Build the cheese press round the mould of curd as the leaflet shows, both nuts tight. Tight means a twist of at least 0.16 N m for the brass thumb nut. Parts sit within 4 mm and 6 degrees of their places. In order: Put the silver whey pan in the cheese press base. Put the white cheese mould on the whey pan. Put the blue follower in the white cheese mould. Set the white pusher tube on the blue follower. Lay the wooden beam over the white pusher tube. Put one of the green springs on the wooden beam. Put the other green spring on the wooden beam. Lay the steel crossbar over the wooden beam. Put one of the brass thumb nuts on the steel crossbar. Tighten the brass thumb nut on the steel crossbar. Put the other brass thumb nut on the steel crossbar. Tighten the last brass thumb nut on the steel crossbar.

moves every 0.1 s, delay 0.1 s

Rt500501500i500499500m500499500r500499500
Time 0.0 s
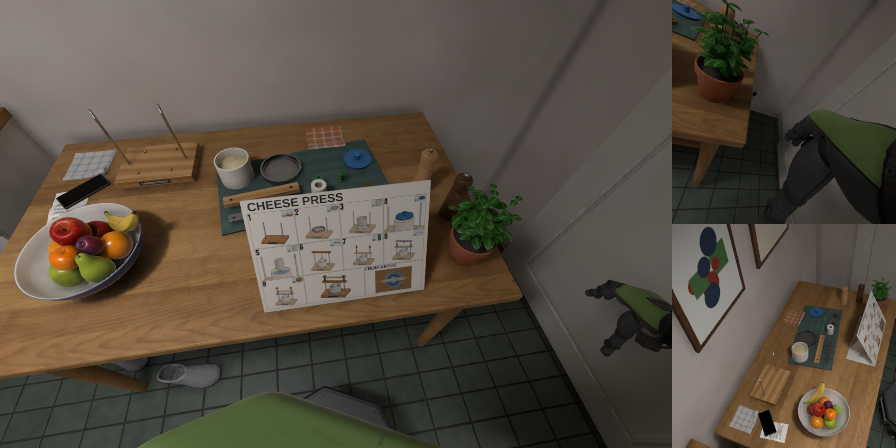C554 R629645298500600500528500596096t515488623i521606624m504606625r487607622e624538231 E516554

R504496504501501499500t500509501i500491501m500491500r500491500
R510490509503503498500t500512501i500486501m500488500r500488500
R519481516506506496500t500515501i500487501m500488500r500489500
R527473521509509495500t500513500i500488500m500488500r500488500
R533465524511511494500t500512500i500489500m500488500r500488500
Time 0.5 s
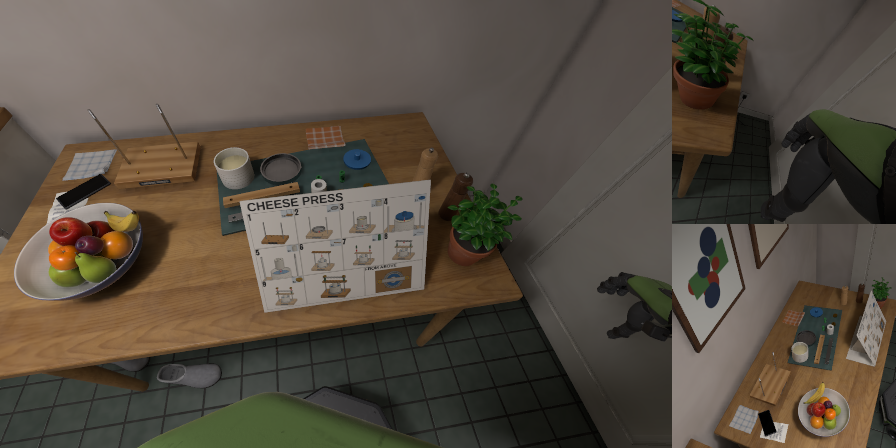C554 R636638304505600507535491593069t515505625i521588626m504591625r488591622e623536231 E516554

R535460524512512494500t500513500i500490500m500488500r500488500
R534460522512512494500t500512500i500489500m500488500r500488500
R530462518512511495500t500510500i500488500m500488500r500488500
R523469514510508496500t500509500i500487500m500488500r500488500
R517477509507505497500t500509500i500494500m500489500r500489500
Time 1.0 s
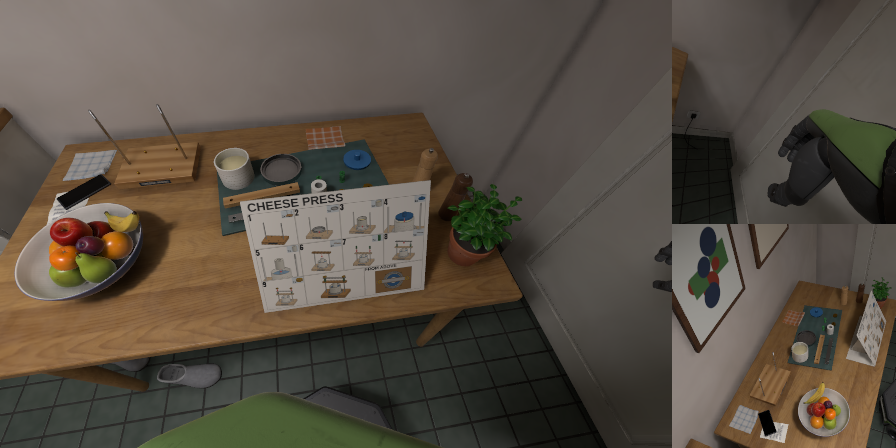C554 R652620315517595525550470581032t515522625i521569626m504571626r488571622e623532229 E516554

R510486505504503498500t500505500i500494500m500495500r500494500
R504493502502502499500t500504500m500496500r500496500
Rt500503499i500496499m500498499
Rt501512497i500493498m500495499r500499500
Rt500501500i500501500m500499500
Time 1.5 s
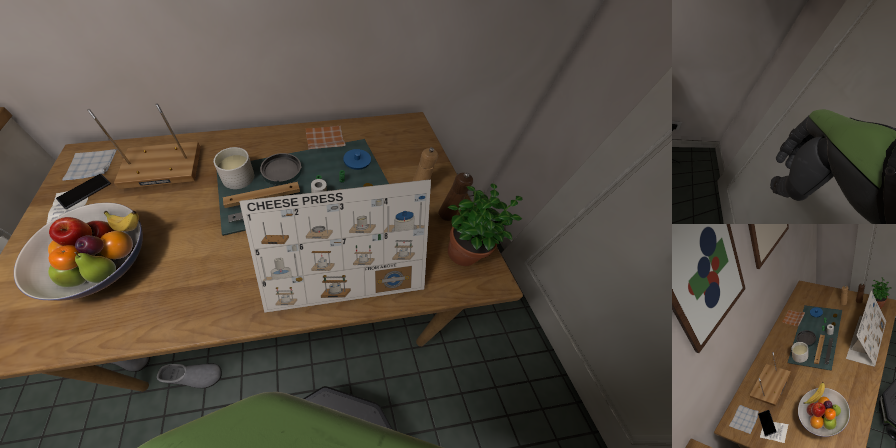C554 R655616316519594528552466578015t515532623i521561625m504563625r488564622e623532228 E516554

R500498500i500502501e500497500
R500491500e500490500
R499482500i500501500m500501500e500483499
R499474499e500479497
R499471499e501478495
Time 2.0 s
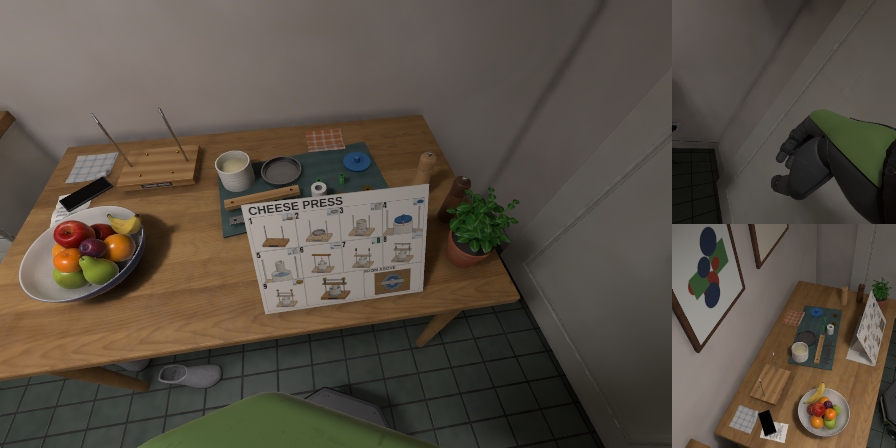C554 R655615316519594528552466578018t515530624i521563625m504563625r488564622e623532228 E516554

R499472499e500478496
R499475499e500477499
R500480499e500476503
R500488499e500482504
hold
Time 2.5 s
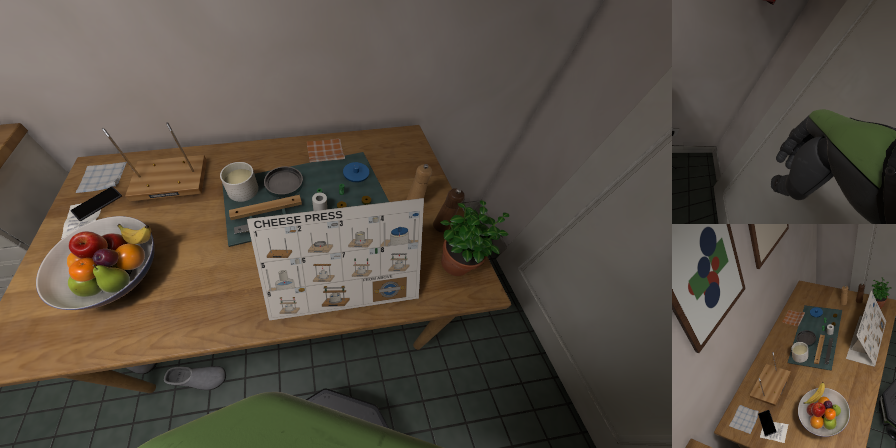C554 R655616316519594528552466578018t515530624i521563625m504563625r488564622e623532228 E516554

hold
R500500501
hold
hold
B500500503
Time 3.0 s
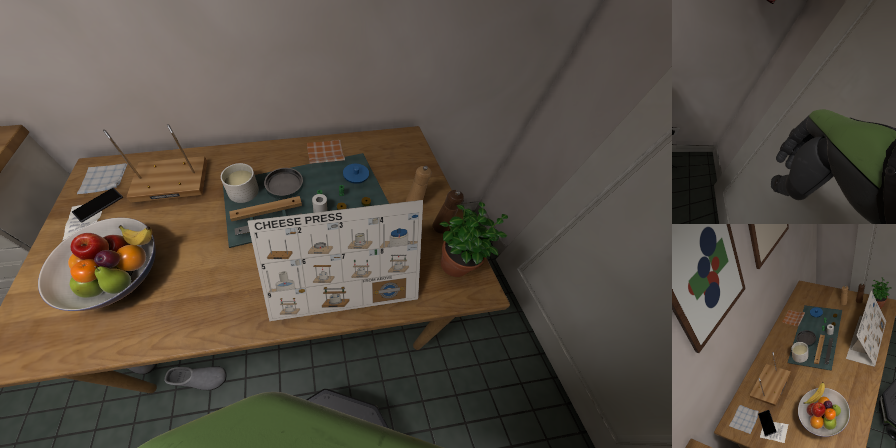C554 R655616316519594528552466578018t515530624i521563625m504563625r488564622e623532228 E516554

B500500511
B500500523
B500500536
R499499502 B500500548
R498499502 B500500557
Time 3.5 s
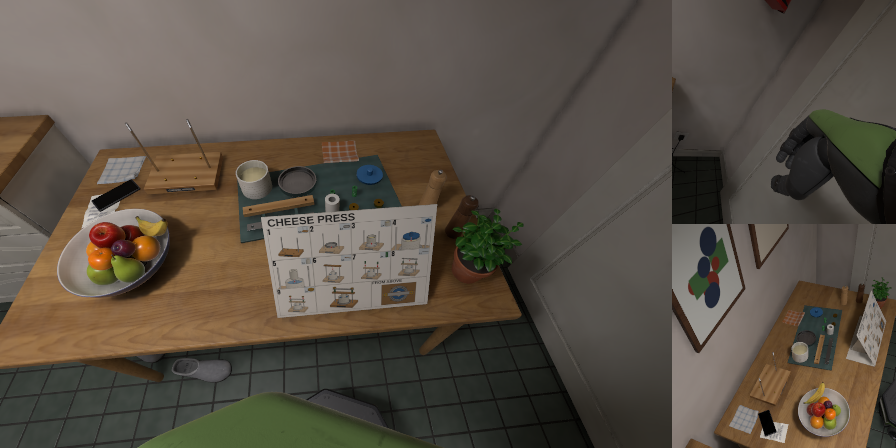C554 R655616316519594528552466578018t515530624i521563625m504563625r488564622e622532228 E516554

R498499502 B500500565
B500500572
B500500578
B500500582
R499500501 B500500584
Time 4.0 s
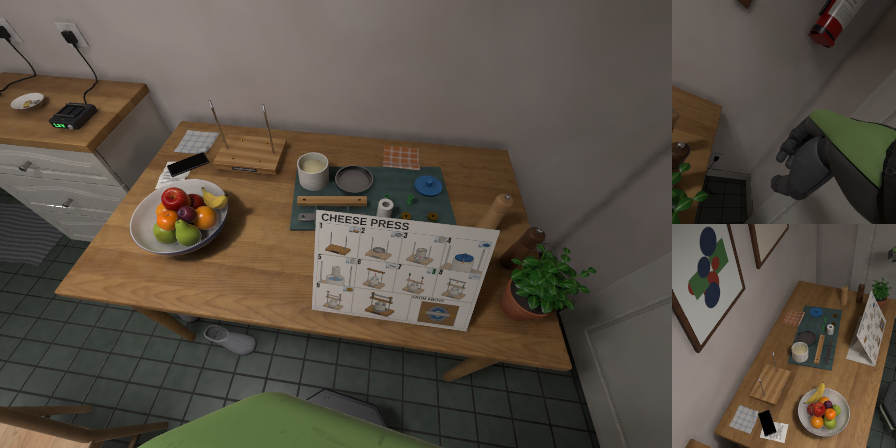C554 R654616317519594528552466578018t515530624i521563625m504563625r488564622e622532228 E516554

B500500584
B500500582
B500500578
B500500573
B500500566
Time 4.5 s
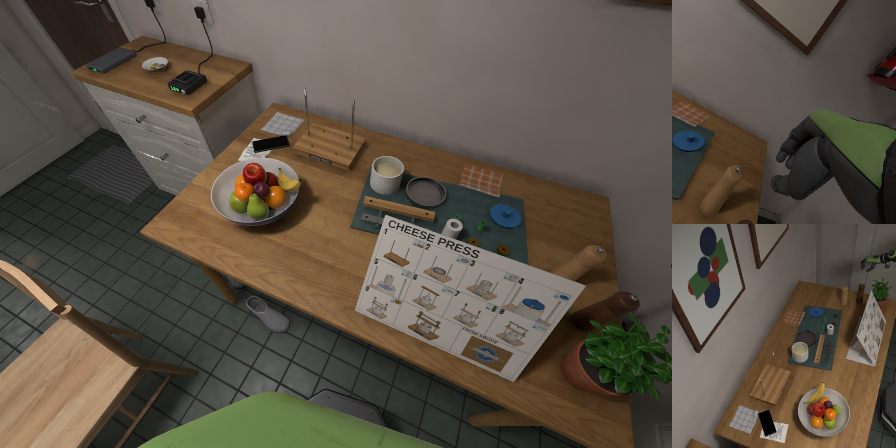C554 R654616317519594528552467578018t515530624i521563625m504563625r488564622e622531229 E516554

B500500557
R500500499 B500500547
B500500537
R501499498 B500500526
B500500514
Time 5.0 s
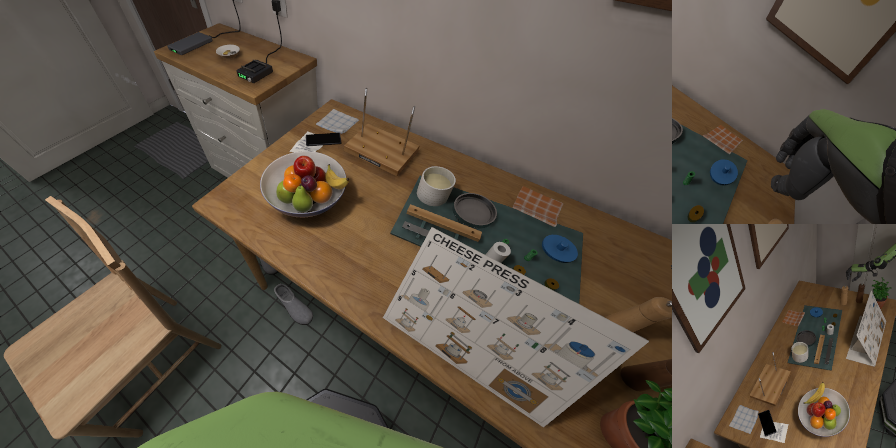C554 R655616316519594528552466578018t515530624i521563625m504563625r488564622e623532228 E516554

R501500498 B501500506
B504500508
B509500518
R500500503 B514500529
B518501539
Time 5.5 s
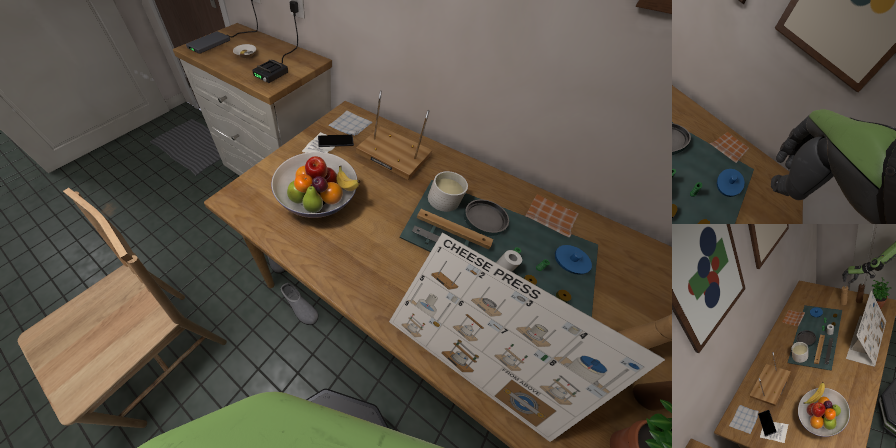C554 R655616317519594528552466578018t515530624i521563625m504563625r488564622e623532229 E516554

R499501504 B522501547
R498500502 B525501555
B529502561
B532502569
R499500502 B535502574
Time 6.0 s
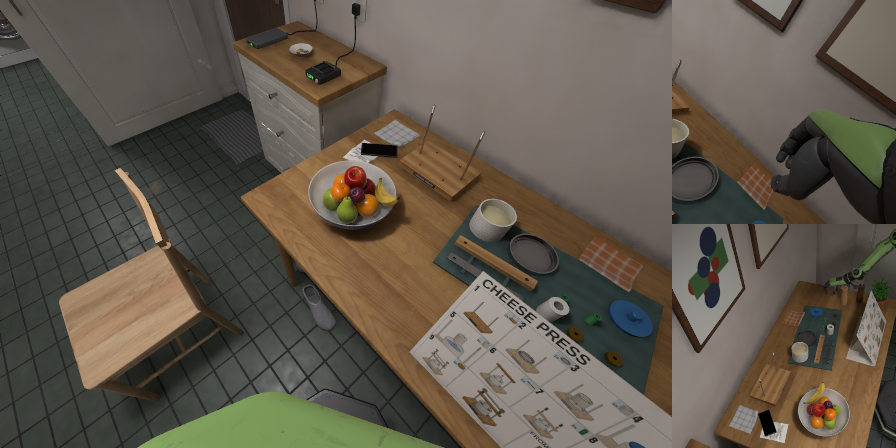C554 R654616317519594528552466578018t515530624i521563625m504563625r488564622e622532229 E516554

B537503579
B538503583
B539503585
B540503584
B541503586
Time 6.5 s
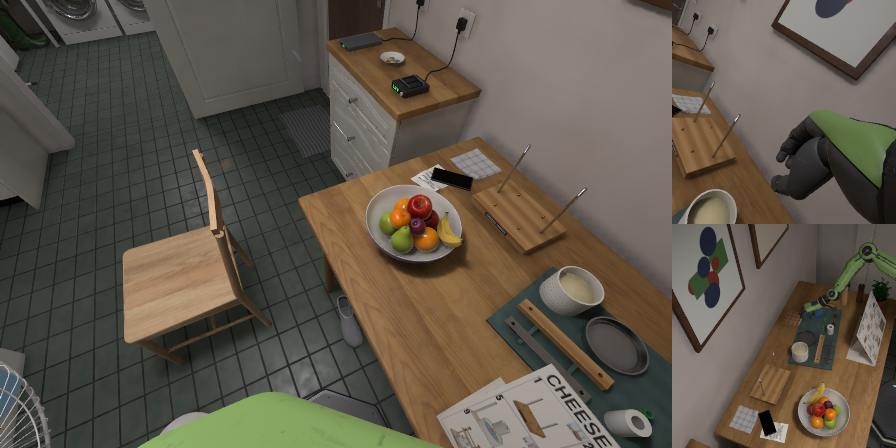C554 R654616317519594528552466578018t515530624i521563625m504563625r488564622e622531229 E516554

R499499501 B540503585
B538503584
B537503581
B535503575
B533503569
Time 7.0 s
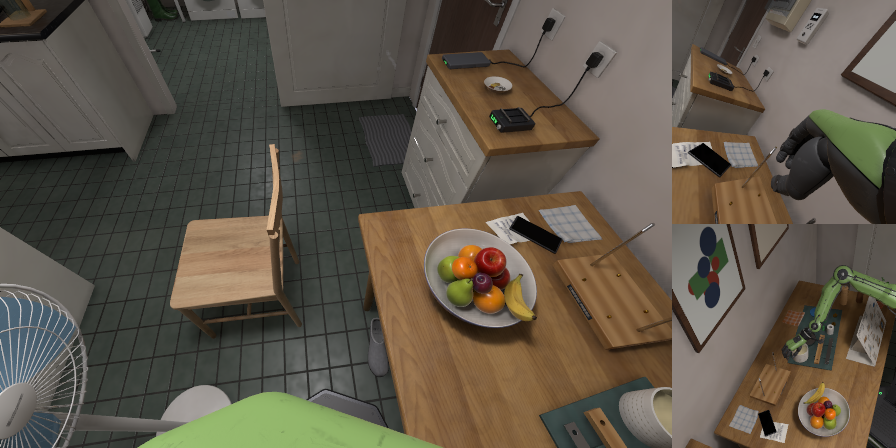C554 R654616317519594528552466578018t515530624i521563625m504563625r488564622e622531223 E516554

B530502563
B527502556
R500500498 B523502548
B519502541
B515501531
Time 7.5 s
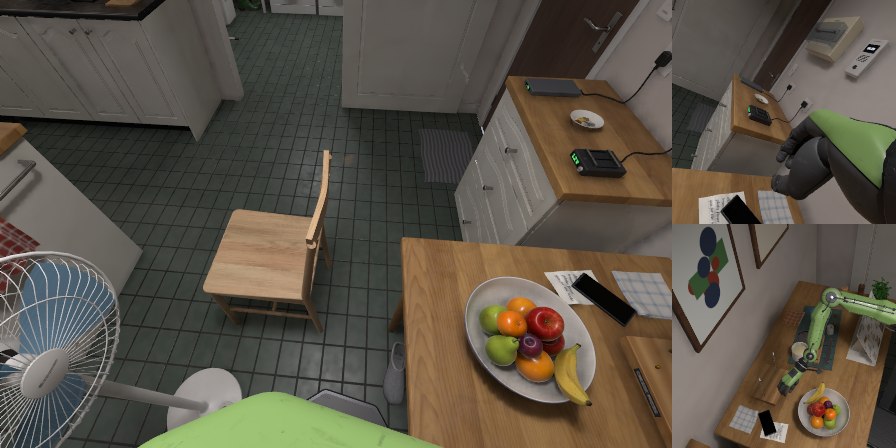C554 R655616316519594527552467578018t515530624i521563625m504563625r488564622e622532228 E516554

B510501522
R500499498 B506501513
R501499497
hold
R500499499
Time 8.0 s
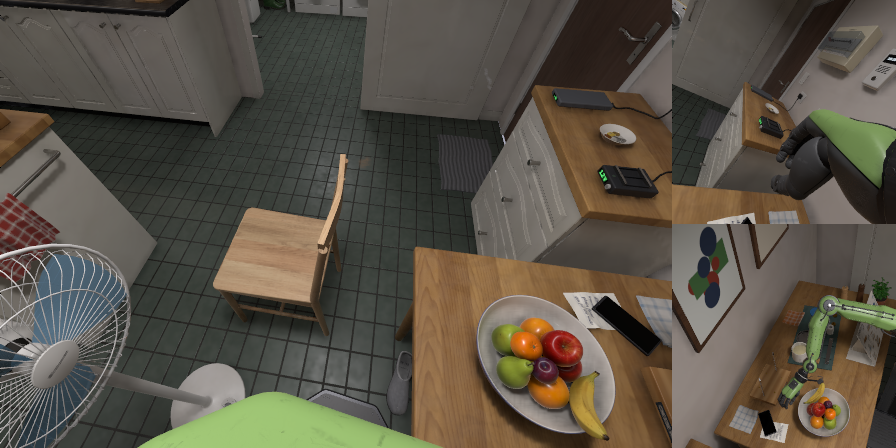C554 R655616316519594528552466578018t515530624i521563625m504563625r488564622e623532228 E516554

hold
hold
hold
hold
hold
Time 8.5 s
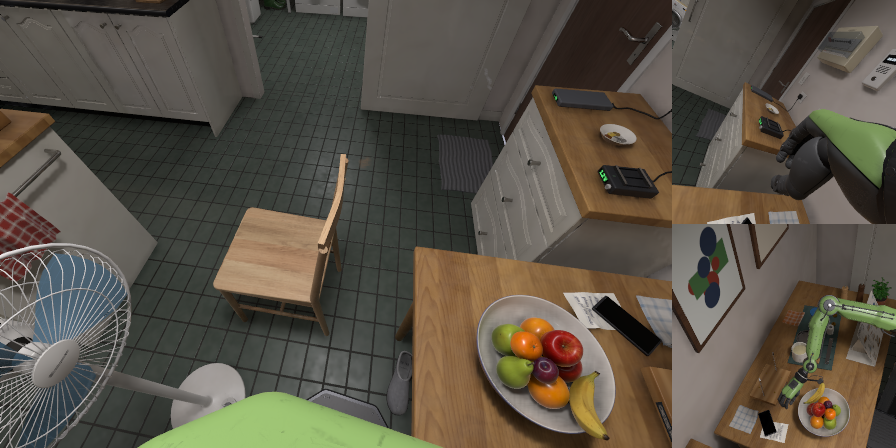C554 R655616316519594528552466578018t515530624i521563625m504563625r488564622e623532228 E516554

B500500500 E499500
E487498
E463496
E431492
E398488
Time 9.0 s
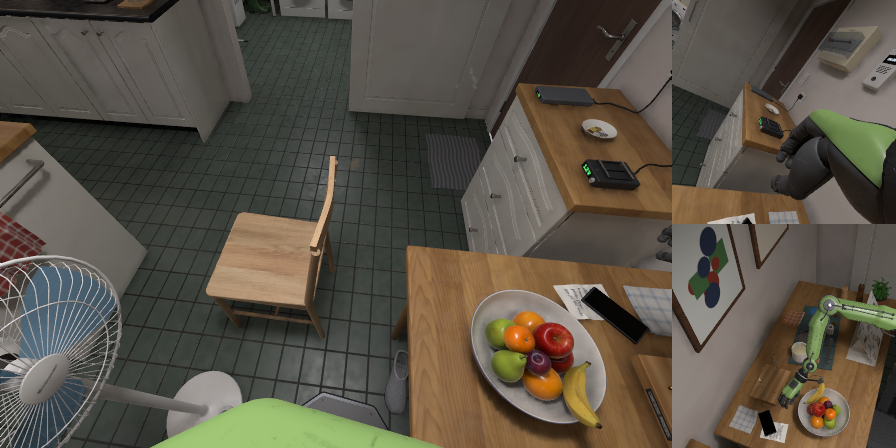C553 R644616333516594530543466584018t515530624i521563625m504563625r488564622e622532242 E510554

E370484
E350482
E340481
E341481
E352482
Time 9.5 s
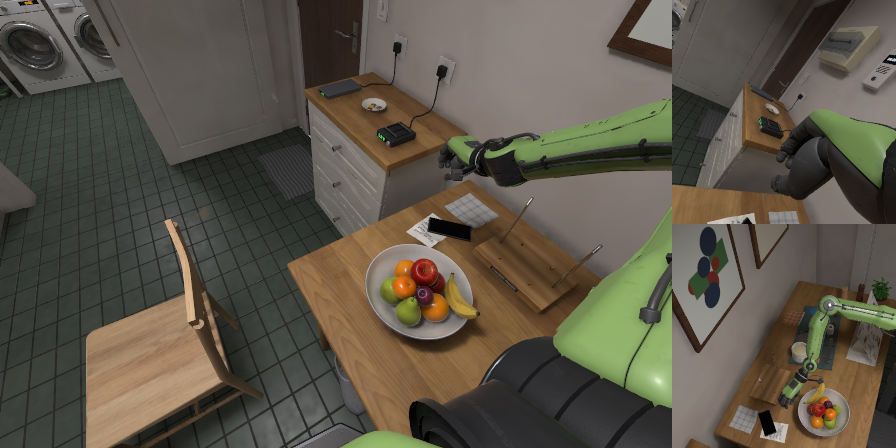C549 R552617401494594533483466593018t515530624i521563625m504563625r488564622e591534316 E472549

E373485
E403489
E438493
hold
hold
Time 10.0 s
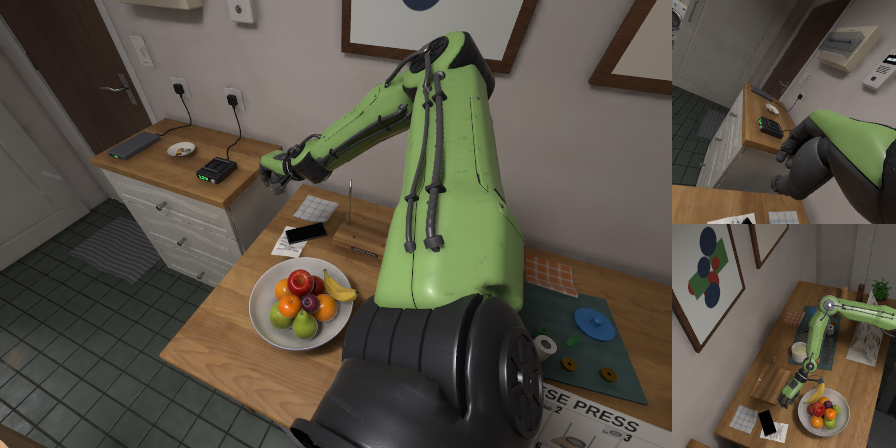C545 R451619403477594525435466568018t515530624i521563625m504563625r488564622e530535352 E439545

hold
hold
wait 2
R508507500500504500500
R517515501500508501500
R528525501499513501500
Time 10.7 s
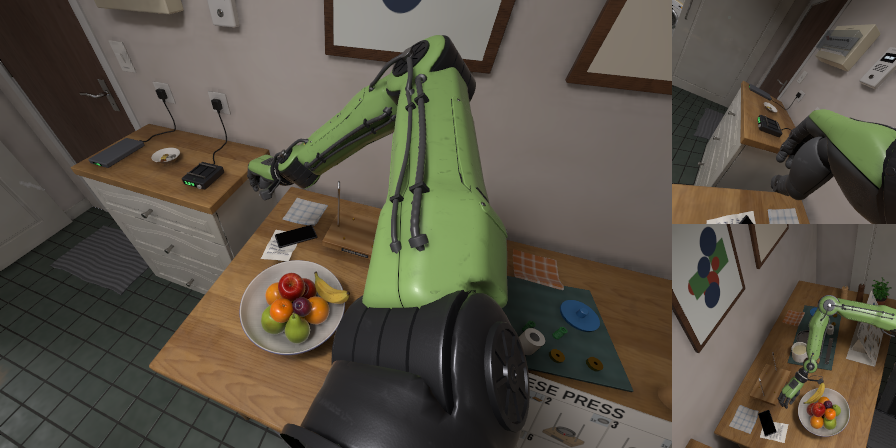C545 R451621403477594526438466570018t515530624i521563625m504563625r488564622e530537353 E438545

R536531501499516500500
R544535500500519499500
R548535498500520499500
R550534497500520498500
R552532496500519497500
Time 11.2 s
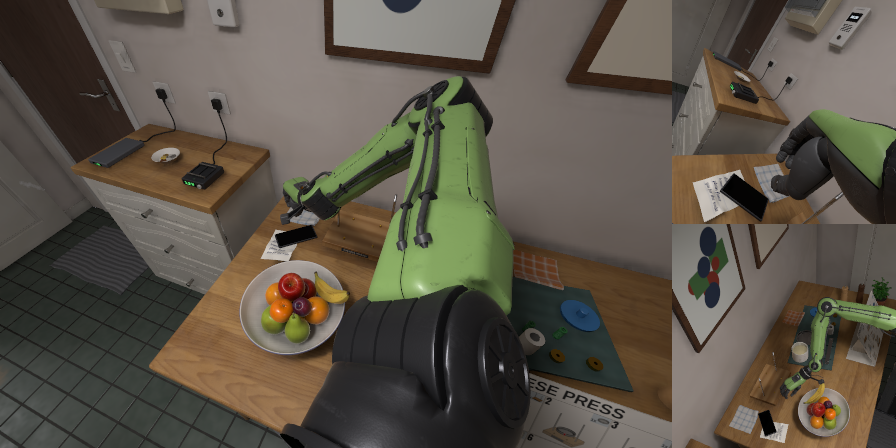C545 R474638402487594531463467587018t515530624i521563625m504563625r488564622e540550352 E438545

R553530495501519496500
R555529493501519496500
R555526492501518496500
R556524491501517495500
R558521489502517494500
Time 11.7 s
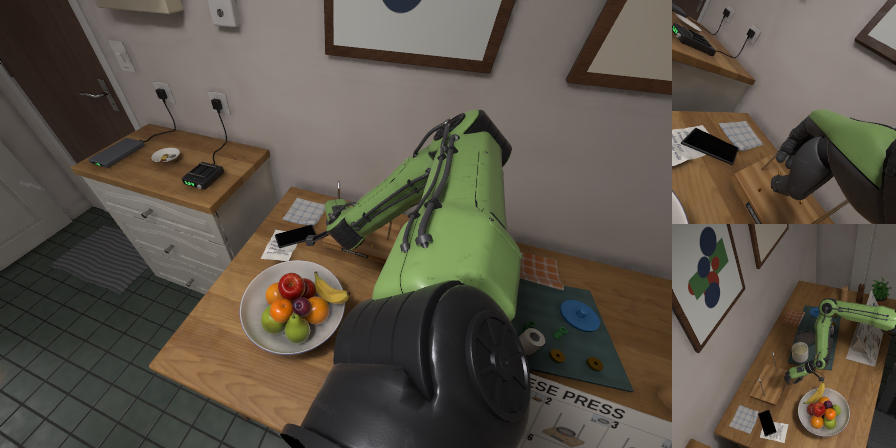C545 R502652399504594534491467594018t515530624i521563625m504563625r488564622e549559348 E438545

R559519487502517494500
R558517486502517495500
R557515485503516494500
R557513483503516494500
R557512481503516494500
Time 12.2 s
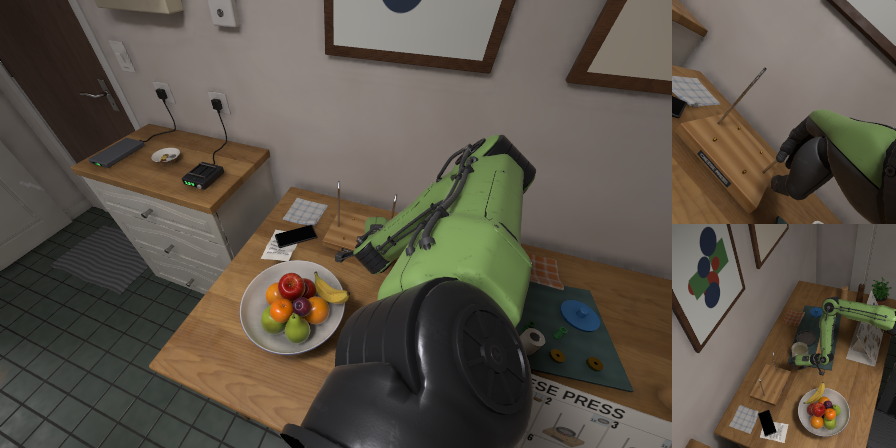C545 R532660392523591534514462591018t515530624i521563625m504563625r488564622e558565342 E438545

R557512480503516494500
R556511480503516495500
R556511479503517496500
R556511479503517497500
R556513479503517498500
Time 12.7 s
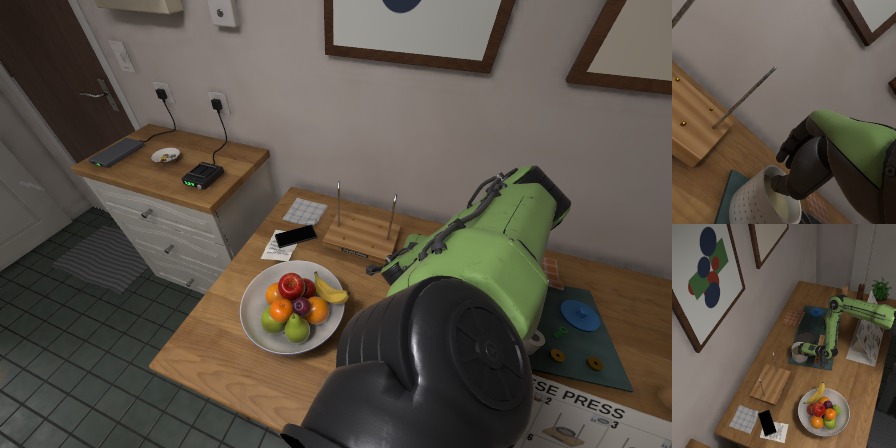C545 R562666382539587530537456582018t515530624i521563625m504563625r488564622e569573332 E438545

R555515480504517500500
R554520480504518503500
R552523482505518506500
R548526485506517508500
R541526488506515509500
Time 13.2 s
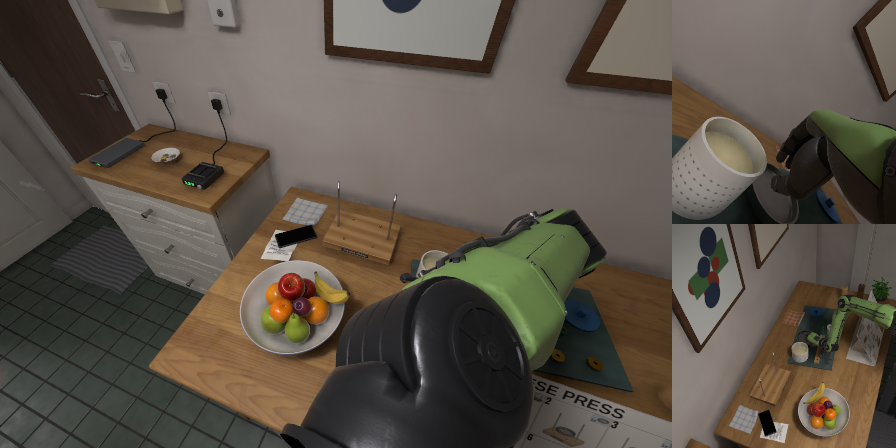C545 R589677372541588524563454563018t515530624i521563625m504563625r488564622e577582318 E438545

R530523492504511509500
R519517495503507507500
R510509497502504504500
hold
hold
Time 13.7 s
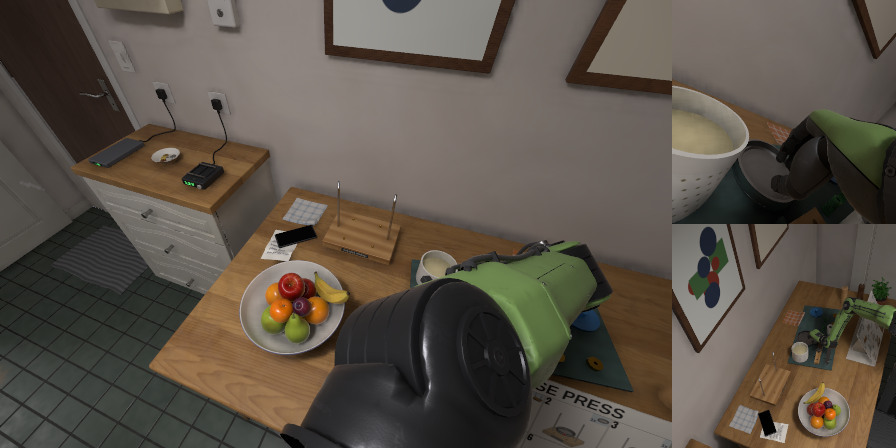C545 R598684369535591524574458552018t515530624i521563625m504563625r488564622e578588313 E438545

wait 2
R499508501500503500500
R498517502500507500500
R496522503500509500500
R496520504500509500500
R497517504500508500500
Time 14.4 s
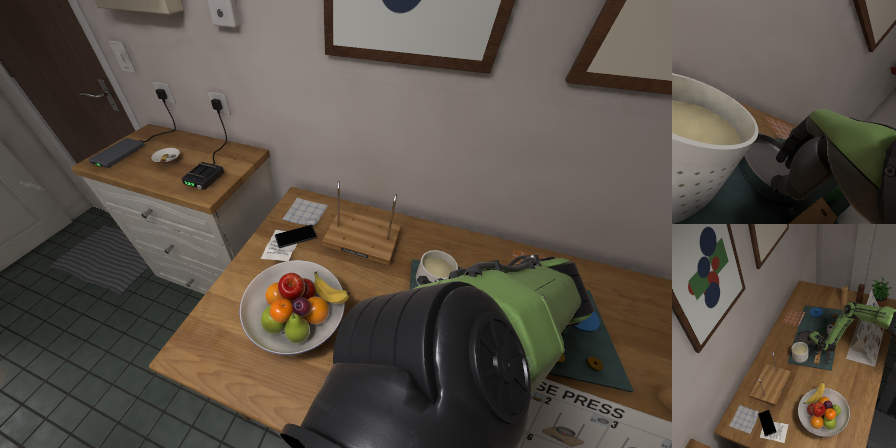C545 R597691370537591521579458545018t515530624i521563625m504563625r488564622e573599310 E438545

R498515504500507500500
R498511503500506500500
R498508502500504500500
R499504501
R500503500500501500500
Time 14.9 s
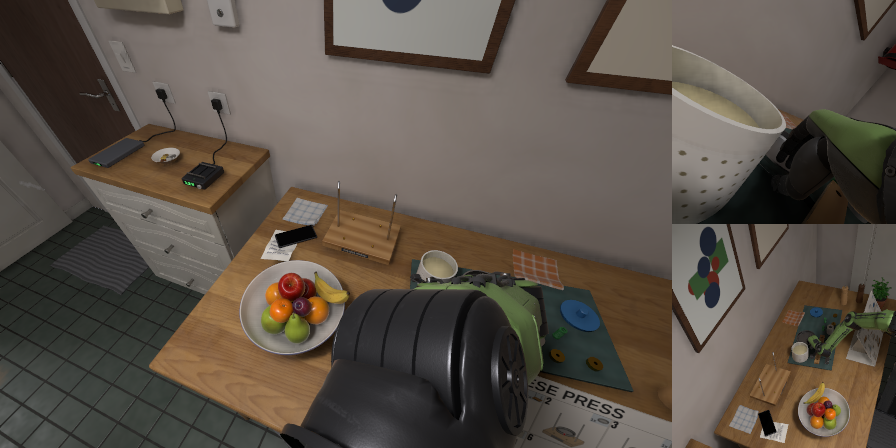C545 R597697372539591517583458536016t514532624i521563625m504563625r488564622e566607310 E438545

hold
Rt501496501
Rt501499501i500496500m500496500r500495500
Rt501501501i500495500m500495500r500494500
Ri500495500m500495500r500499500
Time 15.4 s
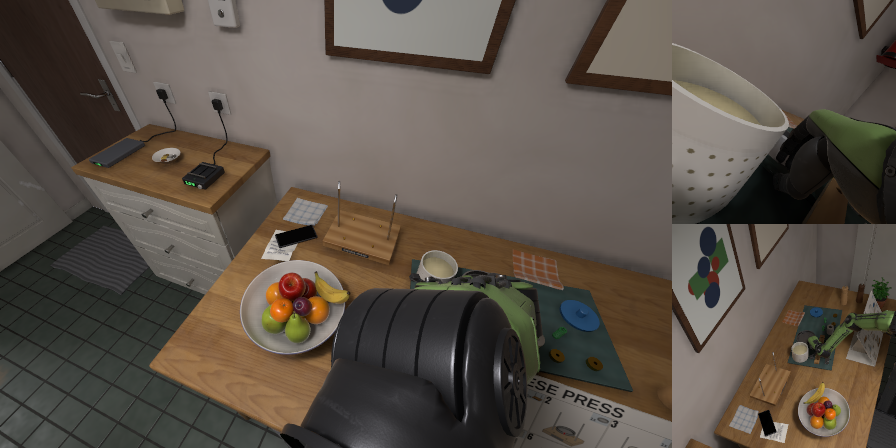C545 R597698372539591517583458536013t514534623i521563625m504562625r487563622e566607311 E438545

Rt500501501i500495500m500495500
Rt500495501i500495500m500495500
Ri500494500m500495500
Rt500497501m500499500r500499499
Rt502513496i499492496m500496497r500497499
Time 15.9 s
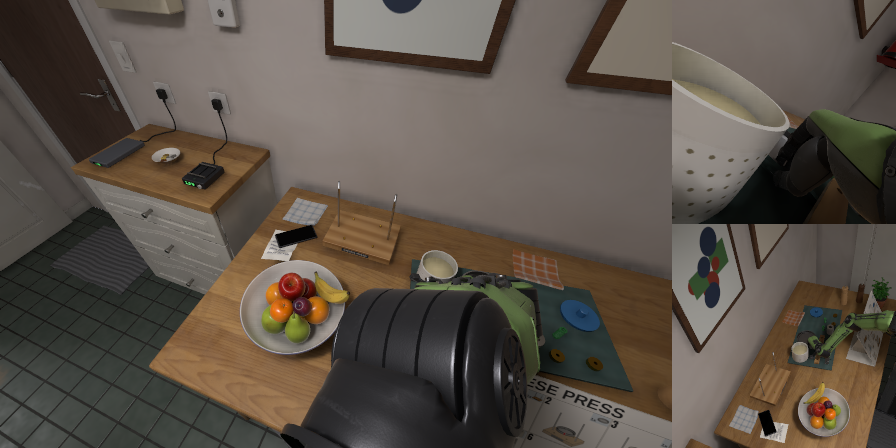C545 R597698372539590516583457536004t515535623i521554626m504555626r487562622e566607311 E438545

Rt504528488i499485492m501492495r500496498
Rt505537480i498479488m501488493r501495498
Rm501487493
Ri497478488
Rm500486493
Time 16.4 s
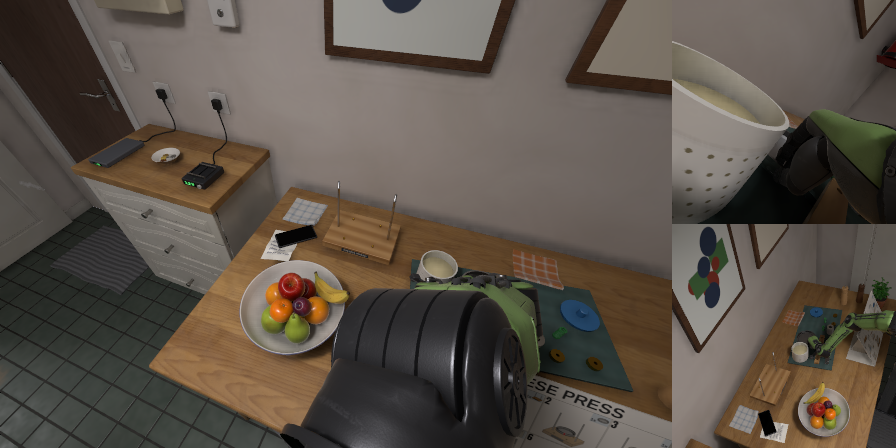C545 R597698372539591516583457536000t516539623i521553625m506555625r488559621e566607310 E438545

Rr500496499
hold
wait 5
R501495498501497501500
R501489496501494501500
R503482494500491500500
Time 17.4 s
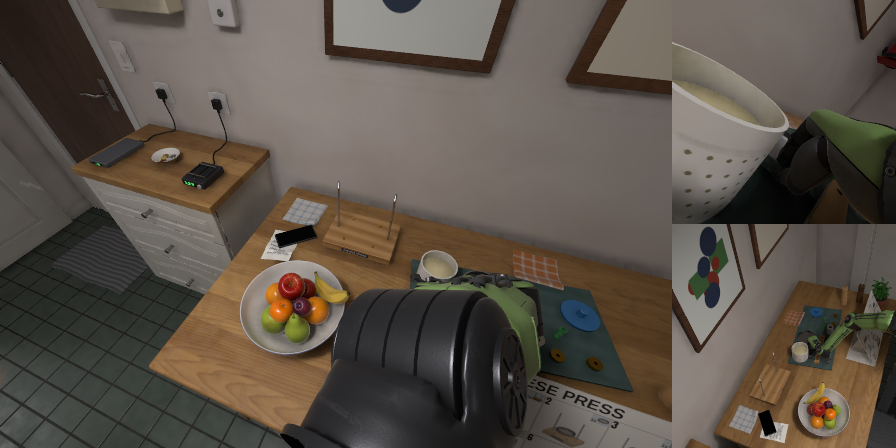C545 R597696371538591518582458538000t516540623i521553625m506555625r488559621e569603310 E438545

R503477493500490500500
R503469491500489499500t504532482i499476488r500495498
R500464489501489498500
R491464487502493496500
R480467488504497493500
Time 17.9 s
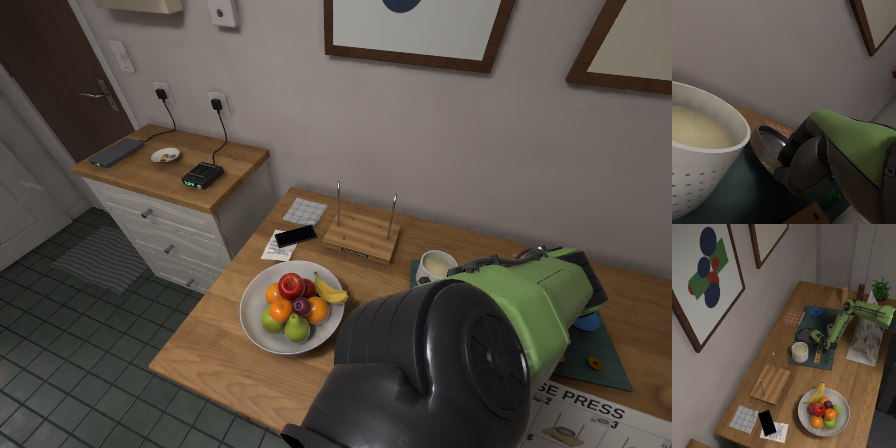C545 R597682367536590525573456552000t516541622i520554625m505554625r487558621e580583314 E438545

R468474496503497494500
R461481505501496496500
R458488512499494498500
R458492515498493500500
R458492517497491501500
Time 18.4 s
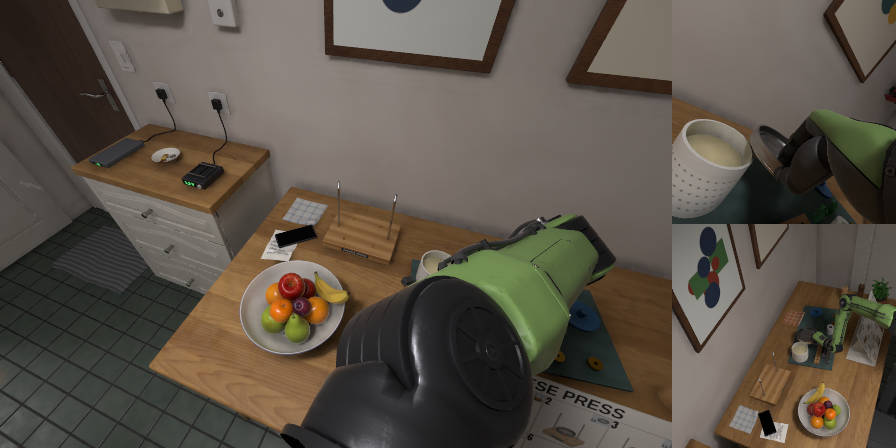C545 R580672368540587530566450557000t516541622i520554625m505554625r487557620e576580320 E438545

R458493517497490501500
R458493518497490501500
R458493517497490502500t503532482i499476487r501497499
R458492516497489502500
R459491516497488502500
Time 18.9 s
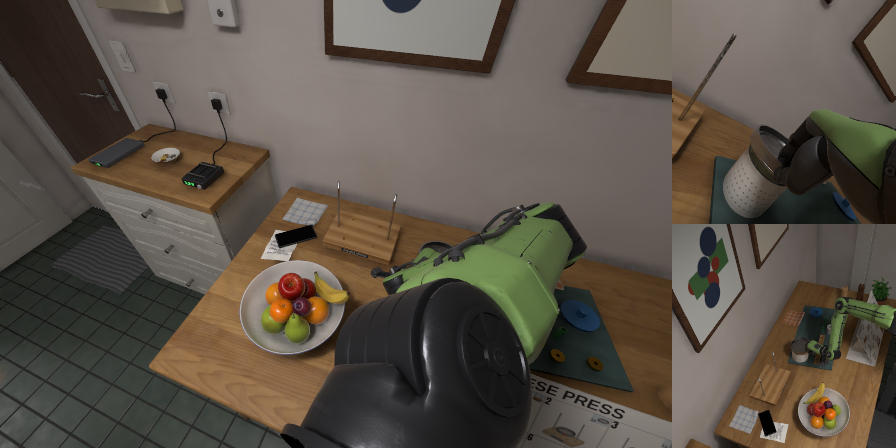C545 R558669377532589531556455570000t516540622i521554625m505553625r488558621e571580326 E438545

R458491516497488502500
R459490515497488501500
R458489515497488501500
R458487515498488501500
R459486514498488501500
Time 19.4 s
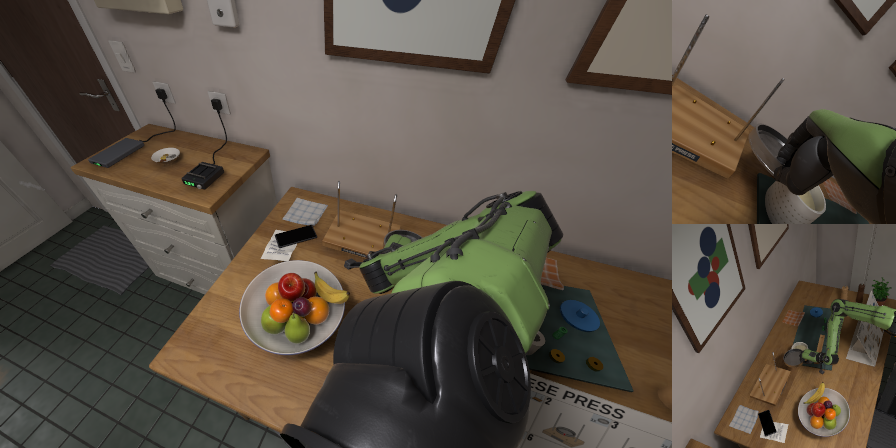C545 R537665385523592532541461583000t516540622i521554625m506553625r488558621e566579332 E438545

R460485513499488501500
R460484514499488501500
R460482514500488501500
R461481513500488501500
R461480513501489501500
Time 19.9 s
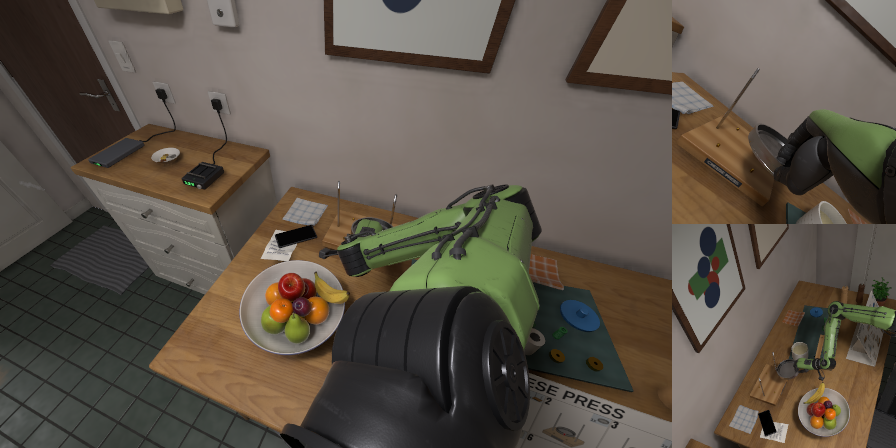C545 R516657392515593534523463590000t516540622i521554625m506553625r488558621e561579336 E438545

R461479513501490501500
R462478513501490501500
R463477514502491501500
R464476514502492501500t502532482i498477488
R464476514502493502500
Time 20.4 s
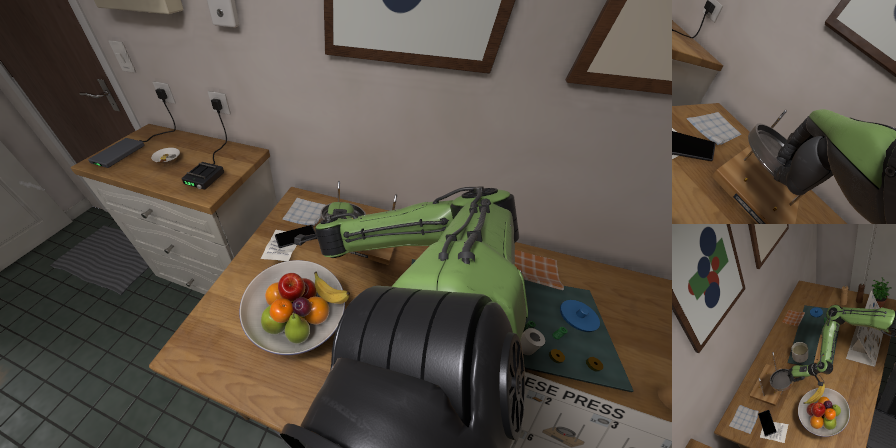C545 R496647400508593537508462592000t516540622i521554625m506553625r488558621e556585337 E438545

R464476513502494502500
R463476512501494502500
R462477511501494502500
R461478510501493503500
R461479509500493503500
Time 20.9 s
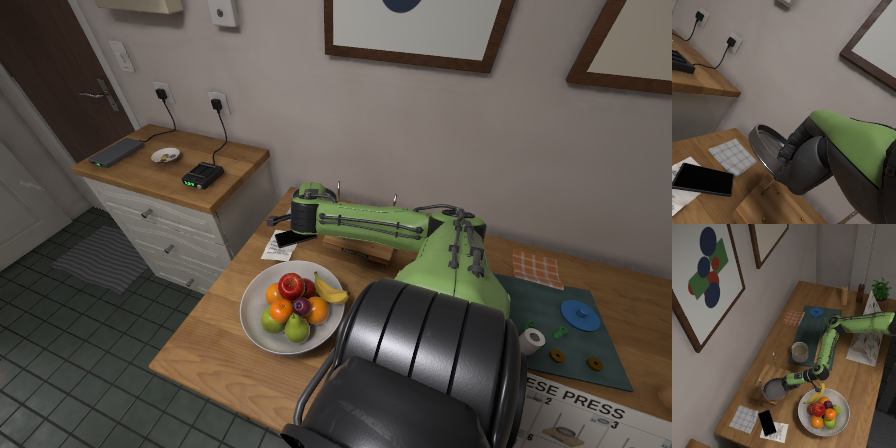C545 R476636406500592539499461592000t516540622i521554625m506553625r488557620e544597336 E438545

R461480507500492501500
R461480506501491500500
R461478505502489500500
R463478505503489499500
R469481505503490499500
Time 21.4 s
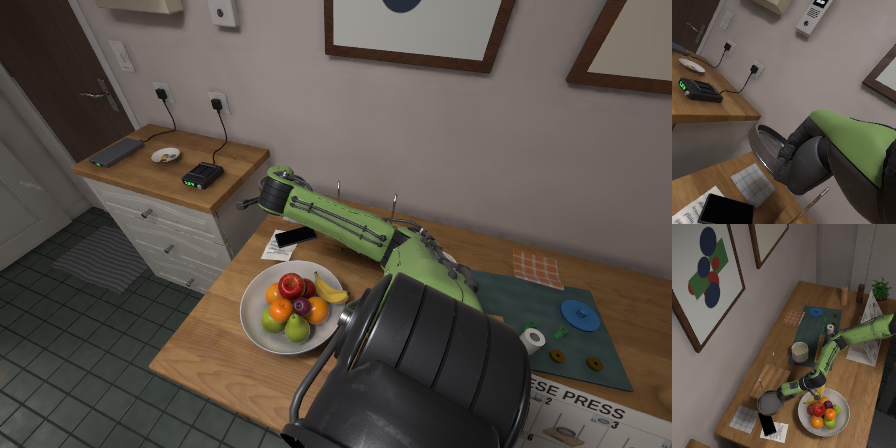C545 R455626410493592539485461591000t516540622i521554625m506553625r488557620e527606336 E438545

R477485504503492499500
R488491502502495499500
R497496500
hold
hold
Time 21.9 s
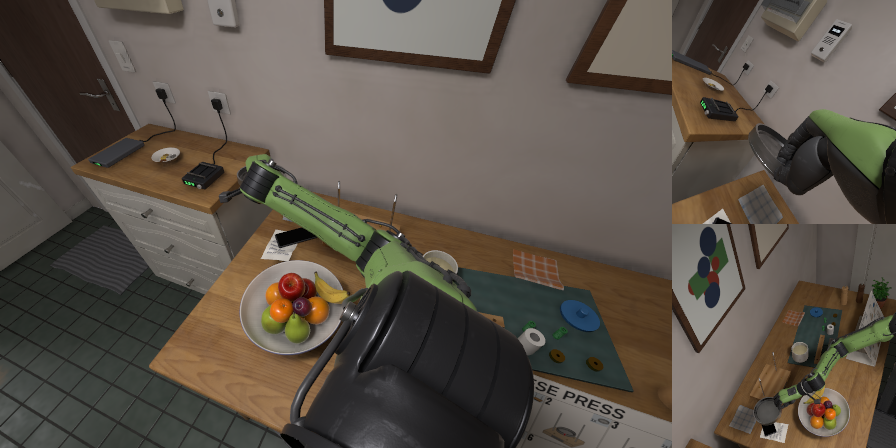C545 R447621411492591541475458588000t516540622i521554625m506553625r488557620e521607336 E438545

hold
R501499500501500500500
B500500496
B500500485
B500500468
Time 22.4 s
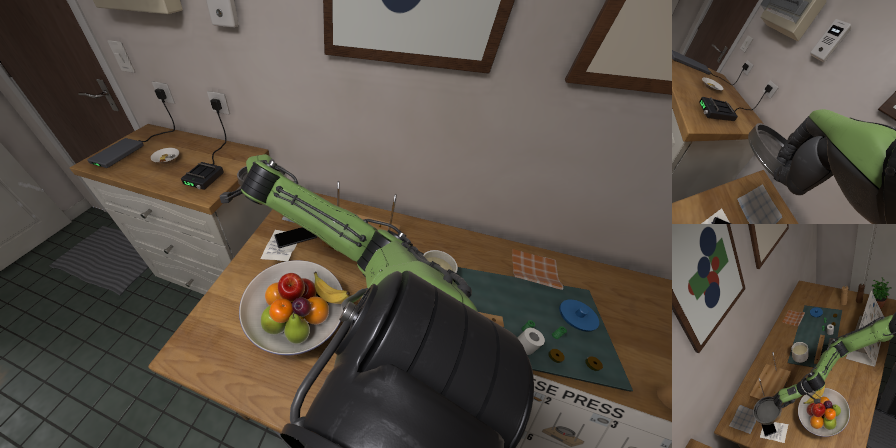C545 R447622411492591541475458587000t516540622i521554625m506553625r488557620e522607336 E438545

R502499500 B500500451
R503499500 B500500438
B500500430
R502498500 B500500426
B500500429
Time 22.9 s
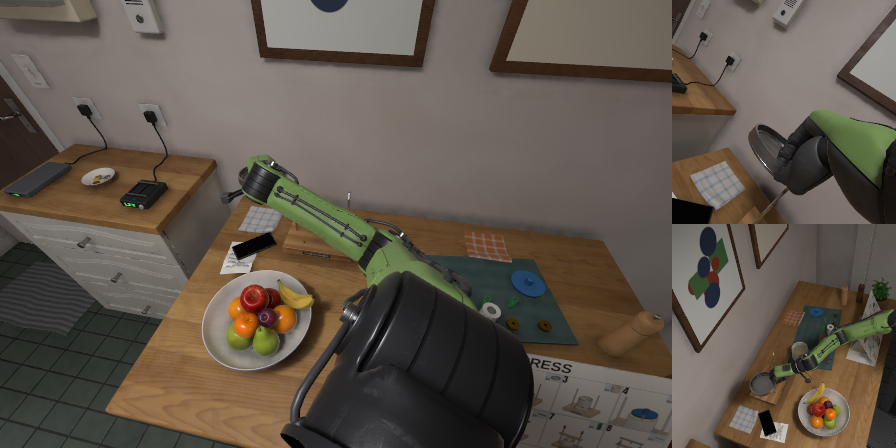C545 R447622411492591541475458587000t516540622i521554625m506553625r488557620e522607336 E438545

B500500434
B500500446
R499499499 B500500460
B500500477
R498498499
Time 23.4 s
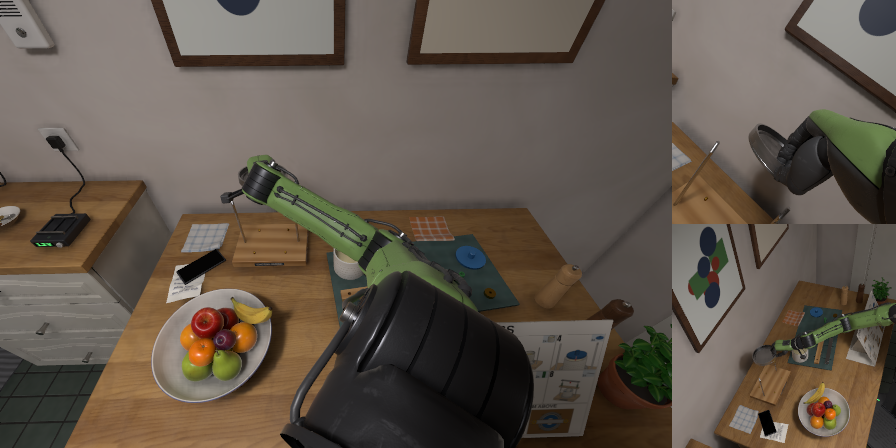C545 R447622411491591541475458587000t516540622i521554625m505553625r488557620e521607336 E438545

R498498499
hold
hold
Rt501532482r500497499
hold
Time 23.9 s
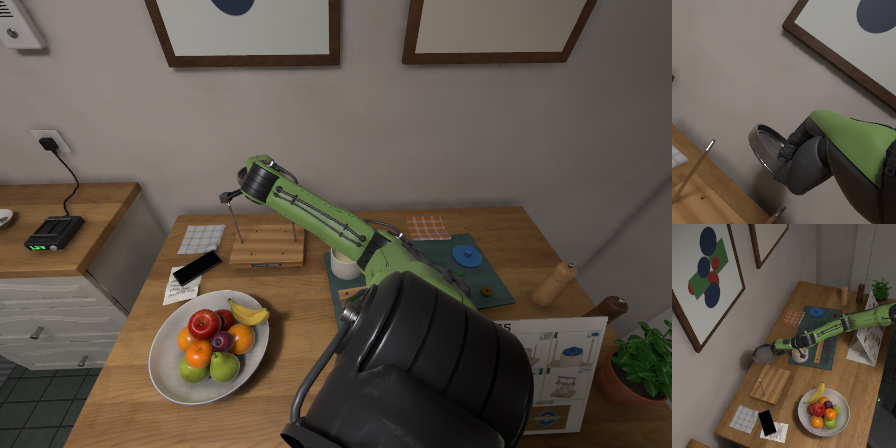C545 R447621411491591541475458587000t516540622i521554625m506553625r488557620e521607336 E438545

hold
R500500499
R500503499e500504500
R500509499e500510500
R500512500e500513500
R500509500
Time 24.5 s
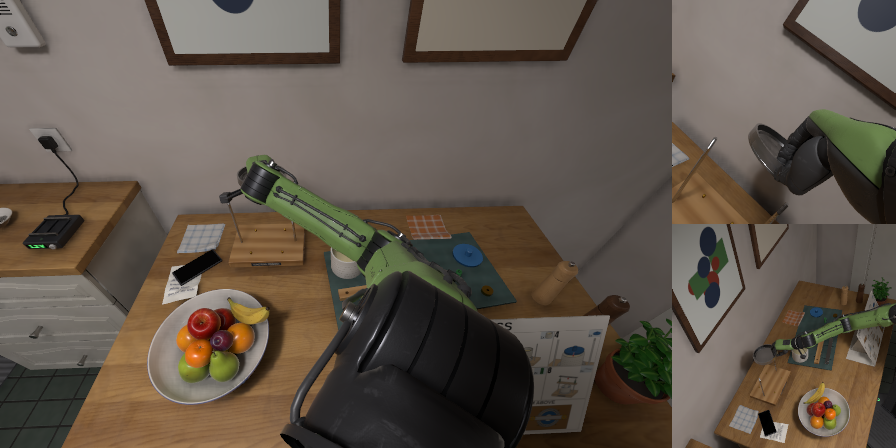C545 R447621411492591541475458587000t516540622i521554625m505553625r488557620e521608336 E438545

hold
hold
hold
hold
hold
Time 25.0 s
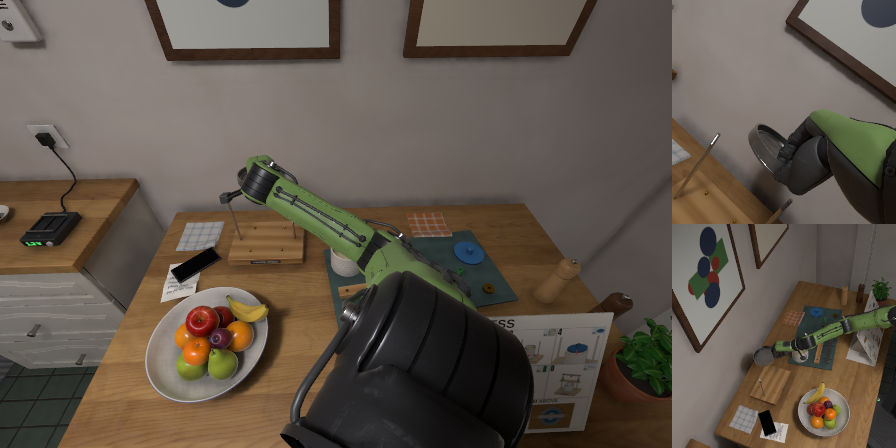C545 R447622411491591541475458587000t516540622i521554625m505553625r488557620e521607336 E438545

R498508503501498500500
R495518507501496500500
R494529510500494500500
R493535511501493500500
R495540510500493500500
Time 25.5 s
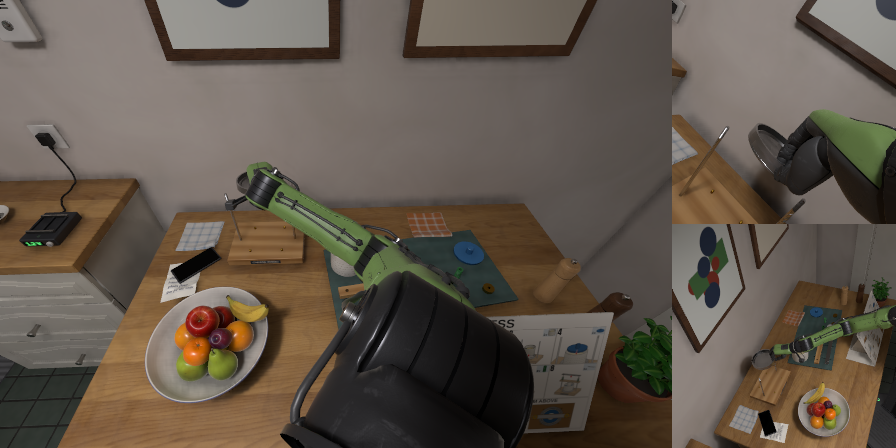C545 R444633415489591540468458585000t516540622i521554625m505553625r488557620e519610334 E438545

R498541509501493499500
R500540508500495500500
R502541506499496501500
R502541504499497503500
R504542501498497504500
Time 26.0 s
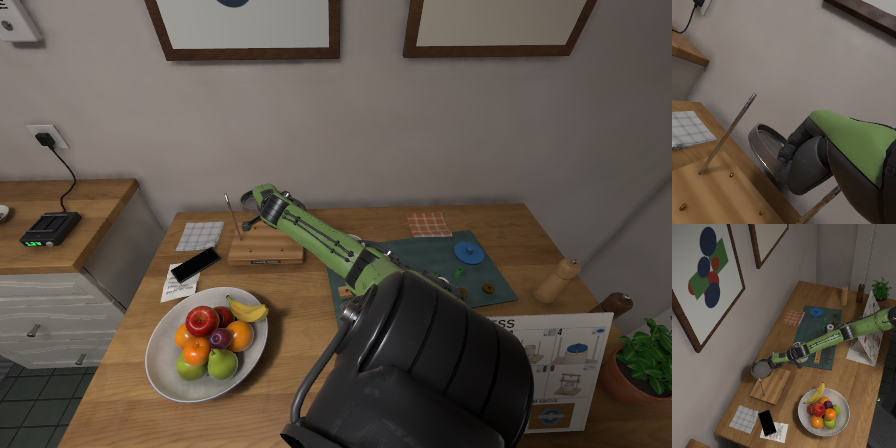C545 R443655418484591537461460583000t516540622i521554625m505553625r488557620e515614330 E438545

R504540497499497503500
R505540493500496502500
R505539488501493500500
R505537486503492499500
R504529486503492498500
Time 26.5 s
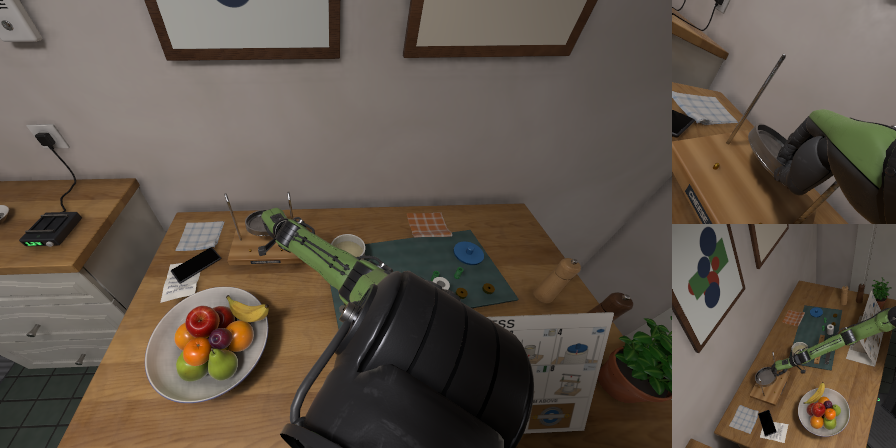C545 R445676414479591535454459579000t516540622i521554625m505553625r488557620e513618325 E438545

R504520489503494498500
R502510494502496499500
R501504498
hold
hold
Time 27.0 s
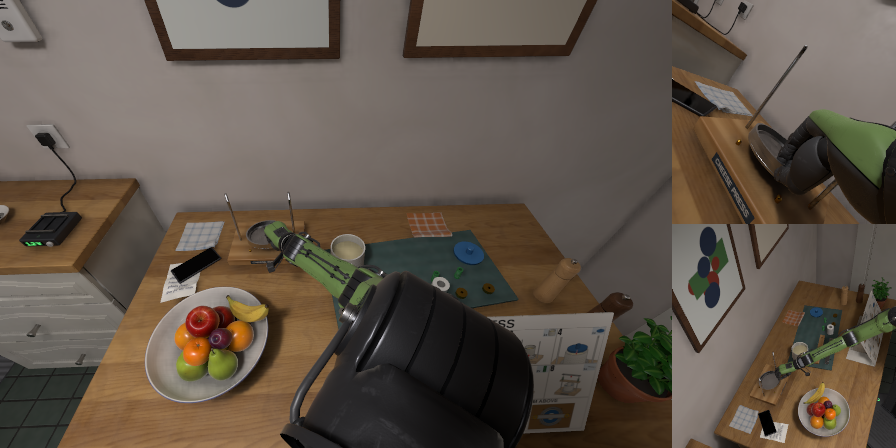C545 R446682411478591536448458575000t516540622i521554625m505553625r488557620e512620323 E438545

hold
hold
R501498501
R501497501
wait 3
R501500501502499500500
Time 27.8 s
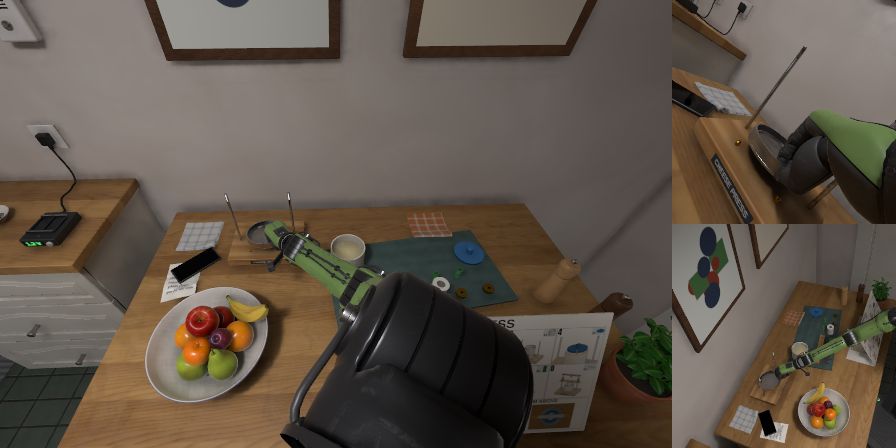C545 R446681411478591536448458575000t516540622i521554625m505553625r488557620e513620324 E438545

R501501501504497500500
R502501501505496500500
R502502501505496501500
R502502501504496501500
R501501501504497501500
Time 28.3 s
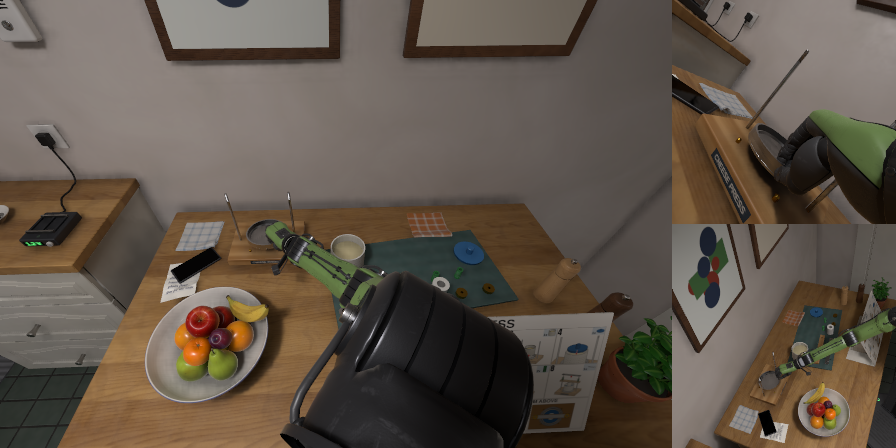C545 R447682411475588541444453568000t516540622i521554625m505553625r488557620e513620324 E438545

R502501500504497500500
R503501500505496500500
R503502500505496500500
R502501500505497501500
R501502500504497501500
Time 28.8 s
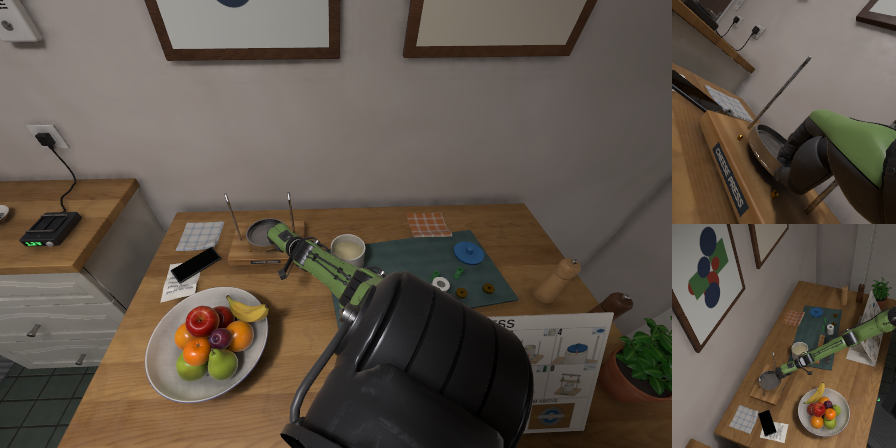C545 R448683412472585545440448561000t516540622i521554625m505553625r488557620e513620323 E438545

R501503500t501531483
R501502500
R500500500501500500500
hold
hold
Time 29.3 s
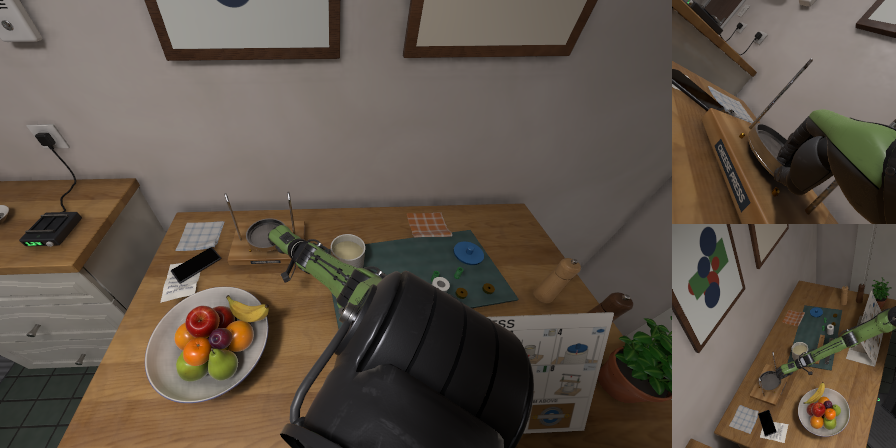C545 R448684412471584547439446559000t516540622i521554625m505553625r488557620e512620323 E438545

R500499500
hold
R500502500
R500505500
R499507500
R499506500
R500505500
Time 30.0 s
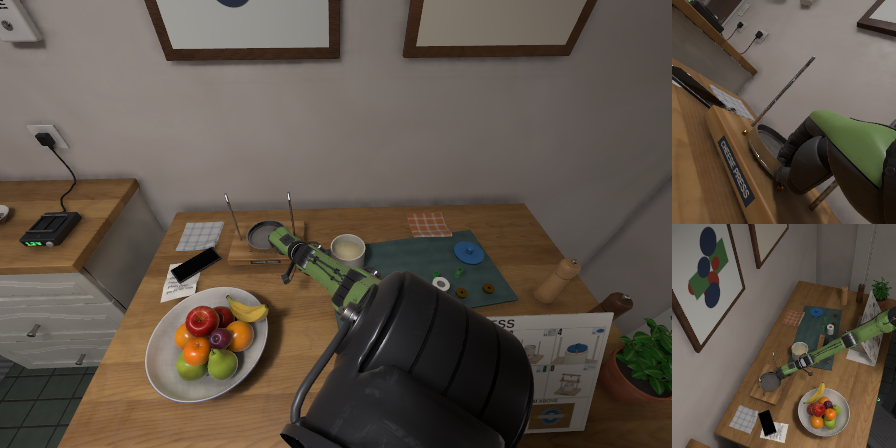C545 R448687411471584547439446559000t516540622i521554625m505553625r488557620e509619324 E438545

R500503500500501500500
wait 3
R500500500t500517493i499488495m499494497r500498499
Rt500501500i500499500m500499500r500499500
Rt500499500i500501500m500501500r500502500
Rt500498500i500502500m501503500r500503500
Rt500497499i500503499m501504499r500504500
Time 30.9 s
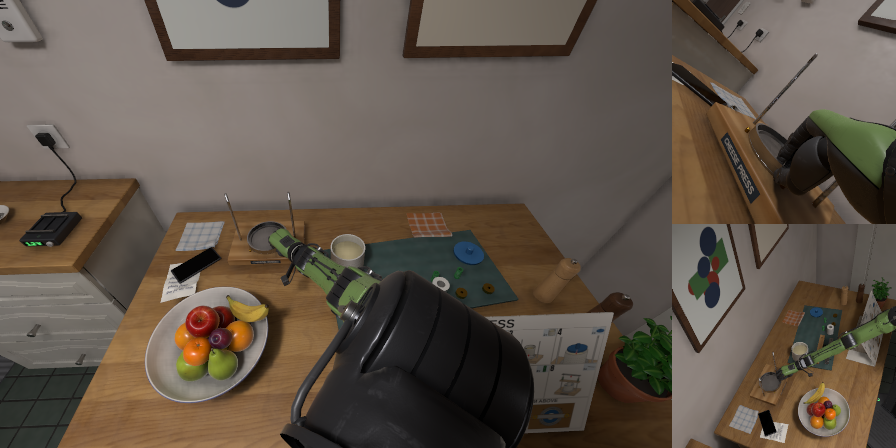C545 R448688411472584547440447559002t516538623i521556626m505555626r488558621e507619324 E438545

Rt500493500i500507499m500507499r500507500
Rt499491501i500507499m499506500r500504501
Rt499490502i500504500r500501501
R501501500t499490503
Rt499490503m499501500
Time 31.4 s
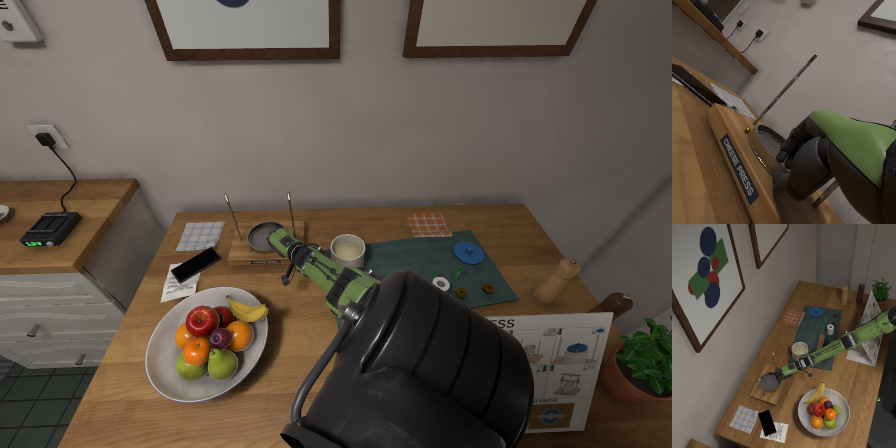C545 R448687412471584547440446559014t515534622i521563625m505563625r488564621e507619324 E438545

Rt499489503
hold
Rt499489502
Rt499488502
R502501499
R502497499500500499500t499487502
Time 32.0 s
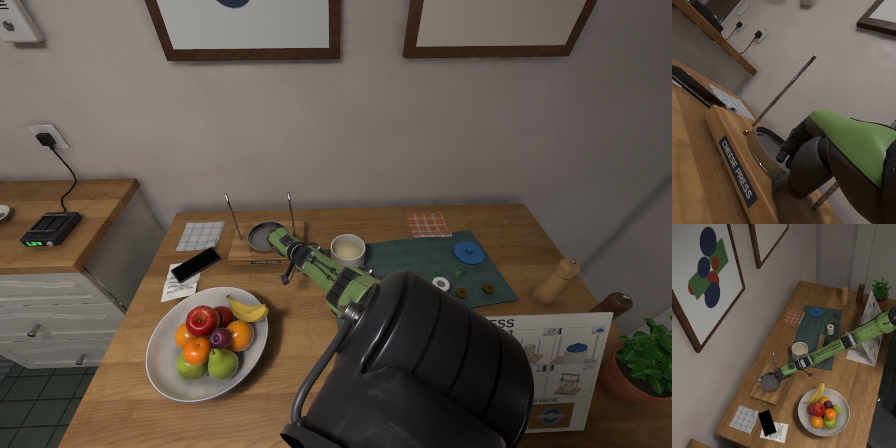C545 R448686412471583547440446559017t515531624i521563625m504564625r488563621e507619324 E438545

R502490500500499499500
R502482500t500491501
R502470502501498501500t501501500
R503458506504496503500t501508499
R505448509508493506500t500509499
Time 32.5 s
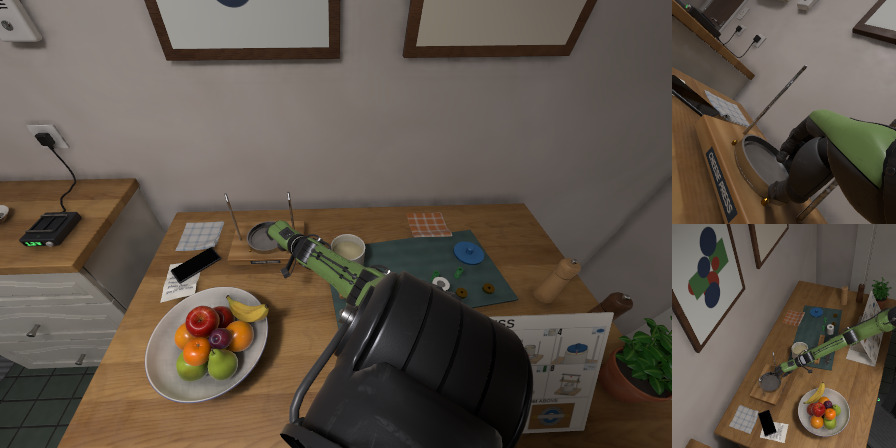C545 R449675413469582548439444556025t515523625i521563625m504564625r488563621e520619325 E438545

R506443511510490508500t500507499
R508441509512486509500
R510440504512482510500
R518453493509479508500
R529475480504477505500
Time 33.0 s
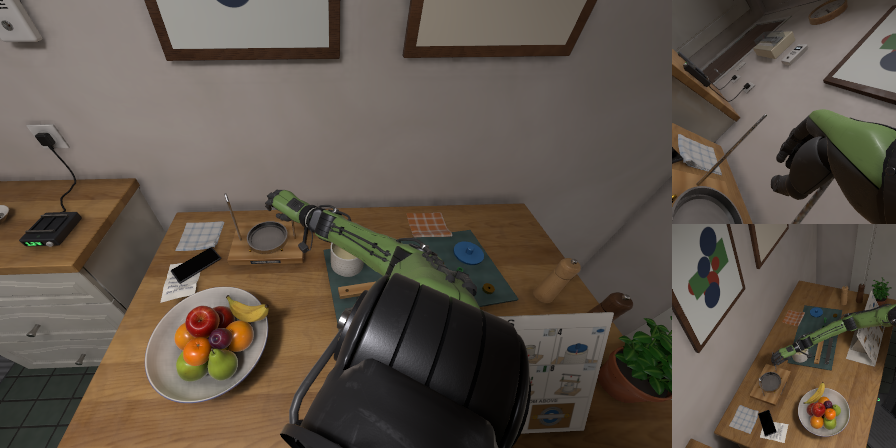C545 R453645415445567550437427527018t515530624i521563625m504564625r488563621e537607332 E438545

R539502474498480501500
R544522476494487497500
R547533480491493494500
R549535484491497493500
R553529488491498492500
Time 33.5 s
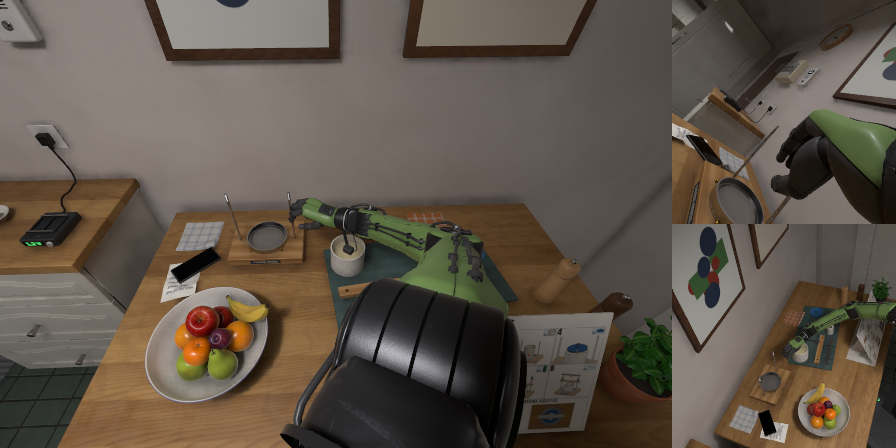C545 R475655404439573531429433520018t515530624i521563625m504564625r488563621e550600332 E438545

R556522491492498491500
R559515494492497490500
R561510496493497490500
R558506496493498490500
R553505496493499491500
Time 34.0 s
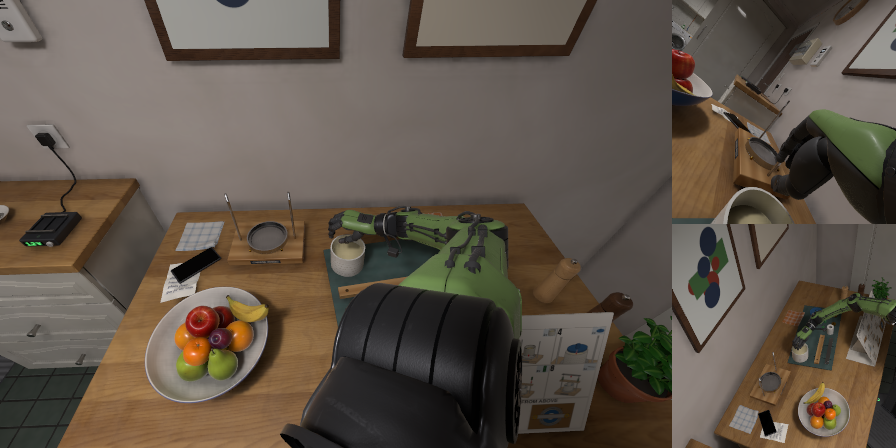C545 R505663400452585519418448525018t515530624i521563625m504564625r488563621e558591332 E438545

R543503496494500492500
R532503497496500494500
R519502498498500496500
R508501499499500498500
hold
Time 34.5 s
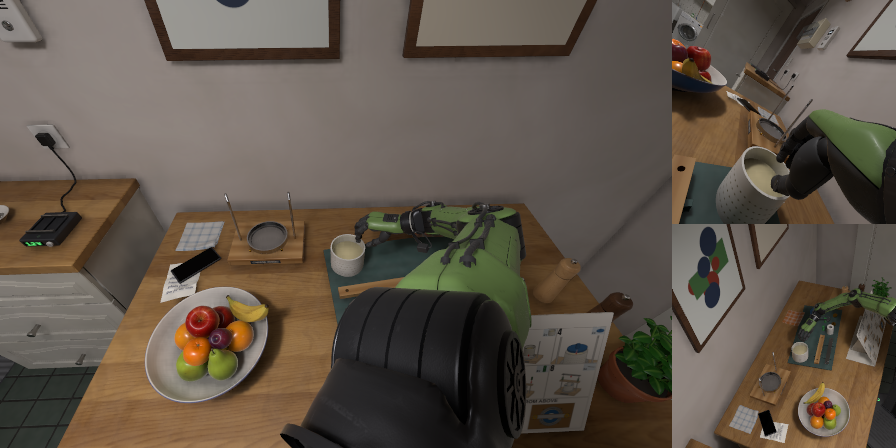C545 R520665399460591513414458528018t515530624i521563625m504564625r488563621e560588332 E438545

hold
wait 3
R500501499
hold
hold
hold
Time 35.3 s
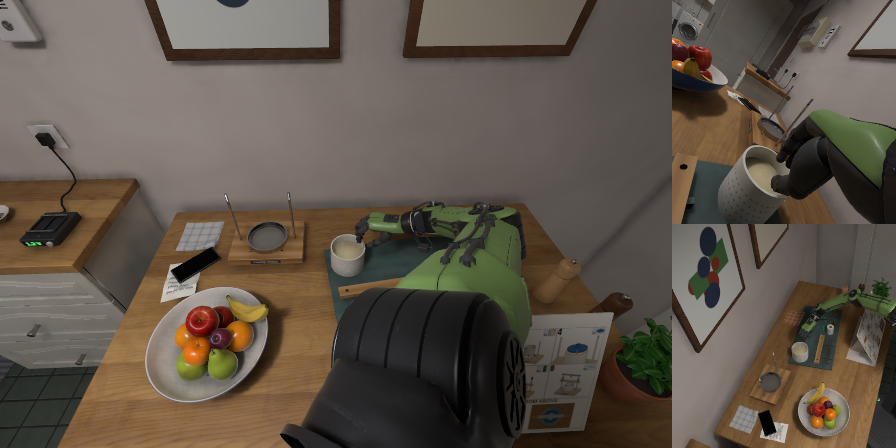C545 R520665398460591513414458528018t515530624i521563625m504564625r488563621e561588332 E438545

R499508498500503500500t500496500i500504500m500504500r500505500
R498516497500506500500
R498521496500507500500
R498521496500508500500
R498521497500507500500
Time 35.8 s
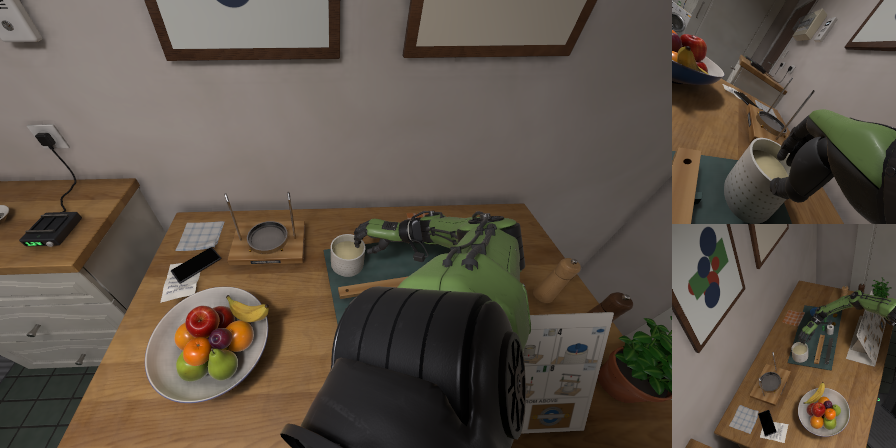C545 R519672397461591517417458536026t515526624i521567625m504567625r488568622e561593329 E438545

R498519497500507500500
R499516497500506500500
R499512498500505500500
R499507498
hold
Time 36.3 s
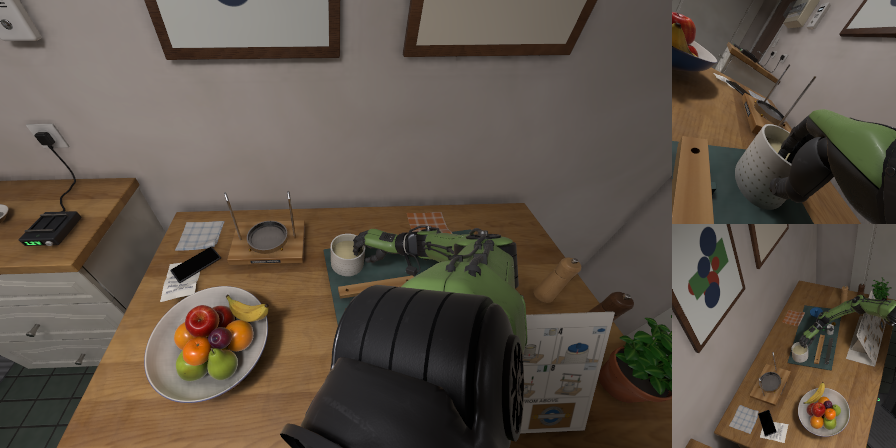C545 R519679396463591520420458543026t515526624i521567625m504567625r488568622e560598326 E438545

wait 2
Rt500506500i500496500m500495500r500495500
hold
Rt500506500i500496500m500495500r500495500
Rt500505500i500496500m500495500r500495500
Rt500504500i500496500m500495500r500495500
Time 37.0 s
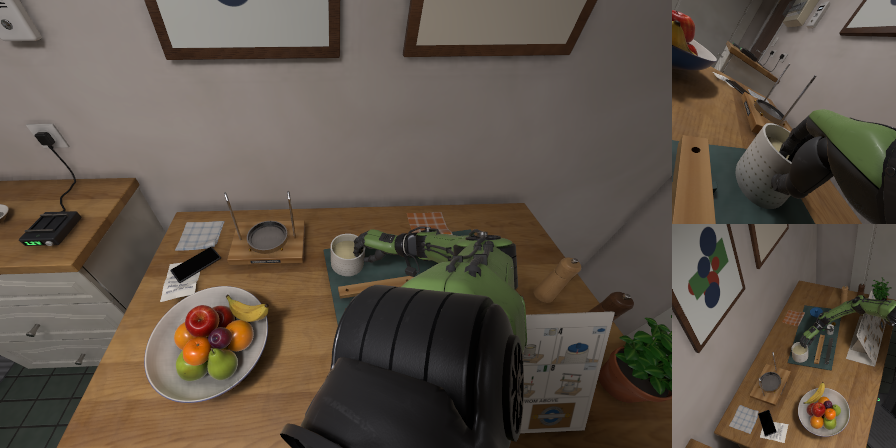C545 R518679396463591520420458543014t515533624i521563625m504562625r488563622e560598326 E438545

Rt500504500i500496500m500495500r499500500
Rt500505500i500496500m500495500r500501499
Rt500500499i500496500m500495500
Rt500499499i500496500m500495500
R500500500i500496500m500499499
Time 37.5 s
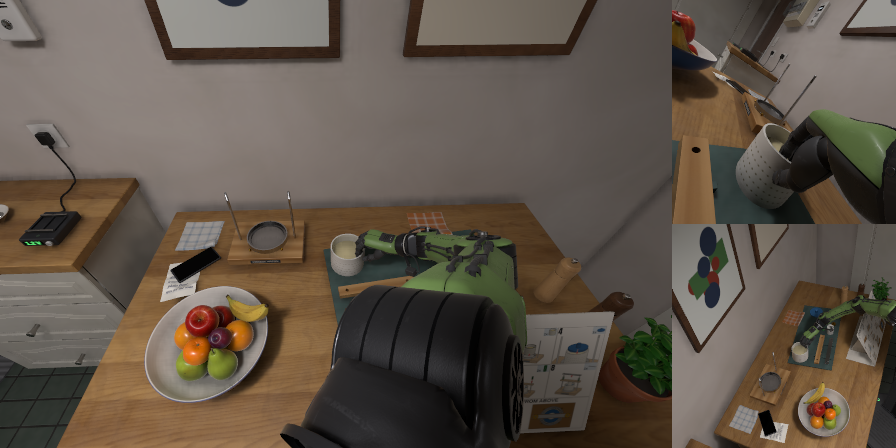C545 R518679396463591520420458543004t515536624i521556625m504555626r488563621e560598326 E438545

Ri500495500m500500499
Ri500499500m500498499r500501500
Rt501515495i499492496m500493498r500499500
Rt504530487i499484492m501489496r500497499
Rt505537480i499479489m501487493r500495498
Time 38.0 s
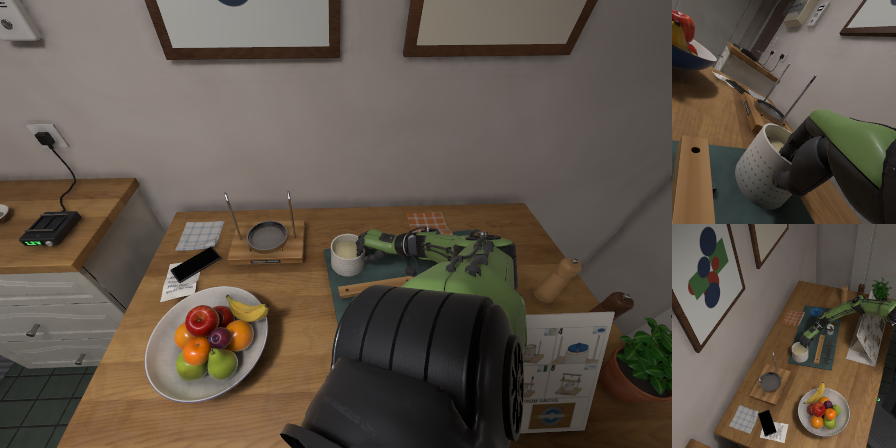C545 R519679396463591520420458543001t515537623i521553625m504553625r488563621e560598326 E438545

Rt504529486i498483492m501489494r500496499
Rt502524489i498486493m502490494r500497499
Rt503527487i498483492m503489494
Rt502524489i498485493m501491495
Rt502526487i498484492m501490494
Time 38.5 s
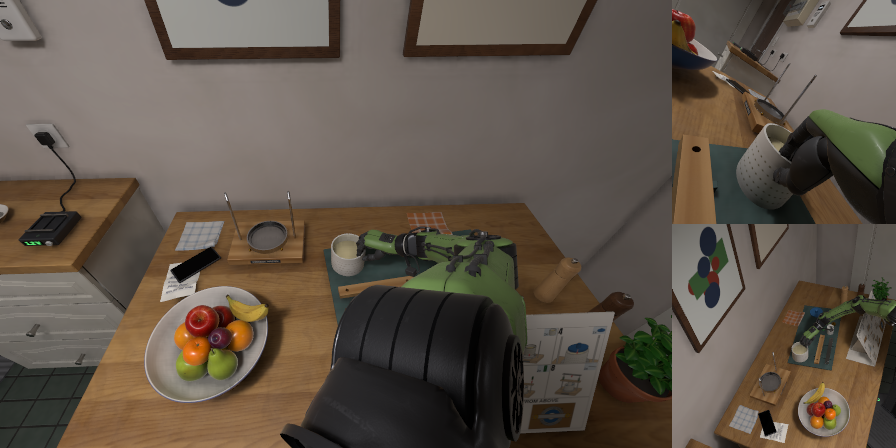C545 R519679396463591520420458543000t516538623i523553625m504552625r488561621e560598326 E438545

Rt502524489i497485493m501491495
Rt501524489r500498500
hold
hold
R499499500
Rr500497499
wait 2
R500492501501498500500
R501484502500495500500
R502476503500492500500t501526487i497484492m500490494r501497499
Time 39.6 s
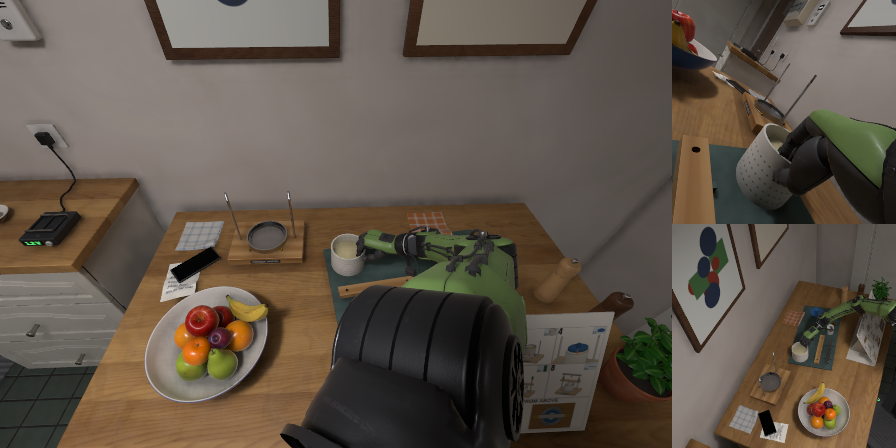C545 R519678396463591519419458542000t516538623i523553625m505552625r487561621e560596327 E438545

R502474503500491501500t502530485i497482491m500489494r501496499
R502474504501491501500t502534482i495480490m501488493
R502479503501493501500t503535480i496480489m502487492r500495498
R501487502t504535481r500496498
R500495500500499501500
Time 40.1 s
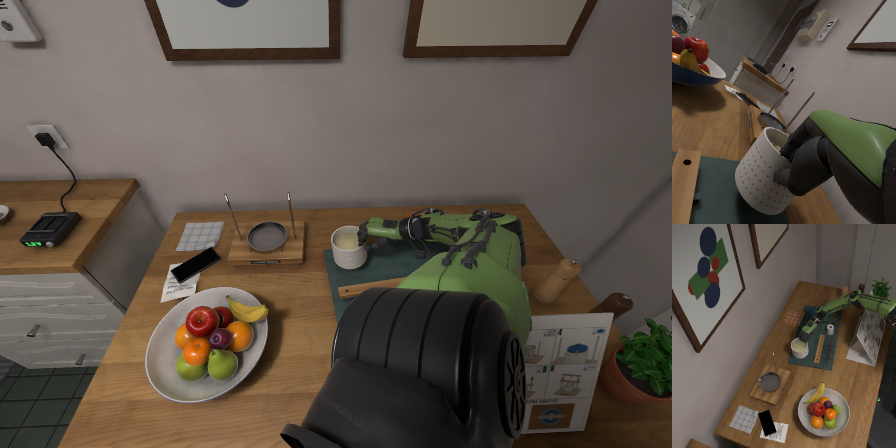C545 R519667398461591514414458531000t516539623i521553625m506552625r488560621e561589331 E438545

hold
hold
hold
hold
R500498500501500501500
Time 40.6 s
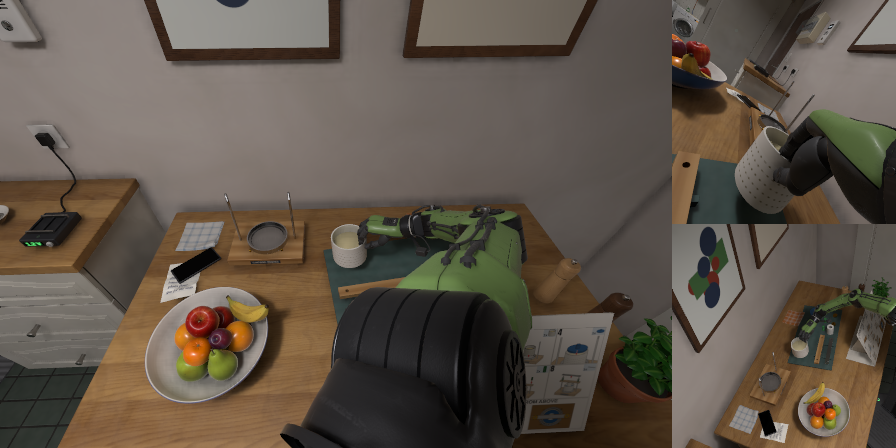C545 R520667398461591513414459531000t516539623i521553625m508551625r488560621e561589331 E438545

hold
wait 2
B500500495
B500500482
R501499500 B500500463
R503499500t504534481m497486491 B500500446
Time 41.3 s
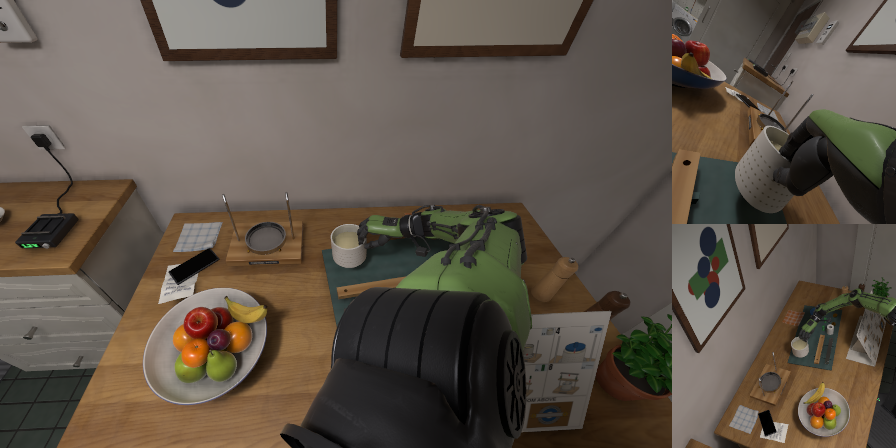C545 R520667398461591514414458530000t516539623i521553625m508551625r488560621e563589330 E438545

B500500436
B500500436
R501498499 B500500443
R499498499m499487492 B500500457
B500500476
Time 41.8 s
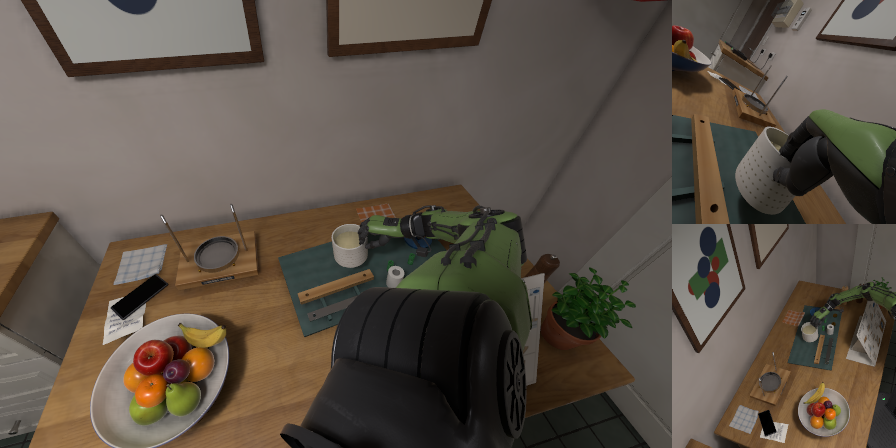C545 R520667398461591514414458531000t516539623i521553625m506551625r488559621e562589330 E438545

R498498500
R497498500
Rm498486491
hold
hold
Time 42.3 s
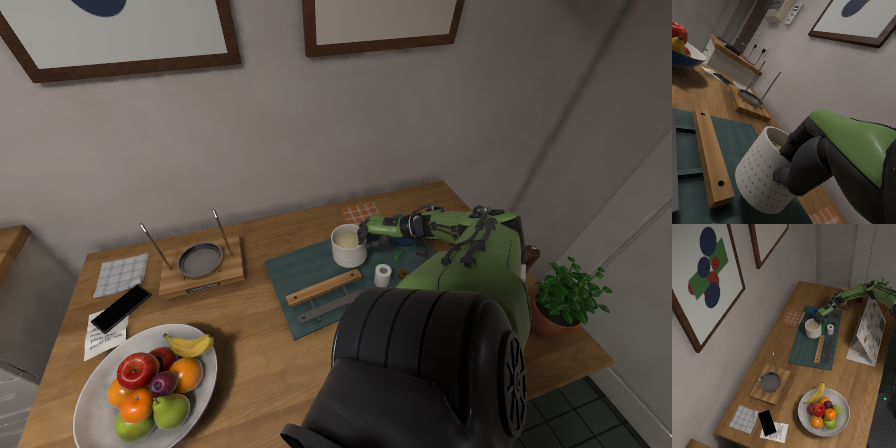C545 R520667398461591514414458531000t516539623i521553625m505551625r488559621e561589331 E438545

R499498500m500487493
R490498504502502501500
R479499510503505501500
R468502515503509501500t503534482m498485491
R463504517503512501500
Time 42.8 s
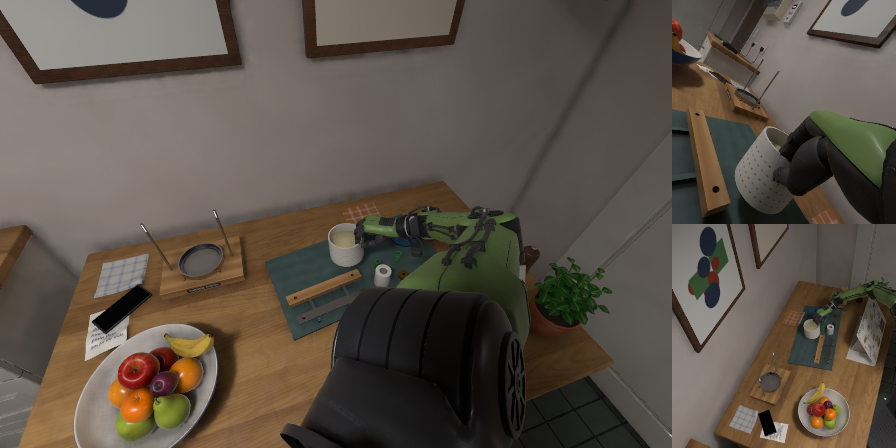C545 R514668400461590517416457534000t517539623i522553625m508551625r488560621e559590331 E438545

R461504518503514502500
R460503518503516502500i498480490m502488493r501496499
R460502517502517502500
R460499516501517502500m503490494
R460497515501518503500
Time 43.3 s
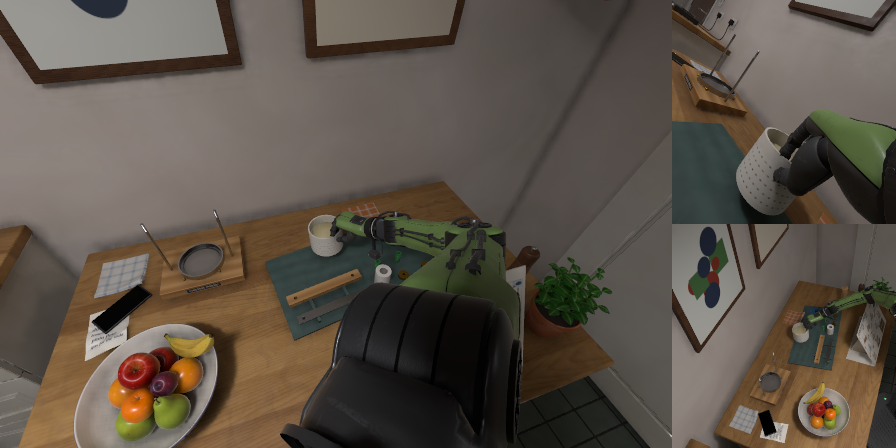C545 R495670409466589529428455553000t516539623i521553625m502551625r488559621e554598330 E438545

R459494514501518503500m502489493e481521499
R458491513500517502500m501487492e479521501
R457488513501516502500
R457483513501514503500m503489493r500496499
R457480511501512503500
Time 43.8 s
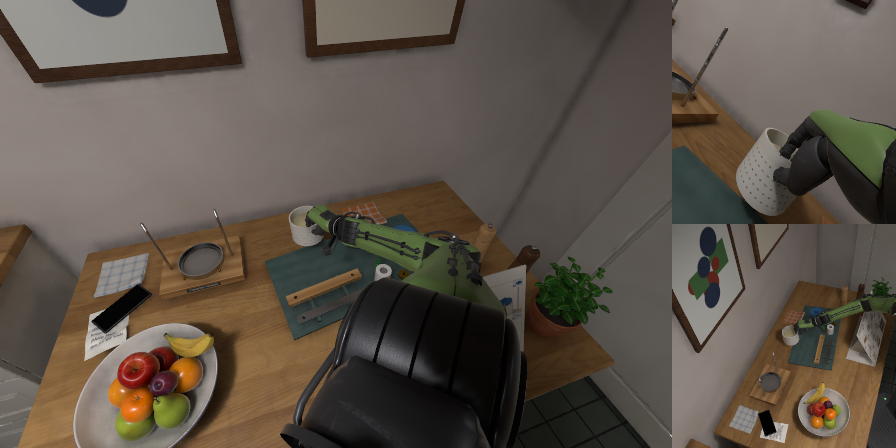C545 R475666416474589537448454572000t516539623i521553625m502551625r488558621e543606329 E438545

R458478509501510502500
R458475508501508501500
R460474507501506501500t503534482i499479489r501496498
R460473505501505501500
R461472504501503501500
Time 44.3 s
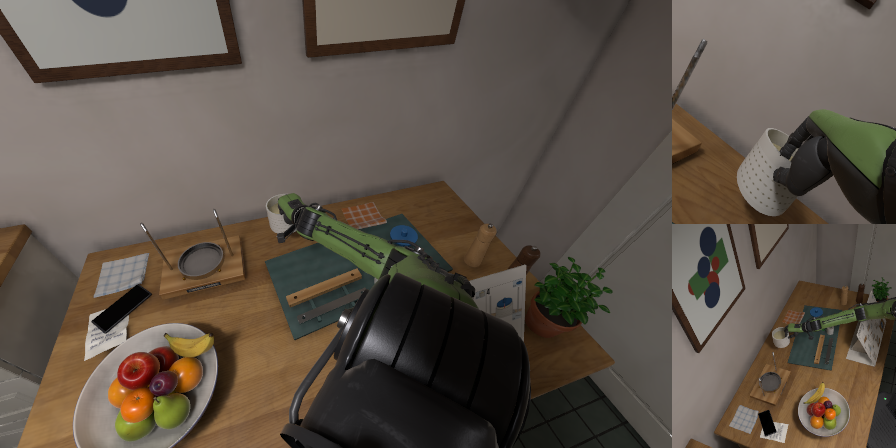C545 R454657419478589540461454580000t516539623i520554625m502551625r488557621e525612330 E438545

R463471503501502501500
R464471501501501501500
R464472500t502533482i500478489m503489493r501497499
R464472498501499501500
R464472497501498501500
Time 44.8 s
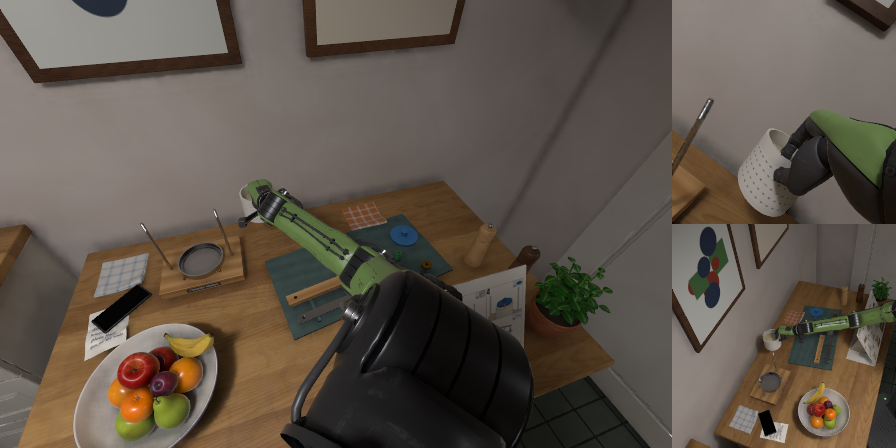C545 R434645420478589540463455581000t516539623i520554625m501550625r488557620e508612331 E438545

R464473494501497500500
R463474493501496500500
R463477490502495500500
R463481488502494501500t501533482m503488492
R463488483502493500500
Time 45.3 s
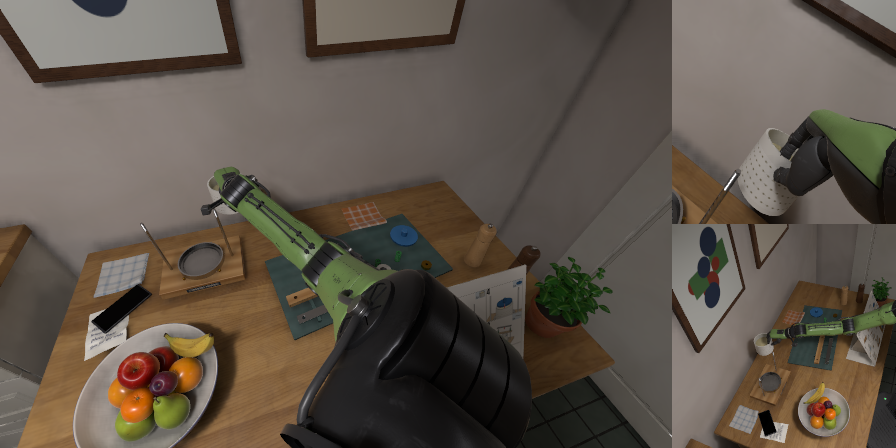C545 R415634416475589538457455578000t516539623i520554625m502551625r488557620e492610330 E438545

R465497480502492500500
R470509476503491499500i499479489m499486491r500497499
R477520474503491499500
R484528474502492499500
R490533476501493499500
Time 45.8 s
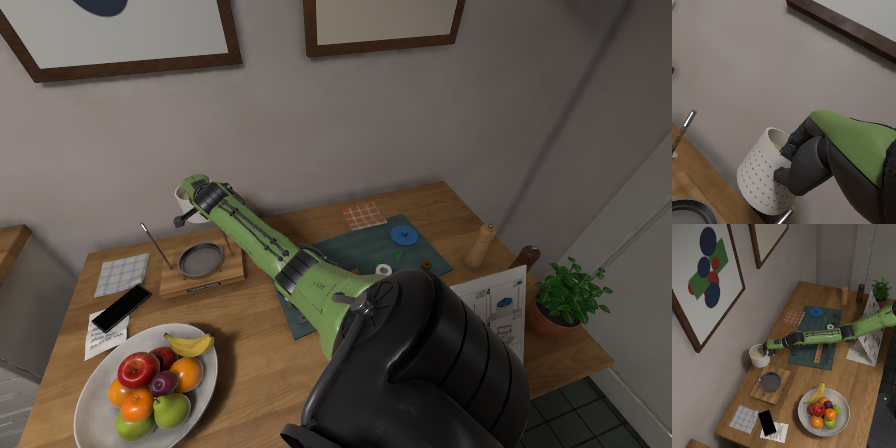C545 R399638405472589536445454570000t516539623i520554625m504551625r488558621e484612324 E438545

R494534477501495499500
R497535478500495499500
R499535478499496500500
R500534480499497500500
R501528484499498500500
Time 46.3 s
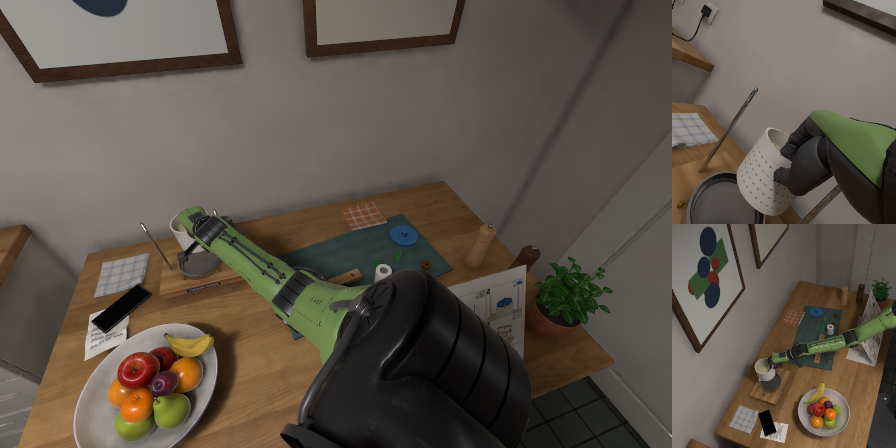C545 R396657394471590532438456565000t515539623i520554625m504551625r488558621e484618317 E438545

R501520488499499500500
R502509493
R501502497500500500500
hold
hold
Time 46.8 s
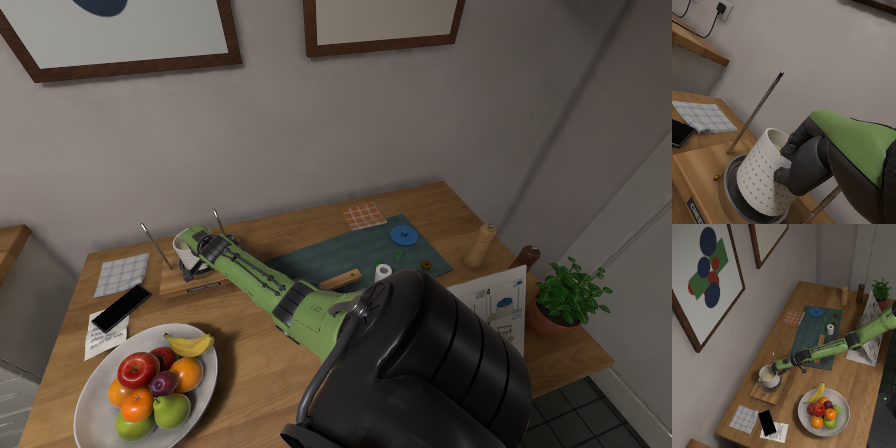C545 R396665390471591529437459565000t515539623i520554625m504551625r488558621e483619316 E438545

hold
hold
R502496500
R503496501
hold
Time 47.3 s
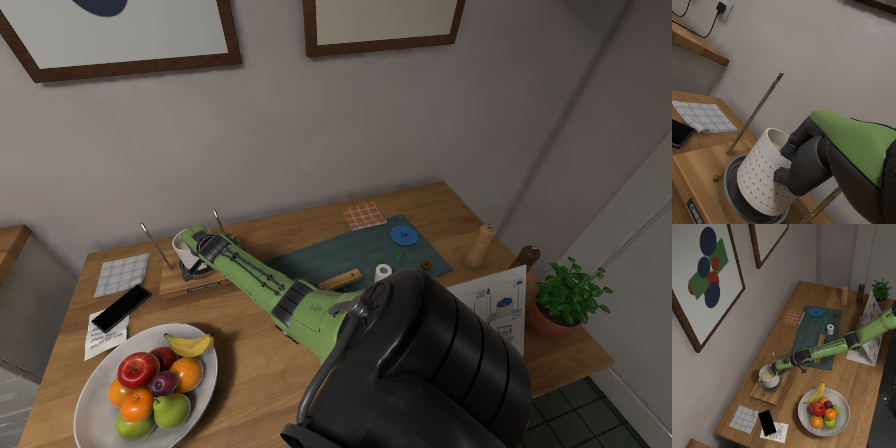C545 R396665390471591529437459565000t515539623i520554625m504551625r488558621e483619316 E438545

hold
hold
R500500500502499502500
R500502499503499503500
R501504499503498503500
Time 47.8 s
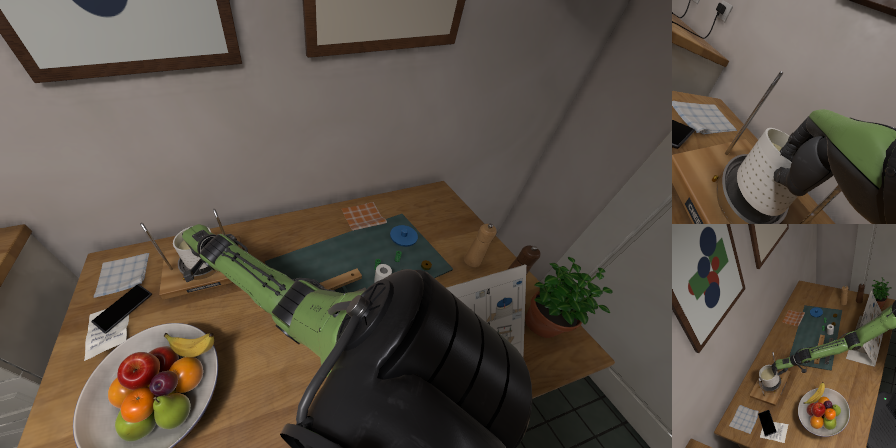C545 R396666390469590530437457564000t515539623i520554625m504551625r488558621e484619315 E438545

R501504499504498503500
R500504499504498503500
R500504498503499503500
R501504499503499503500t500532483i499479490
R501503500
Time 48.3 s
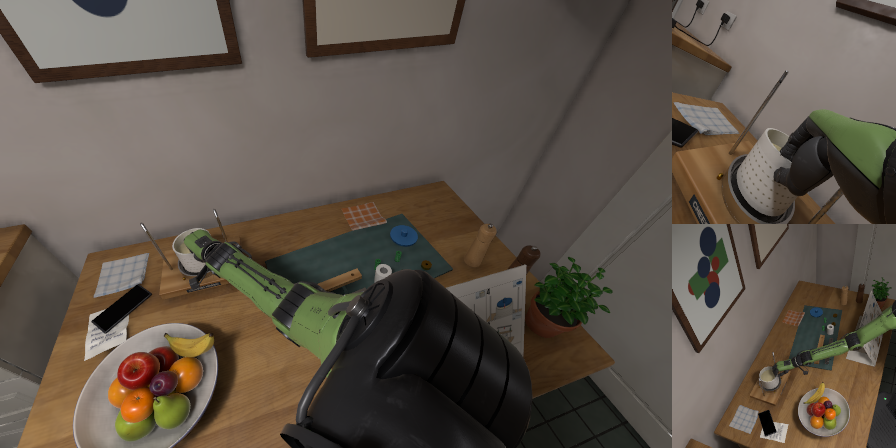C545 R396670389465587533437452561000t515539623i520554625m504551625r488558621e484620315 E438545

R502501500
R501498500502500501500
hold
hold
R501497501501500501500
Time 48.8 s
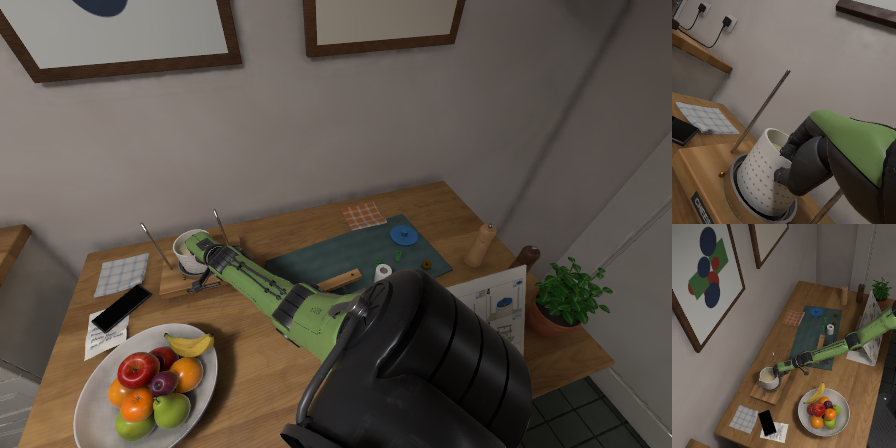C545 R396671389464587534437450559000t515539623i521554625m504551625r488558621e484620314 E438545

R501498501501501502500
R501501501
R501503501
R501504500501500501500
R501502500
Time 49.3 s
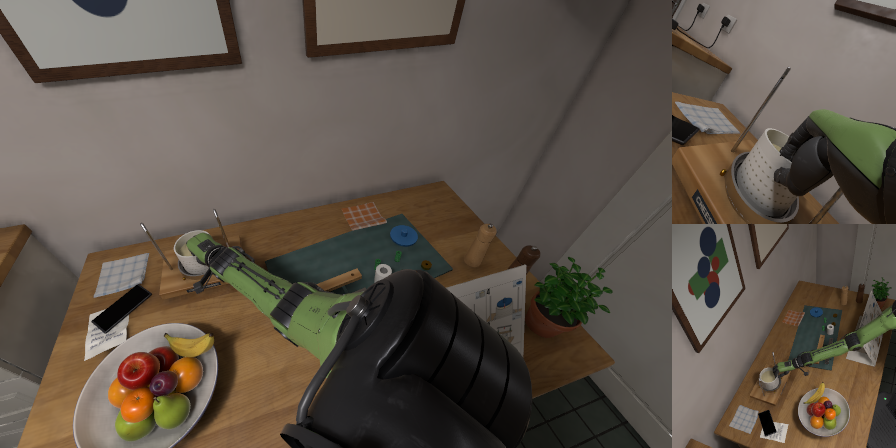C545 R396672389463586534438450560000t515539623i521554625m504551625r488558621e483619315 E438545

R501501500
hold
hold
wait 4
R501499501
hold
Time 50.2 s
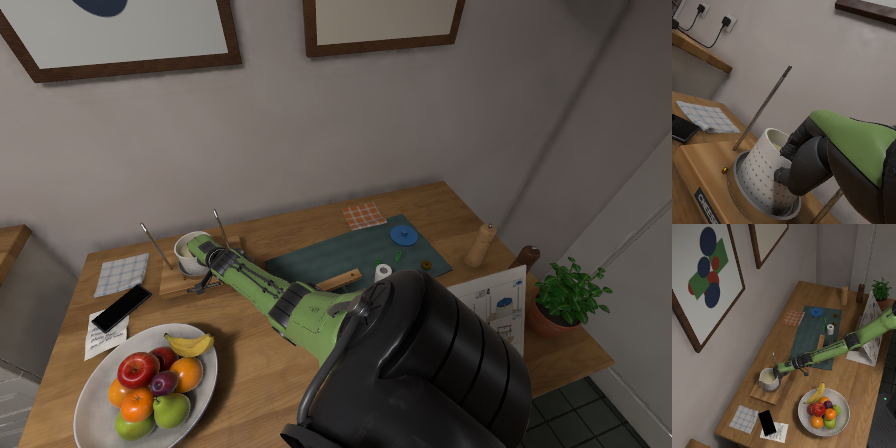C545 R396673389462586534438450560000t515539623i521554625m504551625r488558621e482619315 E438545

hold
hold
R501500501500500500500t500517493i500489495m501492495r500498499
Rt500499500i500499500m500499500r500499500
Rt500499500i500501500m500501500r500501500
R501500500t500498500i499502500m500503500r500503500
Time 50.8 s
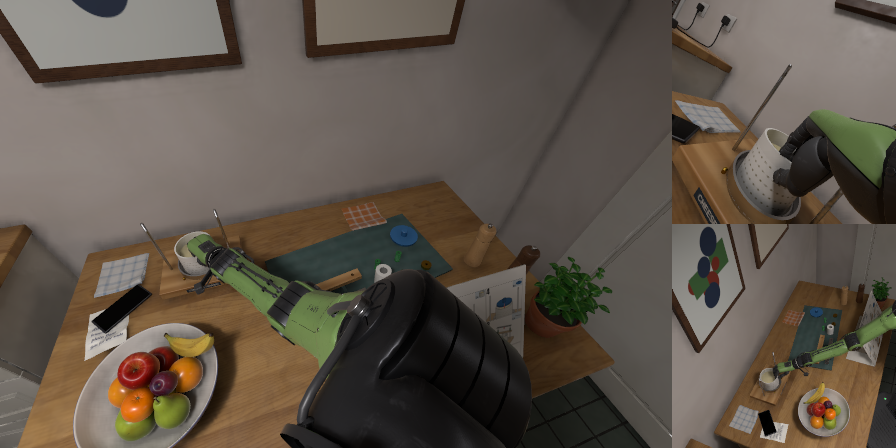C545 R395673389463586534438450560002t515536623i521555626m504552625r488558621e481618315 E438545

Rt500498499i500503499m500504499r500504500
Rt499492500i500508500m500511500r500507500
Rt499490501i500509500m500511500r500508500
Rt500495501r500504500
Rt500499501i500502500r499500501
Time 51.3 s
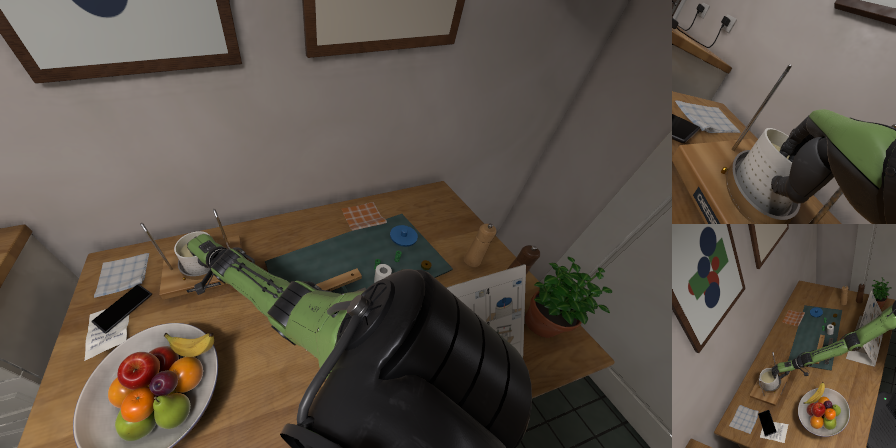C545 R396673390462586534438449560022t515527624i520565625m504565625r488568621e482618315 E438545

hold
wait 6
R500497500
R500492500
R500486500
R500481500
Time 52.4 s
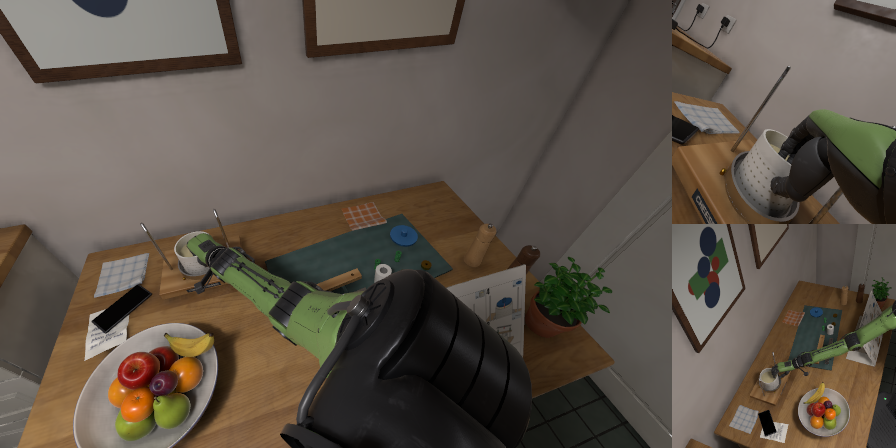C545 R396671390462586534438449560022t515528624i521565625m504565625r487566622e483619315 E438545

R500478500500501500500
R500479499
R500485499
hold
hold
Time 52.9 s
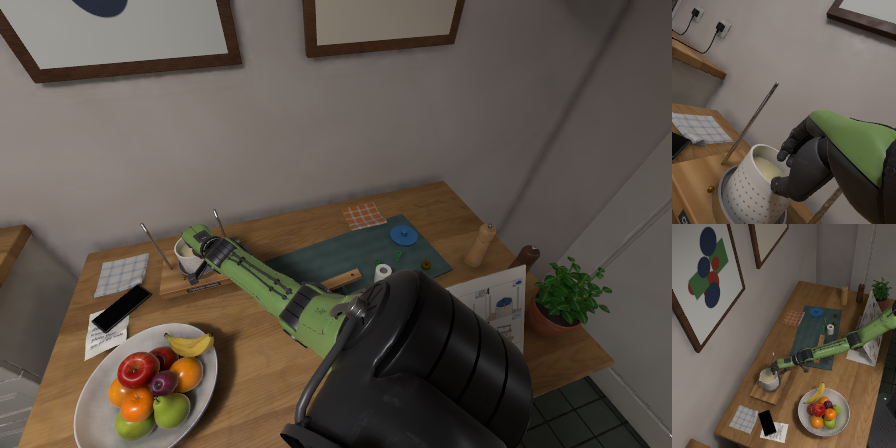C545 R396662390463586534438449560022t515528624i521565625m504565625r487566622e487621315 E438545

R500500500
hold
Rt500499501i501502501
Rt500490502i501512503m500506502r501495497
Rt500476502i502526502m501520503r502481484
Rt500467499i502530499m502532501r502476467
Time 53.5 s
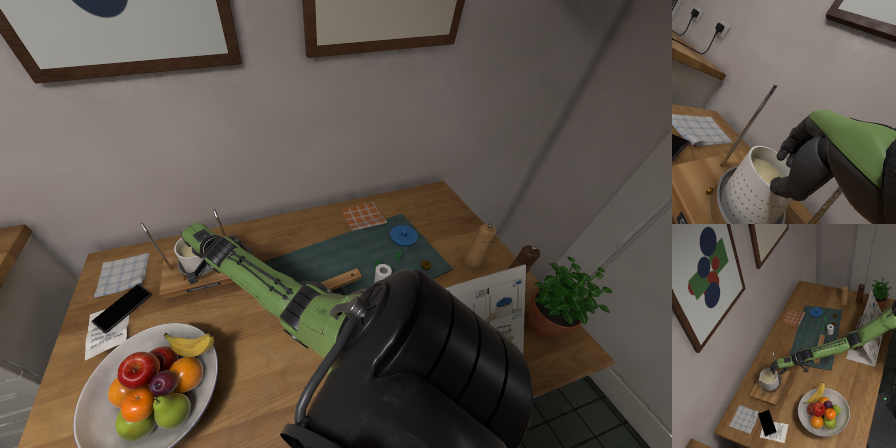C545 R396662390463586534438449560035t515522626i522574628m504570626r488562619e487621315 E438545

Rt500471496i502526496m503532498r502482453
Rr501493467
Rr501499484
Rr500500495
Ri500501500r500501496
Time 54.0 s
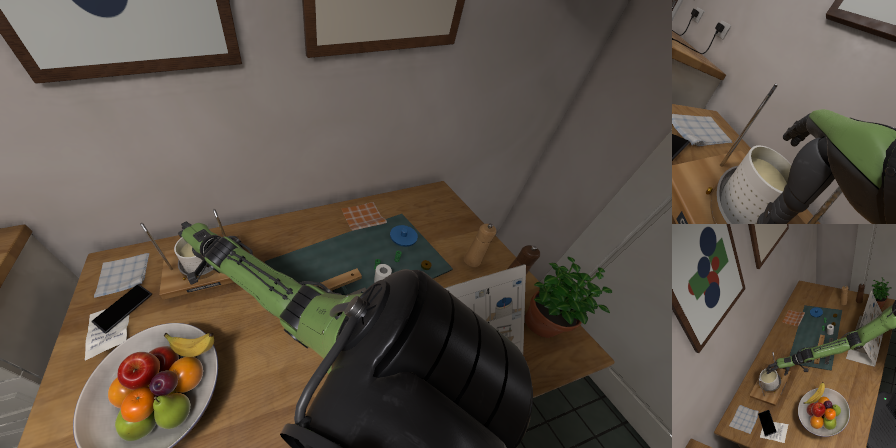C545 R396662390463586534438449560096t515489623i524605624m507606625r490539570e487621315 E438545

R500496501t500513502i500490501m500493500
R501486505502500499500t500519502i500484501m500488500
R503474511503501499500t501516501i500487500m500488500
R507461518503503499500t500512500i500489500m500488500
R513455525502506501500t500512500i500488500m500488500
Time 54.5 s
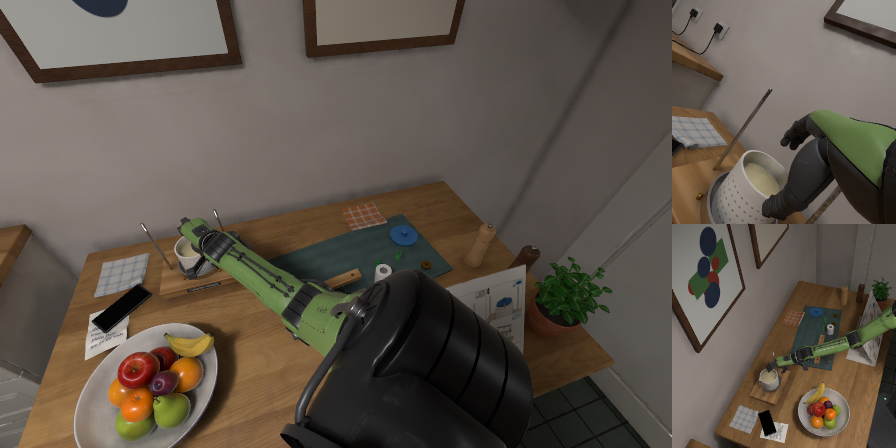C545 R397655393464586537438448560070t515506624i524590625m507593625r490540566e488620318 E438545

R522455532499509503500t500512500i500488500m500488500
R532462537497512506500t500504500i500495500m500488500
R541472540496513509500t500502500i500495500m500495500
R548483540497512511500t500502500m500495500
R553491538499509512500t501507499i500496499m500497499r500500499
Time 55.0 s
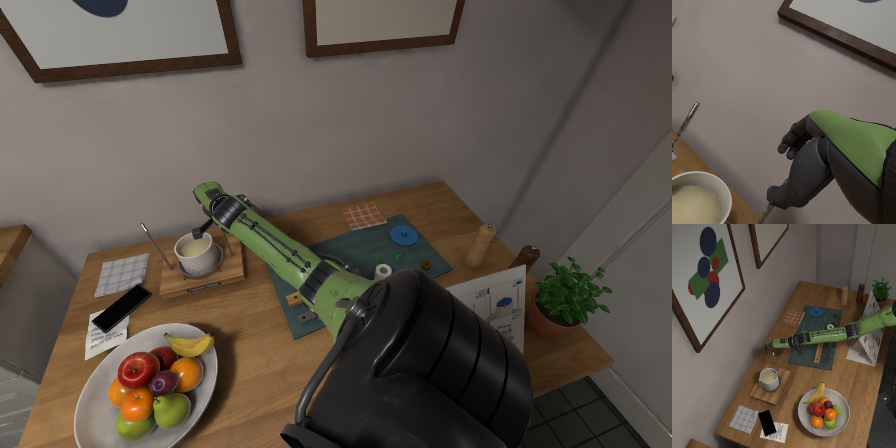C545 R412636410463584541456446571044t515517624i524576625m507577625r490540566e500614328 E438545

R557496534501506512500t500501500i500499500m500498500r500501500
R561500530502502511500t500506499i500496499m500497499r500500499
R563501525502499510500t500498500i500501500m500500501r500500501
R564503520501496509500
R564502517499494507500i500502501
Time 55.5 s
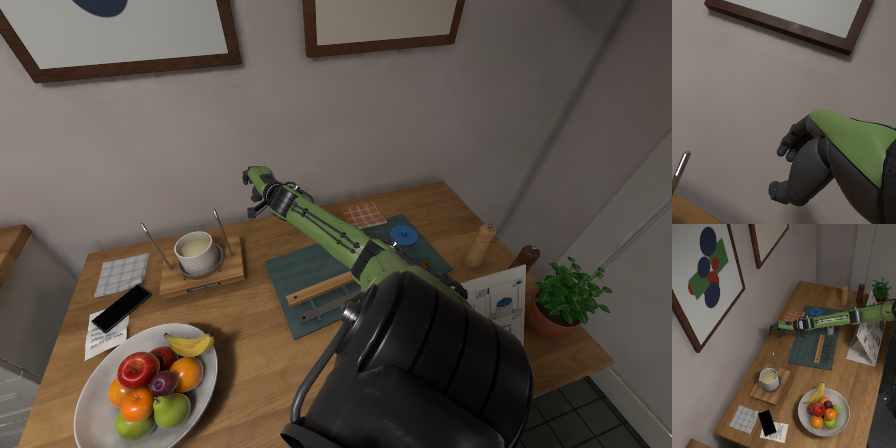C545 R441635425450574544471437572037t515521624i524573625m507574625r490540566e527607335 E438545

R564502514497493504500
R564501513495494502500
R565500511493495500500
R564498510492496498500r500500499
R564497510491497496500
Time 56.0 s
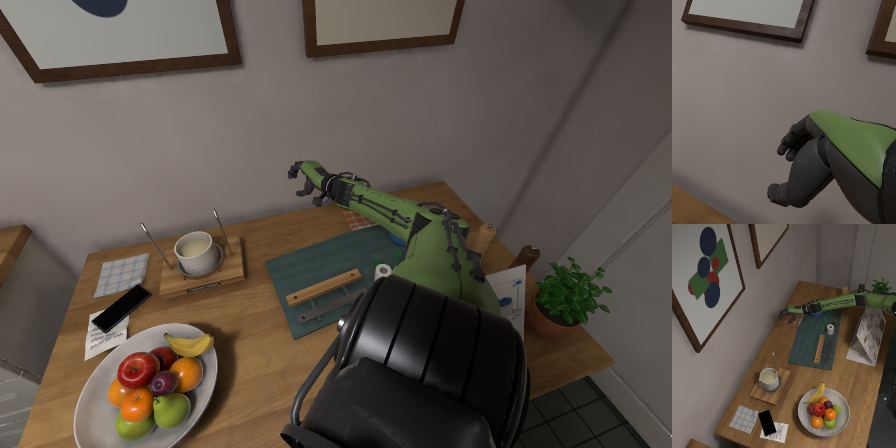C545 R471636432442574534467440573040t515519624i524574626m507574626r490540567e544593339 E438545

R564496509490499495500
R564495508489500494500
R563494506488502493500
R563493505486504493500
R563493503486507492500
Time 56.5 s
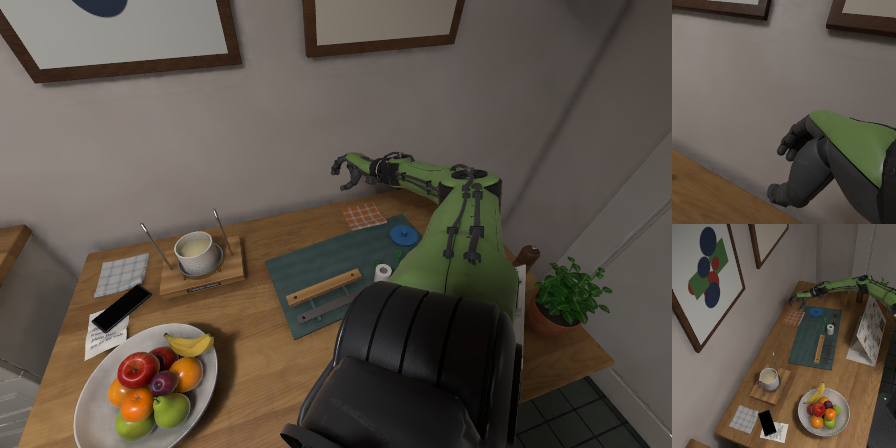C545 R507634436449585517462460583040t515519624i524574626m507574626r490540566e553573343 E438545

R563492502486508492500
R563492500486510492500
R563491499486512491500
R561490498488513490500
R556490497490514491500
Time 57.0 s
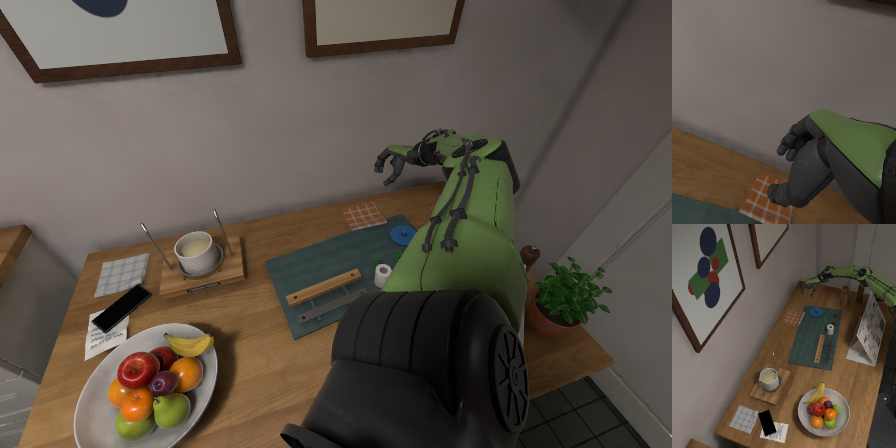C545 R540630435464593502474487596040t515519624i524574626m507574626r490540566e553564345 E438545

R548491497492513492500
R536493497494510493500
R524495498497506495500
R511498499499503498500
hold
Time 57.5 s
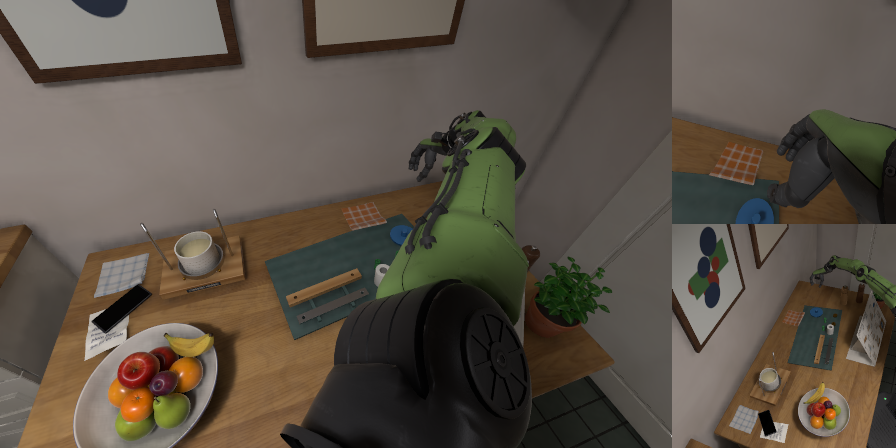C545 R560626434474597498490499599040t515519624i524574626m507574626r490540566e553562345 E438545

hold
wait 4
R500501499
R500505499e500504500
R500510500e500510500
R500516500e499516500
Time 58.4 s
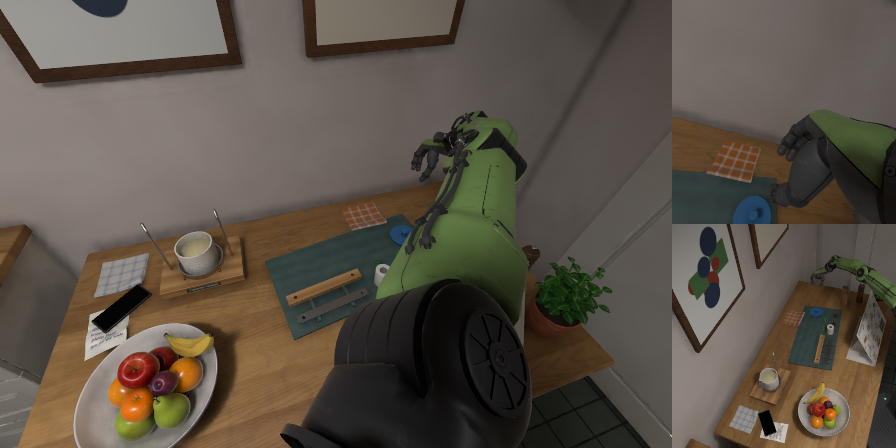C545 R560627434474597498490500600040t515519624i524574626m507574626r490540566e553563345 E438545

R500521501e500520500
R500526500e500523500
R500528500e501524500
R500527500e500524500
R500525500e500523500
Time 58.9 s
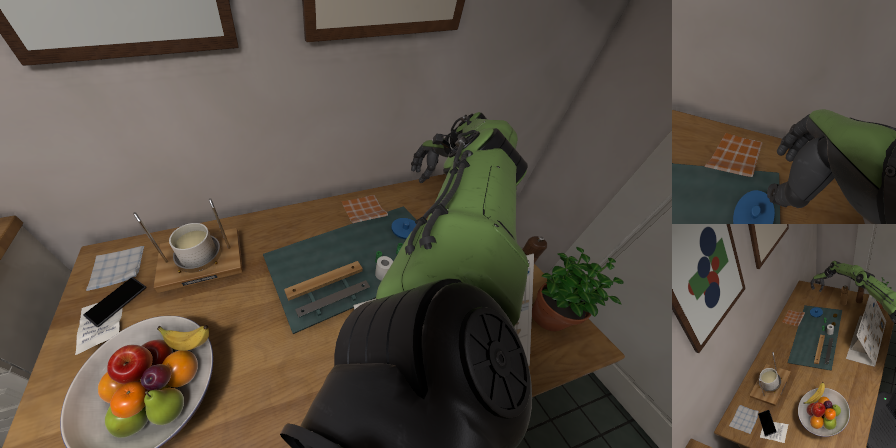C545 R560628434474597498491499600040t515519624i524574626m507574626r490540566e553564345 E438545

R500524500e500523500
R500523501e499523500
R500524501e500523500
R500524501e500523500
R500523500e500523500
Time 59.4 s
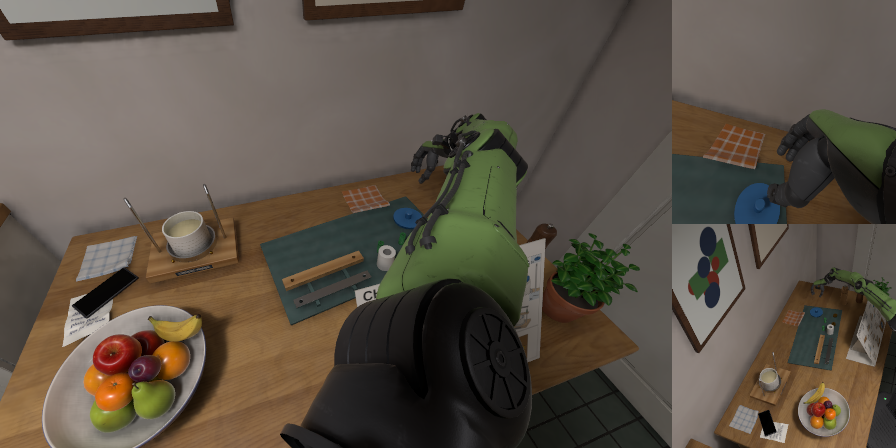C545 R560628434474597498491499600040t515519624i524574626m507574626r490540566e553564345 E438545

R500523500e500523500
R500523501e500523500
R500525500e500523500
R500525500e500523500
R500524500e500523500
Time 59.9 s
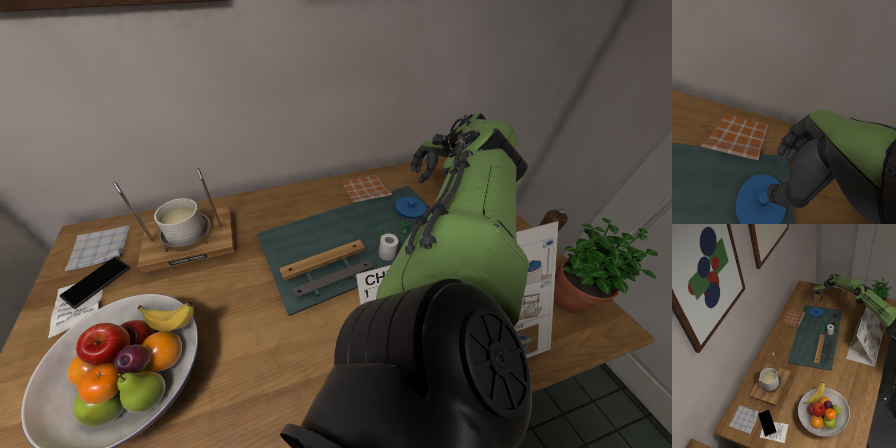C545 R560628434474597498491499600040t515519624i524574626m507574626r490540566e553564345 E438545

R500521501e499522501
R500518501e498522501
R500513500e499516501
R500507500e499508500
hold
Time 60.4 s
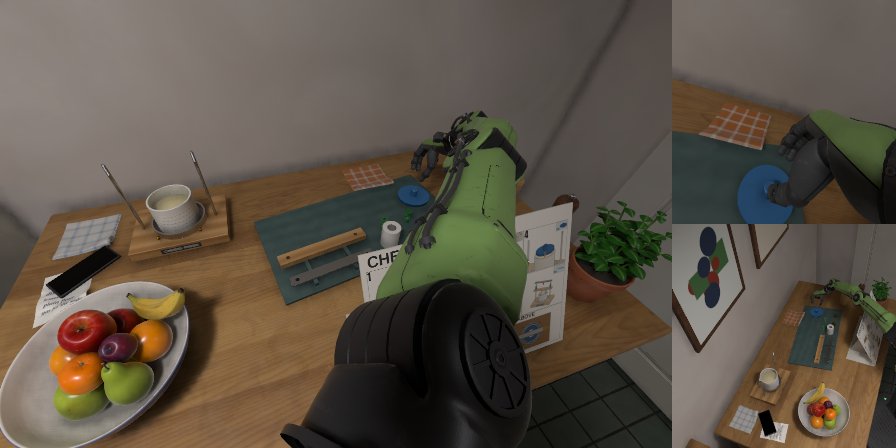C545 R560627434474597498490500600040t515519624i524574626m507574626r490540566e553562345 E438545

R500500499
hold
hold
R500502500500501500500
R500509500500503500500
R500517500500506500500
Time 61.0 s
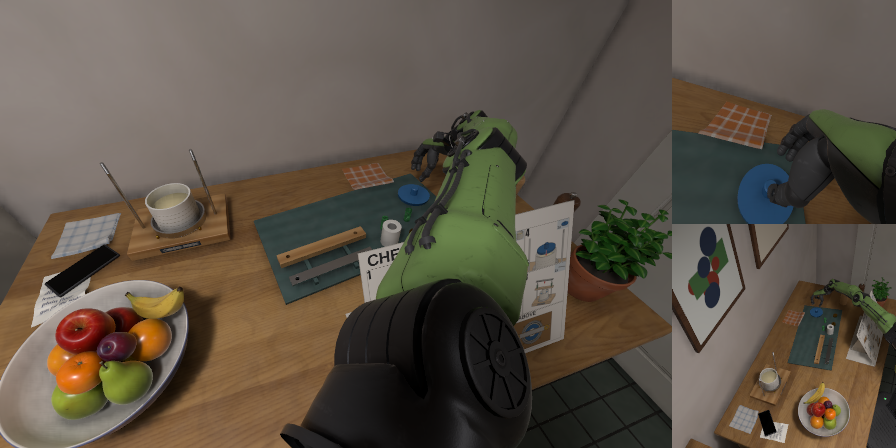C545 R560627434474597498491500600040t515519624i524574626m507574626r490540566e553562345 E438545

R500522499499508500500
R499522500500510500500
R499520500500510500500
R500517499500510500500
R500515499500509499500
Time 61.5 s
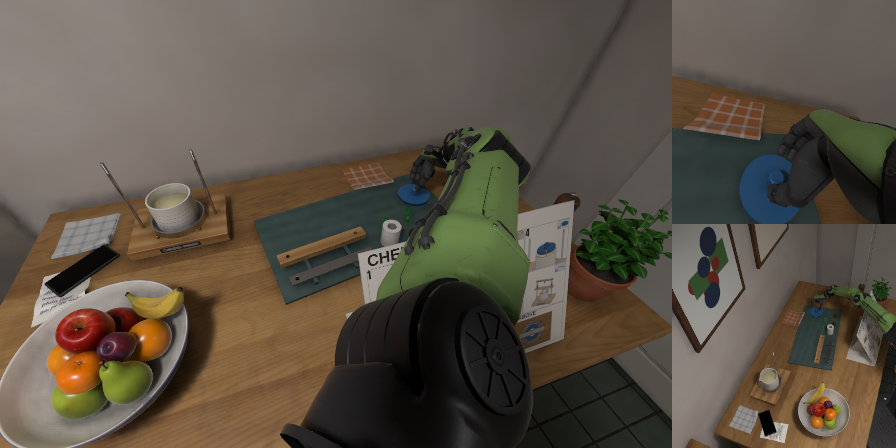C545 R560637434474596502507500600040t515519624i524574626m507574626r490540566e554563344 E438545

R500512499500509499500
R499509500500508500500
R499506500500506500500
R500504499
R500501499500501500500
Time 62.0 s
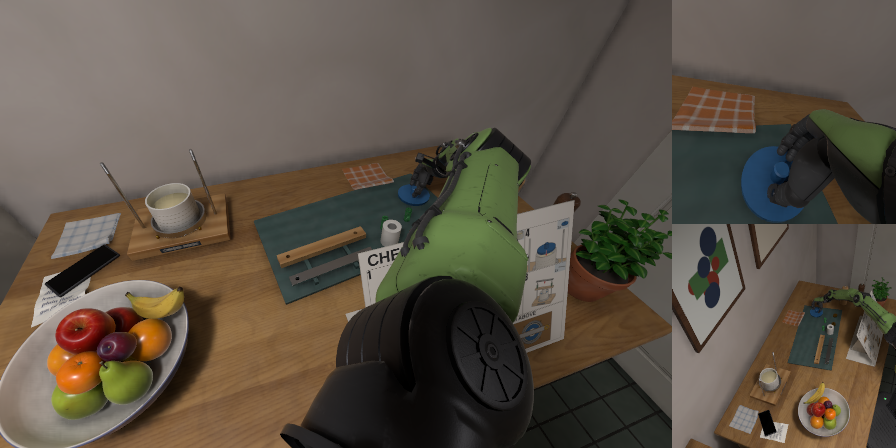C545 R560642434475597505520500598040t515519624i524574626m507574626r490540566e554562345 E438545

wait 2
R500500500
Rt500504501i500495500m500495500
Ri500494500m500494500
Rt500505500i500494500m500494500
Rt500506500i500494500m500494500
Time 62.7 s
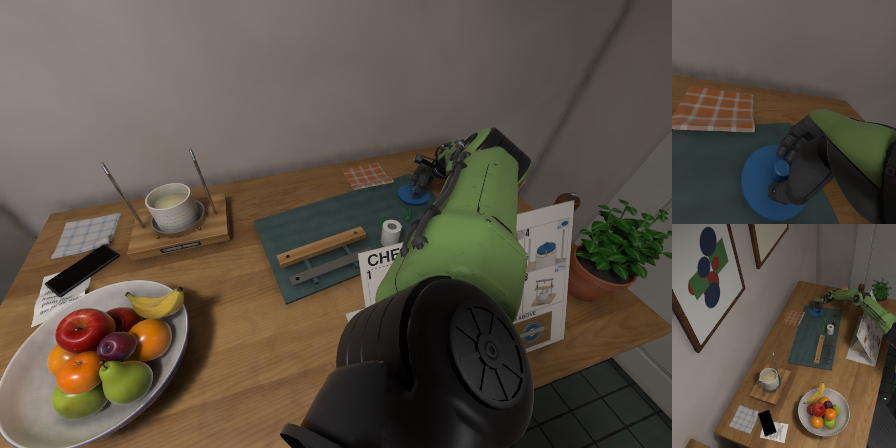C545 R560643434475597505520500598032t515522625i524569626m507569626r490540566e554562345 E438545

Rt499506500i500494500m500494500
Rt499505500i500494500m500494500
Rt500505500i500494500m500494500
Rt500506500i500494500m500494500
Rt500502499i500498499m500498499
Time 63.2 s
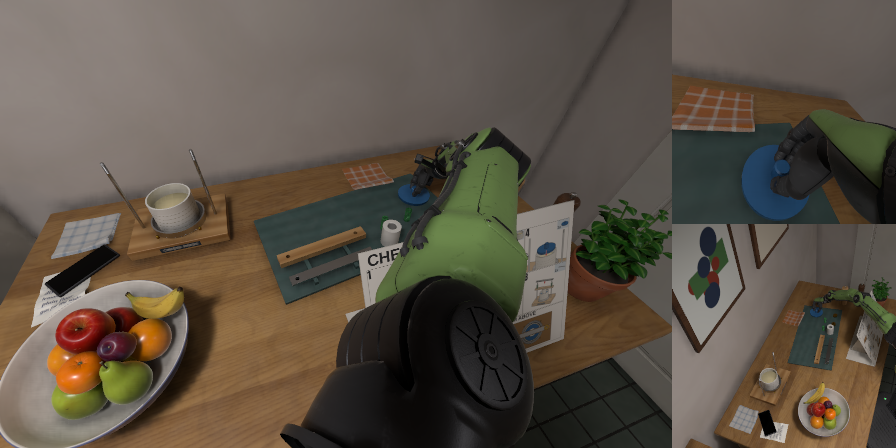C545 R560643434475597505520500598017t515529625i524561626m507561626r490540566e554562345 E438545

Rt501508497i499497498m499496497
Rt501514496i499495498m499494497r500500497
Rt501516495i499493498m499493497
Rm500493497r500500497
Rm500492497r500500497
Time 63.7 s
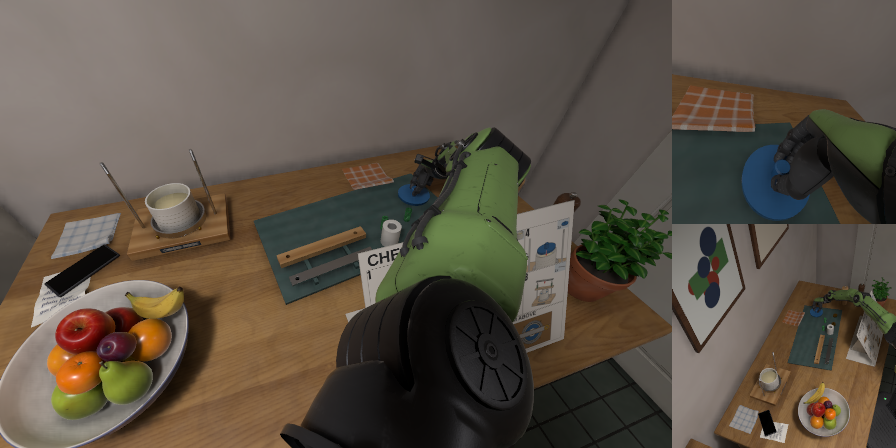C545 R560643434475597505520500598014t515531624i524560625m506561626r490540563e554562345 E438545

Rt501514496i498493498
Rr500500497
hold
R500499500r500501497
R500494500500496500500
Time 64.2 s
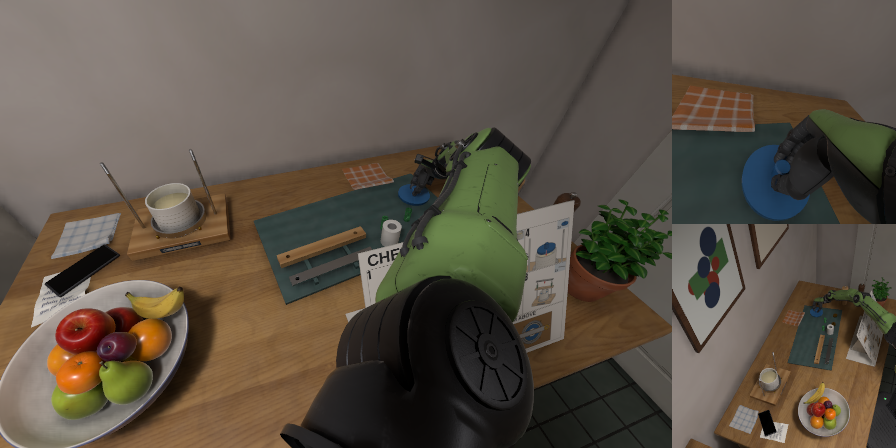C545 R560643434475597505520500598014t515531624i524560626m506560626r490540559e554562345 E438545

R500488500500491500500
R500481501500487500500r500501499
R499477500500486500500
R499475500500487500500
R499478500500490500500r500501499
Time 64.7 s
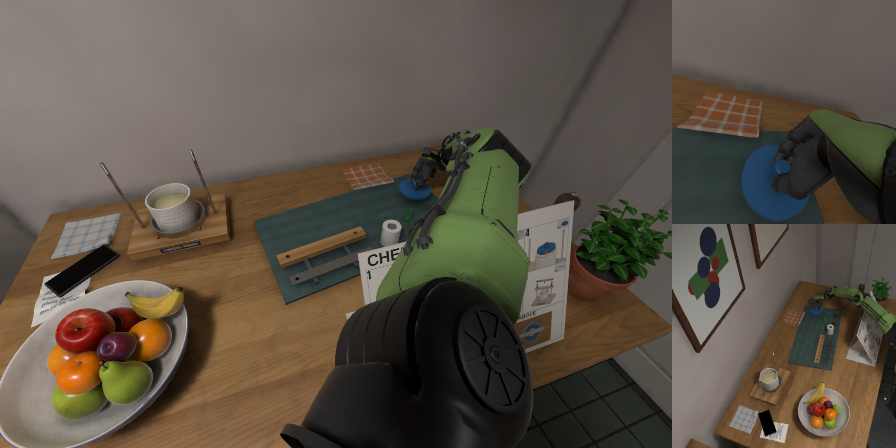C545 R560635434474597500502500600014t515531624i524560626m506560626r490542557e554563345 E438545

R500486500500494500500
hold
hold
hold
R500498500
R500493500e500493500
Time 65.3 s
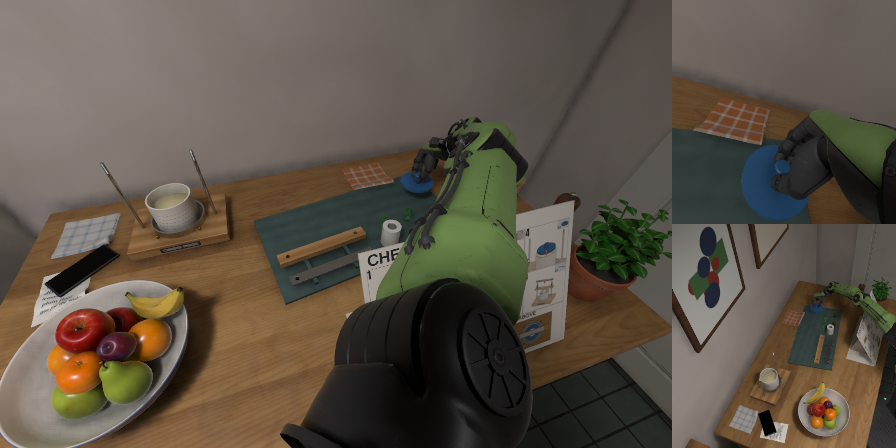C545 R560630434474597499495500600014t515531624i524560626m506560626r490543556e553562345 E438545

R500486500e500486500
R500479499e500480500
R500473499e499477500
R500472499e499476501
R499473499e499476500
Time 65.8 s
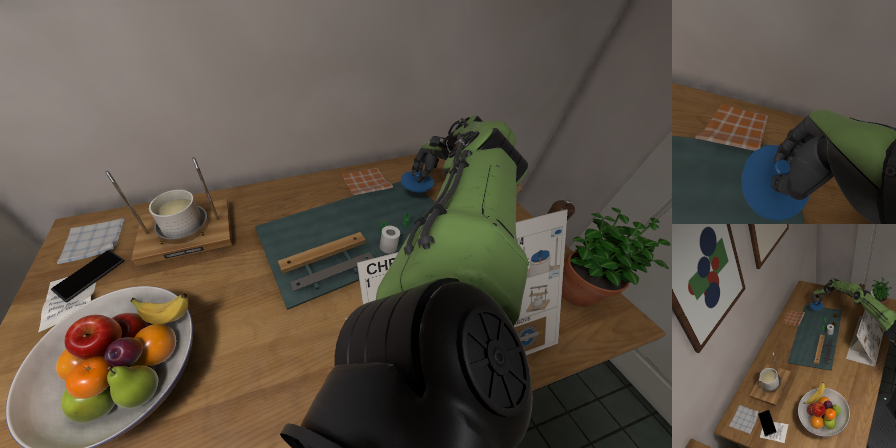C545 R560629434474597498495500600014t515531624i524560626m506560626r490543556e553561345 E438545

R499475499e500477500
R499474499e500476500
R500474499e500476500
R500475499e500477500
R500476499e500477500
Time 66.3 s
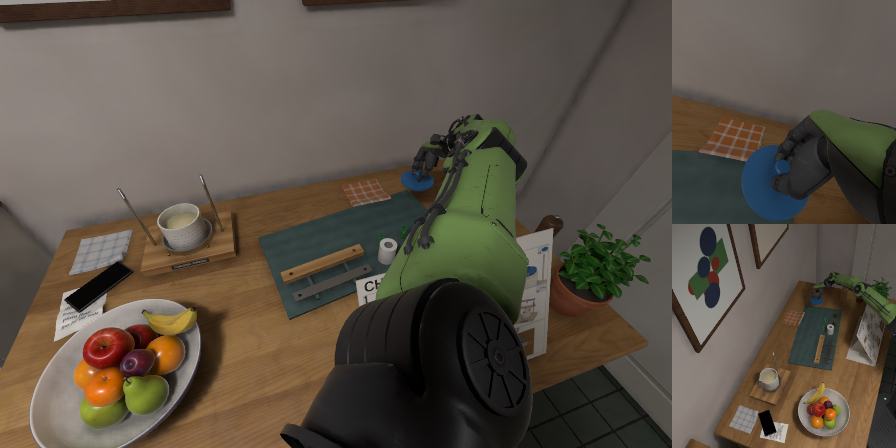C545 R560629434474597498495501600014t515531624i524560626m506560626r490543556e553561345 E438545

R499477499e500477500
R499476499e500477500
R500478499e501477500
R500483499e501480499
R500491499e501489499
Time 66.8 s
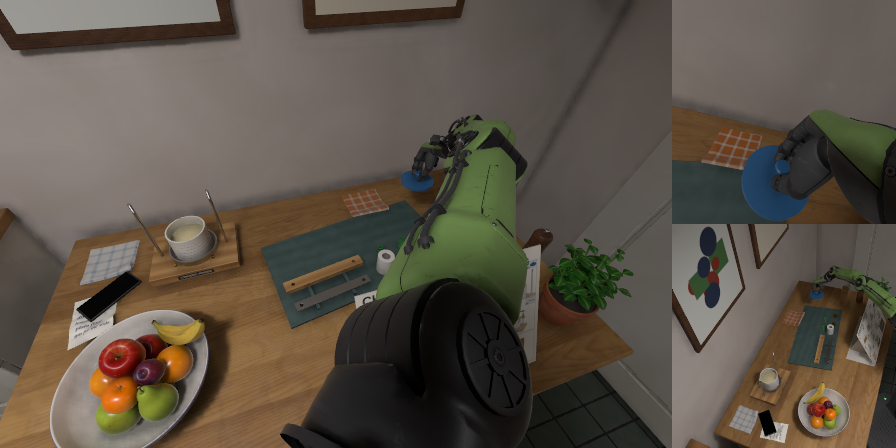C545 R560630434474597498495500600014t515531624i524560626m506560626r490543556e553561345 E438545

hold
hold
hold
hold
Rt500514496
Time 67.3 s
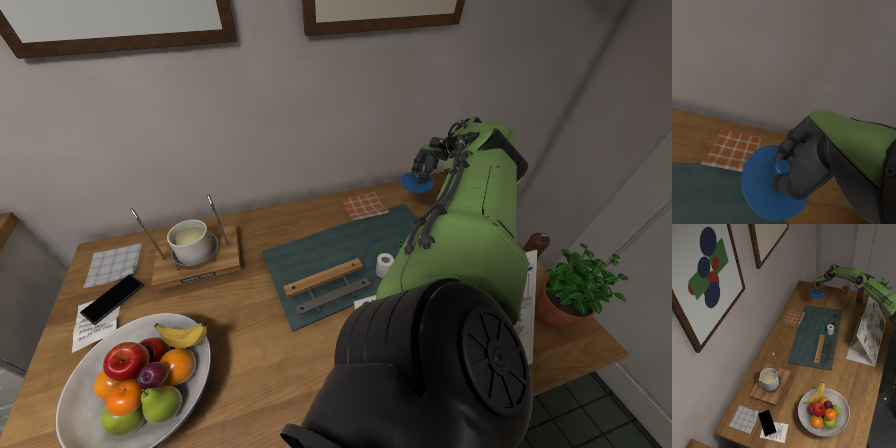C545 R560630434474597499495500600014t515531624i524560626m506560626r490543556e553562345 E438545

B500500506
B500500521
R498500500 B500500539
R496499501 B500500552
B500500553
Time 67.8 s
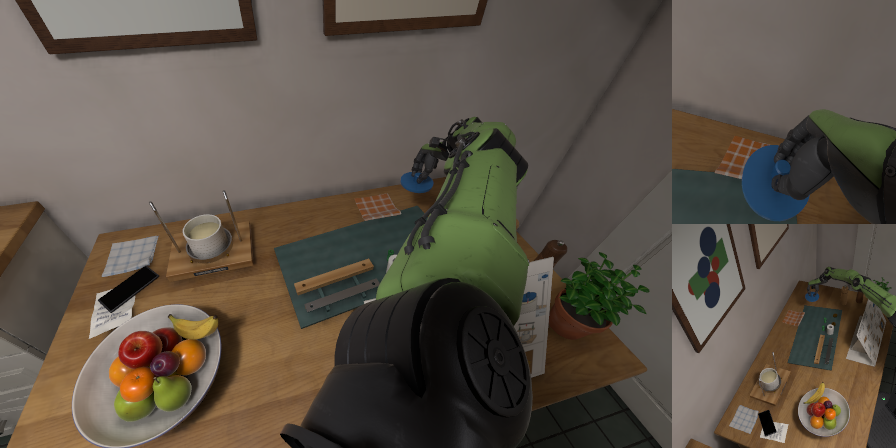C545 R560630434474597499495500600014t514531624i524560626m506560626r490543556e553562345 E438545

B500500543
B500500524
R503500498
R504500498
R502499499
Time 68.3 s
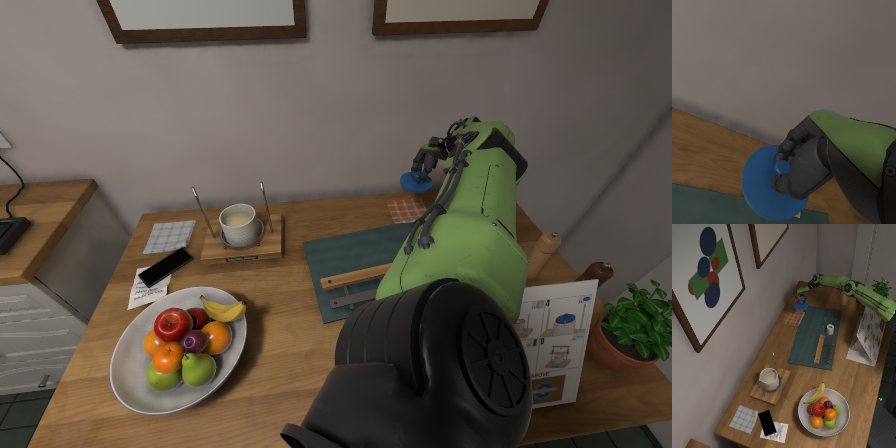C545 R560630434474597498495500600014t514531624i524560626m506560626r490543556e553562345 E438545

hold
hold
hold
hold
R493505496501494499500
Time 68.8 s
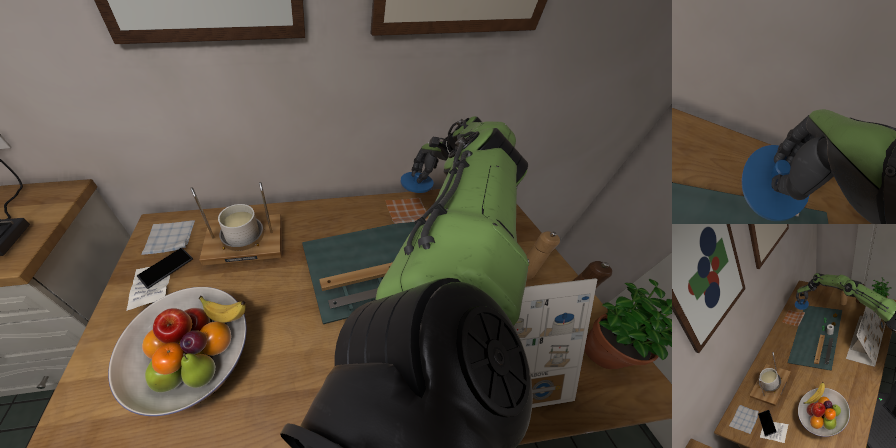C545 R560630434474597498495500600014t514531624i524560626m506560626r490543556e553562345 E438545

R483512492501486497500
R471519486501480497500
R462524482501477498500
R456529479501479500500
R455532477500484502500
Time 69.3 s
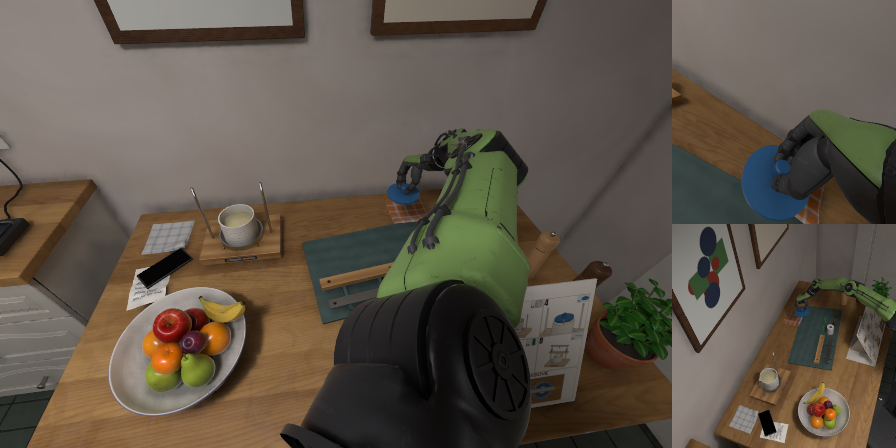C545 R548639428479598493467499594014t514531624i524560626m506560626r490543556e554563345 E438545

R457537477501493503500
R461541478502502505500
R466543480503511506500
R471543482504518506500
R473537487505523505500
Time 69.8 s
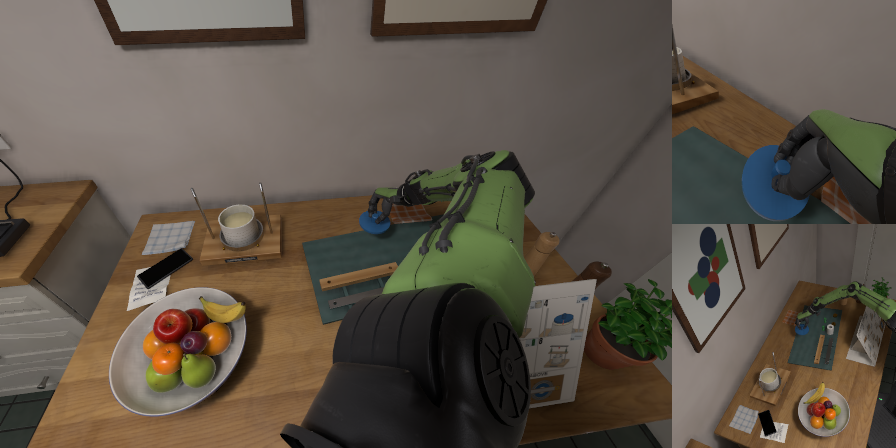C545 R526662416471596498470493595014t514531624i524560626m506560626r490543556e559572340 E438545

R474529492506525505500
R474519497507526504500
R474512500507527503500
R472502504507528502500
R471494509506527501500
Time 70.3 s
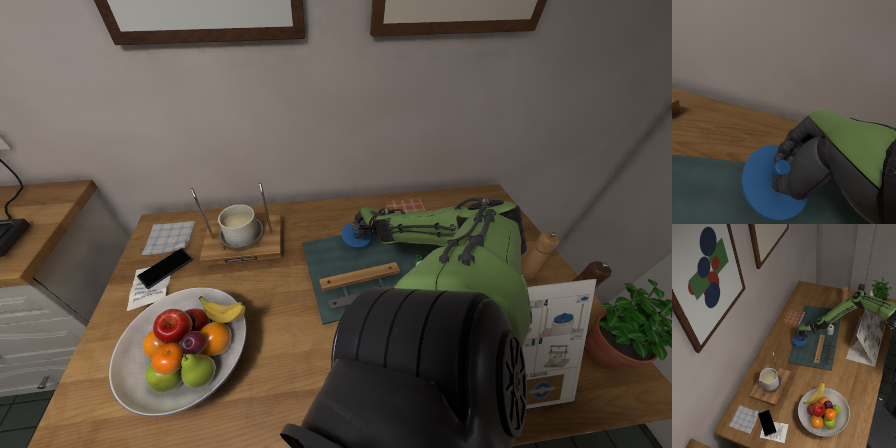C545 R512671416470592524517481597014t514531624i523559626m506560626r490543556e559589332 E438545

R468484512505527499500
R465476514503527498500
R460468512500526498500
R457462508495523498500
R453460501491518498500
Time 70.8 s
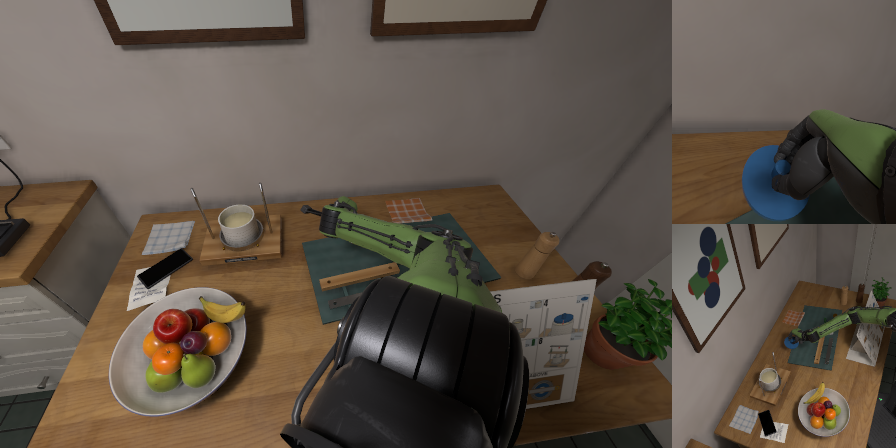C545 R494659422486592536557478579014t514531624i523559626m506560626r490543556e538605333 E438545

R451461494488513499500
R450466487486506500500
R449470483486500500500
R447476478486494500500
R446482476488489501500
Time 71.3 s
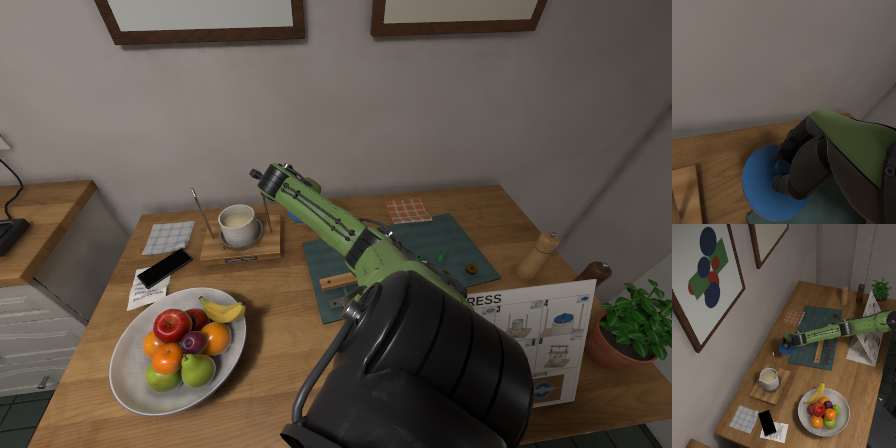C545 R468643415489598514563496577014t514531624i523559626m506560626r490543556e511606337 E438545

R445489474490484501500
R445496475492481502500
R442502479494478503500t502514496i499492497
R440507488497476504500
R442511504501477505500
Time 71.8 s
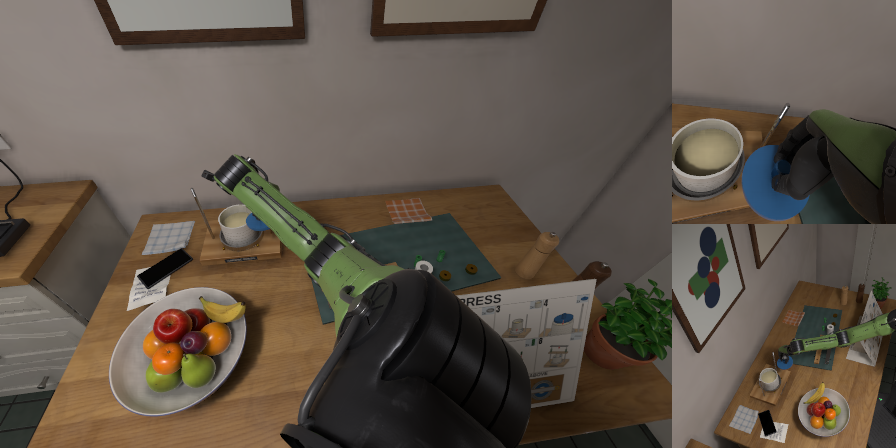C545 R442641404485599498537508592014t514531624i524559625m506560626r490543556e497608334 E438545

R447514519504479507500
R460513530506484507500
R474510534507489506500
R487505529506494505500
R495503520504497504500
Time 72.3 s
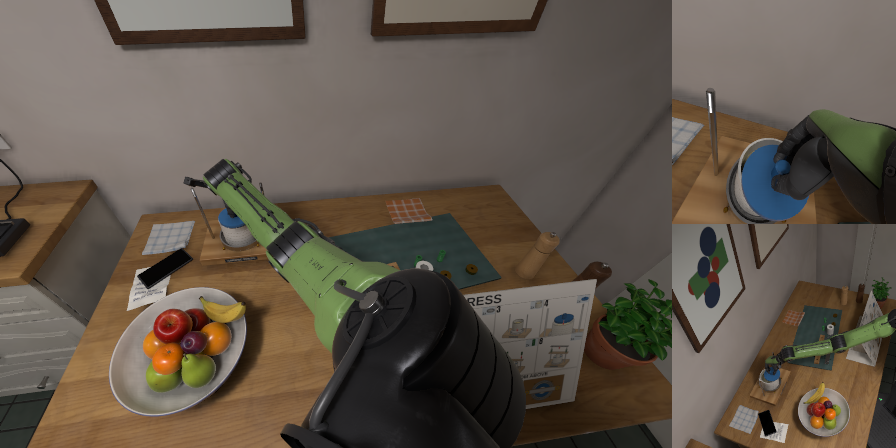C545 R421647416476597499507502600014t515531624i524559625m506560626r490543556e479598335 E438545

R499501511503500503500
hold
hold
hold
R501503500500501501500
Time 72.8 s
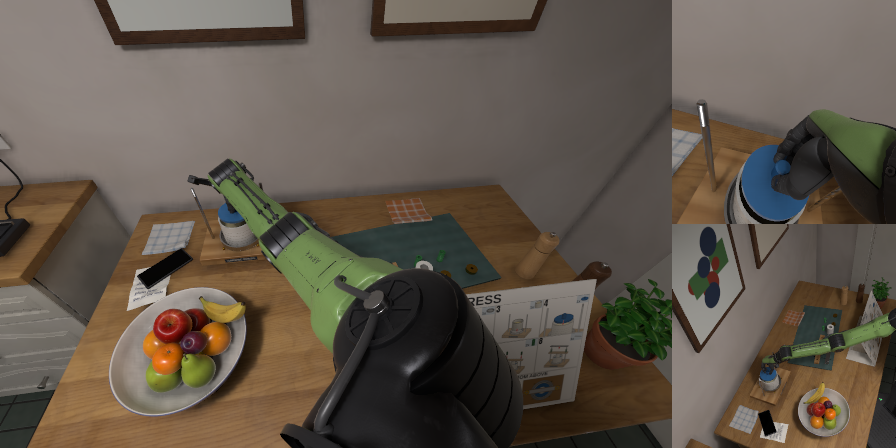C545 R420647419474596502507500600014t515531624i524559625m506560626r490543556e478596336 E438545

R501505499500502501500
R502507499500502502500
R501507499500503502500
R501507500
R500506500499501501500
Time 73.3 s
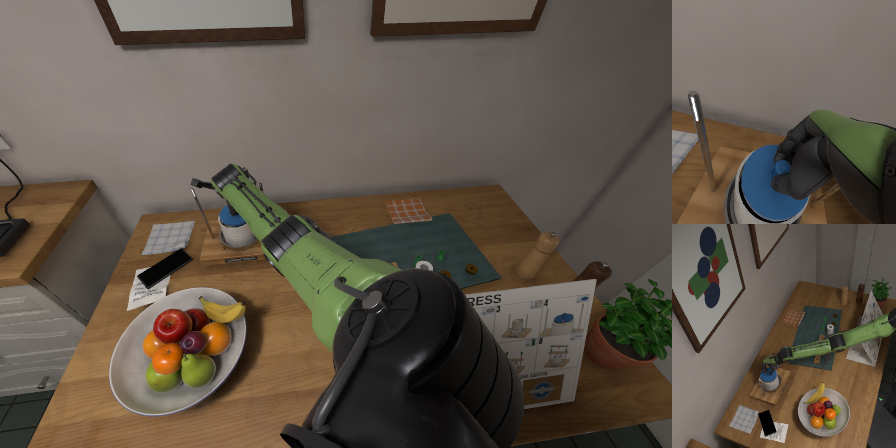C545 R420650419471596502510501599014t515531624i524559625m506560626r490543556e479597335 E438545

R500505500500500500500
R500506500
hold
R500501500
hold
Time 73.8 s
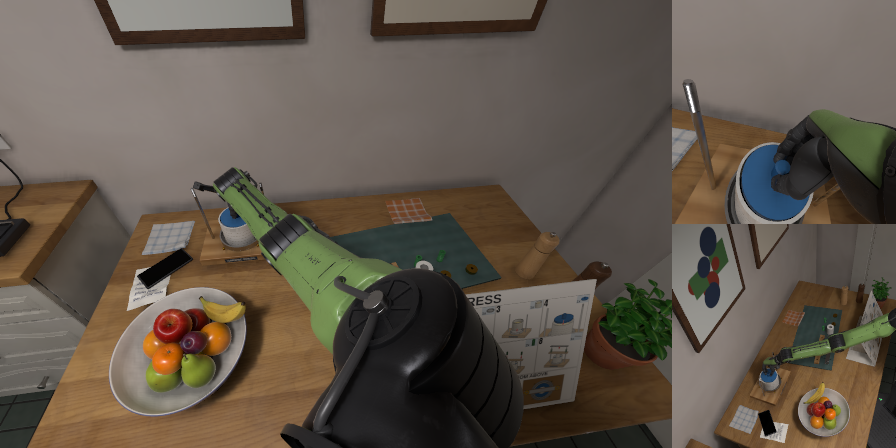C545 R420652419471596502510501600014t515530624i524559625m506560626r490543556e478597335 E438545

hold
R500499500500500500500
hold
R499501501500499499500
R499503501499498498500
R499507501499497498500
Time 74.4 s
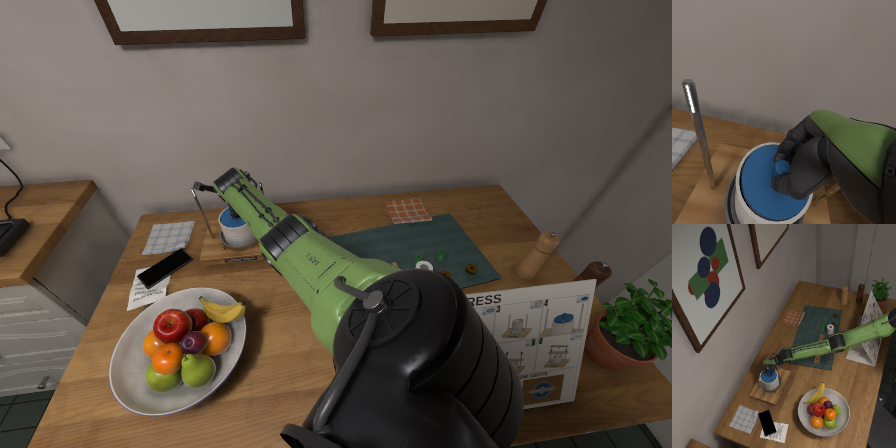C545 R421653419471596501509501600014t515530624i524559625m506560626r490543556e477595336 E438545

R499511501500497499500
R500512500500497500500
R500509500500498500500
R500506500
hold
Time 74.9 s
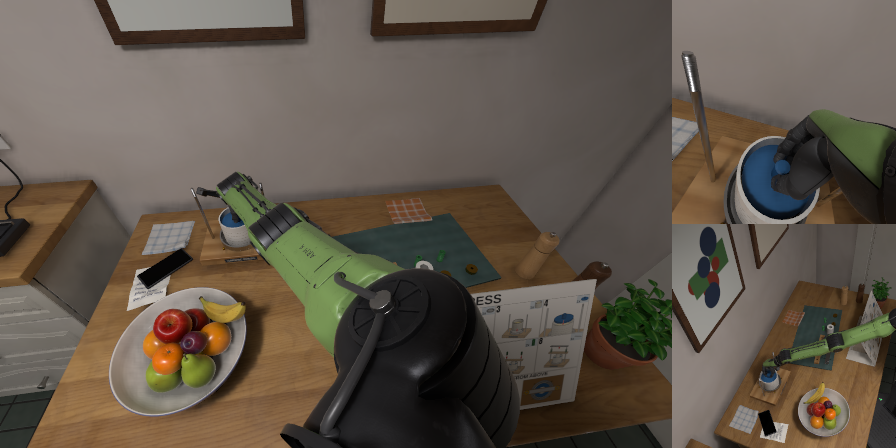C545 R420658419473596499504502600014t515530624i524559625m506560626r490543556e474590337 E438545

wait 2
Rt501511497i498495498m500495497
Rt500504499i499498499m500498499
Rt500499500i500501500m500501500
Rt500498500i501502500m500502500
Rt500497500i500503500m500503500
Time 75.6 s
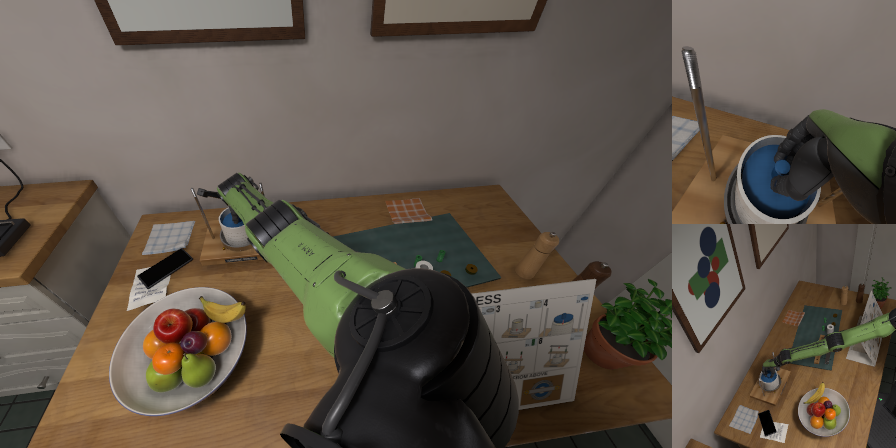C545 R420658419472596499504502600017t515528625i524561625m506561625r490543556e474590337 E438545

Rt500496500i500504500m500505501
Rt500492500i500510500m500513501r500498504
R500500500t500495500i500509500m500514501r500499505
R500498500m500513500r500499505
R500494500500501500500m500508500r500499506
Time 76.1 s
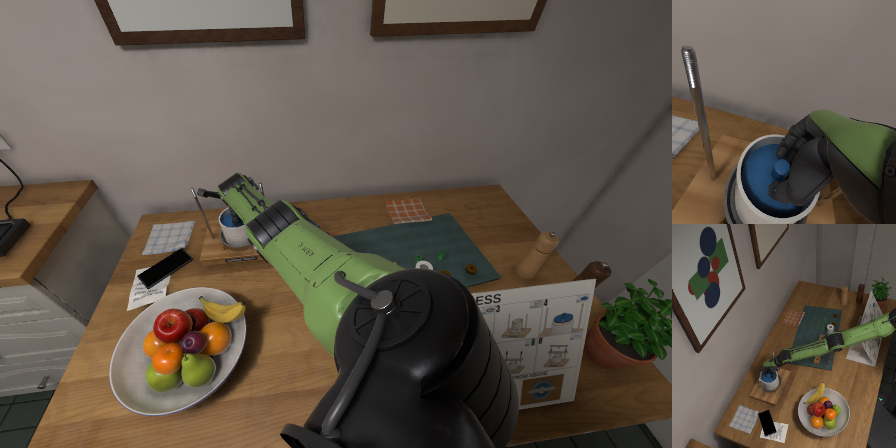C545 R420658419473596499504502600036t515521624i524571625m506573625r490542560e474591337 E438545

R500488501500502500500r500499505
R500484501500503500500
R500483500500503500500m500498501
R499483499500502500500m500495500r500500501
R499489499m500495500
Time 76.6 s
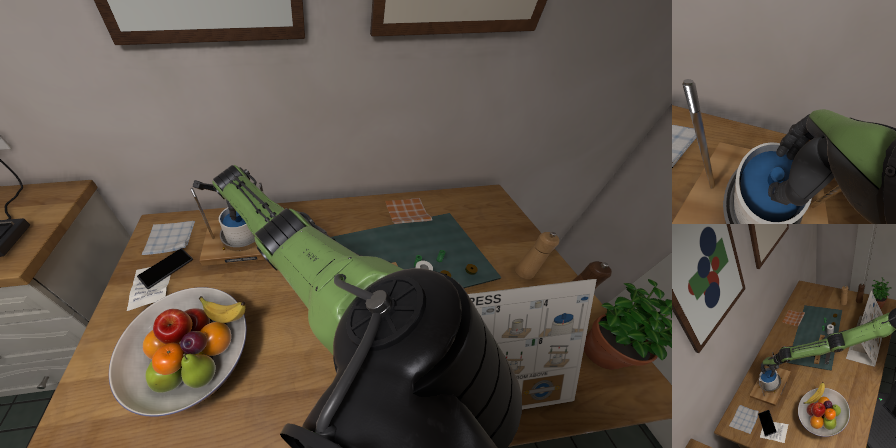C545 R421651419473596500509502600037t515521624i524572625m506576625r490540566e477595336 E438545

R499496499500501500500m500497500
hold
hold
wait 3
R499499499
hold
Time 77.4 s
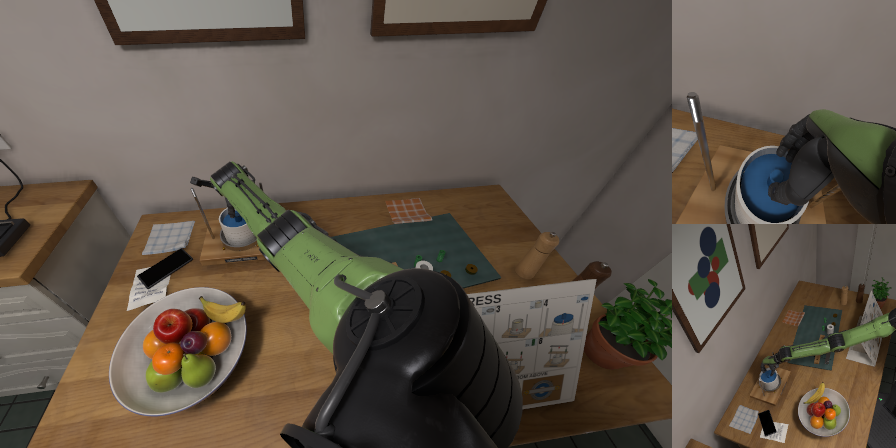C545 R420650419473596500509502600036t515521624i524572625m506573625r490540566e478595336 E438545

hold
hold
hold
R500495500e500496500
R500486500e500488500
R500479500e500480500
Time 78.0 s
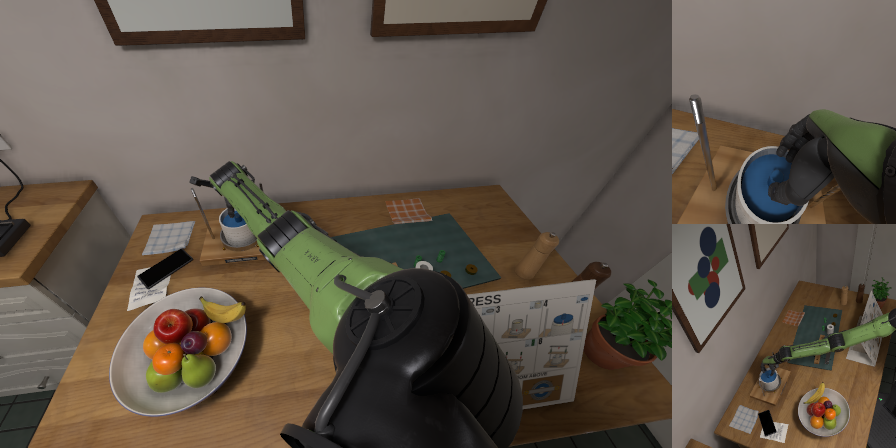C545 R420649419473596500509502600036t515521624i524572625m506573625r490540566e478595336 E438545

R500479500e500478500
R500485499e500484500
Re500493500
R500499500
hold
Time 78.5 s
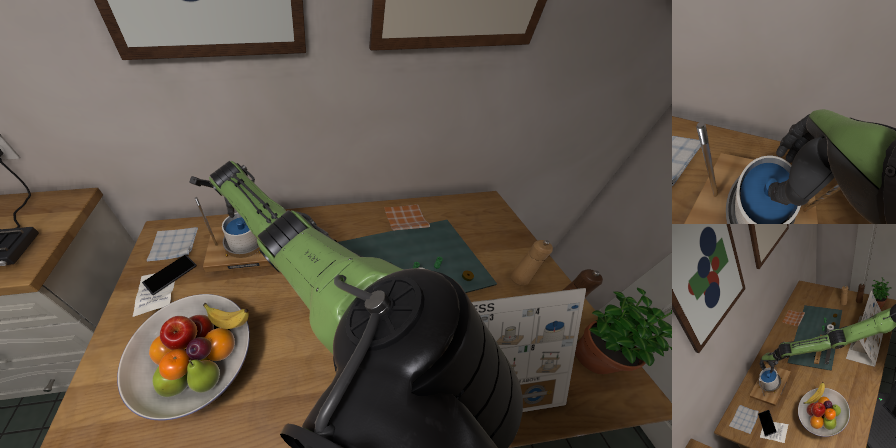C545 R420649419473596500509502600036t515521624i524572625m506573625r490540566e478595336 E438545

hold
hold
R501503490497499496500
R504509479493498491500
R512513467490497486500
R522513462489497483500
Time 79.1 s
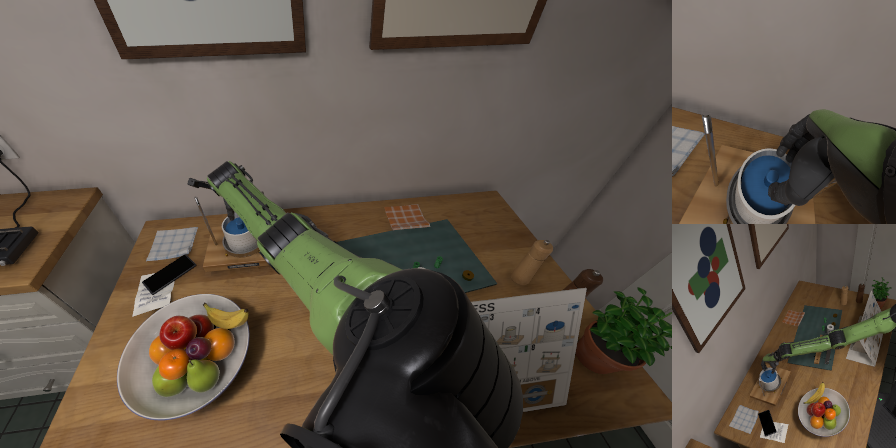C545 R422651413480598494508508599036t515521624i524572625m506573625r490540566e478598334 E438545

R536513465490499483500
R548514475494501484500
R558516491499503487500
R560516504504504490500
R560515515509503493500
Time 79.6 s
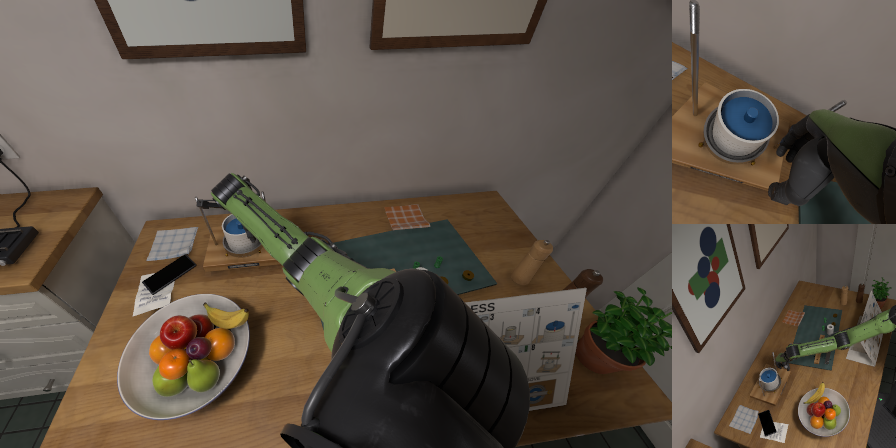C545 R445659401506599485512514598036t515521624i524572625m506573625r490540566e494610332 E438545

R558513521512501495500
R557512526515499497500
R556510529516497499500
R556509530516493499500
R555508529516489500500
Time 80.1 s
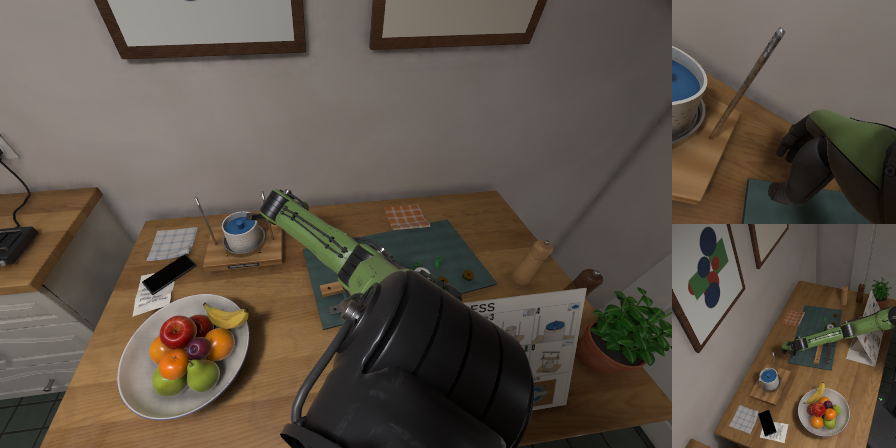C545 R474665414512599509511490599036t515521624i524572625m506573625r490540566e520611332 E438545

R555509526515484500500
R555508522513480500500
R552508513510477500500
R547509505506475500500
R544510496502475500500
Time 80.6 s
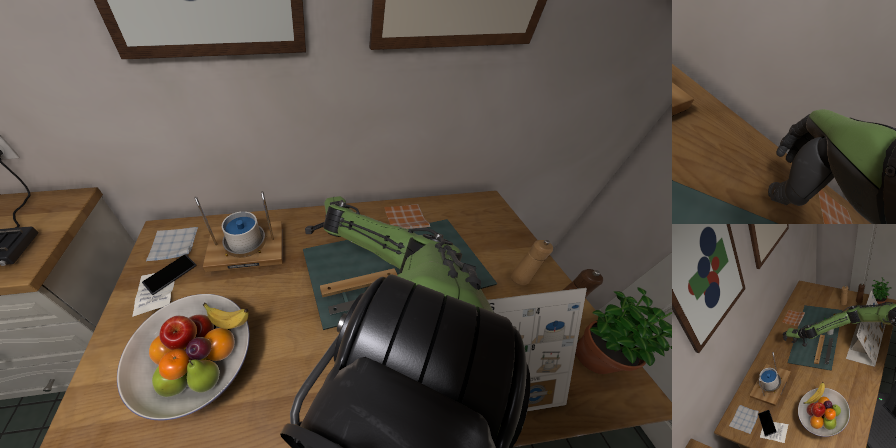C545 R501670425505594534480468593036t515521624i524572625m506573625r490540566e546601332 E438545

R543509489498474500500
R543508480495474500500
R545507473492474500500
R546504466489476501500
R547500461486477501500
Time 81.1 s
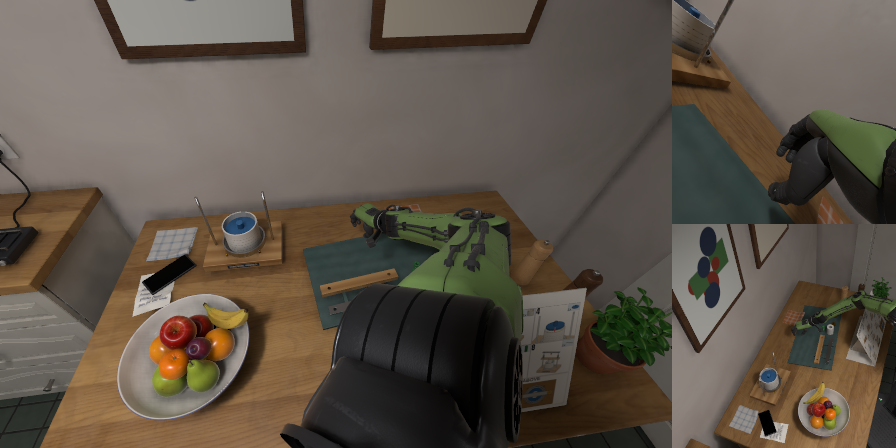C545 R523674417491596526441474576036t515521624i524572625m506573625r490540566e560588332 E438545

R546496459485480501500
R545492457484482501500
R544489456483485502500
R543486456483488502500
R539485460484491502500
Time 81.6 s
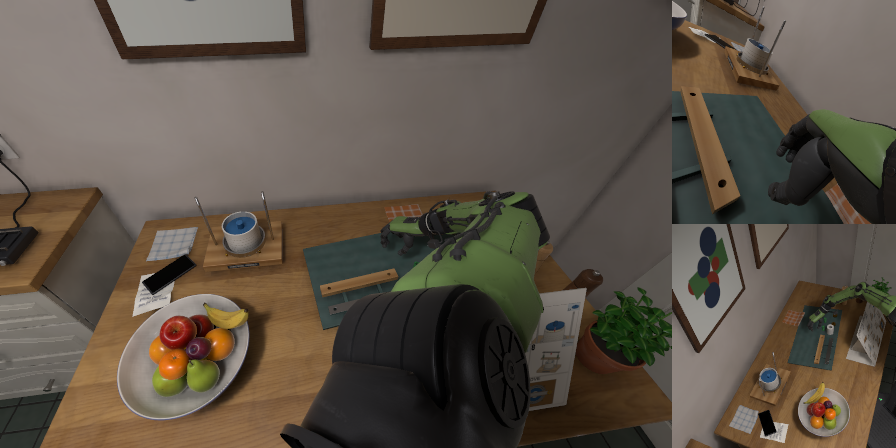C545 R547671395485599495419490558036t515521624i524572625m506573625r490540566e566579332 E438545

R534485464485494501500
R526488471488496501500
R517491480492498501500
R508495489
R502498495498500500500
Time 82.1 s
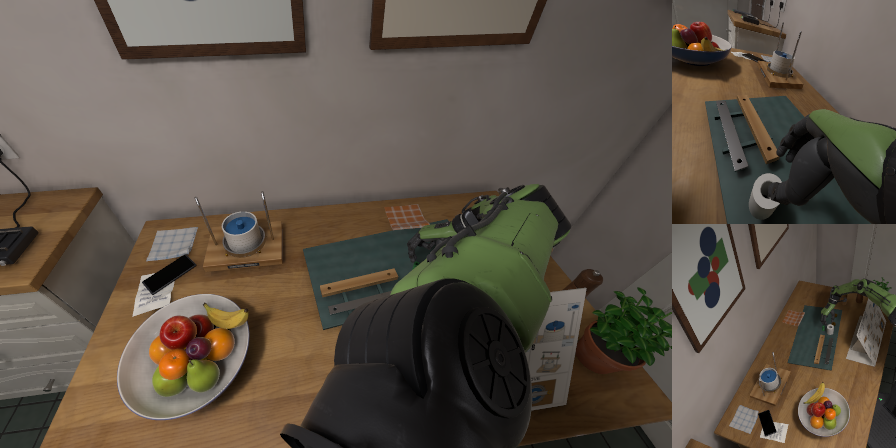C545 R561665380484595474414500552036t515521624i524572625m506573625r490540566e569576330 E438545

R500500498
hold
R500501501t500496500i500505500m500504500
R500504501500502500500t500487500i500513500m500512500
R500507500500505500500t500486500i500514500m500514500
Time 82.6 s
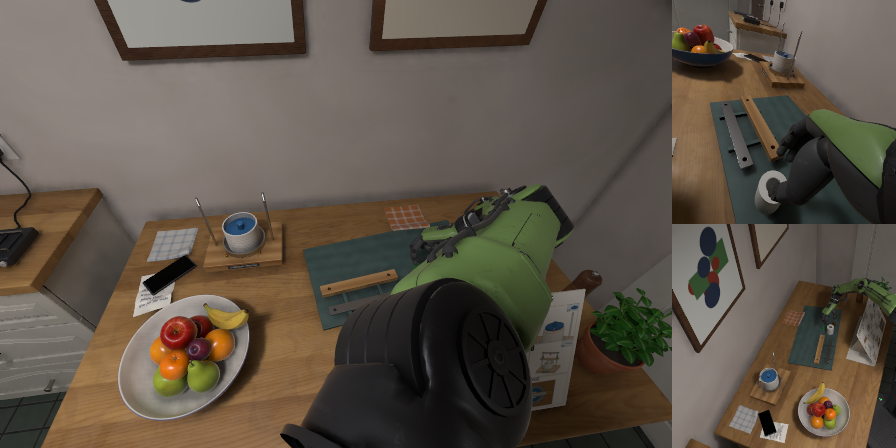C545 R561665379484595474415500552041t515519625i524575625m506575625r490540566e569577330 E438545

R500508499500507500500
R500509499500507500500
R500509500500506500500
R501510500500506500500
R501510500500507500500
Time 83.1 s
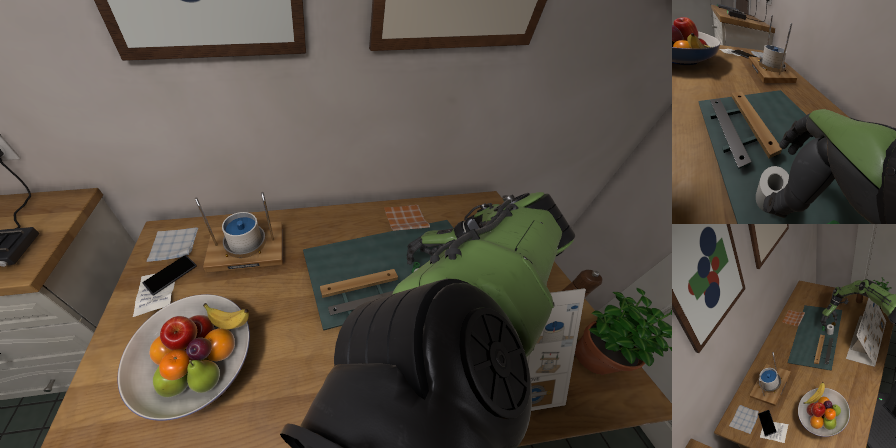C545 R561670379481595475420500560065t515507624i524587625m506587625r490540566e570579329 E438545

R501509500500507500500
R500509499500506500500
R500510500501507500500
R500512500501508500500
R501514500500509500500
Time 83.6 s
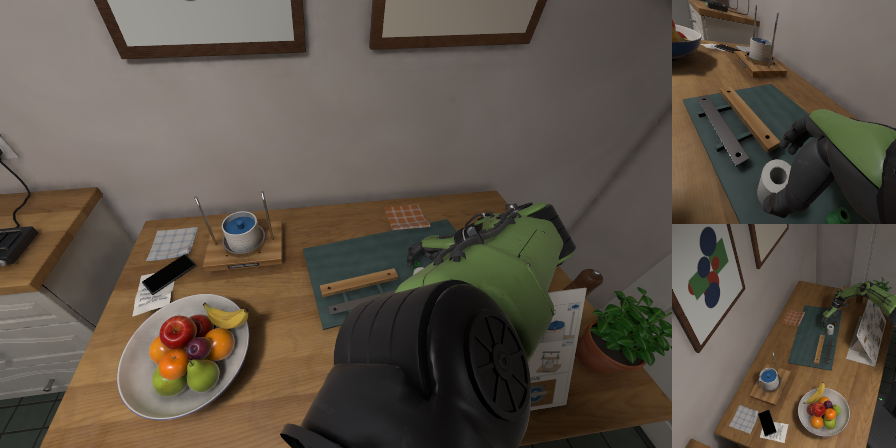C545 R561675379478595478429500570066t515506624i524587625m506587625r490540566e571583325 E438545

R500515499500510500500
R500513499500509500500
R500508499
R500503500501502499500
hold
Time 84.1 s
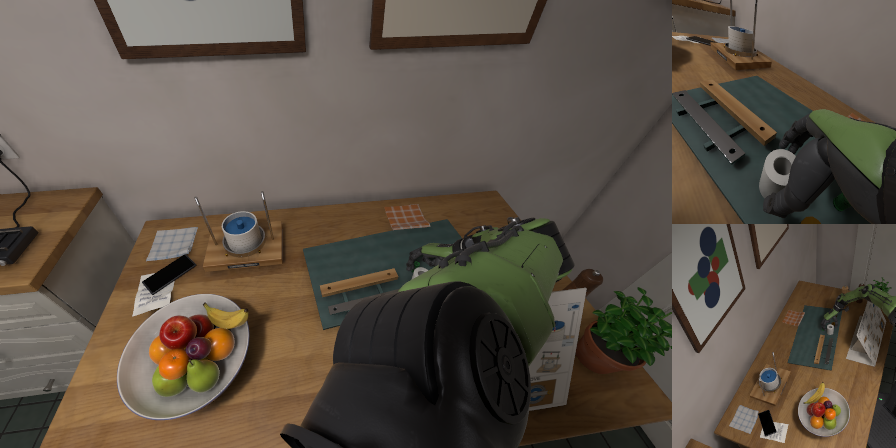C545 R561681379475595481438500579066t515506624i524587625m506587625r490540566e571586323 E438545

R500500500500500500500
hold
hold
Rt500505500i500494500m500495500
hold
Rt500505500i500494500m500495500
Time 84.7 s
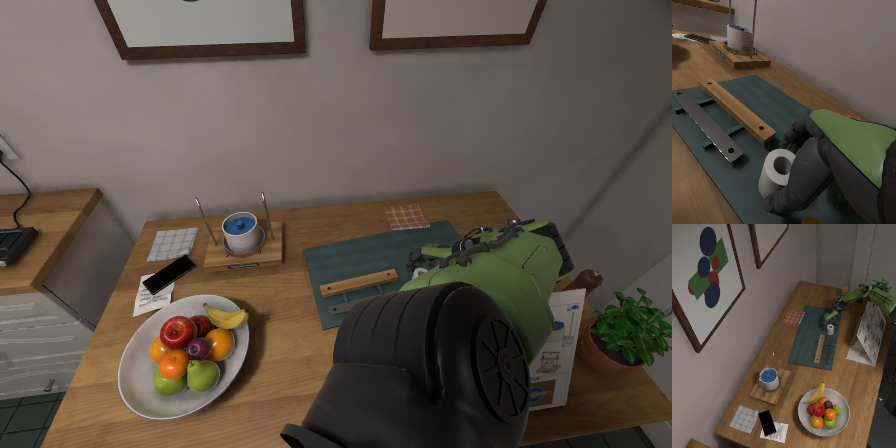C545 R561681379476595481439500579058t515510625i524582625m506584625r490540566e571587323 E438545

Rt500504500i500495500m500495500
Rt500504500i500495500m500495500
Rt500504500i500495500m500495500
Rt500504500i500495500m500495500
Rt500504500i500495500m500495500
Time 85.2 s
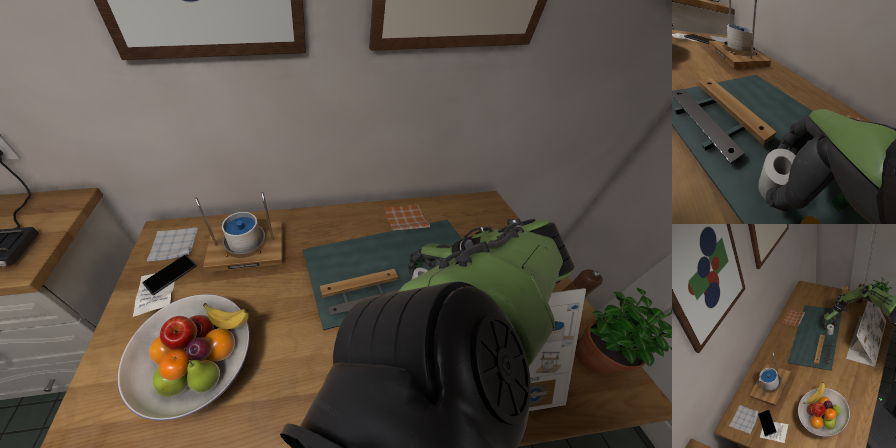C545 R561681379476595481439500579045t515515625i524575625m506576625r490540566e571587323 E438545

Rt500499500i499500500m500495500
Rt500501500i499500500m500499500
Rt501507499i500497500m500498499r500500499
Rt501514498i500494499m500496498r500500497
Rt501516498i499493499m500494498
Rt501515498i499493499m500493498r500500497
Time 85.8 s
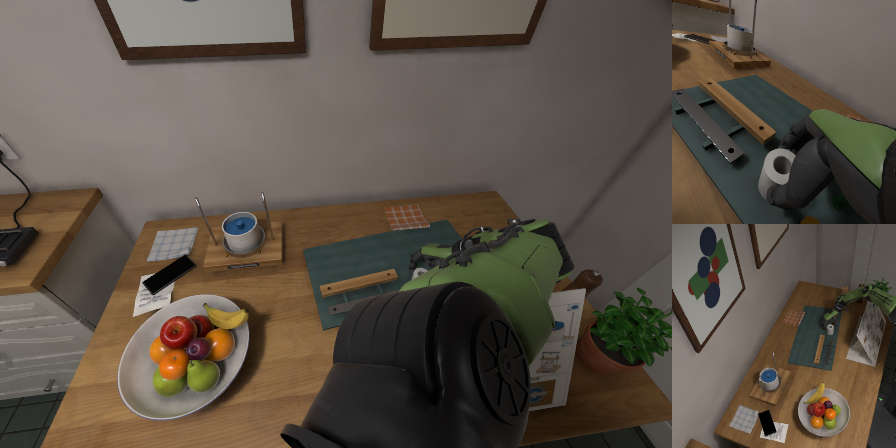C545 R561681379476595481439500579042t515517624i524574625m506574625r490541564e571587323 E438545

Rt501515497i499492498m500492498r500500497
Ri499491498r500500497
Rr500500497
hold
Rr500501497
hold
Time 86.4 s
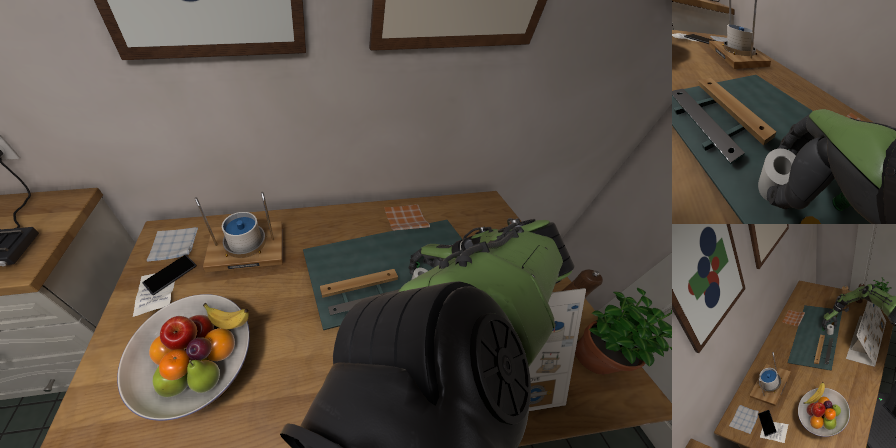C545 R561681379476595481439500579041t515517624i523573625m506573625r490541559e571587323 E438545

R500498500
R500490500500494500500r500501499
R499479501500487500500
R498469501500480500500
R496465503499479500500
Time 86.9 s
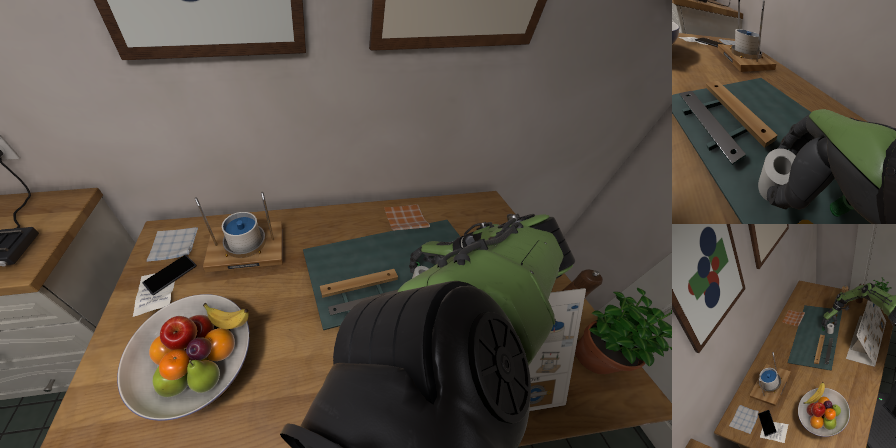C545 R561676379478595478430500571041t515517624i523573625m506573625r490542556e571582326 E438545

R483469514498488501500
R468478526496501502500
R457492535496515503500
R453503538497525503500
R452512537499530504500
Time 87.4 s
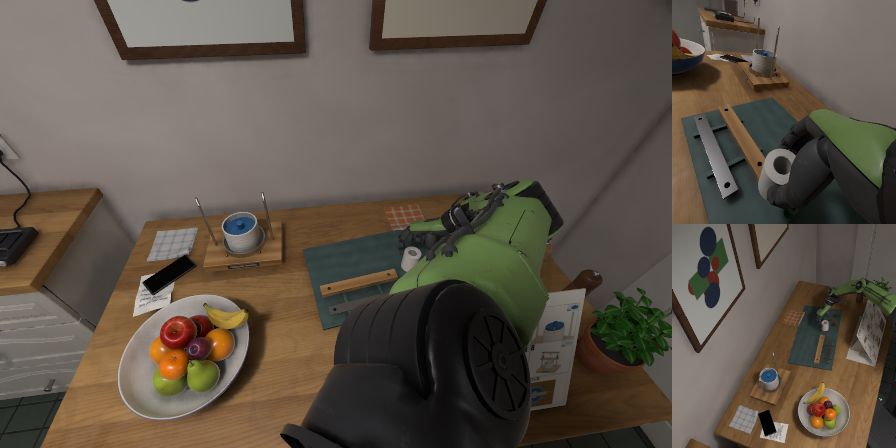C545 R548665390476593474429501570041t515517624i523573625m506573625r490542556e565576334 E438545

R453516533501532504500
R456519527503531503500
R460518522504530502500
R463515518506528501500
R464511515507527500500
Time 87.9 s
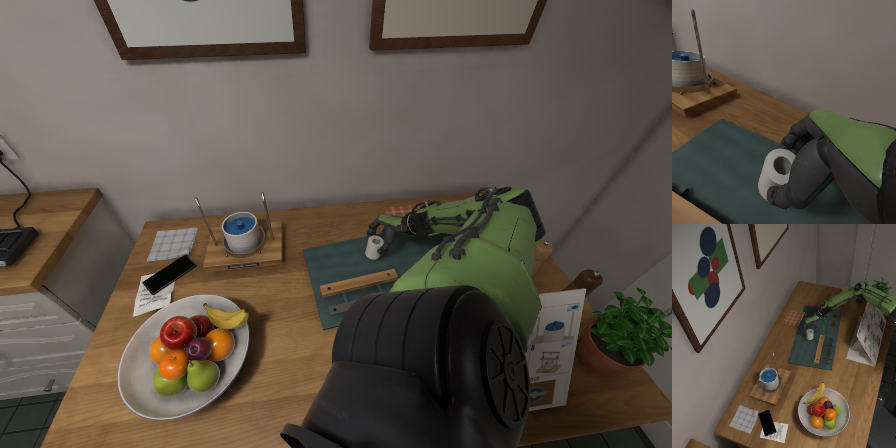C545 R525673405462592494474496596041t515517624i523573625m506573625r490542556e563582333 E438545

R464506513507527500500
R464502513508527500500
R463496513507527500500
R460492512506527500500
R455487510503526499500
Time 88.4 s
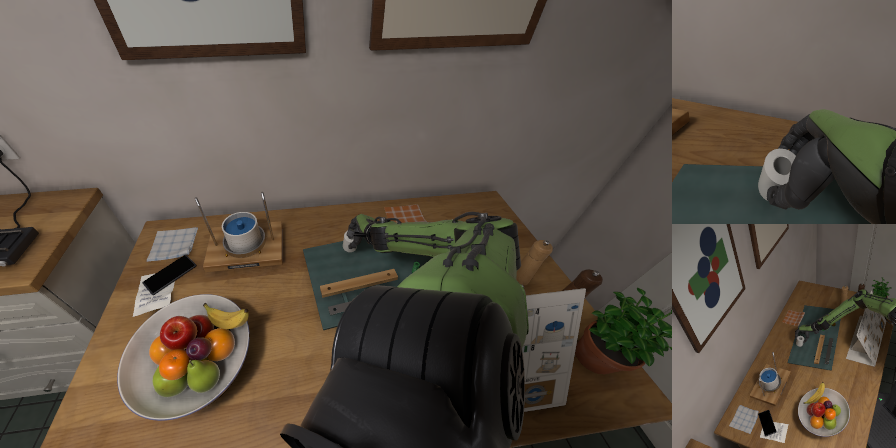C545 R507674413466591523521483596041t515517624i523573625m506573625r490542556e556597330 E438545

R451482507500525498500
R446475501496521497500
R444470496492517497500
R445466490490512496500
R447465487488507496500
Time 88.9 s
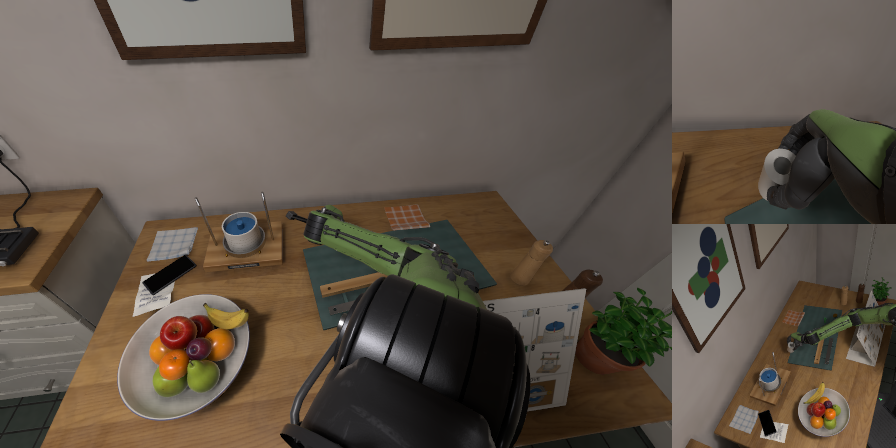C545 R481663414480594528554487583041t515517624i523573625m506573625r490542556e529611331 E438545

R447465484488500497500
R447467483489494497500
R446471482490487498500
R444477483492482498500
R441486488496475499500
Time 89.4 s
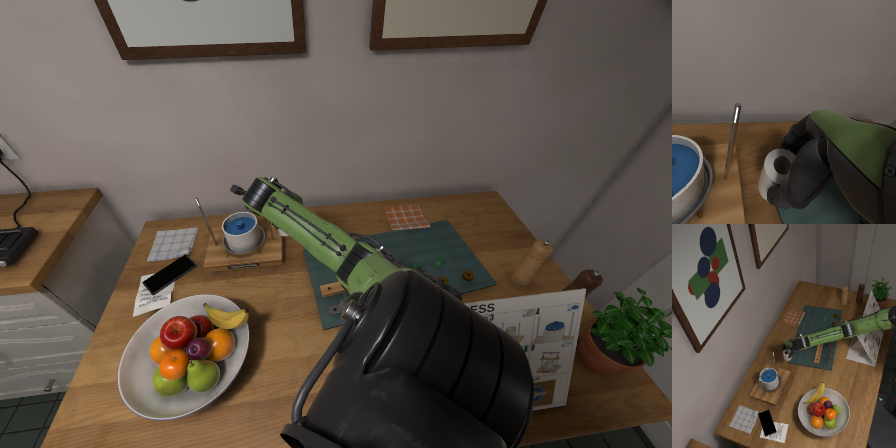C545 R454647405484598508547500588041t515517624i523573625m506573625r490542556e505611332 E438545

R438494496500472501500
R441503511504475504500
R448508524505481506500
R462510531504490507500
R476509531502498508500
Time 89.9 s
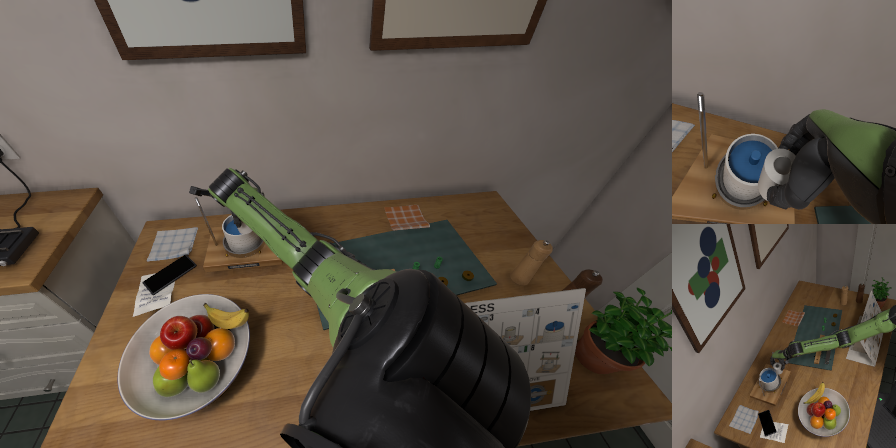C545 R425646409478598503508499600041t515517624i523573625m506573625r490542556e486606332 E438545

R489506526500503507500
R496504517500504506500
R500502508
R502501503
hold
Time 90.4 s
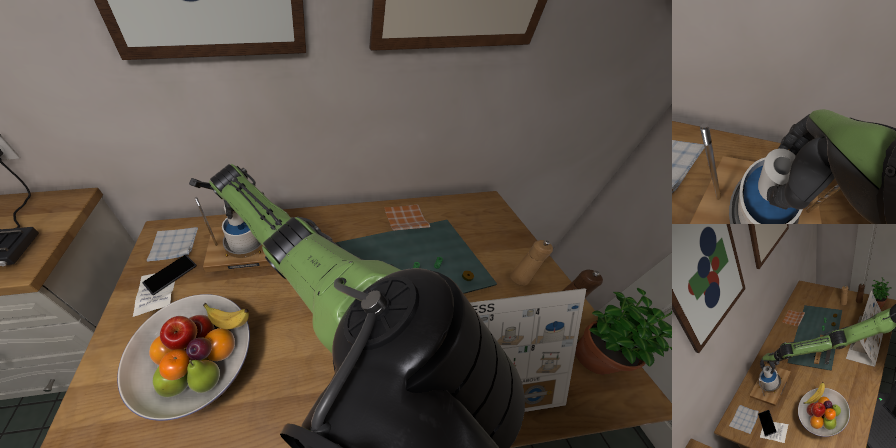C545 R420649418469595503511500599041t515517624i523573625m506573625r490542556e480598335 E438545

hold
hold
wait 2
R501500500
hold
hold
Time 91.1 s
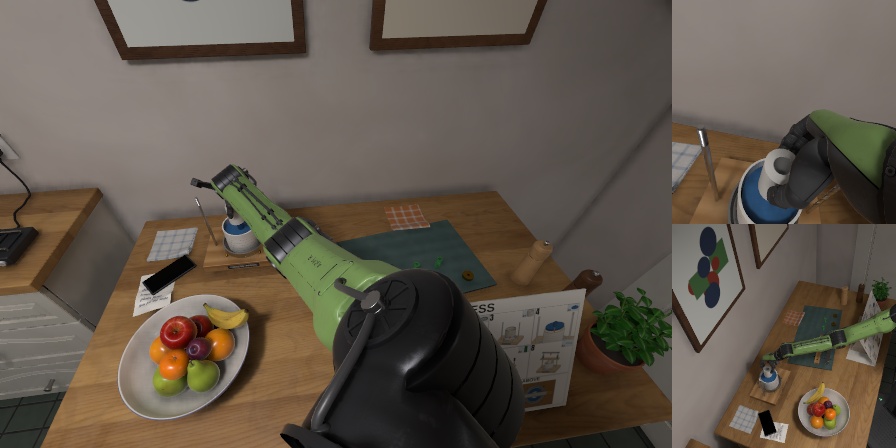C545 R420649419469595504511500599041t515517624i523573625m506573625r490542556e480598335 E438545

hold
R500503500
R500507500499499499500
R499510500499498499500
R499510500
R500510500500498500500
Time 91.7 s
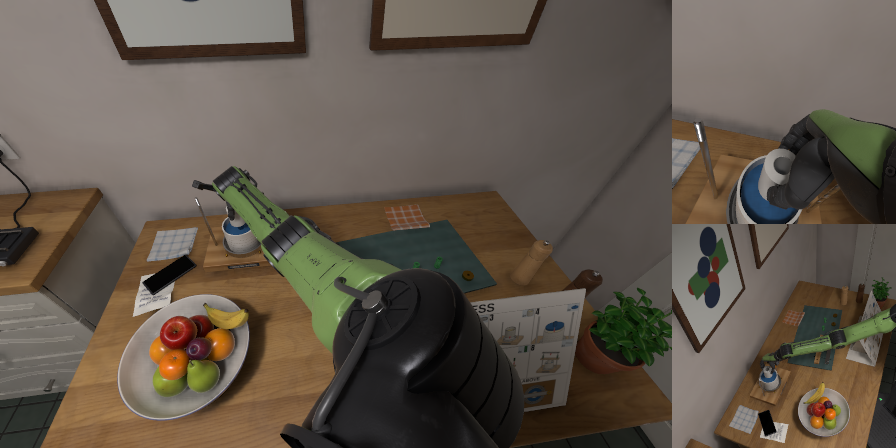C545 R420652419470595502509500600041t515517624i523573625m506573625r490542556e478597335 E438545

R500509500
R500509500500499500500
R500509499500499500500
R500507500
R500505500500499500500
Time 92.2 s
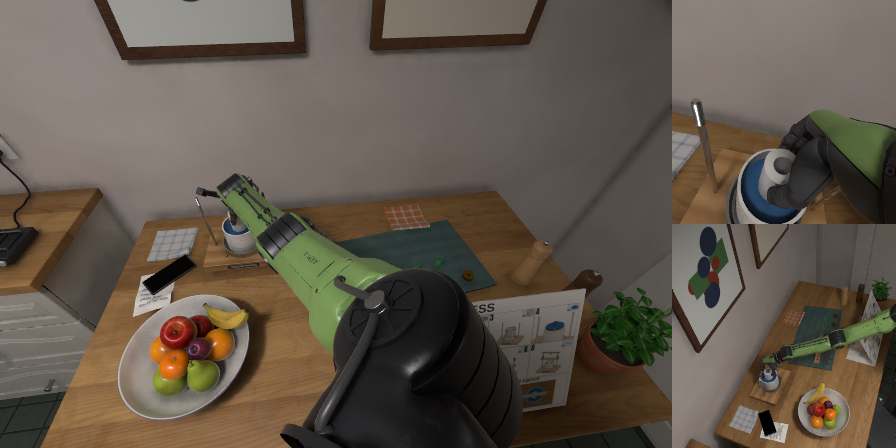C545 R420657419470595502507501600041t515517624i523573625m506573625r490542556e477595335 E438545

hold
hold
hold
R501500499
hold
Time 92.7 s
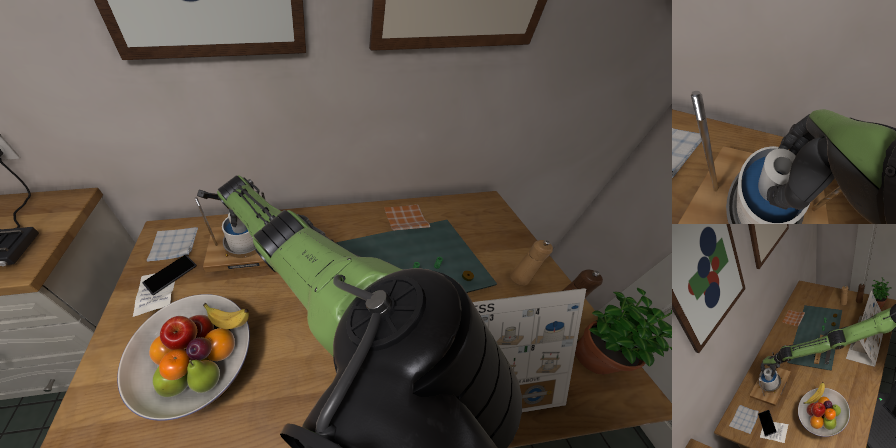C545 R420658419470595501506501600041t515517624i523573625m506573625r490542556e476595335 E438545

hold
R500499498
hold
hold
R500499498500500500500
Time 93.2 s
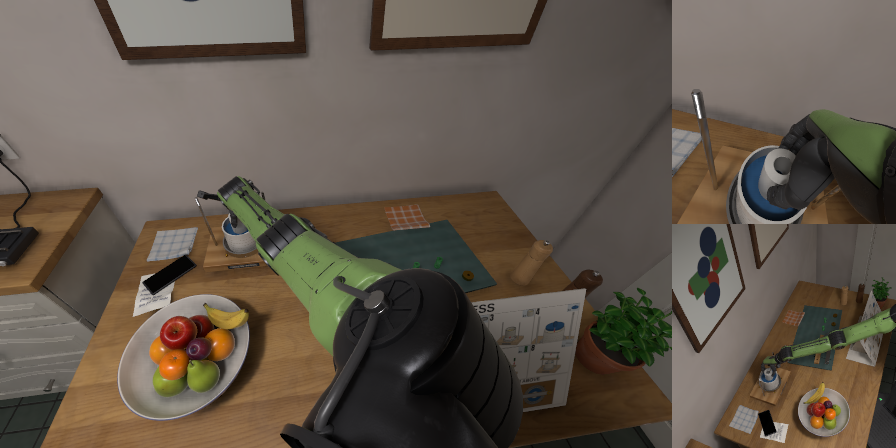C545 R420658418470595502507500600041t515517624i523573625m506573625r490542556e477596335 E438545

hold
hold
hold
R499500500t500512499i500494499m500495499
Rt500504500i500498500m500498500
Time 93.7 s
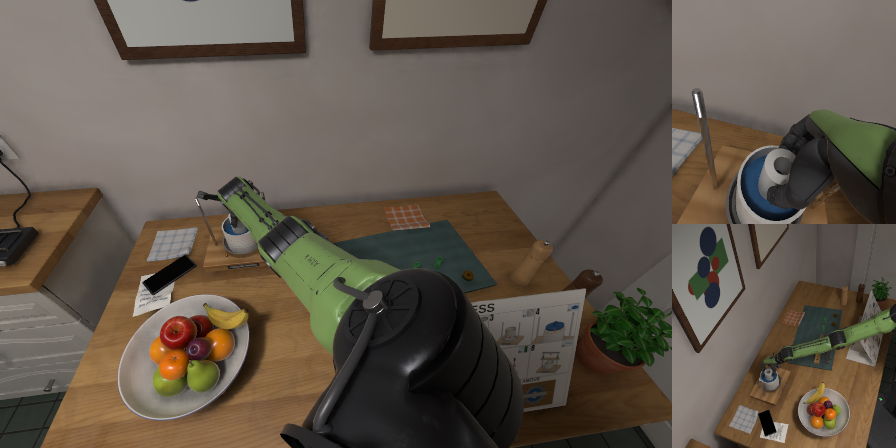C545 R421658418470596502507500600041t515517624i523573625m506573625r490542556e478597335 E438545

Rt500499500i500501500m500501500
Rt500498500i500502500m500502500
Rt500497500i500503500m500503500
Rt501496500i500504500m500504500
Rt501493500i500509500m500510500r500499504
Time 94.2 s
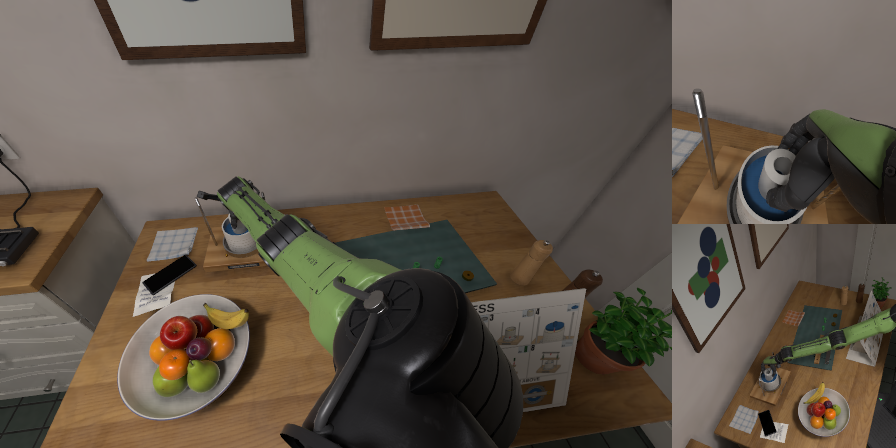C545 R420658418470595502507500600049t514513624i524577625m506577626r490542556e477596335 E438545

Rt500495500r500499505
Rr500499505
Ri500502500r500499505
Rr500499504
Rr500499503
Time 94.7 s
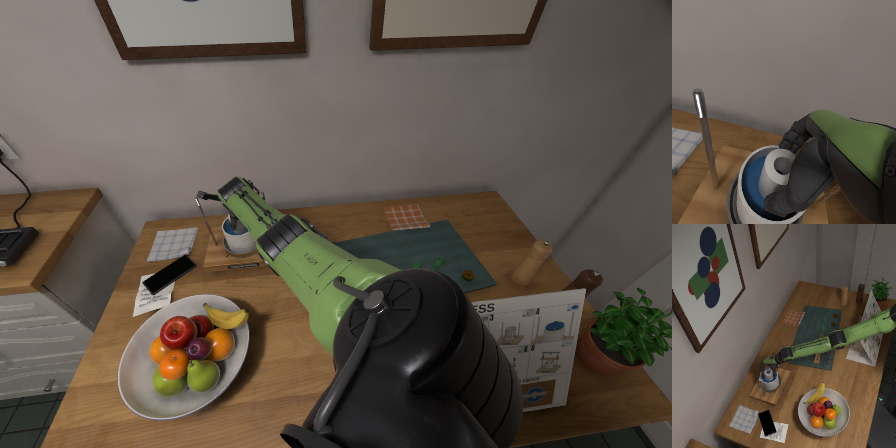C545 R420658418470595502507500600062t515508624i524585625m506585625r490540564e477596335 E438545

hold
Rr500500501
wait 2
R500498499
R500490499500502500500
R501481499500503500500
R500475500500503500500
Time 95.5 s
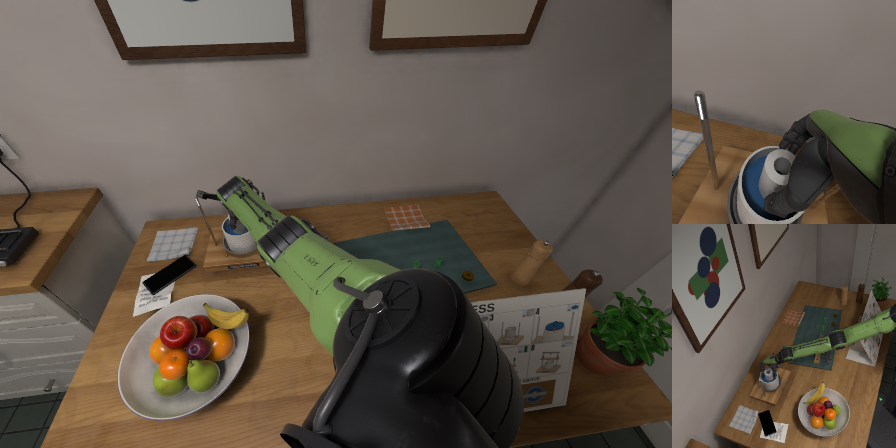C545 R420656418470595502508500600062t515508624i524585625m506586625r490540566e479598334 E438545

R500477499500502500500
R499486500
R500495500
hold
R500500500500500500500
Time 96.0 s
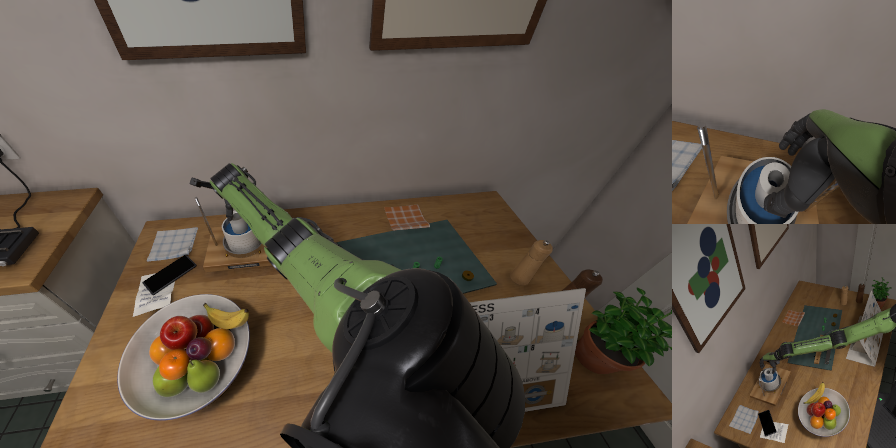C545 R421648418471596503511500599062t515508624i524585625m506586625r490540566e480599335 E438545

R500499499
R499495499e500496500
R500487499e500488500
R500478500e500479500
R500473500e500476500
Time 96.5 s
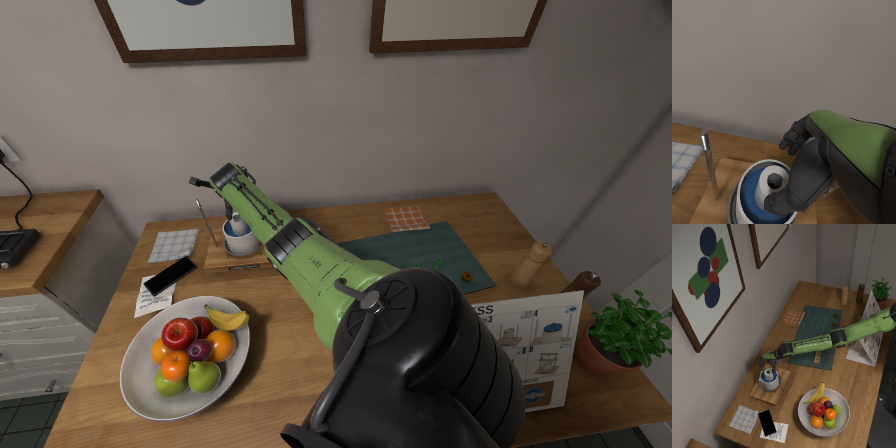C545 R420648418471596503511500599062t515508624i524585625m506586625r490540566e481599335 E438545

R500473500e500477500
R500476500e500478500
R500483500e500479500
R500492500e500487499
hold
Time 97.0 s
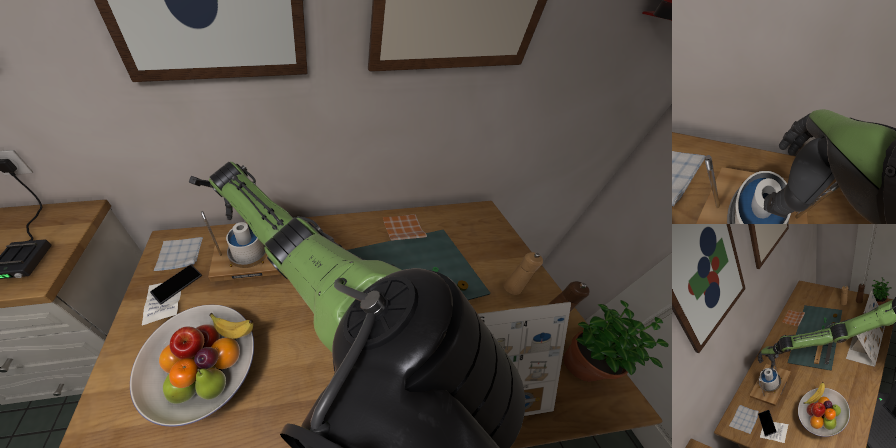C545 R420648418471596503511500599062t515508624i524585625m506586625r490540566e480600335 E438545

hold
hold
hold
R509499502502500499500
R520500505505501499500
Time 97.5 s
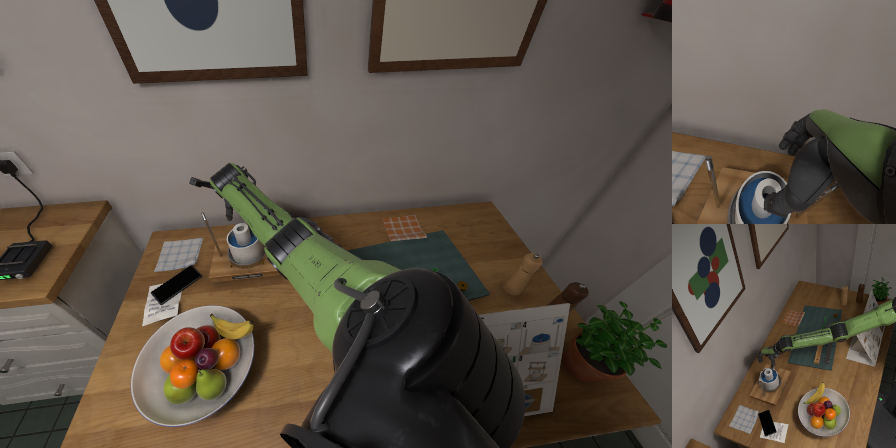C545 R421648418471596504511499599062t515508624i524585625m506586625r490540566e482599335 E438545

R535503507508501498500
R545505506511500497500
R552511502512499497500
R555516497512497497500
R555521490510496497500
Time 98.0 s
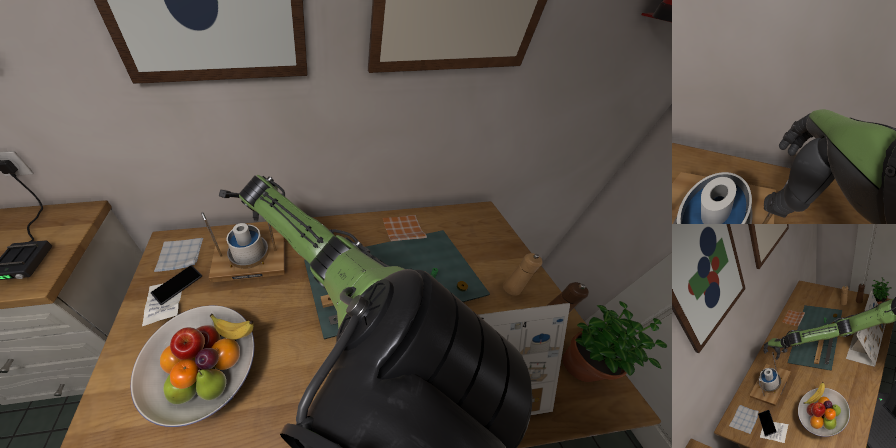C545 R444652421475595521510481598062t515508624i524585625m506586625r490540566e506611333 E438545

R553524486508494498500
R550527481506493498500
R548528478503492498500
R547529474501492497500
R546528472498492496500
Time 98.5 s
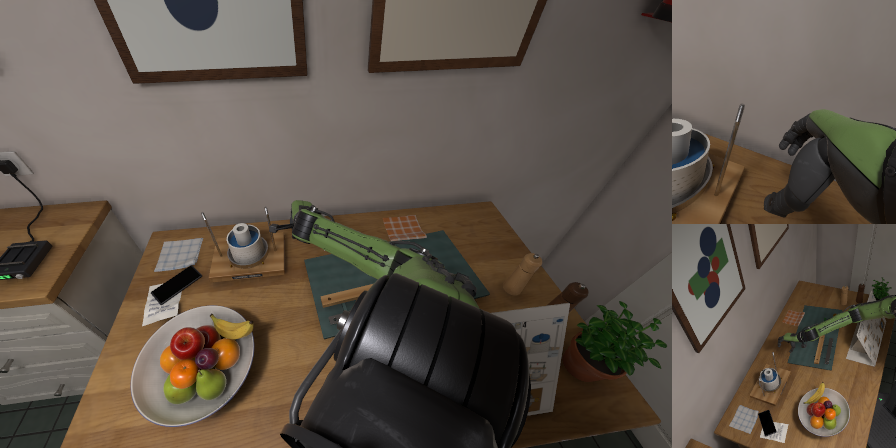C545 R468663413476593527498471596062t515508624i524585625m506586625r490540566e533611329 E438545

R545527470497492496500
R545526469495492496500
R545524467494493495500
R545523466492493495500
R545522465491494495500
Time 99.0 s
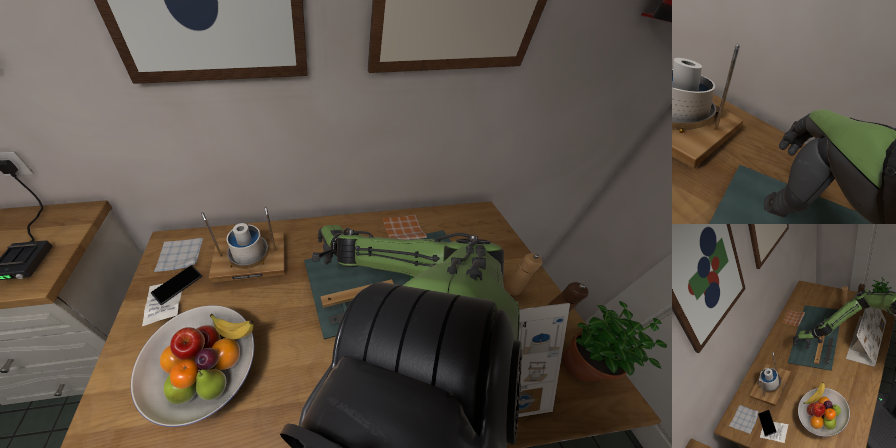C545 R493678396481597516482481596062t515508624i524585625m506586625r490540566e559598326 E438545

R545521465491495495500
R541517467490496495500
R537513471491497496500
R528509478493498498500
R520506485494499498500
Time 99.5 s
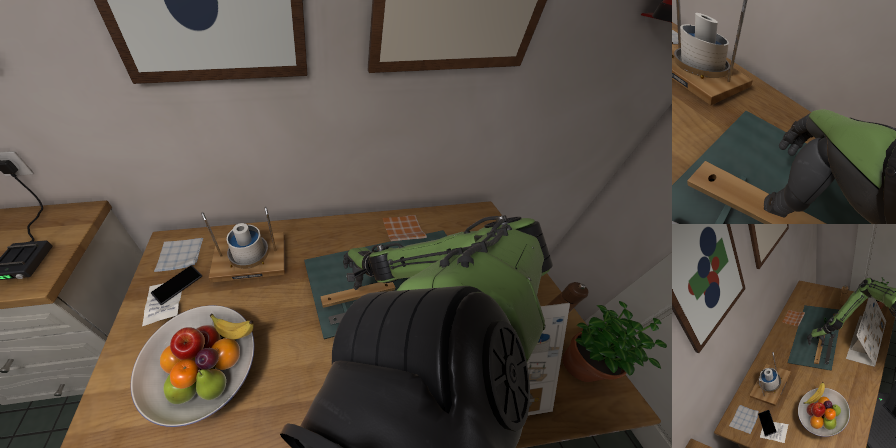C545 R513686380487599500474497597062t515508624i524585625m506586625r490540566e568587326 E438545

R511503492
hold
hold
R500499499
Rt500504500i500496500m500496500
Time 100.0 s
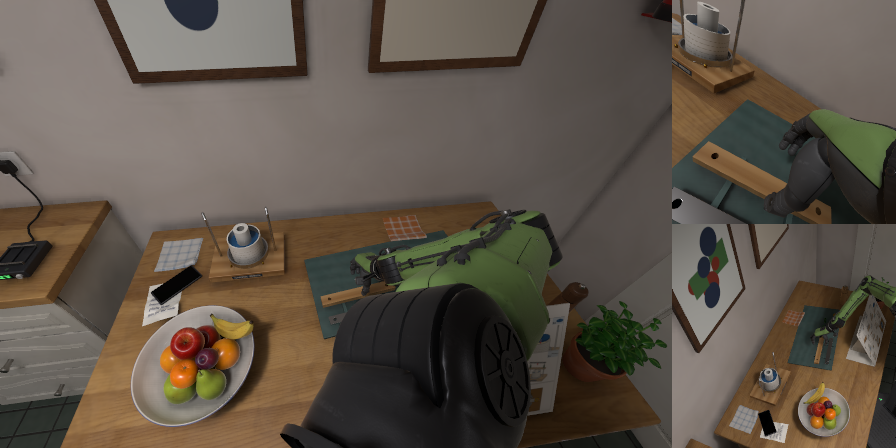C545 R516687378488599497474500597062t515508624i524585625m506586625r490540566e569585327 E438545

R500499500t500505500i500495500m500495500
Rt500505500i500495500m500495500
Rt500504500i500497500m500496500
Rt501503500
Rt500502500i500499500
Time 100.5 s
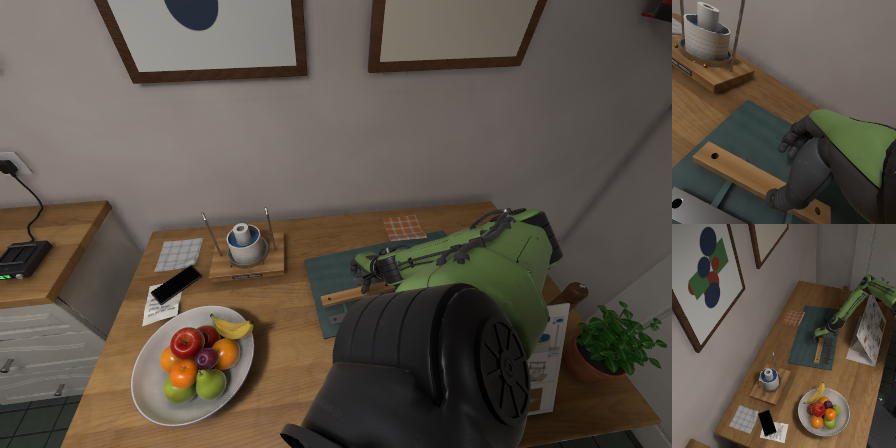C545 R516687378488599497474500597049t515515624i524579625m506579626r490540566e569585327 E438545

Rt500504500i500497500m500497500
Rt500501500i500499500m500500499
R500505500m500501500e500505500
R500513500t500499500i500501500e500513500
R499521500e500522499
R499526501e500528497
R499527501e500529497
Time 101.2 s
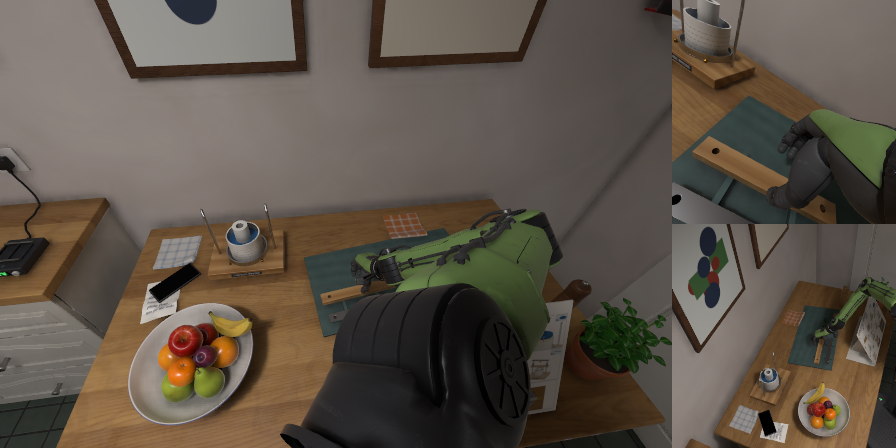C545 R516687378488599497474500597048t515516624i524578625m506579625r490540566e569587326 E438545

R500523500e500524500
R499517500e499515504
Re499506504
hold
hold
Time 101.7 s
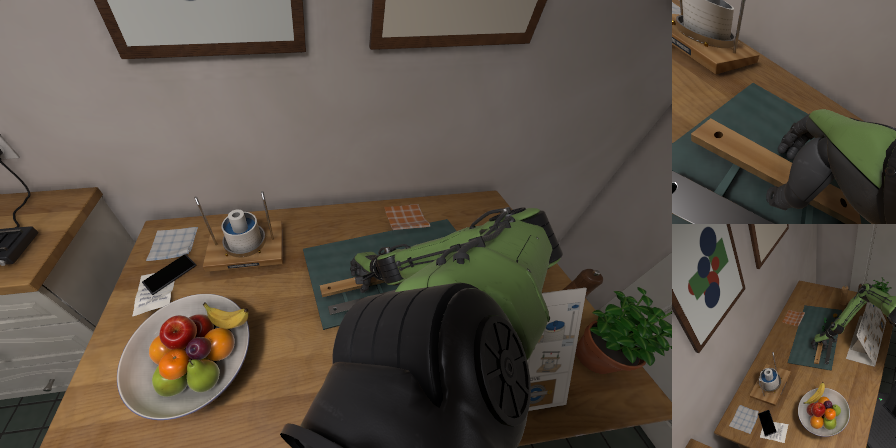C545 R515686378488599497474500597048t515516624i524578625m506579625r490540566e568584327 E438545

R501500499
hold
Rt500504500i500496500m500495500
Rt500505500i500495500
Rt500505500i500495500m500495500
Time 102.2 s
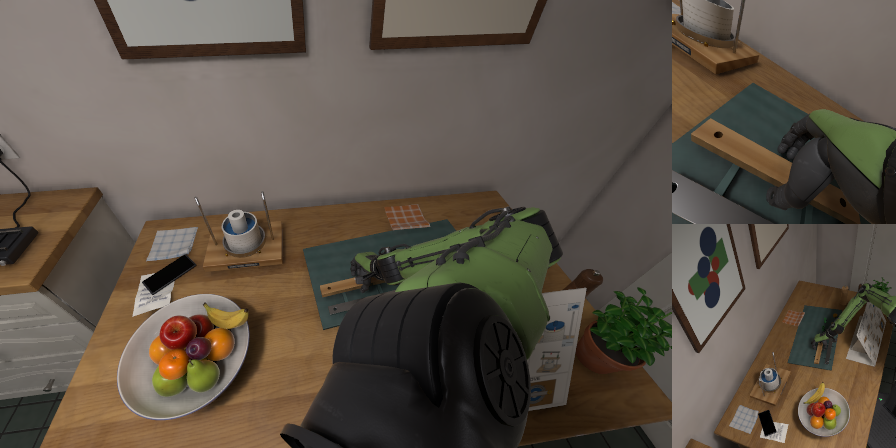C545 R516686378488599497474500597043t515517624i524576625m506576626r490540566e568584327 E438545

Rt500504500i500495500m500495500
Rt500504500i500495500m500495500
Rt500504500i500495500m500495500
Rt500504500i500495500m500495500
Rt500499500i500495500m500494500
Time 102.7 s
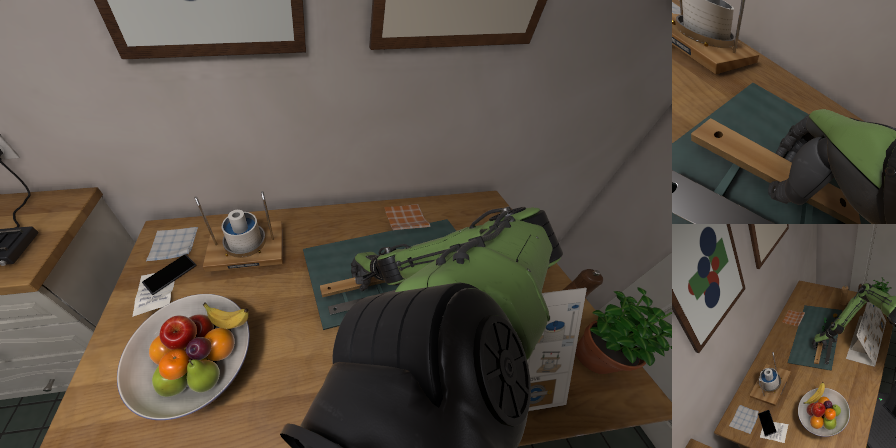C545 R516686378488599497474500597030t515523625i524568626m506568626r490540566e568584327 E438545

Rt500505499i499497499m500497499
Rt501516496i499494498m500494497r500500498
Rt502527492i499491497m499491496r500500497
Rt503527492i499489497m499489496r500500497
Ri498487496m499488495r500500497
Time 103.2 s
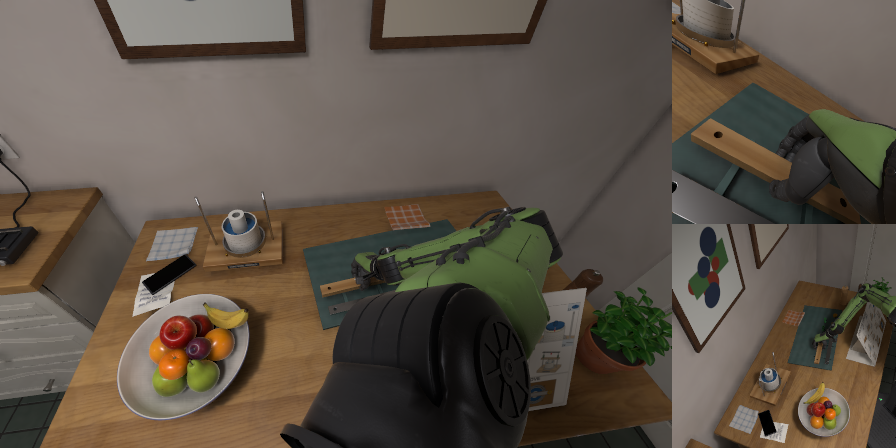C545 R516686378488599497474500597026t515525624i524566625m506567625r490540564e568584327 E438545

Rr500500497
Rr500500497
Rr500500497
hold
Rr500501498
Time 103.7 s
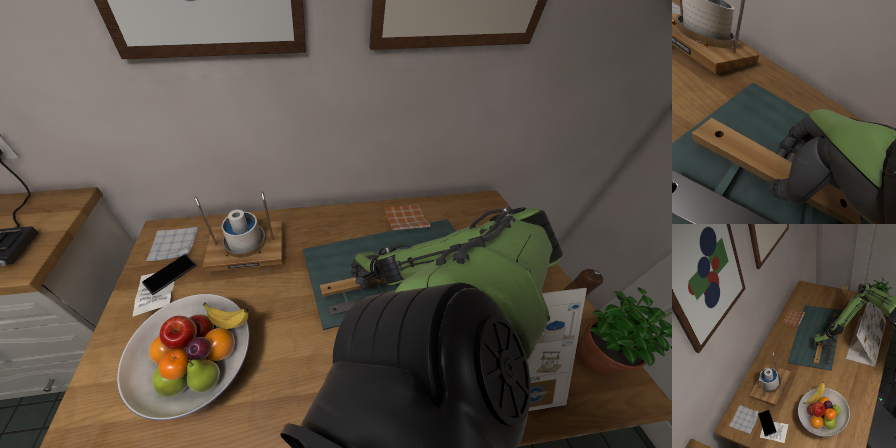C545 R516686378488599497474500597026t515525624i523566625m506566625r490540559e568584327 E438545

R500495500e500495499
R500486500e500487499
R500478499r500501499e500477501
R500473499e499471504
R500472499e499470505
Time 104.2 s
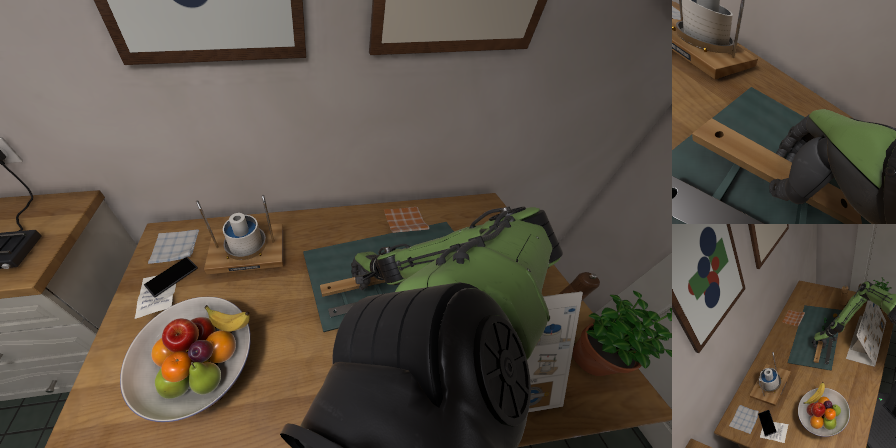C545 R516686378488599497474500597026t515525624i523566625m506566625r490542557e568582328 E438545

R500475500t502526492r499501499e500475501
R500483500e501485495
R500492499e501495495
hold
R500500500
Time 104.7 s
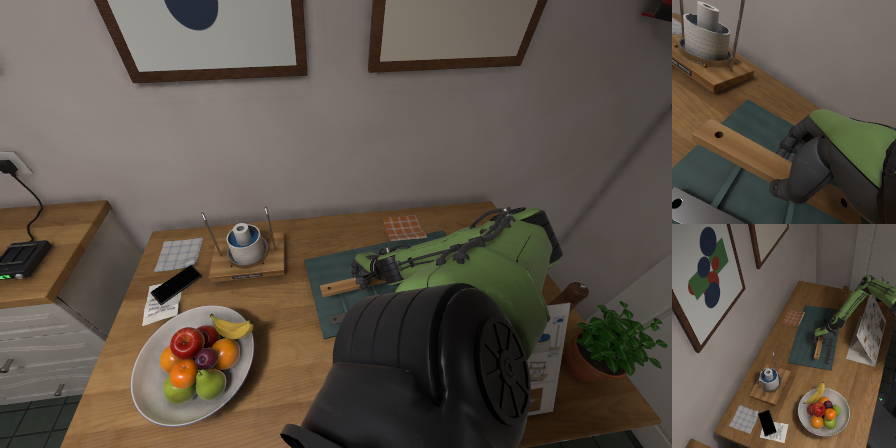C545 R516687378488599497474500597026t515525624i523566625m506566625r489543556e569585327 E438545

hold
hold
R494501506503506501500
R486502514506514502500
R474502524508522503500
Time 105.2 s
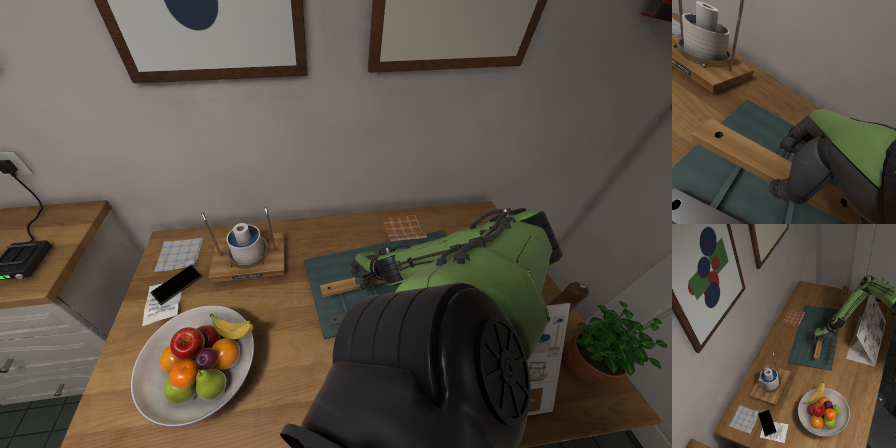C545 R514687380487599500479497598026t515525624i523566625m506566625r489543556e568590325 E438545

R464501533508526503500
R457496539506527502500
R454489542504524501500
R455480544502520500500
R458473544501517499500
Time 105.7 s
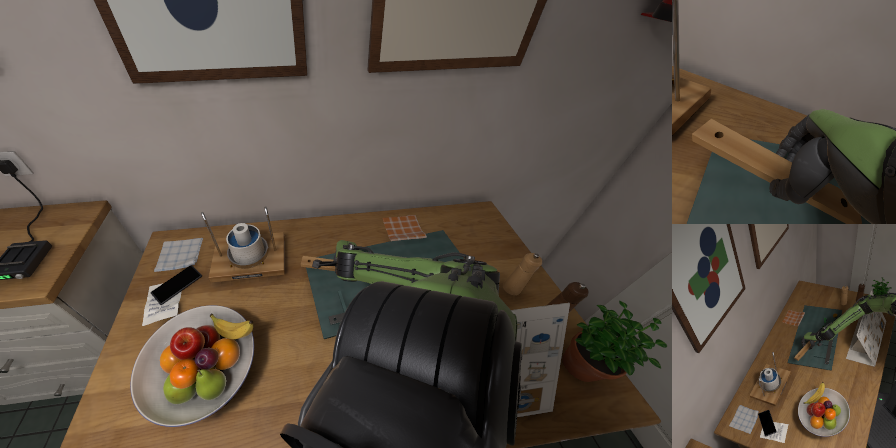C545 R495685398487598516522487597026t515525624i523566625m506566625r489543556e545613322 E438545

R463466543500513499500
R465462541499510500500
R467459538499506501500
R466457534498504501500
R464455529498501502500
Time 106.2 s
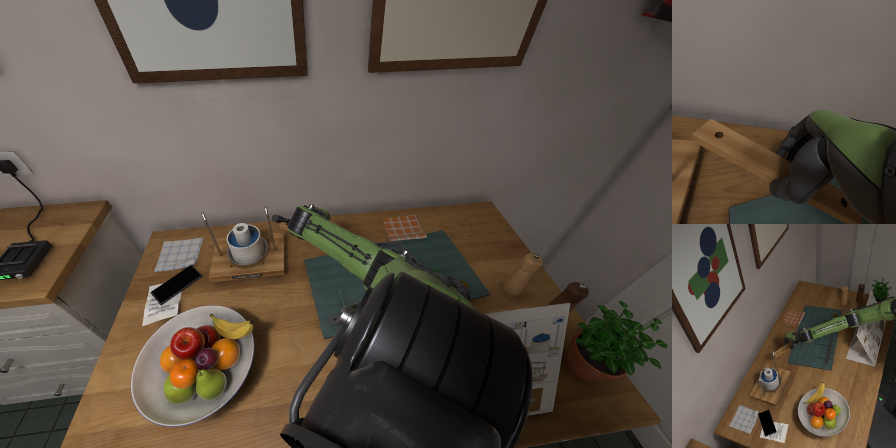C545 R478670417490598516539489591026t515525624i523566625m506566625r489543556e522612331 E438545

R461455524498498503500
R457456518498494503500
R454457512497492502500
R451459505497488501500
R449461500497485500500
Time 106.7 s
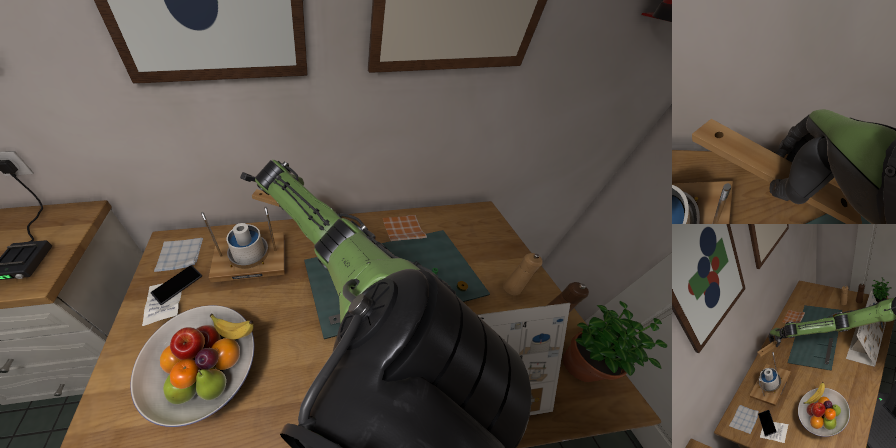C545 R454646429485598510533495594026t515525624i523566625m506566625r489543556e496599340 E438545

R447465493497482499500
R447469488497481497500
R450476483498480496500
R454480481498480496500
R464487483499484496500
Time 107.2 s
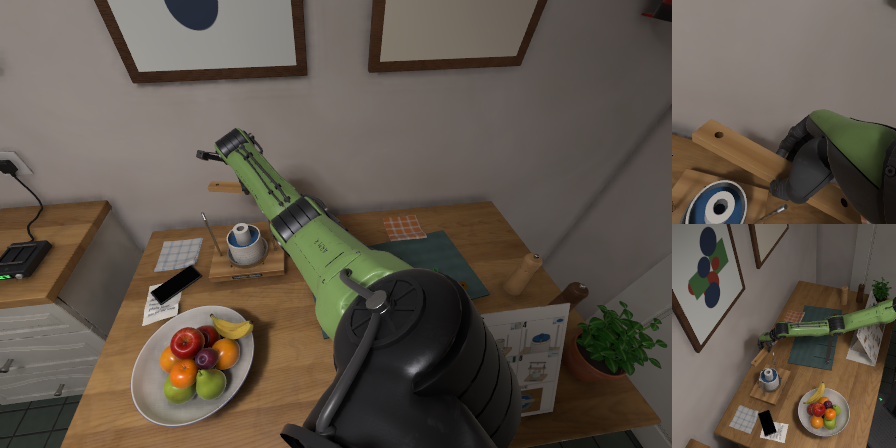C545 R428631423488599501501499600026t515525624i523566625m506566625r489543556e479589340 E438545

R475491487499488497500
R488496493
R495498497
hold
hold
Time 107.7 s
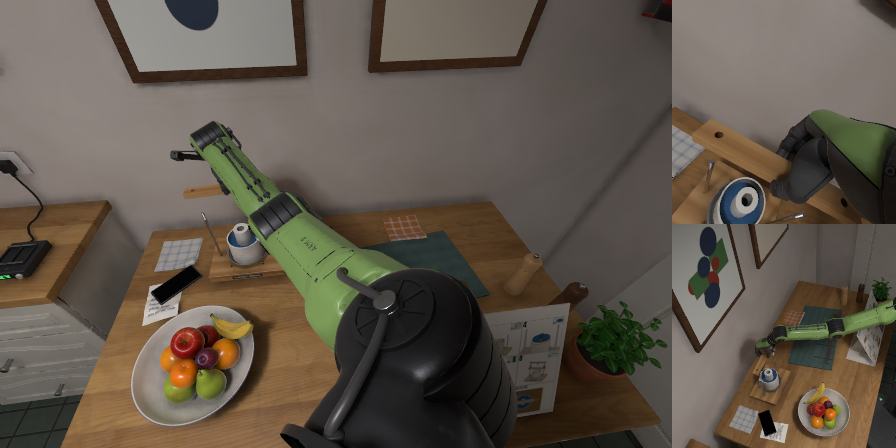C545 R420628419492600498486501599026t515525624i523566625m506566625r489543556e475588339 E438545

R500500500500500500500
R500504500e499503500
R500512500e499512500
R500521500e500520500
R500526500e500523500
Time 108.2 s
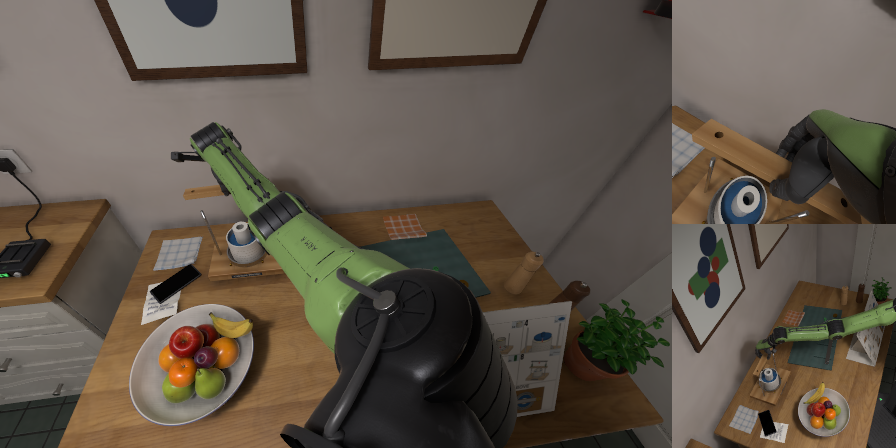C545 R420628419492600498486501599026t515525624i523566625m506566625r489543556e475586339 E438545

R500525500e500522500
R500522499e500521500
R500516499e500519500
R500509500e499515501
R500502500
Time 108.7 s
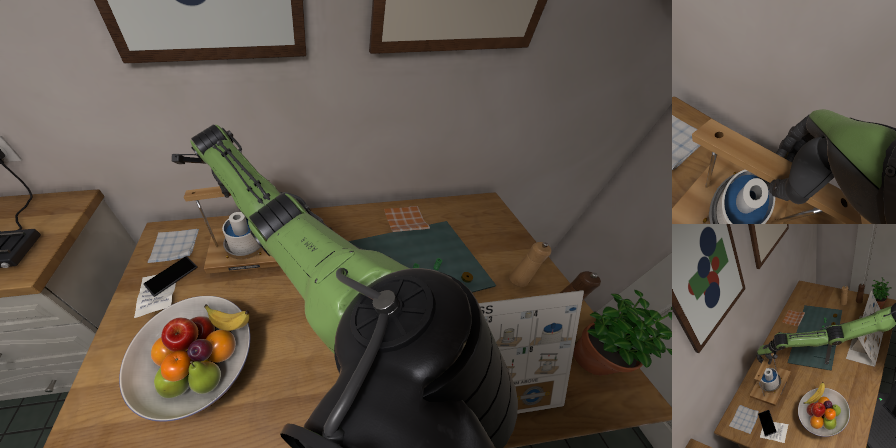C545 R420629419492600498486501599026t515525624i523566625m506566625r489543556e475588339 E438545

hold
hold
hold
R499502500
R499505500500500501500
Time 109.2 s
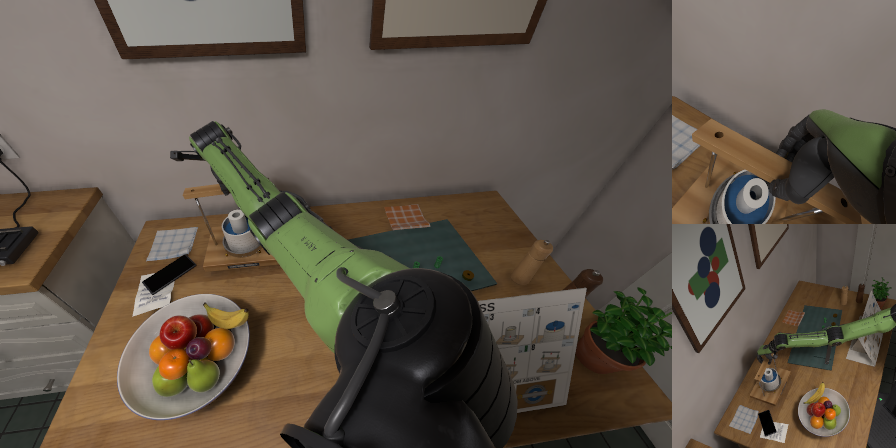C545 R420628419492600498486501599026t515525624i523566625m506566625r489543556e475587339 E438545

hold
hold
hold
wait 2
Rt501526492
R500503499
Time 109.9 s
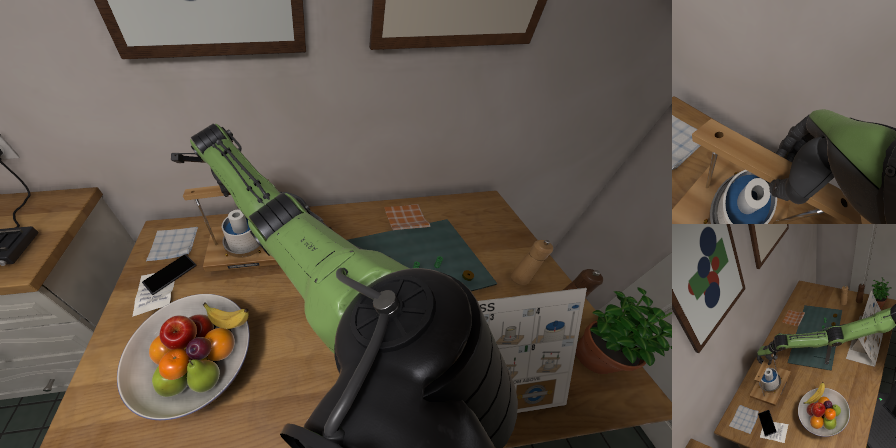C545 R419629419491600498487501599026t515525624i523566625m506566625r489543556e475588339 E438545

R500505499
R500507499
R500506500501500501500
R500506500
R501507500500500500500
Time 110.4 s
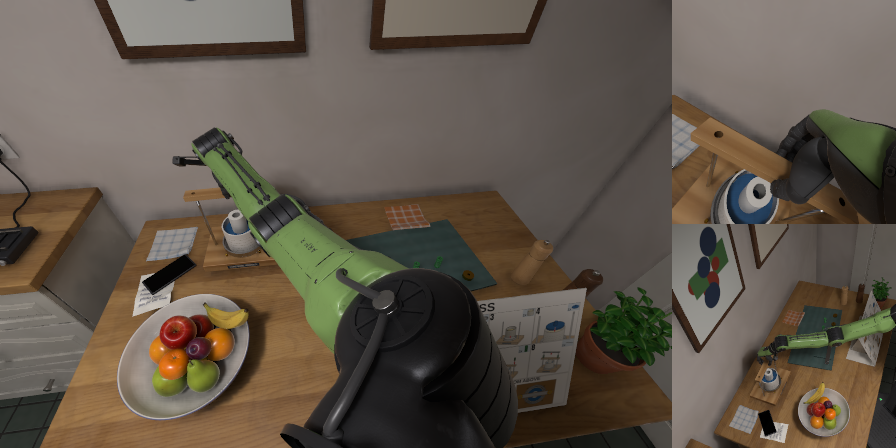C545 R419631419491600499487500599026t514525624i523566625m506566625r489543556e475589338 E438545

hold
hold
R500504500498500499500
R500500500
R500498501498502500500
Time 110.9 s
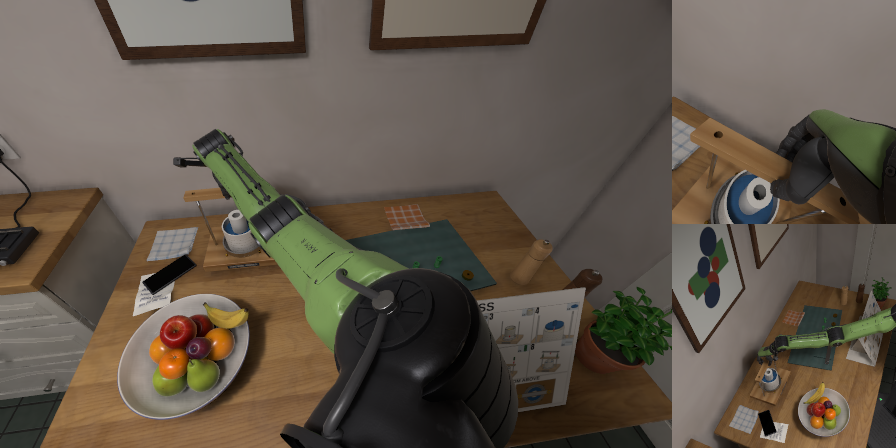C545 R419631419491600498487501599026t514525624i523566625m506566625r489543556e474588339 E438545

R501496500498503500500t503526492i499488497m500488496
R501495500
hold
R500498500500500500500
R500500500
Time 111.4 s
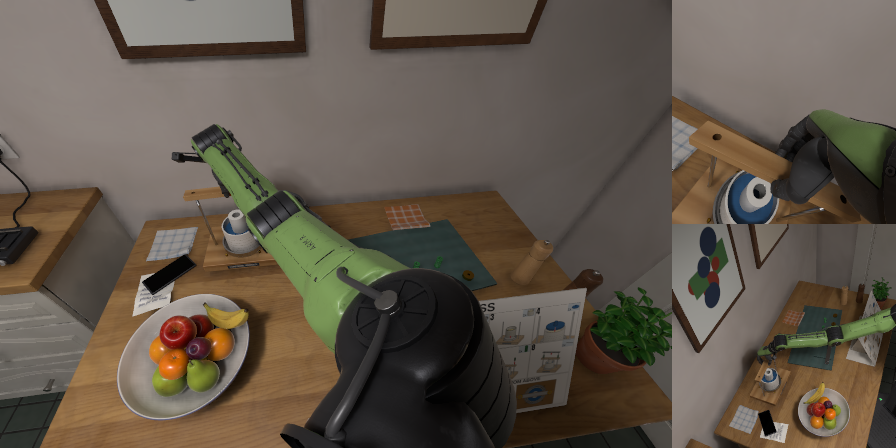C545 R419630419490599496489503599026t513525624i524566625m506567626r489543556e474586339 E438545

hold
R500500499501501501500t504526491
hold
R501499499501502502500
R501499500501502502500
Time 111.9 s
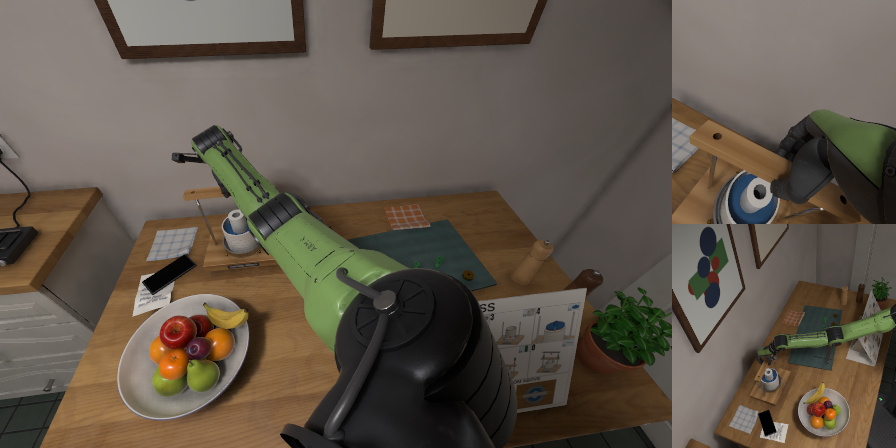C545 R419630419489599497490502600026t514525624i524566625m506567626r489543556e475588339 E438545

R501500500501501501500
R500499500
hold
hold
hold
R500499499501499500500
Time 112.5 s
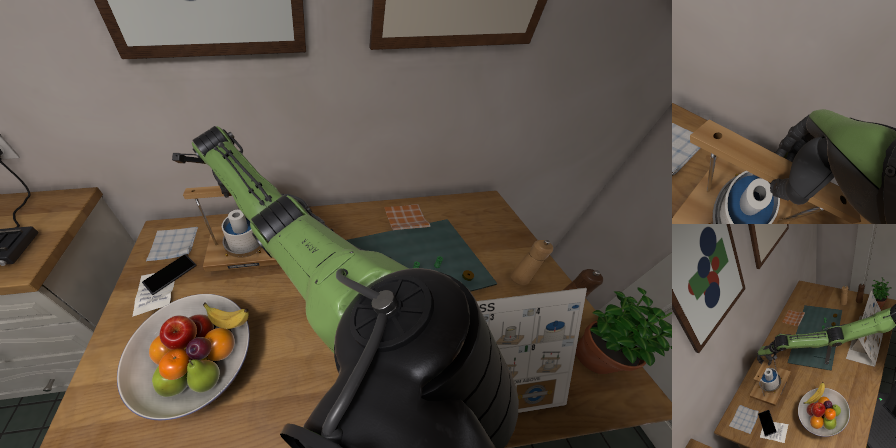C545 R420630419488599498492501600026t514526624i524567626m506567626r489543556e475589338 E438545

R500500498501498499500t504525492i498487496
R500501498501498499500
R500502499
hold
hold
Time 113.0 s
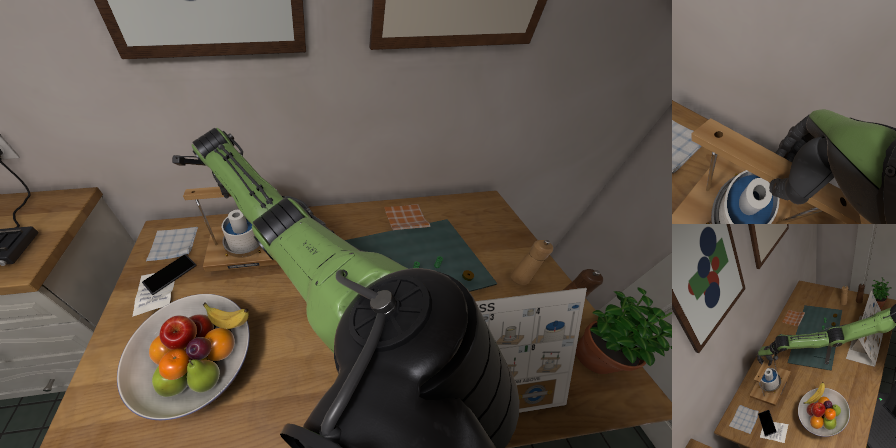C545 R420631418489599499490499599026t515525624i524567625m506567626r489543556e476590338 E438545

hold
R499499500500499500500
R499499500501498499500
hold
hold
hold
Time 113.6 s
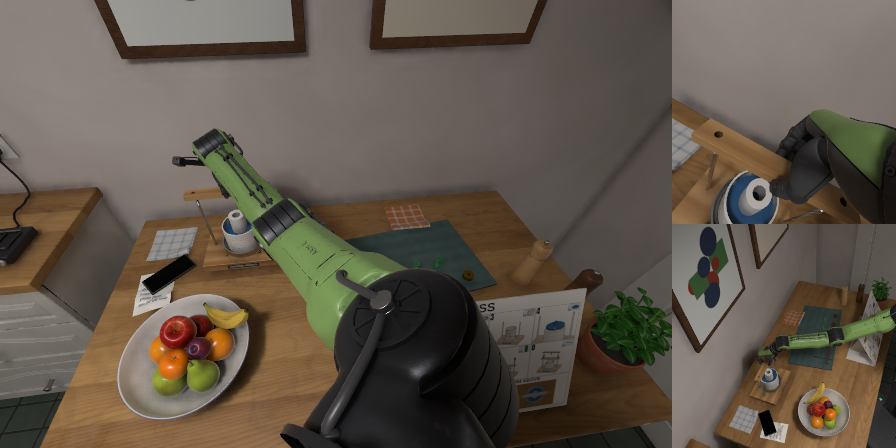C545 R419631419490599500488499599026t515525624i524567625m506567626r489543556e476590338 E438545

R501500500
hold
R501502500500499499500
R500504500
R500505500500500500500
R499505500
R500503499
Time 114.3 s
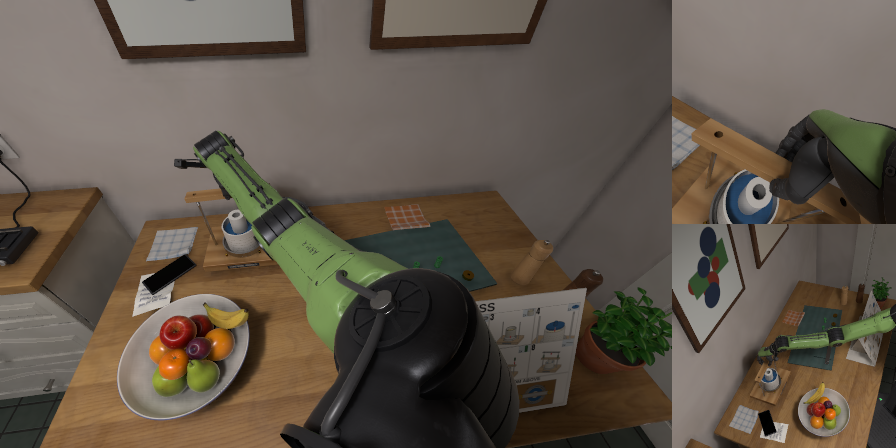C545 R420633419490600500487499599026t515525624i524567625m506567626r489543556e476590338 E438545

hold
hold
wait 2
R499501500499500500500
R499509500
R500517500
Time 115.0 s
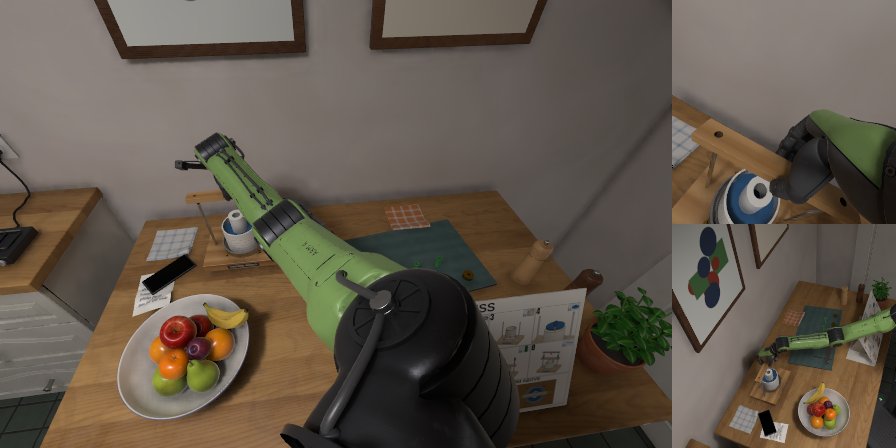C545 R420633419490600499488499599026t515525624i524567625m506567626r489543556e476590338 E438545

R501523500499500501500
R500524500
R500525500500500502500
R500524499500500502500
R500521499
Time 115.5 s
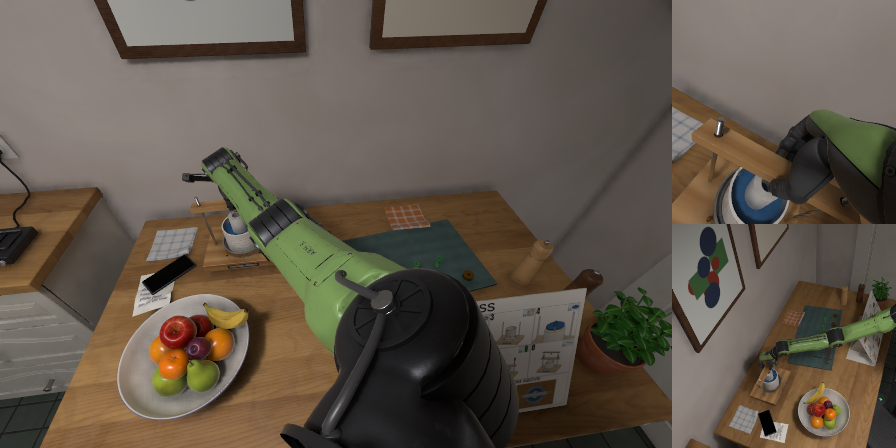C545 R420646419488599498488500599026t515525624i524567625m506567626r489543556e474590337 E438545

R500516500500500502500
R500509501
hold
hold
hold
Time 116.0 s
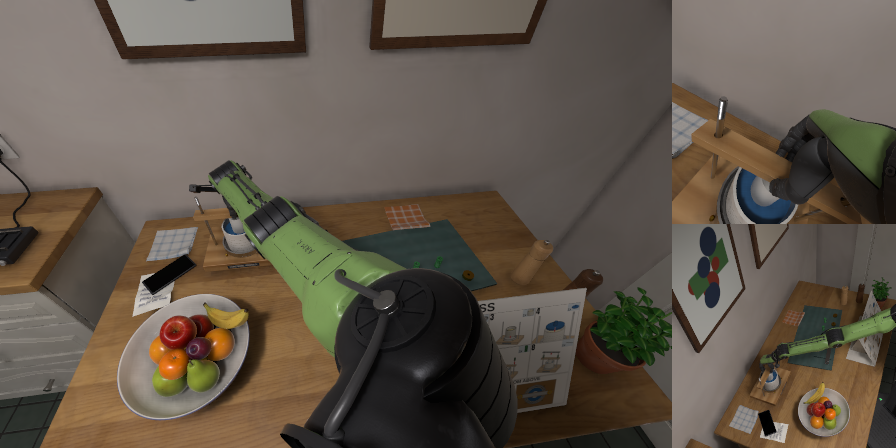C545 R420651419486599498488500599026t515525624i524566625m506567626r489543556e473588337 E438545

Rt502519495i499490497m500490496
Rt501507499i500497499m500497499
Rt500499500i500501500m500501500
Rt500499500i500502500m500502500
Rt500498500i500503500m500503500
Rt500497500i500504500m500504500
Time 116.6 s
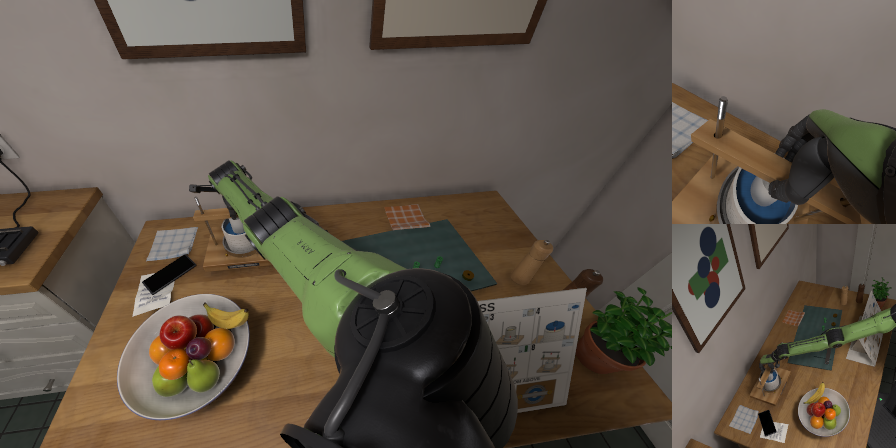C545 R420651419486599498488500599031t515523625i524568625m507569626r489543556e473588337 E438545

Rt500492500i500509500m500509500r500498504
R500498500t500494500r501497506
R500492500500501500500t500497500r501498507
R501484500500502499500m500501500r500500506
R506473500500502497500r500500504
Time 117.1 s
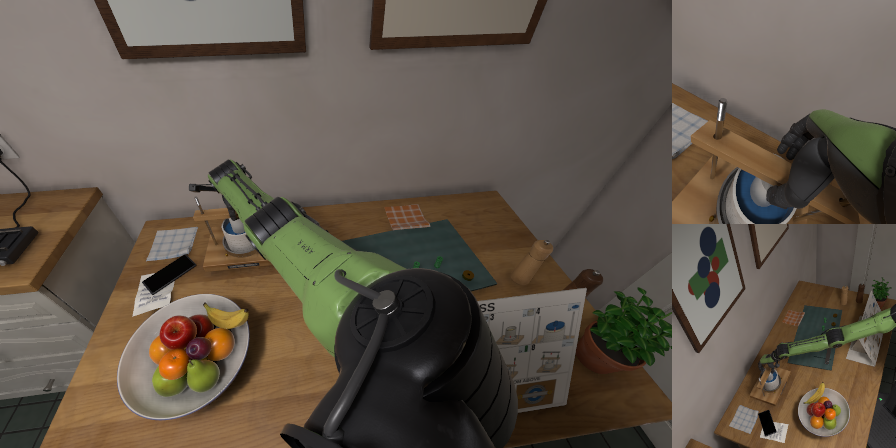C545 R420649419487599498489500599046t515516625i524578625m507578626r490540563e474590337 E438545

R514466501500501495500
R532473503501497488500
R550486506502493482500
R560499509503491479500
R561507511504492480500
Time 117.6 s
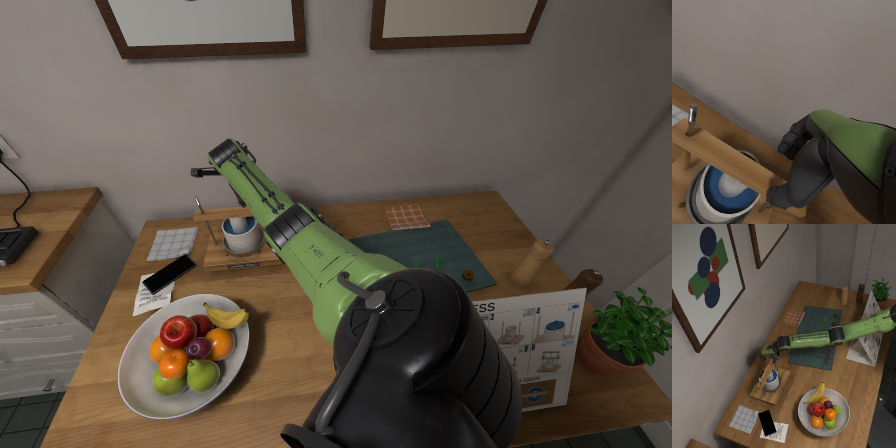C545 R436638421506600501484500599046t515516625i524578625m507578626r490540566e486595340 E438545

R561513512505493482500
R560517512506494483500
R559521514508494486500
R558524515509494489500
R558527516511494491500
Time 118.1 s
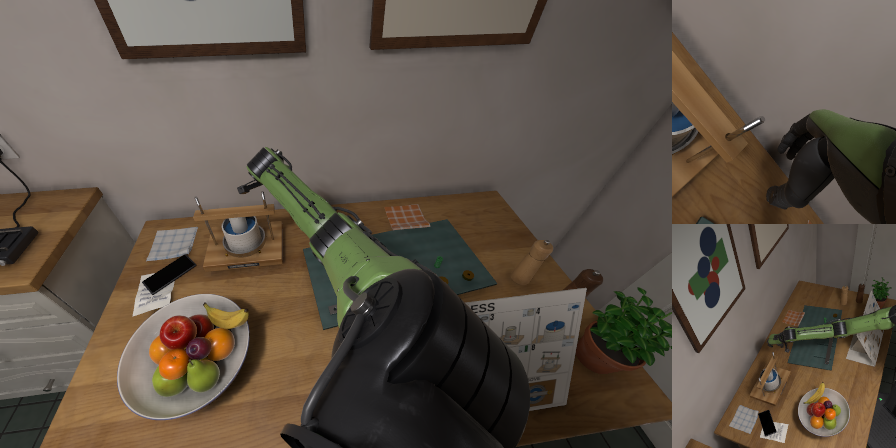C545 R467646428534593514472496596046t515516625i524578625m507578626r490540566e506602340 E438545

R558528516512493493500
R558529514512491495500
R558528511511489497500
R559528506510486498500
R562527501508482499500
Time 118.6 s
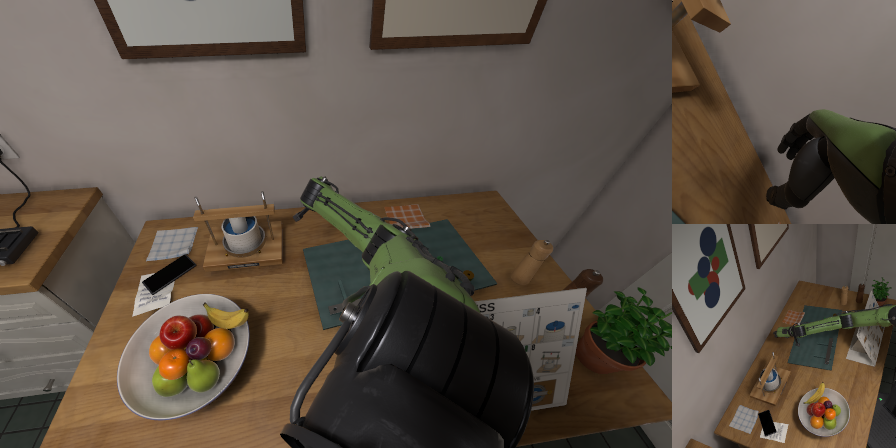C545 R497660436539584537456481588046t515516625i524578625m507578626r490540566e531604337 E438545

R563524494504479499500
R562520489501478498500
R561517483497477496500
R561514478495477495500
R560509473493478495500
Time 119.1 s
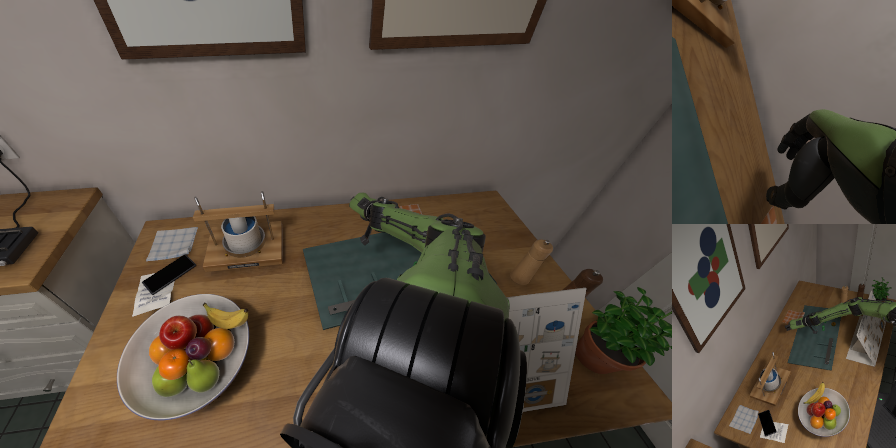C545 R525670433526581552429480568046t515516625i524578625m507578626r490540566e550596334 E438545

R559506469491480495500
R557503467490483495500
R556502464489487496500
R554502463489491498500
R552504461489496500500
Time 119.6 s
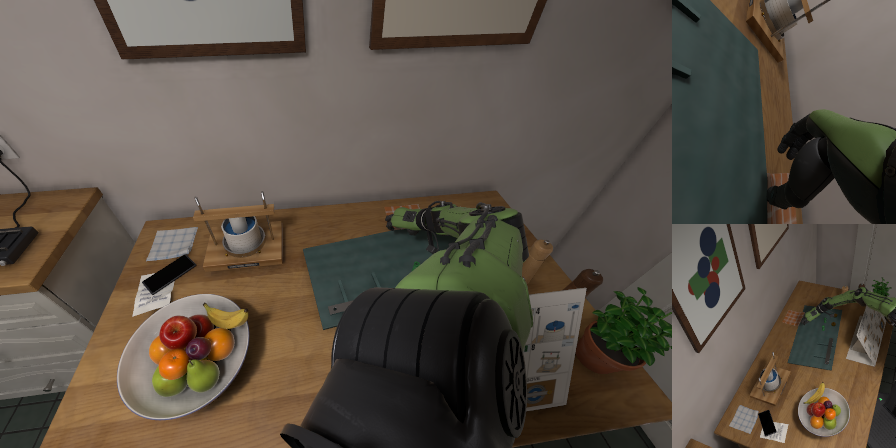C545 R558674416516588544409496541046t515516625i524578625m507578626r490540566e563586331 E438545

R547506462489501501500
R540507465490504502500
R530507471492505503500
R519507479495505503500
R509504489
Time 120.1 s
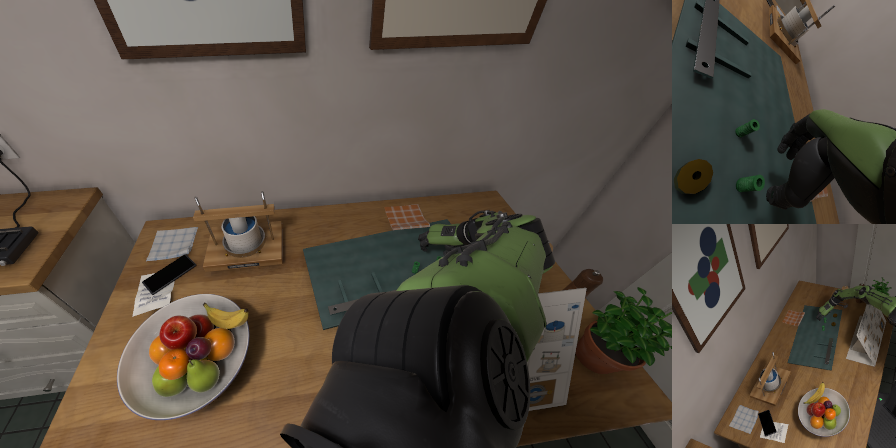C545 R578677398514595529410500544046t515516625i524578625m507578626r490540566e568588325 E438545

R503502496499502500500
hold
hold
R499498500
R500494500
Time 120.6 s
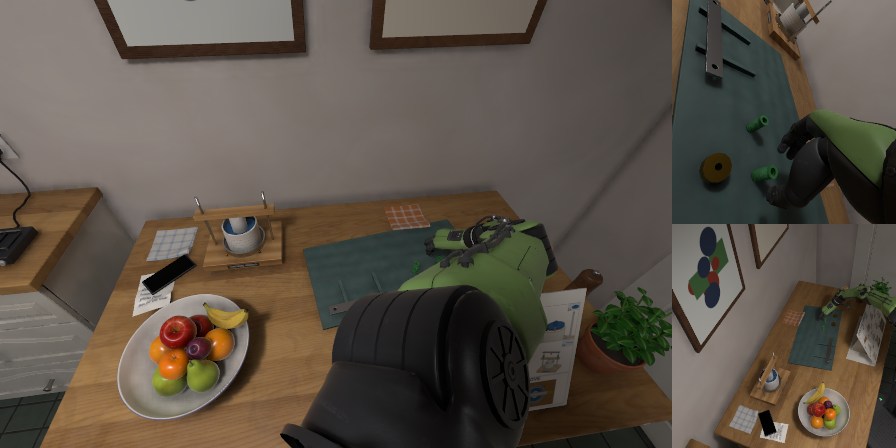C545 R580678396514595527411500546046t515516625i524578625m507578626r490540566e568588325 E438545

R500487500e500487500
R500480500e500481500
R499478500e500478500
R499484499e500484500
hold
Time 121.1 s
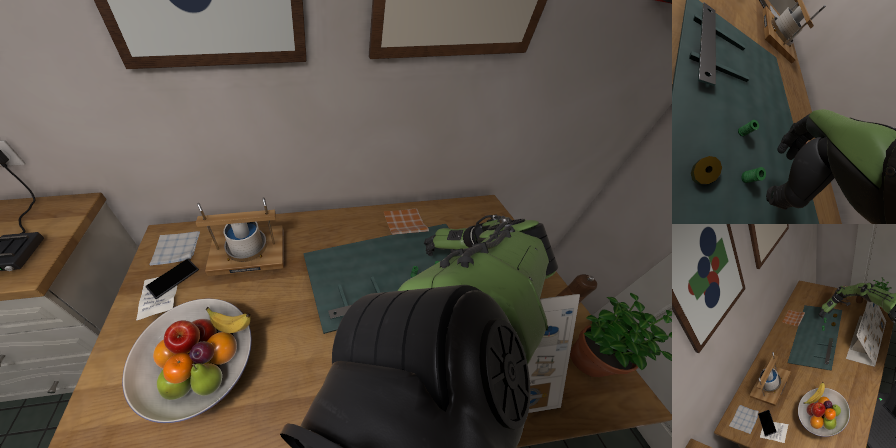C545 R580678396514595527411500546046t515516625i524578625m507578626r490540566e568588325 E438545

hold
hold
hold
R500498500
R500500500500501500500t500505500i500495500m500495500
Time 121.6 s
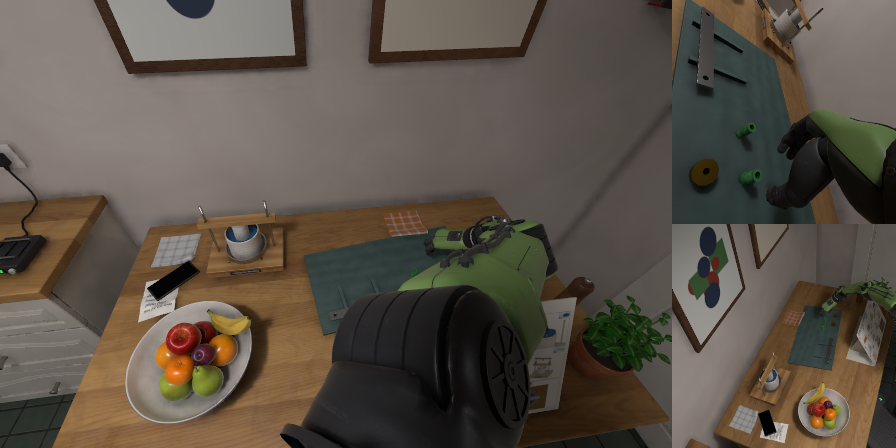C545 R580678396514595527411500546046t515516625i524578625m507578626r490540566e568589325 E438545

R499509500500506500500
R499518500500512500500t500502500i499499500m500499500
R499522500500516500500t500509498i499496499m500496498r500500499
R499521500500517500500t500501500i500499500m500499500r500500501
R499518501500517500500t500506499i500496499m500496499r500500499
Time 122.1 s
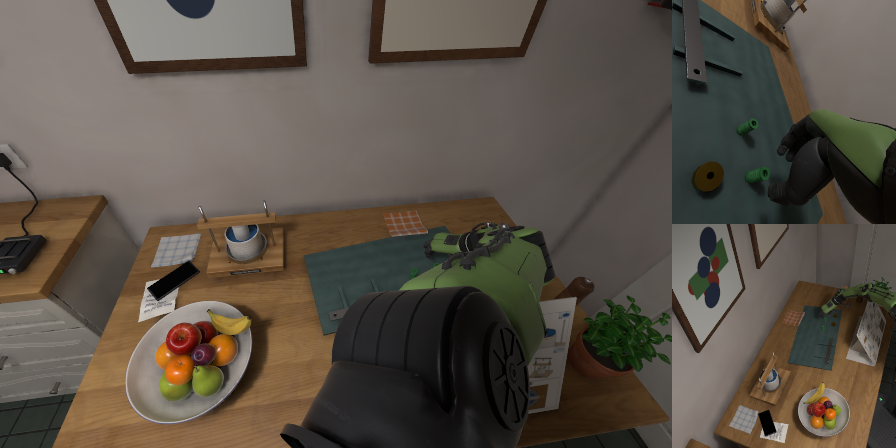C545 R580685396519595524421500561033t515524624i523572625m507572625r490540565e567593323 E438545

R499516501500516500500t500497501i500500501m500501501r500500501
R499513501500514500500i500501500
R500511501500512500500
R500508501500511500500
R500507500500509499500
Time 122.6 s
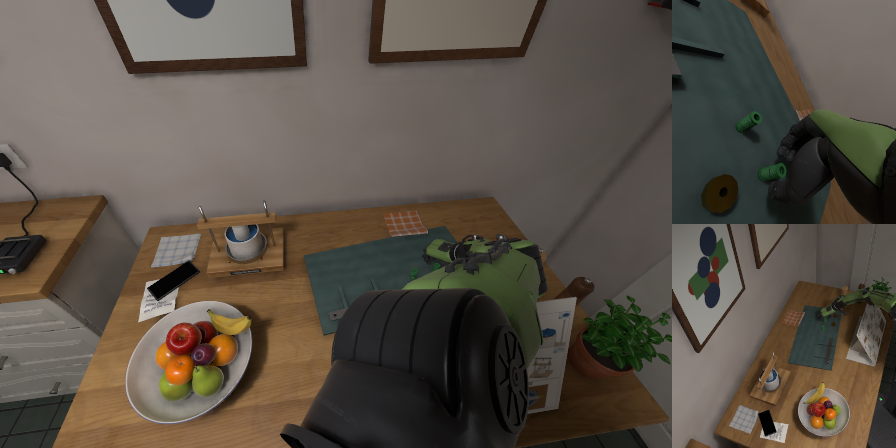C545 R580692396524595519439500579035t515522625i524572625m507572626r490540566e566596321 E438545

R500505500500508499500
R499504500500507500500
hold
hold
hold
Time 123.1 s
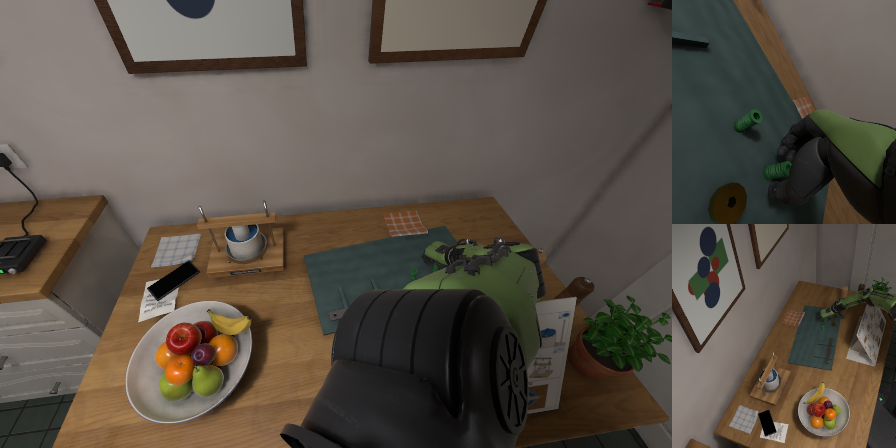C545 R580694396526595516448500585036t515522625i524573625m507572626r490540566e566597321 E438545

hold
R500500500t500506500i500496501m500494500
hold
Rt500506500i500495500m500494500
Rt500505500i500493500m500494500
Rt500505500i500493500m500494500
Rt500505500i500494500m500494500
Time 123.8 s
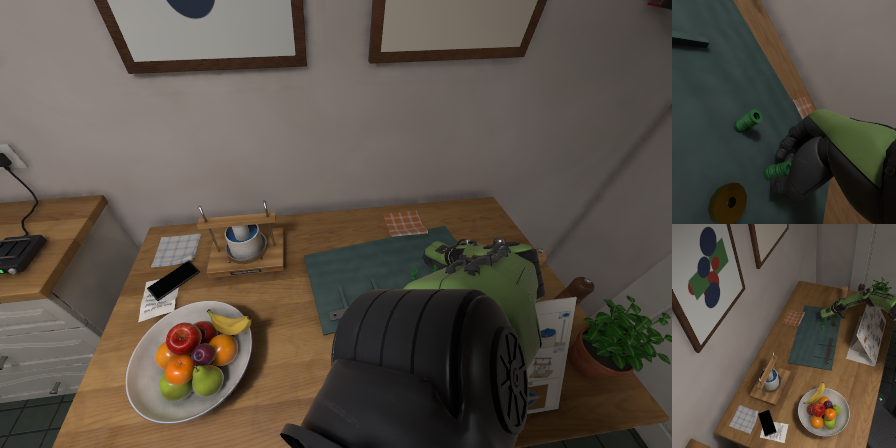C545 R580694396526595516448500585019t515530625i524565626m507563626r490540566e566597321 E438545

Rt500505500i500493500m500494500
Rt500501499i500493499m500499499
Rt500503499i500498499m500498499
Rt500508498i499498499m499496499r500500499
Rt501512497i499497499m499495498r500500497
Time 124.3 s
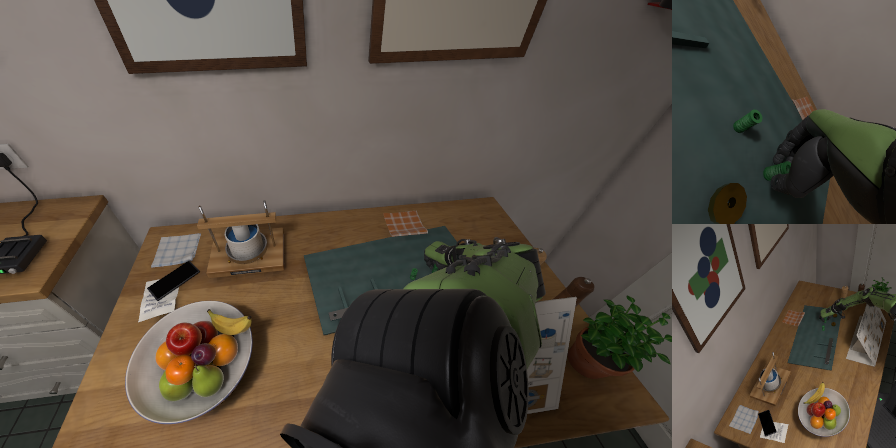C545 R580694396526595516448500585013t515531625i524558626m507560625r490540566e566597321 E438545

hold
Ri499495498r500500497
Rm500495498r500500497
Rr500500497
hold
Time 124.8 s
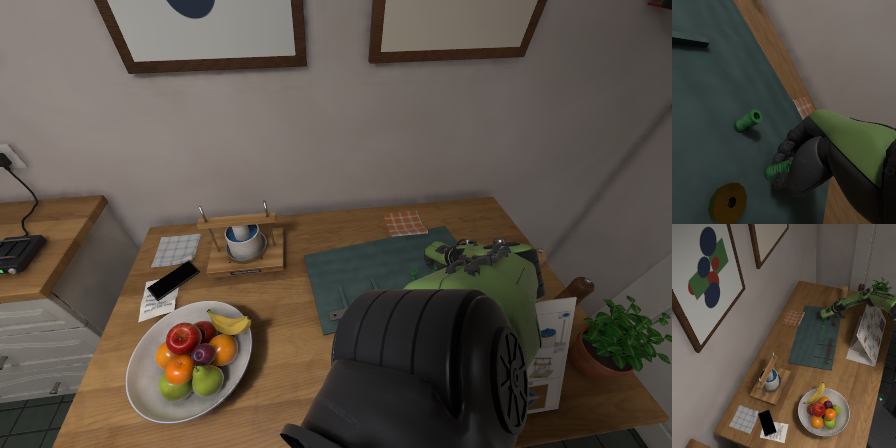C545 R580694396526595516448500585011t515533625i524559625m506559625r490540562e566597321 E438545

Rr500501497
R500499500
R500497500500495500500
R500493500500490500500r500501498
R501489500500486500500
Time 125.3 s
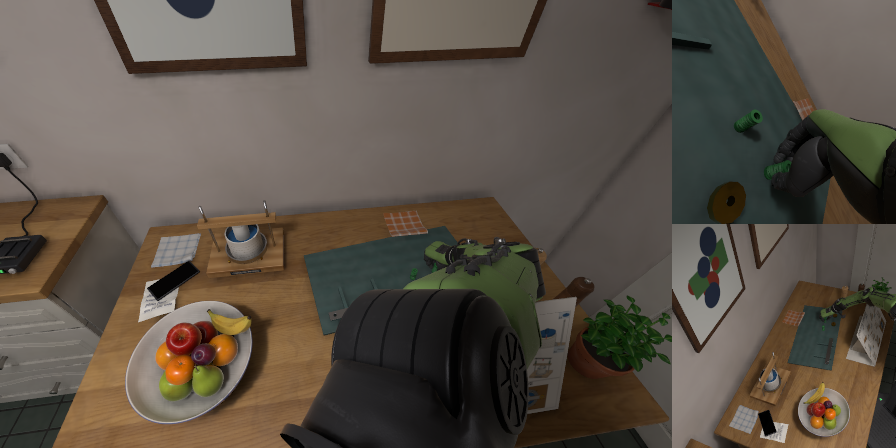C545 R580693396525595518442500582011t515533625i524559625m506559626r490541558e566596321 E438545

R501486499500484500500
R501482499500481500500r500501499
R499477499500479500500
R494472502500477500500
R485473507501479501500
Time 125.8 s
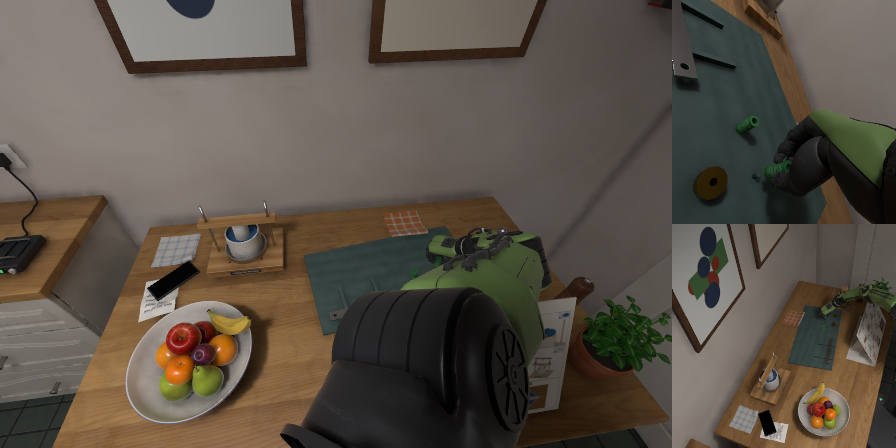C545 R579683397518595525418500558011t515533625i524559625m506559626r490543556e568591324 E438545

R468488516502492502500t500511497i499494498
R453505523503507502500m500494498
R444516524504516502500
R442517521505519501500t501513496i499494498
R441516516506520501500
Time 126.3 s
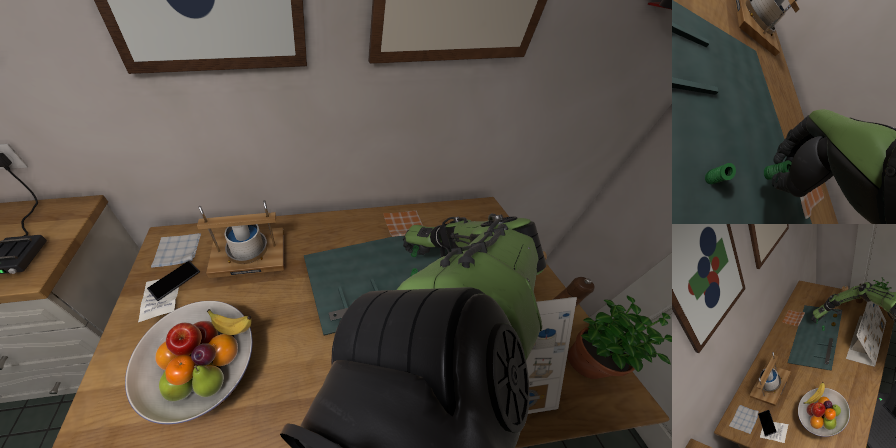C545 R557685407518594529423495564011t515533625i524559625m506559626r490543556e565590327 E438545

R440512512506520501500
R439508509506520500500m500493497
R437504508505521500500
R437498507504521501500
R437492506502520501500
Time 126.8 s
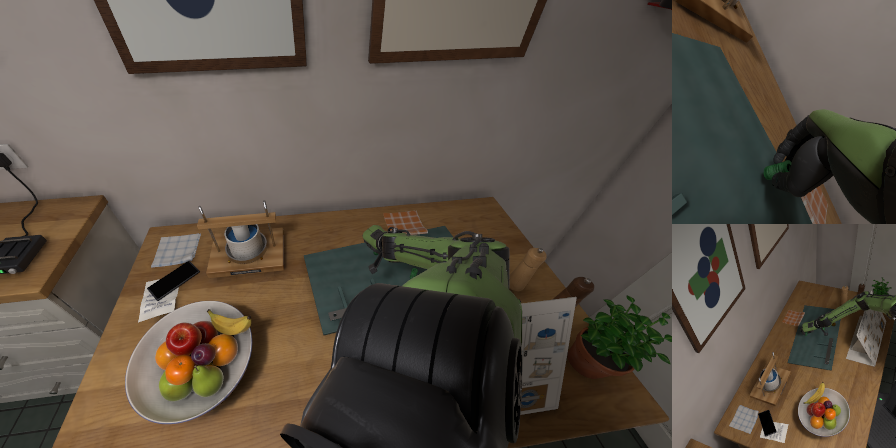C545 R525688412528592529452487587010t515533624i524559625m507559626r490543556e554603326 E438545

R438485506500516500500
R440478506499512499500
R445471507499508498500
R447465507498505497500
R451461508498502497500
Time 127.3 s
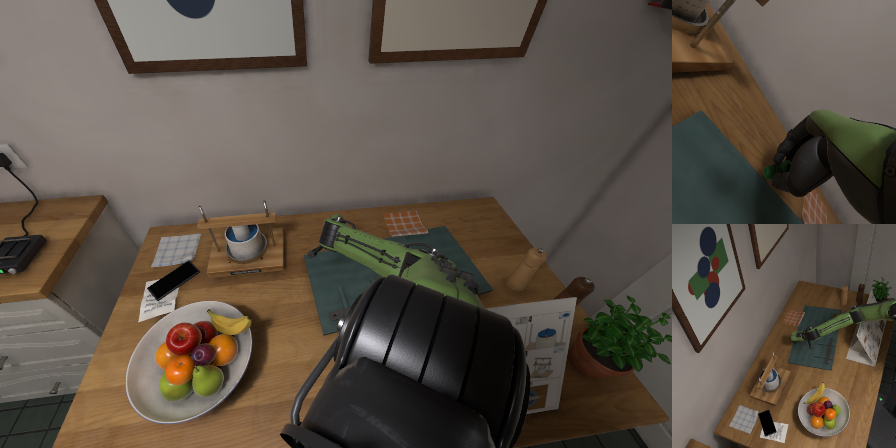C545 R496676415535591522470489595010t515533624i524559625m507559626r490543556e534611329 E438545

R453458509498500497500
R455456509498499497500
R455456508497498498500t502513496
R455456507496497499500
R455457506495496500500
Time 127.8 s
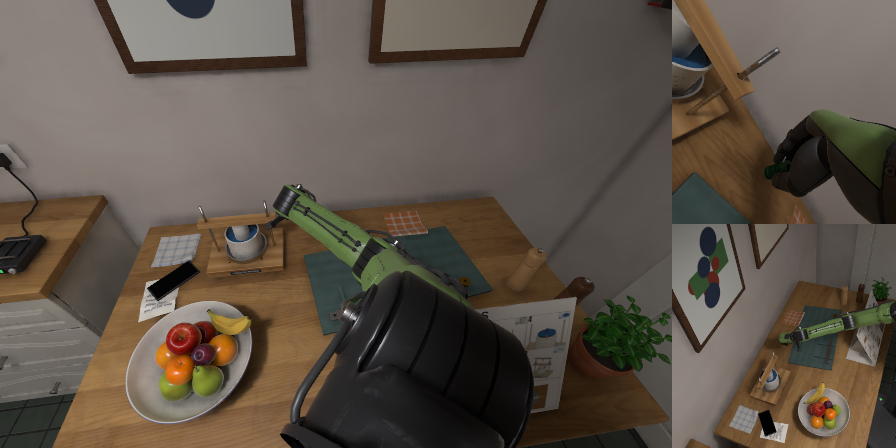C545 R475656419538591519468494595010t515533624i524559625m507559626r490543556e519610334 E438545

R453459505495496502500
R452461504495495504500
R454466502496495505500
R459473501497495505500
R468480501498496504500
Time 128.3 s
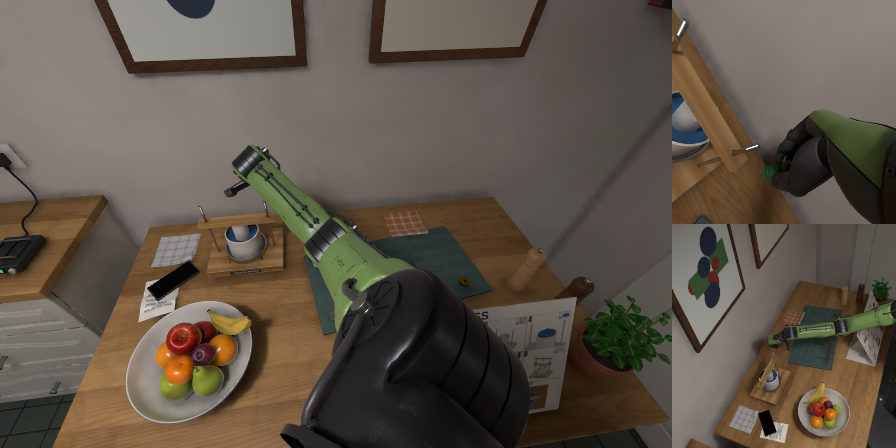C545 R449636421531594514460500592010t515533624i524559625m507559626r490543556e494600339 E438545

R477487500499497503500
R488494500500498502500
hold
R499500500
hold
hold
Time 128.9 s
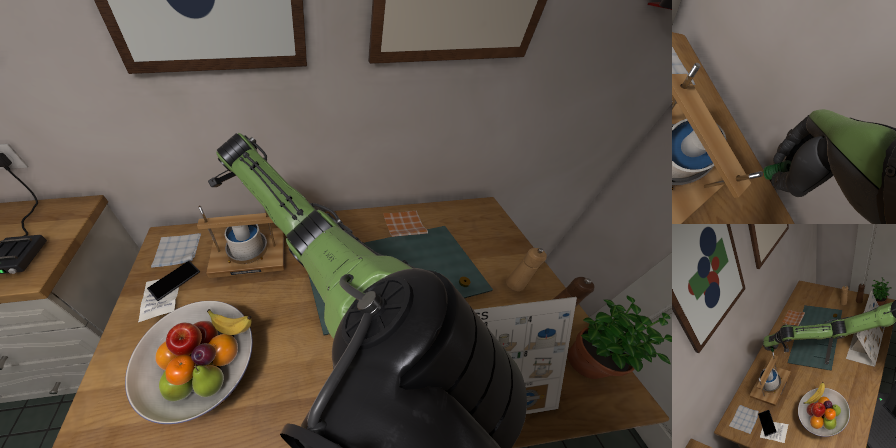C545 R443633421528595514457500590010t515533624i524559625m507559626r490543556e489598339 E438545

R500503499500501501500
R500507499
R501509499500501501500
R501509499
R500508500501500501500
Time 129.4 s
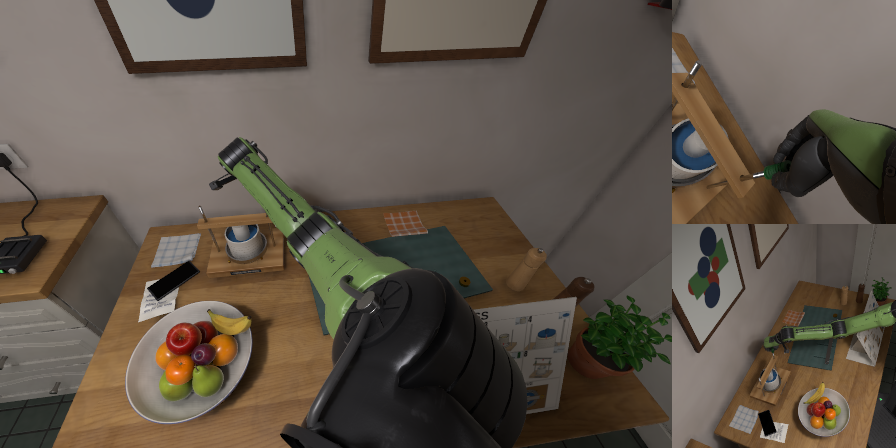C545 R443636421527595513458499591010t515533624i524559625m507559626r490543556e490599339 E438545

R499507500
hold
hold
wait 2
R501501500
R501507500
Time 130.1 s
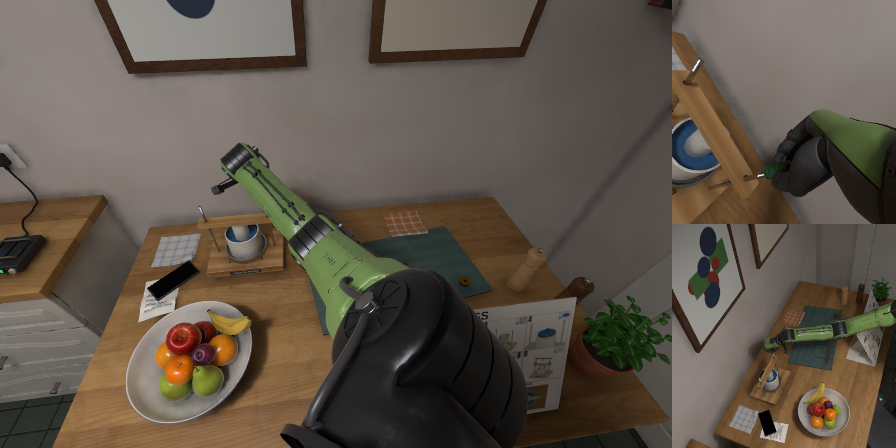C545 R443638421526596514458498591010t515533624i524559625m507559626r490543556e490600338 E438545

R501514499499499499500
R500518499499498499500
R499518500500498500500
R500519500500498500500
R500519499500498500500
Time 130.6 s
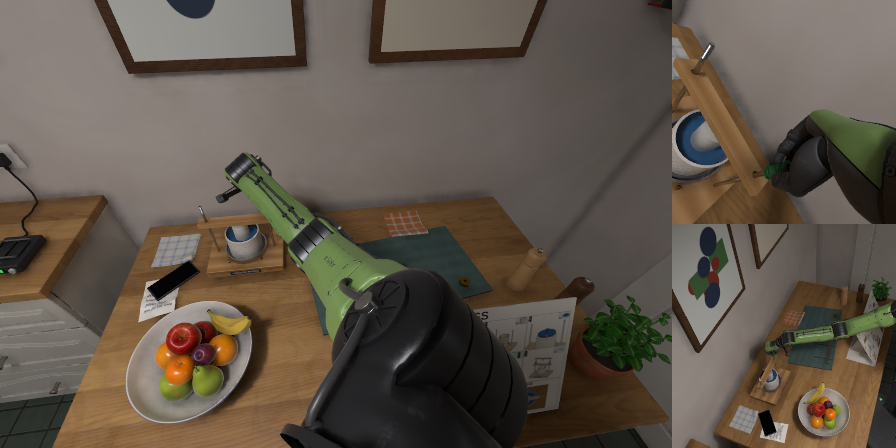C545 R443647421526595514455499590010t515533624i524559625m507559626r490543556e490601337 E438545

R500517499
R499514499501498501500
R500508500
hold
R500499500500500500500
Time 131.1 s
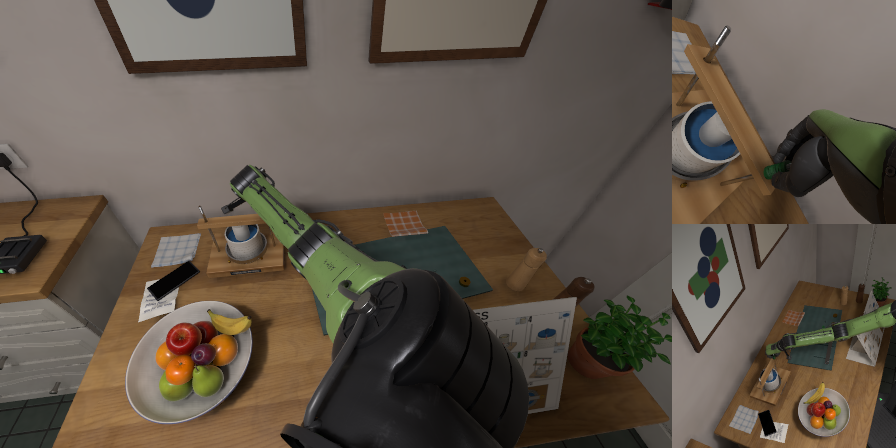C545 R443652421525595515453498588010t515533624i524559625m507559626r490543556e490603336 E438545

hold
Rt502512496
R500500500t501506498i499497499m500497498
Rt499500500i500501500m500501500
Rt500499500i500502500m500502500
Rt500497500i500503500m500503500
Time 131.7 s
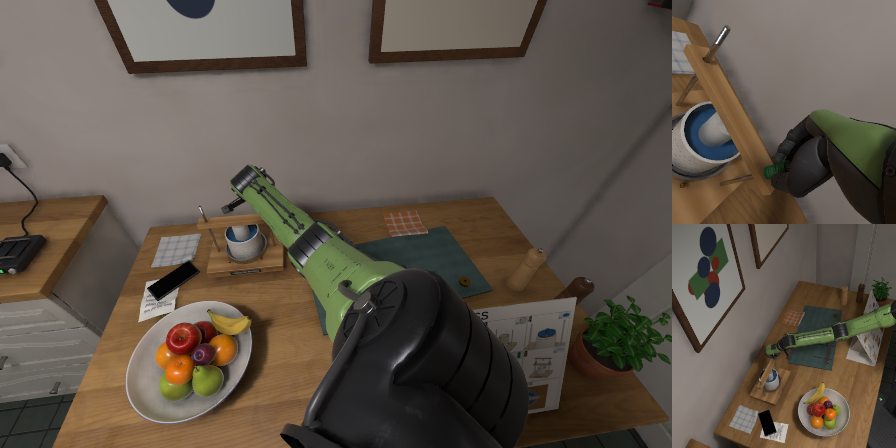C545 R443652421526595515453498588013t515532625i524560626m507560626r490543556e490603336 E438545

Rt500496500i500504500m500504500
Rt500492500i500508500m500509500r500499503
Rt500492500i500508500m500509500r500499505
Rt500495500i500506500r500499505
Rr500499505
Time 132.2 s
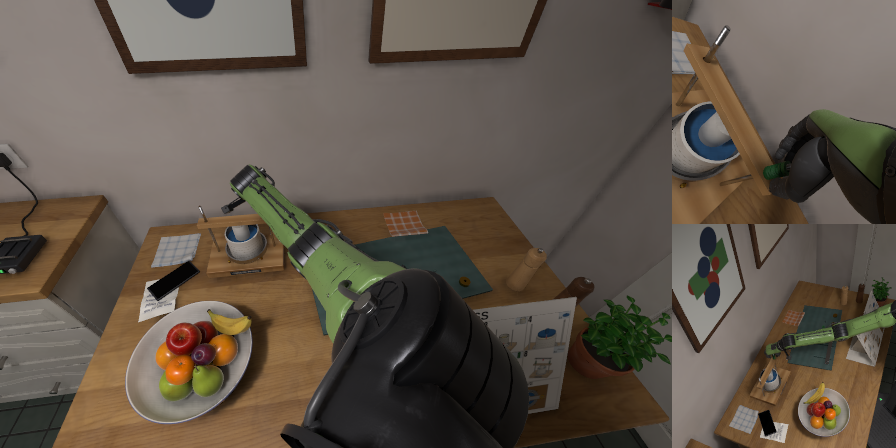C545 R443652421526595515453498588031t515523625i524570625m507570626r490542560e490603336 E438545

Rr500499505
hold
hold
hold
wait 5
R500494500500501500500
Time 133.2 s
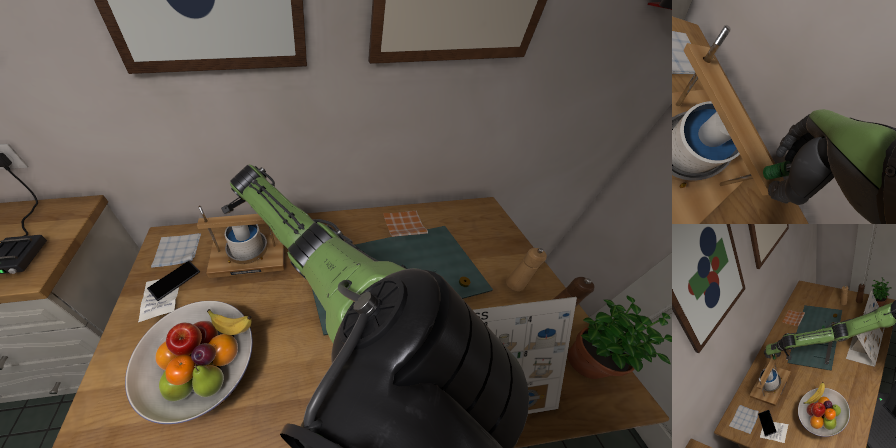C545 R443652421526595515453498588034t515522625i524571626m507572626r490541566e490603336 E438545

R500485500500502500500
R500475500500503500500
R500468499500503500500
R508472504503504501500
R522482512509505504500
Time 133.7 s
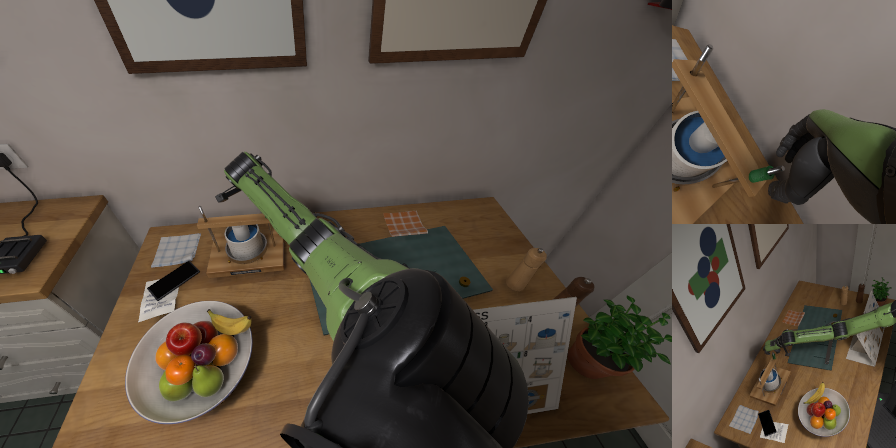C545 R444641422526595516458497591034t515522625i524571626m507572626r490541566e492601338 E438545

R537501517515504507500
R547518518519501510500
R553530513518496510500
R555533506515491510500
R554533499510488509500
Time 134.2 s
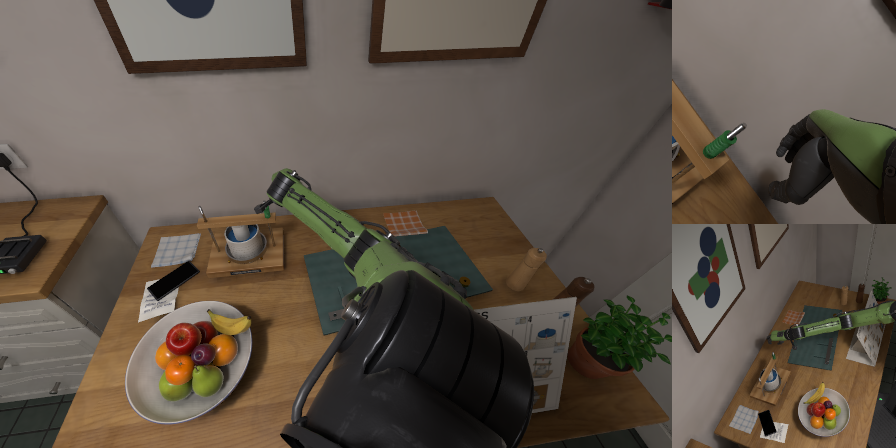C545 R466649429510590542459465584034t515522625i524571626m507572626r490541566e523607336 E438545

R554532494505487507500
R555531491500488505500
R555529489497489504500
R555527487494490503500
R556524485492492503500
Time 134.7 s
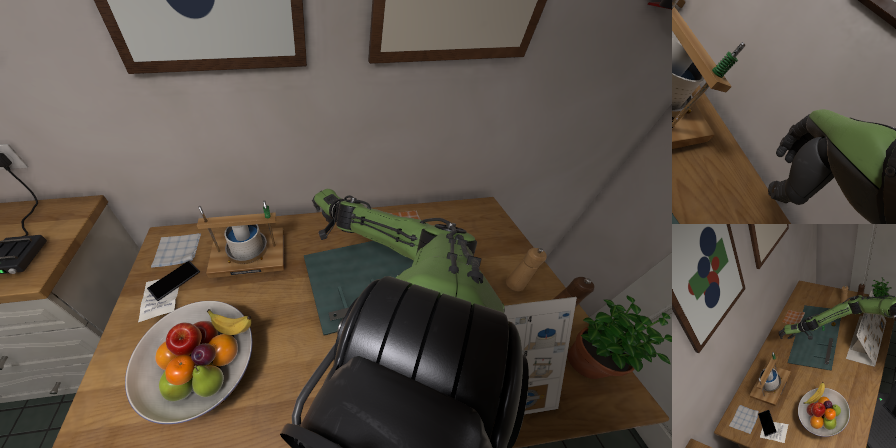C545 R491663426494590544447460575034t515522625i524571626m507572626r490541566e545600334 E438545

R556521483490493503500
R556519481488495503500
R556516478486497504500
R555514476485498505500
R555512474484500505500
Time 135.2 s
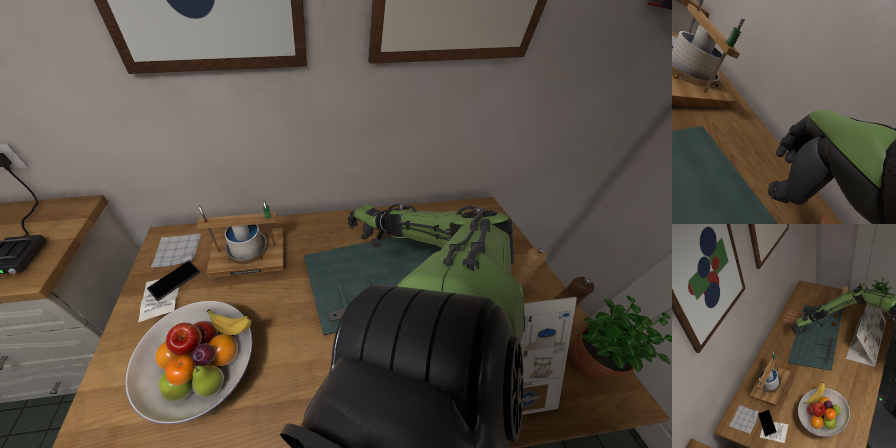C545 R522674415484596521442473577034t515522625i524571626m507572626r490541566e559589332 E438545

R555509473484502505500
R554507472484504505500
R554505471484506505500
R550504471485507504500
R546502473487508503500
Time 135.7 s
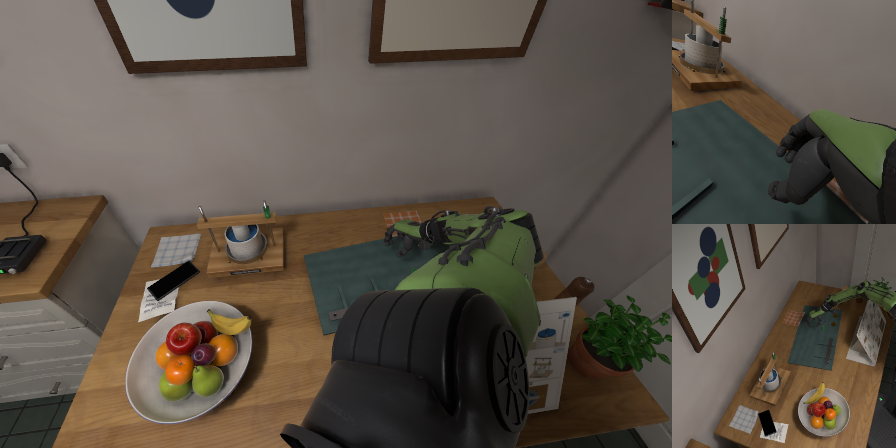C545 R549678400475597496450491586034t515522625i524571626m507572626r490541566e566587328 E438545

R537502478489507502500
R527501484492506502500
R515500490
R506500496498501500500
R501500499
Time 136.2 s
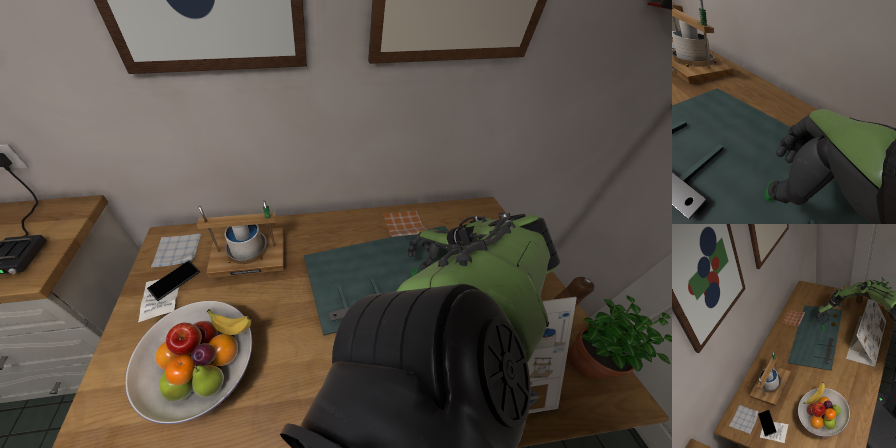C545 R561678392472595487458500591034t515522625i524571626m507572626r490541566e568587326 E438545

hold
R500500500500500500500
hold
R500502500500502500500t500499500i500501500
R500510500500507500500
R500519499500512500500
R500524498500515500500
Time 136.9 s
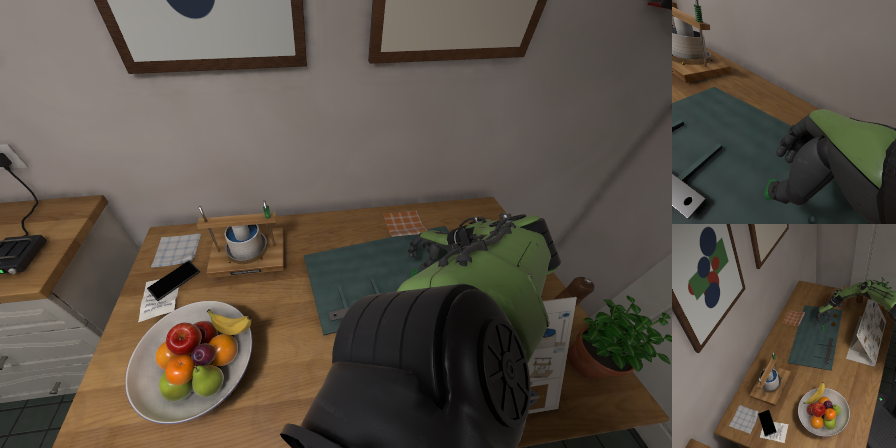C545 R561680392472595488462500592035t515522625i524572626m507572626r490541566e568587325 E438545

R500524499500516500500
R500522499500515500500
R500519500500514500500
R500516500500512500500
R500512499500509500500
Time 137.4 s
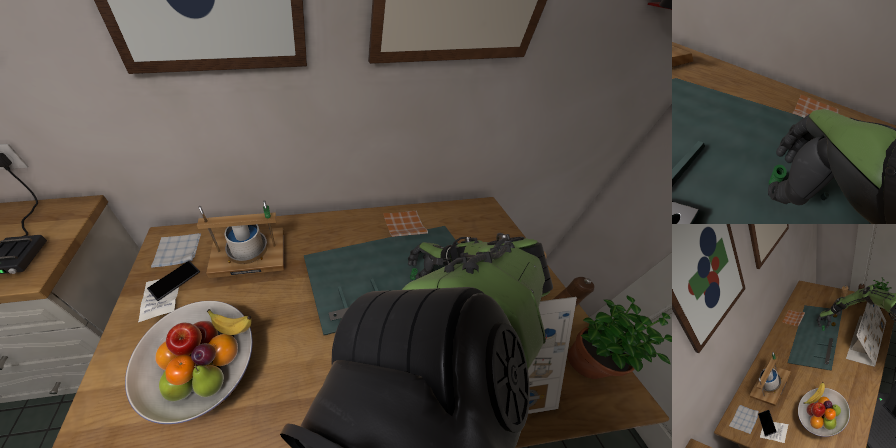C545 R561692392469595497490500599035t515522625i524572626m507572626r490541566e567596320 E438545

R500507500
hold
R500500500500500499500
hold
hold
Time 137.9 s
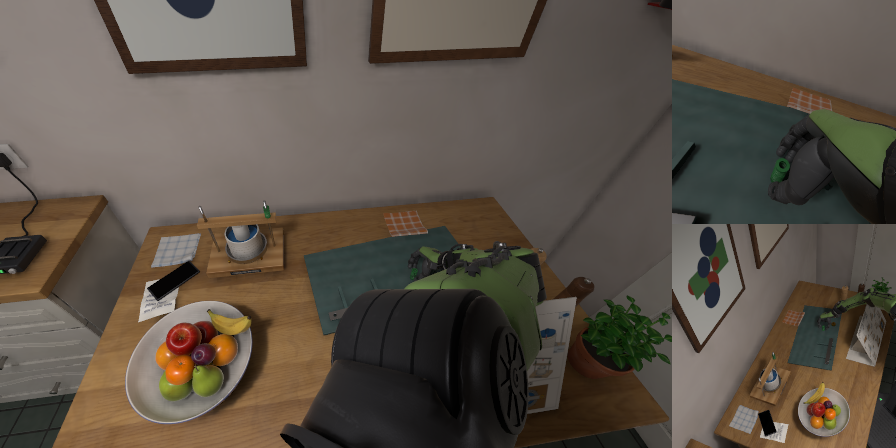C545 R561694392469595499496500600035t515522625i524572626m507572626r490541566e567597320 E438545

Rt500506500i500494500m499494500
hold
Rt500506500i500494500m500494500
Rt500505500i500494500m500494500
Rt500505500i500494500m500494500
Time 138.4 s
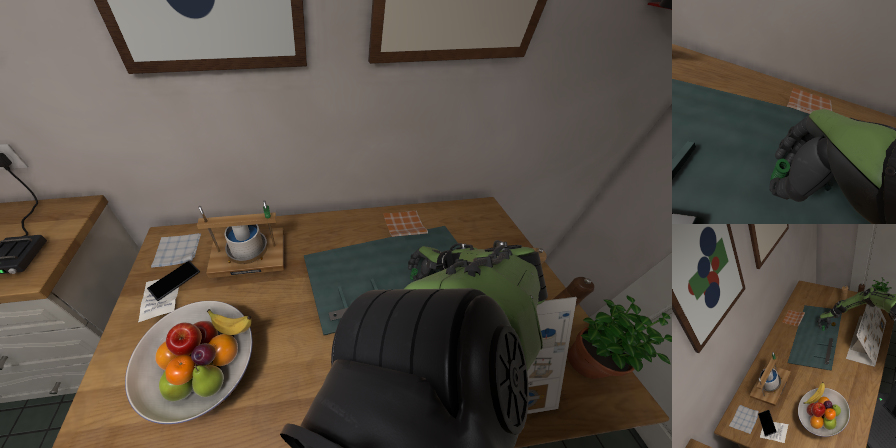C545 R561694392469595499495500600023t515527625i524566626m506566626r490541566e567597320 E438545

Rt500505500i500494500m500494500
Rt500505500i500494500m500494500
Rt500500499i500494499m500498499
Rt500504498i499498499m500497498
Rt500510497i499498499m500496498r500500499
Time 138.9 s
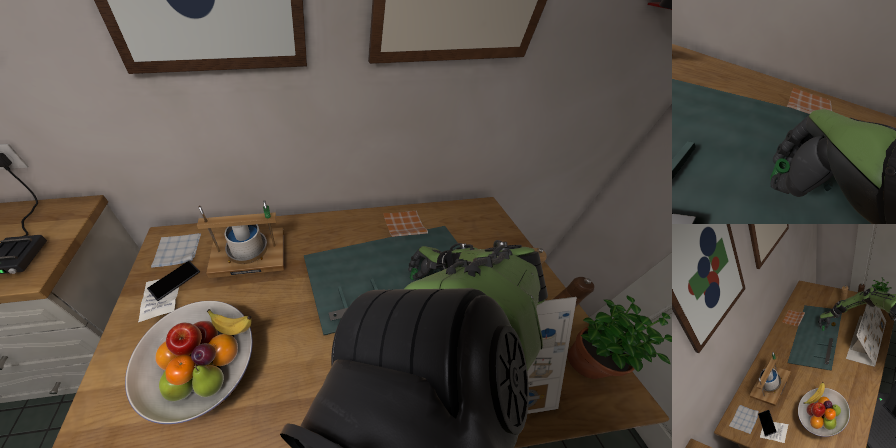C545 R561694392469595499495500600013t515530625i525558626m506559626r490541566e567597320 E438545

Rt501514497i499497499m500495498r500500497
Rt501510498m500496499
Ri499495498m499495498r500500497
Rr500500497
hold
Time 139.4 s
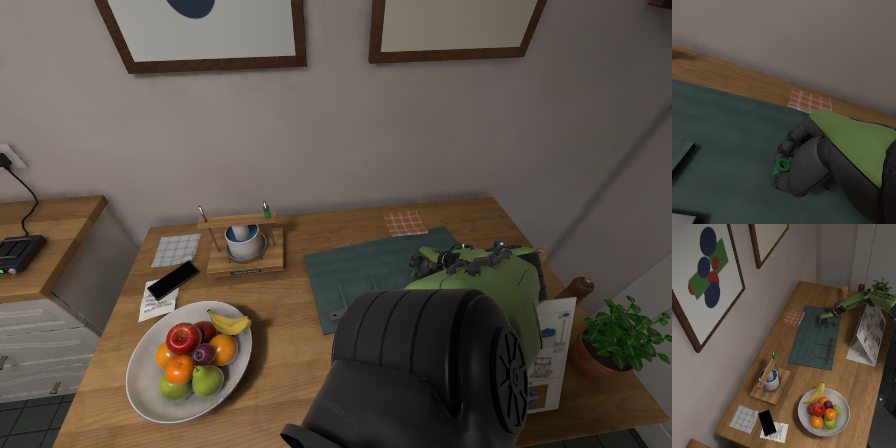C545 R562694392469595499495500600011t515533625i524559626m506559626r490541562e567597320 E438545

Rm500495498r500500497
Rt501510497
R500498500500499500500r500501497
R500491500500494500500
R500481501500487500500
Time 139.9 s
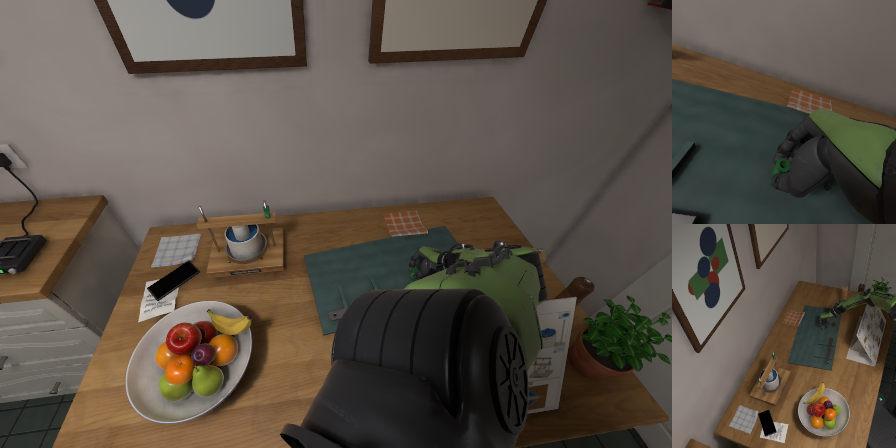C545 R562694392469595498495500600011t515533624i524559625m506559626r490541558e567597320 E438545

R499472501500481500500r500501499
R497469505501480500500
R486480517503491500500
R474495529506506500500t501511497r500501499
R464509537508519501500
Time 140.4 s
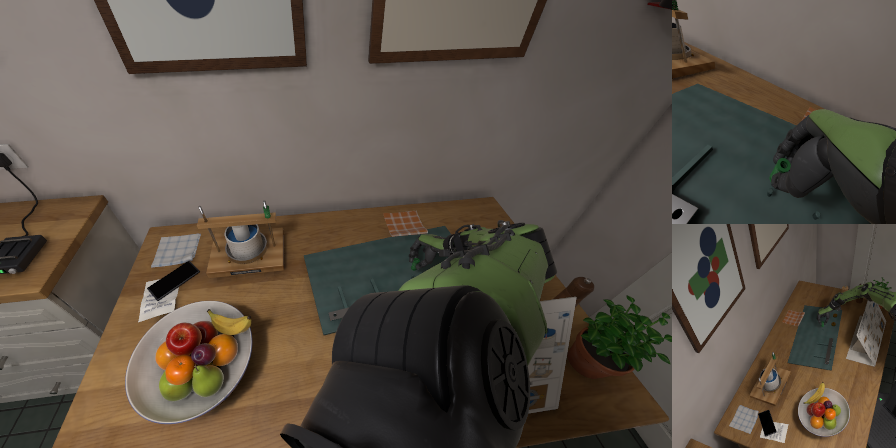C545 R558683396471595494472497596011t515533624i524559625m506559626r490543556e566590326 E438545

R461515538508528501500i499494498m500494497
R457515536507532502500t501512496
R453510533507532503500i498494498
R448504530505531503500
R443498527504528503500
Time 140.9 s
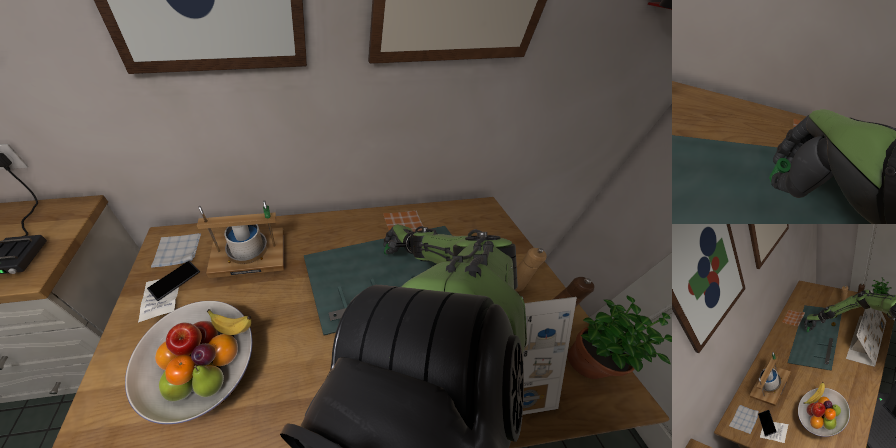C545 R537688415471594520521485597010t515533624i524559625m506559626r490543555e554602326 E438545

R439492525502523503500
R439486522500517503500
R441481520499512502500
R442477518498507501500
R442474516498503500500
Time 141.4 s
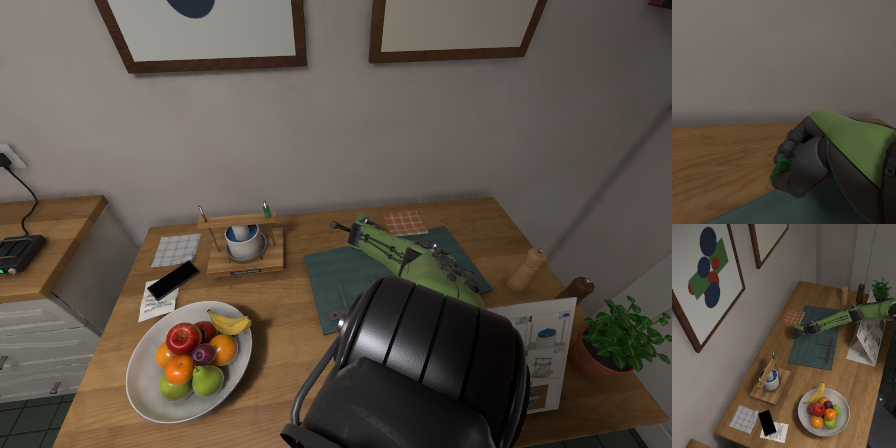C545 R510684426476592531550485585010t515533624i523559625m506559625r490543555e536609330 E438545

R443471514497501500500
R444468512497499499500
R446465511496496498500
R447464509496494498500
R448461507496494498500
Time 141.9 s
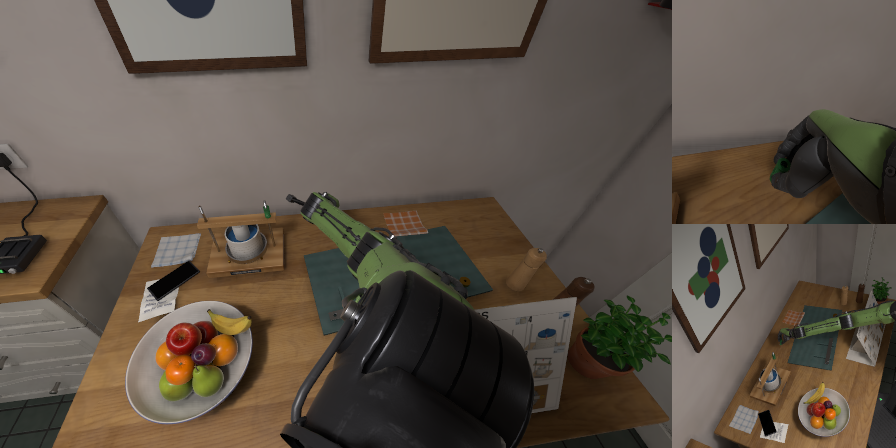C545 R478667434477594525550490586010t515533624i523559625m506559625r490543555e511605338 E438545

R449459504495493498500
R451458502495491498500
R451457500495490498500
R452456497495489499500
R452456495496489499500
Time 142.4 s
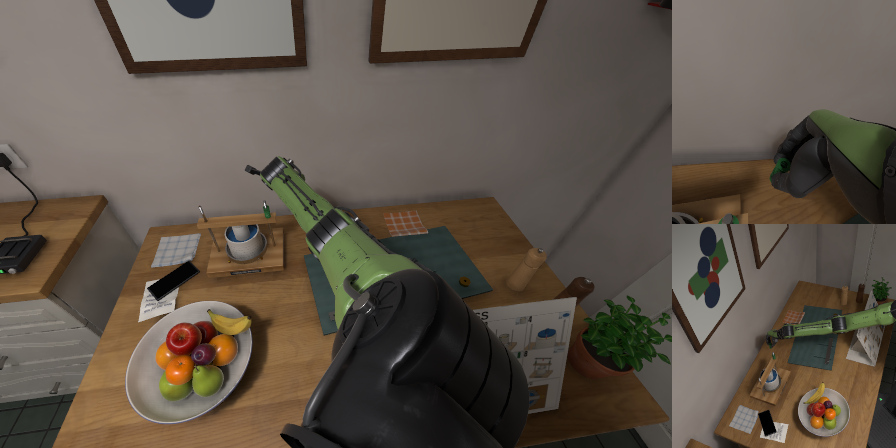C545 R453646435478597513536496593011t515533624i523559625m506559625r490543555e493595342 E438545

R453457492496488500500
R452457490497487500500
R452458488497487501500
R452459485498487501500
R451460483499487502500
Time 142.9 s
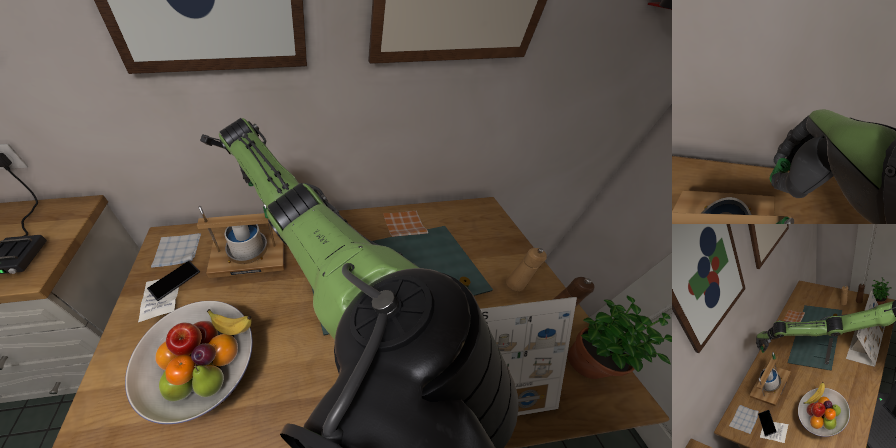C545 R429624430476597502516502599011t515533624i523559625m506559625r490543555e478582343 E438545

R450462481500487503500
R451465480500487503500
R454469479501488503500
R460474480501490503500
R469481484501493503500
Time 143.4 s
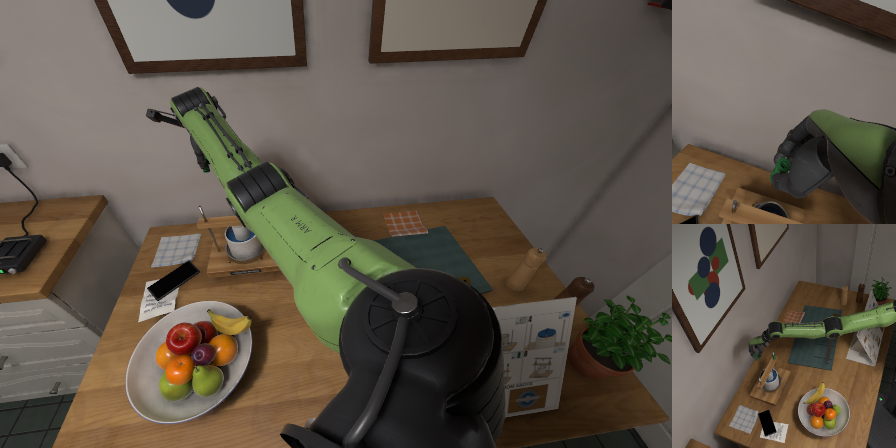C545 R405606419472596497493501600011t515533624i523559625m506559625r490543555e466572339 E438545

R478487489501495503500
R488494495
hold
hold
hold
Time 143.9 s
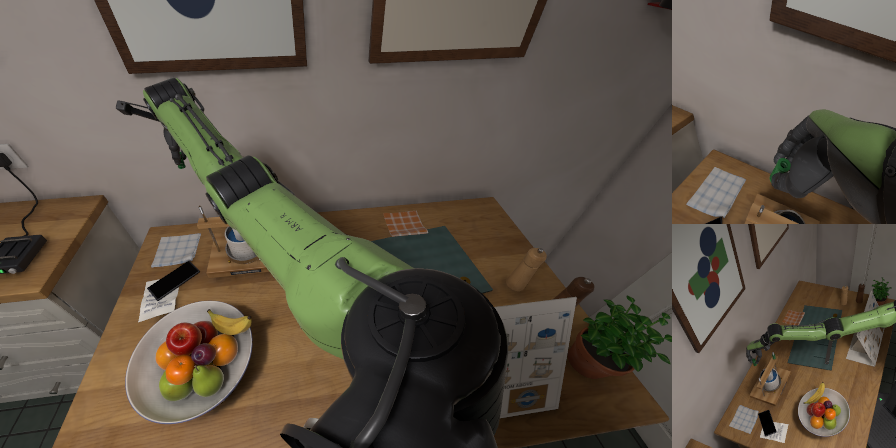C545 R397602416470595496487500599011t515533624i523559625m506559625r490543555e463569338 E438545

R500501499
R500504499e500504500
R500511499e500511500
R500519500e500517500
R500526500e500522500
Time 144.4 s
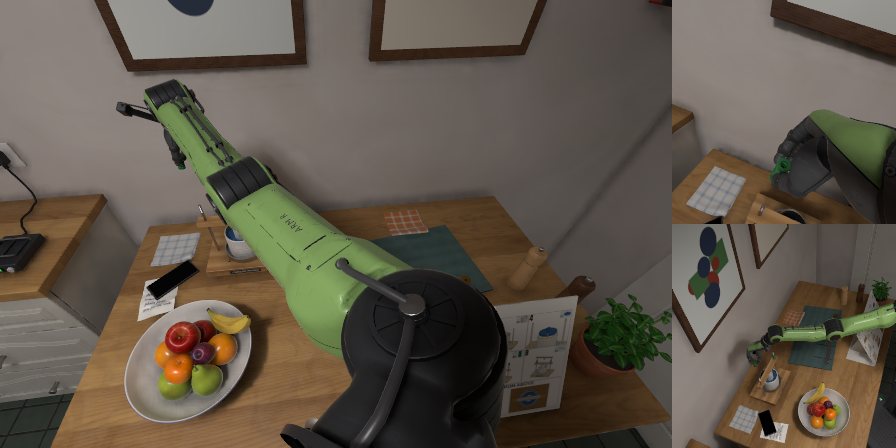C545 R397603416470595496487500599011t515533624i523559625m506559625r490543555e463570338 E438545

R500524500t500512497e500521500
R500519500e500519500
R500519500e500519500
R501519500e500520500
R501520500e500521500
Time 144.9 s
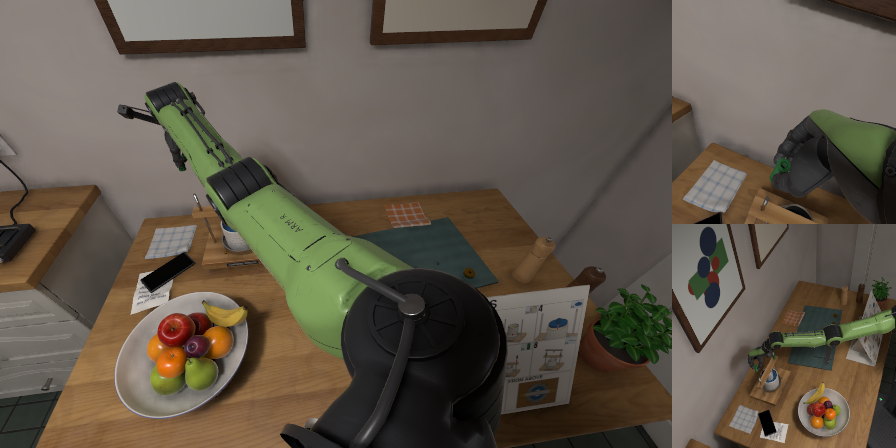C545 R397604416470595496487500599011t515533625i523559625m506559626r490543555e463570338 E438545

R500519500e500521500
R500521499e500521500
R500519499e500519500
R500518499e500518500
R500517500e500517500
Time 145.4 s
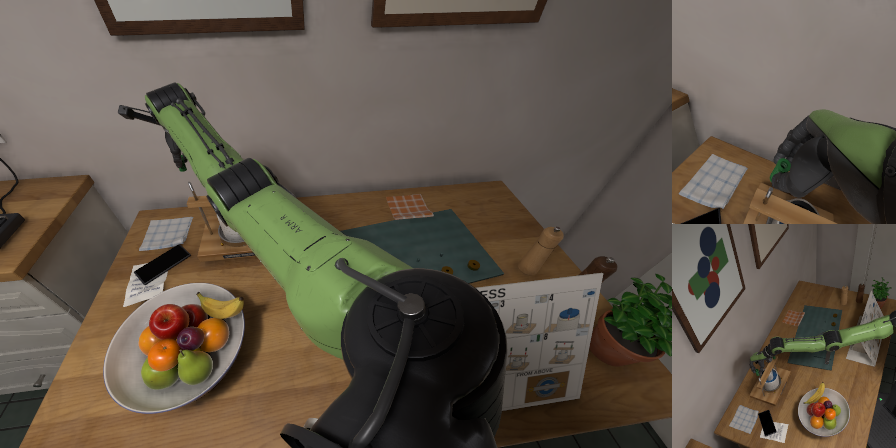C545 R397604416470595496487500599011t515533625i523559625m506559626r490543555e463570338 E438545

R500516500e500517500
R500511500e500515501
Re500509501
hold
hold
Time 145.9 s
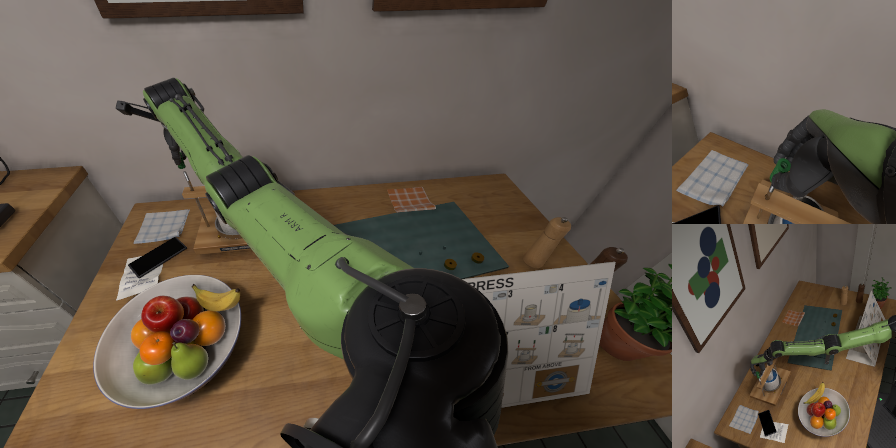C545 R397602416470595496487500599011t515533625i523559625m506559626r490543555e463569338 E438545

hold
hold
R499504499501497498500
R499506499502494496500
R499508499502493495500
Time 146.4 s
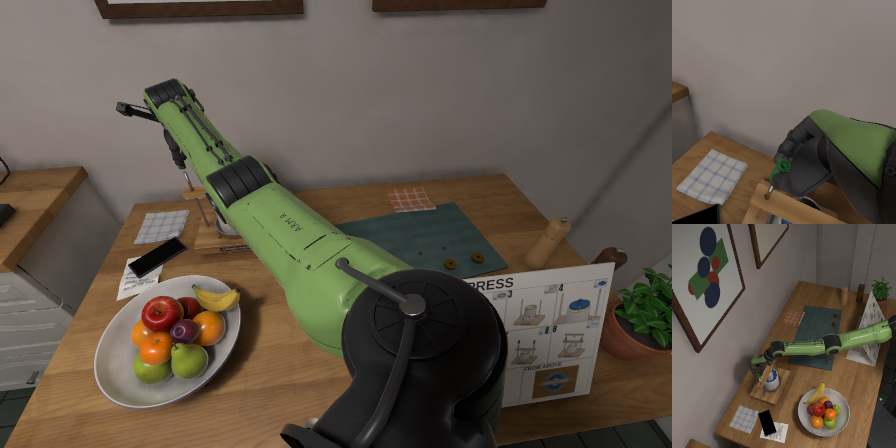C545 R397603415472596496483499599011t515533625i523559625m506559626r490543555e463569338 E438545

R499507499502494496500
R499504499
R499501500501499499500
R500500500
hold
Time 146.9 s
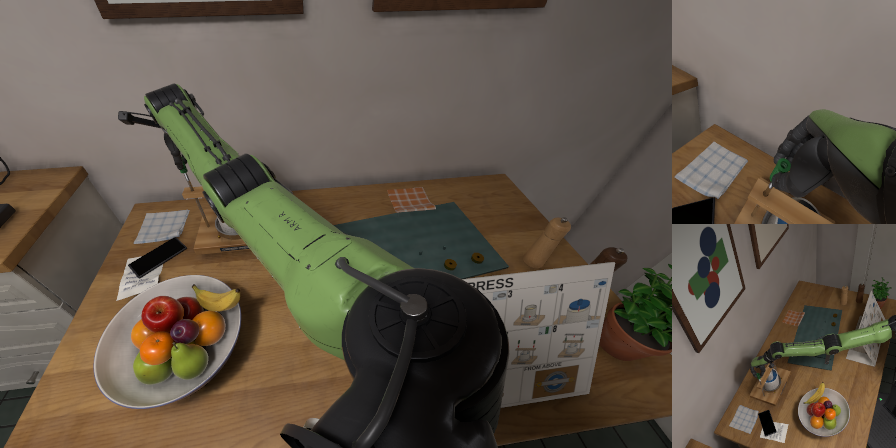C545 R396605415476597497478498597011t515533625i523559625m506559626r490543555e462568338 E438545

R500500500500500500500
hold
hold
hold
R500500499500499499500
R500502499
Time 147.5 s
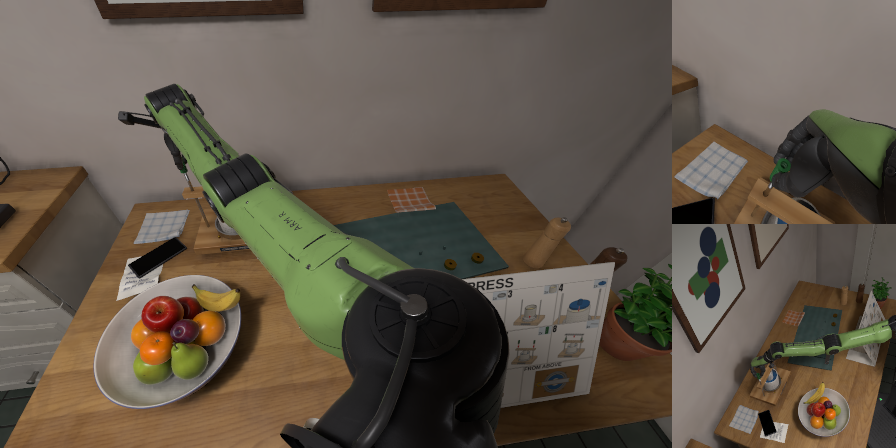C545 R396605415476597497478498597011t515533625i523559625m506559626r490543555e462568338 E438545

R500503500
R500505500
R500504500
hold
hold
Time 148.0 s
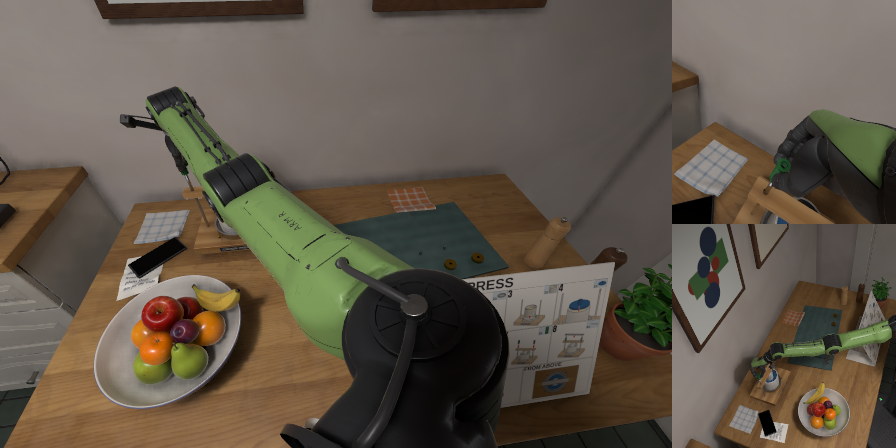C545 R396607415477597496477498597011t515533625i523559625m506559626r490543555e462568338 E438545

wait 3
R499500499
hold
Rt502512496i500495498m499494498
hold
hold
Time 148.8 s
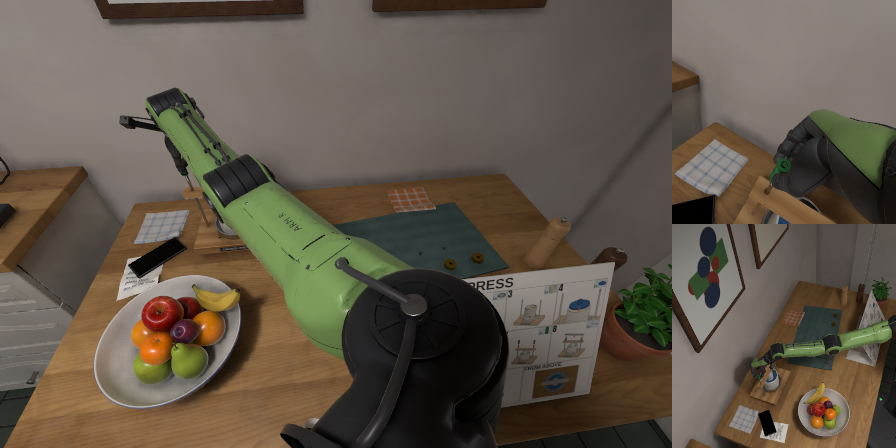C545 R396607415477597496477498597010t515533624i524559625m506559626r490543555e462568337 E438545

R500505500e499503501
R500513500e499510501
R500521500t500509498i499495499m500495498e499517501
R500524500t500507498i499496499e499520501
R500521500r500500501e499519501
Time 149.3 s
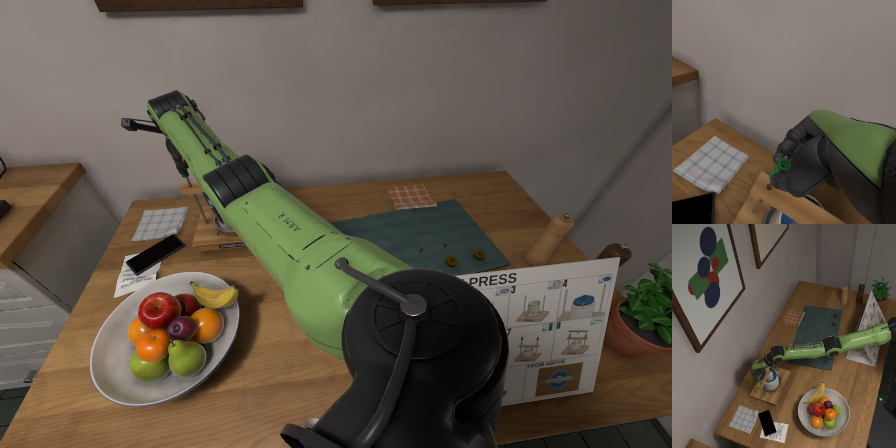C545 R396609415477597496477498597011t515533624i525559625m506559626r490543555e462569337 E438545

R500518500e500517500
R500514500t500508498m500496498e500515500
R500513500e500515500
Re500512501
Re500506501
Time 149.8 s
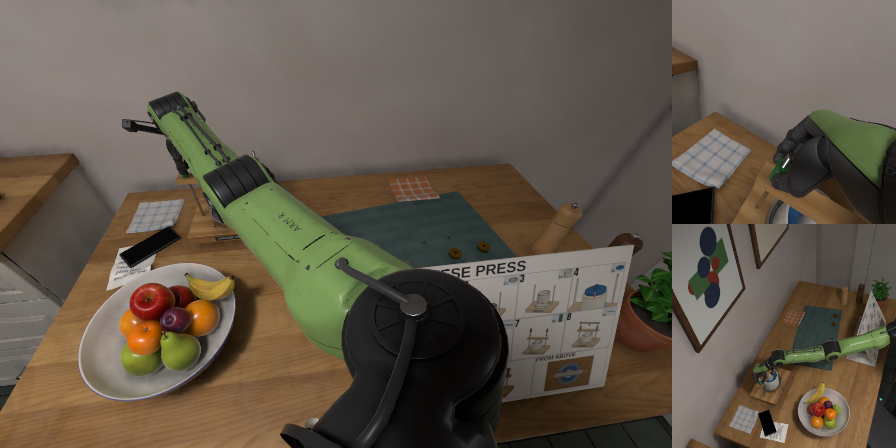C545 R396609415477597496477498597011t515533624i525559625m506559626r490543556e462568337 E438545

Re500502501
Re500503500
Re500503500
hold
hold
Rt501507498i499497499m500497499
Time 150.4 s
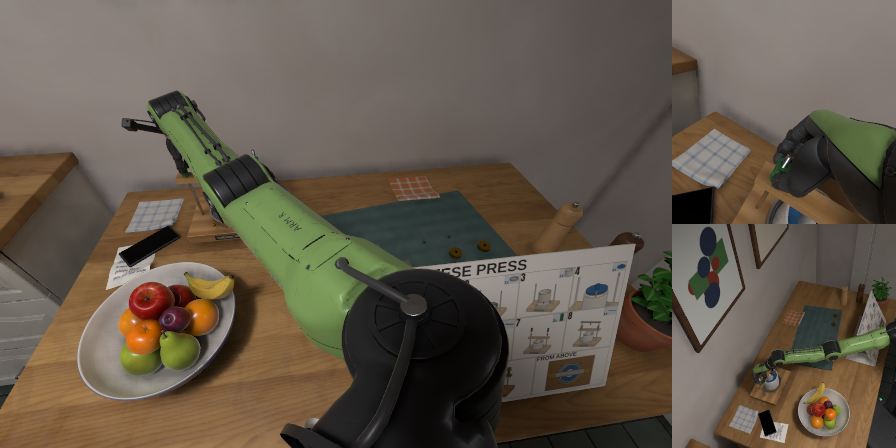C545 R396609415477597496477498597011t515533624i525559625m506559626r490543556e462568338 E438545

Rt500502500i500499500m500499500
Rt500499500i500501500m500501500
Rt500498500i500502500m500502500
Rt500497500i500503500m500503500
Rt500496500i500504500m500504500
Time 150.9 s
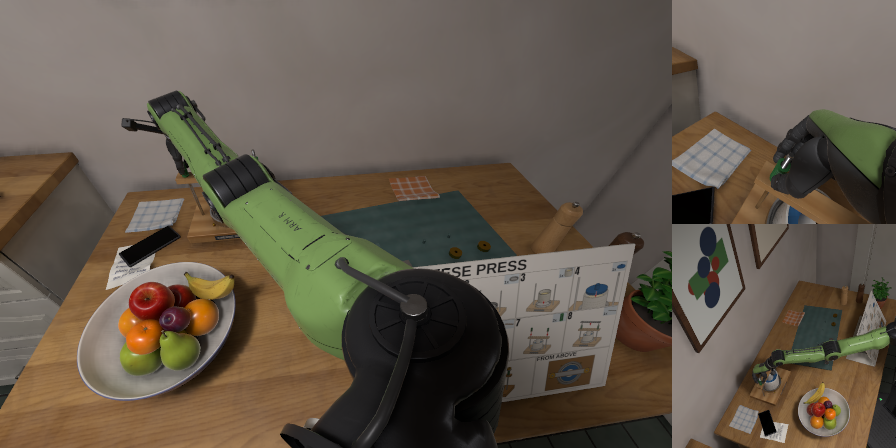C545 R396608415477597496477498597015t515531625i525561626m506561626r490543556e462568338 E438545

Rt500491500i500510500m500510500r500498504
R500498499t500493500i499509500r500499505
R500492499r500499505
R500484500r500499505
R500476500500499500500r500499504
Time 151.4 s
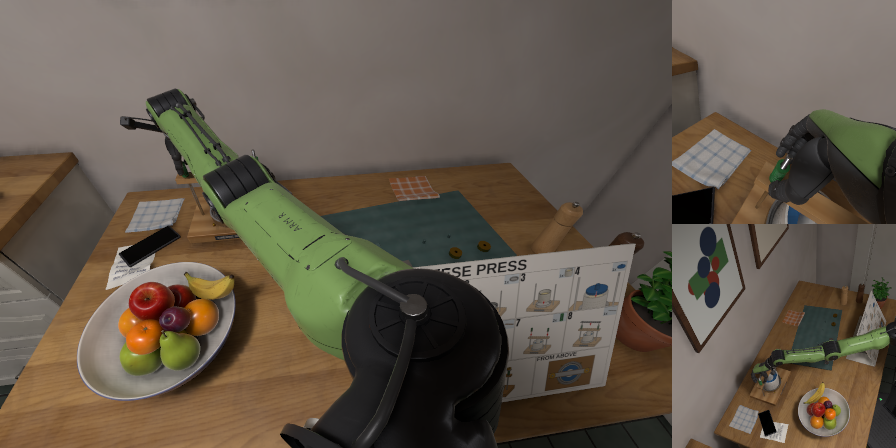C545 R396606415477597496477498597034t515522625i524571626m506571626r490541563e462568338 E438545

R500473500r500499503
R500476500499498500500
R500481500
R500489500500499500500
hold
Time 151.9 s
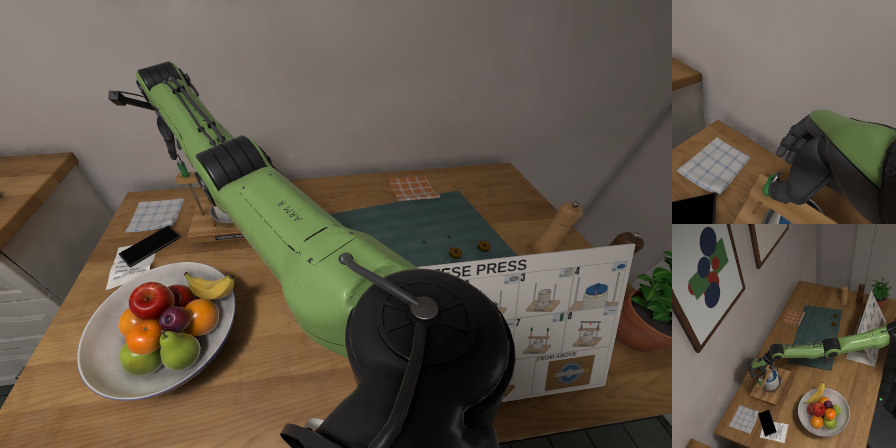C545 R396595415477597495474499597034t515522625i524571626m506571626r490540566e461561338 E438545

R500499500
hold
hold
R500497499e500497500
R500491499e500491500
R500484500e500484500
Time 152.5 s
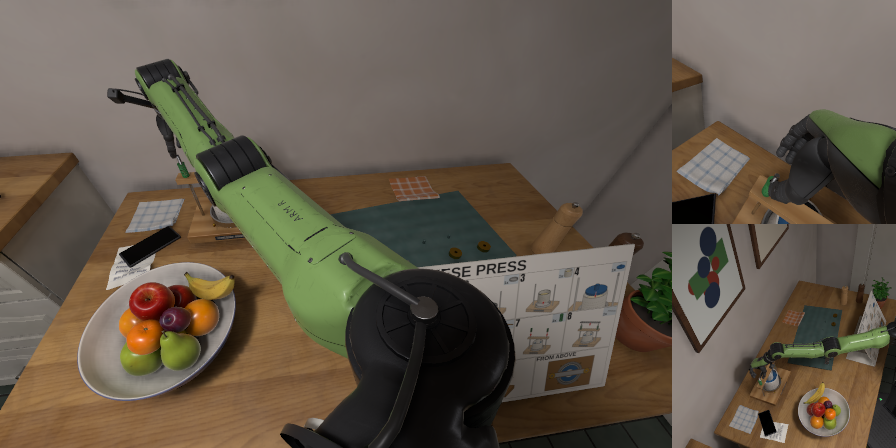C545 R396595415477597495474499597034t515522625i524571626m506571626r490540566e462562338 E438545

R500479500e500479500
R500474500e500476500
R500472499e500475500
R500473499e500475500
R500475500e500475500
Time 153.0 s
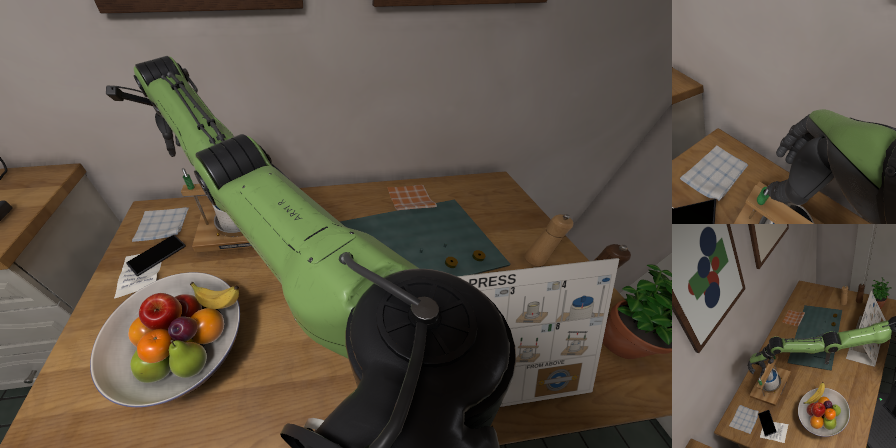C545 R396593415477597495474499597034t515522625i524571626m506571626r490540566e461561338 E438545

R500476500e500475500
R500476500e500476500
R500477500e500476500
R500476500e500476500
R499476500e500476500
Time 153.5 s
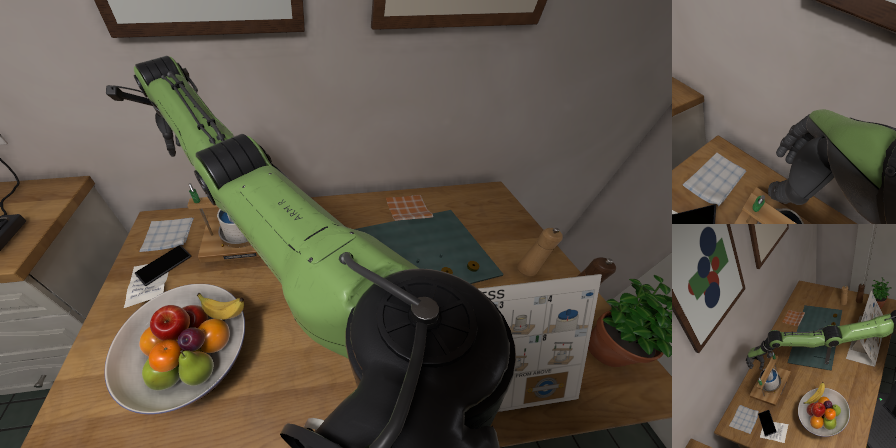C545 R396593415477597495474499597034t515522625i524571626m506571626r490540566e462561338 E438545

R500475500e500476500
R500476499e500476500
R500476499e500476500
R500479500e500477500
R499483500e500480500
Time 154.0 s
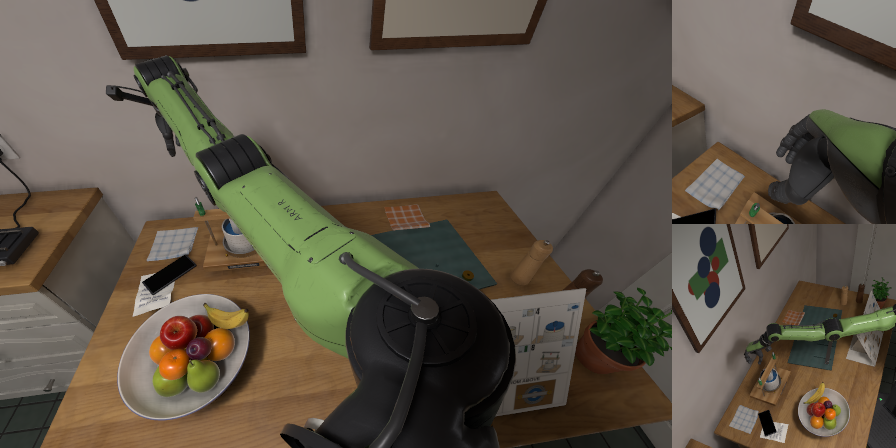C545 R396594415477597495474499597034t515522625i524571626m506571626r490540566e461561338 E438545

R500490500e500487500
hold
hold
R500500500
hold
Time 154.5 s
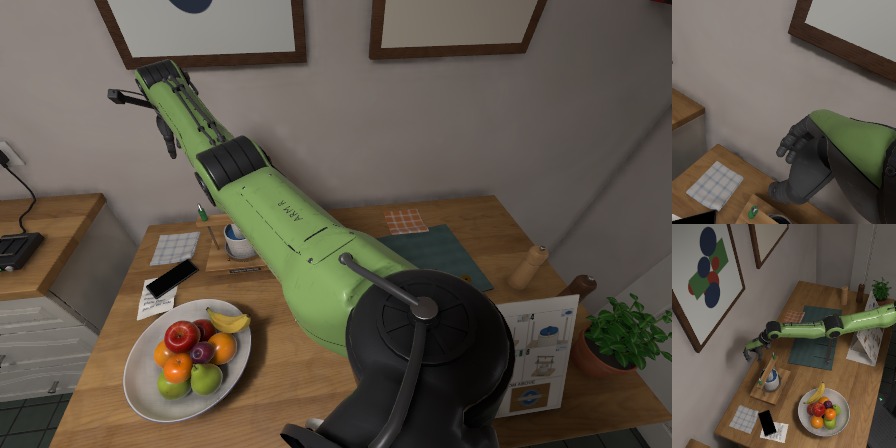C545 R396595415477597495474499597034t515522625i524571626m506571626r490540566e462561338 E438545

hold
R508506503501502499500
R518515507502504498500
R530527510503507497500
R539533511504508496500
R546538510506509496500
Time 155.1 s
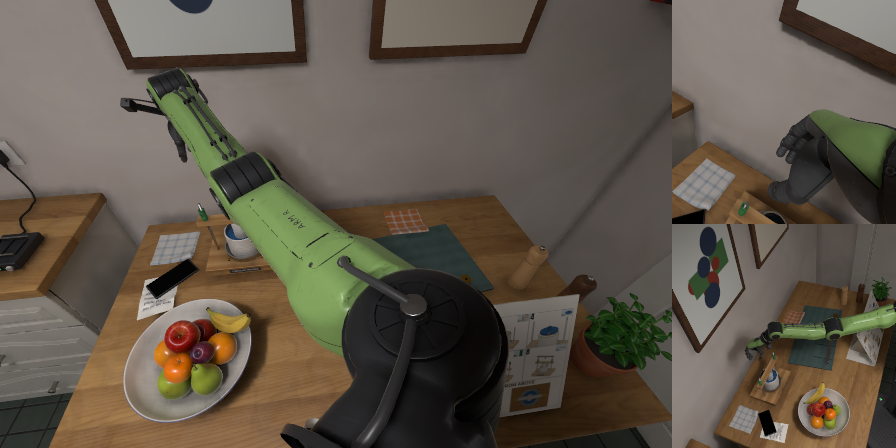C545 R405602418480598500481496598034t515522625i524571626m506571626r490540566e468576340 E438545

R550539507507509496500
R551539504508509497500
R552539502508508497500
R553539499508506497500
R553539495508505497500
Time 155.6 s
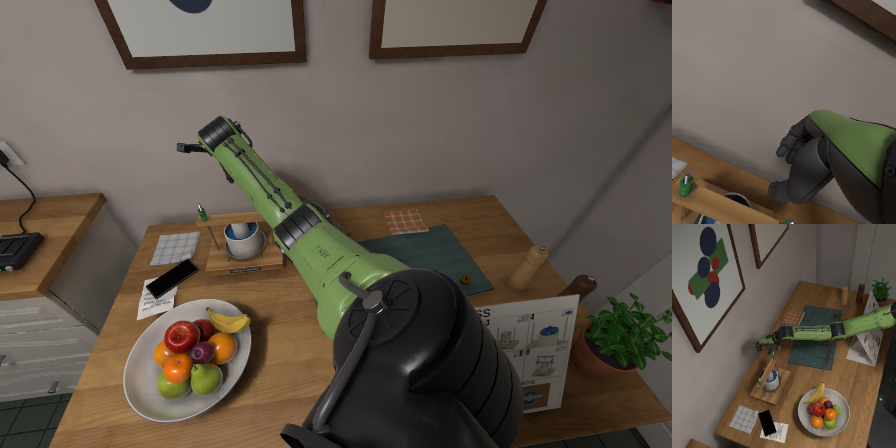C545 R431622422487598516495484599034t515522625i524571626m506571626r490540566e493600339 E438545

R553538491508503497500
R552538487507502497500
R551538483506500497500
R549538479504499496500
R548537474502498496500
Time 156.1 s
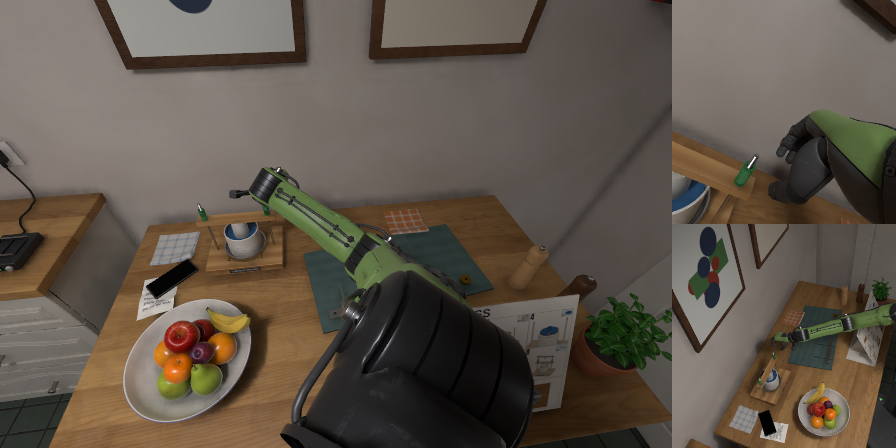C545 R458642416493595529498471596034t515522625i524571626m506571626r490540566e525609334 E438545

R546536470500497496500
R544535466499496496500
R544535464497496496500
R543533462495495496500
R543532461494495496500
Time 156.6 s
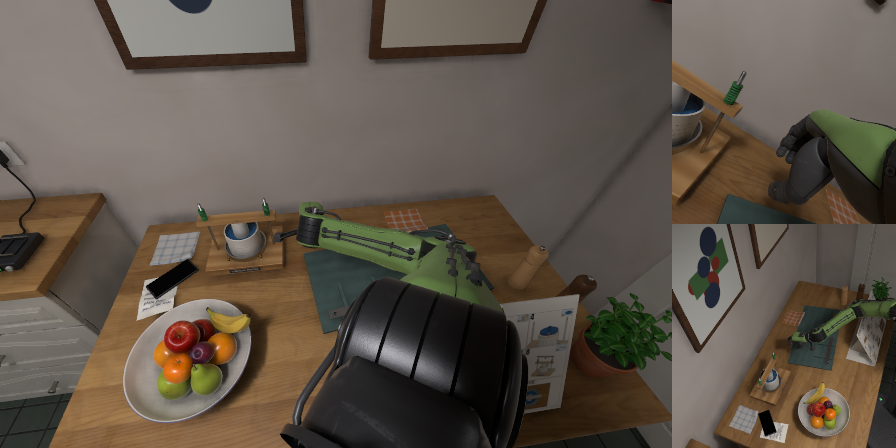C545 R479657402497596529491471595034t515522625i524571626m506571626r490540566e548603330 E438545

R543530459492495496500
R543529458491495495500
R544527456489495495500
R544525456488496495500
R542521458488496495500
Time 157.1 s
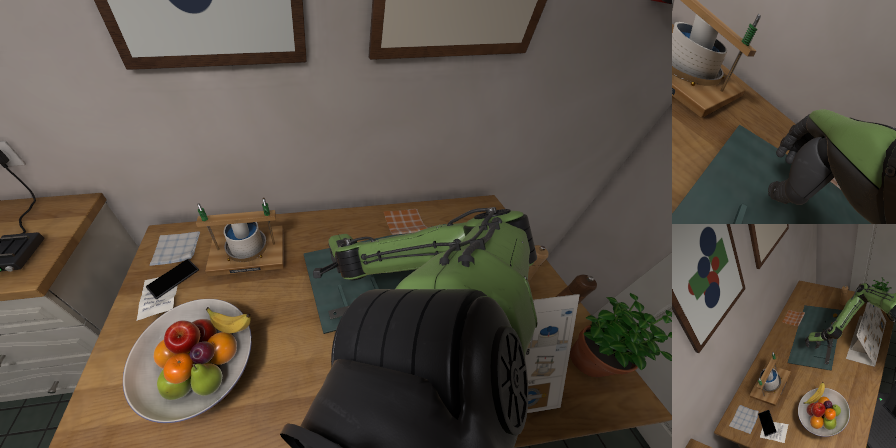C545 R503673379503599514480487597034t515522625i524571626m506571626r490540566e565582331 E438545

R538517462488496495500
R530512470490497496500
R522508479492498497500
R512504489
R506501496
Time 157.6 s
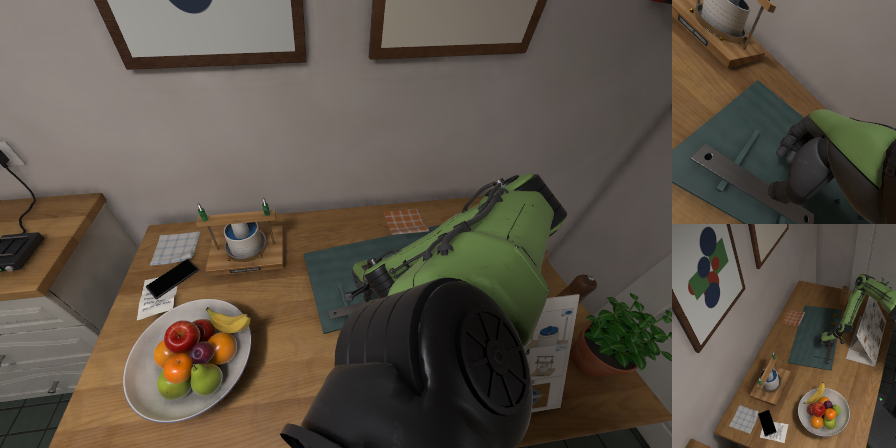C545 R518679364508600498474504597034t515522625i524571626m506571626r490540566e567573334 E438545

hold
hold
Rt500497500i500503500m501503500
Rt500494500i500506500m501506500
hold
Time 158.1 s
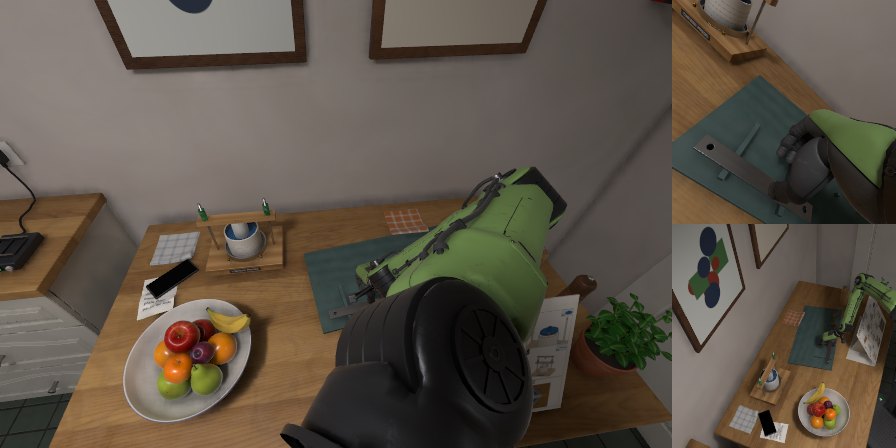C545 R519680363509600497474506596037t515520625i524573626m506573626r490540566e566572335 E438545

hold
Rm500501499
hold
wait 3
R499502500e500502500
R499508500e500509500
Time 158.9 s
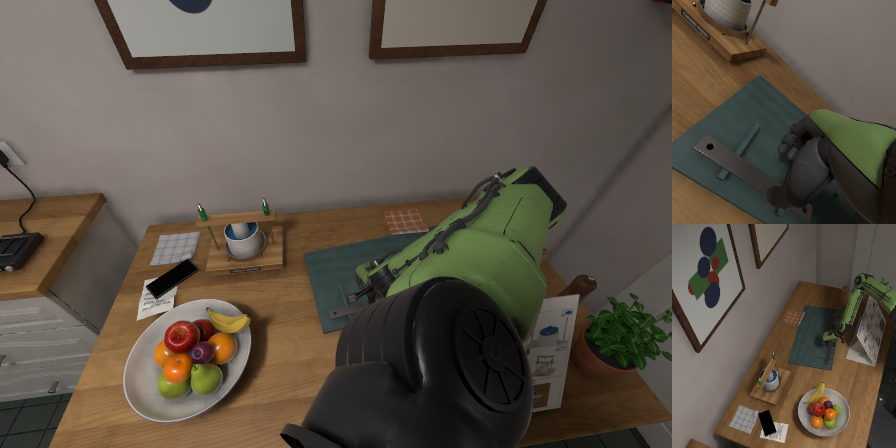C545 R519680363509600497474506596046t515516625i524577626m507577625r490540566e566572335 E438545

R500517499e501518499
R500524500e504527495
R500527500e506532492
R499526500e505530493
R499521500e498520503
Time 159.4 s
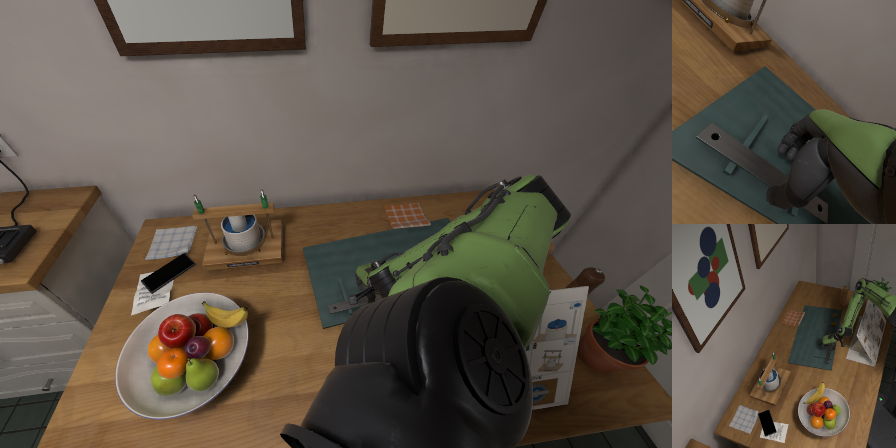C545 R519681363509600497474505596046t515516625i524577626m507577625r490540566e568575332 E438545

R499512500e492506511
hold
hold
hold
hold
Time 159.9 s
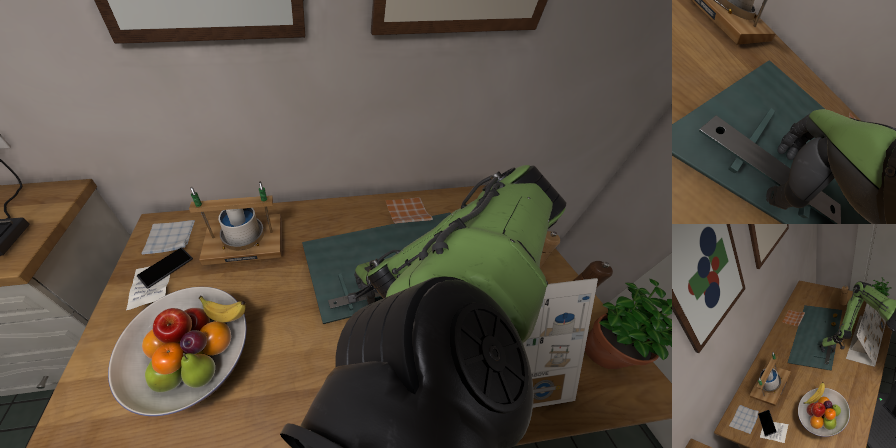C545 R519680363509600497474506596046t515516625i524577626m507577625r490540566e566571335 E438545

hold
Rt500506500i500495500m500495500
hold
Rt500506500i500494500m500495500
Rt500505500i500494500m500495500
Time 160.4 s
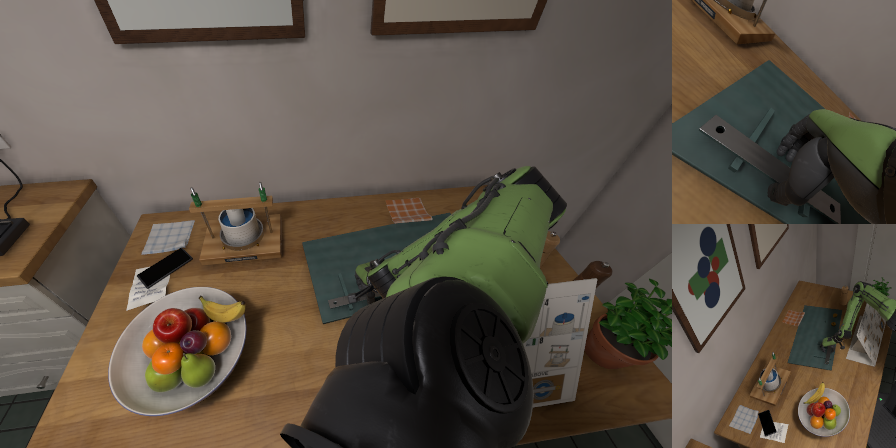C545 R519680363509600497474506596035t515521625i524572626m507572625r490540566e566572335 E438545

Rt500505500i500494500m500495500
Rt500505500i500494500m500495500
Rt500500499i500494499m500495500
Ri500494499m500495500
Ri500499500m500495500
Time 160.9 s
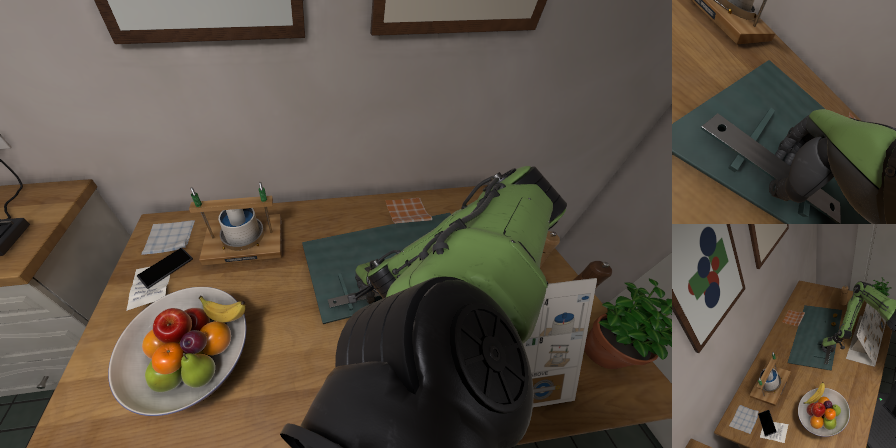C545 R519680363509600497474506596025t515524624i524563625m507564625r490540566e566572334 E438545

Rm500495500
Rt500501500m499500500
Rt501512498i499495499m499496498r500500499
Rt502522494i498490496m499491495r500500497
Rt503528491i498486495m500487494
Rr500500497
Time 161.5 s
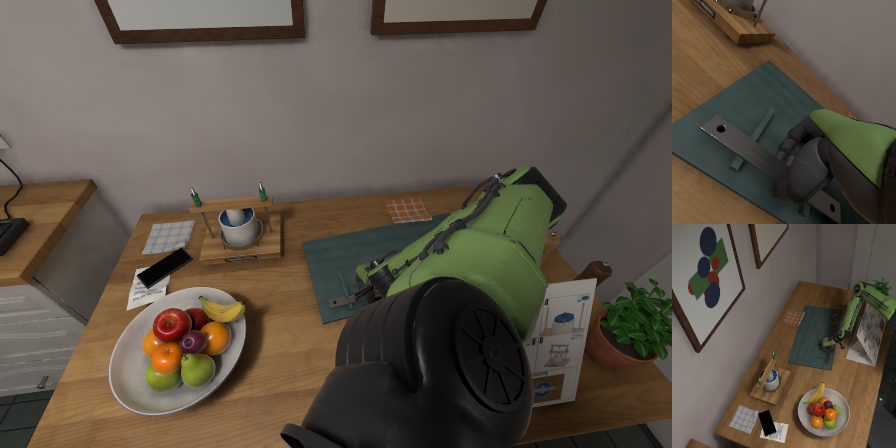C545 R519680363509600497474506596021t515526624i523562625m506562625r490540563e566572334 E438545

Rt502527491m499487494r500500497
hold
Rr500500497
hold
R500498500r500501497e500497500
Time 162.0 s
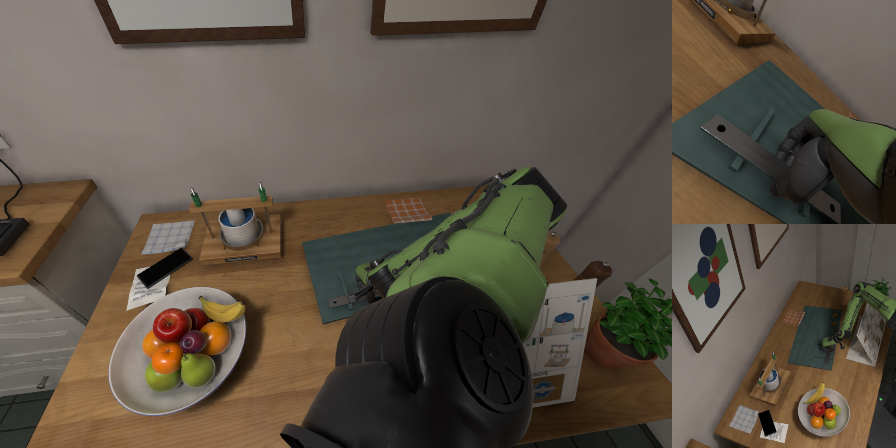C545 R519680363509600497474506596020t515526624i524561625m506561625r490540559e566572334 E438545

R500491500e500491500
R500482500e499481501
R500474499r500501499e495471506
R500471499e491465510
R500472499e493469507
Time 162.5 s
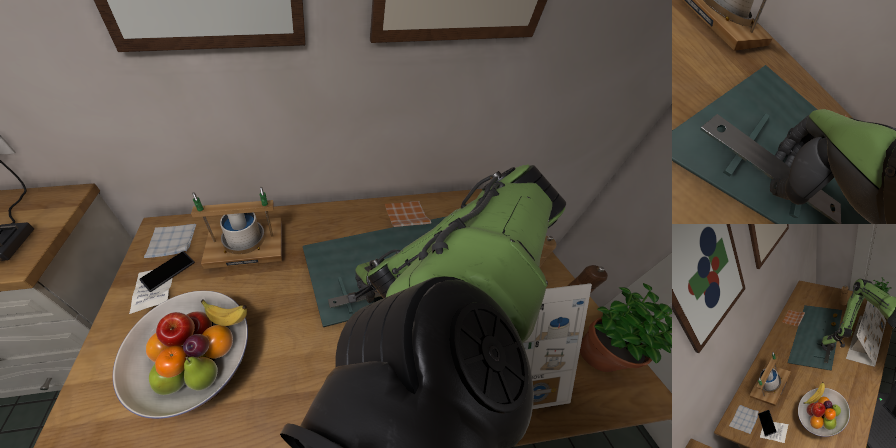C545 R519679363509599496474506596020t515526624i524561625m506561625r490542556e565568336 E438545

R500478499e503481496
R501487499e507492492
hold
hold
hold
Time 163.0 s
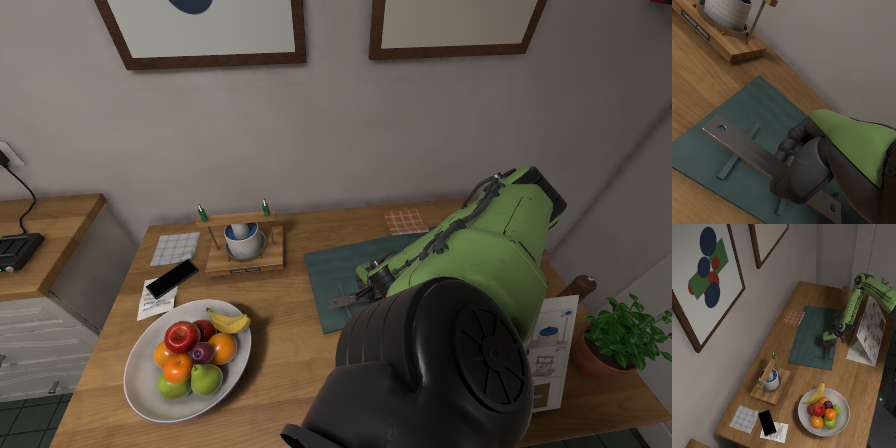C545 R519680363509600497474506596020t515526624i524561625m506561625r490542556e566572335 E438545

hold
hold
B500500505
B500500519
B500500538
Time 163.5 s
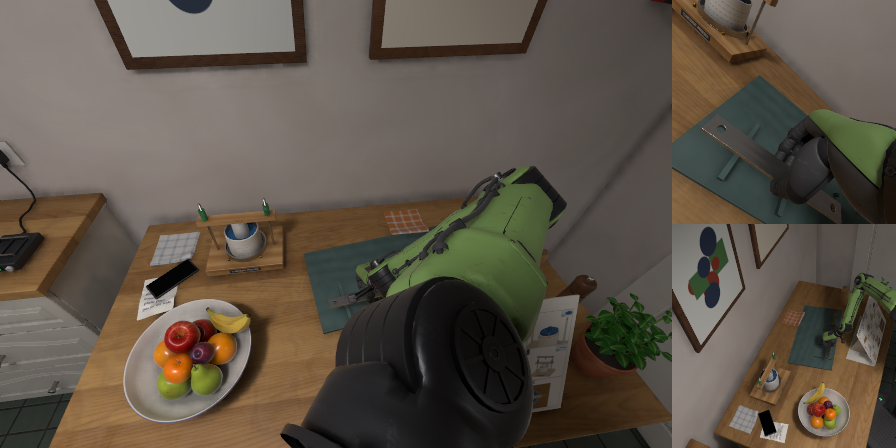C545 R519680363509600497474506596020t515526624i524561625m506561625r490542556e565572335 E438545

R497499500 B500500553
B500500555
B500500545
B500500526
R502499499
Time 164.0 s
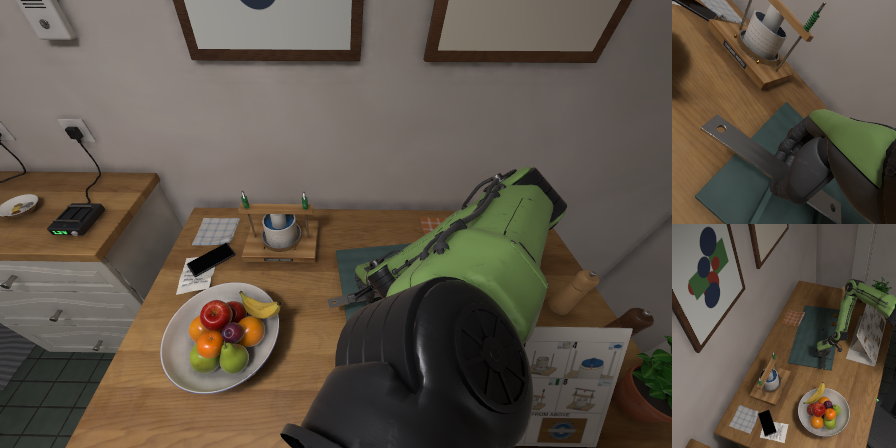C545 R519680363509600497474506596020t515526624i524561625m505561625r490542556e566572335 E438545

hold
hold
hold
hold
R494500504503503501500t501527491i498486495m500488495r500501500
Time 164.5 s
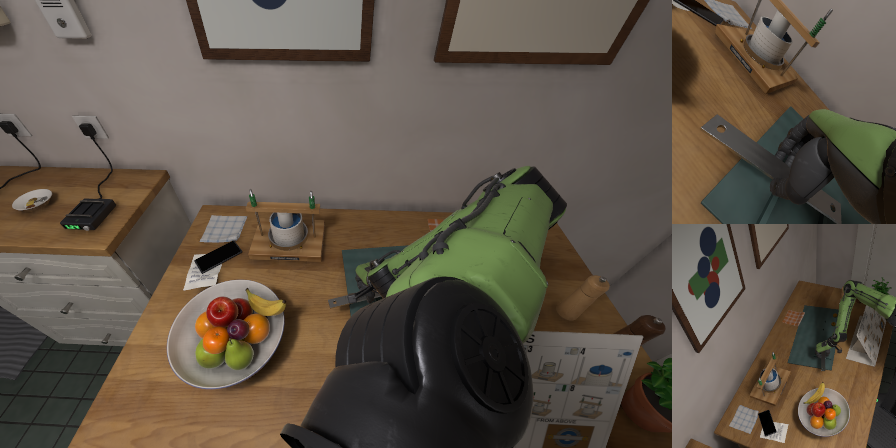C545 R519680363509600497474506596020t515526624i524561625m505561625r490542556e566572334 E438545

R487503509506506502500
R478507518509512503500
R471510528509518503500
R468512537507525501500
R469512544504530500500
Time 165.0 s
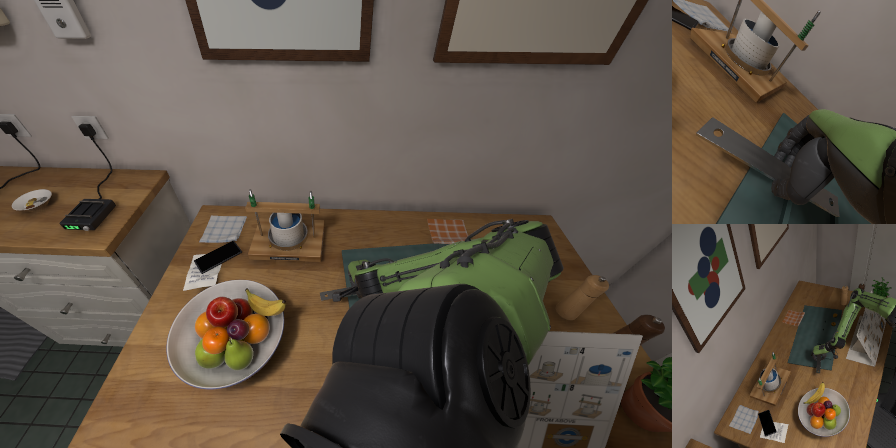C545 R510684372506600507494493600020t513526624i524561625m506562625r490543556e564601319 E438545

R475507549502535499500
R483499554500539498500t505527491m499486494
R494487554499541498500
R503476552499541498500
R510463549500539499500
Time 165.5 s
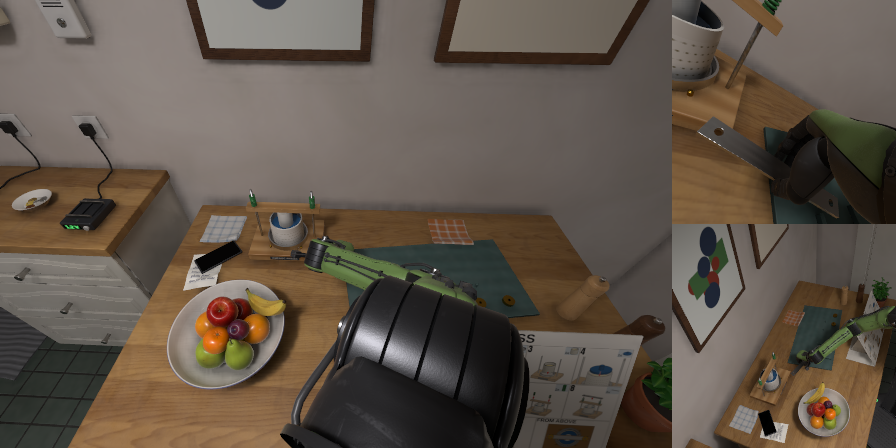C545 R501685397512599501556492583020t514526624i524561625m506562625r490543556e528616326 E438545

R513453544500535500500
R510446540499527502500
R504442537499518505500
R495442534499508507500
R488444532499499508500
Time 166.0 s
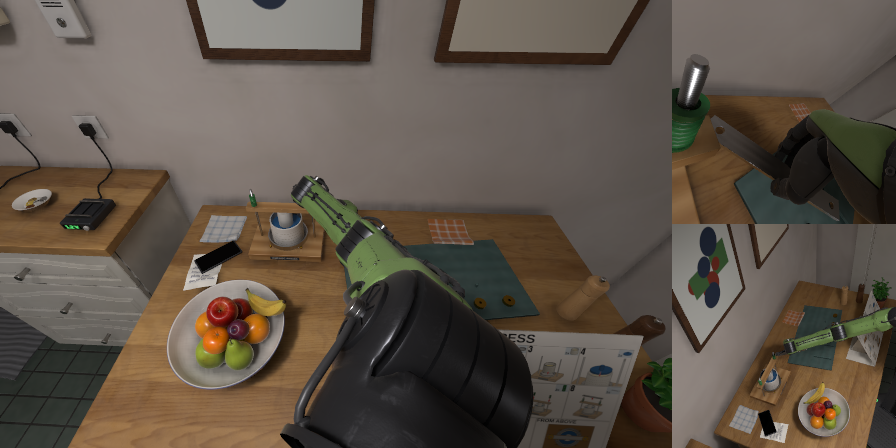C545 R504661418506600493588498548020t514526624i524561625m506562625r490543556e508597343 E438545

R479447529499489508500
R471451527499481507500
R461456524500473506500
R453461520500468504500
R444469512500464502500
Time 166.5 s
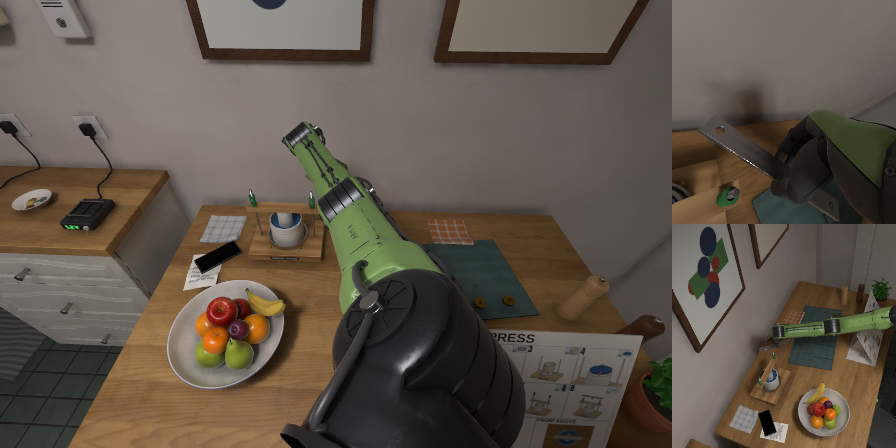C545 R489637432496600491569509571020t514526624i524561625m506562625r490543556e500584349 E438545

R440477506500462500500
R441485499500464498500
R445490495501468497500
R456494493501476497500
R468496494501483498500
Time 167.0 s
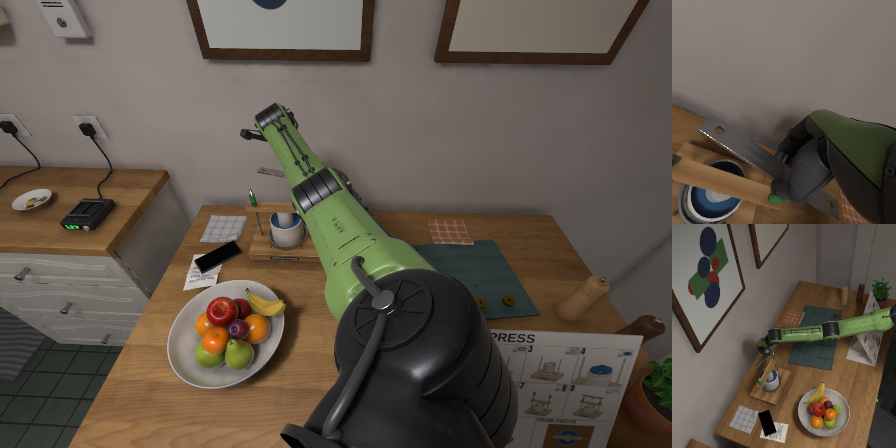C545 R461628433505599491516508598020t514526624i524561625m506562625r490543556e489582347 E438545

R483499496500490499500
R493499498
hold
hold
R500499500
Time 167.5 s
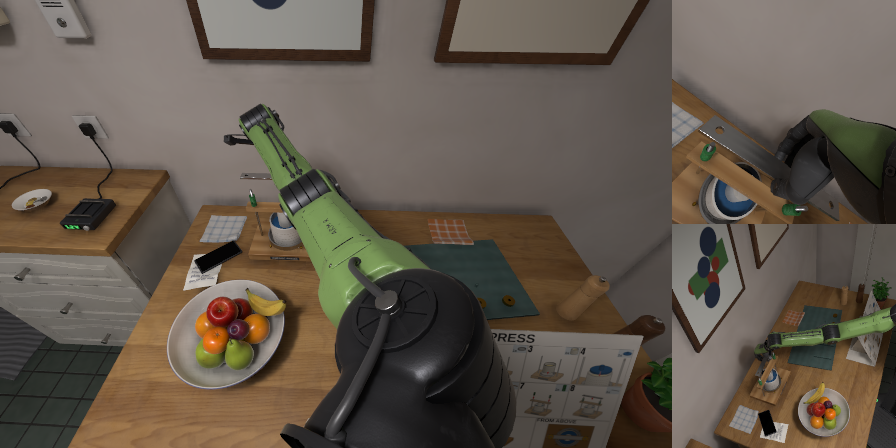C545 R455627432507599491504508600020t514526624i524561625m506562625r490543556e487581347 E438545

hold
R500500499
R500506499t505528490i497486495m500487494e500508500
R500514499e500516500
R500520500e500522500
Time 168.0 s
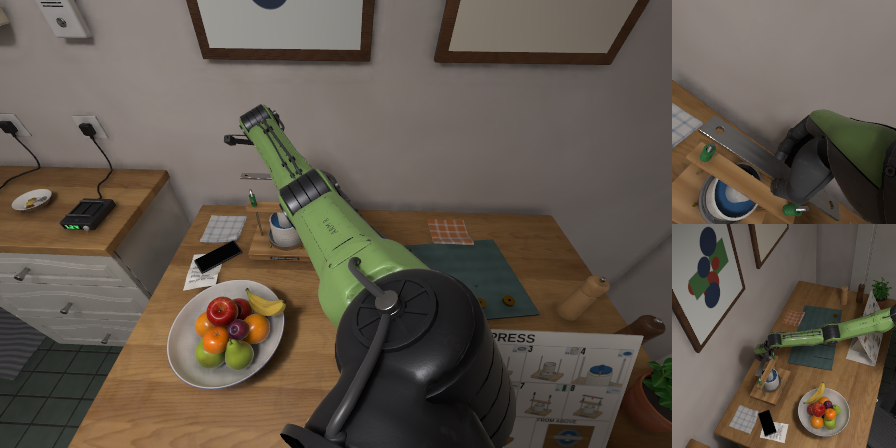C545 R455628432507599491504508600020t515526624i523561625m506562625r490543556e487582347 E438545

R500518500e500520500
R500512500e501513500
hold
Rt502527491
hold
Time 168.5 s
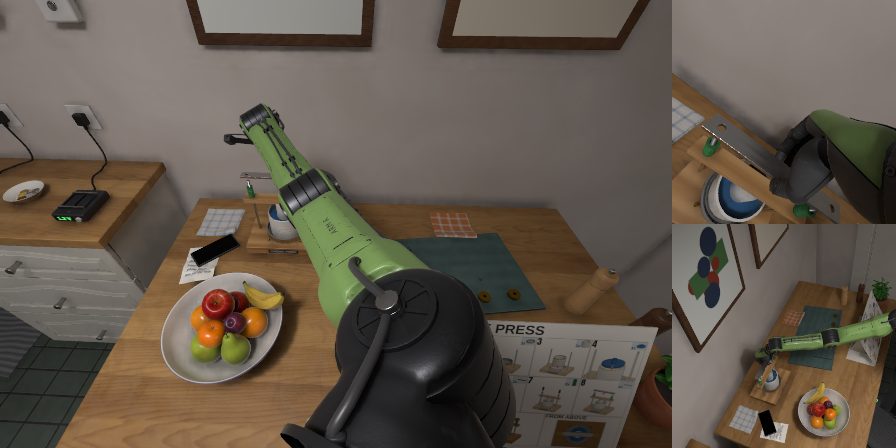C545 R455627432507599491504508600020t516526624i523562625m507562625r490543556e487581347 E438545

hold
hold
R500504499501500500500
R500508498502500499500
R500507498
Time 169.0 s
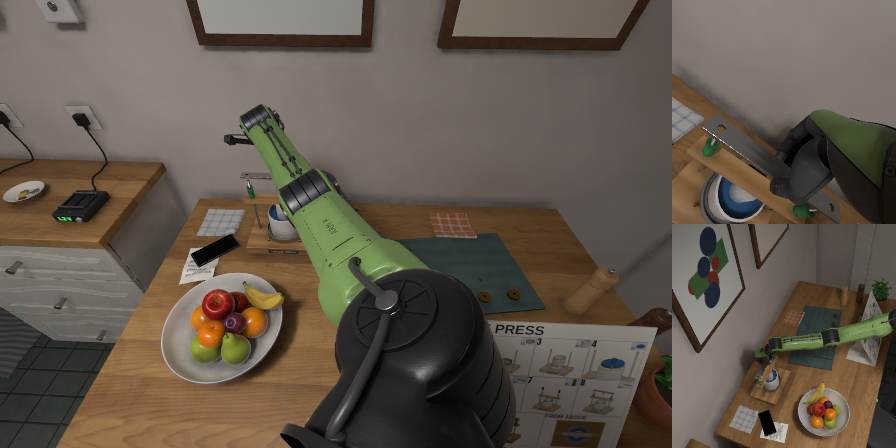C545 R455629432507599492504507600020t515526624i523562625m507562625r490543556e487583346 E438545

R500501499501500500500
hold
hold
hold
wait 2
R499498499
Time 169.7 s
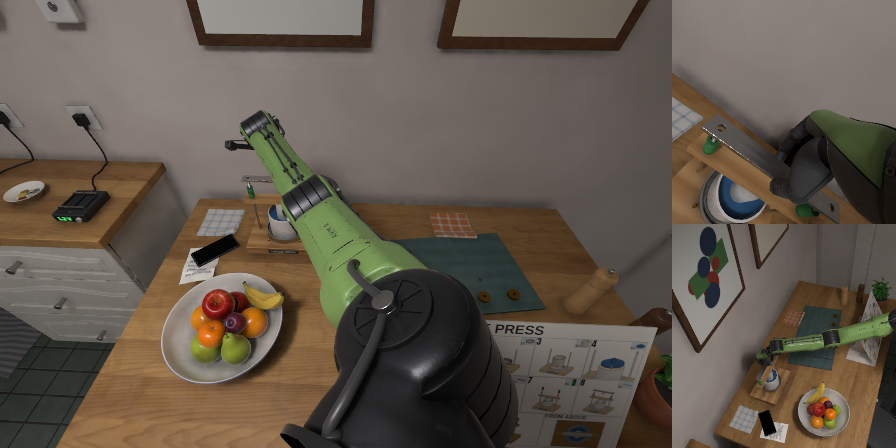C545 R454630432507600494504506600020t515526624i523562625m507562625r490543556e488584346 E438545

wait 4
R501499499
R501501499
R500503499501500500500
R500504499t501527491i498486495
R500504500
R500502500
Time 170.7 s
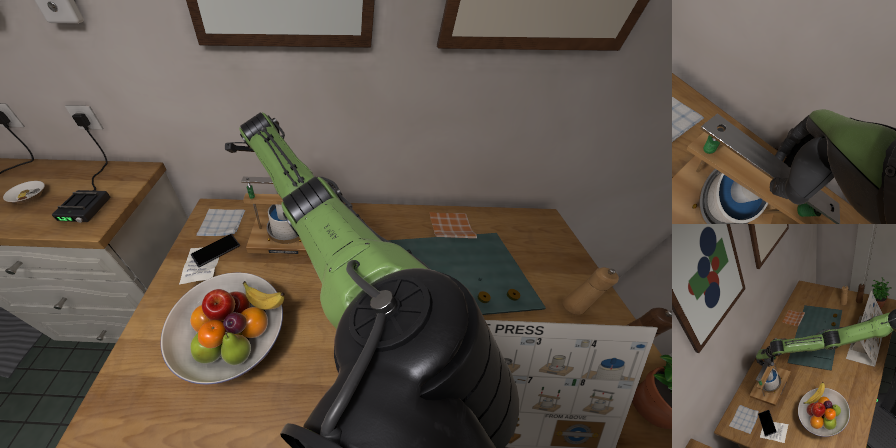C545 R455632431508600494504505600020t515526624i523561625m507562625r490543556e488585346 E438545

hold
hold
hold
R500499499502500500500
R500499499503500500500
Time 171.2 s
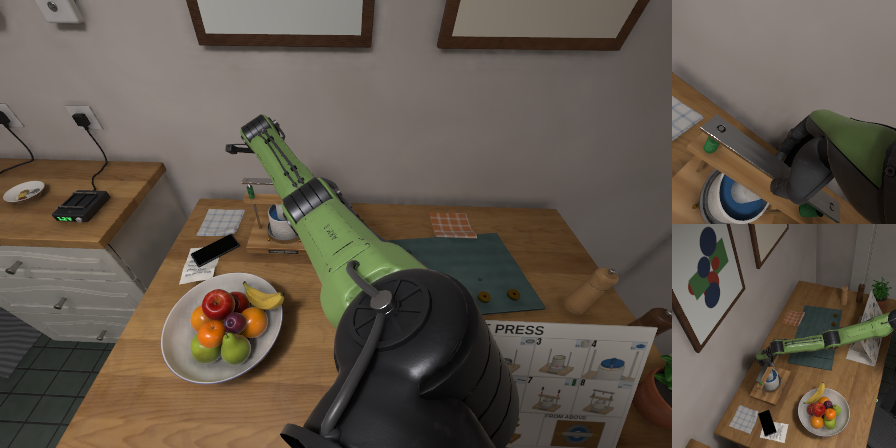C545 R455632432507600495504505600020t514526624i523561625m507562625r490543556e488586345 E438545

R500503499503501501500
R500508499502501501500
R500511499
R500510499
hold
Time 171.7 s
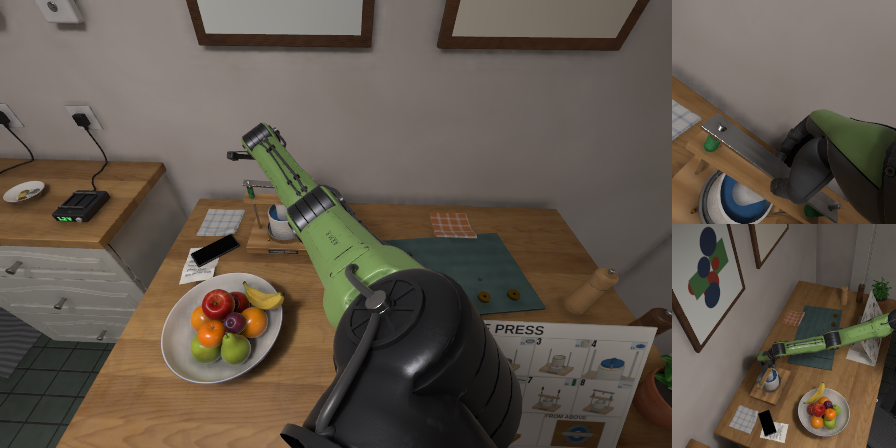C545 R455636431506600498505502600020t514526624i523561625m507562625r490543556e490589344 E438545

hold
hold
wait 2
R499500500t502521494i499489496m499490496
Rt500507499i500496499m500497499
Rt500499500i500501500m500501500
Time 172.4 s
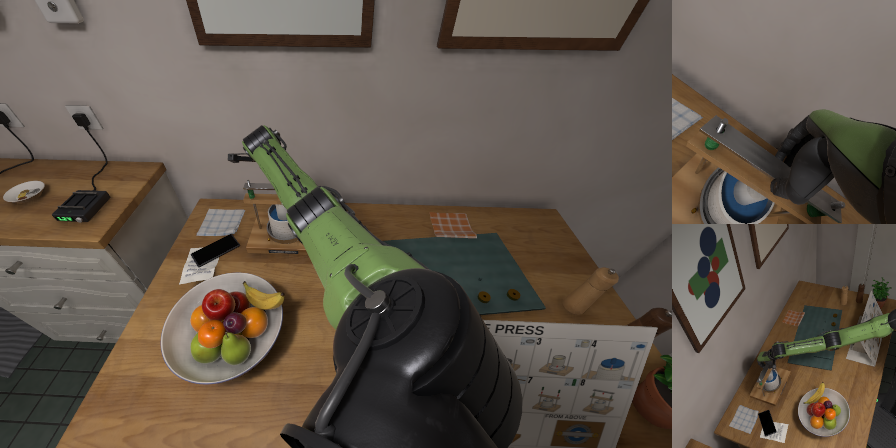C545 R455637432506600498505502600021t514526624i524561625m507562625r490543556e490589344 E438545

Rt500498500i499502500m500502500
Rt500497500i499503500m500503500
Rt500497500i500504500m500504500
Rt500493500i500510500m500510500r500498504
Rt501496500i501509500r500497506
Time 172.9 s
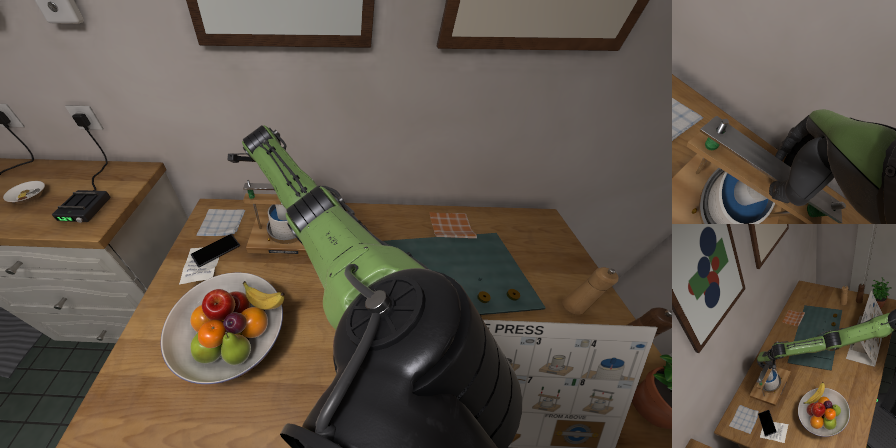C545 R454637432506600498505502600030t514522624i523566625m507567626r490543556e489589344 E438545

Rt501499500r500498507
Rr500499505
Rr500500503
Rr500500502
hold
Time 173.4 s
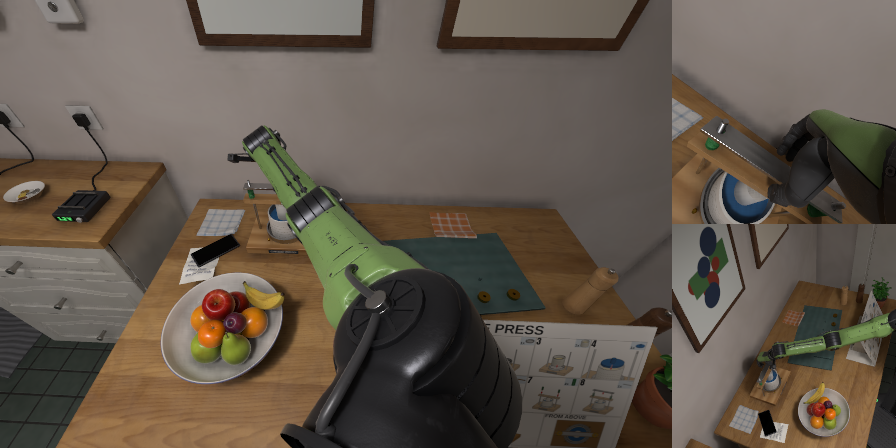C545 R454637432506600498505502600040t515519624i524574625m507574626r490540566e489589344 E438545

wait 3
R500498500
R500489500
R502478500501501499500
R510470499502501497500
R522469498504500493500
R539479496507497487500
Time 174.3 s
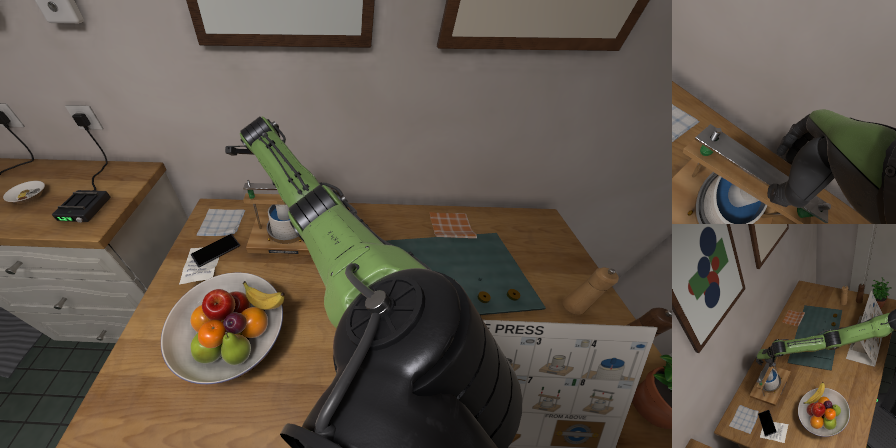C545 R457628432509600500506499600040t515519624i524574625m507574626r490540566e494589345 E438545

R552494494510493481500
R559508493513489477500
R559516494514485476500
R555526498513481477500
R552534502511478479500
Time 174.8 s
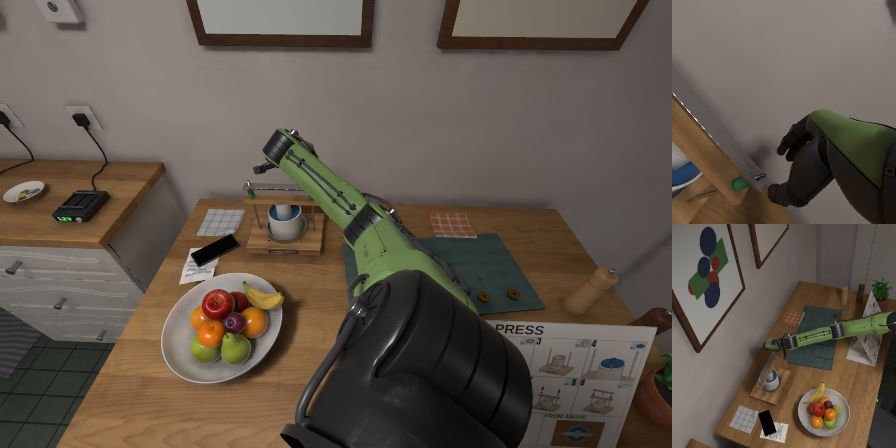C545 R485628430540588525484480597040t515519624i524574625m507574626r490540566e526598342 E438545

R549541505507476482500
R546543505504474485500
R546545503500474489500
R545543500496474492500
R544540494493475494500
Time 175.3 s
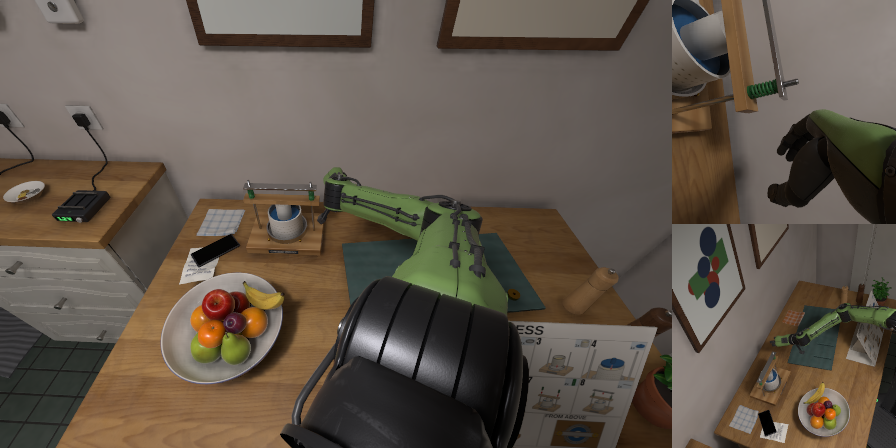C545 R510648433545572552439482577040t515519624i524574625m507574626r490540566e551588338 E438545

R544536489490477496500
R546532483487479498500
R547528478485480500500
R548522472483482501500
R548517467482484502500
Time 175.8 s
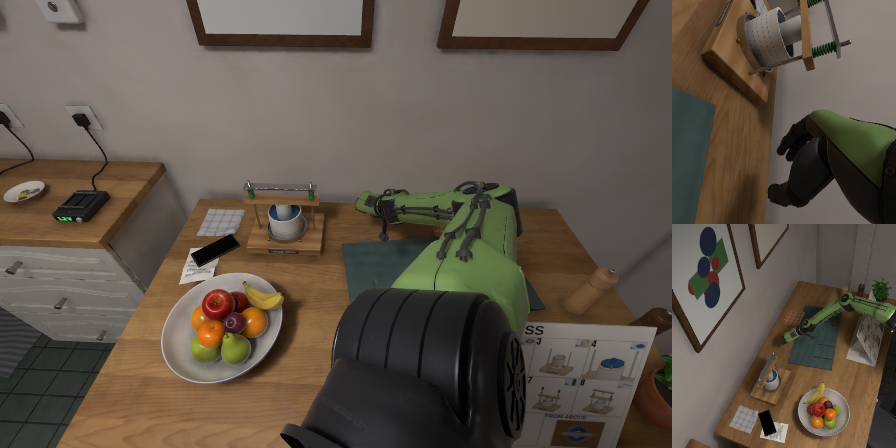C545 R533665426527581551413498550040t515519624i524574625m507574626r490540566e560579337 E438545

R548511463481486503500
R548507459481488505500
R547502457481491506500
R546499456482494506500
R545496455483497506500
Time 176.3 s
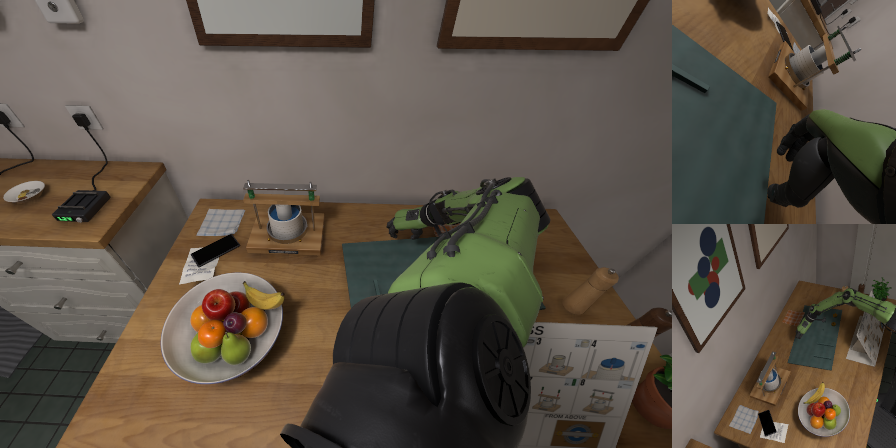C545 R557670405512596527404504529040t515519624i524574625m507574626r490540566e565576334 E438545

R543494455484499506500
R539493457486500506500
R533493462489501505500
R525495470491502504500
R517496479494502503500
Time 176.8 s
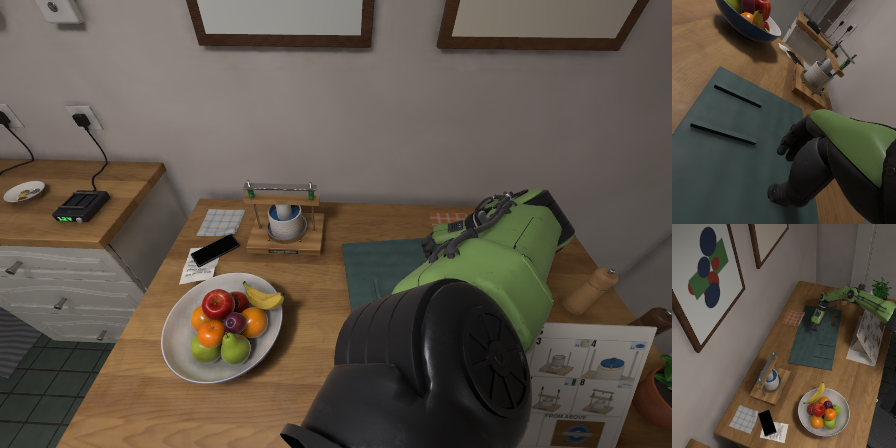C545 R576667384502600504404501528040t515519624i524574625m507574626r490540566e571578328 E438545

R509497489
hold
hold
hold
hold
hold
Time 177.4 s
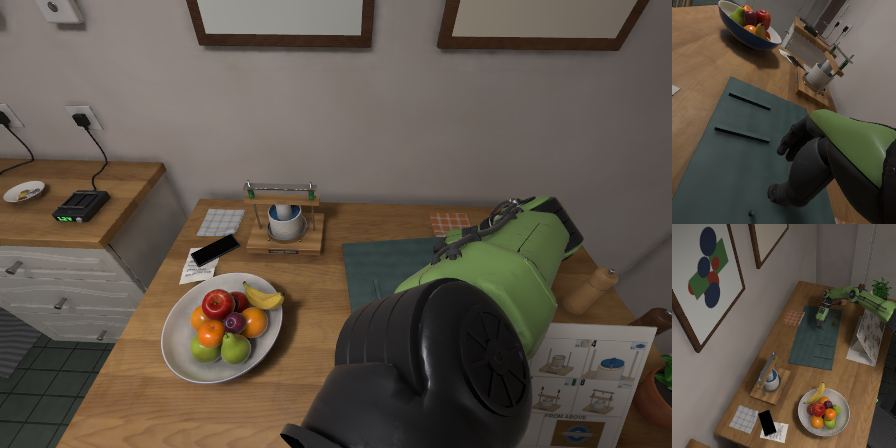C545 R580666380500600500404500529040t515519624i524574625m507574626r490540566e572579327 E438545

R499500500
hold
R499500500
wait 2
B500500495
B500500481
R500500499 B500500462
R502500498 B500500448
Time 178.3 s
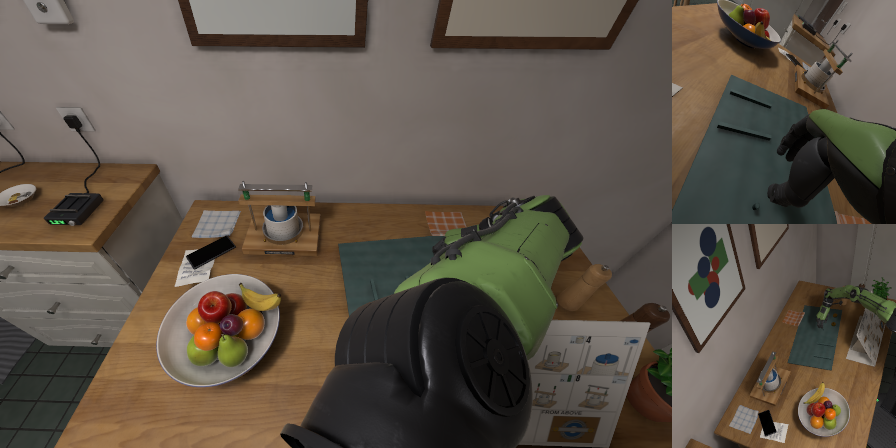C545 R580666380500600500404500529040t515519624i524574625m507574626r490540566e572579327 E438545

B500500446
B500500455
B500500473
hold
R497500501
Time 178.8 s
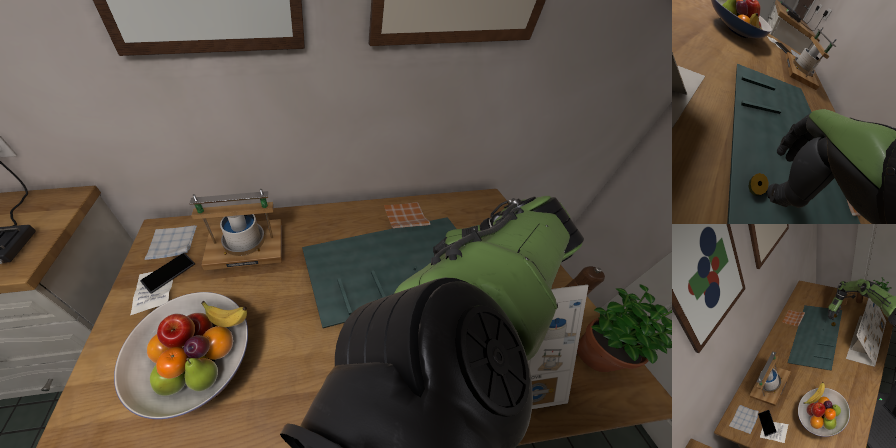C545 R580667379500600500404500529040t515519624i524574625m507574626r490540566e571579327 E438545

hold
hold
hold
R500500500
R499505500e500505500
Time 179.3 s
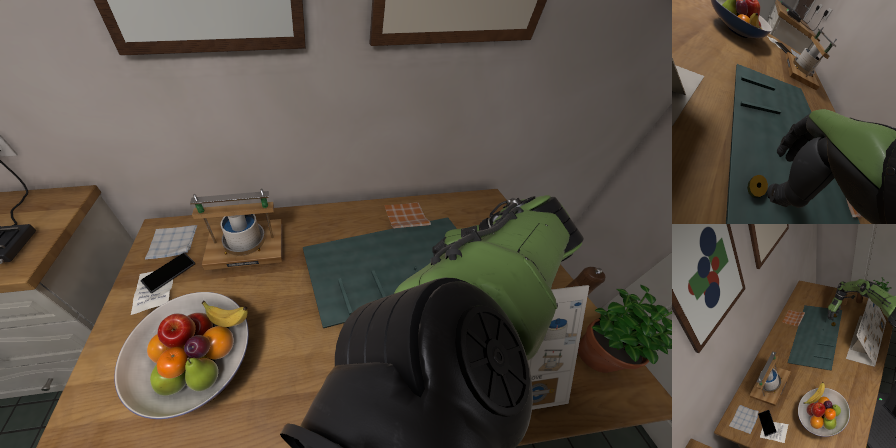C545 R579667380500600500404500529040t515519624i524574625m507574626r490540566e572579327 E438545

R499510500e500511500
R500513500e500514500
R501509500e500510500
hold
hold
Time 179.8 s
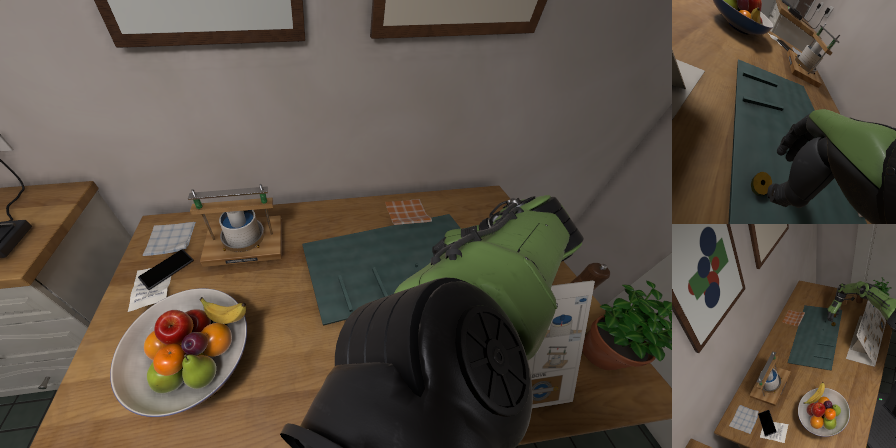C545 R579667380500600500404500529040t515519624i524574625m507574626r490540566e572579327 E438545

R499501499500501500500t500499500i500501500m500501500
R499509500500506500500t500495500i500505500m500505500
R499518500500512500500
R499523500500515500500
R499523500500516500500
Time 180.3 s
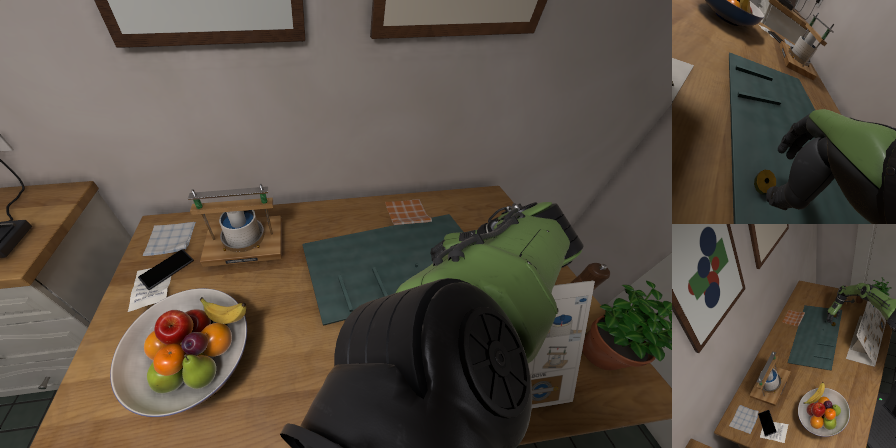C545 R579673380500600500409500542049t515515624i524579625m507579626r490540566e572582324 E438545

R500522500500516500500
R500520501500514500500
R500517500500512500500
R500513500500509500500
R501507500500506500500
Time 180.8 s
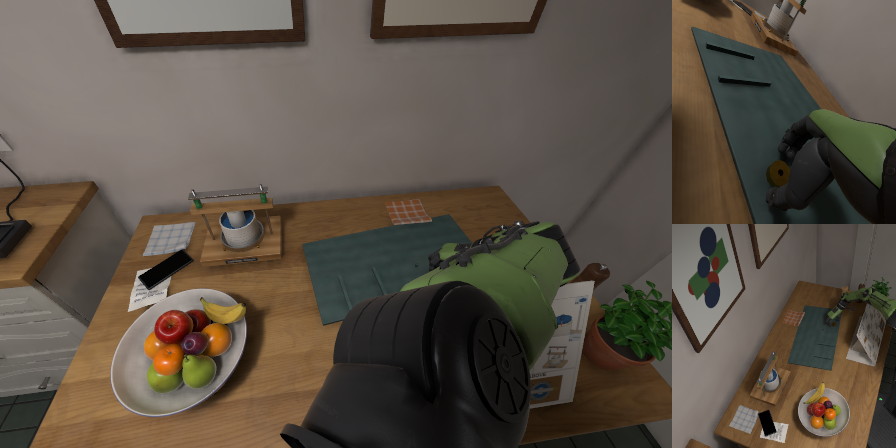C545 R579682380500600500422500562049t515515624i524579625m507579626r490540566e572587321 E438545

R500502501
hold
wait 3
R501500499
hold
hold
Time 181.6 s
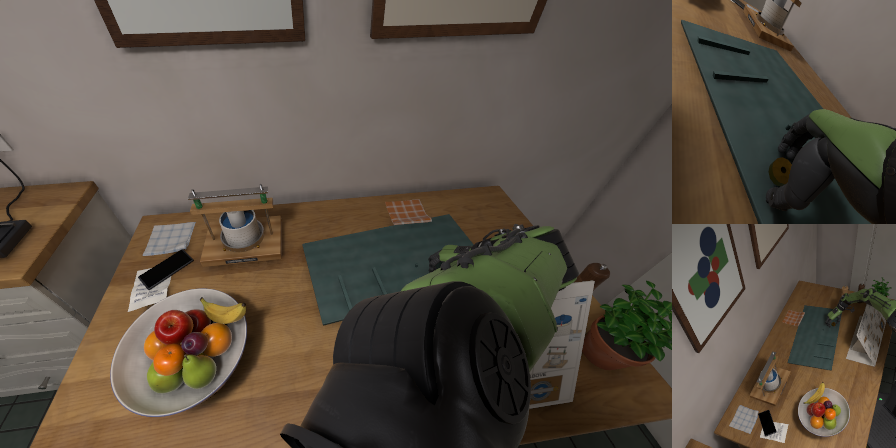C545 R579683380500600500423500564049t515515624i524579625m507579626r490540566e572588321 E438545

hold
Rt500506500i500495500m499494500
hold
Rt500506500i500495500m500494500
Rt500504500i500495500m500494500
Rt500503500i500495500m500494500
Rt500503500i500495500m500494500
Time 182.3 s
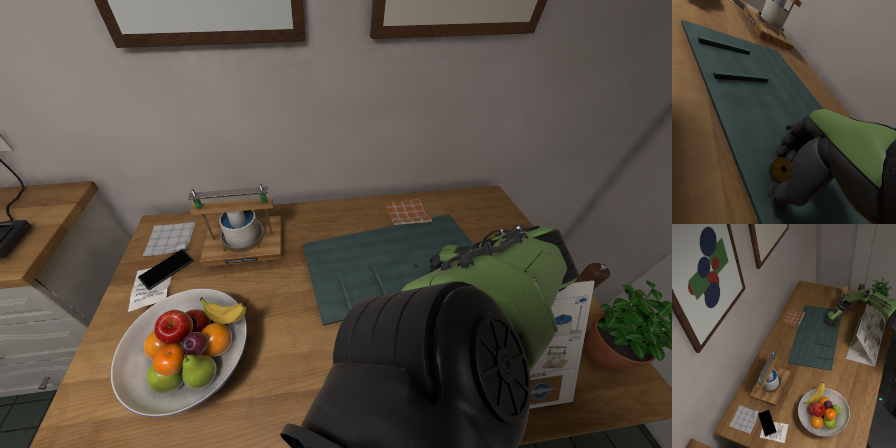C545 R579683380500600500423500564034t515522624i524572626m506570626r490540566e572588321 E438545

Rt500504500i500494500m500494500
Rt500499500i500495500m500499499
Ri500494500
Rt500506499i499498499m500496498
Rt501513498i499497499m500493499r500500498
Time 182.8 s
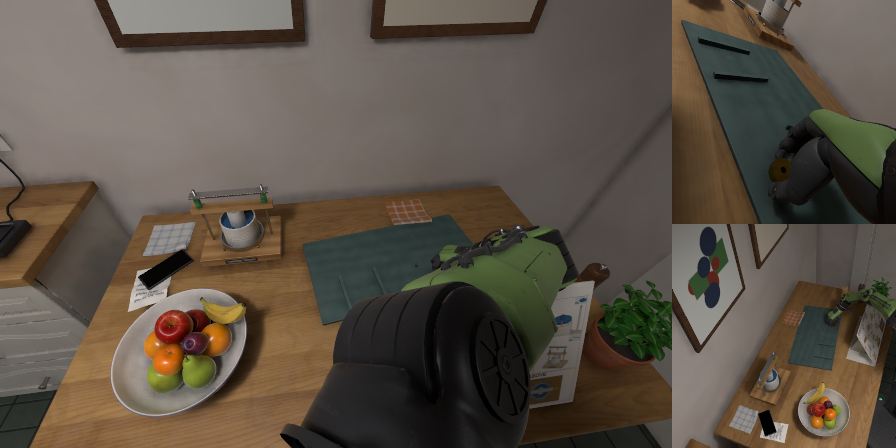C545 R579683380500600500423500564030t515521624i524565626m506567625r490540566e572588321 E438545

Rt501512498i499498499m500495499r500500497
Rt501512498i500496499m500494499r500500497
Rt501512498m500494498r500500497
R500500500t501513497i499495498r500500497
Rm500493497r500500497
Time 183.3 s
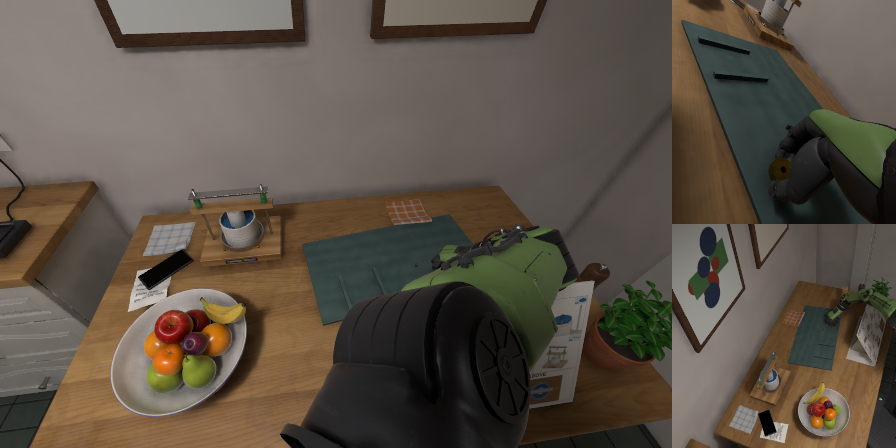C545 R579683380500600500423500564027t516523625i524566625m506565626r490540561e572588321 E438545

Rr500501497
R500495500500496500500t500513497r500501497
R500487500500490500500
R500477500500484500500t500514497i499494499r500501498
R500469500500479500500m499492497
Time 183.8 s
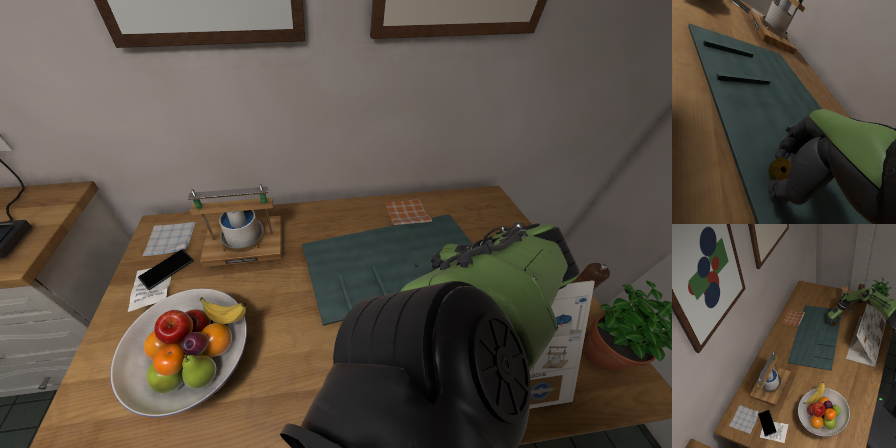C545 R579680380500600500417500556027t516524624i524566625m506565625r490541557e572585322 E438545

R495465506498483501500t500516496r500501499
R486464517494493501500i499493498m500491497r500501499
R474472528490509502500
R464486537490523503500
R458501540493531504500
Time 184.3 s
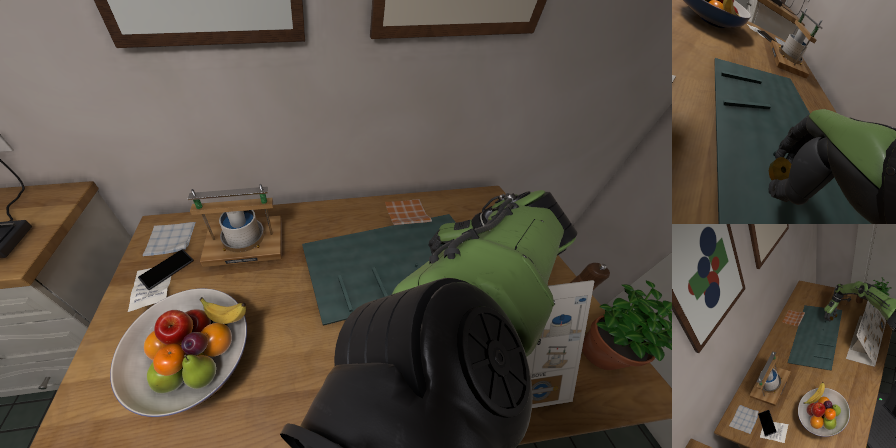C545 R572664388498600491413502549026t516524624i524565625m506565625r490543555e568576331 E438545

R455512539498532504500
R454520536504530503500
R455524531509525501500
R456524527512522499500
R458520525514521498500
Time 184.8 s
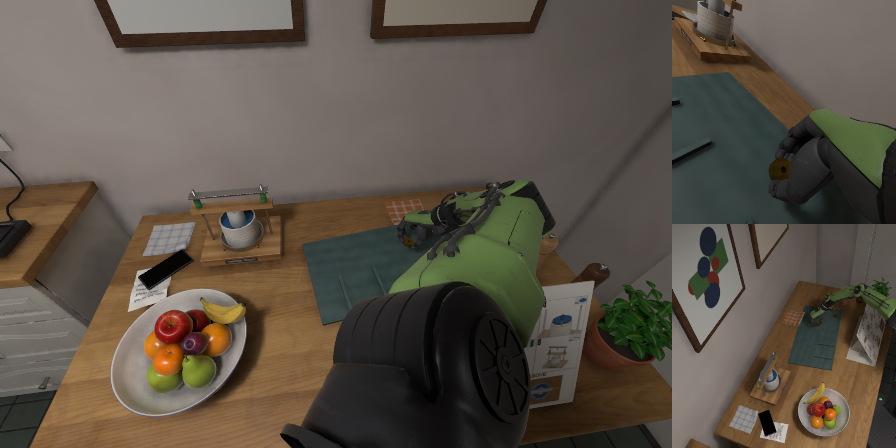C545 R549672406489599498447496584026t515524624i524565625m506565625r490543555e564579333 E438545

R460515526515523498500
R463509527515525499500
R464504527513528499500
R464500526511531500500
R460497523507533501500
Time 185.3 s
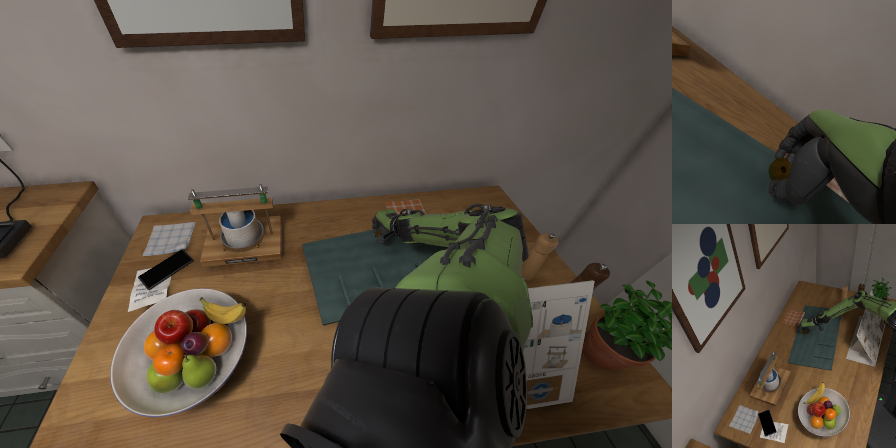C545 R532677418495597522481477596026t515524624i524565625m506565625r490543555e560590331 E438545

R454493517503533501500
R449485510498531501500
R445476503495528502500
R445467496493523501500
R449460492491517500500
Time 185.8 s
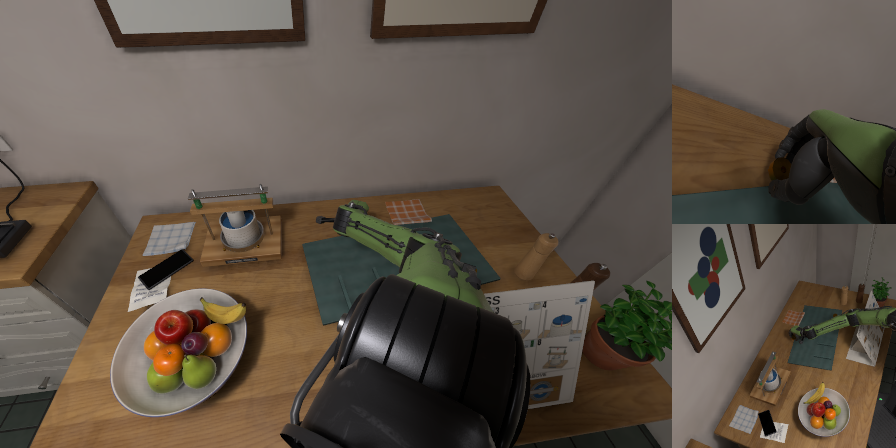C545 R507670426507597523538476589026t516524624i524565625m506565625r490543555e532606334 E438545

R454454490491512499500
R459450489491509499500
R462448488492505499500
R464447489493500500500
R463449490495495501500
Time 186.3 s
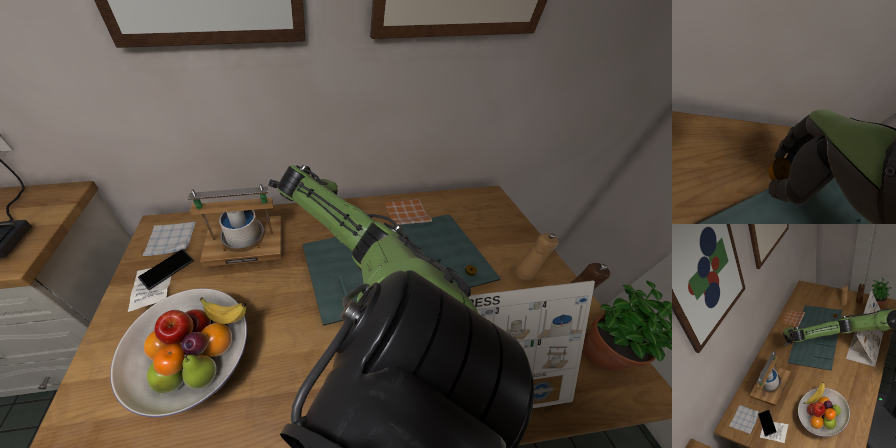C545 R485646420511599507553489584026t516524624i524565625m506565625r490543555e515602340 E438545

R458453492497489502500
R452460496499484504500t499516496i499494499m499490496
R446468502500480505500
R445476507500479505500
R446484509499479504500
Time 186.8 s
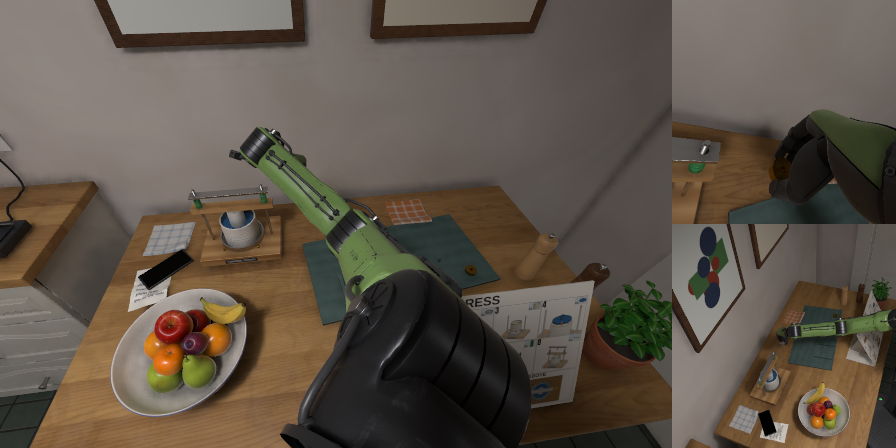C545 R461625418503600505531494595026t515524624i524565626m506565625r490543555e501598342 E438545

R454490508497482503500
R464494506496486501500
R478497503497491500500
R490499501
hold
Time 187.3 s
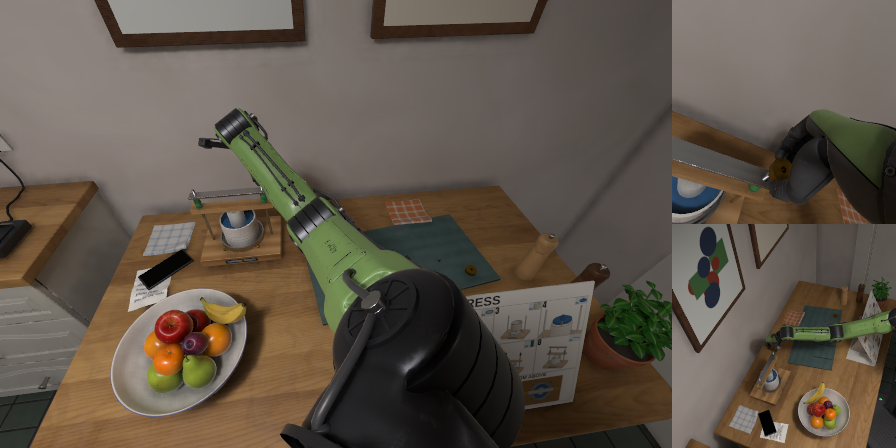C545 R443621421500600500507500600026t515524624i524565626m505565625r490543555e489592342 E438545

hold
R499504501
R498508502500499500500
R498507501500499500500
hold
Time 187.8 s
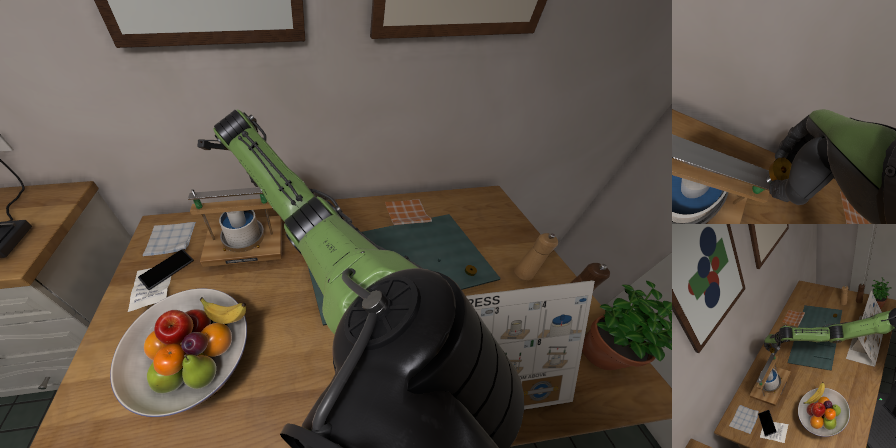C545 R443623422500600500506500600026t515524624i524565626m505565625r490543555e488593342 E438545

hold
R501499500
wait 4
R500499500
hold
hold
R500500500
R500500499
R500499498501501501500
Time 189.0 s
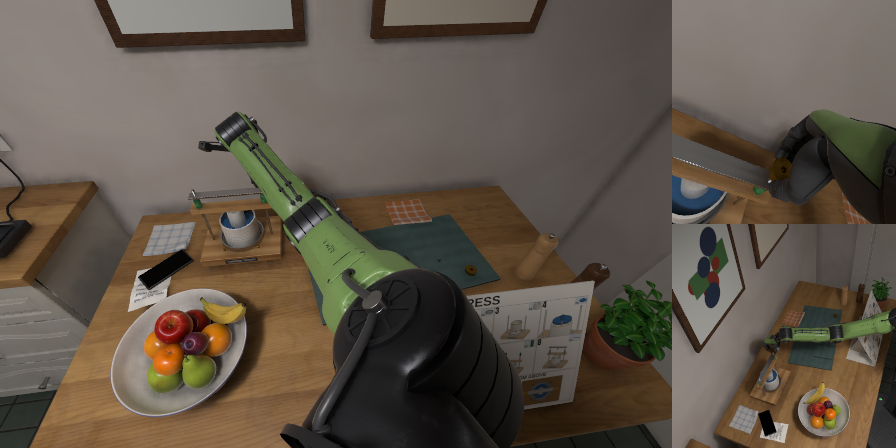C545 R443624422500600501506499600026t515524624i524565626m505565625r490543555e488593342 E438545

R501499497501502501500
hold
R500500499
hold
hold
hold
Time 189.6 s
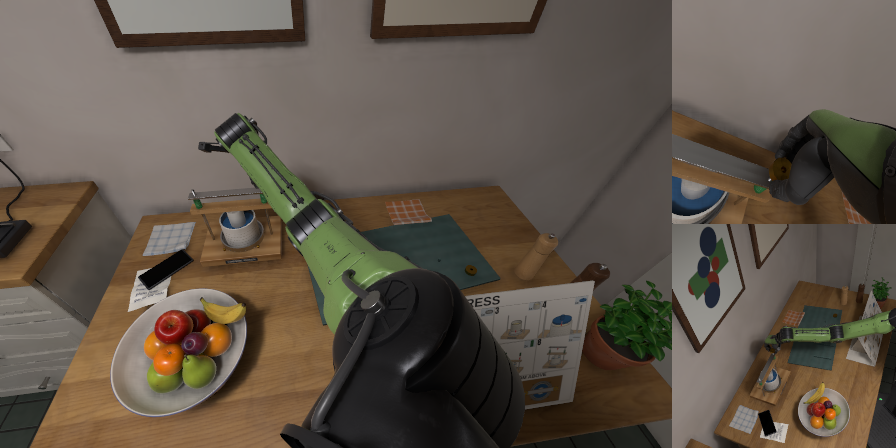C545 R443624421499600501507499600026t515524624i524565626m505565625r490543555e489594342 E438545

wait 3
R499499499
hold
R500502499
R500504499
R500505499
R500503500
R500502500
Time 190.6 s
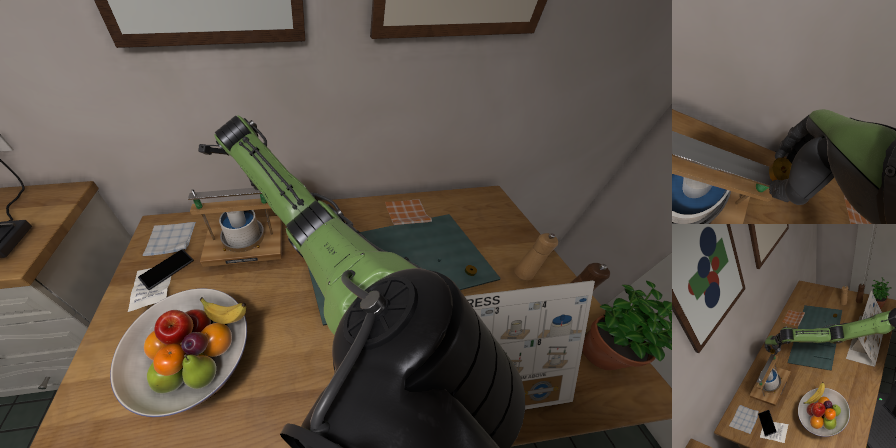C545 R442625421499600502507499600026t515524624i524565626m505565625r490543555e489594342 E438545

R500502500
hold
hold
R501504500500502501500
R501507501499504502500
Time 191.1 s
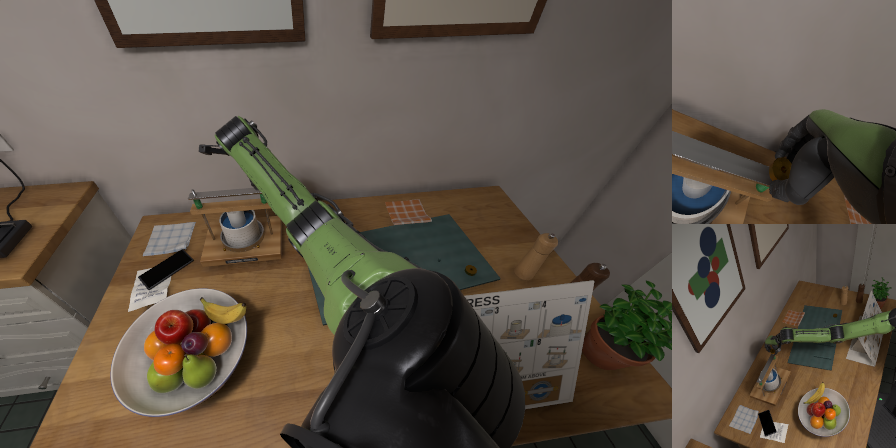C545 R442625421498600502508498600026t515524624i524565626m505565625r490543555e489595342 E438545

R501510501
R501513500
R501513500
hold
Rt501514497i500495499m500492497
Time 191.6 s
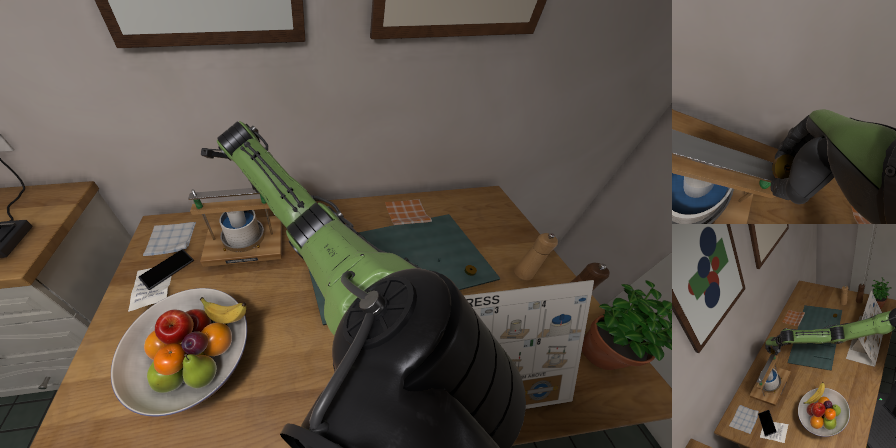C545 R443629421497600500511500599018t514527624i523561625m505559623r490543555e490595341 E438545

Rt501515497i500497499
R502499502t500499500i500503500m500503500
R502499503t500499500i499503500m501503500
Ri499503500m501503500
Ri499503500m501503500
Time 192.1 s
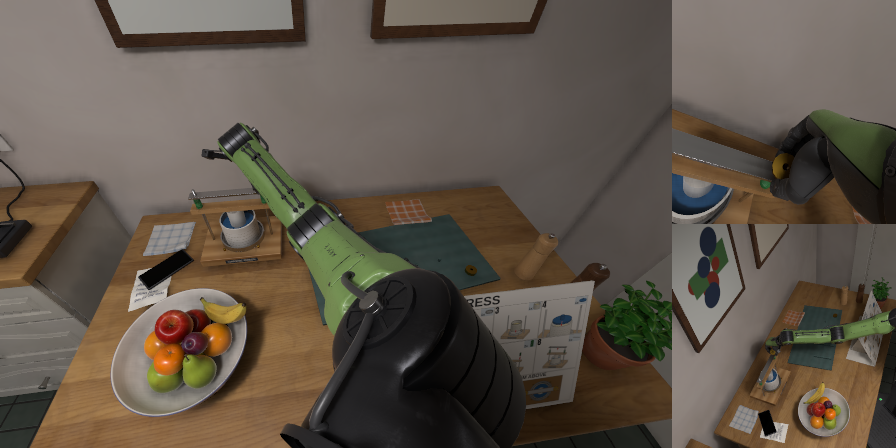C545 R443629421497600501511500599022t515525624i522563624m506561623r490543555e490595341 E438545

R499499500i500503500m500503500
R499500500i501503499m500503499
Ri501503499m500503499
Ri501503499m500503499
Ri501505500m500503499
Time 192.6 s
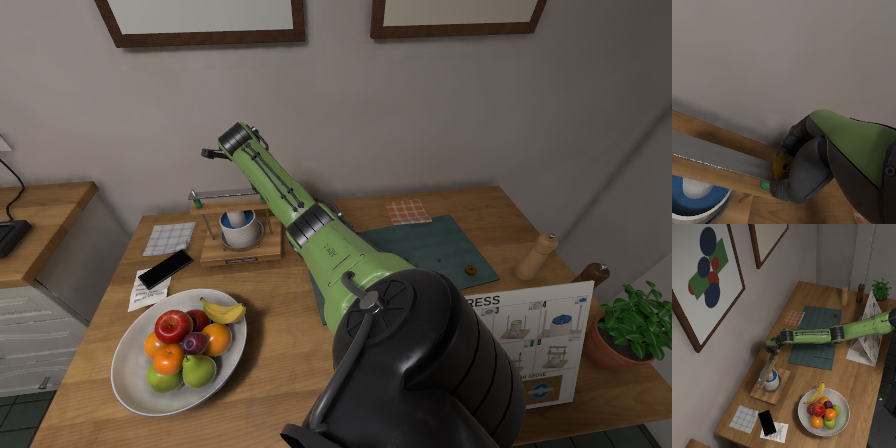C545 R443629421497600501511500599027t515525624i523568623m506565622r490543555e490595341 E438545

Ri500506501m500504500
Rm500504500
Ri500503500m500505500
Rm500505501
Ri498506501m498502502
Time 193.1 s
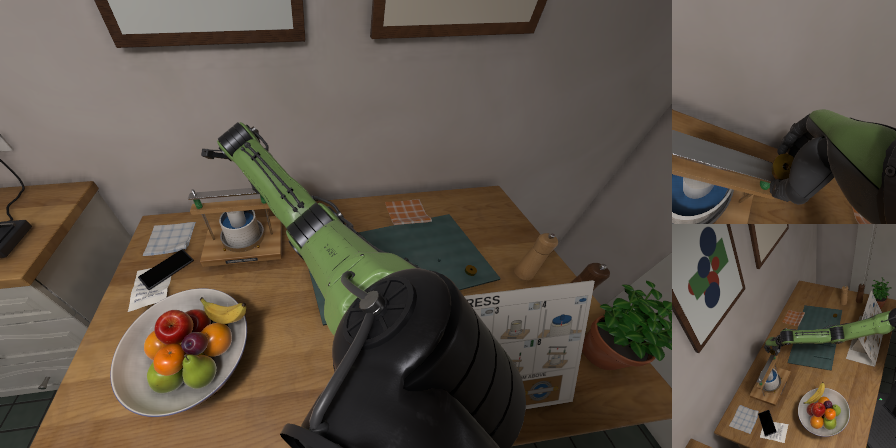C545 R443629421497600501511500599033t515525624i524574624m507572622r490543555e490595341 E438545

Ri498505501m498507502
Ri498504501m498507502
Ri499503500m499507501
Rm500506501
Rm500504501
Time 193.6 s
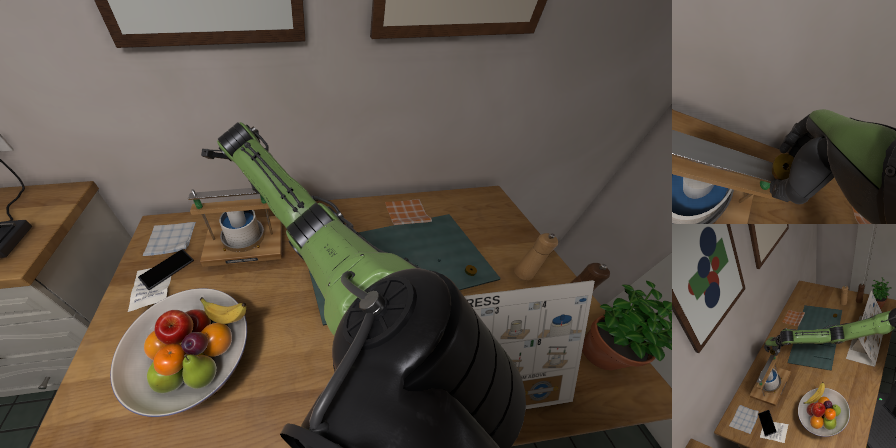C545 R443629421497600501511500599041t515525624i521581625m504582624r490543555e490595341 E438545

hold
hold
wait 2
Rt501490500i503496500m502493500r500497510
R500500500501499500500t501488500
R500499500501495497500
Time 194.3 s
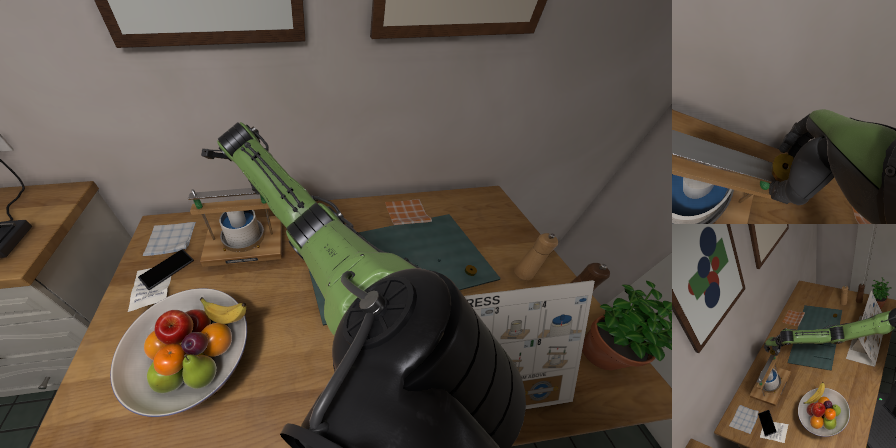C545 R443629421497600501510499599046t515517624i523578625m506579625r490540563e490595341 E438545

R499498499502490494500t500498500r500500503
R498497499503486492500
R498498498504485491500t500502500
R498498499504485491500
R498498499504485491500
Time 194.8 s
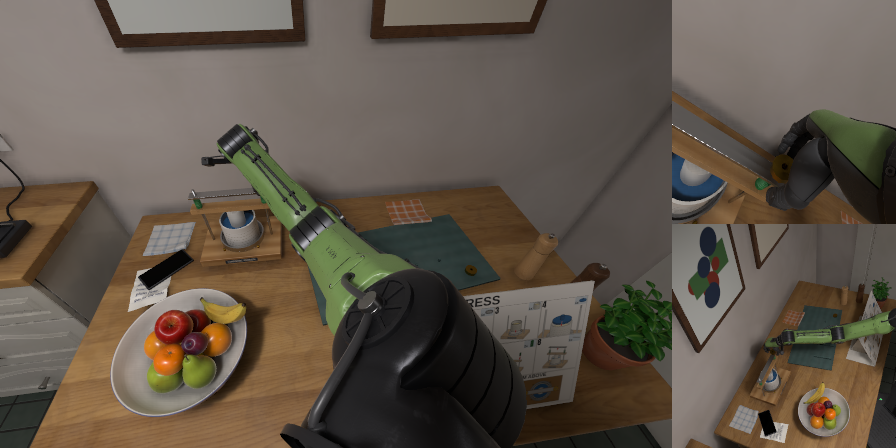C545 R443628421509599507487494599047t515516624i524578625m506577625r490540566e491597340 E438545

R498498499504486491500
R498497498504486491500
R498497499503487492500
R498498499503490493500
R499499499502494496500
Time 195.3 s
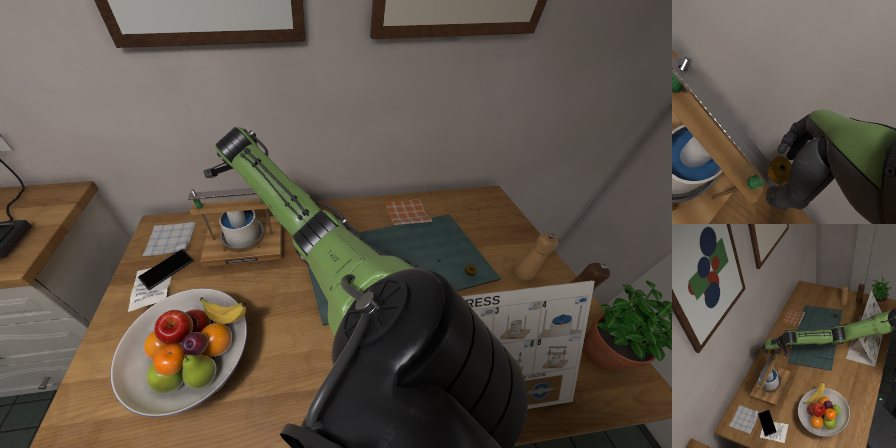C545 R442626421521596517464492593047t515516624i524578625m506577625r490540566e492599340 E438545

hold
hold
R500501502500500500500
R500501503
R500501502
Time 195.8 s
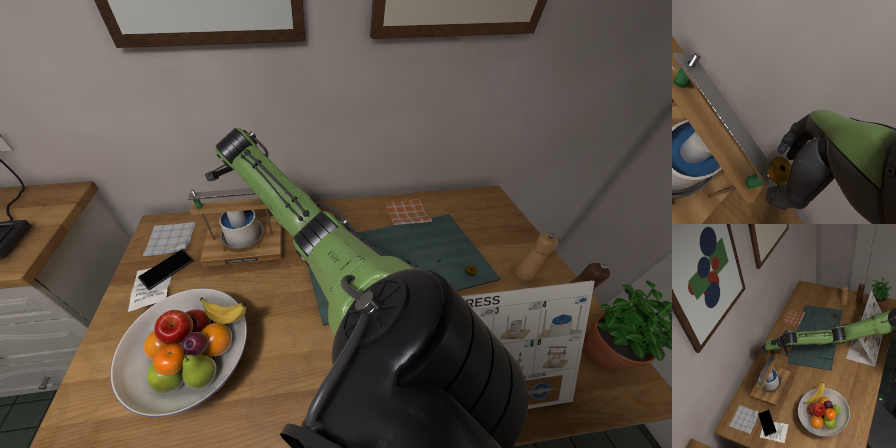C545 R442627422522596518461491592047t515516624i524578625m506577625r490540566e492599340 E438545

hold
hold
Rt500504500i500496500m500496500
Rt500505500m500495500
Ri500496500m500495500
Rt499504500i500496500m500495500
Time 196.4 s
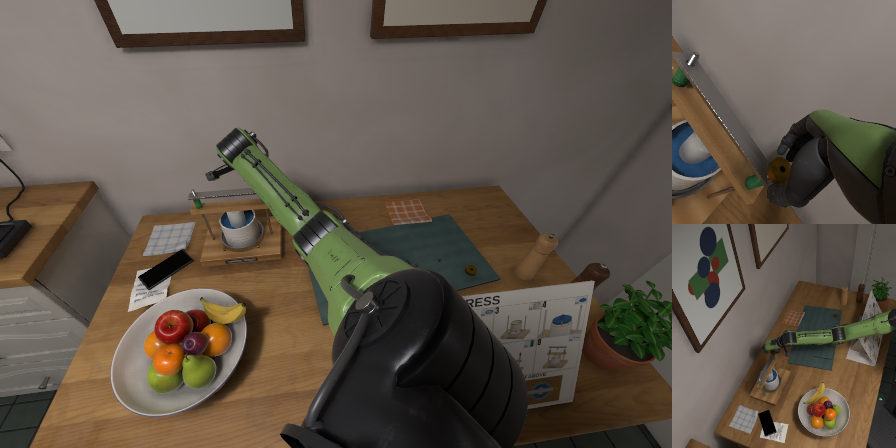C545 R442627422522596518461492592038t516520624i524574625m506572625r490540566e492599340 E438545

Rt499504500i500496500m500495500
Rt500499500i500496500m500495500
Rt500498500i500496500m500495500
Ri500496500m500495500
Ri500496500m500495500
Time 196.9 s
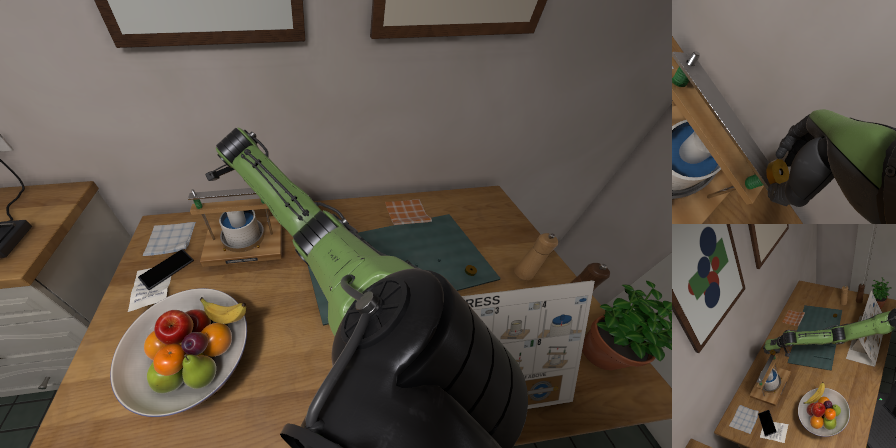C545 R442627422522596518461492592031t515520624i524567625m506565626r490540566e492599340 E438545

Ri500496500m501500500
Ri500496500m500501499
Ri500496500
Rt500507499i499499499m500495499r500500499
Rt501512498i499497498m500493498r500500497
Ri499497499
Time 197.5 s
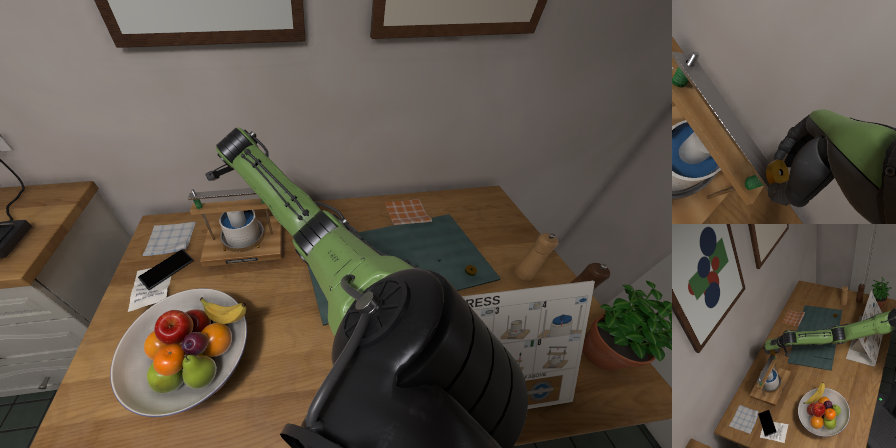C545 R443627422522596518462492592027t515521624i524564625m506564625r490540565e492599340 E438545

Rt501511498i499495499r500500497
R499500500m500494498r500500497
Rr500500497
Rr500500497
Rt501508499i500497499m500495499
Rt500503500i500499500m500498500r500500501
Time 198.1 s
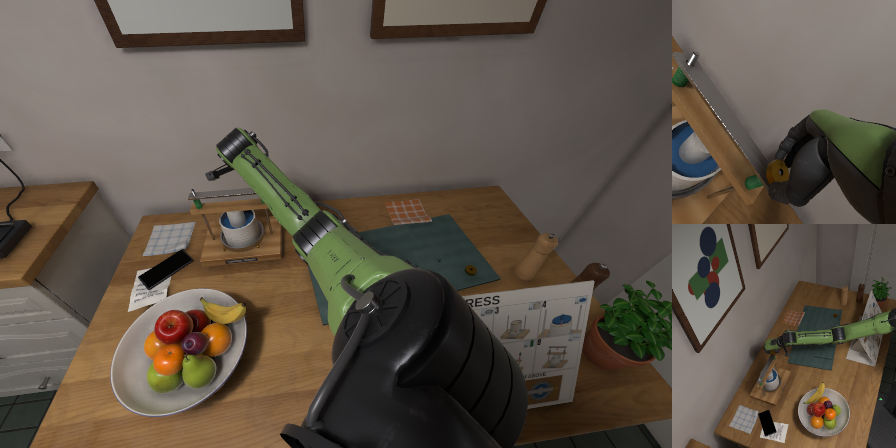C545 R442627422522596518461492592028t515521624i524564625m507564626r490540560e492599340 E438545

Rt500499500i500501500m500501500
Rt500498500i500502500m500502500
Rt500497500i500503500m500503500
Rt500496500i500505500m500504500
Rt500496500i500509500m500510500r500500503
Rt500499500r500500504
Rt500501500i500505500r500500504
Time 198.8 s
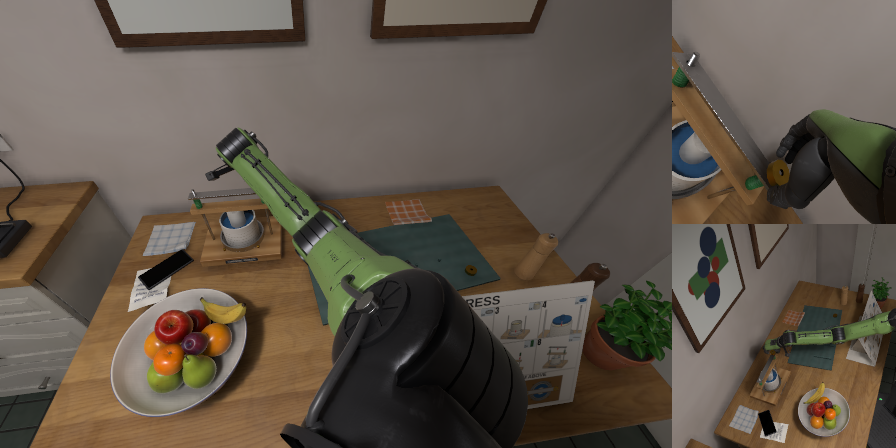C545 R442627422522596518461492592043t515516624i524574625m507574626r490540563e492599340 E438545

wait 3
Rt500501500m500499500
R500500499500498498500
R499501498501490491500
R498502497503481485500
R498503496506476481500
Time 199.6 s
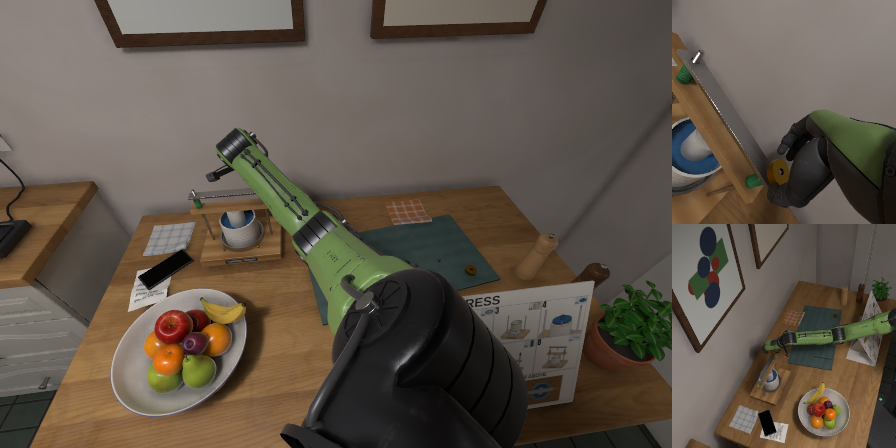C545 R442627422527594521453494588042t515518624i524575625m507575626r490540565e492599339 E438545

R499504496507476482500
R499503497505485488500
hold
R499500500
R499500500500500500500
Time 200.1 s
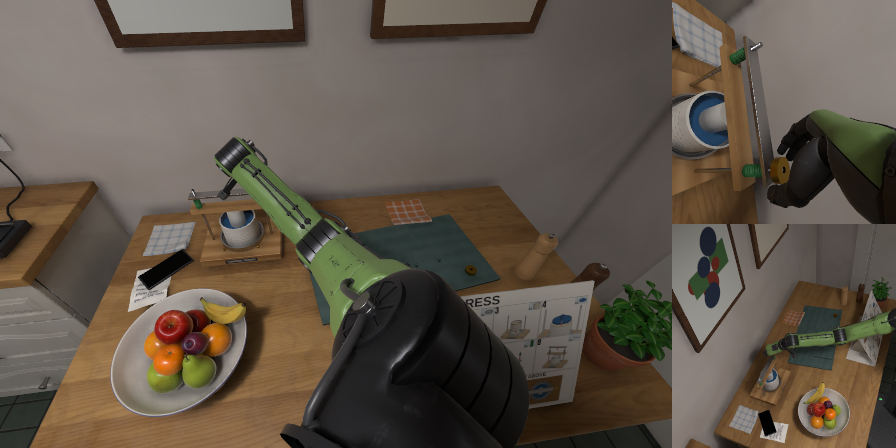C545 R442628421538585537430500572042t515518624i524575625m507575626r490540565e493602338 E438545

hold
Rt500504500i500497500m500495500
Rt500511500i500489500m500494500
R500500500499501500500m500494500
R500500500499501501500t500499500i500495500m500494500
R500500500500501501500t501503499i499499500m500498499
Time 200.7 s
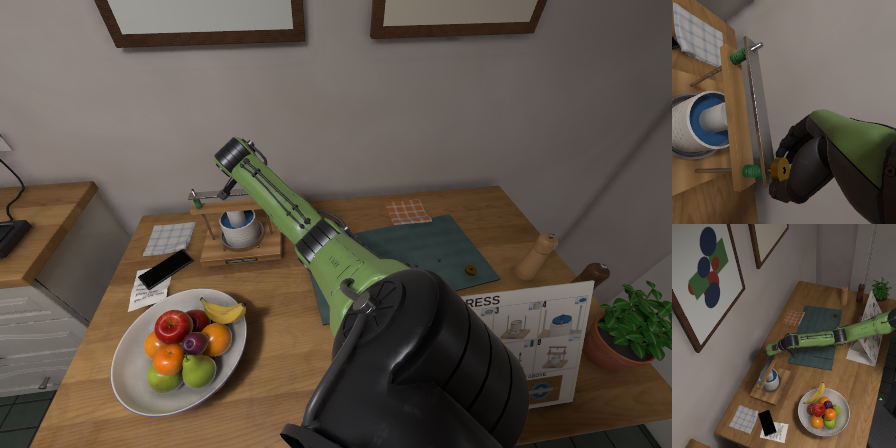C545 R442628421538585536431501572029t515524625i524568626m507568626r490540565e493601338 E438545

R500500500500501501500t501511497i499496499m499497498r500501499
Rt502518496i499493498m499495498r500500497
R500499500499501500500t502519496i499492498m500494498r500500497
R500499501498503502500i499491498m500493498r500500497
R500498503494515509500r500500497
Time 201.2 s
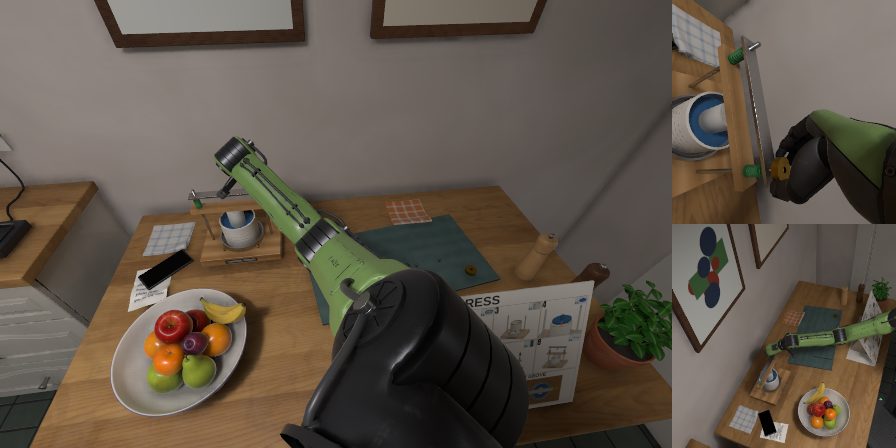C545 R442628421538586535432500573027t514525624i524567625m506567625r490540563e493601338 E438545

R502498504489528517500t502518495r500500497
R503498505488538524500r500500497
R504498504490543527500
R506498503494547529500r500501498
R507499501498549530500
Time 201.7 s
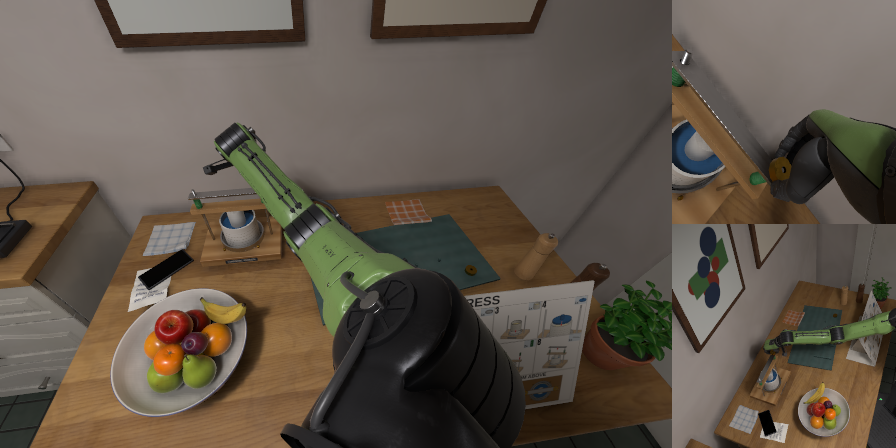C545 R443628422514599503483499599026t513525624i524566625m506566625r490540558e488594341 E438545

R507500499502548530500
R506500498504546529500t505518495r500501499
R506501498503543527500
R504501498501538524500
R502501498500524514500m500495499r500501499
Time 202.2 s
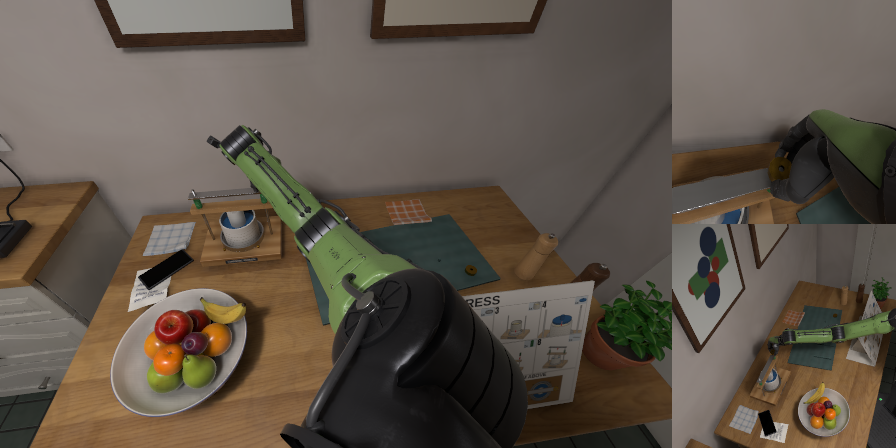C545 R444628421468594513558508581026t514524624i524566626m506566624r490542557e494598340 E438545

R501500499500510506500
R501500500
hold
Rt503514497i499494498m500496499
Rt501505499i500498499m500499499
R500499501500497498500t500499500i500501500m500501500
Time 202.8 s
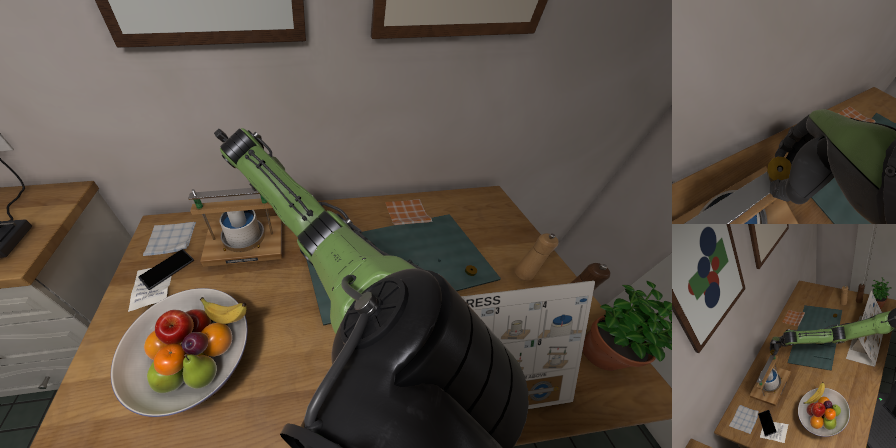C545 R445628421462591519569514571027t514524624i524566625m506566625r490543556e494599340 E438545

R499499502500486492500t500498500i500502500m500502500
R497498502500474485500t500498499i500504500m500504500
R496498502498466479500t500497499i500505500m500505500
R494499502497462476500t500495500i500507500m500506501r500498504
R493500501497460474500t501497500r500499505
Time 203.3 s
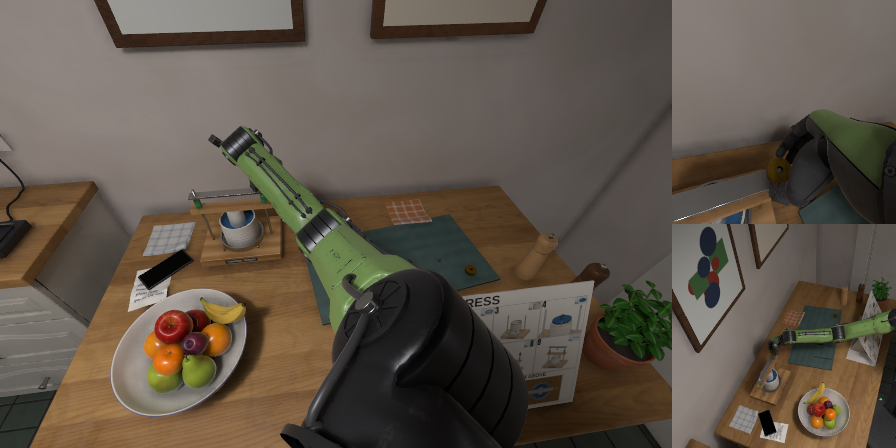C545 R444628422480598506540502592037t514519624i524571625m506571624r490543556e492596341 E438545

R493500500498458474500t501499500r500499505
R494500499501457473500t501501500m500501500r500499506
R495500498504457474500m500501500
R496501497508458474500r500499503
R496502496511461476500r500500502
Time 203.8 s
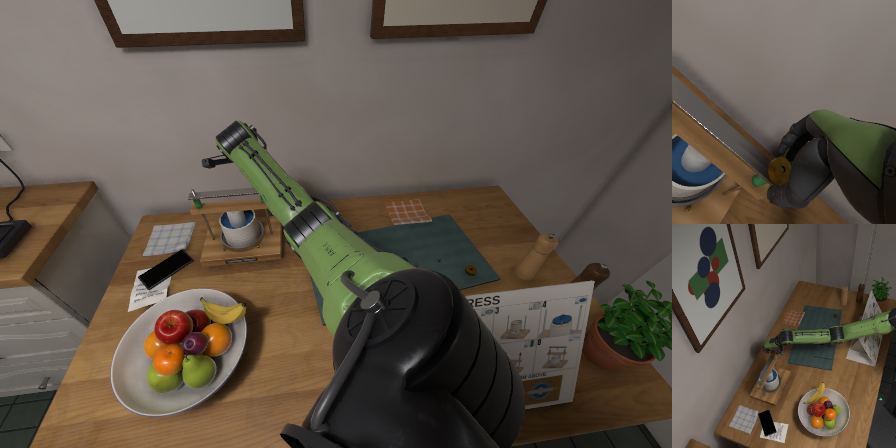C545 R443628422523597509467499594042t515518624i524575625m506575625r490540565e489596340 E438545

R497503494513465478500
R498502494514470482500
R499501497509482489500
R499500499504493496500
hold
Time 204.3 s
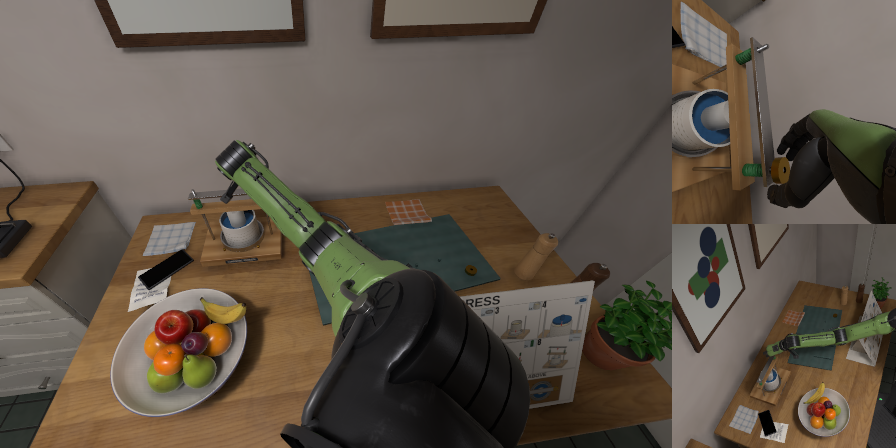C545 R442628421539582542426500567042t515518624i524575625m506575625r490541566e495603337 E438545

hold
hold
hold
Rt500508500i499492500m500491500
R500500500499501500500t500502500i499499500m500499500
Rt500507499i499496499m500497499r500500498
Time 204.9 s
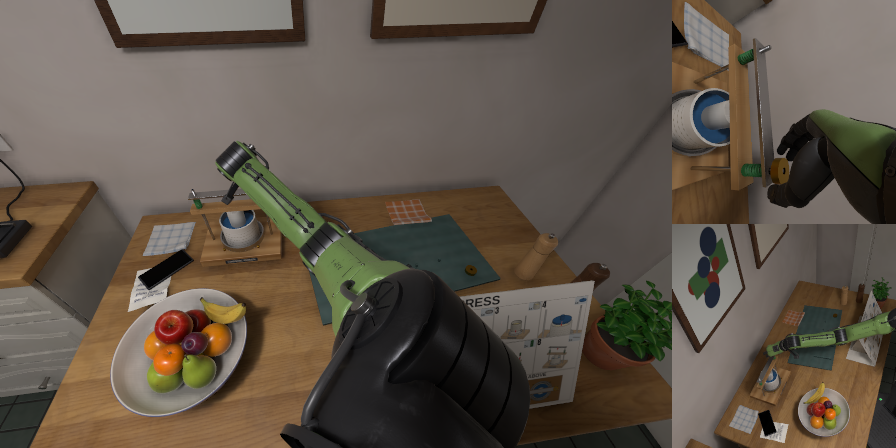C545 R442628421538582542426500567034t515522624i524571625m506571626r490541566e495603337 E438545

R500500500t500499500i500495500m500495500r500499500
R500500500500501501500i500496500m500495500
Ri500497500m500495500r500500501
R500500500499501500500t500504500i500499500m500499499
R501499500498503501500t501511498i500496499m500496498r500501498
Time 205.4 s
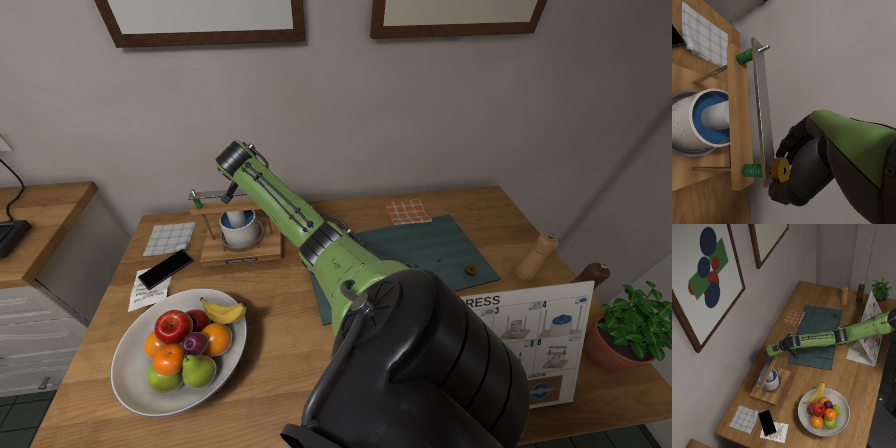C545 R442628421538583541427500568031t515521624i523568625m507567625r490540566e494603337 E438545

R501498502494513508500t501517496i499493498m499493497r500500497
R502498504489524514500m499492497r500500497
R502497504487532520500t502516496i499492498m499491497r500500497
R503497504489536522500m500492498r500500497
R505498503492539524500r500500497
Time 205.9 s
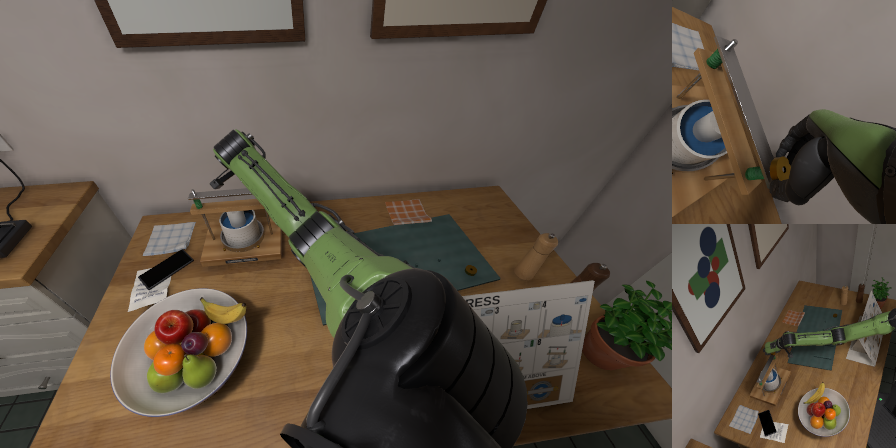C545 R443628421529595515455499589027t515524624i523567625m506566624r490540562e489596340 E438545

R505498502494541525500r500500497
R506499501498543526500
R506500500500543527500t501516496r500501497
R506500499503541526500
R505501498503539525500
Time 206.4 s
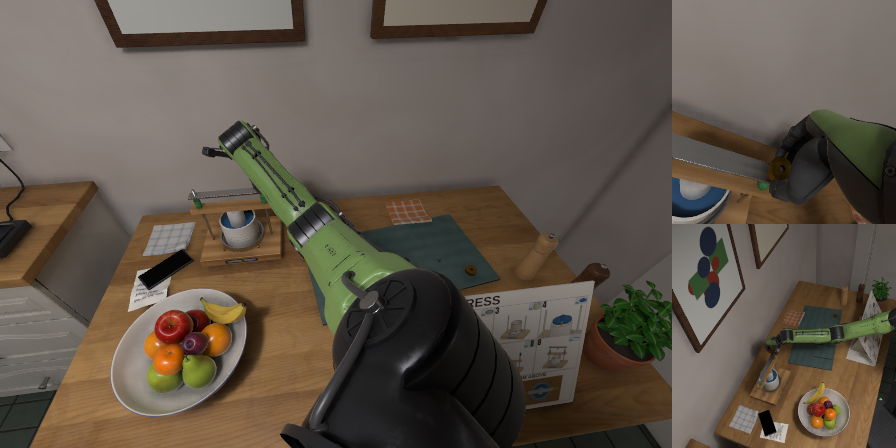C545 R444628422488599502527501596027t515524624i524566625m506566624r490541557e492596341 E438545

R504501497503537523500r500501499
R503501498501533520500
R502501499500521512500
hold
R500500500t504518496m500494499r499501500
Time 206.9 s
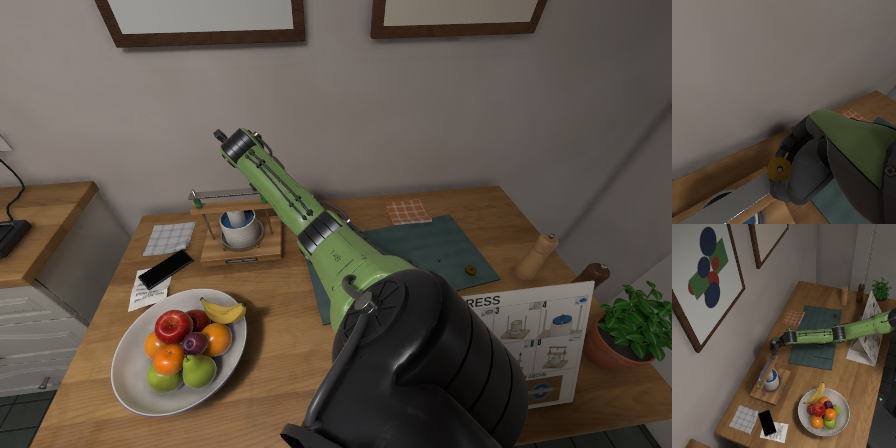C545 R445628421462591519569514571027t513523624i524565625m506565624r490542556e494599340 E438545

hold
Rt503514497i499495499m500496499
Rt500505499i500499499m500499499r501500500
R499499501500497499500t499499500i500501500m500501500r501499500
R498499501500486492500t499498500i500502500m500502500
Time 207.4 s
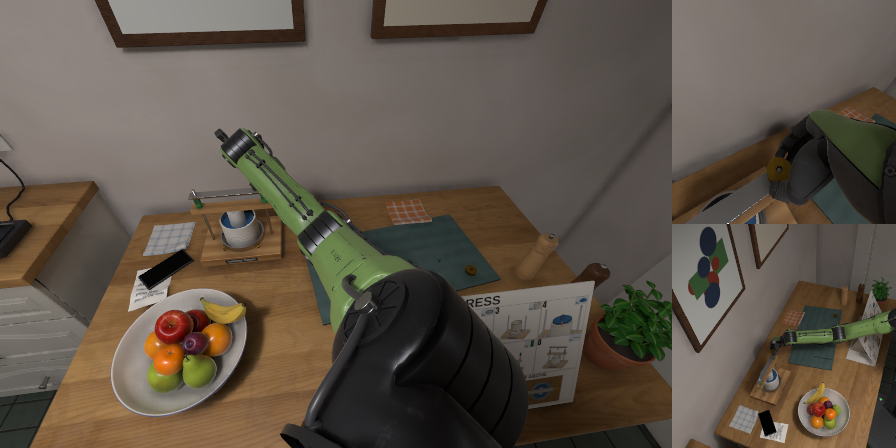C545 R445628421463591518568513572029t514522625i524566625m507566624r490543556e494599340 E438545

R497499502500474485500t500498499i500503500m500503500
R495498502498466479500t500497499i500504500m500505500
R494498502497462476500t501496500i500506501m500507501r500499504
R493499501497460475500t501498501i500506501m500506501r500499505
R494500500498458474500r500499505
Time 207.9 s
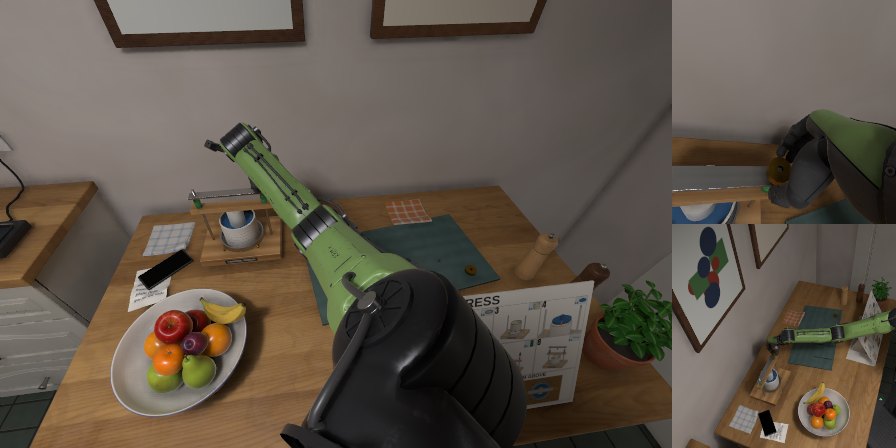C545 R444628422492600501519500598041t514517624i524573626m507573625r490541559e491595341 E438545

R494500499501457473500r500499506
R495500498504457474500
R495501497508459475500m500501500
R496502496511461476500r500500501
R497503495513464478500
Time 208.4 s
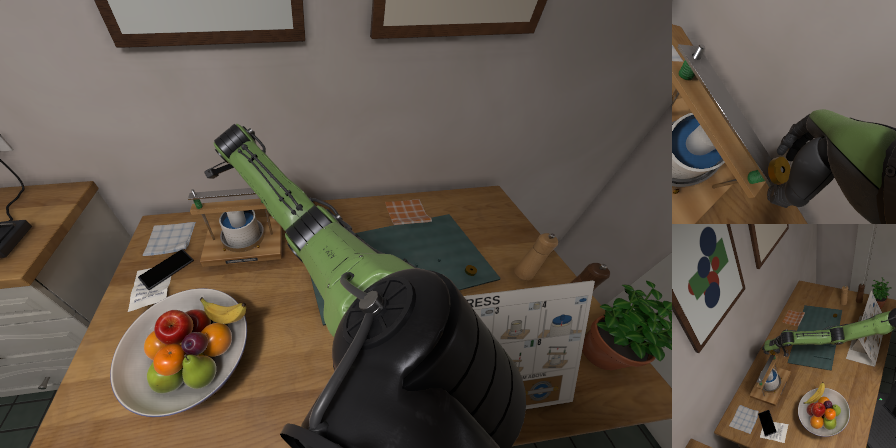C545 R443628421532593520448499586042t514518625i524575626m507575625r490540565e490598339 E438545

R498502495514470481500
R499501496509481489500
R499500499504493496500
hold
R499501500
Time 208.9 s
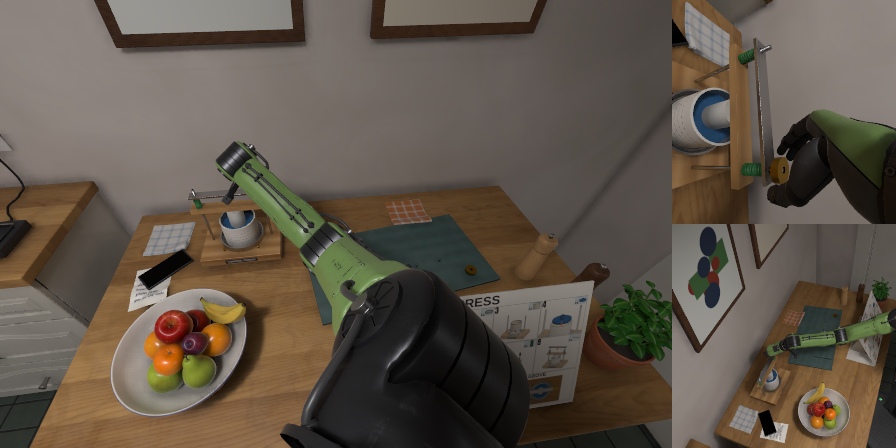C545 R442628421538582543426500567042t515518625i524575626m507576625r490540566e495603337 E438545

hold
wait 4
R501500500t500510500i500494500m500492500
Rt500512500m500489500
R501500500499501500500t500507500i500494500m500495500
Rt500500499i500494500m500499500
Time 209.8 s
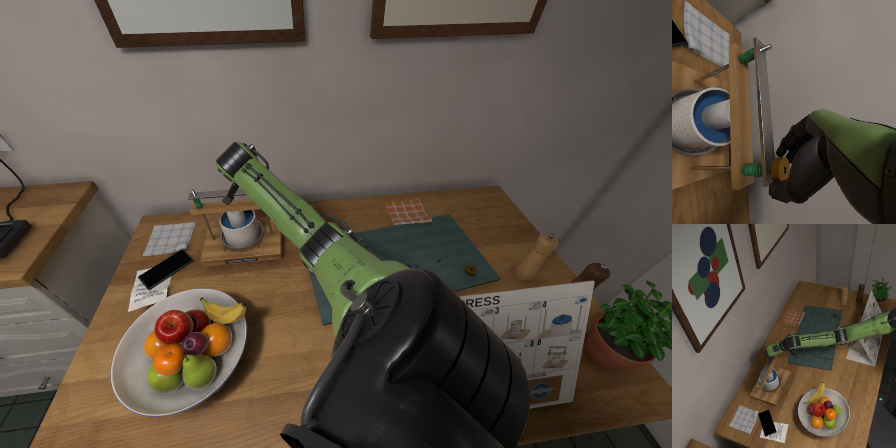C545 R443628421539582542426500567029t515524625i524570626m507568626r490540566e495603337 E438545

R499500500499501501500t501508498i499497499m499497499
Rt502515496i499495498m499493498r500500497
R500500500500501501500
R500499500499503502500r500500497
R500498502494513507500r500500497
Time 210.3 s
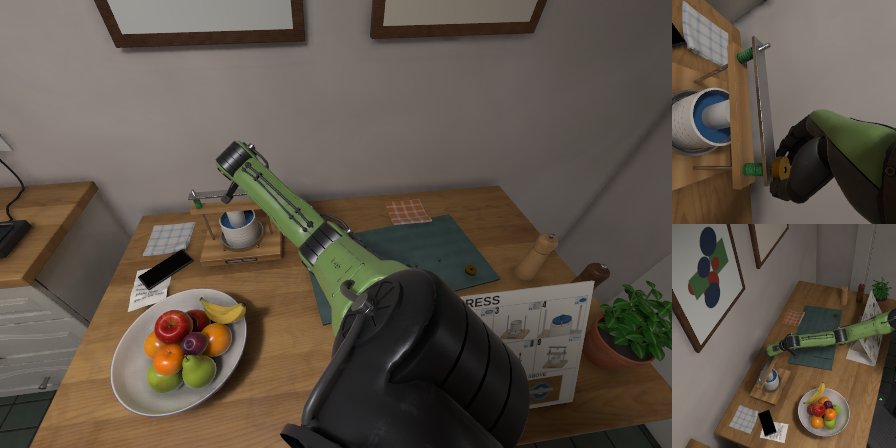C545 R443629421538583540427500569027t514525624i524568625m506567625r490540563e494603337 E438545

R501498504489524514500i499495499
R502497505487532520500t501514497i499494499m500494498r500500497
R503498504489536522500t501516496i499493499m500494498r500501497
R504498504491539524500t502518495i499493498m500493497
R505499503494542526500t503519495r500501498
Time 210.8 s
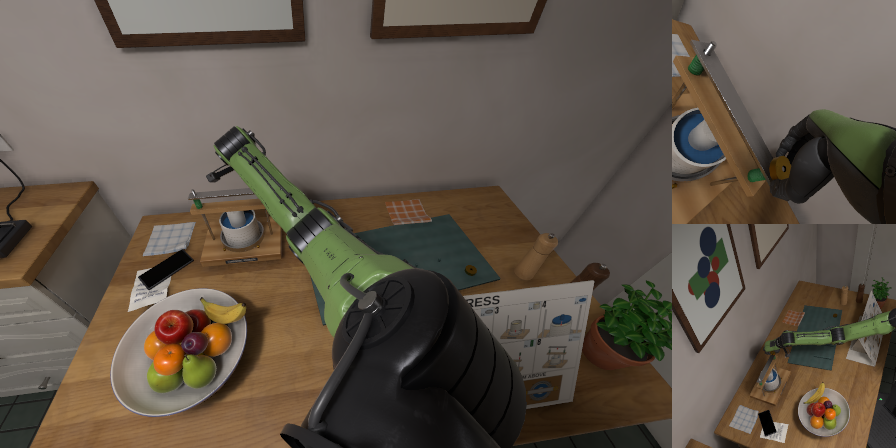C545 R443628421523597509468499595027t514525624i523567625m506567625r490541558e488595341 E438545

R505499502498543526500
R506499500501542526500r499501499
R506500499503541526500
R505501498504539525500
R505501498502537523500
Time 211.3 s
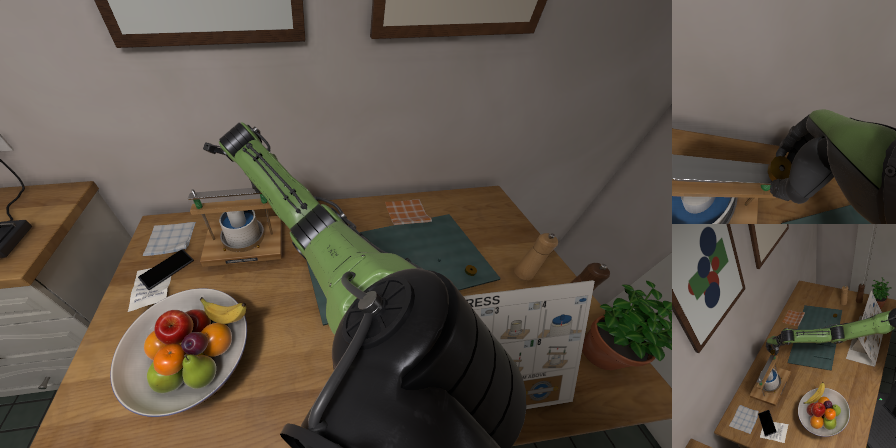C545 R444628421479598506540502592026t514525624i523567625m506566624r489542556e493598341 E438545

R504501498501532520500
R503501499500520512500
R502500500500508505500
R501500501
hold
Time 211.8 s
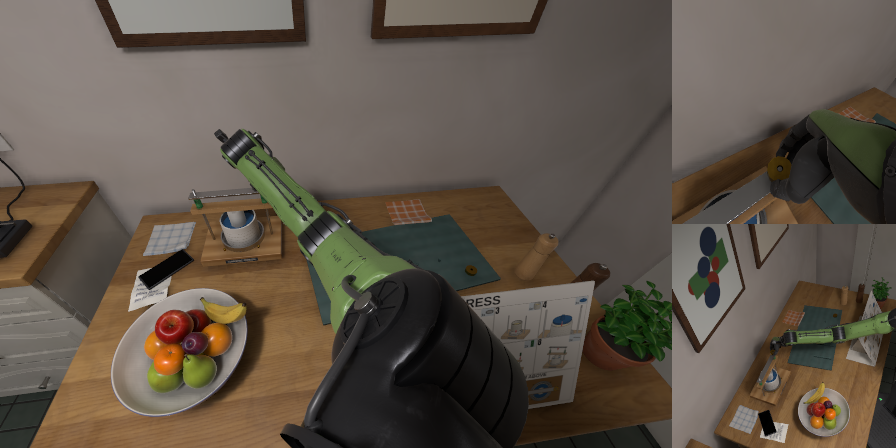C545 R445628421462591519569514571026t513525625i523567625m506566623r489542556e495599340 E438545

Rt503515496i500496499m500496499r500501499
Rt501505499i500499500m500499500r500501500
R501500501499497498500t500499500i500501500m500501500r500499500
R499499502499486492500t500499500i500503500m500502500r500499501
R497499502500474484500t500498500i500504500m500504500
R495499502498466479500t500497499i500505500m500505500
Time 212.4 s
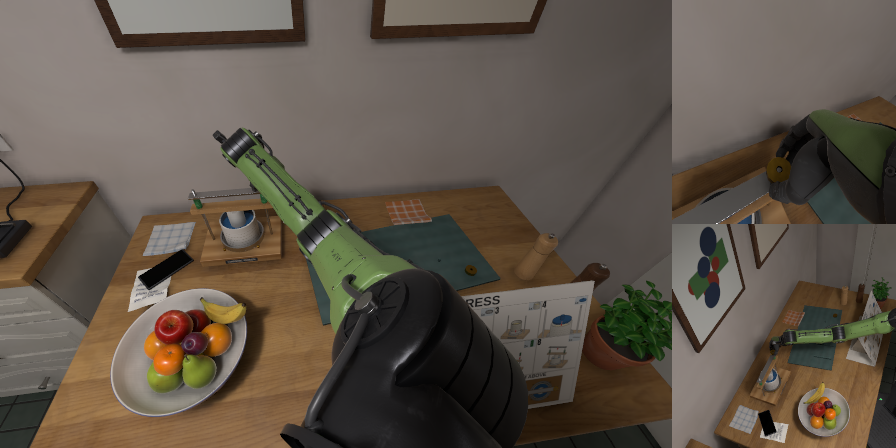C545 R444628422470594513556507582032t514521625i524569625m506568624r489542557e494598340 E438545

R495499502497462476500t501495499i500505500m500505501r500499504
R493499501497459474500t501497500m500504502r500499505
R493500500499458474500t501499500m500503501r501499506
R494500499501457474500i500501500r501499505
R495500498504457473500i500501501m500502500
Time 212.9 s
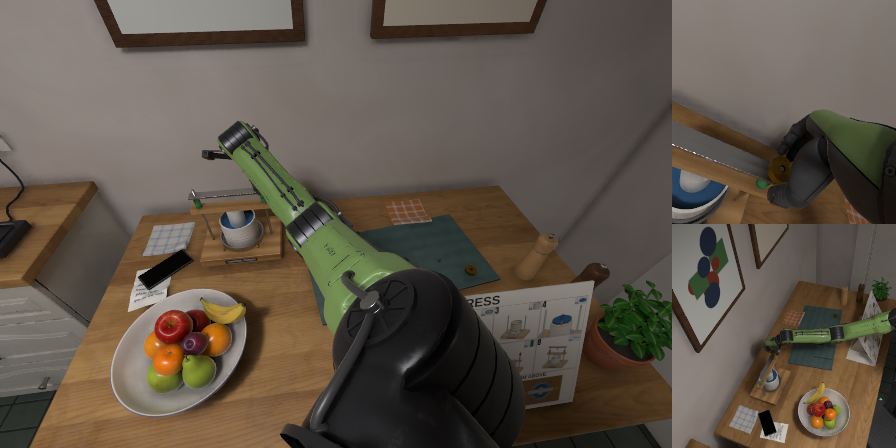C545 R443628422511599502489499599042t515517624i524574625m506574625r490540564e489595341 E438545

R496501496508458474500r500500502
R496502495511461476500t500501500
R497502495513465478500
R497502495513470481500
R498502497509481489500
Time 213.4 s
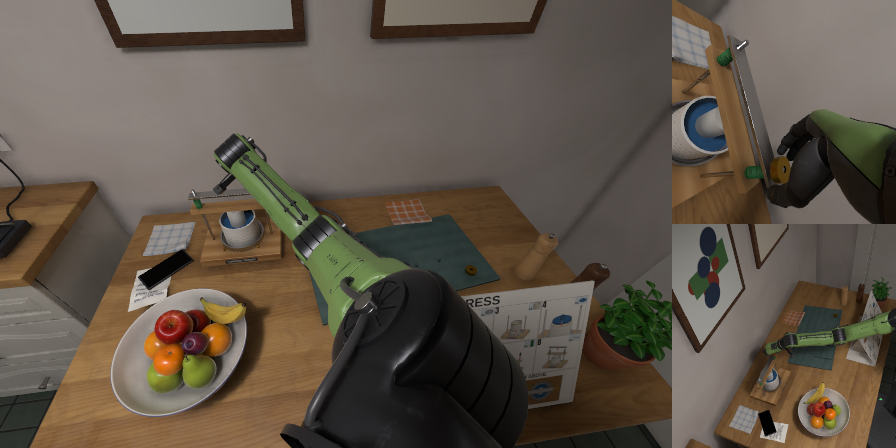C545 R443628421538585537430500572042t515518624i524575626m506576625r490540566e494602338 E438545

R499501499504493496500
hold
hold
Rt500504500i500494499m500496500
R501500500t500511500m500489500
R501499500499501501500i500495500
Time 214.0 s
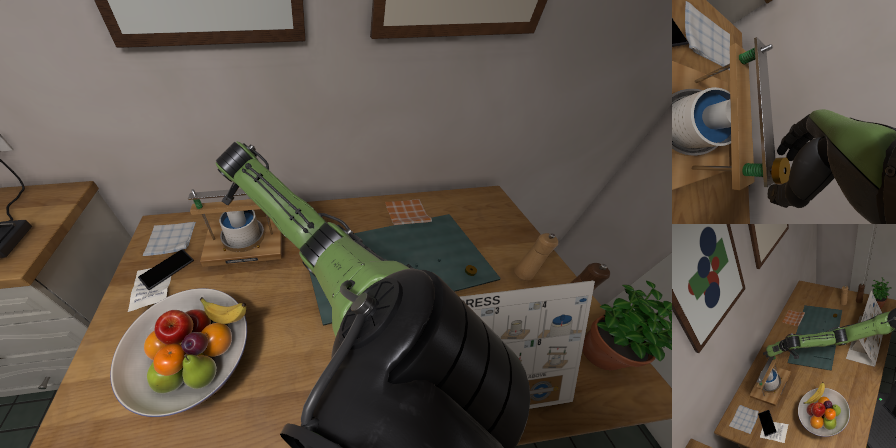C545 R442629421539582542426500567036t515521624i524572625m506573625r490540566e495603337 E438545

Rt500499500i500496500m500495500
R500500500499501501500i500496501m500500499
R500500500t500505499i500499500m500497499
R500500500499501501500t501513498i499497499m500494498r500500498
R500499500499503502500t501515497i499495498m500493498r500500497
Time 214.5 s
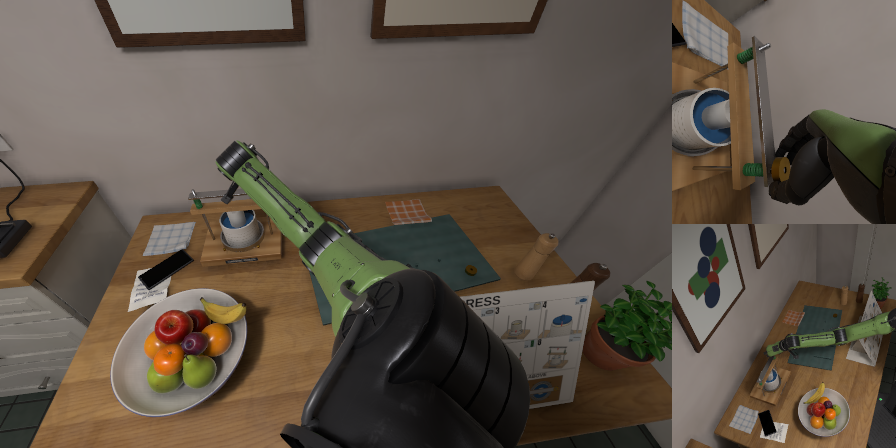C545 R443629421539583541427500568030t515523624i524568626m506568625r490540566e495603337 E438545

R501498502494512508500t501513497r500500497
R501498504489523514500m499492497r500500497
R502497504487532519500t502513497i499494499m499492498r500500497
R503497504488537522500t502515497r500500497
R505498504491540525500t502517496i499493498m500492498r500500497
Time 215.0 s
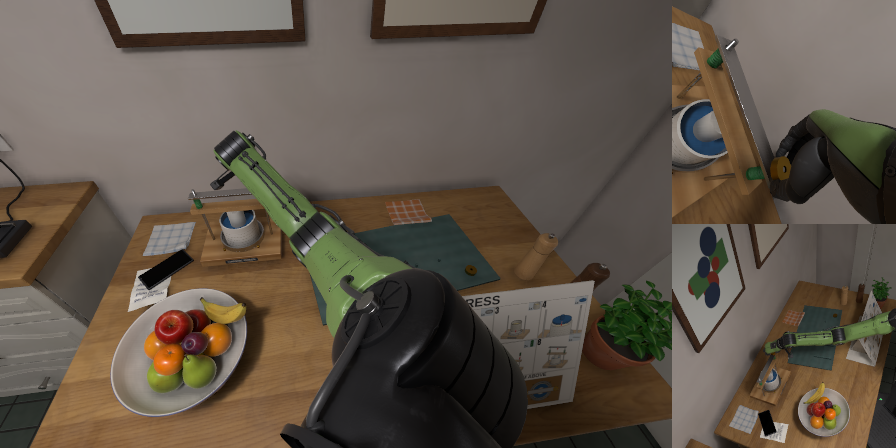C545 R443628421532593519449499586027t514525624i523567625m506567625r490541561e490598340 E438545

R505499502495541525500t502518495m500492497r500501497
R506499501498542526500t502519495
R506500500500543526500r500501498
R506500499503542526500r500501499
R505501498504539525500
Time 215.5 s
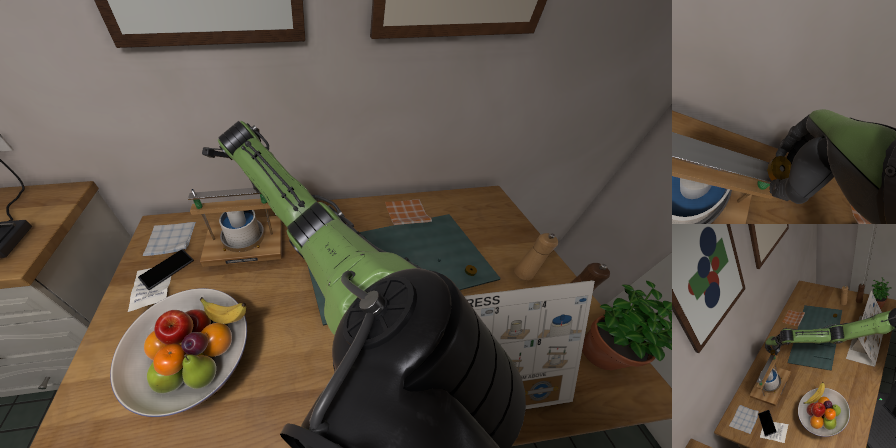C545 R444628422488599502527501596026t515525624i523567625m506565624r490542556e492596341 E438545

R504501498503537523500
R504501498501532520500
R502501499500521512500
hold
R500500501
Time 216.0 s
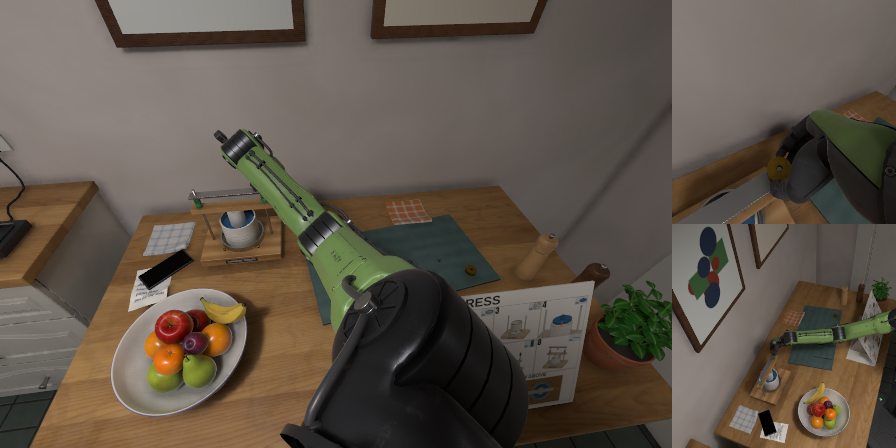C545 R445628421463591519569514571026t514524625i523566625m506565624r490542556e494599340 E438545

hold
R500500501t502515496i500496499m500496499r500501500
Rt501505499i500499500m500498500r500501500
R500500501500497498500t500499500i500501500m500501500r500499500
R499499502500486492500t500498500i500503500m500502500r500499500
R497499502499474485500t500498500i500504500m500504500
R494498502498466479500t500497500i500505500m500505500
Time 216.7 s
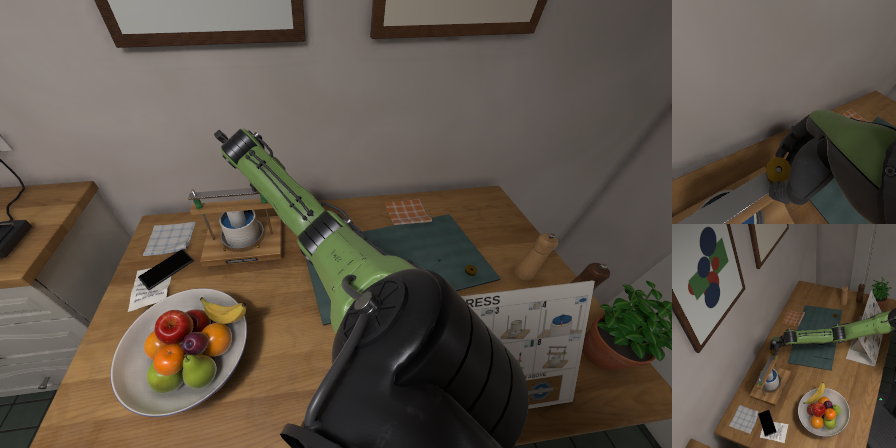C545 R445628421465592516564511576030t514521625i524567625m506566624r490542556e494599340 E438545

R493499502497462476500t501496499i500505500m500507500r500499504
R493499501497459474500t501497500i500504501m500506501r500499505
R494500500498458474500t501499500r500499505
R494500499501457474500i500502500r500499506
R494500498505457474500t500501500
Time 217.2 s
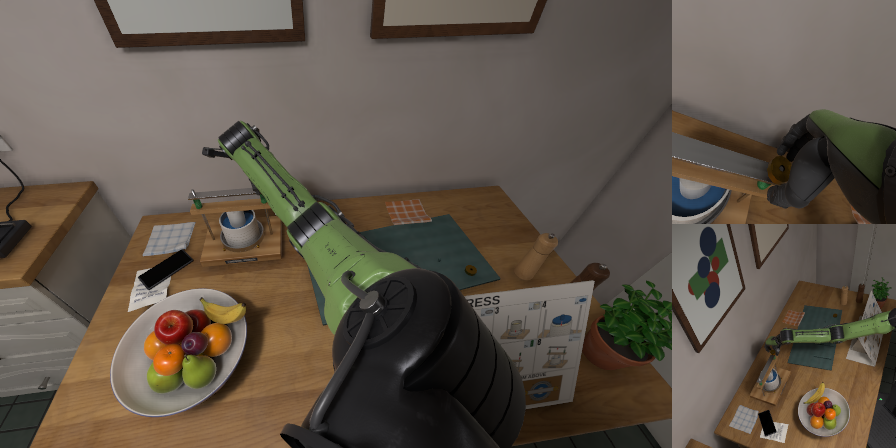C545 R443628422506600500497500600042t515517625i524574626m506575625r490541562e489594341 E438545

R495500497508458475500
R496502495510461476500t500501500
R497503494513464478500
R498503495514470482500
R499501497510481489500
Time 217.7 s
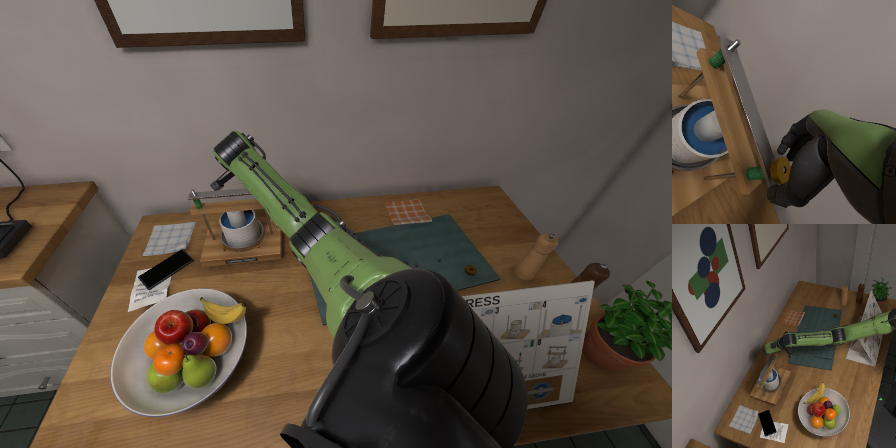C545 R443628421536589529438500578042t515518625i524575625m506575625r490540566e492600338 E438545

hold
hold
hold
hold
R501500500t500505500i500496500m500496500
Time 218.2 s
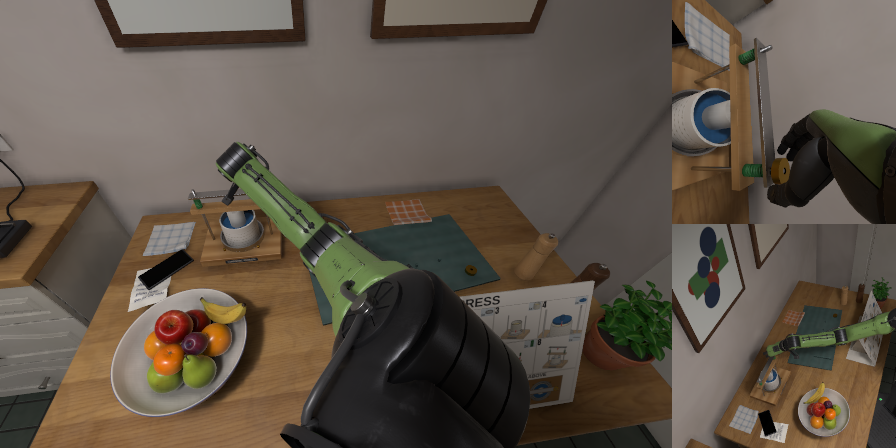C545 R442628421538582543426500567042t515518625i524575625m506575625r490540566e495603337 E438545

R501500500499501500500t500511500i500489500m500490500
Rt500505499i500498500m500498500
Rt500500499i500499500m500498500
R499500500500501501500t501505499i500498500m500498500
Rt501512498i499493499m500494499r500500498
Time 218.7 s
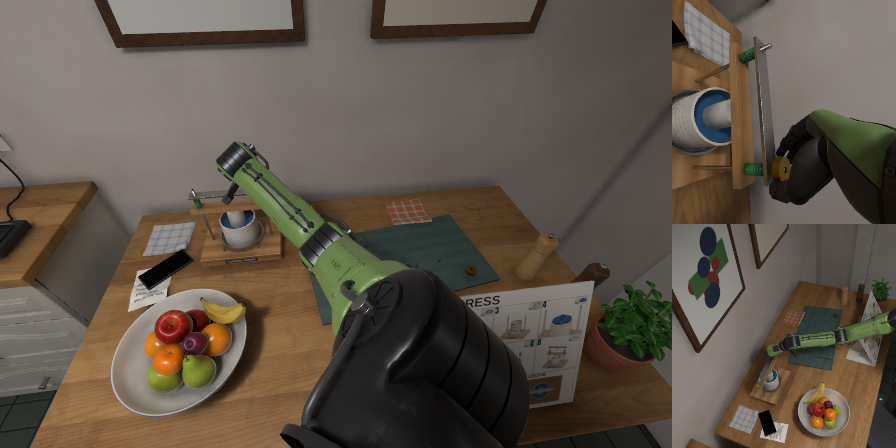C545 R443629421539583541427500568030t515523624i524569625m506569625r490540566e495603337 E438545

R500500500499501501500t502518496i499491498m500492497r500500497
R500499501498503502500t502518495m500492497r500500497
R500498502494512507500i499492498r500500497
R500498504489523514500r500500497
R502498505487532520500r500500497
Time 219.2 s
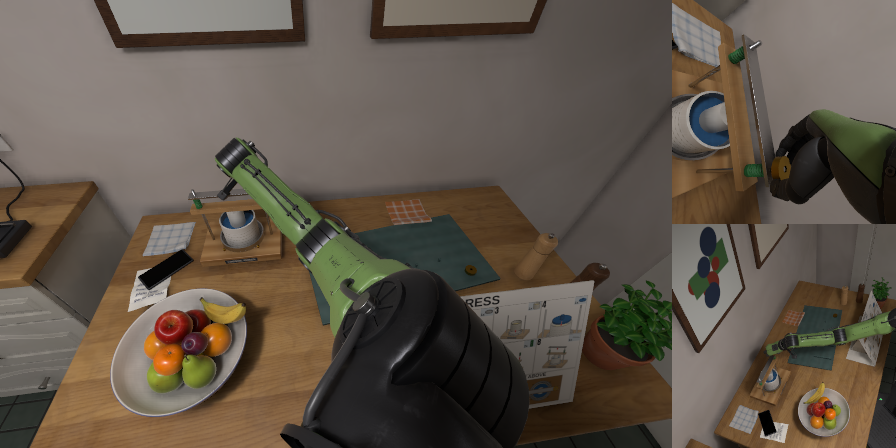C545 R443629421536589528439500579027t515525624i524567625m506567625r490540561e491600339 E438545

R503498504488537523500t502518496r500500497
R504498504491540525500
R505498503494541525500r500501498
R506499501498542526500
R506500500501543526500
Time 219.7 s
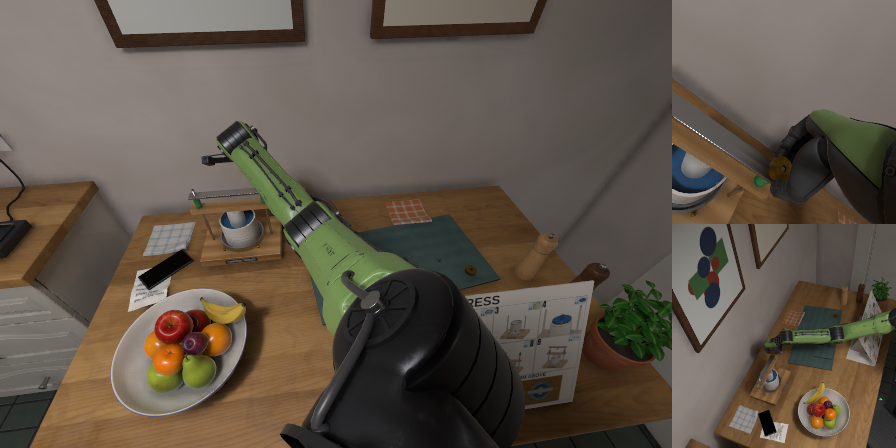C545 R443628422501600500505500600026t514525624i524567625m506567624r490541557e489595341 E438545

R506500499503541526500t504518495r499501499
R506501498503539525500
R505501498502537523500
R504501498501533520500m500495499r500501499
R503501499500521512500
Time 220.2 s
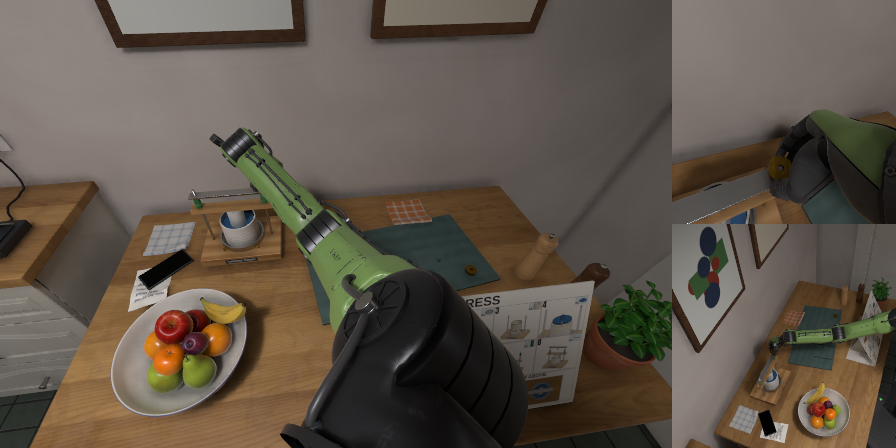C545 R444629421465592516564511576026t514525624i524567625m506566624r489542556e494599340 E438545

hold
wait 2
Rt502510498i499497499m500497499
R501499501500497498500t500501500i500501500m500500501
R499499502500486492500t500499500i500502500m500502500
R498498503500474484500t500498500i500503500m500503500
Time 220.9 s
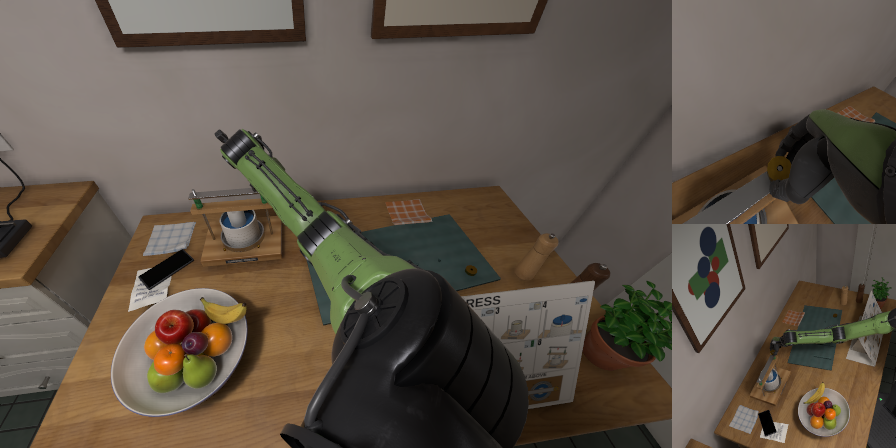C545 R445629421464591518567513573029t514523625i524567625m506567625r490543555e494599340 E438545

R496498503498465479500t500497499i500504500m500504499
R494499502497462476500t500495499i500506500m500506500r500499503
R493500501497460475500r500498506
R493500500498458474500t500498500m500504501r501497506
R494500498501457473500t501500501r500499506
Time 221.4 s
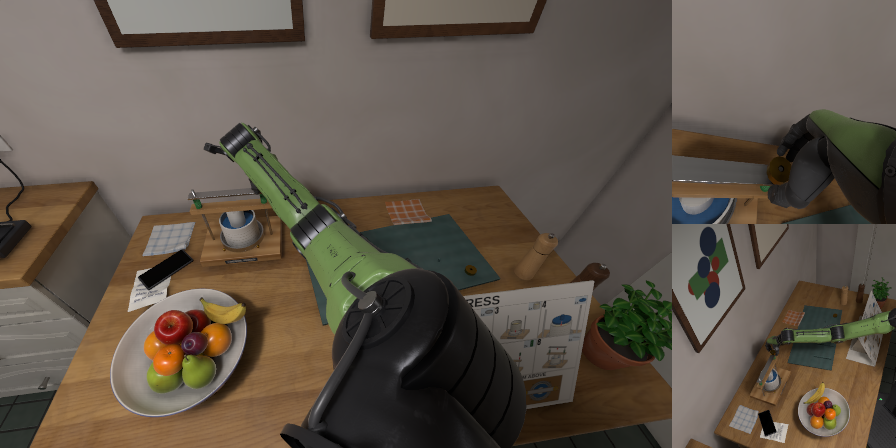C545 R443629422497600501513500599042t514517624i524574625m506574625r490541560e489595341 E438545

R494500497504456473500t501501500i500501500r500500504
R495501496508458475500r500500503
R496501496511461476500t500501500
R497502495513465478500r500500501
R498502495514470482500
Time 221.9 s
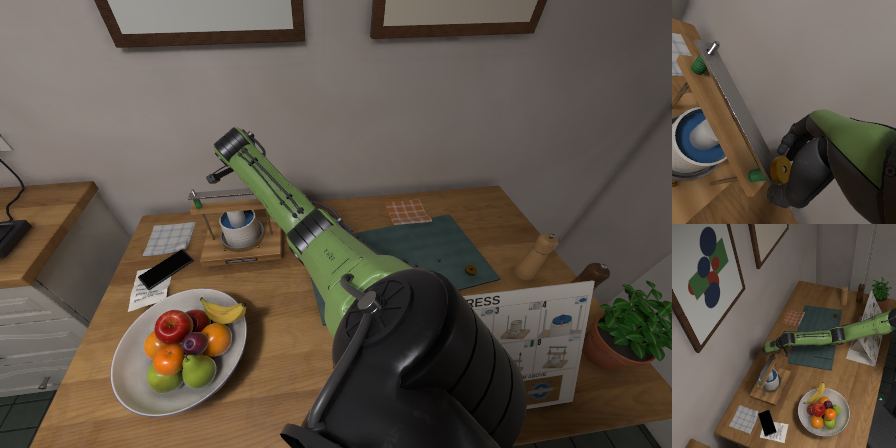C545 R443628421534591525442500582042t515518624i524575625m506575625r490540565e492600338 E438545

R499502496509482489500
R499501498504493496500
hold
R499501500500500500500
R500500500
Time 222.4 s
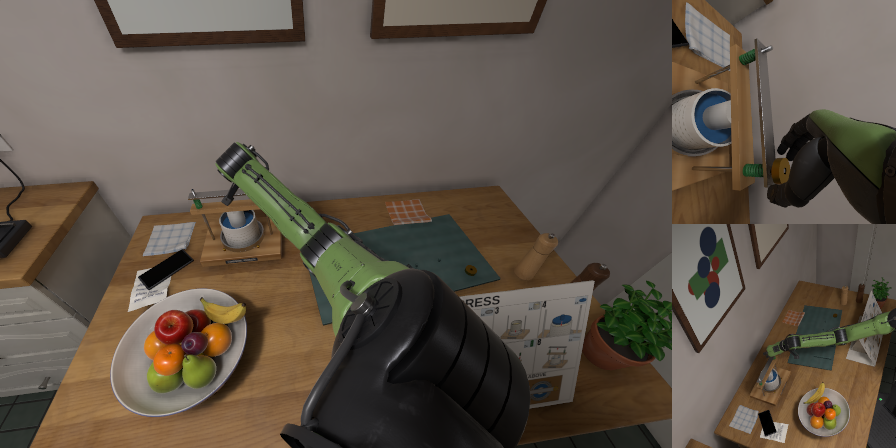C545 R442629421538582543426500567042t515518624i524575625m506575625r490540566e495604337 E438545

Rt500504500i500497500m500496500
Rt500511500i500489500m500489500
R501500500499501500500t500504499i500499500m500498499
Rt500499500i500499500m500498500
R500500501499501501500t500504499i500499500m500497499
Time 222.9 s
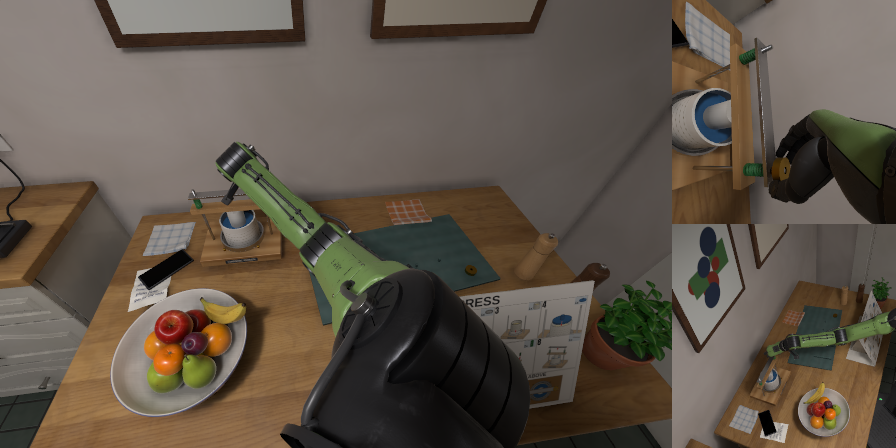C545 R443629421539582541426501568032t515523624i524571625m507570625r490540566e495603337 E438545

R500500501500501501500t501511498i499493499m500493499r500500498
R500499500500501501500t501517496i499491498m499492497r500500497
Rt501518496m499492498r500500497
R500499500498503502500r500500497
R500498502494513507500r500500497
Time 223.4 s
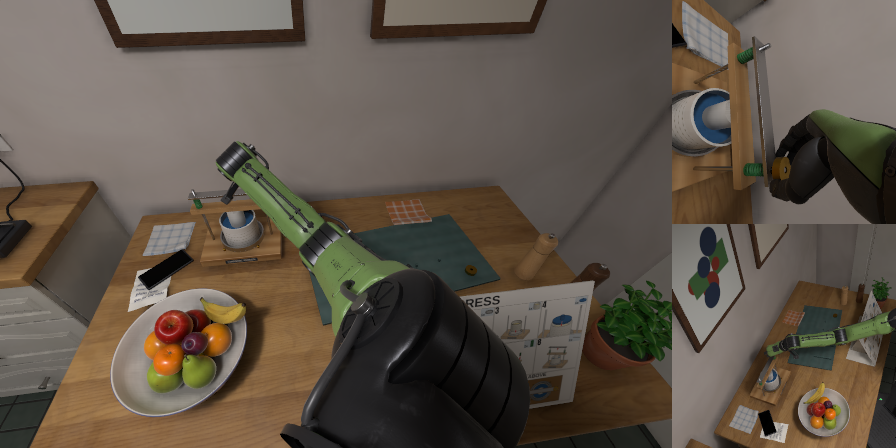C545 R443629421538583540428500569027t515525624i524568625m506568625r490540562e494603337 E438545

R501498504489524514500m500492497r500500497
R502498505487532520500r500501497
R503498504489536522500
R504498503492539524500r500501498
R505499503494541525500
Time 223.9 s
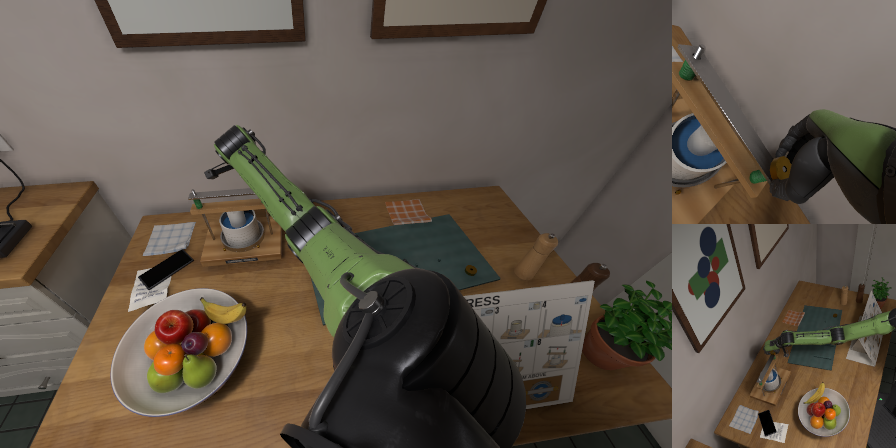C545 R443628421522597509468499595027t515525624i524567625m506567625r490541558e489596340 E438545

R506499501497542526500r500501498
R506500500500543526500
R506501499503541526500
R506501498504539525500t502514496i499495499m500494498r500501499
R505501497502537523500t502516496
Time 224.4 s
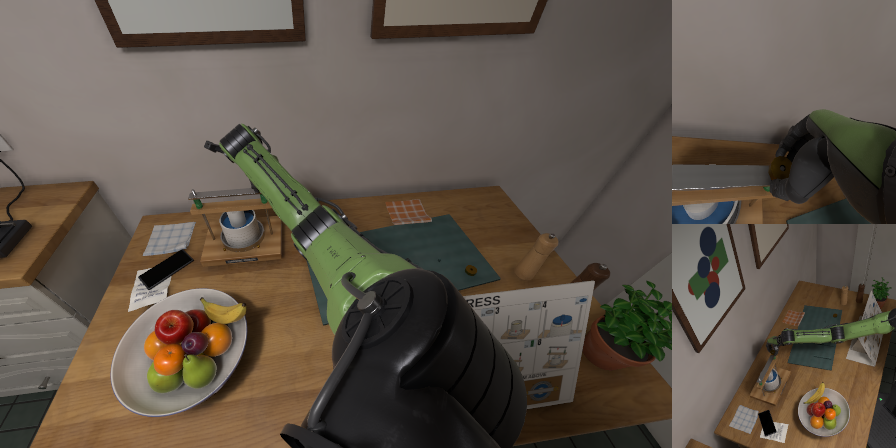C545 R444628421476597509545503589027t515525624i524567625m506567624r490543556e493598340 E438545

R505501498500533520500t502517495i499494498m500493498
R503501499500521512500
Ri499494499
hold
hold
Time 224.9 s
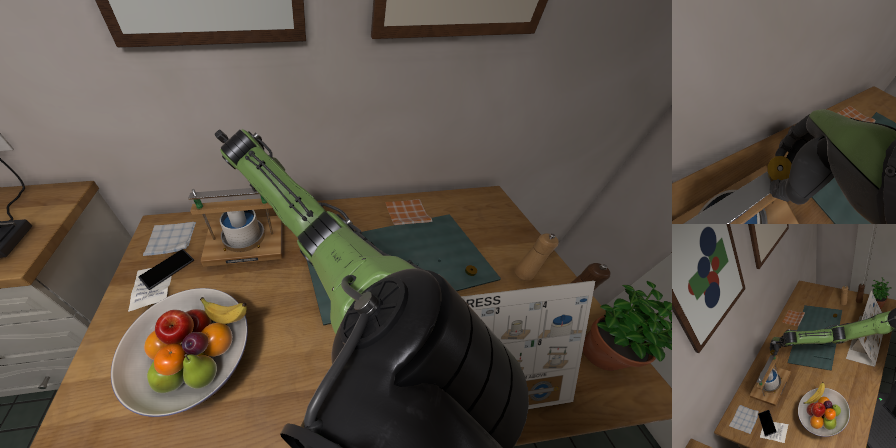C545 R445629421462591519569514571027t514524624i524566625m506566624r490543555e494599340 E438545

Rt501509498i499498499m500497499
R500499500500497498500t500501500i500500499m500501500
R499499501500486492500t500499500i500502500m500502500
R497498502499474485500t500498500i500503500m500503500
R495498503498465479500t499497499i500504500m500504500
R493498502497462476500t500496499i500505500m500506500r500499503
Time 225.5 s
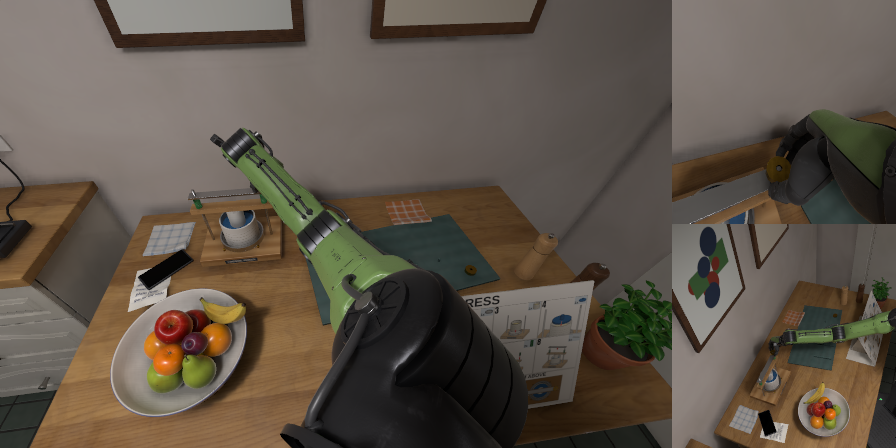C545 R444628421476597508546504589034t515521624i524570625m507569624r490543555e493598341 E438545

R493499501497460475500t500497500i500504501m500505501r500499505
R493499500499458474500i500503500r500499505
R494500499501457473500m500502501r500499505
R495501498504457473500i500501500r500499505
R495501497508459475500r500499504
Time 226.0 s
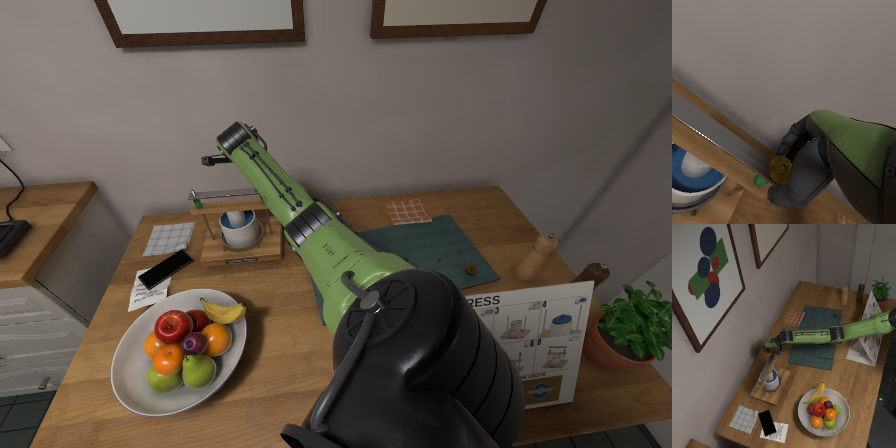C545 R443628421515599503482499598042t514518624i524574625m507575625r490541562e489595341 E438545

R496502495511461476500r500499503
R497502494513464478500
R498502495514469481500
R498501497509481489500
hold
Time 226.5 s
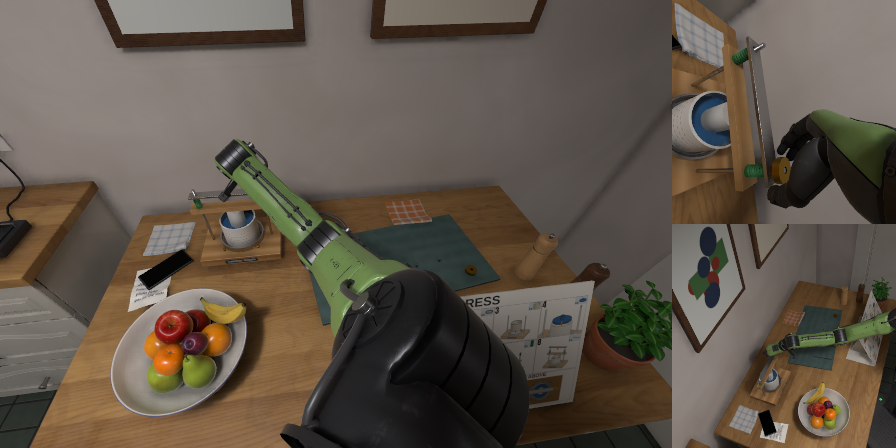C545 R442629421539582542426500567042t514518624i524575625m507575625r490540566e495603337 E438545

R499500500
hold
Rt501505500i500496500m500496500
Rt501512500i500489500m500489500
R501499500500501500500t501505499i499498500m500498499
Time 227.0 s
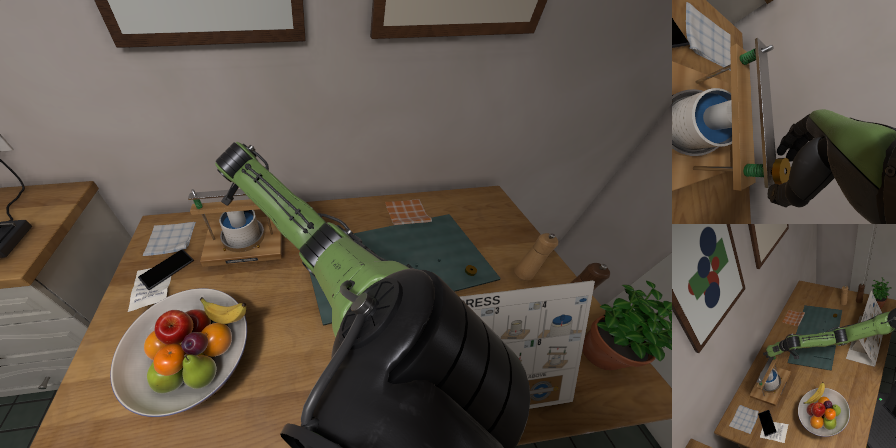C545 R442629421538582542426500567032t515523624i524570625m507570625r490540566e495603337 E438545

R501499500500501501500t500501500i499498500m500498500
R500499500500501501500t500504499i499497499m500497499
R500500500t500511498i500494499m499493499r500500497
R500500500499501500500t501512497i500494499m499493498
Rr500500497
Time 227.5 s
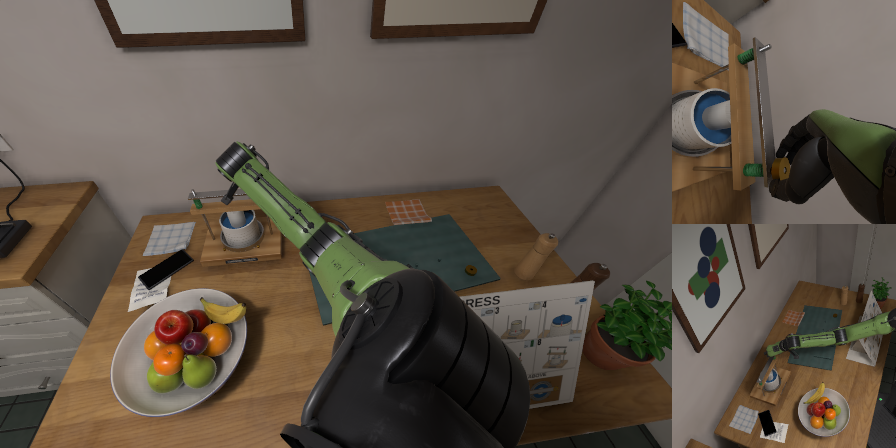C545 R443629421538583541427500568028t515525624i524568625m506568625r490540564e495603337 E438545

R500500500498503502500i499494499m500494498r500500497
R501499502494513508500t500511498
R501498504489524514500r500500497
R503498504487532519500
R504498504488536522500r500501497
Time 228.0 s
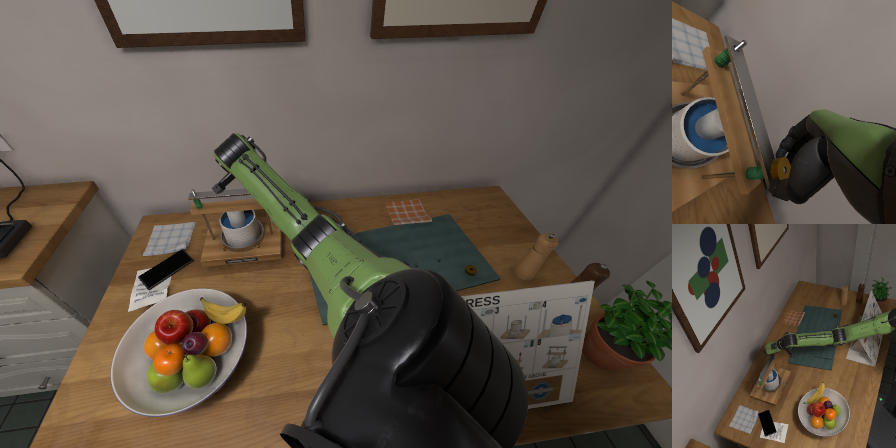C545 R443629421531593519450499586027t515525624i523567625m506568625r490540559e490598339 E438545

R505498503491539524500
R506498502495541526500
R506499501498542526500t502511498r500501498
R506500500500543526500
R506500499502541526500
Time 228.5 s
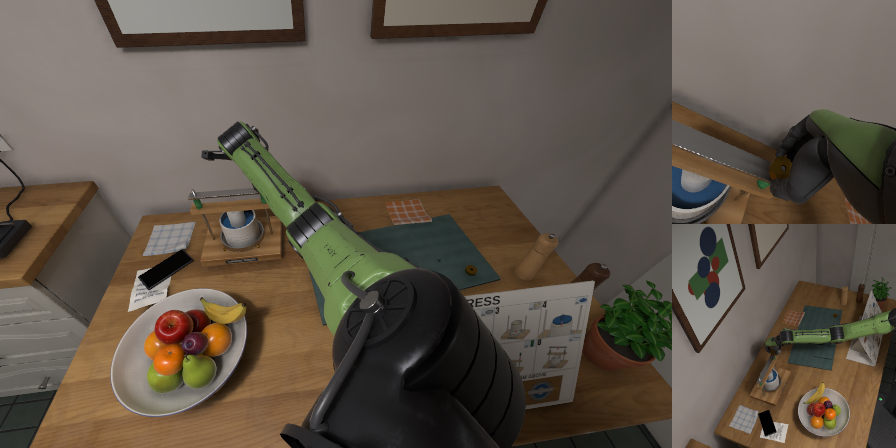C545 R443628421492600501520501598027t515526624i524567625m506567625r490542556e490595341 E438545

R506501497504539525500
R505501497503536523500
R504501497501533520500
R503500498500521512500t501513496i499494498m500496499r500501500
R501500499
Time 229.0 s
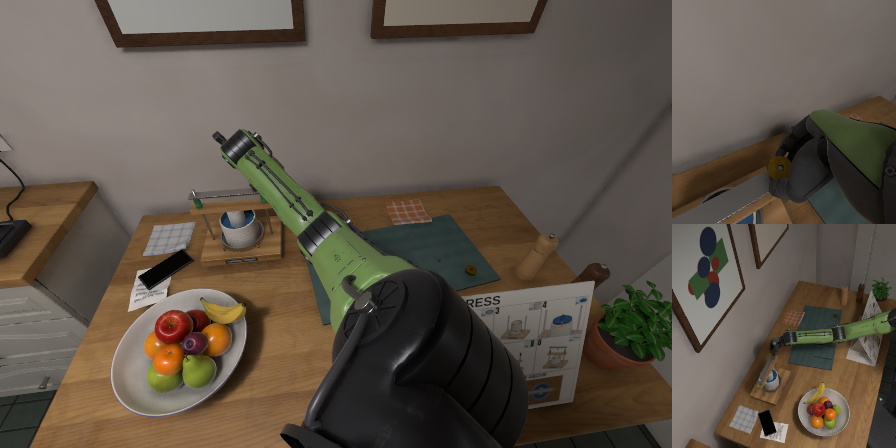C545 R444629421463591519568513572027t515525625i524567625m506567624r490542556e494599340 E438545

R501500500t502515496i499494498
R501499500t502517495i499493498m500495499
Rt501514497i499495499m500496500
Rt500505499i499498500m500499500
R501499500499497498500t500499500i500501500m500501500
R499499501500486492500t500498500i500502500m500503500
R497498502500474485500t500498500i500504500m500504500
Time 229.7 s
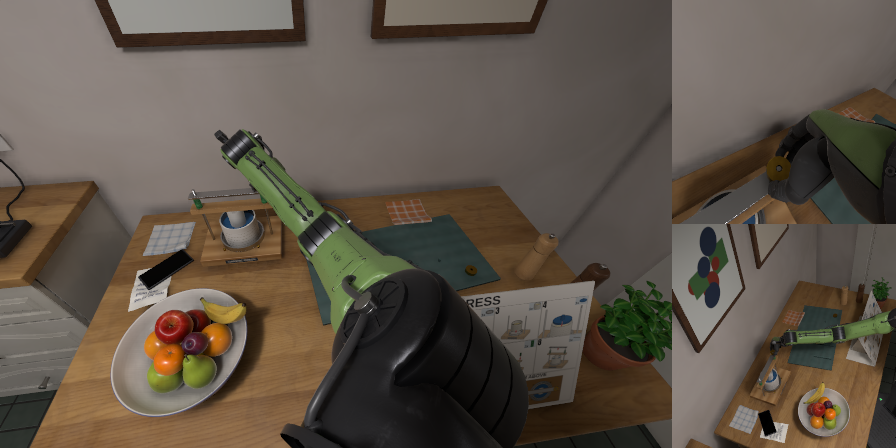C545 R445629421465592516564511576031t516522625i524568625m506567624r490543556e494599340 E438545

R494498502498466479500t499497500i500504500m500505500
R493498502496462476500t499496500i500505500m500505500r500498504
R493499501497459475500t500497500i500504500m500504501r500499505
R494500500499458474500t500499500m500503501r500499505
R494500499502457474500r500499506
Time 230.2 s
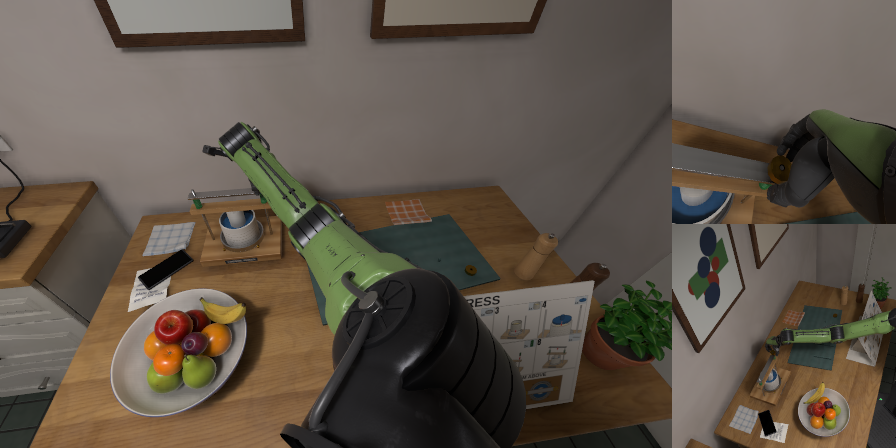C545 R443629421502600500505500600041t515518625i524575625m506574625r490542561e490595341 E438545

R494500498504457474500
R495501497507458474500r500499503
R496502496510461475500
R497503495513464478500r500500501
R498502495514470482500
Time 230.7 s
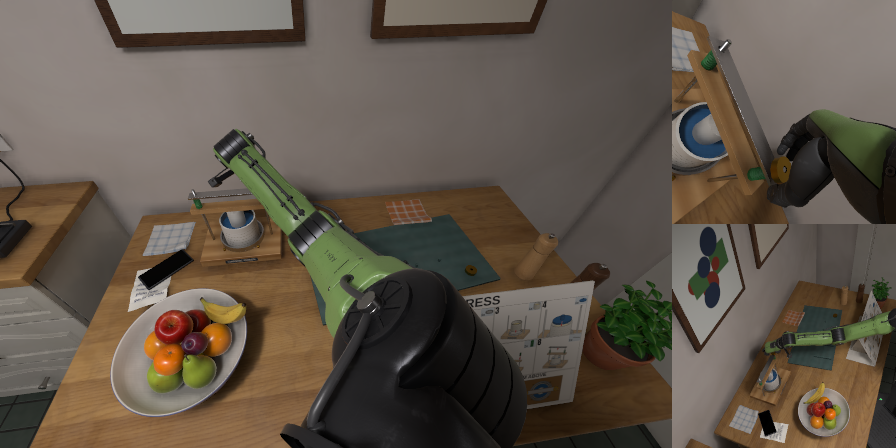C545 R443629421536589528438500579042t515518625i524575625m506575625r490540566e492600338 E438545

R499501496510481489500
hold
hold
hold
hold
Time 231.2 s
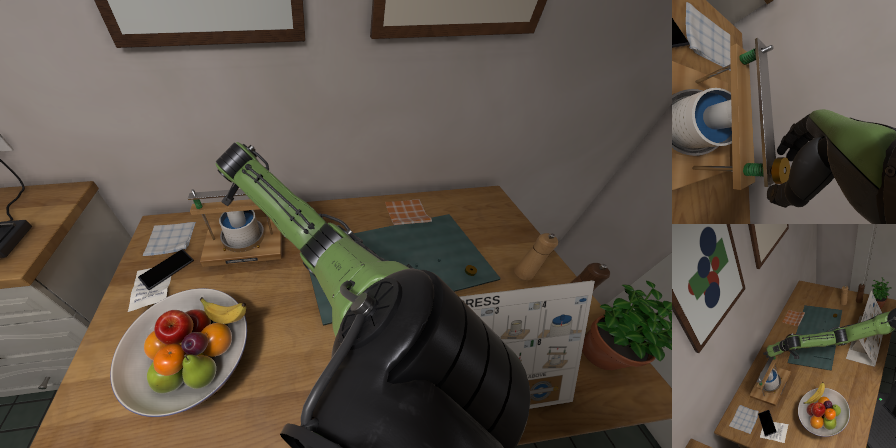C545 R442629420538582542426500567042t515518625i524575625m506575625r490540566e495604337 E438545

Rt500505500i500496500m500496500
Rt500508500i500492500m500492500
R500500500499501501500t500506499i499498500m500497499r500500499
Rt500503500i500498500m500497500r500500501
Ri500499500r500500501
R500499500500501500500t501508498i500495499m500495499r500500499
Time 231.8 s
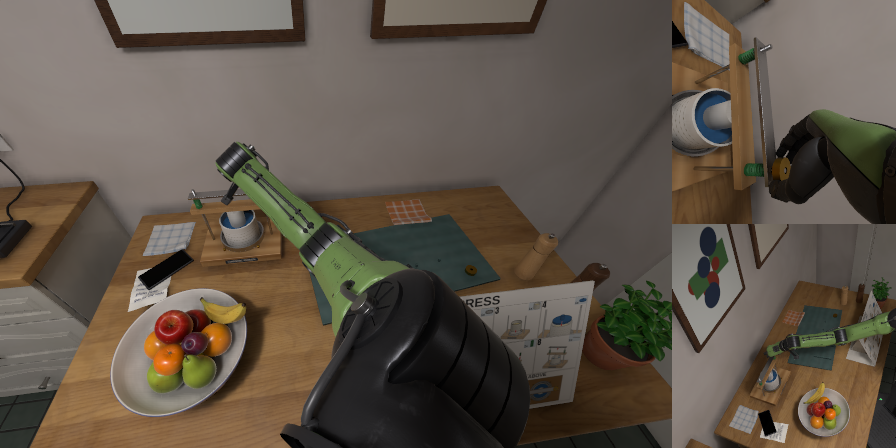C545 R442629421538583541427500568031t515524625i524570625m506570625r490540566e495603337 E438545

R500499500499501501500t501514496i499493498m500493497r500500497
R500499500498503502500t501512497i499494499m500494498
R500498501494512508500i499494499m500494498r500500497
R501497503489523514500t501512497r500500497
R502497504487532519500r500500497
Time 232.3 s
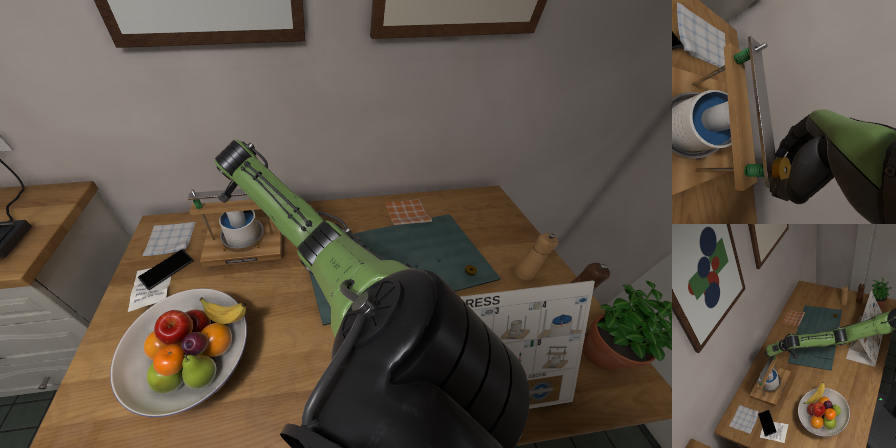C545 R442629421536588532435499576027t515526624i524568625m507569625r490540563e491600338 E438545

R503497504488536522500r500500497
R505498503492539524500t501514497i499494499m499493498r500501497
R506498502495542526500t502515496i499494498r500501497
R506499501498543526500t502515496i499493498m500492498
R506499500500543526500t501512497i499494498m500494498r500501498
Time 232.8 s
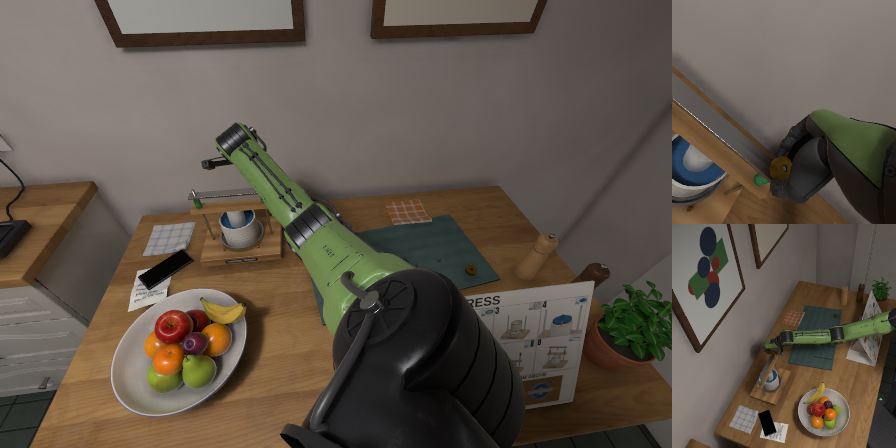C545 R443629421506600501497499600026t515526624i524568625m506568625r490541558e490595341 E438545

R506500498502541526500t501510498i499495499m500495499
R506500497503539525500r500501499
R506500497503537523500r500501499
R505501497501533519500
R503501498500521512500t500513497
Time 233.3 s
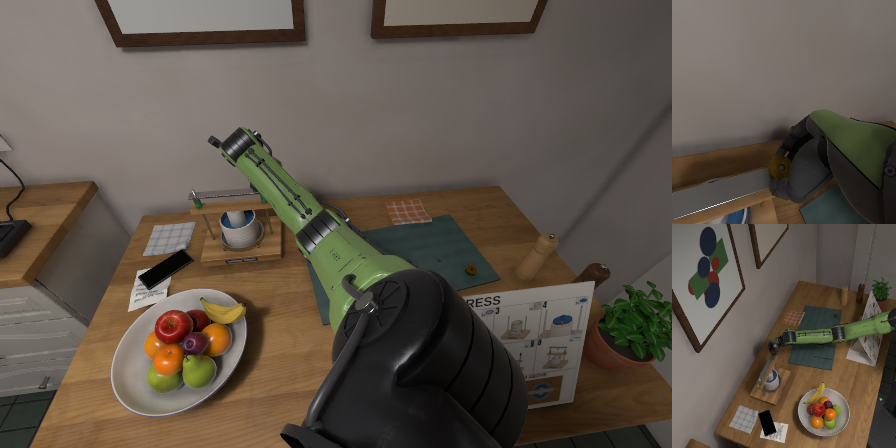C545 R444629421467593515561509579027t515525624i524568625m506567625r490543556e494599340 E438545

Rt501516496i499493498m500495498
Rt502518495i499493498m500494498
hold
Rt502513497i499495499m500496499
Rt501504499i500498500m500499500
R500499500500497498500t500499500i500501500m500501500
R499499501500486492500t500498500i500502500m500502500
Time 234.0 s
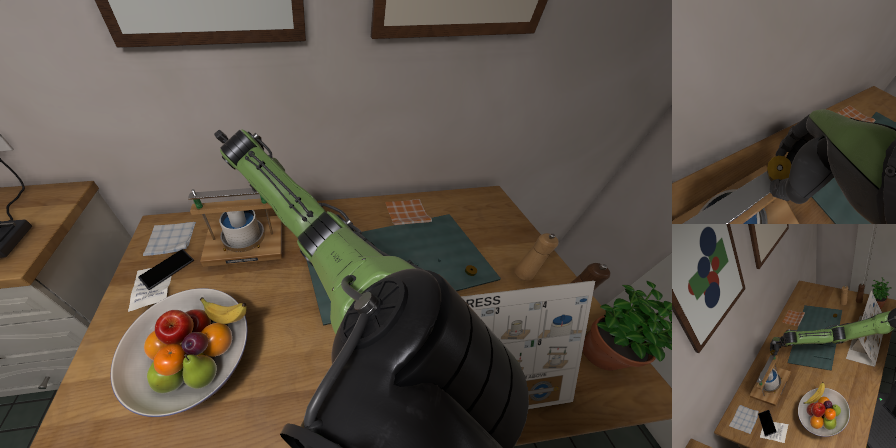C545 R444629421462591519569514571028t515524624i524568625m507567625r490543555e494599340 E438545

R496498501499474484500t500497500i500504500m500504500
R495498502498466479500t500496500i500504500m500505500
R494499502497462476500t500495500i500505500m500505500r500498504
R494500502497459475500t500497500m500504500r500499505
R493499501499457474500r500500506
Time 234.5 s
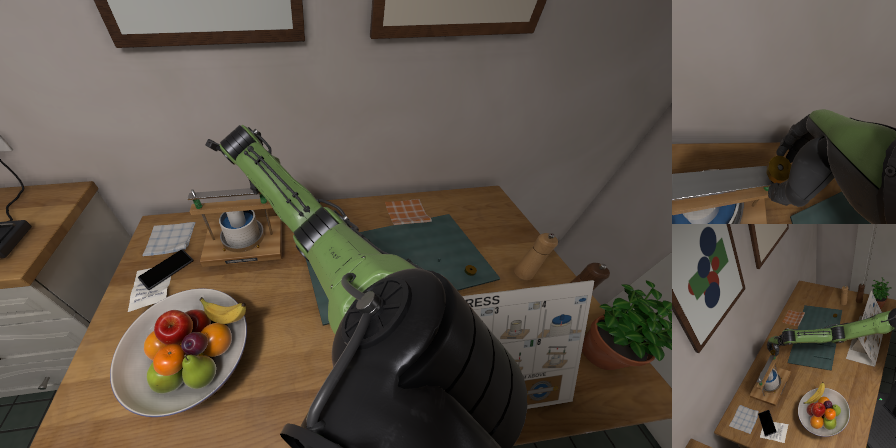C545 R444629421488599502527501596040t514519625i524574625m507573625r490542558e490596341 E438545

R494500499501457474500i500501500r500499506
R495500497504457474500
R495501496508458475500t501500500r500499503
R496502496511460476500
R497503495513465478500
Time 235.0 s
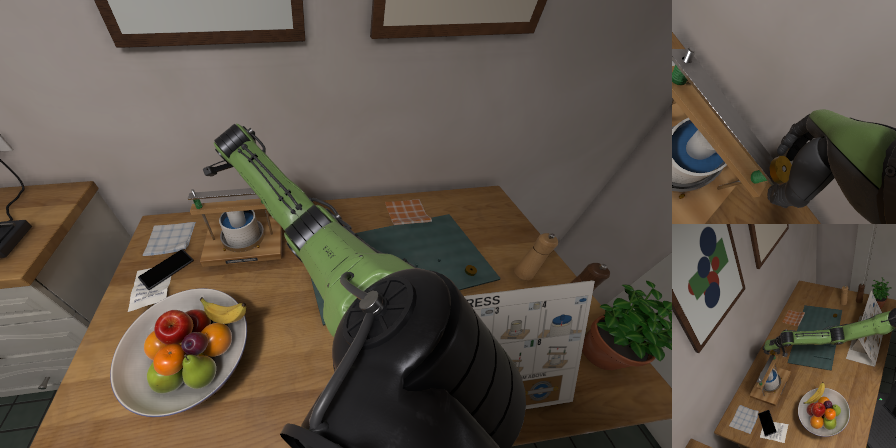C545 R443629421529594516454499589042t515518624i524575625m507575625r490541565e490599339 E438545

R498502495513470482500r500500501
R499501497509481489500
R499500499
hold
hold
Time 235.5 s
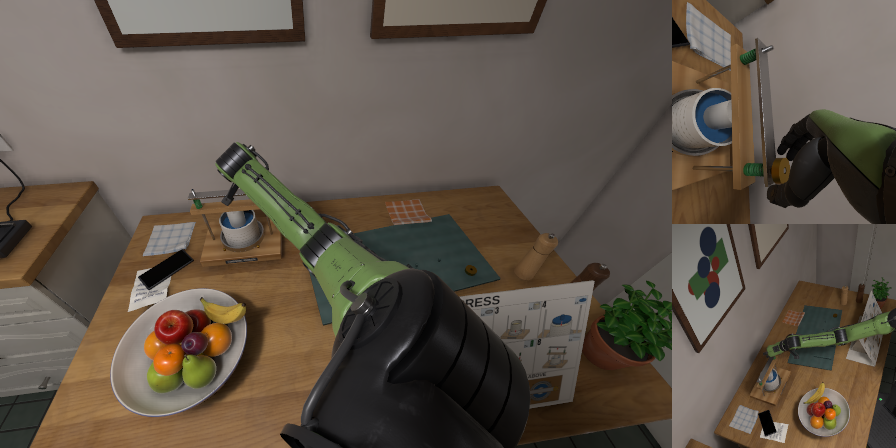C545 R442629421538582542426500567042t515518624i524575625m507575625r490541566e495604337 E438545

R500500499500500500500
Rt500505500i500496500m500497501
R501500500t500511500i500489500m500489501
R501500501500501501500t500505500i500498500m500498500r500500499
R500500501499501501500i500498500m500497500r500499500
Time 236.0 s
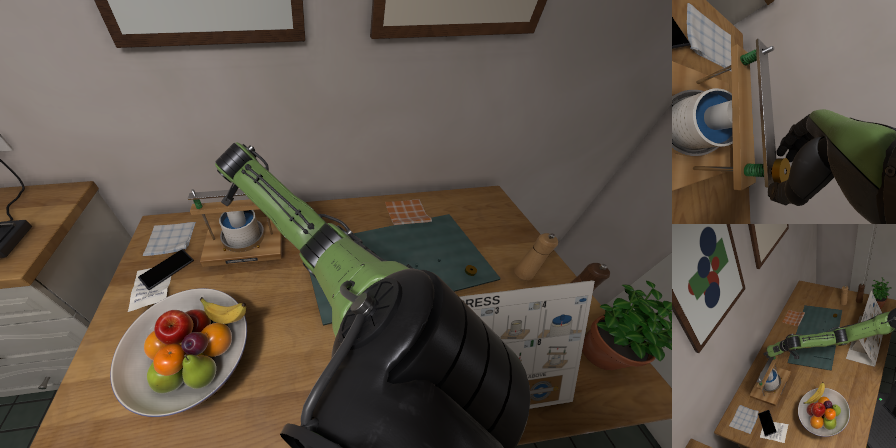C545 R442629420538582542426500567030t515524625i524569626m507569626r490541566e495604337 E438545

R500500500t500505499i499497499m500496499
R500500500499501500500t501512497i499492498m499492498r500500498
Rt501518495i499491498m499491497r500500497
R500500500500501501500r500500497
R500499500499503502500i499491498r500500497
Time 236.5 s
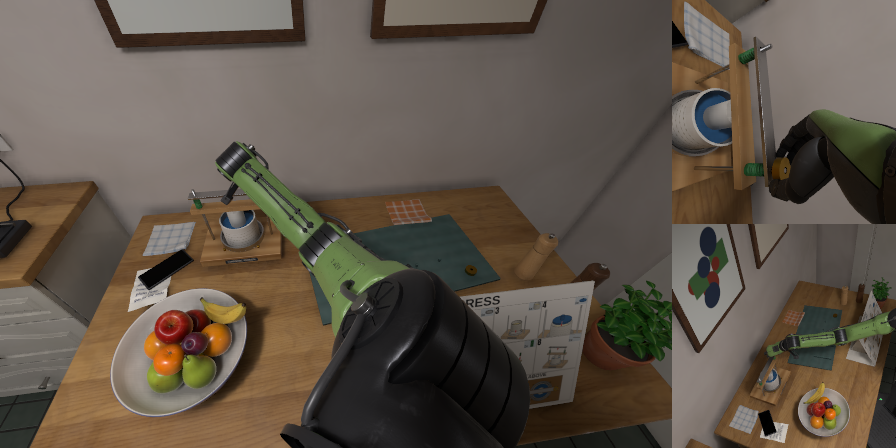C545 R442629421539583541427501568027t515525624i523568625m506568625r490540564e495603337 E438545

R500498501494512508500r500500497
R500498503489524514500m500491497r500500497
R502498504487532519500
R503498504488536522500r500501497
R505498503491539524500t501511497i500494498m500494498
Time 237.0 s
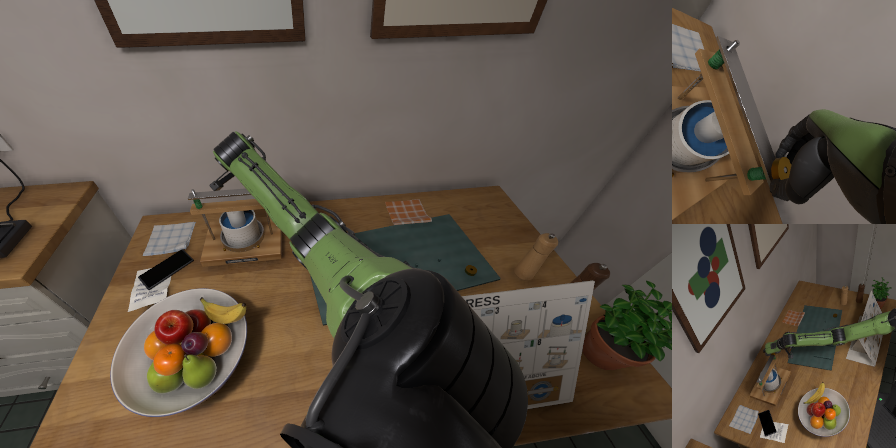C545 R443629421529594516455499589027t515525624i523567625m506568625r490540559e489597340 E438545

R506498502494542526500t501511498i499494499r500501498
R506499501498542526500r500501499
R506500500500542526500r500501499
R506500498502541526500
R506501497503540525500r500501499
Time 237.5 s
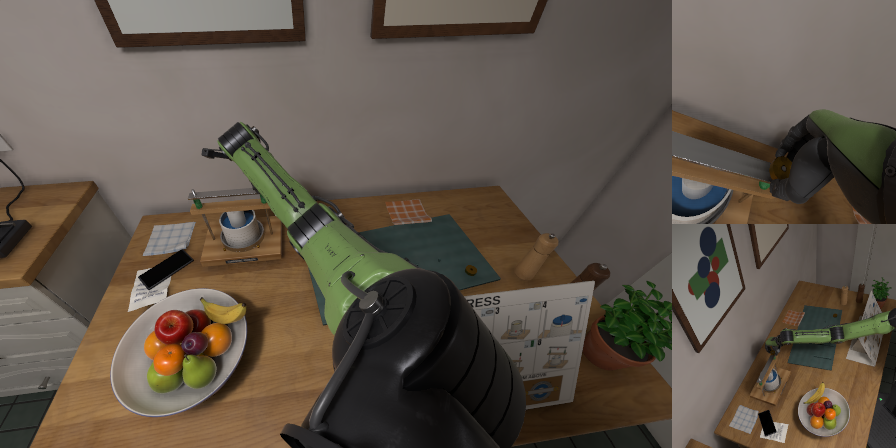C545 R443629421488599502526501596027t515525624i524567626m506568625r490542557e492597341 E438545

R505501496503537523500t502512497
R504501496501532520500t502514496i499493497m500493498
R502501498500520512500t501516495i499492497
R500500499499508505500t501517495
hold
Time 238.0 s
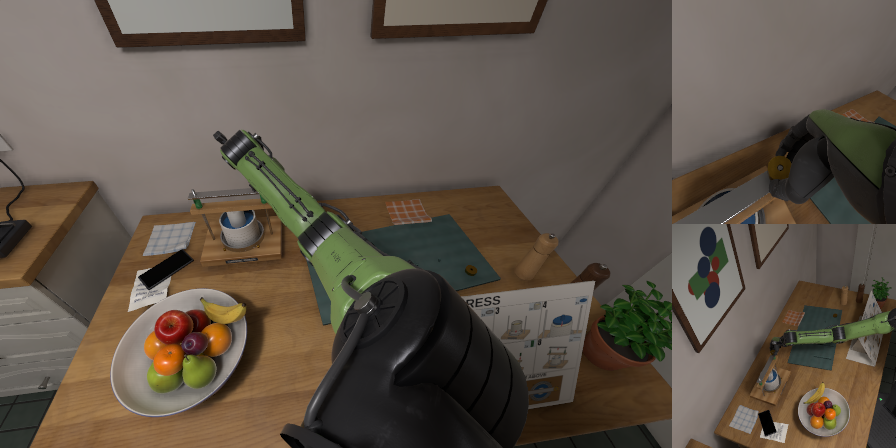C545 R444629421462591519568513572027t515524624i524567625m507567624r490543556e494599340 E438545

hold
Rt501513497i499494499m500495499
R499499499500497498500t500505499i500498500m500498500
R498499500500486492500t500499500i500501500m500501500
R497499501500474485500t500498500i500502500m500502500
R495498502498466479500t500496500i500503500m500504500
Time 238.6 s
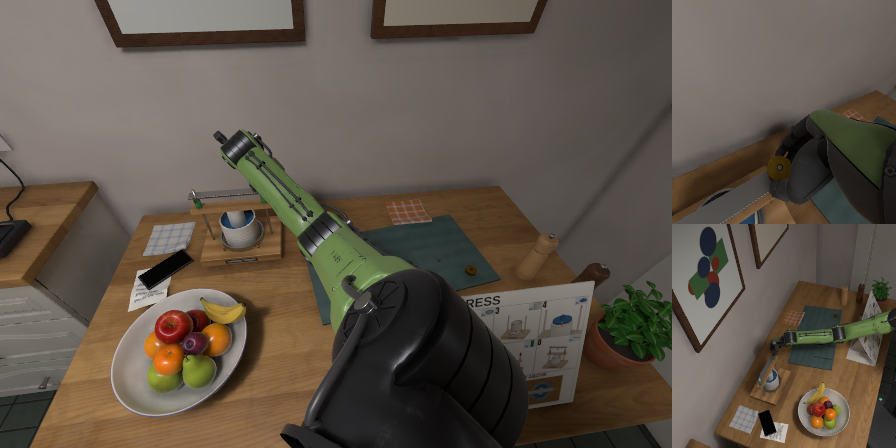C545 R444629421467593514561509579029t515523624i524568625m507568625r490543556e494599340 E438545

R494498503497462476500t500496500i500504500m500505500
R492499502497459474500t500496500i500505500m500505500r500498504
R493500500499457474500m500504500r500497506
R494499499501457473500r500498506
R495500498504457474500r500500506
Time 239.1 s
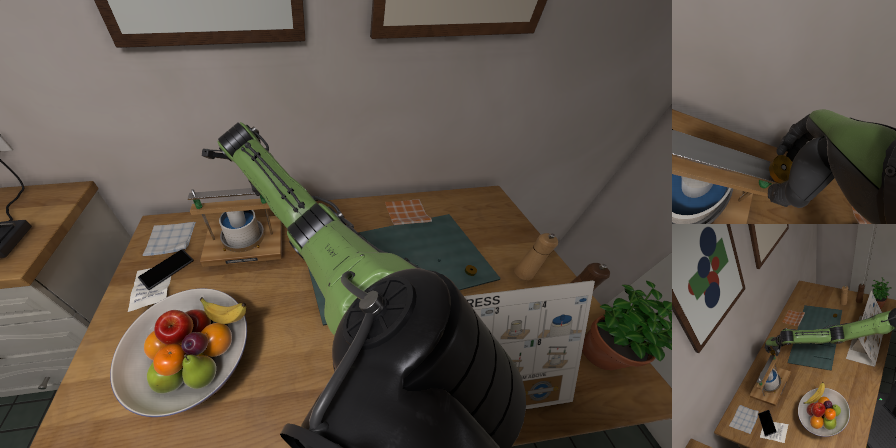C545 R443629421506600501496499600041t515519624i524575625m507575625r490540561e489595341 E438545

R495501497508459475500
R496502495511461476500
R498502495513465478500r500500501
R498502495514469481500
R499501497509481489500
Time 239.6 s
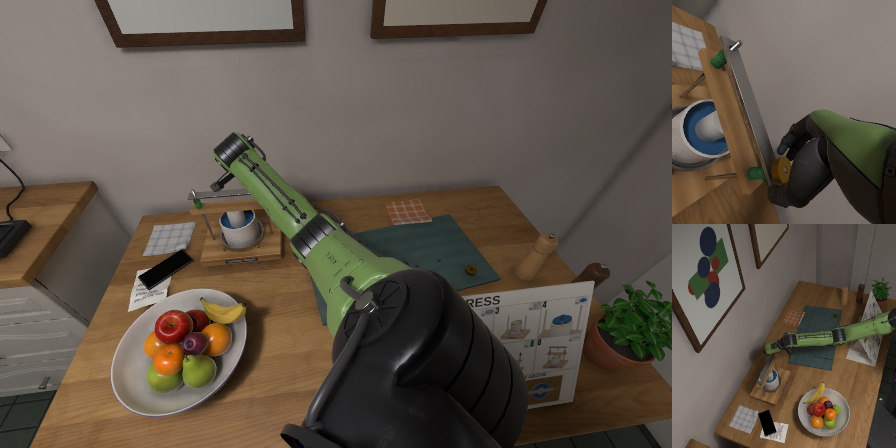C545 R443629421537587533434500575042t515518624i524575625m507575625r490540566e494602337 E438545

R499501499504493496500
R499500500
hold
Rt500504500i499496500m500497500
Rt500511500i499489500m500489500
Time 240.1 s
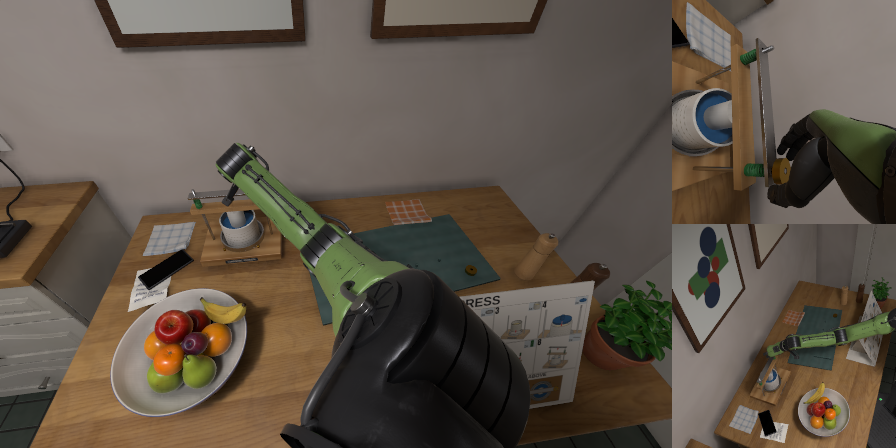C545 R442629420538582542426500567041t515518624i524575625m507575625r490540566e495604337 E438545

R500499500t501505500i500498500m499499500
R500499500499501500500t500501500i500498500m499499500
Rt500504499i500497499m500498499
R500500500500501501500t501510498i499493499m500494499r500500497
R500500500500501501500t501513497i499492498m500494498
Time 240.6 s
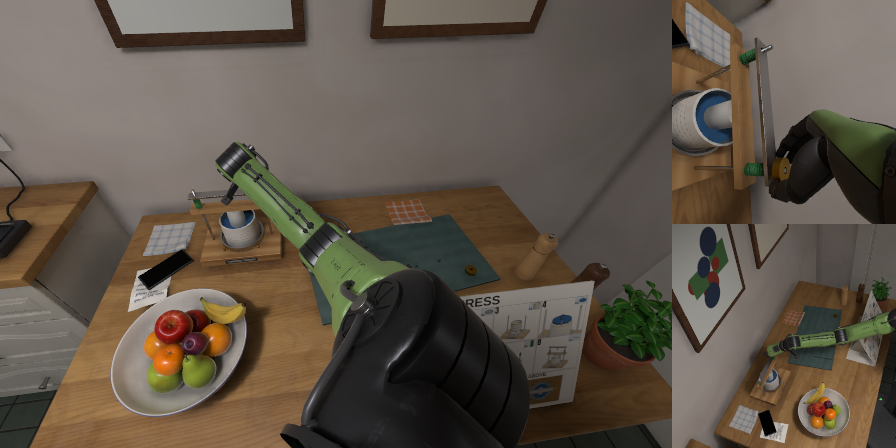C545 R442629420539583541426501568030t515524624i524569625m506569625r490540566e495603337 E438545

Rr500500497
R500499500498503501500i500492498m500494498r500500497
R500499501493513507500t501513497
R501498503489524514500t501514497i499491498m500493499r500500497
R502498504488532520500t501515496m499493498r500501497
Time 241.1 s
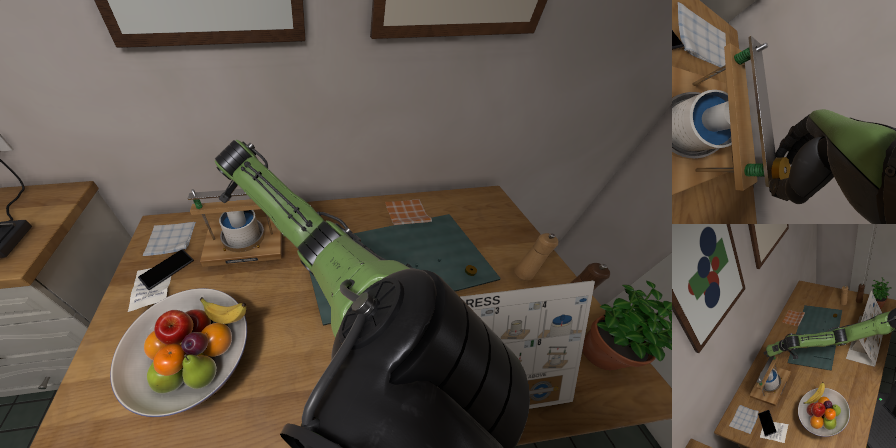C545 R442629421537588531435500576027t515526624i524568625m507569624r490540561e492600338 E438545

R503498504489536522500t501513497i499493498
R505498503491539524500t502510498i499494499m500495499r500501498
R506499502494542525500r500501498
R506499501498542526500t502511497
R506499499500542526500i499493498m500494498r500501499
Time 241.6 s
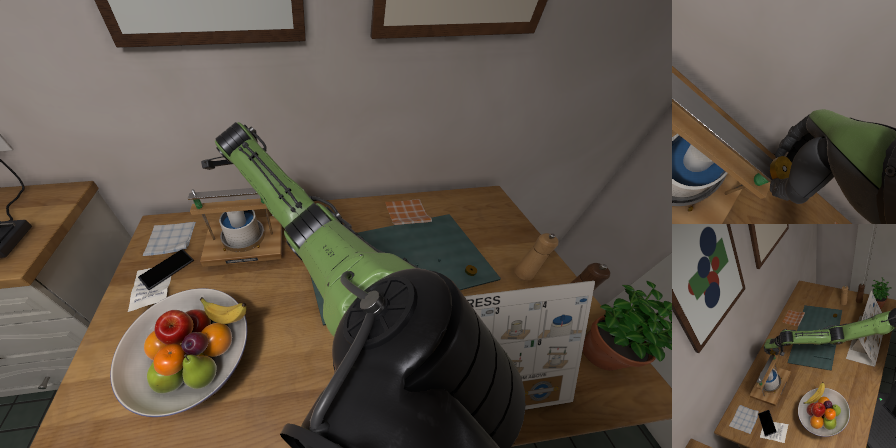C545 R443629421506600501497500600027t515526624i524568626m507569625r490542557e490595341 E438545

R506500498502541526500t501510498
R506501497503540525500
R505501496503537523500t501512497i499492498m499493498
R504501496501532520500t501515496
R503500497500520512500t501516496i498492498m499493498
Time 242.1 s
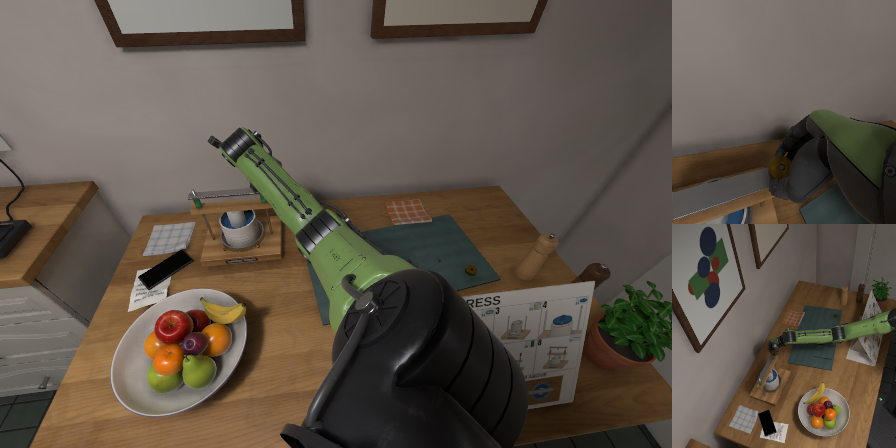C545 R444629421469594512556507583027t516526624i524567625m507568624r490543556e494599340 E438545

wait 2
R501499499
Rt501512497i499494498m500496499
Rt500504499i500498500m500499500
R501499499500498499500t500499500i500501500m500501500
R499499500500487492500t500498500i500502500m500503500
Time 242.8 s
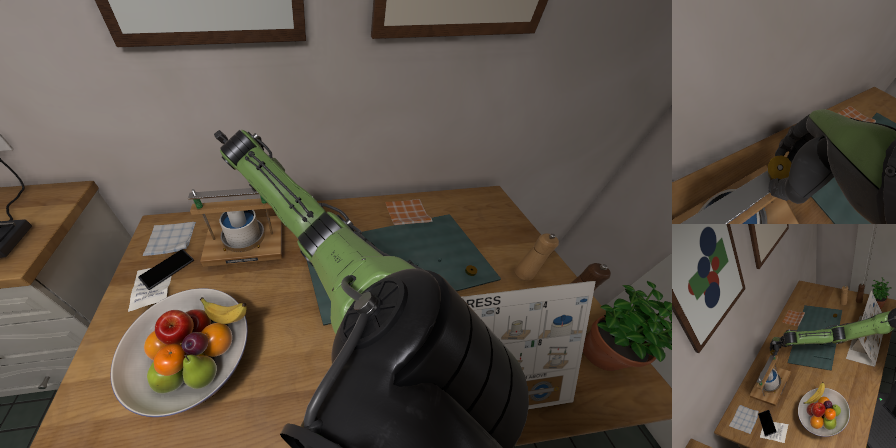C545 R445629421463591519569514571027t516525624i525567625m506567624r490543556e495599340 E438545

R497498502500474484500t499498500i500503500m500504500
R494498503498465479500t499497500i500504500m500505500
R493499502497462476500t499495500i499506500m500504501r500498504
R492499501497459474500t500497500m500503501r500497506
R494499500499458473500t500498500r500498506
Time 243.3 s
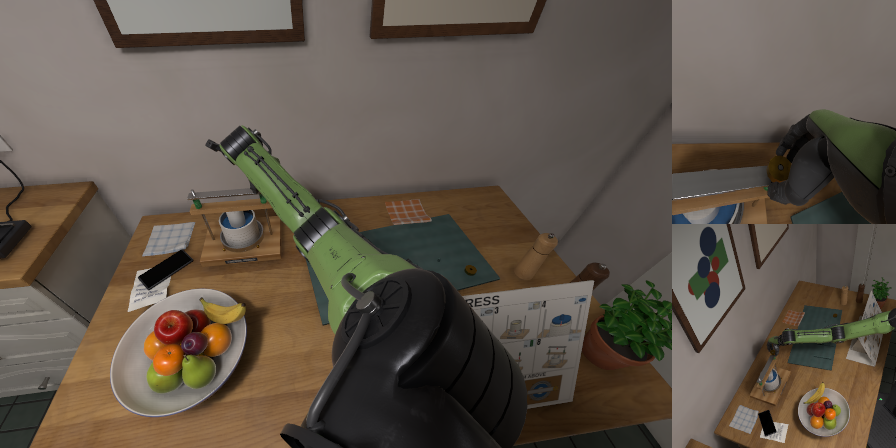C545 R444629421488599503527501596040t515519625i524574626m506573625r490541558e491596341 E438545

R495499499501457473500m500501500r500500505
R495501498504457474500r500500504
R495501497508459475500
R495502496511461476500
R497502495513464478500
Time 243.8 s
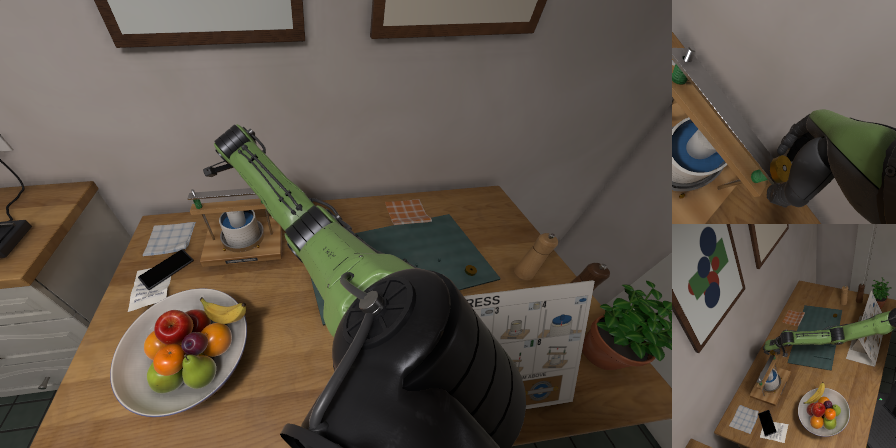C545 R443629421529594516454499589042t515518625i524576626m506575625r490540565e491599339 E438545

R498502495513470482500
R499502497509482489500
hold
hold
R499500500500500500500
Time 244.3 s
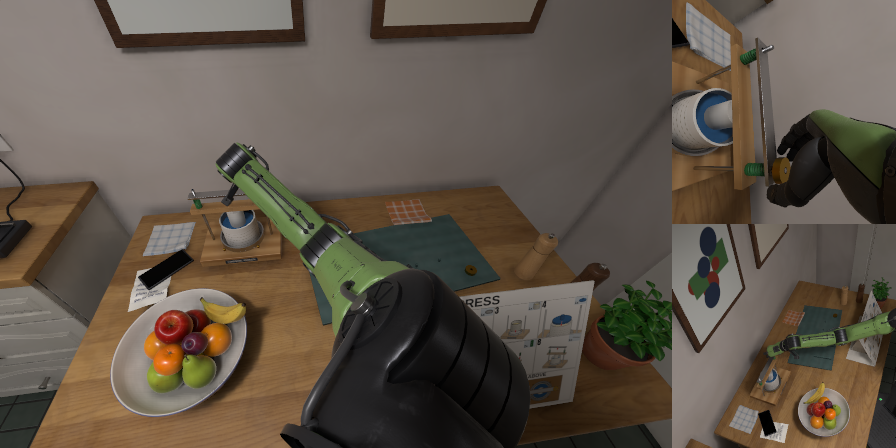C545 R442629420538582542426500567042t515518625i524576626m506575625r490540566e495604337 E438545

hold
Rt500505500i500495500m501496500
R501500499t500508500i500491500m501492500
R501500499500501500500t500506499i500497499m500498499
R501499499499501501500t499502500i500497500m500498500
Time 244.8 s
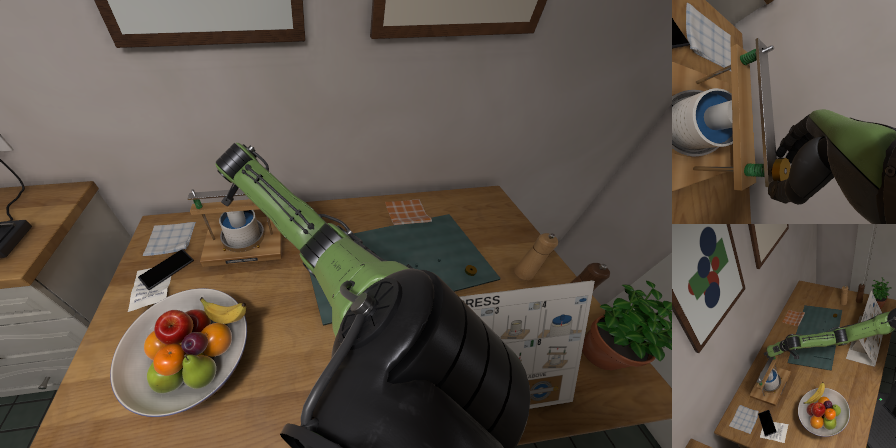C545 R442629420538582542426500567030t516524624i524570626m507570625r490540566e495604337 E438545

Rm500499500
R500499500499501501500t500506499i500495500m500496500r500500499
Rt501509498i499494499m500495499r500500497
Rt501508498
R500499500499503502500t501508498i499494498r500500497
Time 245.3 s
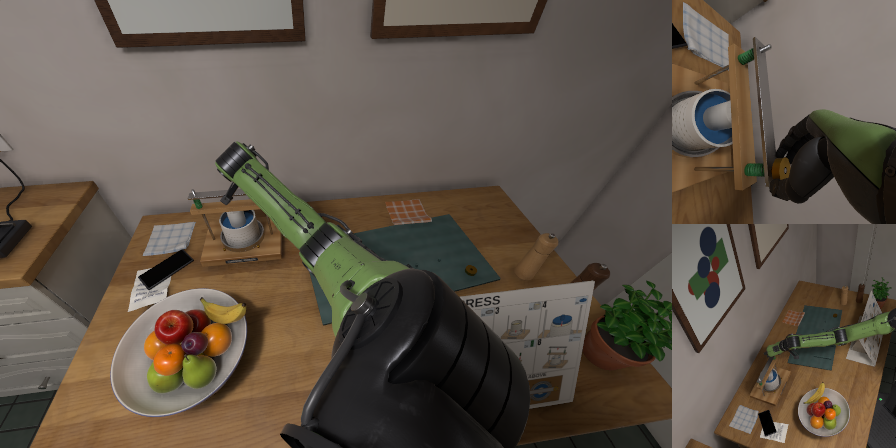C545 R442629420538583541427500569028t515526624i523569626m507569625r490540563e495603337 E438545

R501499501494513508500t501510498m499494498r500500497
R501498503489524514500i500494498
R502498504487532519500r500501497
R503498504488536522500t500509498
R505498503491539524500r500501497
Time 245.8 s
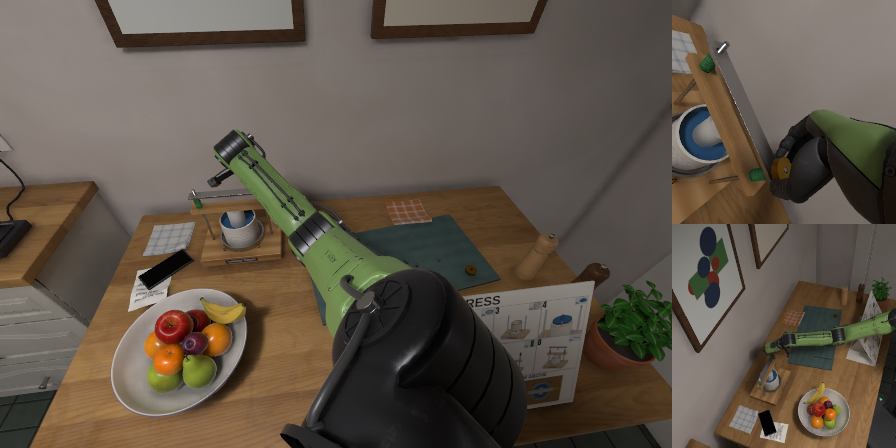C545 R443629421526596512461499592027t515526624i524567625m506569625r490541559e489597340 E438545

R506499502494542525500r500501498
R507499500498543526500t501510497
R507500499501542526500t501512497i499494499m500493498r500501499
R507500498503541526500t501513497m500492498r500501499
R506500497503539525500t501514496i498492498
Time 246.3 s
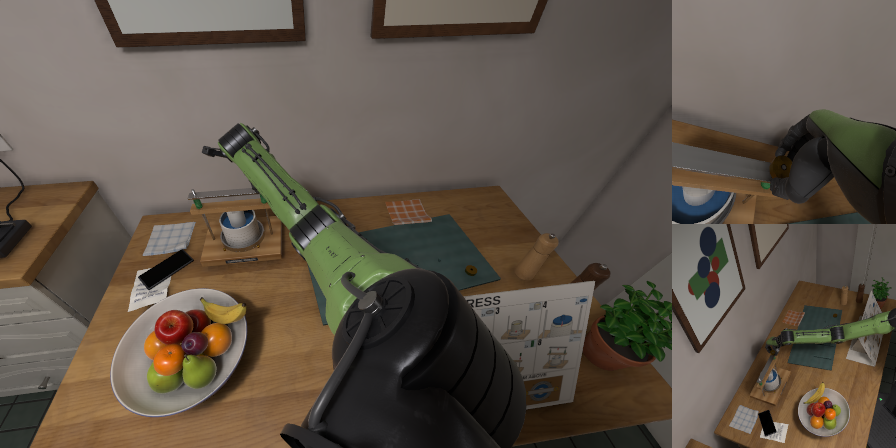C545 R443629421483598504533501594026t515527624i524568625m506569625r490543556e492597340 E438545

R506501497502537523500
R505501497500532519500
R504500498500521512500
R502500498
hold
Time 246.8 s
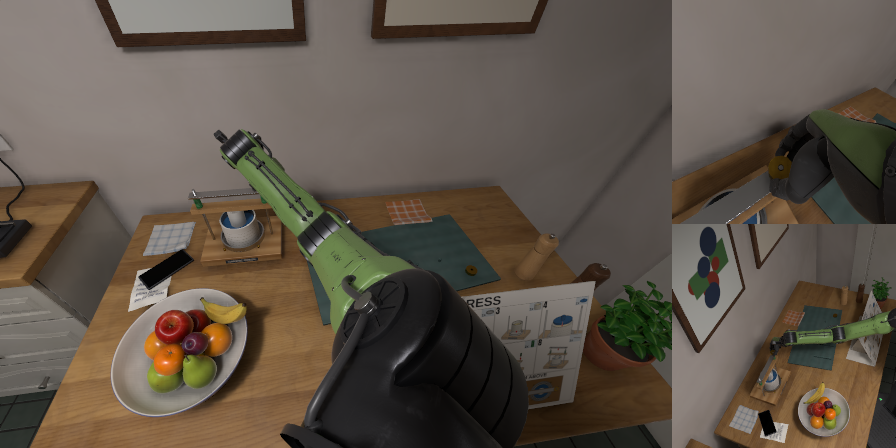C545 R444629421462591519569514571027t515526624i524567625m506568624r490543556e495599340 E438545

hold
Rt500508498i499496499m500497499
R501499499499497498500t500501500i500500501m500501500
R500499500499486491500t500499500i500502500m500502500
R498498501500474484500t499498500i500503500m500503500
R495498502499465479500t499497499i500503499m500504500
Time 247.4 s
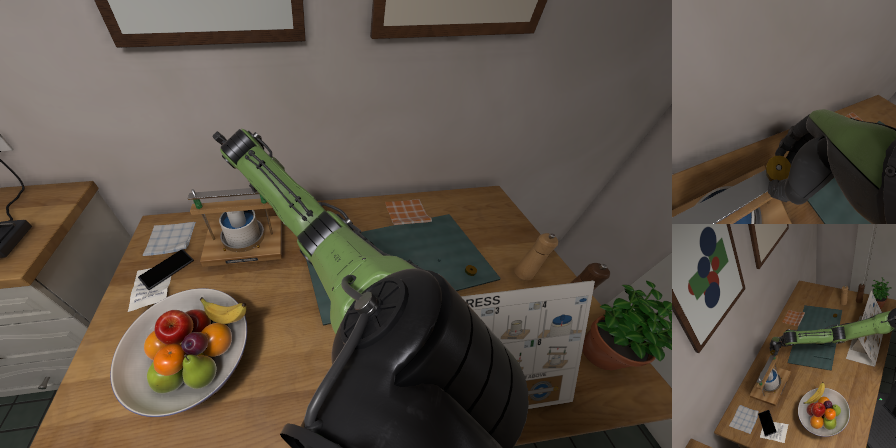C545 R445629421470595512557507582032t516523624i524570626m506569624r490543556e494599340 E438545

R493499503497462476500t499495500i500505500m500505501r500499502
R492499502497459475500t500496500r500499505
R493500500499458474500m500503500r500499505
R494500499502457474500m500502500r500499506
R495500498504457473500i499501500m500501500r500499505
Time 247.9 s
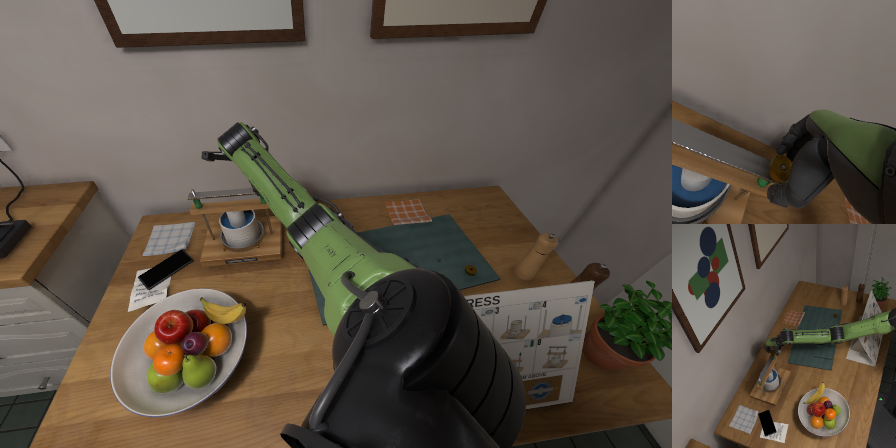C545 R443629421510599502489499599041t515518624i524575626m506575625r490541562e489595341 E438545

R495501497507458474500r500499504
R495502496510461476500
R497503495513465479500
R498502495514470482500
R499501497510481489500
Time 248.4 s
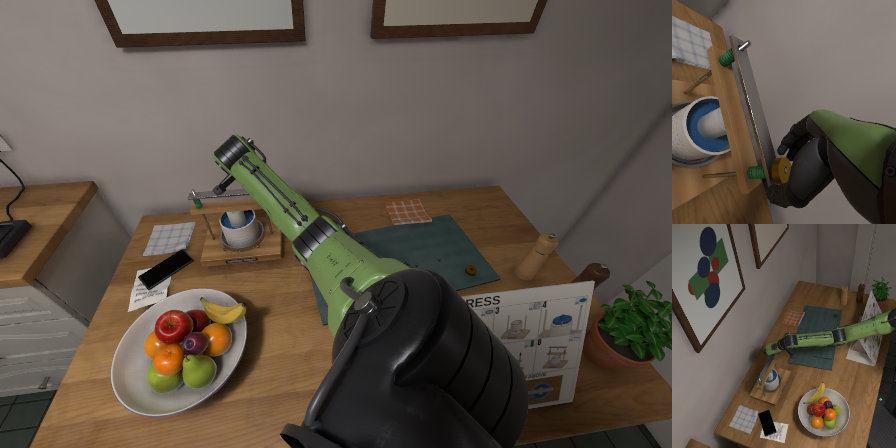C545 R443629420537587533434500575042t515518624i523575626m506575625r490540566e492601338 E438545

R499500499
hold
hold
hold
Rt500504500i500496500m500496500
R501499499t500511500i500489500m500489500
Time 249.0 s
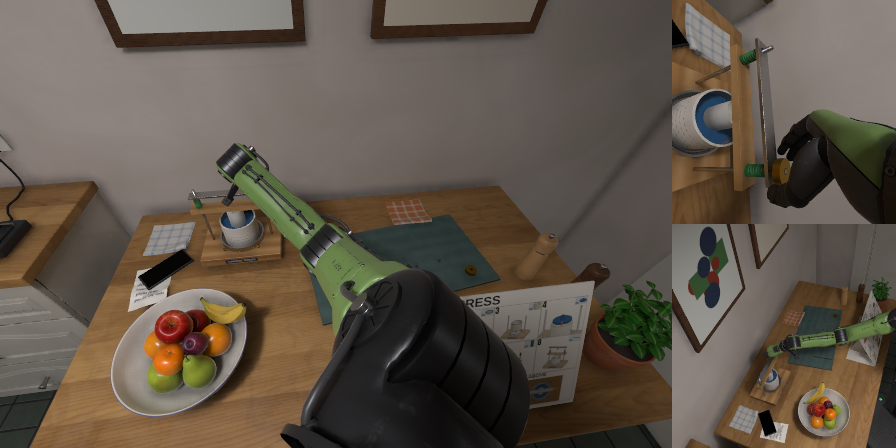C545 R442629420538582542426500567042t515518624i523575626m506575625r490540566e495604337 E438545

R501499499499501500500t500505500i500498500m500498500
Rt500501500i500497500m500498500
R500500500499501501500t500502499i500496499m500496499
Rt501510498i500492498m500493498r500500498
R500500500499501501500t501516496i499490497m500491497r500500497
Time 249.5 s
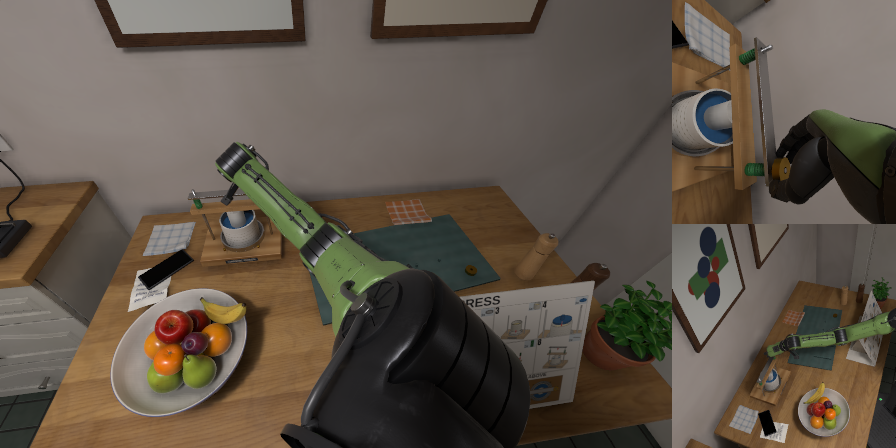C545 R442629420538583541427500568029t515525624i524569626m506569625r490540566e495603337 E438545

R501500500498503501500t501516496r500500497
R501499501494512507500i499490498r500500497
R501498503489523514500r500500497
R502498504487532520500r500500497
R503498504488537522500i499492498m499491498r500501497
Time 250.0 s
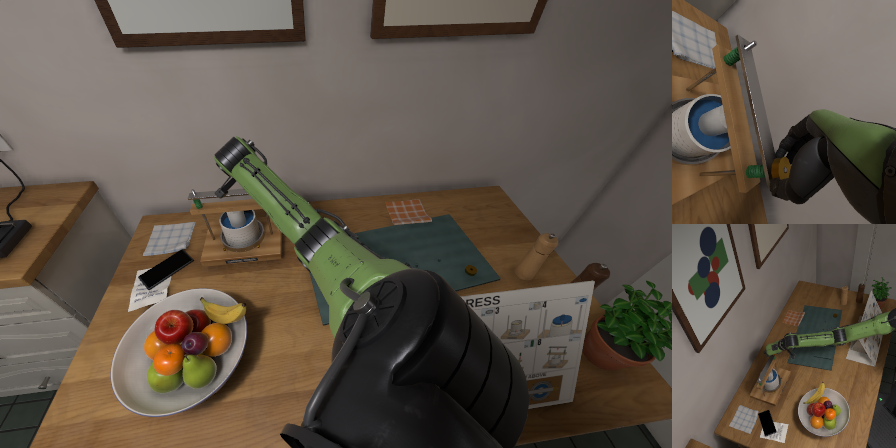C545 R443629421535589528439499579027t515526624i524567625m507569625r490540561e492600338 E438545

R505498503491540524500
R506498502495541525500r500501498
R506499500498543526500
R507499499501543526500t502515496r500501498
R506500498503541526500
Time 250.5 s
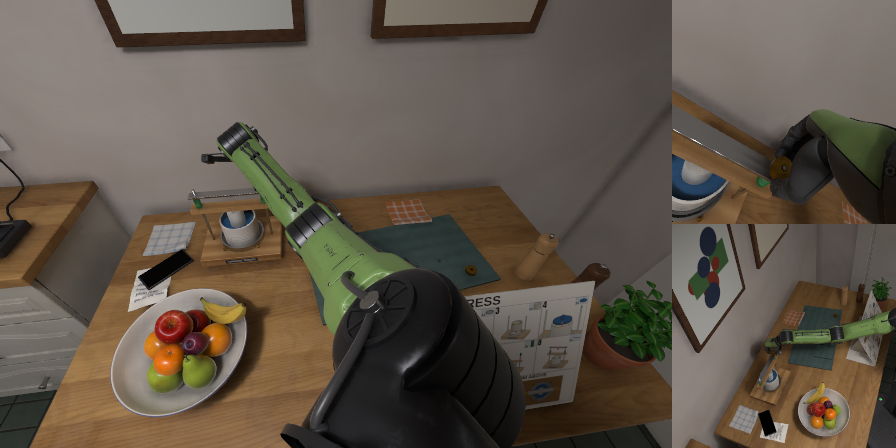C545 R443629421497600500513500599026t515527624i524567626m506568625r490542557e491596341 E438545

R506500497503539525500
R505500496502537523500
R504501497501532519500
R503500497500520512500i498491497m500494498r500501500
R502500498500509505500
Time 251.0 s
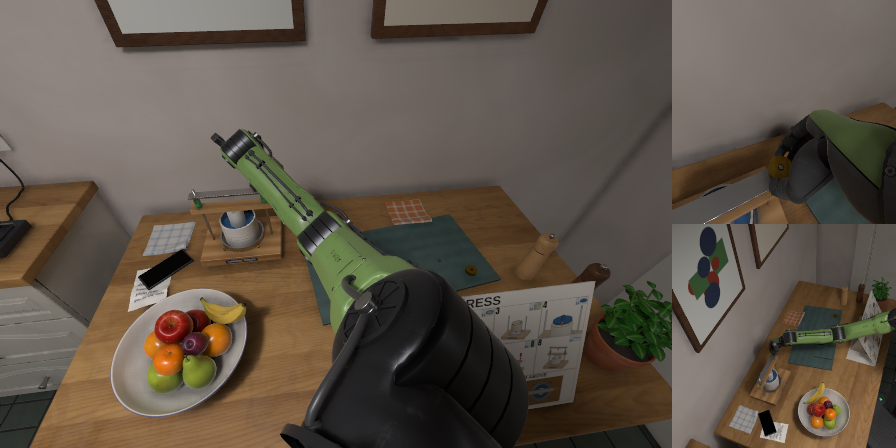C545 R444629421463591518567512573026t516525624i525567625m506567624r490542556e495599339 E438545

hold
hold
R501499499499499499500t500513497i498494499m500497500
R500499499499497498500t500504499i499498500m500499500
R499499500500486492500t500499500i500501500m500501500
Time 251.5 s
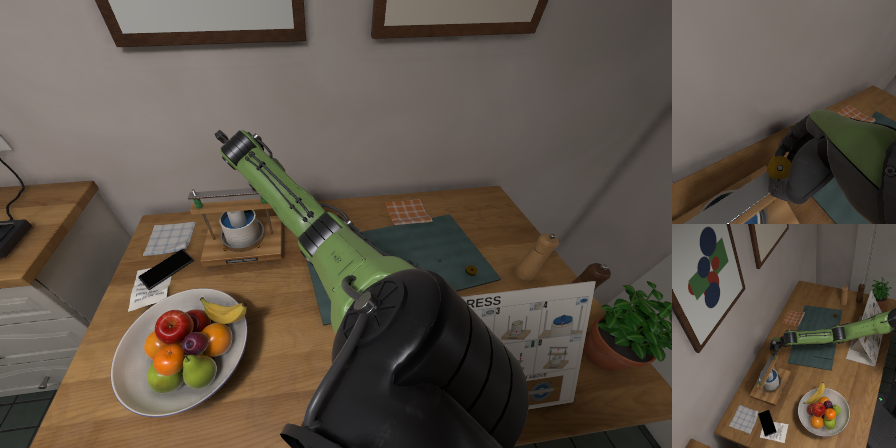C545 R445629421463591519569514571027t516524624i524567625m506566624r490543556e495599340 E438545

R498499501500474485500t500498500i500502500m500502500
R496498502498465479500t499497500i500503500m500504500
R493498502497461476500t499497500i500504500m500505500
R491499501497459474500t499496500i500506500m500505501r500498504
R493500500499458474500m500504501r500499505
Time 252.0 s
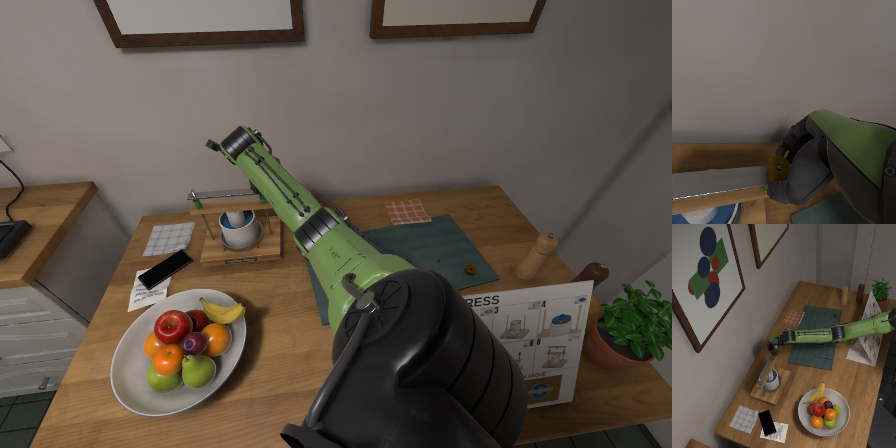C545 R444629421488599503527501596036t516520624i524572626m506571624r490543556e491596341 E438545

R494500499501457474500m500503501r500499505
R495500498504457474500t499500500i499501500r500499505
R495501497508458474500r500499505
R496502496511461476500
R497502495513465478500r500499502
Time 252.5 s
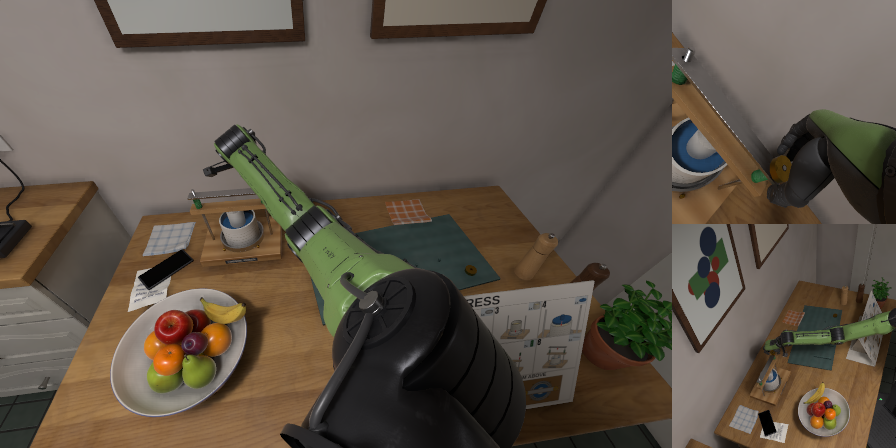C545 R443629421529594516454499589042t515518624i524575626m506575625r490541565e491599339 E438545

R498502495513470482500
R498502497509481489500
hold
hold
R499500500500500500500
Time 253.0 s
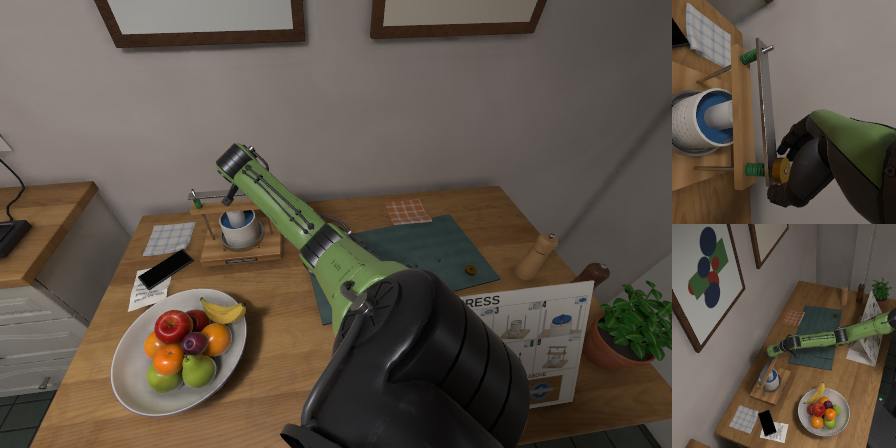C545 R442629420538582542426500567042t515518624i523575626m506575625r490540566e495604337 E438545

hold
Rt500504500i500495500m500495500
R501500499500501500500t500508500i500491500m500492500
R501499499t500506499i500497499m500497499r500500499
R501499499499501500500t501512498i500494499m500495498r500500497
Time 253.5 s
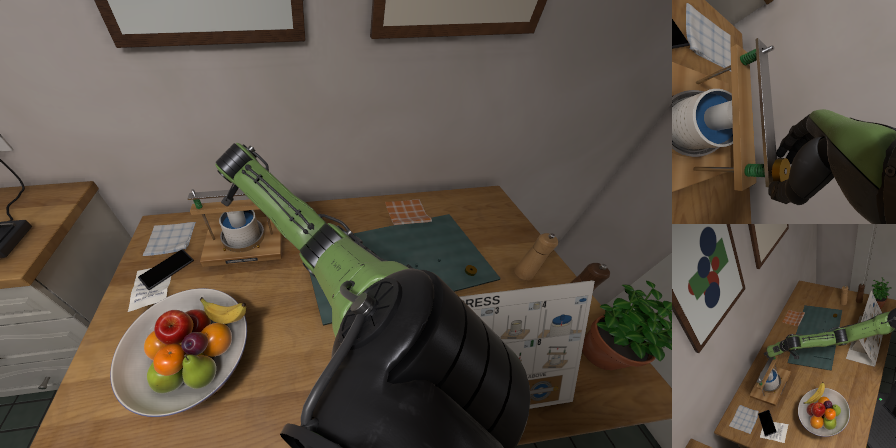C545 R442629420538582542426500567030t515524624i523569626m506570626r490540566e495604337 E438545

R501500500499501501500t501511498i500495499m500494498
R500499500500501501500r500500497
R500499499500501501500t500510498i499493499m500493499r500500497
Ri499493498m500493498r500500497
R500500500498503501500r500500497
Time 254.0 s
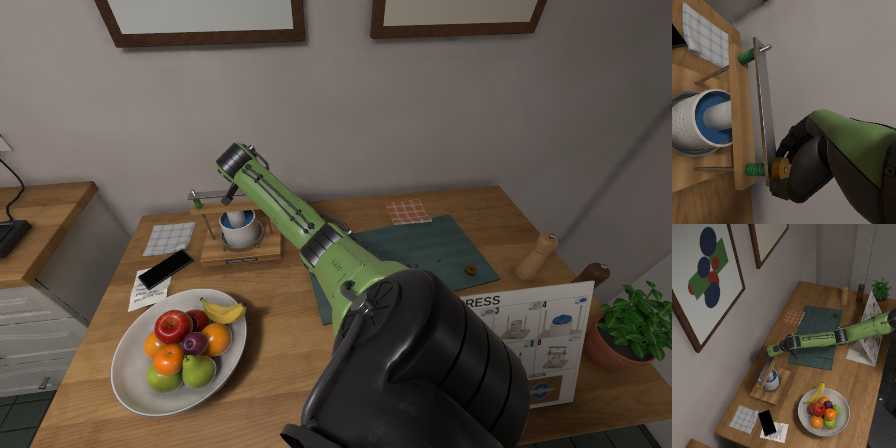C545 R442629420538583541427500569028t515526624i523569626m506569625r490540561e495604337 E438545

R501499502493512507500r500501497
R501498503489524514500t501511498r500501497
R502498504487532520500t501513497i499493499m500492498
R503498504489536522500t501511497i499495499m500493498r500501498
R505498503492539524500
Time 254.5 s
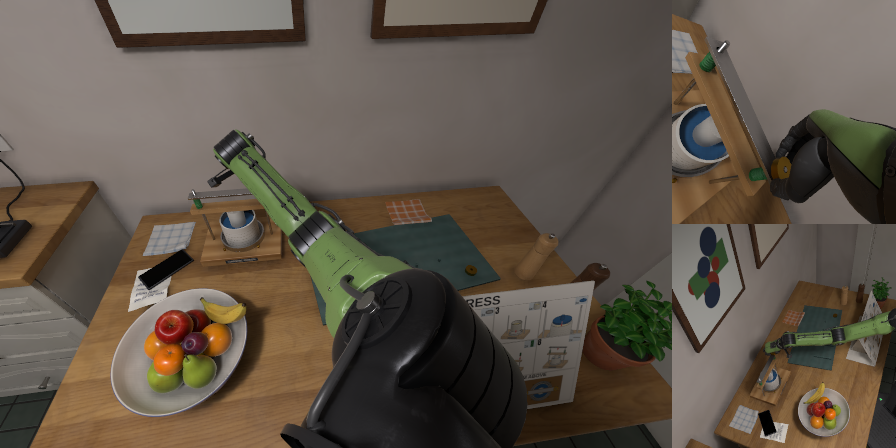C545 R443629421529595515455499590027t514526624i523568625m506569625r490541557e490598339 E438545

R506499502494542525500r500501499
R506499501497543526500t502510498r500502499
R506499499500542526500
R507500498503541526500
R506501497504540525500
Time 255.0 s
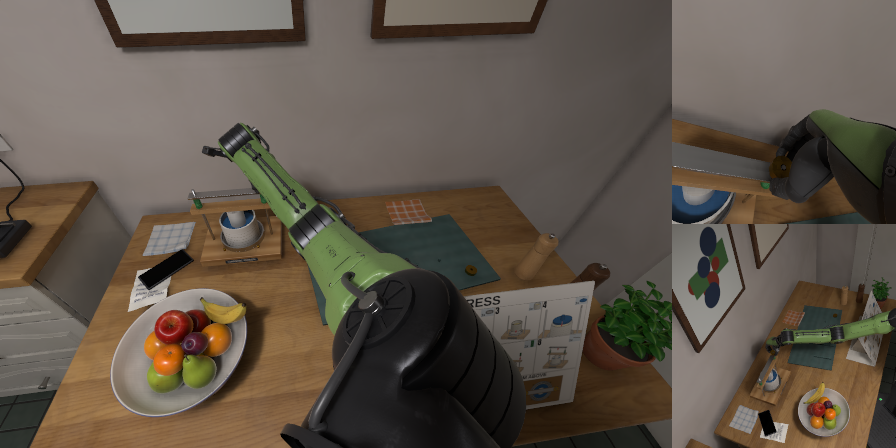C545 R444629421483599504534502594027t516526624i523568625m506568625r490544555e492597340 E438545

R505501496502536523500t500512497i499493499
R504501497501532519500t499514496i499492498
R503500498500520512500t499516496m500493499
R501500498499509505500m500494499
R501500499t501517495
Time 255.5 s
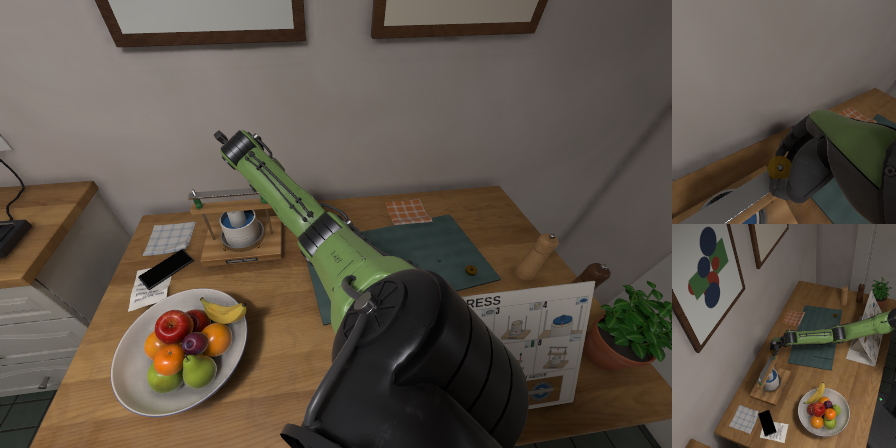C545 R445629421462591519569514571027t515525625i524567625m507567625r490544555e495599340 E438545

hold
Rt501513497i499495499m499496499
R500500499500499499500t500505499i500498500m500499500
R500499499500496498500t500499500i500501500m500501500
R499499500500486492500t500498500i500502500m500502500
R496499502500474485500t499497500i500503500m500504500
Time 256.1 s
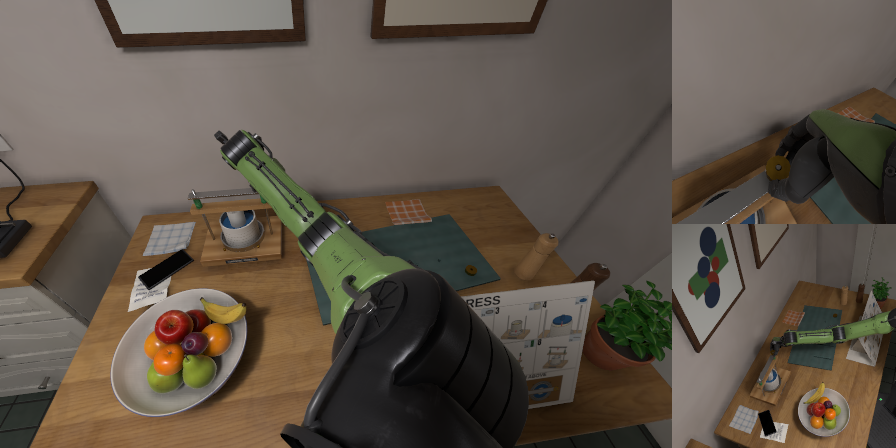C545 R445629421465592516565511576030t516523625i524569625m507568625r490544555e494599340 E438545

R494499503498465479500t499496500i500504500m500505500
R493499502497462476500t500495500i500505500m500506500r500498504
R493498501497459475500t500497500r500499505
R493499500499458474500r500499505
R494500499501457474500r500499506
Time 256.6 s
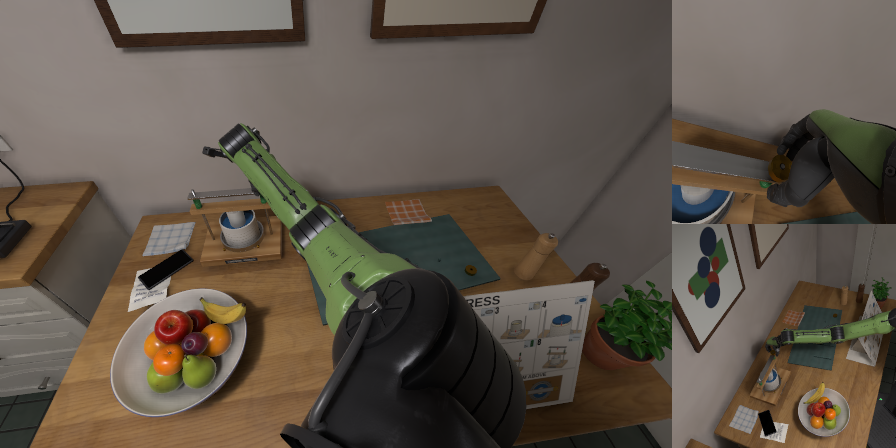C545 R443629421501600500505500600042t515518625i524575625m507575625r490542560e490595341 E438545

R495501498504457473500
R495501497508458474500r500499504
R496502496511460476500
R497502495513465478500
R498502495514470482500
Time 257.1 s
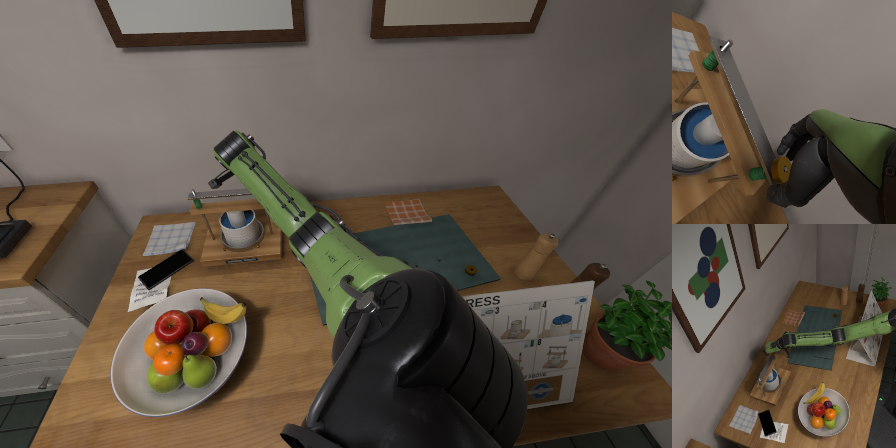C545 R443629420536589529438500578042t515518625i524575625m507575625r490541566e492601338 E438545

R498501497509481489500
R499501499
hold
R499501500500500500500
hold
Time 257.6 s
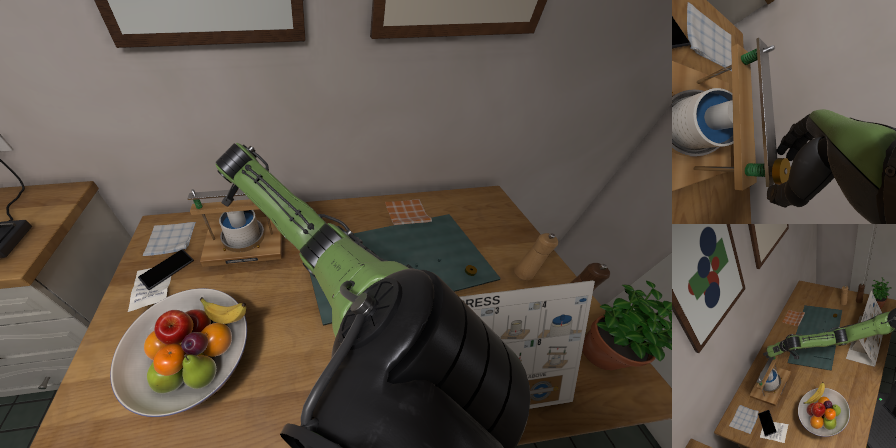C545 R442629420538582542425500567042t515518625i524575625m507575625r490541566e495604337 E438545

Rt500505500i500495500m500497501
R501500499t500511500i500489500m500489501
R501500499500501501500t500506499i499497500m500498500
Rt501512498i499495499m500495498r500500498
R500500500499501500500t501515496i499493498m499494497r500500497
R500500500499501500500t501511497i500494498m499494498
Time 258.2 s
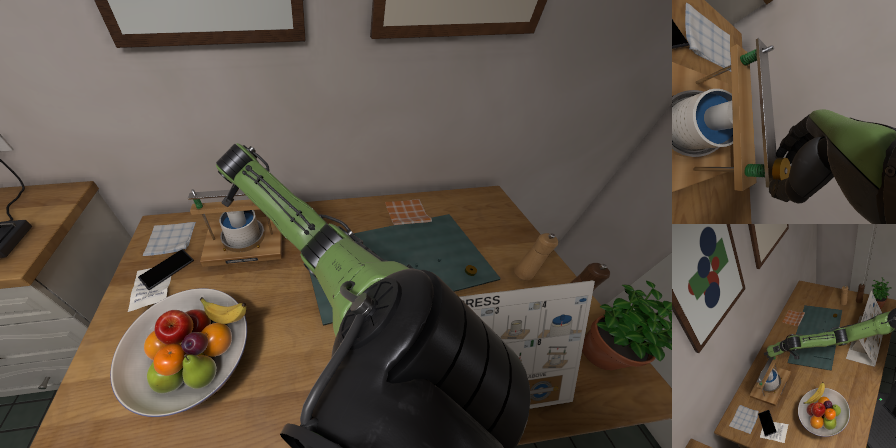C545 R442629420538582542426500567029t515526624i523569626m507570625r490541565e495604337 E438545

Rt501511497i500493498m500493498r500500497
R499500500499501501500i500492498r500500497
R500499500498503502500t501513497m500493498r500500497
R500499501494513507500t501516496i499491498m499493498r500500497
R501498503489523514500m499492498
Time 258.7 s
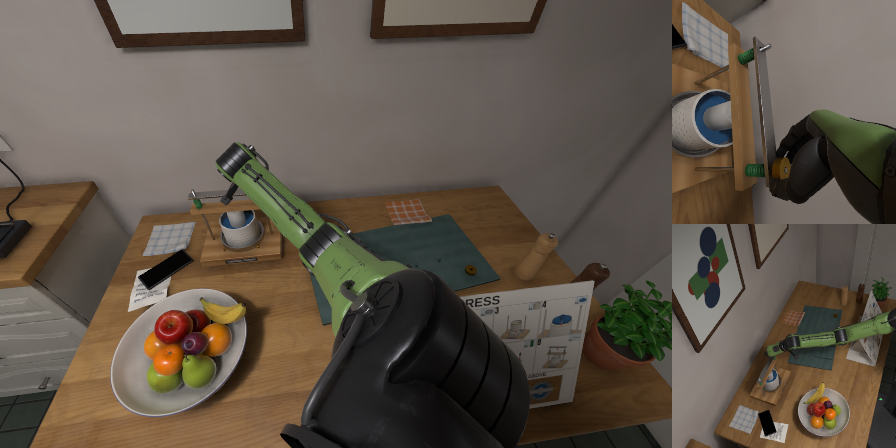C545 R442629420538584538429500571028t515526624i524569625m506569625r490541560e494602337 E438545

R502498504487532519500t500513497i499492499m500493498r500501497
R503498504488536522500t501510498i499495499m500494499
R504498503491539524500
R505498502495541525500r499501499
R506499501498543526500
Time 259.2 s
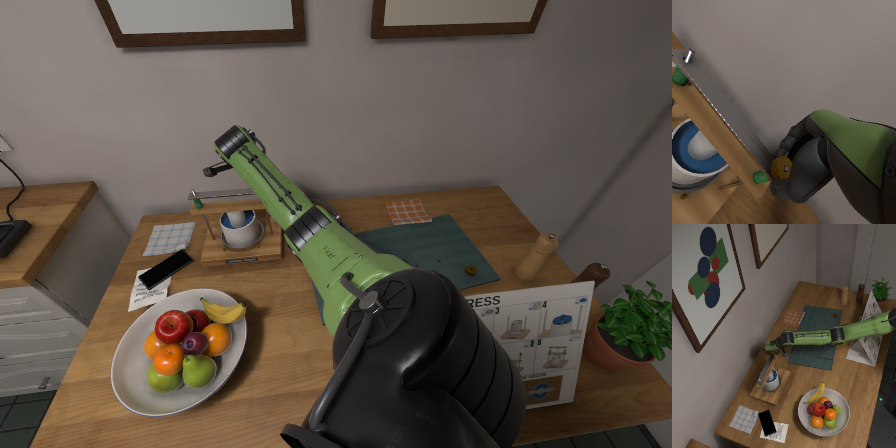C545 R443629421515599503482499598027t515526624i524568625m506569625r490542556e489595341 E438545

R507499500500543526500
R507500498502541526500
R506500497504540525500t500511497i499494498m500494498r500501500
R506501497503537523500t500513497i499493498
R505501497501532519500t500515496i499492498m500494498
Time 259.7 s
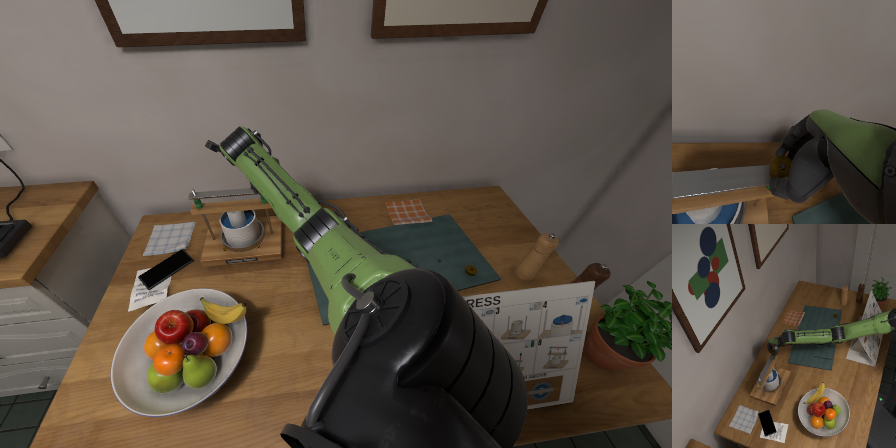C545 R444629421472595511551505586027t516526624i524568625m506568625r489543556e494599340 E438545

R503501498499521512500t500516495i499491498
Rt500517495i499492498
R501500499
hold
Rt501513497i499495499m500496499
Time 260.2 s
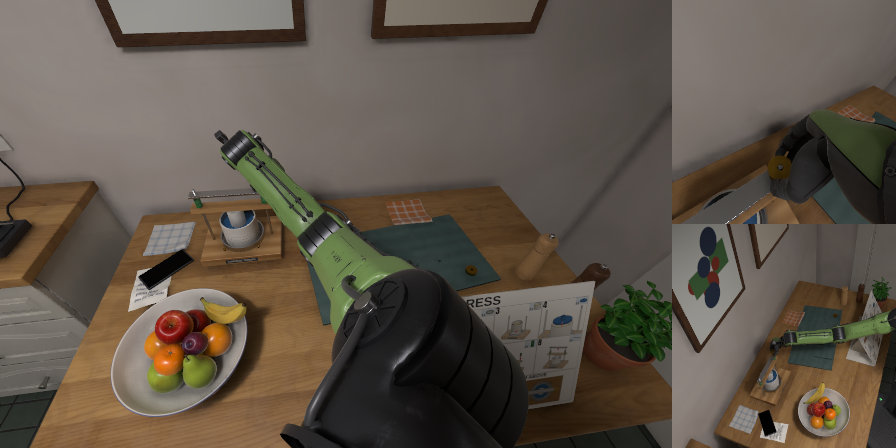C545 R444629421462591519569514571027t514526624i524567625m506568624r489543556e494599339 E438545

Rt500504499i500498500m500499500
R500499499500497498500t500499500i500501500m500501500
R499499500500486492500t500498500i500502500m500502500
R496499502500473485500t500497500i500503500m500504500
R494498503498465479500t500496500i500504500m500505500
R493499502497462476500t500495500i499505500m500505500r500498504
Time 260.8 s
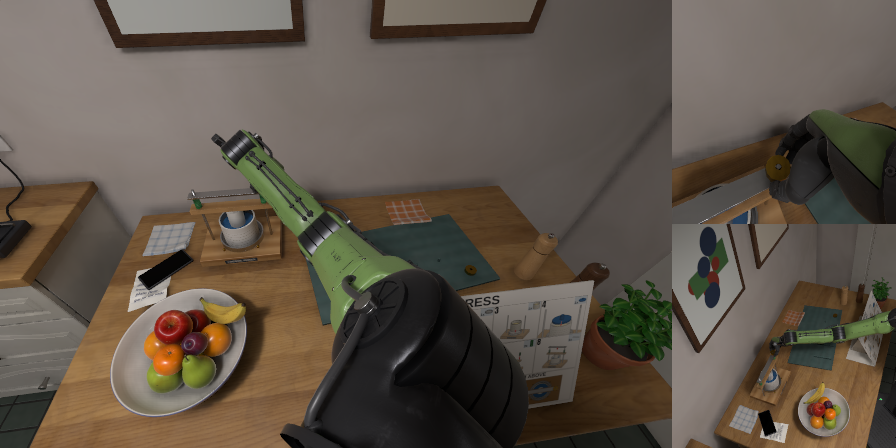C545 R444629421470594512556507582032t514523624i525570625m506570624r489543556e494599340 E438545

R493499501497460475500m500503501r501497506
R494500500499458474500t501498500r501497507
R495499499502457474500r500499505
R495500498504457473500m500501500r500500504
R495501497508459474500
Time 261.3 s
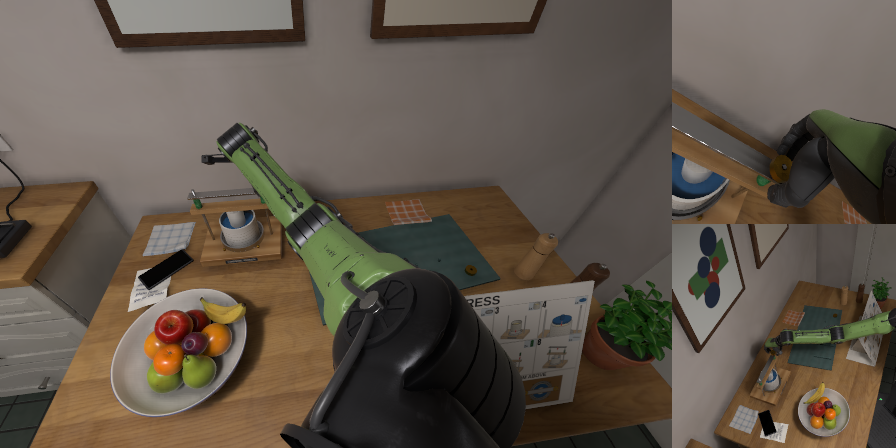C545 R443629421515599504482499598041t515518624i524575625m506575625r490540564e489596340 E438545

R496502496511461476500
R497503495513464478500
R498502495513469481500
R498501497509481489500
R499500499504493496500
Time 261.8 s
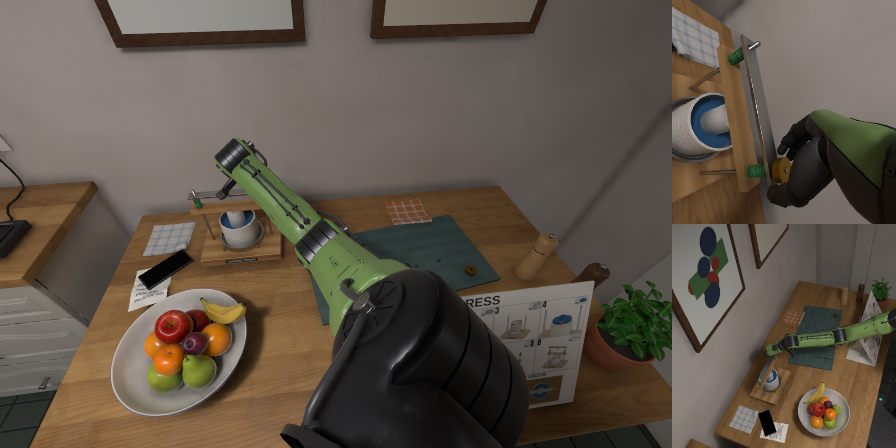C545 R442629420538583540427501569042t515518624i524575625m506576625r490540566e495604337 E438545

hold
hold
hold
Rt500505500i500496500m500496500
R501500499500501501500t500511500i500489500m500489500
Rt500505499i500498499m500498499
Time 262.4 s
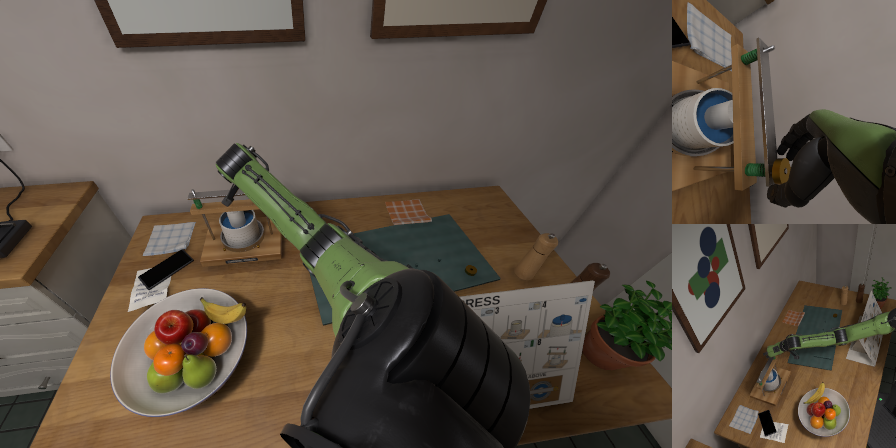C545 R442629420538582542426500567037t515521624i524573625m506573625r490540566e495604337 E438545

R501500500499501500500t501510498i499495499m500496499r500500498
R500500500499501500500t501515496i499493498m500494497r500500497
Rt501513497m499493498r500500497
R499500500500501501500t500509498i500494499r500500497
R500500500498503502500t500511498i500493499r500500497
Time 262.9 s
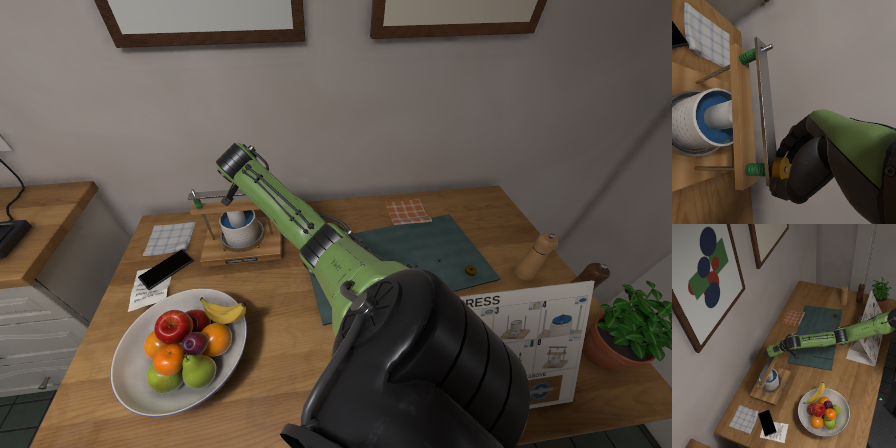C545 R442629420538583541427500568028t516526624i523569625m506569625r490540563e495604337 E438545

R500499502493513507500t500513497r500500497
R501498504489523514500t500511497r500501497
R502498505487532519500t500509498i499495499m500495499r500501497
R503498504489536522500i499496499
R505498503491540524500t502510498r500501498
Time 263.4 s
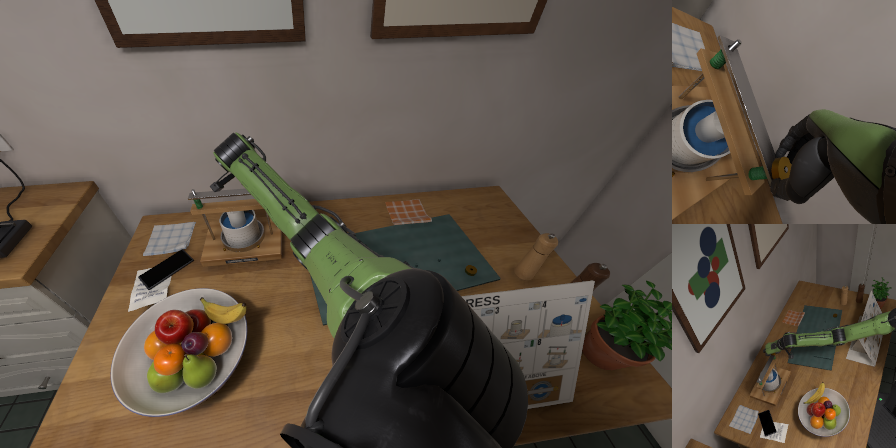C545 R443629421529595515455500589027t514526624i524568625m506569625r490541558e489597340 E438545

R506499502495541525500
R506500501498543526500
R506500500500543526500
R507500498502541526500
R506501497504539525500t501511497i499494498m500494498r500501500
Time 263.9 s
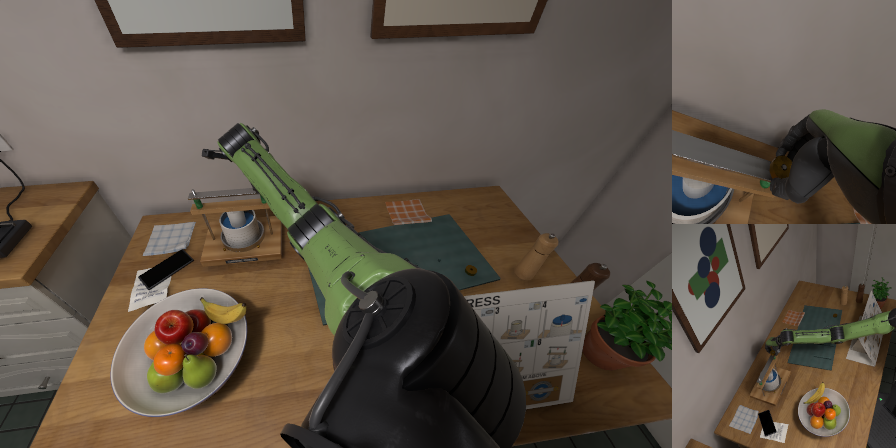C545 R443629421488599502527501596027t515527624i523569625m506569625r490542556e492597341 E438545

R505501497503536523500t500510498m500495499
R504501497500532520500t500512497m500494498
R503501498499521512500t500514496i499493498
Rt501515496
hold
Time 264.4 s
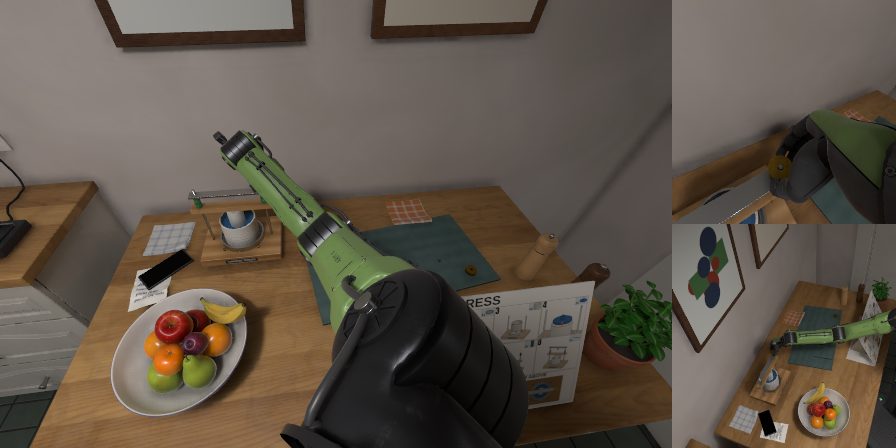C545 R444629421462591519569514571027t515526624i524568625m506568624r490543556e494599340 E438545

Rt501516496
Rt501512497i499495499m500497500
Rt500504499i500498500m500499500
R501500500500497498500t500499500i500501500m500501500
R499499501500486491500t500498500i500502500m500502500
R497498502500473484500t499498500i500503500m500504500
R494498502498463478500t499497500i500504500m500505500
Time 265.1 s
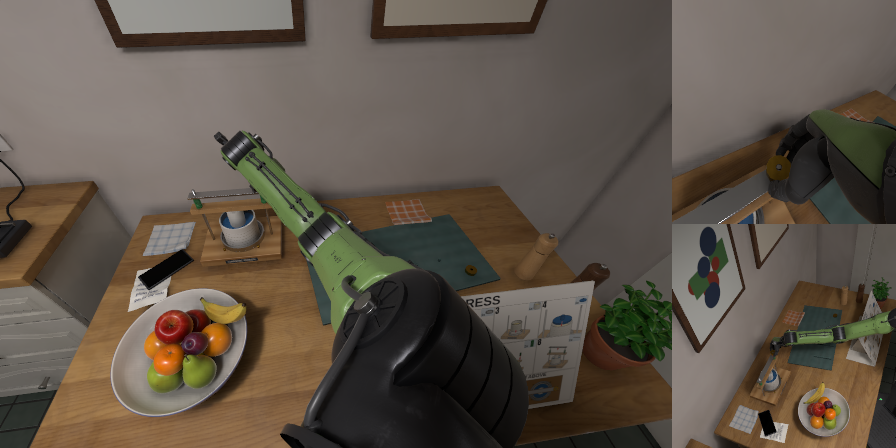C545 R444629421468594514560509579032t515523625i524570625m506569624r490543556e494599340 E438545

R493499502497459474500t500495500r500498504
R492499501497457473500t500496500i499503500m500503501r500497506
R493499500499456473500r500498507
R494500499502456473500r500499505
R495500498505457474500r500500504
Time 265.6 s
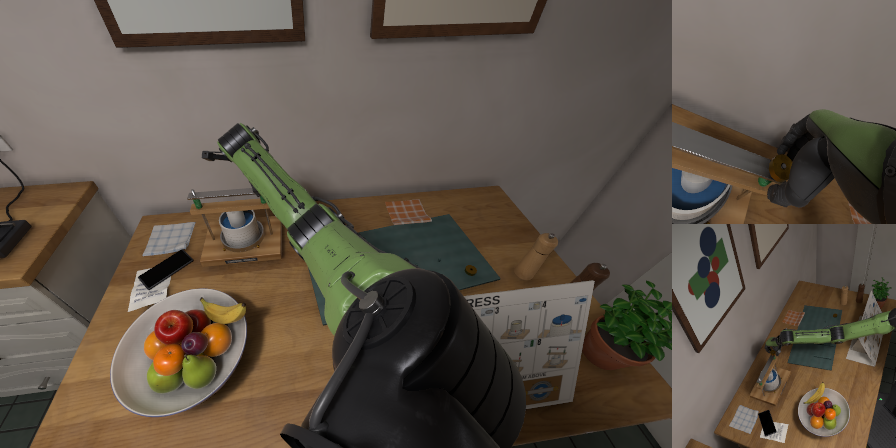C545 R443629421509600501492499600041t515518625i524574625m506575625r490540563e489595341 E438545

R496501496508461476500m500501500
R496502496509466479500
R497502497507479487500
hold
hold
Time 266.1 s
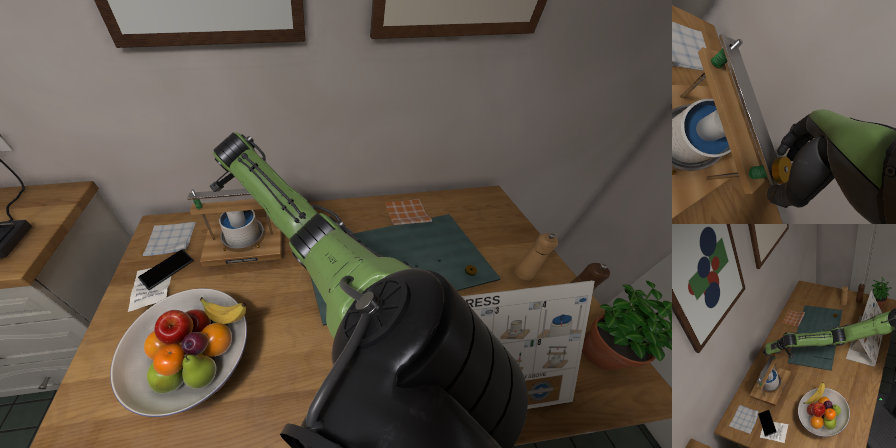C545 R442629420535590525441500581042t515518625i523575625m506575625r490540566e491600338 E438545

hold
hold
hold
R499499500500500500500
hold
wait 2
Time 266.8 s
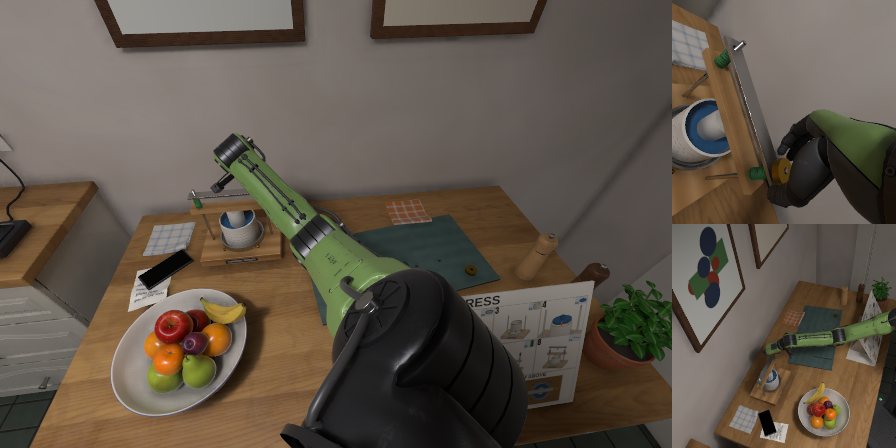C545 R442629421535590525441500581042t515518625i523575625m506575625r490540566e491600338 E438545

R501499500t500509500i500493500m500492500
R501499500500501500500t500503499i500500501m500499500
Rt501508499i500497500m500497500r500500499
R500500500500501501500t500504500i500495500m500495500r500500501
R500500500500501501500t500503500m500495500r500500501
R500500500499501501500t500497500i500495500m500498500
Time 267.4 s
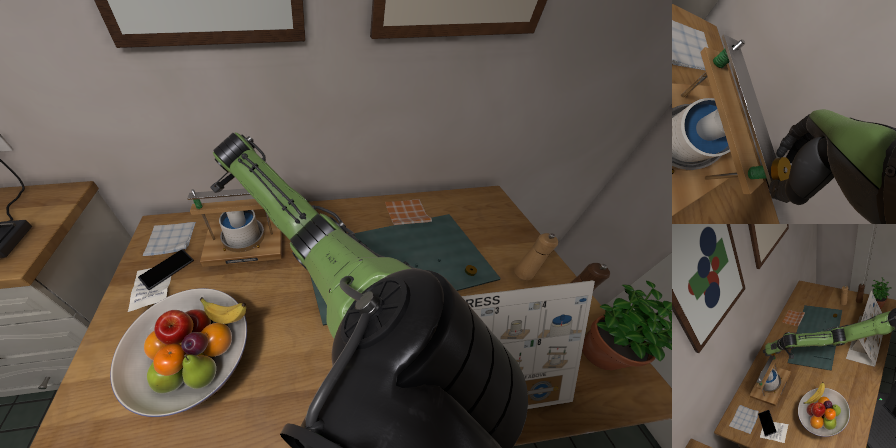C545 R442629421534591525442499582030t515524624i524569625m506569625r490540566e491600339 E438545

R500500500499501500500t501505499i500499499m500498499r500500499
R501500500499503502500t501512497i499496498m500495498r500500497
R502499501496514508500t501514497i499496499
R503498502492526516500r500500497
R504498503492535522500t501510498m500494498r500500497
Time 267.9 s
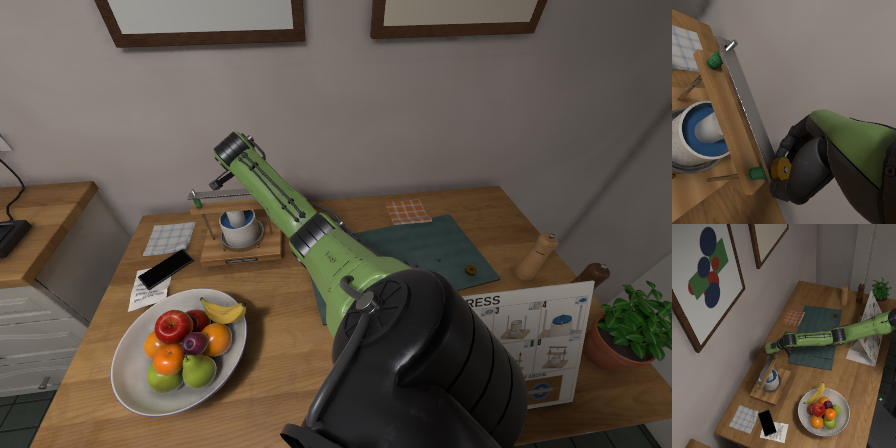C545 R442629421530594516454499589028t515526624i524568625m506569625r490540564e489597340 E438545

R505499503494540524500i499494499r500500497
R506499501497542526500r500500497
R507499500499544527500
R507500498502543527500r500501497
R506501497503542526500t501511498i499494498
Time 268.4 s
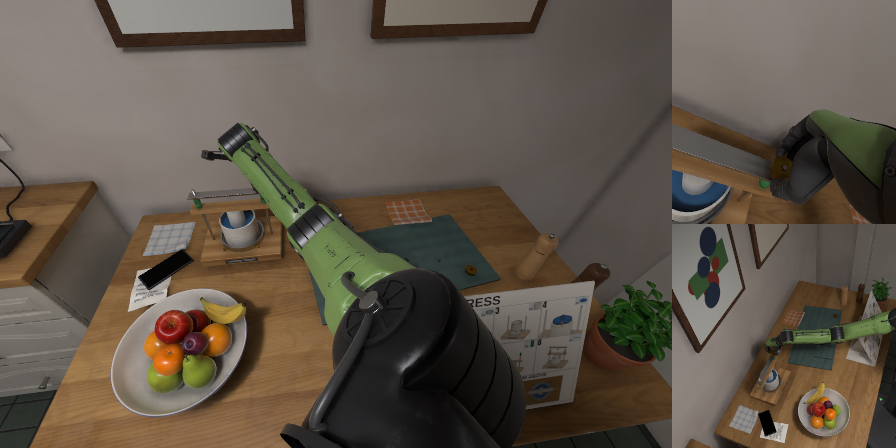C545 R443629421489599502524501597027t515526624i524568626m506569625r490540559e492597340 E438545

R506501496502539524500t501513497i499493498r500501498
R505501497501534521500t501515496i499492497m499493498r500501498
R503501498500522513500t501516496i499492498
Rr500501499
hold
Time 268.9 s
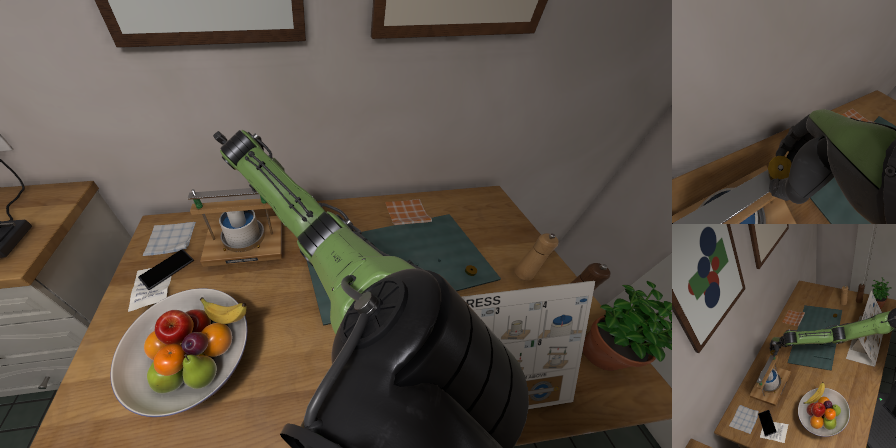C545 R444629421462591519569514571027t515525624i524567625m506568624r490542556e494599340 E438545

hold
Rt500509498i499497499m500497500
R500499499500497498500t500501500i500501500m500501500
R499499500500486492500t500499500i500502500m500502500
R497499501500474484500t500497500i500503500m500503500
R494499502498465479500t500496500i500503500m500504500
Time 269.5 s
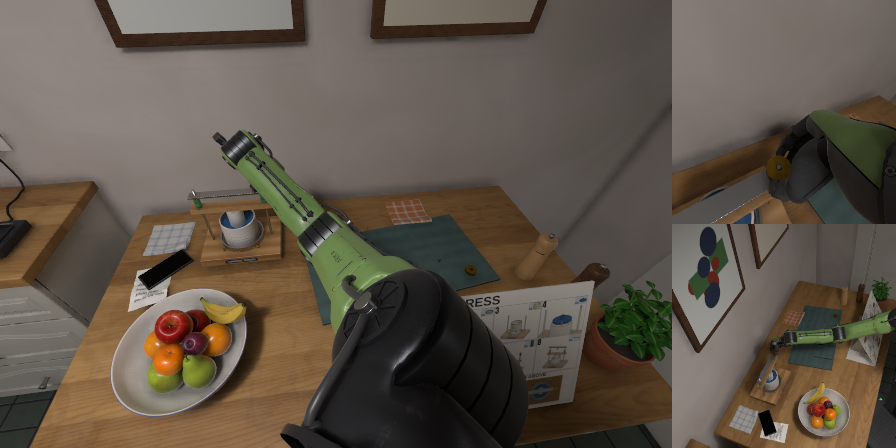C545 R444629421470594512556507582031t515523625i524570625m506569624r490543556e494599340 E438545

R493499502497461476500t500495500i500505500m500505500r500499503
R492499502497459475500m500504501r500499505
R493499500499458474500r500499505
R494499499501458474500r500499506
R495500498504460476500m500501500r500499505
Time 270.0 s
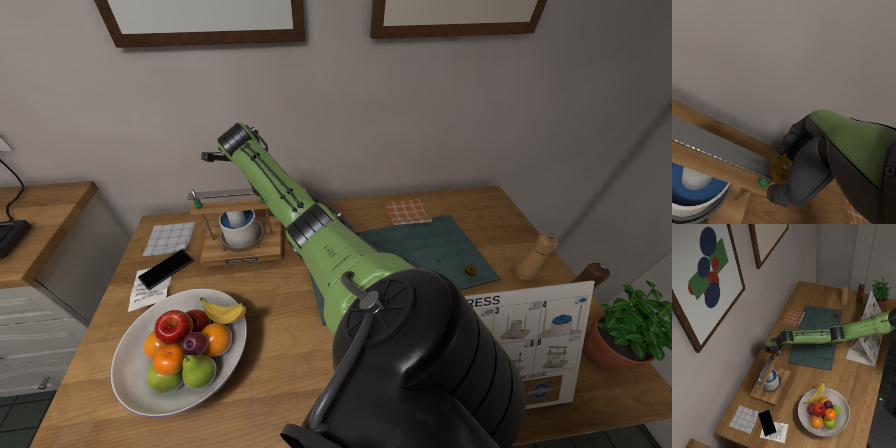C545 R443629421511599502489499599041t515518625i524575625m506575625r490541562e489595341 E438545

R496501498506463477500
R496502497508468480500r500500502
R497501498505480488500
hold
R500500500500499499500
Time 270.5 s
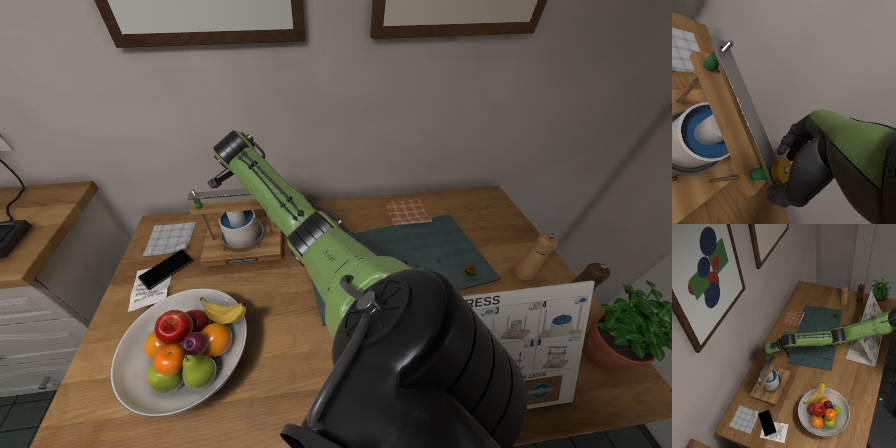C545 R442629421533592520447500585042t515518625i524575625m506575625r490541566e490598339 E438545

R500500499
hold
hold
R500500502t500505500i500496500m500496500
R501499503500501501500t500511500i500489500m500489500
Rt500505499i500498500m500498500
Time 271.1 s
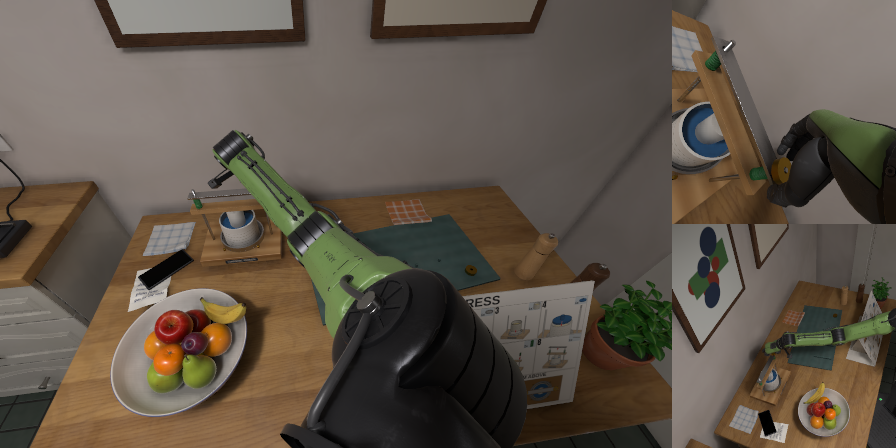C545 R442629421533592520447500585037t515521625i524572625m506573625r490541566e489598339 E438545

R501500501500501501500t499500500i500498500m500498500
Rt500503499i500499500m500499500
R500500501500501500500t500510498i499494499m500494499r500500499
R500500500499501500500t501517496i499492498m500492497r500500497
R500499500499503502500t501519495i499492498m500493497
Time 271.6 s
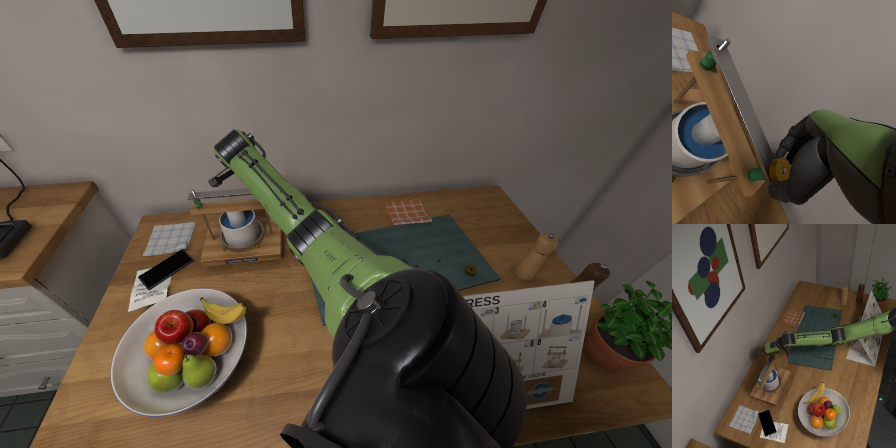C545 R443629422532593519449500586028t515524624i524567625m506567625r490541565e489598340 E438545

R501499501497513508500r500500497
R502498503494525515500r500500497
R504498503494534521500r500500497
R504499503496538523500r500500497
R505499501498540525500
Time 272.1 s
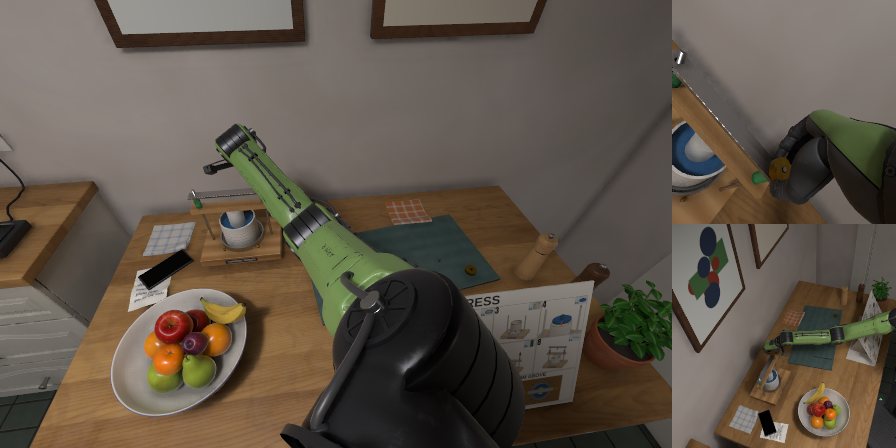C545 R443629422514599503484499599026t514525624i524566625m506566624r490541560e489595341 E438545

R506499500500541525500t503518496m500494499r500501497
R506500499502541526500
R506500498503539525500
R505501498502537523500t504518495r500501499
R504501498501533520500
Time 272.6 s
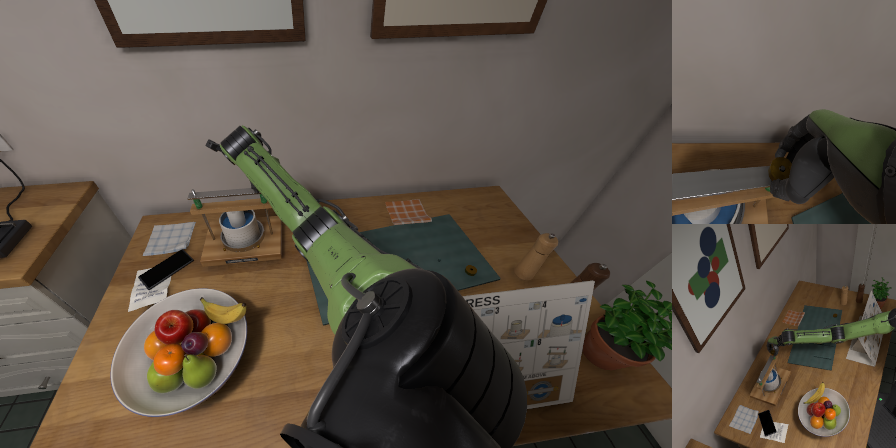C545 R444629422472596510551505586026t514525624i524566625m506566624r490542557e493598340 E438545

R502501499500521512500
R502501500
R501500500499502501500
hold
R500500501
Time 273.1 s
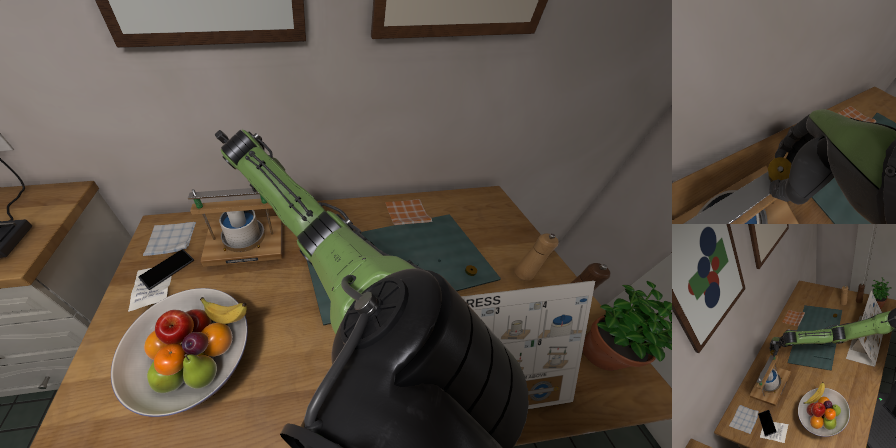C545 R445629421462591519569514571026t514524624i524566625m506566624r490543556e494599340 E438545

hold
hold
R500500500500499500500t504514497i499495499m500497500
Rt501505499i500498500m500499500
R500500501500499499500t500499500i500501500m500501500
R500500501499496498500t499498500i500502500m500502500
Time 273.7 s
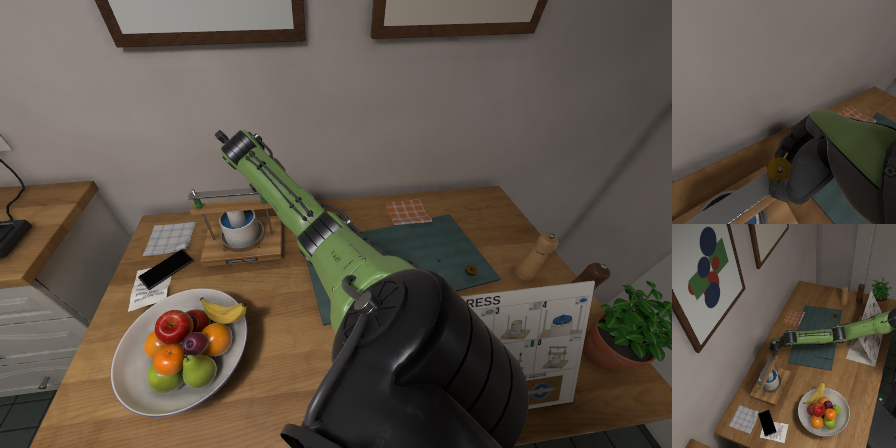C545 R445629421462591519569514571029t515522625i525566625m506566624r490543556e494599340 E438545

R497499501499484491500t500498500i500504500m500504500
R495499501499471483500t500498500i500505500m500505500
R494499502498461477500t500496500i500507500m500506501r500499504
R493499502497457474500t500498500i499505500m500505501r500498506
R493499501498456472500i499503500r500498506
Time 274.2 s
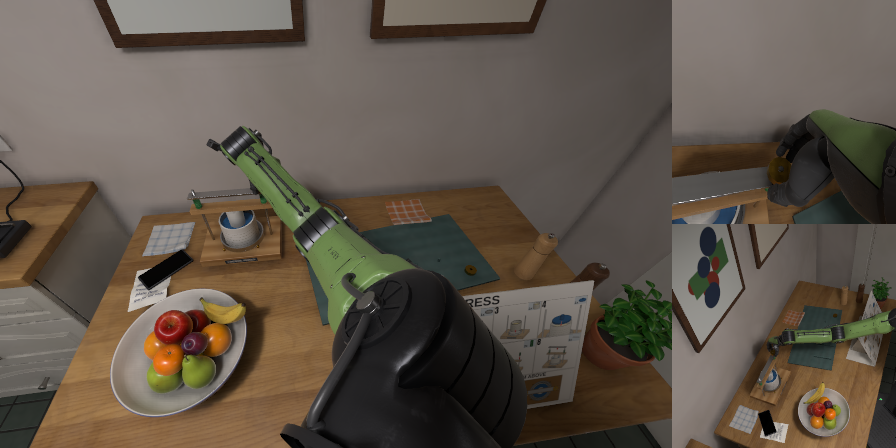C545 R443629422487599503528501596041t515517625i524574625m507573625r490541560e491596341 E438545

R493500499500455472500m500502500r500499505
R495501498503458474500i500501500r500500504
R495500498504464478500t500501500
R497500499503478486500
R498500500501491495500
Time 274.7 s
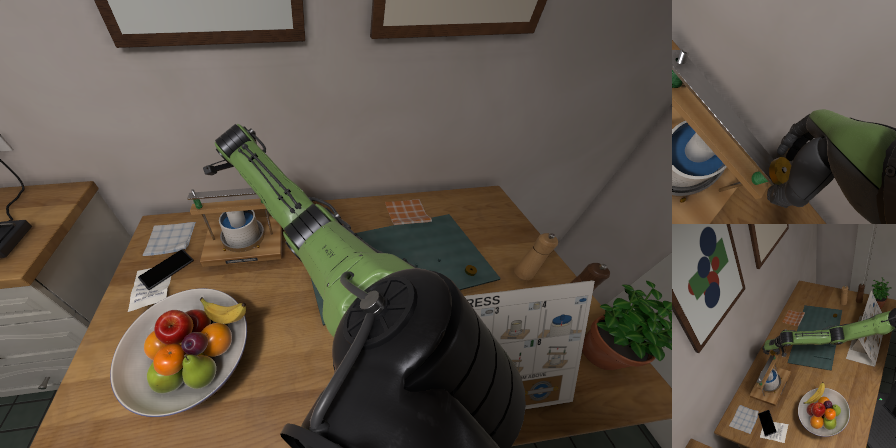C545 R442629422525596510464500593042t515518625i524575625m507575625r490540566e488596340 E438545

hold
R500500500500500500500
R500500499t500506500i500496500m500496500
Ri500489500m500489500
Rt500506500
Rt500501500i500495500m500495500
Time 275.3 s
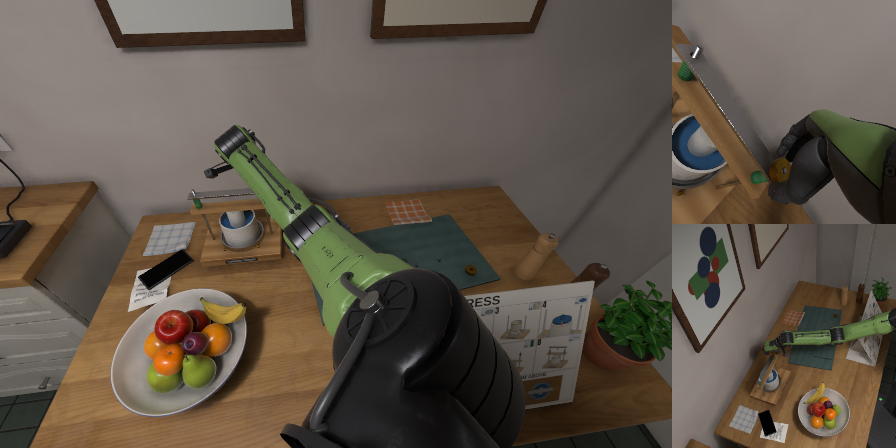C545 R442629422525596510462500593030t515522625i524568625m507568625r490540566e488596340 E438545

Rt501509498i500498499m500497499
R500500500t503525493i499491497m499490496r500500498
Rt504538485i498485494m499484492r500500497
Rt504534487i498486495m499485493r500500497
Rt504536486i497485495m499484493r500500497
Rt504535486r500500497
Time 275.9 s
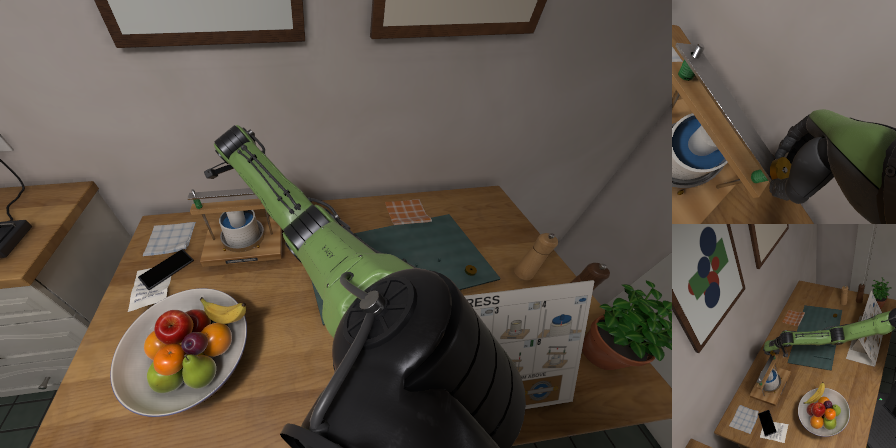C545 R442629421525596510462500593025t515525624i524565625m506566625r490540563e488596340 E438545

Rt503533487i498486495m500485493r500500497
Rt503529489i499488496m500487494r500500497
Rt503527491i499489497m500488495r500501497
R500499501500501501500t502524492i498491497m500489496
R501499501499507504500t502523493m501490496r500501498
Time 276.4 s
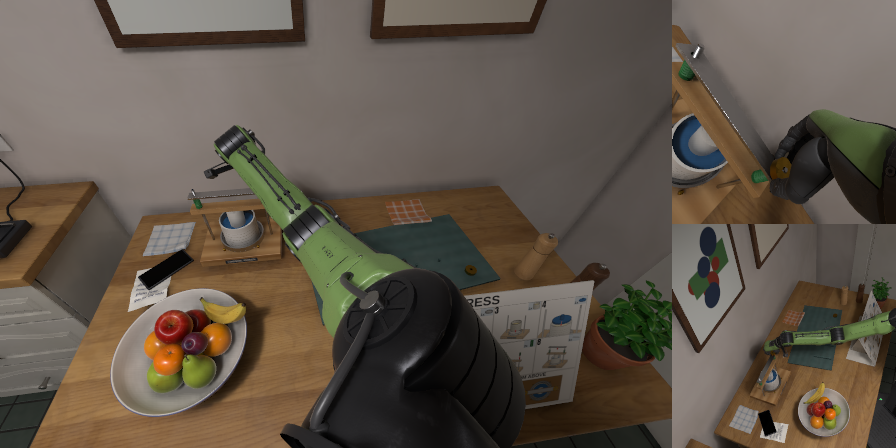C545 R442629421525596510463500593025t515525624i524565625m505566625r490541558e488596340 E438545

R502498502498514508500t502522493i498492498r500501499
R503498502498519511500m500490496
R504498502498521513500
R504498502499522513500t504524492i498490497m499489495r499501499
R504498502499523514500t505525492m499488496
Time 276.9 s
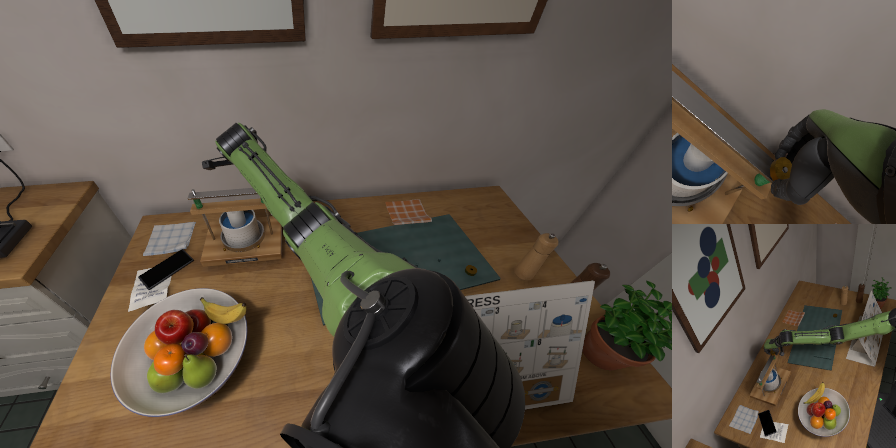C545 R443629422510599502489499599025t512525624i524565625m506567625r490542556e489595341 E438545

R505498502500523514500t506527491m499488495
R506498501500523513500t508529490i498489496m500487495
R506498501501521512500
R506499501501518511500t510528491
R505499500501512507500
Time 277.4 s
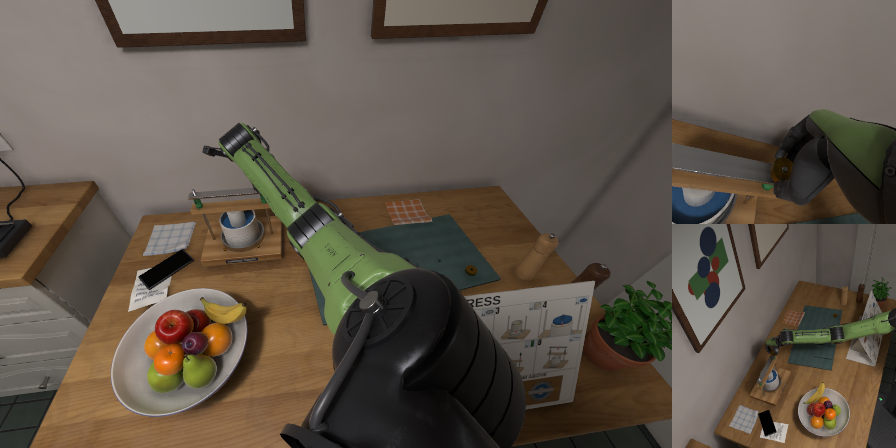C545 R443629422488599502526501597025t509526624i524564625m507567624r489543555e491596341 E438545

Rt512527492i498490497
Rt513526492i498491497m498488496
hold
Rt510519495i498493498m499492497
Rt502507499i499498499m501497499
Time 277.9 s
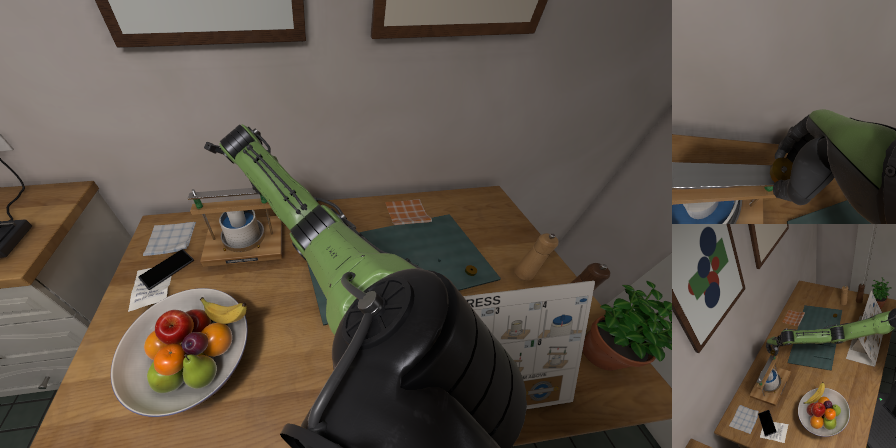C545 R443629422484599503532502595025t511525624i524564625m506567624r489543555e491596341 E438545

Rt499499500i500501500m501501500
R502498500t499498500i500502500m501502500
Rt499498499i500503500m500504500
Rt499497499i500504500m500505500
Rt502494500i500507500m500507501r500498504
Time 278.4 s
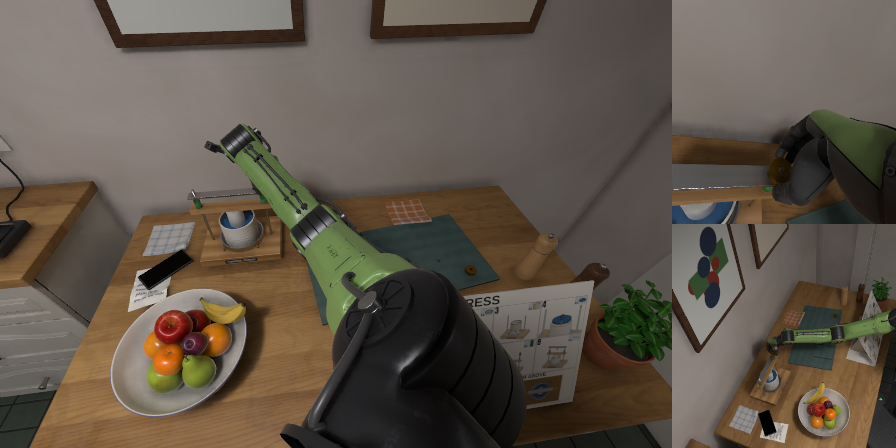C545 R443629422484599503533502595032t509522624i524568625m507570624r489543555e491596341 E438545

Rt504496501i500507501m500504501r501497506
R500498500t504498501m499502501r501497507
R500490500t503500500m499501500r500499506
R502480500500501500500r500500504
R509474500498506500500
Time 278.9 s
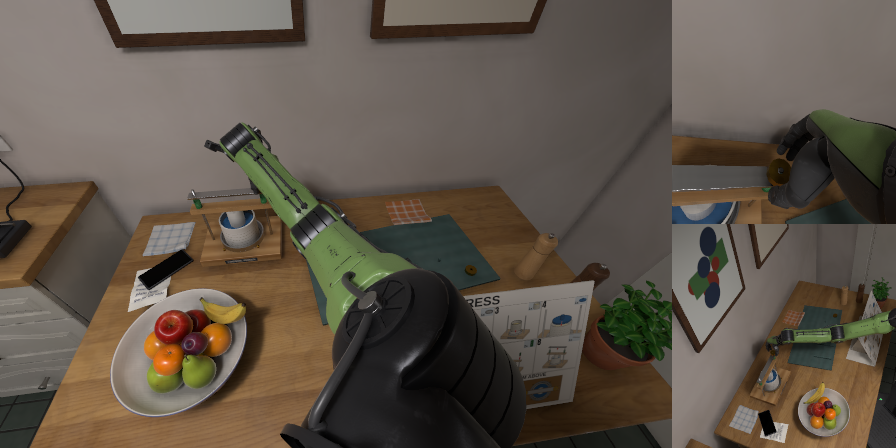C545 R444626422484599504533502594043t514517624i524575626m506575625r490540564e491595342 E438545

R519478500494513500500t501500500
R534498501490522500500r500500501
R546520501488530499500
R551535499489532498500
R550538497491531497500
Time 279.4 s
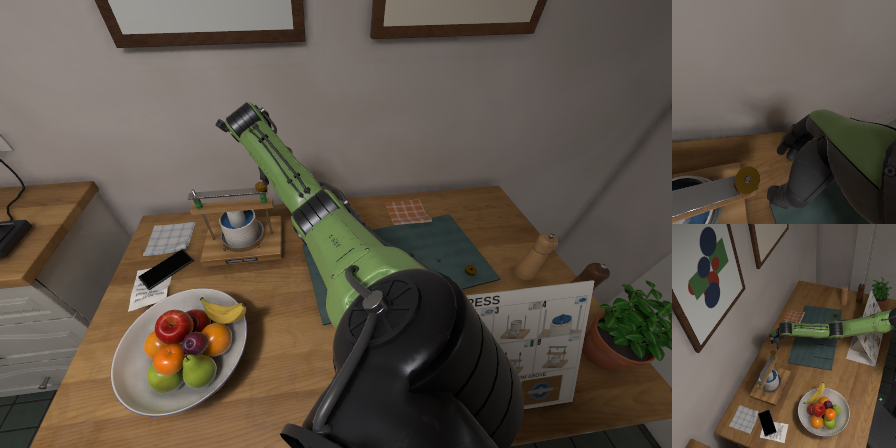C545 R459625422484599495563514576043t515517624i524575626m506576625r490540566e493589345 E438545

R549541494493529496500
R548540492495527495500
R547541490497526494500
R546540489498526494500
R546539487500525493500
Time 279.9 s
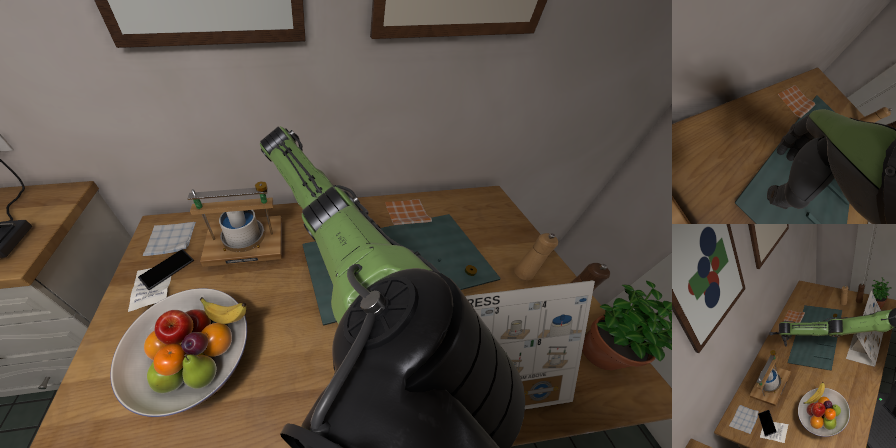C545 R483646419488599492593513535043t515517624i524575626m506576625r490540566e497591346 E438545

R547537486501524493500
R543533485502522493500
R538529486503519494500
R529523488503514495500
R521515492503509496500
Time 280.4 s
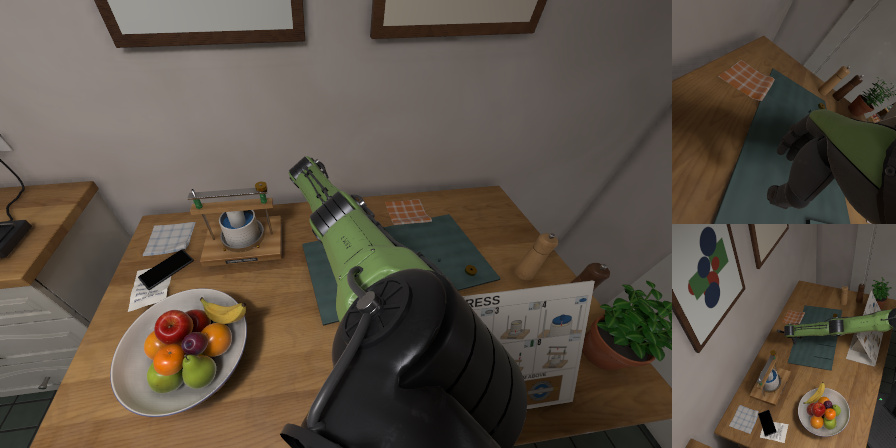C545 R505664412497600498600502497043t515517624i524575626m506576625r490540566e500593345 E438545

R511507496501505498500
hold
R499500500500500500500
hold
hold
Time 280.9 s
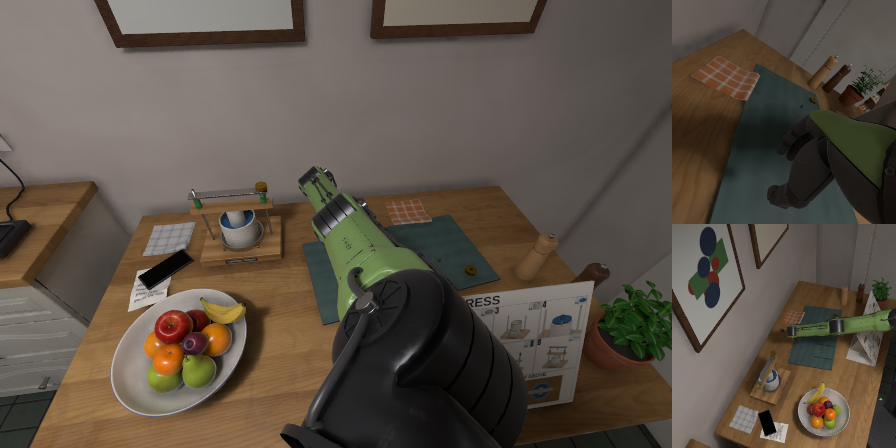C545 R509667411500600500600500491043t515517624i524575626m506576625r490540566e501593345 E438545

B500500499
B500500492
B500500479
R501499500 B500500463
R503500500 B500500449
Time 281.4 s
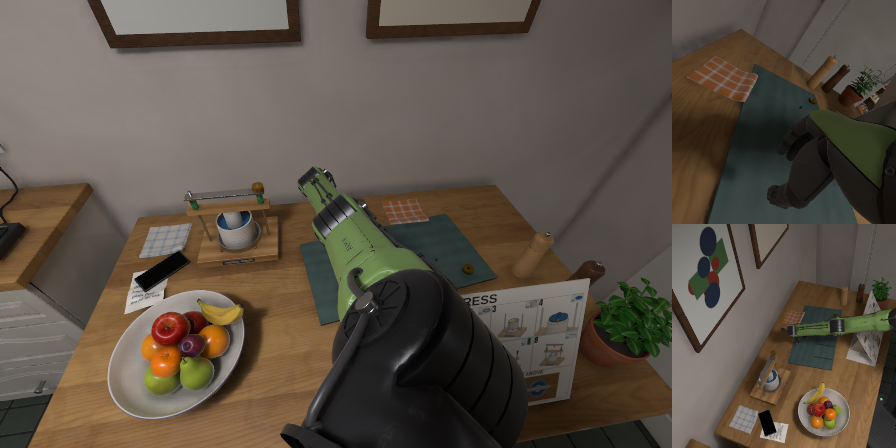C545 R509667411500600500600500491043t515517624i524575626m506576625r490540566e503593345 E438545

B500500438
R502500500 B500500430
B500500424
B500500422
B500500423
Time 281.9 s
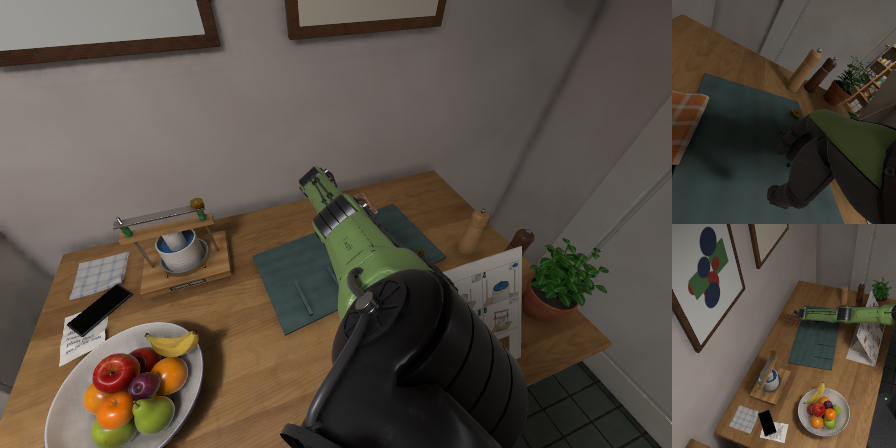C545 R510667411500600500600500491043t515517624i524575626m506576625r490540566e505593345 E438545

B500500429
B500500437
B500500448
B500500461
R498500499 B500500476
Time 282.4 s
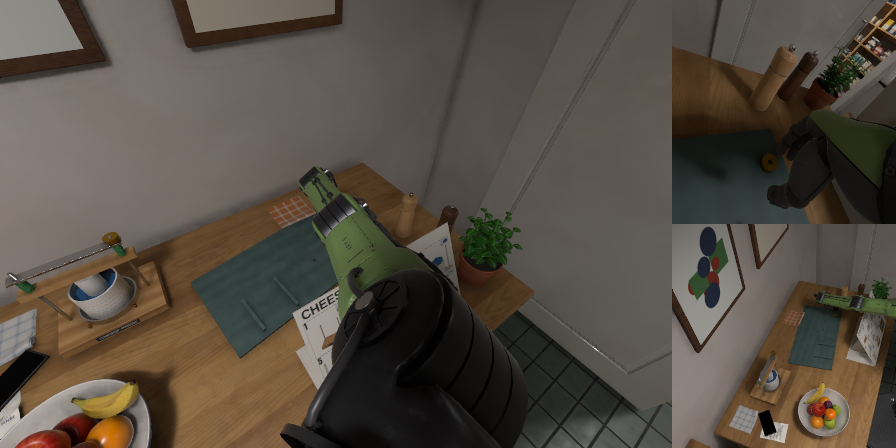C545 R510667411500600500600500491043t515517624i524575626m506576625r490540566e502593345 E438545

hold
R497499499
hold
hold
hold
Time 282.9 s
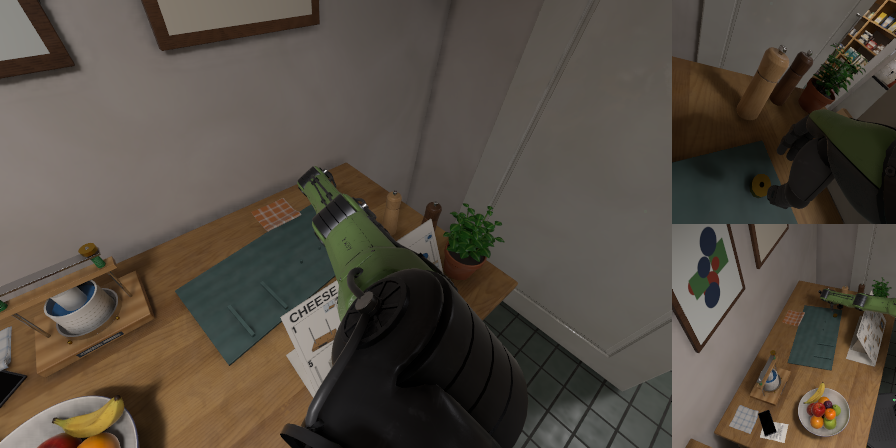C545 R509667411500600500600500491043t515517624i524575626m506576625r490540566e501593345 E438545

R499509500500494500500t500499500i499502499m500501500
R498519500500488500500t500497500i499504499m500504500
R497526499500484500500
R499525500500484500500i500502500m500502500
R500523500500485500500
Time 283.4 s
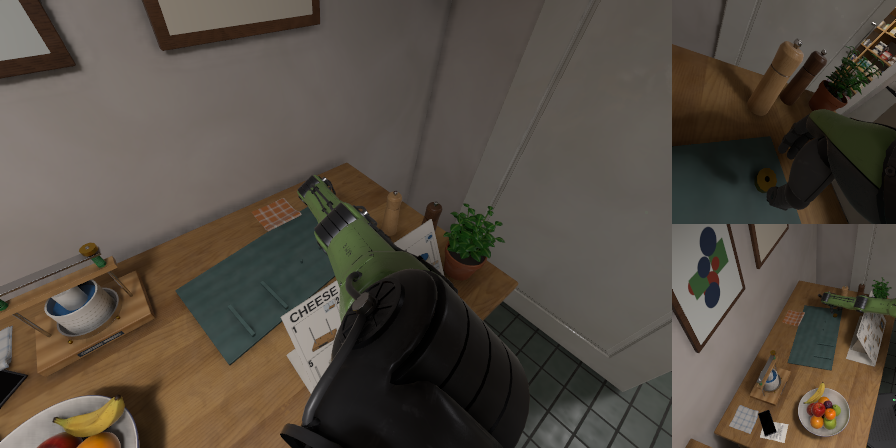C545 R508674410500600500600500508049t515515624i523579625m506579625r490540566e503599342 E438545

R500519501501486500500
R499516501501488500500
R499512500500491500500
R500507500500495500500
hold
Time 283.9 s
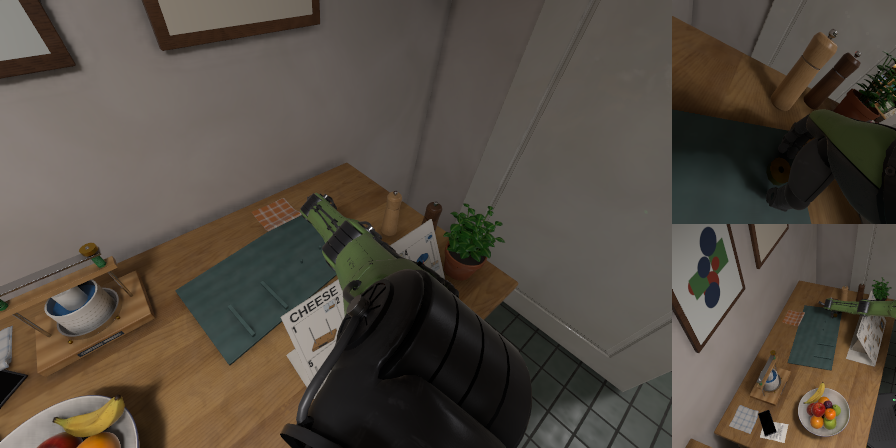C545 R508683411500600500596500528050t515515624i523579625m506579625r490540566e506604338 E438545

hold
hold
Rt500506500i500495500m500495500
hold
Ri500495500m500495500
Rt500504500i500496500m500495500
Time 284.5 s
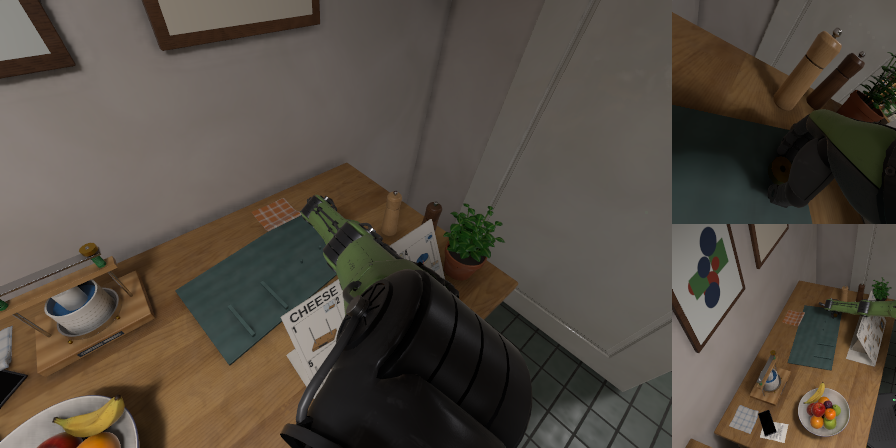C545 R508683411500600500596500529039t515520624i523574625m506574625r490540566e506604338 E438545

Ri500496500m500495500
Rt500503500i500496500m500495500
Rt500504500i500496500m500495500
Ri500496500m500495500
Rt500499500i500496500m500498500
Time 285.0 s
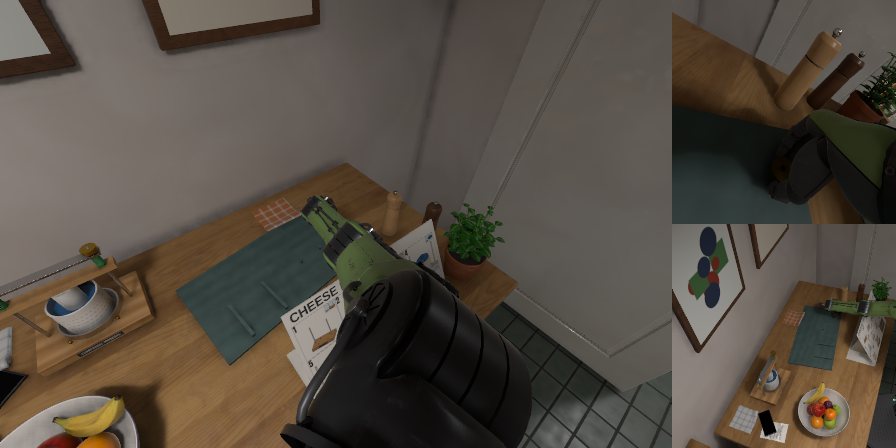C545 R508683411500600500596500529029t515523624i523568625m506567626r490540566e506604338 E438545

Rt500501500i500501500
Rt501508499i500499500m500497499r500500499
Rt501515497i500496499m500495498r500500497
Rt501517496i499493498m500493497
Rt501515496m500492497r500500497
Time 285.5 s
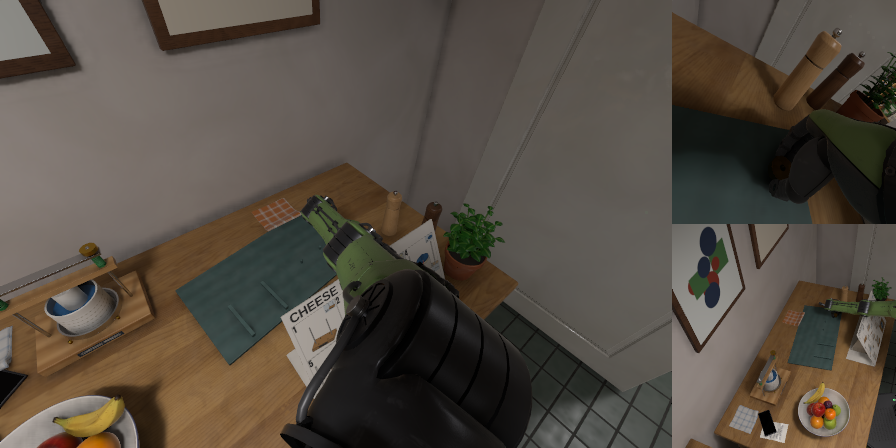C545 R508683411500600500596500529027t515525624i524568625m506567625r490540564e506604338 E438545

Rt501515496i499491498m500491497r500500497
Ri499492498r500500497
Rr500500497
hold
Rr500501497
R499495500500503500500
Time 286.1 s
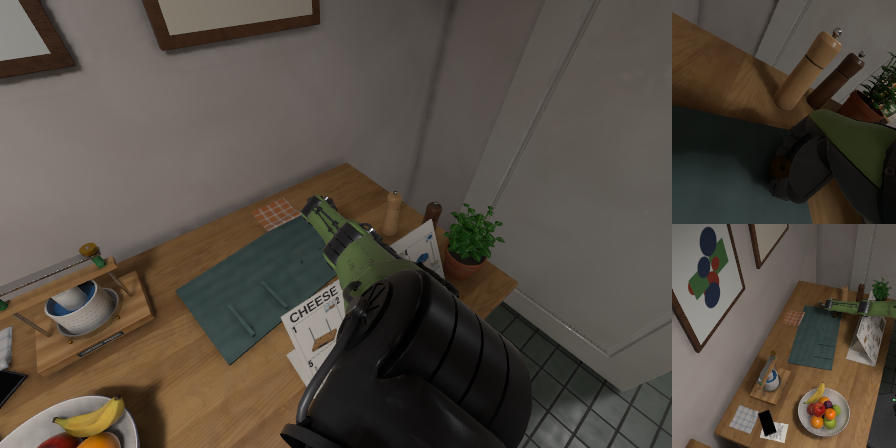C545 R508683411500600500596500529026t515525624i523567625m507566625r490540559e506604338 E438545

R499488500500509500500
R499478500500515500500r500501499
R500470500500520500500
R499462503499518500500
R496454508497511501500r500501499
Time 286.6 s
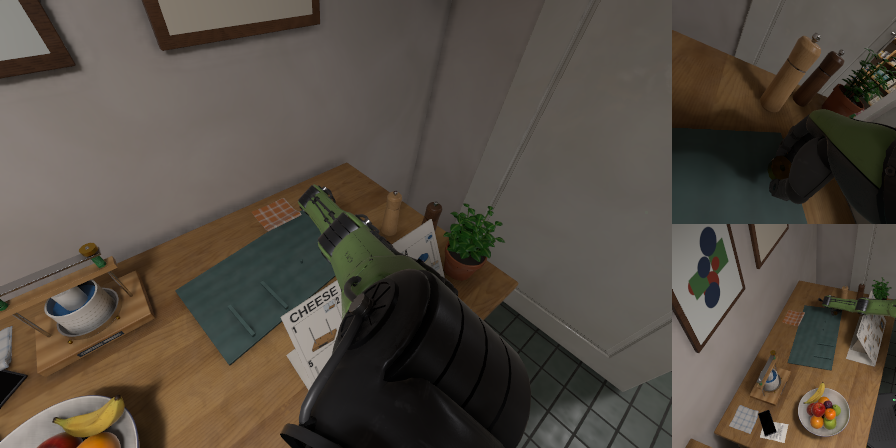C545 R508673411500600500600500507026t515525624i523567625m507566625r490542556e502597343 E438545

R491449515496498502500
R486447523495482503500
R483447527496473504500
R482447528498473504500
R481446527501474503500
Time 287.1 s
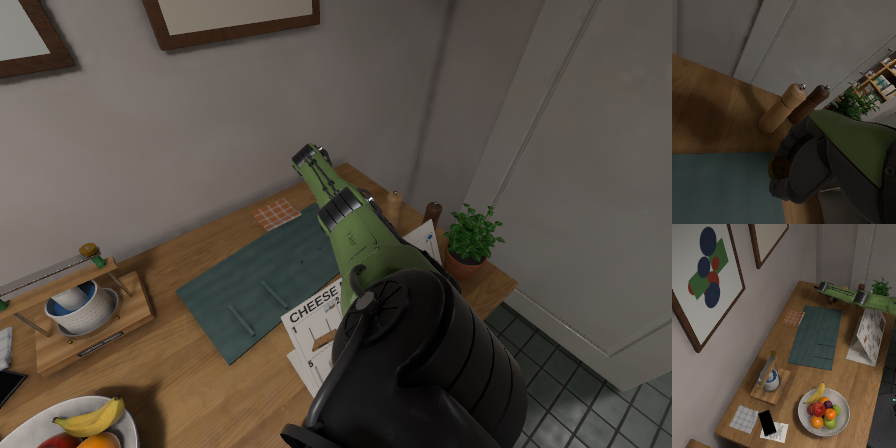C545 R502648421496600493596505526026t515525624i523567625m507566625r490543556e504588348 E438545

R480445525503474502500
R481447522505474500500
R483452519505476499500
R486460515505479498500
R489469511504485499500
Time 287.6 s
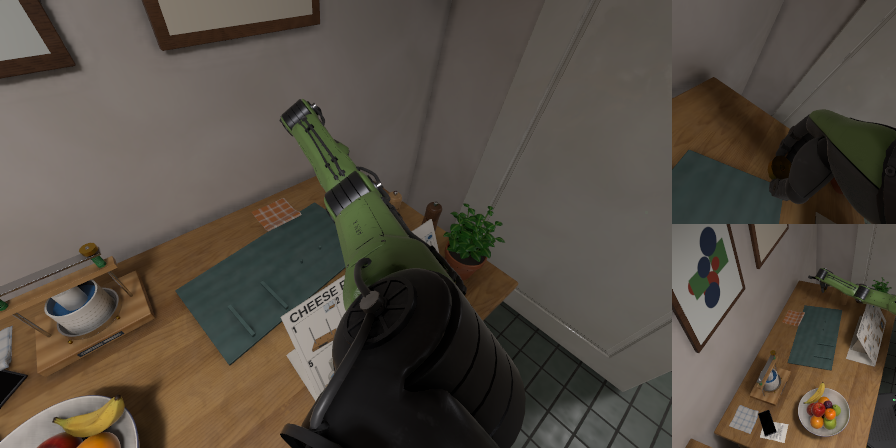C545 R493621433498600497576504565026t515525624i523567625m507566625r490543556e507583350 E438545

R493482506503491499500
R497491503
R499498501
hold
hold
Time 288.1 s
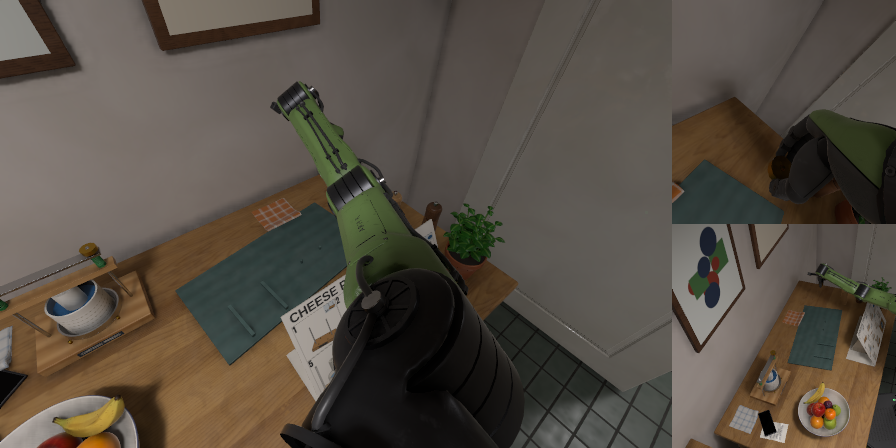C545 R491615435499600501568500574026t515525624i523567625m507566625r490543556e507582351 E438545

R500500500500500500500 B500500502
B500500509
B500500519
R498499499 B500500531
B500500541
B500500550
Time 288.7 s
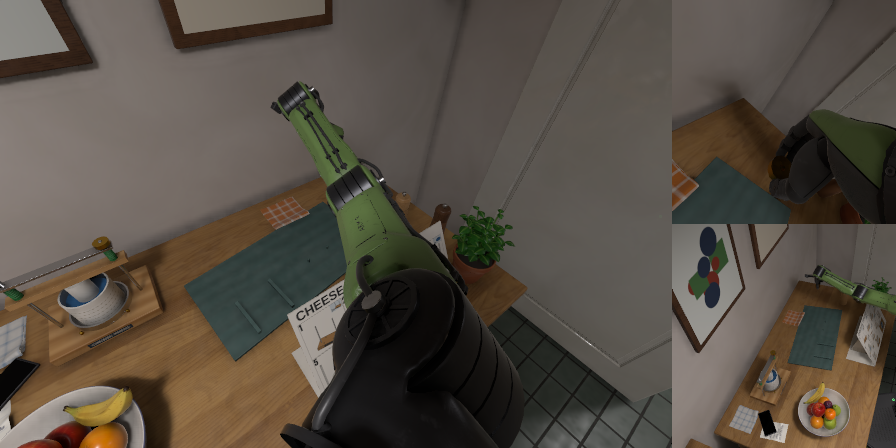C545 R490615435499600501568501574026t515525624i523567625m507566625r490543556e505582350 E438545

R499499499 B500500558
R499499499 B500500566
B500500573
R498500499 B500500578
B500500581
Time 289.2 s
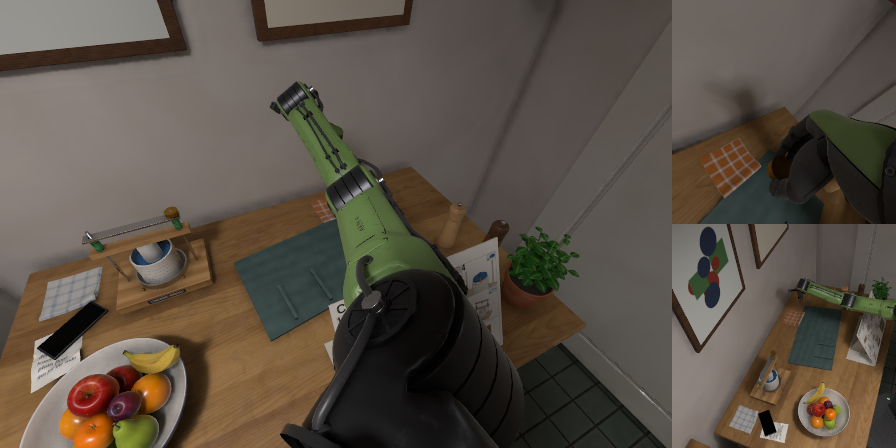C545 R490615435499600501568501574026t515525624i523567625m507566625r490543556e507582350 E438545

B500500584
B500500586
B500500585
B500500584
B500500581
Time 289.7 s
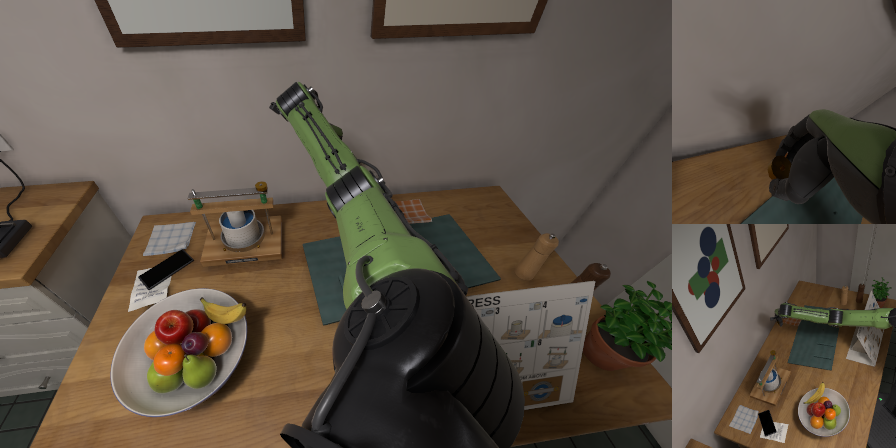C545 R490615435499600501568500574026t515525624i523567625m507566625r490543556e503582350 E438545

B500500577
B500500571
B500500565
B500500556
R501499500 B500500548
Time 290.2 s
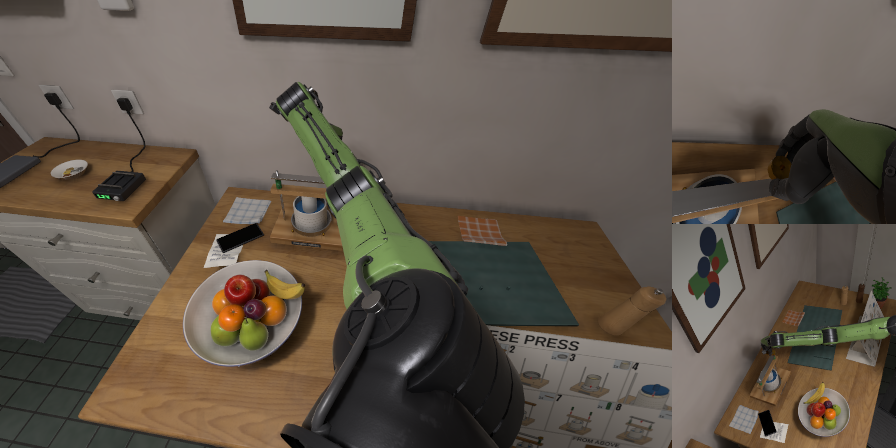C545 R490615435499600501568500574026t515525624i523567625m507566625r490543556e505582350 E438545

B500500539
B500500529
R501499501 B500500518
R502499501 B500500508
Rt500516496
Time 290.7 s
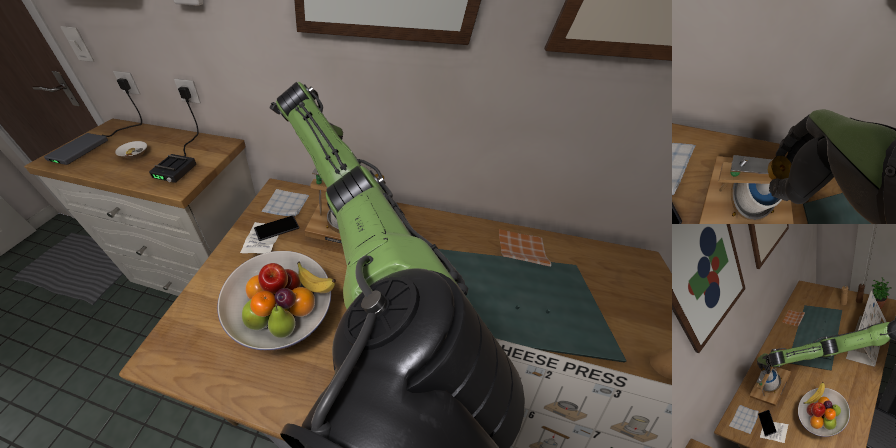C545 R490615435499600501568500574026t515525624i523567625m507566625r490543556e507582351 E438545

hold
hold
hold
R497500507500495501500
R495502516500489501500
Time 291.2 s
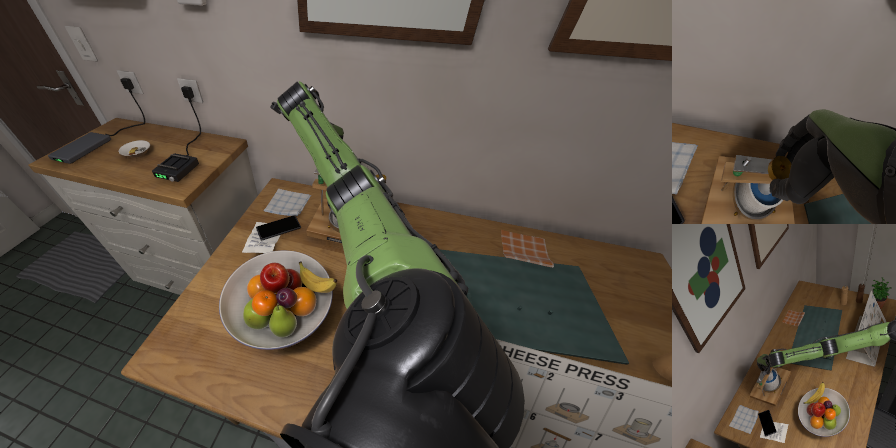C545 R490615435499600501567500574026t515525624i523567625m507566625r490543556e507582351 E438545

R492505522501483501500
R489508522501481500500
R490512515501484500500
R493515508500489499500
R496511503
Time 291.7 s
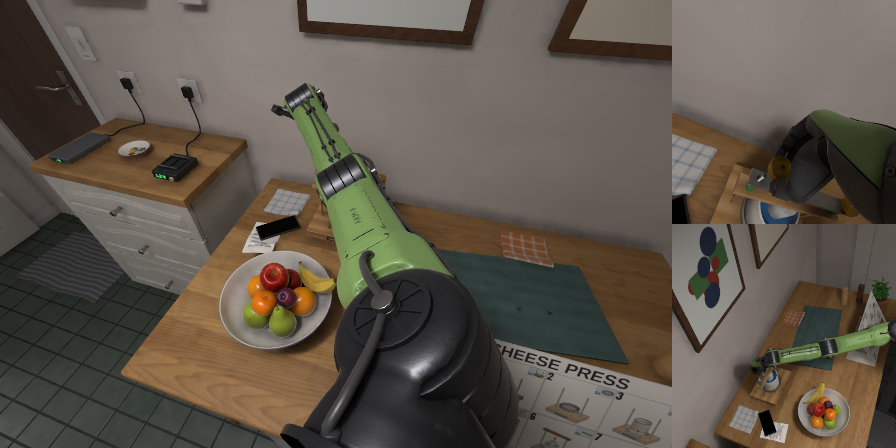C545 R487619444498600500545501589026t515525624i523567625m507566625r490543556e501577352 E438545

hold
hold
hold
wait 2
R500502499
R500505499
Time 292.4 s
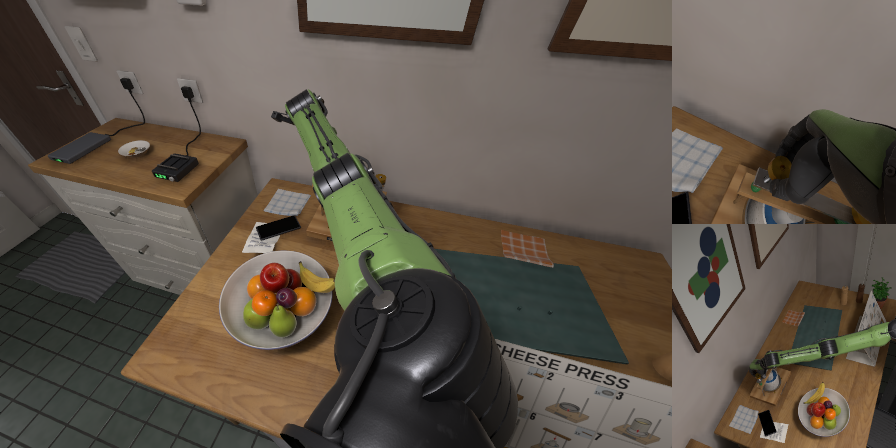C545 R486621445498600500543500590026t515525624i523567625m507566625r490543556e501577352 E438545

R499506499
R499505499
R499503499
hold
hold
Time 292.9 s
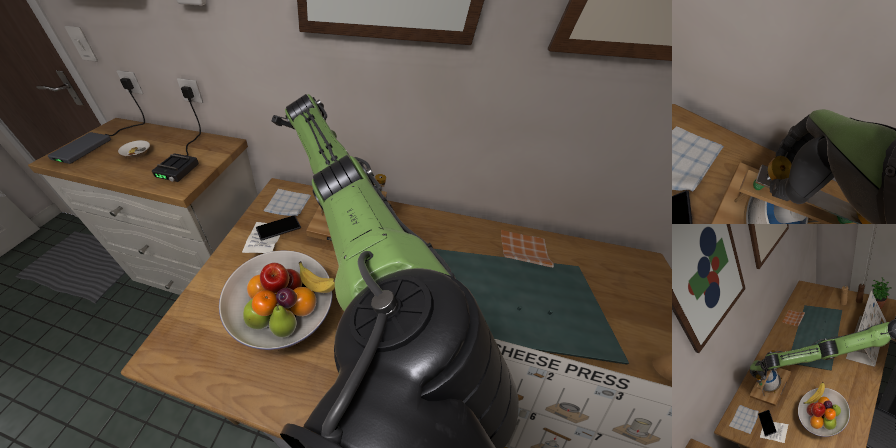C545 R486624445498600500543500590026t515525624i523567625m507566625r490543556e501578351 E438545

R500501500
R500503500
R500505500
R500504499
hold
R499500500
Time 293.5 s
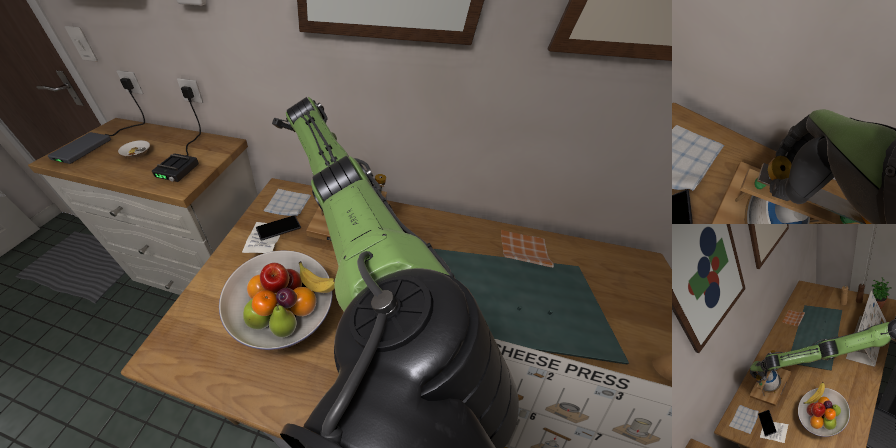C545 R486626444498600500543500590026t515525624i523567625m507566625r490543556e501578351 E438545

hold
hold
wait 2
R498499499
Rt502516496i500493498
hold
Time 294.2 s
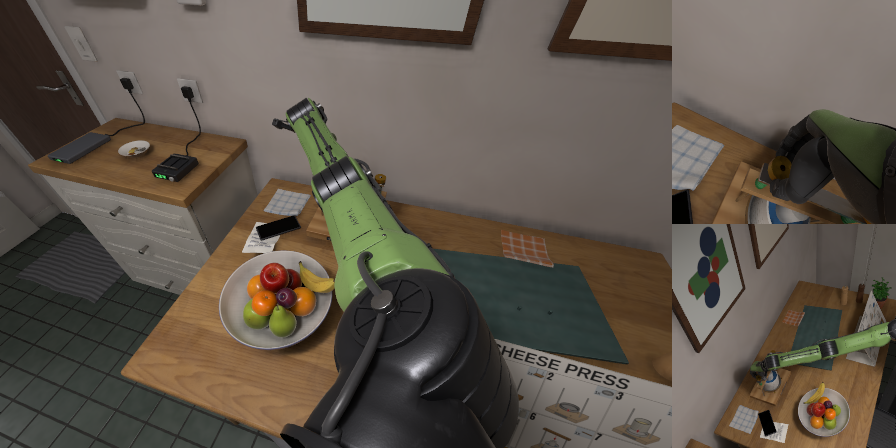C545 R485626444498600500543500590026t514525624i524567625m507567625r490543556e500578351 E438545

hold
R498503499500499500500
R498507499
R498507499
hold
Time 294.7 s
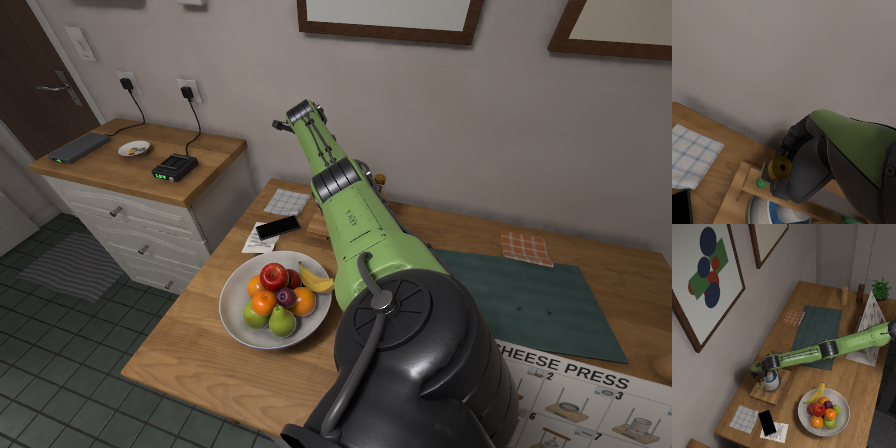C545 R485627445498600500542500591026t515526624i524567625m507567625r490543556e500578351 E438545

hold
hold
R499500499503510505500
R500499499506521510500
R501499499509528514500t504515496
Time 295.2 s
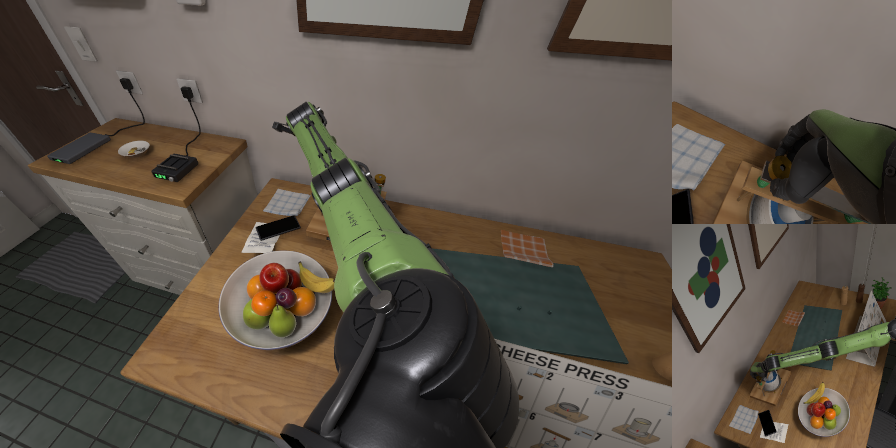C545 R485628445494600503550500587026t514526624i525567625m507567625r490543556e501580351 E438545

R502500498510531515500
R502500498512531516500
R501500497513531516500
R501500497512529516500
R501501498509525515500
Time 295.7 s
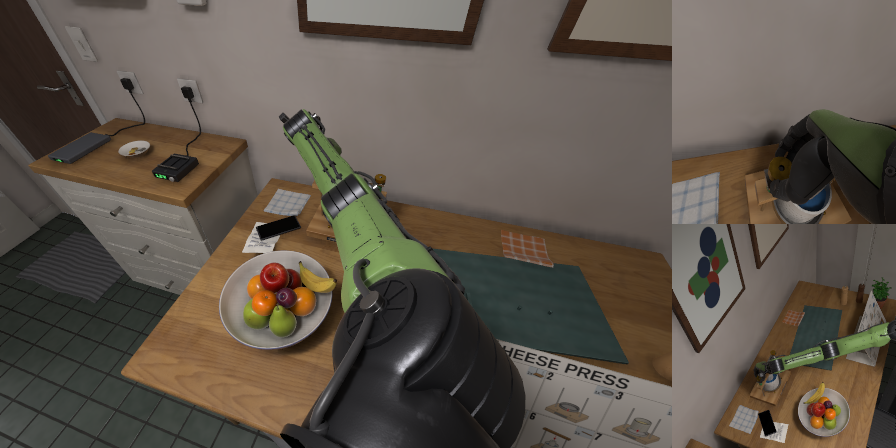C545 R486628444477592530586505550026t514525624i525567625m507566625r490543556e506587349 E438545

R500500499505516510500t505517496i498494499m499492498
hold
hold
hold
Rt503509498i500497499m500496499
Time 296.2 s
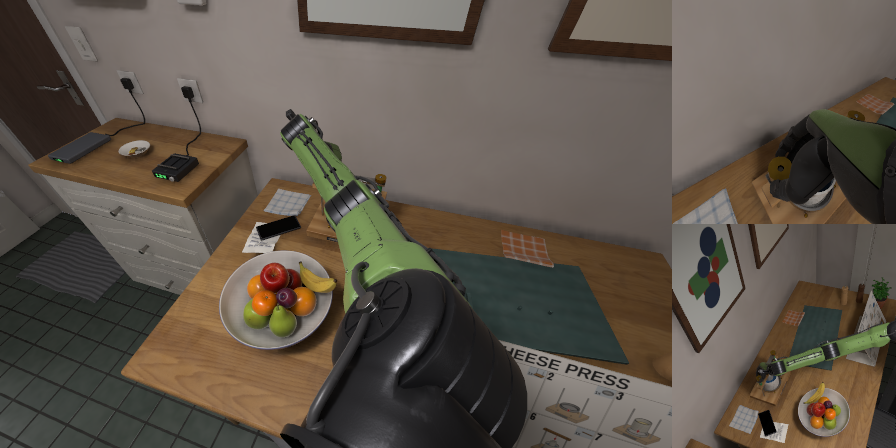C545 R486628444474588540593512534027t514524624i524566625m506566625r490543556e506588348 E438545

R500499501499497499500t500501500i501500500m501500500
R499499503495486493500t500499500i500502500m500502500
R498498504491474486500t500498500i500503500m500503500
R498498505487465481500t500497500i499504500m500504500
R498499504485461480500t500494500i500506500m500506500r500499503
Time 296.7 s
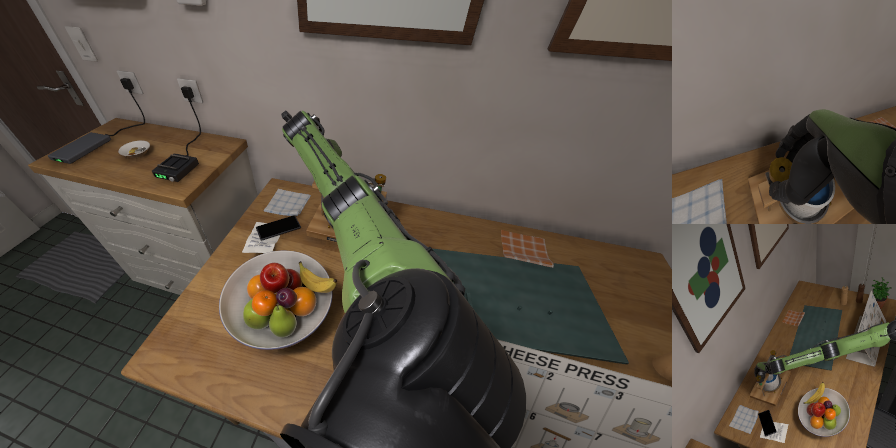C545 R486628445480595523579503561033t514521625i524570625m506570625r490543556e504585349 E438545

R496499504486457479500t501496500i500505500r500499505
R495500502488455478500t501498500m500503500r500499505
R495500501490455477500t501500500r500499506
R495500501491457478500i500501500r500499505
R496500500493460479500r500499504
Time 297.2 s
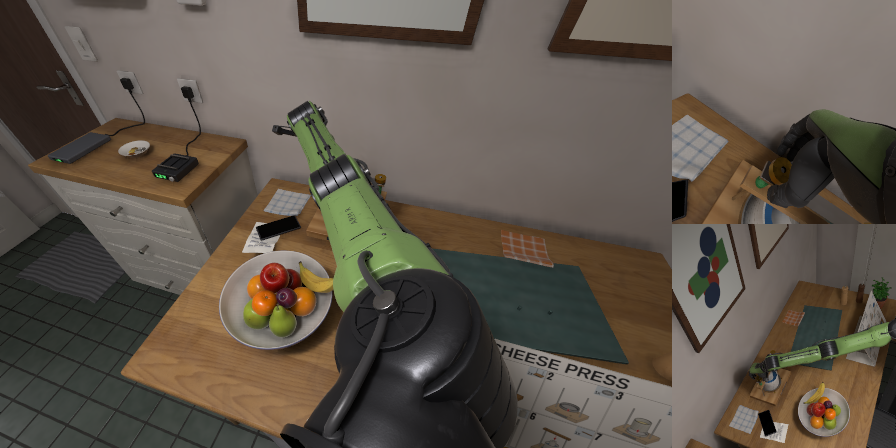C545 R485628445508600498523500597042t515518625i524575625m506575625r490541563e499577351 E438545

R496500500495465481500
R498501500497478488500
R499500500499491495500
hold
hold
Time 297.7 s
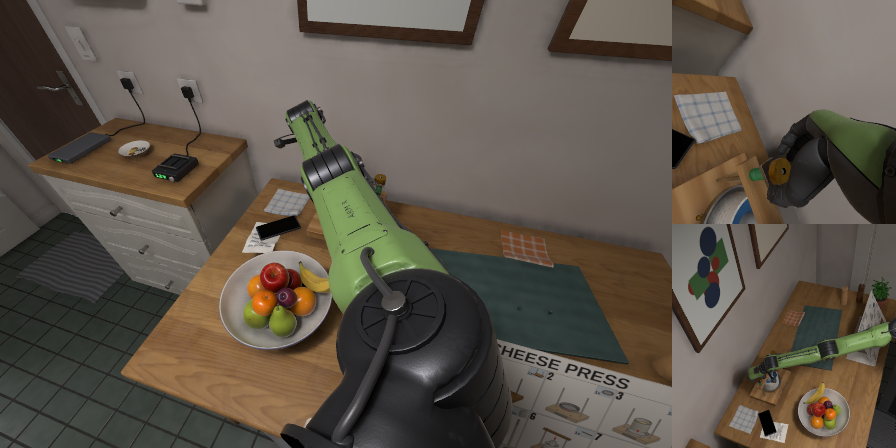C545 R485628445531595499482506598042t515518625i524575625m506575625r490540566e496573352 E438545

R500500500500501500500t500505500i500496500m500496500
Rt500512500i500489500m500489500
R500499500500501501500t500505499i499498500m500498499
R500499500500502501500t501510497i499498499m500498498r500501498
Rt501515496i499497499m500497498r500500497
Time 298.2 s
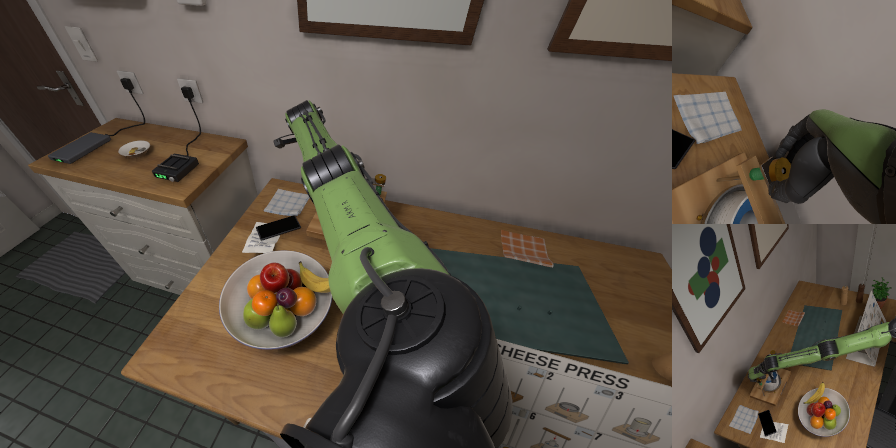C545 R485628445530595499484506599031t515523624i523570625m506569624r490540565e496573352 E438545

Rt501516496i500495499m500495499r500500497
R500499501501501501500t501516496i500495499m500495499r500500497
R500499501501503502500t501517496i500495499m500494499r500500497
R501499501502514508500r500500497
R503499501504527515500r500501497
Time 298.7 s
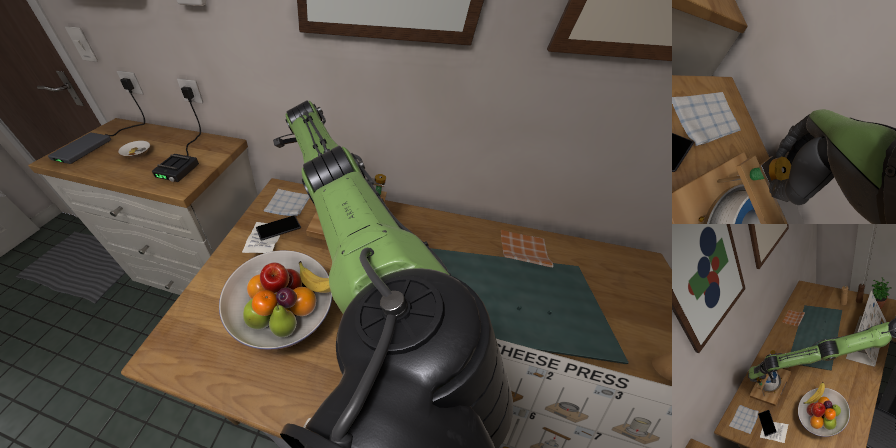C545 R485628445526597498492504600027t514525624i524567624m506567624r490540560e497574352 E438545

R504499501506537520500i499496499r500501497
R504499500508541521500t503517496
R505499500510543522500t504517496r500501498
R505500498512545522500
R505501497514544522500
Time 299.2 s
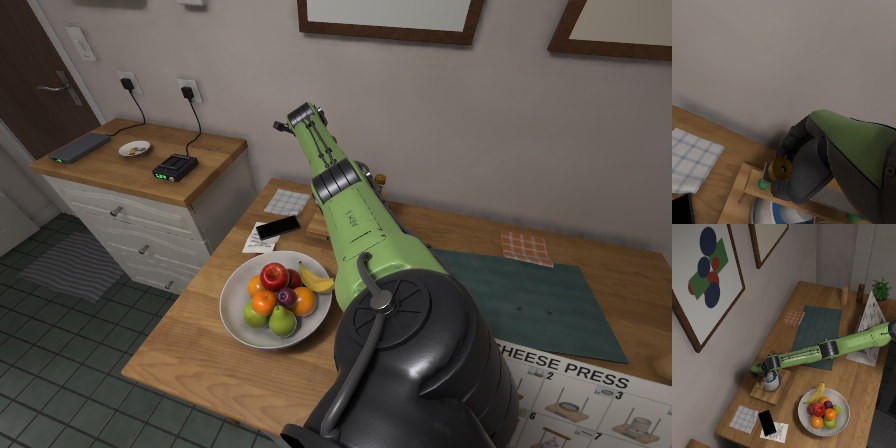C545 R486628445493600505552500586026t514525624i523567624m506567624r490542557e501579351 E438545

R504502496515542521500
R503502496514539520500
R503502496512534519500
R502502498507521512500
R501501499503509505500
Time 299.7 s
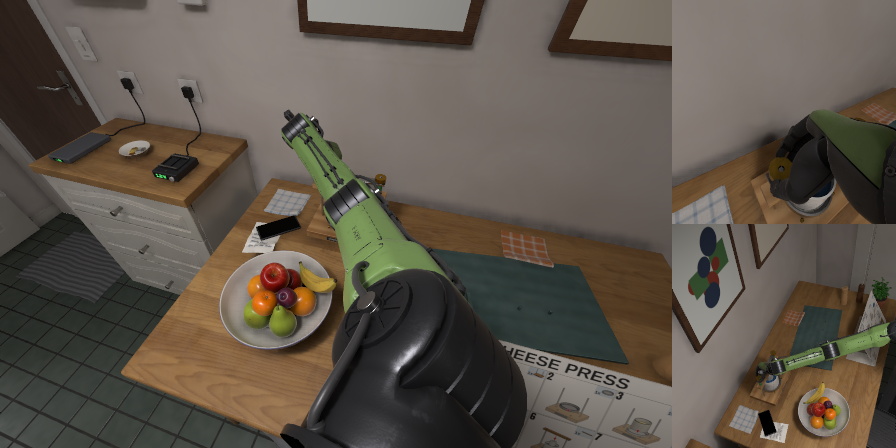C545 R486628444474588540593511535027t514525624i524567625m506567624r490542556e506588348 E438545

Rt505517496r500501499
hold
Rt503513497i499497499m500496499
Rt501505499i500499500m500499500r500499501
R500500501499498499500t499499500i500501500m500501500
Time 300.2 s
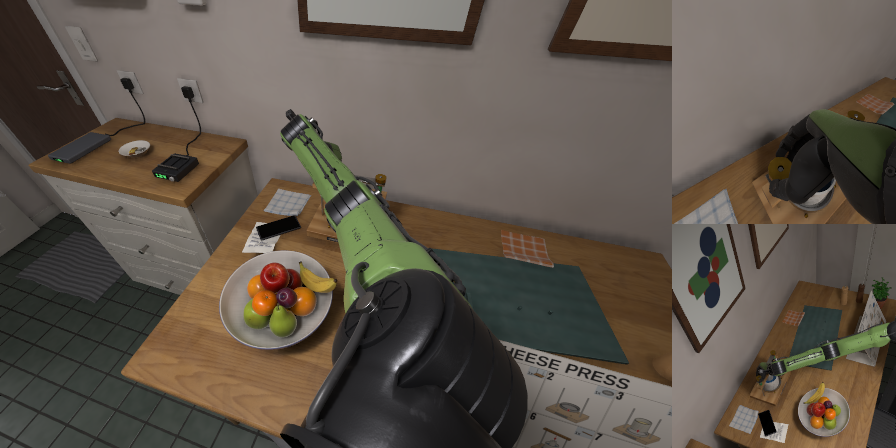C545 R486628444474587541593512534028t515524624i524567625m506567624r490543555e507588348 E438545

R500499503495487493500t499498500i500502500m500502500
R499498504491475486500t499498500i500504500m500504500
R498498505487467482500t500497499i500505500m500505500
R496499504486462481500t500496500i500504501m500505501r500499504
R495499504486459480500i500503501r500498506
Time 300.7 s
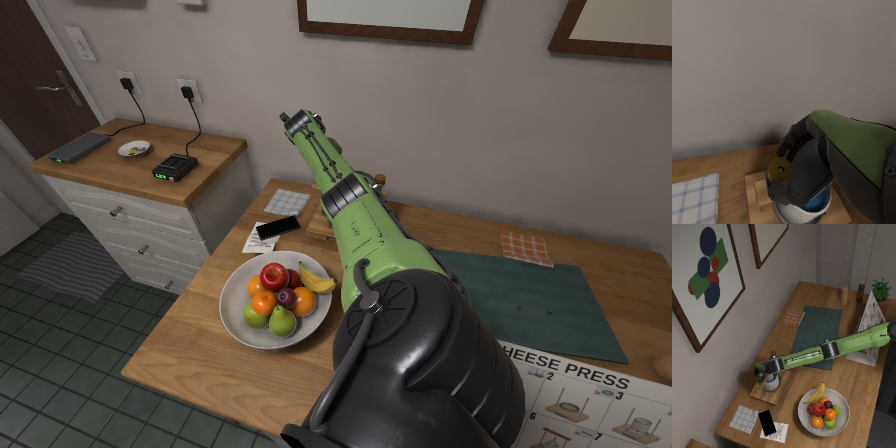C545 R486628445483597516572501569038t514519624i524573625m506573624r490542557e503583350 E438545

R494499503488457480500t501499500i500502500m500502501r500498506
R495499502490458479500r500499505
R495500501492459479500i500501500m500501500
R496500500493461480500r500500502
R496500500495467483500
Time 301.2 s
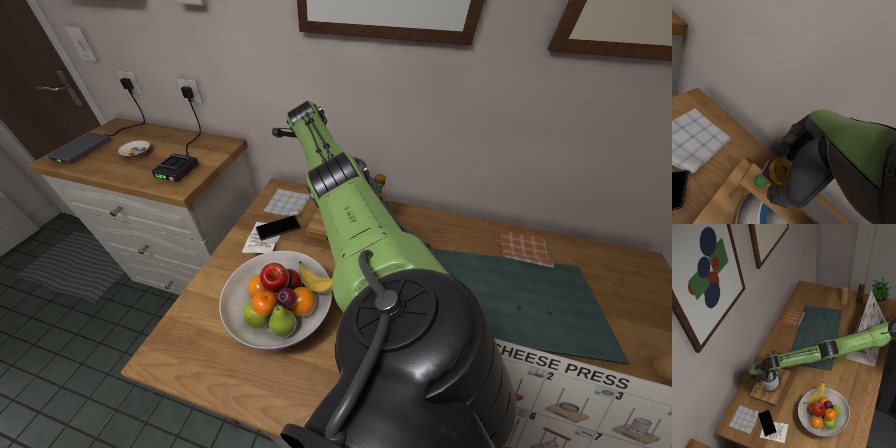C545 R485628445516599497508502600041t515518624i524575625m506575625r490540565e498575352 E438545

R497500500497480489500r500500501
R499500500499492496500
hold
R501500500500500500500
R501499500t500504500i500496500m500496500
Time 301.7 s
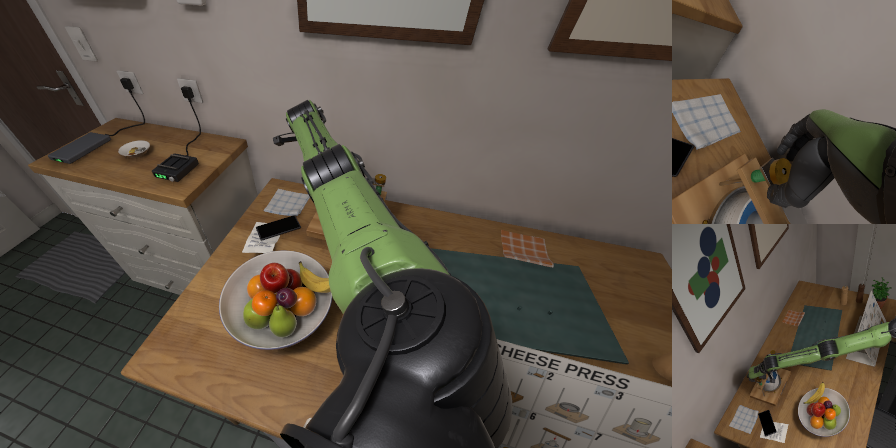C545 R485628445526597498490505599042t515518624i524575625m506575625r490540566e496573352 E438545

Rt500511500i500489500m500489500
R501500500500501500500t500505500i500498500m500498500
R501500500500501501500t500509498i499497499m500498499r500501498
R501500501500501501500t501515496i499497498m500497498r500500497
R500500501t501515496i499495498r500500497
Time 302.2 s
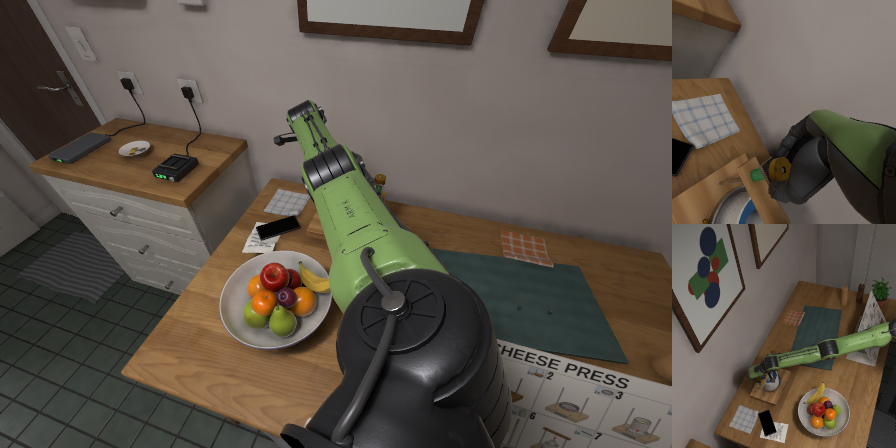C545 R485628445526597497491505599029t516524624i523568625m506568624r490540564e497572352 E438545

R500500501501501501500t501517496i500494499m500494499r500500497
Rm500495499r500500497
R500500502501503502500r500500497
R502500501503514507500i499495499r500501497
R503499501504526513500r500501497
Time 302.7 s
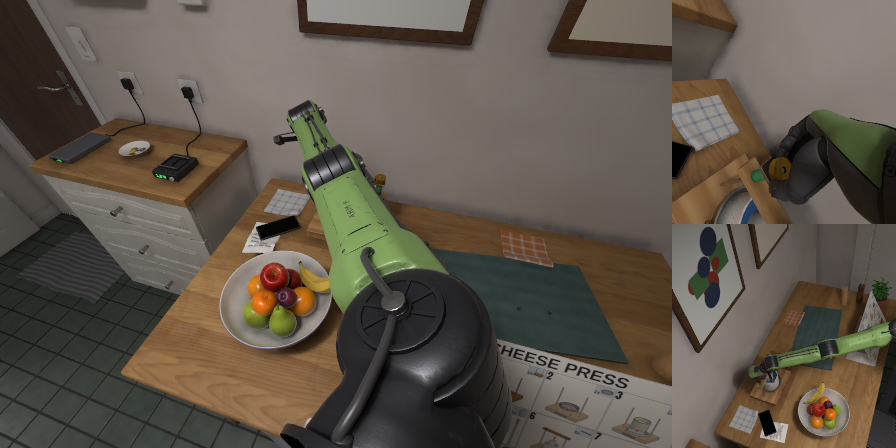C545 R485628445521598497499503600027t515524624i524566625m506567624r490541559e497574352 E438545

R504499501506535518500
R505500500508539520500r500501498
R505500499510542520500
R505501498511543521500
R504501497513542521500
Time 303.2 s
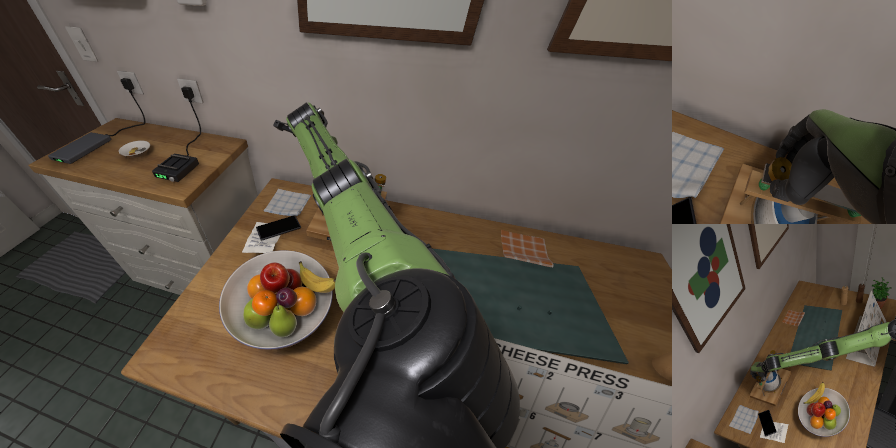C545 R486628445488599509561500579027t514525624i523566625m506567624r490542556e502581351 E438545

R504502496514540520500
R504502495514537519500t504517496r500501499
R503502496512532517500
R502502497507520511500
hold
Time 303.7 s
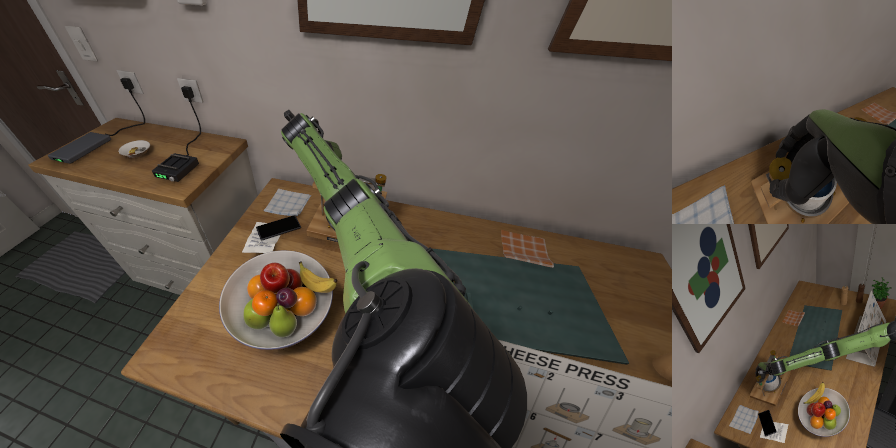C545 R486628444474588540593511536027t515525624i523566625m506568624r490543555e507588348 E438545

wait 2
R501500500t502509498i500498499m500497499
R501500500499498499500t499500500i500499500m500499500
R500499502495487493500t500499500i500502500m500501500
R499498504490474486500t500498500i500503500m500503500
R498498505487465481500t500497500i500504500m500505500
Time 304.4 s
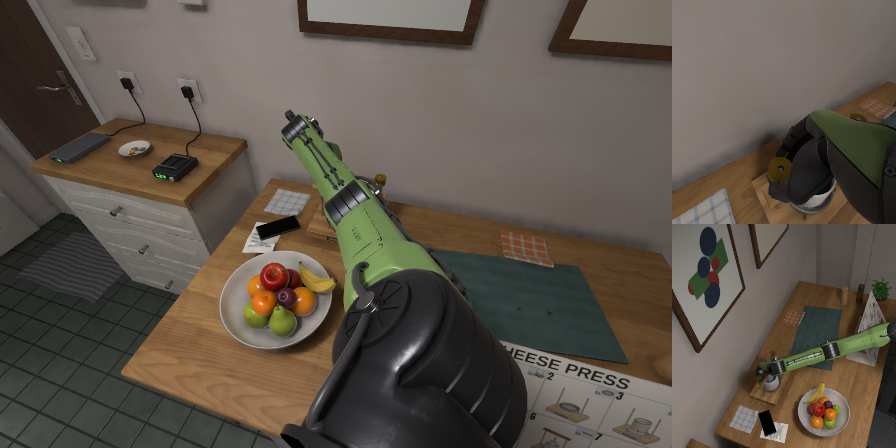C545 R486628445475591534589508545031t516522625i524567625m506568624r490543555e505586349 E438545

R496499504485460480500t499496499i500506500m500505500r500499503
R495499503486457479500t499497500i500505501m500504501r500498506
R494499502487455478500t500499500r500497507
R495499502490455478500i500502500r500499506
R495500501492457478500i500501500m500501500r500500504
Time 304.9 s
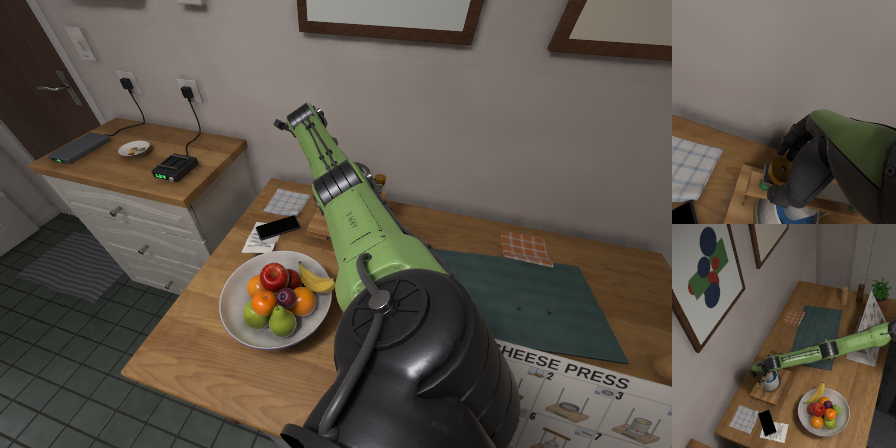C545 R485628445500600500537500593041t515518624i524574626m506574625r490540562e499577351 E438545

R495500500494460479500r500500503
R495501500495465481500
R497500500497478488500
hold
R501500500500499499500
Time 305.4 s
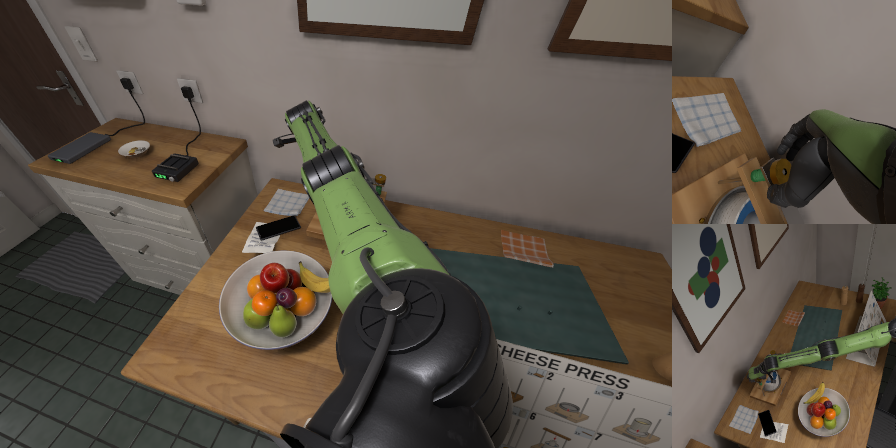C545 R485628445531595499483506598042t515518624i524575625m506575625r490540566e496573352 E438545

hold
Rt500504500i500496500m500496500
R501499500t500511500i500489500m500489500
R501499500500501500500t500505500i500498500m500498500
Rt500510498i499497499m500498499r500500498
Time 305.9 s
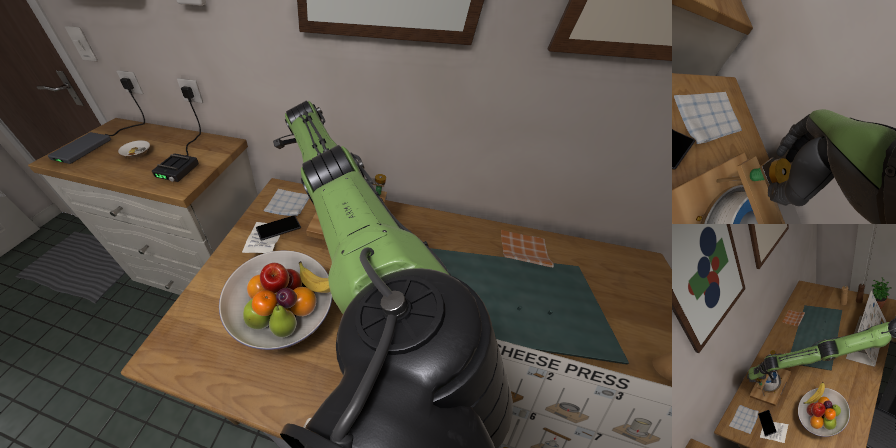C545 R485628445531595499483506598031t515523625i524568626m506568625r490540566e496573352 E438545

R500500500500501501500t501515496i499496498m500497498r500500497
R500500501500501501500t501516496r500500497
R500499501501501501500t501517496i500493499m500494499r500500497
Rr500500497
R500499501501503502500r500500497
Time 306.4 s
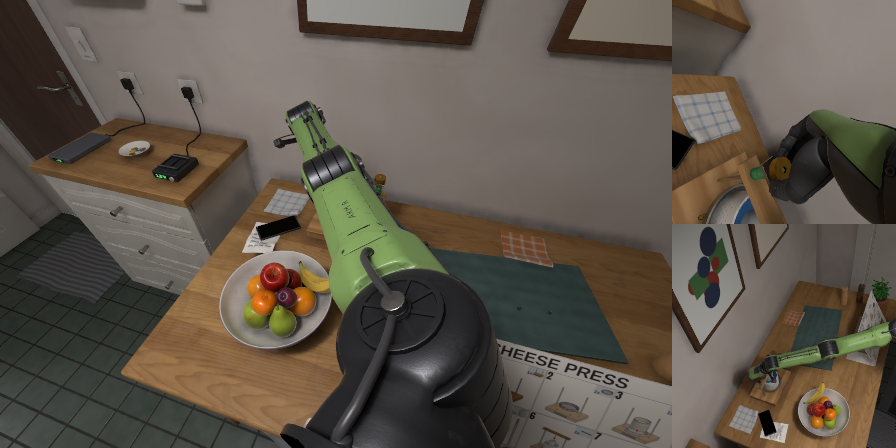C545 R485628445530595499485506599027t516525624i524567625m507567624r490540562e496573352 E438545

R502499501502515508500t501518495r500501497
R503499501504527515500r500501497
R505499501506536520500
R505499500508541521500t503517496m499495498r500501498
R505500499510544522500
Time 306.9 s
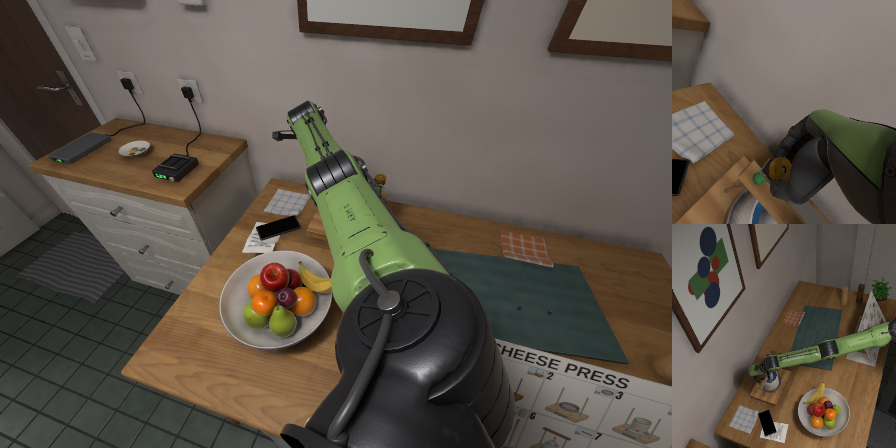C545 R485628445508600498523501597026t514525624i524566625m507567625r490541557e499577352 E438545

R505500498512545522500
R505501497514545522500r500501499
R504501496515543521500
R504502496514539520500
R503502496512533518500
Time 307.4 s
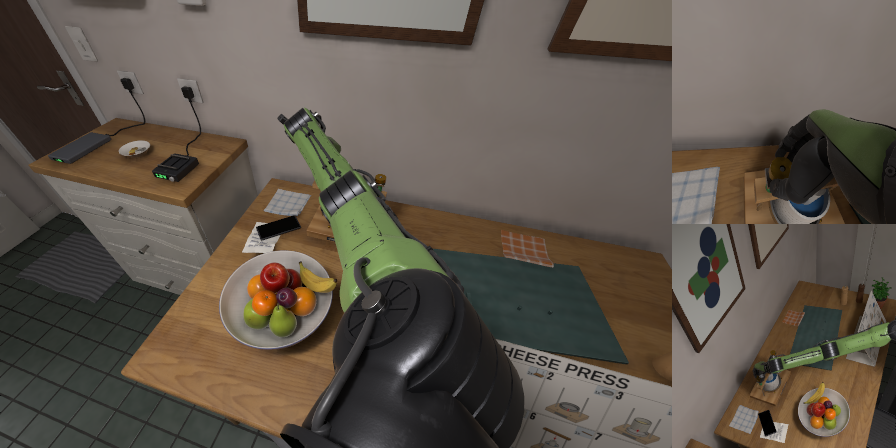C545 R486628445478594527583504555026t515525624i524566625m506567624r490543556e506587349 E438545

R502501497507521512500
R501501499503509505500
R501500500
hold
Rt503513497i498496499m500497500
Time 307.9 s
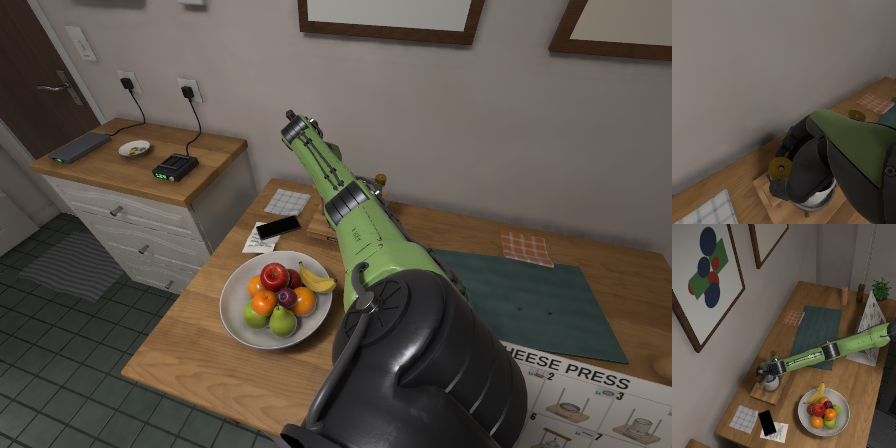C545 R486628444474587541593512534026t515525624i524566625m506567624r490543555e507588348 E438545

Rt501505499i499499500m500499500
R501499500499497499500t500499500i500501500m500501500
R500499502494485492500t500498500i501502500m500502500
R499498504489471484500t500498500i501503500m500504500
R497498505485461479500t499497500i500504500m500504500
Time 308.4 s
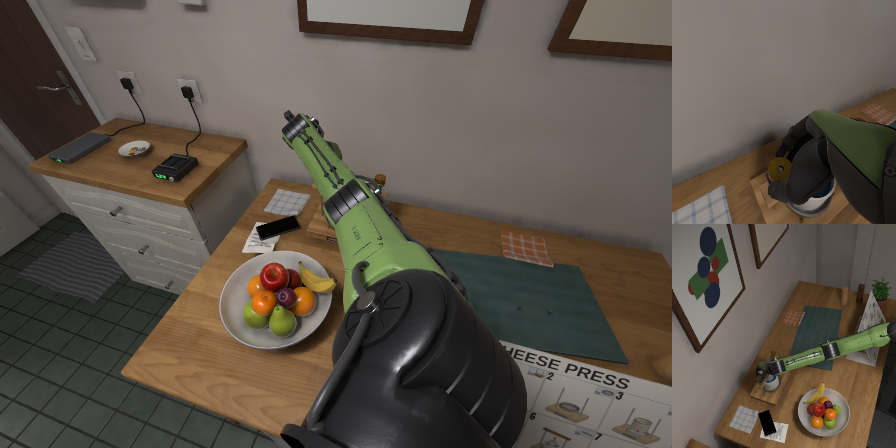C545 R486628445477593529586505551032t516521625i525569625m506569624r490543555e505586349 E438545

R495498505484456478500t499495499i500506500m500504500r500498505
R494499504485452477500i499505500m500504501r500499505
R494499502487450475500t500499500m501503501r500499506
R494500501490450474500r500499505
R494500500492452474500r500499505
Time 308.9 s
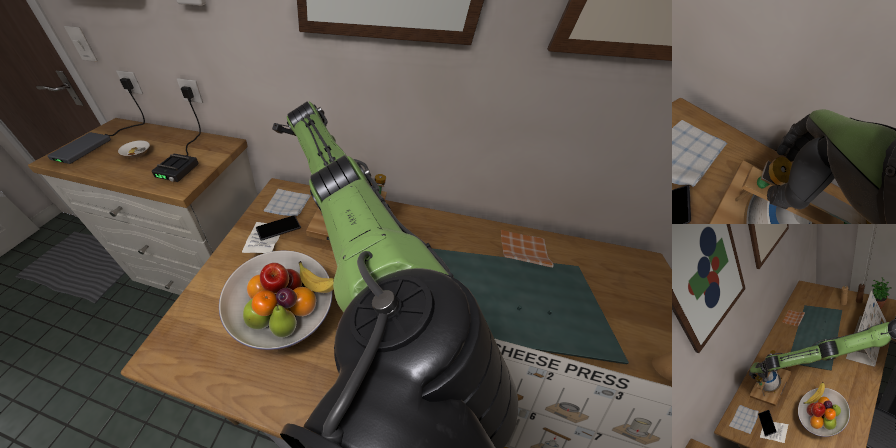C545 R485628445510599497520501598042t515518624i524575625m506575625r490541563e499576352 E438545

R494501500494456475500
R495501499496462477500
R497501499498477485500
R499500499499491494500
hold
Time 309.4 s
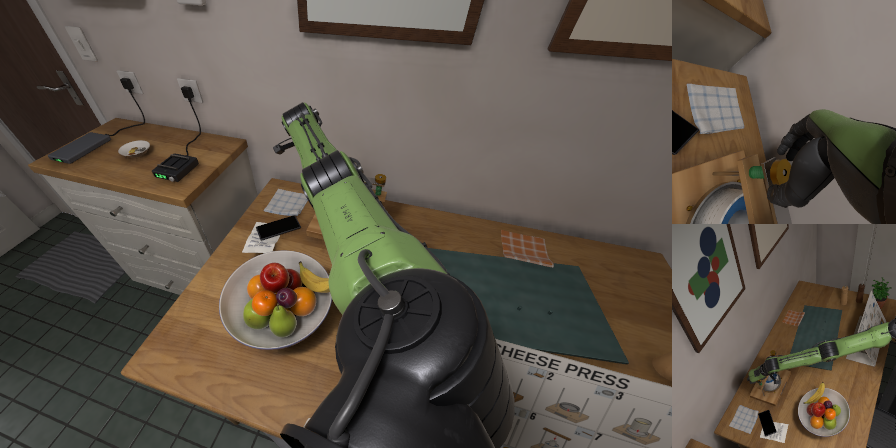C545 R484628445541591504470509595042t515518625i524575625m507575625r490540566e496575351 E438545

R501499500
hold
R501500500t500505500i500496500m500496500
Rt500511500i500489500m500489500
R501500500500501500500t500505499i500498500m500498500
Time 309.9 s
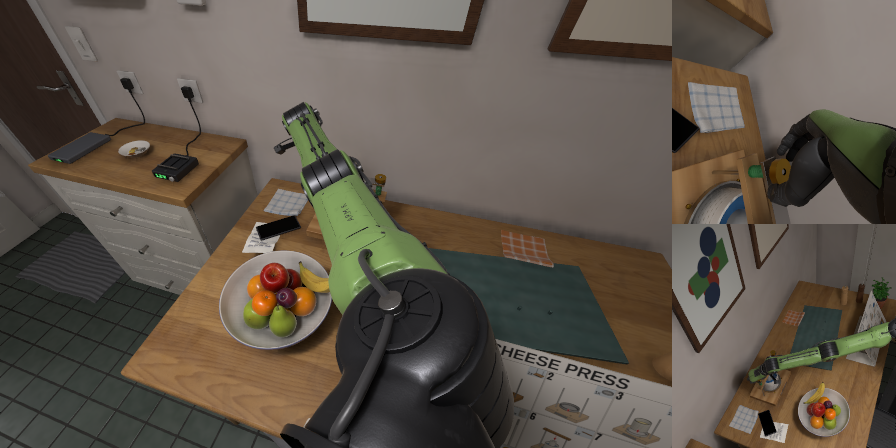C545 R485628445540591504470509595036t515521625i524572625m507572625r490540566e496575351 E438545

R501499500500501501500t501510498i499498499m500498499r500500498
R500500501500501501500t501516496i499496499m499497498r500500497
Rt501516496i499495499m499495498r500500497
R499499501501501501500t501517496i500493499m500494499r500500497
Rt501517496m500495499r500500497
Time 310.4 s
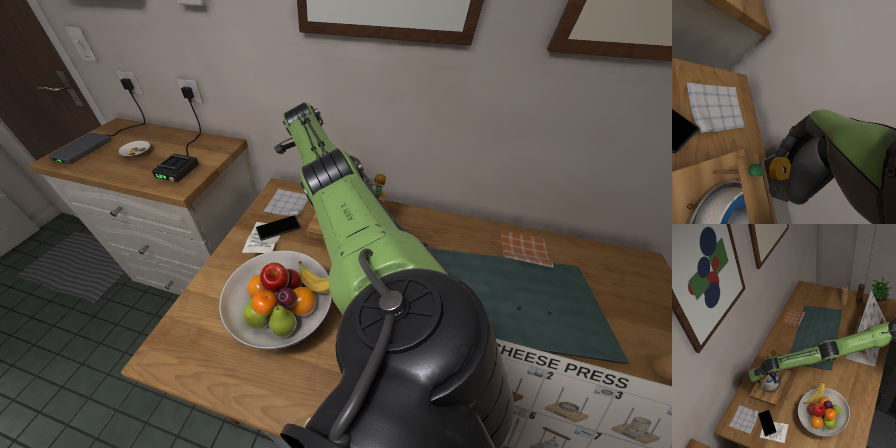C545 R485628445539592503471509595027t515525624i523568625m506567624r490541562e496574352 E438545

R500499501501503502500r500500497
R500499501502515510500t501518495r500501497
R502498501503529519500r500501497
R504498501505539524500t503518495
R505498501507545525500r500501498
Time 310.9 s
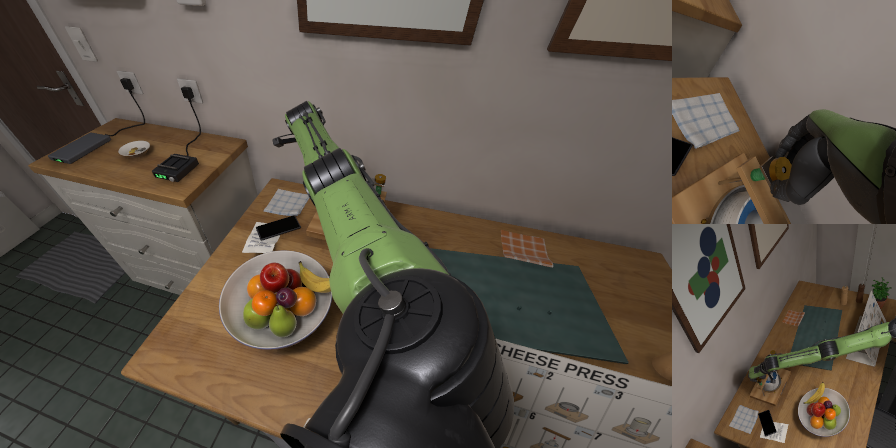C545 R485628445519598497504502600027t514525624i524567625m506567624r490542557e497575352 E438545

R505499500510549525500
R505500498512550525500
R505501497514549524500
R505501496516547523500
R504501495516543522500
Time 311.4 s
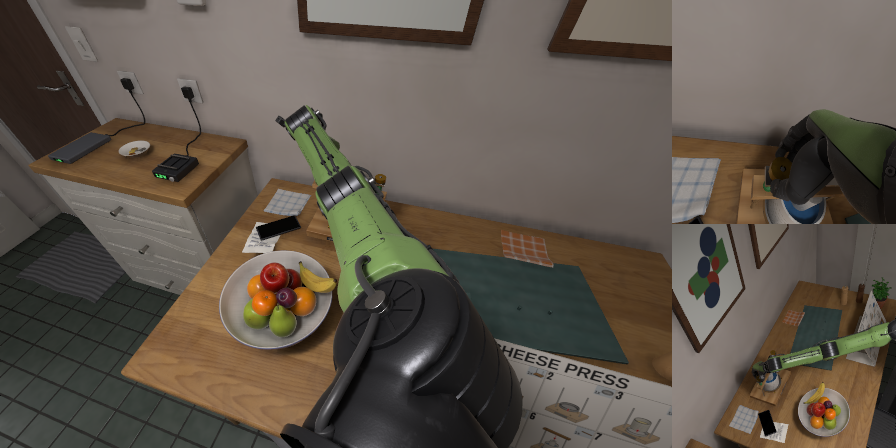C545 R486628445481596520577502564026t514526624i524567625m506567624r490542556e504584350 E438545

R503502495514538520500
R502501497508524513500
R501501499503510506500t504517496i498494498m500494499r500501500
R501500500
hold
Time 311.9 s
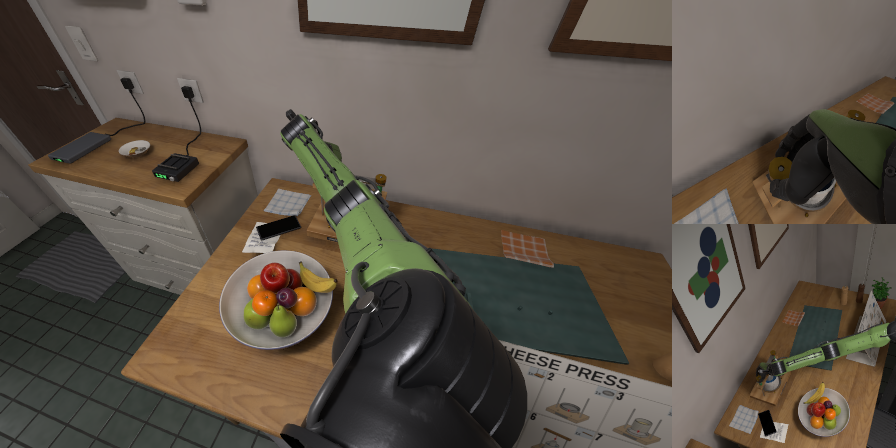C545 R486628444474587541593512533027t515525624i524567625m506567624r490543556e506588348 E438545

Rt503513497i499496499m500496499
Rt501505499i500499500m500499500
R500499500499497499500t499500500i500501500m500501500
R500499502495486492500t499499500i500502500m500503500
R499498504490474486500t500498500i500503500m500504500
R498498505487465481500t500497499i500504500m500505500
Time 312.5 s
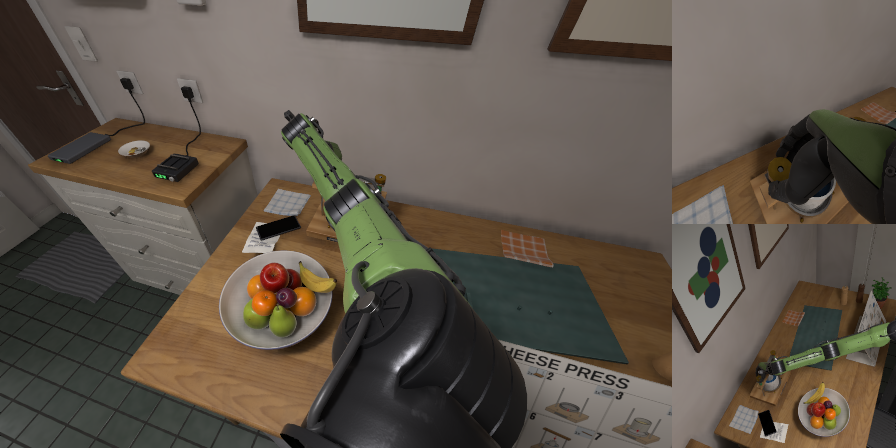C545 R486628445477592530587506549033t515521625i523569625m506570624r490543556e505586349 E438545

R495498504485460480500t500496499i500505500m500504500r500498504
R495499504486457479500t500497500i500504500m500503501r500499505
R494499503487455478500m500502501r500499505
R495500502490455478500r500499505
R494500501492456478500i500501500m500501500r500499504
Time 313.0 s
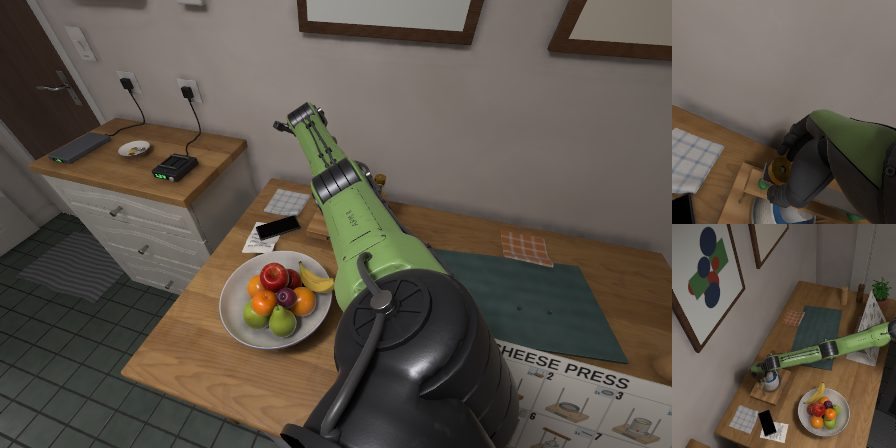C545 R485628445504600498531500595042t515518624i524574625m506574625r490541562e499577351 E438545

R495501500493460479500t500501500r500499503
R496501500495465481500
R498500500497478488500
Rr500500501
hold
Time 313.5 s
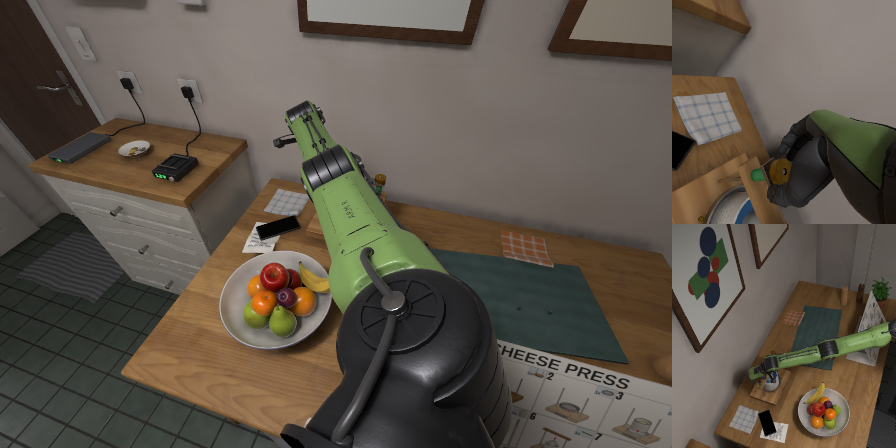C545 R485628445530595499483506598042t515518624i524575625m506575625r490540566e496573352 E438545

hold
R501500500t500508500i500493500m500492500
R501499500500501501500t500502500i500500501m500499500
R501499500t500508499i500497500m500497499r500500499
R501499500500501501500t501513497i499495499m500496498r500500497
R501500500500501500500t501517496i499492498m500493498
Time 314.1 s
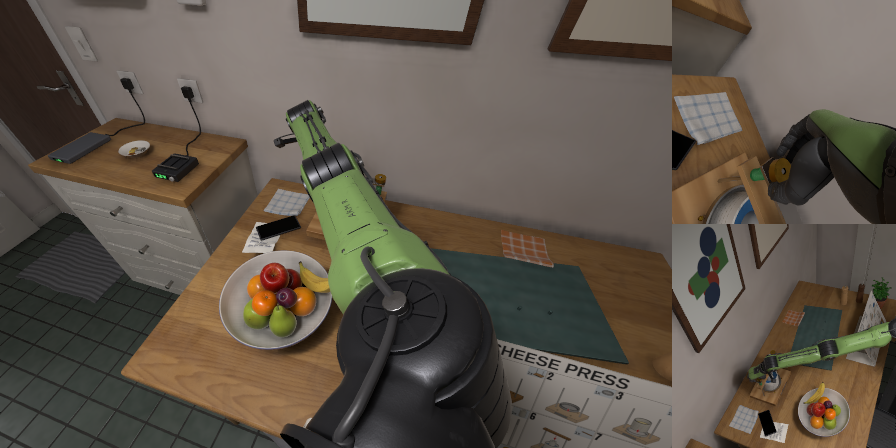C545 R485628445529596499484506598034t515523624i524572625m506571625r490540566e496572352 E438545

R500499501501501500500r500500497
R500500501501501500500t500516496i500495499m500495499r500500497
R500500501501503502500m500495499r500500497
R501499501502514508500t501517496r500500497
R503499501504527515500r500501497
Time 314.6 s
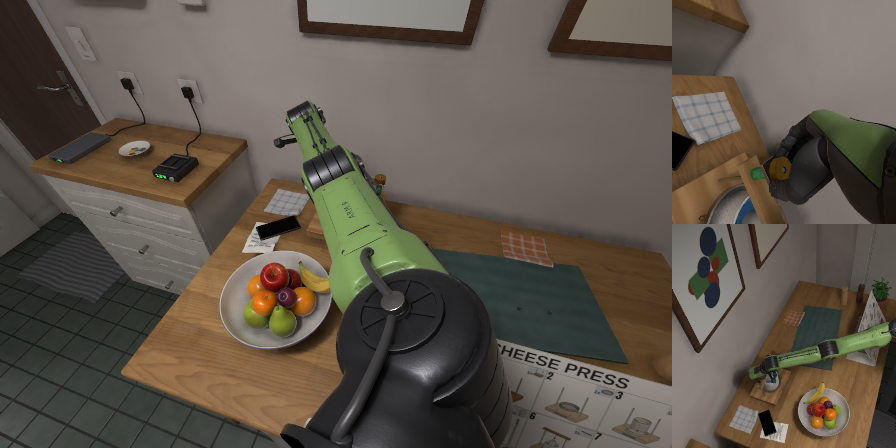C545 R485628445527596498488505599027t515525624i523567624m506567624r490540560e497573352 E438545

R505499501506537519500
R505499501508541521500r500501498
R506500500510544522500r500501498
R505501498512545522500
R505501497514544521500
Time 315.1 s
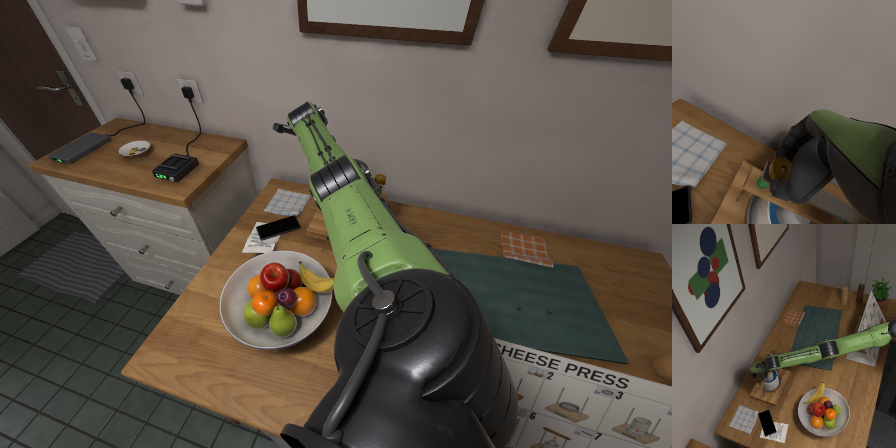C545 R486628445492600505552500585027t515525624i523567625m506568624r490542557e502581351 E438545

R504502496515542521500
R504502495514539520500
R503502496512534518500
R503502497507521512500t504516496m500494498r500501499
R502501498503509505500
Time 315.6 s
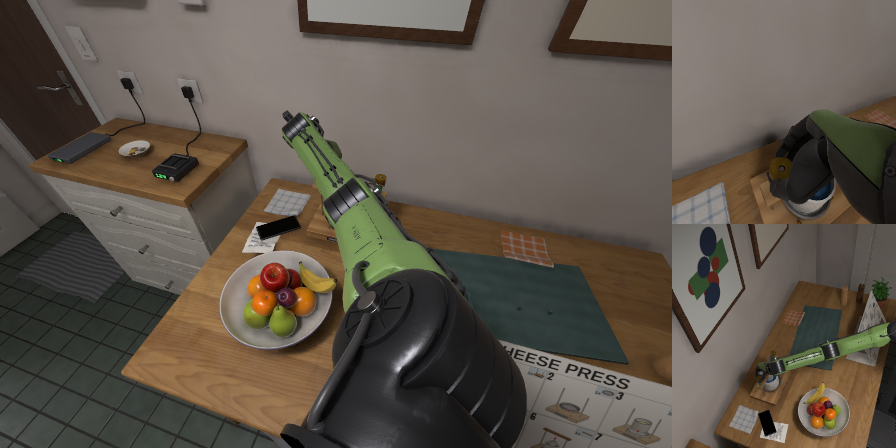C545 R486628444474588539592511537027t515525624i524567625m506568624r490542556e506588348 E438545

hold
R501500500
Rt502513497i499497499m499496499
Rt500504499i500499500m500499500
R501500500498498499500t500499500i500501500m500501500
R500499502494486492500t500498500i500502500m500502500
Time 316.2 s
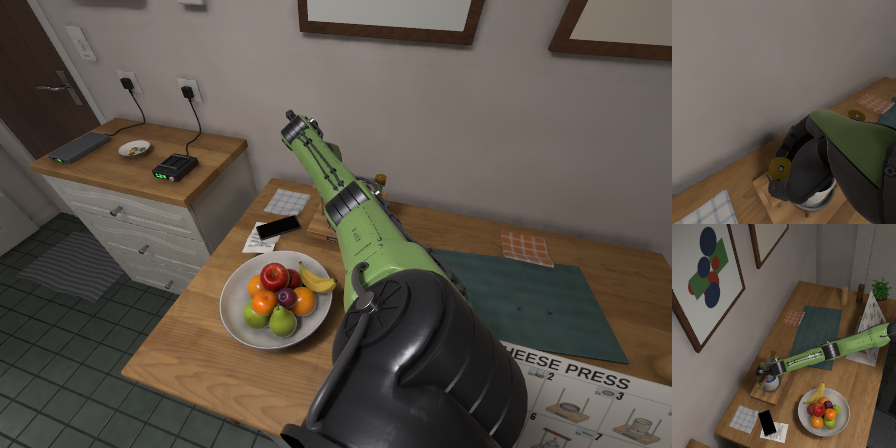C545 R486628444474588540593512534030t516523625i524567625m506568624r490543555e506588348 E438545

R499498504490474486500t500498500i500504500m500504500
R498498505487465481500t500497500i500505500m500505500
R496498504486460480500t499496500i500505501m500504501r500498504
R495499504486457479500t499497500r500497506
R494499503487455478500i500502500m500502501r500497507
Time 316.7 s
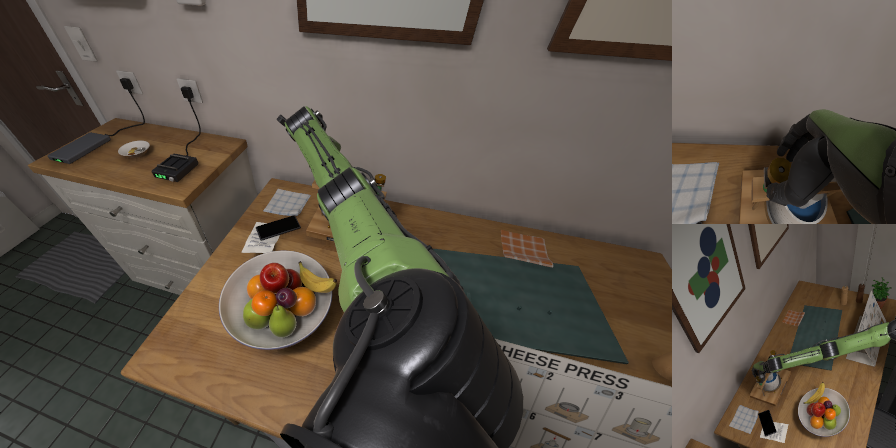C545 R486628445489599508559500581041t516518625i524574625m506574624r490541559e502581351 E438545

R494500502490455477500t499500500i500501500r500499506
R494500501492456478500r500500504
R495500500493460479500
R496500500495465481500r500500501
R498500500497478487500r500500501
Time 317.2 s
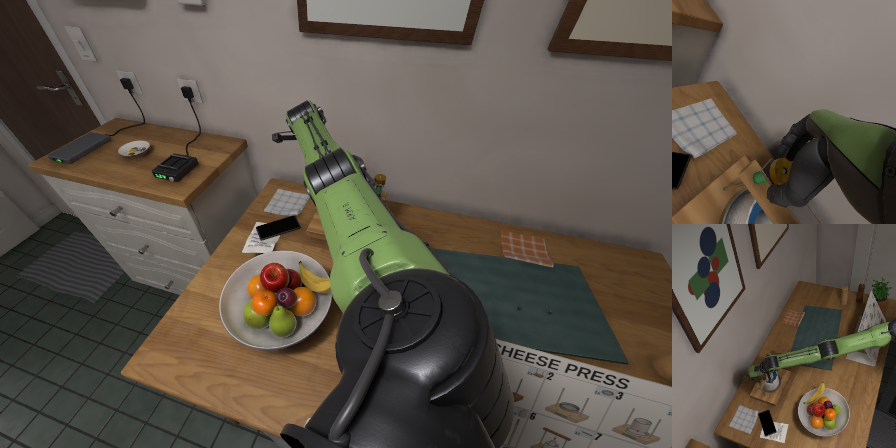C545 R485628445526596498490505599042t515518625i524575625m506575625r490540565e497574352 E438545

R499500500
hold
R501500500
Rt500505500i500496500m500497501
Rt500511500i500489500m500489501
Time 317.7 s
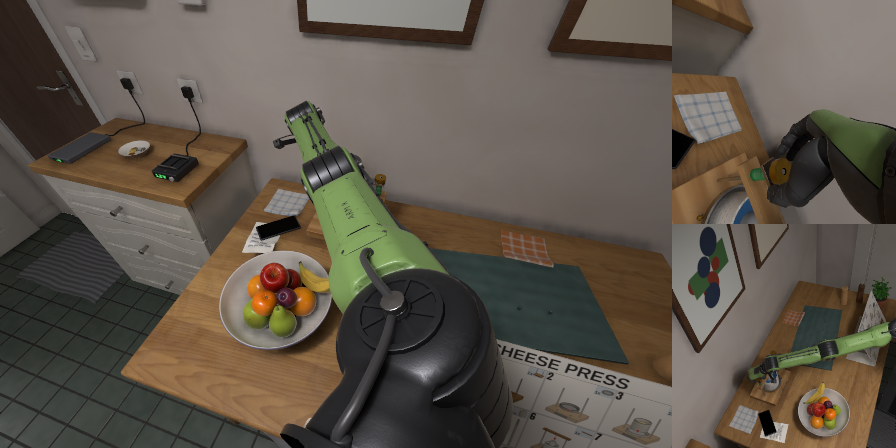C545 R485628445531595499483506598040t515519625i524574625m506574625r490540566e496573352 E438545

R500500500500501500500t500506499i500498500m500498500
R500500500500501501500t501510498i499497499m500497498r500500498
R500500500500501501500t501516495i499496498m500496497r500500497
R500499501t501516496i499494499r500500497
R500499501501501500500t501517496i500493499m500494499r500500497
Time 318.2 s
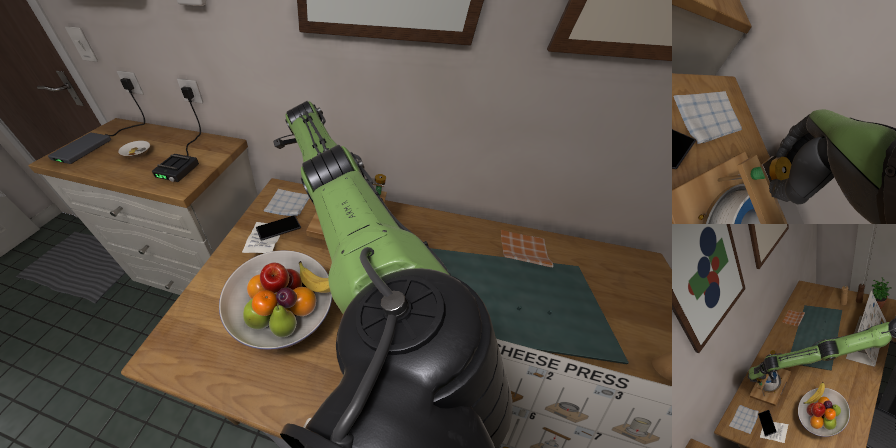C545 R485628445530595499484506599027t515525624i523568625m506568624r490540564e496573352 E438545

Rr500500497
R500499501501503502500r500500497
R502499501502514509500i499495499r500500497
R503499501504527516500r500501497
R505499501506537520500t503517495
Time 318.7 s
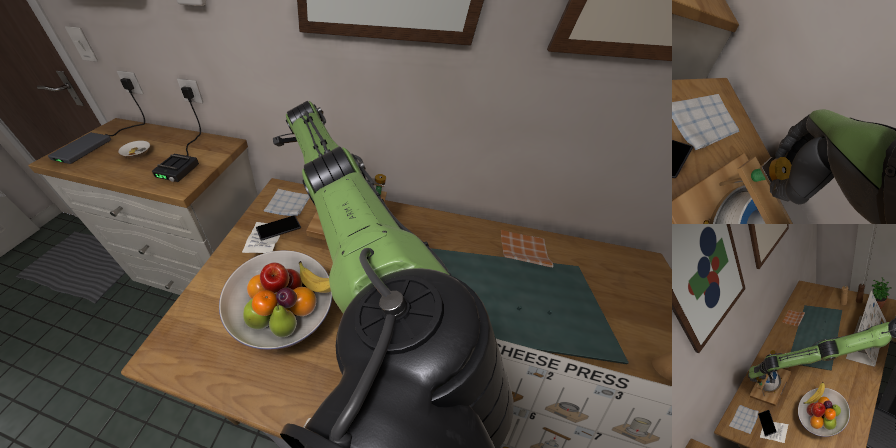C545 R485628445519598497503503600027t514525624i524567625m507567625r490540558e497574352 E438545

R505499500508541521500
R505499499510544522500r500501499
R505500498512545522500
R505501497514544522500
R504501496515542521500t503516496i499495498r500501499
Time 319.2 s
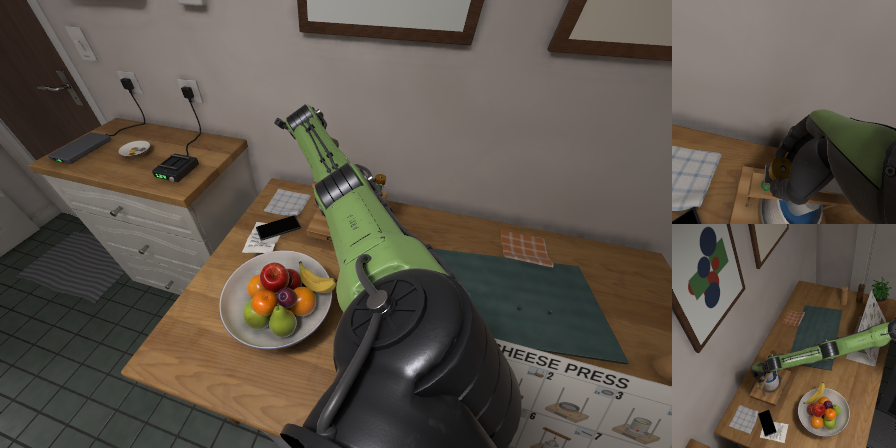C545 R486628445484598515570501571026t514526624i524567625m506567624r490542557e503583350 E438545

R503501496514539520500
R503502496512534519500
R502501497507521512500
R501500498503509505500
hold
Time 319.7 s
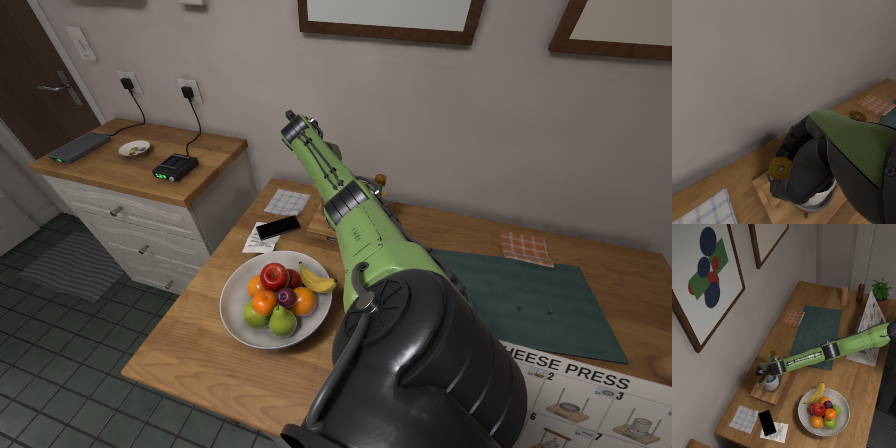C545 R486628444474587541593512534027t515525624i524567625m507567624r490543556e506588348 E438545

hold
Rt503513497i499496499m500496499
R501500500499497499500t501504499i500499500m500499500
R500499502495486492500t500499500i500501500m500501500
R499498503490475486500t499498500i500502500m500502500
R498498505487466482500t499498500i500503500m500504500
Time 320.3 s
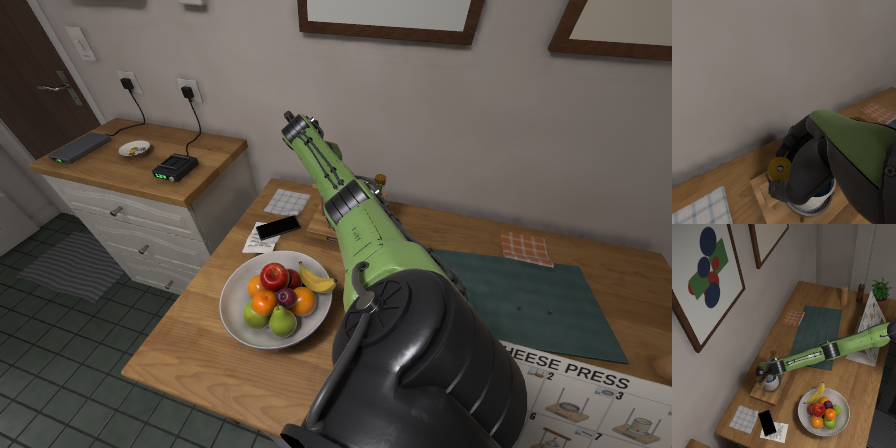C545 R486628444477592530587506549031t515522624i524568625m507568624r490543556e506587349 E438545

R497498505486462481500t499497500i500505500m500505500
R495499504486458479500t500496500i500505501m500505501r500498504
R494499503487456479500r500497506
R494500502489454478500i500502500r500498506
R494500501492455477500m500501500r500500506
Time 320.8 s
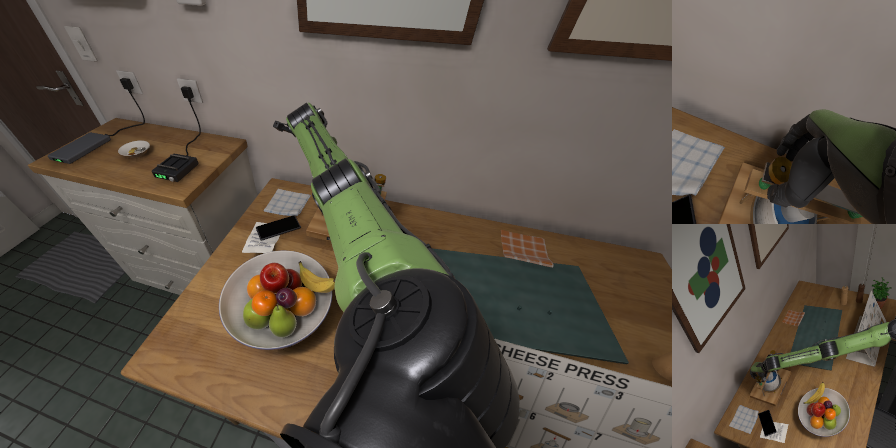C545 R485628445503600499532500595041t515518624i524574626m507574625r490540561e499577351 E438545

R494500500494457475500i500501500
R495501499497460474500t500501500
R496501499502466473500r500500501
R496502497507472475500
R497502497506483485500
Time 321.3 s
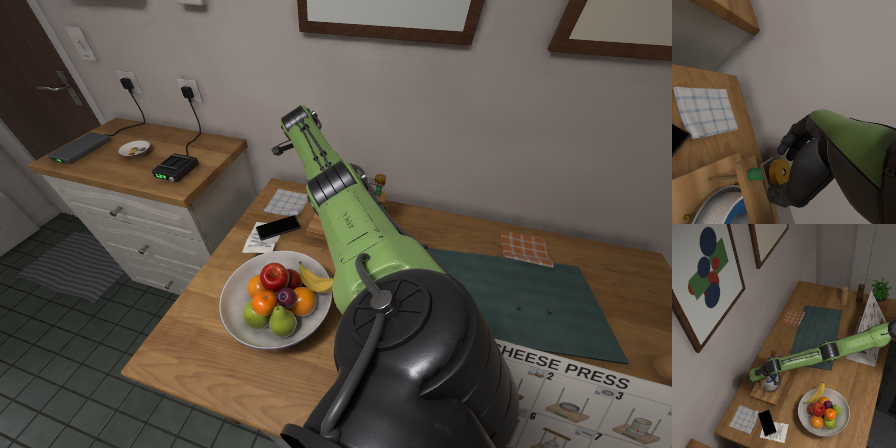C545 R484628445545588513468503595041t515519624i524575625m507575625r490540566e501584349 E438545

R499501498
R501499500
R501500500500500500500
hold
Rt500504500i500495500m500496500
R500499499t500511500i500489500m500489500
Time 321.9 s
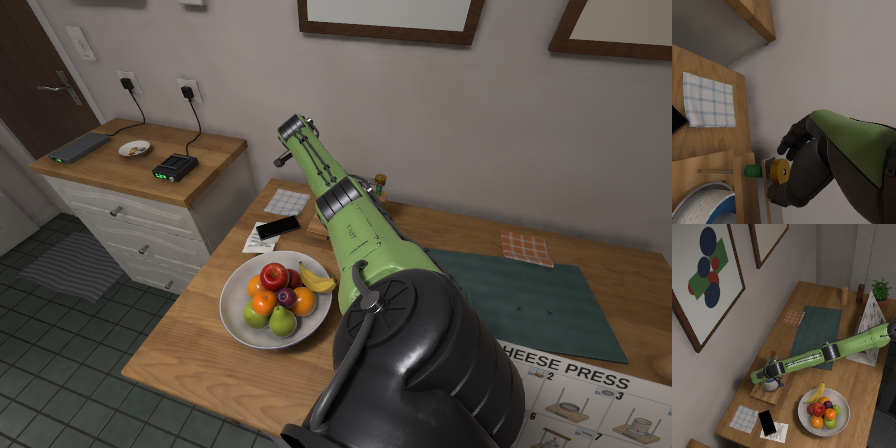C545 R485629445549586517463502593041t515519624i524575625m507575625r490540566e502586348 E438545

R500499499500501501500t500505500i500498500m500498500
R500499500t501509498i499498499m499498499r500500498
R500499501500501501500t501515496i499496498m499497498r500500497
Rt501516496r500500497
R499499501500501501500t501517496i499493499m500494499r500500497
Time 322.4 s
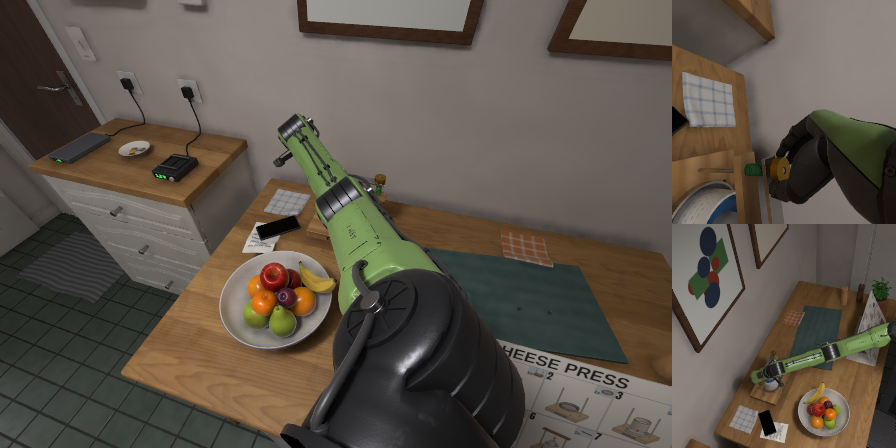C545 R485628445548586516464502593028t515525624i523568625m506568624r490540563e502586349 E438545

R498499501r500500497
R499499501499503503500r500500497
R500498503496511511500t501518495r500500497
R502498503493521520500r500501497
R503497502496530525500
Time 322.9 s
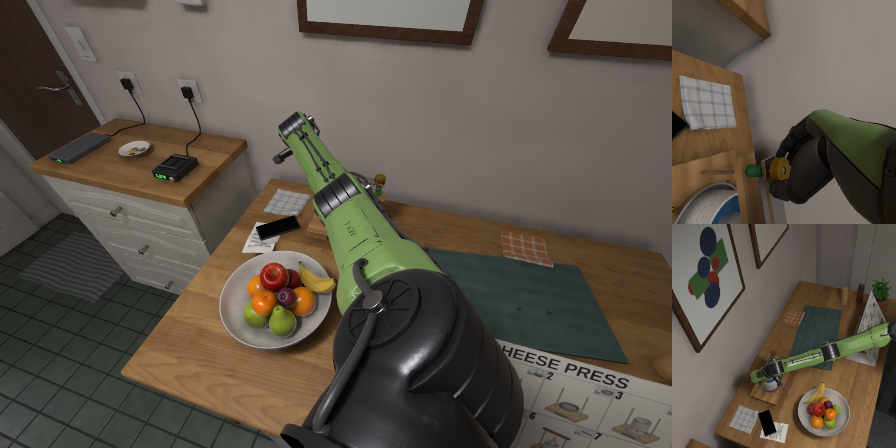C545 R485628445541591508474503597027t515524624i523567625m506566624r490541559e498579351 E438545

R504498501501536525500
R505498501505541525500t503517495r500501499
R505498500508544524500
R505499499510545523500
R505499498512545522500
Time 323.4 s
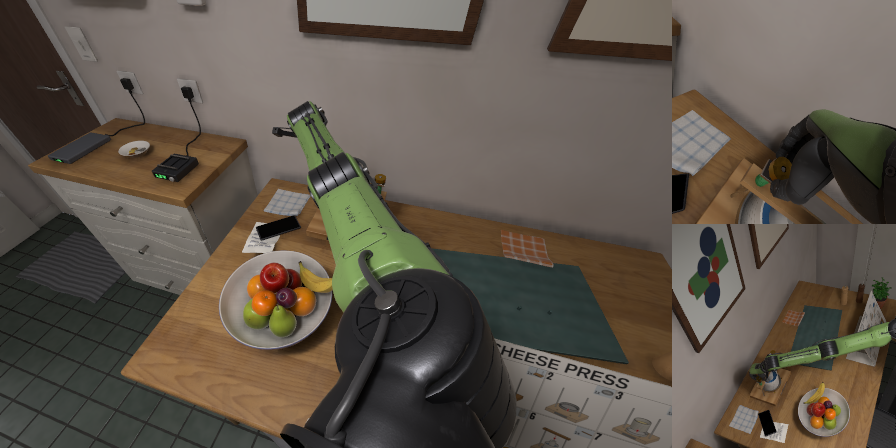C545 R485628445499600501540500592026t514525624i523567625m506567624r490542556e501579351 E438545

R504500497514543521500
R504500496515541520500
R503501495514538520500
R503501496512533518500
R502500497507521512500
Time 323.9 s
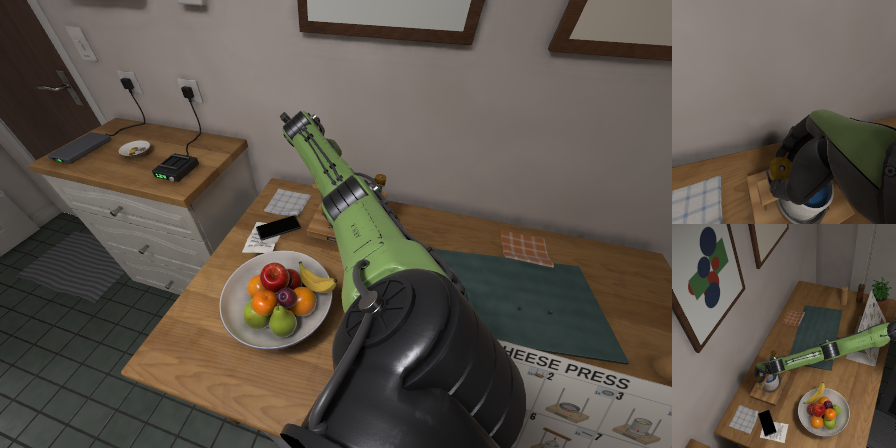C545 R486628444475591534589508544027t514525624i523567625m506567624r490542556e506588348 E438545

R501500498t504517496r499501499
hold
hold
Rt502509498i500497499m500497499
R500499500499497499500t499500500i500499500m500500501r501499501
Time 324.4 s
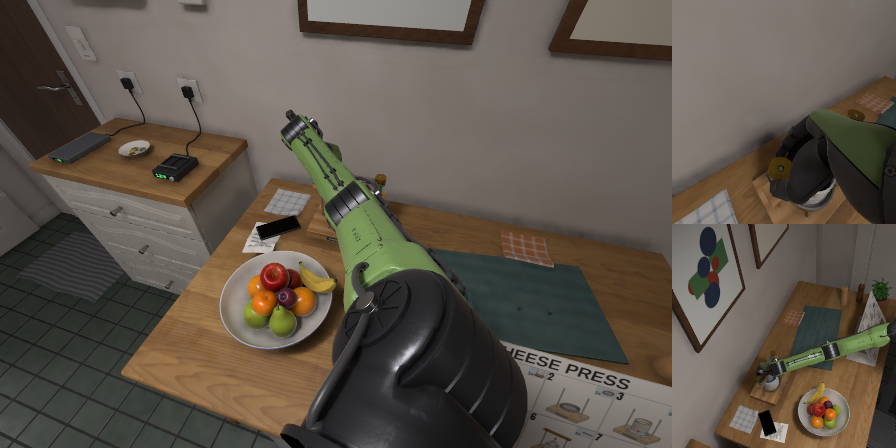C545 R486628444474587541593512533027t515525624i523567625m506567624r489543555e506588348 E438545

R499499502494487493500t499499500i500501500m500502500
R498498504489474487500t500498500i500503500m500503500
R497499505486465482500t500497500i500504500m500504500
R495499505486460481500t500495499i500506500m500505500r500499502
R495499504487458480500t500496500m500504501r500499505
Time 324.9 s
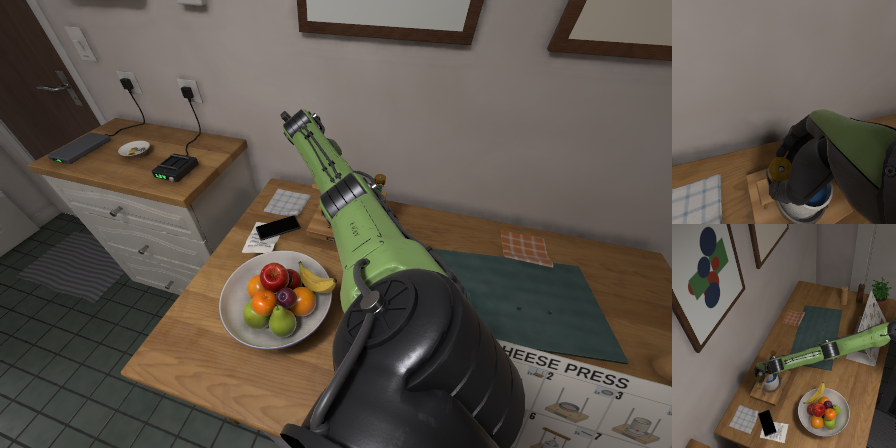C545 R486628445479595522580504560033t514522624i524570625m506570624r490542556e504584350 E438545

R494499502489455479500i500503500m500503501r500499505
R495500501490454477500t501500500r500499506
R495500501492455476500m500501500r500499505
R496500500494457475500
R495501500497460474500
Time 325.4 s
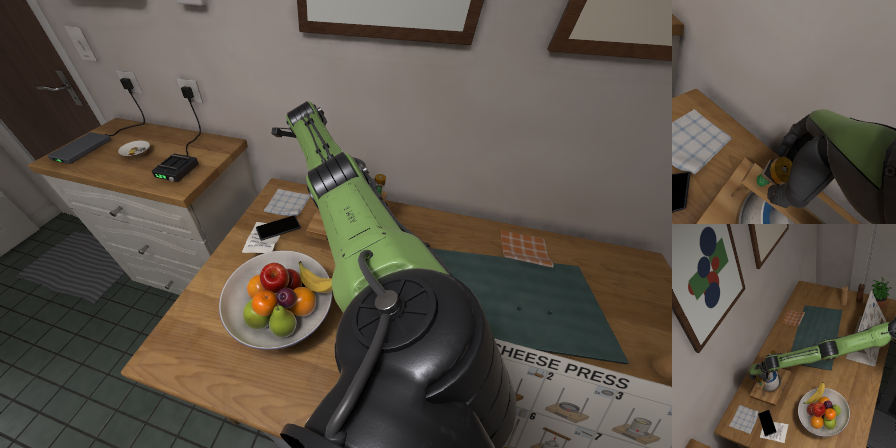C545 R485628445516599497508502600041t515519624i524575625m506575625r490540565e498576352 E438545

R496501499502466474500
R497502497507472476500
R499502497507484485500
R500501498503494494500
hold
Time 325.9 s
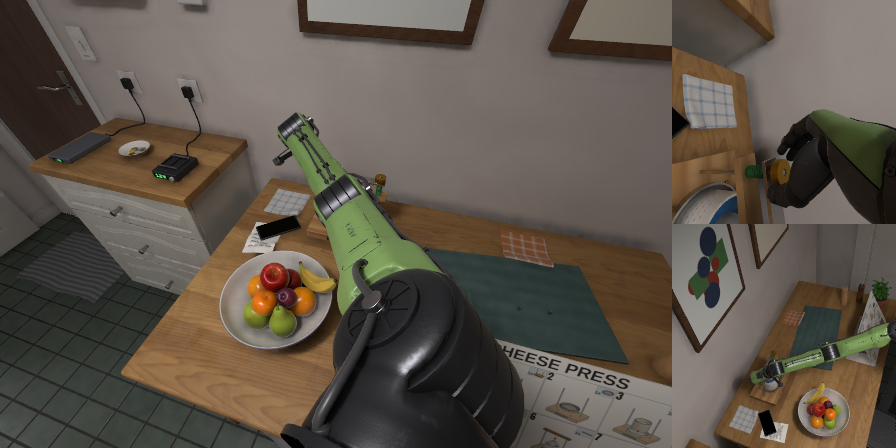C545 R485629445549586517463502593041t515519624i524575625m506575625r490540566e503587348 E438545

hold
hold
hold
R501499500t500508500i500492500m500492500
R501499500500501501500t500502500i500499500m500499500
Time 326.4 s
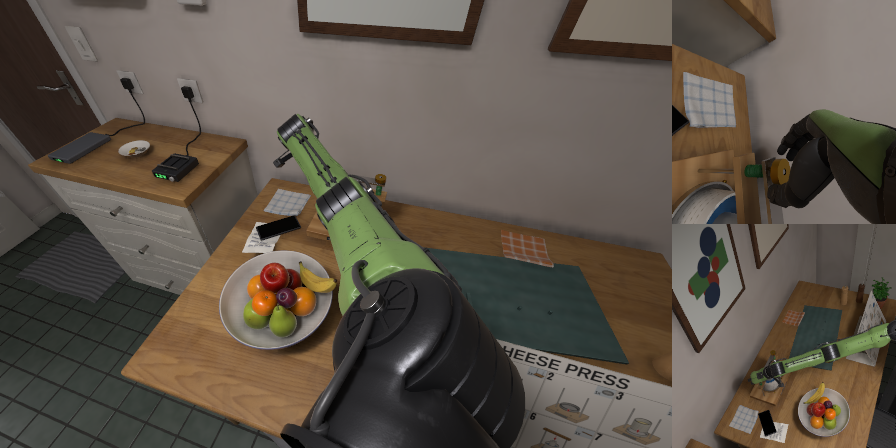C545 R485629445549586517463502593041t515519624i524575625m506575625r490540566e502586348 E438545

Rt500507499i500497499m500497499r500500499
Rt501512498i499495499m500495498r500500497
R500499500500501501500t501517497i499492499m500492498
Rr500500497
Rt501516496i500493499m500494499r500500497
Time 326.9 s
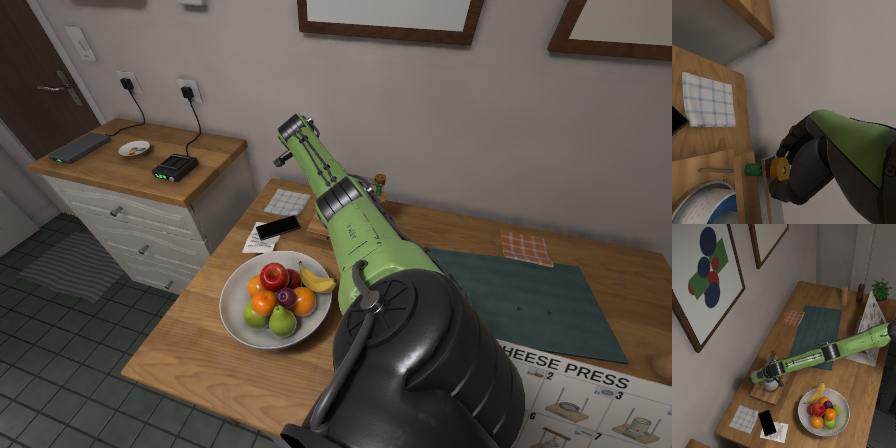C545 R485628445548586516465502594028t515525624i523568625m506568624r490540563e502586349 E438545

R499499502499502503500t501516496r500500497
R500499504495512512500i499493498r500500497
R502498504493524522500t501517495r500501497
R504498502497536528500
R505498501503543529500r500501498
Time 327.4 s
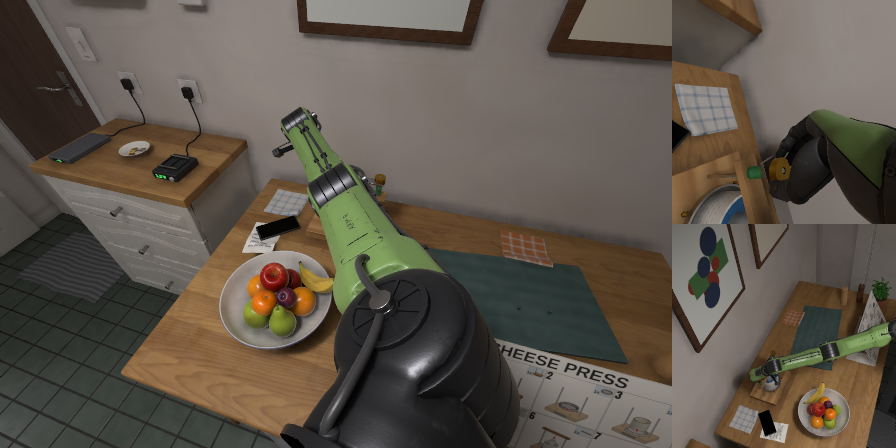C545 R485628445536593504480503598027t514524624i523567625m506566624r490541558e498578351 E438545

R505498500508549528500t504517496r500501499
R505499499511552527500
R505500497513552526500r499501499
R504500496515549524500
R503501496516545523500
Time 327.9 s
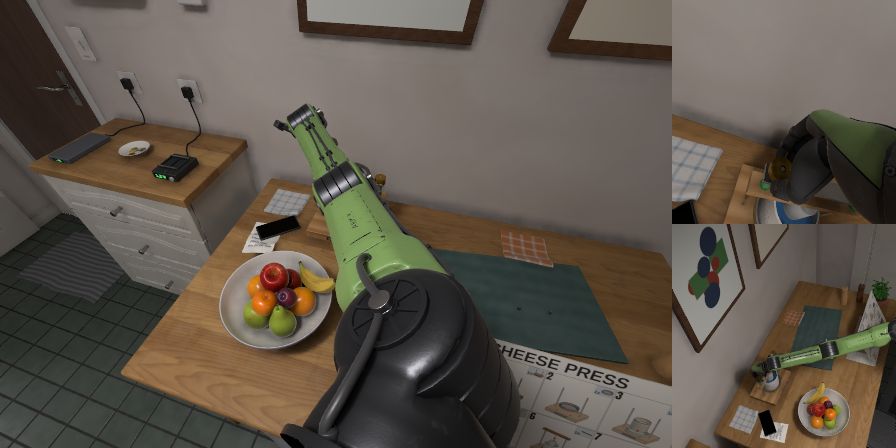C545 R486628445486598511566501575027t514525624i523567625m506567624r490542556e503583350 E438545

R503501495515539521500
R502501497510525513500
hold
hold
hold
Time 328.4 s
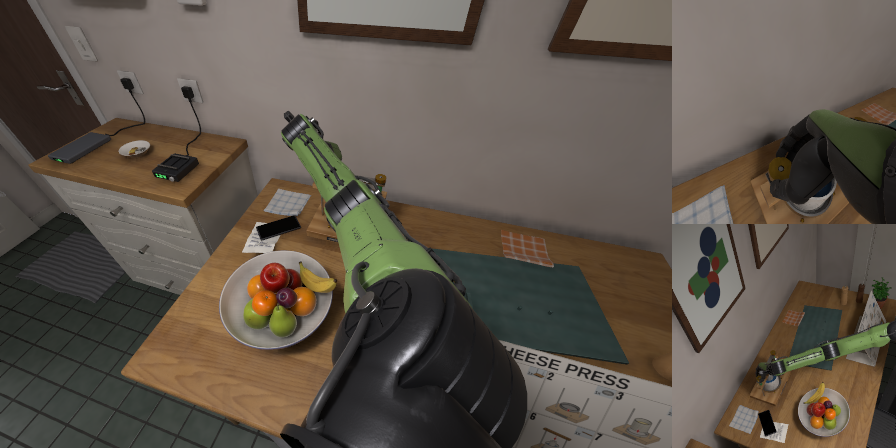C545 R486628444475589537591509540027t514525624i523567625m506567624r489543556e506588348 E438545

hold
Rt504513497i500496499m500496499
R500499501499498499500t501505499i500499500m500499500
R499499503494486492500t500499500i500501500m500501500
R498498504488472485500t500498500i500502500m500502500
R497498505485461480500t499497500i500503500m500504500
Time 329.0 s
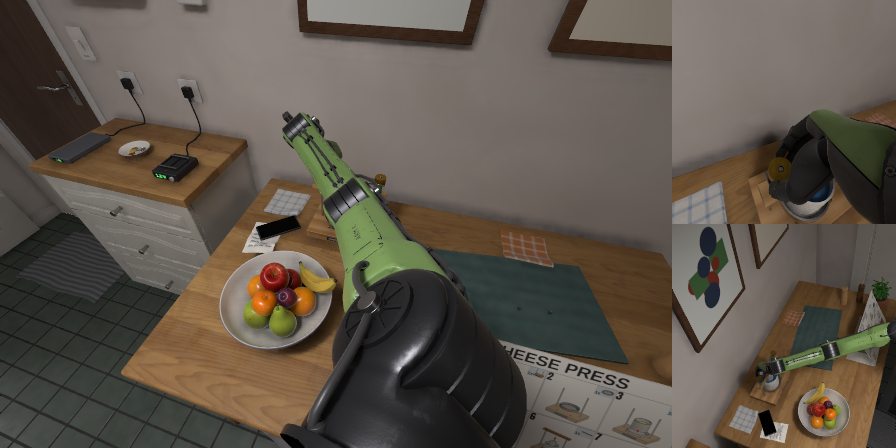C545 R486628445479594525582504557031t515522624i524568625m507568624r489543556e505585349 E438545

R496499505485456478500t499497500i500505500m500505500
R495500504487453478500t500496500i500505501m500505501r500499504
R493500502489453477500m500504501r500499505
R493500501491455478500t501499500i500502500r501499505
R495500500494461480500r501499505
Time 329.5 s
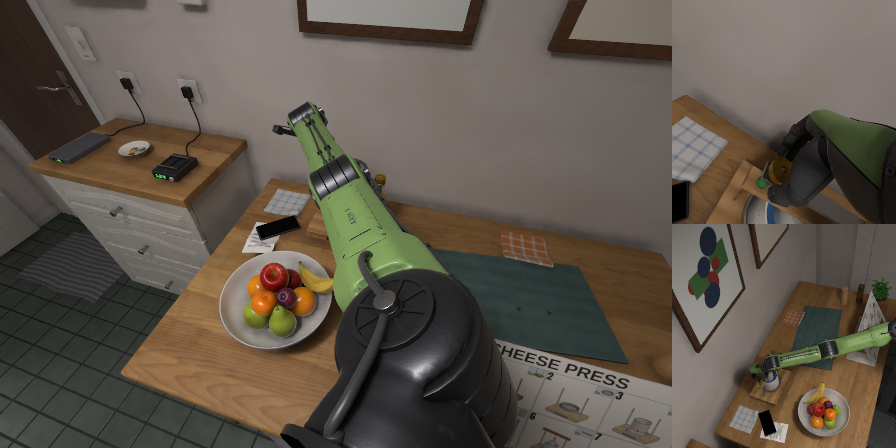C545 R485628445511599497518501598041t515518624i524574626m507575625r490541561e498575352 E438545

R497500500497476487500r500499505
R499500500499491495500i500501500
Rr500500502
hold
R500500500500500500500
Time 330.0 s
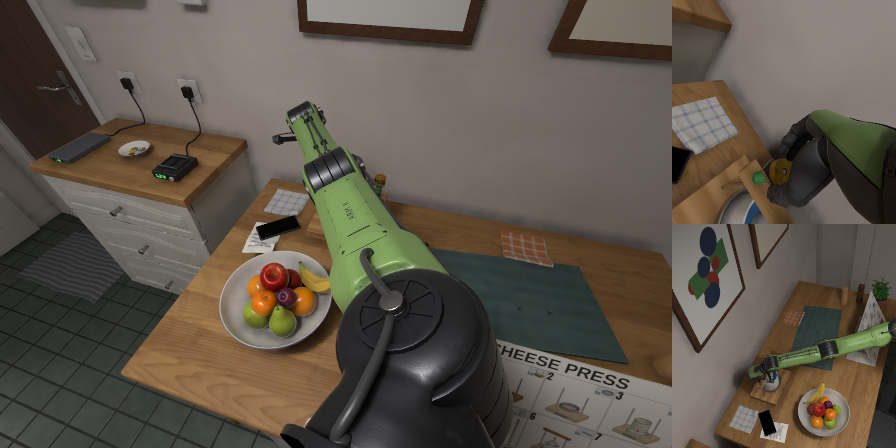C545 R485628445522597498496503600041t515518624i524575625m507575625r490540566e497574352 E438545

hold
R502500500t500509500i500492500m500492500
R502500500500501500500t500503500i500499500m500499500
Rt500508498i500497499m500497499r500500499
R501499500500501501500t501513497i499495499m500496498r500500497
R500499500500501501500t501517496i499493499m499493498
R500499501r500500497
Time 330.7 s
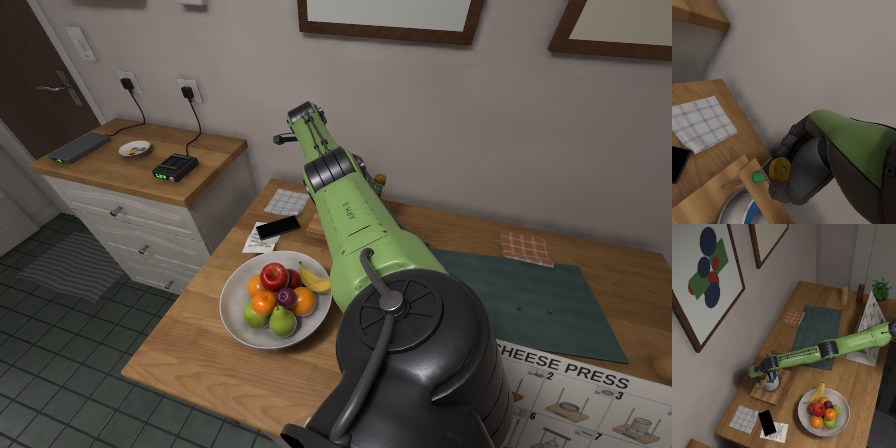C545 R485629445522598497498504600029t516524624i523568625m507568624r490541564e497573352 E438545

R500499501501501501500t501517496i500495499m500495499r500500497
Rm500495499
R501499501502509505500r500500497
R503499501504523512500
R504499501507535518500r500501497
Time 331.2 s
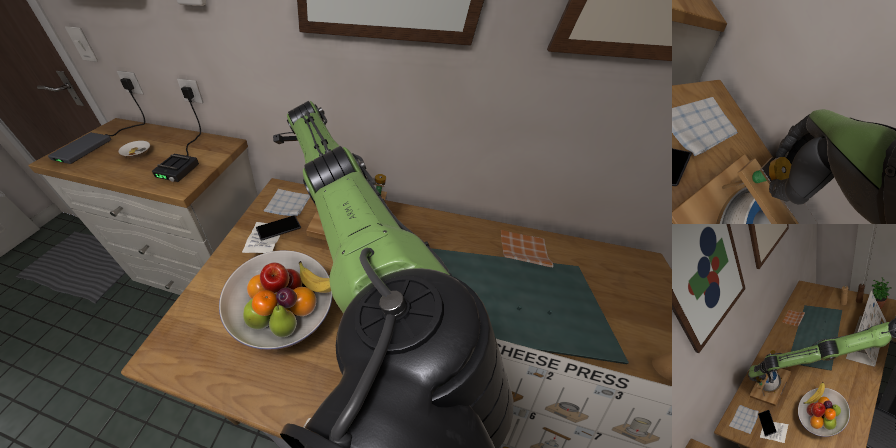C545 R485629445519598497503503600027t515525624i524567624m506567624r490541560e497574352 E438545

R505499500509543521500
R506500499511546523500r500501498
R505501497514547523500r500501499
R504501496515544522500t503517496i499496499r500501499
R504502496515540521500r500501499
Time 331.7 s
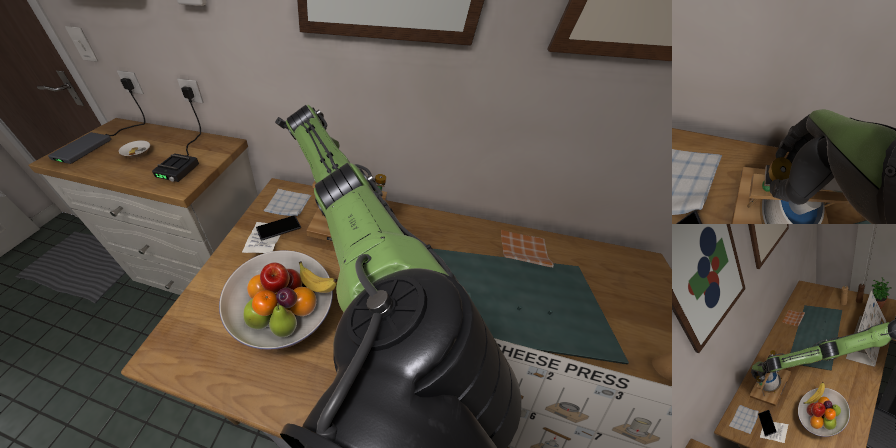C545 R486628445483597517573501569026t514525624i524567625m506567624r490542556e504585350 E438545

R503501496511530516500
R502501498506516508500
R501501499502505503500
R501500500
hold
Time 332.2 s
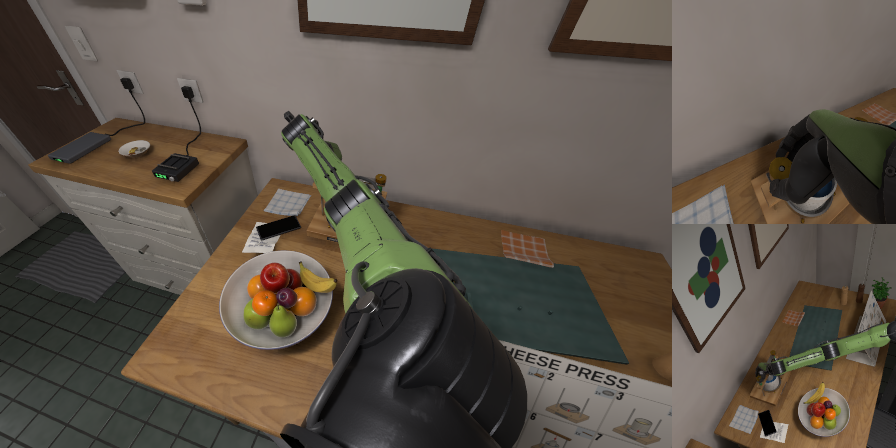C545 R486629444475589537591509541027t515525624i524567625m506567624r490543556e507588348 E438545

Rt501509498i499498499m500498499
Rt499500500i500501500m500499500
R501500501496492495500t500499500i500501500m500501500
R499499503490477488500t500498499i500503500m500503500
R497498505486464481500t500498499i500504500m500505500
R496498505485456478500t500495500i500505501m500505501r500499502
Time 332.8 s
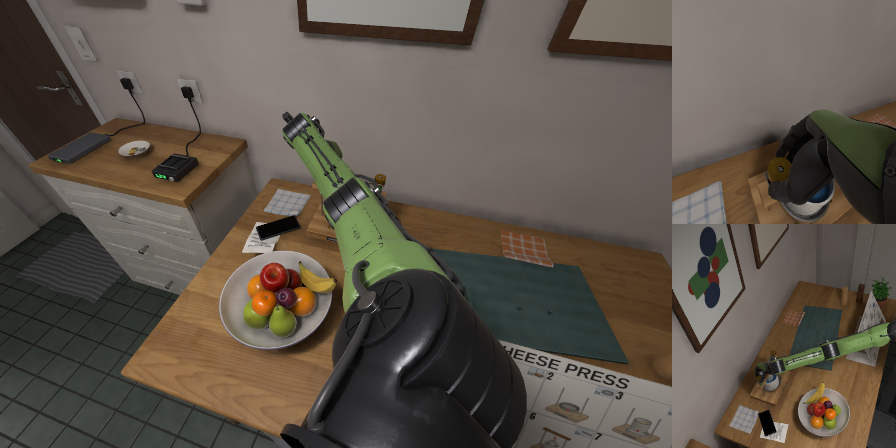C545 R486629445479595524581504558033t515521624i523569625m506569623r490543556e504584350 E438545

R495499504486452476500m500504501r500498506
R494499502487450476500t500498500i500503500m500503501r500497507
R493500501490452476500i500502500r500499506
R494500500492455477500r500500504
R496500500495466482500r500500503
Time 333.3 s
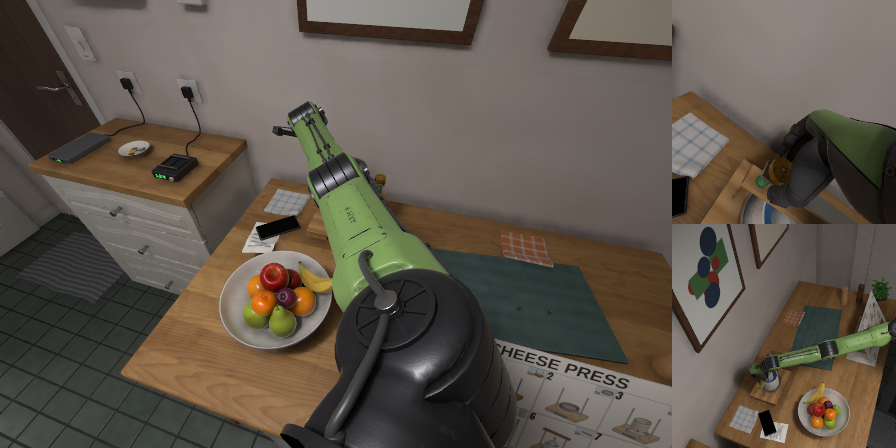C545 R485629445514599497512501599042t515518624i523575625m506574625r490540564e497574352 E438545

R498499500497483491500
hold
R500500500500500500500
hold
Rt500508500i500492500m500493500
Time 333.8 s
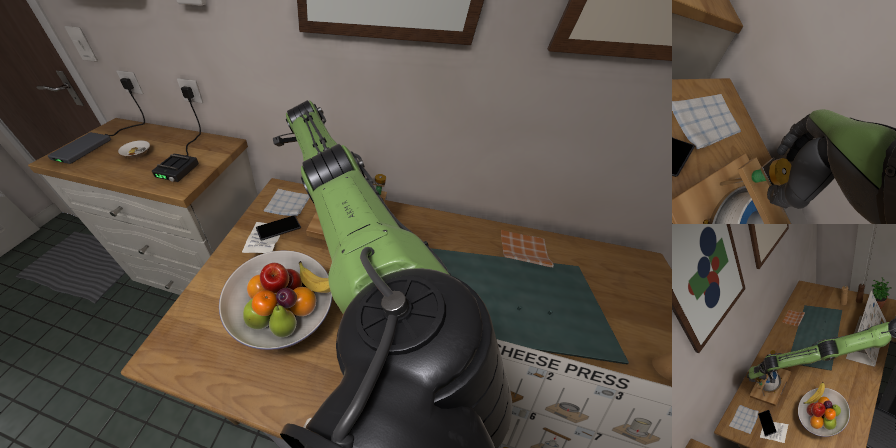C545 R485628445526597498490505599042t515518624i524575625m506575625r490540566e496573352 E438545

R502500500t500502500i500499500m501500500
R502500500500501501500t501507499i500497499m500497499r500500499
Rt500499500i500495500m500496500r500500501
R500499500500501501500i500496501m500496501
R500499500501501500500i500496500m500497501
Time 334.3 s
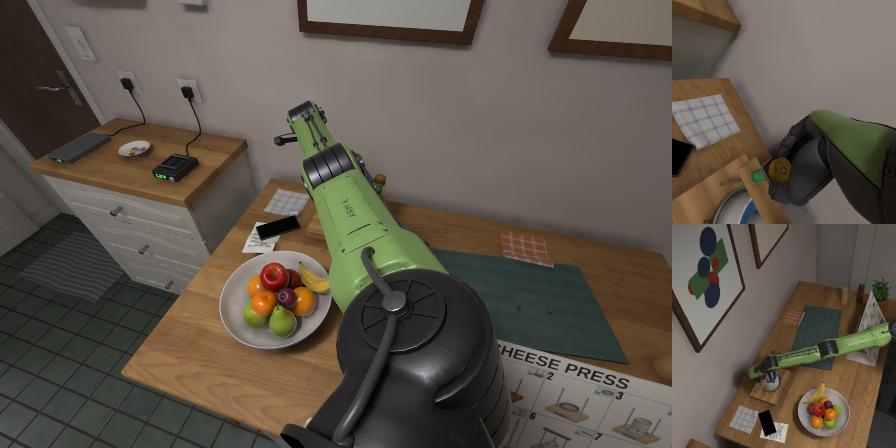C545 R485628445525597497491505599031t515521624i524568626m506568625r490540566e496572352 E438545

Ri500499499
R500500500500501501500t500507499i500496499m500497499r500500498
R501500500501510505500t501514498i499494499m500495498r500500497
R503499500504524513500t501518496i499492498m500493497r500500497e506509499
R505499499507537519500r500500497
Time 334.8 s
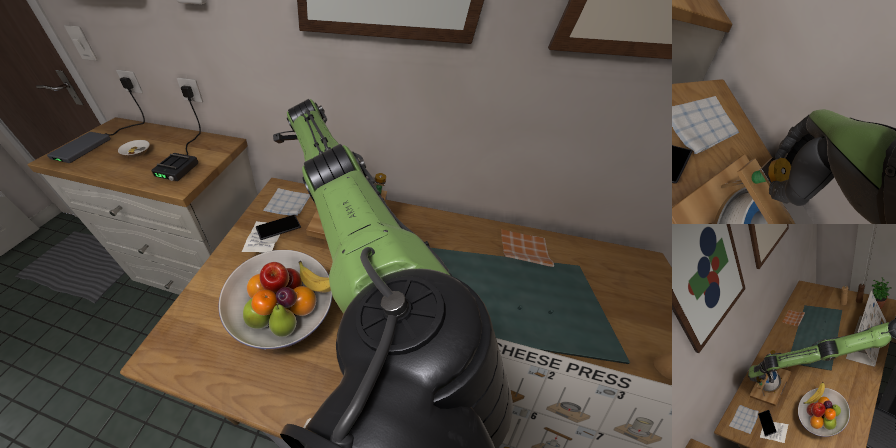C545 R485627446517599497506502600027t514524624i524565625m506566625r490540564e498574352 E438545

R506499499509545523500t503517496i499491498m500492498r500500497
R505500497511548524500r500500497
R505501496514549524500t504517496r500500497
R504502495515547523500r500501497
R503502494516542522500
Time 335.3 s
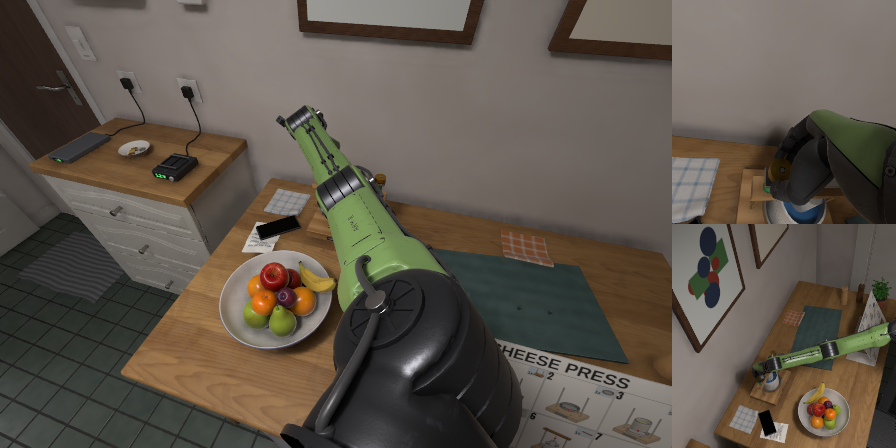C545 R486628445483597516572501570026t514524624i524564625m507566625r490540560e502582350 E438545

R502502495512531517500r500501498
R501501497506516509500
hold
Rt504518496m499494498r500501499
hold
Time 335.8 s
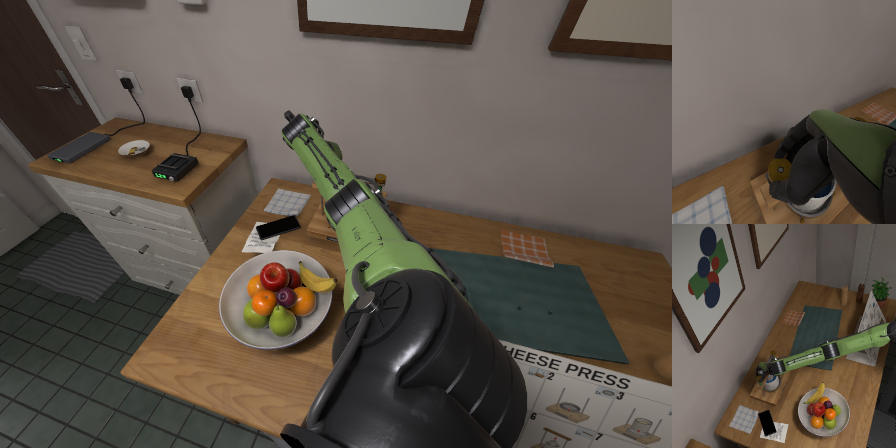C545 R487628444475590537591509540026t515523624i524564625m506565624r490542557e506588348 E438545

R499500500t501509498i499496498m500497499
Rt499500500i500499500m501500500r500499501
R499499501497493496500t499499500i500501500m501502501
R498499502493481490500t499498500i500503500m500503501
R497499504489470485500t499497500i500504500m500504501
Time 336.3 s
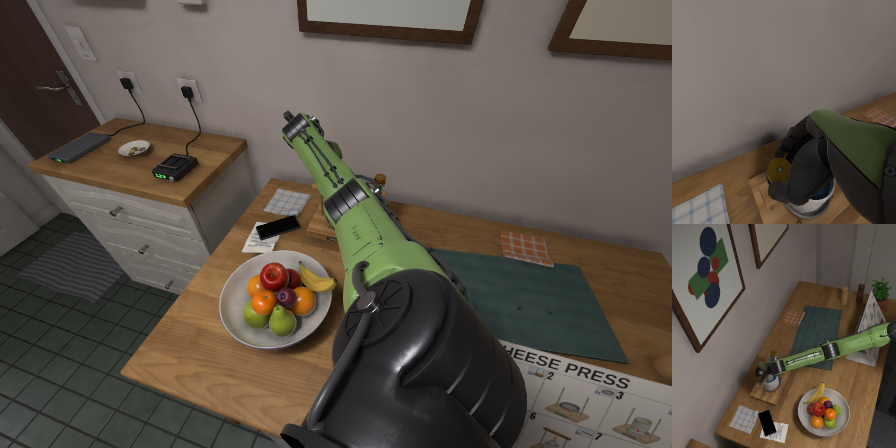C545 R486628445477593530586505550031t515521625i524566626m507567625r490541557e505586349 E438545

R496499505487464482500t500494500i500510500m500507500r500500502
R496498504487460481500t500496500i500508500m500506500r500499505
R495498503488458480500t501500500i499505500m500504500r500499506
R495499502490457479500m500502500r500499505
R496500501492458478500r500500503
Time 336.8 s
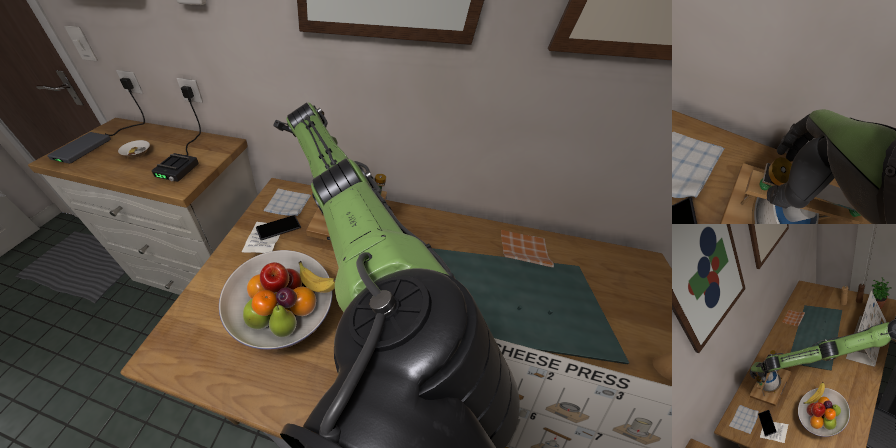C545 R485628445498600501542500591042t515517625i524576626m507574625r490540563e501579351 E438545

R496500500493460479500r500500502
R496500500494464480500
R497500500496473485500r500500501
R498500500499486492500
R499500500
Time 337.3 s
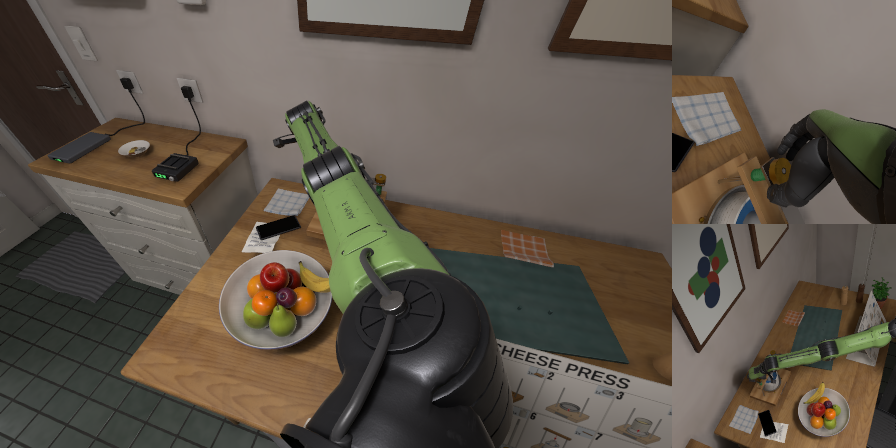C545 R485628445531595500483506598042t515518625i524576626m507575625r490540566e496573352 E438545

R500501499500500500500
hold
hold
R500499500t500509500i500491500m500492500
R500499500500501501500t500503500i500498500m500499500
Rt500508498i500496499m500497499r500500499
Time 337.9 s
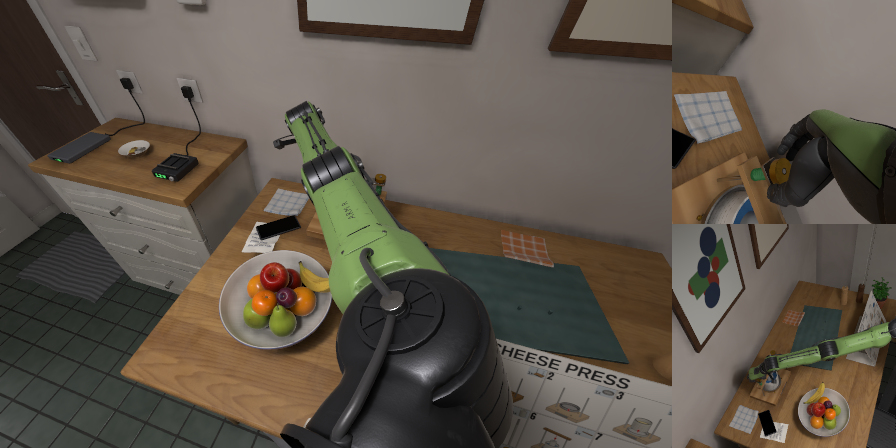C545 R485628445531595500483506598034t515522625i524571626m507571625r490540566e496573352 E438545

Rt501513497i499495499m499496499r500500497
R500500500501501500500t501517496i499493498m499493498
Rr500500497
R500499501500501501500t501517496i500494499m500495499r500500497
R501499501500503502500r500500497
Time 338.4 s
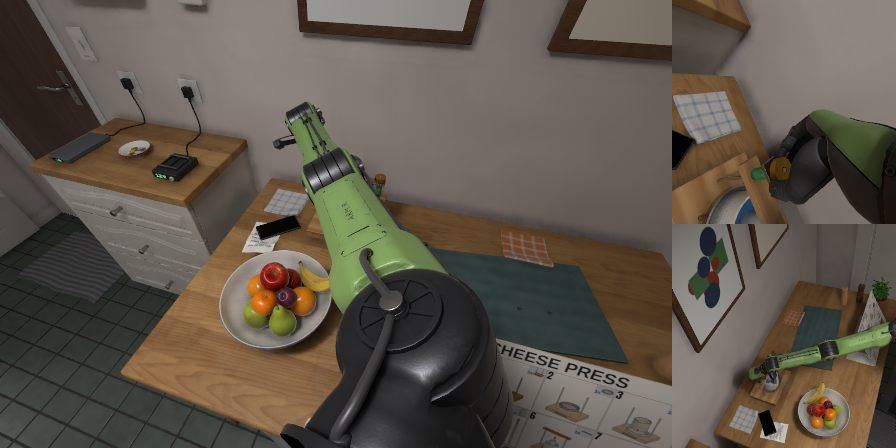C545 R485628445530595499485506599028t516525624i523568624m506568624r490540562e496574352 E438545

R502499502502513508500r500500497
R503499501504525514500r500501497
R505499501506535519500
R505499501507539521500r500501498
R505499500509541521500r500501498
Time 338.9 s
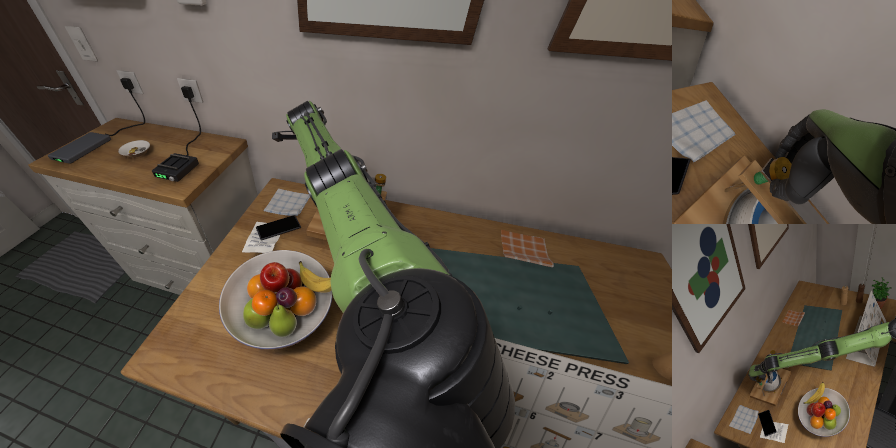C545 R485628445509600498521501598027t515525624i524567625m506568624r490541558e499577352 E438545

R505500498510543521500
R505501497512542520500
R505501496513540520500t503516496r500501499
R504501496514537518500
R503502496513532517500
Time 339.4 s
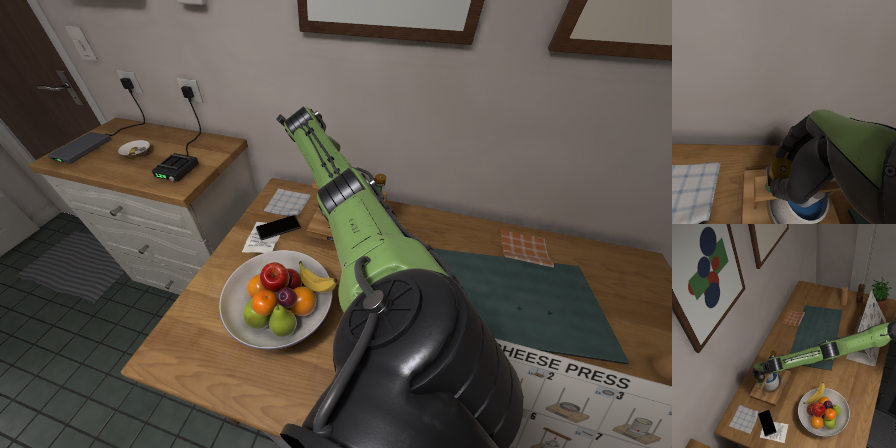C545 R486628445479595523580503560027t515525624i524567625m506568624r490543556e505586349 E438545

R502501497508520511500
hold
hold
hold
Rt502508498i499498499m500497499
R501500500499498499500t499500500i500499500m500499500
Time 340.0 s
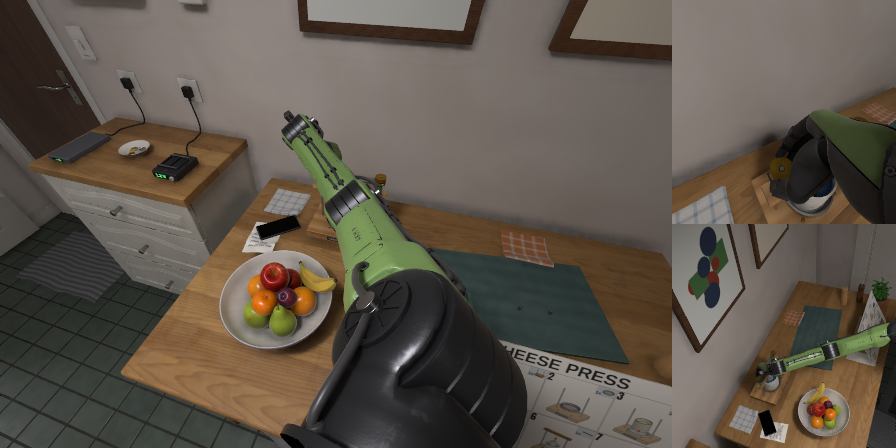C545 R486628444475589537591509541027t515525624i524567625m506568624r490543555e506588348 E438545

R500499501494487493500t500499500i500502500m500502500
R499499503489475487500t500498500i500503500m500503500
R498498504487467483500t499497500i500504500m500505500
R497499504487462481500t499496499i500506500m500505500r500499503
R495499503488459480500t500496500m500503501r500498506
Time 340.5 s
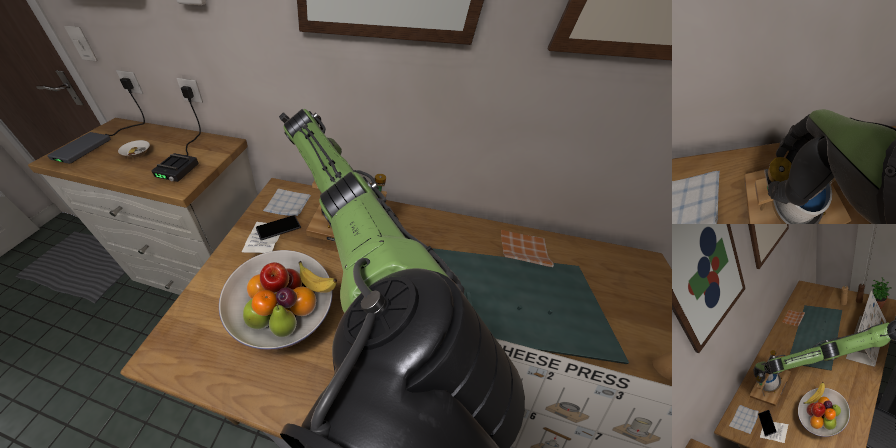C545 R486628445483597515572501569035t515521624i524571625m506572624r490543555e503582350 E438545

R494499502489457479500t500498500i500503500m500502501r500498508
R494499502491457479500
R495500501492459479500r500499504
R496501500494462480500i500501500
R497501500495467482500r500500502
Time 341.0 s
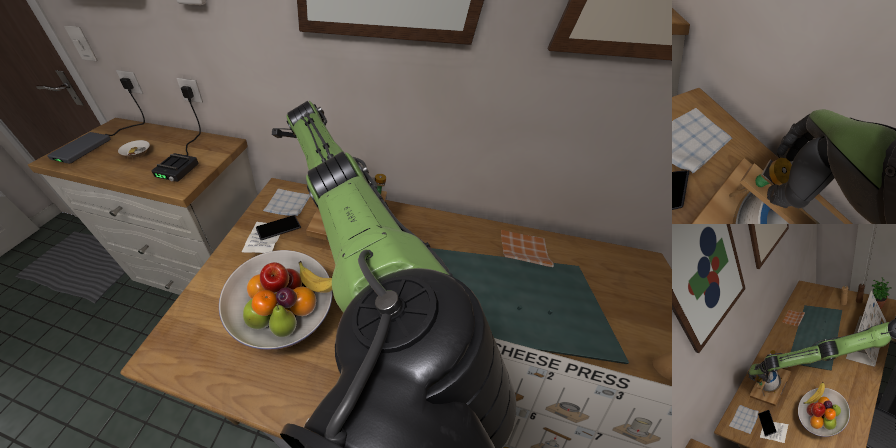C545 R485628445517599497507502600042t515518624i524575625m506575625r490540565e497574352 E438545

R498500500497479488500
hold
hold
R501500500
Rt500504500i500497500m500496500
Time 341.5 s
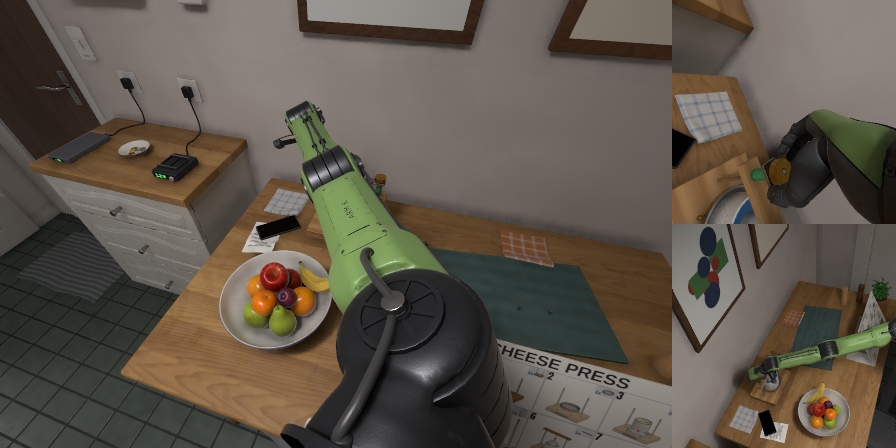C545 R485628445531595499483506598042t515518624i524575625m506575625r490540566e496573352 E438545

R501499500500501500500t500511500i500489500m500490500
Rt500504500i500499500m500499500
R500500500500501501500t501509498i499498499m500497499r500500498
R500500500500501501500t501515496i499497499m500496498r500500497
Rt501516496i499494499m500494498r500500497
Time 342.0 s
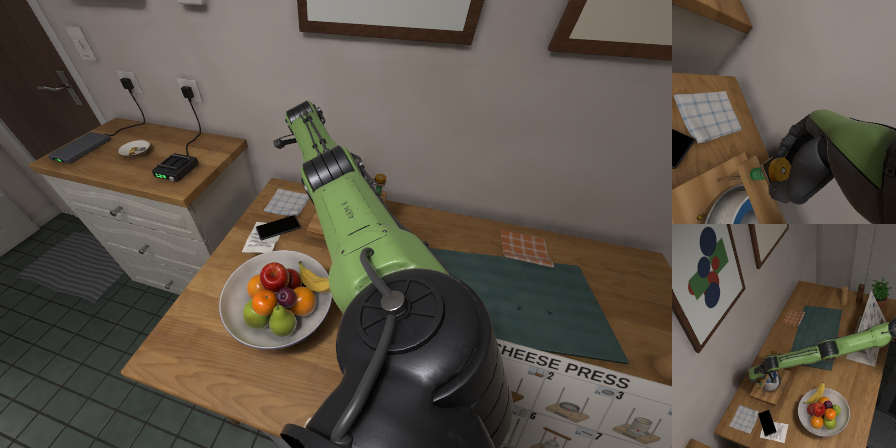C545 R485628445530595499484506598030t515524624i523570625m506569625r490540565e496573352 E438545

R499499501501501500500t501516496i500494499m500494498r500500497
R499499501501501501500t501516496i500494499r500500497
R500499501501503502500r500500497
R501499501502514508500t502517496r500500497
R503499501504525514500r500501497
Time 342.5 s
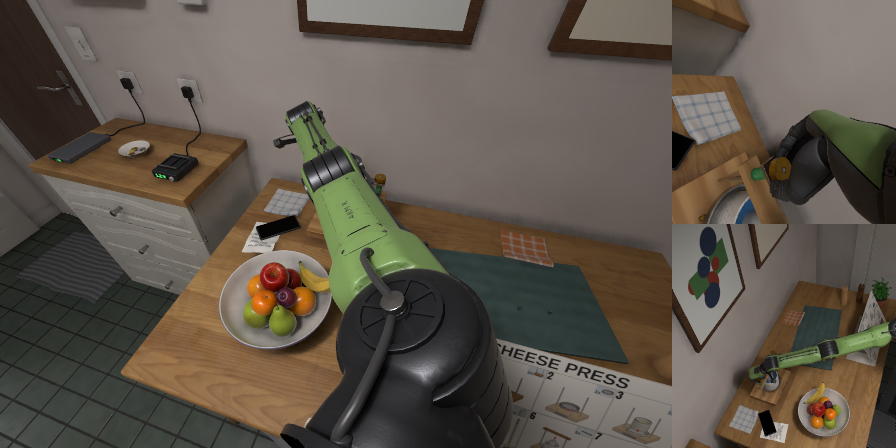C545 R485628445529596499486506599027t515525624i524567625m506567624r490540560e496573352 E438545

R504498501506534519500
R504499500507539520500r500501498
R505499499509542521500
R505500499510542521500
R505500498512542520500t504516496r500501499
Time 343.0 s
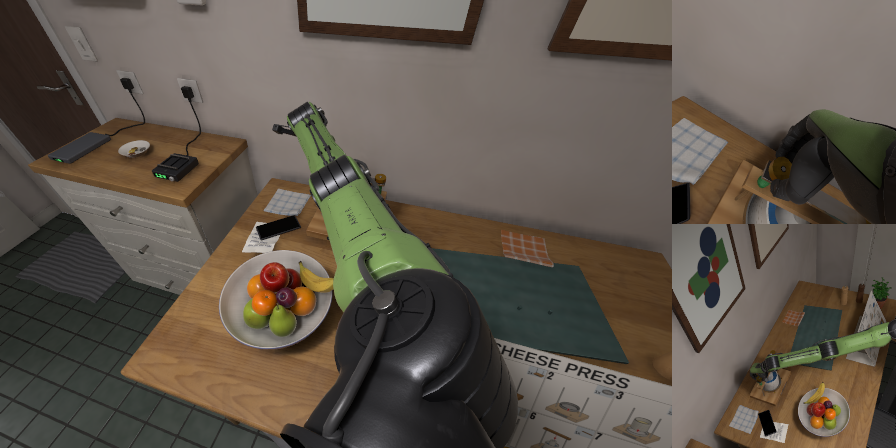C545 R486628445494600503549500587026t514525624i524567625m506567624r490542557e501580351 E438545

R504501496514540519500
R503501496514537518500
R503501496513532517500
R502501497508520511500
hold
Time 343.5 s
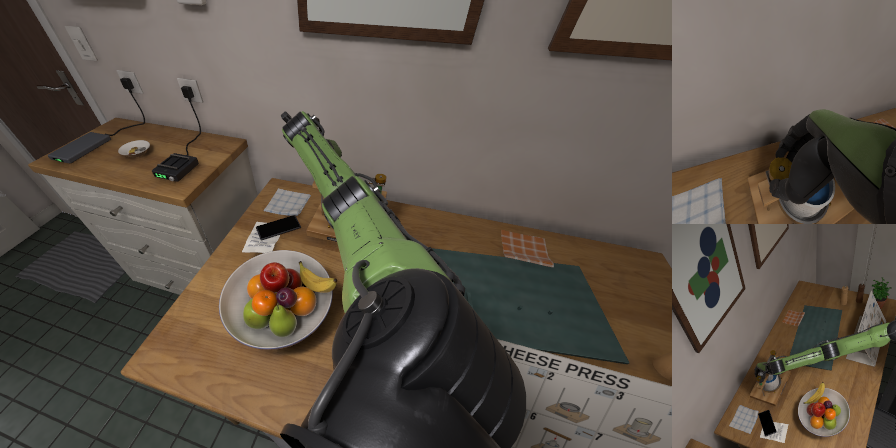C545 R486628444475590535590508543027t515525624i524567625m506567623r490543556e506588348 E438545

R501500500500502501500
hold
Rt502513497i499497499m500497500
Rt501504499i500499500m500499500
R500500501499497499500t500499500i500501500m500501500
R499499503493485492500t500498500i500502500m500502500
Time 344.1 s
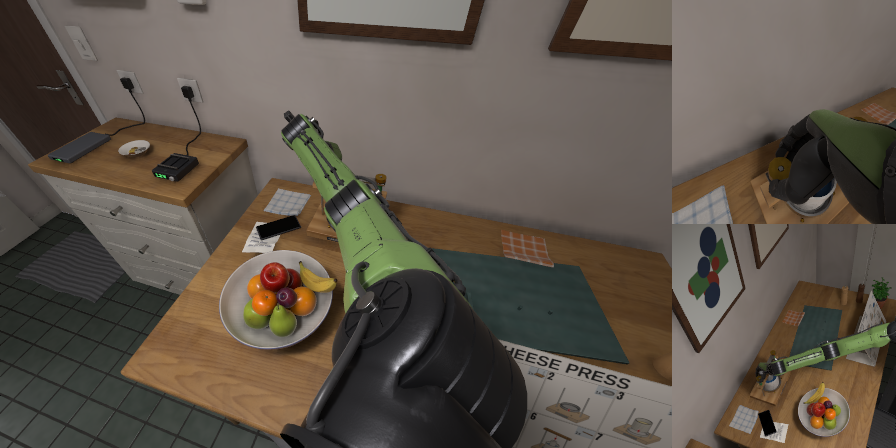C545 R486628444475590536591508542029t516523624i524568625m506567624r490543556e506588348 E438545

R497499504487470485500t500498500i500504500m500504500
R496499505485459479500t500497500i500505500m500504500
R494499504485453477500t499496500i500505500m500504501r500498504
R494499503487450476500m500503501r500499505
R494499502489450475500m500503501r500500507
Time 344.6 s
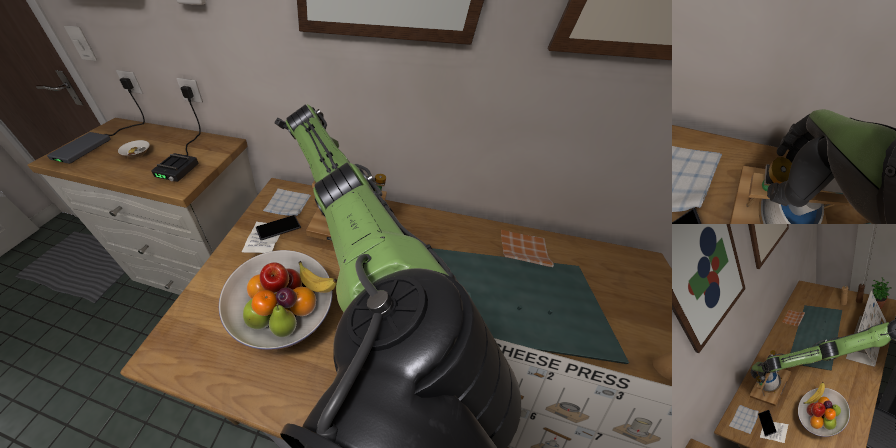C545 R485628445496600502544500590040t515519624i524574625m506573624r490541559e500578351 E438545

R495500501492453476500r500499506
R496500500494460478500i500501501
R498500500496475486500r500499502
Rr500500501
hold
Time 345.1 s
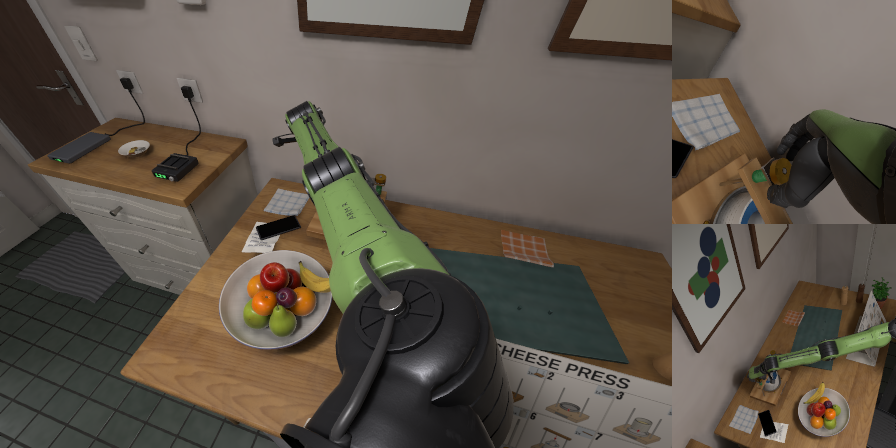C545 R485628445526596498490505599042t515518624i524575626m506575625r490540565e497574352 E438545

R500500500500500500500
hold
R500500500
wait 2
R501499500500501500500t500509500i500493500m500492501
Rt500511500m500490501
R501500500500501500500t500505500i500493500m500495500
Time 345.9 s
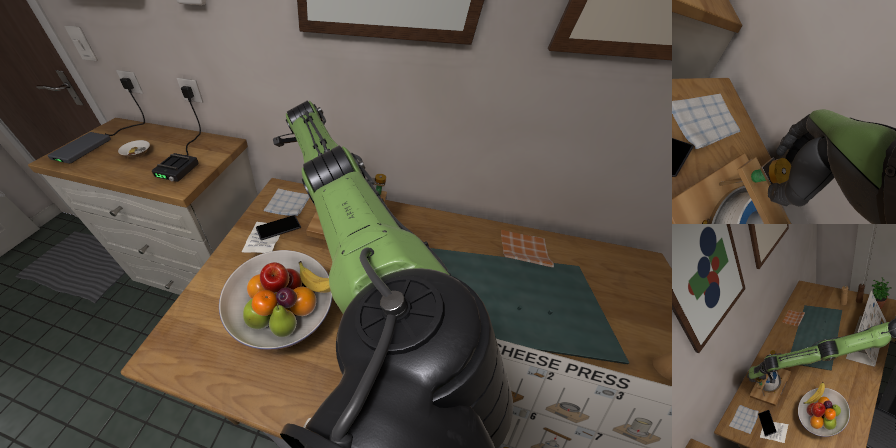C545 R485628445526596498490505599034t515522625i524571626m507570626r490540566e497573352 E438545

R500500500500501501500t500501499i499498499m500499499
Rt501508498i499496499m500497498r500500499
R500500500500501501500t501514496i499494498m499493497r500500497
R500499500501501500500t501518495i499493498m499492497
R500499500501504502500t501517496r500500497
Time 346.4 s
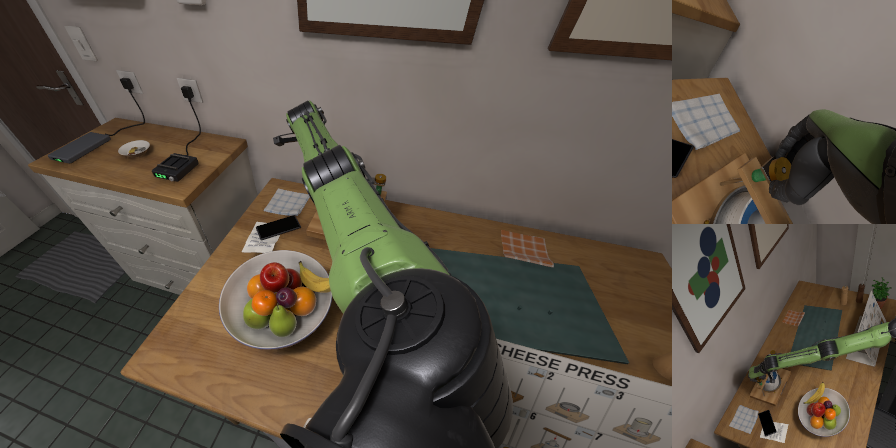C545 R485628445525597498492504600027t515524624i523566625m506567625r490540563e497573352 E438545

R502499500503515508500i499493498r500500497
R504498501505529516500t502517496
R505498500507539521500r500500497
R506499499509544523500
R505500498511546522500r500501497
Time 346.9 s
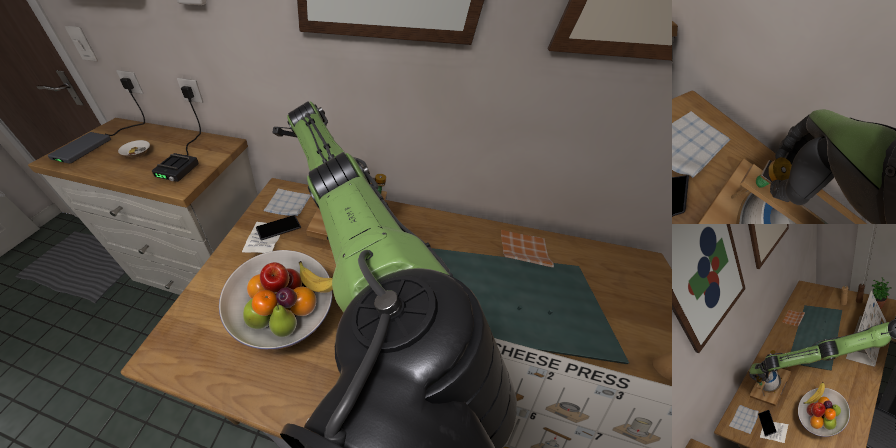C545 R486628445498600501541500591026t514525624i523565625m506566624r490540559e500578351 E438545

R505500496513546522500
R504501496515543521500
R503501495514537519500m500494499r500501499
R502501496509522512500
R501501498504509505500
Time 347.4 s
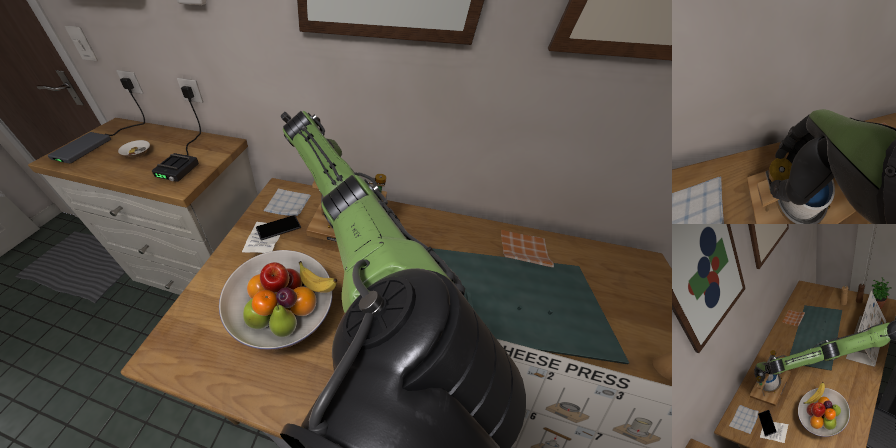C545 R486628445476592532588506548026t514525624i524565625m506566625r490542556e506587349 E438545

hold
hold
R501500500499500500500t503513497i499495499m500495499r500501500
R500500500498497499500t501504500i500498500m500498500
R499499502493485492500t500499500i500501500m500501500r500499500
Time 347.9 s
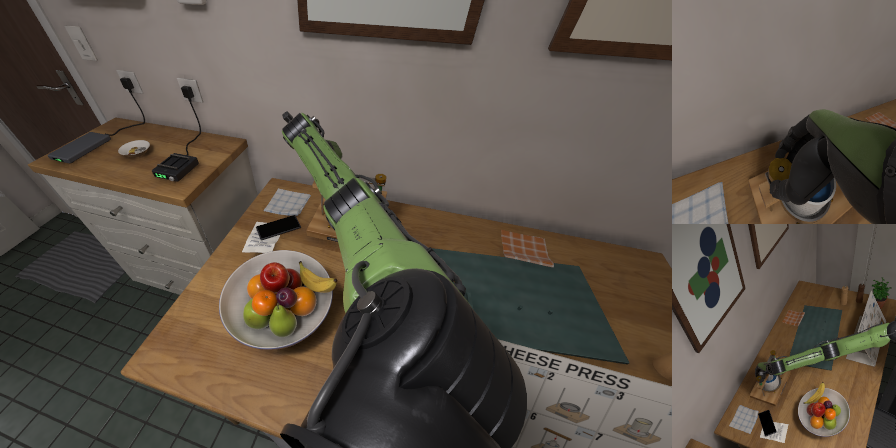C545 R486628445476592532588506547027t514524624i524566625m506566625r490543556e506587349 E438545

R498499504488471485500t499498500i500502500m500503500r500499500
R496499505486461481500t499498500i500503500m500504500
R495499504486456479500t499497499i500504500m500505500
R494499502488453477500t500496499i500506500m500506500r500499504
R494500501490453477500t500497500i500505500r500499505
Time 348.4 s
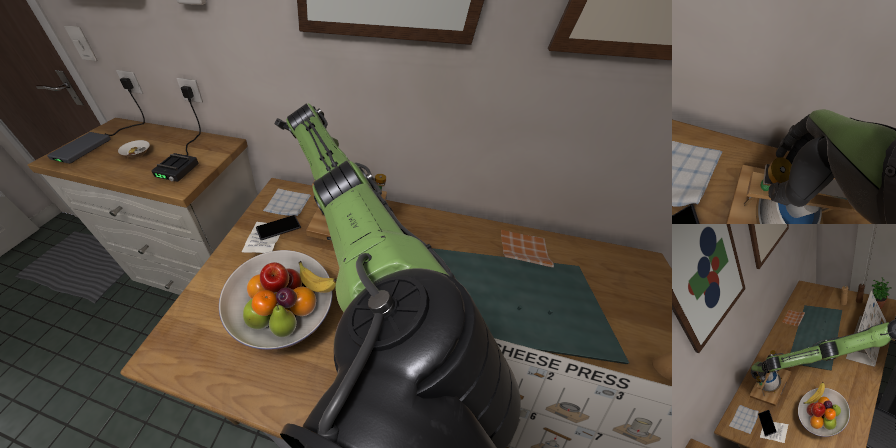C545 R485628445498600501541500591038t514519624i524571625m506572625r490542557e500578351 E438545

R494500501492456478500t501499500i500504500r500499506
R495500500494462480500r500499506
R497500500497476487500t501501500
hold
hold
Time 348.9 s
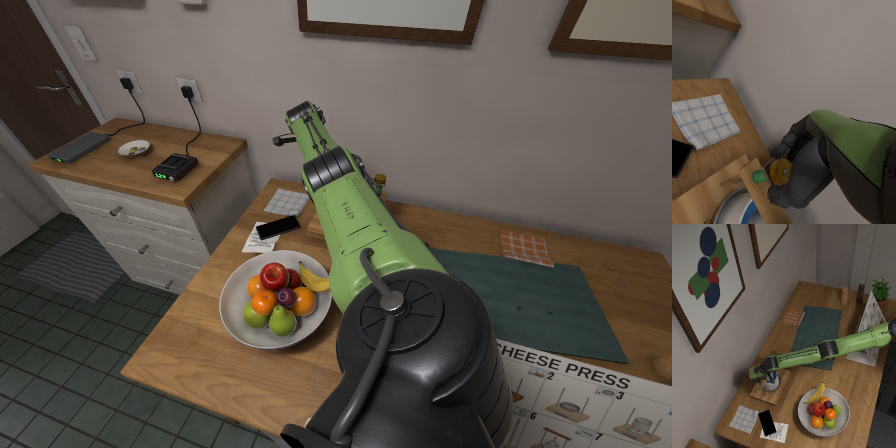C545 R485628445526596498490505599041t515518624i524575625m506575625r490540565e497573352 E438545

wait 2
R501500500t500504500i500497500m501497500r500500501
R502500500500501500500t500511500i500489500m501490500
Rt500504500i500498500m500499500r500501500
R500499500500501500500t501509498i499498499m500498499r500500497
R500499500500501501500t501514496i499497498m500497498
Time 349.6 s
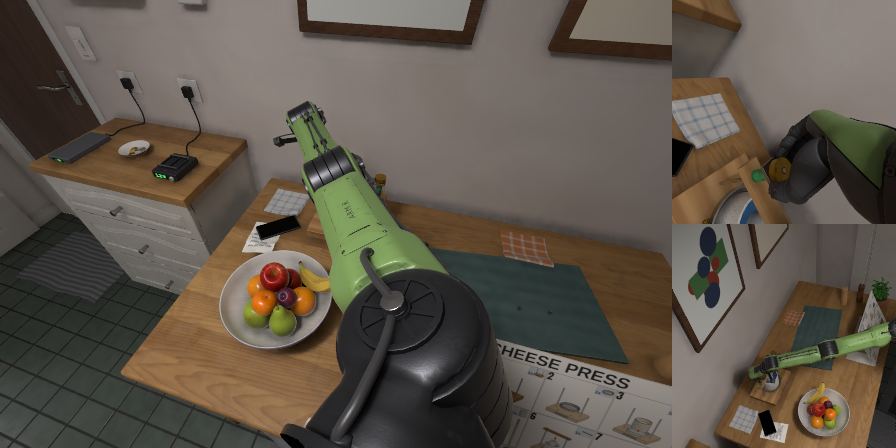C545 R485628445526597498491505599032t515523624i524569625m506570625r490540566e497573352 E438545

R500500501t501515496i499495499r500500497
R500499501501501501500t501515496i500495499m500495499r500500497
R500499501501504502500t501515496r500500497
R502499501503515508500r500500497
R504499501505529516500r500500497
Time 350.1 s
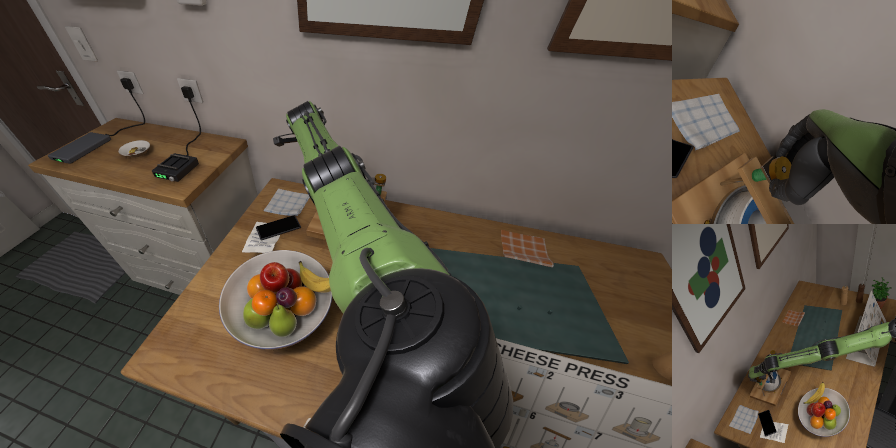C545 R485629445523597497496504600027t515525624i524567624m507568624r490540561e497574352 E438545

R505499501507539521500m499495499r500501497
R505499500509545523500
R505500499512547523500
R505500497514546522500r500501499
R504501496515542521500t504515497
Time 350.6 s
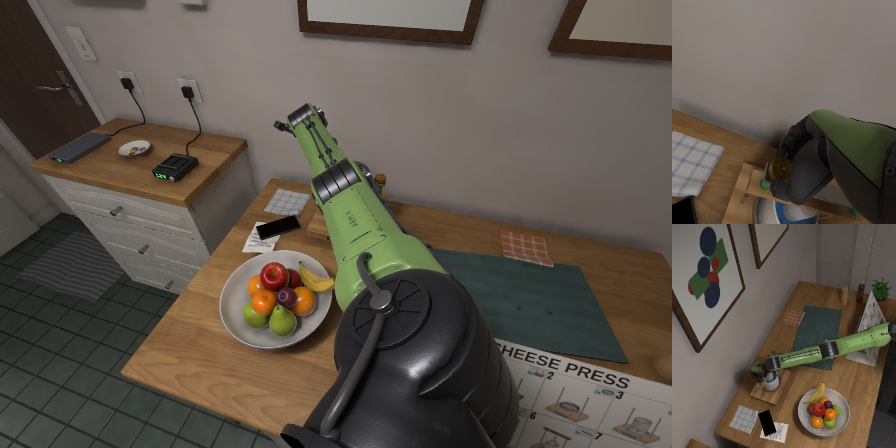C545 R486628445488599510562500579026t514525624i524567624m506568624r490541557e503583350 E438545

R504501496514536519500r499501499
R503501497509523512500r499501499
hold
hold
hold
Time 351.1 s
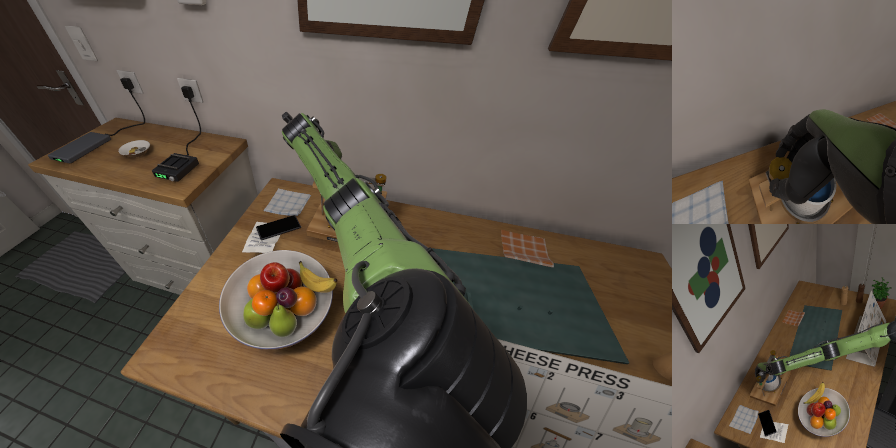C545 R486628445476591533588506547027t515525624i524567624m505567624r489543556e506587348 E438545

Rt501508499i499498500m500498500
R501500501499498499500t499500500i500499500m500499500
R500499502494487493500t500499500i500501500m500502500
R499499504489474486500t500498500i500503500m500503500
R497499505486464482500t500498499i500505500m500505500
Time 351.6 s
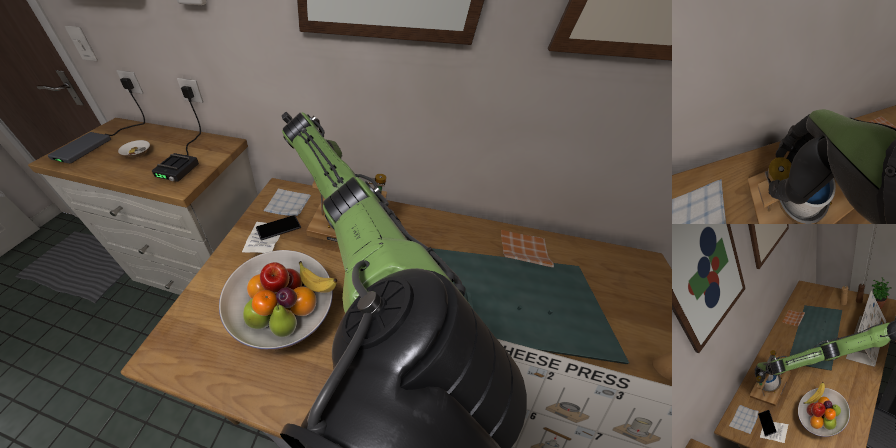C545 R486628445479594525582504557030t516523625i524568624m505568624r489543556e504585349 E438545

R496499504486459480500t499496499r500499503
R494499502488456479500t499496500i500504501m500504501r501498506
R494500501490456478500t499497500m501503501r501497507
R494500501492458479500t500499501i500502501r500499506
R495500501494464482500t500501500i500501500r500500504
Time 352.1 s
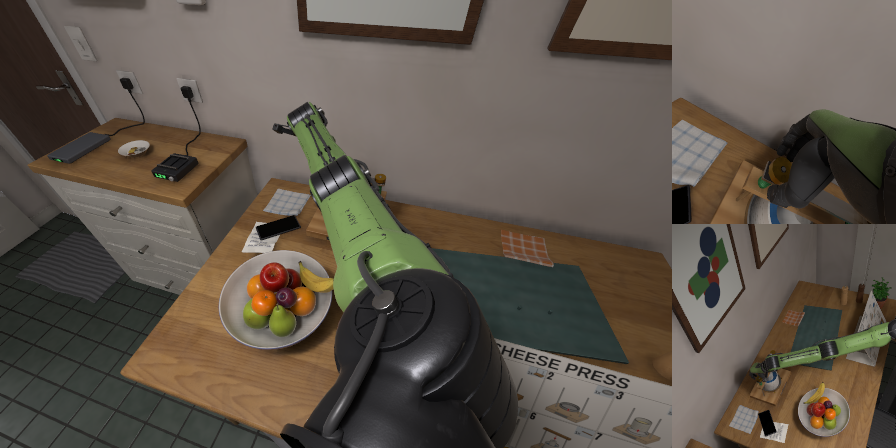C545 R485629445508600497523501597042t515518624i524574625m506575625r490540562e498575352 E438545

R497500501497477488500t500501500
hold
Rr500500501
hold
hold
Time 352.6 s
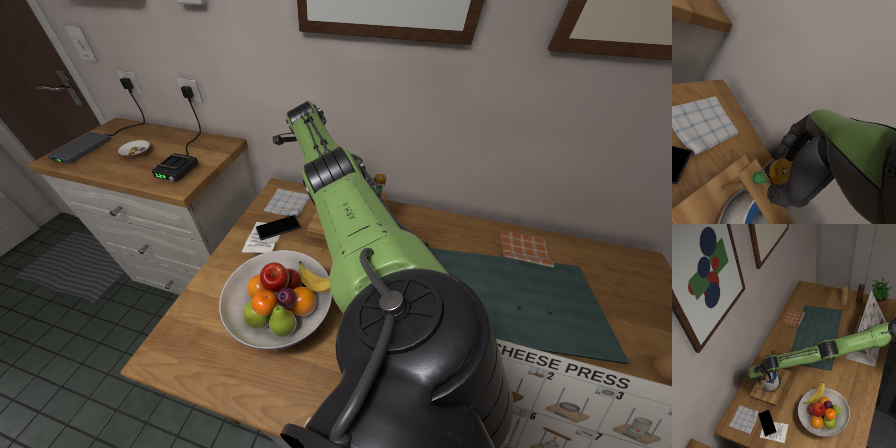C545 R485629445522597498496503600041t515518624i524575625m506575625r490540566e497574352 E438545

hold
R502499500
hold
R502500500
hold
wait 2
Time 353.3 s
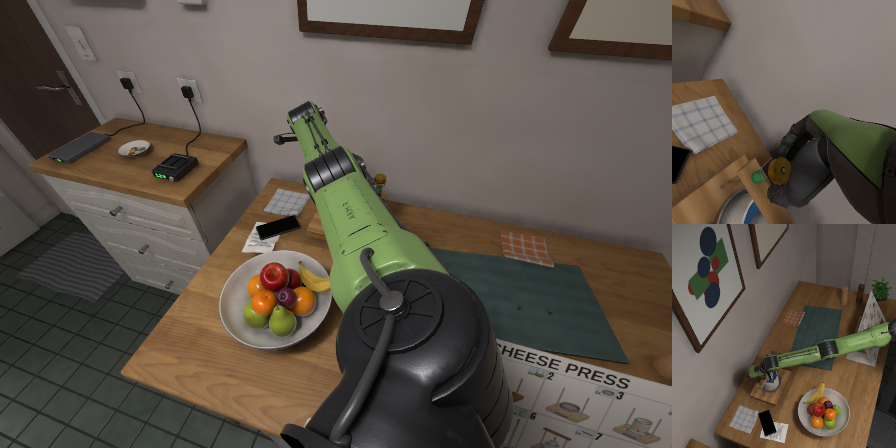C545 R485629445522597497497503600041t515518624i524575625m506575625r490540566e497573352 E438545

Rt500509500i500492500m500492500
R501500500500501501500t500502500i500499500m500499500
Rt501508499i499497500m500497500r500500499
R500499500500501501500t501513497i499496499m500496499r500500497
Rt501517496i499493498m500493498
R500500501501501500500r500500497
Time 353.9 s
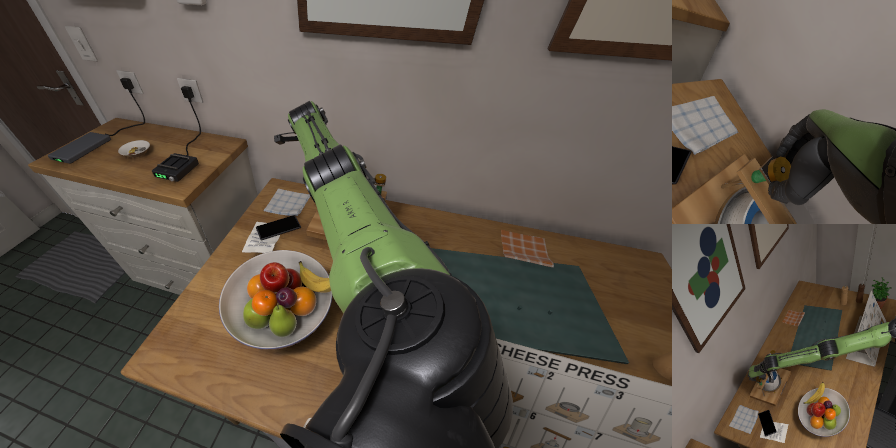C545 R486629445521598497498504600029t515524624i523568625m506568624r490541564e497573352 E438545

R500500501501501501500t501517496i500494499m500495499r500500497
R500499501501503502500
R502499501502515508500r500500497
R503499501505527514500
R504499501507537519500t503517496r500501497
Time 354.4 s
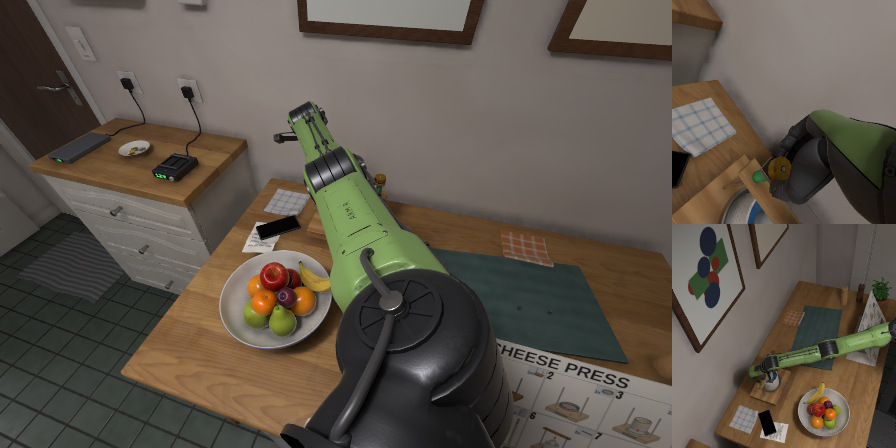C545 R486629445514599496512502599027t514525624i524567625m507567624r490541560e498575352 E438545

R505499500509542521500
R505500499511544521500t505517496r500501498
R504501498513543521500i499496499r500501499
R504501497514540519500r500501499
R503501497514534517500r500501499
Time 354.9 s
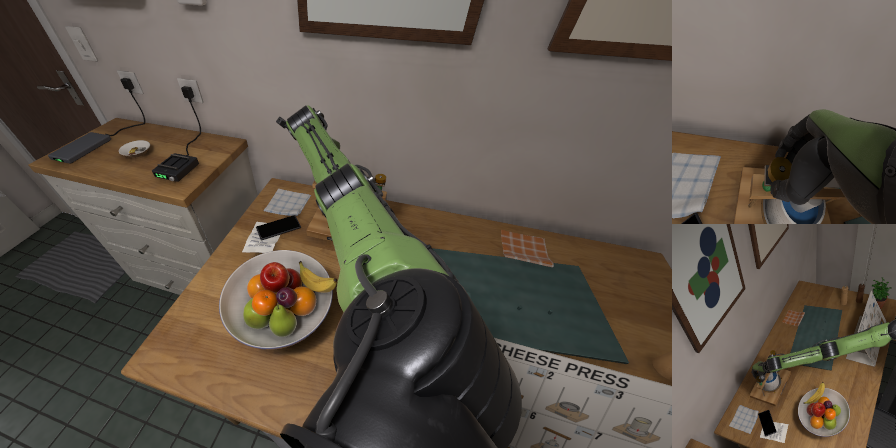C545 R486629445484598513569501572026t513524624i524566625m507566624r490542557e503582351 E438545

R502501498509521511500
R502501500504509505500
Rt506518495
R501500501
Rt504514497i499497499m500498499
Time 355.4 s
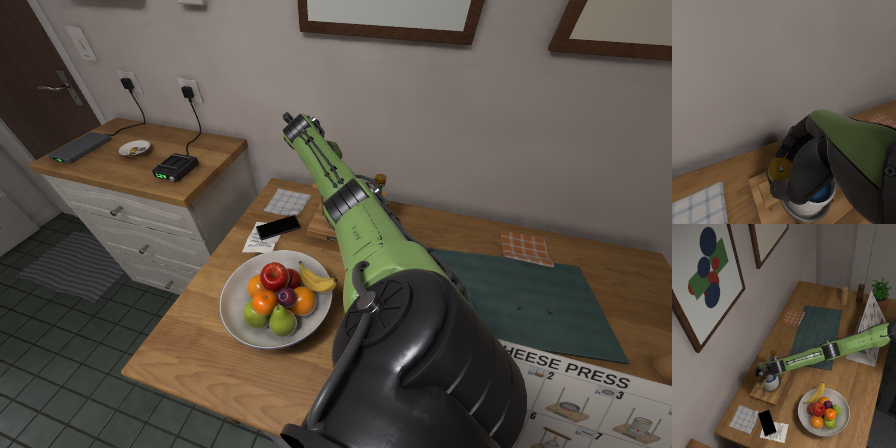C545 R487629445476591533588506547027t514524624i524566625m507566624r490543556e506587349 E438545

Rt501505499i500499500m500499500
R501500501499500500500t499499500i500501500m500501500
Rt500498500i500502500m500502500
R500500501499497499500t500498500i500504500m500504500
R499500502495487493500t500497499i500505500m500505500
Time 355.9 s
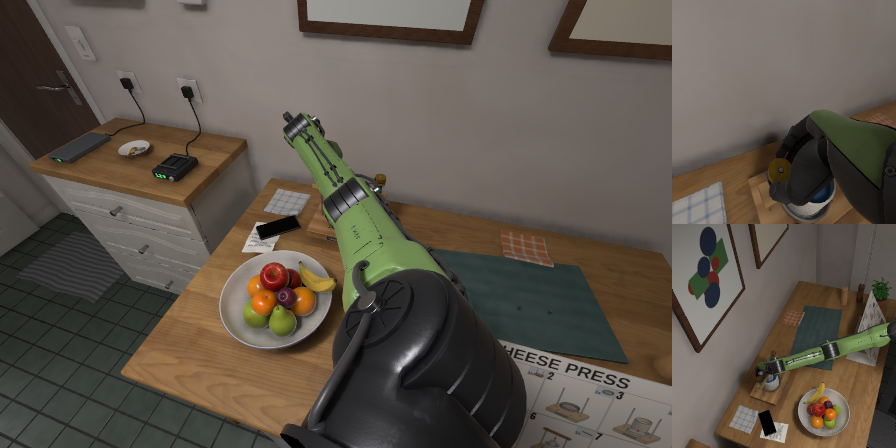C545 R487629445476592531587506548033t513521624i524569625m507568623r490543556e506587349 E438545

R498499503490475487500t501496499i500505500m500506501r500498504
R496498504487466483500t501497500i500504501m500506502r500497506
R495499503487461481500t501499501m500503502r500498507
R495499503489459480500t501501501m500501501r500500506
R495500502491459481500i500501500r500500504
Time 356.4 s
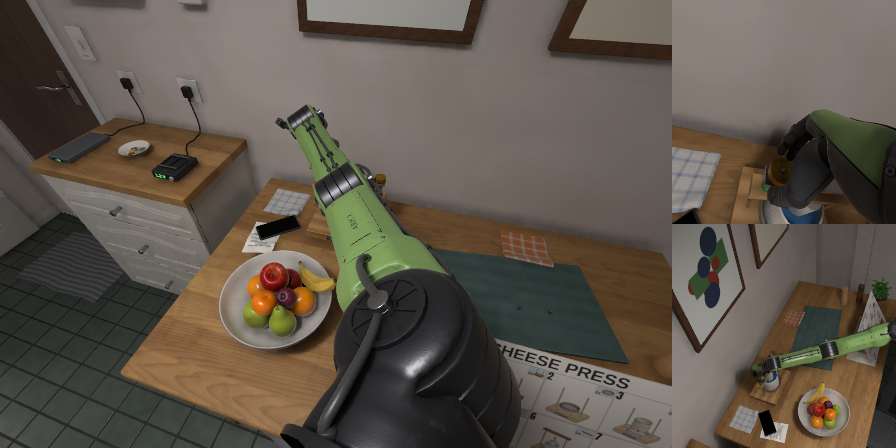C545 R486629445495600503547500588042t515517625i524575626m507575626r490540564e501579351 E438545

R495500501492461481500
R496500500494466483500r500500501
R498499500497479489500
hold
hold
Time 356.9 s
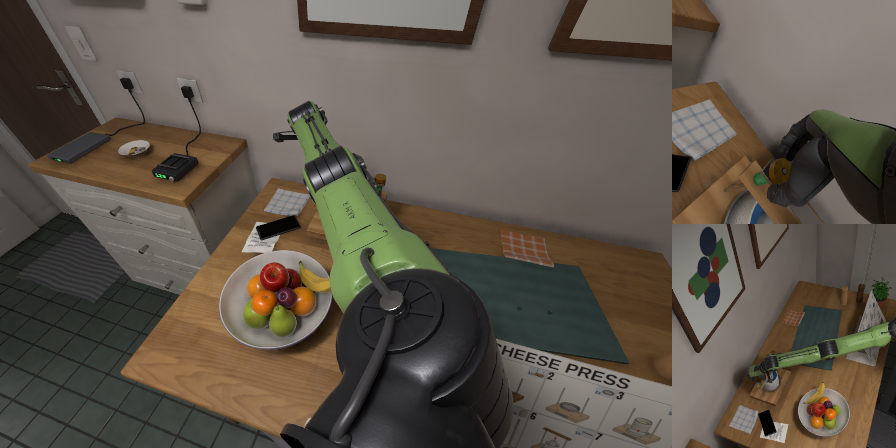C545 R485629445518598497503503600042t515518625i524575626m507575626r490540566e497573352 E438545

R501500500
hold
R501500500t500505500i500495500m500495500
Rt500506500i500489500m500489500
R501500500500501501500t500506500i500494500m500494500
Rt500500499i500494500m500495500
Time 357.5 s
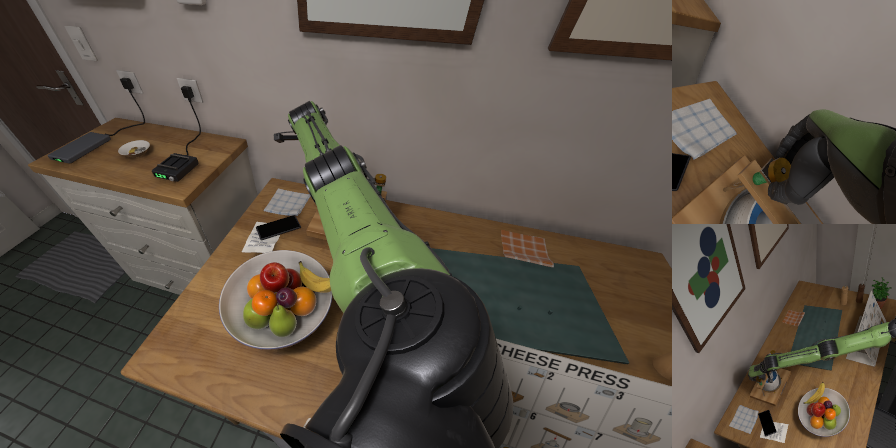C545 R485629446518598497503503600030t515522625i524567626m507567626r490540566e497573352 E438545

Rt500506499i500499499m500499499
R501500501500501500500t501512497i499496498m500496498r500500498
Rt501519496i499494498m499494497r500500497
R500499500501501501500r500500497
R500499501501503502500t501518496i499493499m500494498r500500497
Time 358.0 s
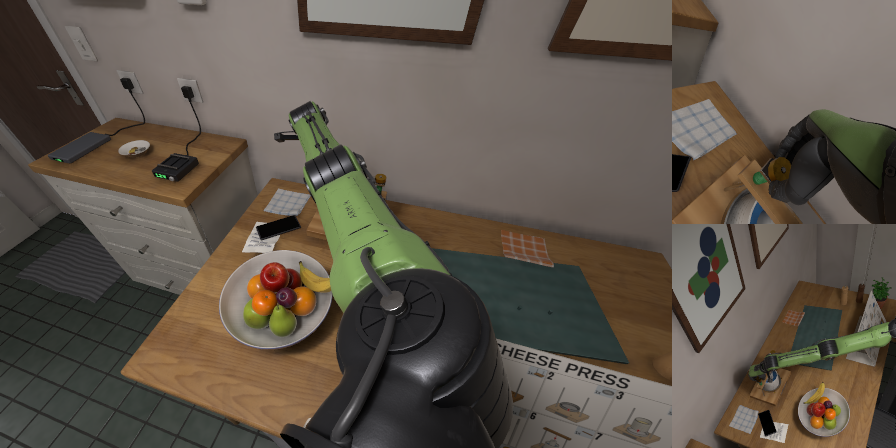C545 R486629446517599497505503600027t515524624i524566625m506565624r490540563e497573352 E438545

R502499501503514507500i499493498m500494498r500500497
R504499500505526513500r500500497
R504499500507535517500r500501497
R505499499509539519500t503518495r500501497
R505500498511541520500
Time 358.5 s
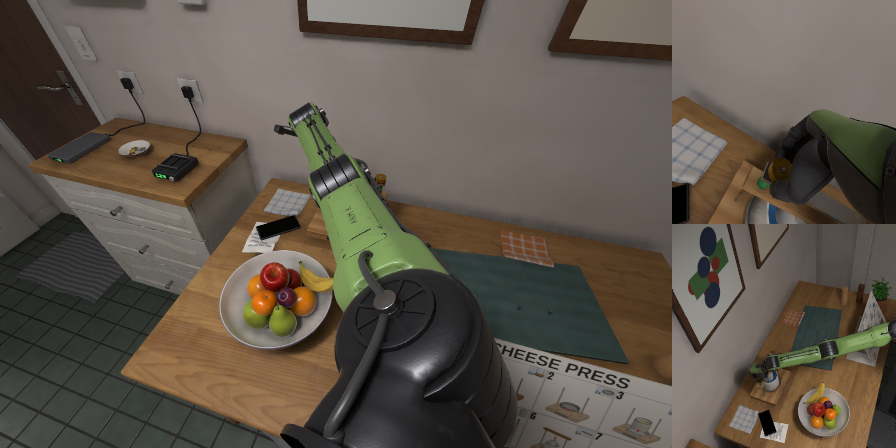C545 R486629446494600503548500588026t514523624i524565625m506565624r490541558e501579351 E438545

R504501497512540519500r500501498
R503501497513537518500
R503501497512532516500
R502501498508520511500
hold
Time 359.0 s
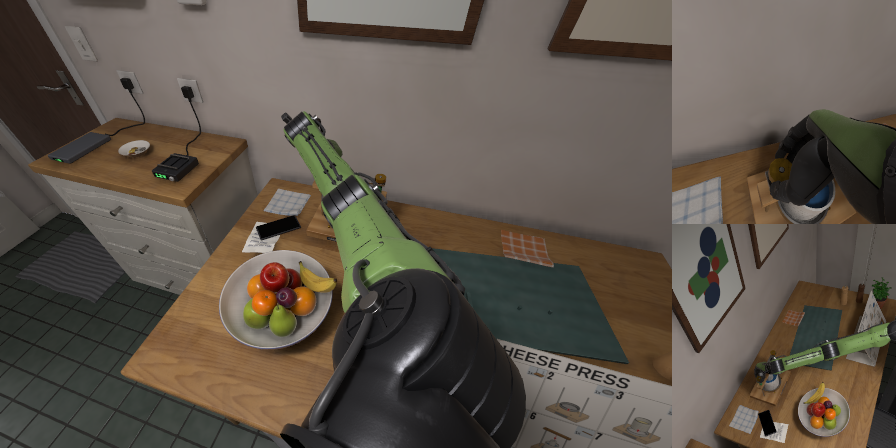C545 R487629445476592531587506549026t513523624i524564625m506564624r490542556e506587349 E438545

R500500500501502501500
Rt505519495m500495499r500501499
hold
Rt504515497i499496499m500496499
Rt501505499i500499500m500499500r500499501
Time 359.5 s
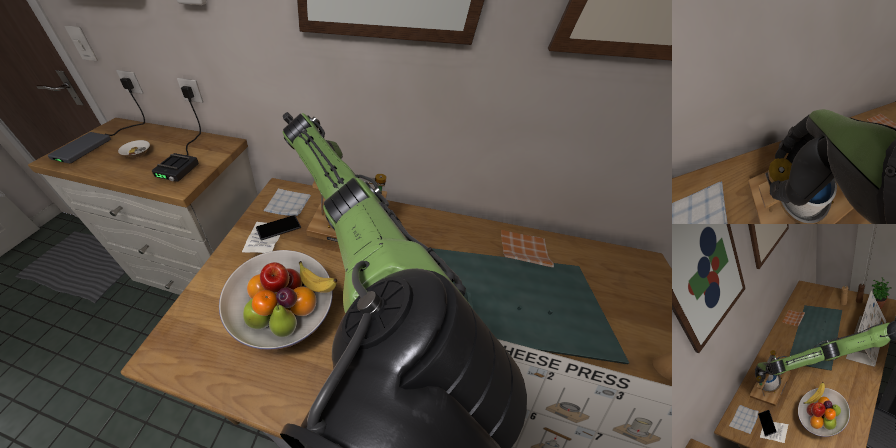C545 R487629445476592532588506548026t514523624i524565625m506565624r490543555e506587349 E438545

R500500501498497499500t499499500i500501500m500501500
R499500503494486493500t499498500i500502500m500502500
R498499504489474487500t500498500i500503500m500504501
R497499504487464482500t500497500i500505500m500505501
R495499503487459480500t501496500i500507500m500507501r500499504
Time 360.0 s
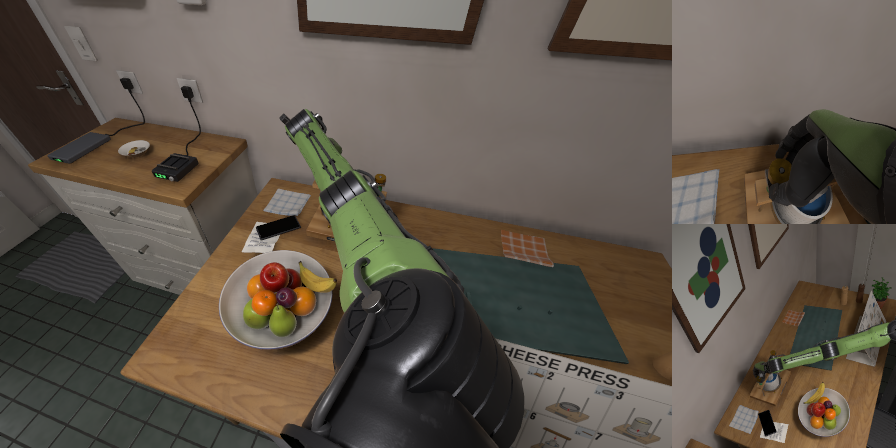C545 R486629445484598513569501572034t514519624i524568625m506569624r490542556e503582350 E438545

R494499502489456479500i500506501m500506501r500499505
R494499501490457479500t501500500r500499506
R495499500492459479500i500502500r500499505
R496500500494464481500m500501500r500499504
R497500500497477488500
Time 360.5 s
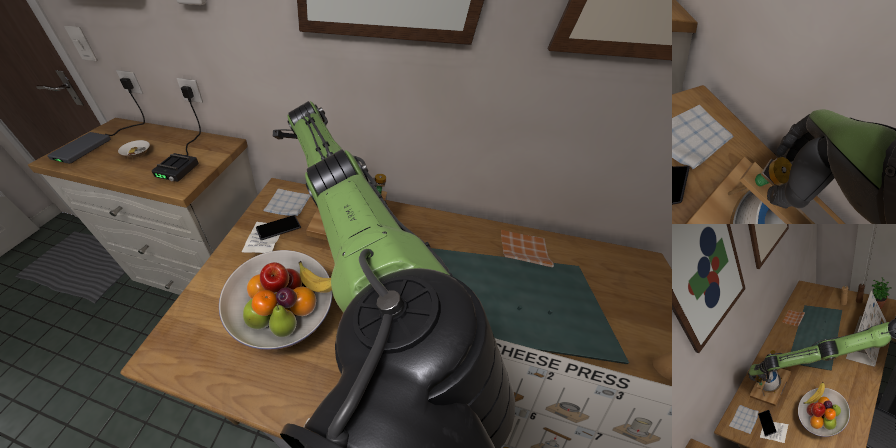C545 R485629445515599497509502600042t514517624i524575625m506574625r490540564e498575352 E438545

R499500500
Rr500500501
hold
Rt500505500i500496500m500496500
R501500500t500509500i500492500m500492500
R502500500500501501500t501506500i500498500m500498500r500500499
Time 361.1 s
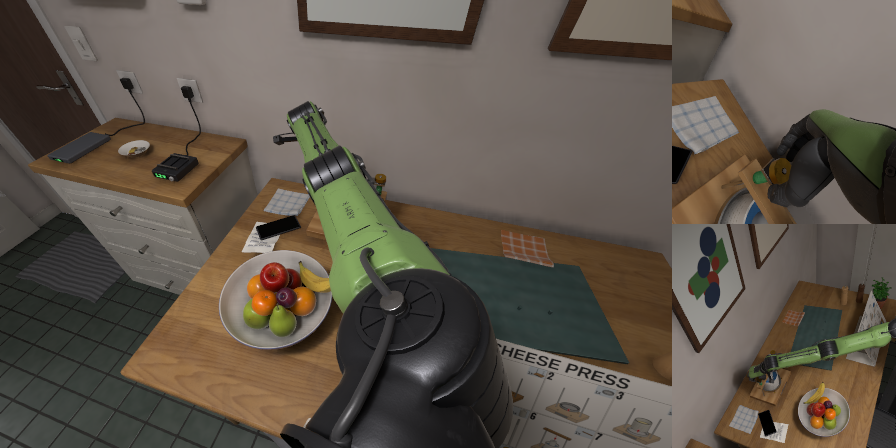C545 R485629445522597497496503600034t515522625i524571625m506571625r490540566e497573352 E438545

Rt501511498i499496499m500496499r500500497
Rt501516496i499494499m500495498
R500500501501501500500t501516496i499494499m500494498r500500497
Rt501518496i499493499m500494499r500500497
R500500501500501501500r500500497
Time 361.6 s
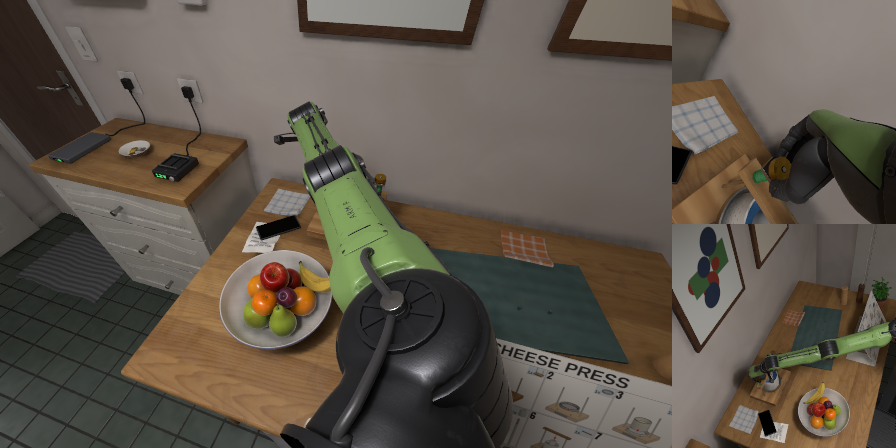C545 R485629446522598497498503600027t515524624i523567625m506566624r490540562e497574352 E438545

R500499501500503502500t501518495r500500497
R502499501502515508500r500501497
R504500501505528514500t502518495m500495498r500501497
R505500500507537519500
R505500499509542521500
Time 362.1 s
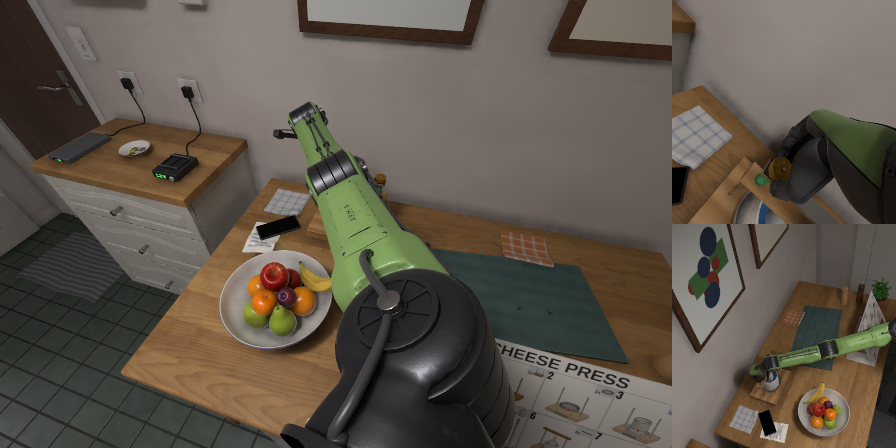C545 R486629445504600499530500595026t514525624i523567625m506566624r490541557e499576352 E438545

R505500499511544521500r500501499
R504501498513543521500
R504501497514540519500
R503501496513534517500t504518496r500501499
R502501498509522511500
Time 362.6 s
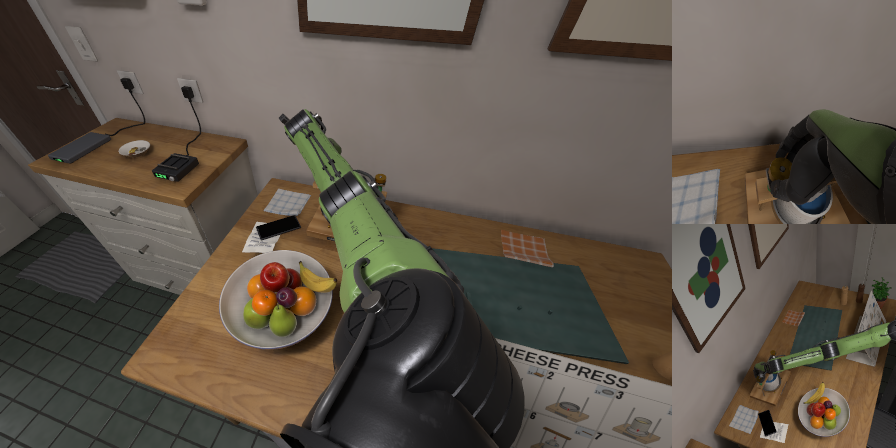C545 R486629445477593528584504554026t514525624i523566625m506566624r490542556e505586349 E438545

hold
Rt505518495m500496499
hold
Rt504514497i500496499m500497500
Rt501505499i500499499m500499500
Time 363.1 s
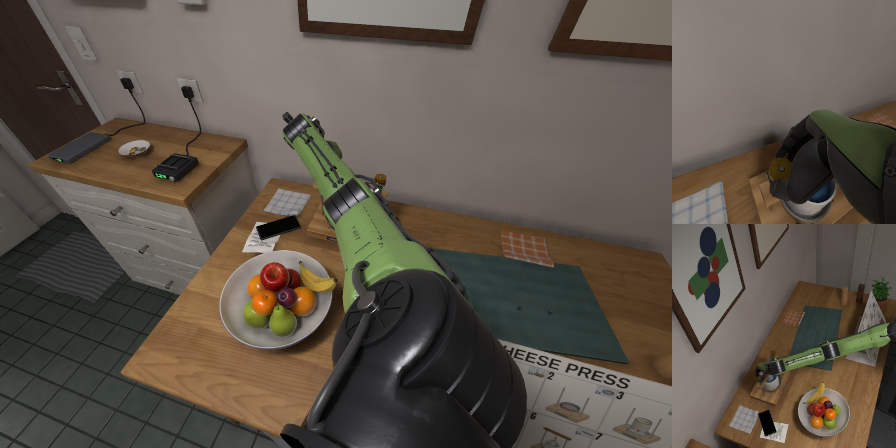C545 R486629445476591533588506547027t514524625i523566625m506566624r490543555e506587349 E438545

R501500501499500500500t499499500i500501500m500501500
Rt499498500i500502500m500502500
R500500501499497499500t500498499i500504500m500504500
R499500502495487493500t500497499i500505500m500505500
R498500503490475487500t501496499i500506500m500509501r500498505
R496499504488466483500t501497500m500509502r500497506
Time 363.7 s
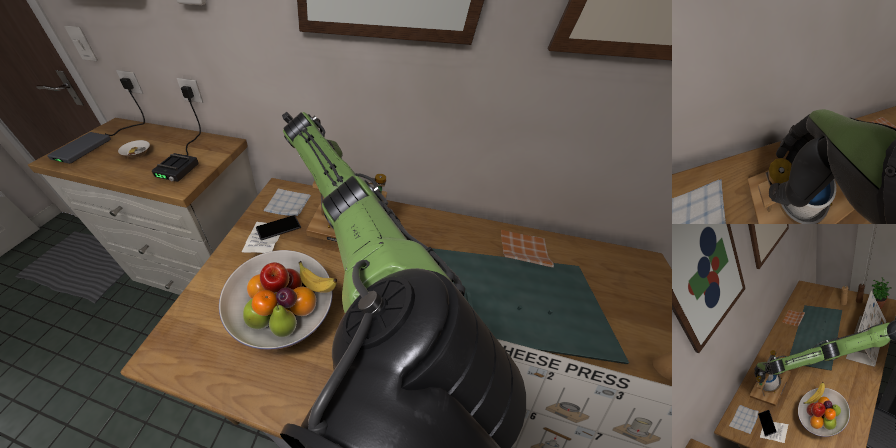C545 R486629445478594525582504557037t514519624i523571625m506571623r490543556e504584350 E438545

R494499503488461481500t501499500i500503500m500503501r500498506
R494499502489459480500m500499501r500500505
R495499501490459480500r500500504
R497499501492462481500r500500503
R497500501494467483500t500501501
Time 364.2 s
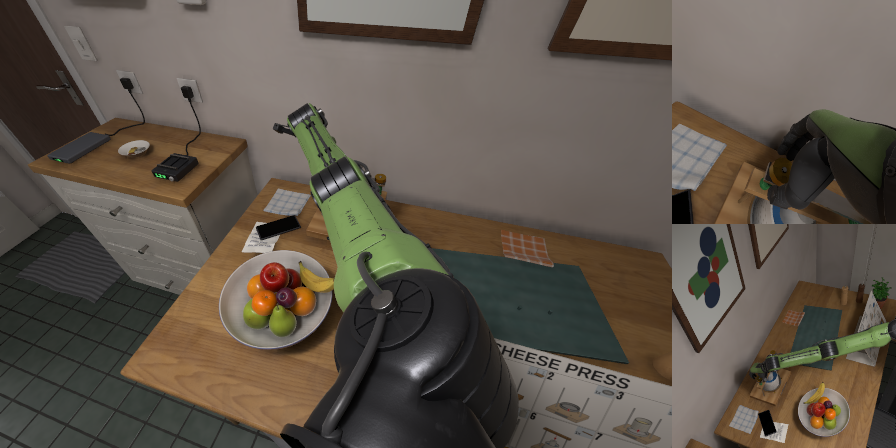C545 R485629445505600498528500596042t515518624i523575625m506575625r490540565e498576352 E438545

R498500500497479489500
hold
hold
hold
R502500500t500505500i500497501m500496500
Rt500506500i500489501m500489500
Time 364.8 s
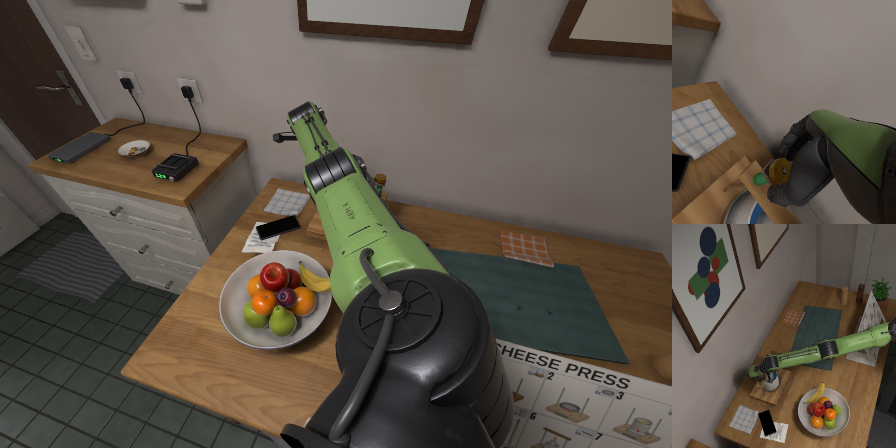C545 R485629445518598497503502600041t515519625i523575625m506575625r490540566e497574352 E438545

R501500500500501501500t500506500i500490500m500495500
Rt500501500m500494500
R500500500500501501500t501506499i500498499m500499499
Rt501512497i499495498m500496498r500501498
R500499500500501501500t502519495i499492497m500494497r500500497
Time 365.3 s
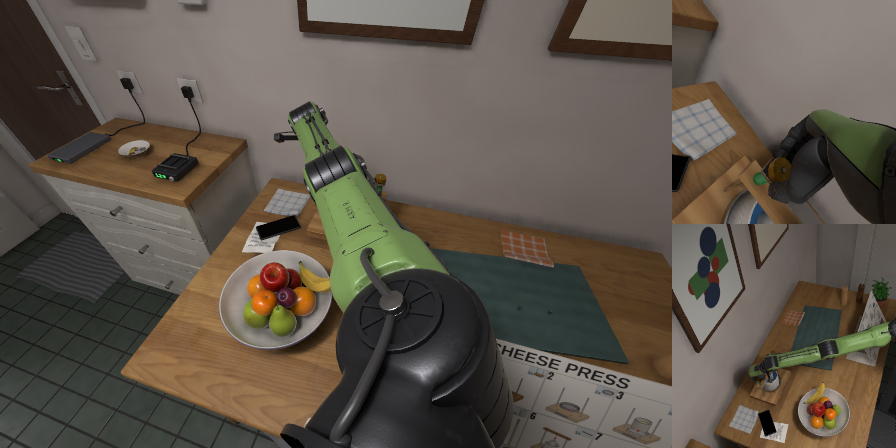C545 R485629445517598497505503600028t515522625i524566626m506566625r490540566e497573352 E438545

R500499500501504502500i499492498r500500497
R502499500504518509500t502518495i499491498m500493498r500500497
R504499500507533516500r500500497
R505499499510544522500r500500497
R505499498512548524500r500501497
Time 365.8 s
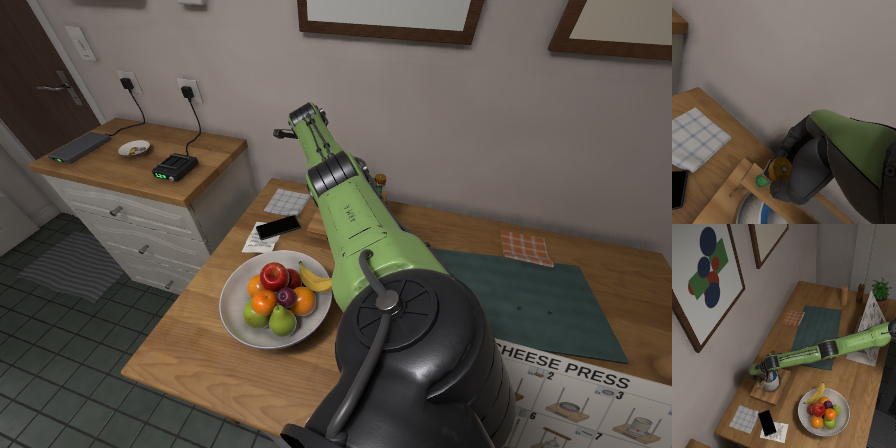C545 R486629445501600500535500594026t514524624i524565625m507565624r490540561e500578351 E438545

R504500497514548524500
R504501496515542521500t505519496r500501498
R502500497510526513500
Ri499493498m499495499r500501498
R500500500
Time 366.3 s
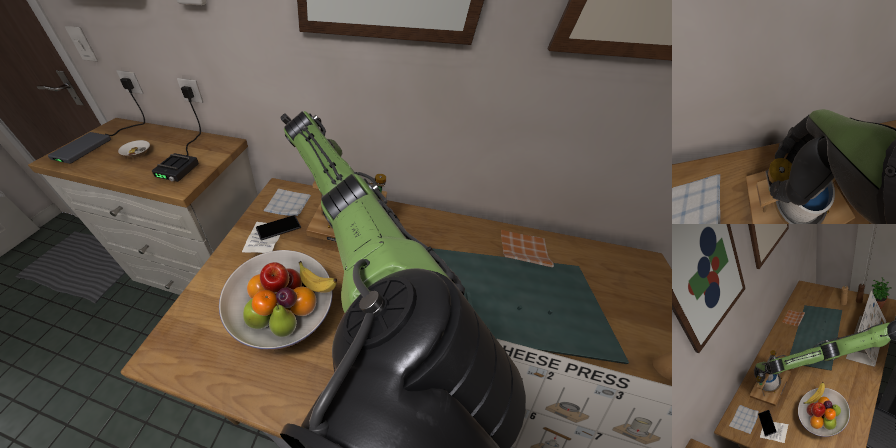C545 R486629445477594527584504554026t513523625i524564625m506564624r490542557e505586349 E438545

R500500500500501501500
hold
hold
R500500500500500500500t504515496i499495498m500496499
R500500500500499500500t501505499i500498499m500499499
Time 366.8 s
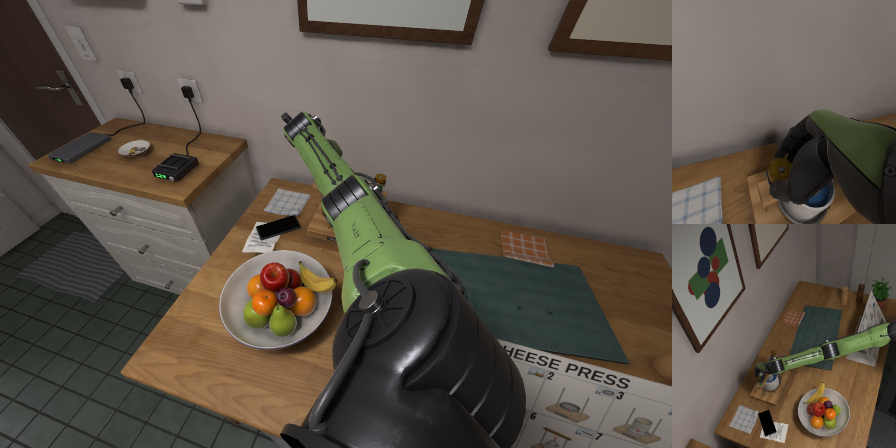C545 R486629445477593528584505553026t514523625i524565625m506565624r490543556e505586349 E438545

Rt500499500i500501500m500501500
R500500501499497499500t500498500i500502500m500502500
R499499502495487494500t500497500i500503500m500504501
R498499503490475488500t500497500i500504500m500505501
R497499503488466483500t500495500i500508500m500508501r500499504
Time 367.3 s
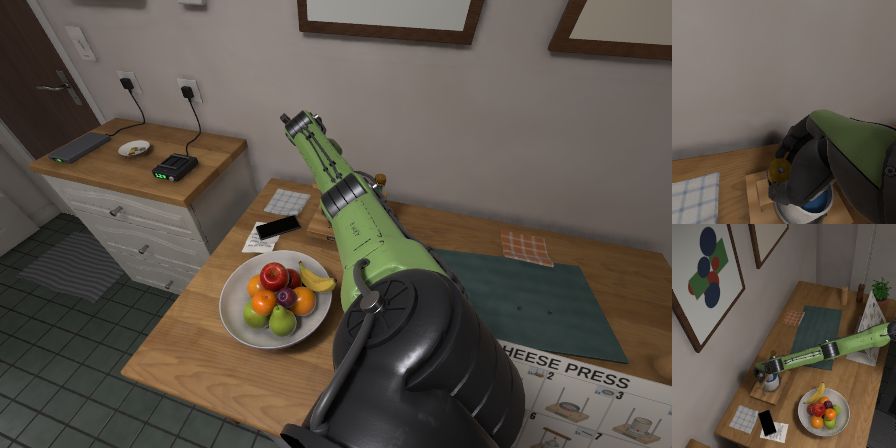C545 R486629445482597517574502567034t514519625i524568625m506569624r490543556e503583350 E438545

R496499503488461481500t501498500r500499505
R494499502490459480500t501500500r500499505
R494499501491459480500r500499505
R495500500493462481500m501501500r500499505
R496500500495467483500
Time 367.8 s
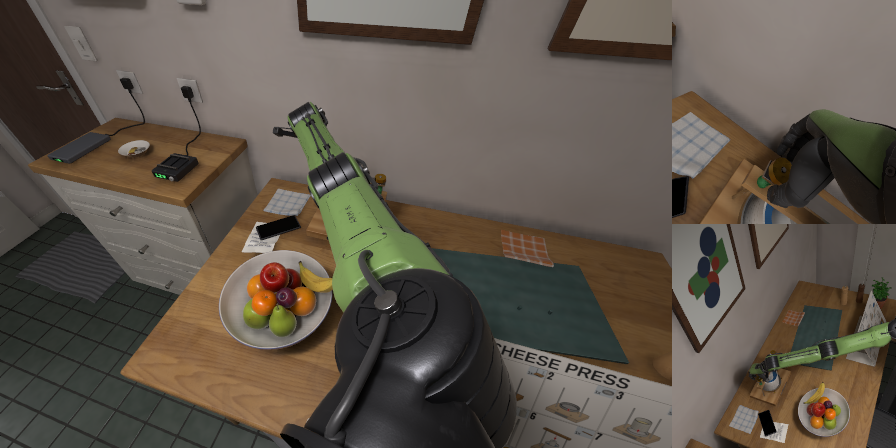C545 R485629445509600497520501598042t515518625i524575625m506575625r490541563e499576352 E438545

R498500500497479490500
R499500500499492496500
hold
R501500500
Rt500505499i499496500m500497500
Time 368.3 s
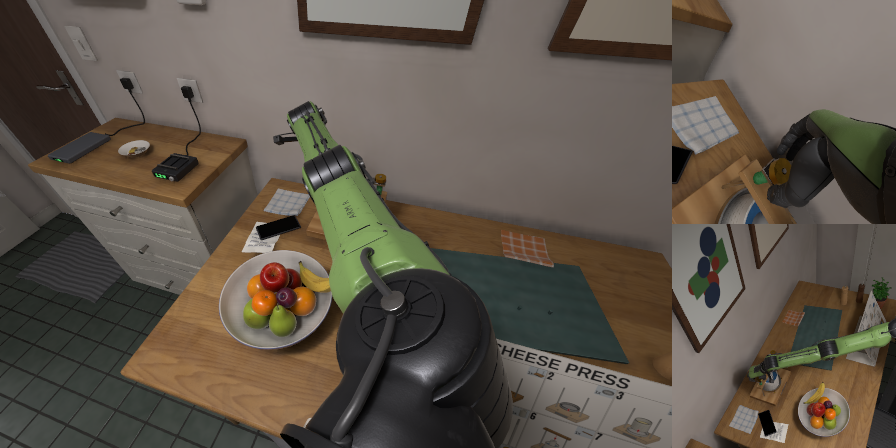C545 R485629445522598497496504600042t515518625i524575625m507575625r490540566e497573352 E438545

Rt500512499i499489500m500489500
Rt501505499i500499500m500499500
R501500500500501501500t501509498i500499499m499499499r500500498
Rt502515496i499498498m499498498r500500497
R500500500500501501500t501516497i499495499r500500497
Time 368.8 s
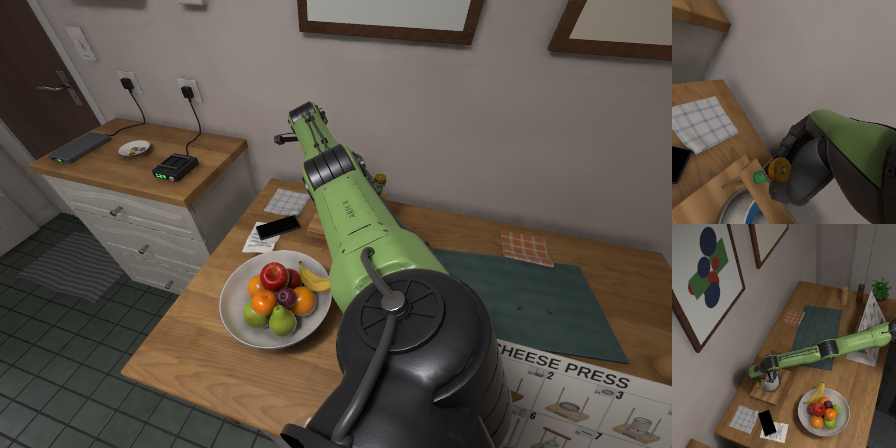C545 R485629446521598497497504600030t515524624i523568624m506569624r490540564e497572352 E438545

Rt501516496i500495499m500495499r500500497
R500499501501501500500t501516497i500495500r500500497
R500499502501503501500t502516496i500494499m500496499r500500497
R501499501503514507500r500500497
R503499501505526514500i499495499r500501497
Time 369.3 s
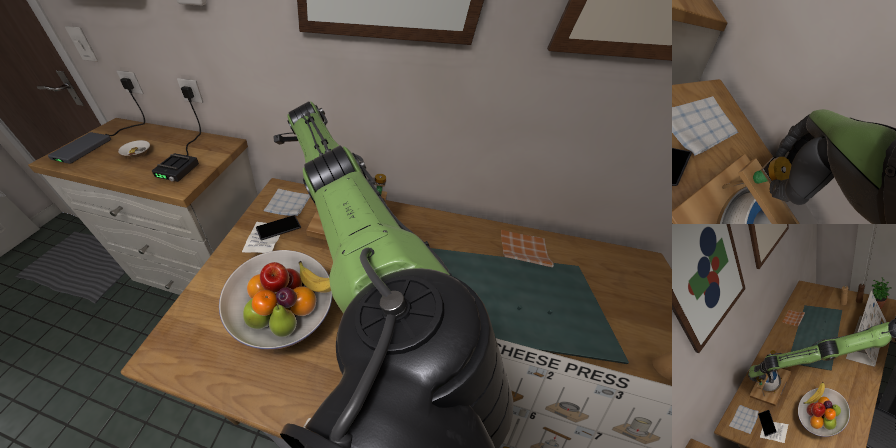C545 R485629445517598497505502600027t514525624i524567625m506567623r490540559e497574352 E438545

R504500501507535518500
R505500500508539520500r500501498
R505500499510540520500t504517496m500497500r500501499
R504500498511540519500
R504501498512537518500r500501499
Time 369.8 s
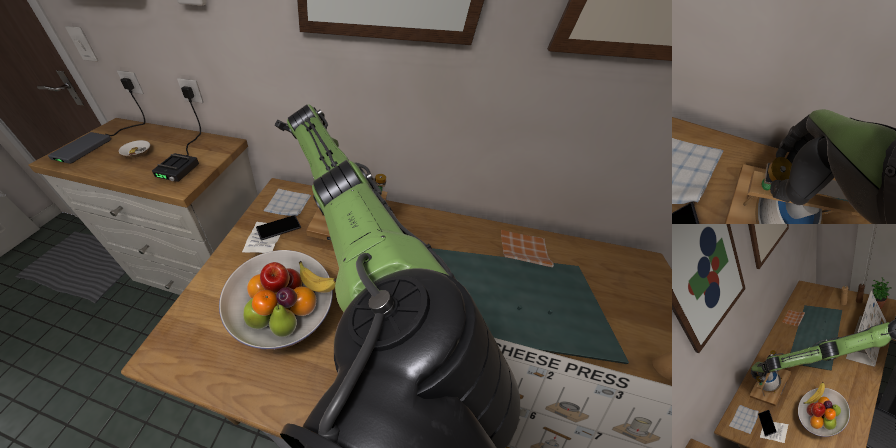C545 R486629445486598511565501576027t514525624i523567625m506567624r490542556e502582351 E438545

R503501498512533516500m500497499
R503501498508521510500
Rt505516496
R501500501501502501500
R501500501
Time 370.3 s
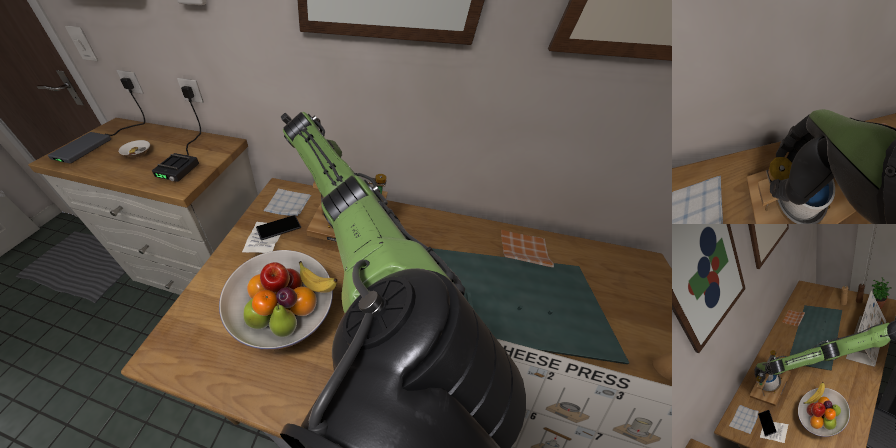C545 R486629445477593528584504553027t515525624i523567625m506567623r490543555e505586349 E438545

hold
Rt503515497
Rt501507499i500498500m500499500
R501500501499499500500t500499500i500501500m500501500
Rt500499500i500502500m500502500
R500500501499499499500t500498500i500503500m500503500
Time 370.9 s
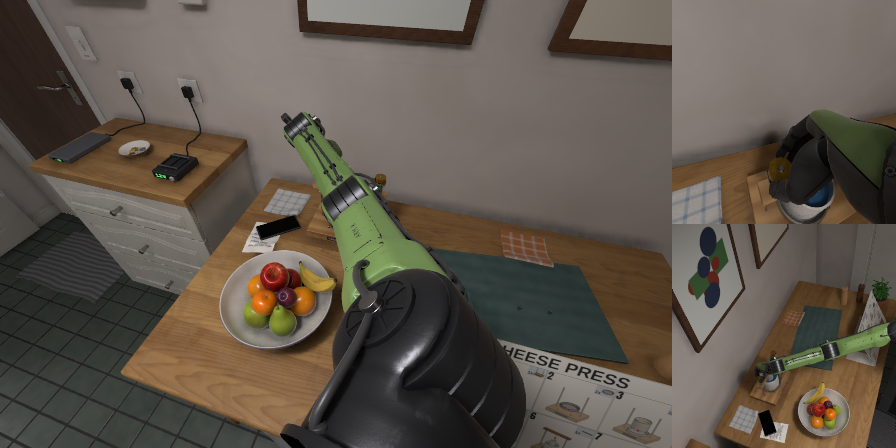C545 R486629445477594527584505554030t514522624i523568625m506567623r490543555e505586349 E438545

R499500502496488494500t500497499i500504500m500504500
R497499503490472486500t501496499i500505500m500506501r500499503
R496499504486459480500t501497500i500504500r500498506
R495499503486452477500i500503500m500503501r500498508
R494499502488451476500m500502501
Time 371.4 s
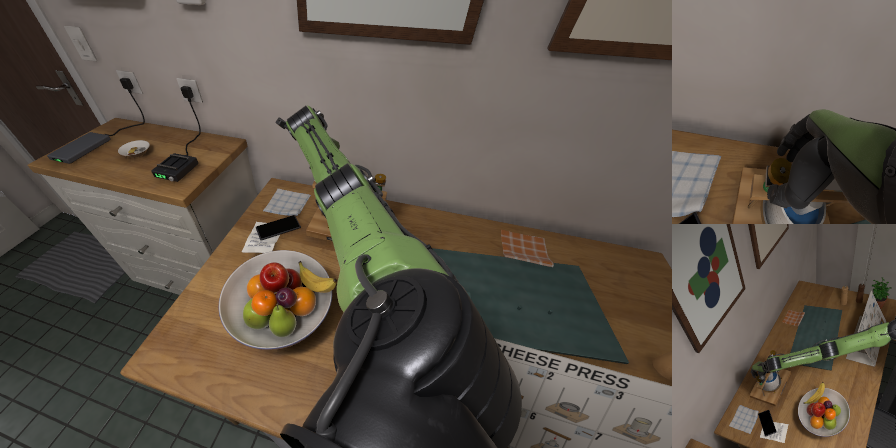C545 R486629445490599506555500583041t515518624i523574625m506574624r490541560e502581350 E438545

R494499501491453477500t500501500r500500504
R496500500495467484500r500500502
R499500500498485492500
Rr500500501
hold
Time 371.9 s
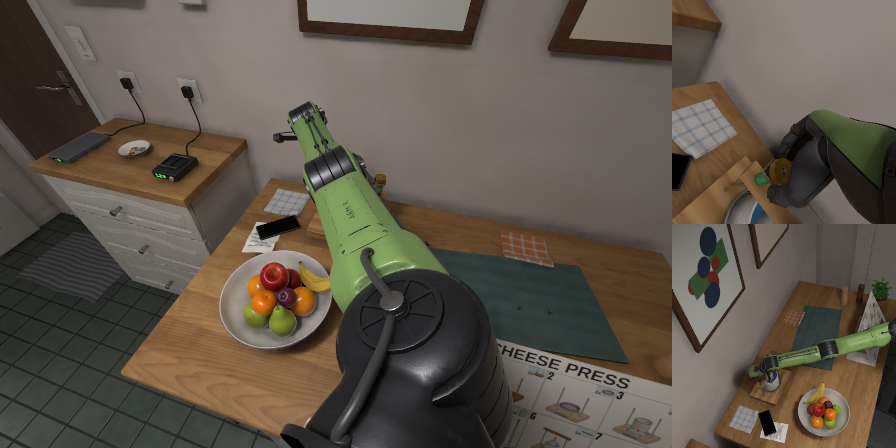C545 R485629445518598497502503600041t515518624i523575625m506575625r490540566e497573352 E438545

Rt500501500i500499500m500499500
Rt500510500i500491500m500491500
R502500500500501501500t500503500i500499500m500499500
Rt500508499i500498500m500498499r500500498
R502500501501501501500t501513497i500497499m500497498r500500497
R500500501501501501500t501516496i499494498m500494498r500500497
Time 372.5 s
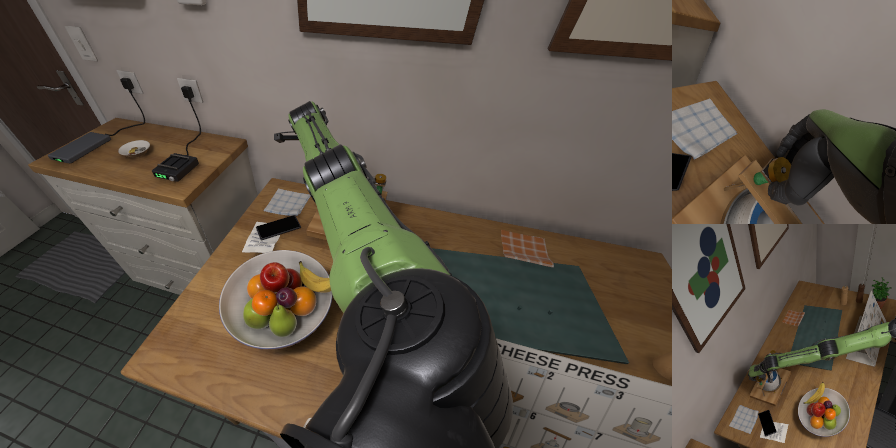C545 R486629446517598496504503600033t516522624i523571625m506571624r490541565e497573352 E438545

Rt501517496i499493499m500494499r500500497
R500500501500501501500t501517496r500500497
R500500502501502501500r500500497
R502499501503513506500m500497499r500500497
R504499501505529514500r500501497
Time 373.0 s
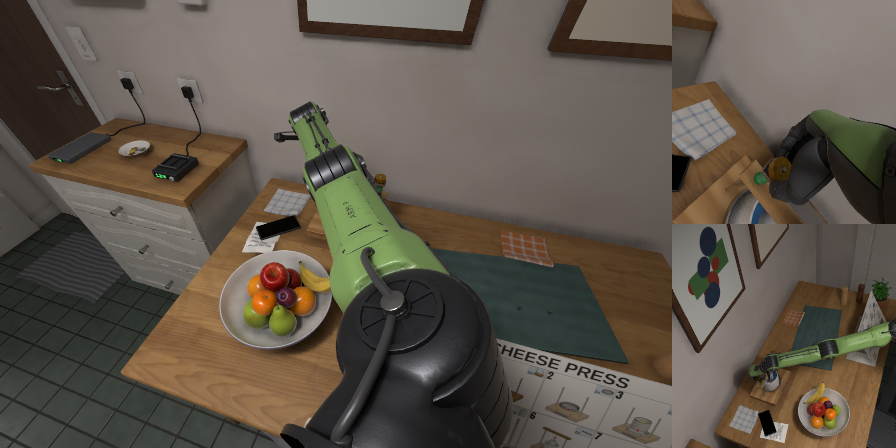C545 R485629446516599497507502600027t515524624i523566625m506566624r490541560e498574352 E438545

R505500500508542521500
R506500499512548524500r500501498
R505501498514548523500t503517496r500501498
R505501497515544522500t504517496
R504501498511531515500r500501499
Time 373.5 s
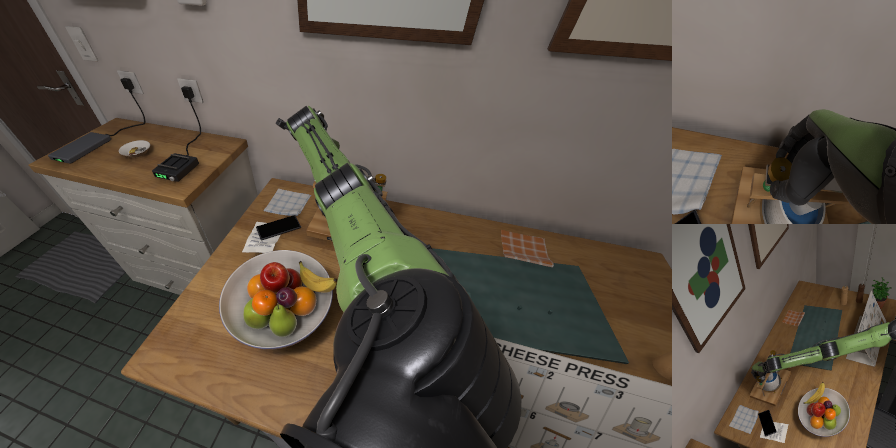C545 R486629445482597516572501569027t514524624i523566625m506566623r490542556e504584350 E438545

R503501499506515508500
hold
hold
Rt504515497i500497499m500497500
Rt502507499i500499500m500499500
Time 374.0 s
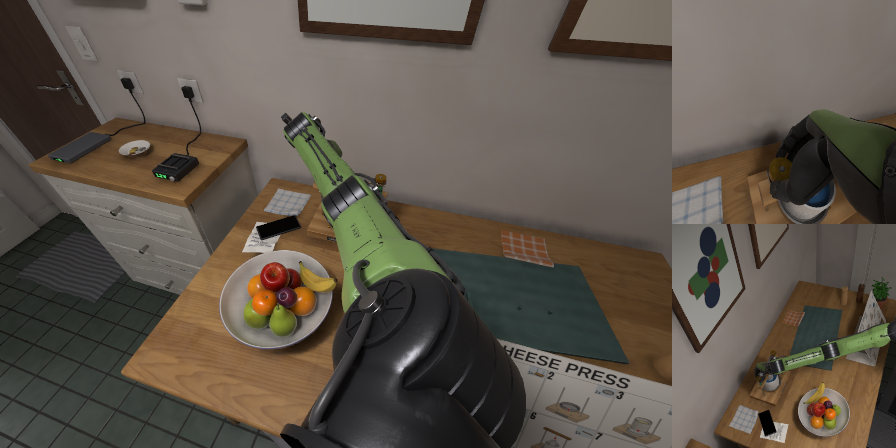C545 R486629445477593528584504554027t514524624i523566625m506566623r490543555e505586349 E438545

R501500501499499500500t499500500i500501500m500501500
R501500501498497498500t500499500i500502500m500502500
R499500503494485493500t500498500i500503500m500503500
R498499503490472486500t500497499i500504500m500504500
R495499503488462481500i500506500m500506501r500499503
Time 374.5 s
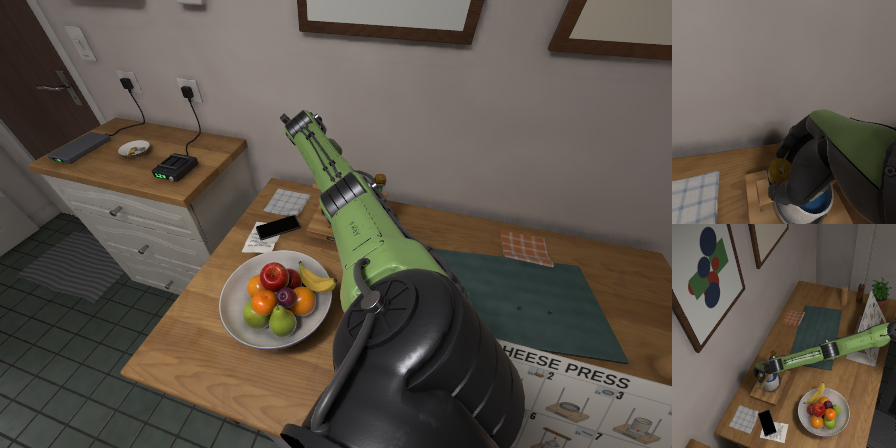C545 R486629445482597516572502569035t514519624i523570625m506570623r490543555e503583350 E438545

R494499502488457479500t501498500r500497506
R494499502489457480500m500503502r500497507
R495499501492462482500t501500500i500502500m500502501r500499506
R497500500496476488500r500500504
R499500500t500501500r500500503
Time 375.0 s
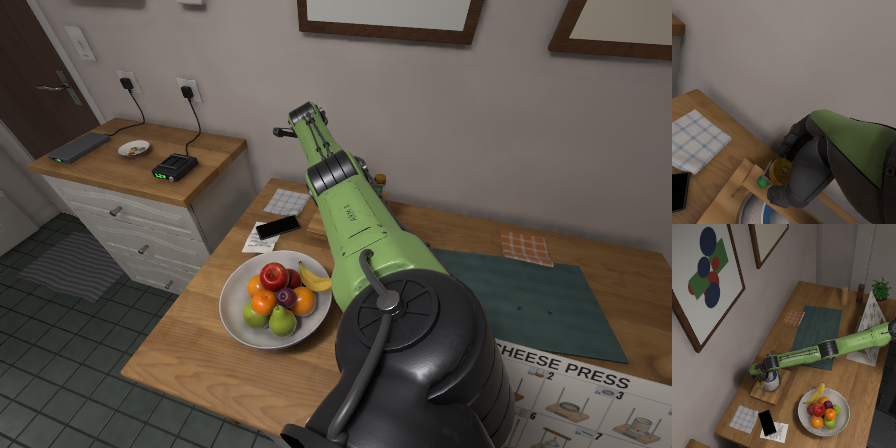C545 R485629445511599497516501599042t515518624i523575625m506575625r490540564e498575352 E438545

hold
hold
Rt500508500i501493500m500492500
Rt500511500i501489500m500489500
Rt500504500i500496500m500497500
R501500500t501509498m500500499r500500499
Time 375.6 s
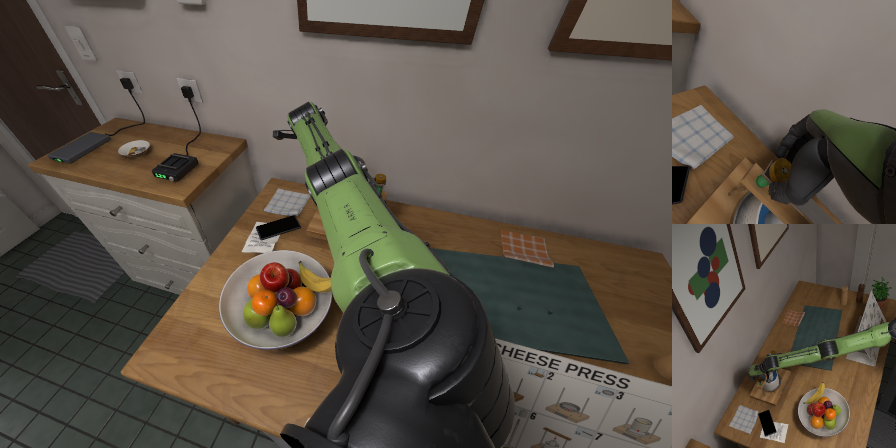C545 R485629445512599497515501599029t515523625i524567625m506568625r490540566e498575352 E438545

Rt502524493i498495498m500492496r500500497
R501500501t504537484i498486495m499485493
Rt504537484i498486496m499485494r500500497
R501499502t504539483i499484495m499482493r500500497
Rm500482493r500500497
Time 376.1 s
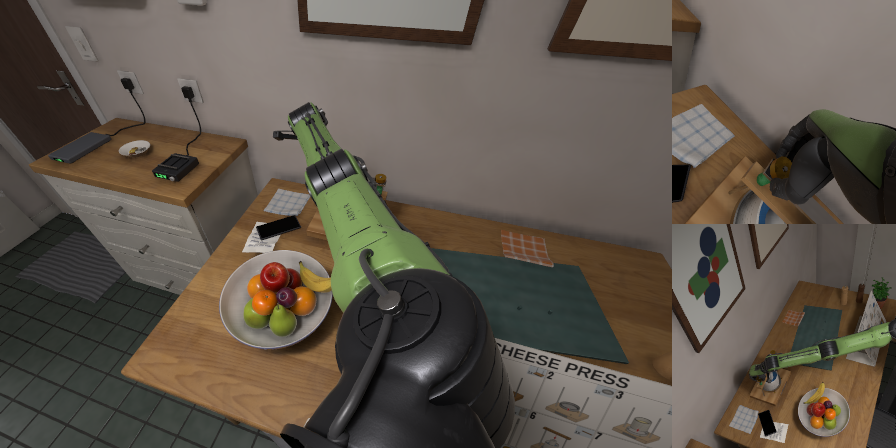C545 R485629445512599497515501599025t516527624i523566624m505567624r490540562e498575352 E438545

Rr500500497
Rt504538484i498486496m501484494r500501497
R501499502501504502500t503534487i498489497m500486495
R502499502502510505500t502532488i498490497m500487495r500501498
R503499501503515508500t502529489i498491497m500488495r500501498
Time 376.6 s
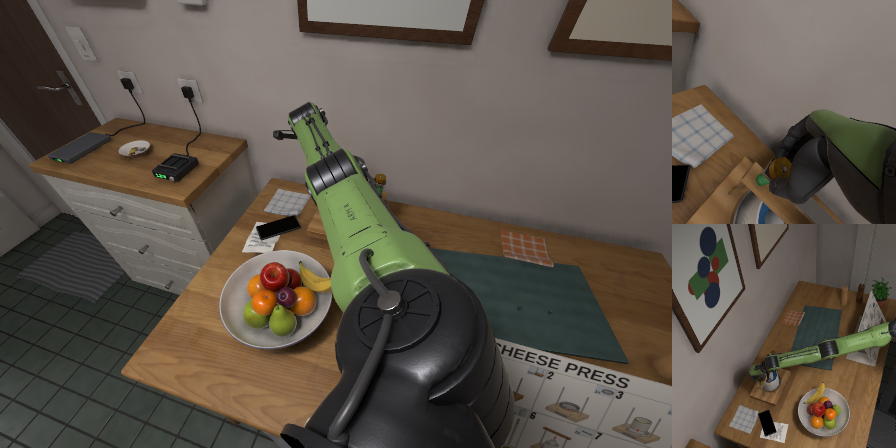C545 R485629445510599497518501598025t515526624i524565624m506567624r490541558e498575352 E438545

R503499501504519509500t502527491i498492498m500489496
R504499501505521510500t503526491i498493498m499490496r500501499
R504499500505522510500t503525492r499502500
R504500500506522511500t504525492i499493498
R505500500506523511500t505526491m500489496
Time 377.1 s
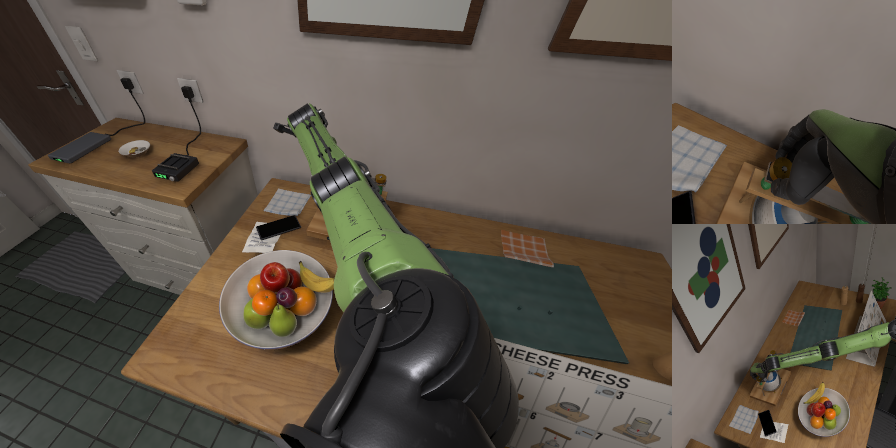C545 R485629445493600504549500587025t512526624i523565625m506567624r490543556e501580351 E438545

R505500499507522510500t507528490i499492497m500488496
R505500499507521510500t509529490i498491497
R504500498507520510500t509530490
R504500498507519509500t511530489m499487495
R504500498505514507500
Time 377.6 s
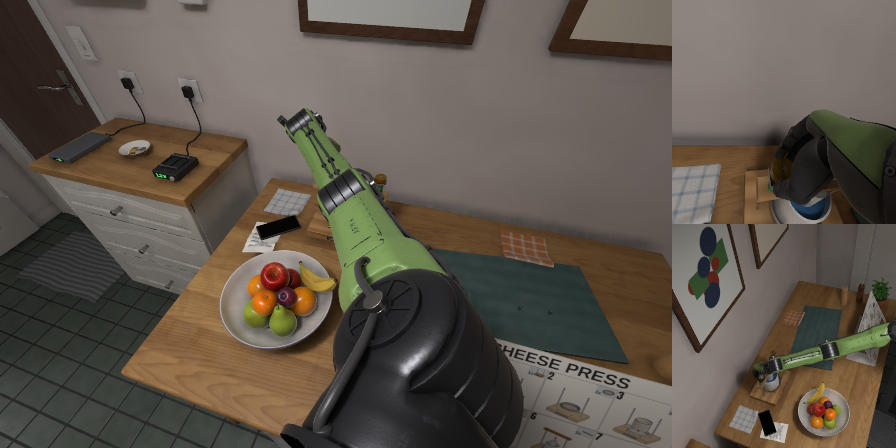C545 R486629445480596520576502565025t510526624i524565625m506568624r489544556e504585349 E438545

R504500499502508504500
hold
Rt513530490i498490497
hold
Rt507516496i499495498m500493498
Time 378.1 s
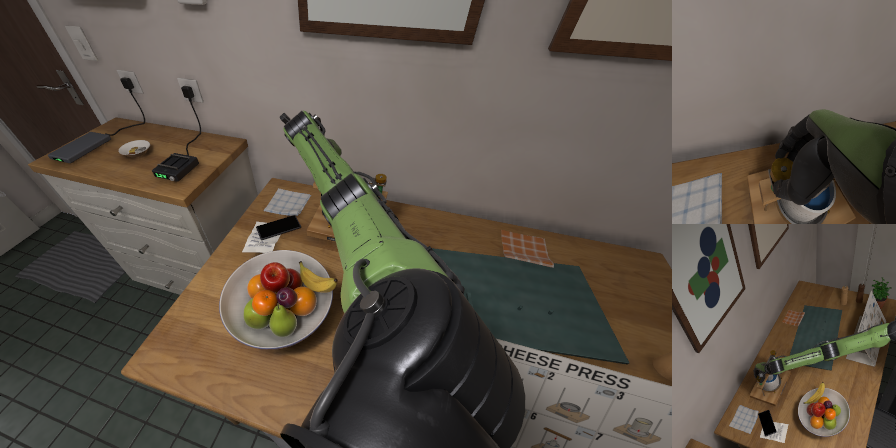C545 R486629445478594525582504558025t511526624i524565625m506567624r489544556e505585349 E438545

Rt499500500i500500499m500500501
Rt499499500i500502500m500502500
Rt499499499i500503500m500503500
R500500499t500499499i500504500m500505500
Rt501494500i500507501m500509501r500499502
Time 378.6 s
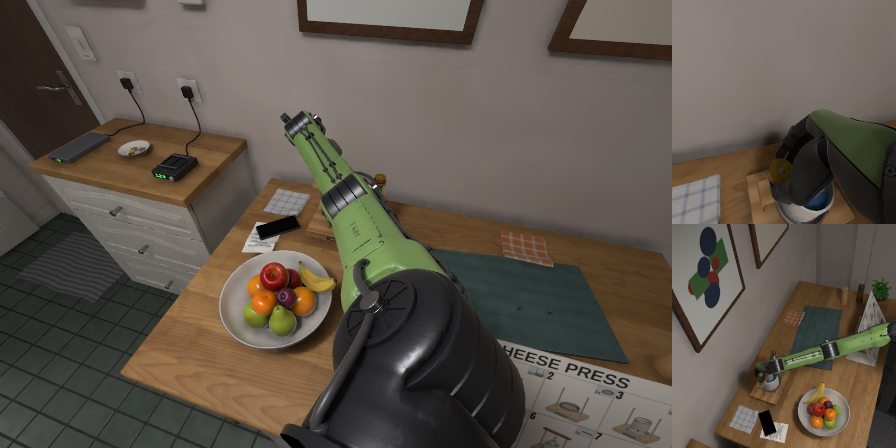C545 R486629445478594525582504557032t510521624i524568624m506569624r489544556e505585349 E438545

Rt503494500i500506501m500510501r500499505
Rt504497501i500504501m500504501r500499505
R499500500i500502500m500499500r501499505
Rt502502500r501499504
Ri500501500r500498504
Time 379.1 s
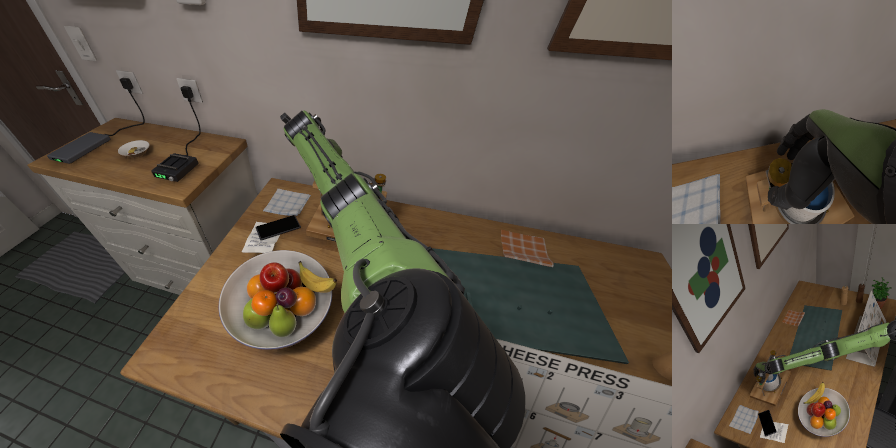C545 R486629445478594525582504557044t514517625i524575625m506576625r490542563e504585349 E438545

hold
hold
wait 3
R501495500
R501486500500501500500
R499474500
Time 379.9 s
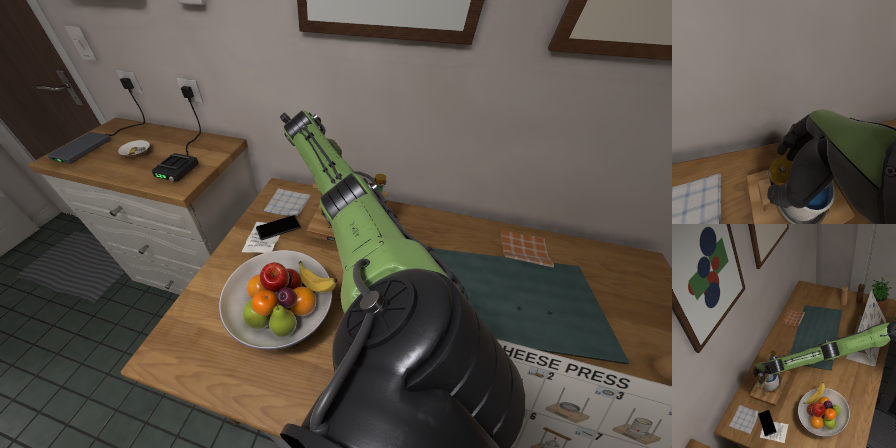C545 R486628445478594525582504557042t515518624i524576625m506576625r490540566e505585349 E438545

R495464498
R483465495499497502500
R465475491498494504500
R450487487497491505500
R444492485497489505500
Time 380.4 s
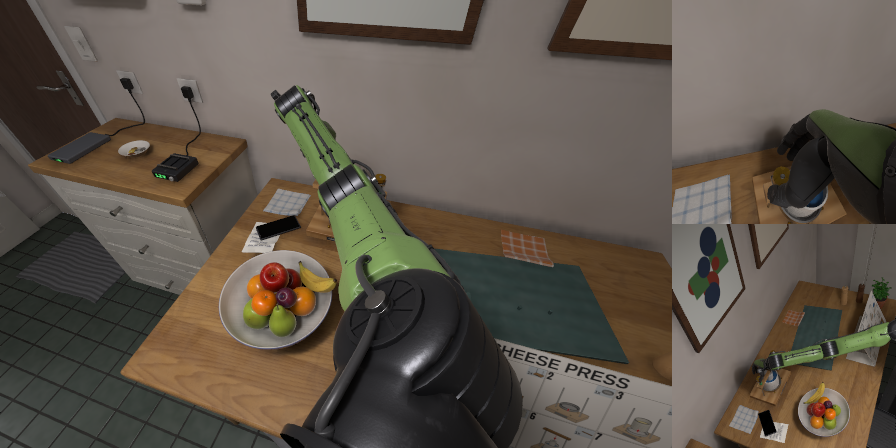C545 R476613443473594522579508560042t515518624i524576625m506576625r490540566e500581350 E438545

R447492484497489504500
R453493485498490504500
R462495487499492503500
R471497491499494503500
R482498494
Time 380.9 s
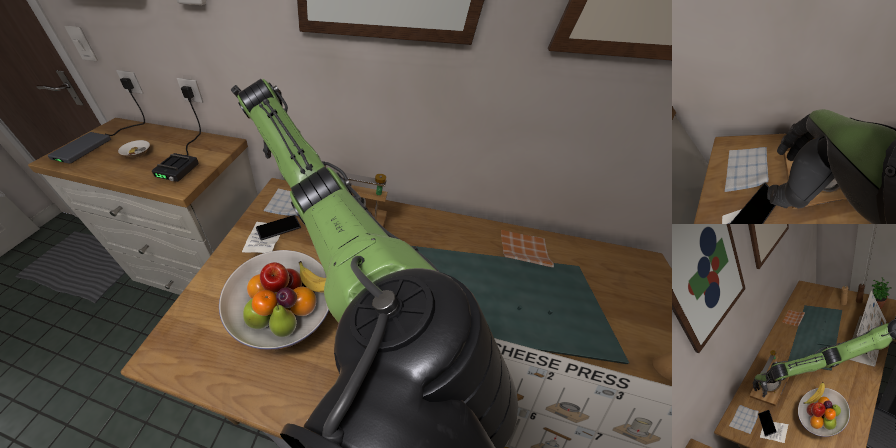C545 R453610435464592514567515572042t515518624i524576625m506576625r490540566e490581348 E438545

hold
R498499500500499500500
hold
R500500500500500500500
hold
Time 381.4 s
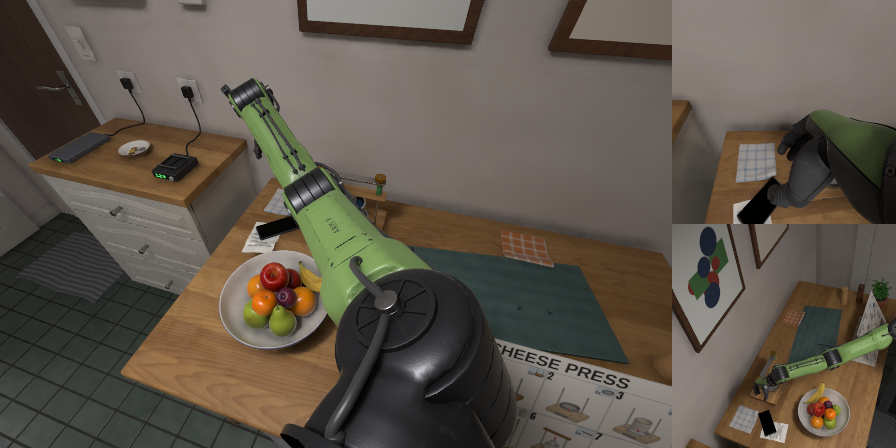C545 R449610434463592512565516574042t515518624i524576625m506576625r490540566e488581348 E438545

hold
hold
hold
hold
hold
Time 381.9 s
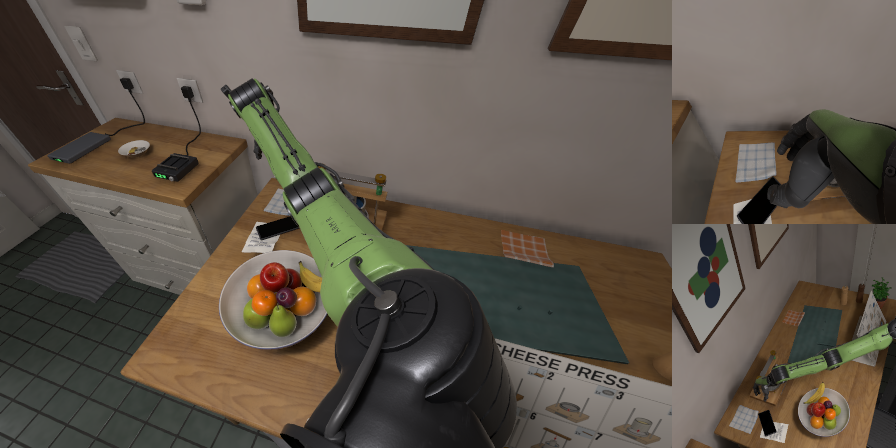C545 R449610434463592512566516574042t515518624i524576625m506576625r490540566e489581348 E438545

hold
hold
hold
hold
hold
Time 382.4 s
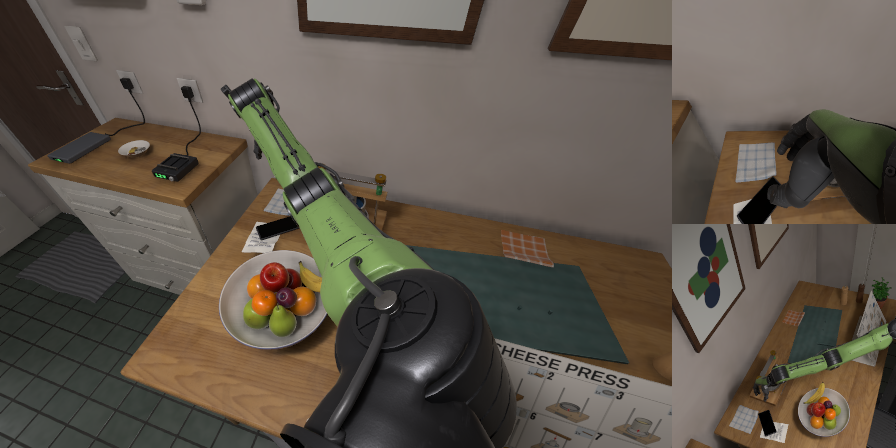C545 R449610434463592512566516574042t515518624i524576625m506576625r490540566e489581348 E438545

done
